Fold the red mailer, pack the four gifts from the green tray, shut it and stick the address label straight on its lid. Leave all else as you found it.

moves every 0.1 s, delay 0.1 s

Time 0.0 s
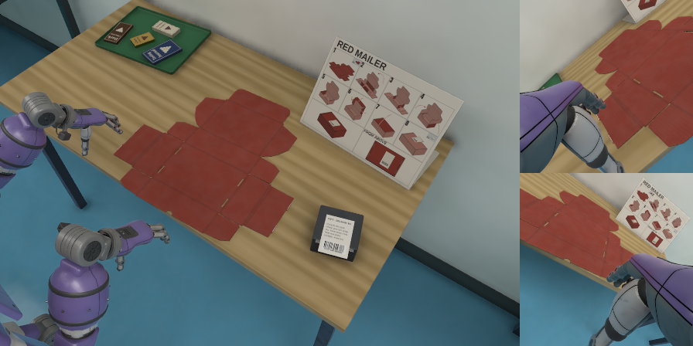C554 R429747370500600500570500572096t515488623i521606624m504606625r487607622e399752303 L387751460500600500430500428096t515512623i521394624m504394625r487393622e317743409

hold
Lt507496501i500497499m500499500
Lt537473501i501491496m500491499r500496499
Lt558443487i503475486m500478495r499487495
Lt550418467i505470479m500461483r497472485
Lt511412453i505470475m500465479r496469480
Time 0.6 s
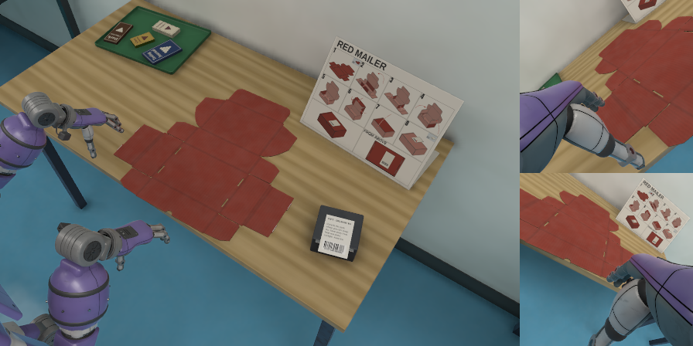C554 R429747370500600500570500572096t515488623i521606624m504606625r487607622e399752303 L387752460500600500430500428089t552488624i522385620m504384624r487388620e317743409

Lt486438464i503484485m500478483r496479484
Li501492491m501491491r498489489
Lt487490496
Lt492495498i500498497
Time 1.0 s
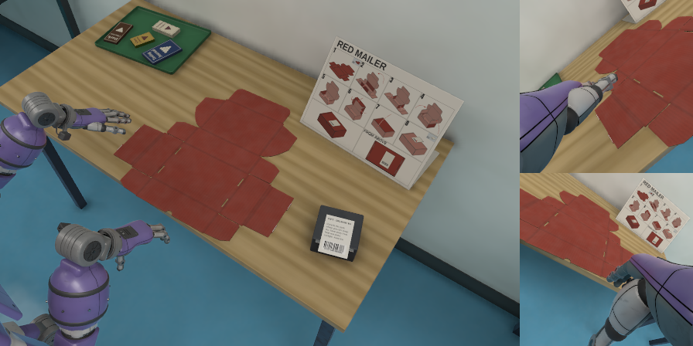C554 R429747370500600500570500572096t515488623i521606624m504606625r487607622e399752303 L387751460500600500430500428033t564401577i526359600m504348603r483358600e317743409

Rt507504501i500503499m500501500 Lt495497498
Rt537527501i501509496m500509499r500504499 Lt497498499
Rt558557487i503525486m500522495r499513495 Lt499499499
Rt551582467i505530479m500539482r497528485
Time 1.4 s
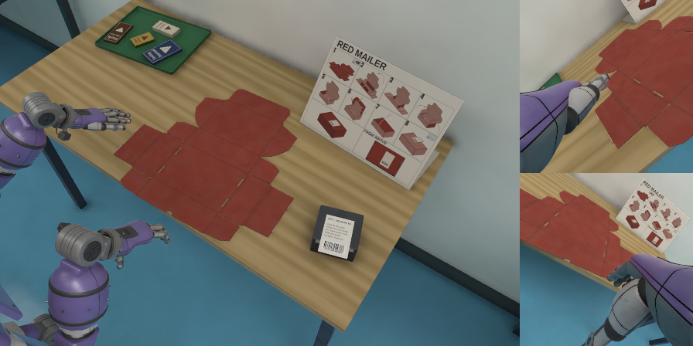C554 R429747370500600500570500572096t527494625i521609623m504609625r487608621e399752303 L387751460500600500430500428028t556396575i526359601m505347602r483355597e317743409

Rt511588453i505530475m500535479r496531480
Rt486562464i503516485m501522484
Ri501508491m501509491r498511489
Rt487510496
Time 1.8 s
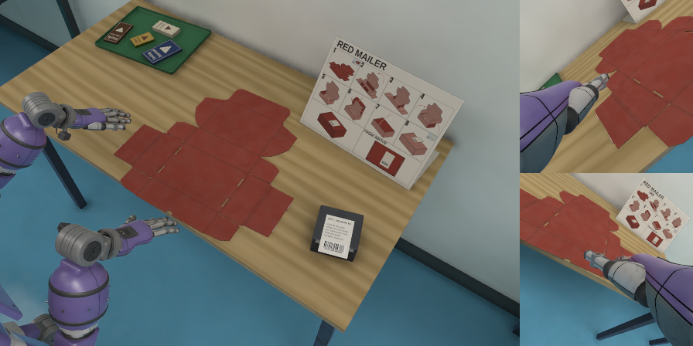C554 R429747370500600500570500572038t571592580i526640601m504650605r484640603e399752303 L387752460500600500430500428028t556396574i526359601m505347602r483355597e317743409

Rt492505498
Ri500503496r499501499 B504499502
B515497506
Rt498501499 B529495512
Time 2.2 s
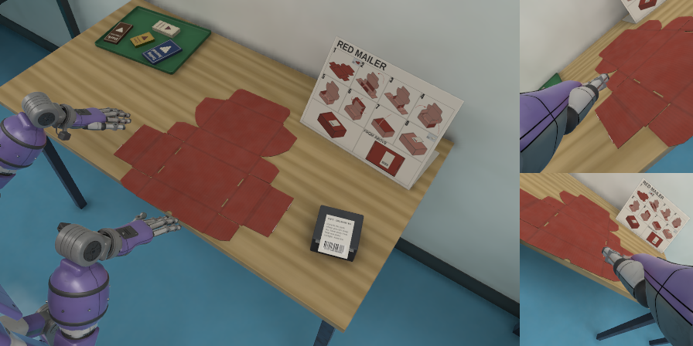C554 R429747370500600500570500572028t557603575i526640601m505653602r483644598e399752303 L387751460500600500430500428028t556396574i526359601m505347602r483355597e317743409

Rt501500499 B542493518
Rt500500499 B552492521
B558491524
Rt499500500 B557491524
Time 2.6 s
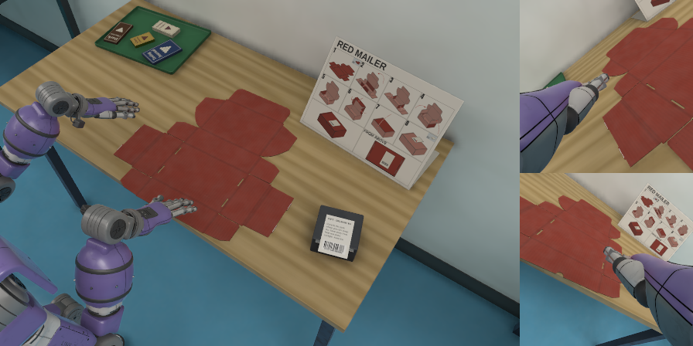C554 R440747385500600500566500575028t556604574i526641600m505653602r482645597e414752316 L394751473500600500434500425028t556396574i526359601m505347602r483355597e326743419

B554491523
B547493520
B538494516
B524496510
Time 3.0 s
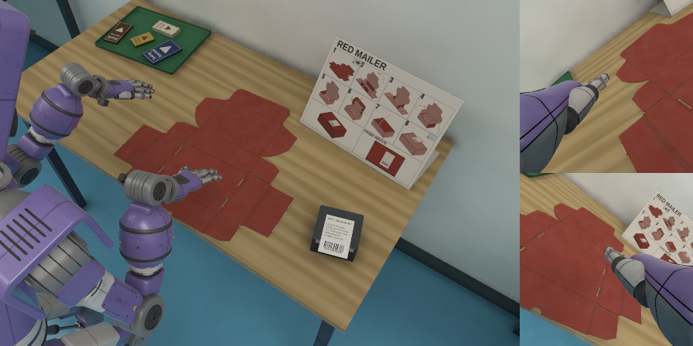C554 R455747407500600500561500580028t555604574i526641600m505653602r482645597e433752336 L403752491500600500439500420028t556396574i526359601m505347602r483355597e339743433

B509498504
hold
hold
hold
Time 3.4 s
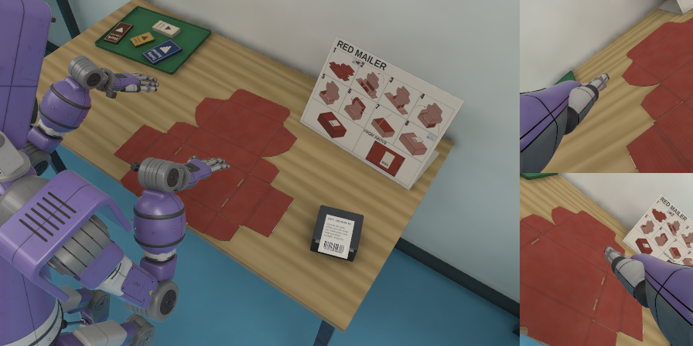C554 R458747413500600500559500581028t555604574i526641600m505653602r482645597e438752342 L405752496500600500441500419028t556396574i526359601m505347602r483355597e342743437

hold
hold
hold
R500501500 L500501500
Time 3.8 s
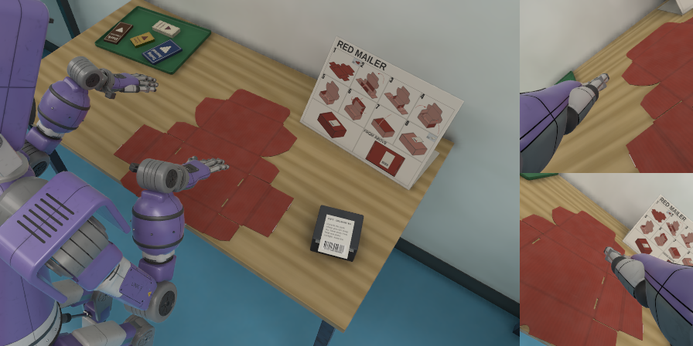C554 R458747413500600500559500581028t555604574i526641600m505653602r482645597e438752342 L405752496500600500441500419028t556396574i526359601m505347602r483355597e342743436

R500507500e497507501 L500508500e498506501
R499516499499500501500e496516503 L499517499499500501500e496515503
R499522500e492524506 L499522499e496521504
R500525500499500500500e491525506 L500519500e497522505
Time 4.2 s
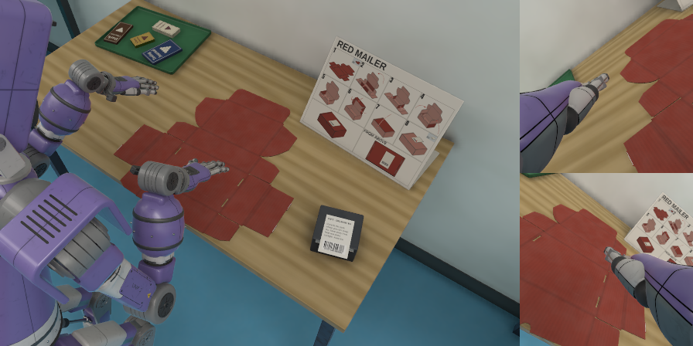C554 R458751412499600499559501581028t555604574i526641600m505653602r482645597e436756342 L404756496499600499441499419028t556396574i526359601m505347602r483355597e341746437

R500523499498500501500e495521503 L501514501501500499500e497518506
R499512499e499511501 Le497508505
hold
R500500500 L500499500
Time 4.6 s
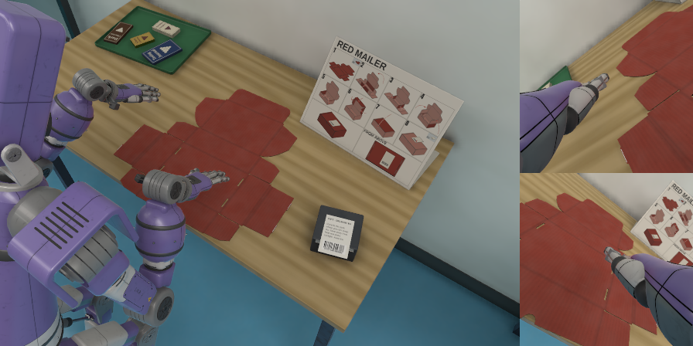C554 R458759412498600497559503581028t555604574i526641600m505653602r482645597e434764344 L405762496500600500441500419028t556396574i526359601m505347602r483355597e340753439

hold
hold
R520504502497495502500e527495497 L498503497497506503500
R539507504494489503500e543490500 L497505493494512506500
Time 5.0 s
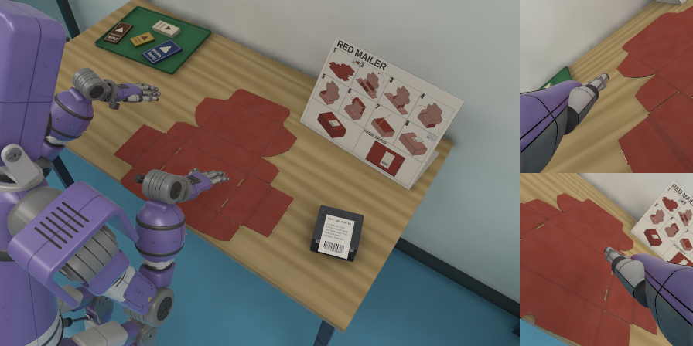C554 R458760412498600497558504581028t555604574i526641600m505653602r482645597e434764343 L404762496499600499440499420028t556396574i526359601m505347602r483355597e340753439

R548508505493487504500e540487505 L498506492493515507500
R548508505493487505500 L498506491493515507500
R546507504493488505500 L496506491493514507500
R546508504493488504500e542478503 L497506490492515507500
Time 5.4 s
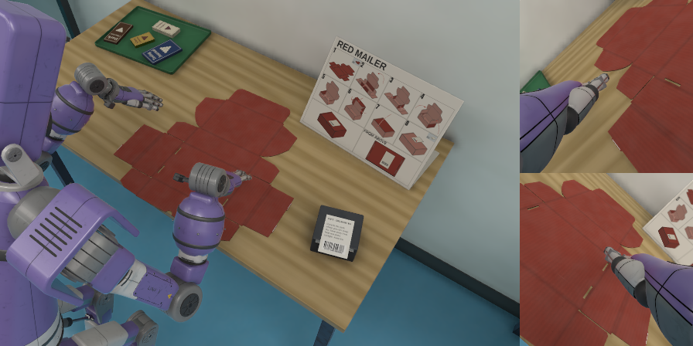C554 R479763414493599485541517590028t555604574i526641600m505653602r482645597e451759345 L403764492488599491425485436028t556396574i526359601m505347602r483355597e339750443

R546508505493488503500e541476502 L498506491492515507500
R546508504493488504500 L497506491493514507500
R545508505493488504500 L497506491493514506500e498490511
R542508504493488503500 L497505492493513506500e495488513
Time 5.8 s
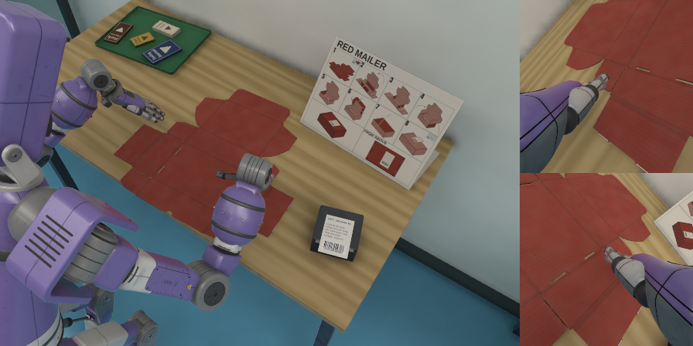C554 R498766415490595472522529593028t555604574i526641600m505653602r482645598e468749348 L401767487474595484415470456028t556396574i526359601m505347602r483355597e340748447

R526505502496493502500 L498503495496508504500e497492509
R509502500
hold
hold
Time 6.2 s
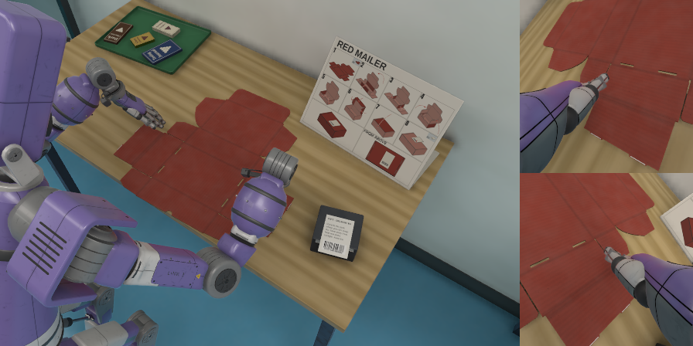C554 R508768415490594466513535593028t555604574i526641600m505653602r482645597e475742353 L400768486468593483413464467028t556396574i526359601m505347602r483355597e339744450

hold
hold
R498511500 L500511500
R497520500 L499521500
R498520501 L499520500499500500500
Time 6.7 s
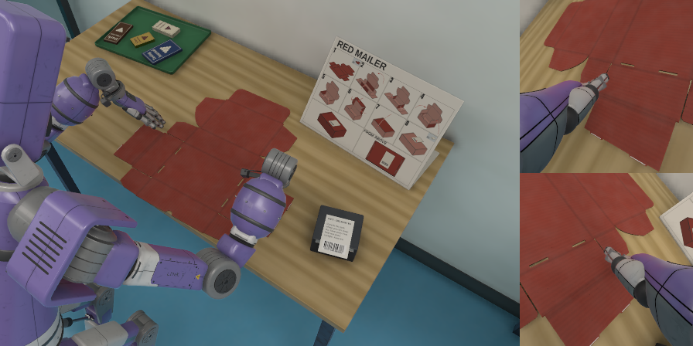C554 R508770415490594467513535593028t555604574i526641600m505653602r482645597e474743352 L400769486468593483413464466028t556396574i526359601m505347602r483355597e338745450

R500513501500499499500 L500513500
R500511500 L500511500
R500510499m500499502 L500509500
Rm499499502 L500508500m499500500
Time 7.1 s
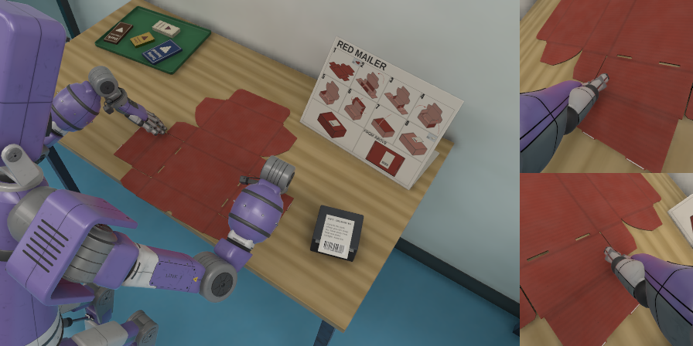C554 R507776416491594467513534593029t555604574i526641600m505654601r482645597e472745351 L400776486469593482413464466028t556396574i526359601m505347602r483355597e337746448

R500506500m499499502
Lm499501501
Rm499498502 Lm499501502
Rm499498503 L500504499
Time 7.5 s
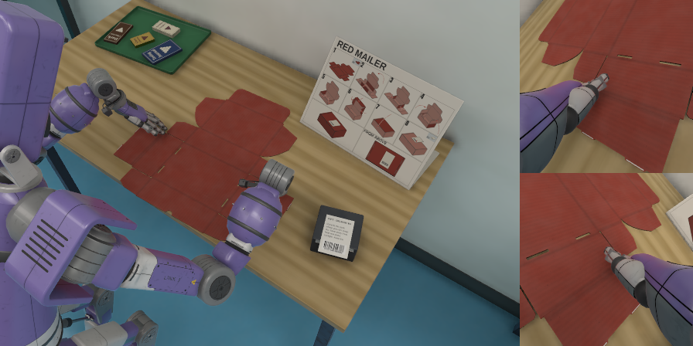C554 R507777415492595469513532594029t555604574i526641600m505655600r482645597e472745350 L400776486471594483412467466028t556396574i526359601m505346601r483355597e336747447

R498501499 L500501497498501504500m498501502
R495498496496498501500 L499498494498502504500
R493498491496496501500m500497503 L496498493498503503500
R491499485496494501500 L493499492498504503500m502502502
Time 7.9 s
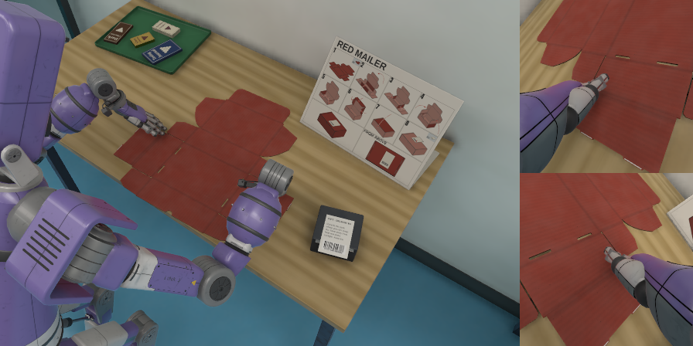C554 R506776415492594468512533594029t555604574i526642600m503655600r482645597e472746349 L399776485470594484412466467028t556396574i526359601m502346601r483355597e336747447

R490499481497493501500 L490499491499505503500
R490499479497493501500i500501499m502497503 L489500491499505502500m503502503
R490499477497492501500 L486500491499505502500
R489500476497491500500m502497503e502499477 L485500490499506502500m503502502
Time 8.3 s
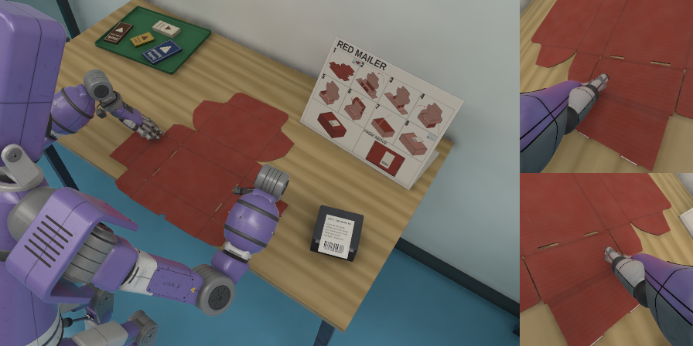C554 R502776407495593465503535593029t555604574i526642600m503654601r482645597e471747343 L396775481467593485411463473029t556396574i526359601m503345600r483355597e332747446

R488500476497491500500i501501498m503497503e505494473 L484500488499507502500m502504505e481496499
R487499476497490501500m503497504e507490471 L482500487499507502500m502506506e476491502
R487499478497491501500e508488472 L481500487499507503500m502506506e478492500
R488500479497492500500i500500499m502497504e508487474 L482500487499507503500m502505504e481495498
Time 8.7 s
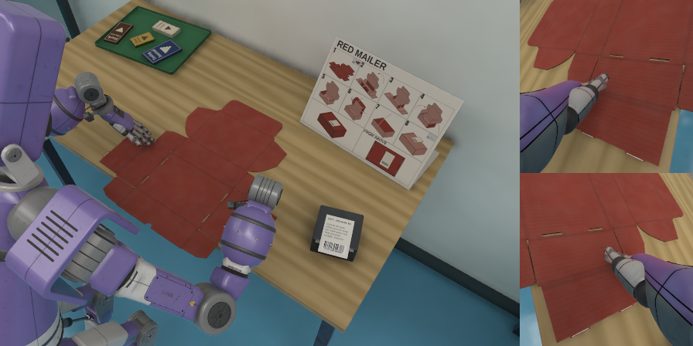C554 R498775397500593462491538592028t555604574i527641600m504653602r482645597e473745331 L388775477464592488409462481028t556396574i526359601m504346602r483355597e324745446

R490500483497494500500e508487478 L484501488499506502500m502501500e481492500
R491501486498495501500i500501499e505491483 L486501489499505502500e480489503
R494501492498497501500i500504495 L492501493499503502500e489492503
Lm502501501
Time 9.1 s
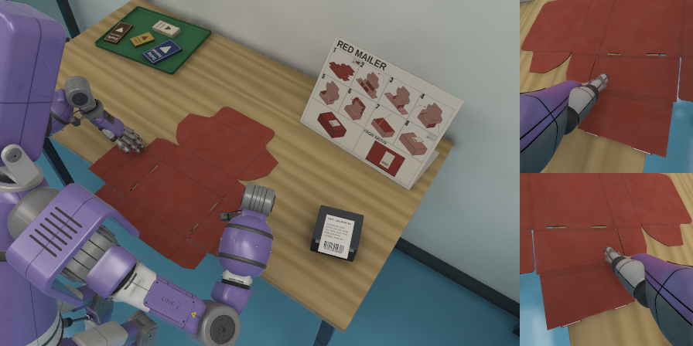C554 R493774390504592461483539590027t555604574i526639602m504654602r482645597e475740321 L381774472461592491409460489028t556396574i526359601m504347601r483355597e315742445

Lm502501501
Rm503497503
R500501498499499500500 L500501501500501500500
R500498495504494500500 L500500509501503497500m502500501
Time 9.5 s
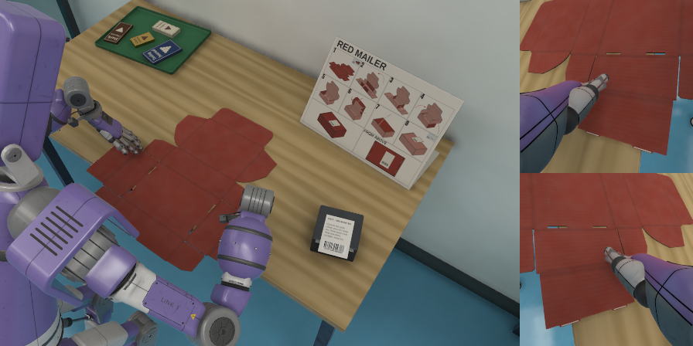C554 R493774389504592460482540590028t555604574i526640601m504653602r482645597e475740321 L381774471461592491409460490028t556396574i526359600m504347601r483355597e314741446

R499495491508488501500m503497503 L501499517502505493500
R493494487510486503500m501500500 L502500520502505490500m500501502
R486496484511486504500m499502498 L503503521502504489500m498501501
R480499483511486505500m498503497 L505505521502503489500m498500500
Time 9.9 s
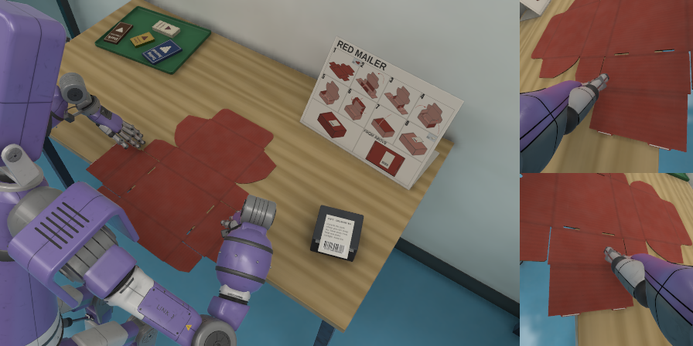C554 R491773385507596473465528590027t555604574i526640601m507651605r482645597e473738313 L382775478471596495404471496028t556396574i526359600m506347602r483355597e312740446

R477501484510487505500 L507506519502503489500
R473504484510487506500e476506477 L508508520502503488500
R470507484510487506500 L508509519501502489500
R467510485509487506500 L509510519500502489500
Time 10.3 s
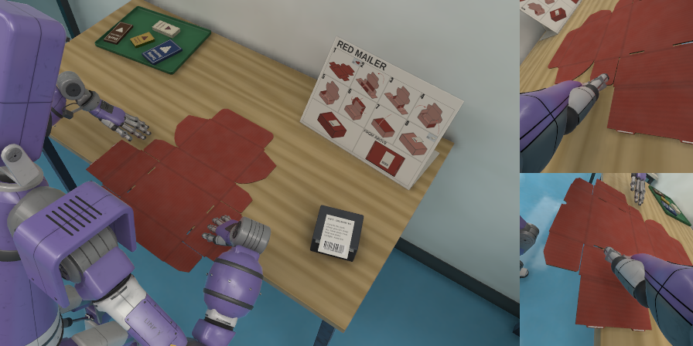C554 R480774379504600491446510584028t555604574i526640601m505653602r482645597e465739302 L386778487488599498401488499028t556396574i526359600m504347602r483355597e312741445

R465513486509488506500 L510510519500503488500
R465517488508489506500 L512510519501503488500
R465522490507490505500 L513511519501502488500
R474524493504493504500 L514513518500503489500
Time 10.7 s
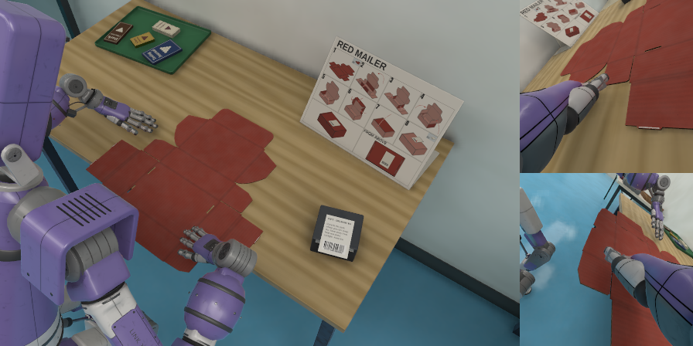C554 R464780374496600504432494573028t555604574i526640601m505653602r482645597e452741294 L391782495505600498400505503028t556396574i526359600m504347602r483355597e317744445

R484524496502496502500 L514513519500503489500
R493518498 L516513518500503489500
R498512499e493505502 L517514517500503489500
R500509500i501503496 L518514518500504489500
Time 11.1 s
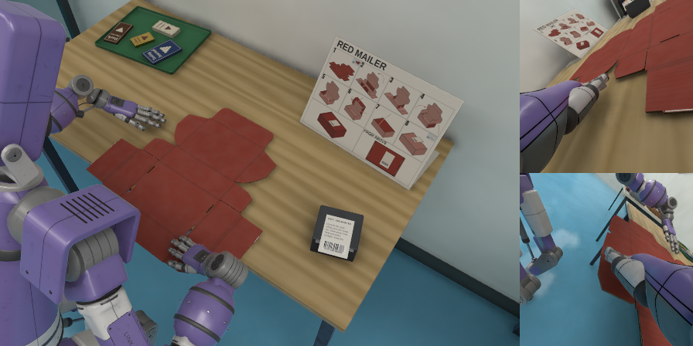C554 R458788372493599507428490569029t555604574i526641601m504654601r482645597e445743291 L398788503522597497403522508028t556396574i526359600m504347602r483355597e326745447

R501508500500500500500 L519514517500504489500
R501506500 L519510507500505494500
R500503500m500498502r500499501 L520506496501506498500
Rr500499502 L524502489501507500500
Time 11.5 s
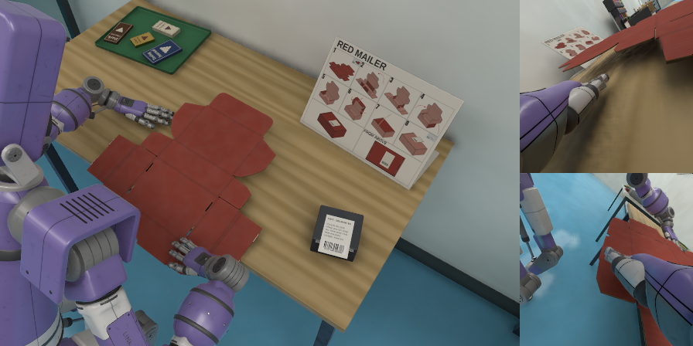C554 R458791372493599508429489569029t555604574i527641601m504654601r482646596e444744292 L407793508534594494407535515028t556396574i526359600m504347602r483355597e339743452

L528501486500509501500
Rr500498502 L530500485500510501500
Rr500499500 L530500484500510500500
L531500483500510500500
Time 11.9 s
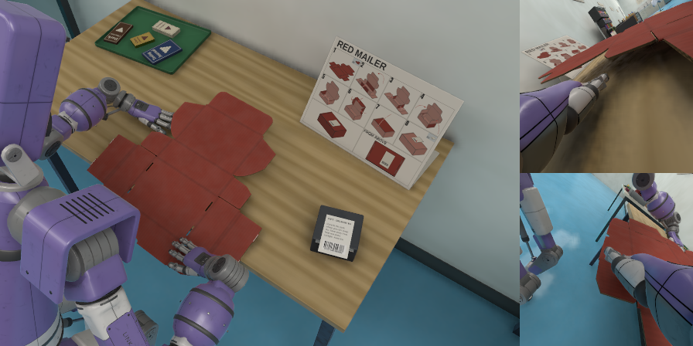C554 R458791372493599508429489569028t555604574i527641600m504653602r482646597e444744292 L419793501533594490410534527028t556396574i526359600m504347602r483355597e348741453

R500500500r500498502 L529500484500510500500
R500496500m501498502 L518500490
R500492500r500499502 L506500497500502500500
R498488502500501500500m500499502r500498502
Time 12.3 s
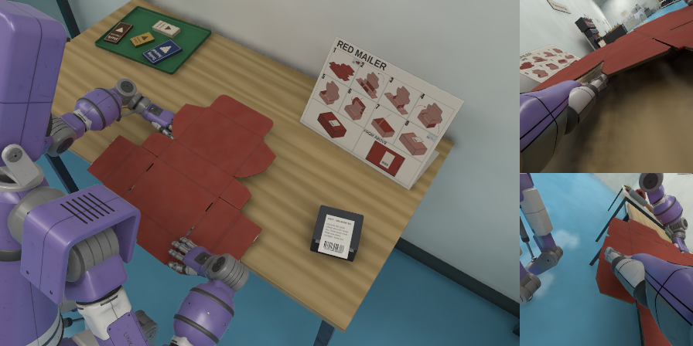C554 R458790372493599508429489569028t555604574i527641600m505653602r482644597e444744292 L429793496531594486414534537028t556396574i526359600m504347602r483355597e358738454

R495485505501504501500m500501499r500500501
R488487514502509501500r500501500
R480491523504514502500r500501499
R476495527505516502500
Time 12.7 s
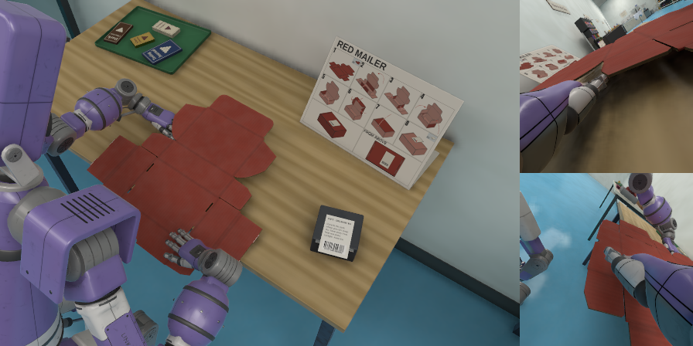C554 R454784377493599511436487576028t555604574i527641600m505653602r482645598e442745292 L429793495531594486414534537028t556396574i526359600m504347602r483355597e358738455

R475499528506517502500r500500499e464515508
R475501529506517503500r500499500e459516511
R474502530506517503500r500503496e457515514
R475504531505516502500e456512516
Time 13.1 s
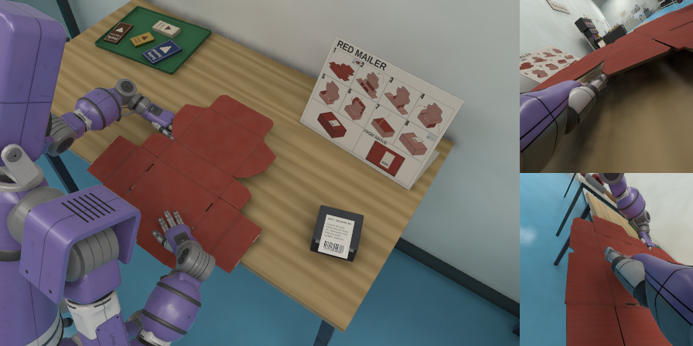C554 R444784390493598521457478588028t555604574i527641600m505653602r483641603e428751296 L429793496531594486414534537028t556396574i526359600m504347602r483355597e358738454

R474505533506517502500e459508514
R474507533506517502500e471503509
R475510532505516502500e479502507
R479515527505513502500r500499500e487501505
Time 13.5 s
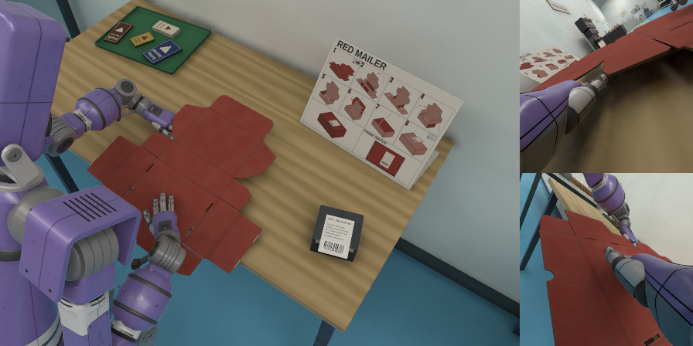C554 R433787405496595530482470594028t555604574i527641600m505653602r483642601e412755302 L429793496531594486414534537028t556396574i526359600m504347602r483355597e358738454

R484520520504509502500r499503496e495500503
R492521510502505501500e507500498
R497519502r500504495e515500495
R500519499r500502497e514500497
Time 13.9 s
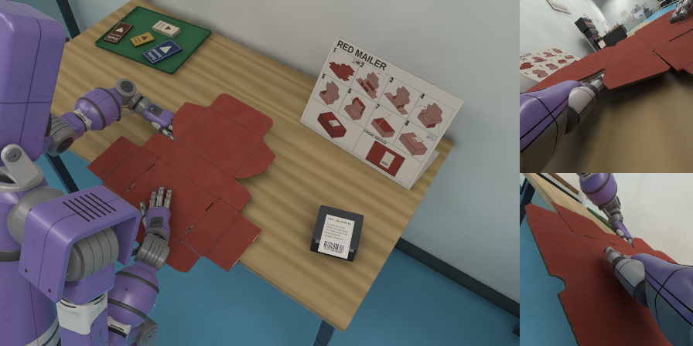C554 R427793413498593536495464593029t555604574i527642599m505654601r482644598e409755303 L429793496531594486414534537028t556396574i526359600m504347602r483355597e358738455

R500520499i500501498m499499502e508501501
R500517498i500496503m499498503r501497503e503502503 Li501497496
Ri500498501r501496503 Li501497495
Ri500496504m499495506r501496503 Li501496494
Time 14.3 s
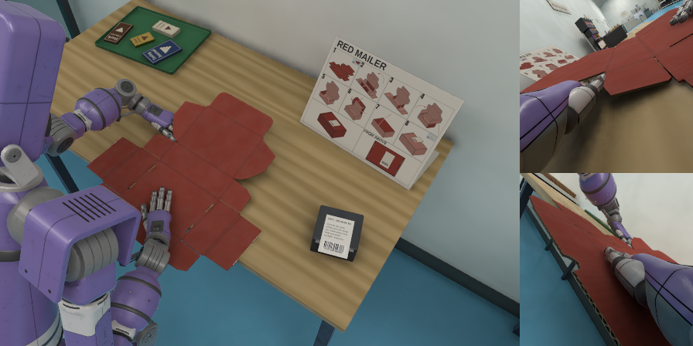C554 R427796413499592540495460592032t555604574i527646594m505657598r482647595e413754301 L429793495531594486414534537028t555396574i526359600m504347602r483355597e358738455

Ri500495504r501496503 Li501496494
Rm499494506 L501499501501500499500i501496494
Rt501500501i500496503m499494507r501497501 L507496503505503495500i501497494
Ri501497501r501498500 L513493506508506490500i501497493
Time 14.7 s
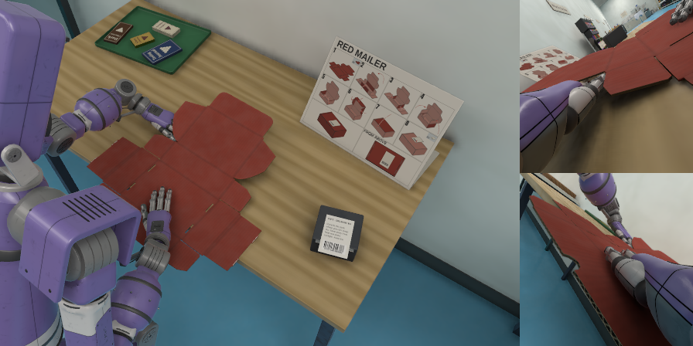C554 R427796413498592540495460592032t555604573i526646593m504657597r482648593e413754301 L429793496533594487414535538028t555396574i527358599m504347602r483355597e358738454

Rt500500501i501497503m500494508r501497502 L515491505509507487500i501497493
R500511497t501499501i501495505m500492509r501496504 L514489502506507487500i501497493
Rt500499501m500492510r501495506 L511488496499507490500i501495492
Rt501499501i501494507m500491511r501494508 L508486490492507494500i500498497
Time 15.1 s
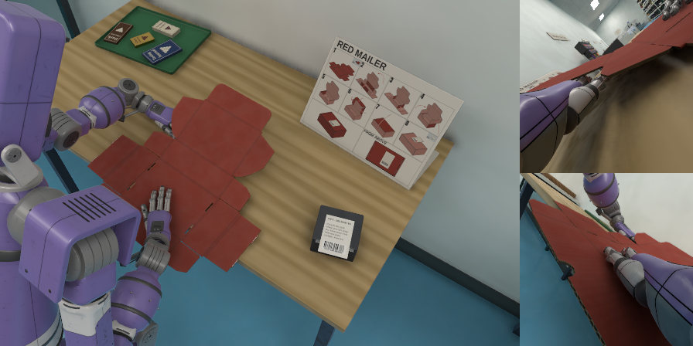C554 R427796413498592540495460592034t556604574i527647590m504659594r482649589e413754301 L435789497549587492427546550030t556396574i528356593m504347602r483355597e363735456

Rt500501500i501494508m500489513r501494509 L505483485489508499500
Rm500488514r501493510 L502480484490509503500i500500501
Rt500500499i500493509m499488514r501493510 L499481485493508507500
R500512497t498501500m499487515 L497481485494506508500i500501503
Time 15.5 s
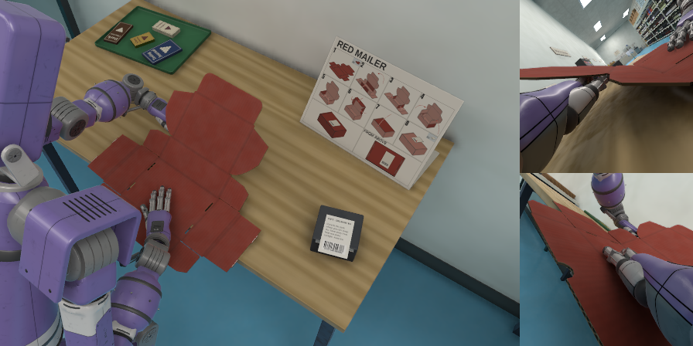C554 R427796413499591541495459591034t557603574i527646592m505658595r482649591e413754301 L437781490547585474433553552031t555397576i527354592m504347602r483355597e369727459

Rt499501500i500493509m499487515r500492510 L496482485495505509500i499502504
Rt499501500m499486515r500492510 L493480482496503511500i499502504
Rm499485516 L489476477497501514500t503500497
Rt501499501i500493509m499484516r501492509 L485474471497500516500
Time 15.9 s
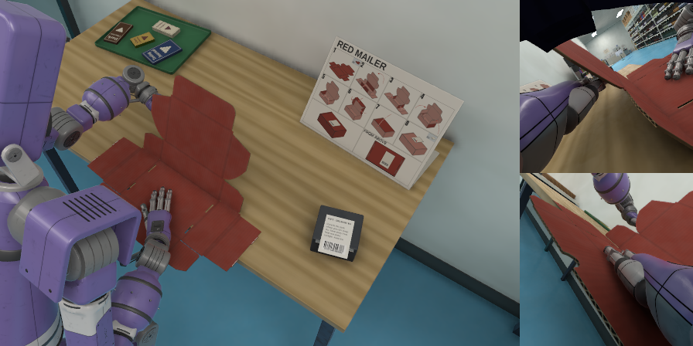C554 R427796413498591540495460591031t556604574i527645594m504656599r482646595e413754301 L434773482531589467428544553029t553396575i527356596m504347602r483355597e363734456

Ri500492509r501491510 L484475469498499517500t505501498
Rt500499501i500491509m500484516 L482479466498498517500t503500499
Ri500493508m500484515 L480484464499498517500
Rt499501500i500492508 L478491466499498517500t503501499e475505497
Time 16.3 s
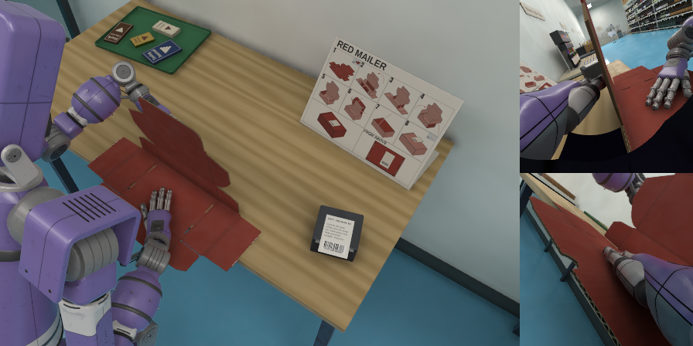C554 R427795414498591541495459591030t557603575i527644597m504654602r482645597e414754301 L425763468508594466417525550028t553395573i527356596m504347602r483355597e353742452

L477498468499498516500t505502500e471501501
L478505471499497515500t506502500e474502499
Rt501500500r502493507 L481510473499496515500t504502501e477500500
Rt499500500 L485512478500497514500t504502501e482497502
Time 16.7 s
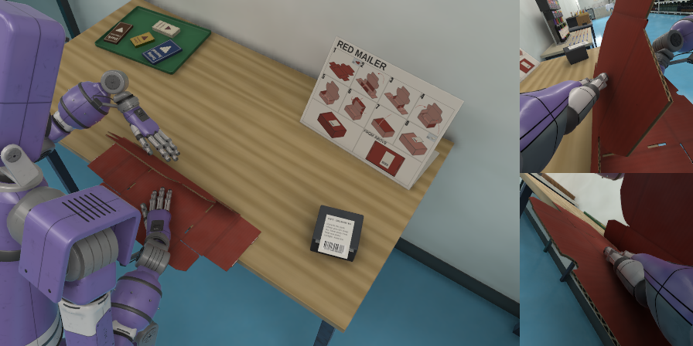C554 R427795414499591541495459591029t556604574i527643597m504653602r482644598e414754301 L414763455487593466411504546029t557396573i527356596m504347602r483355597e342744451

Rt499500500 L489514485503498513500t503502501
Rt498501500i500493507 L493515490504499510500t503502501
L497514494503500505500t499500501
Rt498501500 L499513497t496499500i500502502
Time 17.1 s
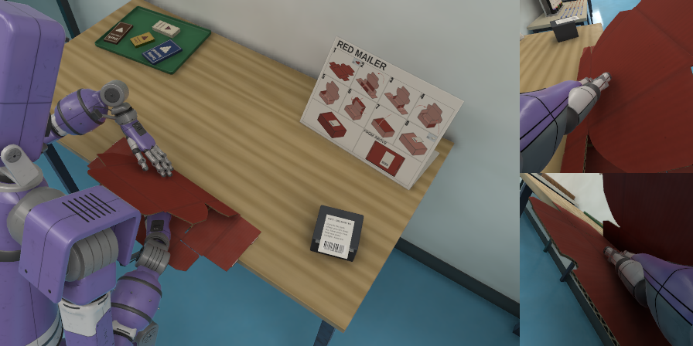C554 R427795414499591541495459591029t556604574i527643597m504653602r482644598e414754301 L409769449473591469411488543032t560398574i527355595m505346601r483355597e337743452

Rt501500500r502494507 L499514498i499503503
Rr502494506 L499516498t497499500i498504504
Ri500494507 L499517498i497503504m499503504
Rt498501500r502495506 L498519497i495503504m498504505
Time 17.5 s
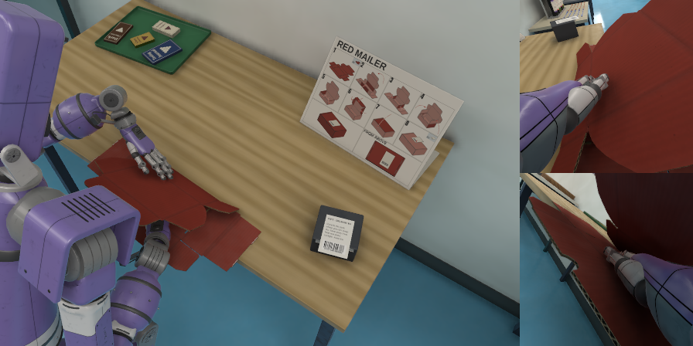C554 R427795414499591541495459591029t556604574i527643597m504653602r482644598e413754301 L409772448476592468410492543033t556396574i531354592m506343598r483355597e335744450

Rt501500500r502494506 L498521497i495504505m497505506
Rt501500500i500494506 L499519497502501507500i494505507m496507508
Ri500495506r502494506 Li493506508
Rt501500500i500494506 Li493507510m495510512r499501501
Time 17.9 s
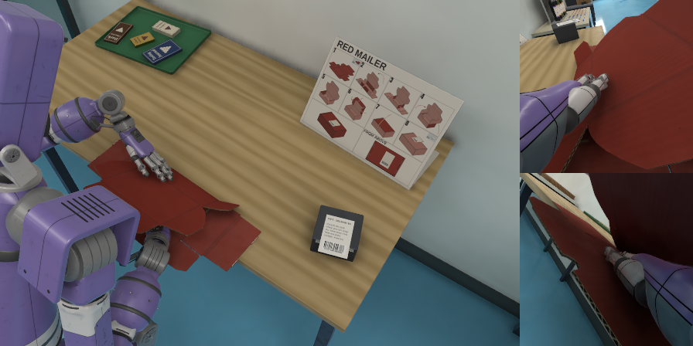C554 R427795414499591541495459591030t557604574i527644597m504654602r482645598e413754301 L409775448480592467410496542035t555396574i532352590m507341594r483355597e333746448

Li492508510m494511513
L499512498i491508511m493512514r499501502
Rm500484514 Li491509511m493512514r499501502
Rt498501500i500493507 Li490510512m493513514r499500501
Rt499500500 Li489511513m493513515
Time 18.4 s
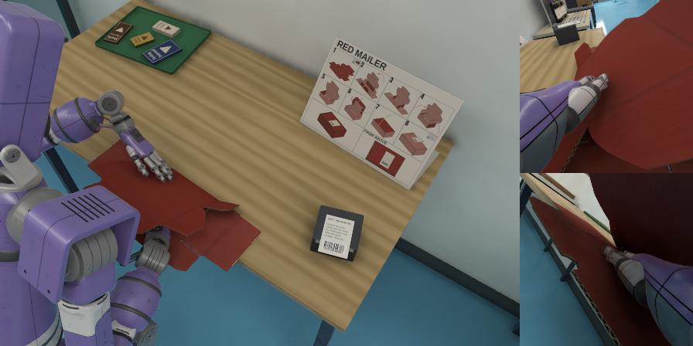C554 R427795414499591541495459591030t557603574i527644596m504654601r482645597e413754301 L409775448481592466409497542034t555396574i531353591m506342596r482355598e333746448

Li489512513m493512513r500501501
Rt499500500m500484515 Li488513514m493512513r501500500
Li488514515m493514515r501500499
L498514499m493514515
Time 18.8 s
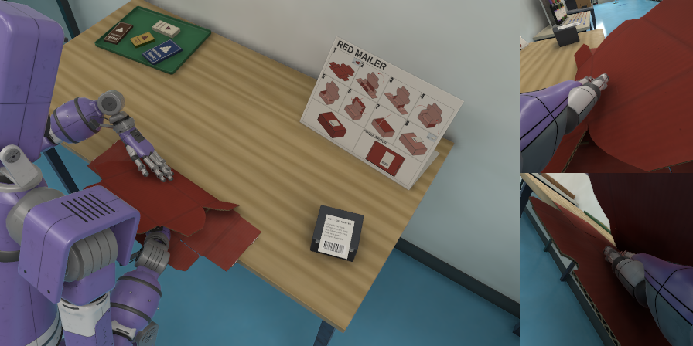C554 R427795414499591541495459591030t556604574i527644596m504654601r482645597e413755301 L409775447481592466410498543033t555396574i529354593m505344598r482356599e333746448

Li488515515m494515515
Ri501493508 Li489515515m494515515r500499499
Li489516514
Li489515514m494516515
Ri500493507 Li488515514m495516515
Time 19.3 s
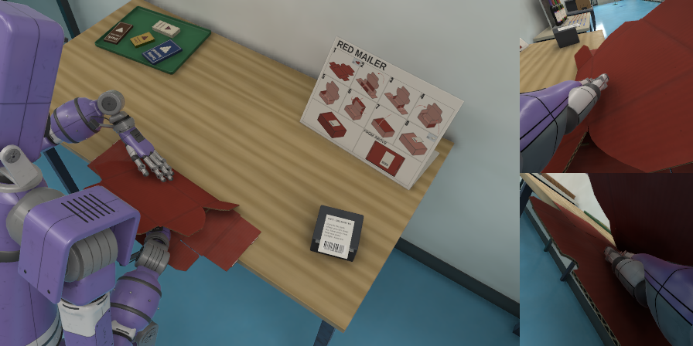C554 R427795414499591541495459591030t556604574i527644597m504654601r482645597e413755301 L409775447482592466410498543031t555396574i528355595m504345600r482355597e333746448

Lm495516515
Rm501483516r502493506 Li489515514m495516515
hold
Ri500493508 Lm496517516
Rr502494506 Li488515513
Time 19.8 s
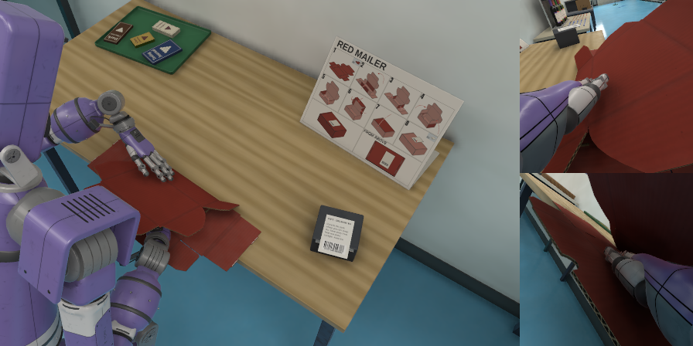C554 R427795414499591541495459591030t556604574i527644597m504654602r482644597e413755301 L410775447482592466410499543031t555396574i527356596m503346601r482355597e333746448

Rr502495506
Ri501494506 Li488516513
Li488516513m496517516
Rr502493507
Ri500492507r502494507 Li488517514m497518516
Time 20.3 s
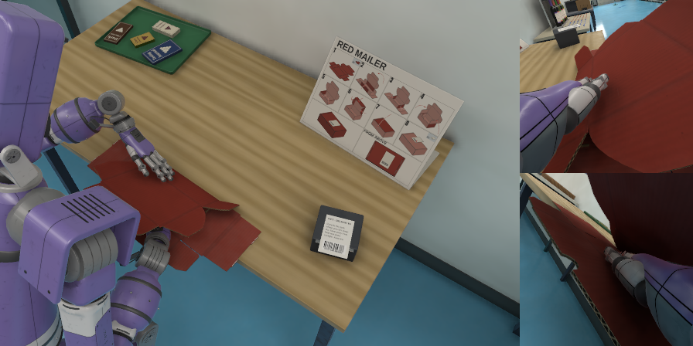C554 R427795413499591541495459591030t556604574i527644596m505654602r483645597e413755301 L410775447482592466410499543030t555396574i527356596m503346601r482355597e333746448

Li488516514
hold
Ri500492508m500483515
Li488516514
Rr502494506
Ri499492509m500483515
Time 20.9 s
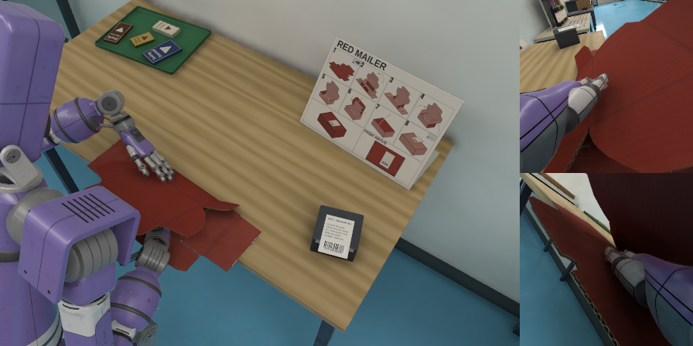C554 R427795414499591541495459591029t556604574i527643597m505653602r483645598e413755301 L410774447482592466410499543030t555396574i527357597m504346602r482355597e333746448

hold
Ri499492508 Lm498518516
Ri500493507
Rm500483515
hold
Rr501495505
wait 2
Rm500484515
Lm498518516
Ri499494507
Lm499518516
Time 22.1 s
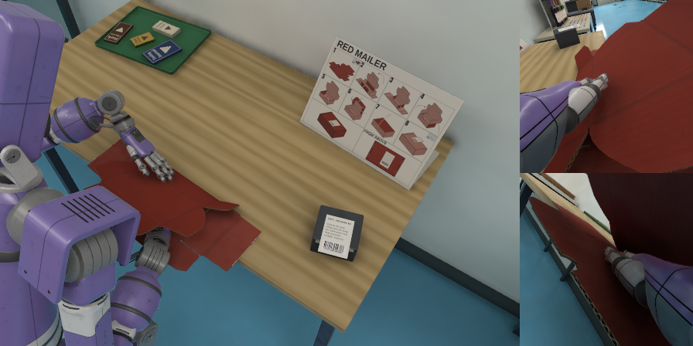C554 R427795414499591541495459591029t556604574i527643597m504653602r482644598e413755301 L410774447482592466410499543029t555396574i527357597m504347602r482355597e333746448

Rm500483515r502495505 L496512501
Ri500494506 L497503502
Ri500495506r502495505 L498495503m499517516
Ri500494506r502495506 L498490504i492513511
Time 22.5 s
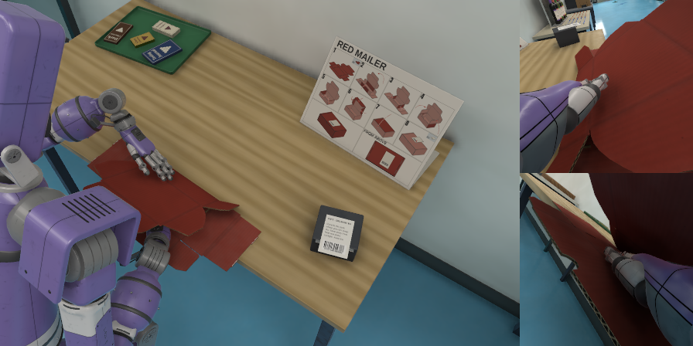C554 R427795414498591541495459591030t556604574i527644597m504654602r483645597e413755301 L410773447480592466410496543027t555396574i521360600m503349604r482355597e334746448

L499488507i494512510
Rr501495506 L503488509501501503500i498509507m501513510
Ri499493507 L509490513501502500500i501504503m502509507
L515491519503503500500m502504503
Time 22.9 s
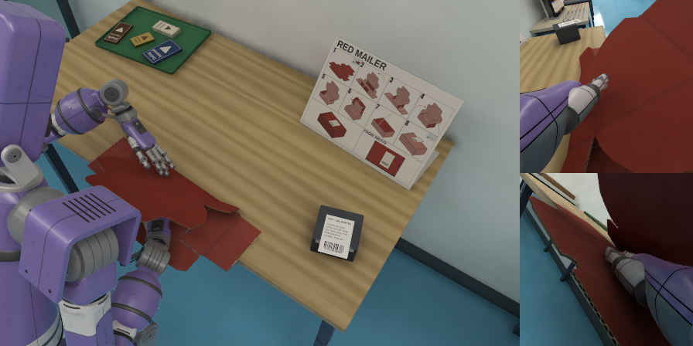C554 R427795414499591541495459591030t556604574i527644597m504653602r483645598e414755301 L411767450476592468410491543014t555396574i515372611m502361616r482355597e337743452

L519493522505503501500i504496497m502500500
L520495523504502501500i504495496m501490492
L518497523503501501500i505494495m501488490
L517500522i507492493m500489490
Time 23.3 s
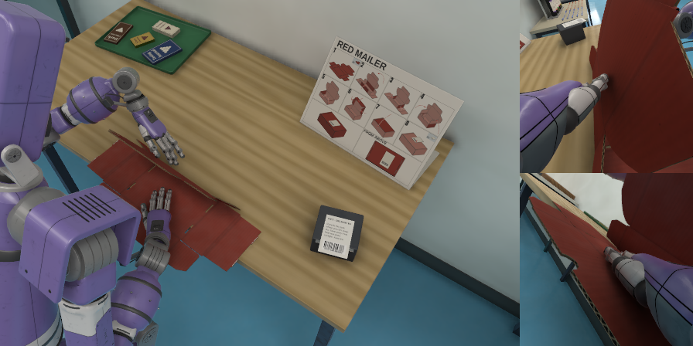C554 R427795414499591541495459591030t556604574i527643597m504653602r482645598e413754301 L419764460474593473412488546018t555396574i519369608m504358613r482355597e346738456

Rr501495505 L515503520i506491492m500493493
L514505517500500499500i504492492m500495494
L512507515i502494494
L511508514i501497497
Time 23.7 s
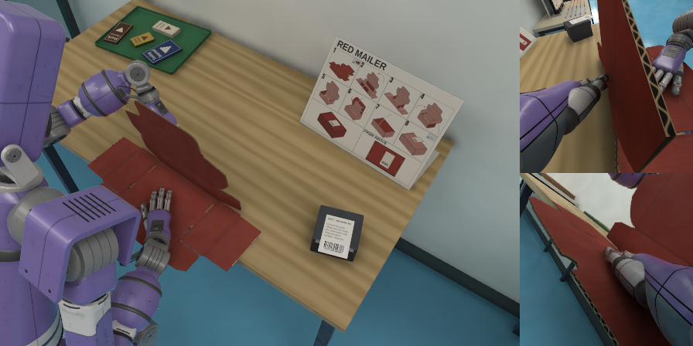C554 R427795414499591541495459591029t556604574i527643597m504653602r482645598e413754301 L425765467474593474412488546028t555396574i526359599m504348604r482355597e355734459

L511510514m500499499
L510513512
L509514511
L508515511
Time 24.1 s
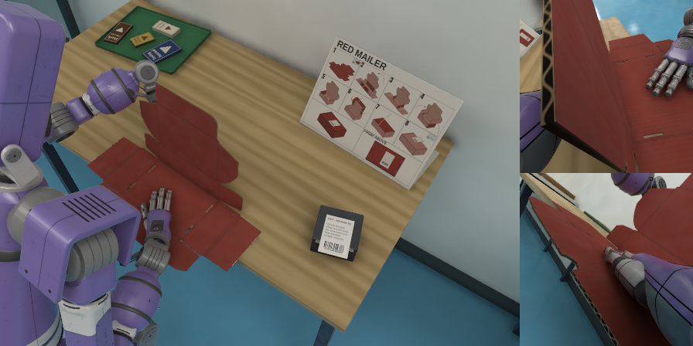C554 R427795414499591541495459591029t556604574i527643597m504653602r482645598e413754301 L429770473474593474412488546030t555396574i527357597m504347602r482355597e361731459

L506511509
L503506504
Rr501496505 L501502501
hold
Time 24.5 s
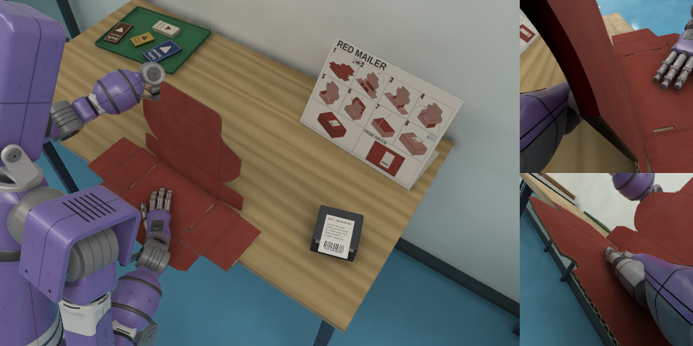C554 R427795414499591541495459591029t556604574i527643597m504653602r482645598e413754301 L431773476474593474412488546029t555396574i527357597m504347602r482355597e365729459

hold
Rr501496504
R500513496r501497503 L500500504
R500504496 L496496519501500498500
R500495496i500494507r502496504 L490493536502499496500
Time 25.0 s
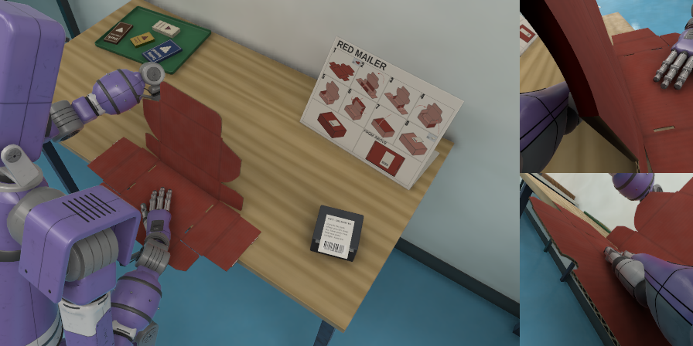C554 R427795414499591541495459591030t556604574i527643597m504653602r482645597e413754301 L431774476474593475412488546029t555396574i527357597m504347602r482355597e366729459

R500488496 L480495541502498495500
R501484497i500497503r500501499 L471498536502498494500
R502483500495498499500i500503496m500487510r499503497e505504507 L463500531501497493500
R504484503495496498500i500505495m500494504r499503497e519506509 L459503526500496493500
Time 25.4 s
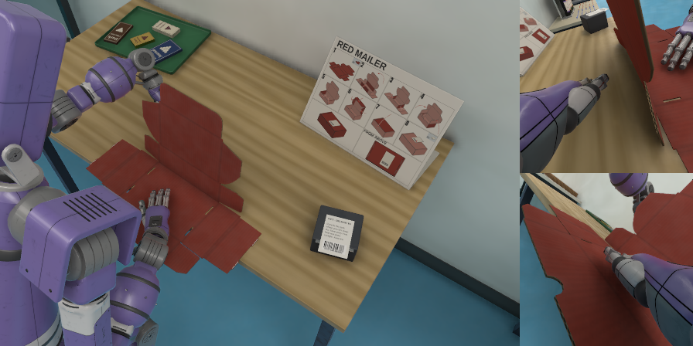C554 R427790413498593536494464593020t556604574i526637604m504641614r484641601e411755302 L424771492482595476410494544030t555396574i527357597m504347602r482355597e363724463

R509486504494491497500i500506494m500509493r499502498e537507512 L456505520500496493500
R513490503493485497500m500514488e549507516 L454506513500496493500
R514491505493483497500m500512490e553505520 L452506505500496493500
R515491507493482497500m500510491e552502524 L450507498500495493500
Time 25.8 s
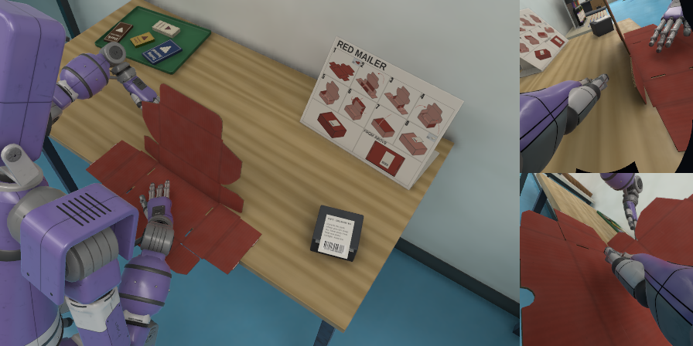C554 R431784414498596528481472594025t555604574i526643598m504644611r483645598e425758307 L406773501494597476408504538029t555396574i527357597m504347602r482355597e348726465

R514492508493483497500i500500499m500506494 L452507490500495493500
R515492509493483497500 L452507483499496493500
R514491510494482498500m500502497 L455507477499497494500
R513491511494482498500m500503497 L458506472499497495500
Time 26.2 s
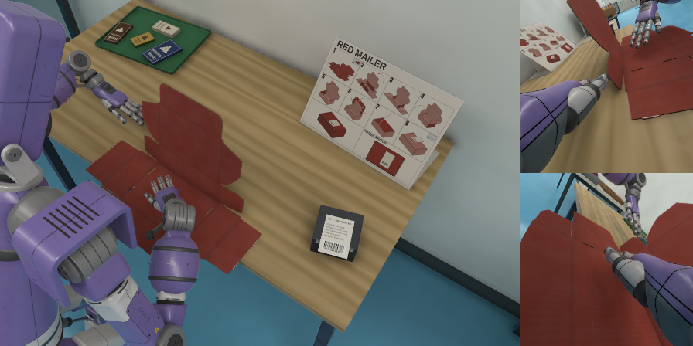C554 R437780417497598517455483588028t555604574i526643597m504651605r482645598e446758318 L385776498507597476406514531029t555396574i527357597m504347602r482355597e324733457

R513492513493483497500 L461505468500497495500
R513492515493483497500 L464504465500498496500
R512492515494483497500m500501498 L467504463500499497500e456494466
R510493515494485497500m500500499 L471503464499500498500
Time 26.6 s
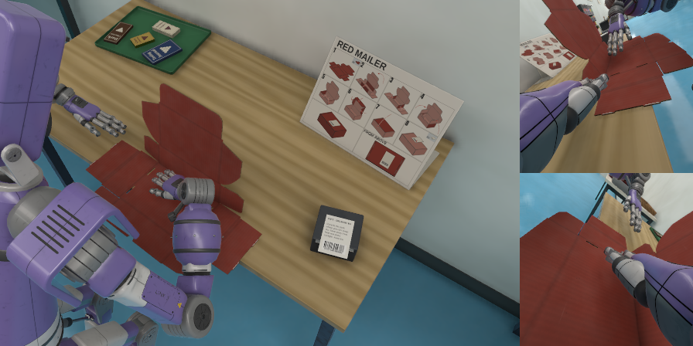C554 R443776422498600506433494574030t555604574i526643596m504654602r482645598e461754334 L368777484515596477406521528029t555396574i527357597m504347602r482355597e302735443

R506496510496490498500m500499500 L482502476499500499500
L494501491
R500500500
hold
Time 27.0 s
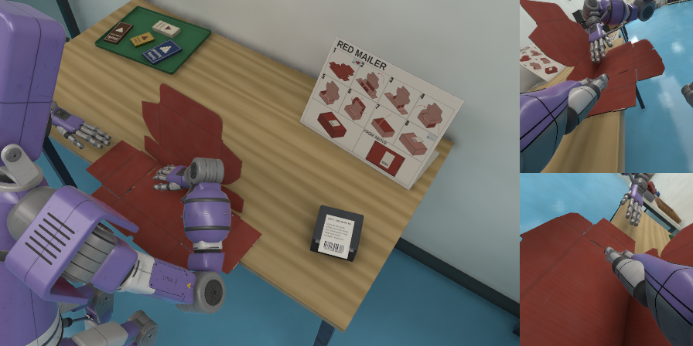C554 R446774426500600500422500563029t555604574i526643596m504653602r482645598e466751344 L360778475517596477407523527029t555396574i527357597m504347602r482355597e291733434

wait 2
L499501500
R499501500
L500501500
hold
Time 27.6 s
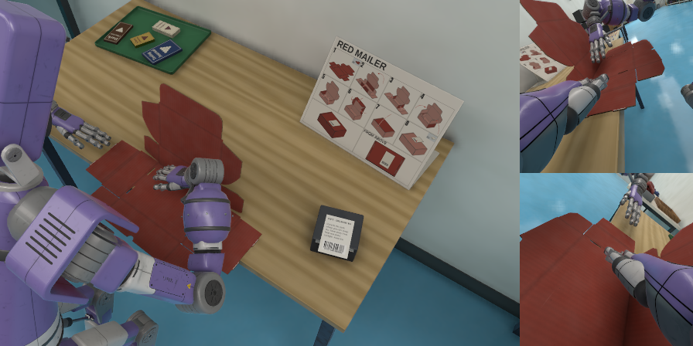C554 R446774425500600500422500563029t555604574i526643596m504653602r482645598e465751344 L360778475517596477407523527029t555396574i527357597m504347602r482355597e292733434

hold
Ri500500501
Rt511492505i499495506m500498503
Rt523467521i498488513m500487512r501494506
Rt514437538i496473522m500475518r503483514
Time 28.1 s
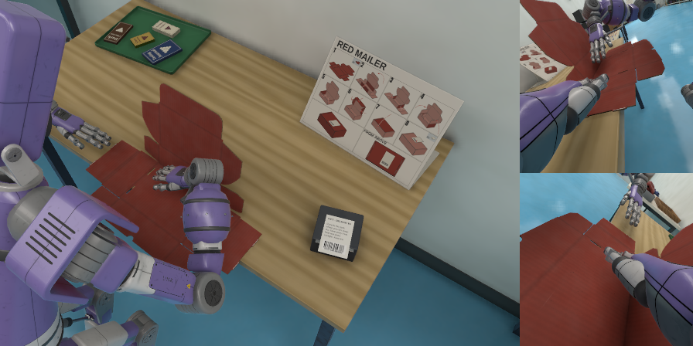C554 R445774425500600500422500563030t557603575i526643598m504653602r482645598e465751344 L360778475517596477407523527029t555396574i527357597m504347602r482355597e292733434

Rt480415545i496473520m500461519r504474519
Rt442414529m500469512r504472516
Rt450443512i498486506m500481505r502480510
Rt466470499i499492503m500492501r501487505
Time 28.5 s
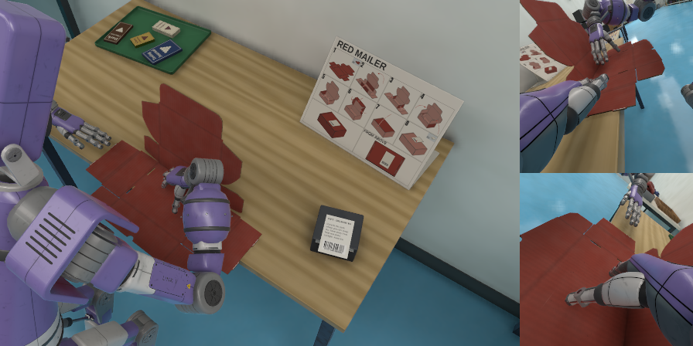C554 R445774425500600500422500563081t551518624i522614621m504615624r486619617e465751344 L360778475517596477407523527029t555396574i527357597m504347602r482355597e292733434

Rt487489497
Rt493496499m500498500
R500501499 L498501497500500499500
R500507496500499500500 L487503481501500497500
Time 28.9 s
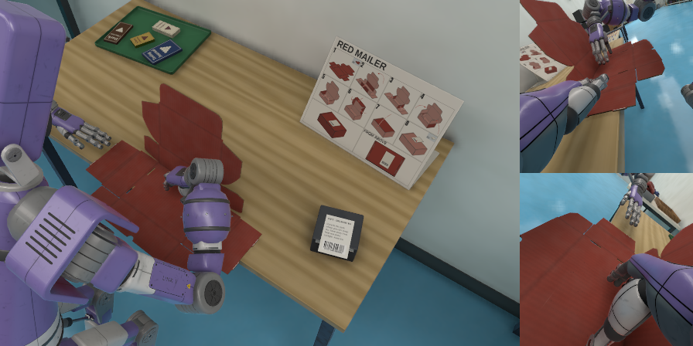C554 R445774425500600500422500563096t516488623i521606624m504607625r487607622e465751344 L360778475517596477407523527029t555396574i527357597m504347602r482355597e292733434

R501514493500498501500 L476506464501500495500
R500515494 L472510455501500493500
R500513497 L477514454501500492500
R500510499 L481519453501500492500
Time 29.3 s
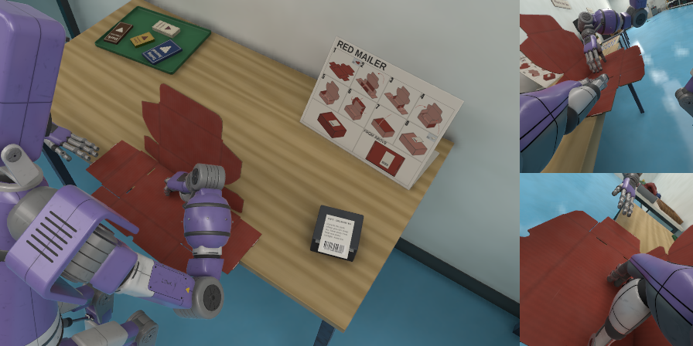C554 R445778424499600501421498562096t515488623i521606624m504607625r487607622e465752341 L352781462524595478408529527029t555396574i527357597m504347602r482355597e284733420

L487522453501499491500
L495525453500499491500
Rm500500502 L501528453500500491500
L509529455500499491500
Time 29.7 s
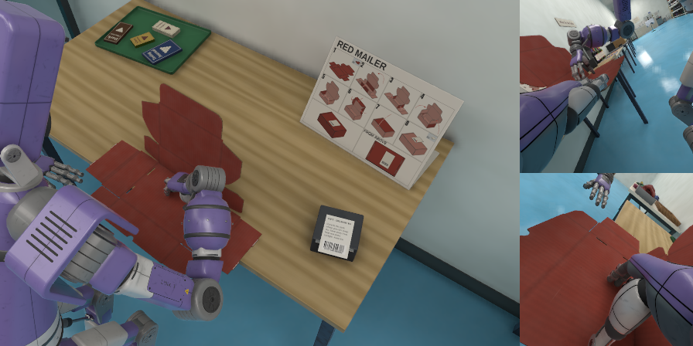C554 R445779424498600502421497562096t515487623i521606624m504606624r487607622e464752340 L346790441537591480413541527029t555396574i527357597m504347602r482355597e282736397

L517529457500499491500
Rt500502501m499500502 L524527461500499491500
L531525464499498492500
L538522469499498493500
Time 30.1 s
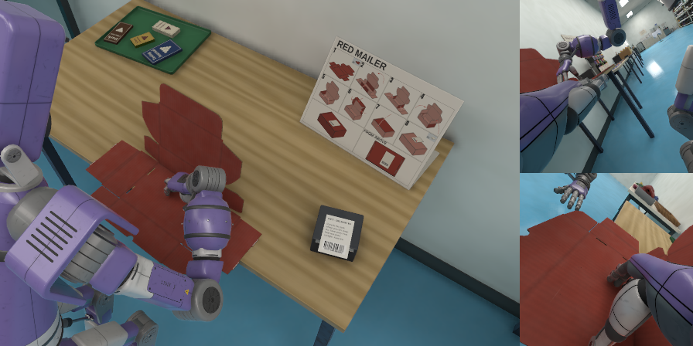C554 R445779424498600503421497562096t515487623i521606624m504606625r487607622e464752340 L353802422549585481419553526029t555396574i527357597m504347602r482355597e288741381

Rt500503501 L543518473500498494500
L546514478500497496500
L550510482500497496500e523512489
L553505486500497497500e516510498
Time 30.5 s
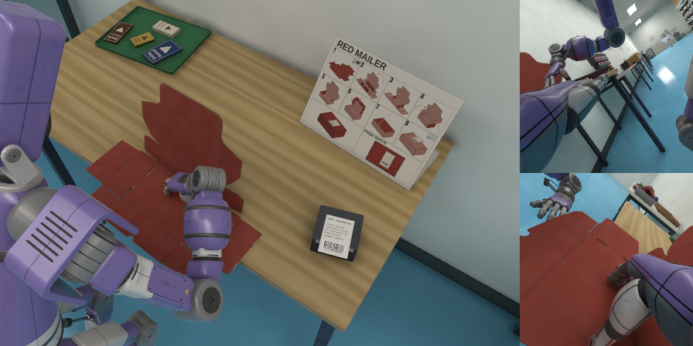C554 R445779424498600503421496562096t515487623i521606624m504606625r487607622e464752340 L371810410558580483423560522029t555396574i527357597m504347602r482355597e299747372

L551501490500497498500e510508504
L535493491e501502504
Rm499501501 L519485492e495497500
L505476496500500502500e488491498
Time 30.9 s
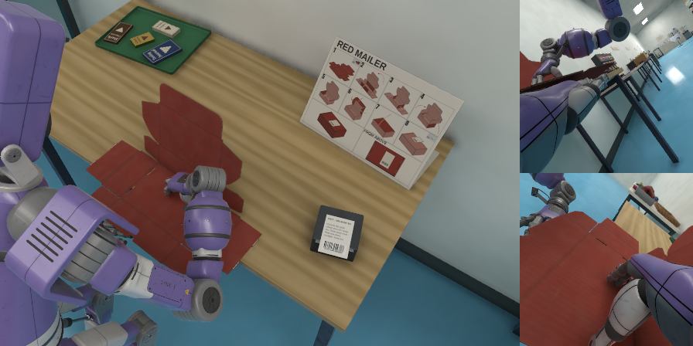C554 R445779424498600503421496561096t515487623i521606624m504606625r487607622e464752340 L391810404561578485425563520029t555396574i527357597m504347602r482355597e304750373

Rt500503501 L499469500501502504500
L497465506502505508500
L499462512503507510500
Rt501504501 L503463518504507511500
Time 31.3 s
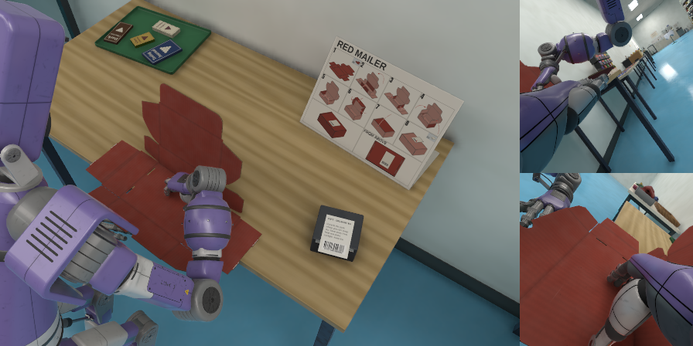C554 R445778424498600503421496561096t515487623i521606624m504606625r487607622e464752340 L392798403554582484421557523029t555396574i527357597m504347602r482357600e297746375

L506466521504506511500e497508533
L510469524504506510500e507513537
Rm501500501 L513475527503505508500r497494493
Rm502499501 L516482529503504508500r495493492
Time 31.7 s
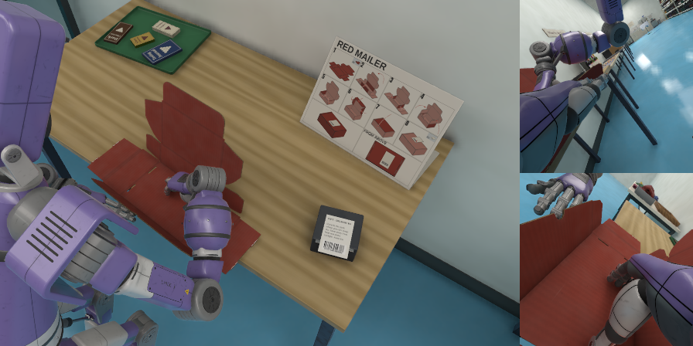C554 R446779424498600503421497562096t515488623i521606624m502608625r487607622e464752340 L393785411538591485416541535029t555396574i527357597m504347602r486360603e295749389

L517488530503504508500r495494493
L517493530504503509500r494494492
Rm503498501 L514499526504502510500r494495493
Rt500502501 L509505518503501507500r493496495
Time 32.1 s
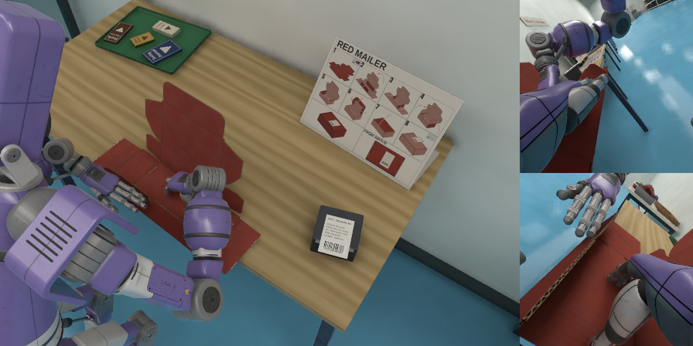C554 R446779424498600503422497562096t515488623i521606624m502608625r487607622e464752340 L399779423525596488414527543029t555396574i527357597m504347602r488356598e305754408

Rm503498501 L505510510r492497497
L502513505r491497497
R500510498498499499500m503497501 L502514503r491498497
Rm504497501 L502515503r490501500e504504494
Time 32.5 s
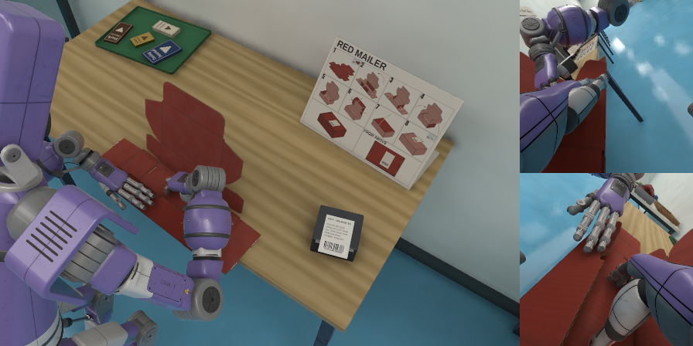C554 R446779424498600503422497562096t515488623i521606624m503607625r487607622e464752340 L401782427519598491414521546029t555396574i527357597m504347602r485351592e309755414

Rm504497502 L503515503r490502502
L503512503r490504505
Lr490506508
Lm500503503r489507510
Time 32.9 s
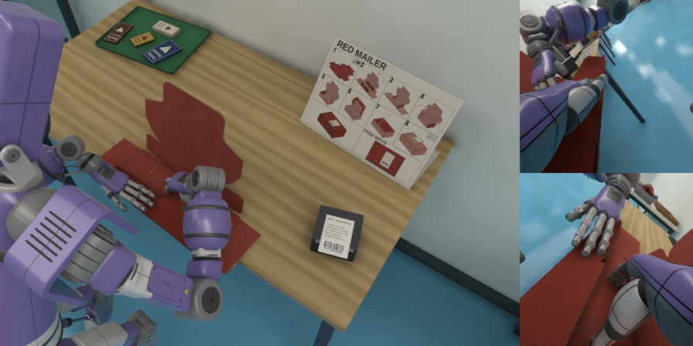C554 R446779424499600503422497562096t516488623i521606624m503607625r487607622e464752340 L401785428522597491414524546030t555396574i527357597m504345600r484346585e309756412

Lr489509511
Lm500503503r489509512
Rm504496501 Lm500503503r489510512
Rt499502500 Lm500503504r489511513
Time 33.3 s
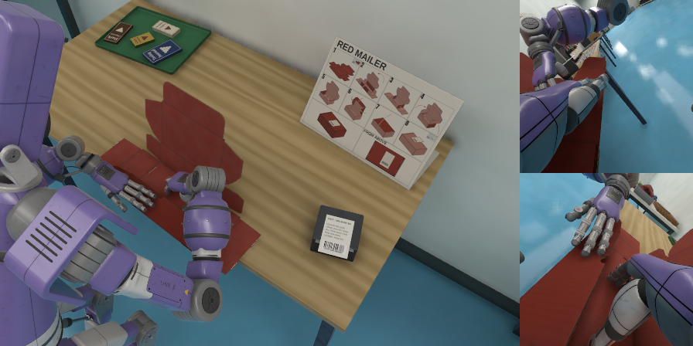C554 R446779424498600503422497562096t516488623i521606624m503607625r487607622e464752340 L402785428524597491415525546030t555396574i527357597m504346601r483347587e309756411

Lm500503504r489513515
Lr489515517
Lm500502502r489516518
Rm504495502 Lr490517518
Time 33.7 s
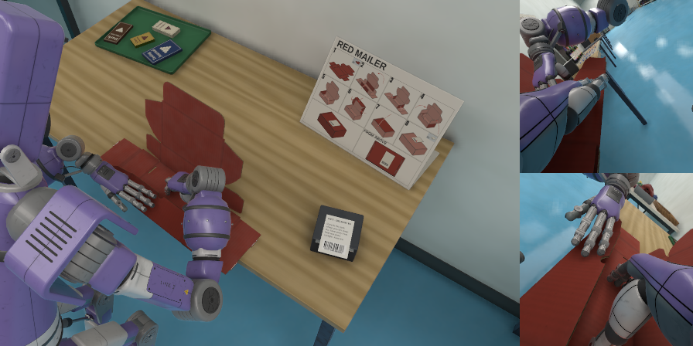C554 R446779424499600503422497562096t515487623i521606624m504607625r487607622e464752340 L402785428524597491415526546029t555396574i527357597m504347603r483349589e309756411

Rt499503501 Lr490517517
Rt499504501 Lm499500500r490518518
Rt499505501 Lm500499499r490518518
Lm500498498r490519518
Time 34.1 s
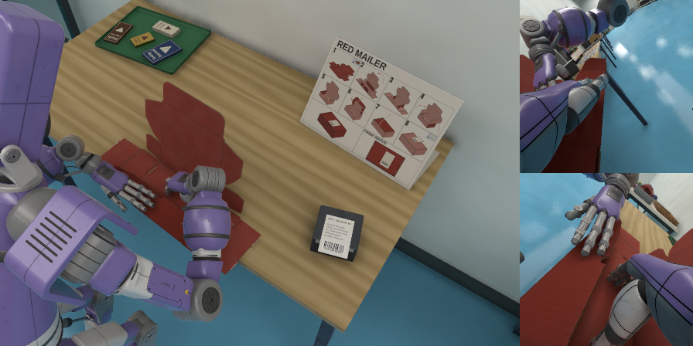C554 R446779424499600503422497562096t515488623i521606624m504607625r487607622e464752340 L402785428525596491415526546029t555396574i527357597m504349604r482350591e309756411

Rt499506501m505494501 Lr490520519
Lr491521519
Rm504493502 Lr491522520
Rt499504500 Lr491522520
Lr492522520
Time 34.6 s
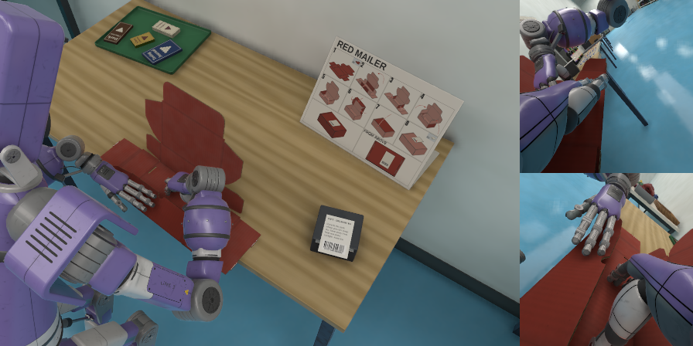C554 R446779424499600503422497562096t515489623i521606624m506607625r487607622e464752340 L402784427525596491416526547029t555396574i527357597m504347602r482352593e309756411

R499510499m501493502 Lr492523520
Rt500504501 Lr492524520
Rt500504501m500493502 Lr492524521
Rt500504501 Lr492524521
Rm500494502 Lr492524521
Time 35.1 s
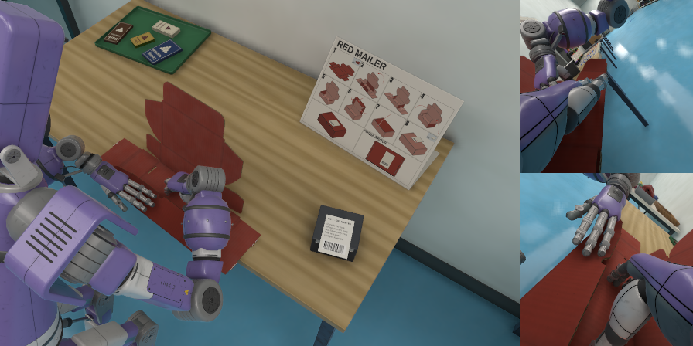C554 R445779424498600503421497562096t515488622i521606624m506606625r487607622e464752340 L402784427525596491416527547029t555396574i527357597m504347602r482352594e309756411

Rm499494502 Lr493526521
Rt501504501 Lr493527522
Lr493528522
Rt501505502 Lr493528522
Rm499495502
Rt502504501 Lr494528522
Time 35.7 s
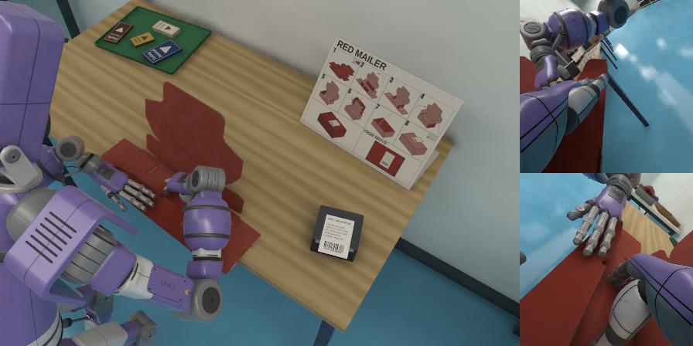C554 R445779424498600503421497561096t514488622i521606624m505606625r487607622e464752340 L402784427526596491416527547029t555396574i527357597m504347602r482354595e309756411

Lr494529522
Lr494529523
hold
hold
Rm499495502
hold
Rt503504501m498496501
Lr495529522
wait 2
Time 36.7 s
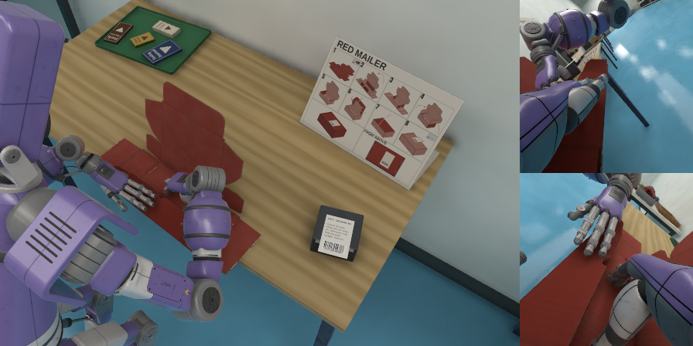C554 R445779424498600503421497561096t514488622i521606624m504606625r487607622e464752340 L403784427526596491416527547029t555396574i527357597m504347602r482354596e309756411

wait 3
Rt504504501
Lr495529522
hold
hold
L498511504
L496500503
L495490500499497508500
Rt504503501m498496502 L492490494497496503500
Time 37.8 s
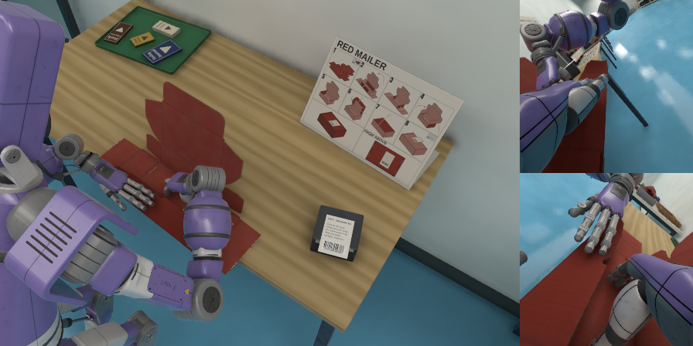C554 R445779424498600503421497561096t515488622i521606624m504606625r487607622e465752341 L402781427524597491415526547029t555396574i527357597m504347602r481360603e308756412

L489496487495495498500r497523514
L486503480495495495500r498514508
Rt504504501 L485508476495495494500r498506503e478490459
Rm497497502 L485513476496495494500r498499499
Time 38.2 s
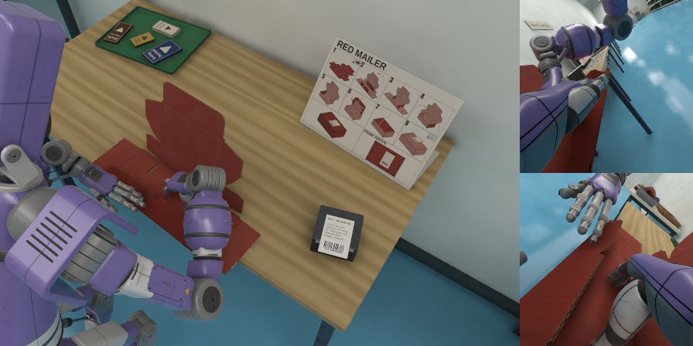C554 R445779424498600503420497561096t515488622i521606624m504605625r487607622e465752341 L397779420531594487415534540029t555396574i527357597m504347602r479383618e302753405

Rm497498502 L488515479497496494500r500494497
L491517482497496494500r504485491
L492518484497496495500r505482488
L495512491498498497500r504484488
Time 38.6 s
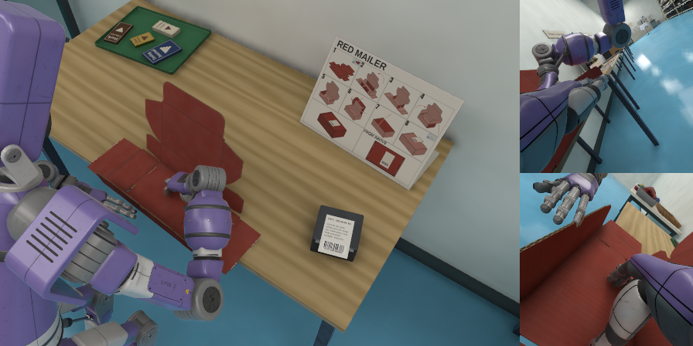C554 R445778424498600503420497560096t515489622i521606624m504606626r487607622e465752340 L393785411541590485416544533030t556396574i527357597m504347602r480372612e294748389

Lr502490491
Lr501491491
Rm497498501
hold
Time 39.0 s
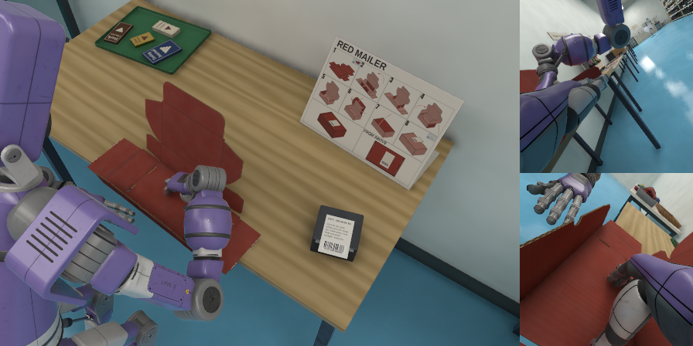C554 R445778424498600503420497560096t515488622i521606624m504606626r487607622e465752340 L392787409543589484417546531029t555396574i527357597m504347602r483357599e293747385

hold
L501500500
Rm497498501
L501500501
hold
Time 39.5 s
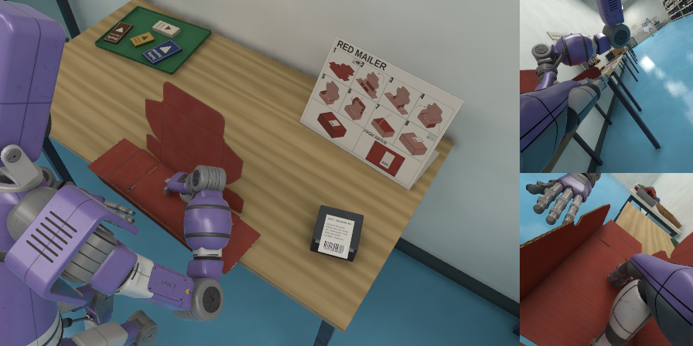C554 R445779424498600503420497560096t515488622i521606624m504606625r487607622e465752341 L392787409543589484417546532029t555396574i527357597m504347602r483355597e293747385

hold
hold
Rt503503501
hold
Rm496498501
hold
hold
Rm497499501
hold
hold
Rm497499501
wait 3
Rm497499501
Rt504503500
hold
hold
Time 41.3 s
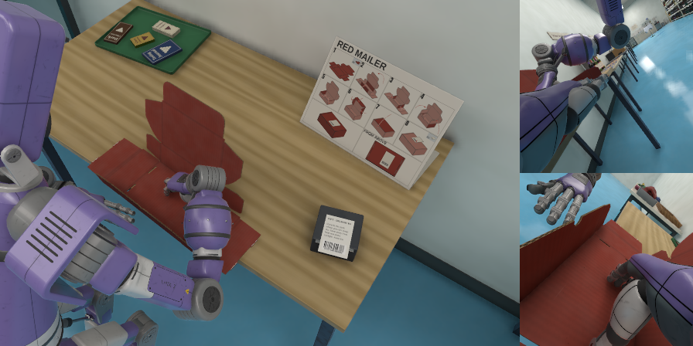C554 R445779424498600503420497560096t515489622i521606624m504606625r487607622e465752341 L392787409543589484417546532029t555396574i527357597m504347602r483355597e293747386

Rt506503501m497499501
Rt505503501
Rm497499502
hold
L497500499
L482500493501501501500
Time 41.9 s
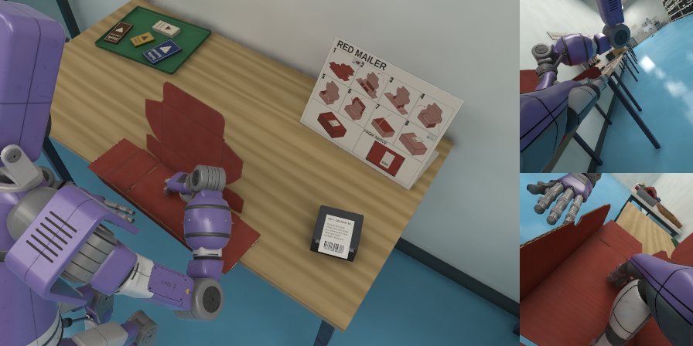C554 R445779424498600503420497560096t515488622i521606624m504606625r487607622e465752341 L392787409543589484417546532029t555396574i527357597m504347602r483355597e293747386

Rm497500501 L467499490503502502500
L462497498505506504500e475474499
Rt504503501 L467496511507510507500e481482516
L475494523507512508500e486490531
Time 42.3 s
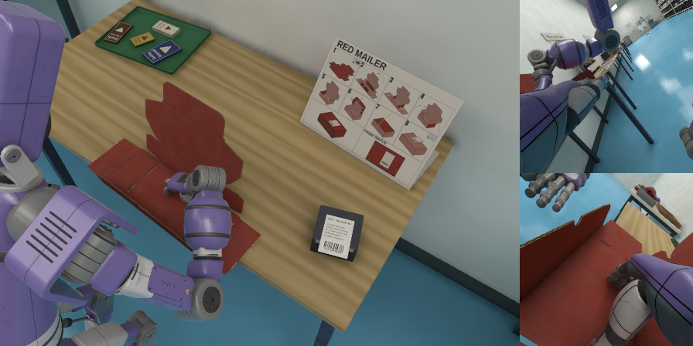C554 R445778424498600503420497560096t515489622i521606624m504606625r487607622e465752341 L380786407540591486417542537029t555396574i527357597m504347602r483355597e285738383

L482494529507513507500
Rt504504501 L487494537507513507500
L492494538506510506500
L497496524503505504500
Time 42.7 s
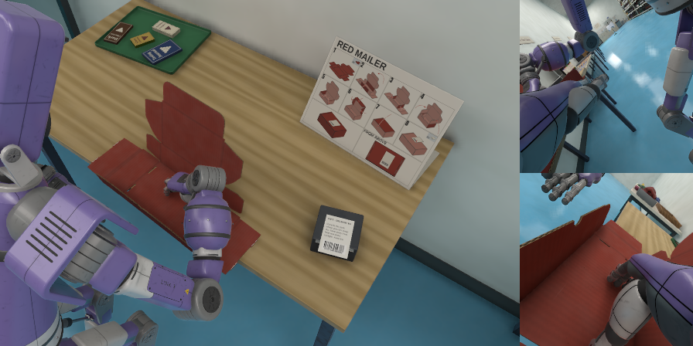C554 R445778424498600503420497560096t515488622i521606624m504606625r487607622e465752340 L371784419528596491422528556029t555396574i527357597m504347602r483355597e281735400

Rt503503500
L500501501500500500500
Rt503504501
hold
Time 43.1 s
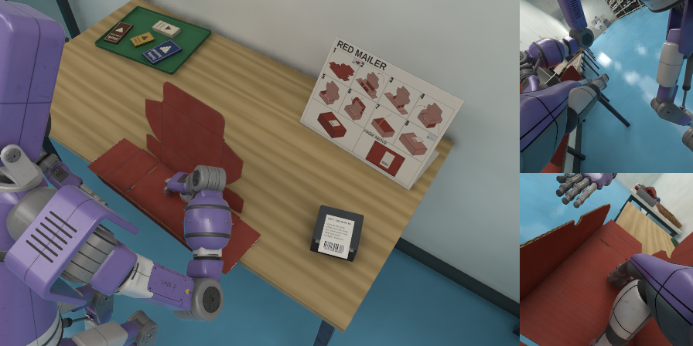C554 R445779424498600503420497560096t515489622i521606624m504607625r487607622e465751340 L370783425524597492424524561029t555396574i527357597m504347602r483355597e282735407

L501500500
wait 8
Rm497500500
hold
hold
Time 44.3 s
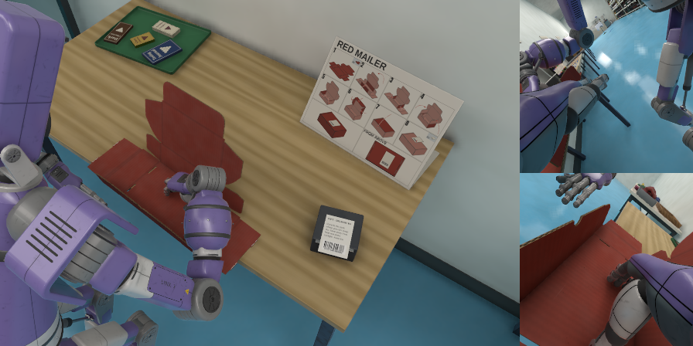C554 R445779424498600503420497560096t515489622i521606624m504606625r487607622e465751340 L370783425524597492424524561029t555396574i527357597m504347602r483355597e282735406

hold
hold
hold
Rm496500502
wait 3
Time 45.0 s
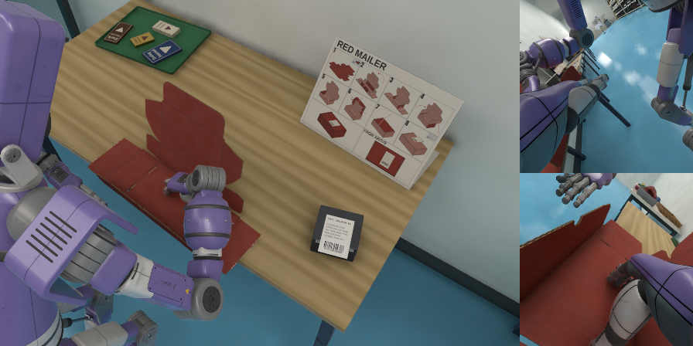C554 R445779424498600503420497560096t515489622i521606624m504607625r487607622e465751341 L370783425524597492424524561029t555396574i527357597m504347602r483355597e282735406

hold
Lt509506503i499504505m500502502r500501500
Lt522529519i498510511m500510510r500505505
Rm497500501 Lt516559537i496525521m500526518r502515514
Lt485584546i495532522m500534517r503523518
Lt446587533m500534512r504529517
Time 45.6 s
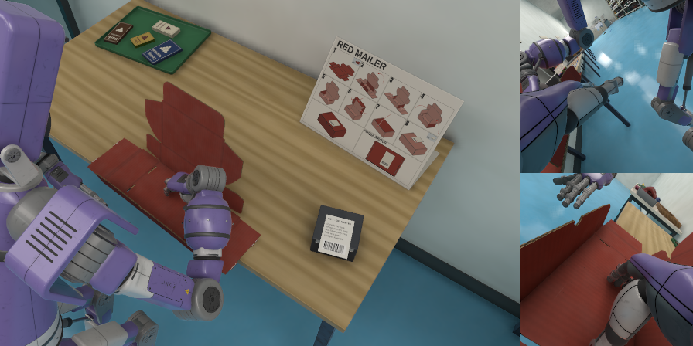C554 R445779424498600503420497560096t515489622i521606624m504606625r487607622e465751340 L370783425524597492424524561044t575422591i525367608m504358613r483361603e282735406

Lt449560514i498515507m500522506r503516509
Lt463531500r502514506
Lt485513497
hold
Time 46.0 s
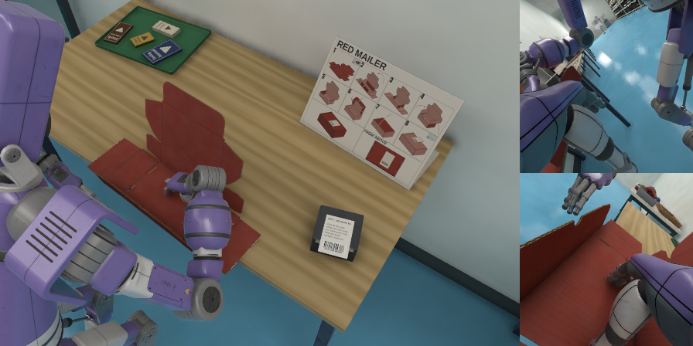C554 R445779424498600503420497560096t515489622i521606624m504606625r487607622e465751340 L370783425524597492424524561096t523506625i521394624m504392625r487387620e282735406

Lt496503499
Lr500501500
hold
L499499507
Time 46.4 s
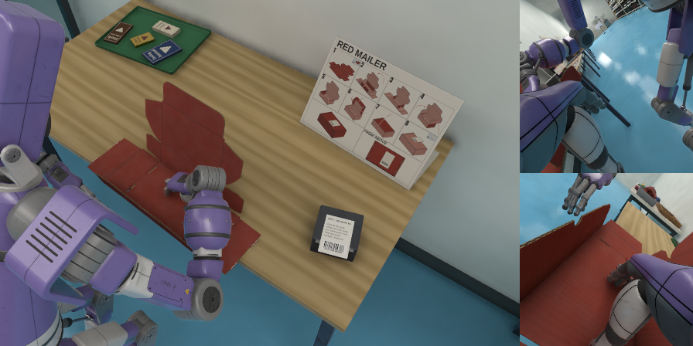C554 R445779424498600503420497560096t515489622i521606624m504606625r487607622e465751340 L370783425524597492424524561096t515512623i521394624m504393625r488393622e282735406

L496497519501500499500
L495494527504500500500
L496493528510499504500
L499492524514498507500
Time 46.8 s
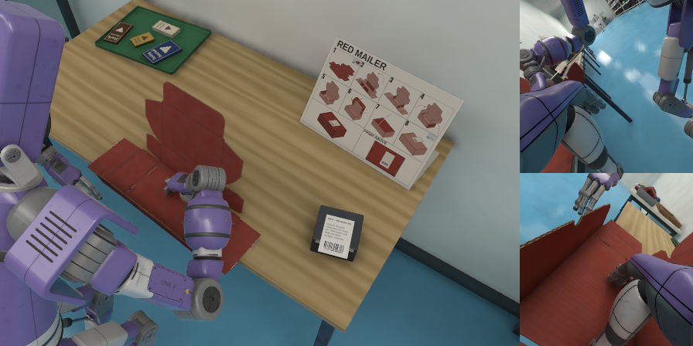C554 R445779424498600503420497560096t515489622i521606624m504606625r487607622e465751340 L368781433524597497424521562096t515512623i521394624m504393625r488393622e282734410

L503492523515497509500
L508493524510498508500
L515494527503499506500e516506533
L521496527496499505500e525511538
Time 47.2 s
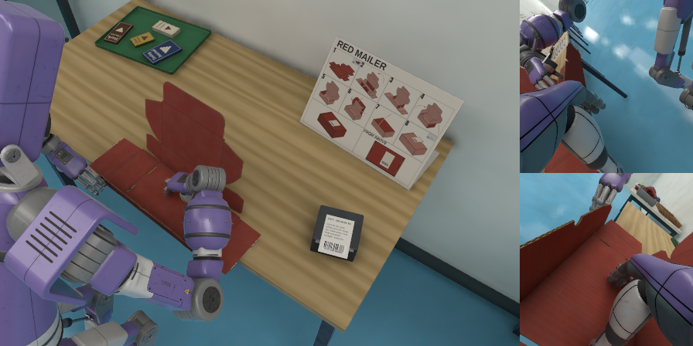C554 R445779424498600503420497560096t515489622i521606624m504606625r487607622e465751340 L370777444512598515421501561096t515512623i521394624m504393625r488393622e282732418

L526497523493499506500e532512540
Rm498499500 L531497517492500507500r499500500e538514538
L534497511492500507500e543516532
Rm499499501 L536497505492500508500r498500500
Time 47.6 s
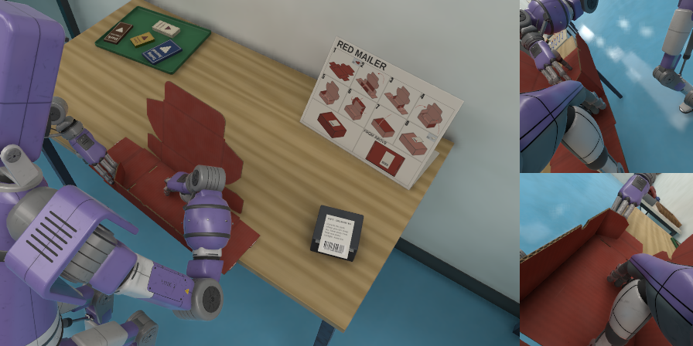C554 R445779424499600503421497561096t515489622i521606624m503607625r487607622e465752341 L381776452502600504421499561096t515512623i521394624m504393625r488394622e296738434

Rm499499501 L535496498493500509500
L534496492493500509500
L533498488492500510500r501500500
Rm500498502 L529500484492500510500m499499499
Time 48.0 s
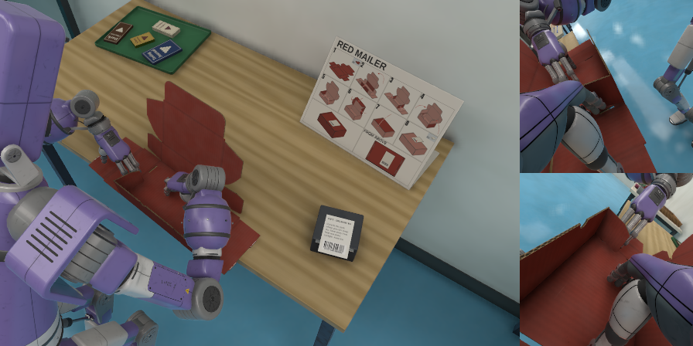C554 R445779424499600502421498561096t516489622i521606624m503607625r487607622e465752341 L396775450488599493421495562096t515512623i521395624m505394626r487394622e316743444

L521501479495500507500
L513502477497500504500i500498499
L505502479
Li501497499
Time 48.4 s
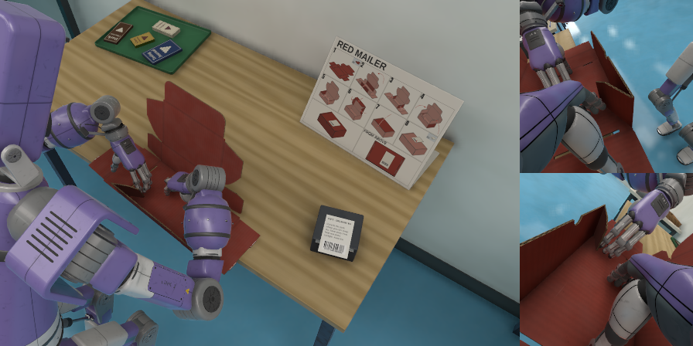C554 R445779424499600503421497561096t516489622i521606624m504607625r487607622e465752341 L403775440478597486422491562096t515512623i520395624m504394625r488394622e329747446

L499500507
L494498522501500497500i501499500
L483499529505500493500
Rm500497502 L470501527508500490500
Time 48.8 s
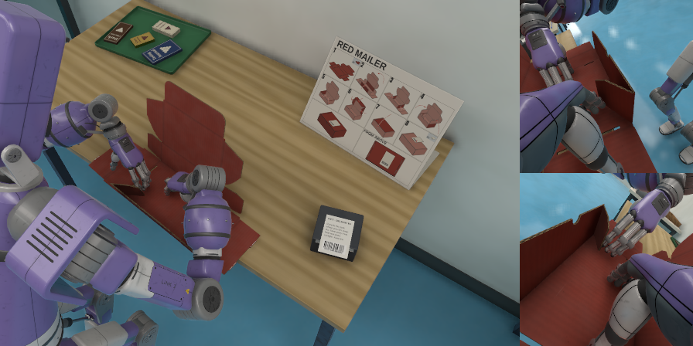C554 R446779424499600503421497561096t516489622i521606624m504607625r487607622e465752341 L401775444481598488422493562096t515512623i521393624m504394625r488393622e328746446

L461502521509499487500e446488484
L462502519508499488500i500501500e450487482
L471499528506500493500
L483496540502500497500
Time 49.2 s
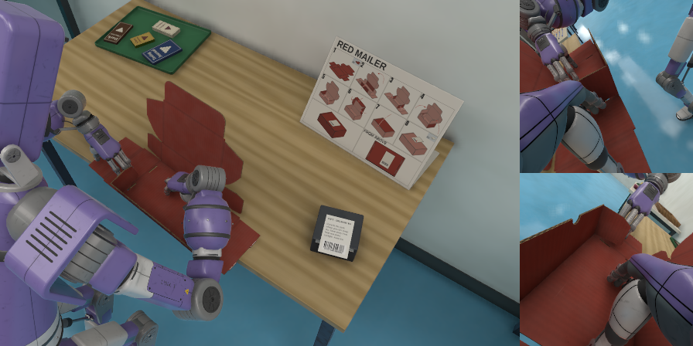C554 R445778424498600503421497561096t516489622i521606624m504607626r487607622e465752340 L386775455499600500420499561096t515512623i521394624m504394625r488394622e308741442

Rm500497501 L494496549500500499500
L503497552
R500510498 L510498552
L515499551499500501500
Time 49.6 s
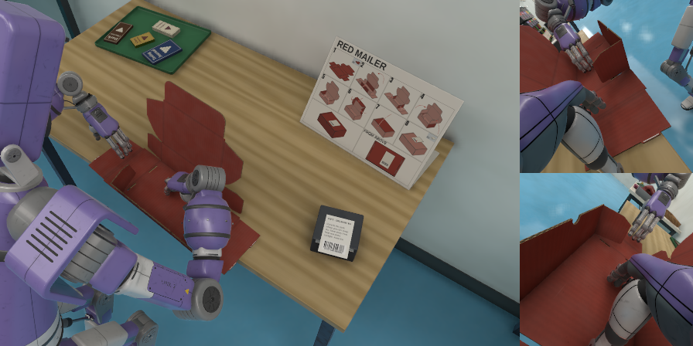C554 R445778424499600503421497561096t516489622i521606624m504607625r487607622e465752341 L385773476501600500421500561096t515512623i521394624m504394625r488394622e310737448

Rm500496501 L522501548
L531502543500500501500
L540504535500500502500
L545506518499500502500
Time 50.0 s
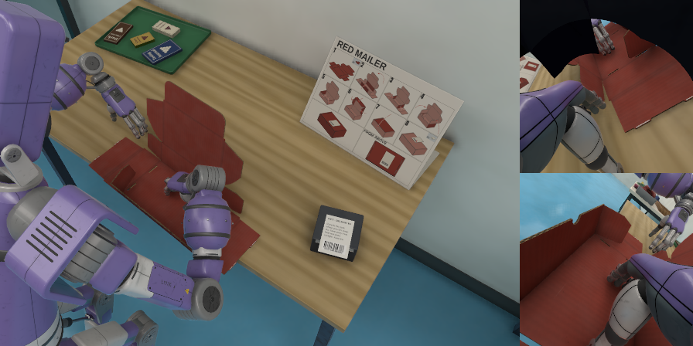C554 R445779424499600503421497561096t516489622i521606624m504607625r487607622e465752341 L396774496500600498421501561096t515512623i521394624m504394625r488394622e329734459

L546508496498500502500
L539508480497500503500
L524507472497500503500
L506505474496500504500
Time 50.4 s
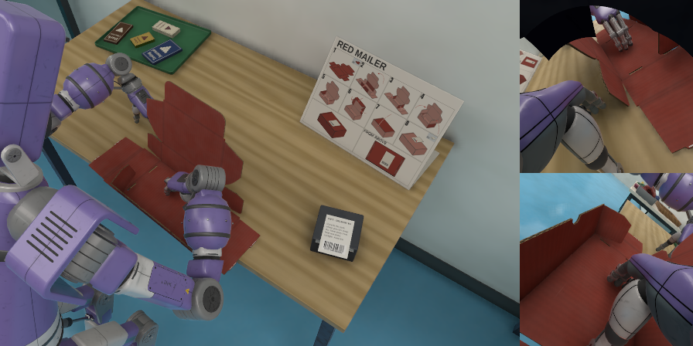C554 R446779424499600503421497561096t516489622i521606624m504607625r487607622e465752341 L413777492496600494421500561096t515512623i521394624m504394625r488394622e348732461

Rm500495502 L485502486493500505500
L473500492492500505500
L470499490495499504500
L473498483499500501500i500501501
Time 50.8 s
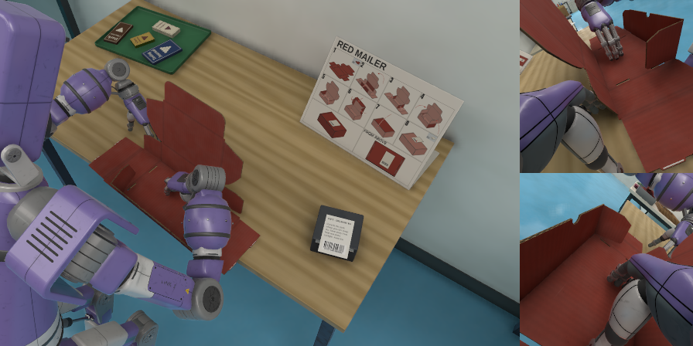C554 R446779424499600503421497561096t516489622i521606624m504607625r487607622e465752341 L406777485489598485421500561096t515512623i521394624m504394625r488394622e344734459

L477496477504500497500
L483496472507500494500i500501500
L489496468508500494500
Rm500494502 L496497466508501494500
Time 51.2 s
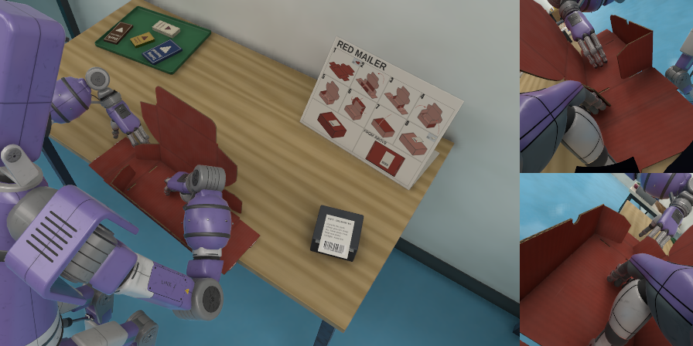C554 R445779424499600503421497561096t516489622i521606624m504607625r487607622e465752341 L397776475494600493420500560096t515512623i520396625m504394625r488394622e328739454

L504497466508501495500i501499500
L510497467510500495500i501498500
L514498469511500496500
L518499471512500496500m501500501
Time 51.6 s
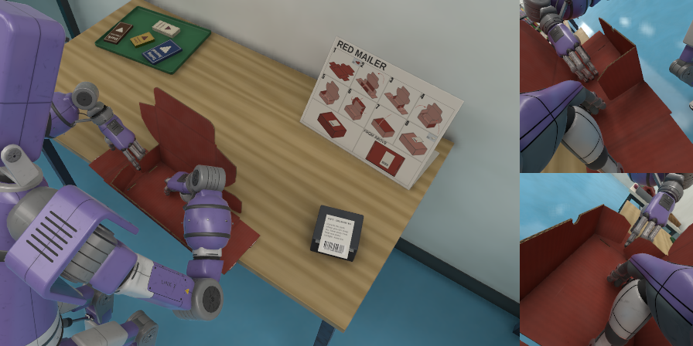C554 R445779424499600503421497561096t516489622i521606624m504607625r487607622e465752341 L399774461501600507420497560096t515512623i521394624m503394625r488394622e318743446

L523501475512500495500
L525502482510500496500
L526503490506500498500
L524503499502500499500r499498499
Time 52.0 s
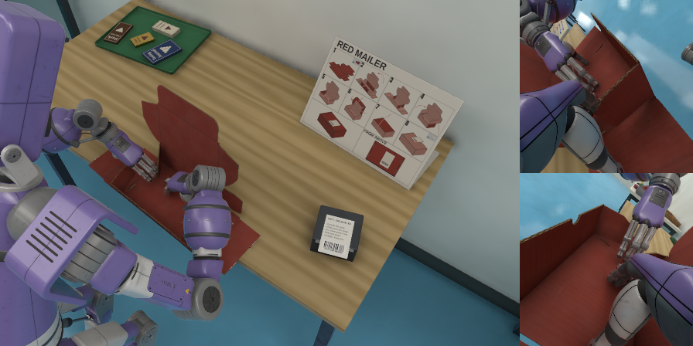C554 R445779424499600503421497561096t516489622i521606624m504607625r487607622e465752341 L409774452507597523420492559096t515512623i521394624m504394626r488395622e319747442

L520504503
L506502503m500500499
L484498500r500498499
L467496505496500501500
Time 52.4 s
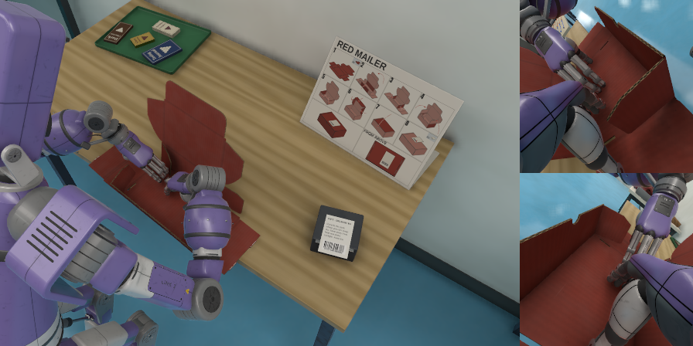C554 R446779424498600503421497561096t516489622i521606624m504607625r487607622e465752341 L414775452508597524420492559096t515512623i521394624m504394625r487393621e326749442

Rm500493502 L465497518489501504500r500499500e478487505
L470499531484501506500e492487512
L477502538484500506500r500501501
Rm500493501 L484503533488500504500
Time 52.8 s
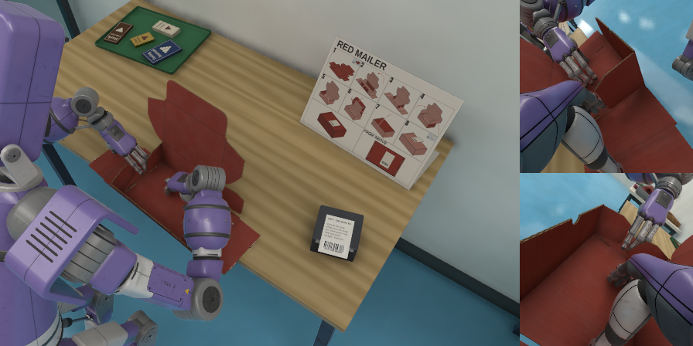C554 R445778424498600503421497561096t516489622i521606624m504607625r487607622e464752340 L400774461502600508421497561096t515512623i521394624m504394625r487392621e317744445

L492501518494500502500
L498500505498500501500
hold
Rm500493502 L501501500
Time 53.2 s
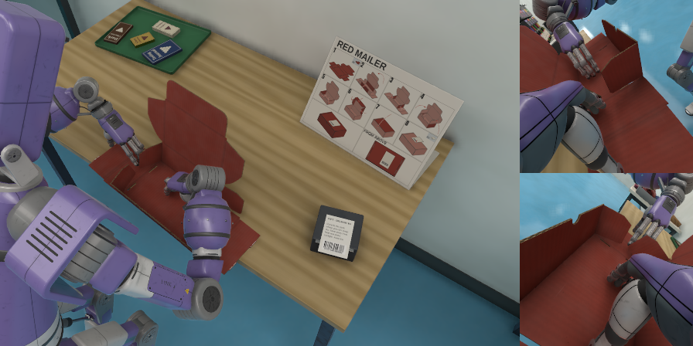C554 R445779424499600503421497561096t516489622i521606624m504607625r487607622e465752341 L396775467499600499421500561096t515512623i521394624m504394625r488393622e319741448

hold
hold
L501501500
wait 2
L500501500
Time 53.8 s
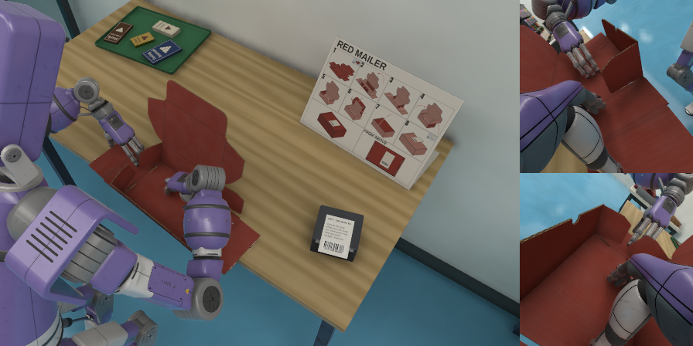C554 R445779424499600503421497561096t516489622i521606624m504607625r487607622e465752341 L396775467499600499421500561096t515512623i521394624m504394625r488393622e319741448

hold
hold
Rm501493503
hold
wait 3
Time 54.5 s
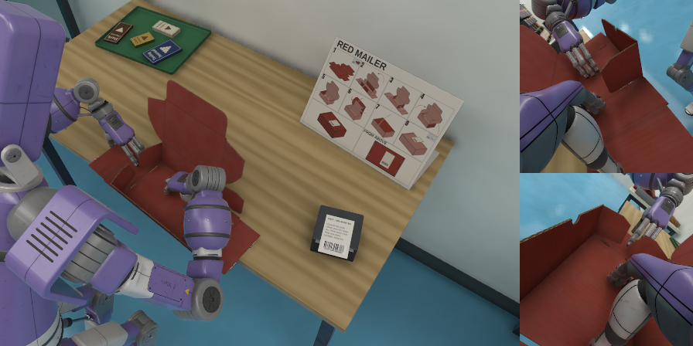C554 R445778424498600503421497561096t516489622i521606624m504607626r487607622e465752340 L396775467499600499421500561096t515512623i521394624m504394625r488393622e319741448

hold
Rm500493501
hold
hold
hold
hold
Rm500492502
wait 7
L502481500500499500500
R500508498 L504463497500498500500
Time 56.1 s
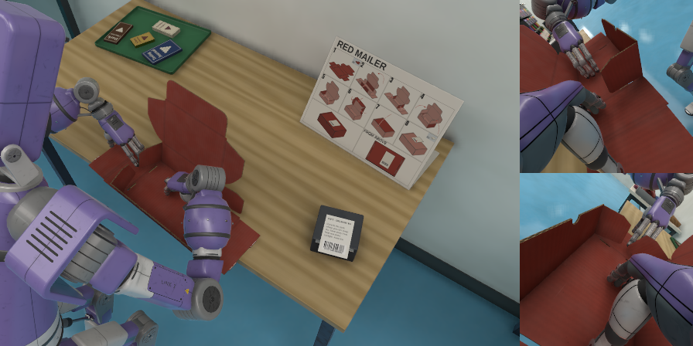C554 R445779424499600503421497561096t516489622i521606624m504607625r487607622e465752341 L396775467499600499421500561096t515512623i521394624m504394625r488393622e319741448

R499501500498503499500 L510460490500494500500
R500492500498505499500 L517466483500490500500
R511485491498504499500t500499500 L524475477500486500500
R524483480t498496500m500502499e510492484 L528484473500484500500
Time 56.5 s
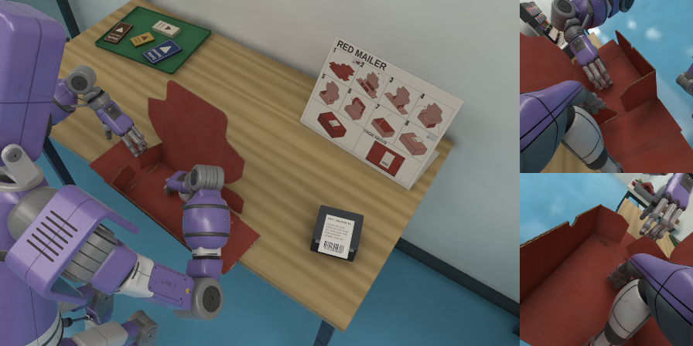C554 R445777424499600501423498564096t518492623i521606624m504600627r487607622e465752341 L401759463499600500416499554096t515512623i521394624m504394625r488393622e321739452

R533489470499502500500t497496500m500506499 L528492471500483499500
R539493466m500507499 L528497471500482499500
R542496466m500504499 L528502471500482500500e523517488
R544498467m500502499 L529506471500483499500
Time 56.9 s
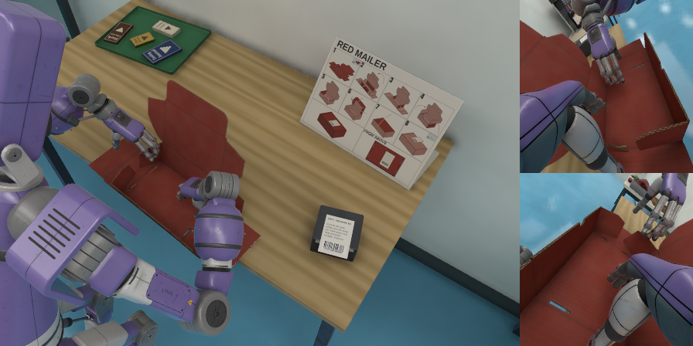C554 R458772412499600501425499566096t516488623i521606624m504605626r487607622e470747330 L412755451499600500405500530096t515512623i521394624m504394625r488393622e328743450

R546500469500501500500 L527516473500484499500
R547500472 L522526478500486499500
R548501478e509487491 L513534486500492500500
R551502485499500499500e511489502 L505538494500497500500
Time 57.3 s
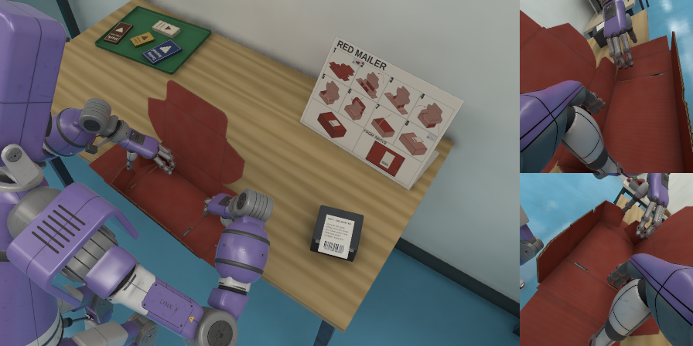C554 R478771398499600501426499567096t515488623i521606624m504606625r487607622e474739318 L424761439500600500400500507096t515512623i521394624m504394625r488393622e336751442

R552503496e514490515 L501537499
R551504507499501500500 L499532500
R543505523498501500500 L499524500
R532507537498500500500 L500516501
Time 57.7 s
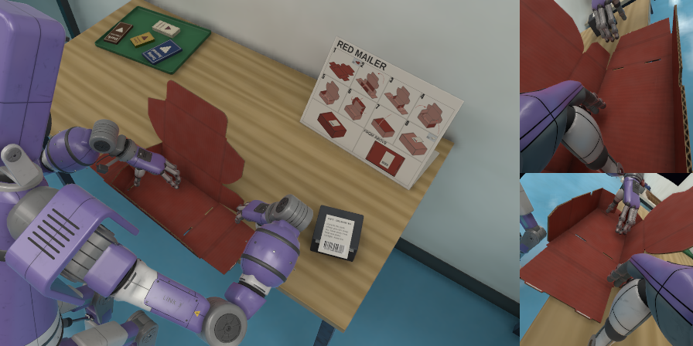C554 R501772396499600500426499567096t515488623i521606624m504606625r487607622e480735324 L425777437500600500400500504096t515512623i521394624m504394625r488393622e332755435

R513508547498500501500 L499510501m500499501
R493509550497500501500
R473509542496500502500 Lm499498502
R463508526496500502500 Lt501499500
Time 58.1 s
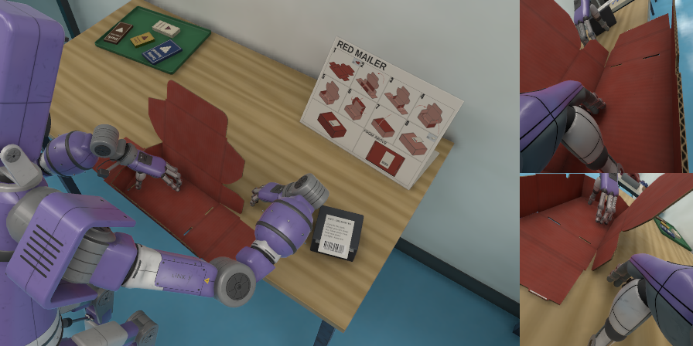C554 R507775413496600497426499567096t515488623i521606624m504606625r487607622e483733346 L425779438503600501400503504096t515513623i521394624m505395624r488393622e331755434

R475505503496500504500
R493502483495500505500
R500500472494500506500 Lm498498501
R497500470495500505500
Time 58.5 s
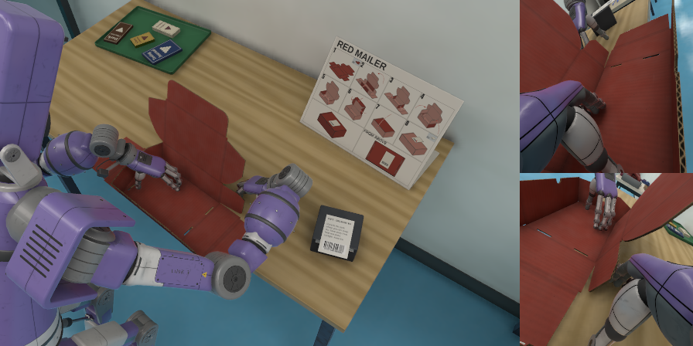C554 R497777416491599490426500567096t515488623i521606624m504606625r487607622e481736348 L425779438503600501400503504096t515512623i521394624m505394625r488393622e330755434

R490497470499500501500
R482495472503500497500
R475495477506500494500
R471496483507500493500i501500500 Lt501499500
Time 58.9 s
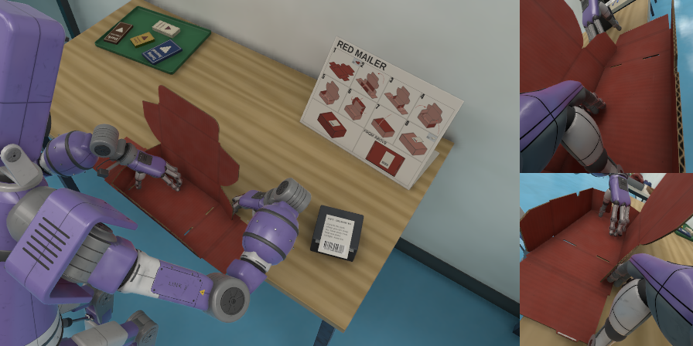C554 R492776403489599488426500567096t515488623i520606624m504606625r487607622e480738334 L425779438503600501400503504096t514512623i521394624m504394625r488393622e330755434

R468496489507499493500 Lt502498500
R467496496507499493500
R466497503507500492500i501500500 Lt502497500
R466498508507500490500 Lt503496501
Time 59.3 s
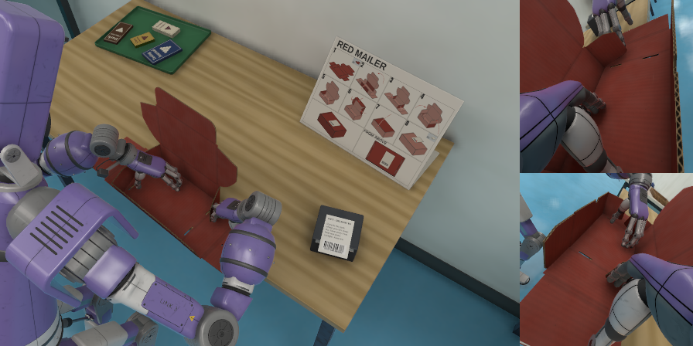C554 R479774398501600499426502567096t515488623i521605624m504606625r487607622e474740318 L425779438503600501400503504096t514512622i521394624m504393625r488393622e330755434

R468500513507500489500i500500501
R470501517507500489500i500501500e486514503
R478502522505500492500
R486504526504500495500r500502499 Lm499500502
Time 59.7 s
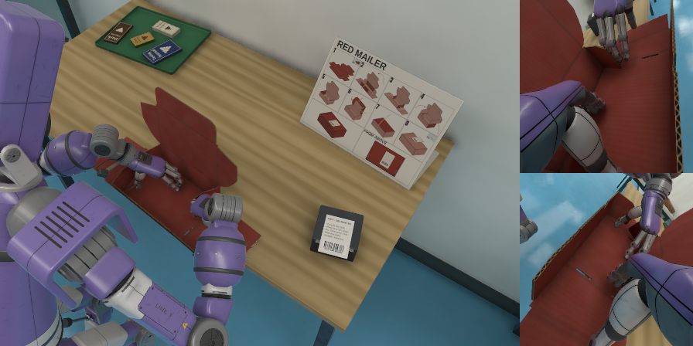C554 R466774403518598509427507568096t515488623i521606624m504606625r487606622e468744316 L425779438503600501400503505096t515511622i521394624m504392625r488393622e331755434

R495505524502500497500 Lt503497501m499501502
R500504517
R501500500
R501497484 Lm499502501
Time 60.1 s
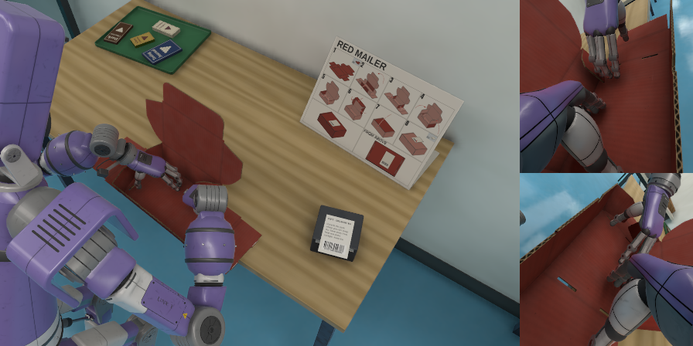C554 R462775413523597512428509569096t515488623i521606624m504606625r488606621e466748324 L425779438503600501400503504096t515511622i521394624m504392626r488393622e331755434

R501497485r500501500
Lt503498501
Lm499503501
hold
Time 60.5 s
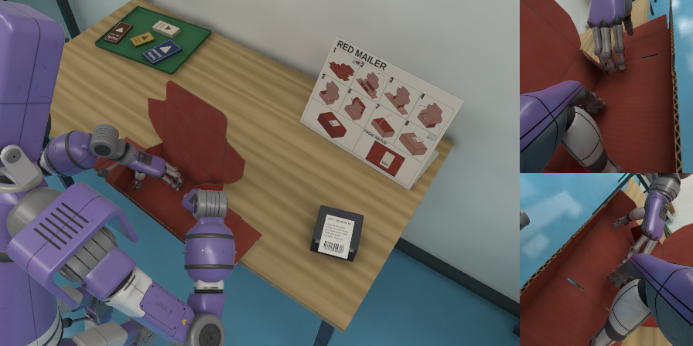C554 R462774408523597512428508569096t515488623i521606624m504606625r488607621e467746318 L425779438503600501400503504096t515511623i521394624m504392626r488393622e331755434

hold
Lm499503500
R501501501 Lt503497501m499504501
hold
Lt503498500
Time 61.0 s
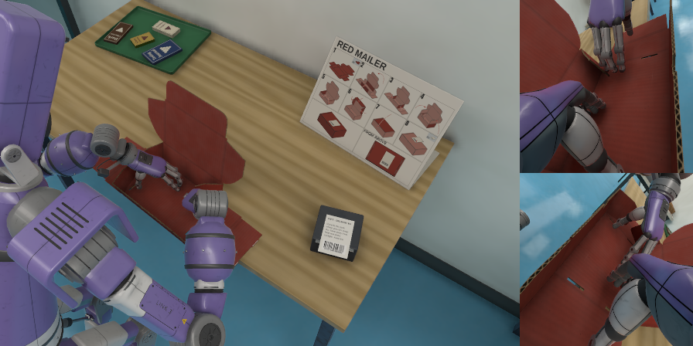C554 R462774408523597512428508569096t515488623i521606624m504606625r488607621e467746319 L426779438502600501400502505096t515511623i521394624m504392625r488393622e331755434

Rr499500501
Lm500505501
Lm500505502
Lm500506502
hold
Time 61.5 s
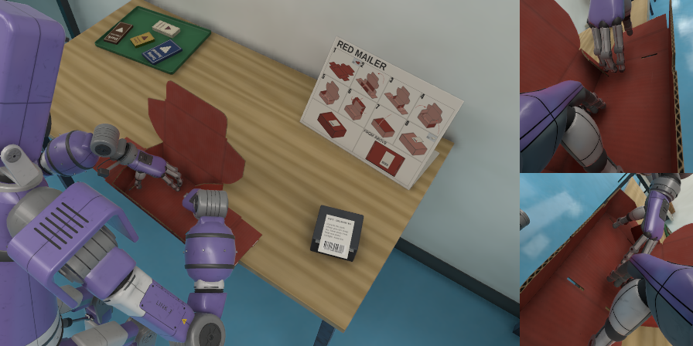C554 R462774408523597512428508569096t515488623i521606624m504606625r487607622e467746319 L426779438502600501400502505096t516511622i521394624m504392625r488393622e331755434

Rr500500499
R505500497499500502500 Lm500507502
R517498485496500507500r500500499
R529498476493499512500e512486489
R539500479491499514500e514487498 Lm499508502
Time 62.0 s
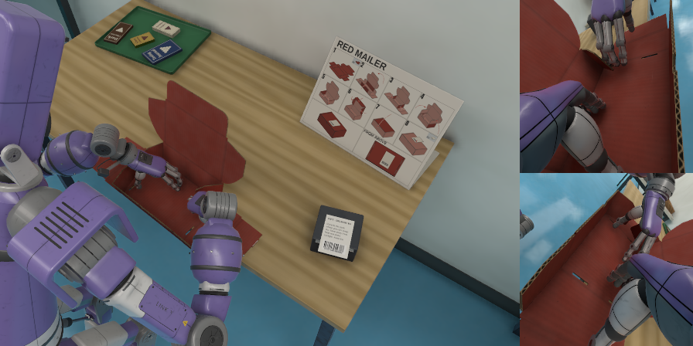C554 R467774404516598509427506568096t515488623i521606624m504606625r487607621e468744317 L426779438502600501400502504096t516511622i521394624m504392625r488393622e331755434

R540502481492500513500
R530500472495500508500
R517499460498500504500 Lt502497501m500508502
R506498451 Lm500508502
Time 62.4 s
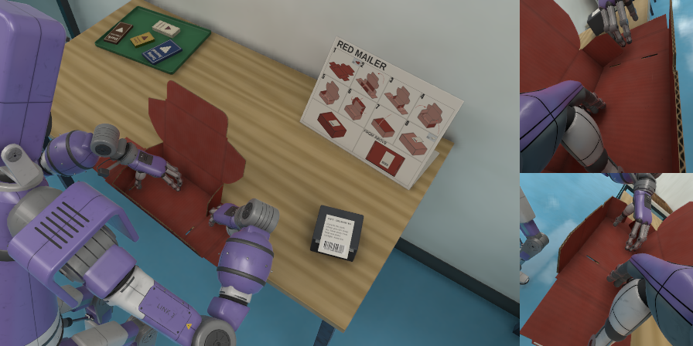C554 R480774392500600500426500567096t515488623i521606624m504606625r487607621e473738314 L426779438503600501400503505096t516511622i521394624m504392625r488393622e331755434

R498499447501500501500e479487453 Lm500509502
R490501448502500501500e468494456
R484503449502500502500e461498460
R476505450503500503500
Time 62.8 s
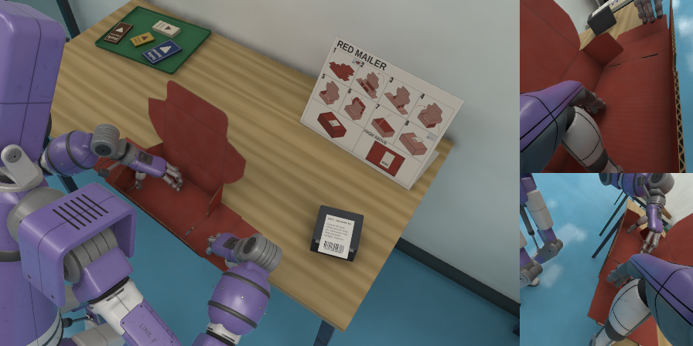C554 R478773369498600503426497567096t515488623i521606624m504606625r487607621e464733295 L426779438503600501400503504096t516511622i521394624m504393625r488393622e331755434

R469507457504500504500 Lt501497500
R461510468506499505500
R455513483507499505500 Lt501497501m500510503
R456513507508500505500 Lt501497501
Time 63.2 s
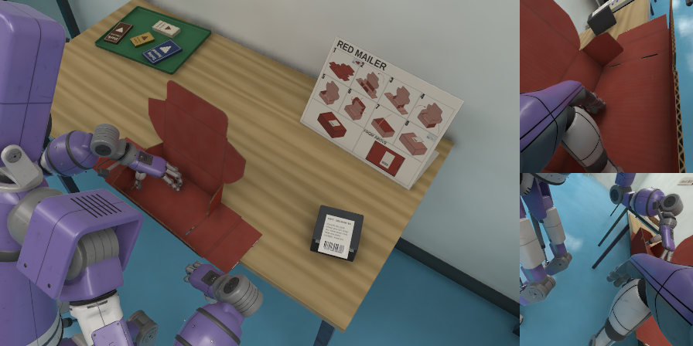C554 R463777353492599511426486566096t515488623i521606624m504606625r487607621e442734281 L426779438503600501400503504096t516511622i521394624m504393625r488393622e331755434

R463513524508500504500
R481509528507500501500
R499503523505500496500 Lm500510502
R513497514501501490500
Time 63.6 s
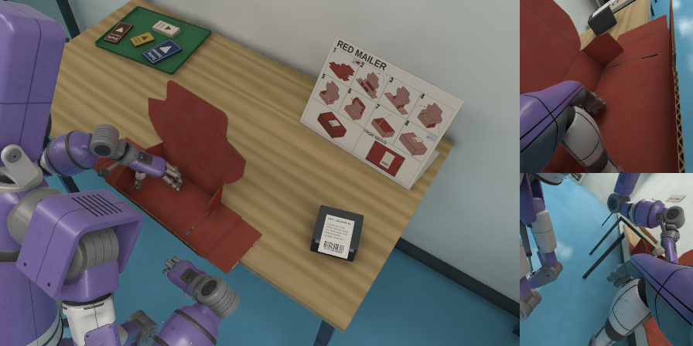C554 R451781362490597522427477564096t515488623i521606624m504606625r487607621e431738282 L426779438503600501400503504096t516511622i521394624m504393626r488393622e331755434

R520493508497502485500e509500503 Lt500497501
R523492509495502484500e513501505
R522492513494502488500
R522494520493501496500
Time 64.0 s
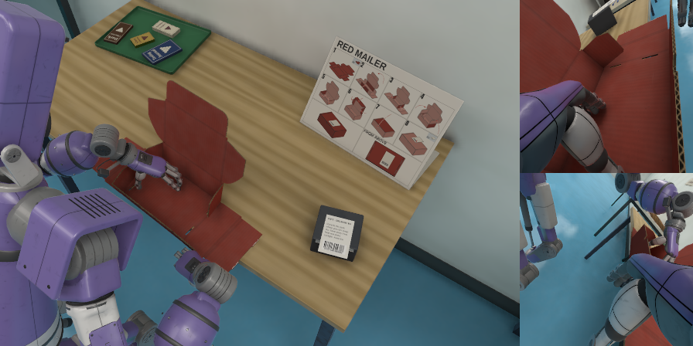C554 R460778366510598518425496566096t515488623i521606624m504606625r487607621e435739284 L426779438503600501400503504096t516512622i521394624m504393626r488393622e331755434

R521495526493501503500
R517496531493501507500 Lm500510501
R510496534492500507500
R503496536491500506500r499500501e536507541
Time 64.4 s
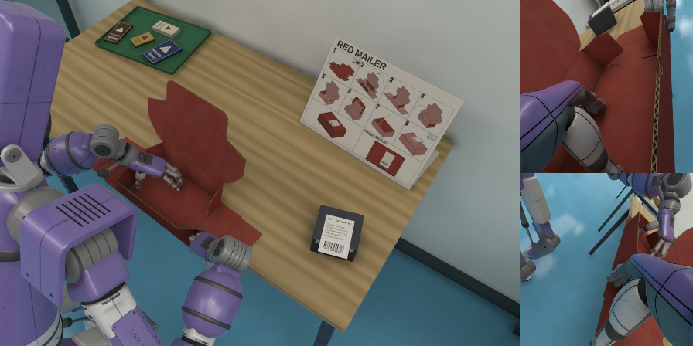C554 R468776377506600507426500567096t515488623i521606624m504606625r488607621e453741294 L426779438503600501400503504096t516511623i521394624m504394625r488393622e331755434

R496496535490500506500e527509543 Lt500496501
R489496535490500506500
R484497534489500505500 Lm501510502
R480498529488500505500 Lt499496500
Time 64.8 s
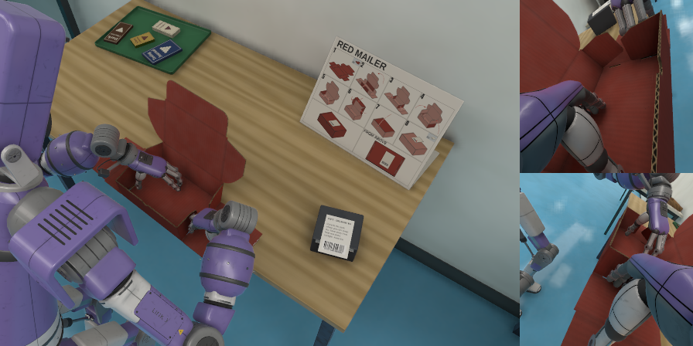C554 R465775391497600491425504567096t515488623i521606624m504605625r487607622e467744312 L426779438503600501400503504096t516511623i521394624m503394625r488393622e331755434

R478500524489500505500r500500499
R475501515493500504500e502504522
R475502506497500502500e502500506 Lt499496501m501510503
R479503499499500501500e499500497
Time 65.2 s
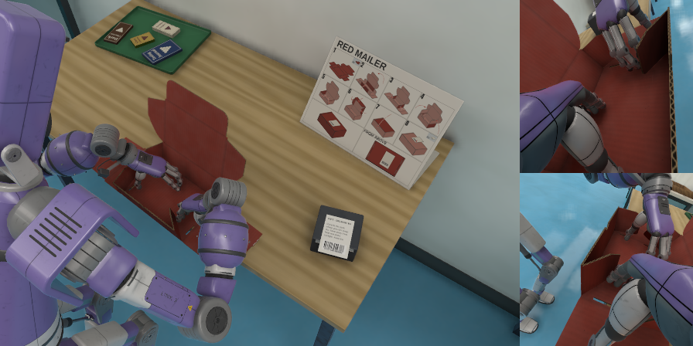C554 R455775399491597477425509566096t515488623i521605624m504606625r487607621e470747328 L426779438503600501400503504096t516511622i521394624m504393625r488393622e331755434

R489502498i500502499
R511499500
R529497498503500499500
R534498486509500496500 Lt498496501
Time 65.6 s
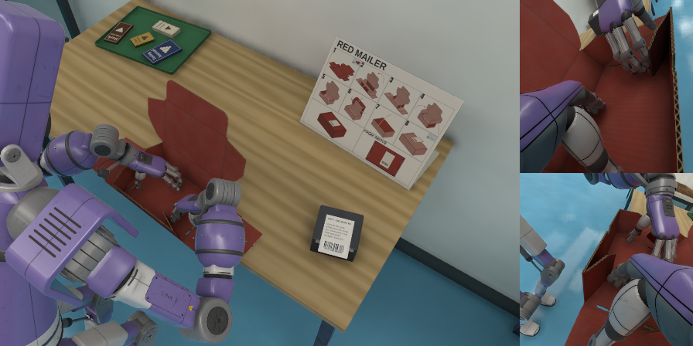C554 R454775399491597477425508566096t515488623i521606623m504606625r487607621e470746327 L426779438503600501400503504096t516511622i521394624m504393626r488393622e331755434

R531501472514501494500
R526503462516500493500i500499501e488483439 Lt498495501
R519503464513500494500
R510502479507500496500 Lm501510502
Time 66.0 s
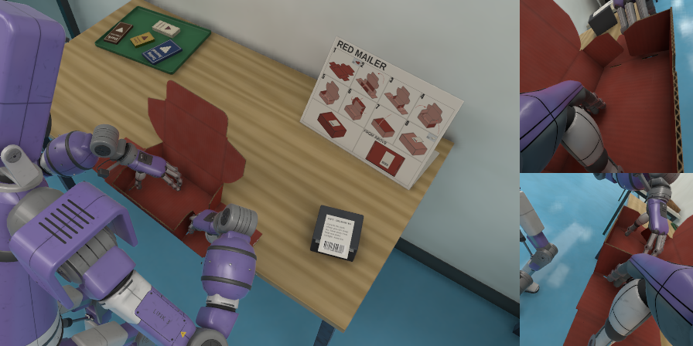C554 R467775387499600497426501567096t515488623i521607624m504606625r487607621e469739309 L426779438503600501400503504096t515511622i521394624m504393626r488393622e331755434

hold
Lm501511501
hold
hold
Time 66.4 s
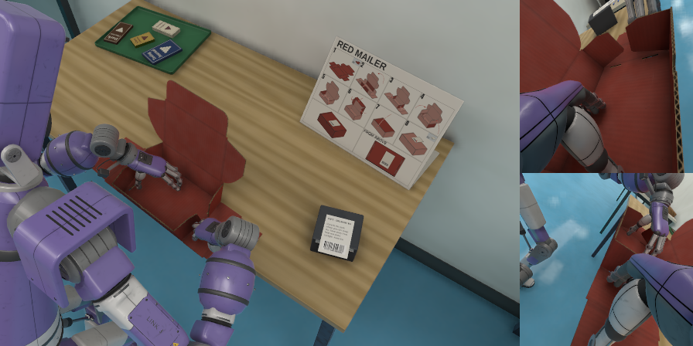C554 R468775384502600501426500567096t515488623i521606624m504606625r487607621e466737301 L426779438503600501400503504096t516511622i521394624m504393625r488393622e331755434

hold
Lt498495501
hold
hold
Lm501511502
hold
hold
Lt497495501
hold
Lm501511503
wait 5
Lm501511502
hold
hold
R502500502500499500500 L497509499499499503500
R504501503500497500500 L496509498499497503500
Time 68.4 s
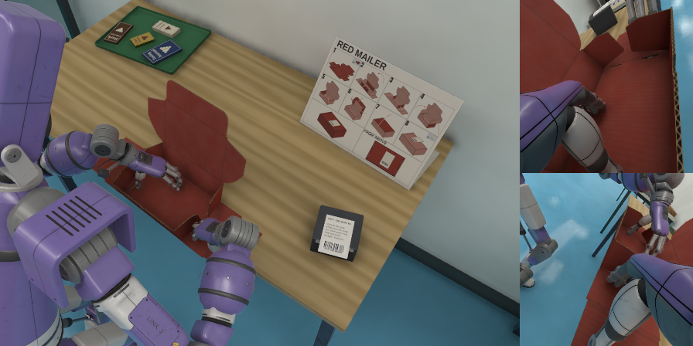C554 R468775384502600501426501567096t515488623i521606624m504606625r487607621e466737301 L426779438503600501400503504096t515511623i521394624m504394626r488393622e331755434

R504501503500497500500 L495509497499496503500
R504500503500497500500 L495509496499496503500t501496501
R504500503500497500500 L494509496499496503500m500512501
R503500503500497500500 L494509496499496503500t506498501
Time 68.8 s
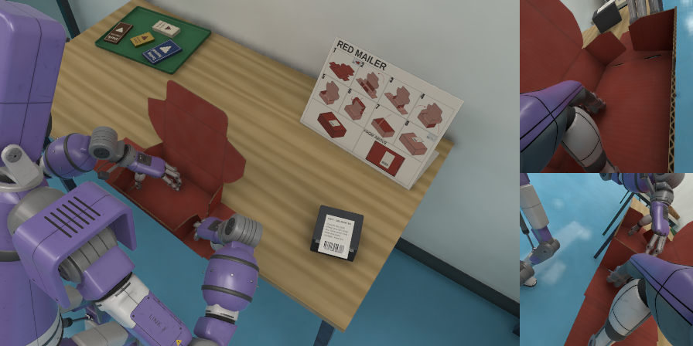C554 R470775385502600501423501564096t515488623i521606624m504606625r487607621e468737303 L425779437503600501400503498096t509509622i521394624m504393626r488393622e330756432

R502500502 Lt507498501
Lt508498501m500512502
Lt509498501
Lt510498501m499512502
Lt510498501
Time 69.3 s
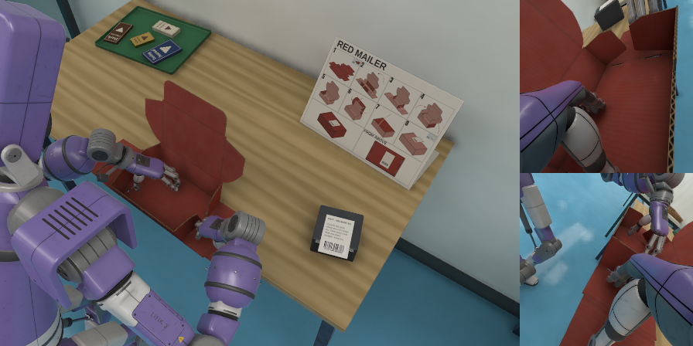C554 R471775386502600501421501562096t515488623i521606624m504606625r487607621e469737304 L424779436502600501400502495096t511510622i521394624m505393625r488393622e330757431

Lt510498501
Lt510498501
hold
hold
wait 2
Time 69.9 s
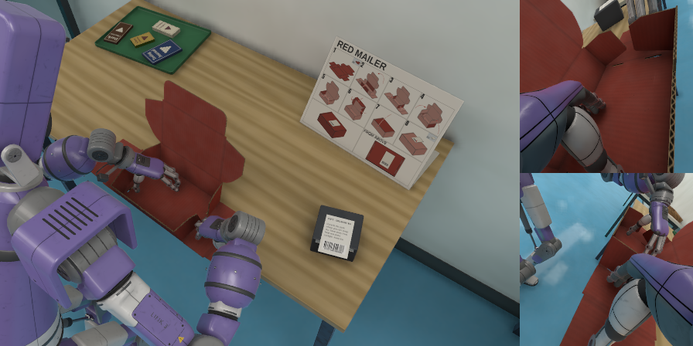C554 R471775386502600501421501562096t515488623i521606624m504606625r487607621e469737304 L425779436502600501400503495096t516511623i521394624m505394625r488393622e330757431

Lm499512503
hold
Lt505497500m498511503
hold
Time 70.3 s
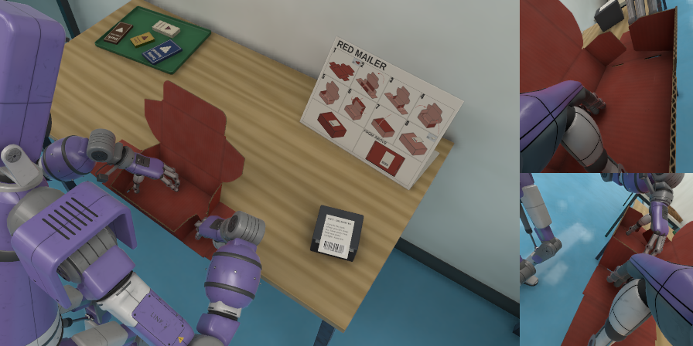C554 R471775386502600501421501562096t515488623i521606624m504606625r487607621e469737304 L424779436503600501400503495096t518511623i521394624m504395626r488393622e330757431

Lt505497500
Lt504497501
Lt503497501
Lt501497501m499510502
Lt500496501m499509501
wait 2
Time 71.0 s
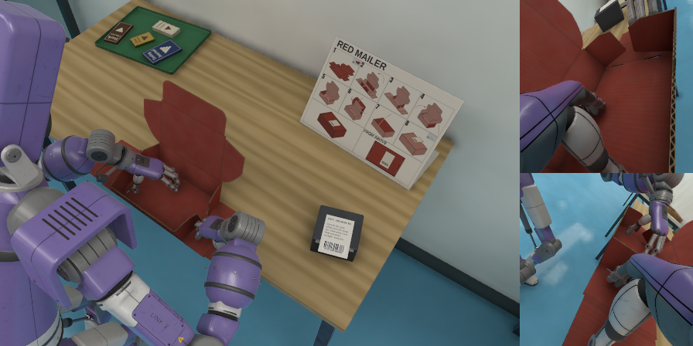C554 R471775385502600501421501562096t515488623i521606624m504606625r487607621e469737304 L424779436503600501400503495096t518511623i521394624m504395626r488393622e330757431

Lt500496501
Lm500508502
Lt499496501
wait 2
Lm500508502
hold
R505497494501502502500t500504501i500495501m500495500r500494500 Lt498496501m500507502
R515488480504505507500t500510501i500490501m500489500r500488500
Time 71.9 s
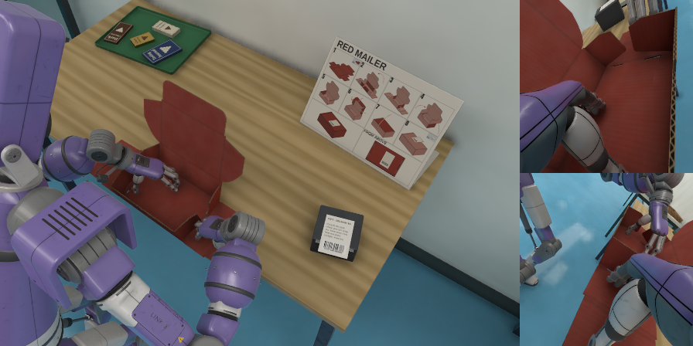C554 R471775385501600502422500562096t515488623i521605624m504606625r487607621e469737304 L424779436503600501400503495096t518511623i521394624m504395625r488393622e330757431

R523486468508508511500t500512501i500488501m500488500r500487500
R525494463510508512500t499513500i500488500m500488500r500487500e475500474
R523504461512508512500t499512500i500489500m500488500r500487500 Lt497496500
R519513464513508512500t500512500i500489500m500488500r500487500 Lm500507502
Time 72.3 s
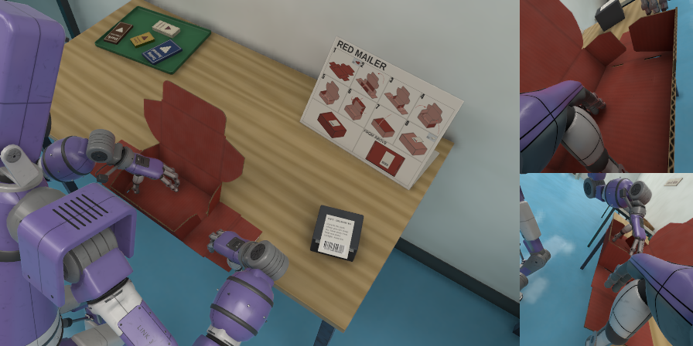C554 R479771372487598515430480569073t515503624i521590626m504592625r487590621e463735295 L424779436503600501400503494096t518510623i521394624m504394625r488393622e330757430

R516521468513507512500t500513500i500489500m500488500r500488500
R512529474513506512500t500503500i500499500m500499500r500497500 Lm500507502
R506537482514506511500t501516498i500492499m500496499r500497500 Lt497497501
R497543493515504509500t500501500i500496500m500496500r500498500
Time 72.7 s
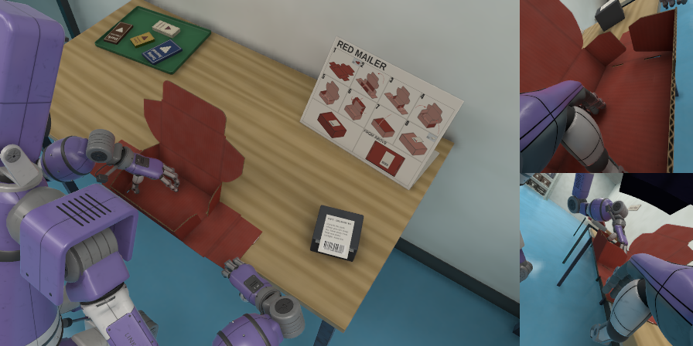C554 R485781359473589538444454568052t515514624i521581626m504582625r487579621e453739292 L424779436503600501400503494096t517510622i521394624m504394625r488393622e329757430

R489540505513501506500t500503500i500495500m500495500r500497500 Lt496496501
R481524517509499501500i501500500m500499500 Lm500506501
R481503520505498498500t501516497i500492498m500498499
R488481513t502527493i500485497m500494499 Lm501505501
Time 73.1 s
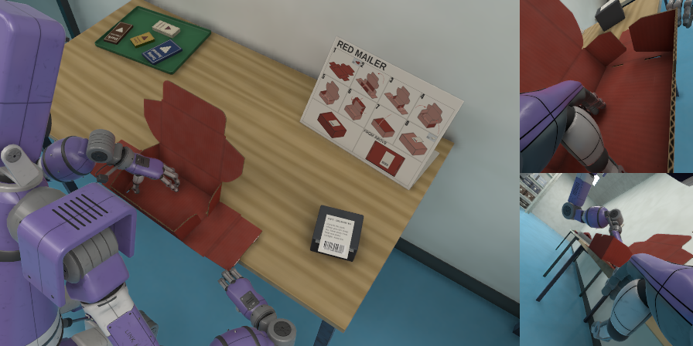C554 R479793363468578553448439559043t515519624i521576625m504577625r487575621e448748299 L424779436503600501400503494096t516511622i521394624m503395625r488393622e330757430

R495467507500497498500t500497501i500501501m500498501
R498464506501492497500
R499467507502487497500 Lm503503502
R499470508503484497500i500503500r500502501e526486499 Lt500496501
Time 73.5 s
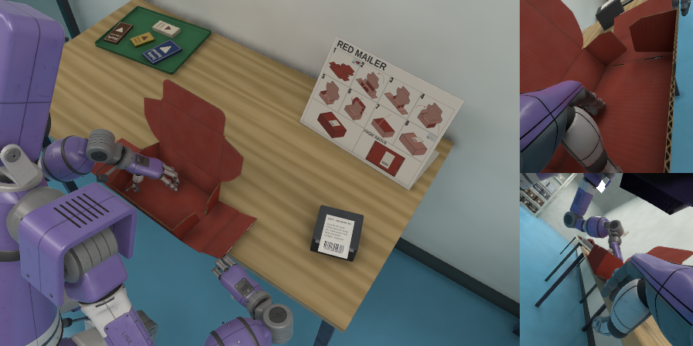C554 R477780366466578553442439553037t515522624i521574626m504575625r487575621e447746297 L424779436503600501400503494096t514511622i521394624m502395625r488393622e329756430

R497472510504482496500t500498500e531482500 Lm503503502
R496474512505481496500e531482503 Lt501496501
R494475514505483497500e528484506 Lm504502502
R491475518505486498500e522490509
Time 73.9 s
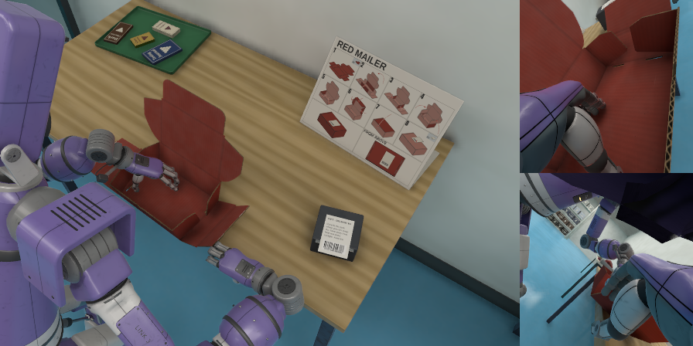C554 R475768371457577547426440532041t515519625i521575625m504575626r487576622e459740297 L424779436503600501400503494096t514511622i521394624m503395625r488393622e329757430

R490477522503491499500 Lm504501502
R491479527501496500500r500501499 Lt501496501
R491481532
R489484534 Lm503500501
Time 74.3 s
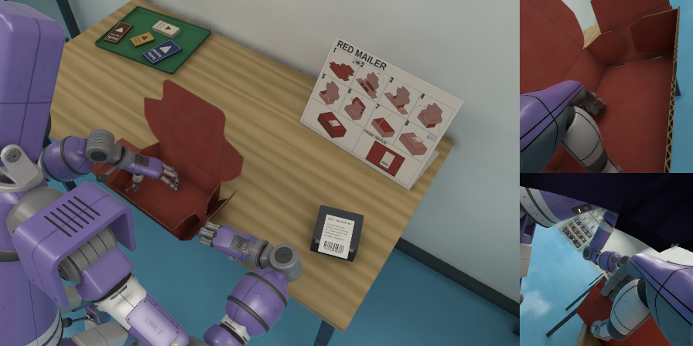C554 R471758381453576544422440521041t515519625i521575625m504575626r488576622e467738302 L424778436503600501400503493096t515510623i521394624m504395626r488393622e329757430

R486486530497503502500r500501500
R483489521491508505500
R481491513488512507500 Lt501497501m503499501
R481491509488513508500r500499500
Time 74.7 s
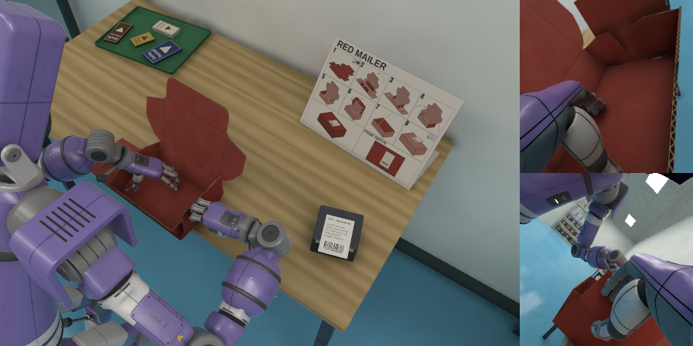C554 R464753392453578541427439532041t515519625i521575625m504574626r488577621e469739307 L424778436503600501400503493096t515510623i521394624m504395626r488393622e329757430

R482492510489511507500m499502500 Lt502497501
R481498513493506503500 Lm503498500
R480503515494503497500
R481508515492501491500
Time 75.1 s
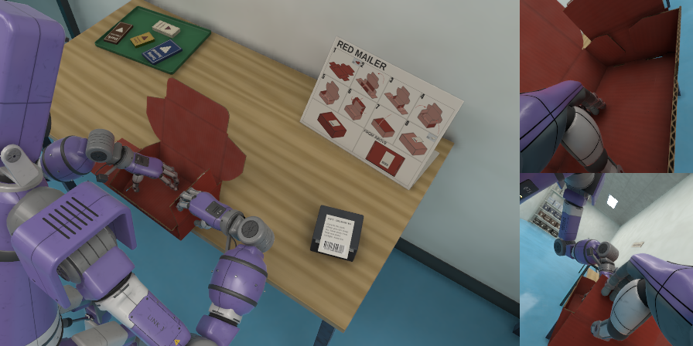C554 R455750397453580536437440549042t515519625i521575625m504576625r488576621e467739304 L424779436503600501400503494096t515510623i521394624m504395626r488393622e329757430

R484510513490500487500
R488511510489500485500m500501500
R491512507488500484500i500501500 Lm502499501
R494514505488500484500m501500500 Lt503497501
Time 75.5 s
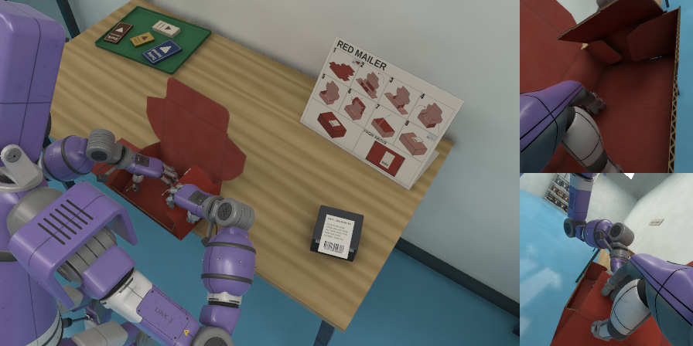C554 R449755401470593522427463557042t515519625i521575625m503576625r488576621e472736308 L424779436502600501400502494096t515510623i521394624m505394625r488393622e330757431

R498514503490500486500m501499500
R502512499492500489500
R505510496494500493500
R508510494495500495500i500497500m500496500 Lt503498500m501499501
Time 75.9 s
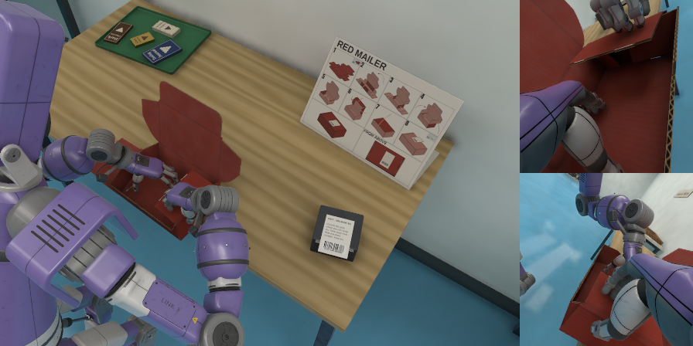C554 R449758402487599510422483561046t515519625i521579625m504580625r488576621e478733314 L424779436502600501400502494096t515510623i521394624m505393625r488393622e330757431

R508512494496500496500i500494500m500493500
R506515496496500496500i499492500m500490500
R502517499496499496500i499492500m500490500 Lm501500501
R498518502496499497500i500493500m500491500
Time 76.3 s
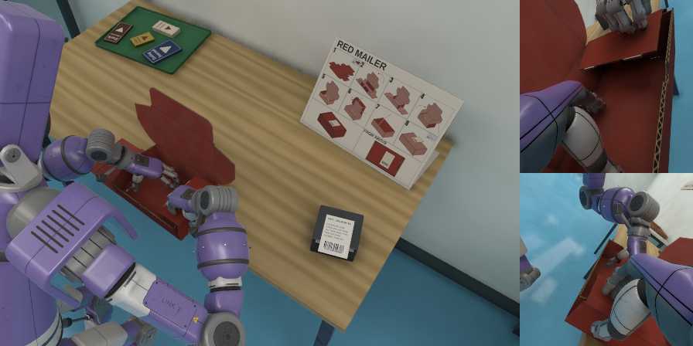C554 R450761400491599507422488561044t515518625i521576626m504578625r488576621e478732313 L424779436502600501400502494096t515509623i521394624m505393625r488393622e330757431

R496518504496500497500i500496499 Lm501500501
R497518503497500496500i500499499 Lt503498501
R499519501497500496500i500501499m500499500 Lt504498501m500500501
R500519500496500497500i500502500m500501500
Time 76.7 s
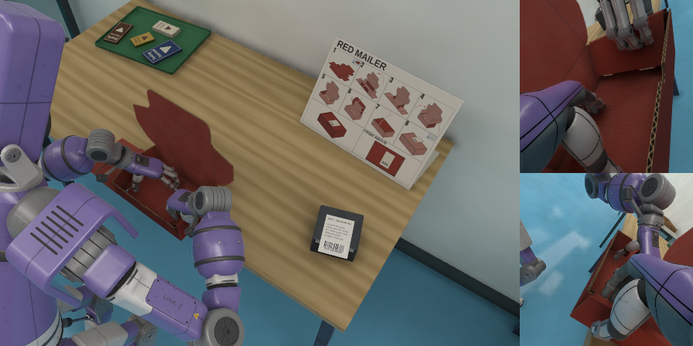C554 R449768401496600503421495561037t515519625i521571625m504571625r488576621e477735316 L424779436502600501400502494096t515510623i521394624m505393625r488393622e330757431

R501515500497500497500i500502501 Lm500500501
R502508500i500502501m500502501
Ri500502501
Rm500502501
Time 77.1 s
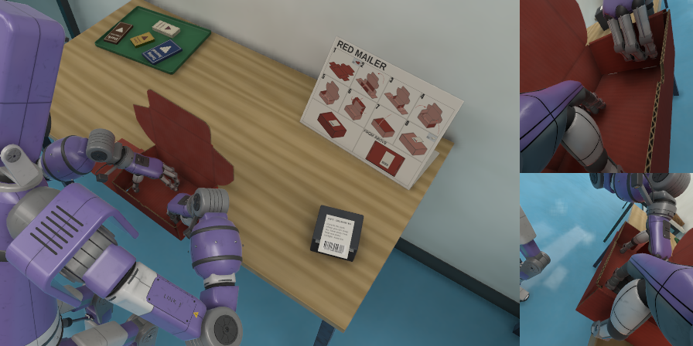C554 R449772401499600500421500562040t515519625i521574625m504573625r488576621e476737317 L424779436503600501400503495096t515510623i521394624m504393625r488393622e330757431

hold
hold
hold
Ri500500499m500501500 Lm500500501
Rt500502499i501498499m500499499
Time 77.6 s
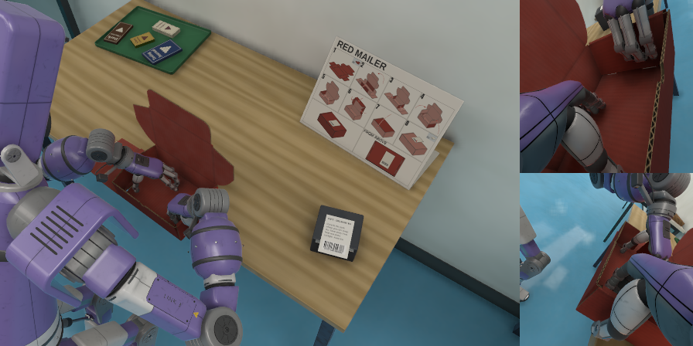C554 R449773401499600500421500562041t515519625i521575626m504575626r488576621e476737317 L424779436503600501400503495096t516510623i521394624m504394625r488393622e330757431

R501501500t500506500i500499500r500496500
R502501499i500501500m500499500
R503501498i500501500m500500501r500496500
R503501498t500504500m500500501r500501500
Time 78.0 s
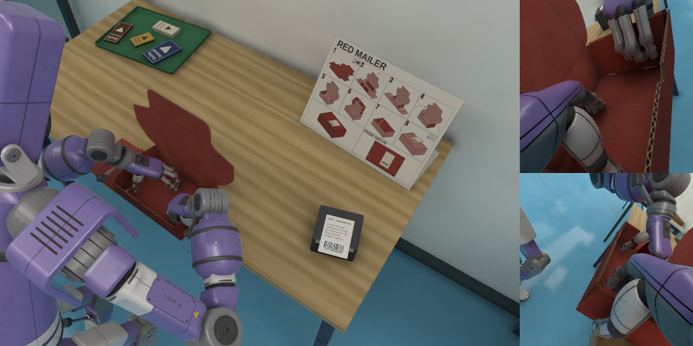C554 R449773401499600500421500562037t515523625i521576626m504575625r488574621e476737317 L424779436503600501400503495096t516510623i521394624m504393625r488393622e330757431

R503500498t500505500m500499500
R504500498t500505500m500499499
R504500498t500505500
R503500498t500504500
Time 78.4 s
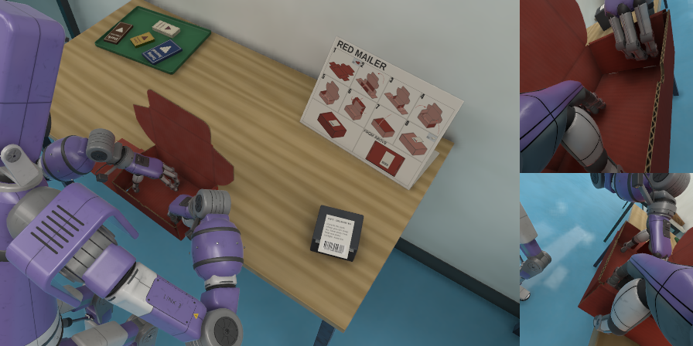C554 R450773400499600500421500562034t515528625i521577625m504577626r487576622e477736316 L424779436503600501400503495096t516510623i521394624m504394625r488393622e330757431

R503500499t500504500m500499500r500499500
R503499499t500504500i500499500
R503499498t499504500
R503499498t499504500i500499500r500499500
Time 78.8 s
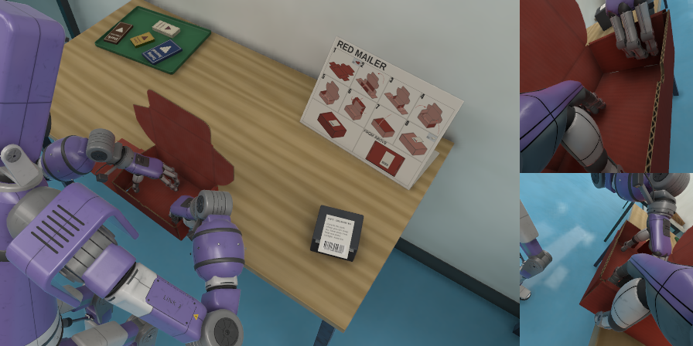C554 R451773399499600500421500562030t516533625i521578625m504578626r487577622e477735315 L424779436503600501400503495096t516510623i521394624m504393625r488393622e330757431

R504500498t500504500i500499500
R504500498t500504500i500499500r500499500
Rt500504500i500499500m500498499
R502500499t500504500i500499500r500499499 Lm499502500
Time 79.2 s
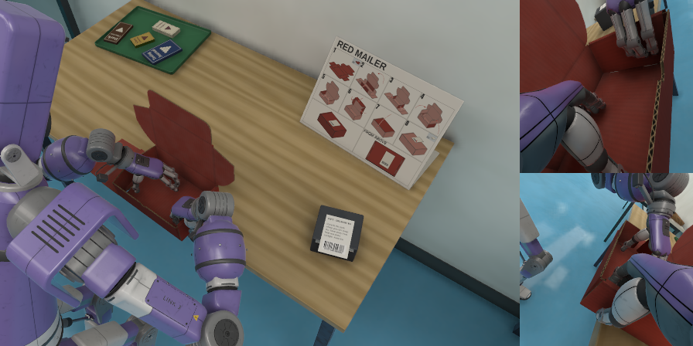C554 R452772399499600500421500562027t515538625i521580626m504580626r487579622e477734314 L424779436502600501400502495096t517509623i521394624m505393625r488393622e330757431

hold
Rt501511496i500492499m501494499r501497499
Rt503524488i499483497m501489497
Rt505534479i499474494m501484496r501494499 Lt502498500m499502502
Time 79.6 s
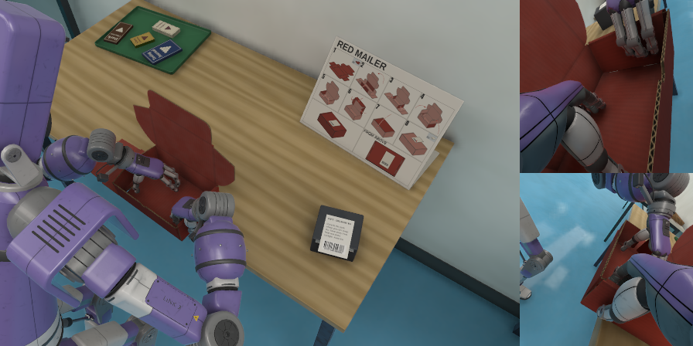C554 R452772398499600500421500562022t515543624i521580626m504581626r487580622e477734314 L424779436502600501400502495096t517509623i521394624m505393624r488393622e330757431

Rt505534478i499473494m500483496r500493499 Lm498503502
hold
R501499500r500494499
Rt505533479r500494499
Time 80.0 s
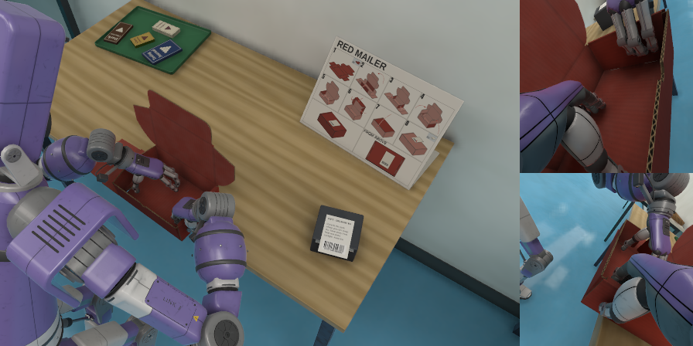C554 R453773398499600500421500562011t515548622i521573625m504574625r487575621e477734314 L424779436502600501400502495096t517509623i521394624m504393625r488393622e330757431

Rt505531481i500482495m501492498 Lm499503502
Rr500496500
Rt505531480
Ri499481494m500491497 Lm499503502
Rr500496499
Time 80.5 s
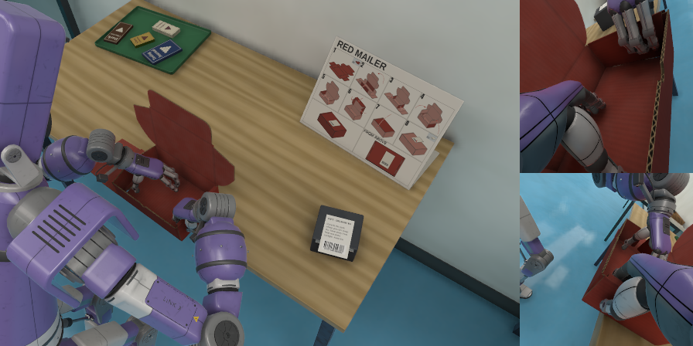C554 R453773398500600499421500562003t516551622i521570625m504570624r487571621e477734313 L424779436503600501400503495096t516510622i521394624m504393625r488393622e330757431

hold
Lm499504501
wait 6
Rt504530480r501495499
Lm500504502
hold
hold
hold
hold
hold
Lm499505501
Rt504528482i499482494m500492497
Rt503521488i500486496m500495498r500496499 L498502500
R499499502t501514493i500491498m500497500r500497499 L498491500
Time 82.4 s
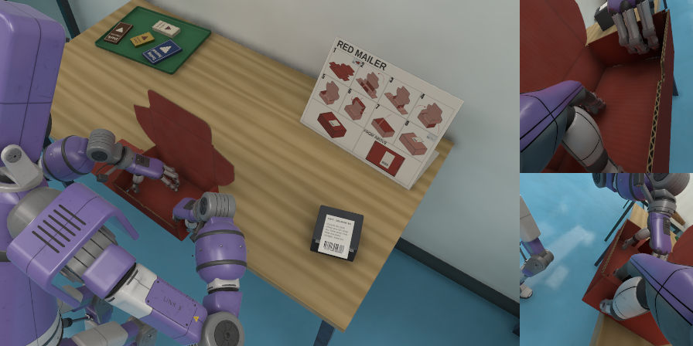C554 R453773398500600499421500561003t516551622i521569625m504570624r488570621e477734314 L424779436502600501400502495096t516510622i521394624m504393625r488393622e330757431

Rt501510496i500493499m500498500 L503483500499504501500t500500501
R500501500t500506497i500495499m500499500r500498499 L509479499500511499500t498503501m500499500
Rt500504498i500496499m500499500r500499500 L514479499500516499500t497503500m501497499
R500502500t500503498i500497499m500501500 L516480498499518499500t497503500m501496499
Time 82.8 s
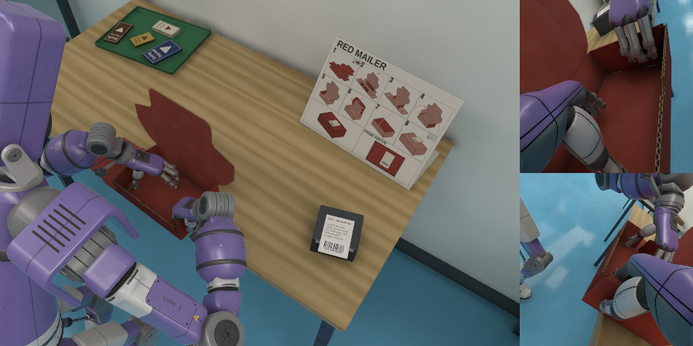C554 R453773398499600500421500562005t516550622i521570625m504571625r488570621e477734314 L425773436502600500400502502096t518509623i521394624m503398626r488393622e333755435

Rt500505499 L520479496499519498500
R500502500t500504499i500498500 L524477493499519498500
Rm500498499 L528477490499518498500
Rr500499500 L531478486499515498500
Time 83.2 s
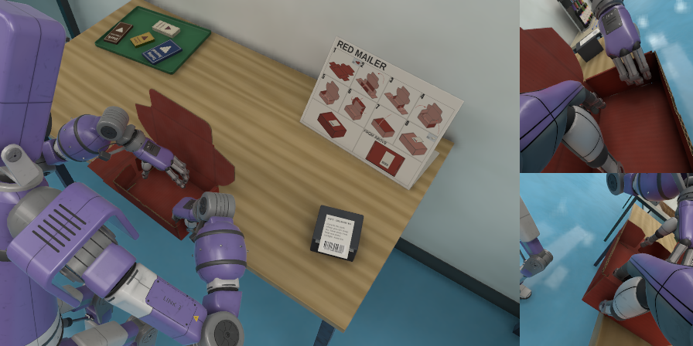C554 R453773398499600500421500562006t516550623i521571625m504572625r488570621e477734314 L434763433504600499405504530096t515512623i521394624m504394625r488393622e345751443

Rt500503499 L533485482500511499500
R500502500i500498499m500499500 L532496480500506499500
L523501484500503499500e520496497
L510502493
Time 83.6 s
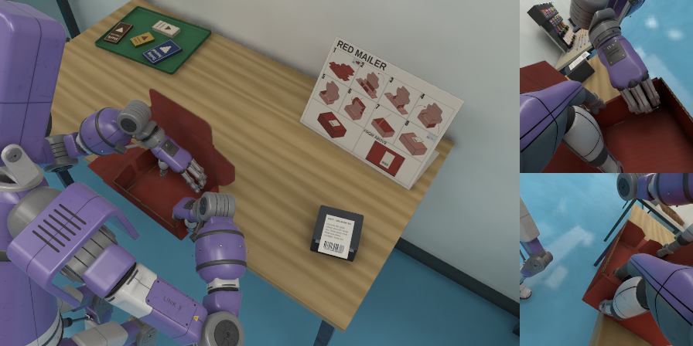C554 R453773398499600500421500562006t516550623i521571625m504571625r488571621e477734314 L448757426505600497411506546096t515512623i521394624m504394625r488393622e362747444

Ri500498500
hold
R500502500
hold
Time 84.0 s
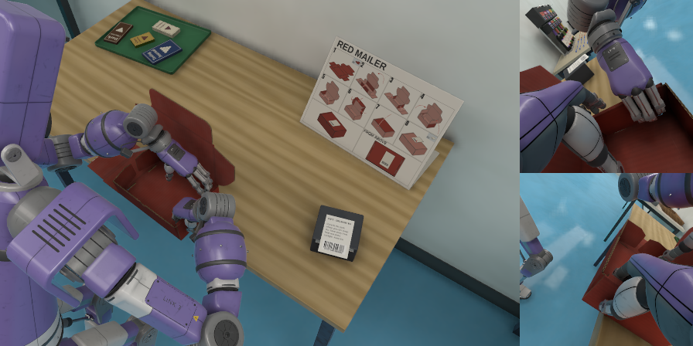C554 R453773398499600500421500562006t516549623i521571625m504571625r488570621e477734314 L451758424506600497412506547096t515512623i521394624m504394625r488393622e364746444

hold
L499499501
hold
hold
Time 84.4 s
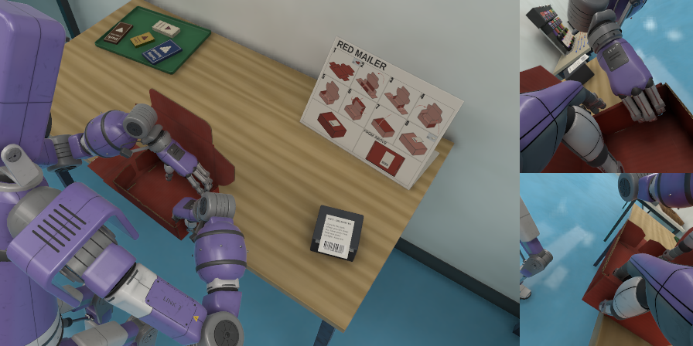C554 R453773398499600500421499562006t516549623i521571625m504571625r488570621e477734314 L450757424506600497412506547096t515512623i521394624m504394625r488393622e363746444

hold
L500504500
L500508500499501500500
L499510500
L499508501
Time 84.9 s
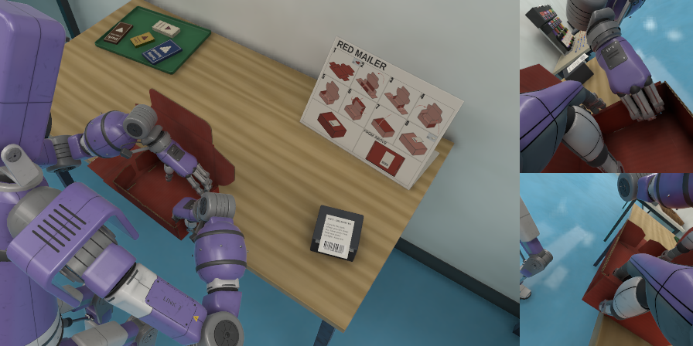C554 R453773398499600500421499562006t516549623i521571625m504571625r488570621e477734314 L450759424506600497412507547096t515512623i521394624m504394625r488393622e363747444

L498509502
Ri500499500 L498511501
L498511501
Lm499503502
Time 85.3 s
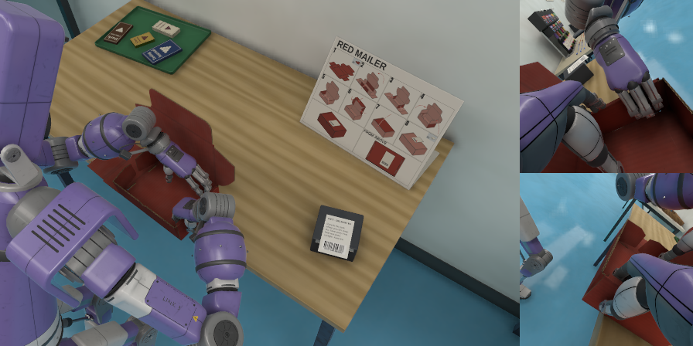C554 R453773398500600500421500562006t516549623i521571625m504571625r488570621e477734314 L450760425509600496413510548096t515512623i521394624m505391624r488393622e360748443

Lm499504502
Li499501500m499505503
Rt500502499 Lm499506503
R499502501t500501500i500499500r500499500 L499512501
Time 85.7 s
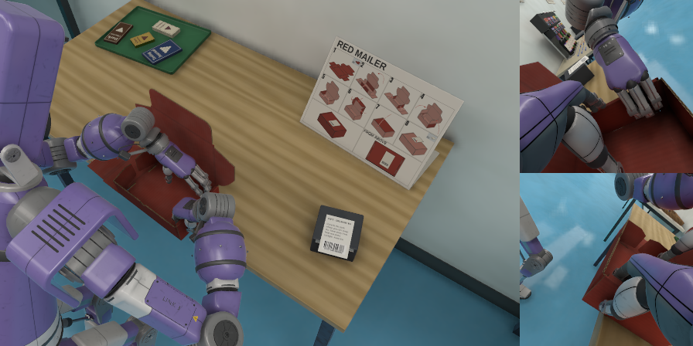C554 R453773398499600500421500562006t516549623i521571625m504571625r488570621e477734314 L450761425510599495413511548096t515512623i521393624m504391624r488393622e360748443

R498502502t500499500i500501500m500501500r500501500 L498516502m499506503
R497502503t500499500i500502500m500502500r500502500 L498516502m499507504
R497502504t500499499i500503500m500503500r500503500 Li501501501m500509504
R498501504t500498500i500503500m500503500r500503500 Lm500513504
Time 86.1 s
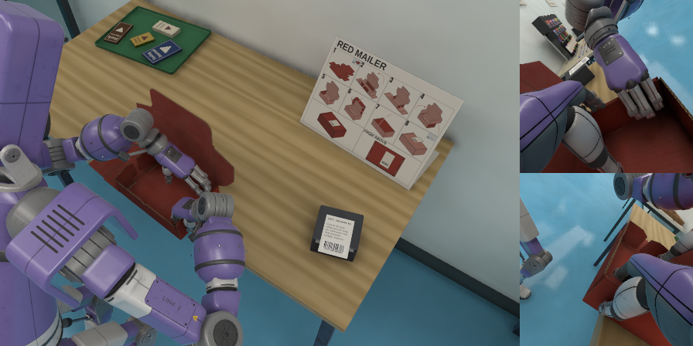C554 R452773399500600500421500562010t515547623i521572625m504572625r488571621e477735314 L449761425512599495413513548096t515512623i520393623m503386624r488393622e358749443

R498501504500501500500t500493500i500506500m500506500r500506500 Lm500515504
R497501504t500477500i500511500m500511500r500511500 Li501503501m500516503
R498501503t500470499i500509500m500509500r500509500 Lm500518503
R499501502t500476499i500504500m500504500r500504500 Li501504501m500519503
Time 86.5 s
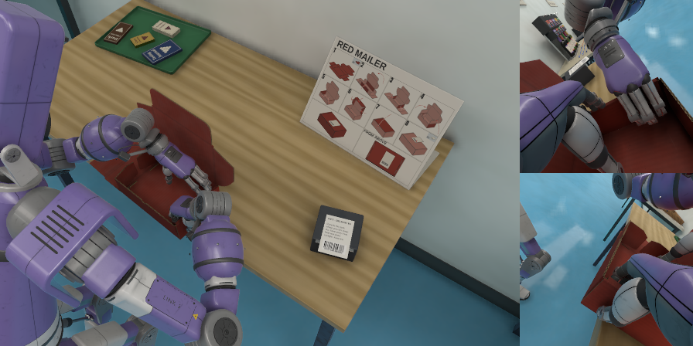C554 R451774400500600500422500562026t515537624i521579625m504579625r488578621e476736316 L450762425511599495413513548096t515512623i521393624m504387624r488393622e358749443

R500500501t500491500i500499500m500499500r500499500 L498512501m500519503
Rt500501501i500497500m500496500r500496500 L499507501m501520503
Ri500496500m500496500r500496500 L499502500i501504501m501521503
Ri500495500m500495500r500495500 L500497500i501504501m501521502
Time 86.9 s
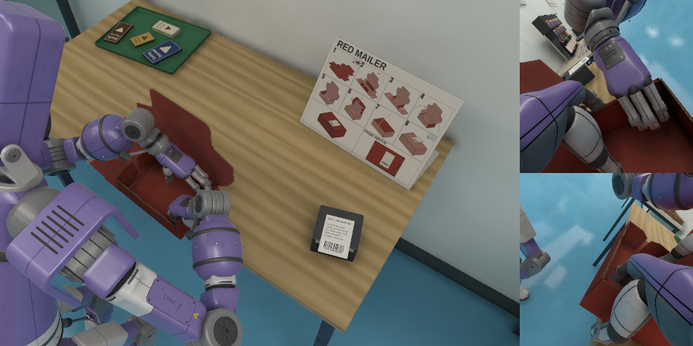C554 R450774401500600500422500562050t515516624i521582625m504582625r488581621e476736316 L450761425511599494413512548096t515512623i521395624m504389625r488393622e359748443

Ri500495500m500496500 L500492500i500504502
Rm500497500 L500489500i500500501m500512501
L501487499i499496499m500501500
L501491499m499488499
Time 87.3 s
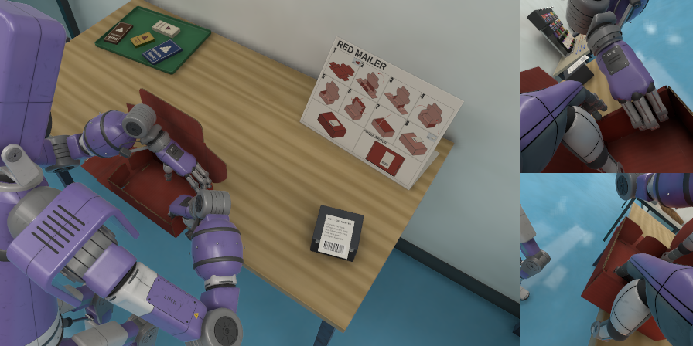C554 R450774401500600500422500562043t515518624i521576625m504577625r488576621e476736316 L450758425507600496412508548093t515512623i522399626m505409627r488393622e362746444

Lm499485499
Li500497499m500488499
L500500500
Lm500498499
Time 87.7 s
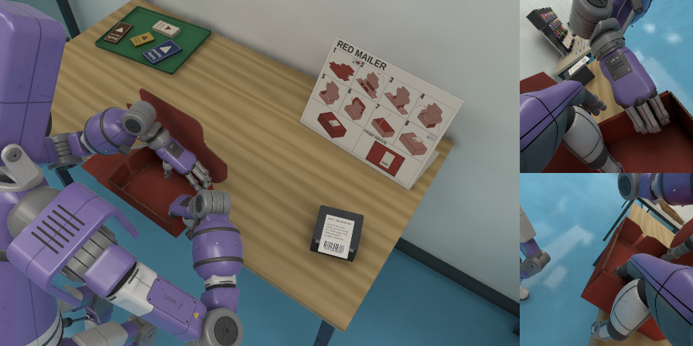C554 R450774401500600500422500562043t515518624i521576625m504576625r488576621e476736316 L450756424506600496412507548096t515512623i521397625m504396626r488393622e364745445

hold
hold
R500500499
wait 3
L479498508t500490501i500505501m500506500r500506500
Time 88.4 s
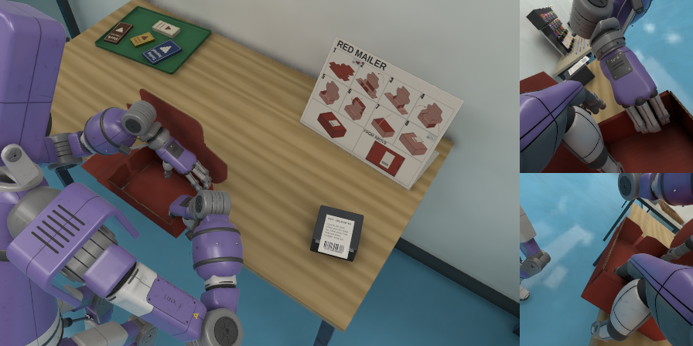C554 R450774401500600500422500562043t515518624i521576625m504576625r488576621e476736316 L450755424506600496412507548096t515512623i521395624m504394625r488393622e364745445

R499497501 L457496515t500485501i500511501m500511500r500511500
R494481504 L448496519t500485501i500512501m500512500r500511500
R489464507500499500500 L450498520500500500500t500488500m500512500r500511500
R488458511500500499500 L451499521t500487500i500508499m500512500r500511500
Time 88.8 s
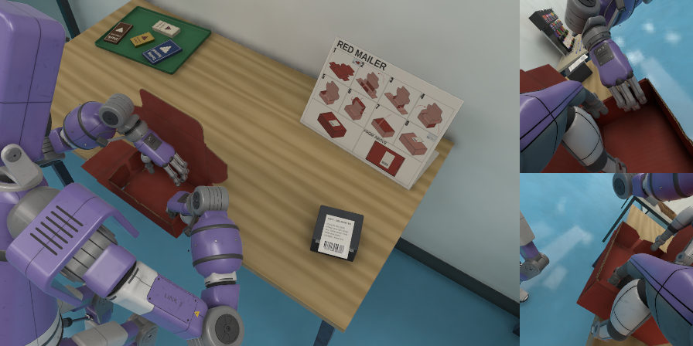C554 R449768402500600500422500562042t515518624i521576625m504576625r488576621e477736317 L433754431506600497412507547076t515497624i521407626m504405625r488404622e350746448

R488461518500504500500 L451499522t500487500i500509499m500512500r500511500
R485475529501509501500 L451500524t500494500i500510500m500512500r500511500
R483492537501513501500 L452501524500501500500t500497500i500511500m500507500r500511500e450489497
R484509539501514501500 L451501525t500498500i500505500m500505500r500505500e450486494
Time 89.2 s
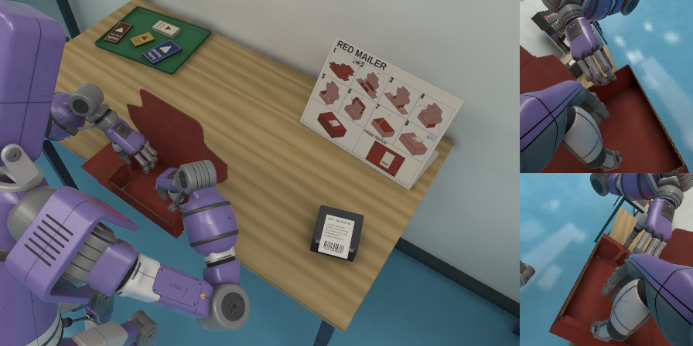C554 R443755411499600501427499569042t515518624i521576625m504576625r488576621e480737330 L412754441507600497412507547051t515485624i521418625m504420625r488418622e328743450

R486523534501513501500 L452502525i500505500m500504500r500504500e452482492
R491535520501508501500 L454505525500501500500t500501500i500501500m500501500e455481490
R496541508501503500500 L455509522499502500500t501493499i500506499m500502499e458482486
R499541502 L455514518499501498500t500499500i500501500m500501500e459484479
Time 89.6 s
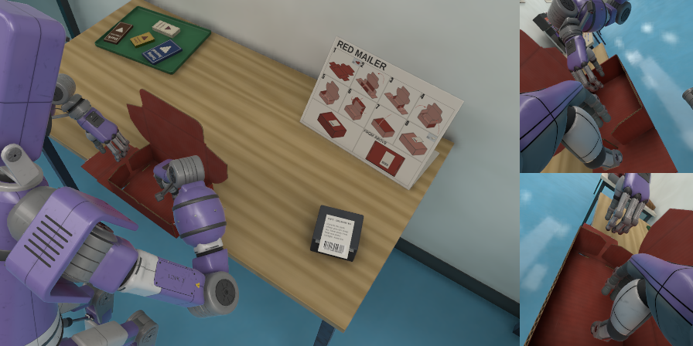C554 R438766423498600501439498579042t515518624i521576625m504576625r488576621e474745340 L391755452507600496413508549045t515484624i521424625m504424625r488424622e306736446

R500534500 L456517515498500496500t500494500i500503500m500502500e463488473
R500526499 L456519513497499494500t500501500i500498500m500500501e469494468
R500518499 L454520512496498492500t500501500e475500464
R501511499 L456523510495497490500
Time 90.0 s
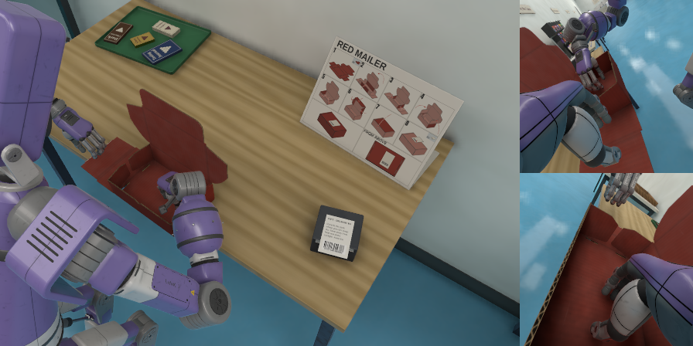C554 R438778424498600502439497579043t516518624i521576625m504576625r488576621e469748335 L372762459516598493414517548039t515480624i521426625m504425625r488424622e290731435

R501511499t499501500 L457526510494497489500
L459531508493496487500
L463536506493495485500
L474541502494495484500
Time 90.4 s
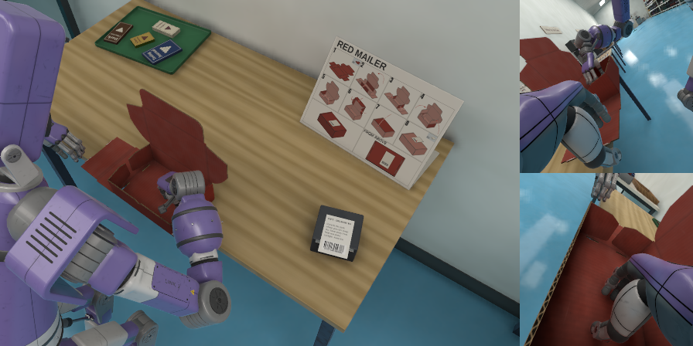C554 R438778424499600501439499579043t516518624i521576625m504576625r488576621e469748336 L354774462535592485417538540042t515481624i521424625m504425626r488424622e285735420

Rt500506500i499497500m500499500 L485545498495496484500
Rt500511499i499494499m500497500 L503545491497499485500
Rt500514498i499492499m500496499 L518537487501501488500
Ri500493499 L522513488503502493500
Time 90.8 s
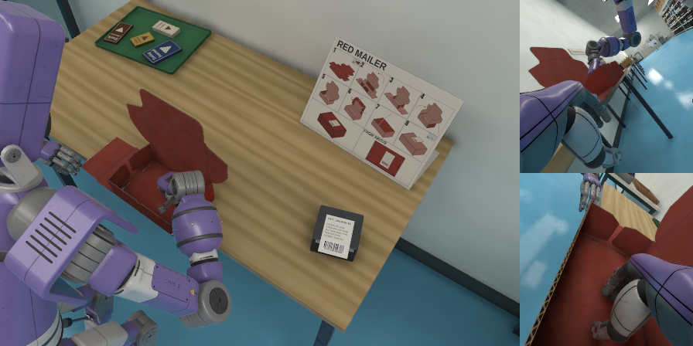C554 R438778424500600501439499579039t516519623i521572625m504574625r488576621e469748336 L351792460557580482427559534042t515481624i521424625m504425626r488424622e292744414

Rt500510499i500498500m500499500 L518489491502502497500
Rt500507500i500502501m500501501 L511472495501502500500
Rt499505501i500503501 L508466497501503500500
Rt499504501i500504501 L507467499503509500500r500498500
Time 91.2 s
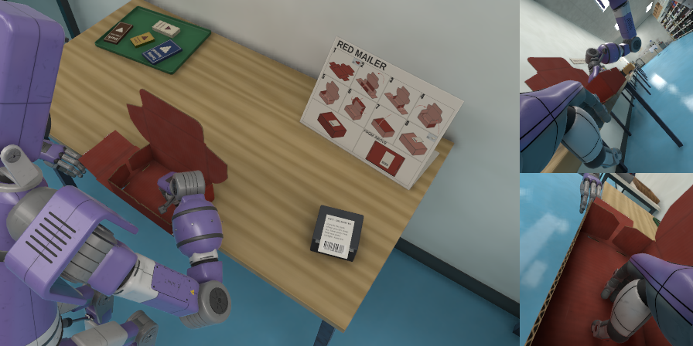C554 R438778424500600501439499579036t516520623i520568624m504573625r488576621e469748336 L357786457560578483431562538042t515481624i521424625m504425626r488425622e294747411

Rt499502500i500504500m500502500 L507470501505515498500
Ri500503500 L509473502505518497500
Rt499501500 L511473500505519497500
Ri500503501 L514474498505518496500r500498499
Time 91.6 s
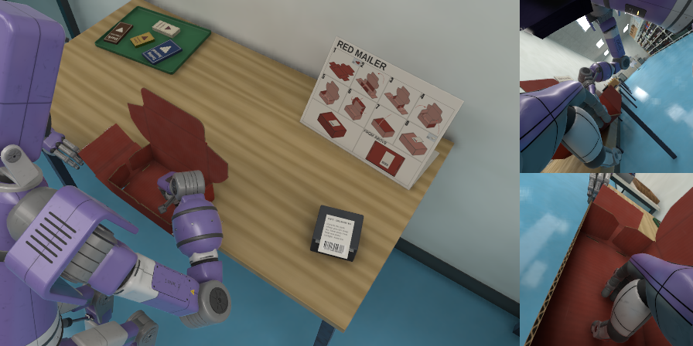C554 R438778424500600501439499579039t516519623i520572625m504574625r488576621e469748336 L360773456558577475443561556042t515481624i521424625m504425626r488425622e293744418

L517476497505517496500e504489528
L521477498503513497500e501486527
Rt499501501 L526477498501507498500r500498500e505492521
L530479499
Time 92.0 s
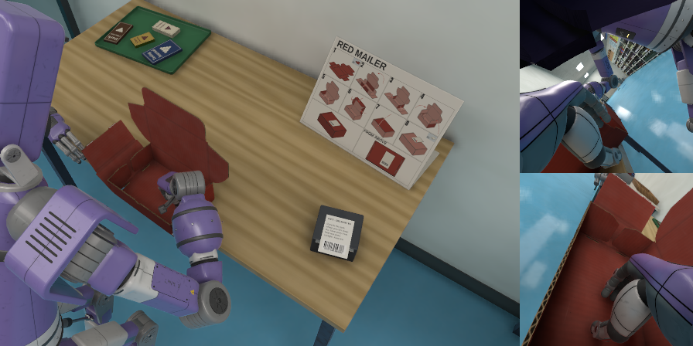C554 R438778424499600501439499579039t516518624i520571625m504575625r488576621e469748336 L368762455556576467460559570042t515481624i521424625m504425626r488424621e295740429

L533481500
L533485499498498502500r499499501
L532488496496496504500
L526489490493492506500
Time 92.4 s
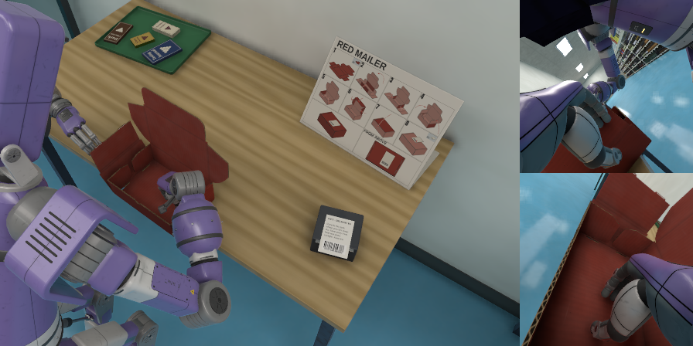C554 R438778424500600501439499579040t516518624i520572625m504575625r488576621e469748336 L382755453554577466458560569042t515481624i521424625m504425626r487423621e300741435

L520490485491489508500r500501500
L514491485490488509500
L513492486490489509500
L516497486495493507500m500499499
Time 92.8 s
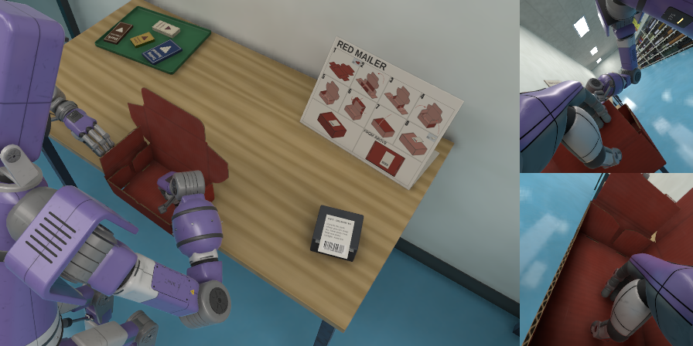C554 R438778424500600501439499579040t516518624i520572625m504575625r488576621e469748336 L390750447550579464441561553042t515481624i521424625m504425626r487424622e300741434

L519504485501498506500
L520508486506500509500
L518510489510500512500m500499500
L514512491512500515500i500500501m500500501
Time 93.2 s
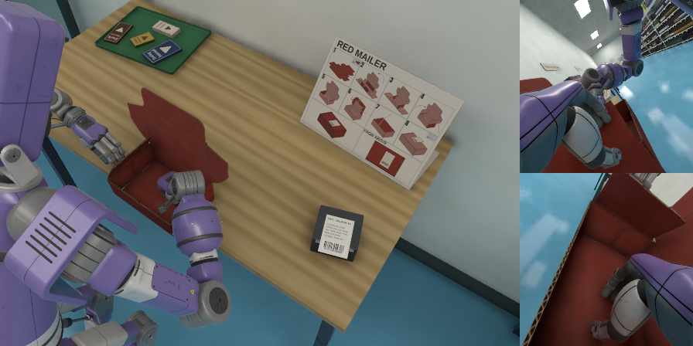C554 R438778424500600501439499579040t516518624i520572625m504575625r488576621e469748336 L397752441541586469432551552042t515481624i521425625m504424625r487424622e301741436

L511512494512499516500
L507513496511499515500
L504514498511500514500i501501500
L500512501508500511500
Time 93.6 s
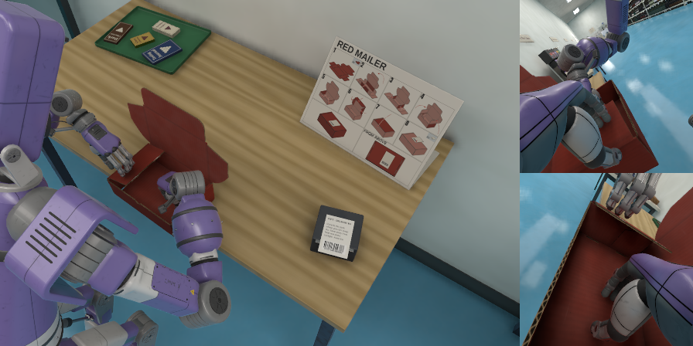C554 R438778424500600501439499579040t516519624i520572625m504575625r488576621e469748336 L400758438520597485423525559042t515481624i521423626m504424626r487424622e306738443

L497508504505500507500
L494505506504500505500
L494504506503500504500i499500500m500501500
L497506503
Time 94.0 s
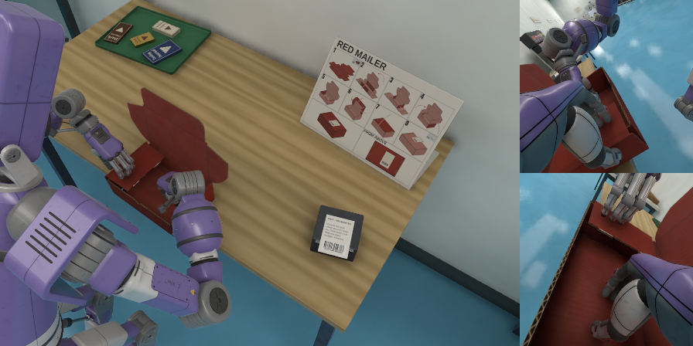C554 R438778424500600501439499579040t516519624i520573625m504575625r488576621e469748336 L398760440510599493421512560043t515481624i522425626m504422626r487424622e308737446

L501510501501500502500m500504499
L504514499502500503500m500506499
L506516497502500504500
L505519497502500504500m500504500
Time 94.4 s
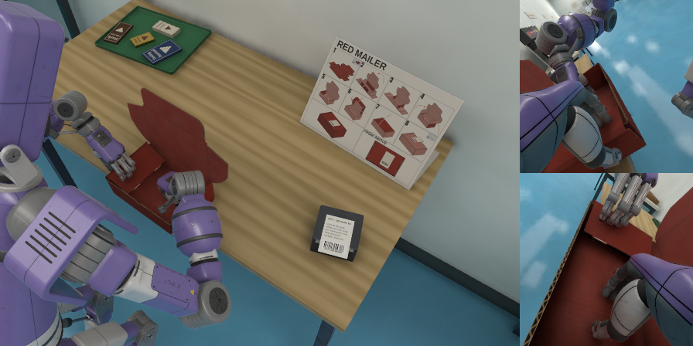C554 R438778424500600501439499579040t516519624i520573625m504575625r488576621e469748336 L399763439507600495421509561041t515481624i521425625m504425624r487424622e309737446

L503521499503500504500m500502501
L502519500503500504500m500501501
L501516501502500504500
L500510502502500503500
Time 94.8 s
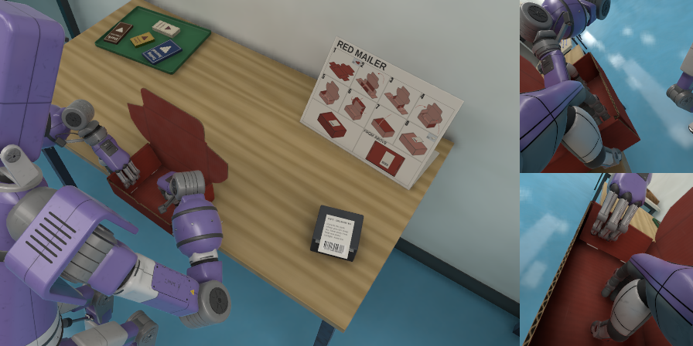C554 R438778424500600501439499579040t516519624i520573625m504575625r488576621e469748336 L400771439502600499421502561041t515482624i521425626m504426625r487424622e311740445

L500504501501500501500m500500501
L500501501
Lm500499500
Lt500498500i500503500m500501500r500503500
L500501502t500495500i500506500r500505500
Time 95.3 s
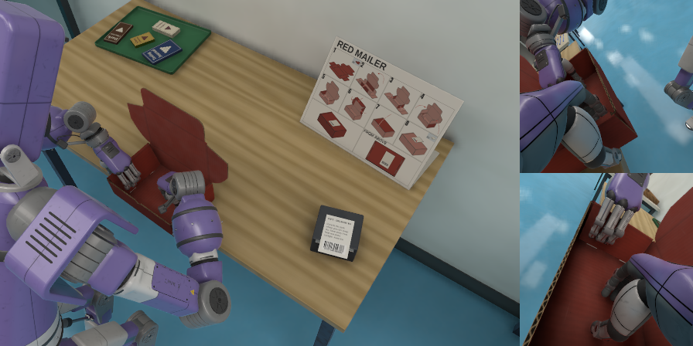C554 R438778424500600501439499579040t516519624i520573625m504575625r488576621e469748336 L399773439500600500421500561041t515482624i521424626m504425626r487424622e312740445

L499501502i500501500m500501500r500505500
L498500503t500496500r500505500
L497500503t500496500r500501500
L497500503t500496500
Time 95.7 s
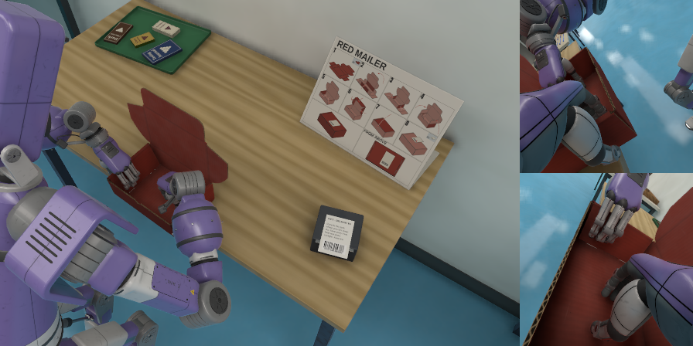C554 R438778424499600501439499579040t516519624i520573625m504575625r488576621e469748336 L399773439500600500421500561037t515477624i521425626m504425626r487428622e311740445

L498500503t500496500
L498500503t500496500
L498500503t500496500
L498499503
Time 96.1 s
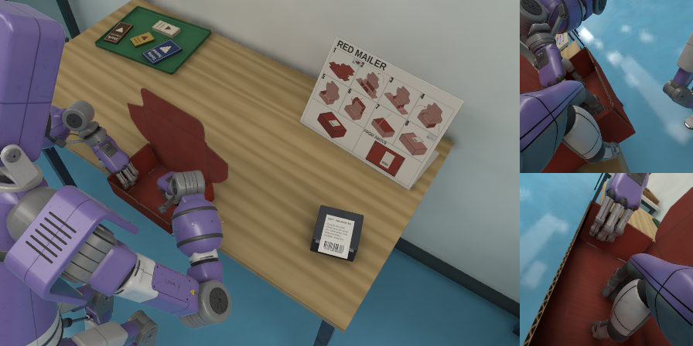C554 R438778424499600501439499579040t516519624i520573625m504575625r488576621e469748336 L398773440500600500421500561033t515472624i521425626m504425626r487427622e310739445

L497499503t500497500r501502499
L497500503t500497500m500502499
L497500503m500502499r501502499
L496500503t499497500i500502499m500502499r500501499
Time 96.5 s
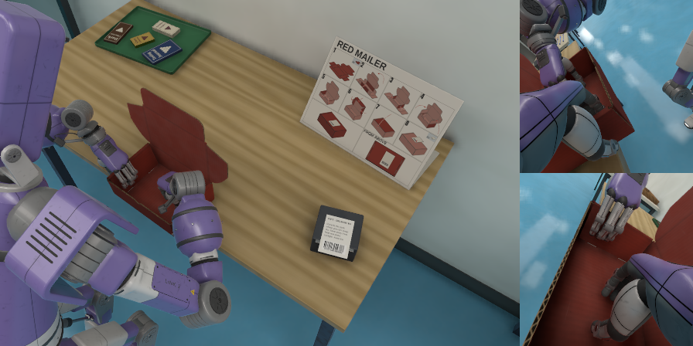C554 R438778424499600501439499579040t516519624i521573625m504575625r488576621e469748336 L397772441500600500421500561030t516469624i521423626m504423626r487425622e309739445

L496500503t499497500m500502499
Li500501499m500502499r500501500
Lt500497500i500501500m500502499r500501500
Lt500497500i501500500m500501499r500501500
L499500502
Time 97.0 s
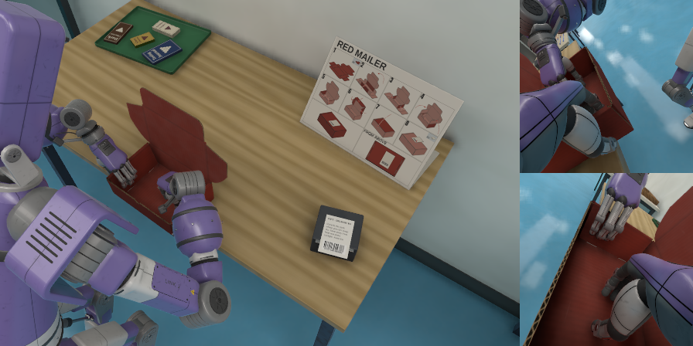C554 R438778424499600501439498579039t516520624i521574626m504575625r488576621e469748336 L396772441500600500421500561029t515464624i521420625m504420626r487422622e308738445

Lt500497500m500501500r501501499
Lt500497500i499500500m500501500
Lt500497500i499500500m500501500r500501500
Lt500497500r500501500
Lt500497500r500501500
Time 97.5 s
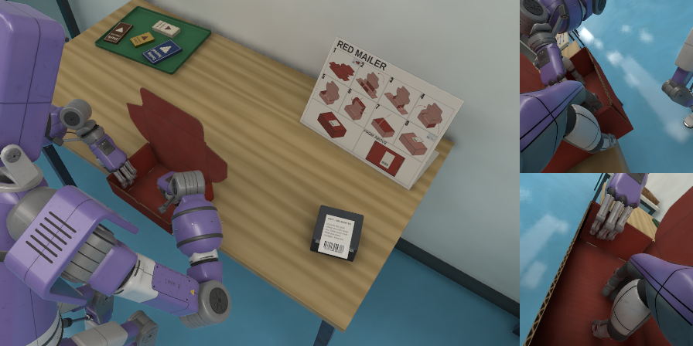C554 R438778424499600501439498579039t516520624i521574626m504575625r488576621e469748336 L396772441500600500421500561026t515460624i521419625m504419626r487420622e308738445

L500500501t500498499i500503500m500502499
Lt502486493i500510499m500506498r500503499
Lt504473485i500519497m501511497r500505499
Lt505467479i500525495m501514497r501507499
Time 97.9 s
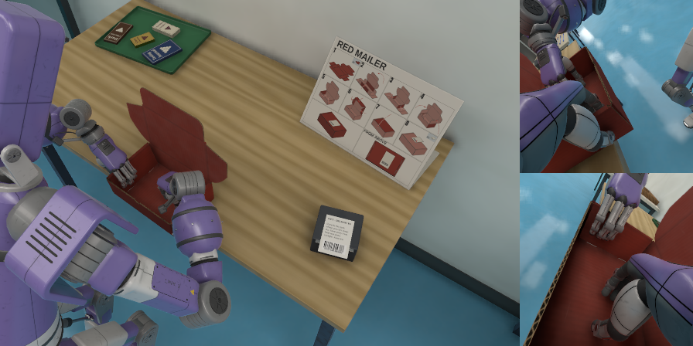C554 R438778424499600501439498579039t516520624i521574626m504575625r488576621e469748336 L396772441500600500421500561019t516454622i521420625m504420625r487421621e308738445

hold
Lr501507499
Lt504469480m500511497r500506499
Lt504469481i499519495r500505499
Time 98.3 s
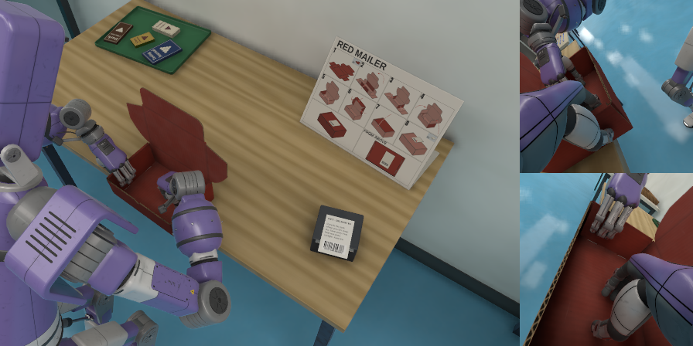C554 R438778424499600501439498579039t516520624i521574626m504575625r488576621e469748336 L396773442500600500421500561009t516451621i521427625m504426624r488426621e308738445

L502497499i499517495m500507498r500504500
L503496499t504471482m500506499r500504500
Lt504470481i499517495m500507499
Lr500504499
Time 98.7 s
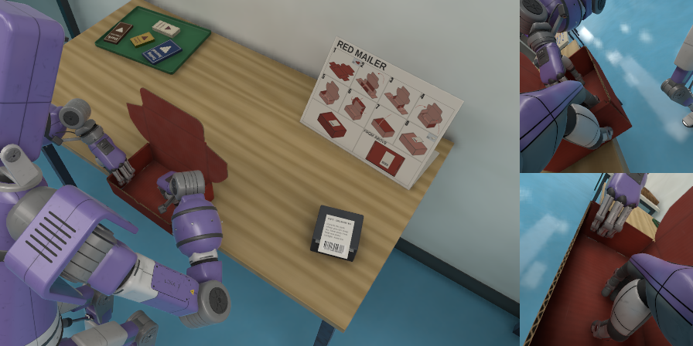C554 R438778424499600502439498579040t516519624i521574625m504575625r488576621e469748336 L395772442500600500421500561004t516449621i521430624m504429624r488429621e308738445

Lt505469481m500508498r500505499
Lt505469480i500518495
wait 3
R501501499 L503498499t504472483i499516495m500506498
R500491500 L503499499t502479489i500511497m500504499r500504499
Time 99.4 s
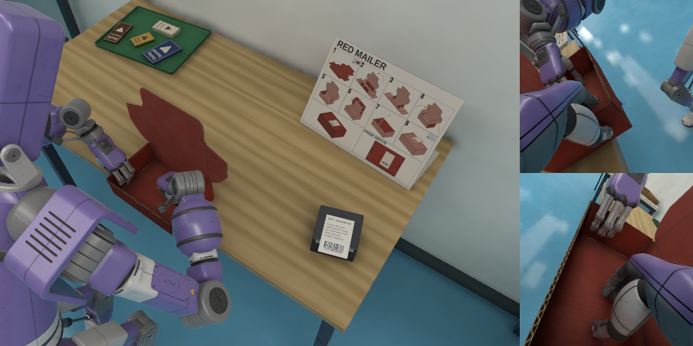C554 R438778424499600501439499579039t516520624i520574625m504575625r488576621e469748336 L395772442500600500421500561003t516448622i521430625m504430624r488430621e308738445

R496481508502499501500 L502500500t501486493i500508498m500502499r500503499
R491475517502498501500t500499500i501501500m500501501 L500501500t501490496i500506499m500501500r500502500
R486474524501497502500 L500502500t500493497i500505499
R484476527501496502500 L500503500t500495498i500504499m500501500
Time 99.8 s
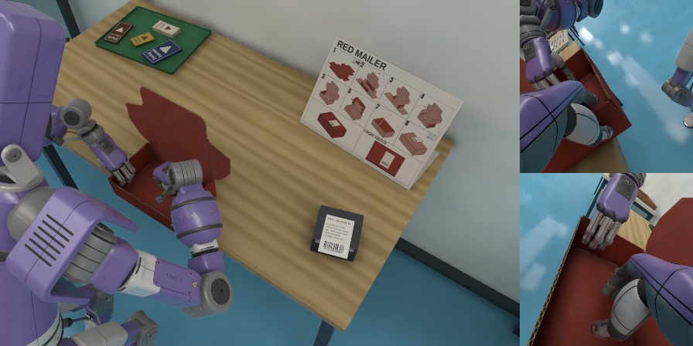C554 R435770429498600503437497578041t515519624i521575626m504575625r488576621e470748341 L396772442500600500421500561005t516448622i521428625m504428625r487429621e308738445

R481476528502496501500 Lt499496498i500504499
R479476527501497501500 L500502500t499497498i500503499m501500500
R478478527501498501500 L500503500t499497499
R475481527 Lt499497499
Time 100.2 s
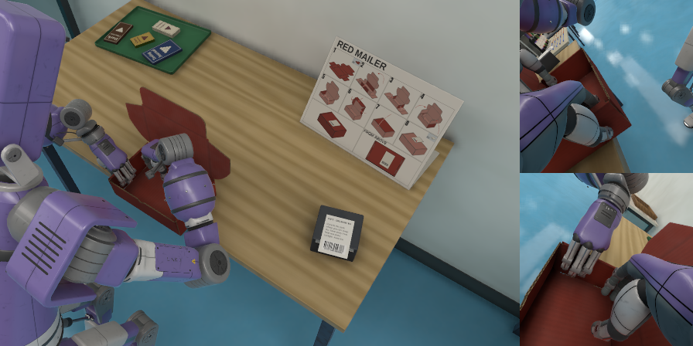C554 R427759441496600504434494574042t515519624i521575626m504576626r488576621e468746358 L396773442500600500421500561006t516449622i521428625m504428625r487430621e308738445

R473491525501499500500 L499503500t499498500i500502500m499500500
R473500523
R484503514
R495502504
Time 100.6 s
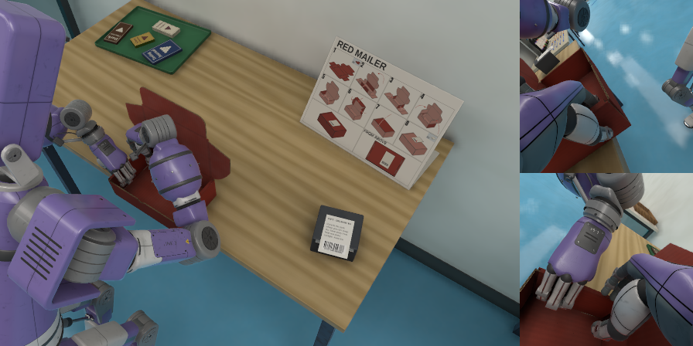C554 R416756451496600505432494574042t515519624i521575626m504576626r488576621e462745373 L396773442501600500421500561007t515450623i521428625m504428625r487430621e308738445

hold
Lm501501500
R500500500500499500500 Lt500497499
R501504501500497501500
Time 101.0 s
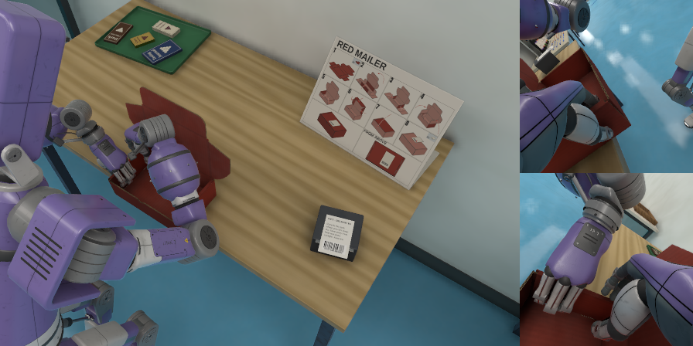C554 R416757451496600505432493573042t515519624i521575626m504576626r488576621e461745373 L396773442501600500421500561007t515450623i521428625m504428625r487430621e308738445

R503508501500495501500 Lr501501499
R503509500
R502508499
R502510498 Lt501498499r500499500
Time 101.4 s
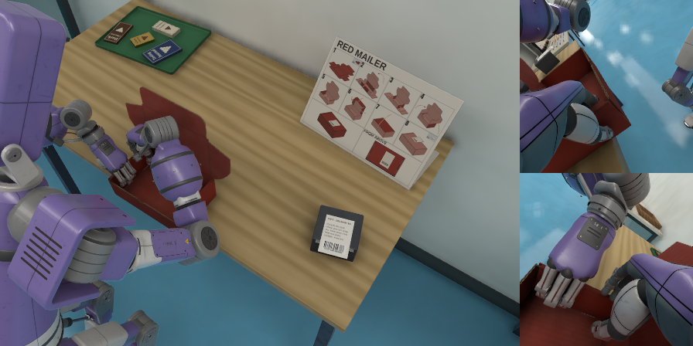C554 R416759452494600505429492570041t515519624i521575626m504575625r488576621e462745373 L396773442501600500421500561006t515450623i521428625m504428625r488429621e308738445

R502512498
R502512498i499499500
Rm501501500
hold
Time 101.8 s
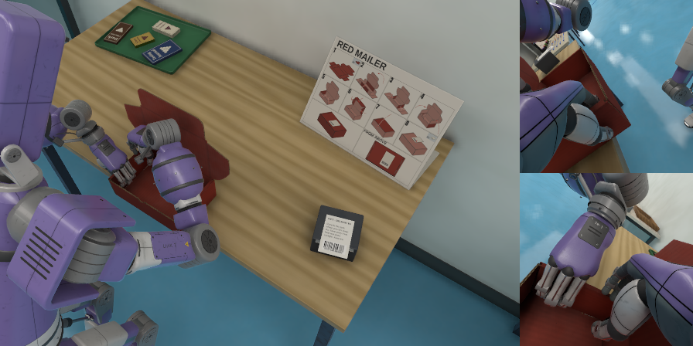C554 R417759451493599507429490570042t515519624i521577625m504575625r488576621e462746371 L396773442501600500421500561007t515450623i521428625m504428625r488428621e308738445

Ri499498500
R502512499 Li500502500
R502515499i500497501 L501502500t500499500i500501500
R503518498m500502501 L503502499500499500500t500501500i500499500m500499500
R503519498 L504502498500498500500t500501500i500498500m500498500r500498500
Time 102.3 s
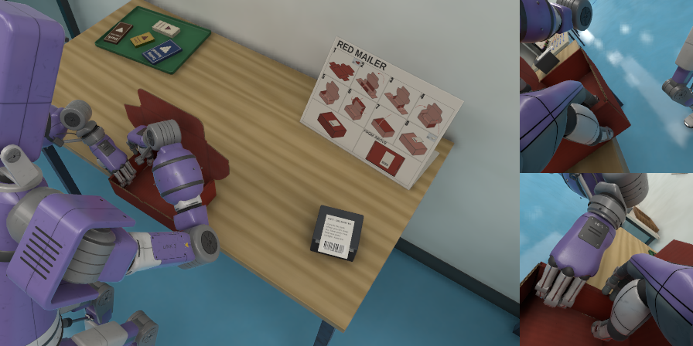C554 R417759451492599508429489570042t515519624i521576625m505574625r488576621e462746371 L396773441501600500420500561007t515451623i521428625m504428625r488428621e308738445

R503519498i499496501m499502501 L504502498t500501500i500497500m500497500r500497500
L505502498499499500500t500501499i500497500m500497500r500496500
L505501498500498500500t501506500i500494500m500494500r500494500
Ri500495501 L505501499500498500500t501521499i500489500m500489500r500489501
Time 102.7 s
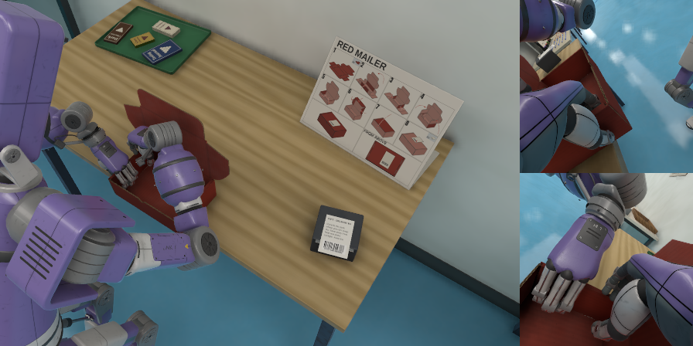C554 R417759451491599509429487570042t515519624i521577625m504575625r488576621e462746370 L397773440501600500419500559017t514457624i521425625m504425625r488425621e309739444

Rm500503501 L505502499t501529498i500491500m500492500r500492501
L503501500500499500500t500525499i500496500m500497500r500496500
R502518499i500494501 Lt500510500i500502500m500502500r500502500
R502514499 Lt499500501i500504500m500504500r500503500
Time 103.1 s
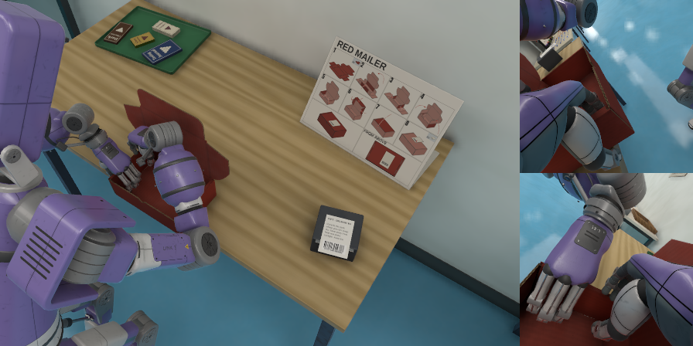C554 R417759451491599509429487570042t515519624i521577625m504575625r488576621e462746370 L399774439501600501418500557053t515484623i521416625m504417625r488417622e310740444

R501508499 Lt500497501i500504500m500504500r500504500
R500503500i499493500 Li500504500m500504500r500504500
R499497500m500501500 Li500504500m500504500r500505500
R499491500 Li500505500m500504500
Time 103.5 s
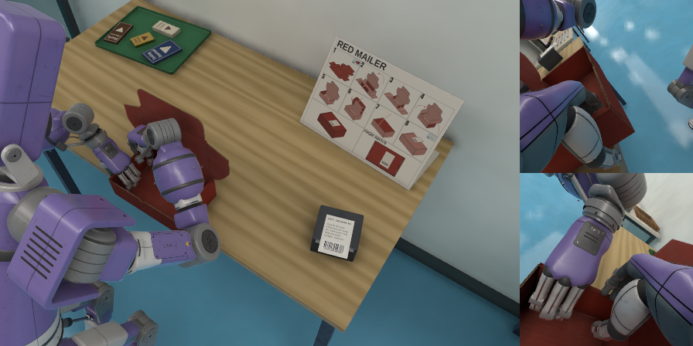C554 R417759451493600506429491570042t515519624i521575627m504576626r488576621e462746371 L399774440501600500418500557046t515482624i521421625m504421625r488421622e310740444

R499487501i500498499m500500499
R499491501i501503499m500499499
Ri501505500m500498500
Ri500504500m500499500
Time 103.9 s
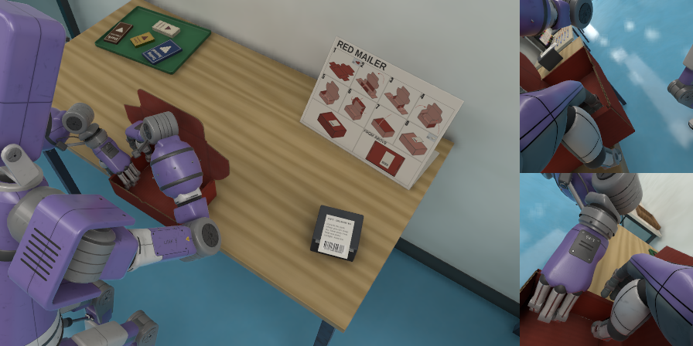C554 R417755452494600505429493570041t515519624i521572625m504576625r488576621e462744374 L399774440501600501418500557042t515482624i521425625m504425625r488424622e310740444

Ri500502500
R500501500
R501506499
R501512499500499499500
R501512499
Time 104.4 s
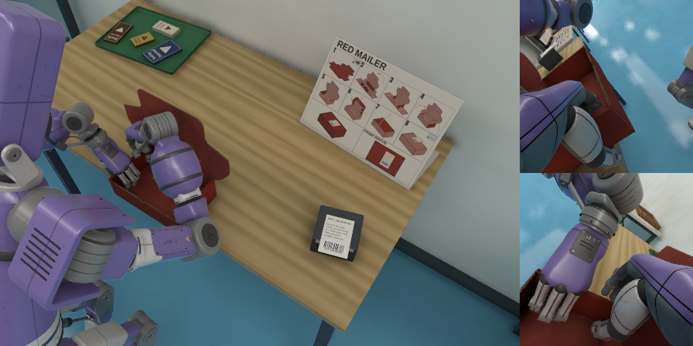C554 R417756451495600505429493570042t515519624i521575625m504575625r488576621e462744374 L399774440501600501418500557042t515482624i521425625m504425625r488424622e310740444

R501509500
R502508499
R503510499
R503513498
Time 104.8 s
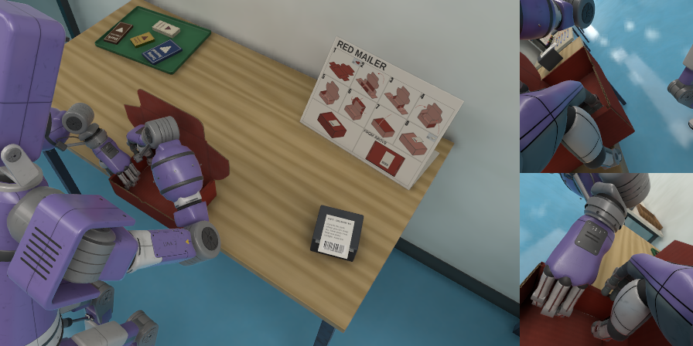C554 R417759451495600506428492569042t515519624i521575625m504576625r488576621e462745372 L399774440501600501418500557042t515482624i521425625m504425625r488424622e310740444

R503516498
R504519498
R504521498
L501501501
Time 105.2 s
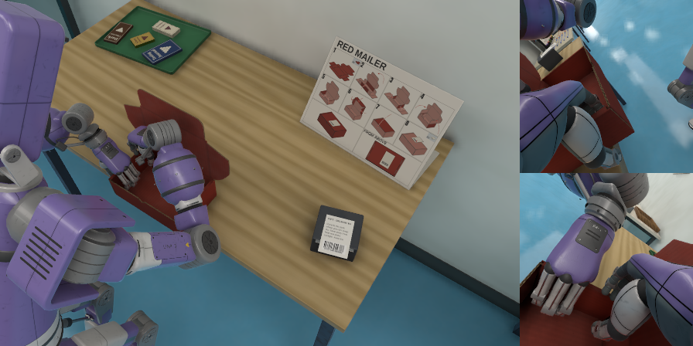C554 R417759451493599508428489569042t515519624i521576624m504576625r488576621e462746370 L399774440501600501418500557042t515482624i521425625m504425625r488424622e310740444

R503520498i499499502
Ri499498502
hold
Ri499498502
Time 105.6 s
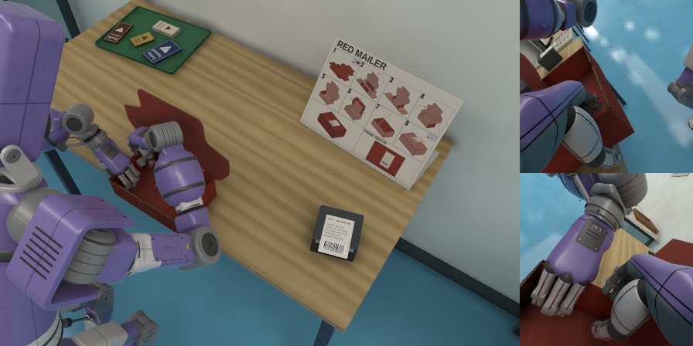C554 R417760451491599509429488569042t515519624i521576625m504576625r488576621e462746370 L399774439501600501418500557042t515482624i521425625m504425625r488424622e310740444

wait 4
R503520499i500498501
R502514500
R502508500
R500502500i499497501
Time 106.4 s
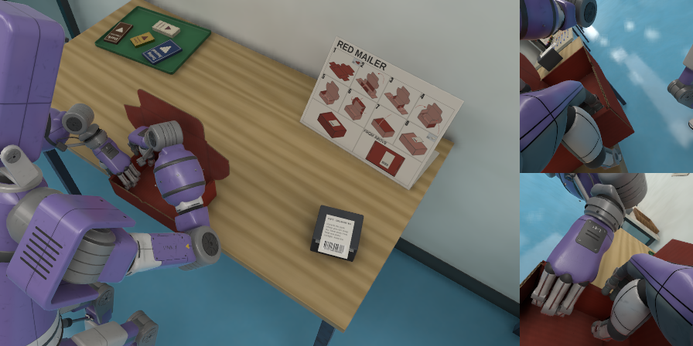C554 R417759451492599508429489569042t515519624i521576626m504576625r488576621e463746370 L399774439501600501418500557042t515482624i521425625m504425625r488424622e310740444

R500496501
R499491501
R499487501i500500499
R499491500
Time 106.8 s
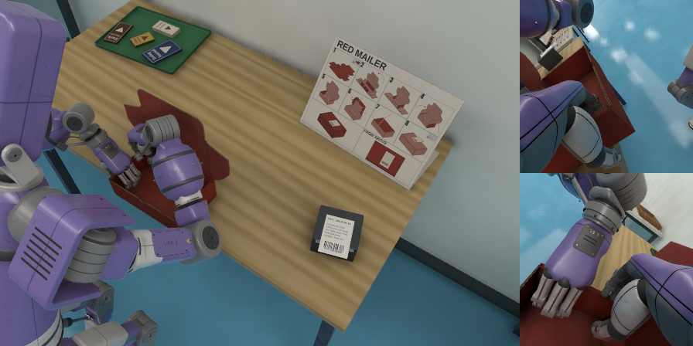C554 R417757451495600505428493570041t515519624i520573627m504575625r488576621e463744373 L399774440501600501418500557042t515482624i521425625m504425625r488424622e310740444

Ri501502499
hold
hold
L501480499499500501500
R500500500 L502459499499499501500
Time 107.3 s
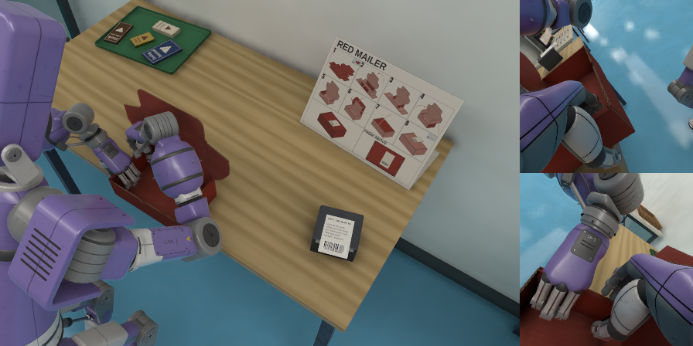C554 R417755451495600505428493570042t515519624i521575625m504576625r488576621e463743374 L399774440501600501418500557042t515482624i521425625m504425625r488424622e310740444

L498455503497496501500
R501500498500501500500 L494460508495492501500
R503502484499505499500e501508486 L492473514492488500500
R506506470498509499500 L491484518490486499500
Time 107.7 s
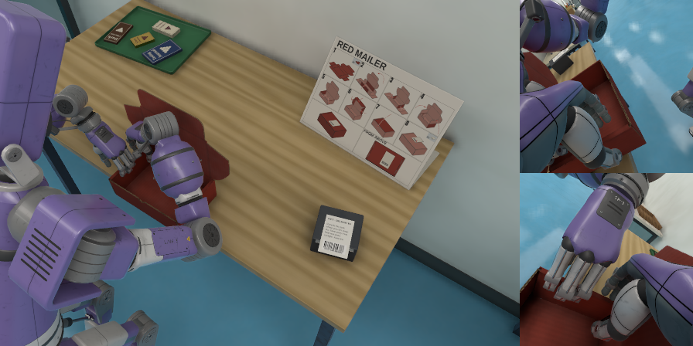C554 R417755451496600505429493570042t515519624i521575625m504576625r488576621e463743374 L398756441499600496414501552042t515482624i521425625m504425625r488424622e312736450

R507517469498510499500 L491491519489485499500
R505528475498507499500 L493493523490483498500
R503535485499504499500 L494495523488483498500r498499500
R501537493 L494496521488484498500
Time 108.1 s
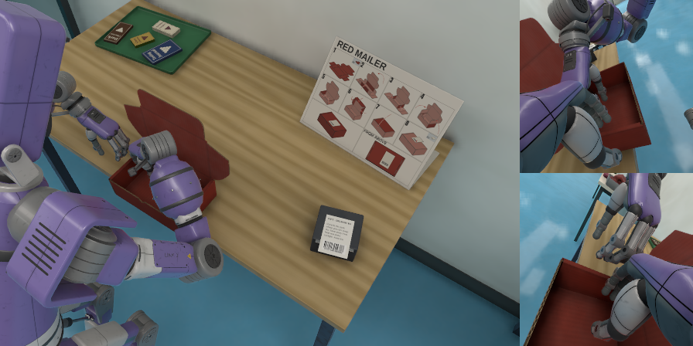C554 R420761439497600503438496579042t515519624i521576625m504576625r488576621e464749361 L395751448504598482405509531042t515482624i521425625m504425625r488424622e305732449

R500534498500500499500 L495497520490484498500
R500530499 L496498521490484497500e493503491
R500523500 L497499521489484497500
R500516500 L498499520489485497500
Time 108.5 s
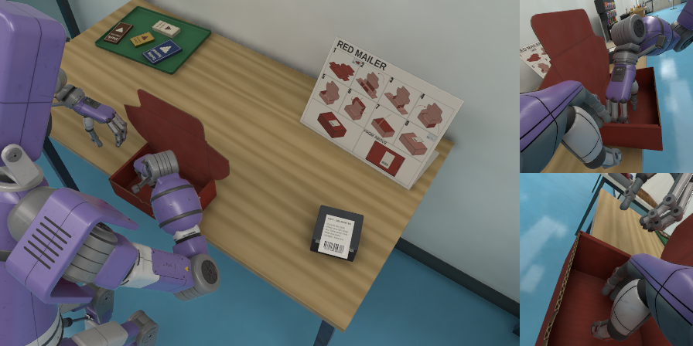C554 R420776437498600502440497580042t515519624i521576625m504576625r488576621e462752353 L393749457514594468401516505042t515482624i521425625m504425625r487424622e301732446

R500511500 L498499521490485497500
L499500522490484497500
L500501522490484497500
R501510499 L500501522489484497500
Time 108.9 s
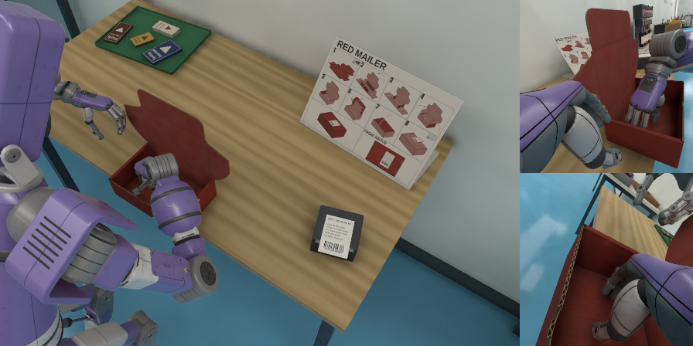C554 R420778437499600502439498580043t515517624i521576625m504576625r488576621e461753353 L393748466527587457404519479042t515482624i521425625m504425625r487424622e299733443

L501501521489485496500
Rt499502501 L502501521490485496500
L503502522490484496500
L504503522490484496500
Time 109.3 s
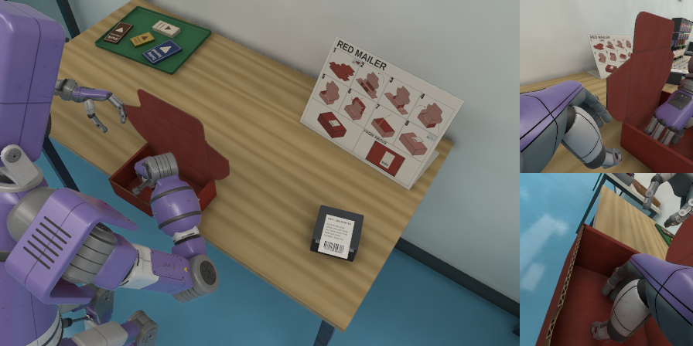C554 R420778437499600501440498580043t515518624i521576625m504576625r488576621e461753353 L394748475542577452413519455042t515482624i521425625m504425625r487424622e299735441

L506503521490485496500
L507503521490485496500
L510503521490484496500
L513504521491484496500
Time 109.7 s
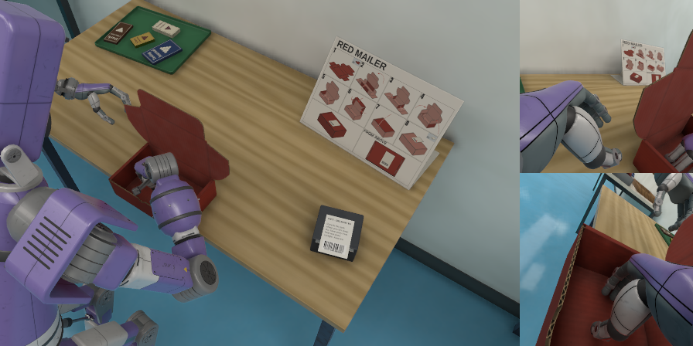C554 R420778437499600501440499580042t515518624i521576625m504576625r488576621e461752353 L397748484557566452427515433042t515482624i521425625m504425625r487424622e301738439

L519505520490485496500
L526505516491485496500
L535504502493489497500
L538503487496493498500
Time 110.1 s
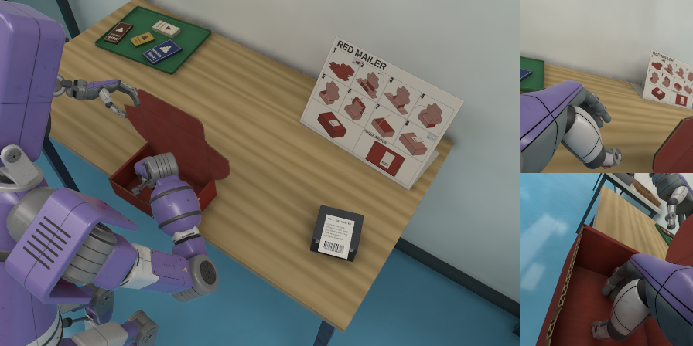C554 R420778437499600501440499580043t515518624i521576625m504576625r488576621e461752353 L405750492571556458445507417042t515482624i521425625m504425625r487424622e307742440

L526502479
L508501477
Rt498502500 L496501477
L493500478
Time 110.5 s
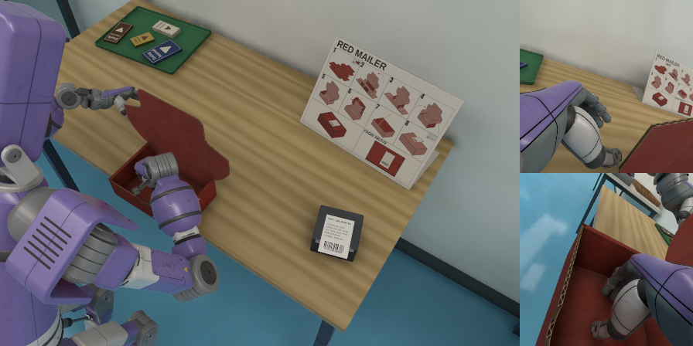C554 R420778437499600501440499580042t515518625i521576625m504576625r488576621e461752353 L416750484575553461451505413042t515482624i521425625m504425625r487424622e311746437

L493500477
L495501477
L498501476
L503500477
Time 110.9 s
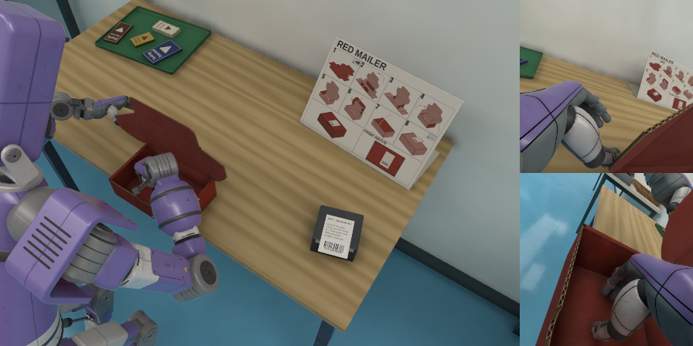C554 R420778437499600501440499580043t515518624i521576625m504576625r488576621e461752353 L413750474575553461451505413040t514480624i521425625m504425625r487424622e305747431

L509500478t502505501
L514500479t504507501
Rt498503500 L520500482t505508502
L523501486t505508501
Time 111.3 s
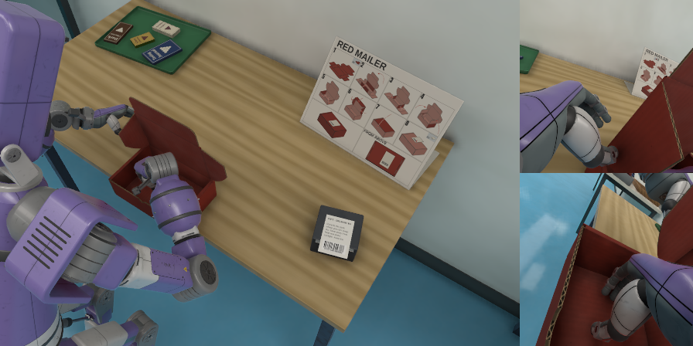C554 R420778437499600501440499580043t515518624i521576625m504576625r488576621e461752353 L415750465575553461451505413038t512478623i521425625m504425625r487424622e305749426

L525501490t504505501
Rt498503501 L523501493
L515501497
L507501499t502499500
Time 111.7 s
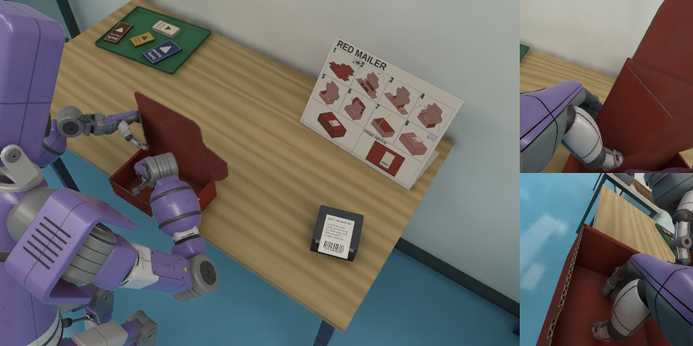C554 R420778437499600501440499580042t515518624i521576625m504576625r488576621e461752353 L424750460575553460450505413046t515486625i521425625m504425625r487424622e314754425

L502500501t502498500
Lt501496500
Rt498503500 Lt501496500
Lt500499499i500502500m500502500r500503500
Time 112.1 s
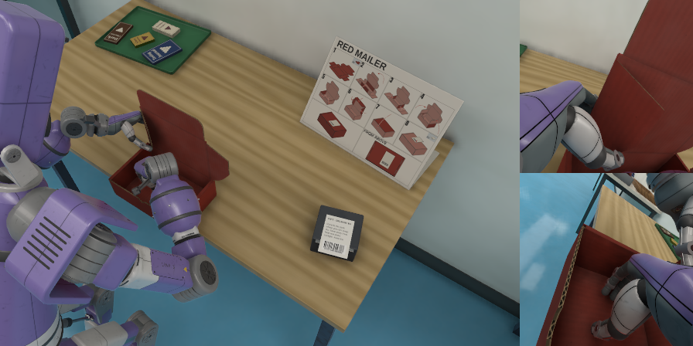C554 R420778437499600501440499580042t515518625i521576625m504576625r488576621e461752353 L426750460575553460451505413046t516486625i521425625m504425625r487424622e316755425

Lt499500499i500504500m500504500r500505500
Rt498503499 L501501501i500504500m500504500r500505500
Lt499499500i500504500m500504500r500505500
Li500504500m500504500r500505500
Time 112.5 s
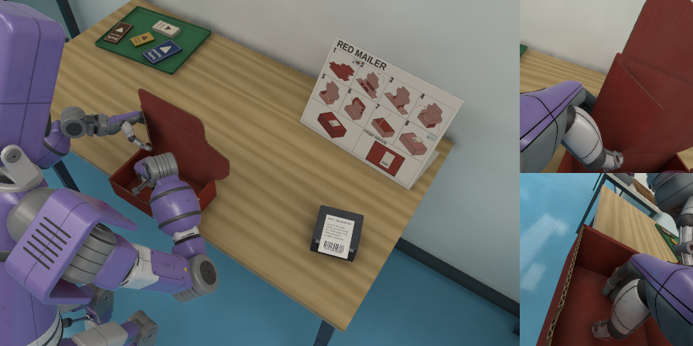C554 R420778437499600501440499580042t515518625i521576625m504576625r488576621e461752353 L426750460575553460451505413043t515486624i521428625m504428625r487428622e316755425

Li500504500m500504500r500505500
Li500504500m500504500r500505500
Li500504500m500504500r500505500
Li500504500m499504500r500505500
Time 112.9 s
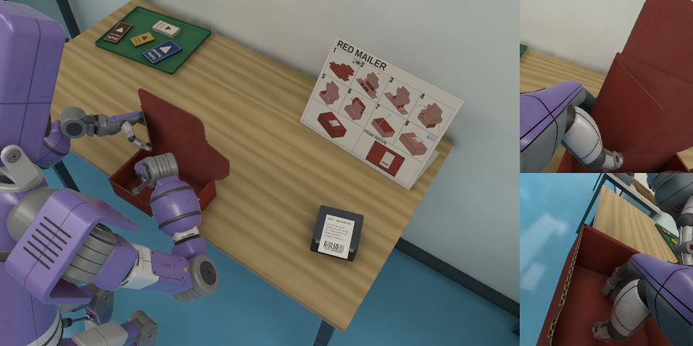C554 R420778437499600501440499580042t515518624i521576625m504576625r488576621e461753353 L426750460575553460451505413039t515487624i521433625m505433625r487434622e316755425

Li500504500m499504500r500505500
Li500504500m500504500r500505500
Li500504500m500504500r500505500
Rt499503501 Li500504500m500505500r500501500
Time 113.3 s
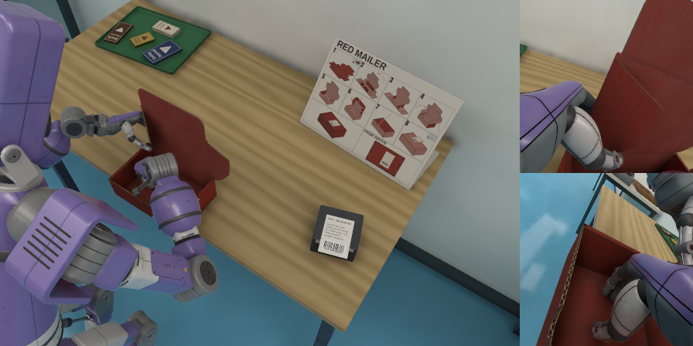C554 R420778437499600501440499580042t515518624i521576625m504576625r488576621e461753353 L426750460575553460451505413034t515487624i521438625m504438625r487440622e316755425

Li500505500m500505500
Lt500494500i500501500m501500500r501502499
Lt502478497i500508497m500503498r501504499
Rt498503500 Lt503462490i499516493m500507496r501505498
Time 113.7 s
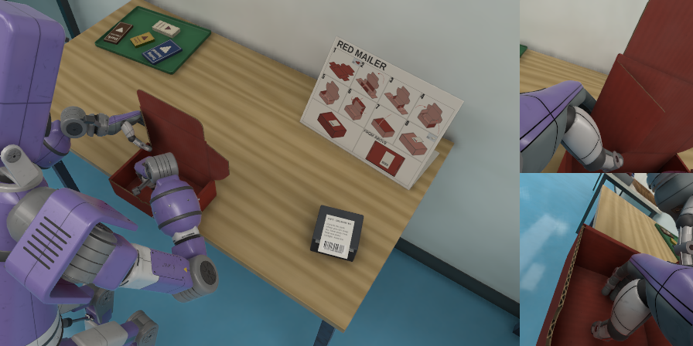C554 R420778437499600501440499580042t515518625i521575625m504576625r488576621e461752353 L426750460575553461451505413031t515487624i521441626m504441626r487441622e316755425

Lt504455484i499522489m500512494r501507497
Lt503469487i499519490m501511494r501508497
Lt503474489i499522490m501513495
Lt503474488i500523490m501514495
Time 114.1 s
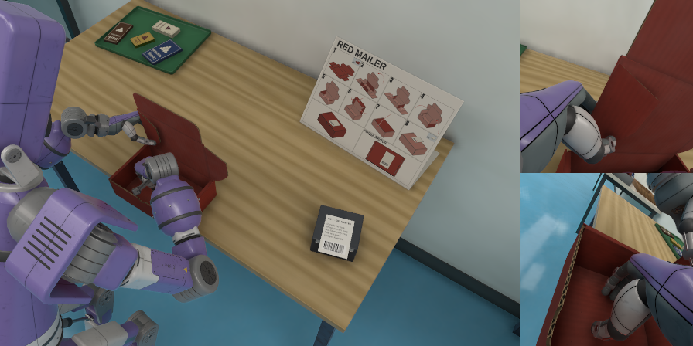C554 R420778437499600501440499580042t515519624i521575625m504576625r488576621e461752353 L426750460575553460451505413003t515464621i519447623m504446623r488445621e316755425

Lt504472487i499523489
Lt504469485i498525488m502516493r500506497
hold
hold
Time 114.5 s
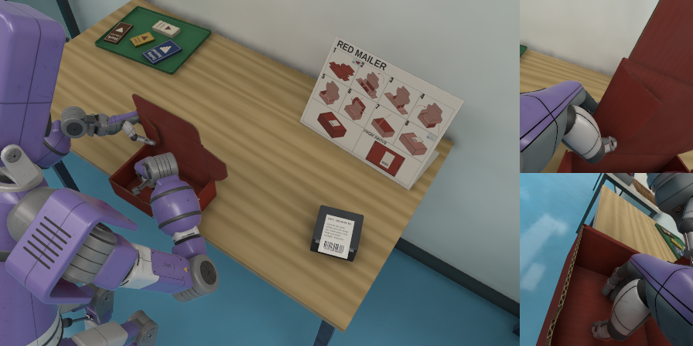C554 R420778437499600501440499580042t515518624i521575625m504576625r488576621e461752353 L426750460575553461451505413002t515466622i521449624m503448624r488446621e316755425

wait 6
Li498524487m503515491r501505498
hold
hold
Lt501482494i499512494m502508496r500502499
Lt500499500i499500500m499500500r499500500
Lt500501500i500499500m499499500r500499500
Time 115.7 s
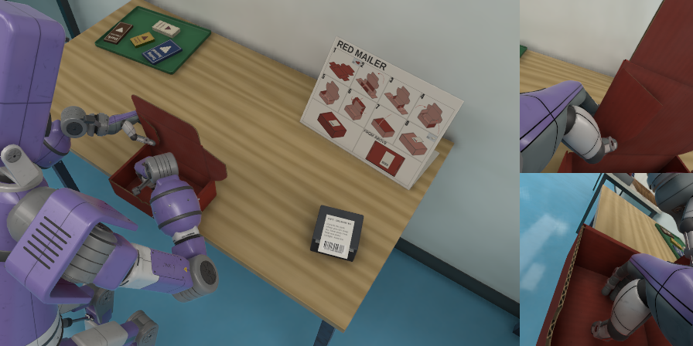C554 R420778437499600501440499580042t515518624i521575625m504576625r488576621e461752353 L426750460575553461451506413002t515467623i521451625m503449625r488447620e316755425

Lt500501500i500498500m499498500r500498500
Lt500501499i500498499m500498499r500498499
Lt500502499i499498499m500498499r500497499
Lt500508500i500485500m500489499r500491500
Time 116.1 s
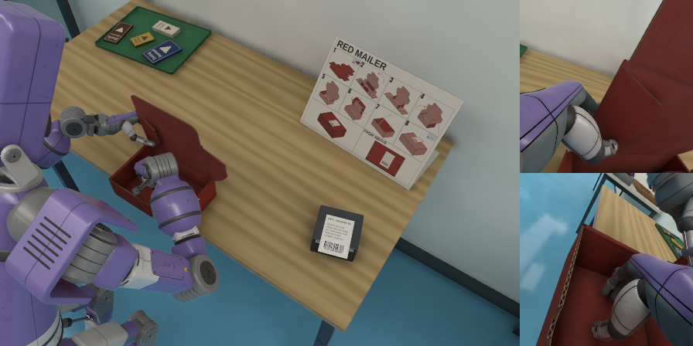C554 R420778437499600501440499580042t515518624i521575625m504576625r488576621e461752353 L426750460575553461451505413008t515470623i521447625m502446625r487445621e316755425

Lt500515501i500481499m500483499r500486501
Lt501519501i500477499m500483499
Lt501517501i500488500m502487501r500488501
Lt501512500i500496501m502494501
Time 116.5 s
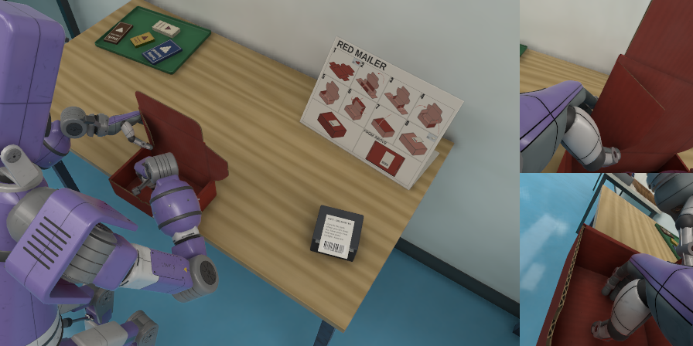C554 R420778437499600501440499580042t515518624i521575625m504576625r488576621e461752353 L426750460575553460451505413039t514484623i521429624m502430624r487432621e316755425

Lt501505500
Lt501500501
Lt501497501
Lt501495501
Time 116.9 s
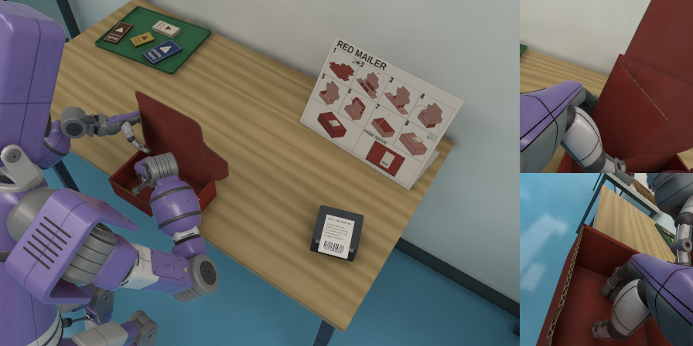C554 R420778437499600501440499580042t515518624i521575625m504576625r488576621e461752353 L426750460575553460451505413056t515495624i521424625m504424625r487425621e316755425

Lt500494500
Lt500493500
Lt500493500
Lt500494500
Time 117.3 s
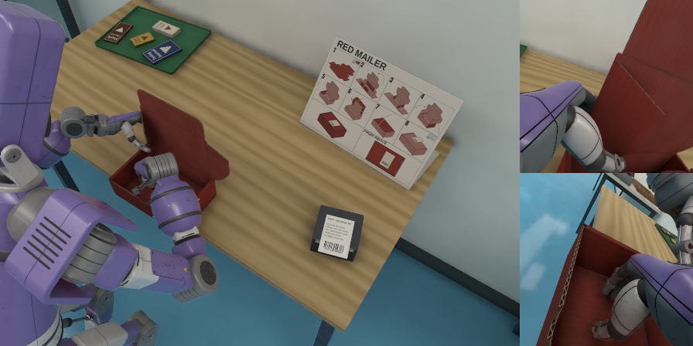C554 R420778437499600501440499580042t515518624i521575625m504576625r488576621e461752353 L426750460575553460451505413051t515491624i521424625m504424625r487424622e316755425

Lt500494500
hold
Lt499495500
hold
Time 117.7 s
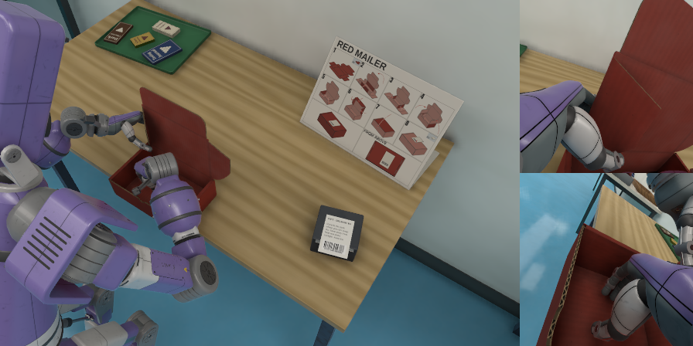C554 R420778437499600501440499580042t515518624i521575625m504576625r488576621e461752353 L426750460575553461451505413047t516487625i521424625m504424625r487424621e316755425

hold
Rt498502499
hold
hold
Rt498503500 Lt498498499
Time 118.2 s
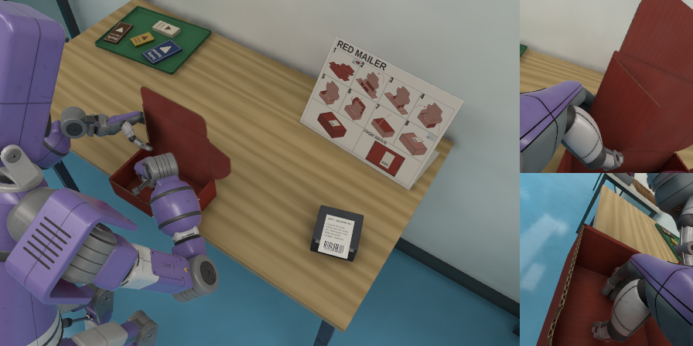C554 R420778437499600501440498580042t515518624i521575625m504576625r488576621e461753353 L426750460575553461451505413046t516486625i521424625m504424625r487424621e316755425

Rt498503501
hold
Lt499498500
hold
hold
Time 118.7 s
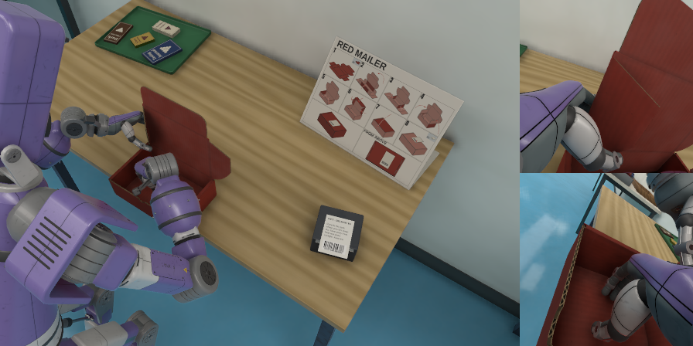C554 R420778437499600501440498580042t515518624i521575625m504576625r488576621e461753353 L426750460575553461451505413047t515486624i521424625m504424625r487424622e316755425

hold
hold
hold
hold
hold
hold
hold
Rt498502501
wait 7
Rt499502500 Lt500498500
hold
hold
hold
Rt499502500
hold
hold
hold
L495501503t500498500
L485501507
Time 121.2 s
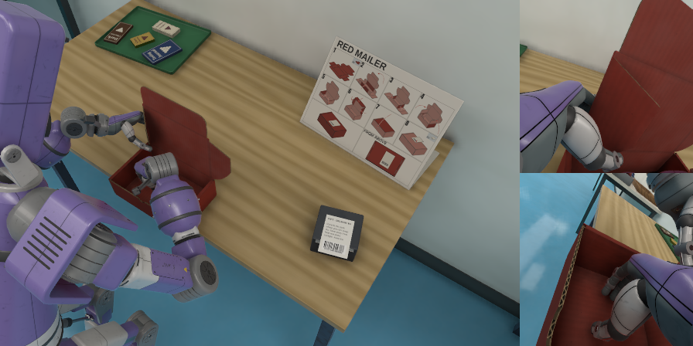C554 R420778437499600501440499580042t515518624i521575625m504576625r488576621e461752353 L426750460575553460451505413047t515486624i521424625m504424625r487424622e316755425

L476501511e478490500
Rt499502500 L472501515t499497500e475487500
L471501517
L470501517t500489499i500505499m500502500r500504500
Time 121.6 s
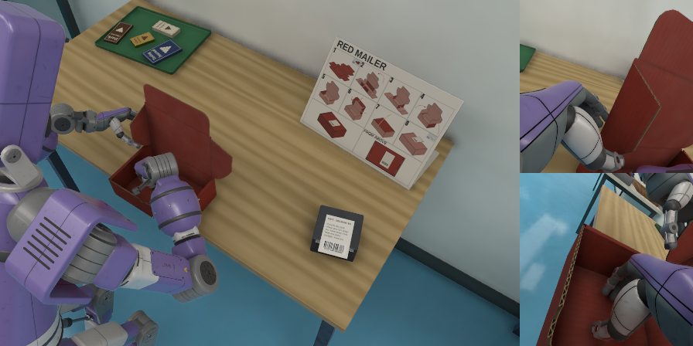C554 R420778437499600501440499580042t515518624i521575625m504576625r488576621e461753353 L415750464575553461451505413049t516488625i521423625m504424625r487424622e307751425

L471500514501504501500t501480497i500510498m500505499r500505500
L473500510504510503500t502473494i500515497m500508498r500499500
R500505500t500502500 L476499505507514505500t499504501i500496501m500498501
R500496500 L479499500509515505500
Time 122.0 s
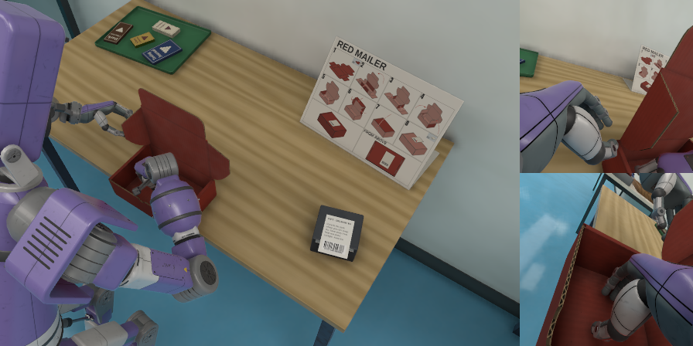C554 R420778437499600501440499580042t515518624i521575625m504576625r488576621e461752353 L403750469569557456443507418017t516465621i521436623m504430624r487427622e296741428

R501482499 L483500496509516504500t499516503
R503468498t500500501 L485500493509516503500
R508460495501499501500t500499500 L486499491510517503500
R516457489500498501500 L488500490510517503500
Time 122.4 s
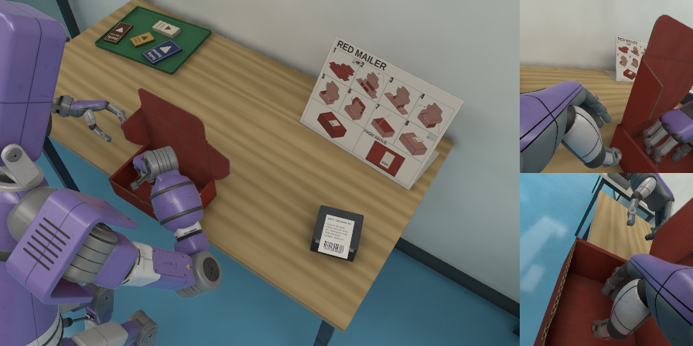C554 R421768437498600502439497579041t515520625i521575625m504576625r488576621e463751355 L395750467555567450424514436042t515481624i521425625m504425626r487424622e291735432

R525462482499497501500t500499500 L490500489509516503500
R535472475499497501500t500499500 L492500488509516503500
R540482471499497502500 L493499487510516502500
R542489468498497502500e520486462 L494500486510517502500
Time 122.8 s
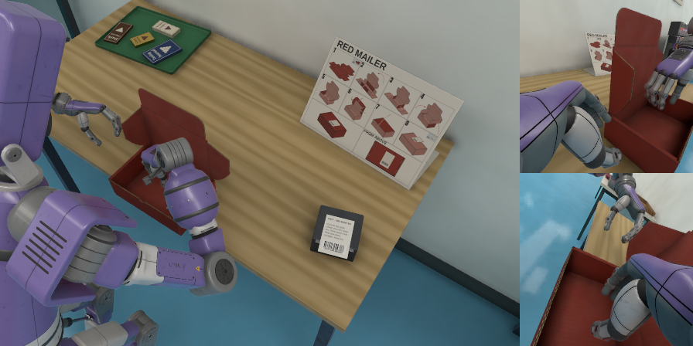C554 R433754428497600502436497577042t515518624i521575625m504576625r488576621e472744352 L390751462539577449411519459042t515482624i521425625m504424626r487424622e290732434

R540495467498498503500e515487460 L496500485509516502500
R540498466497500504500e513485456 L497500484510516502500
R540498467496504506500e510483456 L499500482510516502500
R539496471496510508500e506484459 L500500482510516502500
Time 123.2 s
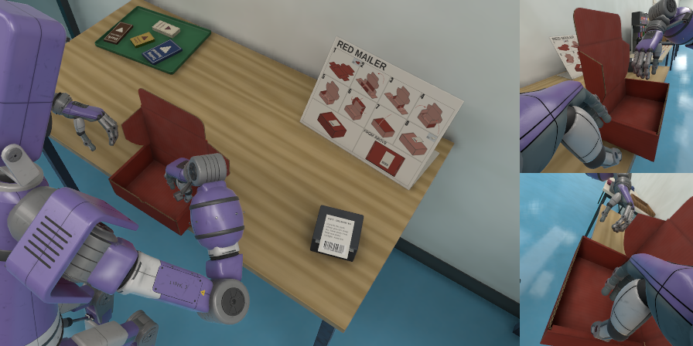C554 R450751413491600499436495576042t515518624i521575625m504576625r488576621e480738334 L387751456525585454403521485042t515482624i521425625m504424626r487424622e291730437

R536495478496513511500 L502500482510516502500
R532496486497514512500 L503500480510515502500
R528497492498515511500 L506500479510515501500
R526498496498515511500 L509501478511515501500
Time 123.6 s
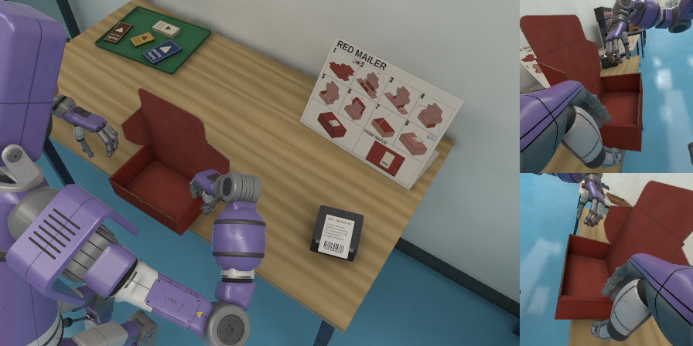C554 R465749404475597498453489587042t515518624i521575625m504576625r488576621e481732319 L388751447513592463402518511042t515482624i521425625m504424626r487424622e292728441

R525498498499515512500 L514501476512515502500
R523499500499515512500 L518501474512514502500
R523500502499515511500 L526501471512513502500
R522500504500515511500 L534502470512510502500
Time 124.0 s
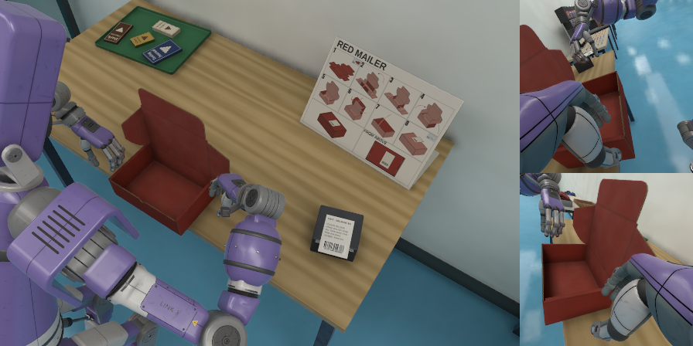C554 R475748404458591504476484596042t515518624i521575625m504576625r488576621e479732314 L394752437504598479407512535042t515482624i521425625m504424626r487424622e300731446

R521500504500515511500 L540504472511505502500e557526509
R521500505500516511500 L545506474509501501500
R521501507500516511500 L547508478507496501500
R520502509501515512500 L548510484505491501500
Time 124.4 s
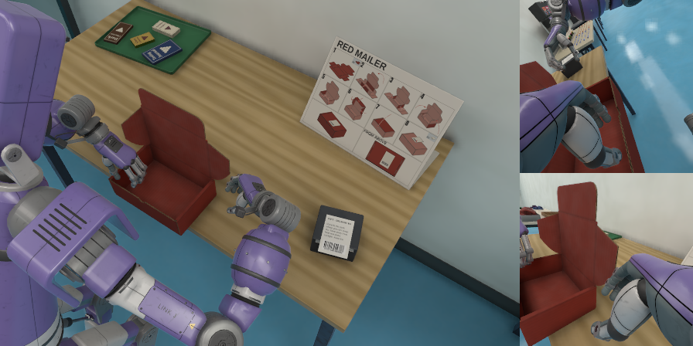C554 R484747406446582516502482598042t515518624i521575625m504576625r488576621e478733313 L412754426500600494409503542042t515482624i521425625m504424626r487424622e324741451

R519501510501515511500 L547514490504487500500
R518502511500516511500 L546520494503484499500
R517502512501516511500 L540526496501484498500
R517503514501515511500 L534533498500486498500
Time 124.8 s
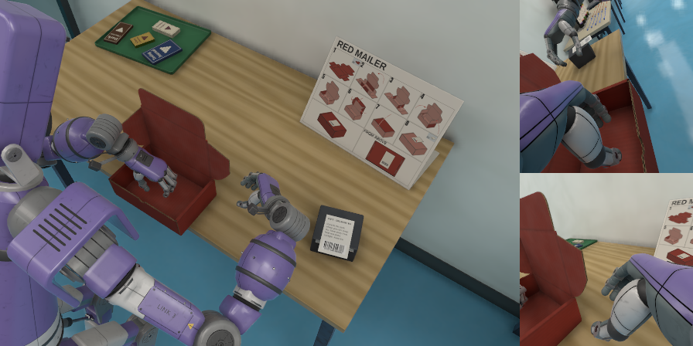C554 R492748411437572530528484595042t515518624i521575625m504576625r488576621e476736314 L432761421500600499403500523042t515482624i521425625m504424626r487424622e345748446

R516503517501515511500 L522537501500490498500
R513504521501516511500 L510537501
R509504526501516511500 L501532501
R504504532501515510500 L498523501
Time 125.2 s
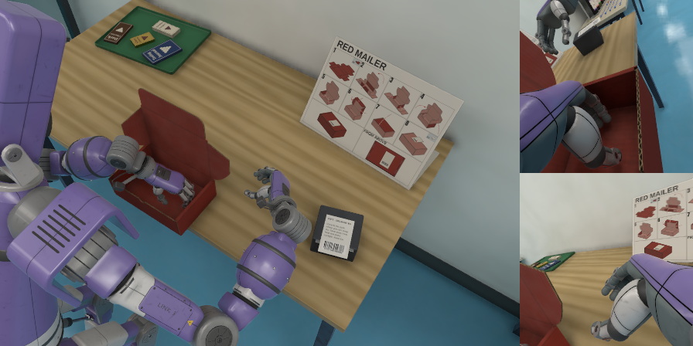C554 R498749420435560546551489585042t515518624i521575625m504576625r488576621e474739318 L440776421502600499401502512042t515482624i521425625m504424626r487424622e348753439

R492505536501512508500 L499515501
R476504535500508505500
R469502525500504502500 L498512501
R472500507
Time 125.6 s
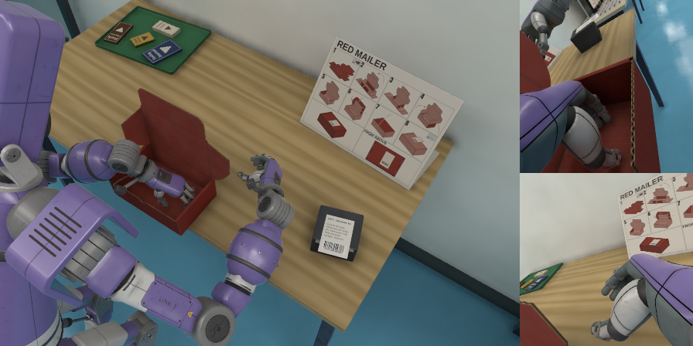C554 R492750434436553556564495577042t515518624i521575625m504576625r488576621e472743325 L440778421502600500401502512043t515483624i521425625m504424626r487424622e346754437

R478501491
R482501485 Lt499499501
R482500485
R480500486
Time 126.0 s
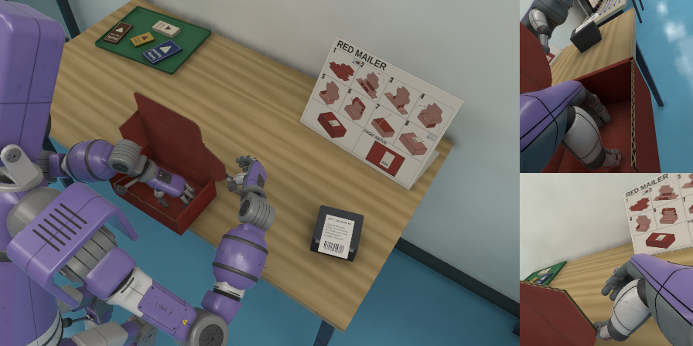C554 R483750431437553557565494576041t514519624i521575625m504576625r488576621e469745320 L440778421502600500401502512043t515483624i521425625m504425625r487424622e347754438

R478500489t502499500e487504485 Lt500498501
R476501492t503499500
R476501497t503498500 Lt500497501
R476500502t504496501
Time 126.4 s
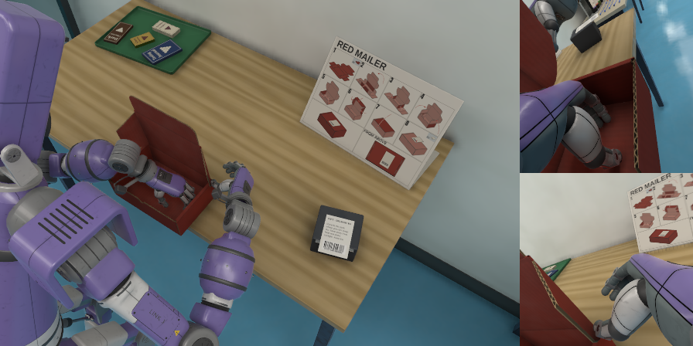C554 R474750426437553557564494576039t513522624i521575625m504576625r488576621e464746313 L440778421502600500401502512043t515483624i521425625m504425625r487424622e347754438

R476500509t504495501
R478500514t505494501
R480500518t505494501
R482501520 L498512501
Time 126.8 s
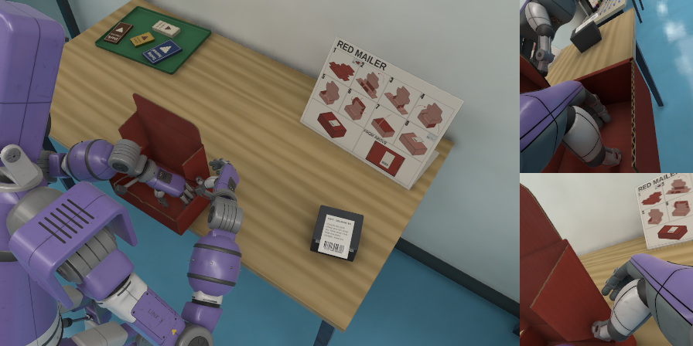C554 R464750430437553557564494576043t515518624i521575625m504576625r488576621e460749314 L440778421501600500401501512043t515482625i521425625m504424626r487424622e347754438

R488501516 Lt500497500
R495500508
R499500503t502500500
Rt501501500
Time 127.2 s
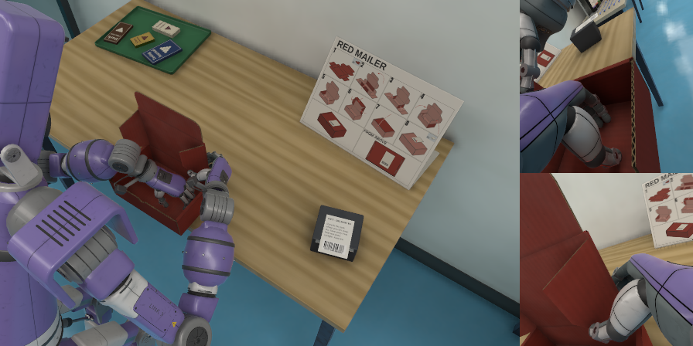C554 R460750435437553557564494576045t516515625i521575625m504576625r488576621e459752320 L440778421501600500401501512042t515482625i521425625m504424626r487424622e347754438

Rt501502500
hold
Rt499500500i500495500m500495500r500496500
Rt499500500
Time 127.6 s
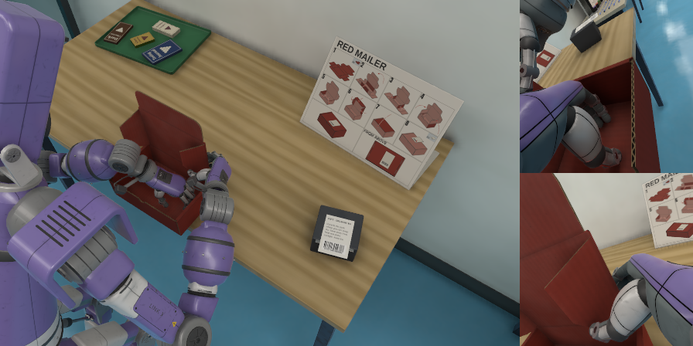C554 R460750435437553557564494577044t516516625i521575625m504575625r488576621e459752320 L440778421501600500401501512042t515482625i521425625m504424626r487424622e347754438

Ri500495500m500495500r500496500 Lt500497500
Ri500495500m500495500r500496500
Ri500495500m500495500r500496500
Ri500495500m500495500r500496500
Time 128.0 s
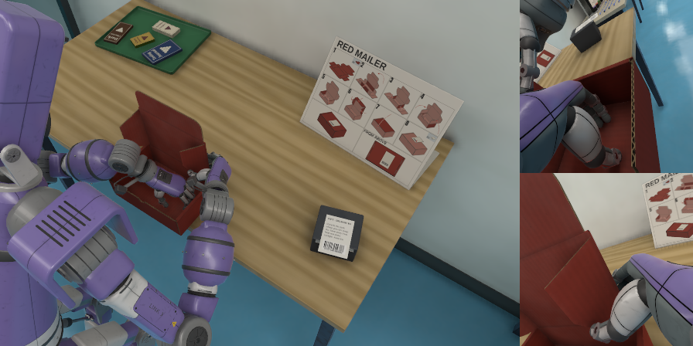C554 R460750435437553557564494576038t515516625i521568625m504569625r488570621e459752320 L440778421501600500401501512042t515482625i521425625m504424626r487424622e347754438

Ri500495500m500495500r500496500 Lt500496500
Ri500495500m500495500r500496500
Ri500494500m500495500r500496500
Ri500494500m500495500r500496500
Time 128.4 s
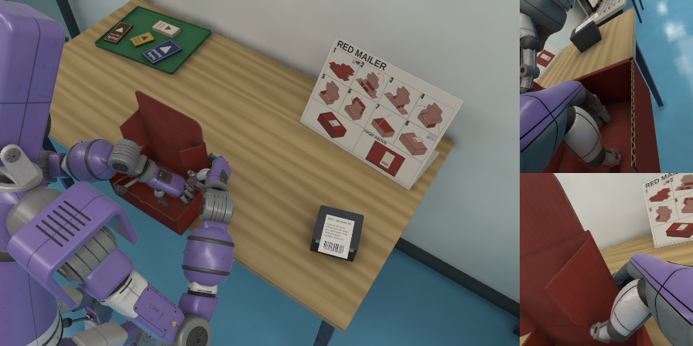C554 R460750435437553557564494576031t515516625i521562626m504562625r488565621e459752320 L440778421501600500401501512042t515482624i521425625m504424626r487424622e347754438

Ri500494500m500495500r500496500
Rt501512498i500496498m500498499r500493500
Rt502529493i499488495m500495497r500492500
Rt504543486i499481491m500491495
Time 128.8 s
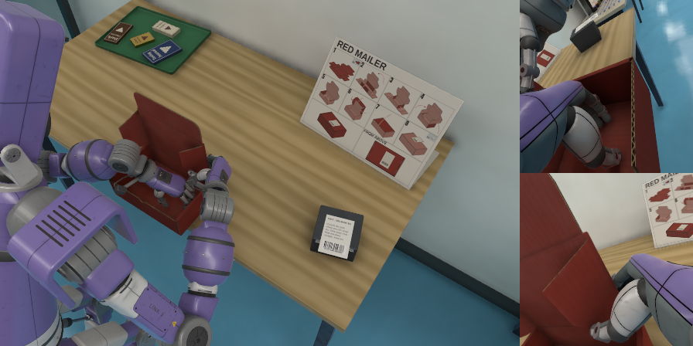C554 R460750435437553557564494576025t515518624i521558625m504559625r488560622e459752320 L440778421501600500401501512042t515482624i521425625m504424626r487424622e347754438

Rt504538485i498478489m501489494r501493497
R501501500t503527488i498478489m501487494r501491496
Ri496478489m501487495
Rt503527488i497477489m500487495
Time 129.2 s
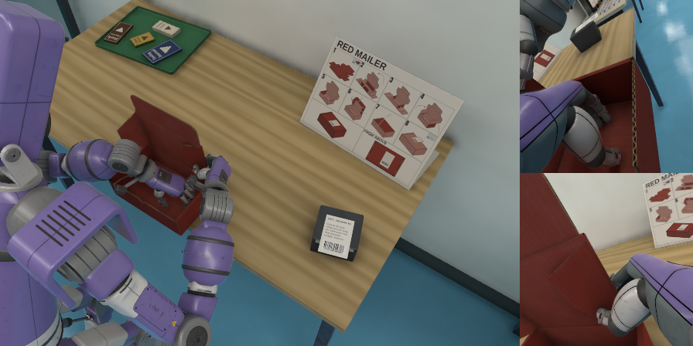C554 R460750436437553557564494576002t516536621i521552624m505554623r488556621e459752320 L440778421501600500401501512042t515482624i521425625m504424626r487424622e347754438

Rt504529487i498476489m500486495 Lt499496500
Rt504530486i498475488m500486494
hold
hold
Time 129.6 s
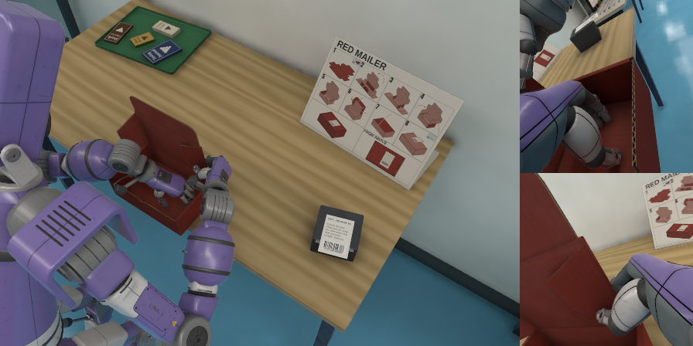C554 R460750436437552557564494576001t515535622i521550625m503552625r488555621e459752320 L440778421501600500401501512042t515482624i521425625m504424626r487424622e347754438

Rm502486492r501492496
hold
hold
hold
hold
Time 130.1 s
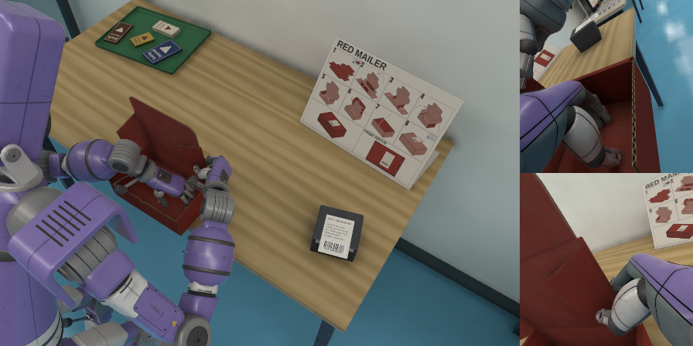C554 R460750436437552557564494576001t515535622i521550625m506552625r487554621e459752320 L440778421501600500401501512042t515482624i521425625m504424626r487424622e347754438

hold
Rt502517494i499487494m499493496r501496498
Rt499500500i500499500m500499500r500499500
Rt500499500i499501500m500501500r500501500
Rt500499500i499502500m501502500r500502500
Rt500499499i499502499m500502499r500502499
Rt500498499i500502499m500502499r500502499
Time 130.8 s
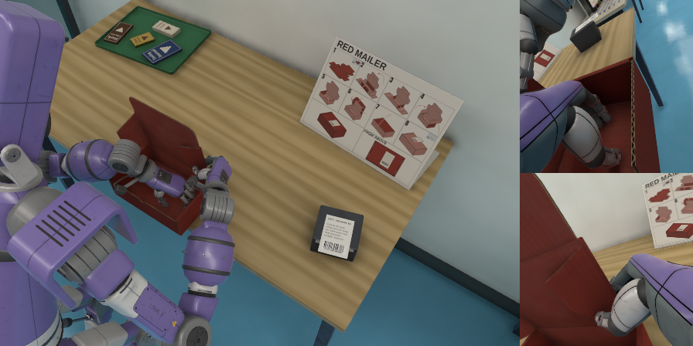C554 R460750435437553557564494576007t515532623i521553626m507555625r488557621e459752320 L440778421501600500401501512042t515482624i521425625m504424626r487424622e347754438

Rt500491501i500514500m500511500r500506499
Rt500484502i500519499m500513499r500513500
Rt501480501i499524498m498520499r500520500
Rt501483501i500512500m498512501r500514501
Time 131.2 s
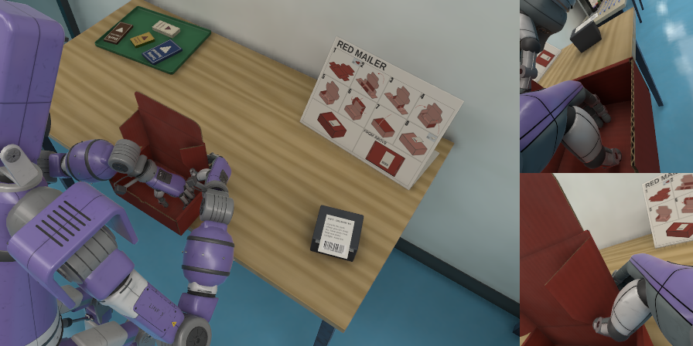C554 R460750435437553557564494576032t515520624i521569625m506567624r487567621e459752320 L440778421501600500401501512042t515482624i521425625m504424626r487424622e347754438

Rt501488500i500503501m498506501r500506501
hold
Rt500498500
Rt500502500r500499500
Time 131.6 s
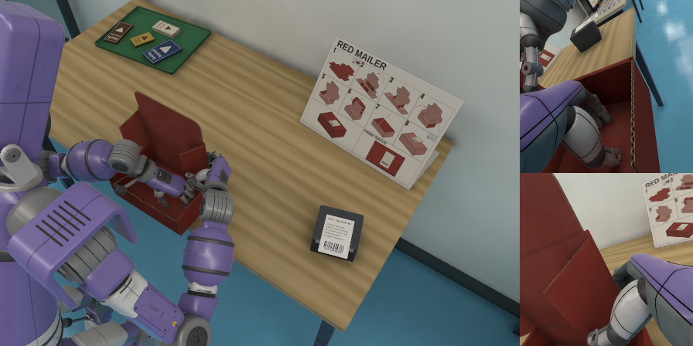C554 R460750435437553557564494576055t515505624i521576625m504576625r487577622e459752320 L440778421501600500401501512042t515482624i521425625m504424626r487424622e347754438

Rt500504500
Rt501506501
Rt501507501
Rt500507501
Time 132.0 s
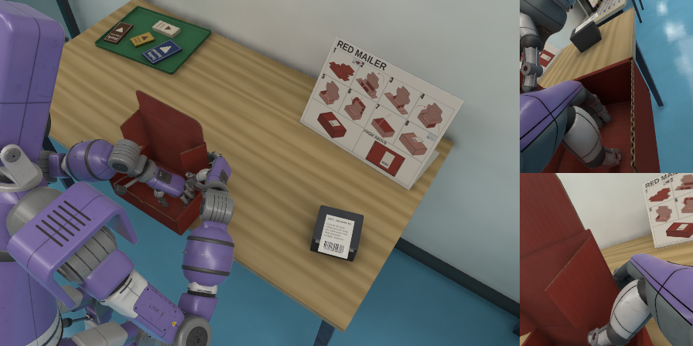C554 R460750435437553557564494576052t515508624i521576625m504576625r487576622e459752320 L440778421501600500401501512042t515482624i521425625m504424626r487424622e347754438

Rt500507500
Rt500506500
Rt499506499
hold
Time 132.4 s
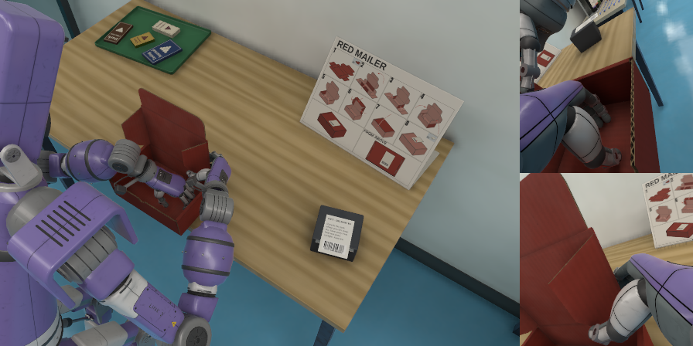C554 R460750435437553557564494576047t516513625i521576625m504576625r487576622e459752320 L440778421501600500401501512042t515482624i521425625m504424626r487424622e347754438

hold
hold
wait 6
R505501497t499502500
R513501491
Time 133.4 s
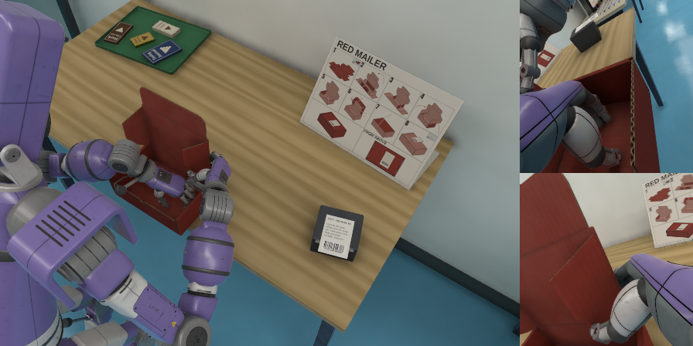C554 R460750435437553557564494576045t515515624i521576625m504576625r487576622e459752320 L440778421501600500401501512042t515482624i521425625m504424626r487424622e347754438

R520501485
R525501481
R526501479t501499500
R526501478t501499500
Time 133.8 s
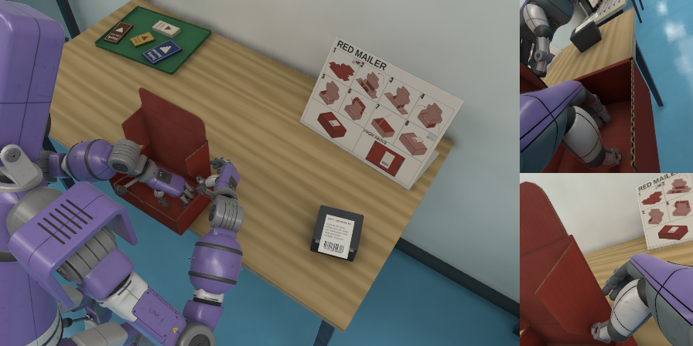C554 R467750429437553557564494576044t514517624i521576625m504576625r487576622e462748314 L440778421501600500401501512042t515482624i521425625m504424626r487424622e347754438

R519500475499497498500t501501500
R507499472496491494500t500502500
R498499471495486491500e508483482
R495499473496485489500
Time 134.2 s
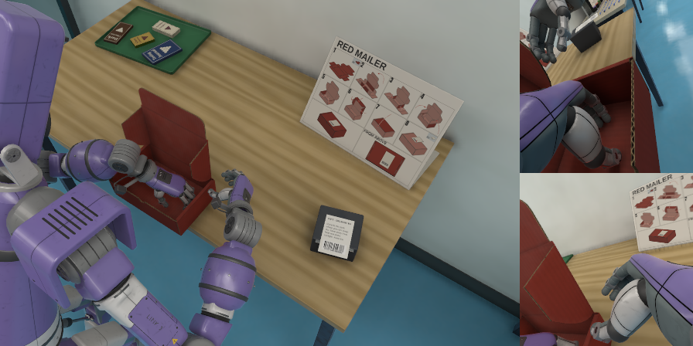C554 R474750418436557552559494580043t515517624i521576625m504576625r487576622e465741305 L440778421501600500401501512042t515482624i521425625m504424626r487424622e347754438

R493499476497484489500
R491499480497484490500
R491499483497485490500
R490499485498484489500
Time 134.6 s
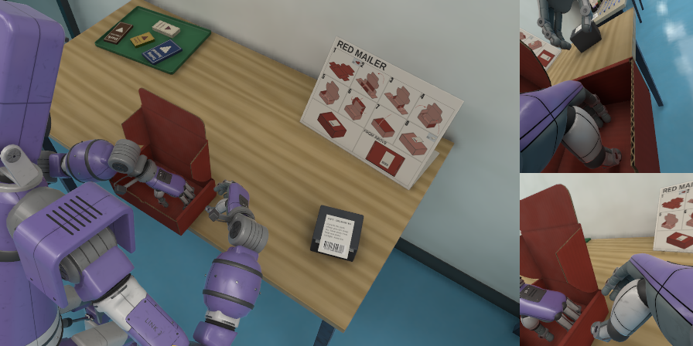C554 R471750406436569534538490592043t515518624i521576625m504576625r487576622e467735299 L440778421501600500401501512042t515482624i521425625m504424626r487424622e347754438

R489499487499484489500 L498509501
R490499489500484489500 L498504501
R490500490500484489500 L498497502
R489500492500484490500 L498487504
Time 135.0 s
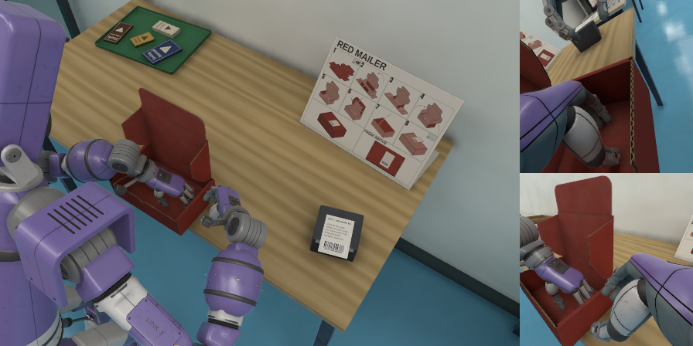C554 R466749399443580518513487598043t515518624i521576625m504576625r487576622e470730298 L440778421501600500401501512041t515480624i521425625m504424626r487424622e347754438

R488499493500485490500 L493474506500501499500t500501500
R488499495500485489500 L485464507500503500500t501503500
R488500496501484489500 L475463509500506501500
R488500498501484490500 L466468513500508501500
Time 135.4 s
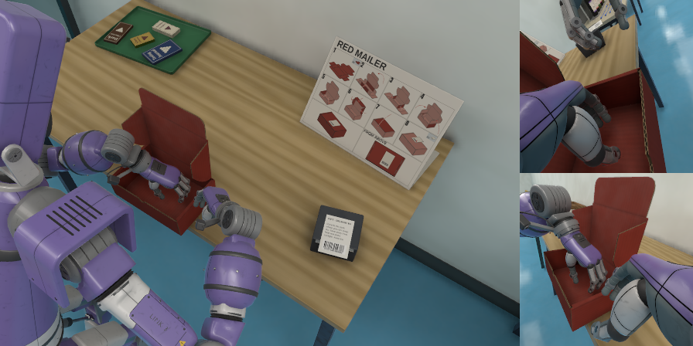C554 R462750396454589506488487598043t515518624i521576625m504576625r487576622e474727299 L437768423502600500401502514040t515479624i521425625m504424626r487424622e346751442

R488501500501485490500 L460476515500510501500t500501500
R488501501502484490500 L456482517500513501500
R487501502502484490500 L454487519499515501500
R488501504503484490500 L454492520499516502500
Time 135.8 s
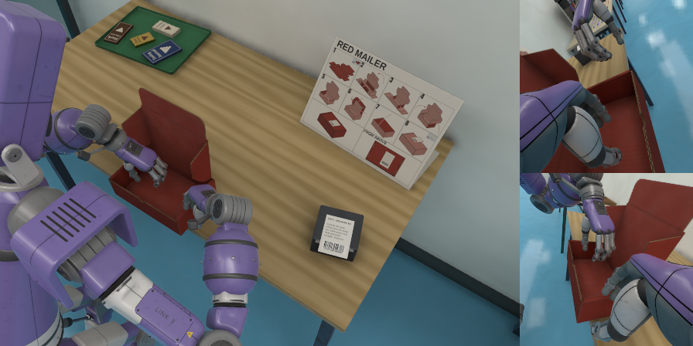C554 R457750395469595498463489592043t515518624i521576625m504576625r487576622e478725303 L420756429501600500404501529042t515481624i521425625m504424626r487424622e334744450

R488502506503484490500 L457499521500518501500
R489503507503484491500 L465507521500519501500
R490503509503483491500 L475508518500515501500
R491505511503484491500 L489505509
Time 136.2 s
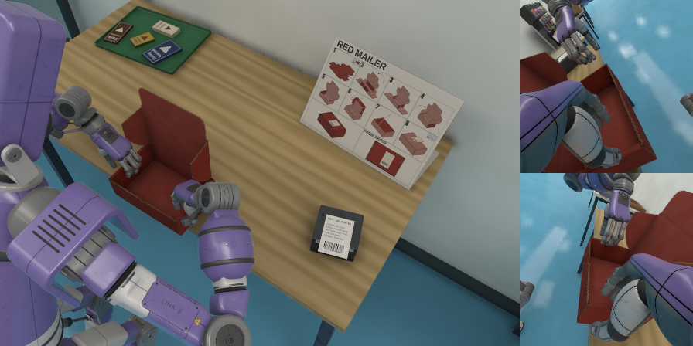C554 R452751397484599497440493580043t515518624i521576625m504576625r487576622e482726311 L402755438500600500415500553042t515481624i521425625m504424626r487424622e315734454

R493509513503484492500
R495513517503483492500 L500500500500500500500
R497512515503487494500
R498506508
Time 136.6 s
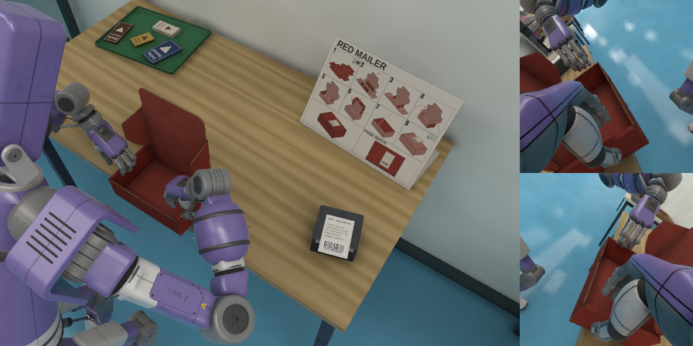C554 R450755403498600499422499562043t515518624i521576625m504576625r487576622e483732324 L400757441500600500418500558042t515481624i521425625m504424626r487424622e313732454

hold
R500500500500500500500
hold
hold
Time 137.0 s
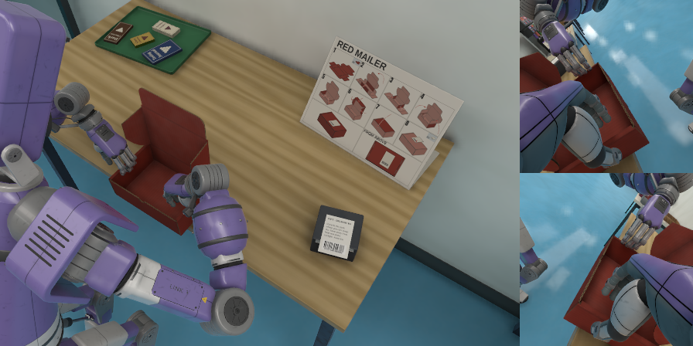C554 R450756406500600500418500558043t515518624i521576625m504576625r487576622e482733326 L400757441500600500418500558042t515481624i521425625m504424626r487424622e313732454

R501506499500499501500t500505500i500495500m500495500r500495500 L501505499t500495500i500505500m500506500r500505500
R502512499 L501511498500499500500
R501518500i500495500m500495500r500495500 L500518499t500495500i500505500m500506500r500505500
R500522500t500504500i500495500m500495500r500495500 L499522500t500496500i500505500m500506500r500505500
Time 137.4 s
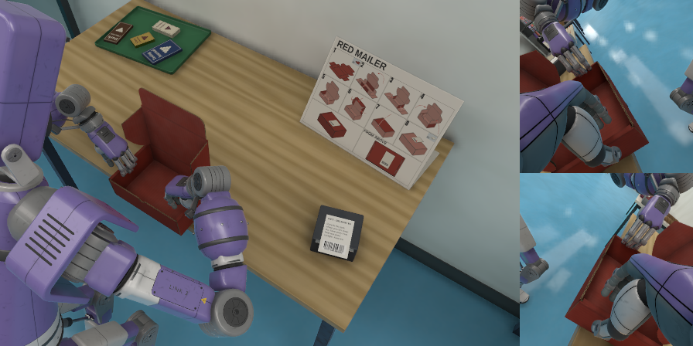C554 R450759405499600500418499557036t515521624i521572625m504572625r487572622e482733326 L400759440500600500418500557034t515478624i521428625m504429626r487428622e312733453

R500521500t500504500i500495500m500495500r500494500 L500522500t500496500i500505500m500506500r500505500
R500517500t500504500i500495500m500495500r500494500 L500518500t500496500i500505500m500506500r500505500
R500510500t500504500i500495500m500495500r500494500 L500510500t500496500i500505500m500506500r500505500
Rt500504500i500495500m500495500r500494500 Lt500496500i500505500m500506500r500505500
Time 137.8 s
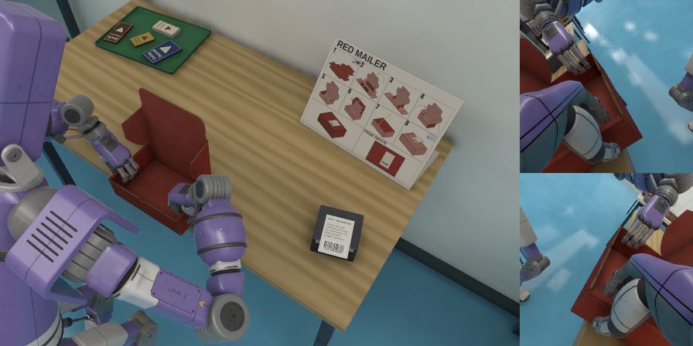C554 R450767406499600500418499557026t515525624i521566625m504566625r487566622e479736324 L400768440500600500418500557023t515473624i521434625m504436626r487434622e311735450

Rt500504500i500495500m500495500r500494500 Lt500495500i500505500m500506500r500505500
Rt500504500i500495500m500495500r500494500 Lt500495500i500505500m500506500r500505500
Rt500504500i500495500m500495500r500494500 Lt499495500i500505500m500506500r500505500
Rt500505500i500494500m500495500r500499500 Lt499495500i500506500m500501499r500505500
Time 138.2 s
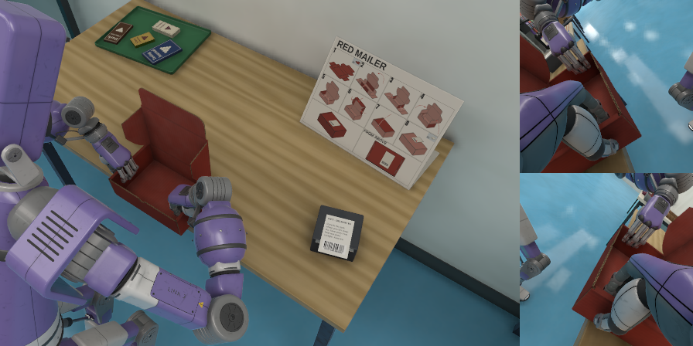C554 R450768405499600500418499557015t515530624i521560626m504560625r487559622e479736323 L400768440500600500418500557012t516468625i521440626m504443626r487440622e310736449

Rt500505500i500494500m500495500r500500499 Lt500495500i500506500r500505500
R500499500t500505500i500499500m500500499 L500499500t500498499i500502499m500504498r500507500
R501490500t500501500i500497499m500498499r500499499 L500490500t502484494i500509496m500509497r501503499
R501482500t501516494i499488495m500494497r500498499 L499481500t504468485i499518491m501513495r501507497e504498504
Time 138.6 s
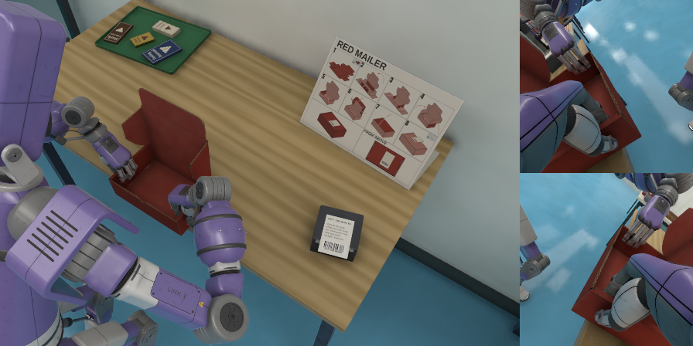C554 R450768406499600500418499557007t515534625i521557626m504557626r487558622e479736323 L400768440500600500418500557007t515465625i521444626m504443626r487444623e311736450

R500486499t503530486i498479491m500488495r501496498 L499486501t506458476i499522488m501514493r502508496e503499503
Rt505539478i498473487m501485493r501494498 Lt505460478e501499501
Rm501486493 L500499501i498522489m500515493
R501500500r500496499 Lt506461478
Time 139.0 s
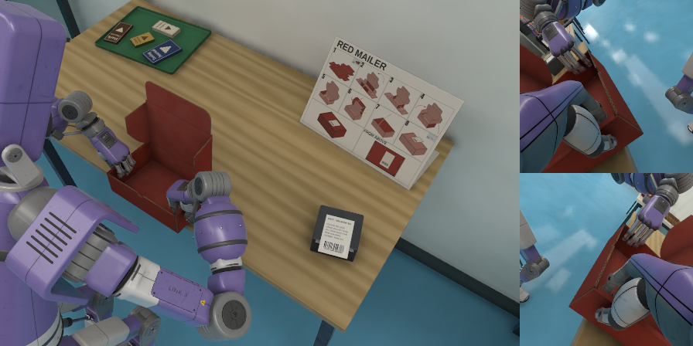C554 R450763405499600500418499557003t517537624i526555626m504555625r488556621e481735324 L400763440500600500418500557003t515463624i520445625m504445626r488444622e312735451

Ri496474486r501495498
Rr501495498 B503503500
B510509499
B518516498
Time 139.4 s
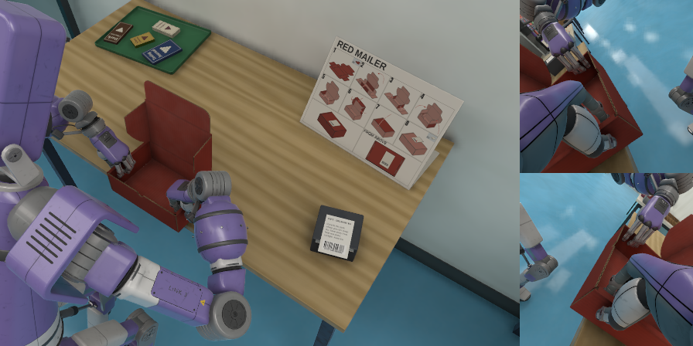C554 R450763406499600500418499557003t515537624i522555626m503556625r488556621e481735325 L400763440500600500418500557003t515464624i522446625m500446626r488445622e312735451

B525521498
B531526498
B535530497
B538532497
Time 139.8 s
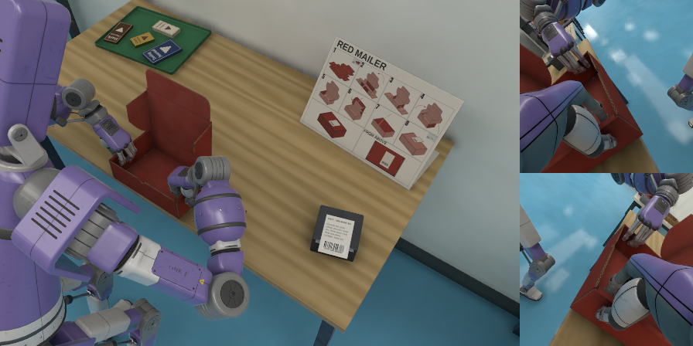C554 R449763419499600500418499557003t515537624i522555626m503556625r488556621e479735338 L399763454500600500418500558003t515464624i522446625m500446626r488445622e311735465

B540534497
Lm505515492r501508496 B541535496
B539534496
B538533497
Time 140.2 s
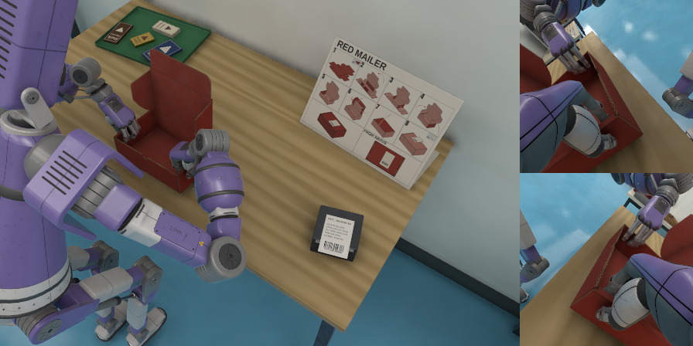C554 R448763441499600500419499558003t515537624i522555626m503556625r488556621e478735359 L399763476500600499419500559003t515464624i522446625m503445626r488445622e311735488

Lt504461478m497513494 B535529498
B530525498
B524520498
Lm500514493r501509496 B518515498
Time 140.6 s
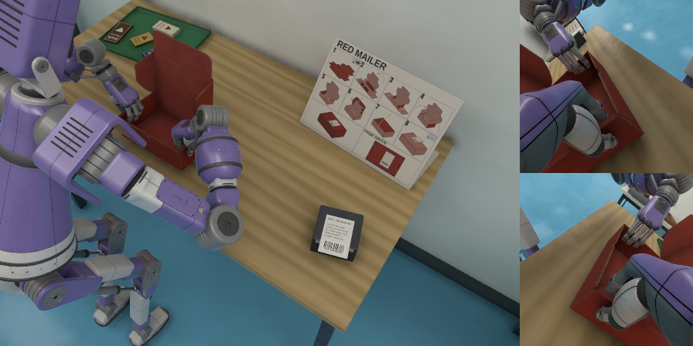C554 R448763460499600500419499559003t515537624i522555626m503556625r488556621e476735378 L398763496500600499419500559003t516463624i522445625m505445626r487445622e311735508

B510509499
hold
hold
hold
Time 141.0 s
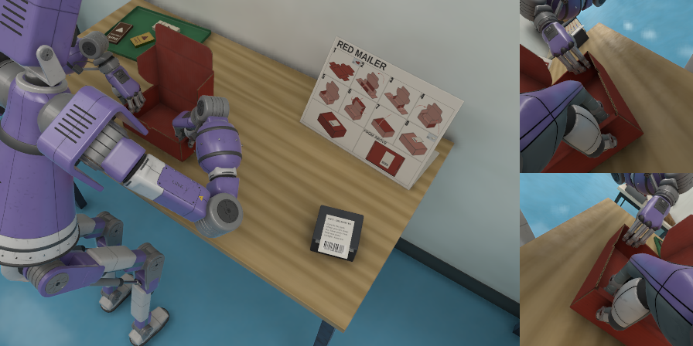C554 R447763467499600500419499559003t515537624i522555626m503556625r488556621e476735385 L398763503500600499420500560003t516463624i522445625m505445626r487445622e310735516

hold
hold
R499506501 L498506501
R499512501500500499500 L497512501
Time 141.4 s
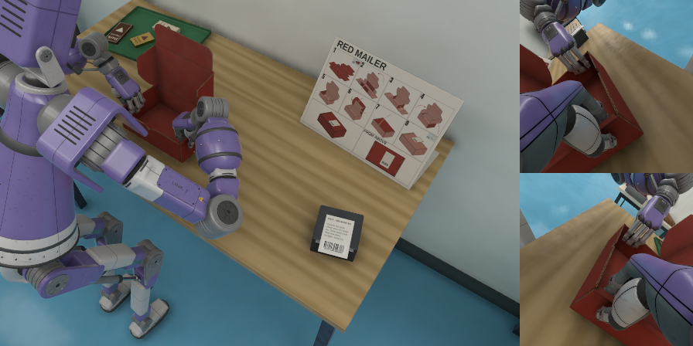C554 R447763466499600500419499559003t515537624i522555626m503556625r488556621e476735384 L398763502500600500420500559003t516463624i522445625m505445626r487445622e310735515

R499513500 L498513501
R500512500 L499511501
L499507500
R501504499t506538478i497474486r500497499
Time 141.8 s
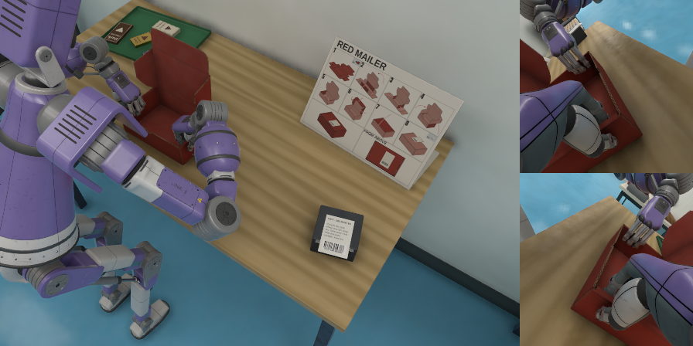C554 R447767467500600501419500559003t515537624i522555626m503555625r488556621e474736384 L398768503500600500420500559003t516464624i522445625m505445626r487445622e309736514

hold
hold
R501501500t504529486i498480490m501490495r500497499 L500500501t503469486i498517492m500510495r501507497
R501500500t501511496i499493497m501496498r500499500 L500499501t501489497i499506498m500504499r500502499
Rt500499500i500501500m500501500r500501500 Lt500501500i499499500m500499500r500499500
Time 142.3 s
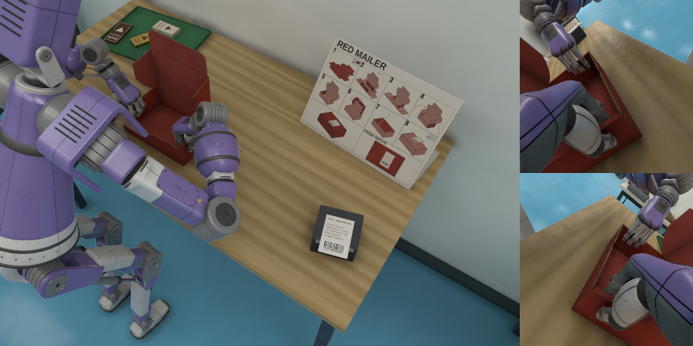C554 R447768467500600501419500558003t515537624i521555626m503555625r487556621e474736384 L398768502501600500420500560003t516464624i523445625m505445626r487446622e309736513

R501499500t500499500i500501500m500501500 L499499500i499499500r500498500
Rt500499500i500501500m500502500r500502500 L499499500t500501500i500498500m500498500r500498500
R501497500t500498500i500502500m500502500r500502500 L500496500t500502499i500498499m500498499r500498500
R501486500t500495500i500506500m500505500r500506500 L500485500t500505499i499495499m500493499r500494499
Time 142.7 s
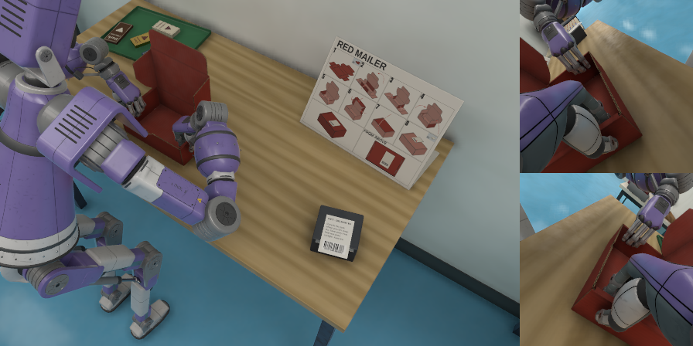C554 R447768467500600500419500559008t515535624i521558626m503558625r487558621e474736384 L398768503500600500419500559008t516466625i523443626m506443627r487443622e309736514

R499473499t500490500i500512499m500511500r500511500 L499474499t499509500i500488500m500488499r501490499
R496466495t500486500i500515499m500514500r500515501 L496467495t499513500i499484500m499484499r500485500
R493468491m501511500r500512501 L494468491i499488501m499489500
R495479493r500506500 L495479493i499494500m499494500r500492500
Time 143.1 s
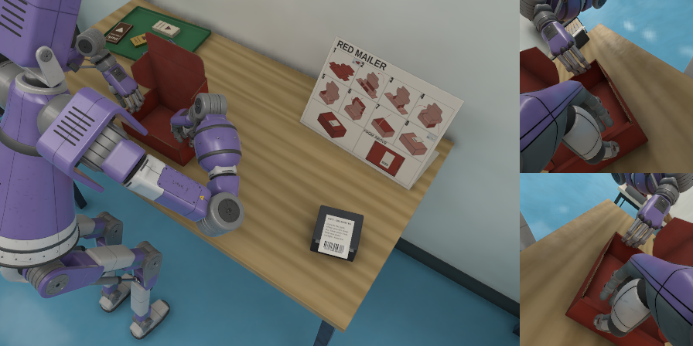C554 R446758466500600500419500559028t515526624i521569625m503568625r487569621e477733385 L397758502500600500419500559028t515474624i522432625m505431625r488433621e309733517

L498492497
R500500500m500501500
hold
R500500500
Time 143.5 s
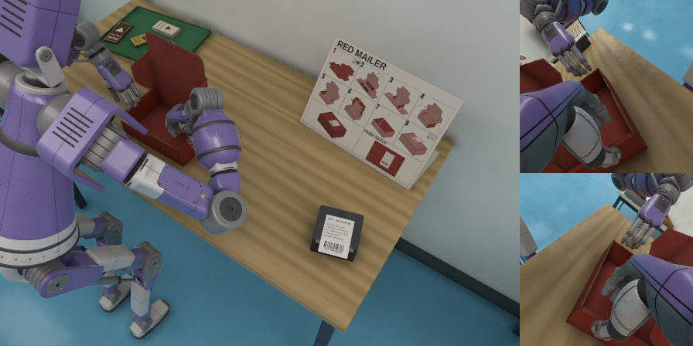C554 R445753464500600500419500559040t515519624i521575625m504574625r487575621e479731385 L395752500500600500419500559040t515480624i521426625m504425625r488425621e310731518

hold
L501500500
hold
hold
hold
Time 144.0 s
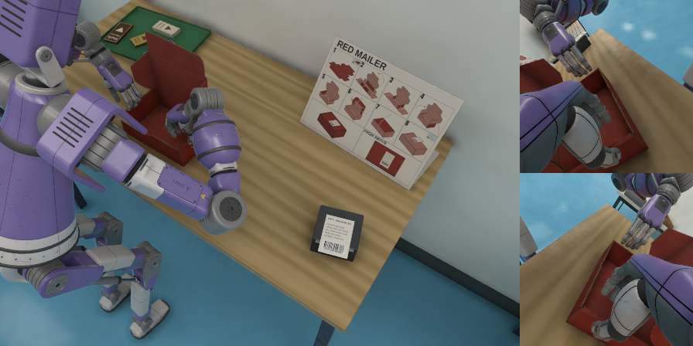C554 R445753464500600500419500559041t515519624i521575625m504574626r487575621e479731385 L396753500500600500419500559040t515481624i521426625m504425625r488425621e310731518

R503513504t500505500i500496500m500495500r500496500 L489499508
R505527508500499500500 L479498518
R503534506i500495500m500495500r500496500 L477497524
R501533502t500504500i500496500m500494500r500496500 L480497526500499500500
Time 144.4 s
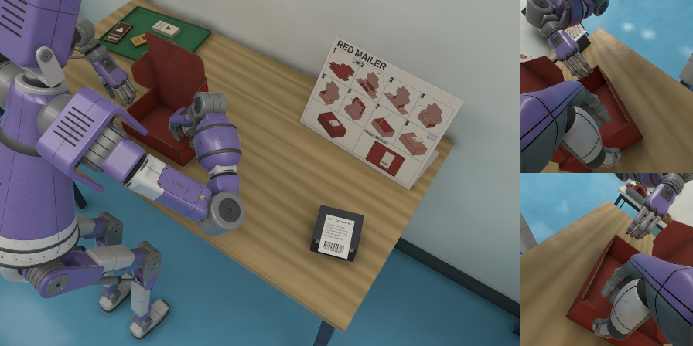C554 R446760466500600500419500558033t515523624i521571625m504570626r487571621e477733385 L390752505500600500419500559040t515481624i521426625m504425625r488425621e305728518

R500521500i500496500m500495500r500496500 L485498528
Rt500503500i500496500m500494500r500496500 L492498530
Rt500503500i500496500m500494500r500496500 L502499530
Rt500504500i500496500m500494500r500496500 L512499526
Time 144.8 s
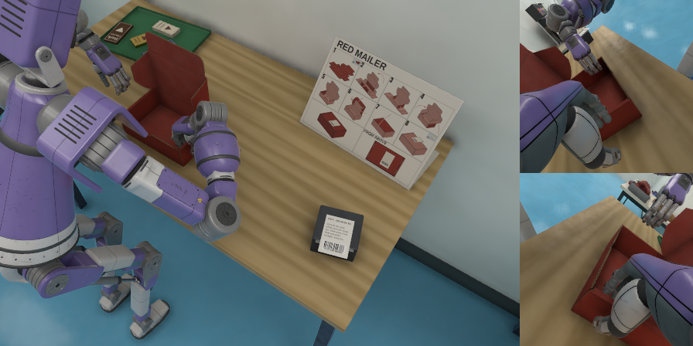C554 R446767466500600500419500558024t515526624i521566625m504564626r487567621e475736384 L385751518500600500419500558040t515481624i521426625m504425625r488425621e298722517

Ri500496500m500494499r500496500 L517499512
Rt500504500i500495500m500494499r500496500 L517499498
R500500499t500504500i500495500m500495500r500496500 L516500491
Rt500504500i500495500m500496500r500496500 L516500490
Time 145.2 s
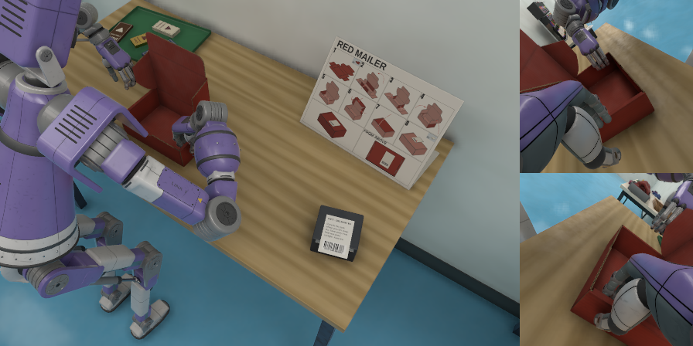C554 R446767466500600500419500558013t515530624i521561625m504556625r487562621e475736384 L392751521500600500419500558040t515481624i521426625m504425625r488425621e306725521

Rt500504500i500495500m500495500r500496500 L515500489
Rt500499500i500495500m500500499r500496500 L514500490
Ri500495500m500501500r500496500
Ri500495500r500496500 L499500500
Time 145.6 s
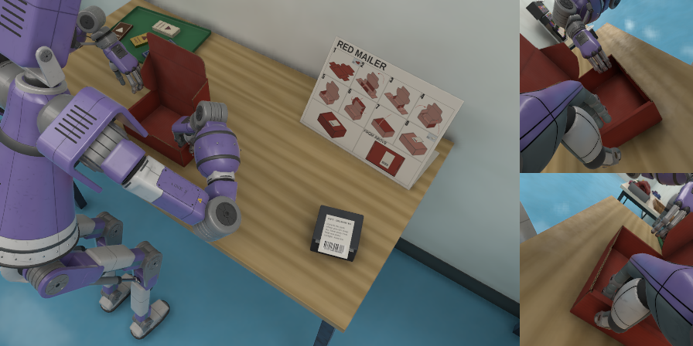C554 R446767466500600500419500558008t515531625i521555626m504555625r487557621e475736384 L398751517500600500419500558040t515481624i521426625m504425625r488425621e313728522

Rt500509498i499498499m500497499r500493500 L493500505
Rt501515496i499495497m500494498 L489500508
Rt501520494i499492496m500493498r501496499 L482500510
Rm500495498r501496498 L477500511
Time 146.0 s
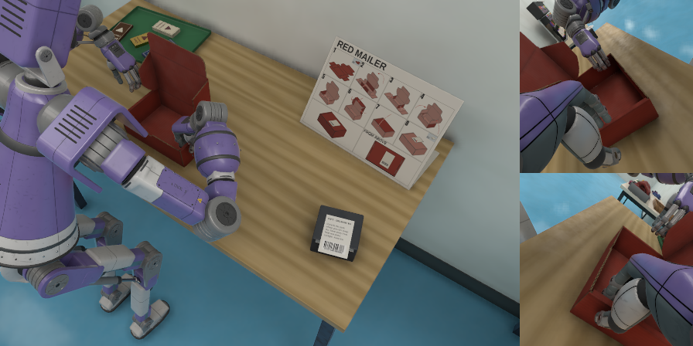C554 R446767466500600500419500558005t515533624i521553625m504553625r487552622e475736384 L394751519500600500419500558040t515481624i521426625m504425625r488425621e310727521

L484500508
hold
hold
hold
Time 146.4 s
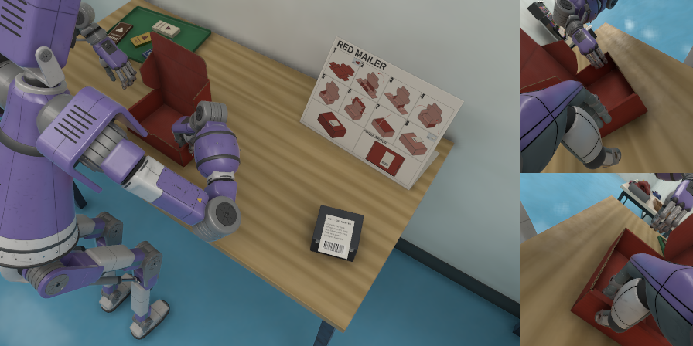C554 R446767466500600500419500558005t515533624i521553625m503553625r487552622e475736384 L389751522500600500419500558040t515481624i521426625m504425625r488425621e304724520

R500499500t501513496i499494497m501496498r501498499
Rt500504499i500498499m500499499r500499500
R500499500t500499500i500501500m500501500r500501500
R500498500t500499500i500501500m500501500r500502500
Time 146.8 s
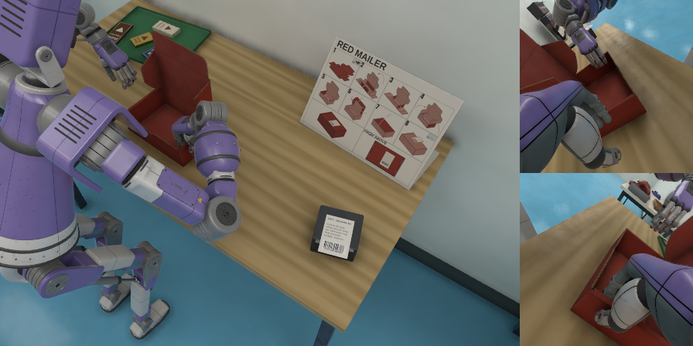C554 R446767466500600500419500558006t516533624i521554625m504553625r487552622e475736384 L389751522500600500419500558040t515481624i521426625m504425625r488425621e304724520

Rt500498500i500502500m500502500r500502500
R500496500t500498500i500502500m500503500r500503500
R500486500t500495500i500507500m500507500r500507500
R500476499500501500500t500490500i500513500m500514500r500511499
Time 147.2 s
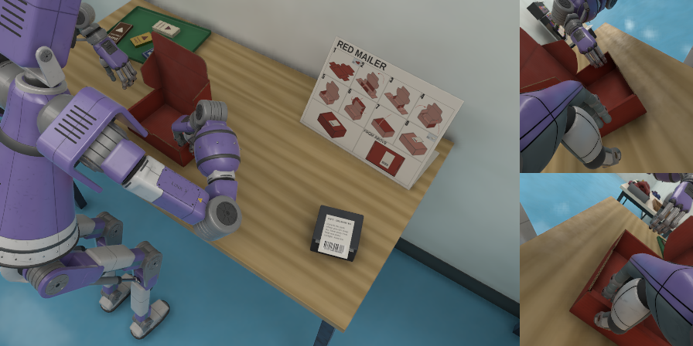C554 R446765466500600500419500558011t516530625i521557625m504556625r487555622e475735384 L389751522500600500419500558040t515481624i521426625m504425625r488425621e304724520

R497469494500503500500t500487500i500516500m500515500r501514500
R495469489500504500500t500491500i500512500m500513500
R496481491500503500500t500497500r500510500
hold
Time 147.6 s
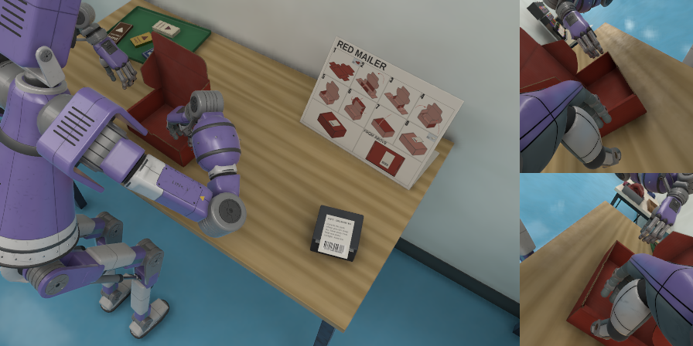C554 R445753463500600500421500562040t515518625i521573625m504573625r488570622e478731383 L389751522500600500419500558040t515481624i521426625m504425625r488425621e304724520

hold
hold
hold
B499501498
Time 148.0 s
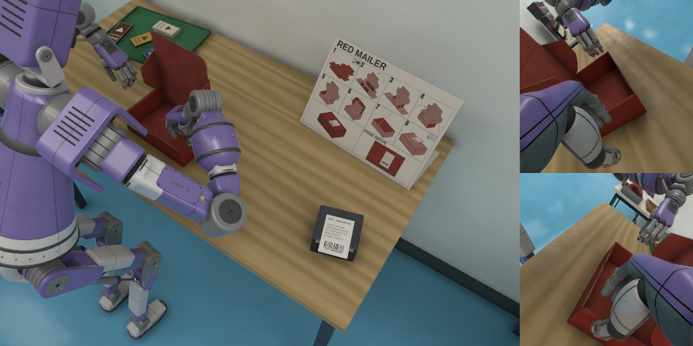C554 R445753463500600500422500562040t516519625i521574625m504575625r487575621e479730383 L389751522500600500419500558040t515481624i521426625m504425625r488425621e304724520

B497505494
B495509490
B493513486
B492516483
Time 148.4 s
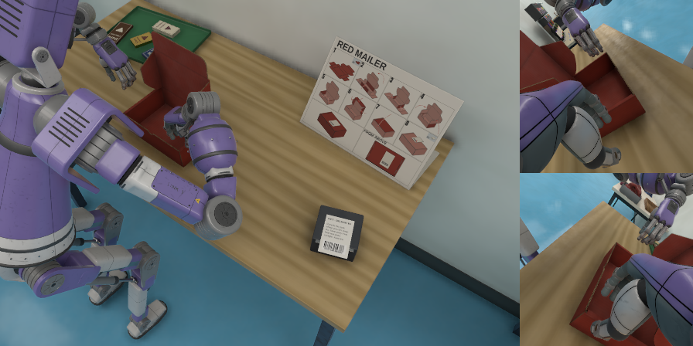C554 R443753461500600500423500564040t516519625i521574625m504575625r487575621e476730381 L388751522500600500420500560040t515481624i521426625m504425625r488425621e304724521

B491520479
B489523475
B487526472
B486529469
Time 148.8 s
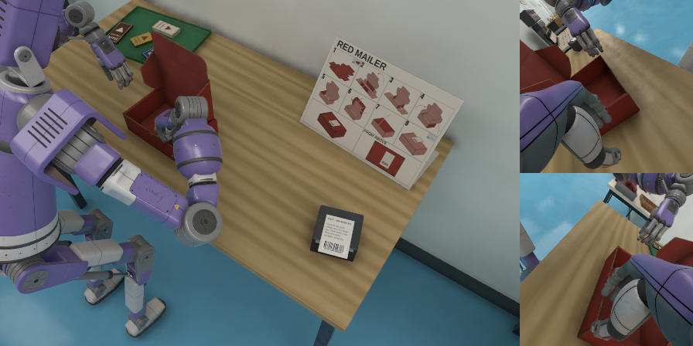C554 R436753459500600500427500569040t516519625i521574625m504575625r487575621e464730377 L386751522500600500424500565040t515481624i521426625m504425625r488425621e301724527

B485532466
B485533464
B484535462
B483537460
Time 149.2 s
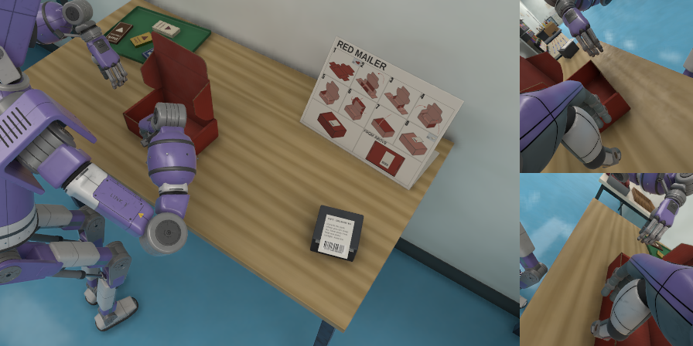C554 R425753455500600500435500576040t516519625i521574625m504575625r487575621e445730371 L382751524500600500432500573040t515481624i521426625m504425625r488425621e298724537

B482538459
B482539458
B481540457
B481540457
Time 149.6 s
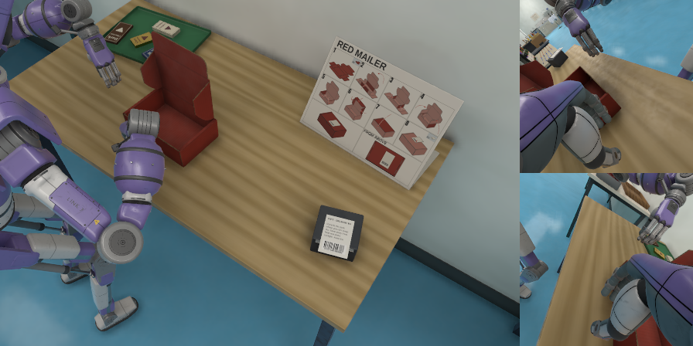C554 R411753452500600500445500584040t516519625i521574625m504575625r487575621e421730366 L377751525500600500441500581040t515481624i521426625m504425625r488425621e296724549

B482539457
B483538458
B483537460
B483536462
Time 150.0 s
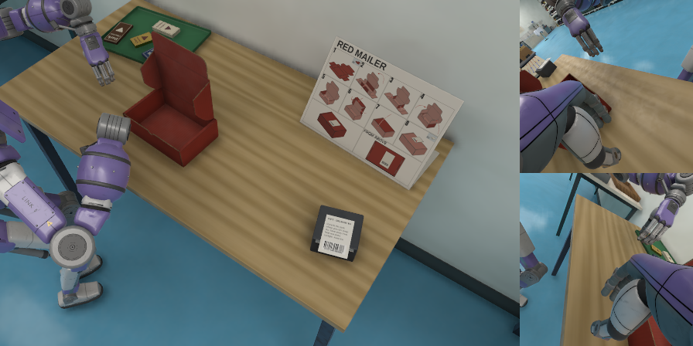C554 R397753450500600500456500590040t516519625i521574625m504575625r487575621e396730364 L373751528500600500452500588040t515481624i521426625m504425625r488425621e295724562

B483535462
B485532465
B486530468
B487527471
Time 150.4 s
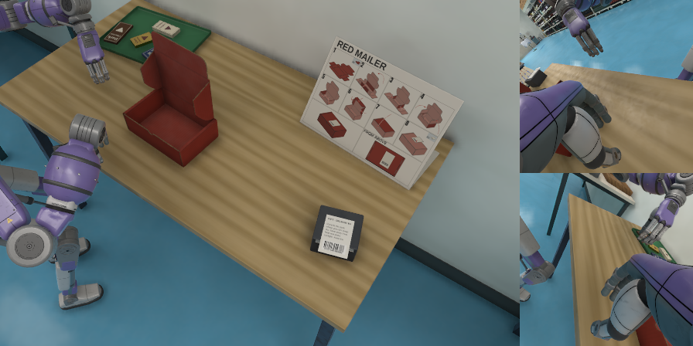C554 R385752451500600500467500594040t516519625i521574625m504575625r487575621e373730365 L369750531500600500462500593040t515481624i521426625m504425625r488425621e296724573

B488525473
R500499500 B490521477
B491518480
B493515483
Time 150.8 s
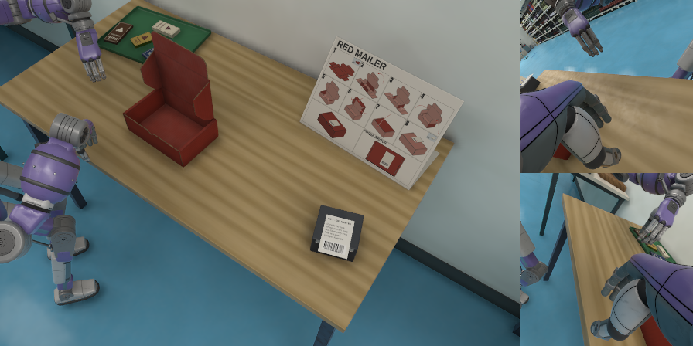C554 R376752452500600500474500597040t516519625i521574625m504575625r487575621e357730367 L367751533500600500469500595040t515481624i521426625m504425625r488425621e297724581

B494511487
B496508492
B498504496
hold
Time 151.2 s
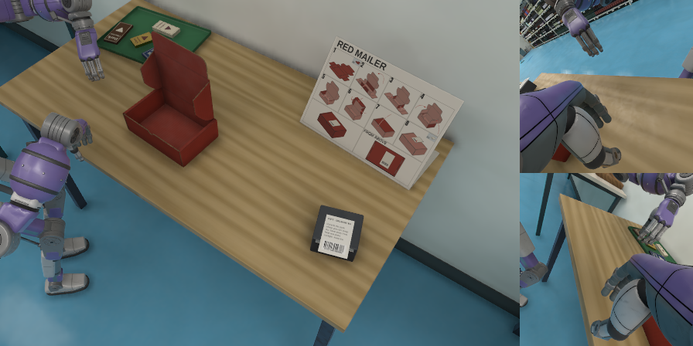C554 R373752453500600500477500597040t516519625i521574625m504575625r487575621e350730369 L366750534500600500473500596040t515481624i521426625m504425625r488425621e298724585

hold
hold
hold
hold
R500503500 L500503500
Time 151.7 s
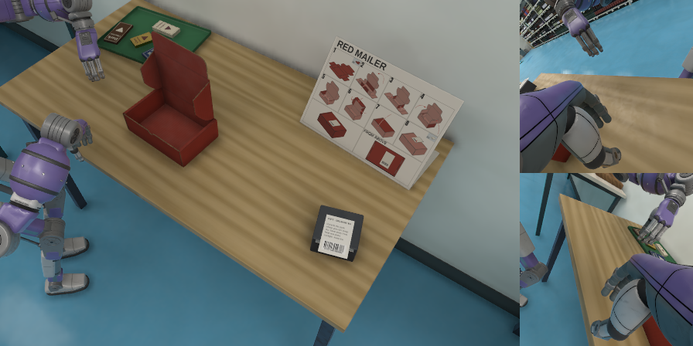C554 R373752452500600500477500597040t516519625i521574625m504575625r487575621e349730369 L366751533500600500473500596040t515481624i521426625m504425625r488425621e298724585

R500510500e503500495 L500510500e500509500
R499515500e505503493 L500515500e501515501
R500513500e505505494 L500513500e501515502
Re504500496 L500505500
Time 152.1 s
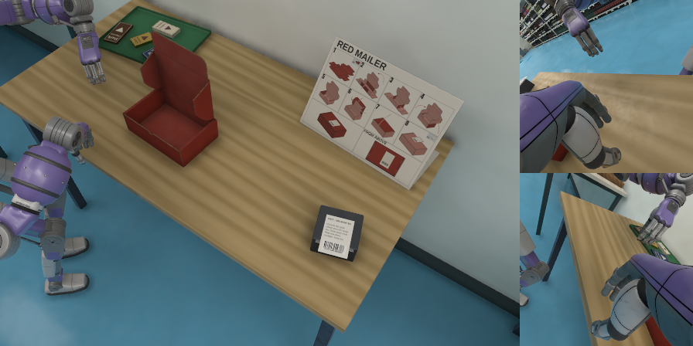C554 R372756452500600500477500597040t516519625i521574625m504575625r487575621e350731367 L366755533500600500473500596040t515481624i521426625m504425625r488425621e298728585

L500501500
R500500500
hold
hold
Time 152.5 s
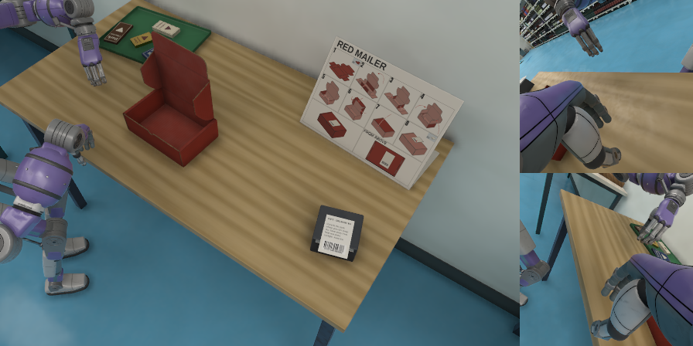C554 R373758452500600500477500597040t516519625i521574625m504575625r487575621e351731366 L366756533500600500473500596040t515481624i521426625m504425625r488425621e298729585

L512500518501496499500t500502500i500498500m500498500r500498500
L524500535502493497500t500508500i500492500m500493500r500492500
L529500543502491496500t500513500i500487500m500487500r500487500
L528499543502491496500t500517500i500484500m500484500r500484500
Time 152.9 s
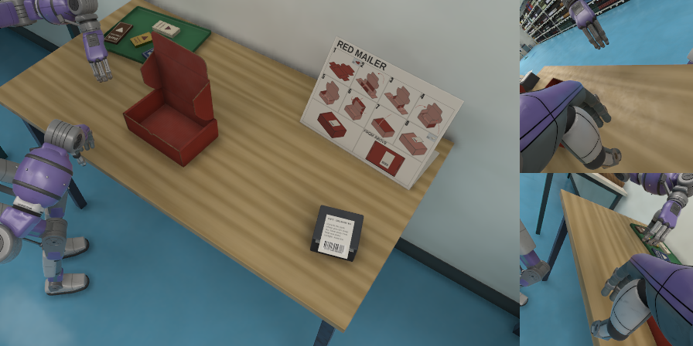C554 R373758452500600500477500597040t516519625i521574625m504575625r487575621e351731366 L371756541502600501468499595045t515483624i521423625m504423625r488422621e299728586

L527499541502492496500t500518500i500483500m500483500r500485500
L528499541503492496500t500516500i500486500m500484500r500488500
L529500542503491496500i500491500r500491500
L528500542503491496500i500496500r500493500
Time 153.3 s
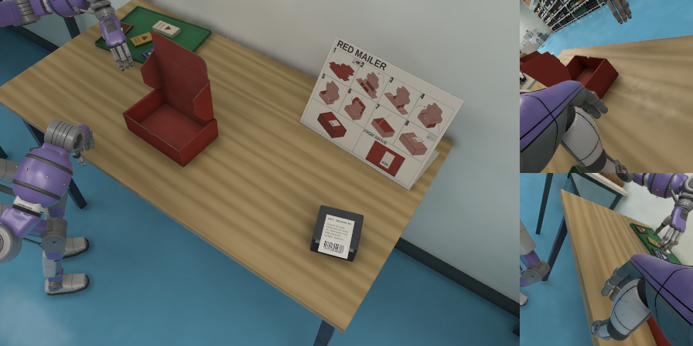C554 R373758452500600500477500597040t516519625i521574625m504575625r487575621e351731366 L384756559507600504456499590087t515504624i521402625m504402626r487403622e303727586

L528500541503491495500r500496500
L529500542503491495500
L528499541503491496500
L527500539503492496500
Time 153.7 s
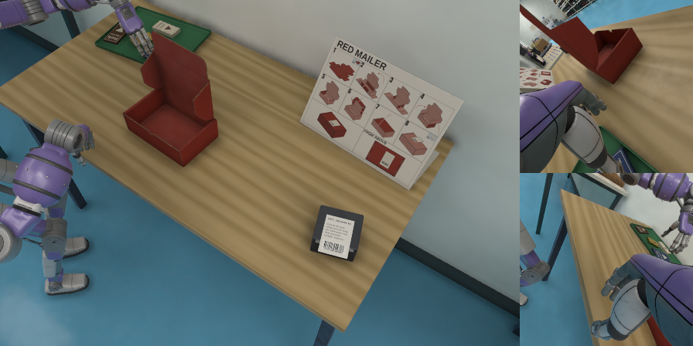C554 R373758452500600500477500597040t516519625i521574625m504575625r487575621e351731366 L397756578512599509444500583096t515509624i521398625m504397626r487397622e310726584

L522507532503493497500
L515513522502495498500
L508510511
L503503504501499499500
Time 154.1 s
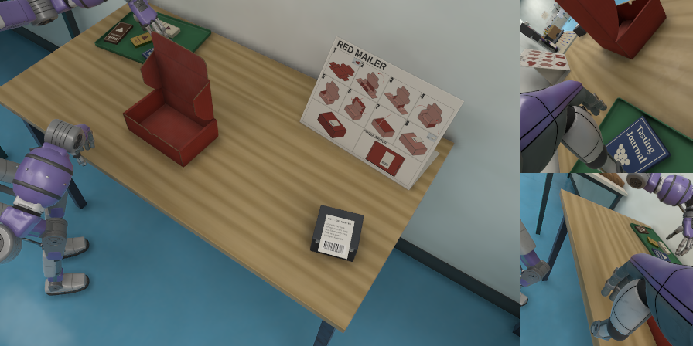C554 R373758452500600500477500597040t516519625i521574625m504575625r487575621e351731366 L406758591515598513436500577096t515509624i521398625m504397626r487397622e319724582

hold
hold
L504512501
L507525503
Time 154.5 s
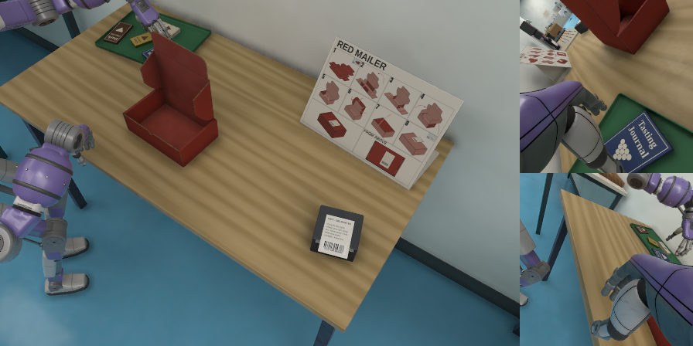C554 R373758452500600500477500597040t516519625i521574625m504575625r487575621e351731366 L407759593515598514435500576096t515509624i521398625m504397626r487397622e319724582

L507531503500501500500
L504529502
L501522501
L500517500
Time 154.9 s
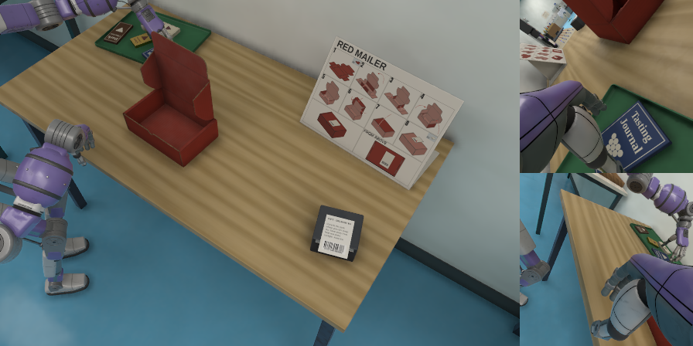C554 R373758452500600500477500597040t516519625i521574625m504575625r487575621e351731366 L410771594516598513436500577096t515509624i521398625m504397626r487397622e323727579

L500513501
L500512500
L500507500
hold
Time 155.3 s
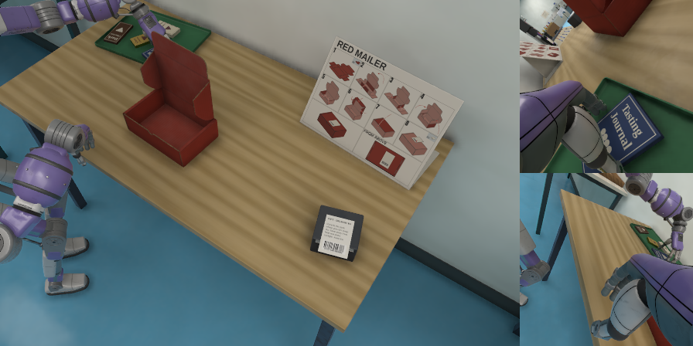C554 R373758452500600500477500597040t516519625i521574625m504575625r487575621e351731366 L409777594516598513436500577096t515509624i521398625m504397626r487397622e323729577

L500500500
hold
Lt500496500i500501500m500502500r500503500
Lt500494500i500503500m500504500r500505500
Lt500494500i500504500m500504500r500505500
Lt500495500i500505500m500505500r500505500
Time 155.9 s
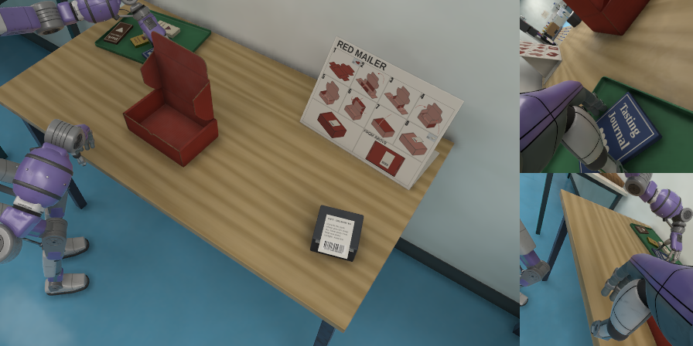C554 R373758452500600500477500597040t516519625i521574625m504575625r487575621e351731366 L409778594516598513436500577091t515505624i521399626m504399625r487400622e323730577

Lt500494500i500505500m500505500r500505500
Lt500494500i500505500m500505500r500505500
L500500500t500494500i500505500m500505500r500505500
Lt500499500i500505500m500505500r500505500
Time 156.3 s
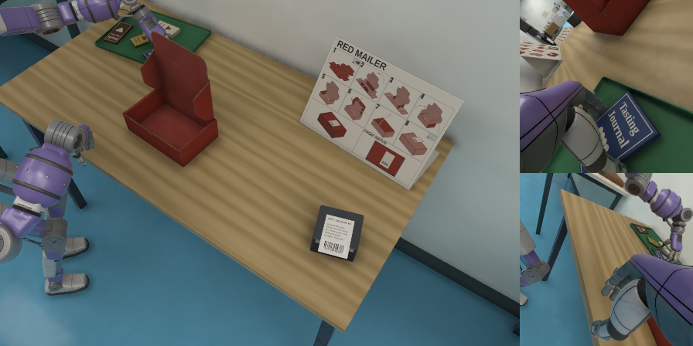C554 R373758452500600500477500597040t516519625i521574625m504575625r487575621e351731366 L409778594516598513436500577079t515498624i521405625m504405625r488406622e323730577

Lt500496501i500502501m499500500
Lt500490501i500504501m500501500
Lt500483500i500506501m500502500
Lt500483500i500508501m500504500
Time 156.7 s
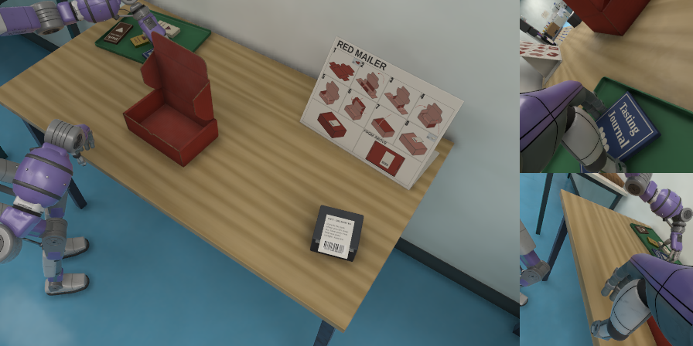C554 R373758452500600500477500597040t516519625i521574625m504575625r487575621e351731366 L409777594516598513436500577077t515497625i521406626m504406625r488411622e323730577

Li500509501m500505500
Lt501486500
L500499500
L500493500
L500486499
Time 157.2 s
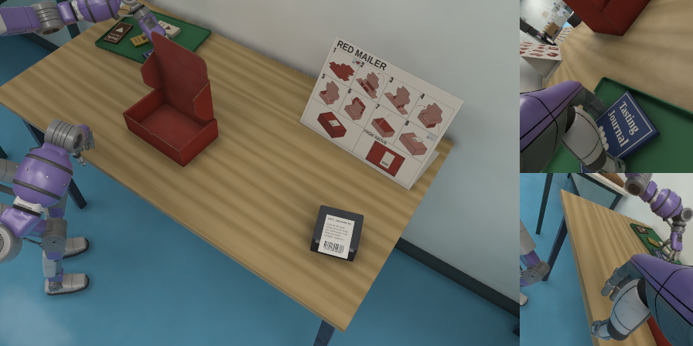C554 R373758452500600500477500597040t516519625i521574625m504575625r487575621e351731366 L409777594516598513436500577075t515495625i521405626m504405625r488411622e323730577

L498478491500499499500
L495474481
L490478467500497500500
L486485455499496500500e470505508
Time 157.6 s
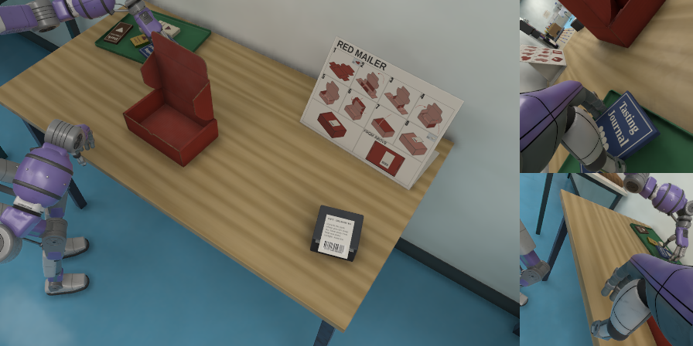C554 R373758452500600500477500597040t516519625i521574625m504575625r487575621e351731366 L408768588516598514435500576075t515495625i521405626m504405625r488411622e319729580

L483489448499495499500
L483489447499494499500
L482490448498493499500
L480491449498492499500
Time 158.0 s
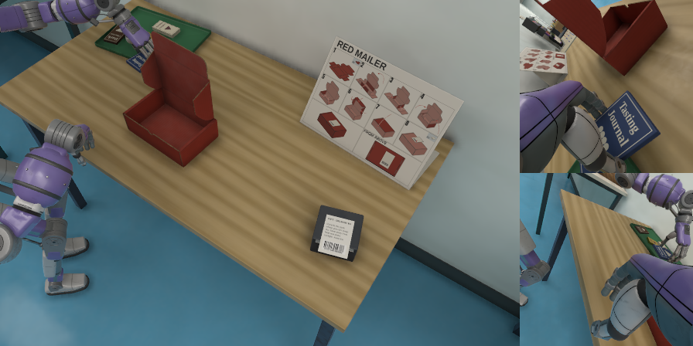C554 R373758452500600500477500597040t516519625i521574625m504575625r487575621e351731366 L400763566516598515428501570075t515495625i521405626m504405625r488411622e307731582

L480492449499493500500
L481491448499494500500
L483490448499495500500
L485490448499496500500
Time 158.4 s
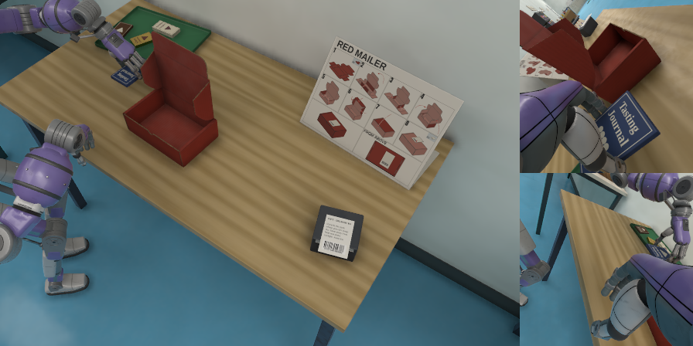C554 R373758452500600500477500597040t516519625i521574625m504575625r487575621e351731366 L392759544515598516422502562075t515495625i521405626m504405625r488411622e302734582

L489489447499496500500
L492489447500496501500
L496489446500496501500
L500489445499496500500
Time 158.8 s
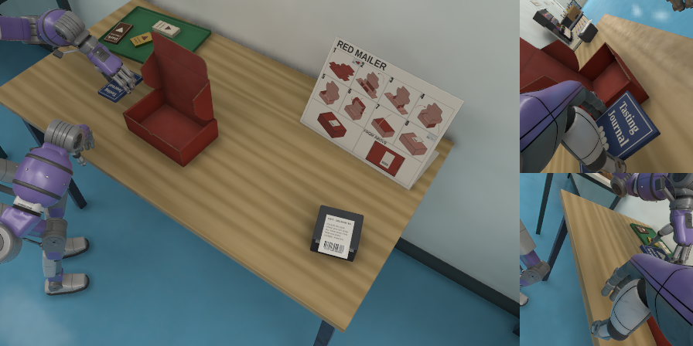C554 R373758452500600500477500597040t516519625i521574625m504575625r487575621e351731366 L387754521514598517418502557075t515495625i521405626m504405625r488411622e311740575

L509489446499496500500
L519491451500496501500
L531493458500496501500
L541495468500495501500
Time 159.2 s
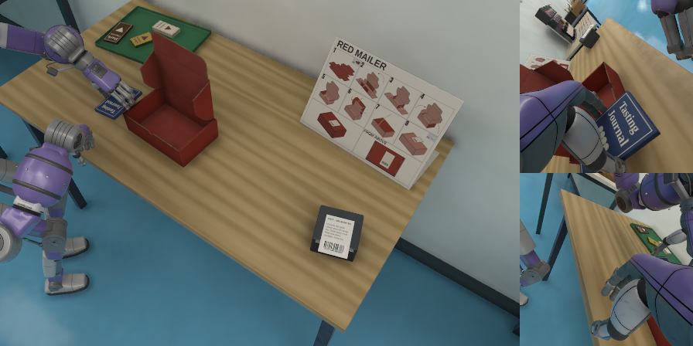C554 R373758452500600500477500597040t516519625i521574625m504575625r487575621e351731366 L392750499512598517414502551075t515495625i521405626m504405625r488411622e331745558

L548498480500495500500t499486500
L553500490500496500500
L555502498500496500500
L554504503500496500500
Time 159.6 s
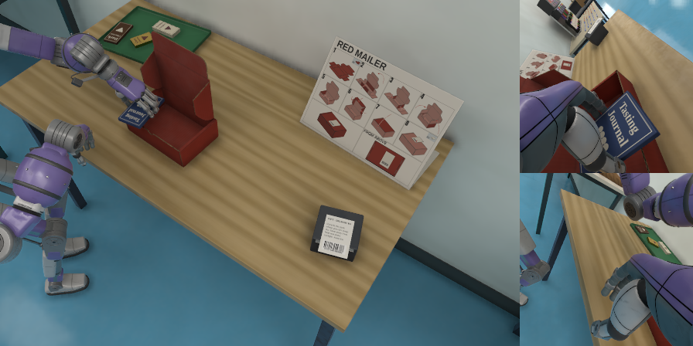C554 R373758452500600500477500597040t516519625i521574625m504575625r487575621e351731366 L413750491509598518411500545075t514495625i521406626m504405625r488411622e346740544

L546509505500497499500
L534514505500498499500
L518511505
Lt501486500
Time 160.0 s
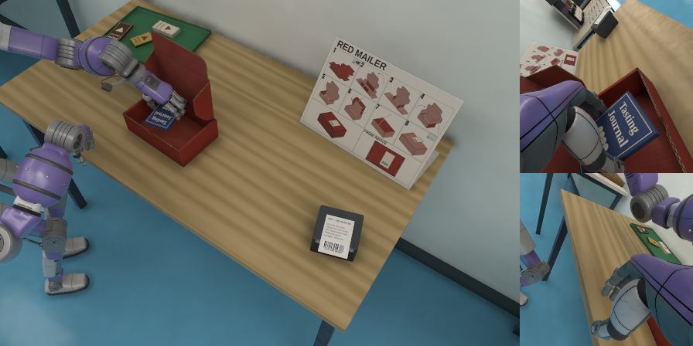C554 R373758452500600500477500597040t516519625i521574625m504575625r487575621e351731366 L430754491508598519409499541075t514495625i521406626m504405625r488411622e352735538

hold
hold
hold
hold
L501500501
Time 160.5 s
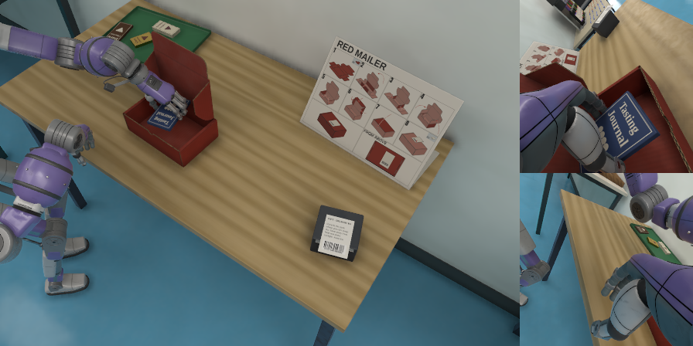C554 R373758452500600500477500597040t516519625i521574625m504575625r487575621e351731366 L431754492509598519409500541075t514495625i521406626m504405625r488411622e352735538

hold
hold
hold
L499515502500499500500t502486500i499509501
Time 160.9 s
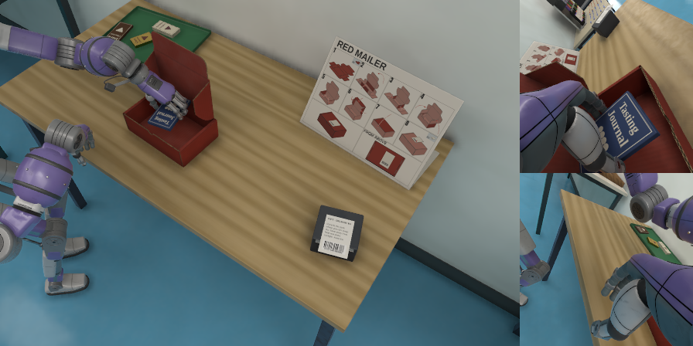C554 R373758452500600500477500597040t516519625i521574625m504575625r487575621e351731366 L431754492509598519409500541075t514495625i521406626m504405625r488411622e352735538

L499531503
L499538503
L500536501
L500532500
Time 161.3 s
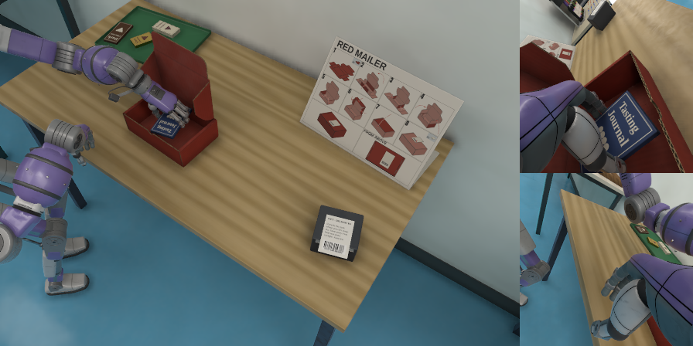C554 R373758452500600500477500597040t516519625i521574625m504575625r487575621e351731366 L431767493508598519409500540075t515496625i521406626m504405625r488411622e349740538

L500525500
L500518500
L500513499
L500507499
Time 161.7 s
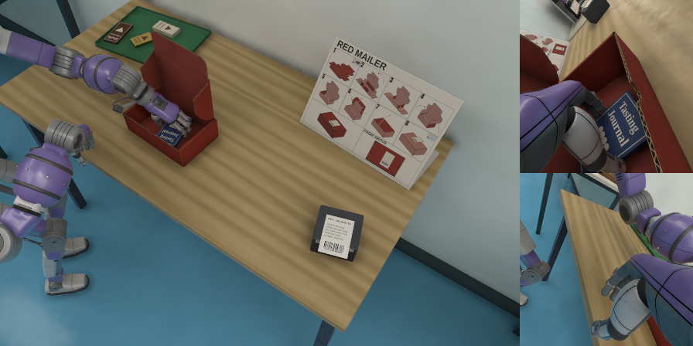C554 R373758452500600500477500597040t516519625i521574625m504575625r487575621e351731366 L431777493508598519409500540075t516496625i521406626m504405626r488411622e346744537

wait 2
Lt500493500i500505500m500503500
L500500500t500501500i500501500m500501500
L500499500i500499500m500499500r500499500
L500498500t500501500i500498500m500498500r500498500
Lt500501500i500497500m500497500r500497500
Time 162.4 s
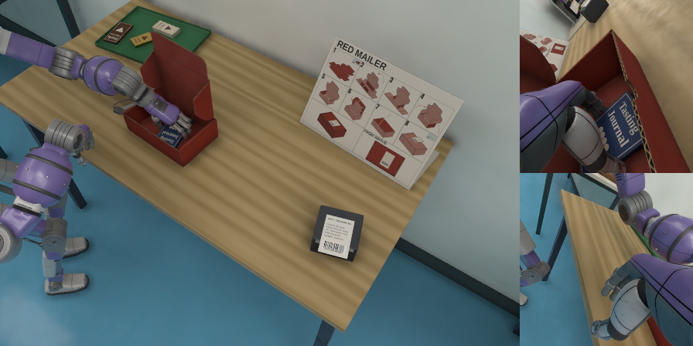C554 R373758452500600500477500597040t516519625i521574625m504575625r487575621e351731366 L431778493508598519409500540078t515498625i520404625m504405626r488410622e345745537

L500496500t500502500i500497500m500497500r500496500
L500486500t500508500i500496500m500496500r500490500
L500474500m500498500r500492500
L500462500i501500500
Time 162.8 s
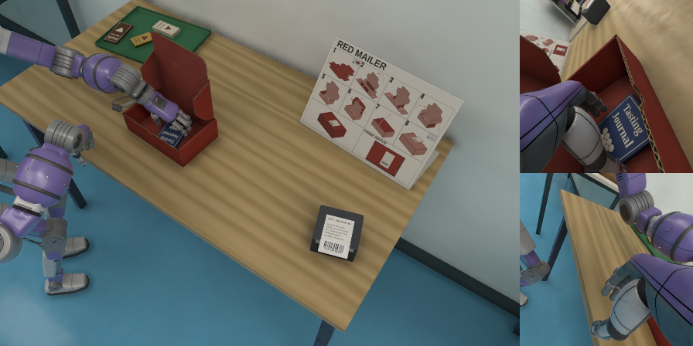C554 R373758452500600500477500597040t516519625i521574625m504575625r487575621e351731366 L431773493509598519409500540088t515503625i521400625m504401626r487403622e346744537

L497456501500499500500i500501500
L481462504501495498500e501493511
L464472507501491496500
L452482508500488496500
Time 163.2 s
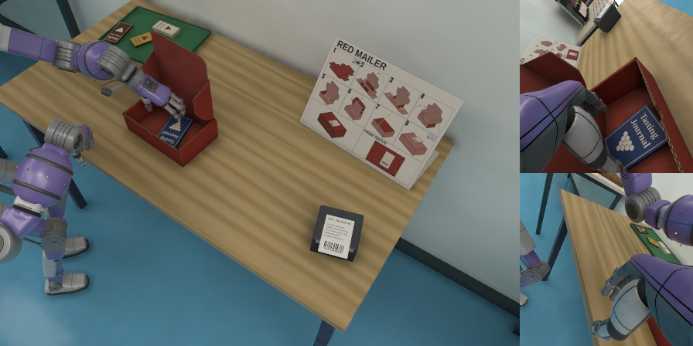C554 R373758452500600500477500597040t516519625i521574625m504575625r487575621e351731366 L425757494510597520407502536091t515506624i521400625m504400626r487400622e349739539

L448489508500487496500
L447496509499487497500
L448501513499486497500
L454505523498485498500
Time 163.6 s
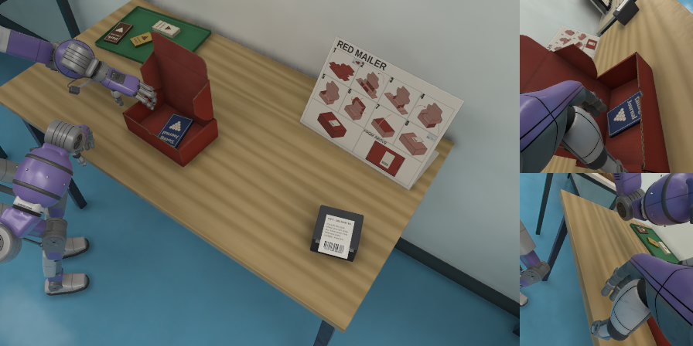C554 R373758452500600500477500597040t516519625i521574625m504575625r487575621e351731366 L403752499513597521402509518091t515506624i521400625m504400626r487400622e339746546

L463507534497484498500e468510522
L475506545497484499500e467505528
R500500500 L487505552497484499500e468500529
L498504554497486499500
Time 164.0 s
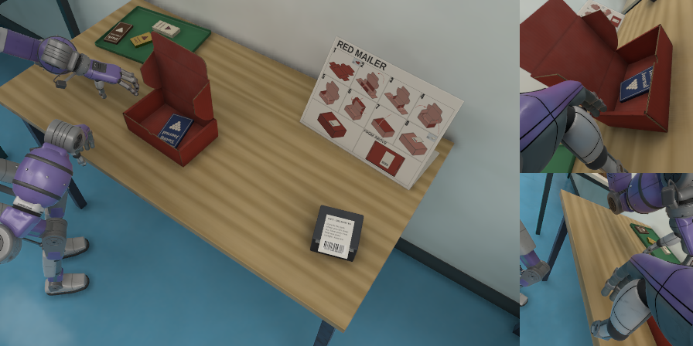C554 R373758452500600500477500597040t516519625i521574625m504575625r487575621e351731366 L390754515511597519401513495091t515506624i521400625m504400626r487400622e326751555

L504502555497487500500
L509501554497488500500
L512500554498489499500
L513499553498490499500
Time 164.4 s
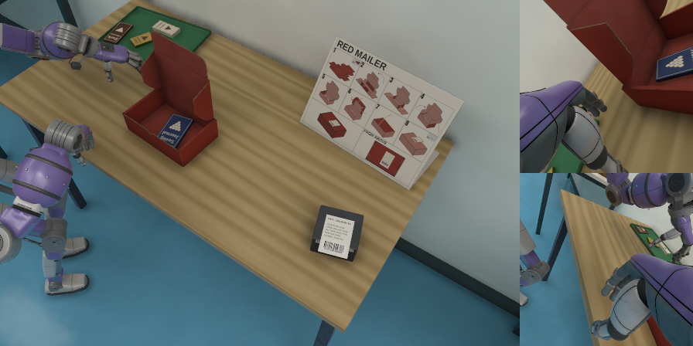C554 R373758452500600500477500597040t516519625i521574625m504575625r487575621e351731366 L392755538509598516404513475091t515506624i521400625m504400626r487400622e315748566

L513499553498490500500
L513499552497489500500e495488514
L514498552497489500500
L514498553498489499500
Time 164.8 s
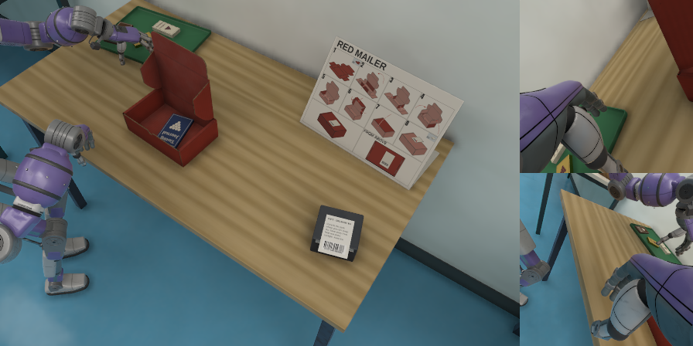C554 R373758452500600500477500597040t516519625i521574625m504575625r487575621e351731366 L398755561506599513409511460091t515506624i521400625m504400626r487400622e311744572

L514499553498489499500
L513499552497489500500
L512499552497489500500
L512500553498488500500
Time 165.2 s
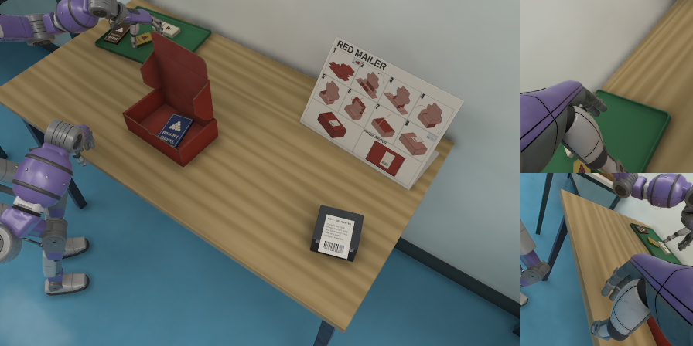C554 R373758452500600500477500597040t516519625i521574625m504575625r487575621e351731366 L404754584504599509417509445091t515506624i521400625m504400626r487400622e313739575

L511501552498487500500
L510500554497486500500
L508501553497487501500
L507501553497486501500
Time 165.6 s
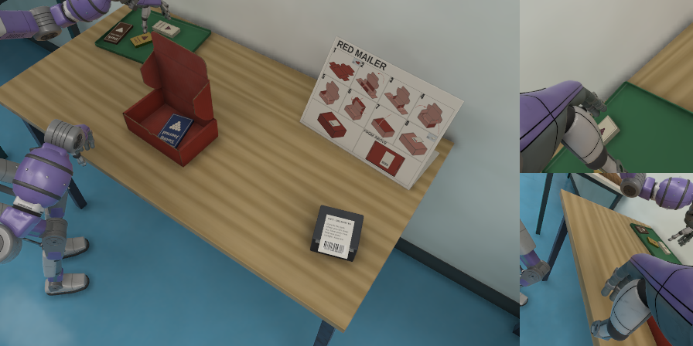C554 R373758452500600500477500597040t516519625i521574625m504575625r487575621e351731366 L409754607502600505429505429091t515506624i521400625m504400626r487400622e320734576

L507503552497486500500
L505509541499489500500
L503514530500492500500
L502511515500495500500
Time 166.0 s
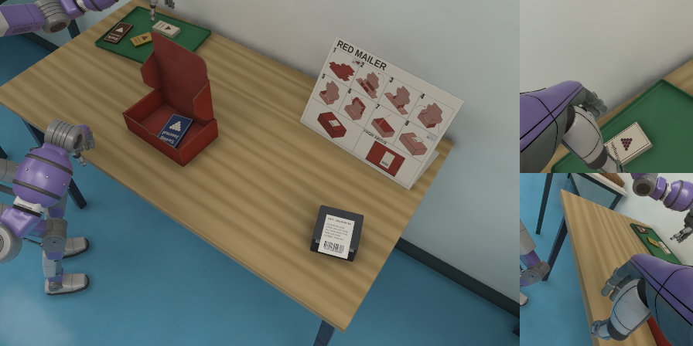C554 R373758452500600500477500597040t516519625i521574625m504575625r487575621e351731366 L411757627500600500443500418091t515506624i521400625m504400626r487400622e330726576

hold
L500500500501500500500
hold
L500502500t500497500i500503500m500502500r500503500
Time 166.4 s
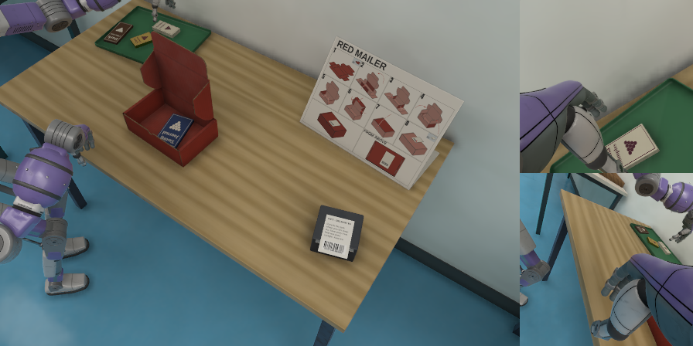C554 R373758452500600500477500597040t516519625i521574625m504575625r487575621e351731366 L411759629500600500446500416091t515506624i521400625m504400626r487400622e332724575

L500510500t500492500i500508500m500508500r500508500
L500520499t500496501i500503501m500500499r500505500
L499525499t500495501i500502501m500501500r500505500
L500524500t499499500i500501500m500502500r500502500
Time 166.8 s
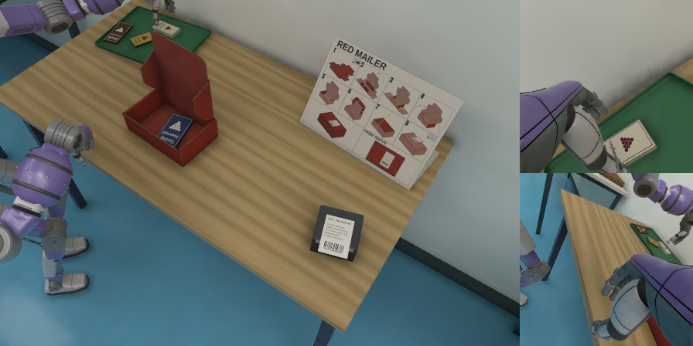C554 R373758452500600500477500597040t516519625i521574625m504575625r487575621e351731366 L411765629500600500446500416081t515501625i521405626m504404625r488406622e331726574

L500521500m500505500r500504500
L500518500m500505500r500503500
L500514500t500499499i501502499m500505500
L500511500t500498499i500503499
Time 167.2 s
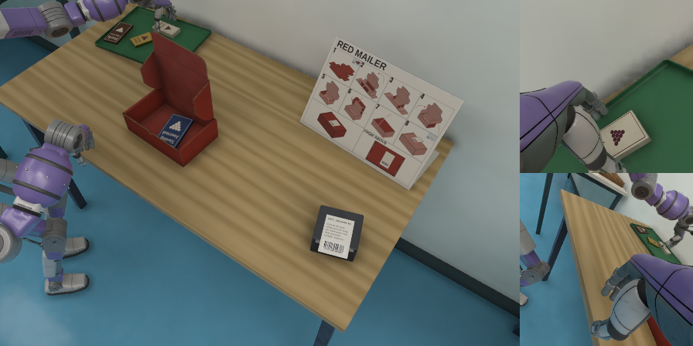C554 R373758452500600500477500597040t516519625i521574625m504575625r487575621e351731366 L411773629500600500446500416076t515499625i521407626m504408625r488410622e331728573

L500510500t500497500i500503500
L500510500t500496500i500502500m500502500
L500506500t500498500m500501500
Lm500499500
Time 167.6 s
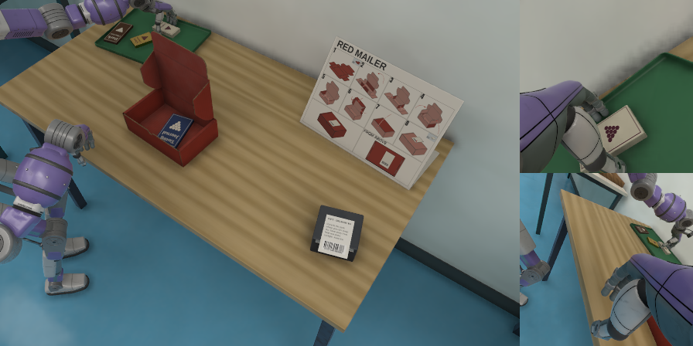C554 R373758452500600500477500597040t516519625i521574625m504575625r487575621e351731366 L411778629500600500446500416069t515495624i521411625m504412625r488410622e332729572

Lm500499500
hold
Lt500497500i500503500m500503500r500503500
Lt500495500i500506500m500505500r500505500
Lt500495500r500505500
Lt500495500i500505500m500505500r500505500
Lt500495500i500505500m500505500r500505500
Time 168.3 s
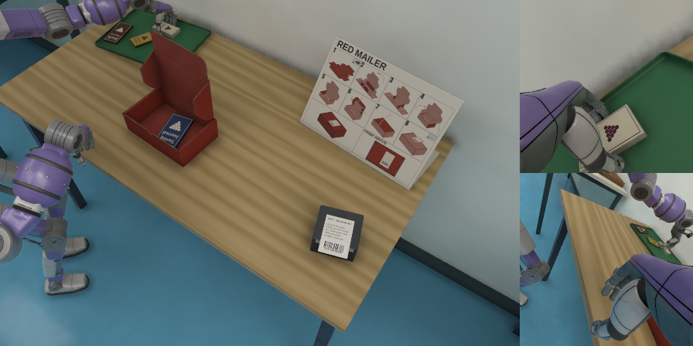C554 R373758452500600500477500597040t516519625i521574625m504575625r487575621e351731366 L411778629500600500446500416060t515491624i521416625m504415625r488415622e332729572

Li500505500m500505500r500505500
Lt500496500i500505500m500505500r500505500
Lt500496500i500505500m500505500r500505500
Lt500501500i500499500m500505500r500505500
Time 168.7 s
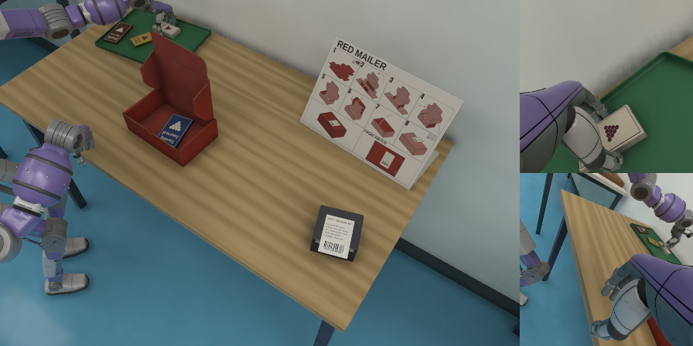C554 R373758452500600500477500597040t516519625i521574625m504575625r487575621e351731366 L411778629500600500446500416051t515487624i521421625m504421625r488421622e332729572

Lt500499500i500501500m500500499r500505500
Lt500493500i500503500m500500499
Lt500486498i500507499m500501499r500501500
Lt501484498i500508499m500503500r500503499
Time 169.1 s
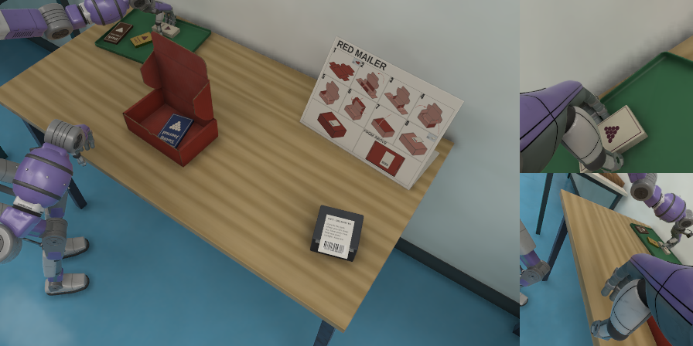C554 R373758452500600500477500597040t516519625i521574625m504575625r487575621e351731366 L411778629500600500446500416050t515487624i521423625m504423625r488425622e332729572

hold
L500499500t500486498i500509499m500505500
L500493500
L500485498
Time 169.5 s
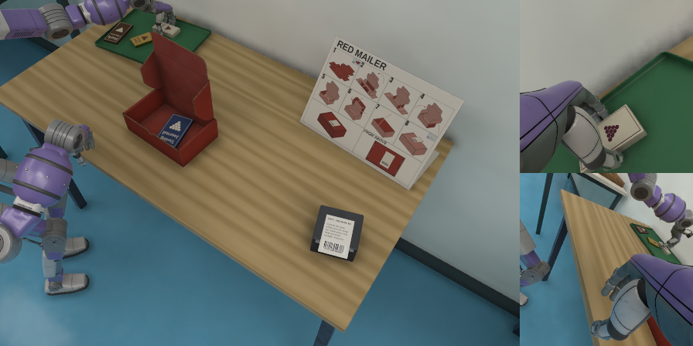C554 R373758452500600500477500597040t516519625i521574625m504575625r487575621e351731366 L411778629500600500446500416046t516485624i521424625m504424625r487425621e332729572

L498478490501501500500
L495477479501503499500e480508508
L492482464501505498500
L489489450501507497500
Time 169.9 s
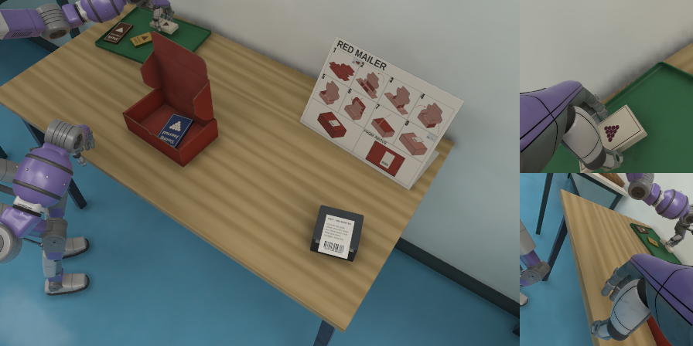C554 R373758452500600500477500597040t516519625i521574625m504575625r487575621e351731366 L410770625501600501444502417046t516485624i521424625m504424625r487425621e327731574

L489493444501509497500
L490493443502510497500
L493492444502510497500
L495492443502511497500
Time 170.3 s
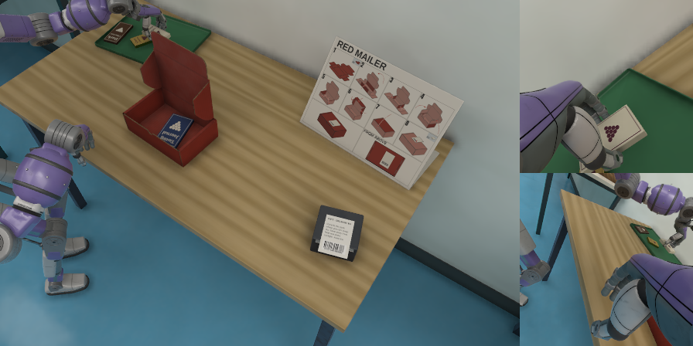C554 R373758452500600500477500597040t516519625i521574625m504575625r487575621e351731366 L406765603506600504435507425046t516485624i521424625m504424625r487425621e314740574

L497492442502512498500
L498492443502512499500e497507494
L497492443501511499500e500506494
L495492444501511499500
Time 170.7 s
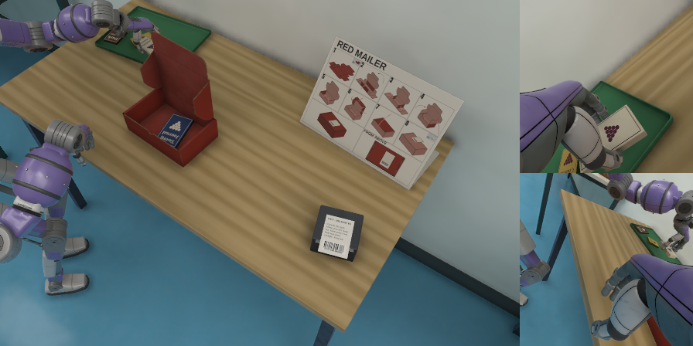C554 R373758452500600500477500597040t516519625i521574625m504575625r487575621e351731366 L404762579511599507423513437046t516485624i521424625m504424625r487425621e310744572

L492492444501511500500t499485498m500504499
L489492445501510501500
L487493445501510501500
L486493446501510501500
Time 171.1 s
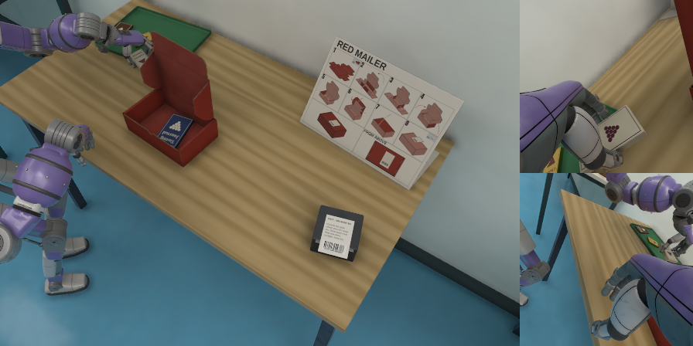C554 R373758452500600500477500597040t516519625i521574625m504575625r487575621e351731366 L400758555512599507415514450046t516485624i521424625m504424625r487425621e312748568

L486494446500509501500
L486494446500509502500
L488493447500509502500e521505481
L491493445500510502500
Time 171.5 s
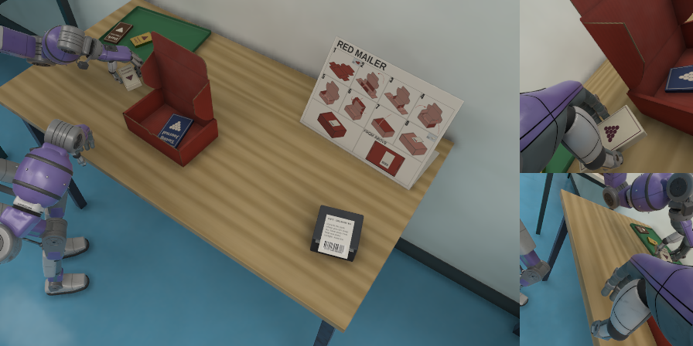C554 R373758452500600500477500597040t516519625i521574625m504575625r487575621e351731366 L394756531512599507408514462046t515485624i521424625m504424625r487425621e317752560

L498494445500510503500
L506494447500511504500
L520495453499512504500
L534496461498513504500
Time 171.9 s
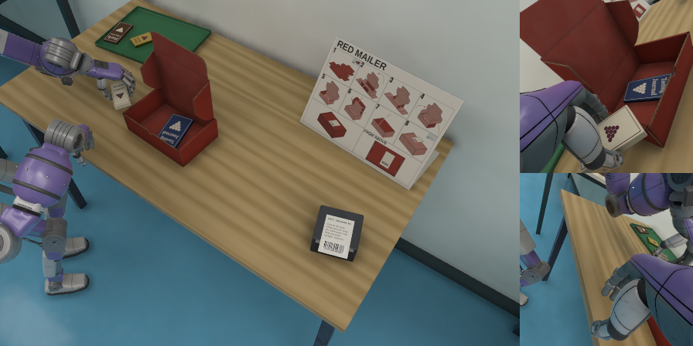C554 R373758452500600500477500597040t516519625i521574625m504575625r487575621e351731366 L392753507509599506403510477046t515485624i521424625m504424625r487425621e329753548

L545497472498513504500e533479488
L552498484498512504500e533470500
L555498493498510503500e530466505
L556499497498509502500e526469500
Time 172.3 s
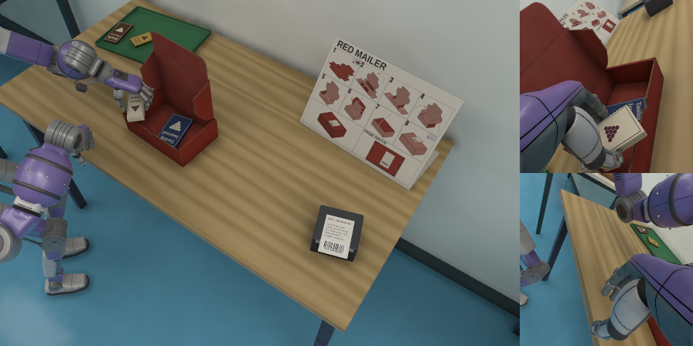C554 R373758452500600500477500597040t516519625i521574625m504575625r487575621e351731366 L409752494503600503400503495046t515485624i521424625m504424625r487425621e343745541

L546506500498507502500e517481495
L535512502498505501500
L519509503
L506503502499501499500
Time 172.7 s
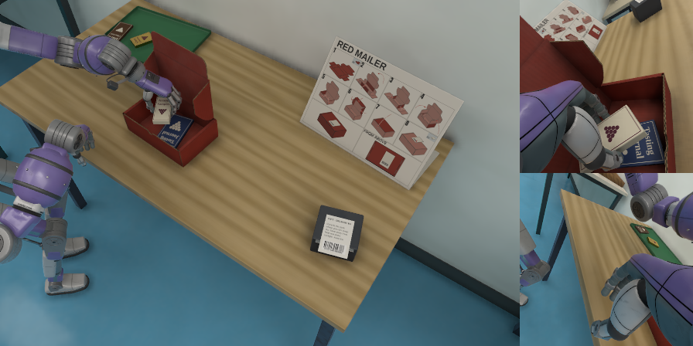C554 R373758452500600500477500597040t516519625i521574625m504575625r487575621e351731366 L429754493499600501400499506046t515485624i521424625m504424625r487425621e352735539

hold
hold
L500519501
L499537501
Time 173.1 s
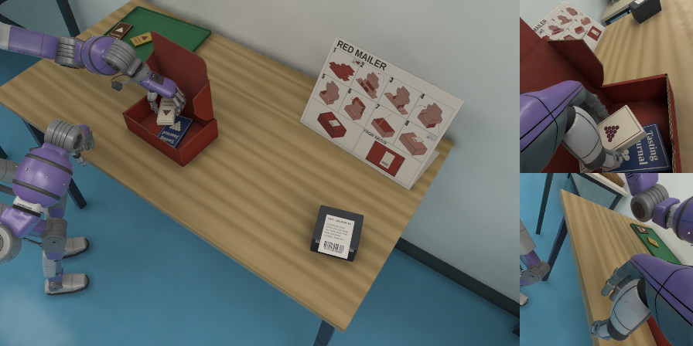C554 R373758452500600500477500597040t516519625i521574625m504575625r487575621e351731366 L431755493500600500400500507046t515485624i521424625m504424625r487425621e352735539

L498543501
L499536501
L500528500
L500517500
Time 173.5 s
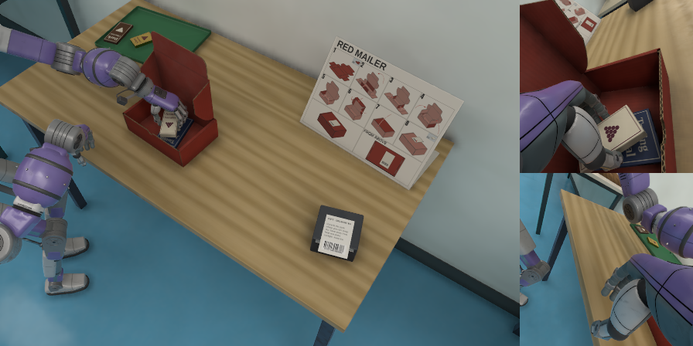C554 R373758452500600500477500597040t516519625i521574625m504575625r487575621e351731366 L430771493500600500400500507046t515485624i521424625m504424625r487425621e347742538

L500508500
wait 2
Lt499489499i500506499r501502500
L499502500t500496500i500502500m500501500r500501500
Lt500501500i500499500m500499500r500499500
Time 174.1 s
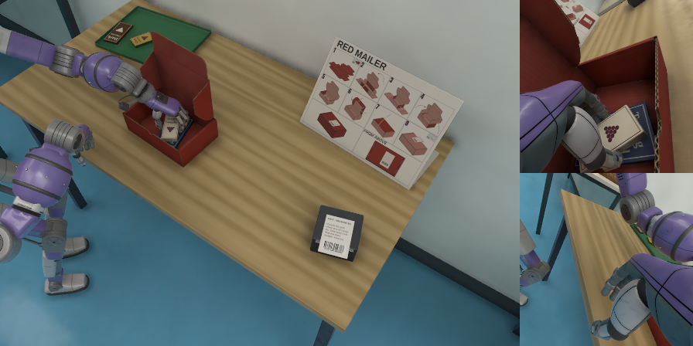C554 R373758452500600500477500597040t516519625i521574625m504575625r487575621e351731366 L430775493500600500400500507048t515487625i521424625m504424625r487425622e346743538

L500501500t500501500i500498500m500498500r500498500
L499500500t500501500i500498500m500498500r500498500
L499496500t500502500i500497500m500497500r500497500
L500484500t500505500i500494500m500494500r500493500
L500471499t500510500i500489500m500489500r500488500
L496462495t500511500i500487500m500487500r500486500e511485503
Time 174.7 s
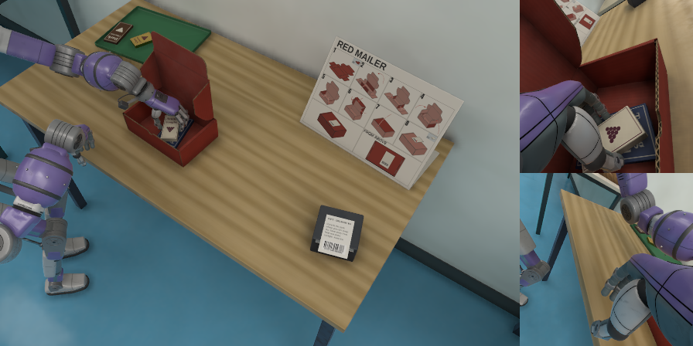C554 R373758452500600500477500597040t516519625i521574625m504575625r487575621e351731366 L430772493500600500400500507054t515489625i521420625m504420625r487420622e347742538

L490460489501501500500
L479466478502503501500
L468473469503505501500t500501500e508492495
L460477474504506502500r500499500e508485508
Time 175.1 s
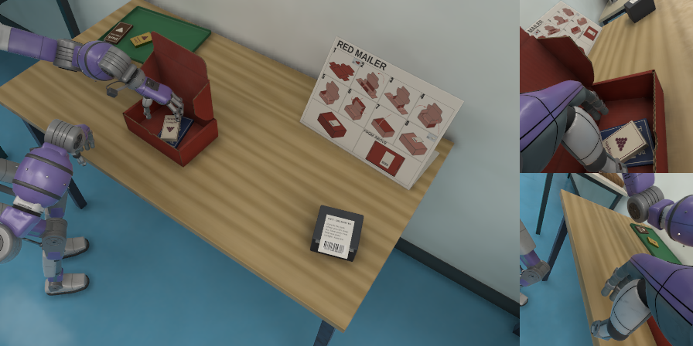C554 R373758452500600500477500597040t516519625i521574625m504575625r487575621e351731366 L425757488500600502400500509078t515500625i521407625m504407625r487407622e351737538

L456478487504506502500e508476522
L457483509503505502500e499480533
L461489528503505502500e487490538
L467494542502505502500
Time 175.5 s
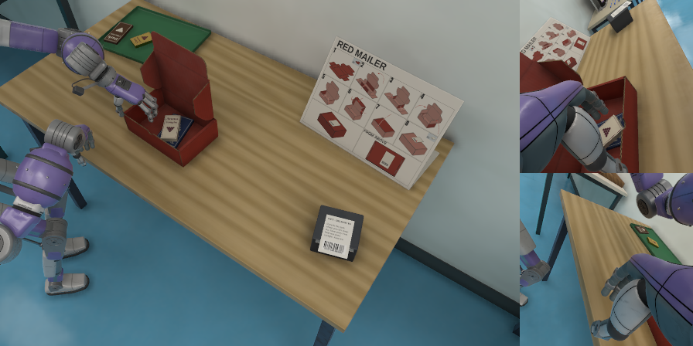C554 R373758452500600500477500597040t516519625i521574625m504575625r487575621e351731366 L407747483499600507402498517078t515500625i521407625m504407625r487406622e352730546

L473498549502504502500
L479501552501503502500
L482503554501503502500
L483503554
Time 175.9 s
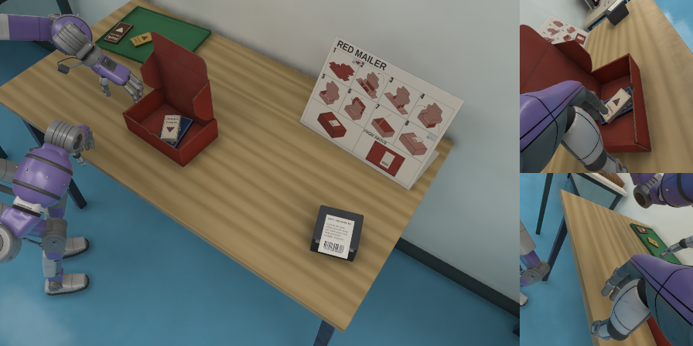C554 R373758452500600500477500597040t516519625i521574625m504575625r487575621e351731366 L395746503498599510403496523078t515500625i521407625m504407625r487406622e340730564

L484503553501502501500
L486504554501502501500
L487505555501502501500
L488506554501502501500
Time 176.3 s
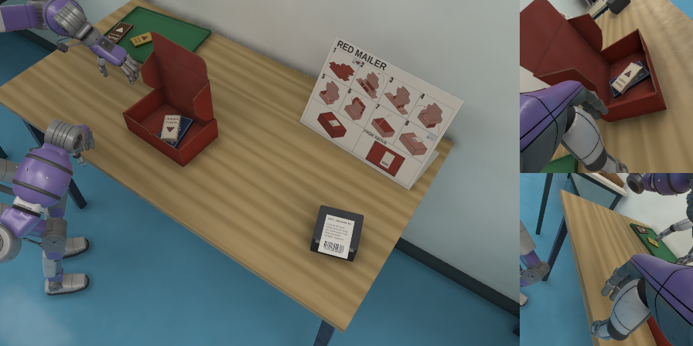C554 R373758452500600500477500597040t516519625i521574625m504575625r487575621e351731366 L389747527497599511404494527078t515500625i521407625m504407625r487406622e321726581

L488506554501502500500
L489506553501502500500
L489507554500502500500
L490508554500502501500
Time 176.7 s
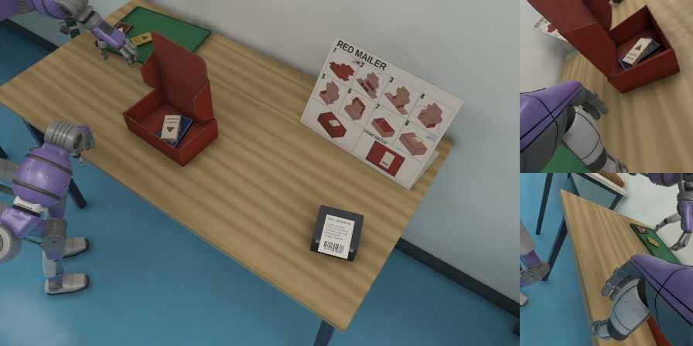C554 R373758452500600500477500597040t516519625i521574625m504575625r487575621e351731366 L384750551497599513405494530078t515500625i521407625m504407625r487406622e300717590

L489508553500502501500
L485509552498503500500
L481509551496504500500
L479505551496503499500
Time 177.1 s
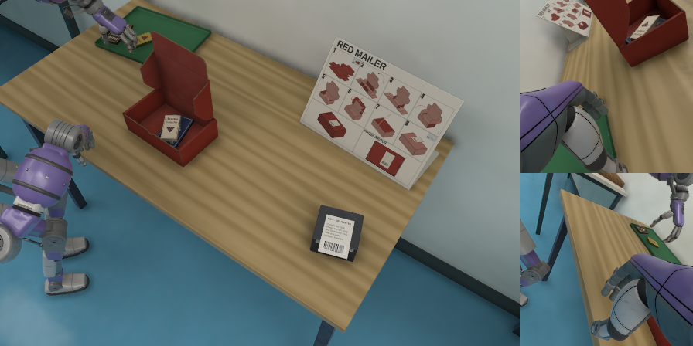C554 R373758452500600500477500597040t516519625i521574625m504575625r487575621e351731366 L379754574497599511406493534078t515500625i521407625m504407625r487406622e286704594

L478501552496502499500
L479500553496501499500
L481500553497500499500
L482501553497500499500
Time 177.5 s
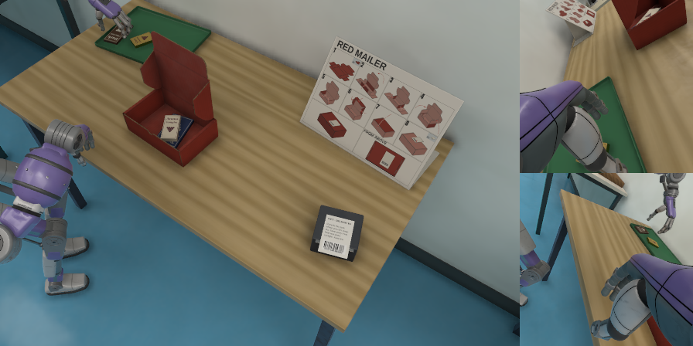C554 R373758452500600500477500597040t516519625i521574625m504575625r487575621e351731366 L370755597499600505407497537078t515500625i521407625m504407625r487406622e278691594

L483502551
L487509542498501500500
L491514529
L496510515
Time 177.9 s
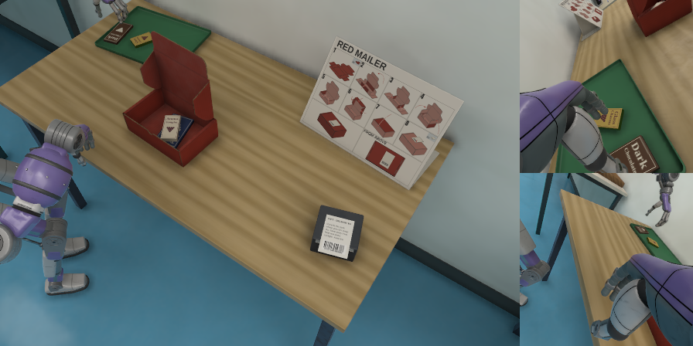C554 R373758452500600500477500597040t516519625i521574625m504575625r487575621e351731366 L363756618500600501407500537078t515500625i521407625m504407625r487406622e279695594

hold
L500501500
hold
L501503500500500500500t500498500i500503500m500503500r500503500
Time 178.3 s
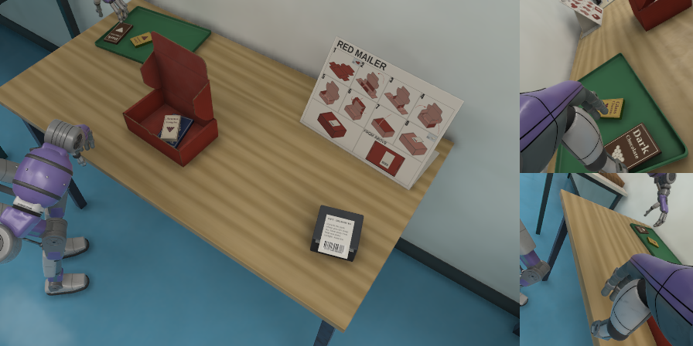C554 R373758452500600500477500597040t516519625i521574625m504575625r487575621e351731366 L362759622500600501407500538078t515500625i521407625m504407625r487406622e281698594

L506514501499500497500i500502500m500501500
L512527502498500495500t500493500i500504500m500502500r500503500
L512534502498500496500t500498500i500501500
L510533502499500497500t500496500i500503500m500502500
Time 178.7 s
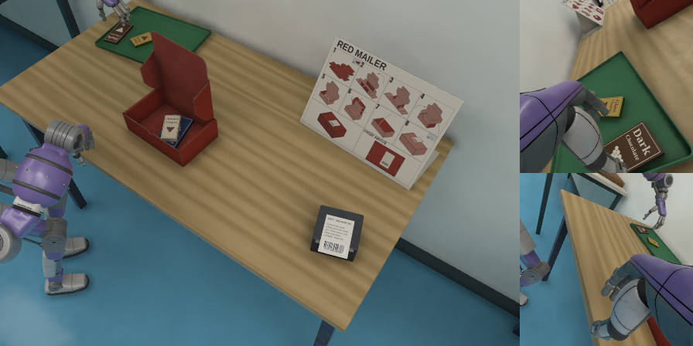C554 R373758452500600500477500597040t516519625i521574625m504575625r487575621e351731366 L365765622504600499407504538073t515497625i521409625m504409625r487409622e283704594

L505526501t500501500i500499500m500501500e509516497
L502516500i500499500e506507499
L502510499500500500500t499501500i500499500
L505511497
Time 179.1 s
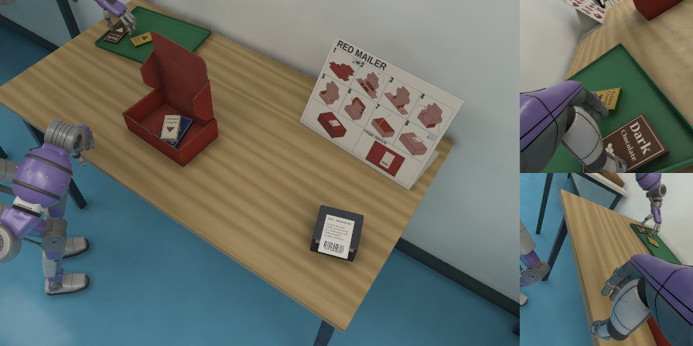C554 R373758452500600500477500597040t516519625i521574625m504575625r487575621e351731366 L368774623506600498407507537071t516496625i521410625m504410625r487409622e287711593

L507511497
L508510497t499497500
L506507497t498493501
L504504497t498491501
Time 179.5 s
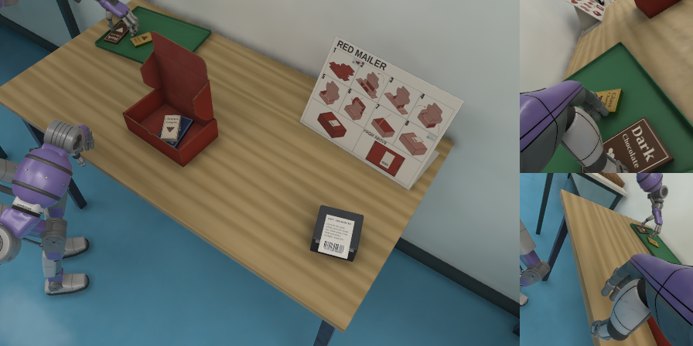C554 R372758452500600500477500597040t516519625i521574625m504575625r487575621e351731366 L370775622504600499407505537078t516503624i521410625m504410625r487409622e290712592

L500501499499500499500t498490501
L496498500500500500500t499489501
L492496502501500502500t500491500
L489495503501500504500t501496500
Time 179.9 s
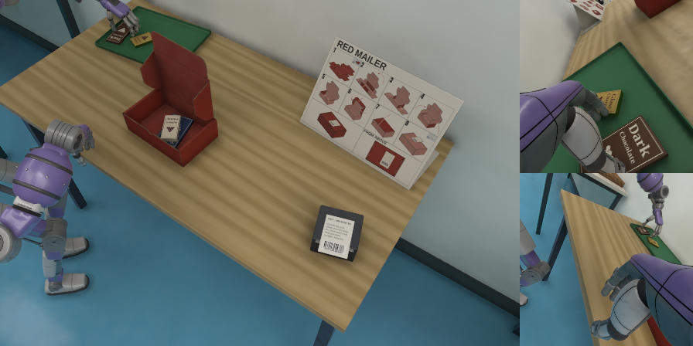C554 R373758452500600500477500597040t516519625i521574625m504575625r487575621e351731366 L370775621503600499407504537070t514495625i521410625m504410625r487409622e289711593

L492496502t501503500
Lt501505500
hold
hold
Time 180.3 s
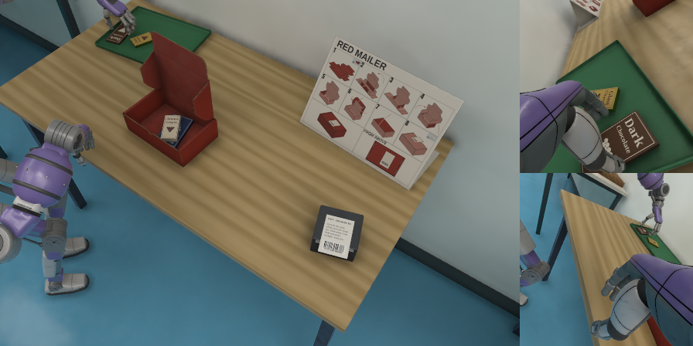C554 R373758452500600500477500597040t516519625i521574625m504575625r487575621e351731366 L367773622500600500407500537069t515494625i521410625m504410625r487409622e288709593

L499505502
L498509503500499500500
L499511502
L500510501
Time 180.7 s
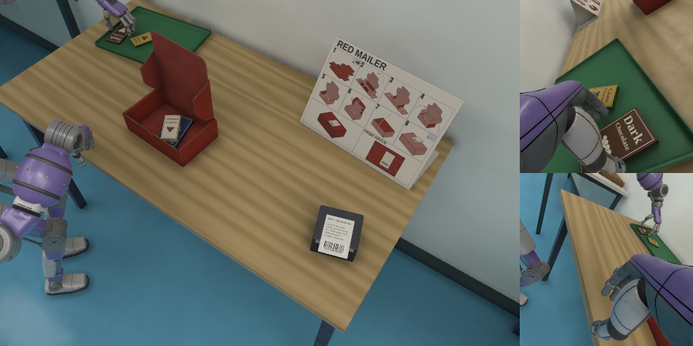C554 R373758452500600500477500597040t516519625i521574625m504575625r487575621e351731366 L366775623500600500407500537071t515496625i521410625m504410625r487409622e288710593

L500507500
hold
hold
Lt500496500i500505500m500505500r500505500
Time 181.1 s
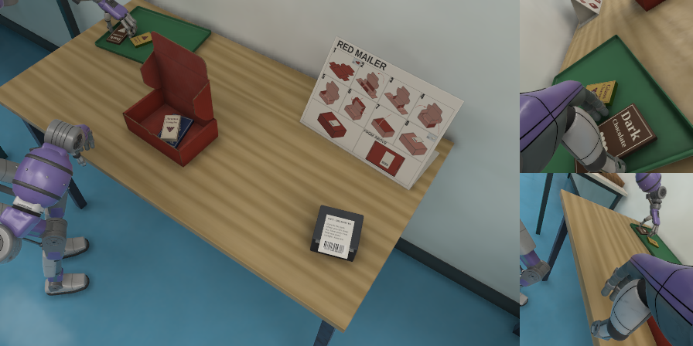C554 R373758452500600500477500597040t516519625i521574625m504575625r487575621e351731366 L367778623500600500407500536070t515496625i521410625m504410625r487409622e289712592

hold
Lt500496500i500505500r500505500
Lt500496500i500505500m500505500r500505500
Lt500496500i500505500m500505500r500505500
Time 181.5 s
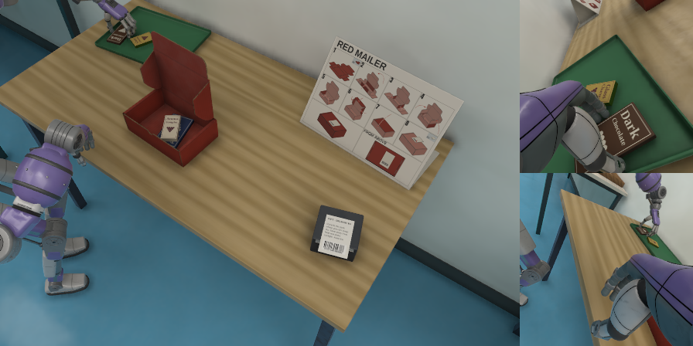C554 R373758452500600500477500597040t516519625i521574625m504575625r487575621e351731366 L367778623500600500407500536064t515493624i521415625m504414625r487415622e289712592

Lt500496500i500505500m500505500r500505500
Lt500495500i500505500m500505500r500505500
Lt500501500i500505500m500500501r500505500
Lt500497500i500501500r500501500
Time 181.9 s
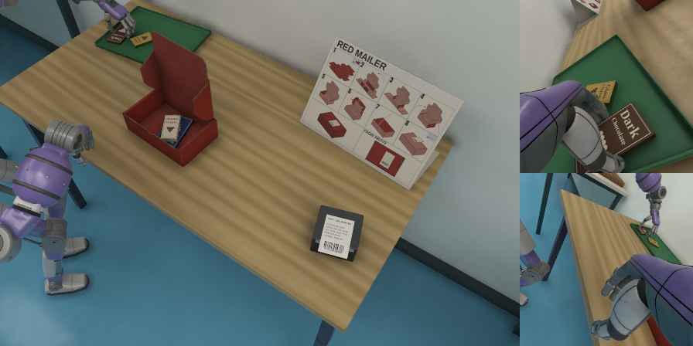C554 R373758452500600500477500597040t516519625i521574625m504575625r487575621e351731366 L367778623500600500407500536058t515492624i521419625m504419625r487420622e289712592

Lt500491500i500503500m500501500r500501500
Lt500484499i500505499m500502499
Lt500483499i500507499m500503499
Li500508499m500505499r500502499
L500501500i500509500
L500497500
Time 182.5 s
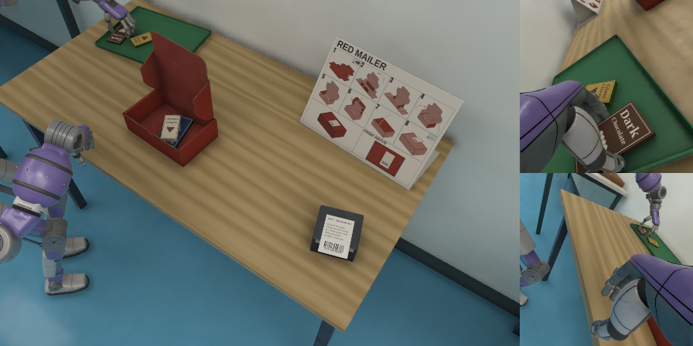C554 R373758452500600500477500597040t516519625i521574625m504575625r487575621e351731366 L366778623500600500407500536056t515491625i521419625m504419625r487420622e289712592

L500490500i500509499
L501482496501500500500
L502476487
L504477473501499500500
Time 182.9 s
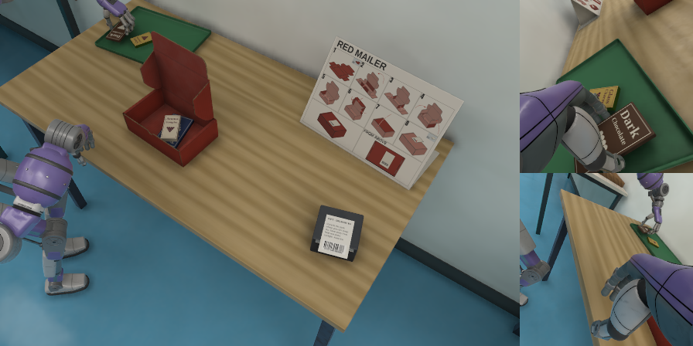C554 R373758452500600500477500597040t516519625i521574625m504575625r487575621e351731366 L367773622500600501407500537056t515491625i521420625m504420625r487420621e287709593

L507482458501498499500
L508488448501498499500
L509490444501498499500
L512491445501498499500
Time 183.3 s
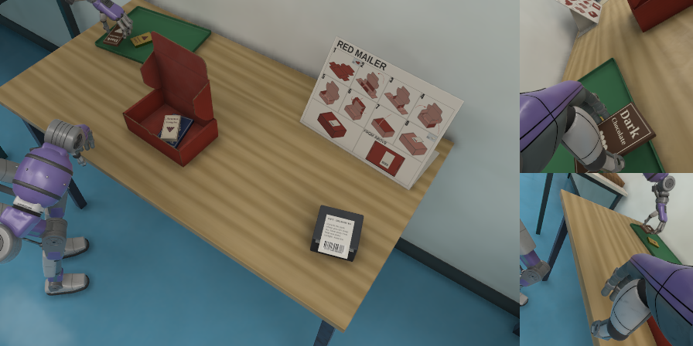C554 R373758452500600500477500597040t516519625i521574625m504575625r487575621e351731366 L369766603500600503406499534056t515491625i521420625m504420625r487420621e280698594

L514491446500498499500
L515491447500498499500
L516491447500497499500
L517492446500497499500
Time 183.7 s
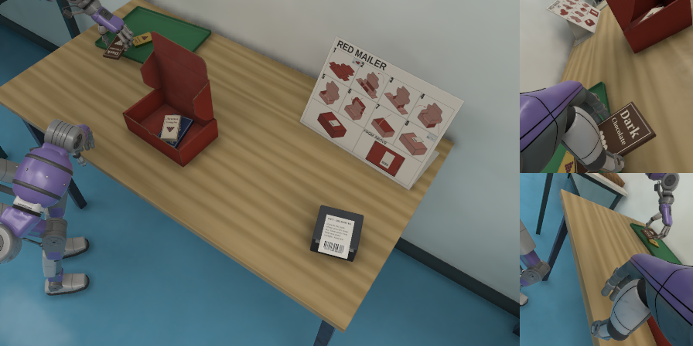C554 R373758452500600500477500597040t516519625i521574625m504575625r487575621e351731366 L375762580501600505405500531056t515491625i521420625m504420625r487420621e280696594

L517492447500497499500e521530498
L515492448500497499500e525531496
L513492447500497499500e530534493
L510493446500497500500e534535490
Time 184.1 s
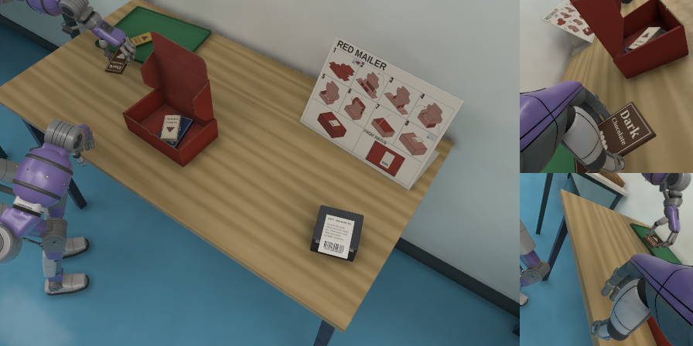C554 R373758452500600500477500597040t516519625i521574625m504575625r487575621e351731366 L381758557503600505404501527056t515491625i521420625m504420625r487420621e288709593

L508493445500498500500e538534486
L507492446500498500500e541531482
L505492444500497500500t499484498r501502500
L504493446500497500500
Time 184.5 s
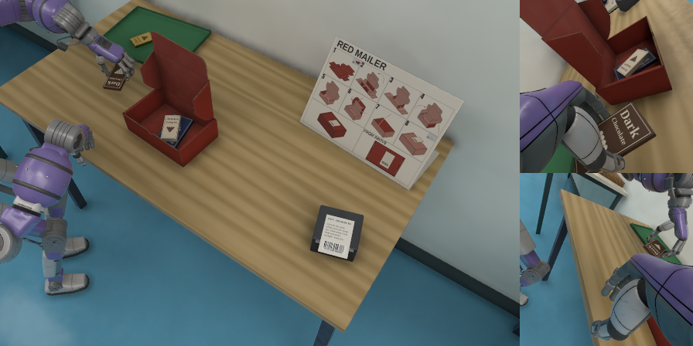C554 R373758452500600500477500597040t516519625i521574625m504575625r487575621e351731366 L385755533502600505403501523056t515491625i521420625m504420625r487420621e304724587

L505493445499497500500
L510493447499497500500
L516493449499497500500
L525494453499496501500
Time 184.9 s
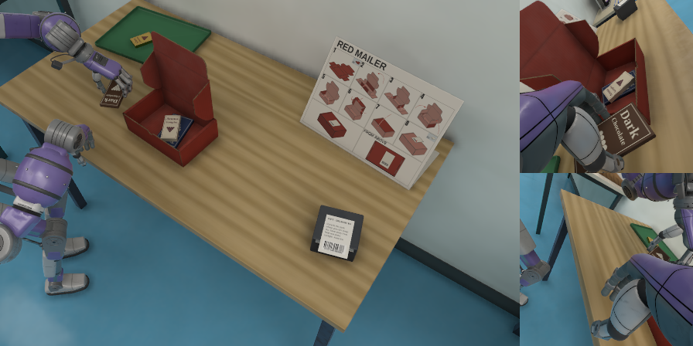C554 R373758452500600500477500597040t516519625i521574625m504575625r487575621e351731366 L388752509502600505402502518056t515491624i521420625m504420625r488419621e324735573

L535495462498496501500e542499462
L545497473498497500500e535493468
L551499484498497500500e528491474
L554501493498497500500e523489477
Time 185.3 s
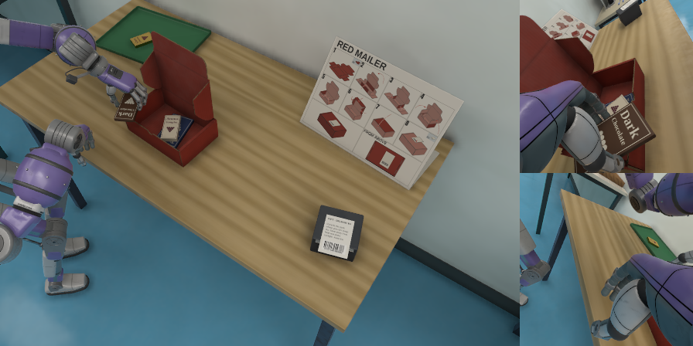C554 R373758452500600500477500597040t516519625i521574625m504575625r487575621e351731366 L404750494501600503401500512056t515491624i521420625m504420625r488419621e343735556

L555501499498497500500
L550505502498497500500
L540512503t501484499r500502500
L525512503499499499500
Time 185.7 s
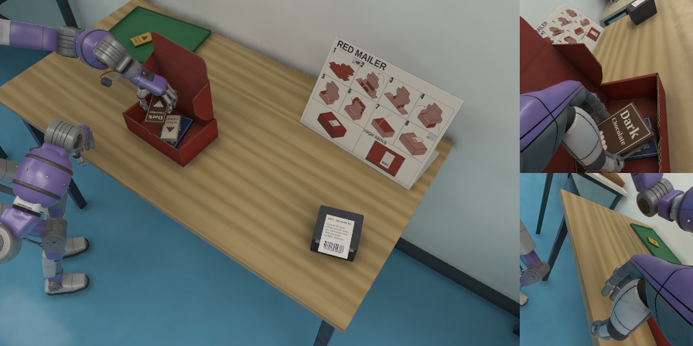C554 R373758452500600500477500597040t516519625i521574625m504575625r487575621e351731366 L426752493499600500400499508056t515491624i521420625m504420625r488419621e352730546

L511507503
hold
L500500502
hold
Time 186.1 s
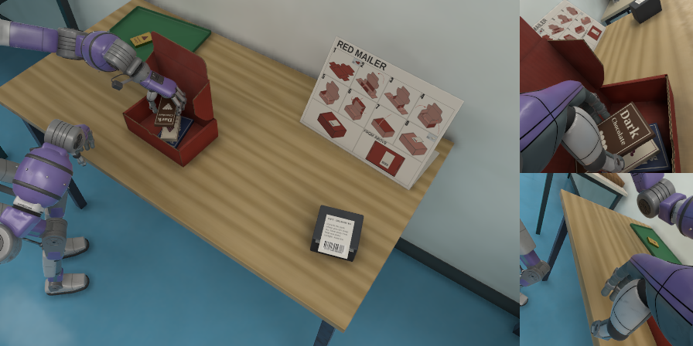C554 R373758452500600500477500597040t516519625i521574625m504575625r487575621e351731366 L430755493499600500400499507056t515491624i521420625m504420625r488420621e353730543

hold
L501517500500499499500
L501532500
L500534500
L500528501
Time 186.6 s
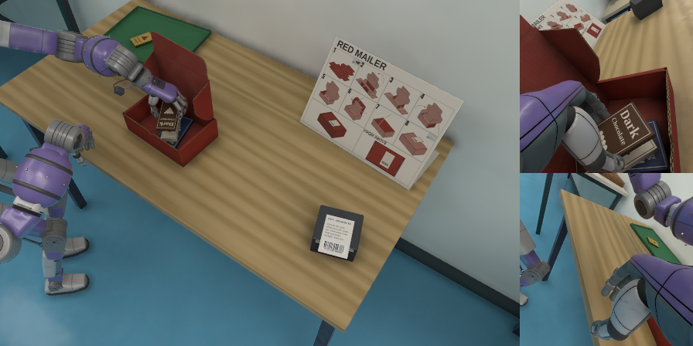C554 R373758452500600500477500597040t516519625i521574625m504575625r487575621e351731366 L431762493500600500400500506056t515491624i521420625m504420625r488420621e351733543

L500521501
L500513500
L500506499e500500501
hold
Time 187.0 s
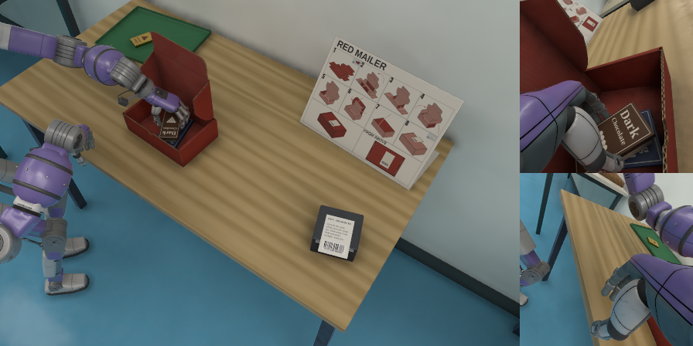C554 R373758452500600500477500597040t516519625i521574625m504575625r487575621e351731366 L431771493500600500400500506056t515491624i521420625m504420625r488420621e349737542

hold
Lt501488500i499506500m500503500
L500500500t500496500i500502500m500501500r500501500
Lt500501500i500499500m500499500r500499500
L500499500t500501500m500499500r500498500
Lt500502500i500498500m500498500r500498500
L500497500t500502500i500498500m500497500r500497500
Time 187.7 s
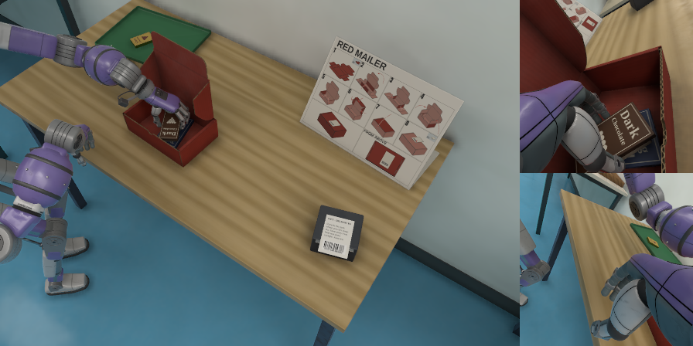C554 R373758452500600500477500597040t516519625i521574625m504575625r487575621e351731366 L431771493500600500400500506059t515493624i521418625m504418625r488418621e349737543

L500487500t500505500i500493500m500494500r500493500
L498477501501500500500t500504500i500493500m500493500r500492500
L490471501501502500500t500502500
L479471502501504499500
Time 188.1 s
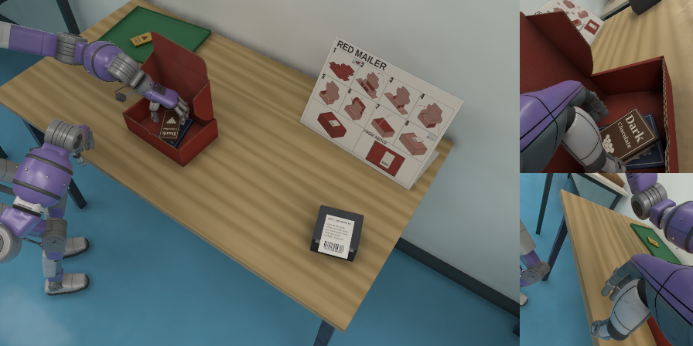C554 R373758452500600500477500597040t516519625i521574625m504575625r487575621e351731366 L430764493500600501400500507070t515497624i521412625m504412625r488411622e350735543

L465478505501507498500i500499500
L453487507502510498500e478504531
L448490511503511498500e474503534
L449492514503511498500e472501533
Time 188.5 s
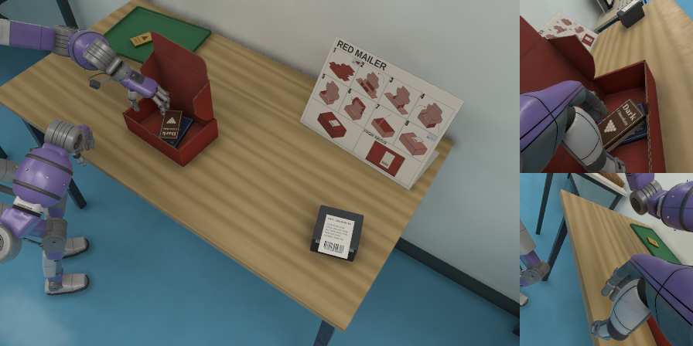C554 R373758452500600500477500597040t516519625i521574625m504575625r487575621e351731366 L414756496504600503402504518071t515497624i521410625m504410625r488409622e345735553

L452493519503512498500
L455493526503512498500
L460495534503512498500
L467496541503512498500
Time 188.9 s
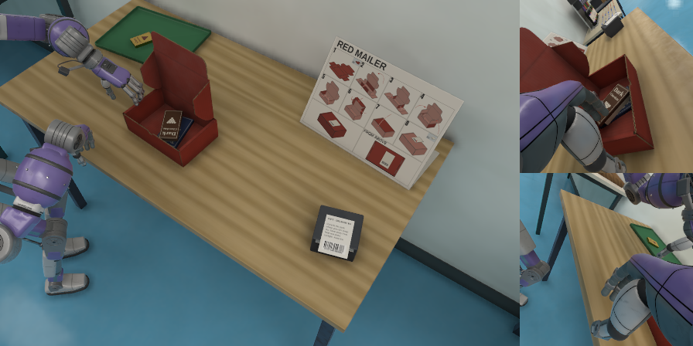C554 R373758452500600500477500597040t516519625i521574625m504575625r487575621e351731366 L394752506510599506407507535071t515497624i521410625m504410625r488409622e331734569

L476498547502512498500
L484499550502511498500
L490500553502510499500
L494501553502509499500
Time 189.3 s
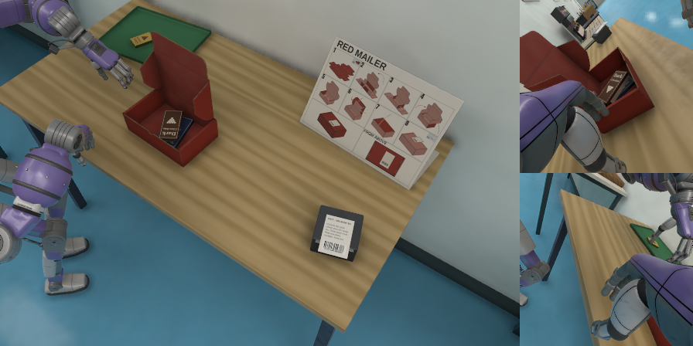C554 R373758452500600500477500597040t516519625i521574625m504575625r487575621e351731366 L385751527515599508414509551071t515497624i521410625m504410625r488409622e308725586

L499502553502508498500
L502503554503507498500
L504504553503507499500
L505504553502507499500
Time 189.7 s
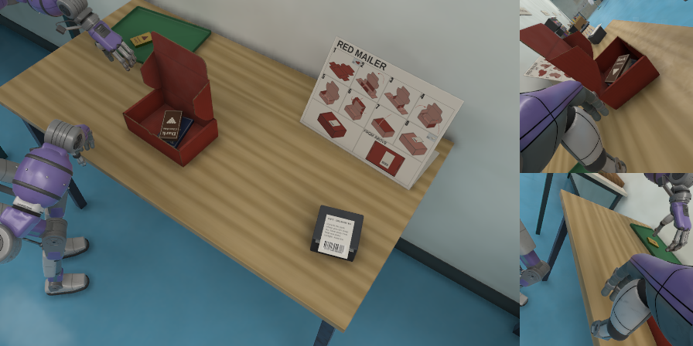C554 R373758452500600500477500597040t516519625i521574625m504575625r487575621e351731366 L385752550518598509421509561071t515497624i521410625m504410625r488409622e292711593

L506504553502507499500
L507504553502507499500
L506504552503508500500
L506503553503508500500e510504499
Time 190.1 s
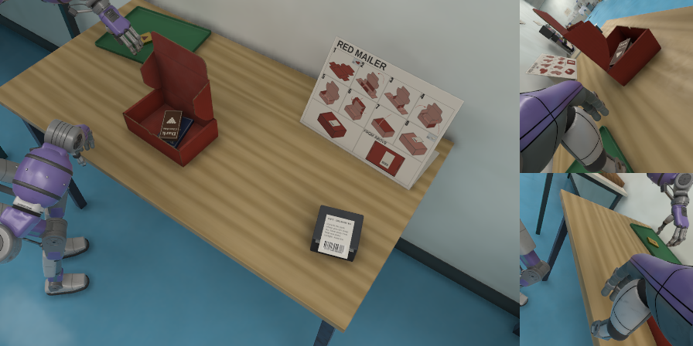C554 R373758452500600500477500597040t516519625i521574625m504575625r487575621e351731366 L388754573520597509428508569071t515497624i521410625m504410625r488409622e289708593

L504503553503508500500
L501503554504509500500
L496502552504510502500
L493502551504510503500
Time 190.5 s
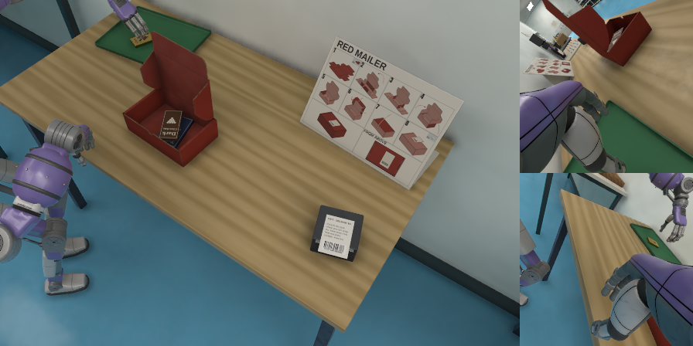C554 R373758452500600500477500597040t516519625i521574625m504575625r487575621e351731366 L389755596522597510438505578071t515497624i521410625m504410625r488409622e295710593

L496508541503508503500
L500513529502506504500
L501510515
L500504505
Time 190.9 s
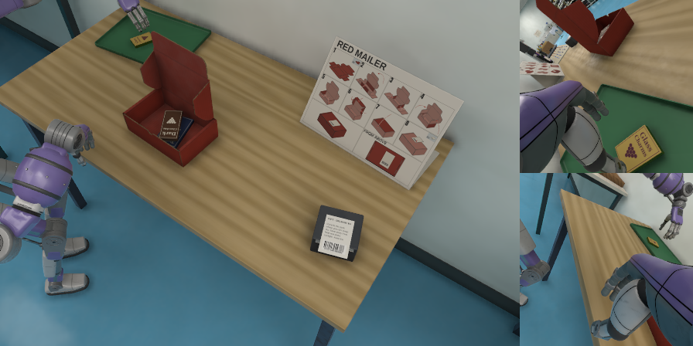C554 R373758452500600500477500597040t516519625i521574625m504575625r487575621e351731366 L388758612519598510447501585071t515497624i521410625m504410625r488409622e307713590

hold
hold
L502513500r500501500
L503526500t500495500i500503500m500502500
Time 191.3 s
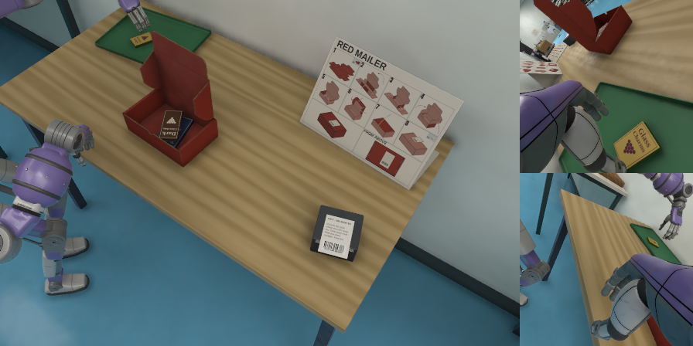C554 R373758452500600500477500597040t516519625i521574625m504575625r487575621e351731366 L388759612518598511447500585071t515497624i521410625m504410625r488409622e309713590

L503531500t500499500i500501500m500501500
L501530501
L500524500
L500516500
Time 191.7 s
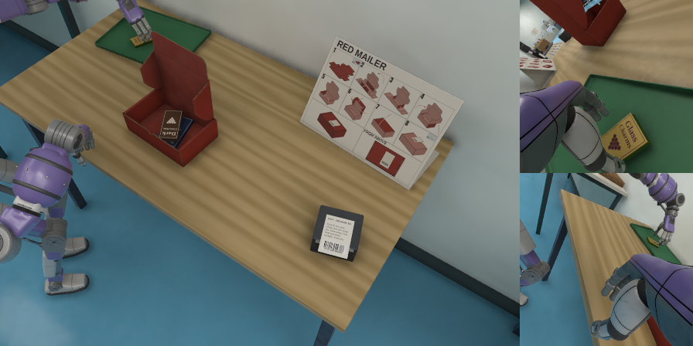C554 R373758452500600500477500597040t516519625i521574625m504575625r487575621e351731366 L389772612518598511447500585069t515495624i521412625m504411625r488410622e312718588

L500512500
L500512500
L500507500
hold
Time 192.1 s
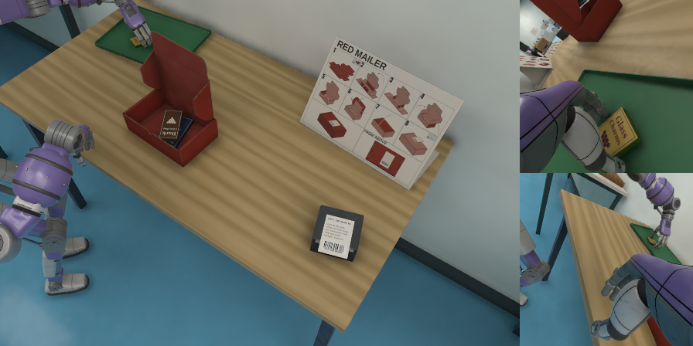C554 R373758452500600500477500597040t516519625i521574625m504575625r487575621e351731366 L389777612518598511447500585069t515495624i521412625m504411625r488410622e313720586

L500501500
hold
Lt500498500i500503500m500503500r500503500
Lt500495500i500505500m500505500r500505500
Lr500505500
Lt500495500i500506500m500505500r500505500
Lt500496500i500505500m500505500r500505500
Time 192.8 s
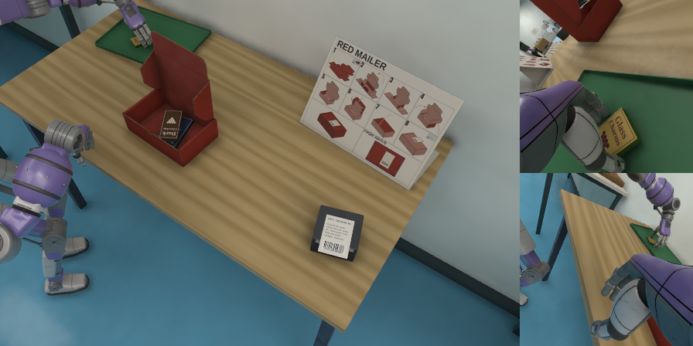C554 R373758452500600500477500597040t516519625i521574625m504575625r487575621e351731366 L389777612518598511447500585062t515492624i521413625m504415625r488414621e313720586

Lt500496500i500505500m500505500r500505500
Lt500496500i500505500m500505500r500505500
Lt500496500i500505500m500505500r500505500
Lt500501500i500505500m501500500r500505500
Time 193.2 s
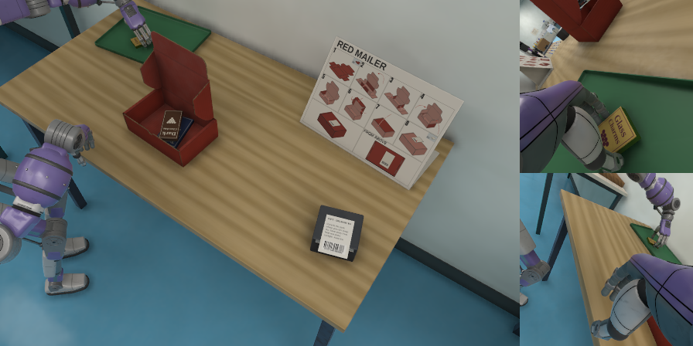C554 R373758452500600500477500597040t516519625i521574625m504575625r487575621e351731366 L389777612518598511447500585054t515488624i521417625m504421625r488420622e313720586

Li500505500m500499500r500505500
Li500505500r500505500
Li500505500r500505500
Li500505500r500505500
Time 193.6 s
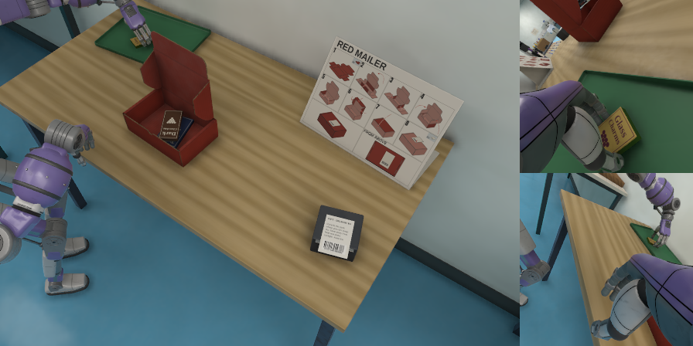C554 R373758452500600500477500597040t516519625i521574625m504575625r487575621e351731366 L389777612518598511447500585053t515489624i521421625m504421625r488426622e313720586

Li500505500r500505500
Li500505500r500505500
Lt500495500i500501500m500501500r500498500
Lt500488499i500503499m500503499
Lt501482498i500505499m500504499
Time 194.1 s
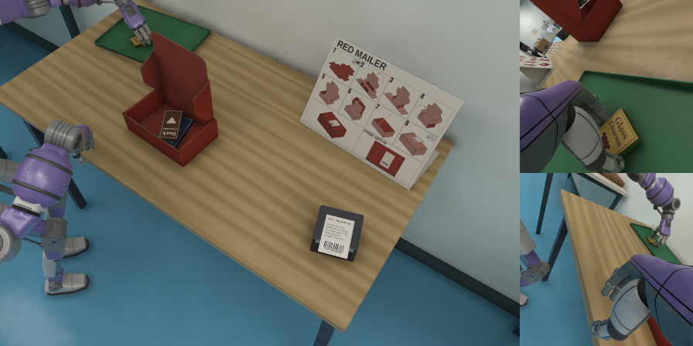C554 R373758452500600500477500597040t516519625i521574625m504575625r487575621e351731366 L389777612518598511447500585052t515490624i520425625m504421625r487429622e313720586

Li500507499r500499500
Li500510499m500504500r500503500
L500500500i500511499
L500496500
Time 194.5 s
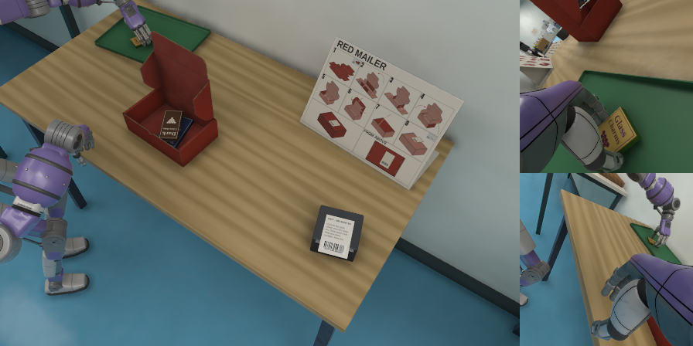C554 R373758452500600500477500597040t516519625i521574625m504575625r487575621e351731366 L389777612518598511447500585049t515487624i520424625m504423625r487428622e313720586

L500489499t500485498
L501479494r500503499e489490507
L500473486500498500500
L498475470500495500500
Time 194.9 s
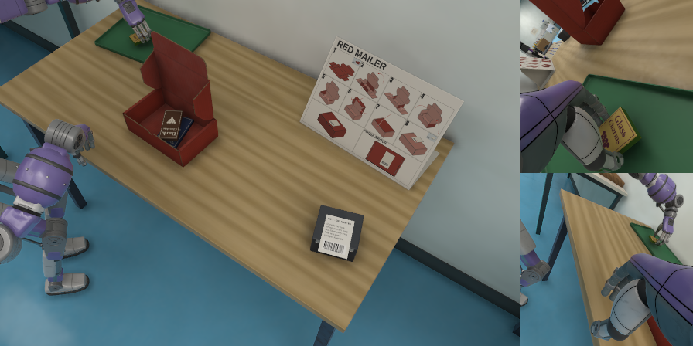C554 R373758452500600500477500597040t516519625i521574625m504575625r487575621e351731366 L389771610518598512447500584048t516487624i521424626m504423625r487429622e311718588

L498483455500493499500
L499487447500492499500
L500488446500492499500
L501489446499492499500
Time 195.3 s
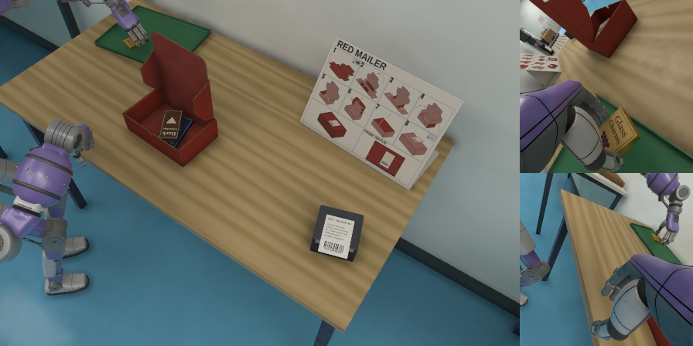C554 R373758452500600500477500597040t516519625i521574625m504575625r487575621e351731366 L388764591517597515438499578048t516487624i521424626m504424625r487429622e297714592

L503491445499492499500
L504492446499491499500
L504492445499490499500
L502493445499490499500
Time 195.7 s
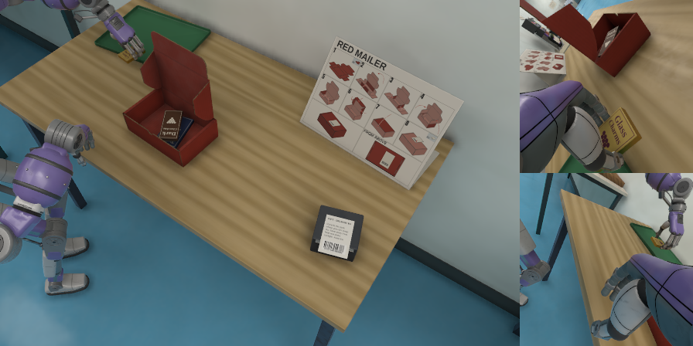C554 R373758452500600500477500597040t516519625i521574625m504575625r487575621e351731366 L389760568516597517428500569048t516487624i521424626m504424625r487429622e293712592

L501494447499491500500e515510496
L499493447499490500500
L497493447499490500500
L495493446499490500500t499485499r501503499
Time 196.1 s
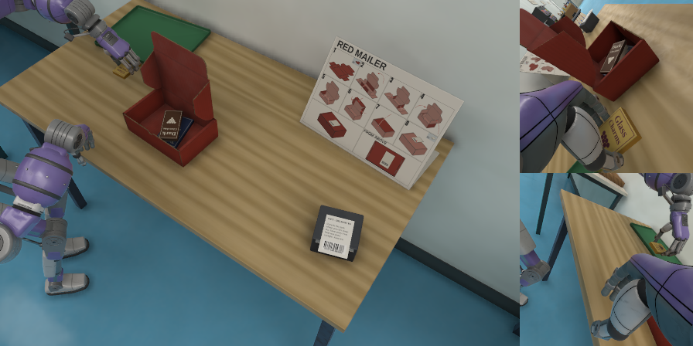C554 R373758452500600500477500597040t516519625i521574625m504575625r487575621e351731366 L388757544514597519419501558048t516487624i521424626m504424625r487429622e299716591

L497491448500490500500
L500491447500489500500
L504491447499488500500
L513492450499488500500
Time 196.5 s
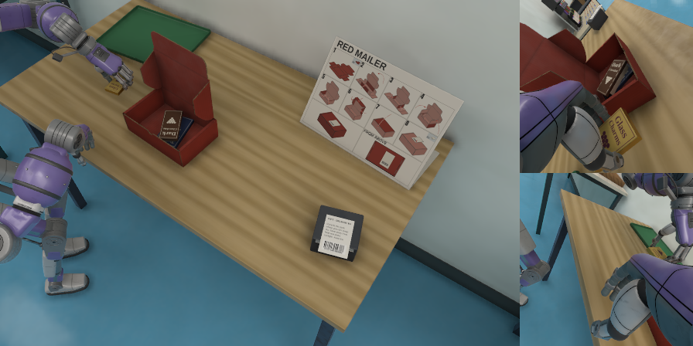C554 R373758452500600500477500597040t516519625i521574625m504575625r487575621e351731366 L387754521511597520410501544049t515488625i521425626m504424625r488429621e315728582

L522492454500488500500
L533494461500488501500
L542496468499488501500e545498458
L548498476499489500500e537492463
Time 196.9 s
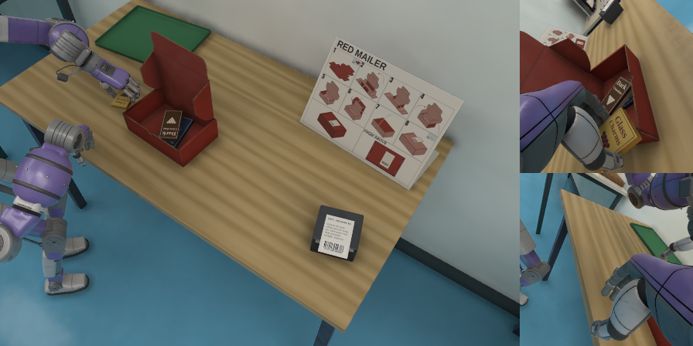C554 R373758452500600500477500597040t516519625i521574625m504575625r487575621e351731366 L398751503506598521404500527049t515488625i521425626m504424625r488429621e338734563

L551500482499490500500
L553501487499491500500
L552503491500492500500
L544508494500494499500
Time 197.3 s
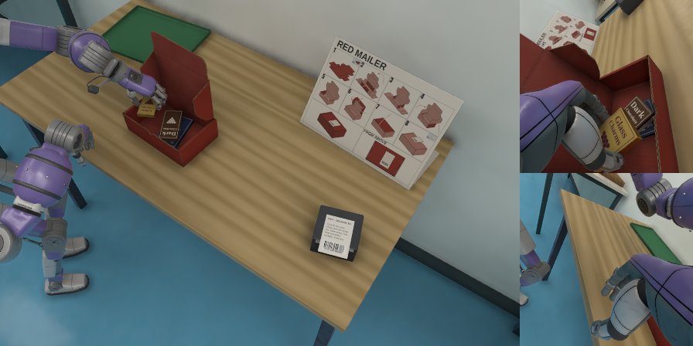C554 R373758452500600500477500597040t516519625i521574625m504575625r487575621e351731366 L420751495502598521401499512049t515488625i521425626m504424625r488429621e352731547

L532513496500496499500
L517510499
hold
L501501502499500499500
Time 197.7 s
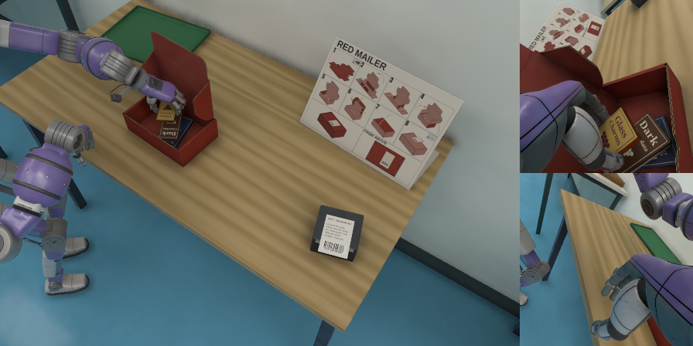C554 R373758452500600500477500597040t516519625i521574625m504575625r487575621e351731366 L431754493501598522400499507049t515488625i521425626m504424625r488429621e357728537

hold
L500503501
L498515501
L497527500t500484498m501504499r500502500
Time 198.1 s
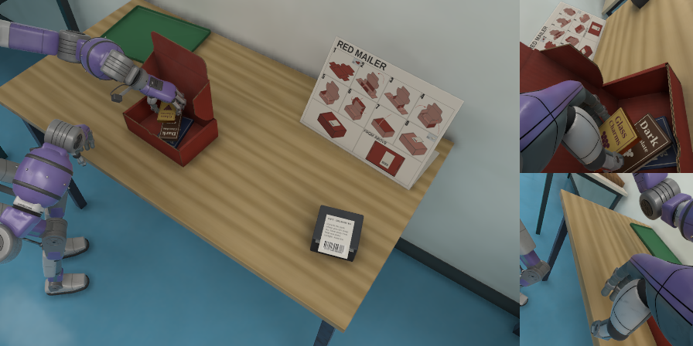C554 R373758452500600500477500597040t516519625i521574625m504575625r487575621e351731366 L431755493502598521400500506049t515488625i521425626m504424625r488429621e356728538

L497528500
L499522500e495507502
L500516500
L500511500
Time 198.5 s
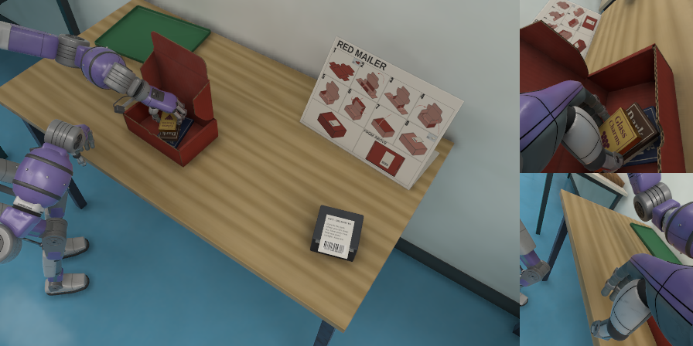C554 R373758452500600500477500597040t516519625i521574625m504575625r487575621e351731366 L430767493502598521400500507049t515488625i521425626m504424625r488429622e353733538

L500506500
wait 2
Lt500492499i500505499m500502499r500501500
L499502500t500499500i500499500m500500501r500500501
Lt500501500m500499500r500499500
L500501500t500501500i500498500m500498500r500498500
L500500500t500502500i500498500m500498500r500497500
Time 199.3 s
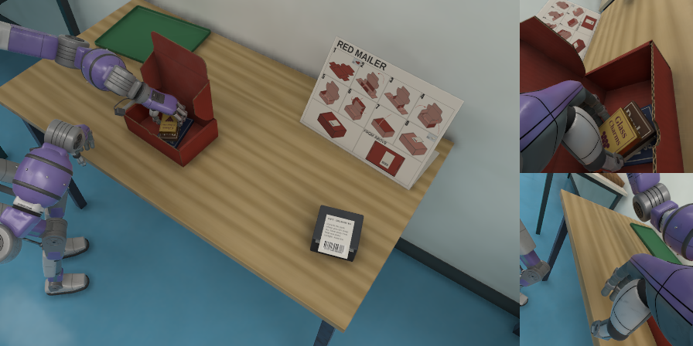C554 R373758452500600500477500597040t516519625i521574625m504575625r487575621e351731366 L430768493502598521400501507052t515490625i521423626m504423626r488429622e353734538

L500498500t500503500i500497500m500497500r500496500
L500489500t500506500i500491500m500492500r500486500
L499478501t500503500i500492500r500486500
L494465504498499500500t500501500r500490500
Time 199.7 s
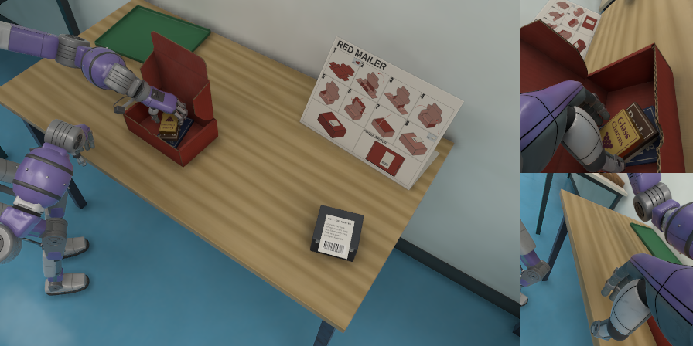C554 R373758452500600500477500597040t516519625i521574625m504575625r487575621e351731366 L430765493502598521400500506062t515494625i521417626m504417625r488420622e353733538

L488457508495497500500t500498500
L482453511493496501500
L479453513493496501500e500486517
L478454515493495501500
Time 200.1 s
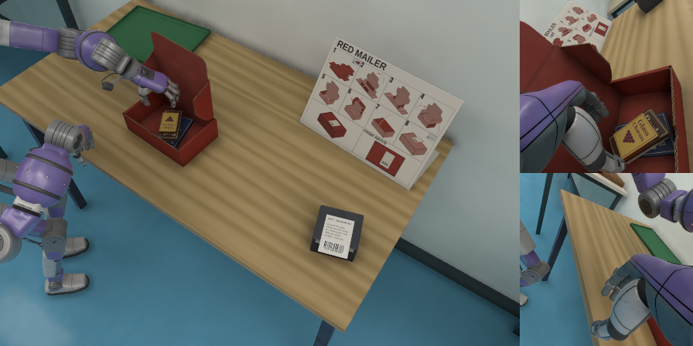C554 R373758452500600500477500597040t516519625i521574625m504575625r487575621e351731366 L424746497501599513400500502064t515493625i521413626m504414625r488413622e354729543

L478455516492495501500
L477456518491495501500i500501500e498484521
L476457521490495501500e495474530
L475459525489494501500e489469538
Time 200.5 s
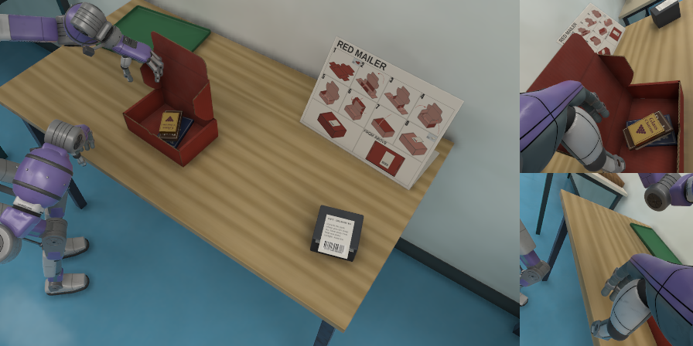C554 R373758452500600500477500597040t516519625i521574625m504575625r487575621e351731366 L414727503500600501400500495063t515492625i521414626m504414625r488413622e354723551

L474464529487493501500e481469543
L475478533485492501500e469477547
L478491538484492501500e458490546
L484511541484492501500e452509537
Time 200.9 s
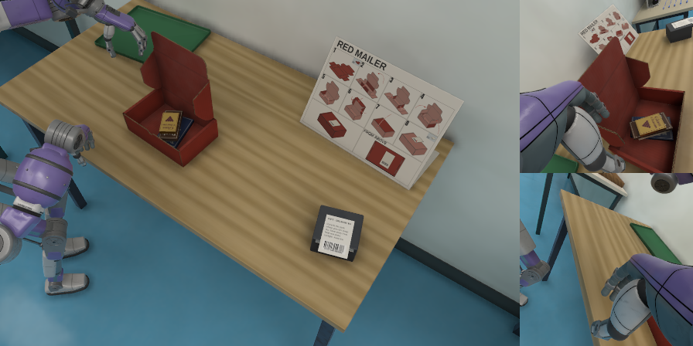C554 R373758452500600500477500597040t516519625i521574625m504575625r487575621e351731366 L404714516501598481401498485063t515492625i521414626m504414625r488413622e346711569

L491528541484493502500e449521529
L498537538486494502500e453527519
L502541536487495501500e459526511
L505543534488495501500
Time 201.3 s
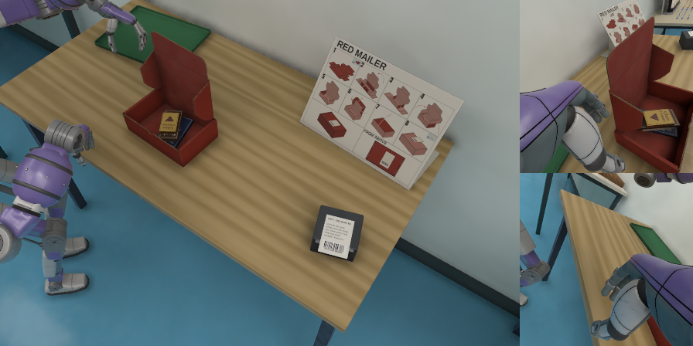C554 R373758452500600500477500597040t516519625i521574625m504575625r487575621e351731366 L401726532501591459403491477063t515492625i521414626m504414625r488413622e325718582

L508543534488495502500
L513540535487495502500
L516536536485496503500
L518528536484496504500
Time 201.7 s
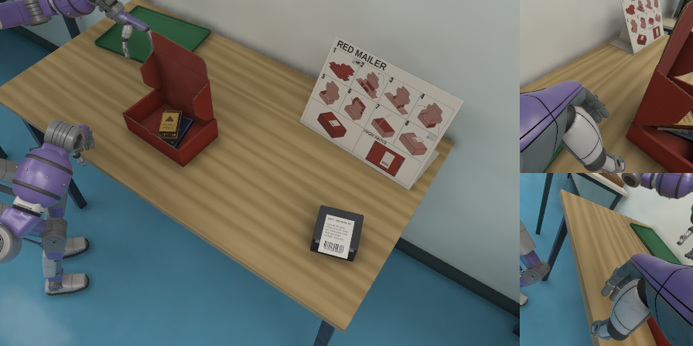C554 R373758452500600500477500597040t516519625i521574625m504575625r487575621e351731366 L405744547502582442405483473063t515492625i521414626m504414625r488413622e313726584

L519523537484496506500
L516526536486498507500
L512531533487499507500
L507522520492499505500
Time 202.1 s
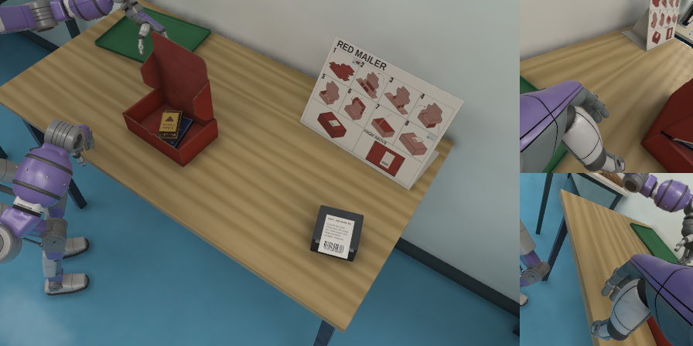C554 R373758452500600500477500597040t516519625i521574625m504575625r487575621e351731366 L413755562497565424409467475063t515492625i521414626m504414625r488413622e318729580

L502507506
L500501501
hold
hold
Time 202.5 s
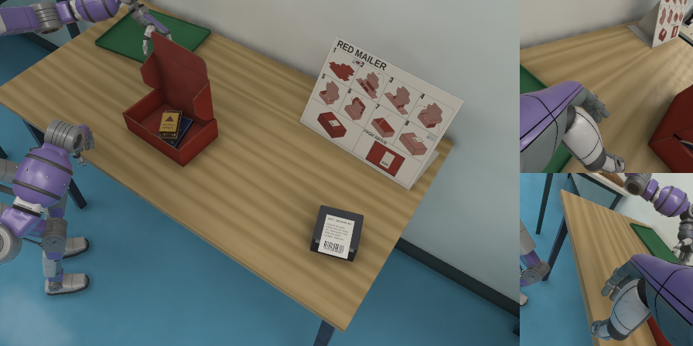C554 R373758452500600500477500597040t516519625i521574625m504575625r487575621e351731366 L414758565495562422410463476063t515492625i521414626m504414625r488413622e322730578

hold
R500495500e500494500 L500495500e500497498
R500488500e500487499 L500487500e501492496
R501481500500500499500e500480499 L500479500500500499500e502487494
R501476500e500477500 L500475500e502483494
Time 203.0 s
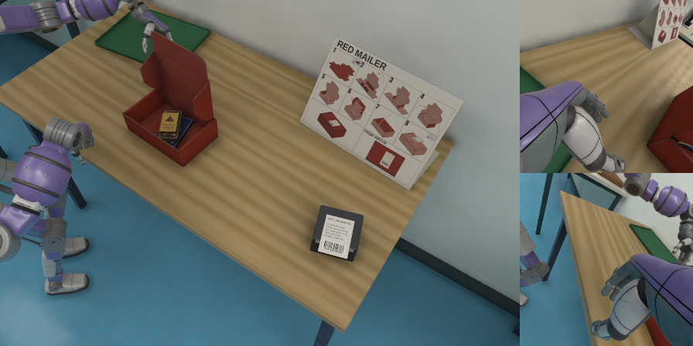C554 R373755452500600500477500597040t516519625i521574625m504575625r487575621e351728366 L414755565496562422410464476063t515492625i521414626m504414625r488413622e323728577

R501473500e500476500 L501472500e503479494
R500475500500500500500e499477500 L501475500500500500500e503479494
R500479500e498478500 L500478500e502479494
R500481500e497478500 L500480500e501479494
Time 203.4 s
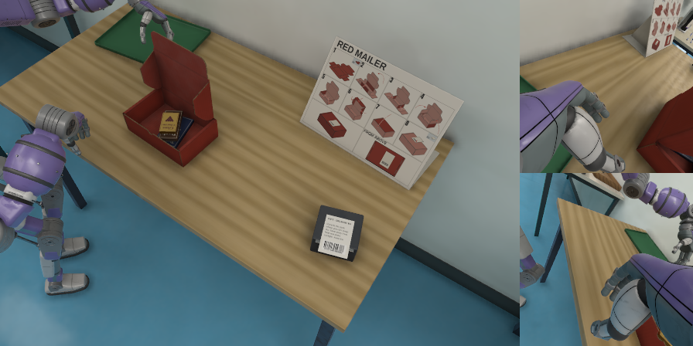C554 R373744452501600500477500597040t516519625i521574625m504575625r487575621e351718366 L414744565497562422410465476063t515492625i521414626m504414625r488413622e324719575

R500481500e496478500 L500481500e501478494
R500478500e496477501 L500479500e501477493
R500480500e495477501 L500480500e502476492
R499482500500500500500e495478501 L500483500e502476491
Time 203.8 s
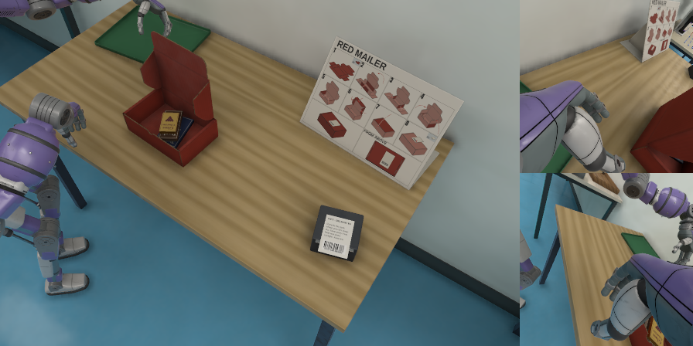C554 R373735452502600500477500597040t516519625i521574625m504575625r487575621e350708367 L414734565497562422410465476063t515492625i521414626m504414625r488413622e325709572

R499485500e493480501 L499487500e503477490
R499492500500500501500e492483502 L499494499500500501500e503479488
L499504499e503490491
R500502500
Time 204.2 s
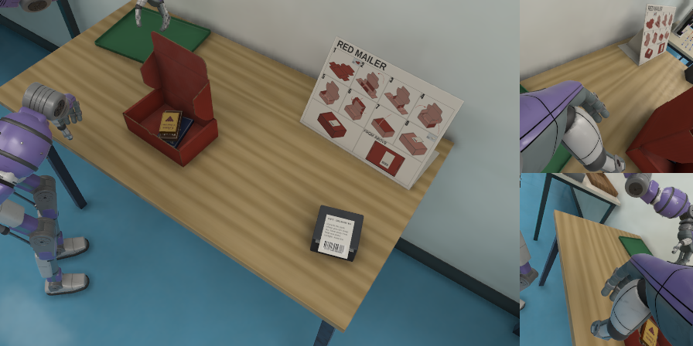C554 R373728452501600500477500597040t516519625i521574625m504575625r487575621e347699367 L414729565496562422410464476063t515492625i521414626m504414625r488413622e326699567

hold
hold
hold
R500499500
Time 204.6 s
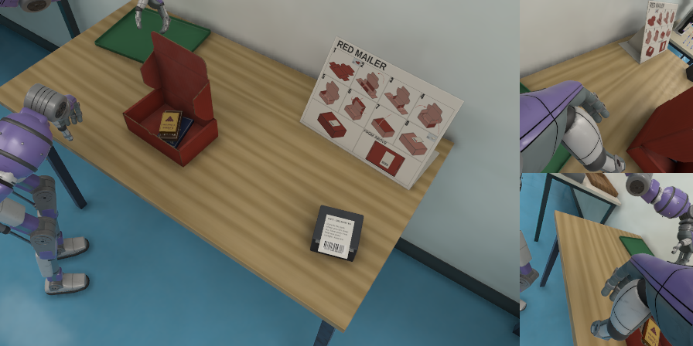C554 R373729452500600500477500597040t516519625i521574625m504575625r487575621e347699367 L414730565496562422410464476063t515492625i521414626m504414625r488413622e326699566

B501497503
B503493508
B505489513
B507485518
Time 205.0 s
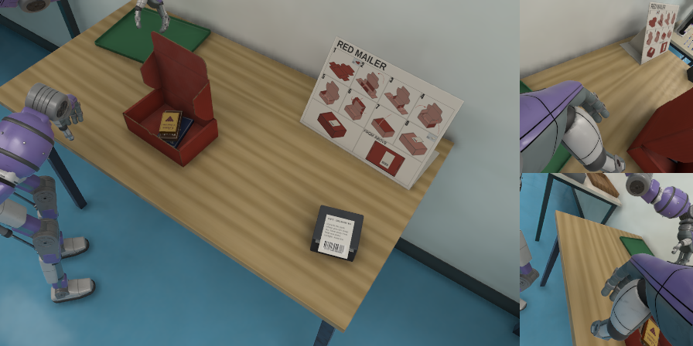C554 R374729452501600500476500597040t516519625i521574625m504575625r487575621e349699367 L413730565497562422410464475063t515492625i521414626m504414625r488413622e326699566

B509482522
B511479527
B513475531
B514472535
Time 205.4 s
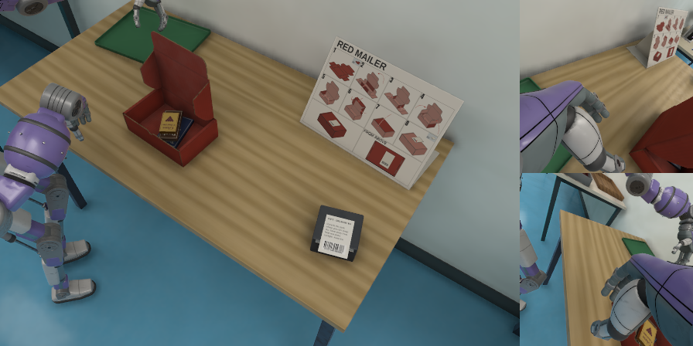C554 R381729452501600500469500595040t516519625i521574625m504575625r487575621e360699365 L412730567503562422412464468063t515492625i521414626m504414625r488413622e325699562

B515470537
B516468540
B517467542
B519464545
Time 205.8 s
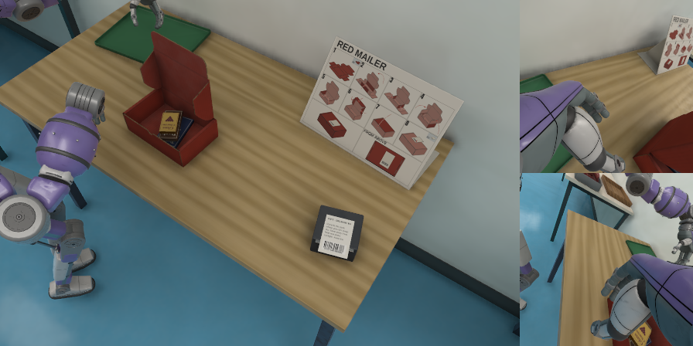C554 R392729452500600500458500591040t516519625i521574625m504575625r487575621e381699363 L409730570512562422417464458063t515492625i521414626m504414625r488413622e323699555

B519463545
B519462547
B519463546
B519464545
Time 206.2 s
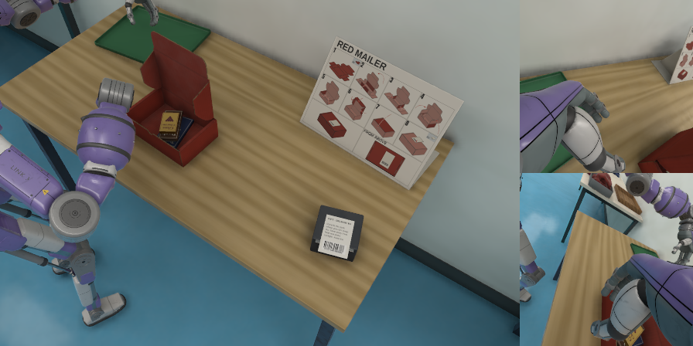C554 R405729454500600500446500584040t516519625i521574625m504575625r487575621e406699365 L406730573523562425423464447063t515492625i521414626m504414625r488413622e323699547

B519464545
B518465545
B517467542
B517468540
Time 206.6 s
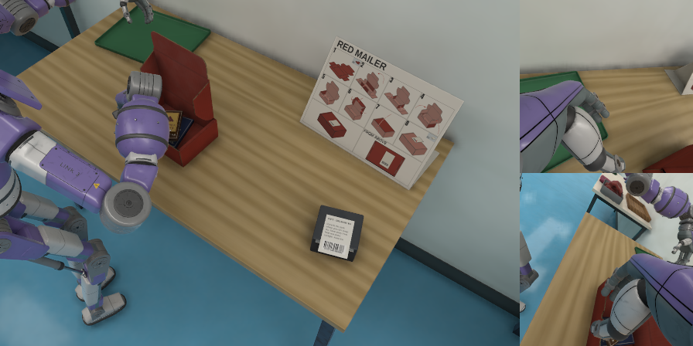C554 R417729457500600500435500576040t516519625i521574625m504575625r487575621e431699369 L402730576533562429431464437063t515492625i521414626m504414625r488413622e323699538

B515470537
B513473534
B512476530
B511479526
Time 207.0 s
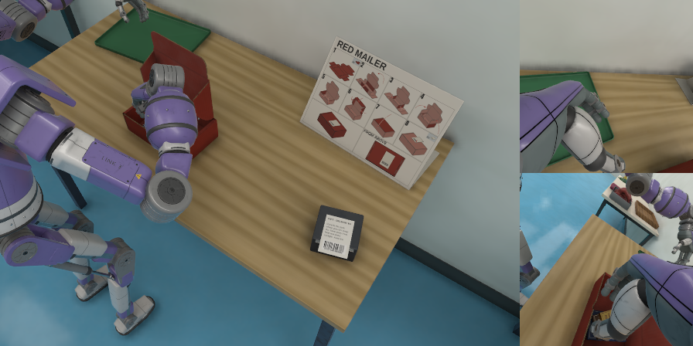C554 R427729462500600500427500568040t516519625i521574625m504575625r487575621e451699376 L398730578540562433439464430063t515492625i521414626m504414625r488413622e324699531

B509482522
B506486517
B505490512
B503494507
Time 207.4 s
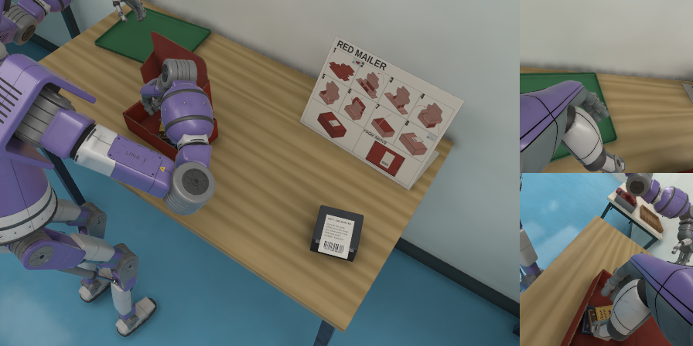C554 R432729465500600500423500563040t516519625i521574625m504575625r487575621e463699381 L396730579545562435443464426063t515492625i521414626m504414625r488413622e325699527

hold
hold
hold
hold
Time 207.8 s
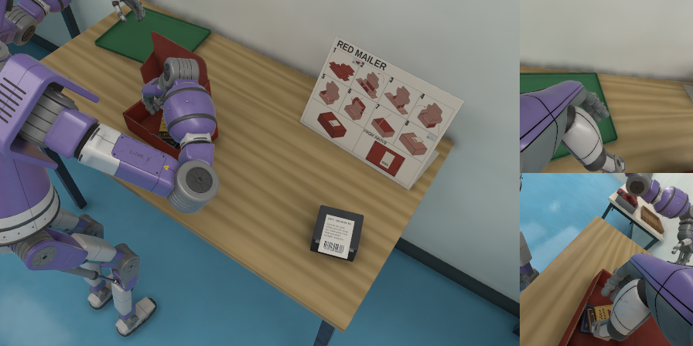C554 R433729465500600501422500563040t516519625i521574625m504575625r487575621e465699382 L396730579545562436444464426063t515492625i521414626m504414625r488413622e326699526

hold
R500499501500501500500 L501501499t500501500i500499500m500499500r500499500
R498493508501508499500t499495500i500505500m500505500r500505500 L501503493497499499500t500507500i500493500m500493500r500493500
R496486515502515499500 L501505487495498498500t500512500i500488500m500488500r500488500
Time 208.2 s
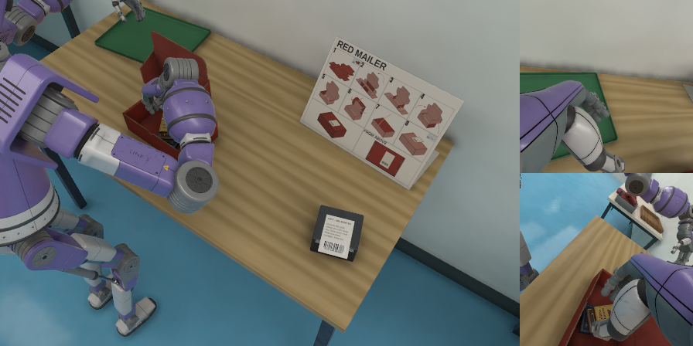C554 R433729465500600501424500565040t515519625i521574625m504575625r487575621e465699382 L396730578545562436444464426064t515493625i521414626m504414625r488413622e326699526

R496482518502518499500 L502506485494497497500t500516499i500484499m500484500r500485500
R496481519502519499500t500499500i500502500 L502506485494497497500t500514498i500487498m500486499r500487500
R496480520502520499500 L503507484494497497500m500491500r500491500
R496480519502519499500 L503507484494497497500r500496500
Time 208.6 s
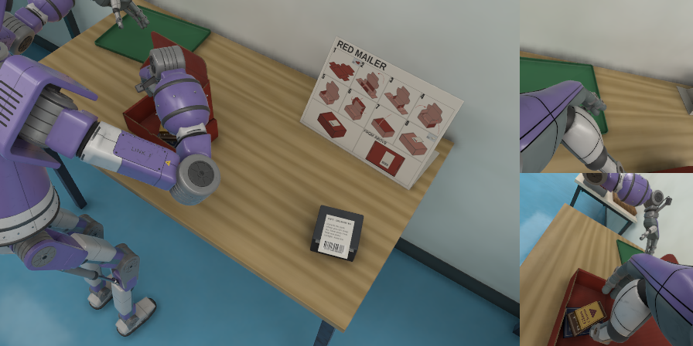C554 R431721474503600503444499583050t515514625i521579625m504580625r487579621e465700387 L397732572550554432445459427096t515510623i521396625m504396625r487395622e322705523

R496478520502519499500 L502507484494498497500t500501500
R496477521502519500500 L502507484494498497500
R496476523502519500500 L502507484494497497500
R497476524502519500500 L503507484494497497500
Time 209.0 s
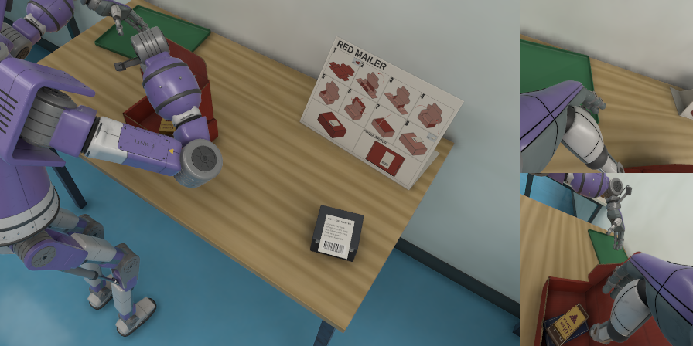C554 R430711483505600505470497595050t515514625i521579625m504580625r487579621e466700399 L398735564555546430446455428096t515512623i521395624m504393626r487393622e319711518

R499477525501519501500 L502507485494498497500
R501479527501519501500 L502507484493498497500
R502481529501519501500 L503507484493498497500
R503484531501519501500 L503507484494497497500
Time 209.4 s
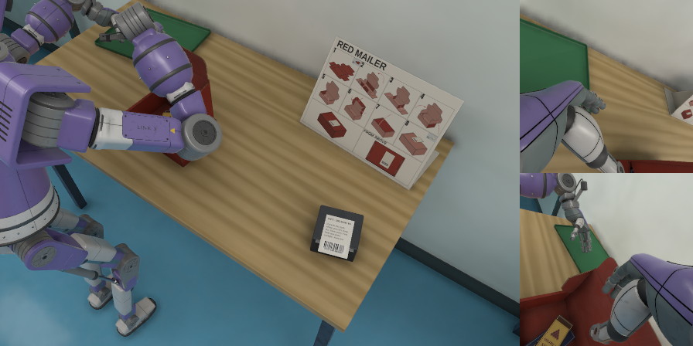C554 R430701494505600505499495600050t515514625i521579625m504580625r487579621e465698416 L400738558560536428447451431096t515512623i521395624m504393626r487393622e317716513

R504487533501519501500 L502507484494497497500
R505490534500518501500 L502507484494498498500
R507493535500519501500 L503507484494498497500
R508497536500519502500 L503507484494497497500
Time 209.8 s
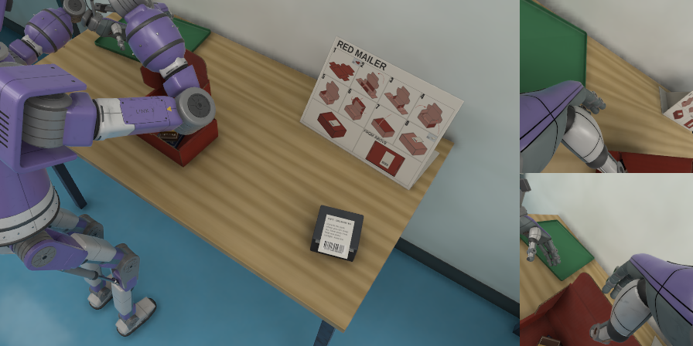C554 R432696509504600504527496596050t515514625i521579625m504580625r487579621e461693432 L401740550563528428448446434096t515512623i521395624m504393626r487393622e315721508

R508499536499519502500 L502507483494497497500
R507501537499519502500 L502507483494498497500
R506503536499518501500e487481525 L503507484494498497500
R506504533499517501500e491475521 L503506486494497498500
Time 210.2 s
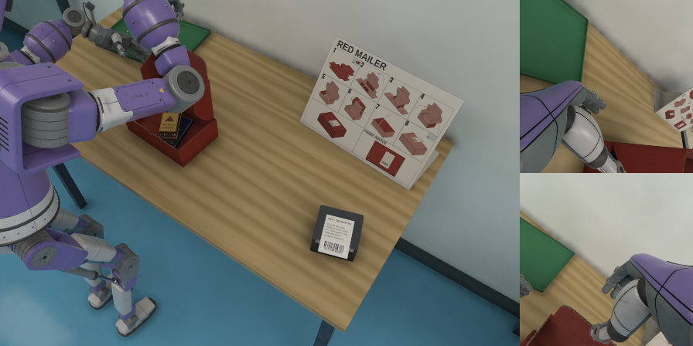C554 R435696524501600501554499584050t515514625i521579625m504580625r487579621e454689446 L402743543567518428448443437096t515512623i521395624m504393626r487393622e313726502

R505502520500511501500e495483512 L501503491
R502501507 L500502497499500499500
hold
L501500500500500500500
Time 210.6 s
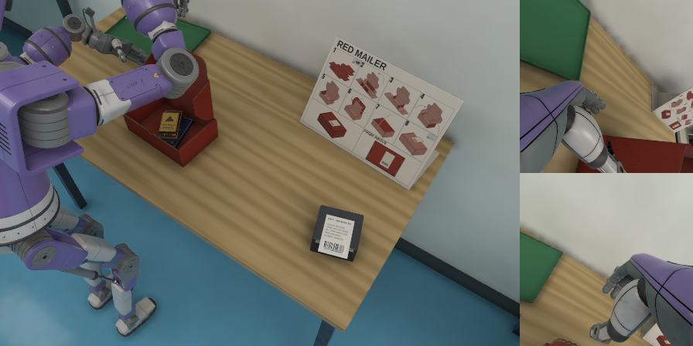C554 R436697531500600500564500576050t515515625i521579625m504580625r487579621e451682452 L402744540569514429448441438096t515512623i521395624m504393626r487393622e312728498

L500500500
hold
hold
hold
R500505500 L511500492498500501500
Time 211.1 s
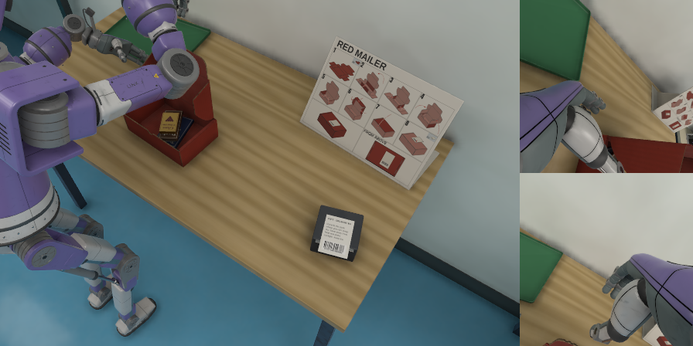C554 R436697531500600500564500577050t515515625i521579625m504580625r487579621e451682452 L402744540569514429448441438096t515512623i521395624m504393626r487393622e312728498

R500510500e504501497 L521501483497499503500
R501513500499499500500e505499495 L526502480496499504500
R501511499e504500495 L525503480496500504500
R500511500e503503496 L525502481495500503500
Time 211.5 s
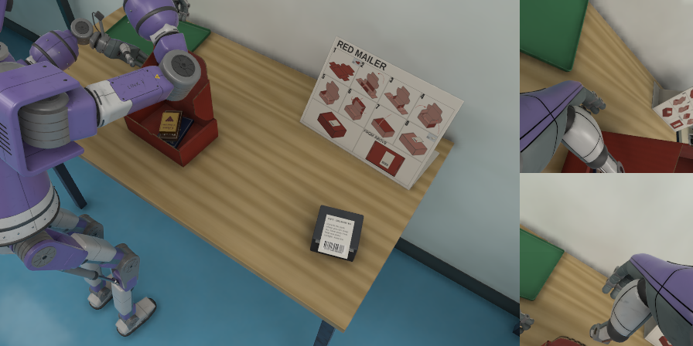C554 R437701531500600500563500577050t515515625i521579625m504580625r487579621e452682451 L411745533569514429452436440096t515512623i521395624m504393626r487393622e315729496

R500513500e502506497 L524504481495500504500
R500512500 L524503482494500505500
R500511499 L522502485493500506500
R498511497 L518504489491500507500
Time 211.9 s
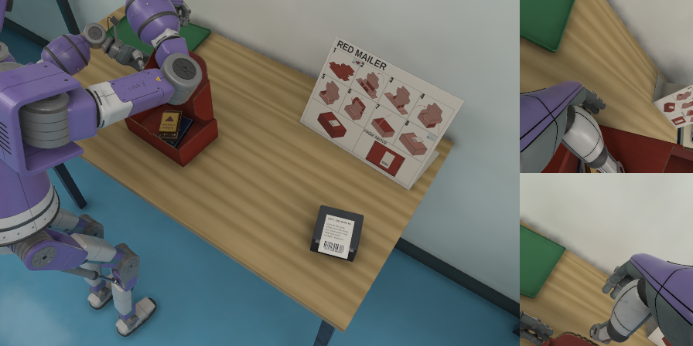C554 R437706531500600499563500577050t515515625i521579625m504580625r487579621e453684449 L421746525568512428456428446096t515512623i521395624m504393626r487393622e321730495

R496509495 L515505494490500508500
R492505490 L514505497488500510500t501500500
R489502486 L511505500488500510500
R487501484 L507503501492500507500
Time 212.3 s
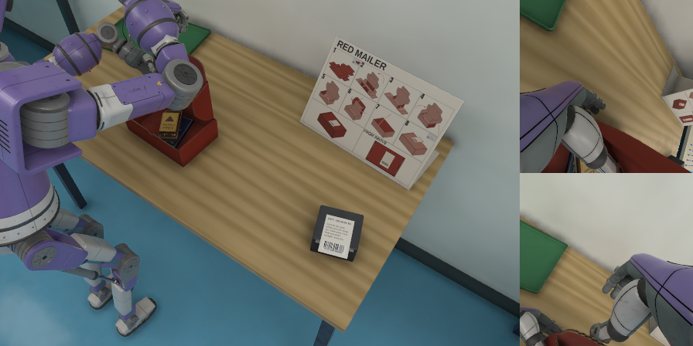C554 R434709528500600500563500577049t515516625i521579625m504580625r487579621e453687448 L428748522567509426466415459096t513513623i521395624m504393626r487393622e329729498

R487503483t500498499 Lt503499501
R486506484t500496499 Lt506498501
R487508485t500494500 Lt508497502
R490512487t500491500 Lt509495503r497501500
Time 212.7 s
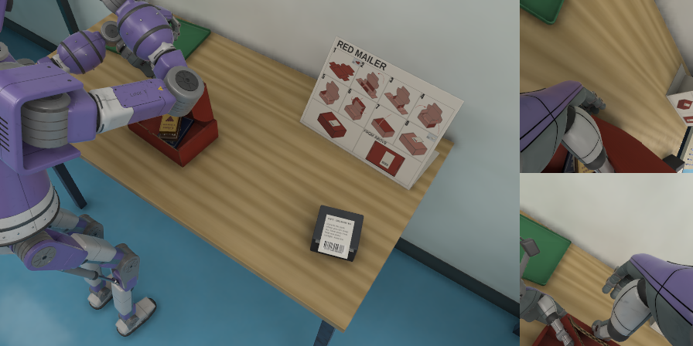C554 R429710521500600500564500577043t515521623i521579625m504580625r487579621e454690445 L429748522566509426469413462096t509517621i521395624m504393626r489392621e331727499

R492517490t500488501 Lt511493503r497502500
R494521492t500486501 Lt512494503
R495524494t500486501e501510492 Lt512493503r496502501
R497525496t500485501 L500501502498500502500t511492503
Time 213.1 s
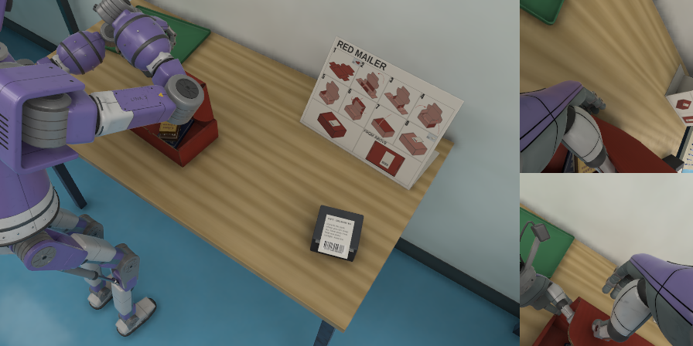C554 R426717518500600500564500577044t515520623i521579625m504580625r487579621e454694443 L429748522567508426468413462096t513515622i521395624m504393626r489392621e331728499

R499523498500499500500t500486501 Lr496502501
R500515500
R500506501500500500500t500496500 Lr497502501
Rt500500501 Lt502498501
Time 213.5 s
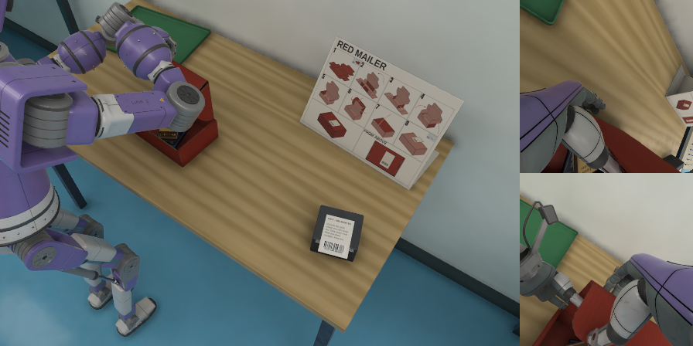C554 R425724517500600500563500578058t515506624i521579625m504580625r487579621e454697440 L429749523567508426469413463096t520510624i521395624m504393626r488393621e332727499

Rt500502500 Lt501498501
Rt500504500 Lt500498500
Rt500504500 Lt500498501r497502500
Rt501511499i500493499m501496499r500495500 Lt500497501
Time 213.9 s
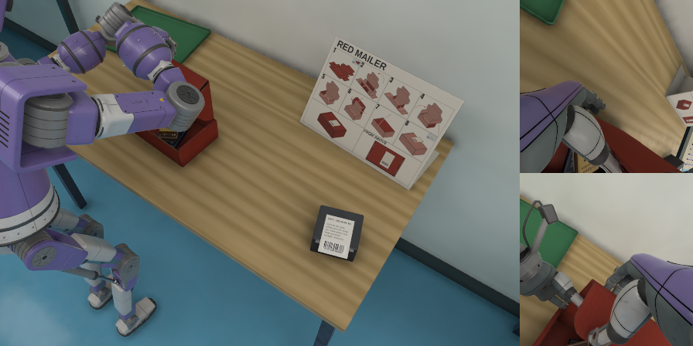C554 R425724517500600499563501578056t515508624i521580625m504580625r487580621e454697440 L429748523566508426469413463096t518513623i521395624m504393626r488393622e332727499

R500501500t502524497i499485498m501492498r500494500 Lt499496501
Rt502532494i499481497m501490498r500494500
Rt501520497i499488498m500494499 L498501499502502498500
Ri500487498m500491499r500498500 L496502497507505494500t502498501
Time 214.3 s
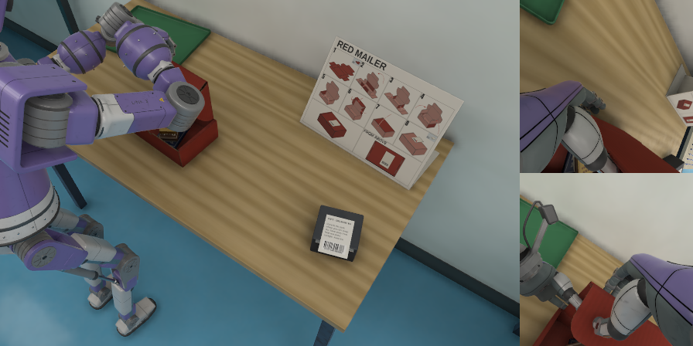C554 R425724517500600499563501578029t516528622i521572625m505573624r487574621e453697440 L429749523566508425469413462096t515511623i521395624m504393626r487394622e332727499

Rt500501500i500490499m500493500r500498500 L494503496510507492500t502499501
Rt500499501i500493500 L493503496511507490500
Rt500498501i500496500m500498501 L493503496511507490500t500499500r498499500
Rt500497501i500499500m500500501 L493503495511507490500
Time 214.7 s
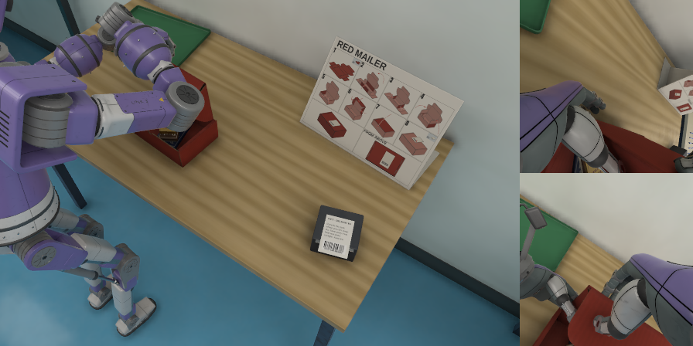C554 R425724517500600499563501578026t515526623i521566625m504567624r487572621e453697440 L426750521560511421453425454096t517511624i521395624m504393626r486395622e329729498

Rt500497501 L494503495511508490500
Rt499500500i500498500m500498500 L494503495511508490500t499500500
Rt500494500i500512500m500512500r500508500 L494503497510508491500t499501500r499500500
Rt499499500i500507500m500505500r500501500 L494503500509510492500r500499500
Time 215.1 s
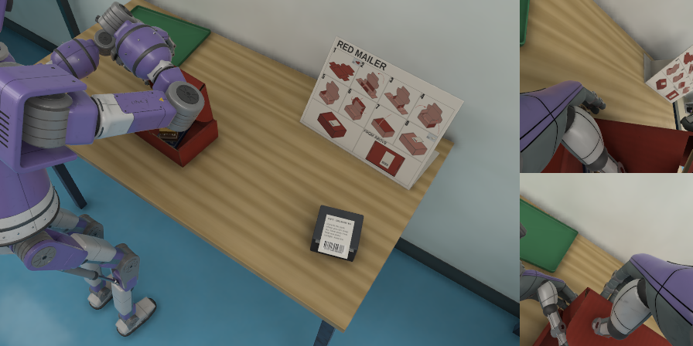C554 R425723517500600499563501578028t515523624i521565625m504566625r487572621e453697440 L423751519552516416437442449096t516511623i521395624m504393626r486393622e326730496

Rt499493500i500510500m500509500r500505500 L494504502508513493500t499501500
Rt499492500i500506500m500506500r500504500 L495503502505511495500
Rt499491500 L498502501502505498500r501501500
Rt499493500
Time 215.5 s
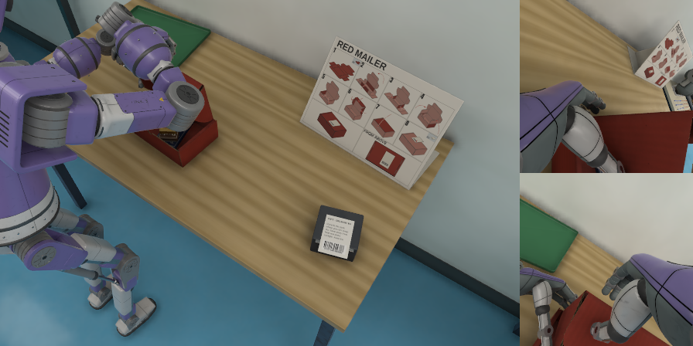C554 R425724517500600499563501578047t515515624i521577625m504578625r487578621e453697440 L420753519541520411424453455096t515512623i521395624m504393626r486392622e328728498

hold
R500500500t499499501 L500500500500500500500
Lt501500500r501500500
Rt500502501
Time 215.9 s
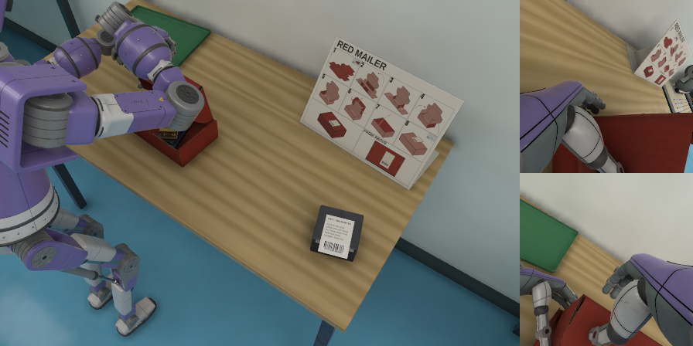C554 R425723517500600499563501577054t515510624i521579625m504580625r487580621e453697440 L420753519540520411424453455096t514512623i521395624m504393626r487393621e329728499

hold
Rt500503500
Rt500504500
hold
Rt500504500
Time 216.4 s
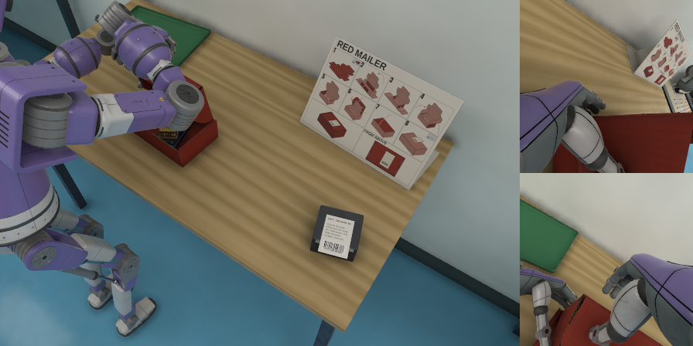C554 R425723517500600499563501578052t515512625i521579625m504580625r487580621e453697440 L420753519540520411424453455096t515512623i521395624m504393626r488393621e328728499

hold
R498505497t499504499 L499501501501503499500
R491514488501501500500 L496504503505511496500
R485522481 L494508505508517494500
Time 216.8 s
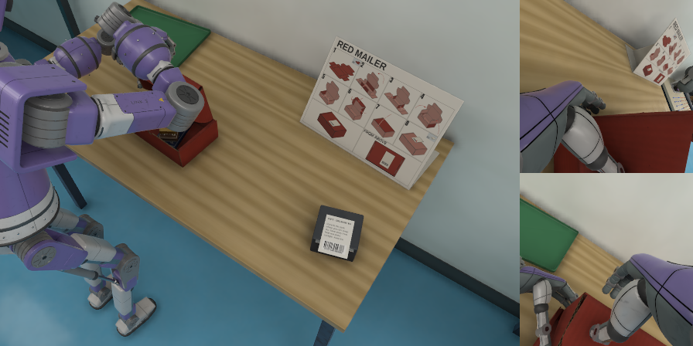C554 R424724516500600500563501577049t515515624i521579625m504580625r487580621e453697440 L419753519537521410422455457096t515512623i521395624m504393626r488393621e329728499

R483524479501501499500 L494510505509518494500
R485525480t500501501 L496508504507514495500
R486527481501500499500 L498505502504507497500
R488528483503500497500t501503501
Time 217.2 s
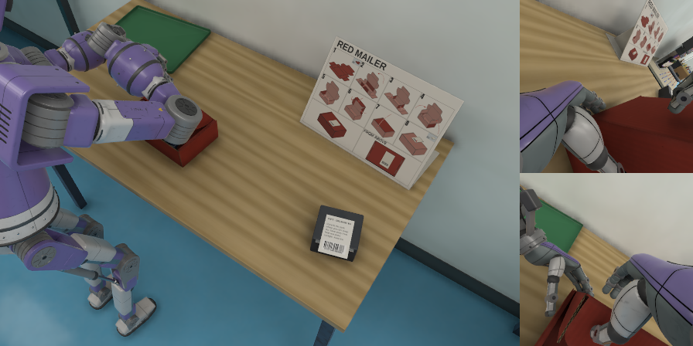C554 R417733507500600501564500577052t514512624i521579625m504580625r487580621e452704436 L416757521518528406410466472096t515512623i521395624m505393625r488393621e337722506

R491525488506500494500e498512488 Lm499501500
R493522491509500492500t500507500e498510490 L500500500500500501500
R495520493510500492500t500509500e497510490 Lm499502500
R495521493510500492500 L500501500r499502501
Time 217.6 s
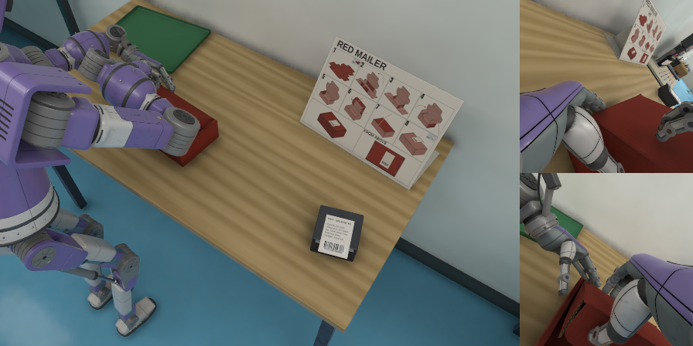C554 R412742502508599510563487576055t515509625i521579625m504580625r487580621e450710431 L416757521518529406410466472096t515512623i521395624m504391625r488391621e337722506

R496520494510500492500t500511499 Lm499504500
R496520493509500493500t501512499 Lm499505501
R494519492507500494500 Lm499505501r500504501
R494516493505500496500t500512499 Lm499506501
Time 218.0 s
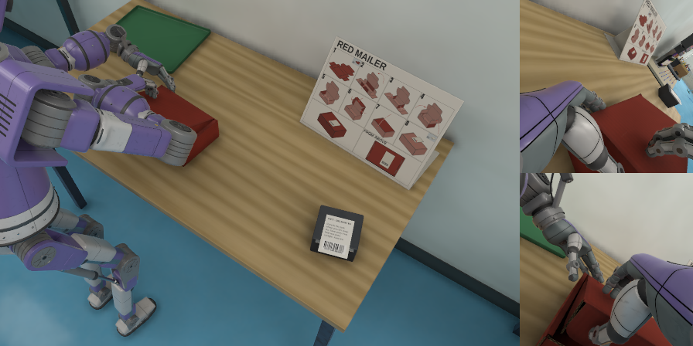C554 R410750499518596522561472574052t515512624i521579625m504580625r487580621e448715427 L416757521518529406410466472096t515512623i521395624m504391624r488391621e337722506

R498509497503500498500
Lm499506501r499504501
Rm500498500 Lm499507501
R501501501t501507500 Lm499507502r499505501
Rm499498500 Lr500505501
Lm499507502
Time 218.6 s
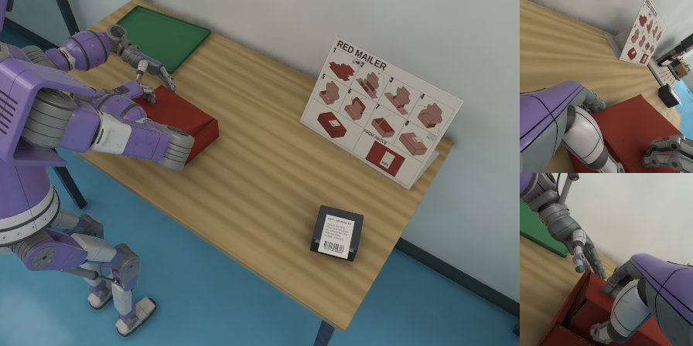C554 R408753498520595525560468573050t515515624i521579625m504581625r487580621e446717425 L417757521518530406410467472096t515512623i521395624m504392625r487393621e337722506

Rm499498500
R501502500t501507499 Lm499507501
R498505497499501501500m500497500
R495508494497501502500t501506499e497502500 Lm500507501r500504502
R493510493497500502500e497502500
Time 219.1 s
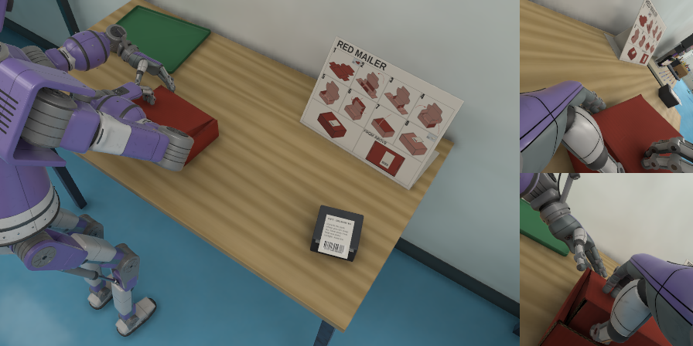C554 R408754497520595524561469573051t515514624i521580625m504582626r487580621e446718424 L417757521518529406410467472096t515512623i521395624m503394625r487394622e337722506

R492511492497500502500m500494499 Lr500502501
R493513492t501506500m500493499 Lr501500500
R494514493m500492499 Lm500501500r500497499
R495515495t500500501
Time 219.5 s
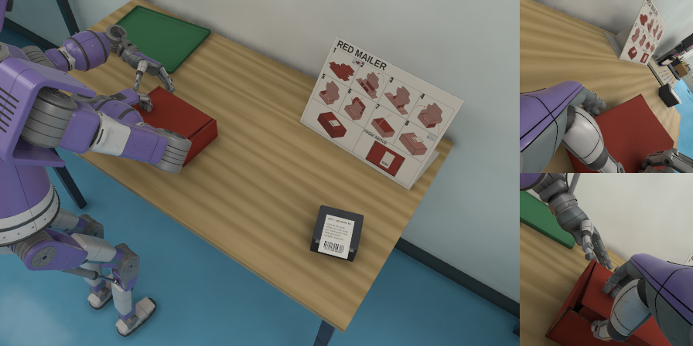C554 R405759494518596522562472573044t515521624i521579625m504580625r487580621e444719424 L416757521518529406410466472096t515512623i521395624m504398626r488397623e337722506

R497515496t500498500m501495499 Lm500499500r500497499
R499508498t500495500
Rt500495500 Lm500498500
Rm501497501 Lm500498500
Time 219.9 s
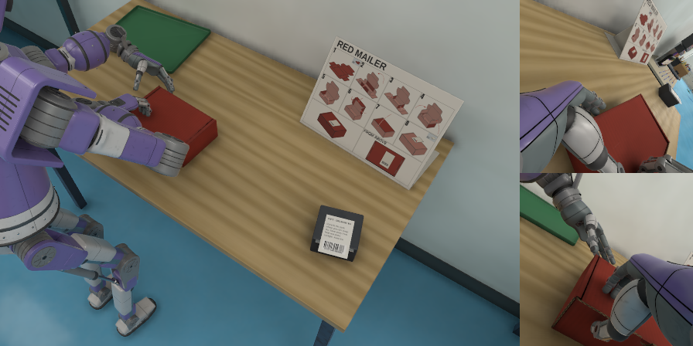C554 R404762492519596522562471573047t515517624i521580625m504579624r487580621e443721422 L416757521518529406410466472096t515512623i521395624m504397626r488393622e337722506

Lm500498500
Rt500499500 Lm500498499
Rm500497502
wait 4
Rm500498501
hold
hold
Rm501498502
hold
hold
hold
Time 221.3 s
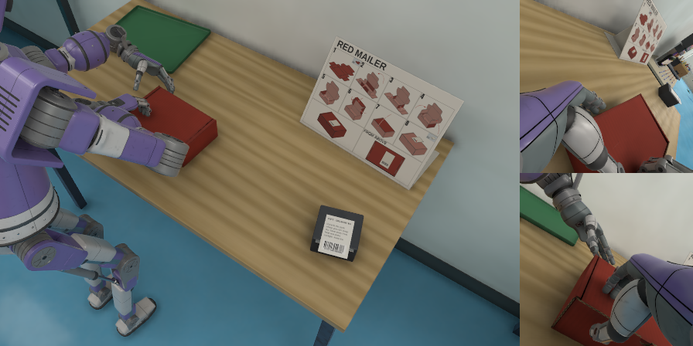C554 R403762492519596522562471573049t515515624i521579625m504579625r487580621e443721422 L416757521518529406410466472096t515512623i521395624m504394625r488393622e337722506

Rm500499501
hold
hold
hold
hold
Rm501499501
hold
Rm501500501
hold
hold
Rm500500502
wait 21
Rm501500502
hold
hold
hold
Rm501501501
hold
Rm500501501
hold
hold
hold
hold
hold
Rm500500502
hold
hold
Rm501500502
hold
hold
hold
hold
hold
hold
Rm500500502
hold
hold
hold
hold
R500498497498498502500 L498494504501494500500
R500489493e508494499 L494488507503488500500
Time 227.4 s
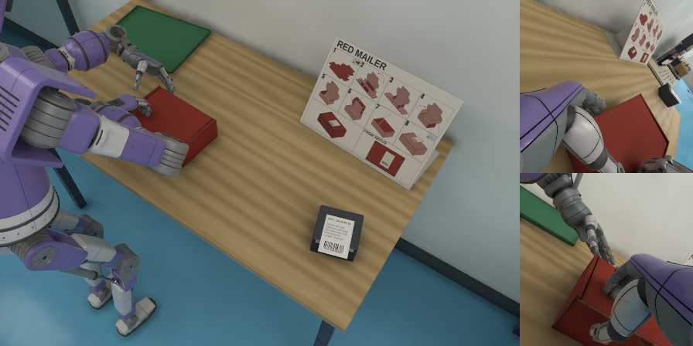C554 R403762492519596522561471573050t515515624i521579625m504580626r487580621e443721422 L416757521519529406410466471096t515512623i521395624m504394625r488393622e337722506

R500482493498498502500m500499500 L486483509507488501500
R500478494m500500498 L479480510510492502500
R501478495498500501500m500500498 L476479512511494502500
R501481495498500501500 L477480512511494502500
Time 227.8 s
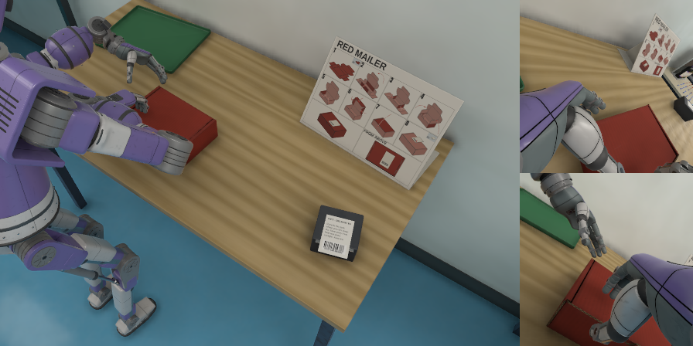C554 R403754489516597520560474575049t515515624i521579625m504579626r487580621e446719422 L410750526532541415417469454096t515512623i521395624m504394625r488393622e324726503

R500488497 L477481511512495502500
L478482511511495502500
L486489507507497501500
L496496502
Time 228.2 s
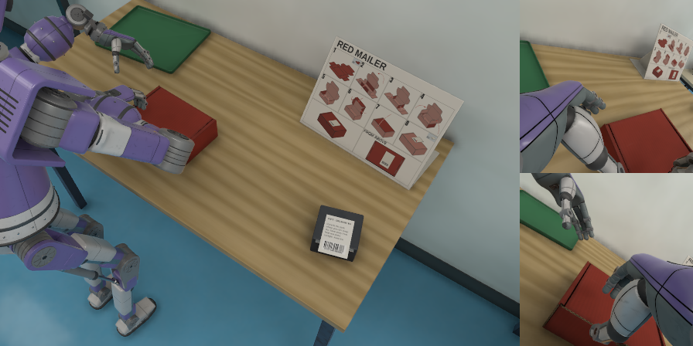C554 R403749488515597519560476576049t515515624i521579625m504580625r487580621e446718422 L401742531537555426422475443096t515512623i521395624m504394625r488393622e311724503

hold
hold
L500501500
hold
L500501500
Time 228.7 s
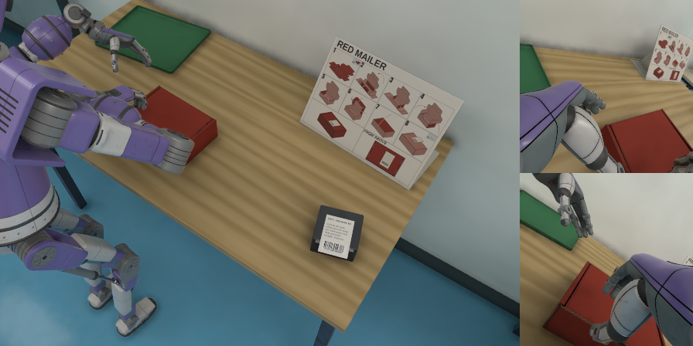C554 R403750488515597519560475576049t515515624i521579625m504580625r487580621e446718423 L400742531537556426422476442096t515512623i521395624m504394625r488393622e310724503

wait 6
B500499500
B499496500
B498491501
R501500499 L500500499 B497487501
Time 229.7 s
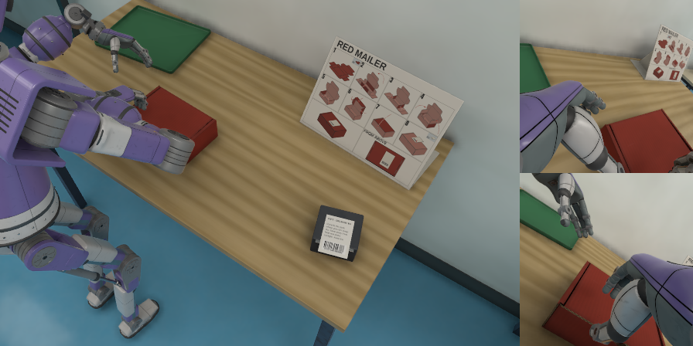C554 R404750487515597519560476576049t515515624i521579625m504580625r487580621e447718422 L401742531537556426422476443096t515512623i521395624m504394625r488393622e310724503

B496483502
B495480502
B494476502
B493474502
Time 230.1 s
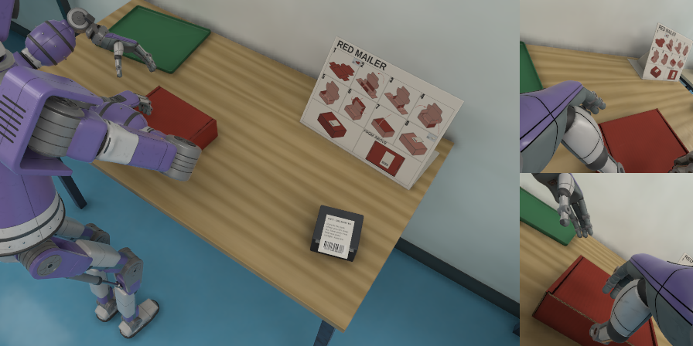C554 R409750481515597519560476576049t515515624i521579625m504580625r487580621e451718417 L405742524538556426422476442096t515512623i521395624m504394625r488393622e314724497

B493471503
B492468503
B492466503
B491464503
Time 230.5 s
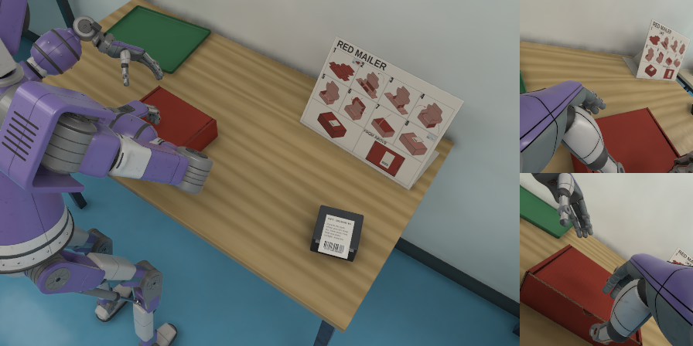C554 R416750471515597519559476577049t515515624i521579625m504580625r487580621e459718407 L413742514539556426423476441096t515512623i521395624m504394625r488393622e321724486

B491463504
B491462504
B491462504
B491462503
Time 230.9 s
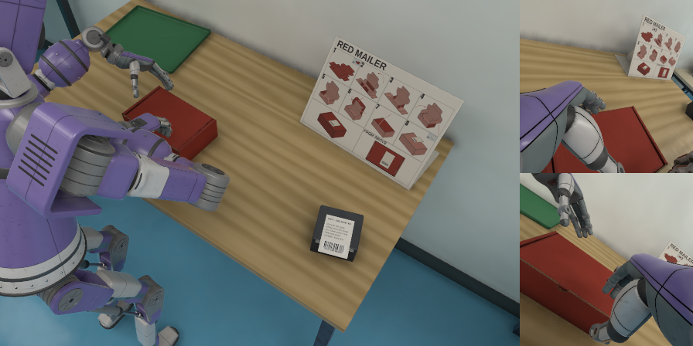C554 R426750458515597519558476577049t515515624i521579625m504580625r487580621e470718395 L422742501539556427423476441096t515512623i521395624m504394625r488393622e331724473

B491463503
B491463503
B491464503
B491467503
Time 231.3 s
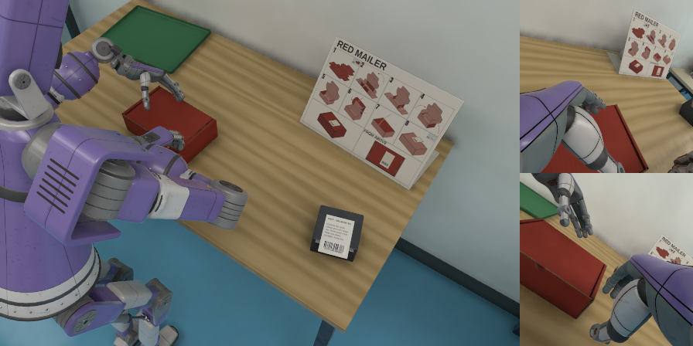C554 R436750445515597520558476578049t515515624i521579625m504580625r487580621e480718383 L432742489540556427424476440096t515512623i521395624m504394625r488393622e341724459

B492468503
B493471503
B494474503
B494477502
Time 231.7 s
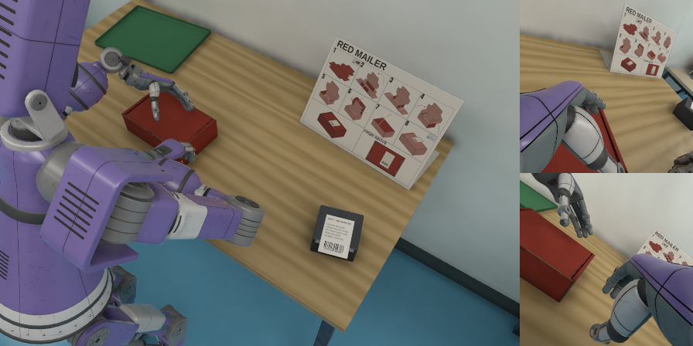C554 R445750435514597520557476578049t515515624i521579625m504580625r487580621e489718373 L440742478541556428424476439096t515512623i521395624m504394625r488393622e349724448

B495480502
B496484502
B497488501
B498492500
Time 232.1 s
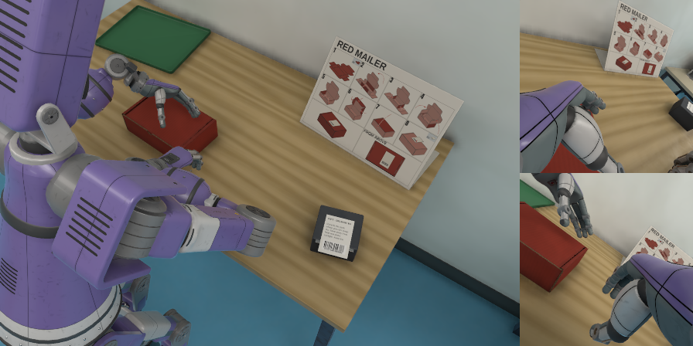C554 R450750429514597520557475579049t515515624i521579625m504580625r487580621e495718366 L444742472541556428425476439096t515512623i521395624m504394625r488393622e355724440

hold
hold
hold
hold
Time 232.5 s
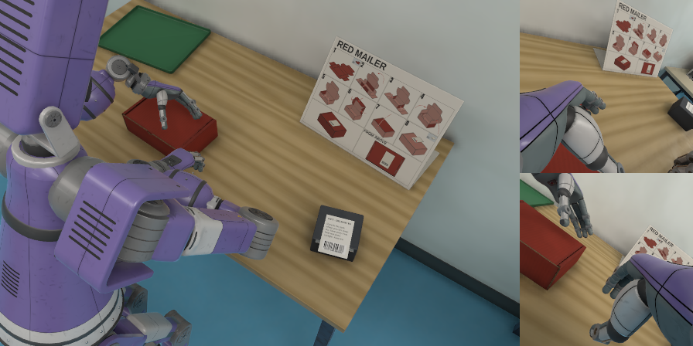C554 R450750428514597520557476579049t515515624i521579625m504580625r487580621e497718365 L445742471541556428425476439096t515512623i521395624m504394625r488393622e356724439

hold
hold
hold
hold
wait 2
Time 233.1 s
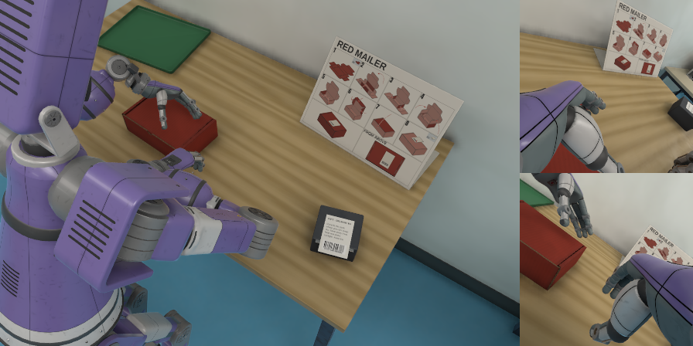C554 R450750428514597520557476579049t515515624i521579625m504580625r487580621e497718365 L445742471541556428425476439096t515512623i521395624m504394625r488393622e356724439

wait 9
Rt500499500i500502500m500499500
Rt500493501i499508502m500490497r500494498
Rt500484501i497517501m501471479r501474487
Rt500478499i495521499m502466459r502463468
Rt500480498i495517497m501478460r503469454
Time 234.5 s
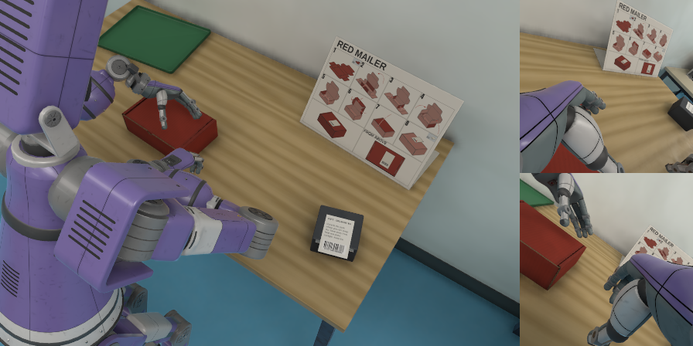C554 R450750428514597520557476579056t515504626i519592627m505558613r488562614e497718365 L445742471541556428425476439096t515512623i521395624m504394625r488393622e356724439

Ri498510498m501492472r502487461
Ri499503499m501499489r501497477
Rm500499494r500500492
Rm500500497r500500497
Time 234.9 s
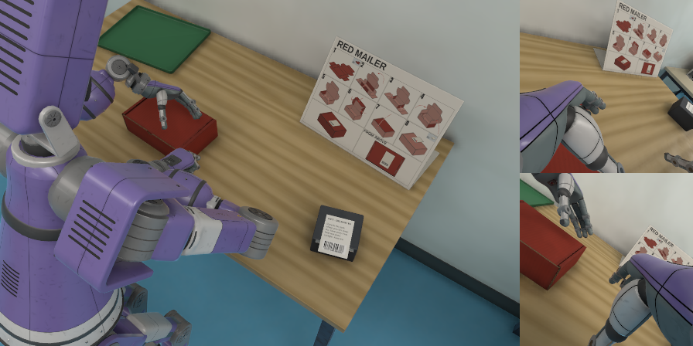C554 R450750428514597520557476579071t515488623i516605624m506544577r490540568e497718365 L445742471541556428425476439096t515512623i521395624m504394625r488393622e356724439

hold
Rr500500499
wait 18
R505500497501497493500t500510501i500495501 Lt500490501i500510501m500506500r500506500
R511501495503495485500t500516501i500489501 Lt500484501i500516501m500512500r500511500
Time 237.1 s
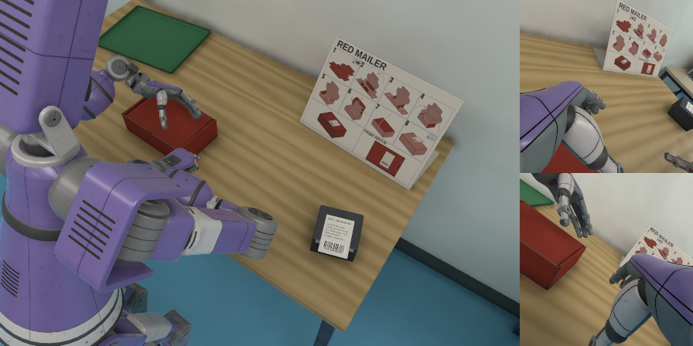C554 R450750428514597520557476579071t515488623i515605624m506544574r490540566e497718365 L445742471541556428425476439096t515512623i521395624m504394625r488393622e356724439

R514502494503494482500t500515501i500488501 Lt499485501i500515501m500513500r500511500
R514502493502493483500t500513500i500487500e507496495 Lt499487500i500513500m500513500r500511500
R514501492501492483500t500513500i500487500e506501487 Lt500487500i500513500m500513500r500512500
R514502492500492483500t500514500i500487500e504505479 Lt500487500i500512500m500512500r500512500
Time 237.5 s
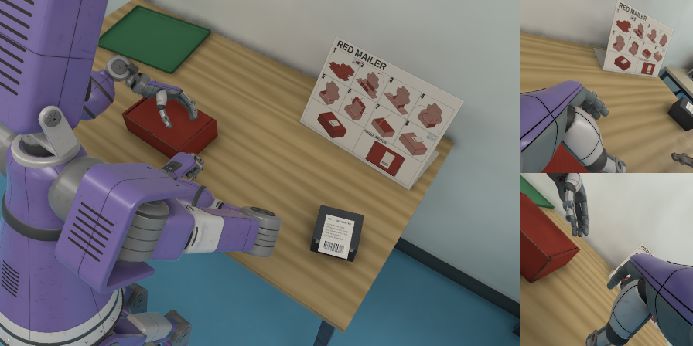C554 R456750426535590525541461582048t515505624i515591625m506544574r490540566e499716364 L445742471541556428425476439070t515495624i521412625m504408625r488406622e356724439

R514502491500492483500t500513500i500487500e505505475 Lt500488500i500512500m500512500r500512500
R515502490499491484500t500510500i500488500e507502472 Lt500490500i500512500m500512500r500512500
R516503489499490484500t500508500i500488500e510498473 Lt500491500i500512500m500512500r500512500
R517502489499490484500t500498500i500499500e514491478 Lt500491500i500505500m500512500r500512500
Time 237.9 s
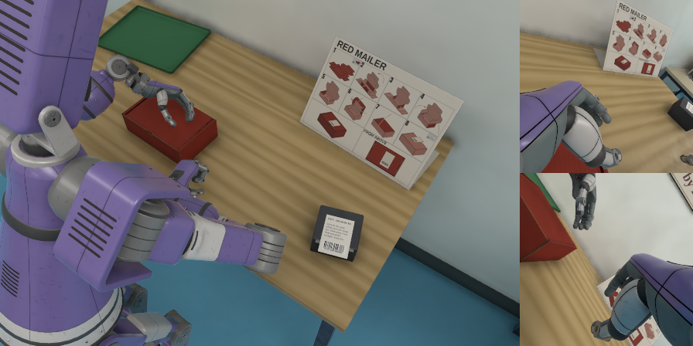C554 R463750422553579530520454586024t515520624i515575625m506544574r490540566e502718354 L445742471541556428425476439039t515480624i521428625m504424625r488421622e356724439

R517502488498489485500t501509498i501489498m500500499r500500499e517486483 Lt500498500i500504500m500505500r500505500
R517502487498489486500t500501500i499498500m500500501r500501500e519483484 Lt500497500m500505500r500506500
R517502486498488486500t500503500i499497500m500500501r500501500 Lm500501500
R517501486498487486500t500504499i500496499m500501500r499500500 Lt501489497i500506498m500503499
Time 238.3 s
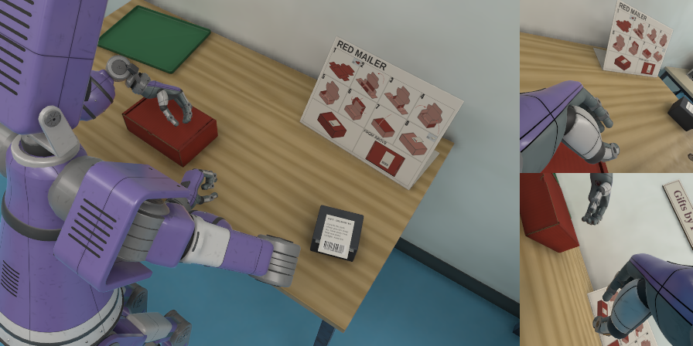C554 R471751417564567538495454589012t516527624i516565625m506543574r490540566e509712345 L445742471541556428425476439024t515474624i521435625m504434625r488432622e356724439

R517501486498487486500t502520495i503481494m500500497r500500497 Lt500499500i500501500m501500500
R516502486498487487500t500501500i500499500m500500499r500499500 Lt501493498i500504499m500502499
R516502487497486488500t500507498i501494498m500500499r500500499 Lt500503501i500497501m500500501
R516501487497486488500t499490503i498511504m500500502r500500502 Lt500502501
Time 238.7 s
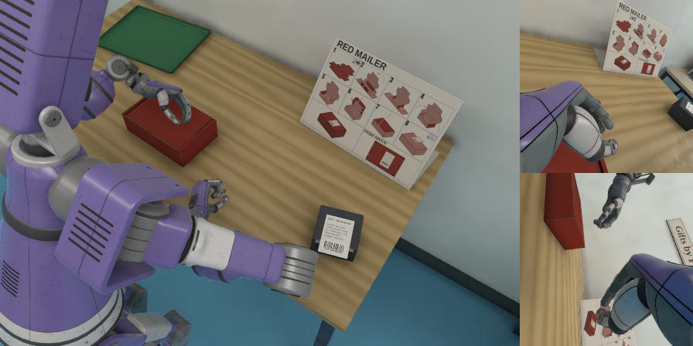C554 R478751411568554549468461586000t517537622i517555622m506544573r490540564e516703336 L445742471541556428425476439016t515469624i521438625m504436625r488435622e356724439

R515500487498486489500i499508502e509476471
R514500488498485489500t499493502e507476469
R514500489499484489500i499503500e503477468
R513500489499484490500e501477471
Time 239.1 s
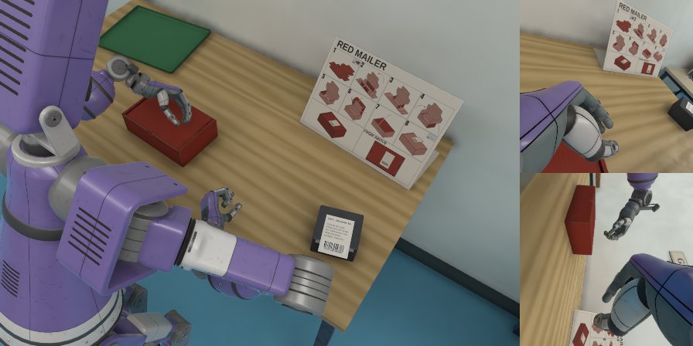C554 R484750406565544562444472578011t515528624i516565625m506544574r490540566e520692323 L445742471541556428425476439019t515471624i521436625m504436626r488435622e356724439

R512500489498485490500
R511499491499485490500
R510499492499484490500
R510499492499484491500e497484481
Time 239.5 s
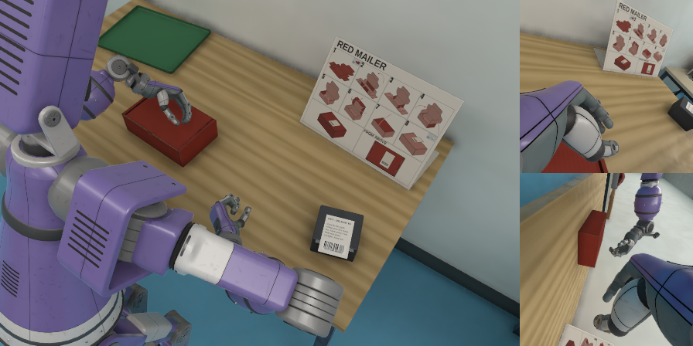C554 R489750402555536576424484563012t515528624i515566625m506544575r490540566e520682313 L445742471541556428425476439020t515471624i521436625m504436626r488435622e356724439

R510498492499484491500
R510498492499484490500
R512499492498485489500
R515501489497488488500
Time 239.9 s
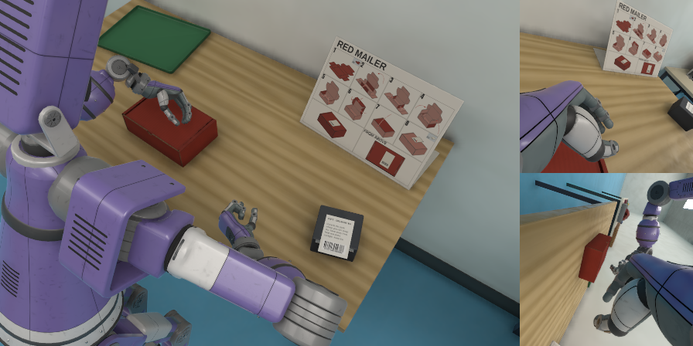C554 R493749399540530587410498542012t515528624i515566625m506544575r490540566e519676305 L445742471541556428425476439020t515471624i521436625m504436626r488435622e356724439

R520502486495491486500
R523503483493493484500
R524503482493494483500
R523503483494494484500
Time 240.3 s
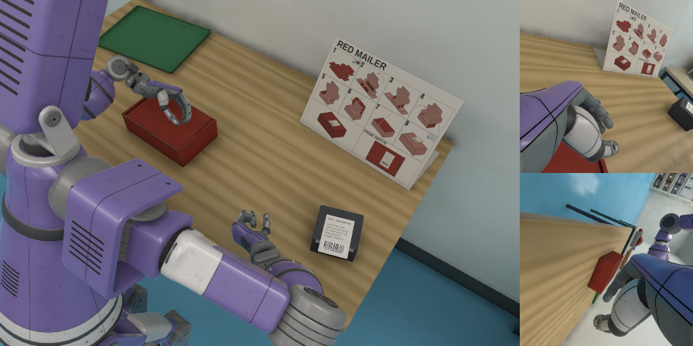C554 R501750393533530590406520528012t515528624i515566625m506544575r490540566e517670299 L445742471541556428425476439020t515471624i521436625m504436626r488435622e356724439

R524503483494493483500
R522503484495493484500
R516502488496495488500
R510501492498497491500
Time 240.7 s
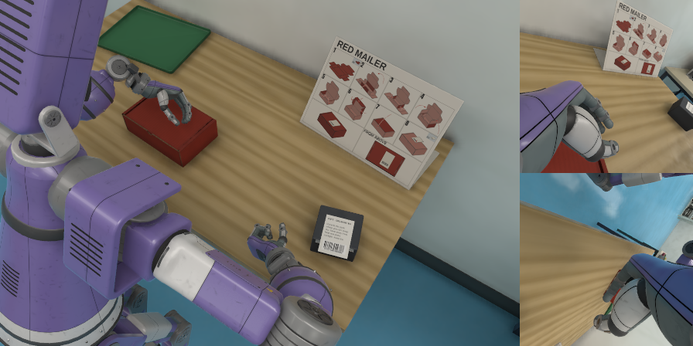C554 R511751385531530590412544516012t515528624i515566625m506544575r490540566e513666293 L445742471541556428425476439020t515471624i521436625m504436626r488435622e356724439

R508501494498497493500e503491503 Le499500500
R509500494498497493500e504489505
R510501492498496492500e503490503
R515501489497494488500e502488502
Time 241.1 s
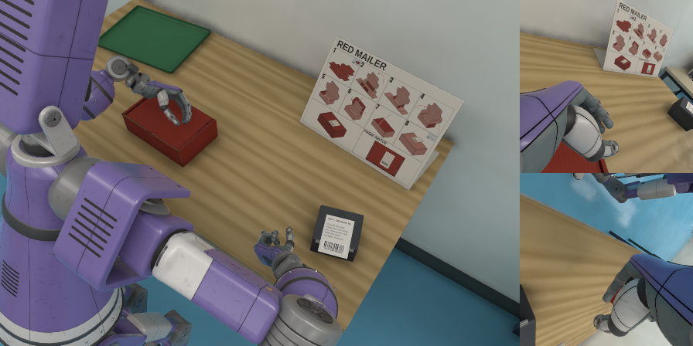C554 R515751382531529590417554511012t515528624i515566625m506544575r490540566e514662293 L445742471541556428425476439020t515471624i521436625m504436626r488435622e356724439

R519502487497493485500e502487502
R521502485498493483500
R521502484498493482500
R520502485498493483500e500493501
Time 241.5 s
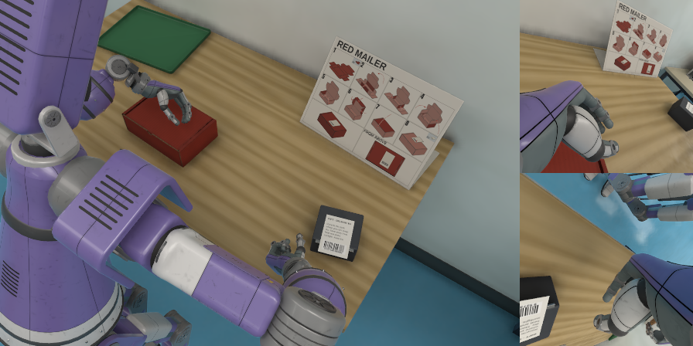C554 R522752376528527592430571501012t515528624i515566625m506544575r490540566e514658294 L445742471541556428425476439020t515471624i521436625m504436626r488435622e356724439

R521502485499493483500e501492502
R521502484500492483500e501493502
R520501485500492483500e499496499
R519502485501493482500e498499497
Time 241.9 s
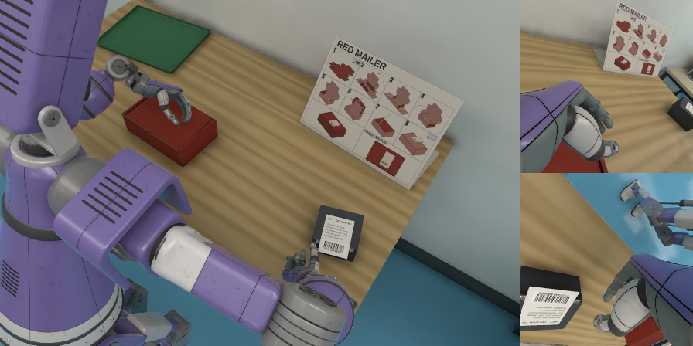C554 R531753369524522595451587493012t515528624i515566625m506544575r490540566e514655295 L445742471541556428425476439020t515471624i521436625m504436626r488435622e356724439

R520501485502493482500
R520502484502493483500
R520502485502493483500
R521502485503493482500
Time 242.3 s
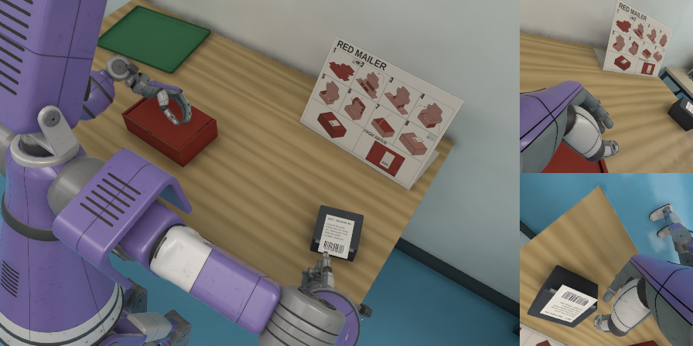C554 R539753363518514597476596490012t515528624i515566625m506544575r490540566e514655294 L445742471541556428425476439020t515471624i521436625m504436626r488435622e356724439

R518503487504494484500
R512511497503496489500
R505518510
R503521518
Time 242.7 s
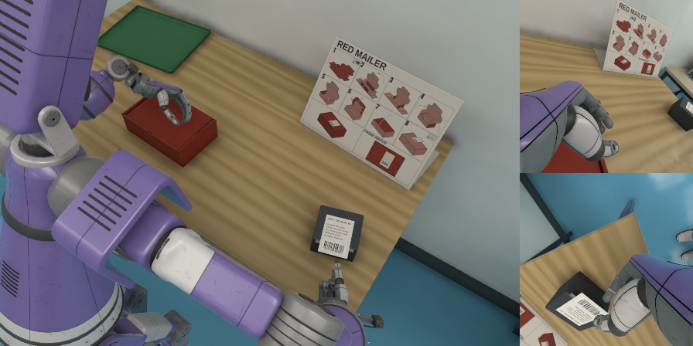C554 R546755358511507599498600493012t515528624i515566625m506544575r490540566e514660293 L445742471541556428425476439020t515471624i521436625m504436626r488435622e356724439

R503518519
R501511512
hold
R500500500
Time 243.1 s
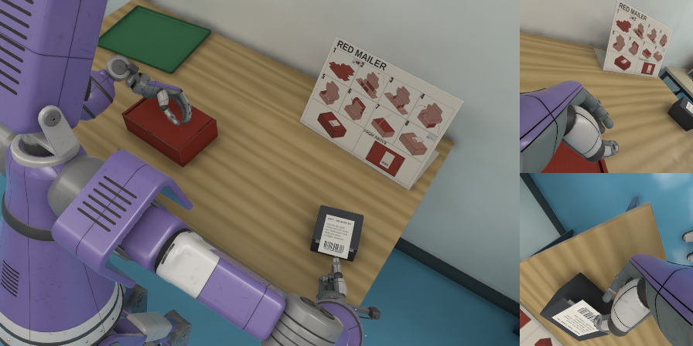C554 R548763365511506599499600494012t515528624i515566625m506544575r490540566e515669296 L445742471541556428425476439020t515471624i521436625m504436626r488435622e356724439

hold
R500500501
R501502505499501500500
R502504510
R502503513
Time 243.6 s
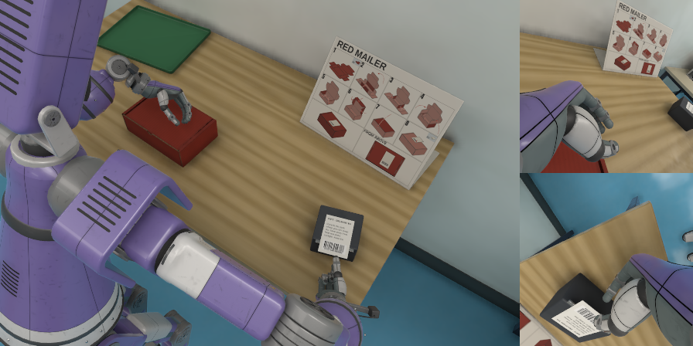C554 R548763366512507599499600493012t515528624i515566625m506544575r490540566e515669296 L445742471541556428425476439020t515471624i521436625m504436626r488435622e356724439

R501501513
R501500512
R501500511
hold
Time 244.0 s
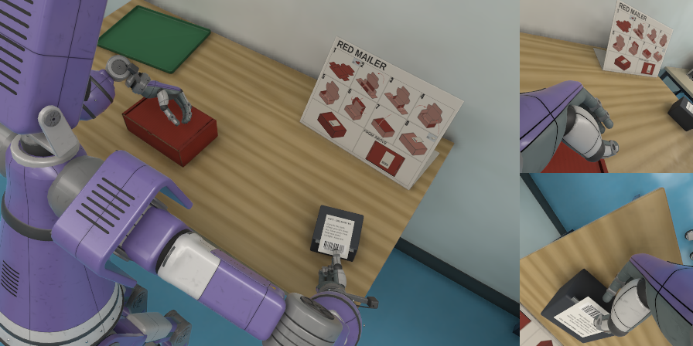C554 R548764371512507599499600493012t515528624i515566625m506544575r490540566e515672297 L445742471541556428425476439020t515471624i521436625m504436626r488435622e356724439

R501500502
R500500500
hold
Rt500503500i500498500
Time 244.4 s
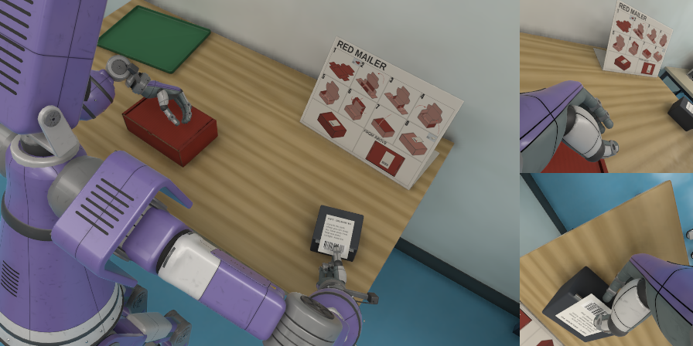C554 R549764373512507599499600493012t515528624i515566625m506544575r490540566e515673297 L445742471541556428425476439020t515471624i521436625m504436626r488435622e356724439

Rt500506500i500496500
hold
Rt500505500i500496500
Rt500504500i501496500
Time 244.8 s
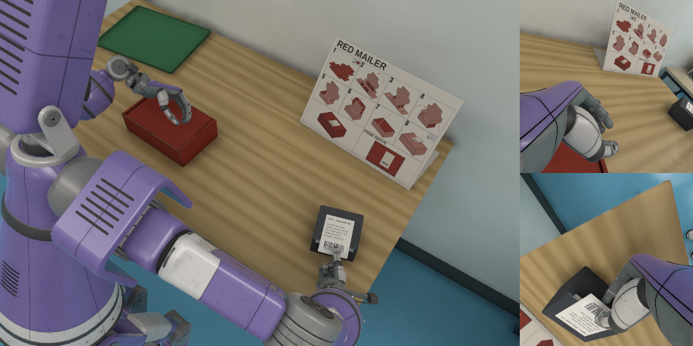C554 R549764373512507599499600493005t515533624i515563625m506544574r490540566e515673297 L445742471541556428425476439020t515471624i521436625m504436626r488435622e356724439

Rt500504500i501496500
Rt500504500i501495500
Rt500504500i500496500
Rt500504500i500496500
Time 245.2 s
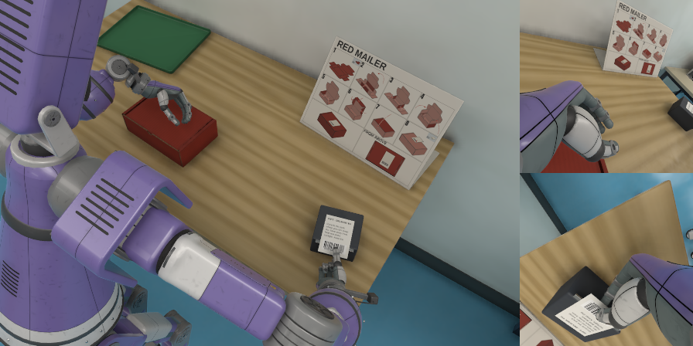C554 R549764373512507599499600493000t515538624i516558625m506544574r490540566e515672297 L445742471541556428425476439020t515471624i521436625m504436626r488435622e356724439

Rt500504500i500495500
Rt499500500
Rt500503499i500498499
Rt500505498i500497498m500500498r500500498
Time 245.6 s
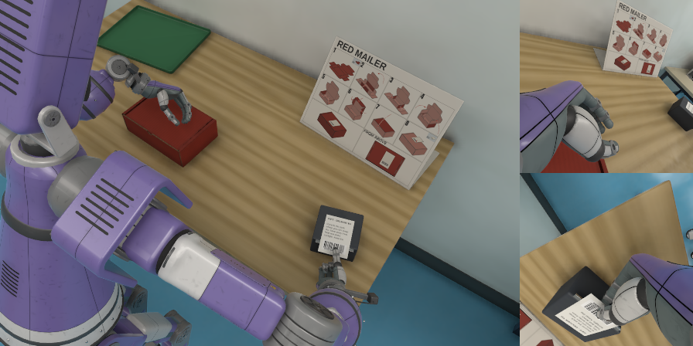C554 R549764373512507599499600493000t515539625i516553626m506544574r490540566e515672297 L445742471541556428425476439020t515471624i521436625m504436626r488435622e356724439

Rm500500497r500500497
Rt500506498i500497499m500500497
Rt500505499m500500497r500500497
Rm500500497
Rr500501498
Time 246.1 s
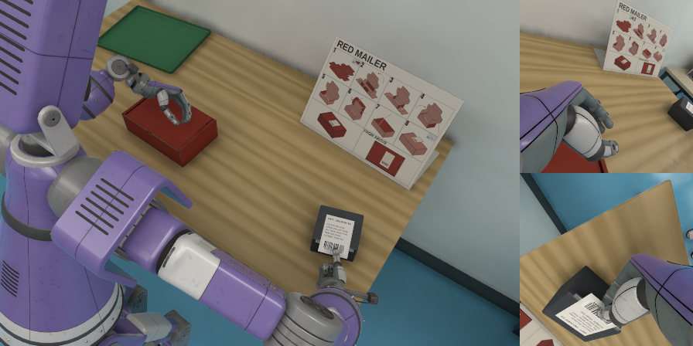C554 R549764373512507599499600493000t515541625i516553625m506544570r490541562e515672297 L445742471541556428425476439020t515471624i521436625m504436626r488435622e356724439

Rm500500498
hold
R500500500
R500495500
R500491500
R500488500
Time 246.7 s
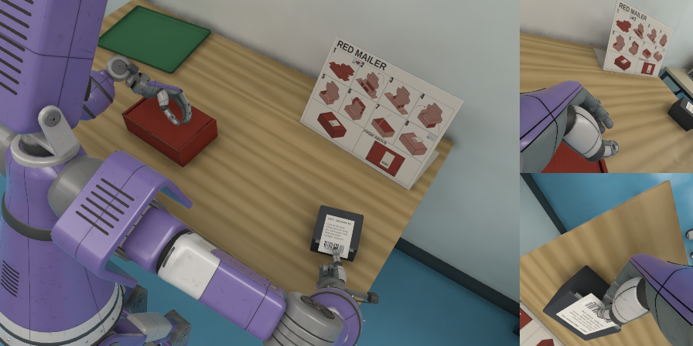C554 R549762373512508599499600493000t515541625i516553625m506544568r490541561e515672297 L445742471541556428425476439020t515471624i521436625m504436626r488435622e356724439

R500486499
R499481494
R499475489
R498472486
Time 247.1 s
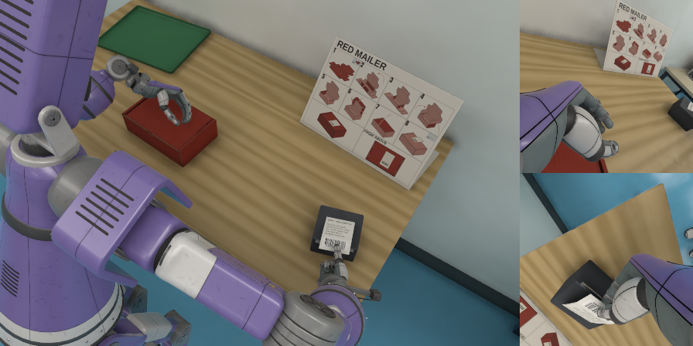C554 R549755371513508599499600492000t515542624i516553625m506544568r490541561e515666295 L445742471541556428425476439020t515471624i521436625m504436626r488435622e356724439

R498474486
R499484491
hold
R500499501
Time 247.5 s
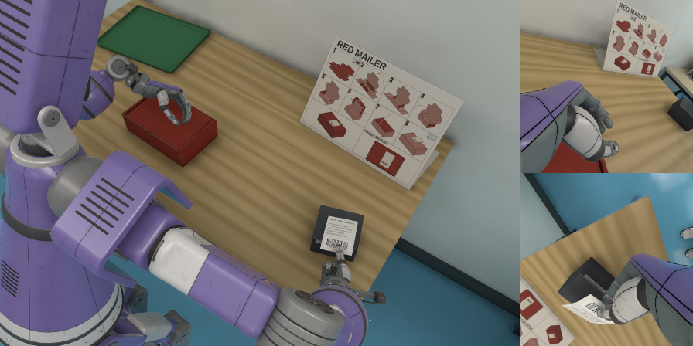C554 R548746367512508599499600492000t515542624i516553625m506544568r490541561e513655293 L445742471541556428425476439020t515471624i521436625m504436626r488435622e356724439

hold
hold
B501504500
B502509500
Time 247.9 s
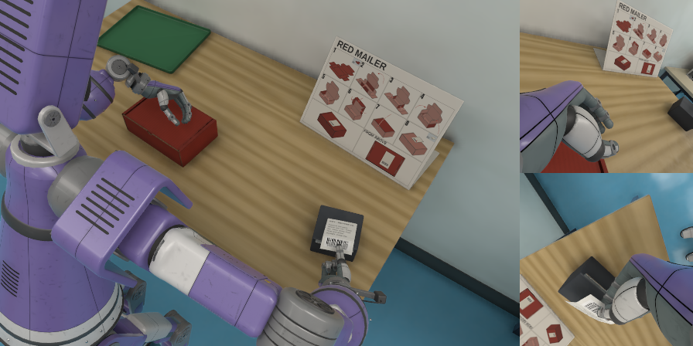C554 R548746367512507599499600493000t515542624i516553625m506544568r490541561e513655293 L445742471541556428425476439020t515471624i521436625m504436626r488435622e356724439

B503515500
B503521499
B504527499
B505531500
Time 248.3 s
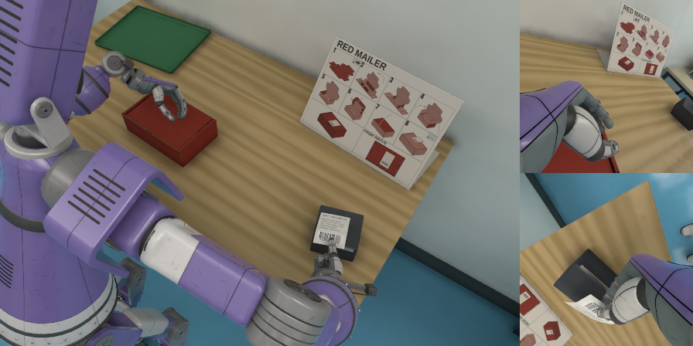C554 R543746372512507599499600493000t515542624i516553625m506544568r490541561e509655297 L440742476541556428425476439020t515471624i521436625m504436626r488435622e352724443

B506533500
B506535499
B506535499
B506534499
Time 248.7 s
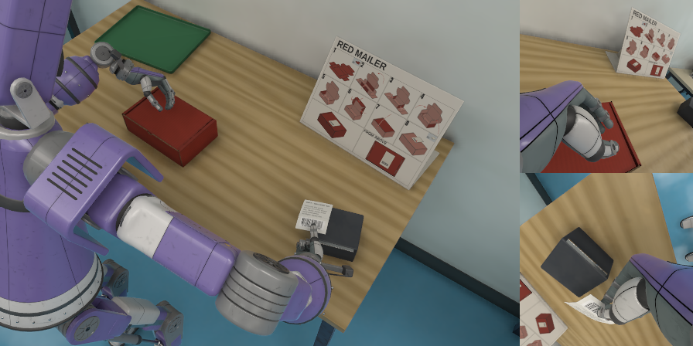C554 R532746382513507599499600493000t515542624i516553625m506544568r490541561e498655307 L430742487541556428425476439020t515471624i521436625m504436626r488435622e342724453

B506531499
B505529500
B504524500
B503519500
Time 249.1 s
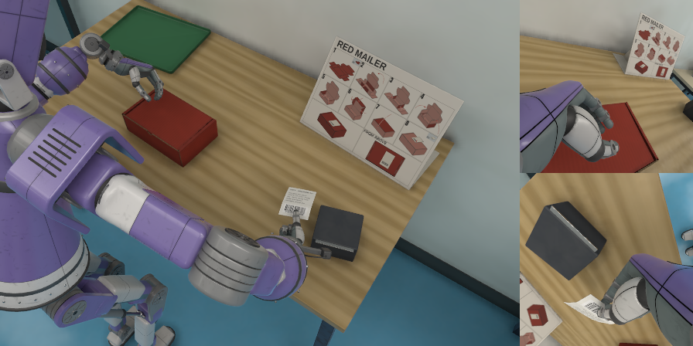C554 R523746392513508599499600493000t515542624i516553625m506544568r490541561e488655317 L420742497541556428424476439020t515471624i521436625m504436626r488435622e332724464

B503513499
R501501499 B501506500
hold
hold
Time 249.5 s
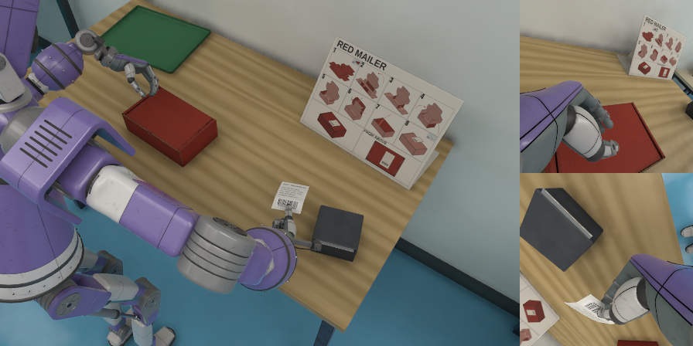C554 R519746396513508599499600493000t515542624i516553625m506544568r490541561e484655321 L417742501541556427424476439020t515471624i521436625m504436626r488435622e328724468

hold
hold
R497500503 L500500501501501500500
R486500512500502500500 L500499501504505499500
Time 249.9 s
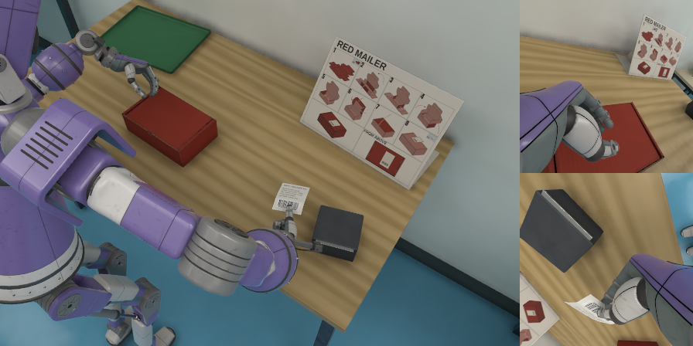C554 R519746395513507599499600493000t515542624i516553625m506544568r490541561e484655321 L417742500541556428424476439020t515471624i521436625m504436626r488435622e328724468

R476499522499503500500 L501499502507509498500
R476499522 L501499503506509499500
R483500516499502500500 L500499502504506499500
R486500512 L501499501504505499500
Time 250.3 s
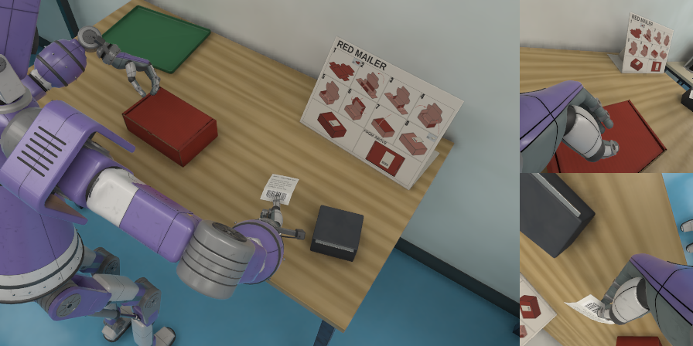C554 R511746403516508598499600492000t515542624i516553625m506544568r490541561e484656320 L417742501534561428418482446020t515471624i521436625m504436626r488435622e330722470

R486500512500501501500 L501500500504505499500
R486500512500501501500 L500499501504505499500
R487500512500501500500 L500499502504504500500
R487499512500501500500 L500499502504504500500
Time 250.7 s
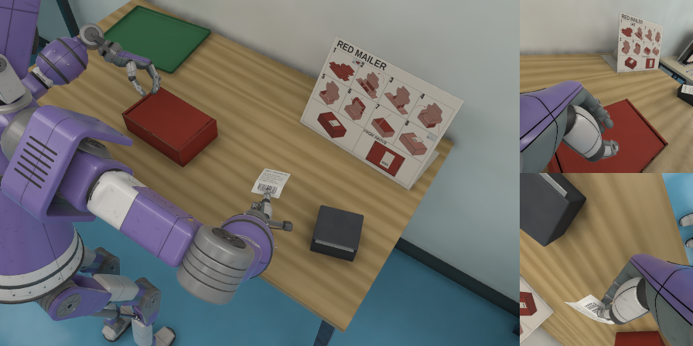C554 R505746409518509598497600492000t515542624i516553625m506544568r490541561e483659320 L417741501529565430414487452020t515471624i521436625m504436626r488435622e331721472

R487500512499502500500 L501500501503504499500
R488500512 L501500501503505499500
R487500512 L501499501504505499500
R481500519500502500500 L501499501506507499500
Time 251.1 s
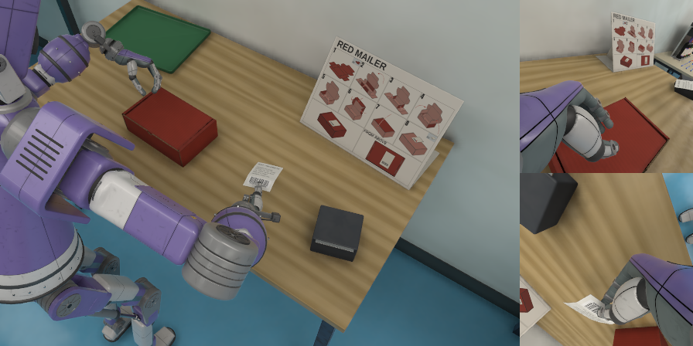C554 R500746414520509598497600491000t515542624i516553625m506544568r490541561e485660322 L417741502525568431410490457020t515471624i521436625m504436626r488435622e332720473

R473500526500504500500 L500499501508510499500
R468501529499504500500 L501498503509511498500
R467500529498503501500 L501498503509512498500
R468500529498503501500 L501499502509512498500
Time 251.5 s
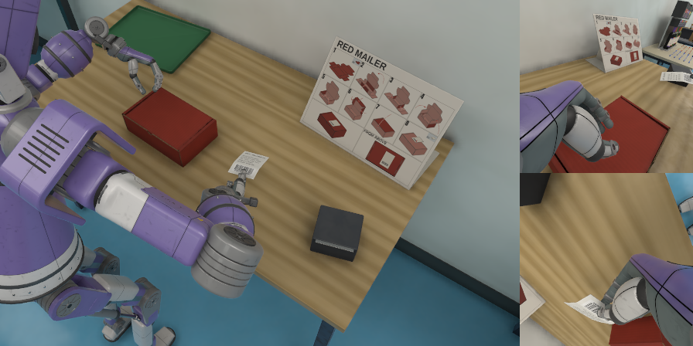C554 R488746425524510596497599490000t515542624i516553625m506544568r490541561e487669325 L417741503518575437405497470020t515471624i521436625m504436626r488435622e334719476

R468499530499503500500 L501499502509512498500
R467499531499503500500 L501499502509512498500
R467499530499504500500 L501499502509511498500
R467498529499504500500 L500498502509511498500
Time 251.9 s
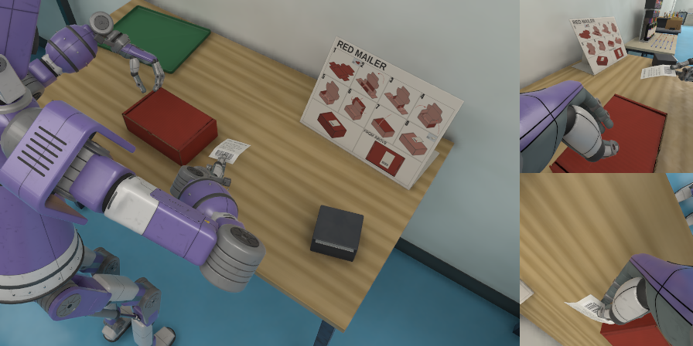C554 R475746438529512595496599488000t515542624i516553625m506544568r490541561e488685334 L418741504509583445401503487020t515471624i521436625m504436626r488435622e337716479

R467498530499504501500 L500499502509512498500
R467498530499504501500 L501498503509512498500
R467498529499504500500 L501499502509512498500
R467496529499504500500 L500499502510512498500
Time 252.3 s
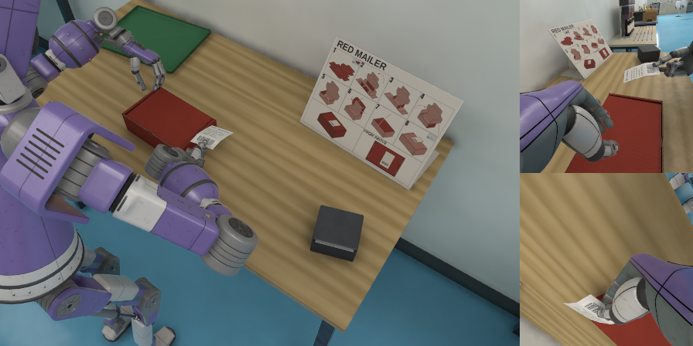C554 R461745451534514593494599487000t515542624i516553625m506544568r490541561e485703350 L418741506503590456400507506020t515471624i521436625m504436626r488435622e340714481

R465496529499504500500 L500499501510512498500
R466496528499504500500 L500498502509511498500
R466495529499504501500 L501499502509512498500
R467496527499503501500 L500499502509511499500
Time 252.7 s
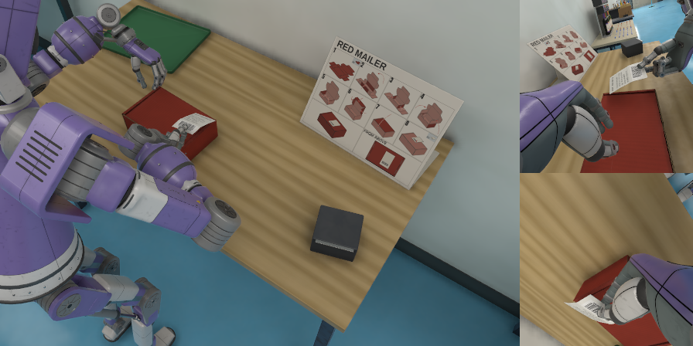C554 R446743464540515591493599486000t515542624i516553625m506544568r490541561e475717370 L417740507500595469403508524020t515471624i521436625m504436626r488435622e341712483

R466496528499503500500 L500499501509512498500
R466495528499504500500 L500499501509512498500
R467495528499504500500 L500499502509511498500
R471498525498503501500 L500499502509511498500
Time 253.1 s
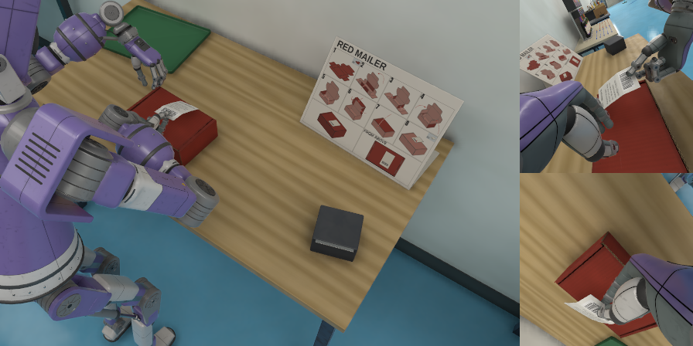C554 R432741476544517588492599485000t515542624i516553625m506544568r490541561e462724389 L418740508498598483409506542020t515471624i521436625m504436626r488435622e343710484

R475503520497502502500e477498529 L500499501509512498500
R485512512496501502500e487498517 L500499501509512498500
R495519504495501503500 L500500501509511499500
R500516500496500503500 L500500501506507499500
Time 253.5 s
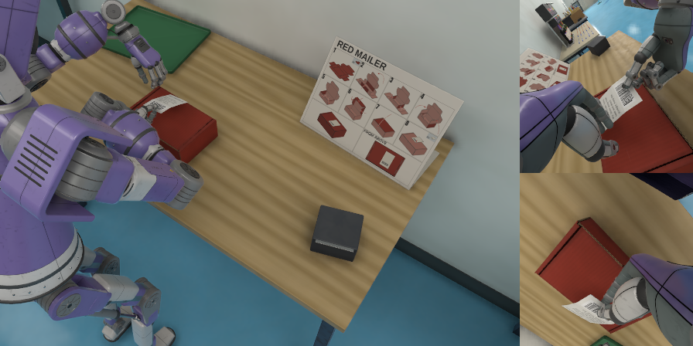C554 R423744483547522585490597480000t515542624i516553625m506544568r490541561e452724401 L417740509499600497418501558020t515471624i521436625m504436626r488435622e343709485

hold
hold
hold
hold
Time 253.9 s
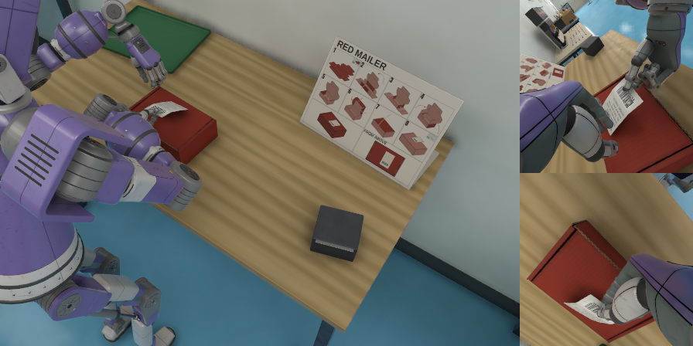C554 R423747483546525585488597478000t515542624i516553625m506544568r490541561e452725401 L418740510500600500421500561020t515471624i521436625m504436626r488435622e343708486

hold
L501499499
R501500500
hold
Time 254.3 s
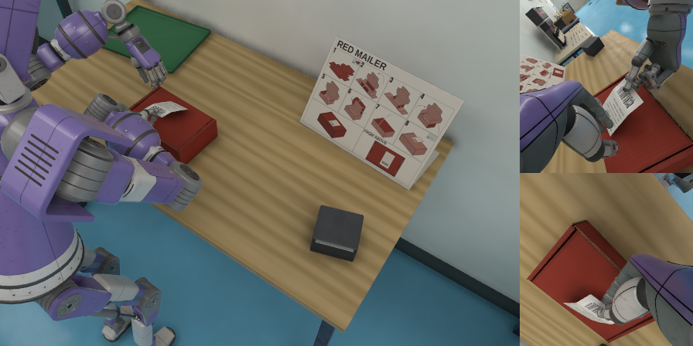C554 R423747483546525585487597478000t515542624i516553625m506544568r490541561e452725400 L418740509500600500421500561020t515471624i521436625m504436626r488435622e343708486

hold
hold
R501505501498500500500 L509506493
R501511502497500501500 L519512487
R502513503497500502500 L523515485500501500500
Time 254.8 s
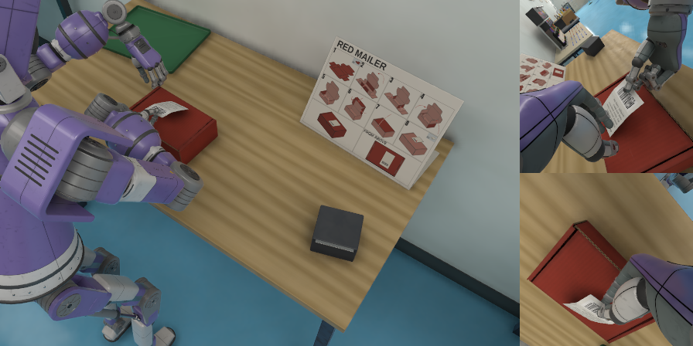C554 R424748483546526585488596477000t515542624i516553625m506544568r490541561e452725401 L419740508500600500421500561020t515471624i521436625m504436626r488435622e344709485

R502513502 L523514485
R500513500499500501500 L522514485
R498513498 L521516486
R498507498 L514520490
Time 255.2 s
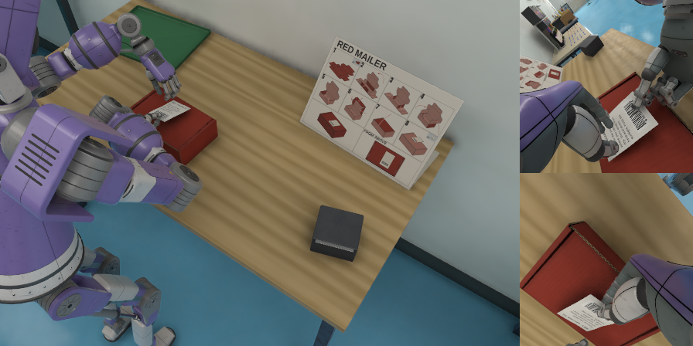C554 R424754484546530584485595474000t515542624i516553625m506544568r490541561e452725400 L429747502500600500421500562020t515471624i521436625m504436626r488435622e351712483

L507522494500500500500
R500500500 L502515498
hold
hold
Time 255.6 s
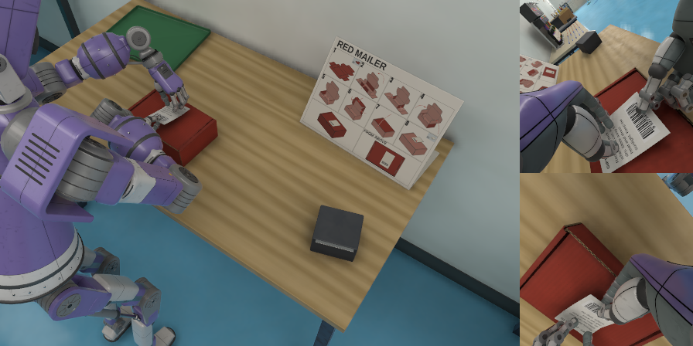C554 R424756484546530584485595474000t515542624i516553625m506544568r490541561e451726399 L433755499500600500421500562020t515471624i521436625m504436626r488435622e354714480

L500500500
L500501500
L500504500
L500507500
L500509500
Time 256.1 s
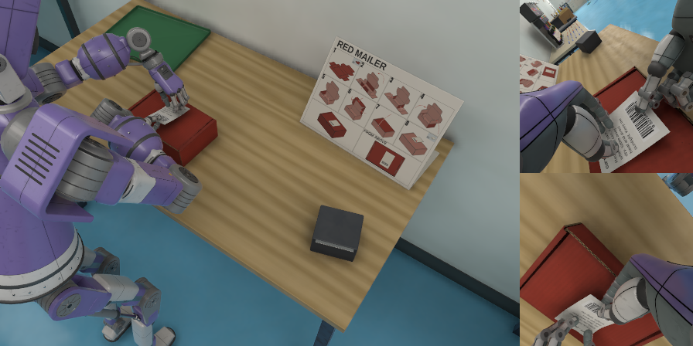C554 R424756484546530584485595474000t515542624i516553625m506544568r490541561e451726399 L433756499500600500421500562020t515471624i521436625m504436626r488435622e354714480

L500510500
L500510500
L499510500
L499510500i500498501
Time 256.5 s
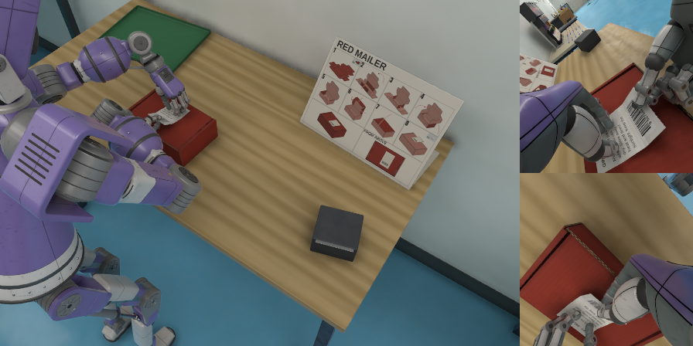C554 R424756484546530584485595474000t515541624i516555626m506544568r490541561e451726399 L434759498500600500421500562019t515471624i521437625m504436626r488435622e354715479

Lt499500500
hold
Li501497501
R500499500
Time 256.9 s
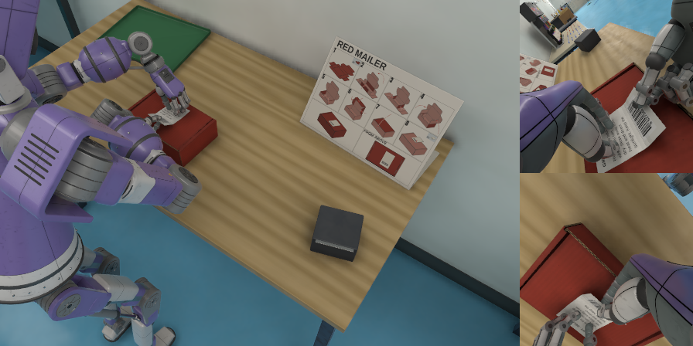C554 R424756484546530584485595474000t515542624i516555626m506544568r490541561e451726399 L434759499500600500421500562019t516471624i521438625m504436625r488435622e354715479

Li501496501
hold
Lt498500500i500495501
hold
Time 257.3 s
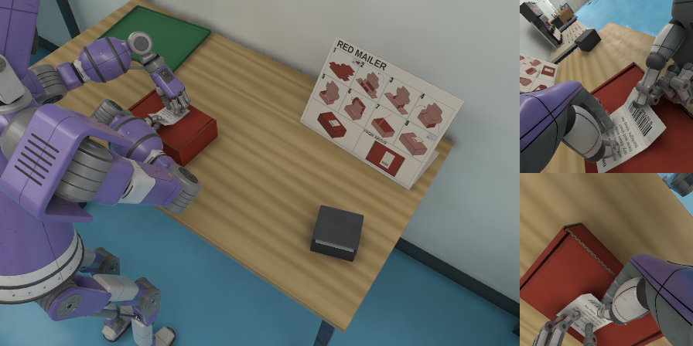C554 R424756484546530584485595474000t515542624i516555626m506544568r490541561e451726399 L434759499500600500421500562019t516471624i521437625m504436625r488435622e354715479

Lt497500500
Rt500503499i500496499 Lm500499500
Rt500501500i500499500 Li500495502
Rt500499500i500501500 Lt497500500i500494502
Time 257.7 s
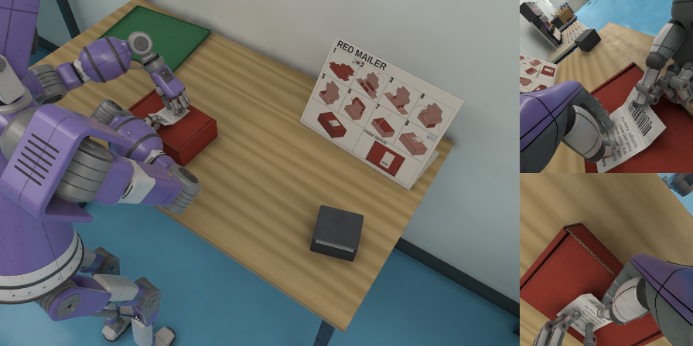C554 R424756484546530584485595474000t515542624i516555626m506544568r490541561e451726399 L434759499500600500421500562019t516471624i521437625m504436625r488435622e354715479

Rt500498500
Rt500497500i500501499 Lt497500500
Rt500497500i500501499
Rt500493500i499504499m500500501r500500501 Lt496500500i500493501
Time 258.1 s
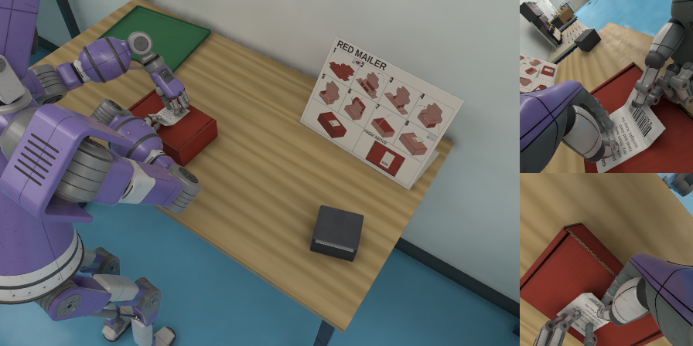C554 R424756484546530584485595474000t515540624i516558626m506544568r490541561e451726399 L434759499500600500421500562019t516470624i521437625m504435625r488435622e354715479

Rt500492500i499506499m500500502r500499503
Rm500499504r500499504 L499509500
Ri499505499 Li501493502
Rm500500502r500500502 L499509500m500501500
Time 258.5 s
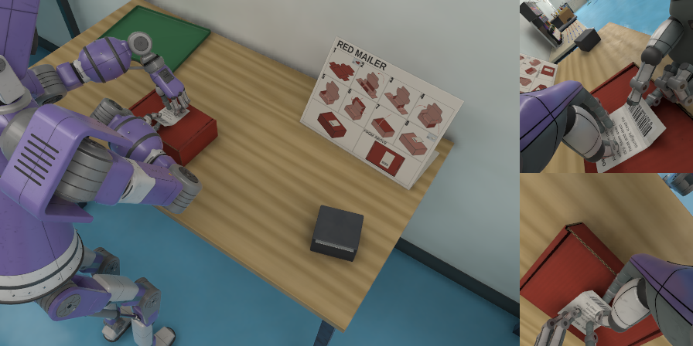C554 R424755484546530584485595474005t515532624i515562625m506544570r490541564e451725399 L433759499500600500421500562020t516470624i521436625m504435625r488435622e354715479

Rm500500502
Ri499504500
R498503496i499505501 Lt498501500
R496503493
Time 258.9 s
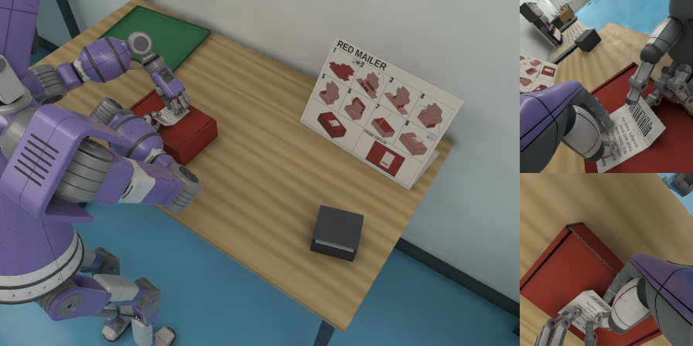C554 R424755484545530584485595474006t515531624i515562624m506543573r490541566e451725400 L434759499501600500421501562019t514470624i521436625m504436625r488435622e354715479

R495504490
R493503488 Lt498502501
R491503483
R493501478499499500500i500502500 Li499494501
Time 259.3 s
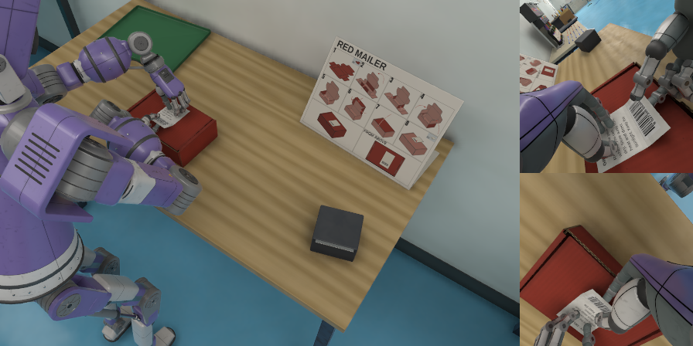C554 R423755482546530584485595474007t515531624i515564626m506543574r490541566e451726398 L434759499501600500421501562019t514470624i522435626m504436625r488435622e354715479

R510499474500494499500
R526498471500488499500i500501500 Lt499503501
R534497472500484500500i500497500 Lt500504501
R536496475500482500500 Li500496501
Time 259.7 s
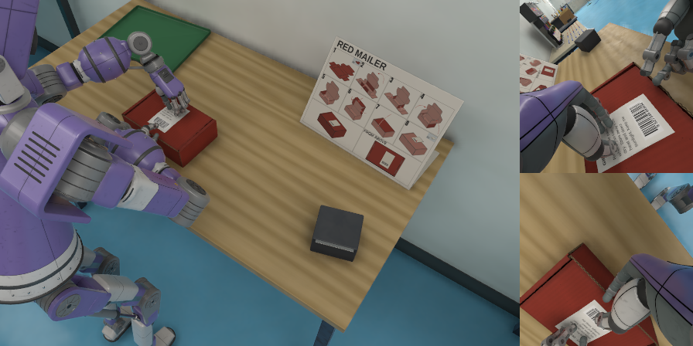C554 R425755470538530587488595472008t515531624i515566625m506543574r490541566e459726388 L433759499501600500421500562019t514469624i521434626m504436625r488435622e354715479

R535497477500482500500
R535497478500482500500 Lt500504500
R535497480500483500500i500499500 Lt501505500i500497501
R532497482500484500500
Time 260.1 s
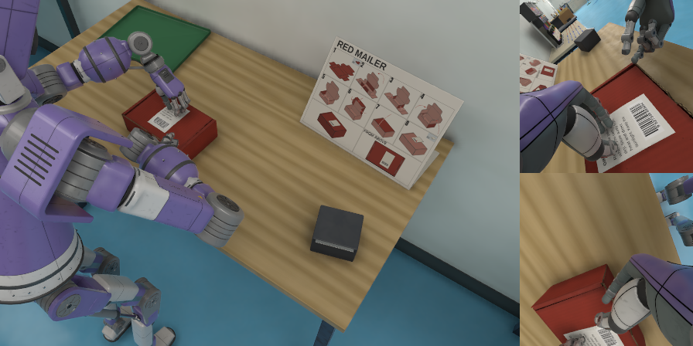C554 R439753460513530594496595470007t515531624i515563626m506543574r490541566e480713369 L434759499500600500421500562019t514470624i521434626m504436625r488435622e354715479

R521498489500490500500 Lt501504501
R507499497
Li500496501
Lt502503501
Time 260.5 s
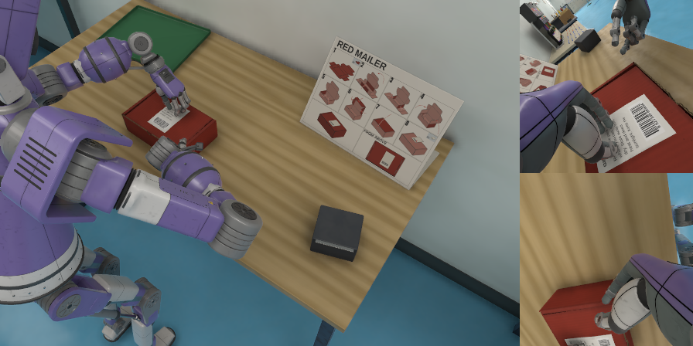C554 R447752454499530595501595470006t515531624i515562626m506543574r490541566e487702359 L434759498501600500421501562020t514471624i521435625m504436625r488435622e354715479

Lt502504501
Li500497501
hold
R501502501
Lt502504501
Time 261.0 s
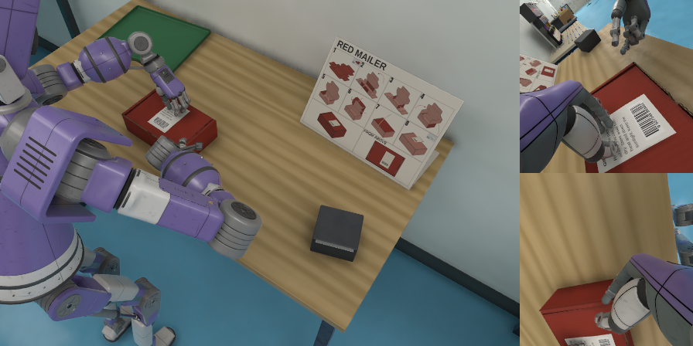C554 R447752454499530595501595470006t515531624i515562626m506543574r490541566e487702359 L434759499501600500422501562020t514471624i521435626m504436625r488435622e354715479

R500501501
Lt503504501
hold
L497505499
L495496496i499498500
L491492491i500498500
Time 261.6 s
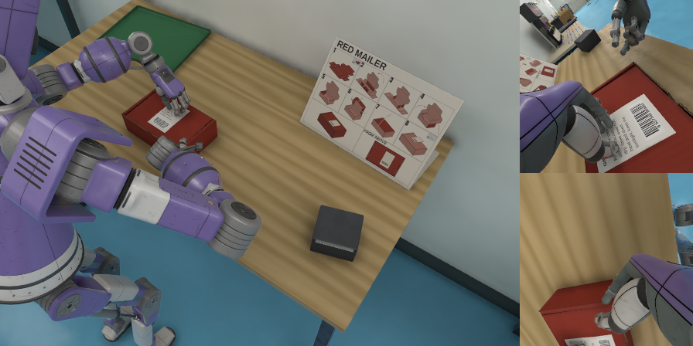C554 R447752454499530595501595470006t515531624i515562626m506543574r490541566e487702359 L434759498501600500421500562021t516472625i521435626m504436625r488435622e354715479

L487492484t499499500i500501500
L487501482t498497499i500502499
L491510489
L496513495
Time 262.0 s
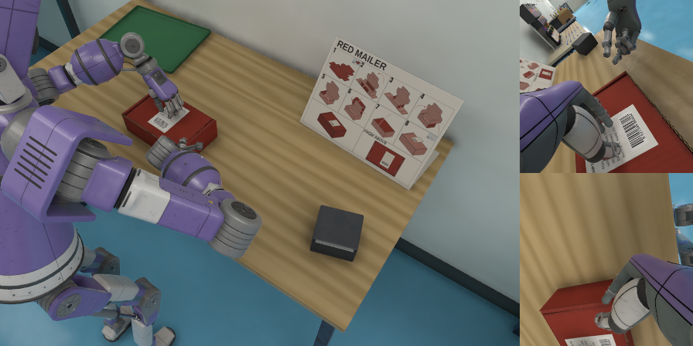C554 R447752455499530595501595470006t515531624i515562626m506543574r490541566e487702359 L429757493500600501421500562023t516473625i521434626m504436625r488435622e347718477

L499511498
L499508499t500499500
Lt500497499
Lt501491498i500504499m500502499
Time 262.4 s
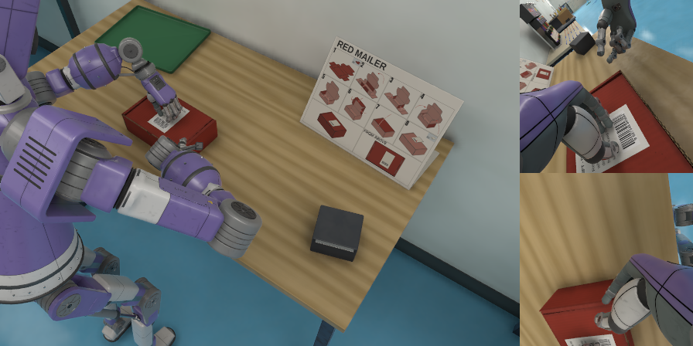C554 R447752455499530595501595470006t515531624i515562626m506543574r490541566e487702359 L428759492500600501421500562021t515472624i521435625m504436625r488435622e346719476

Lt501485496i500507498m500504499
Lt502483495i500508498
L500507499
L499503500t499511503i500494502m500495502
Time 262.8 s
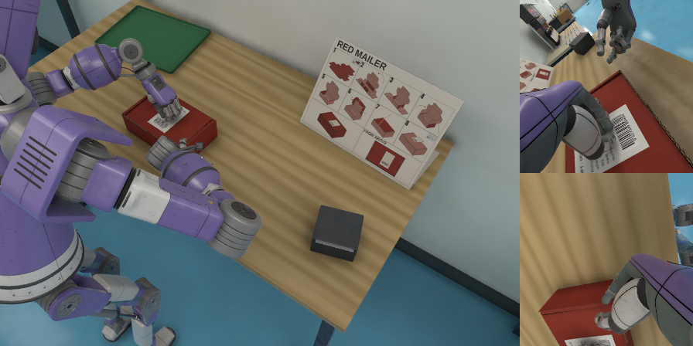C554 R447752454499530595501595470006t515531624i515562626m506543574r490541566e487702359 L428760491500600500421500562001t516457620i521442623m504441623r488435622e346719476

L498497501t498515505i500492503m500493503
L495492497i501491503m500492503
L492491490i501496502
L488495484i500501500m500501500
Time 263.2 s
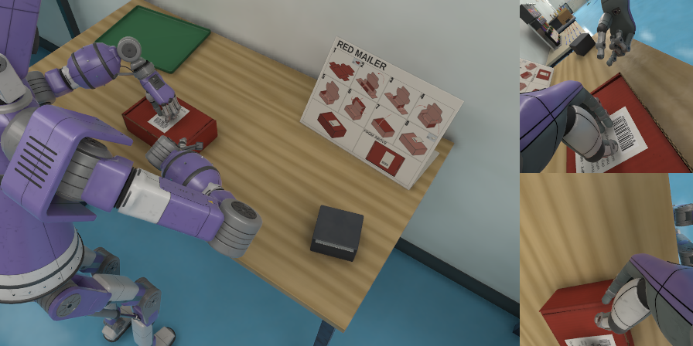C554 R447752455499530595501595470006t515531624i515562626m506543574r490541566e487702359 L427757490500600500421500562021t515470624i521434626m504434626r488435622e345719476

L488502483
L491508488
L495513494
L499511499
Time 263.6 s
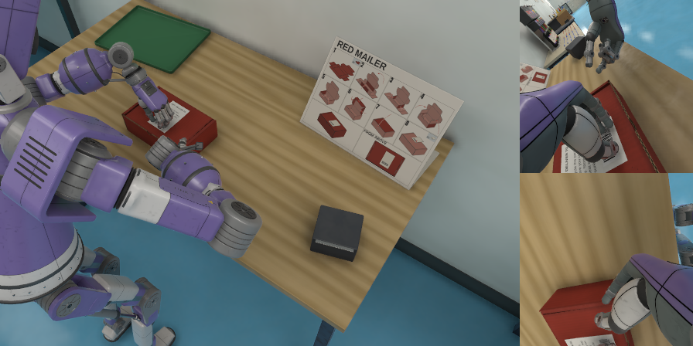C554 R447752455499530595501595470006t515531624i515562626m506543574r490541566e487702359 L422759484500600500421500562020t515471624i521435626m504436626r488435622e339721474

L500507500
Lt500499500
Lm500499500
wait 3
Lt500498500
hold
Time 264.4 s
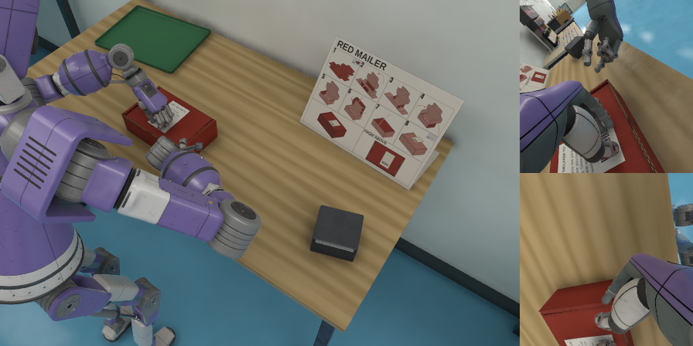C554 R447752454499530595501595470006t515531624i515562626m506543574r490541566e487702359 L422759484500600500421500562021t515471624i521436626m504436625r488435622e339721474

hold
Rt500495500i500505500 L499498500t501504500i500493499m500492500r500494500
Rt500489500i499511500 L498487501t501512500i501486499m500485500r500489500
Rt500484500i499516500 L494474506500498499500t501518500i500482499m500483500r500488500
Rt500482500i500518500 L486469512500496500500t500519500i500483500m500484500r500486500
Rt500483500i500517500 L478473518499495500500t499515500i500488501m500488500r500485500
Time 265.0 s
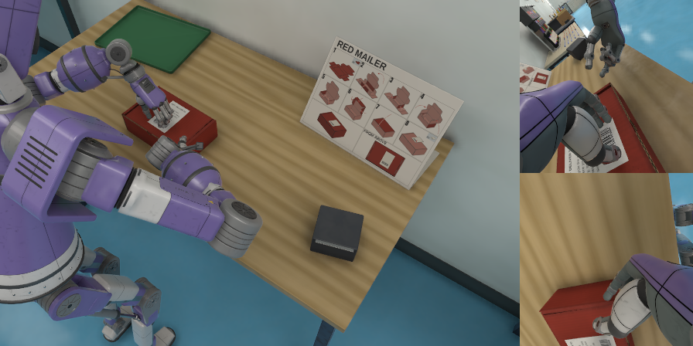C554 R447752455499530595501595470021t515521625i515572626m506543574r490541566e487702359 L421754485500600500421500561044t516481625i521423625m504422625r488425622e338720475

L471479523500493500500t499508500
L468484525500492500500
L467487525500492500500
L466489526499492500500
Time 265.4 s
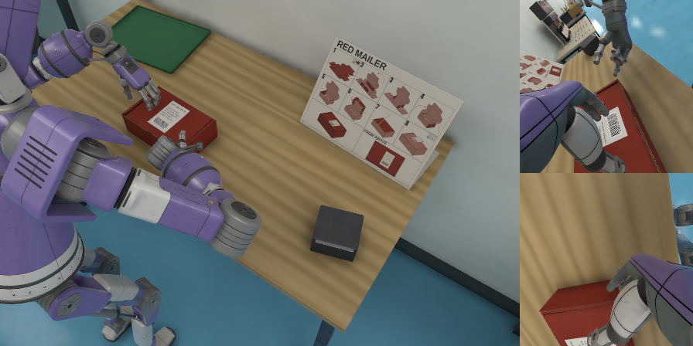C554 R447752455499530595501595470046t515505625i515589626m506543574r490541566e487702359 L409744495500600501415500553069t515495625i521411626m504411625r488411622e328715478

L466491527500492500500
L466493527500491501500
L467493527500491501500
L466494527500491500500
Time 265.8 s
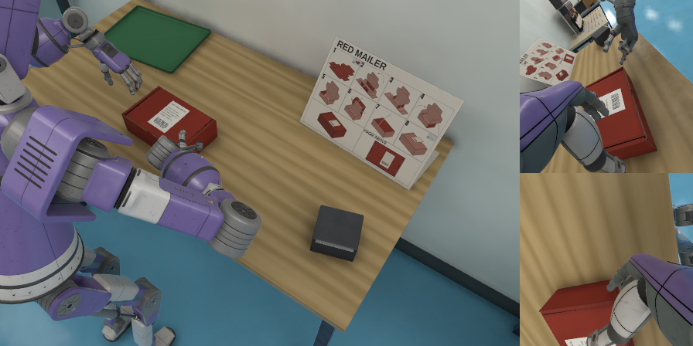C554 R447752455499530595501595470047t515504625i515589626m506543574r490541566e487702359 L395739506500600500409500541070t515495625i521411626m504411625r488410622e317710479

L468495525500492500500
L479497516
hold
hold
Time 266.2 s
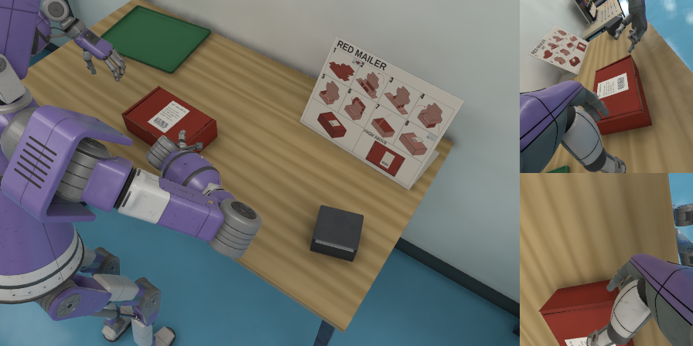C554 R447752455499530595501595470047t515504625i515589626m506543574r490541566e487702359 L382737516501600500405501531070t515495625i521411626m504411625r488410622e309705478

hold
hold
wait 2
R499500499
hold
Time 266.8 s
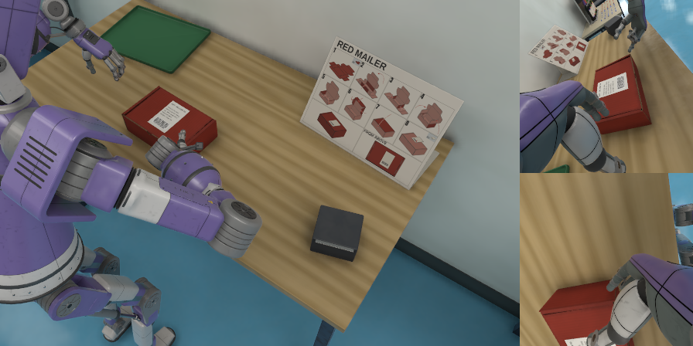C554 R447752455499530595501595470047t515504625i515589626m506543574r490541566e487702359 L382737516500600500405500532070t515495625i521411626m504411625r488410622e309705478

hold
hold
R511496492
R522493483
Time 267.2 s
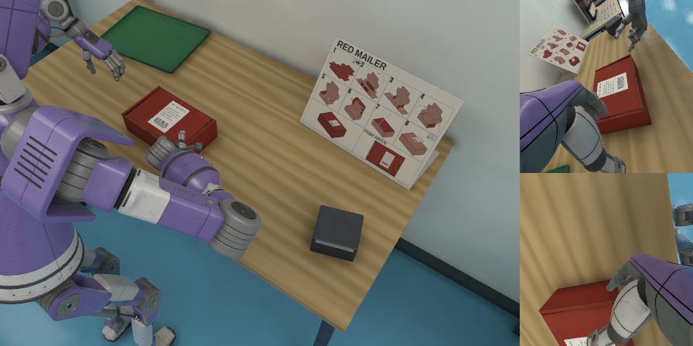C554 R447752454499530595501595470047t515504625i515589626m506543574r490541566e487702359 L382737516500600500405500532070t515495625i521411626m504411625r488410622e309705478

R527492479
R526493480
R527492481
R524493482
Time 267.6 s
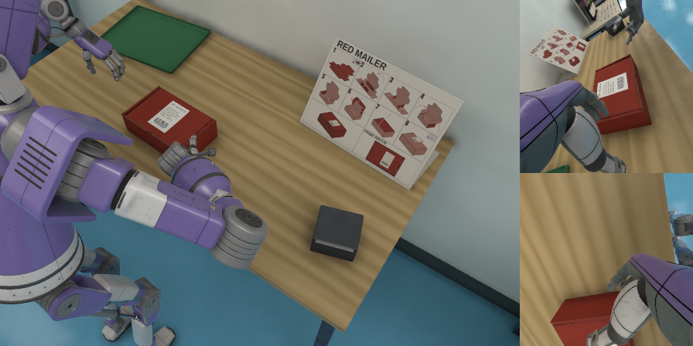C554 R457749446499530595501595470047t515504625i515589626m506543574r490541566e490692348 L382737516500600500405500532070t515495625i521411626m504411625r488410622e309705478

R515495488
R505498496
hold
hold
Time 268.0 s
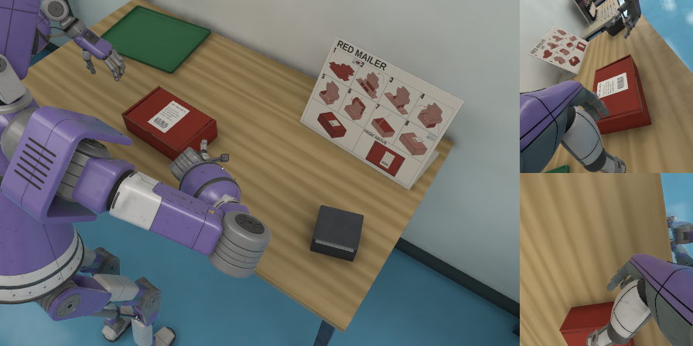C554 R464747441499530595501595470047t515504625i515589626m506543574r490541566e491685341 L382737516500600500405500532070t515495625i521411626m504411625r488410622e309706478

hold
hold
hold
hold
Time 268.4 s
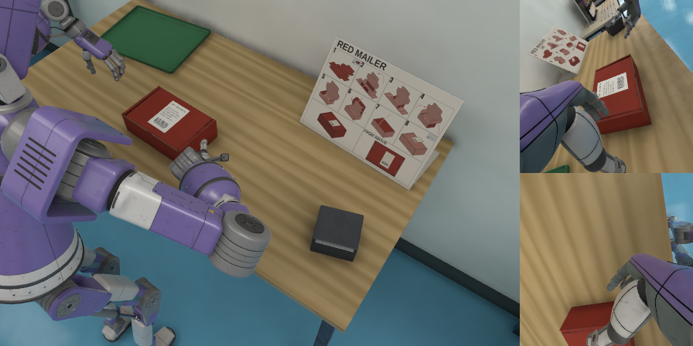C554 R464747441499530595501595470047t515504625i515589626m506543574r490541566e491685341 L382737516500600500405500532070t515495625i521411626m504411625r488410622e309706478

hold
hold
hold
hold
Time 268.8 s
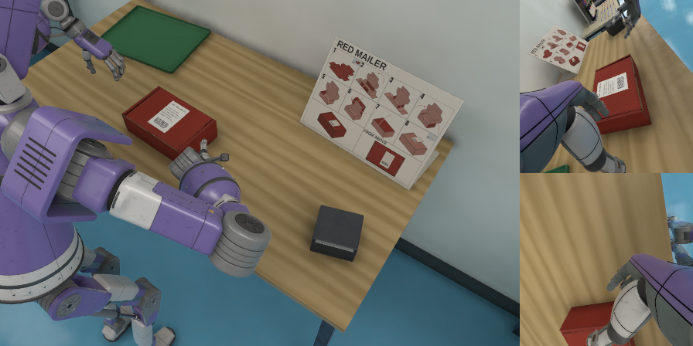C554 R464747441499530595501595470047t515504625i515589626m506543574r490541566e491685341 L382737516500600500405500532070t515495625i521411626m504411625r488410622e309705478

done
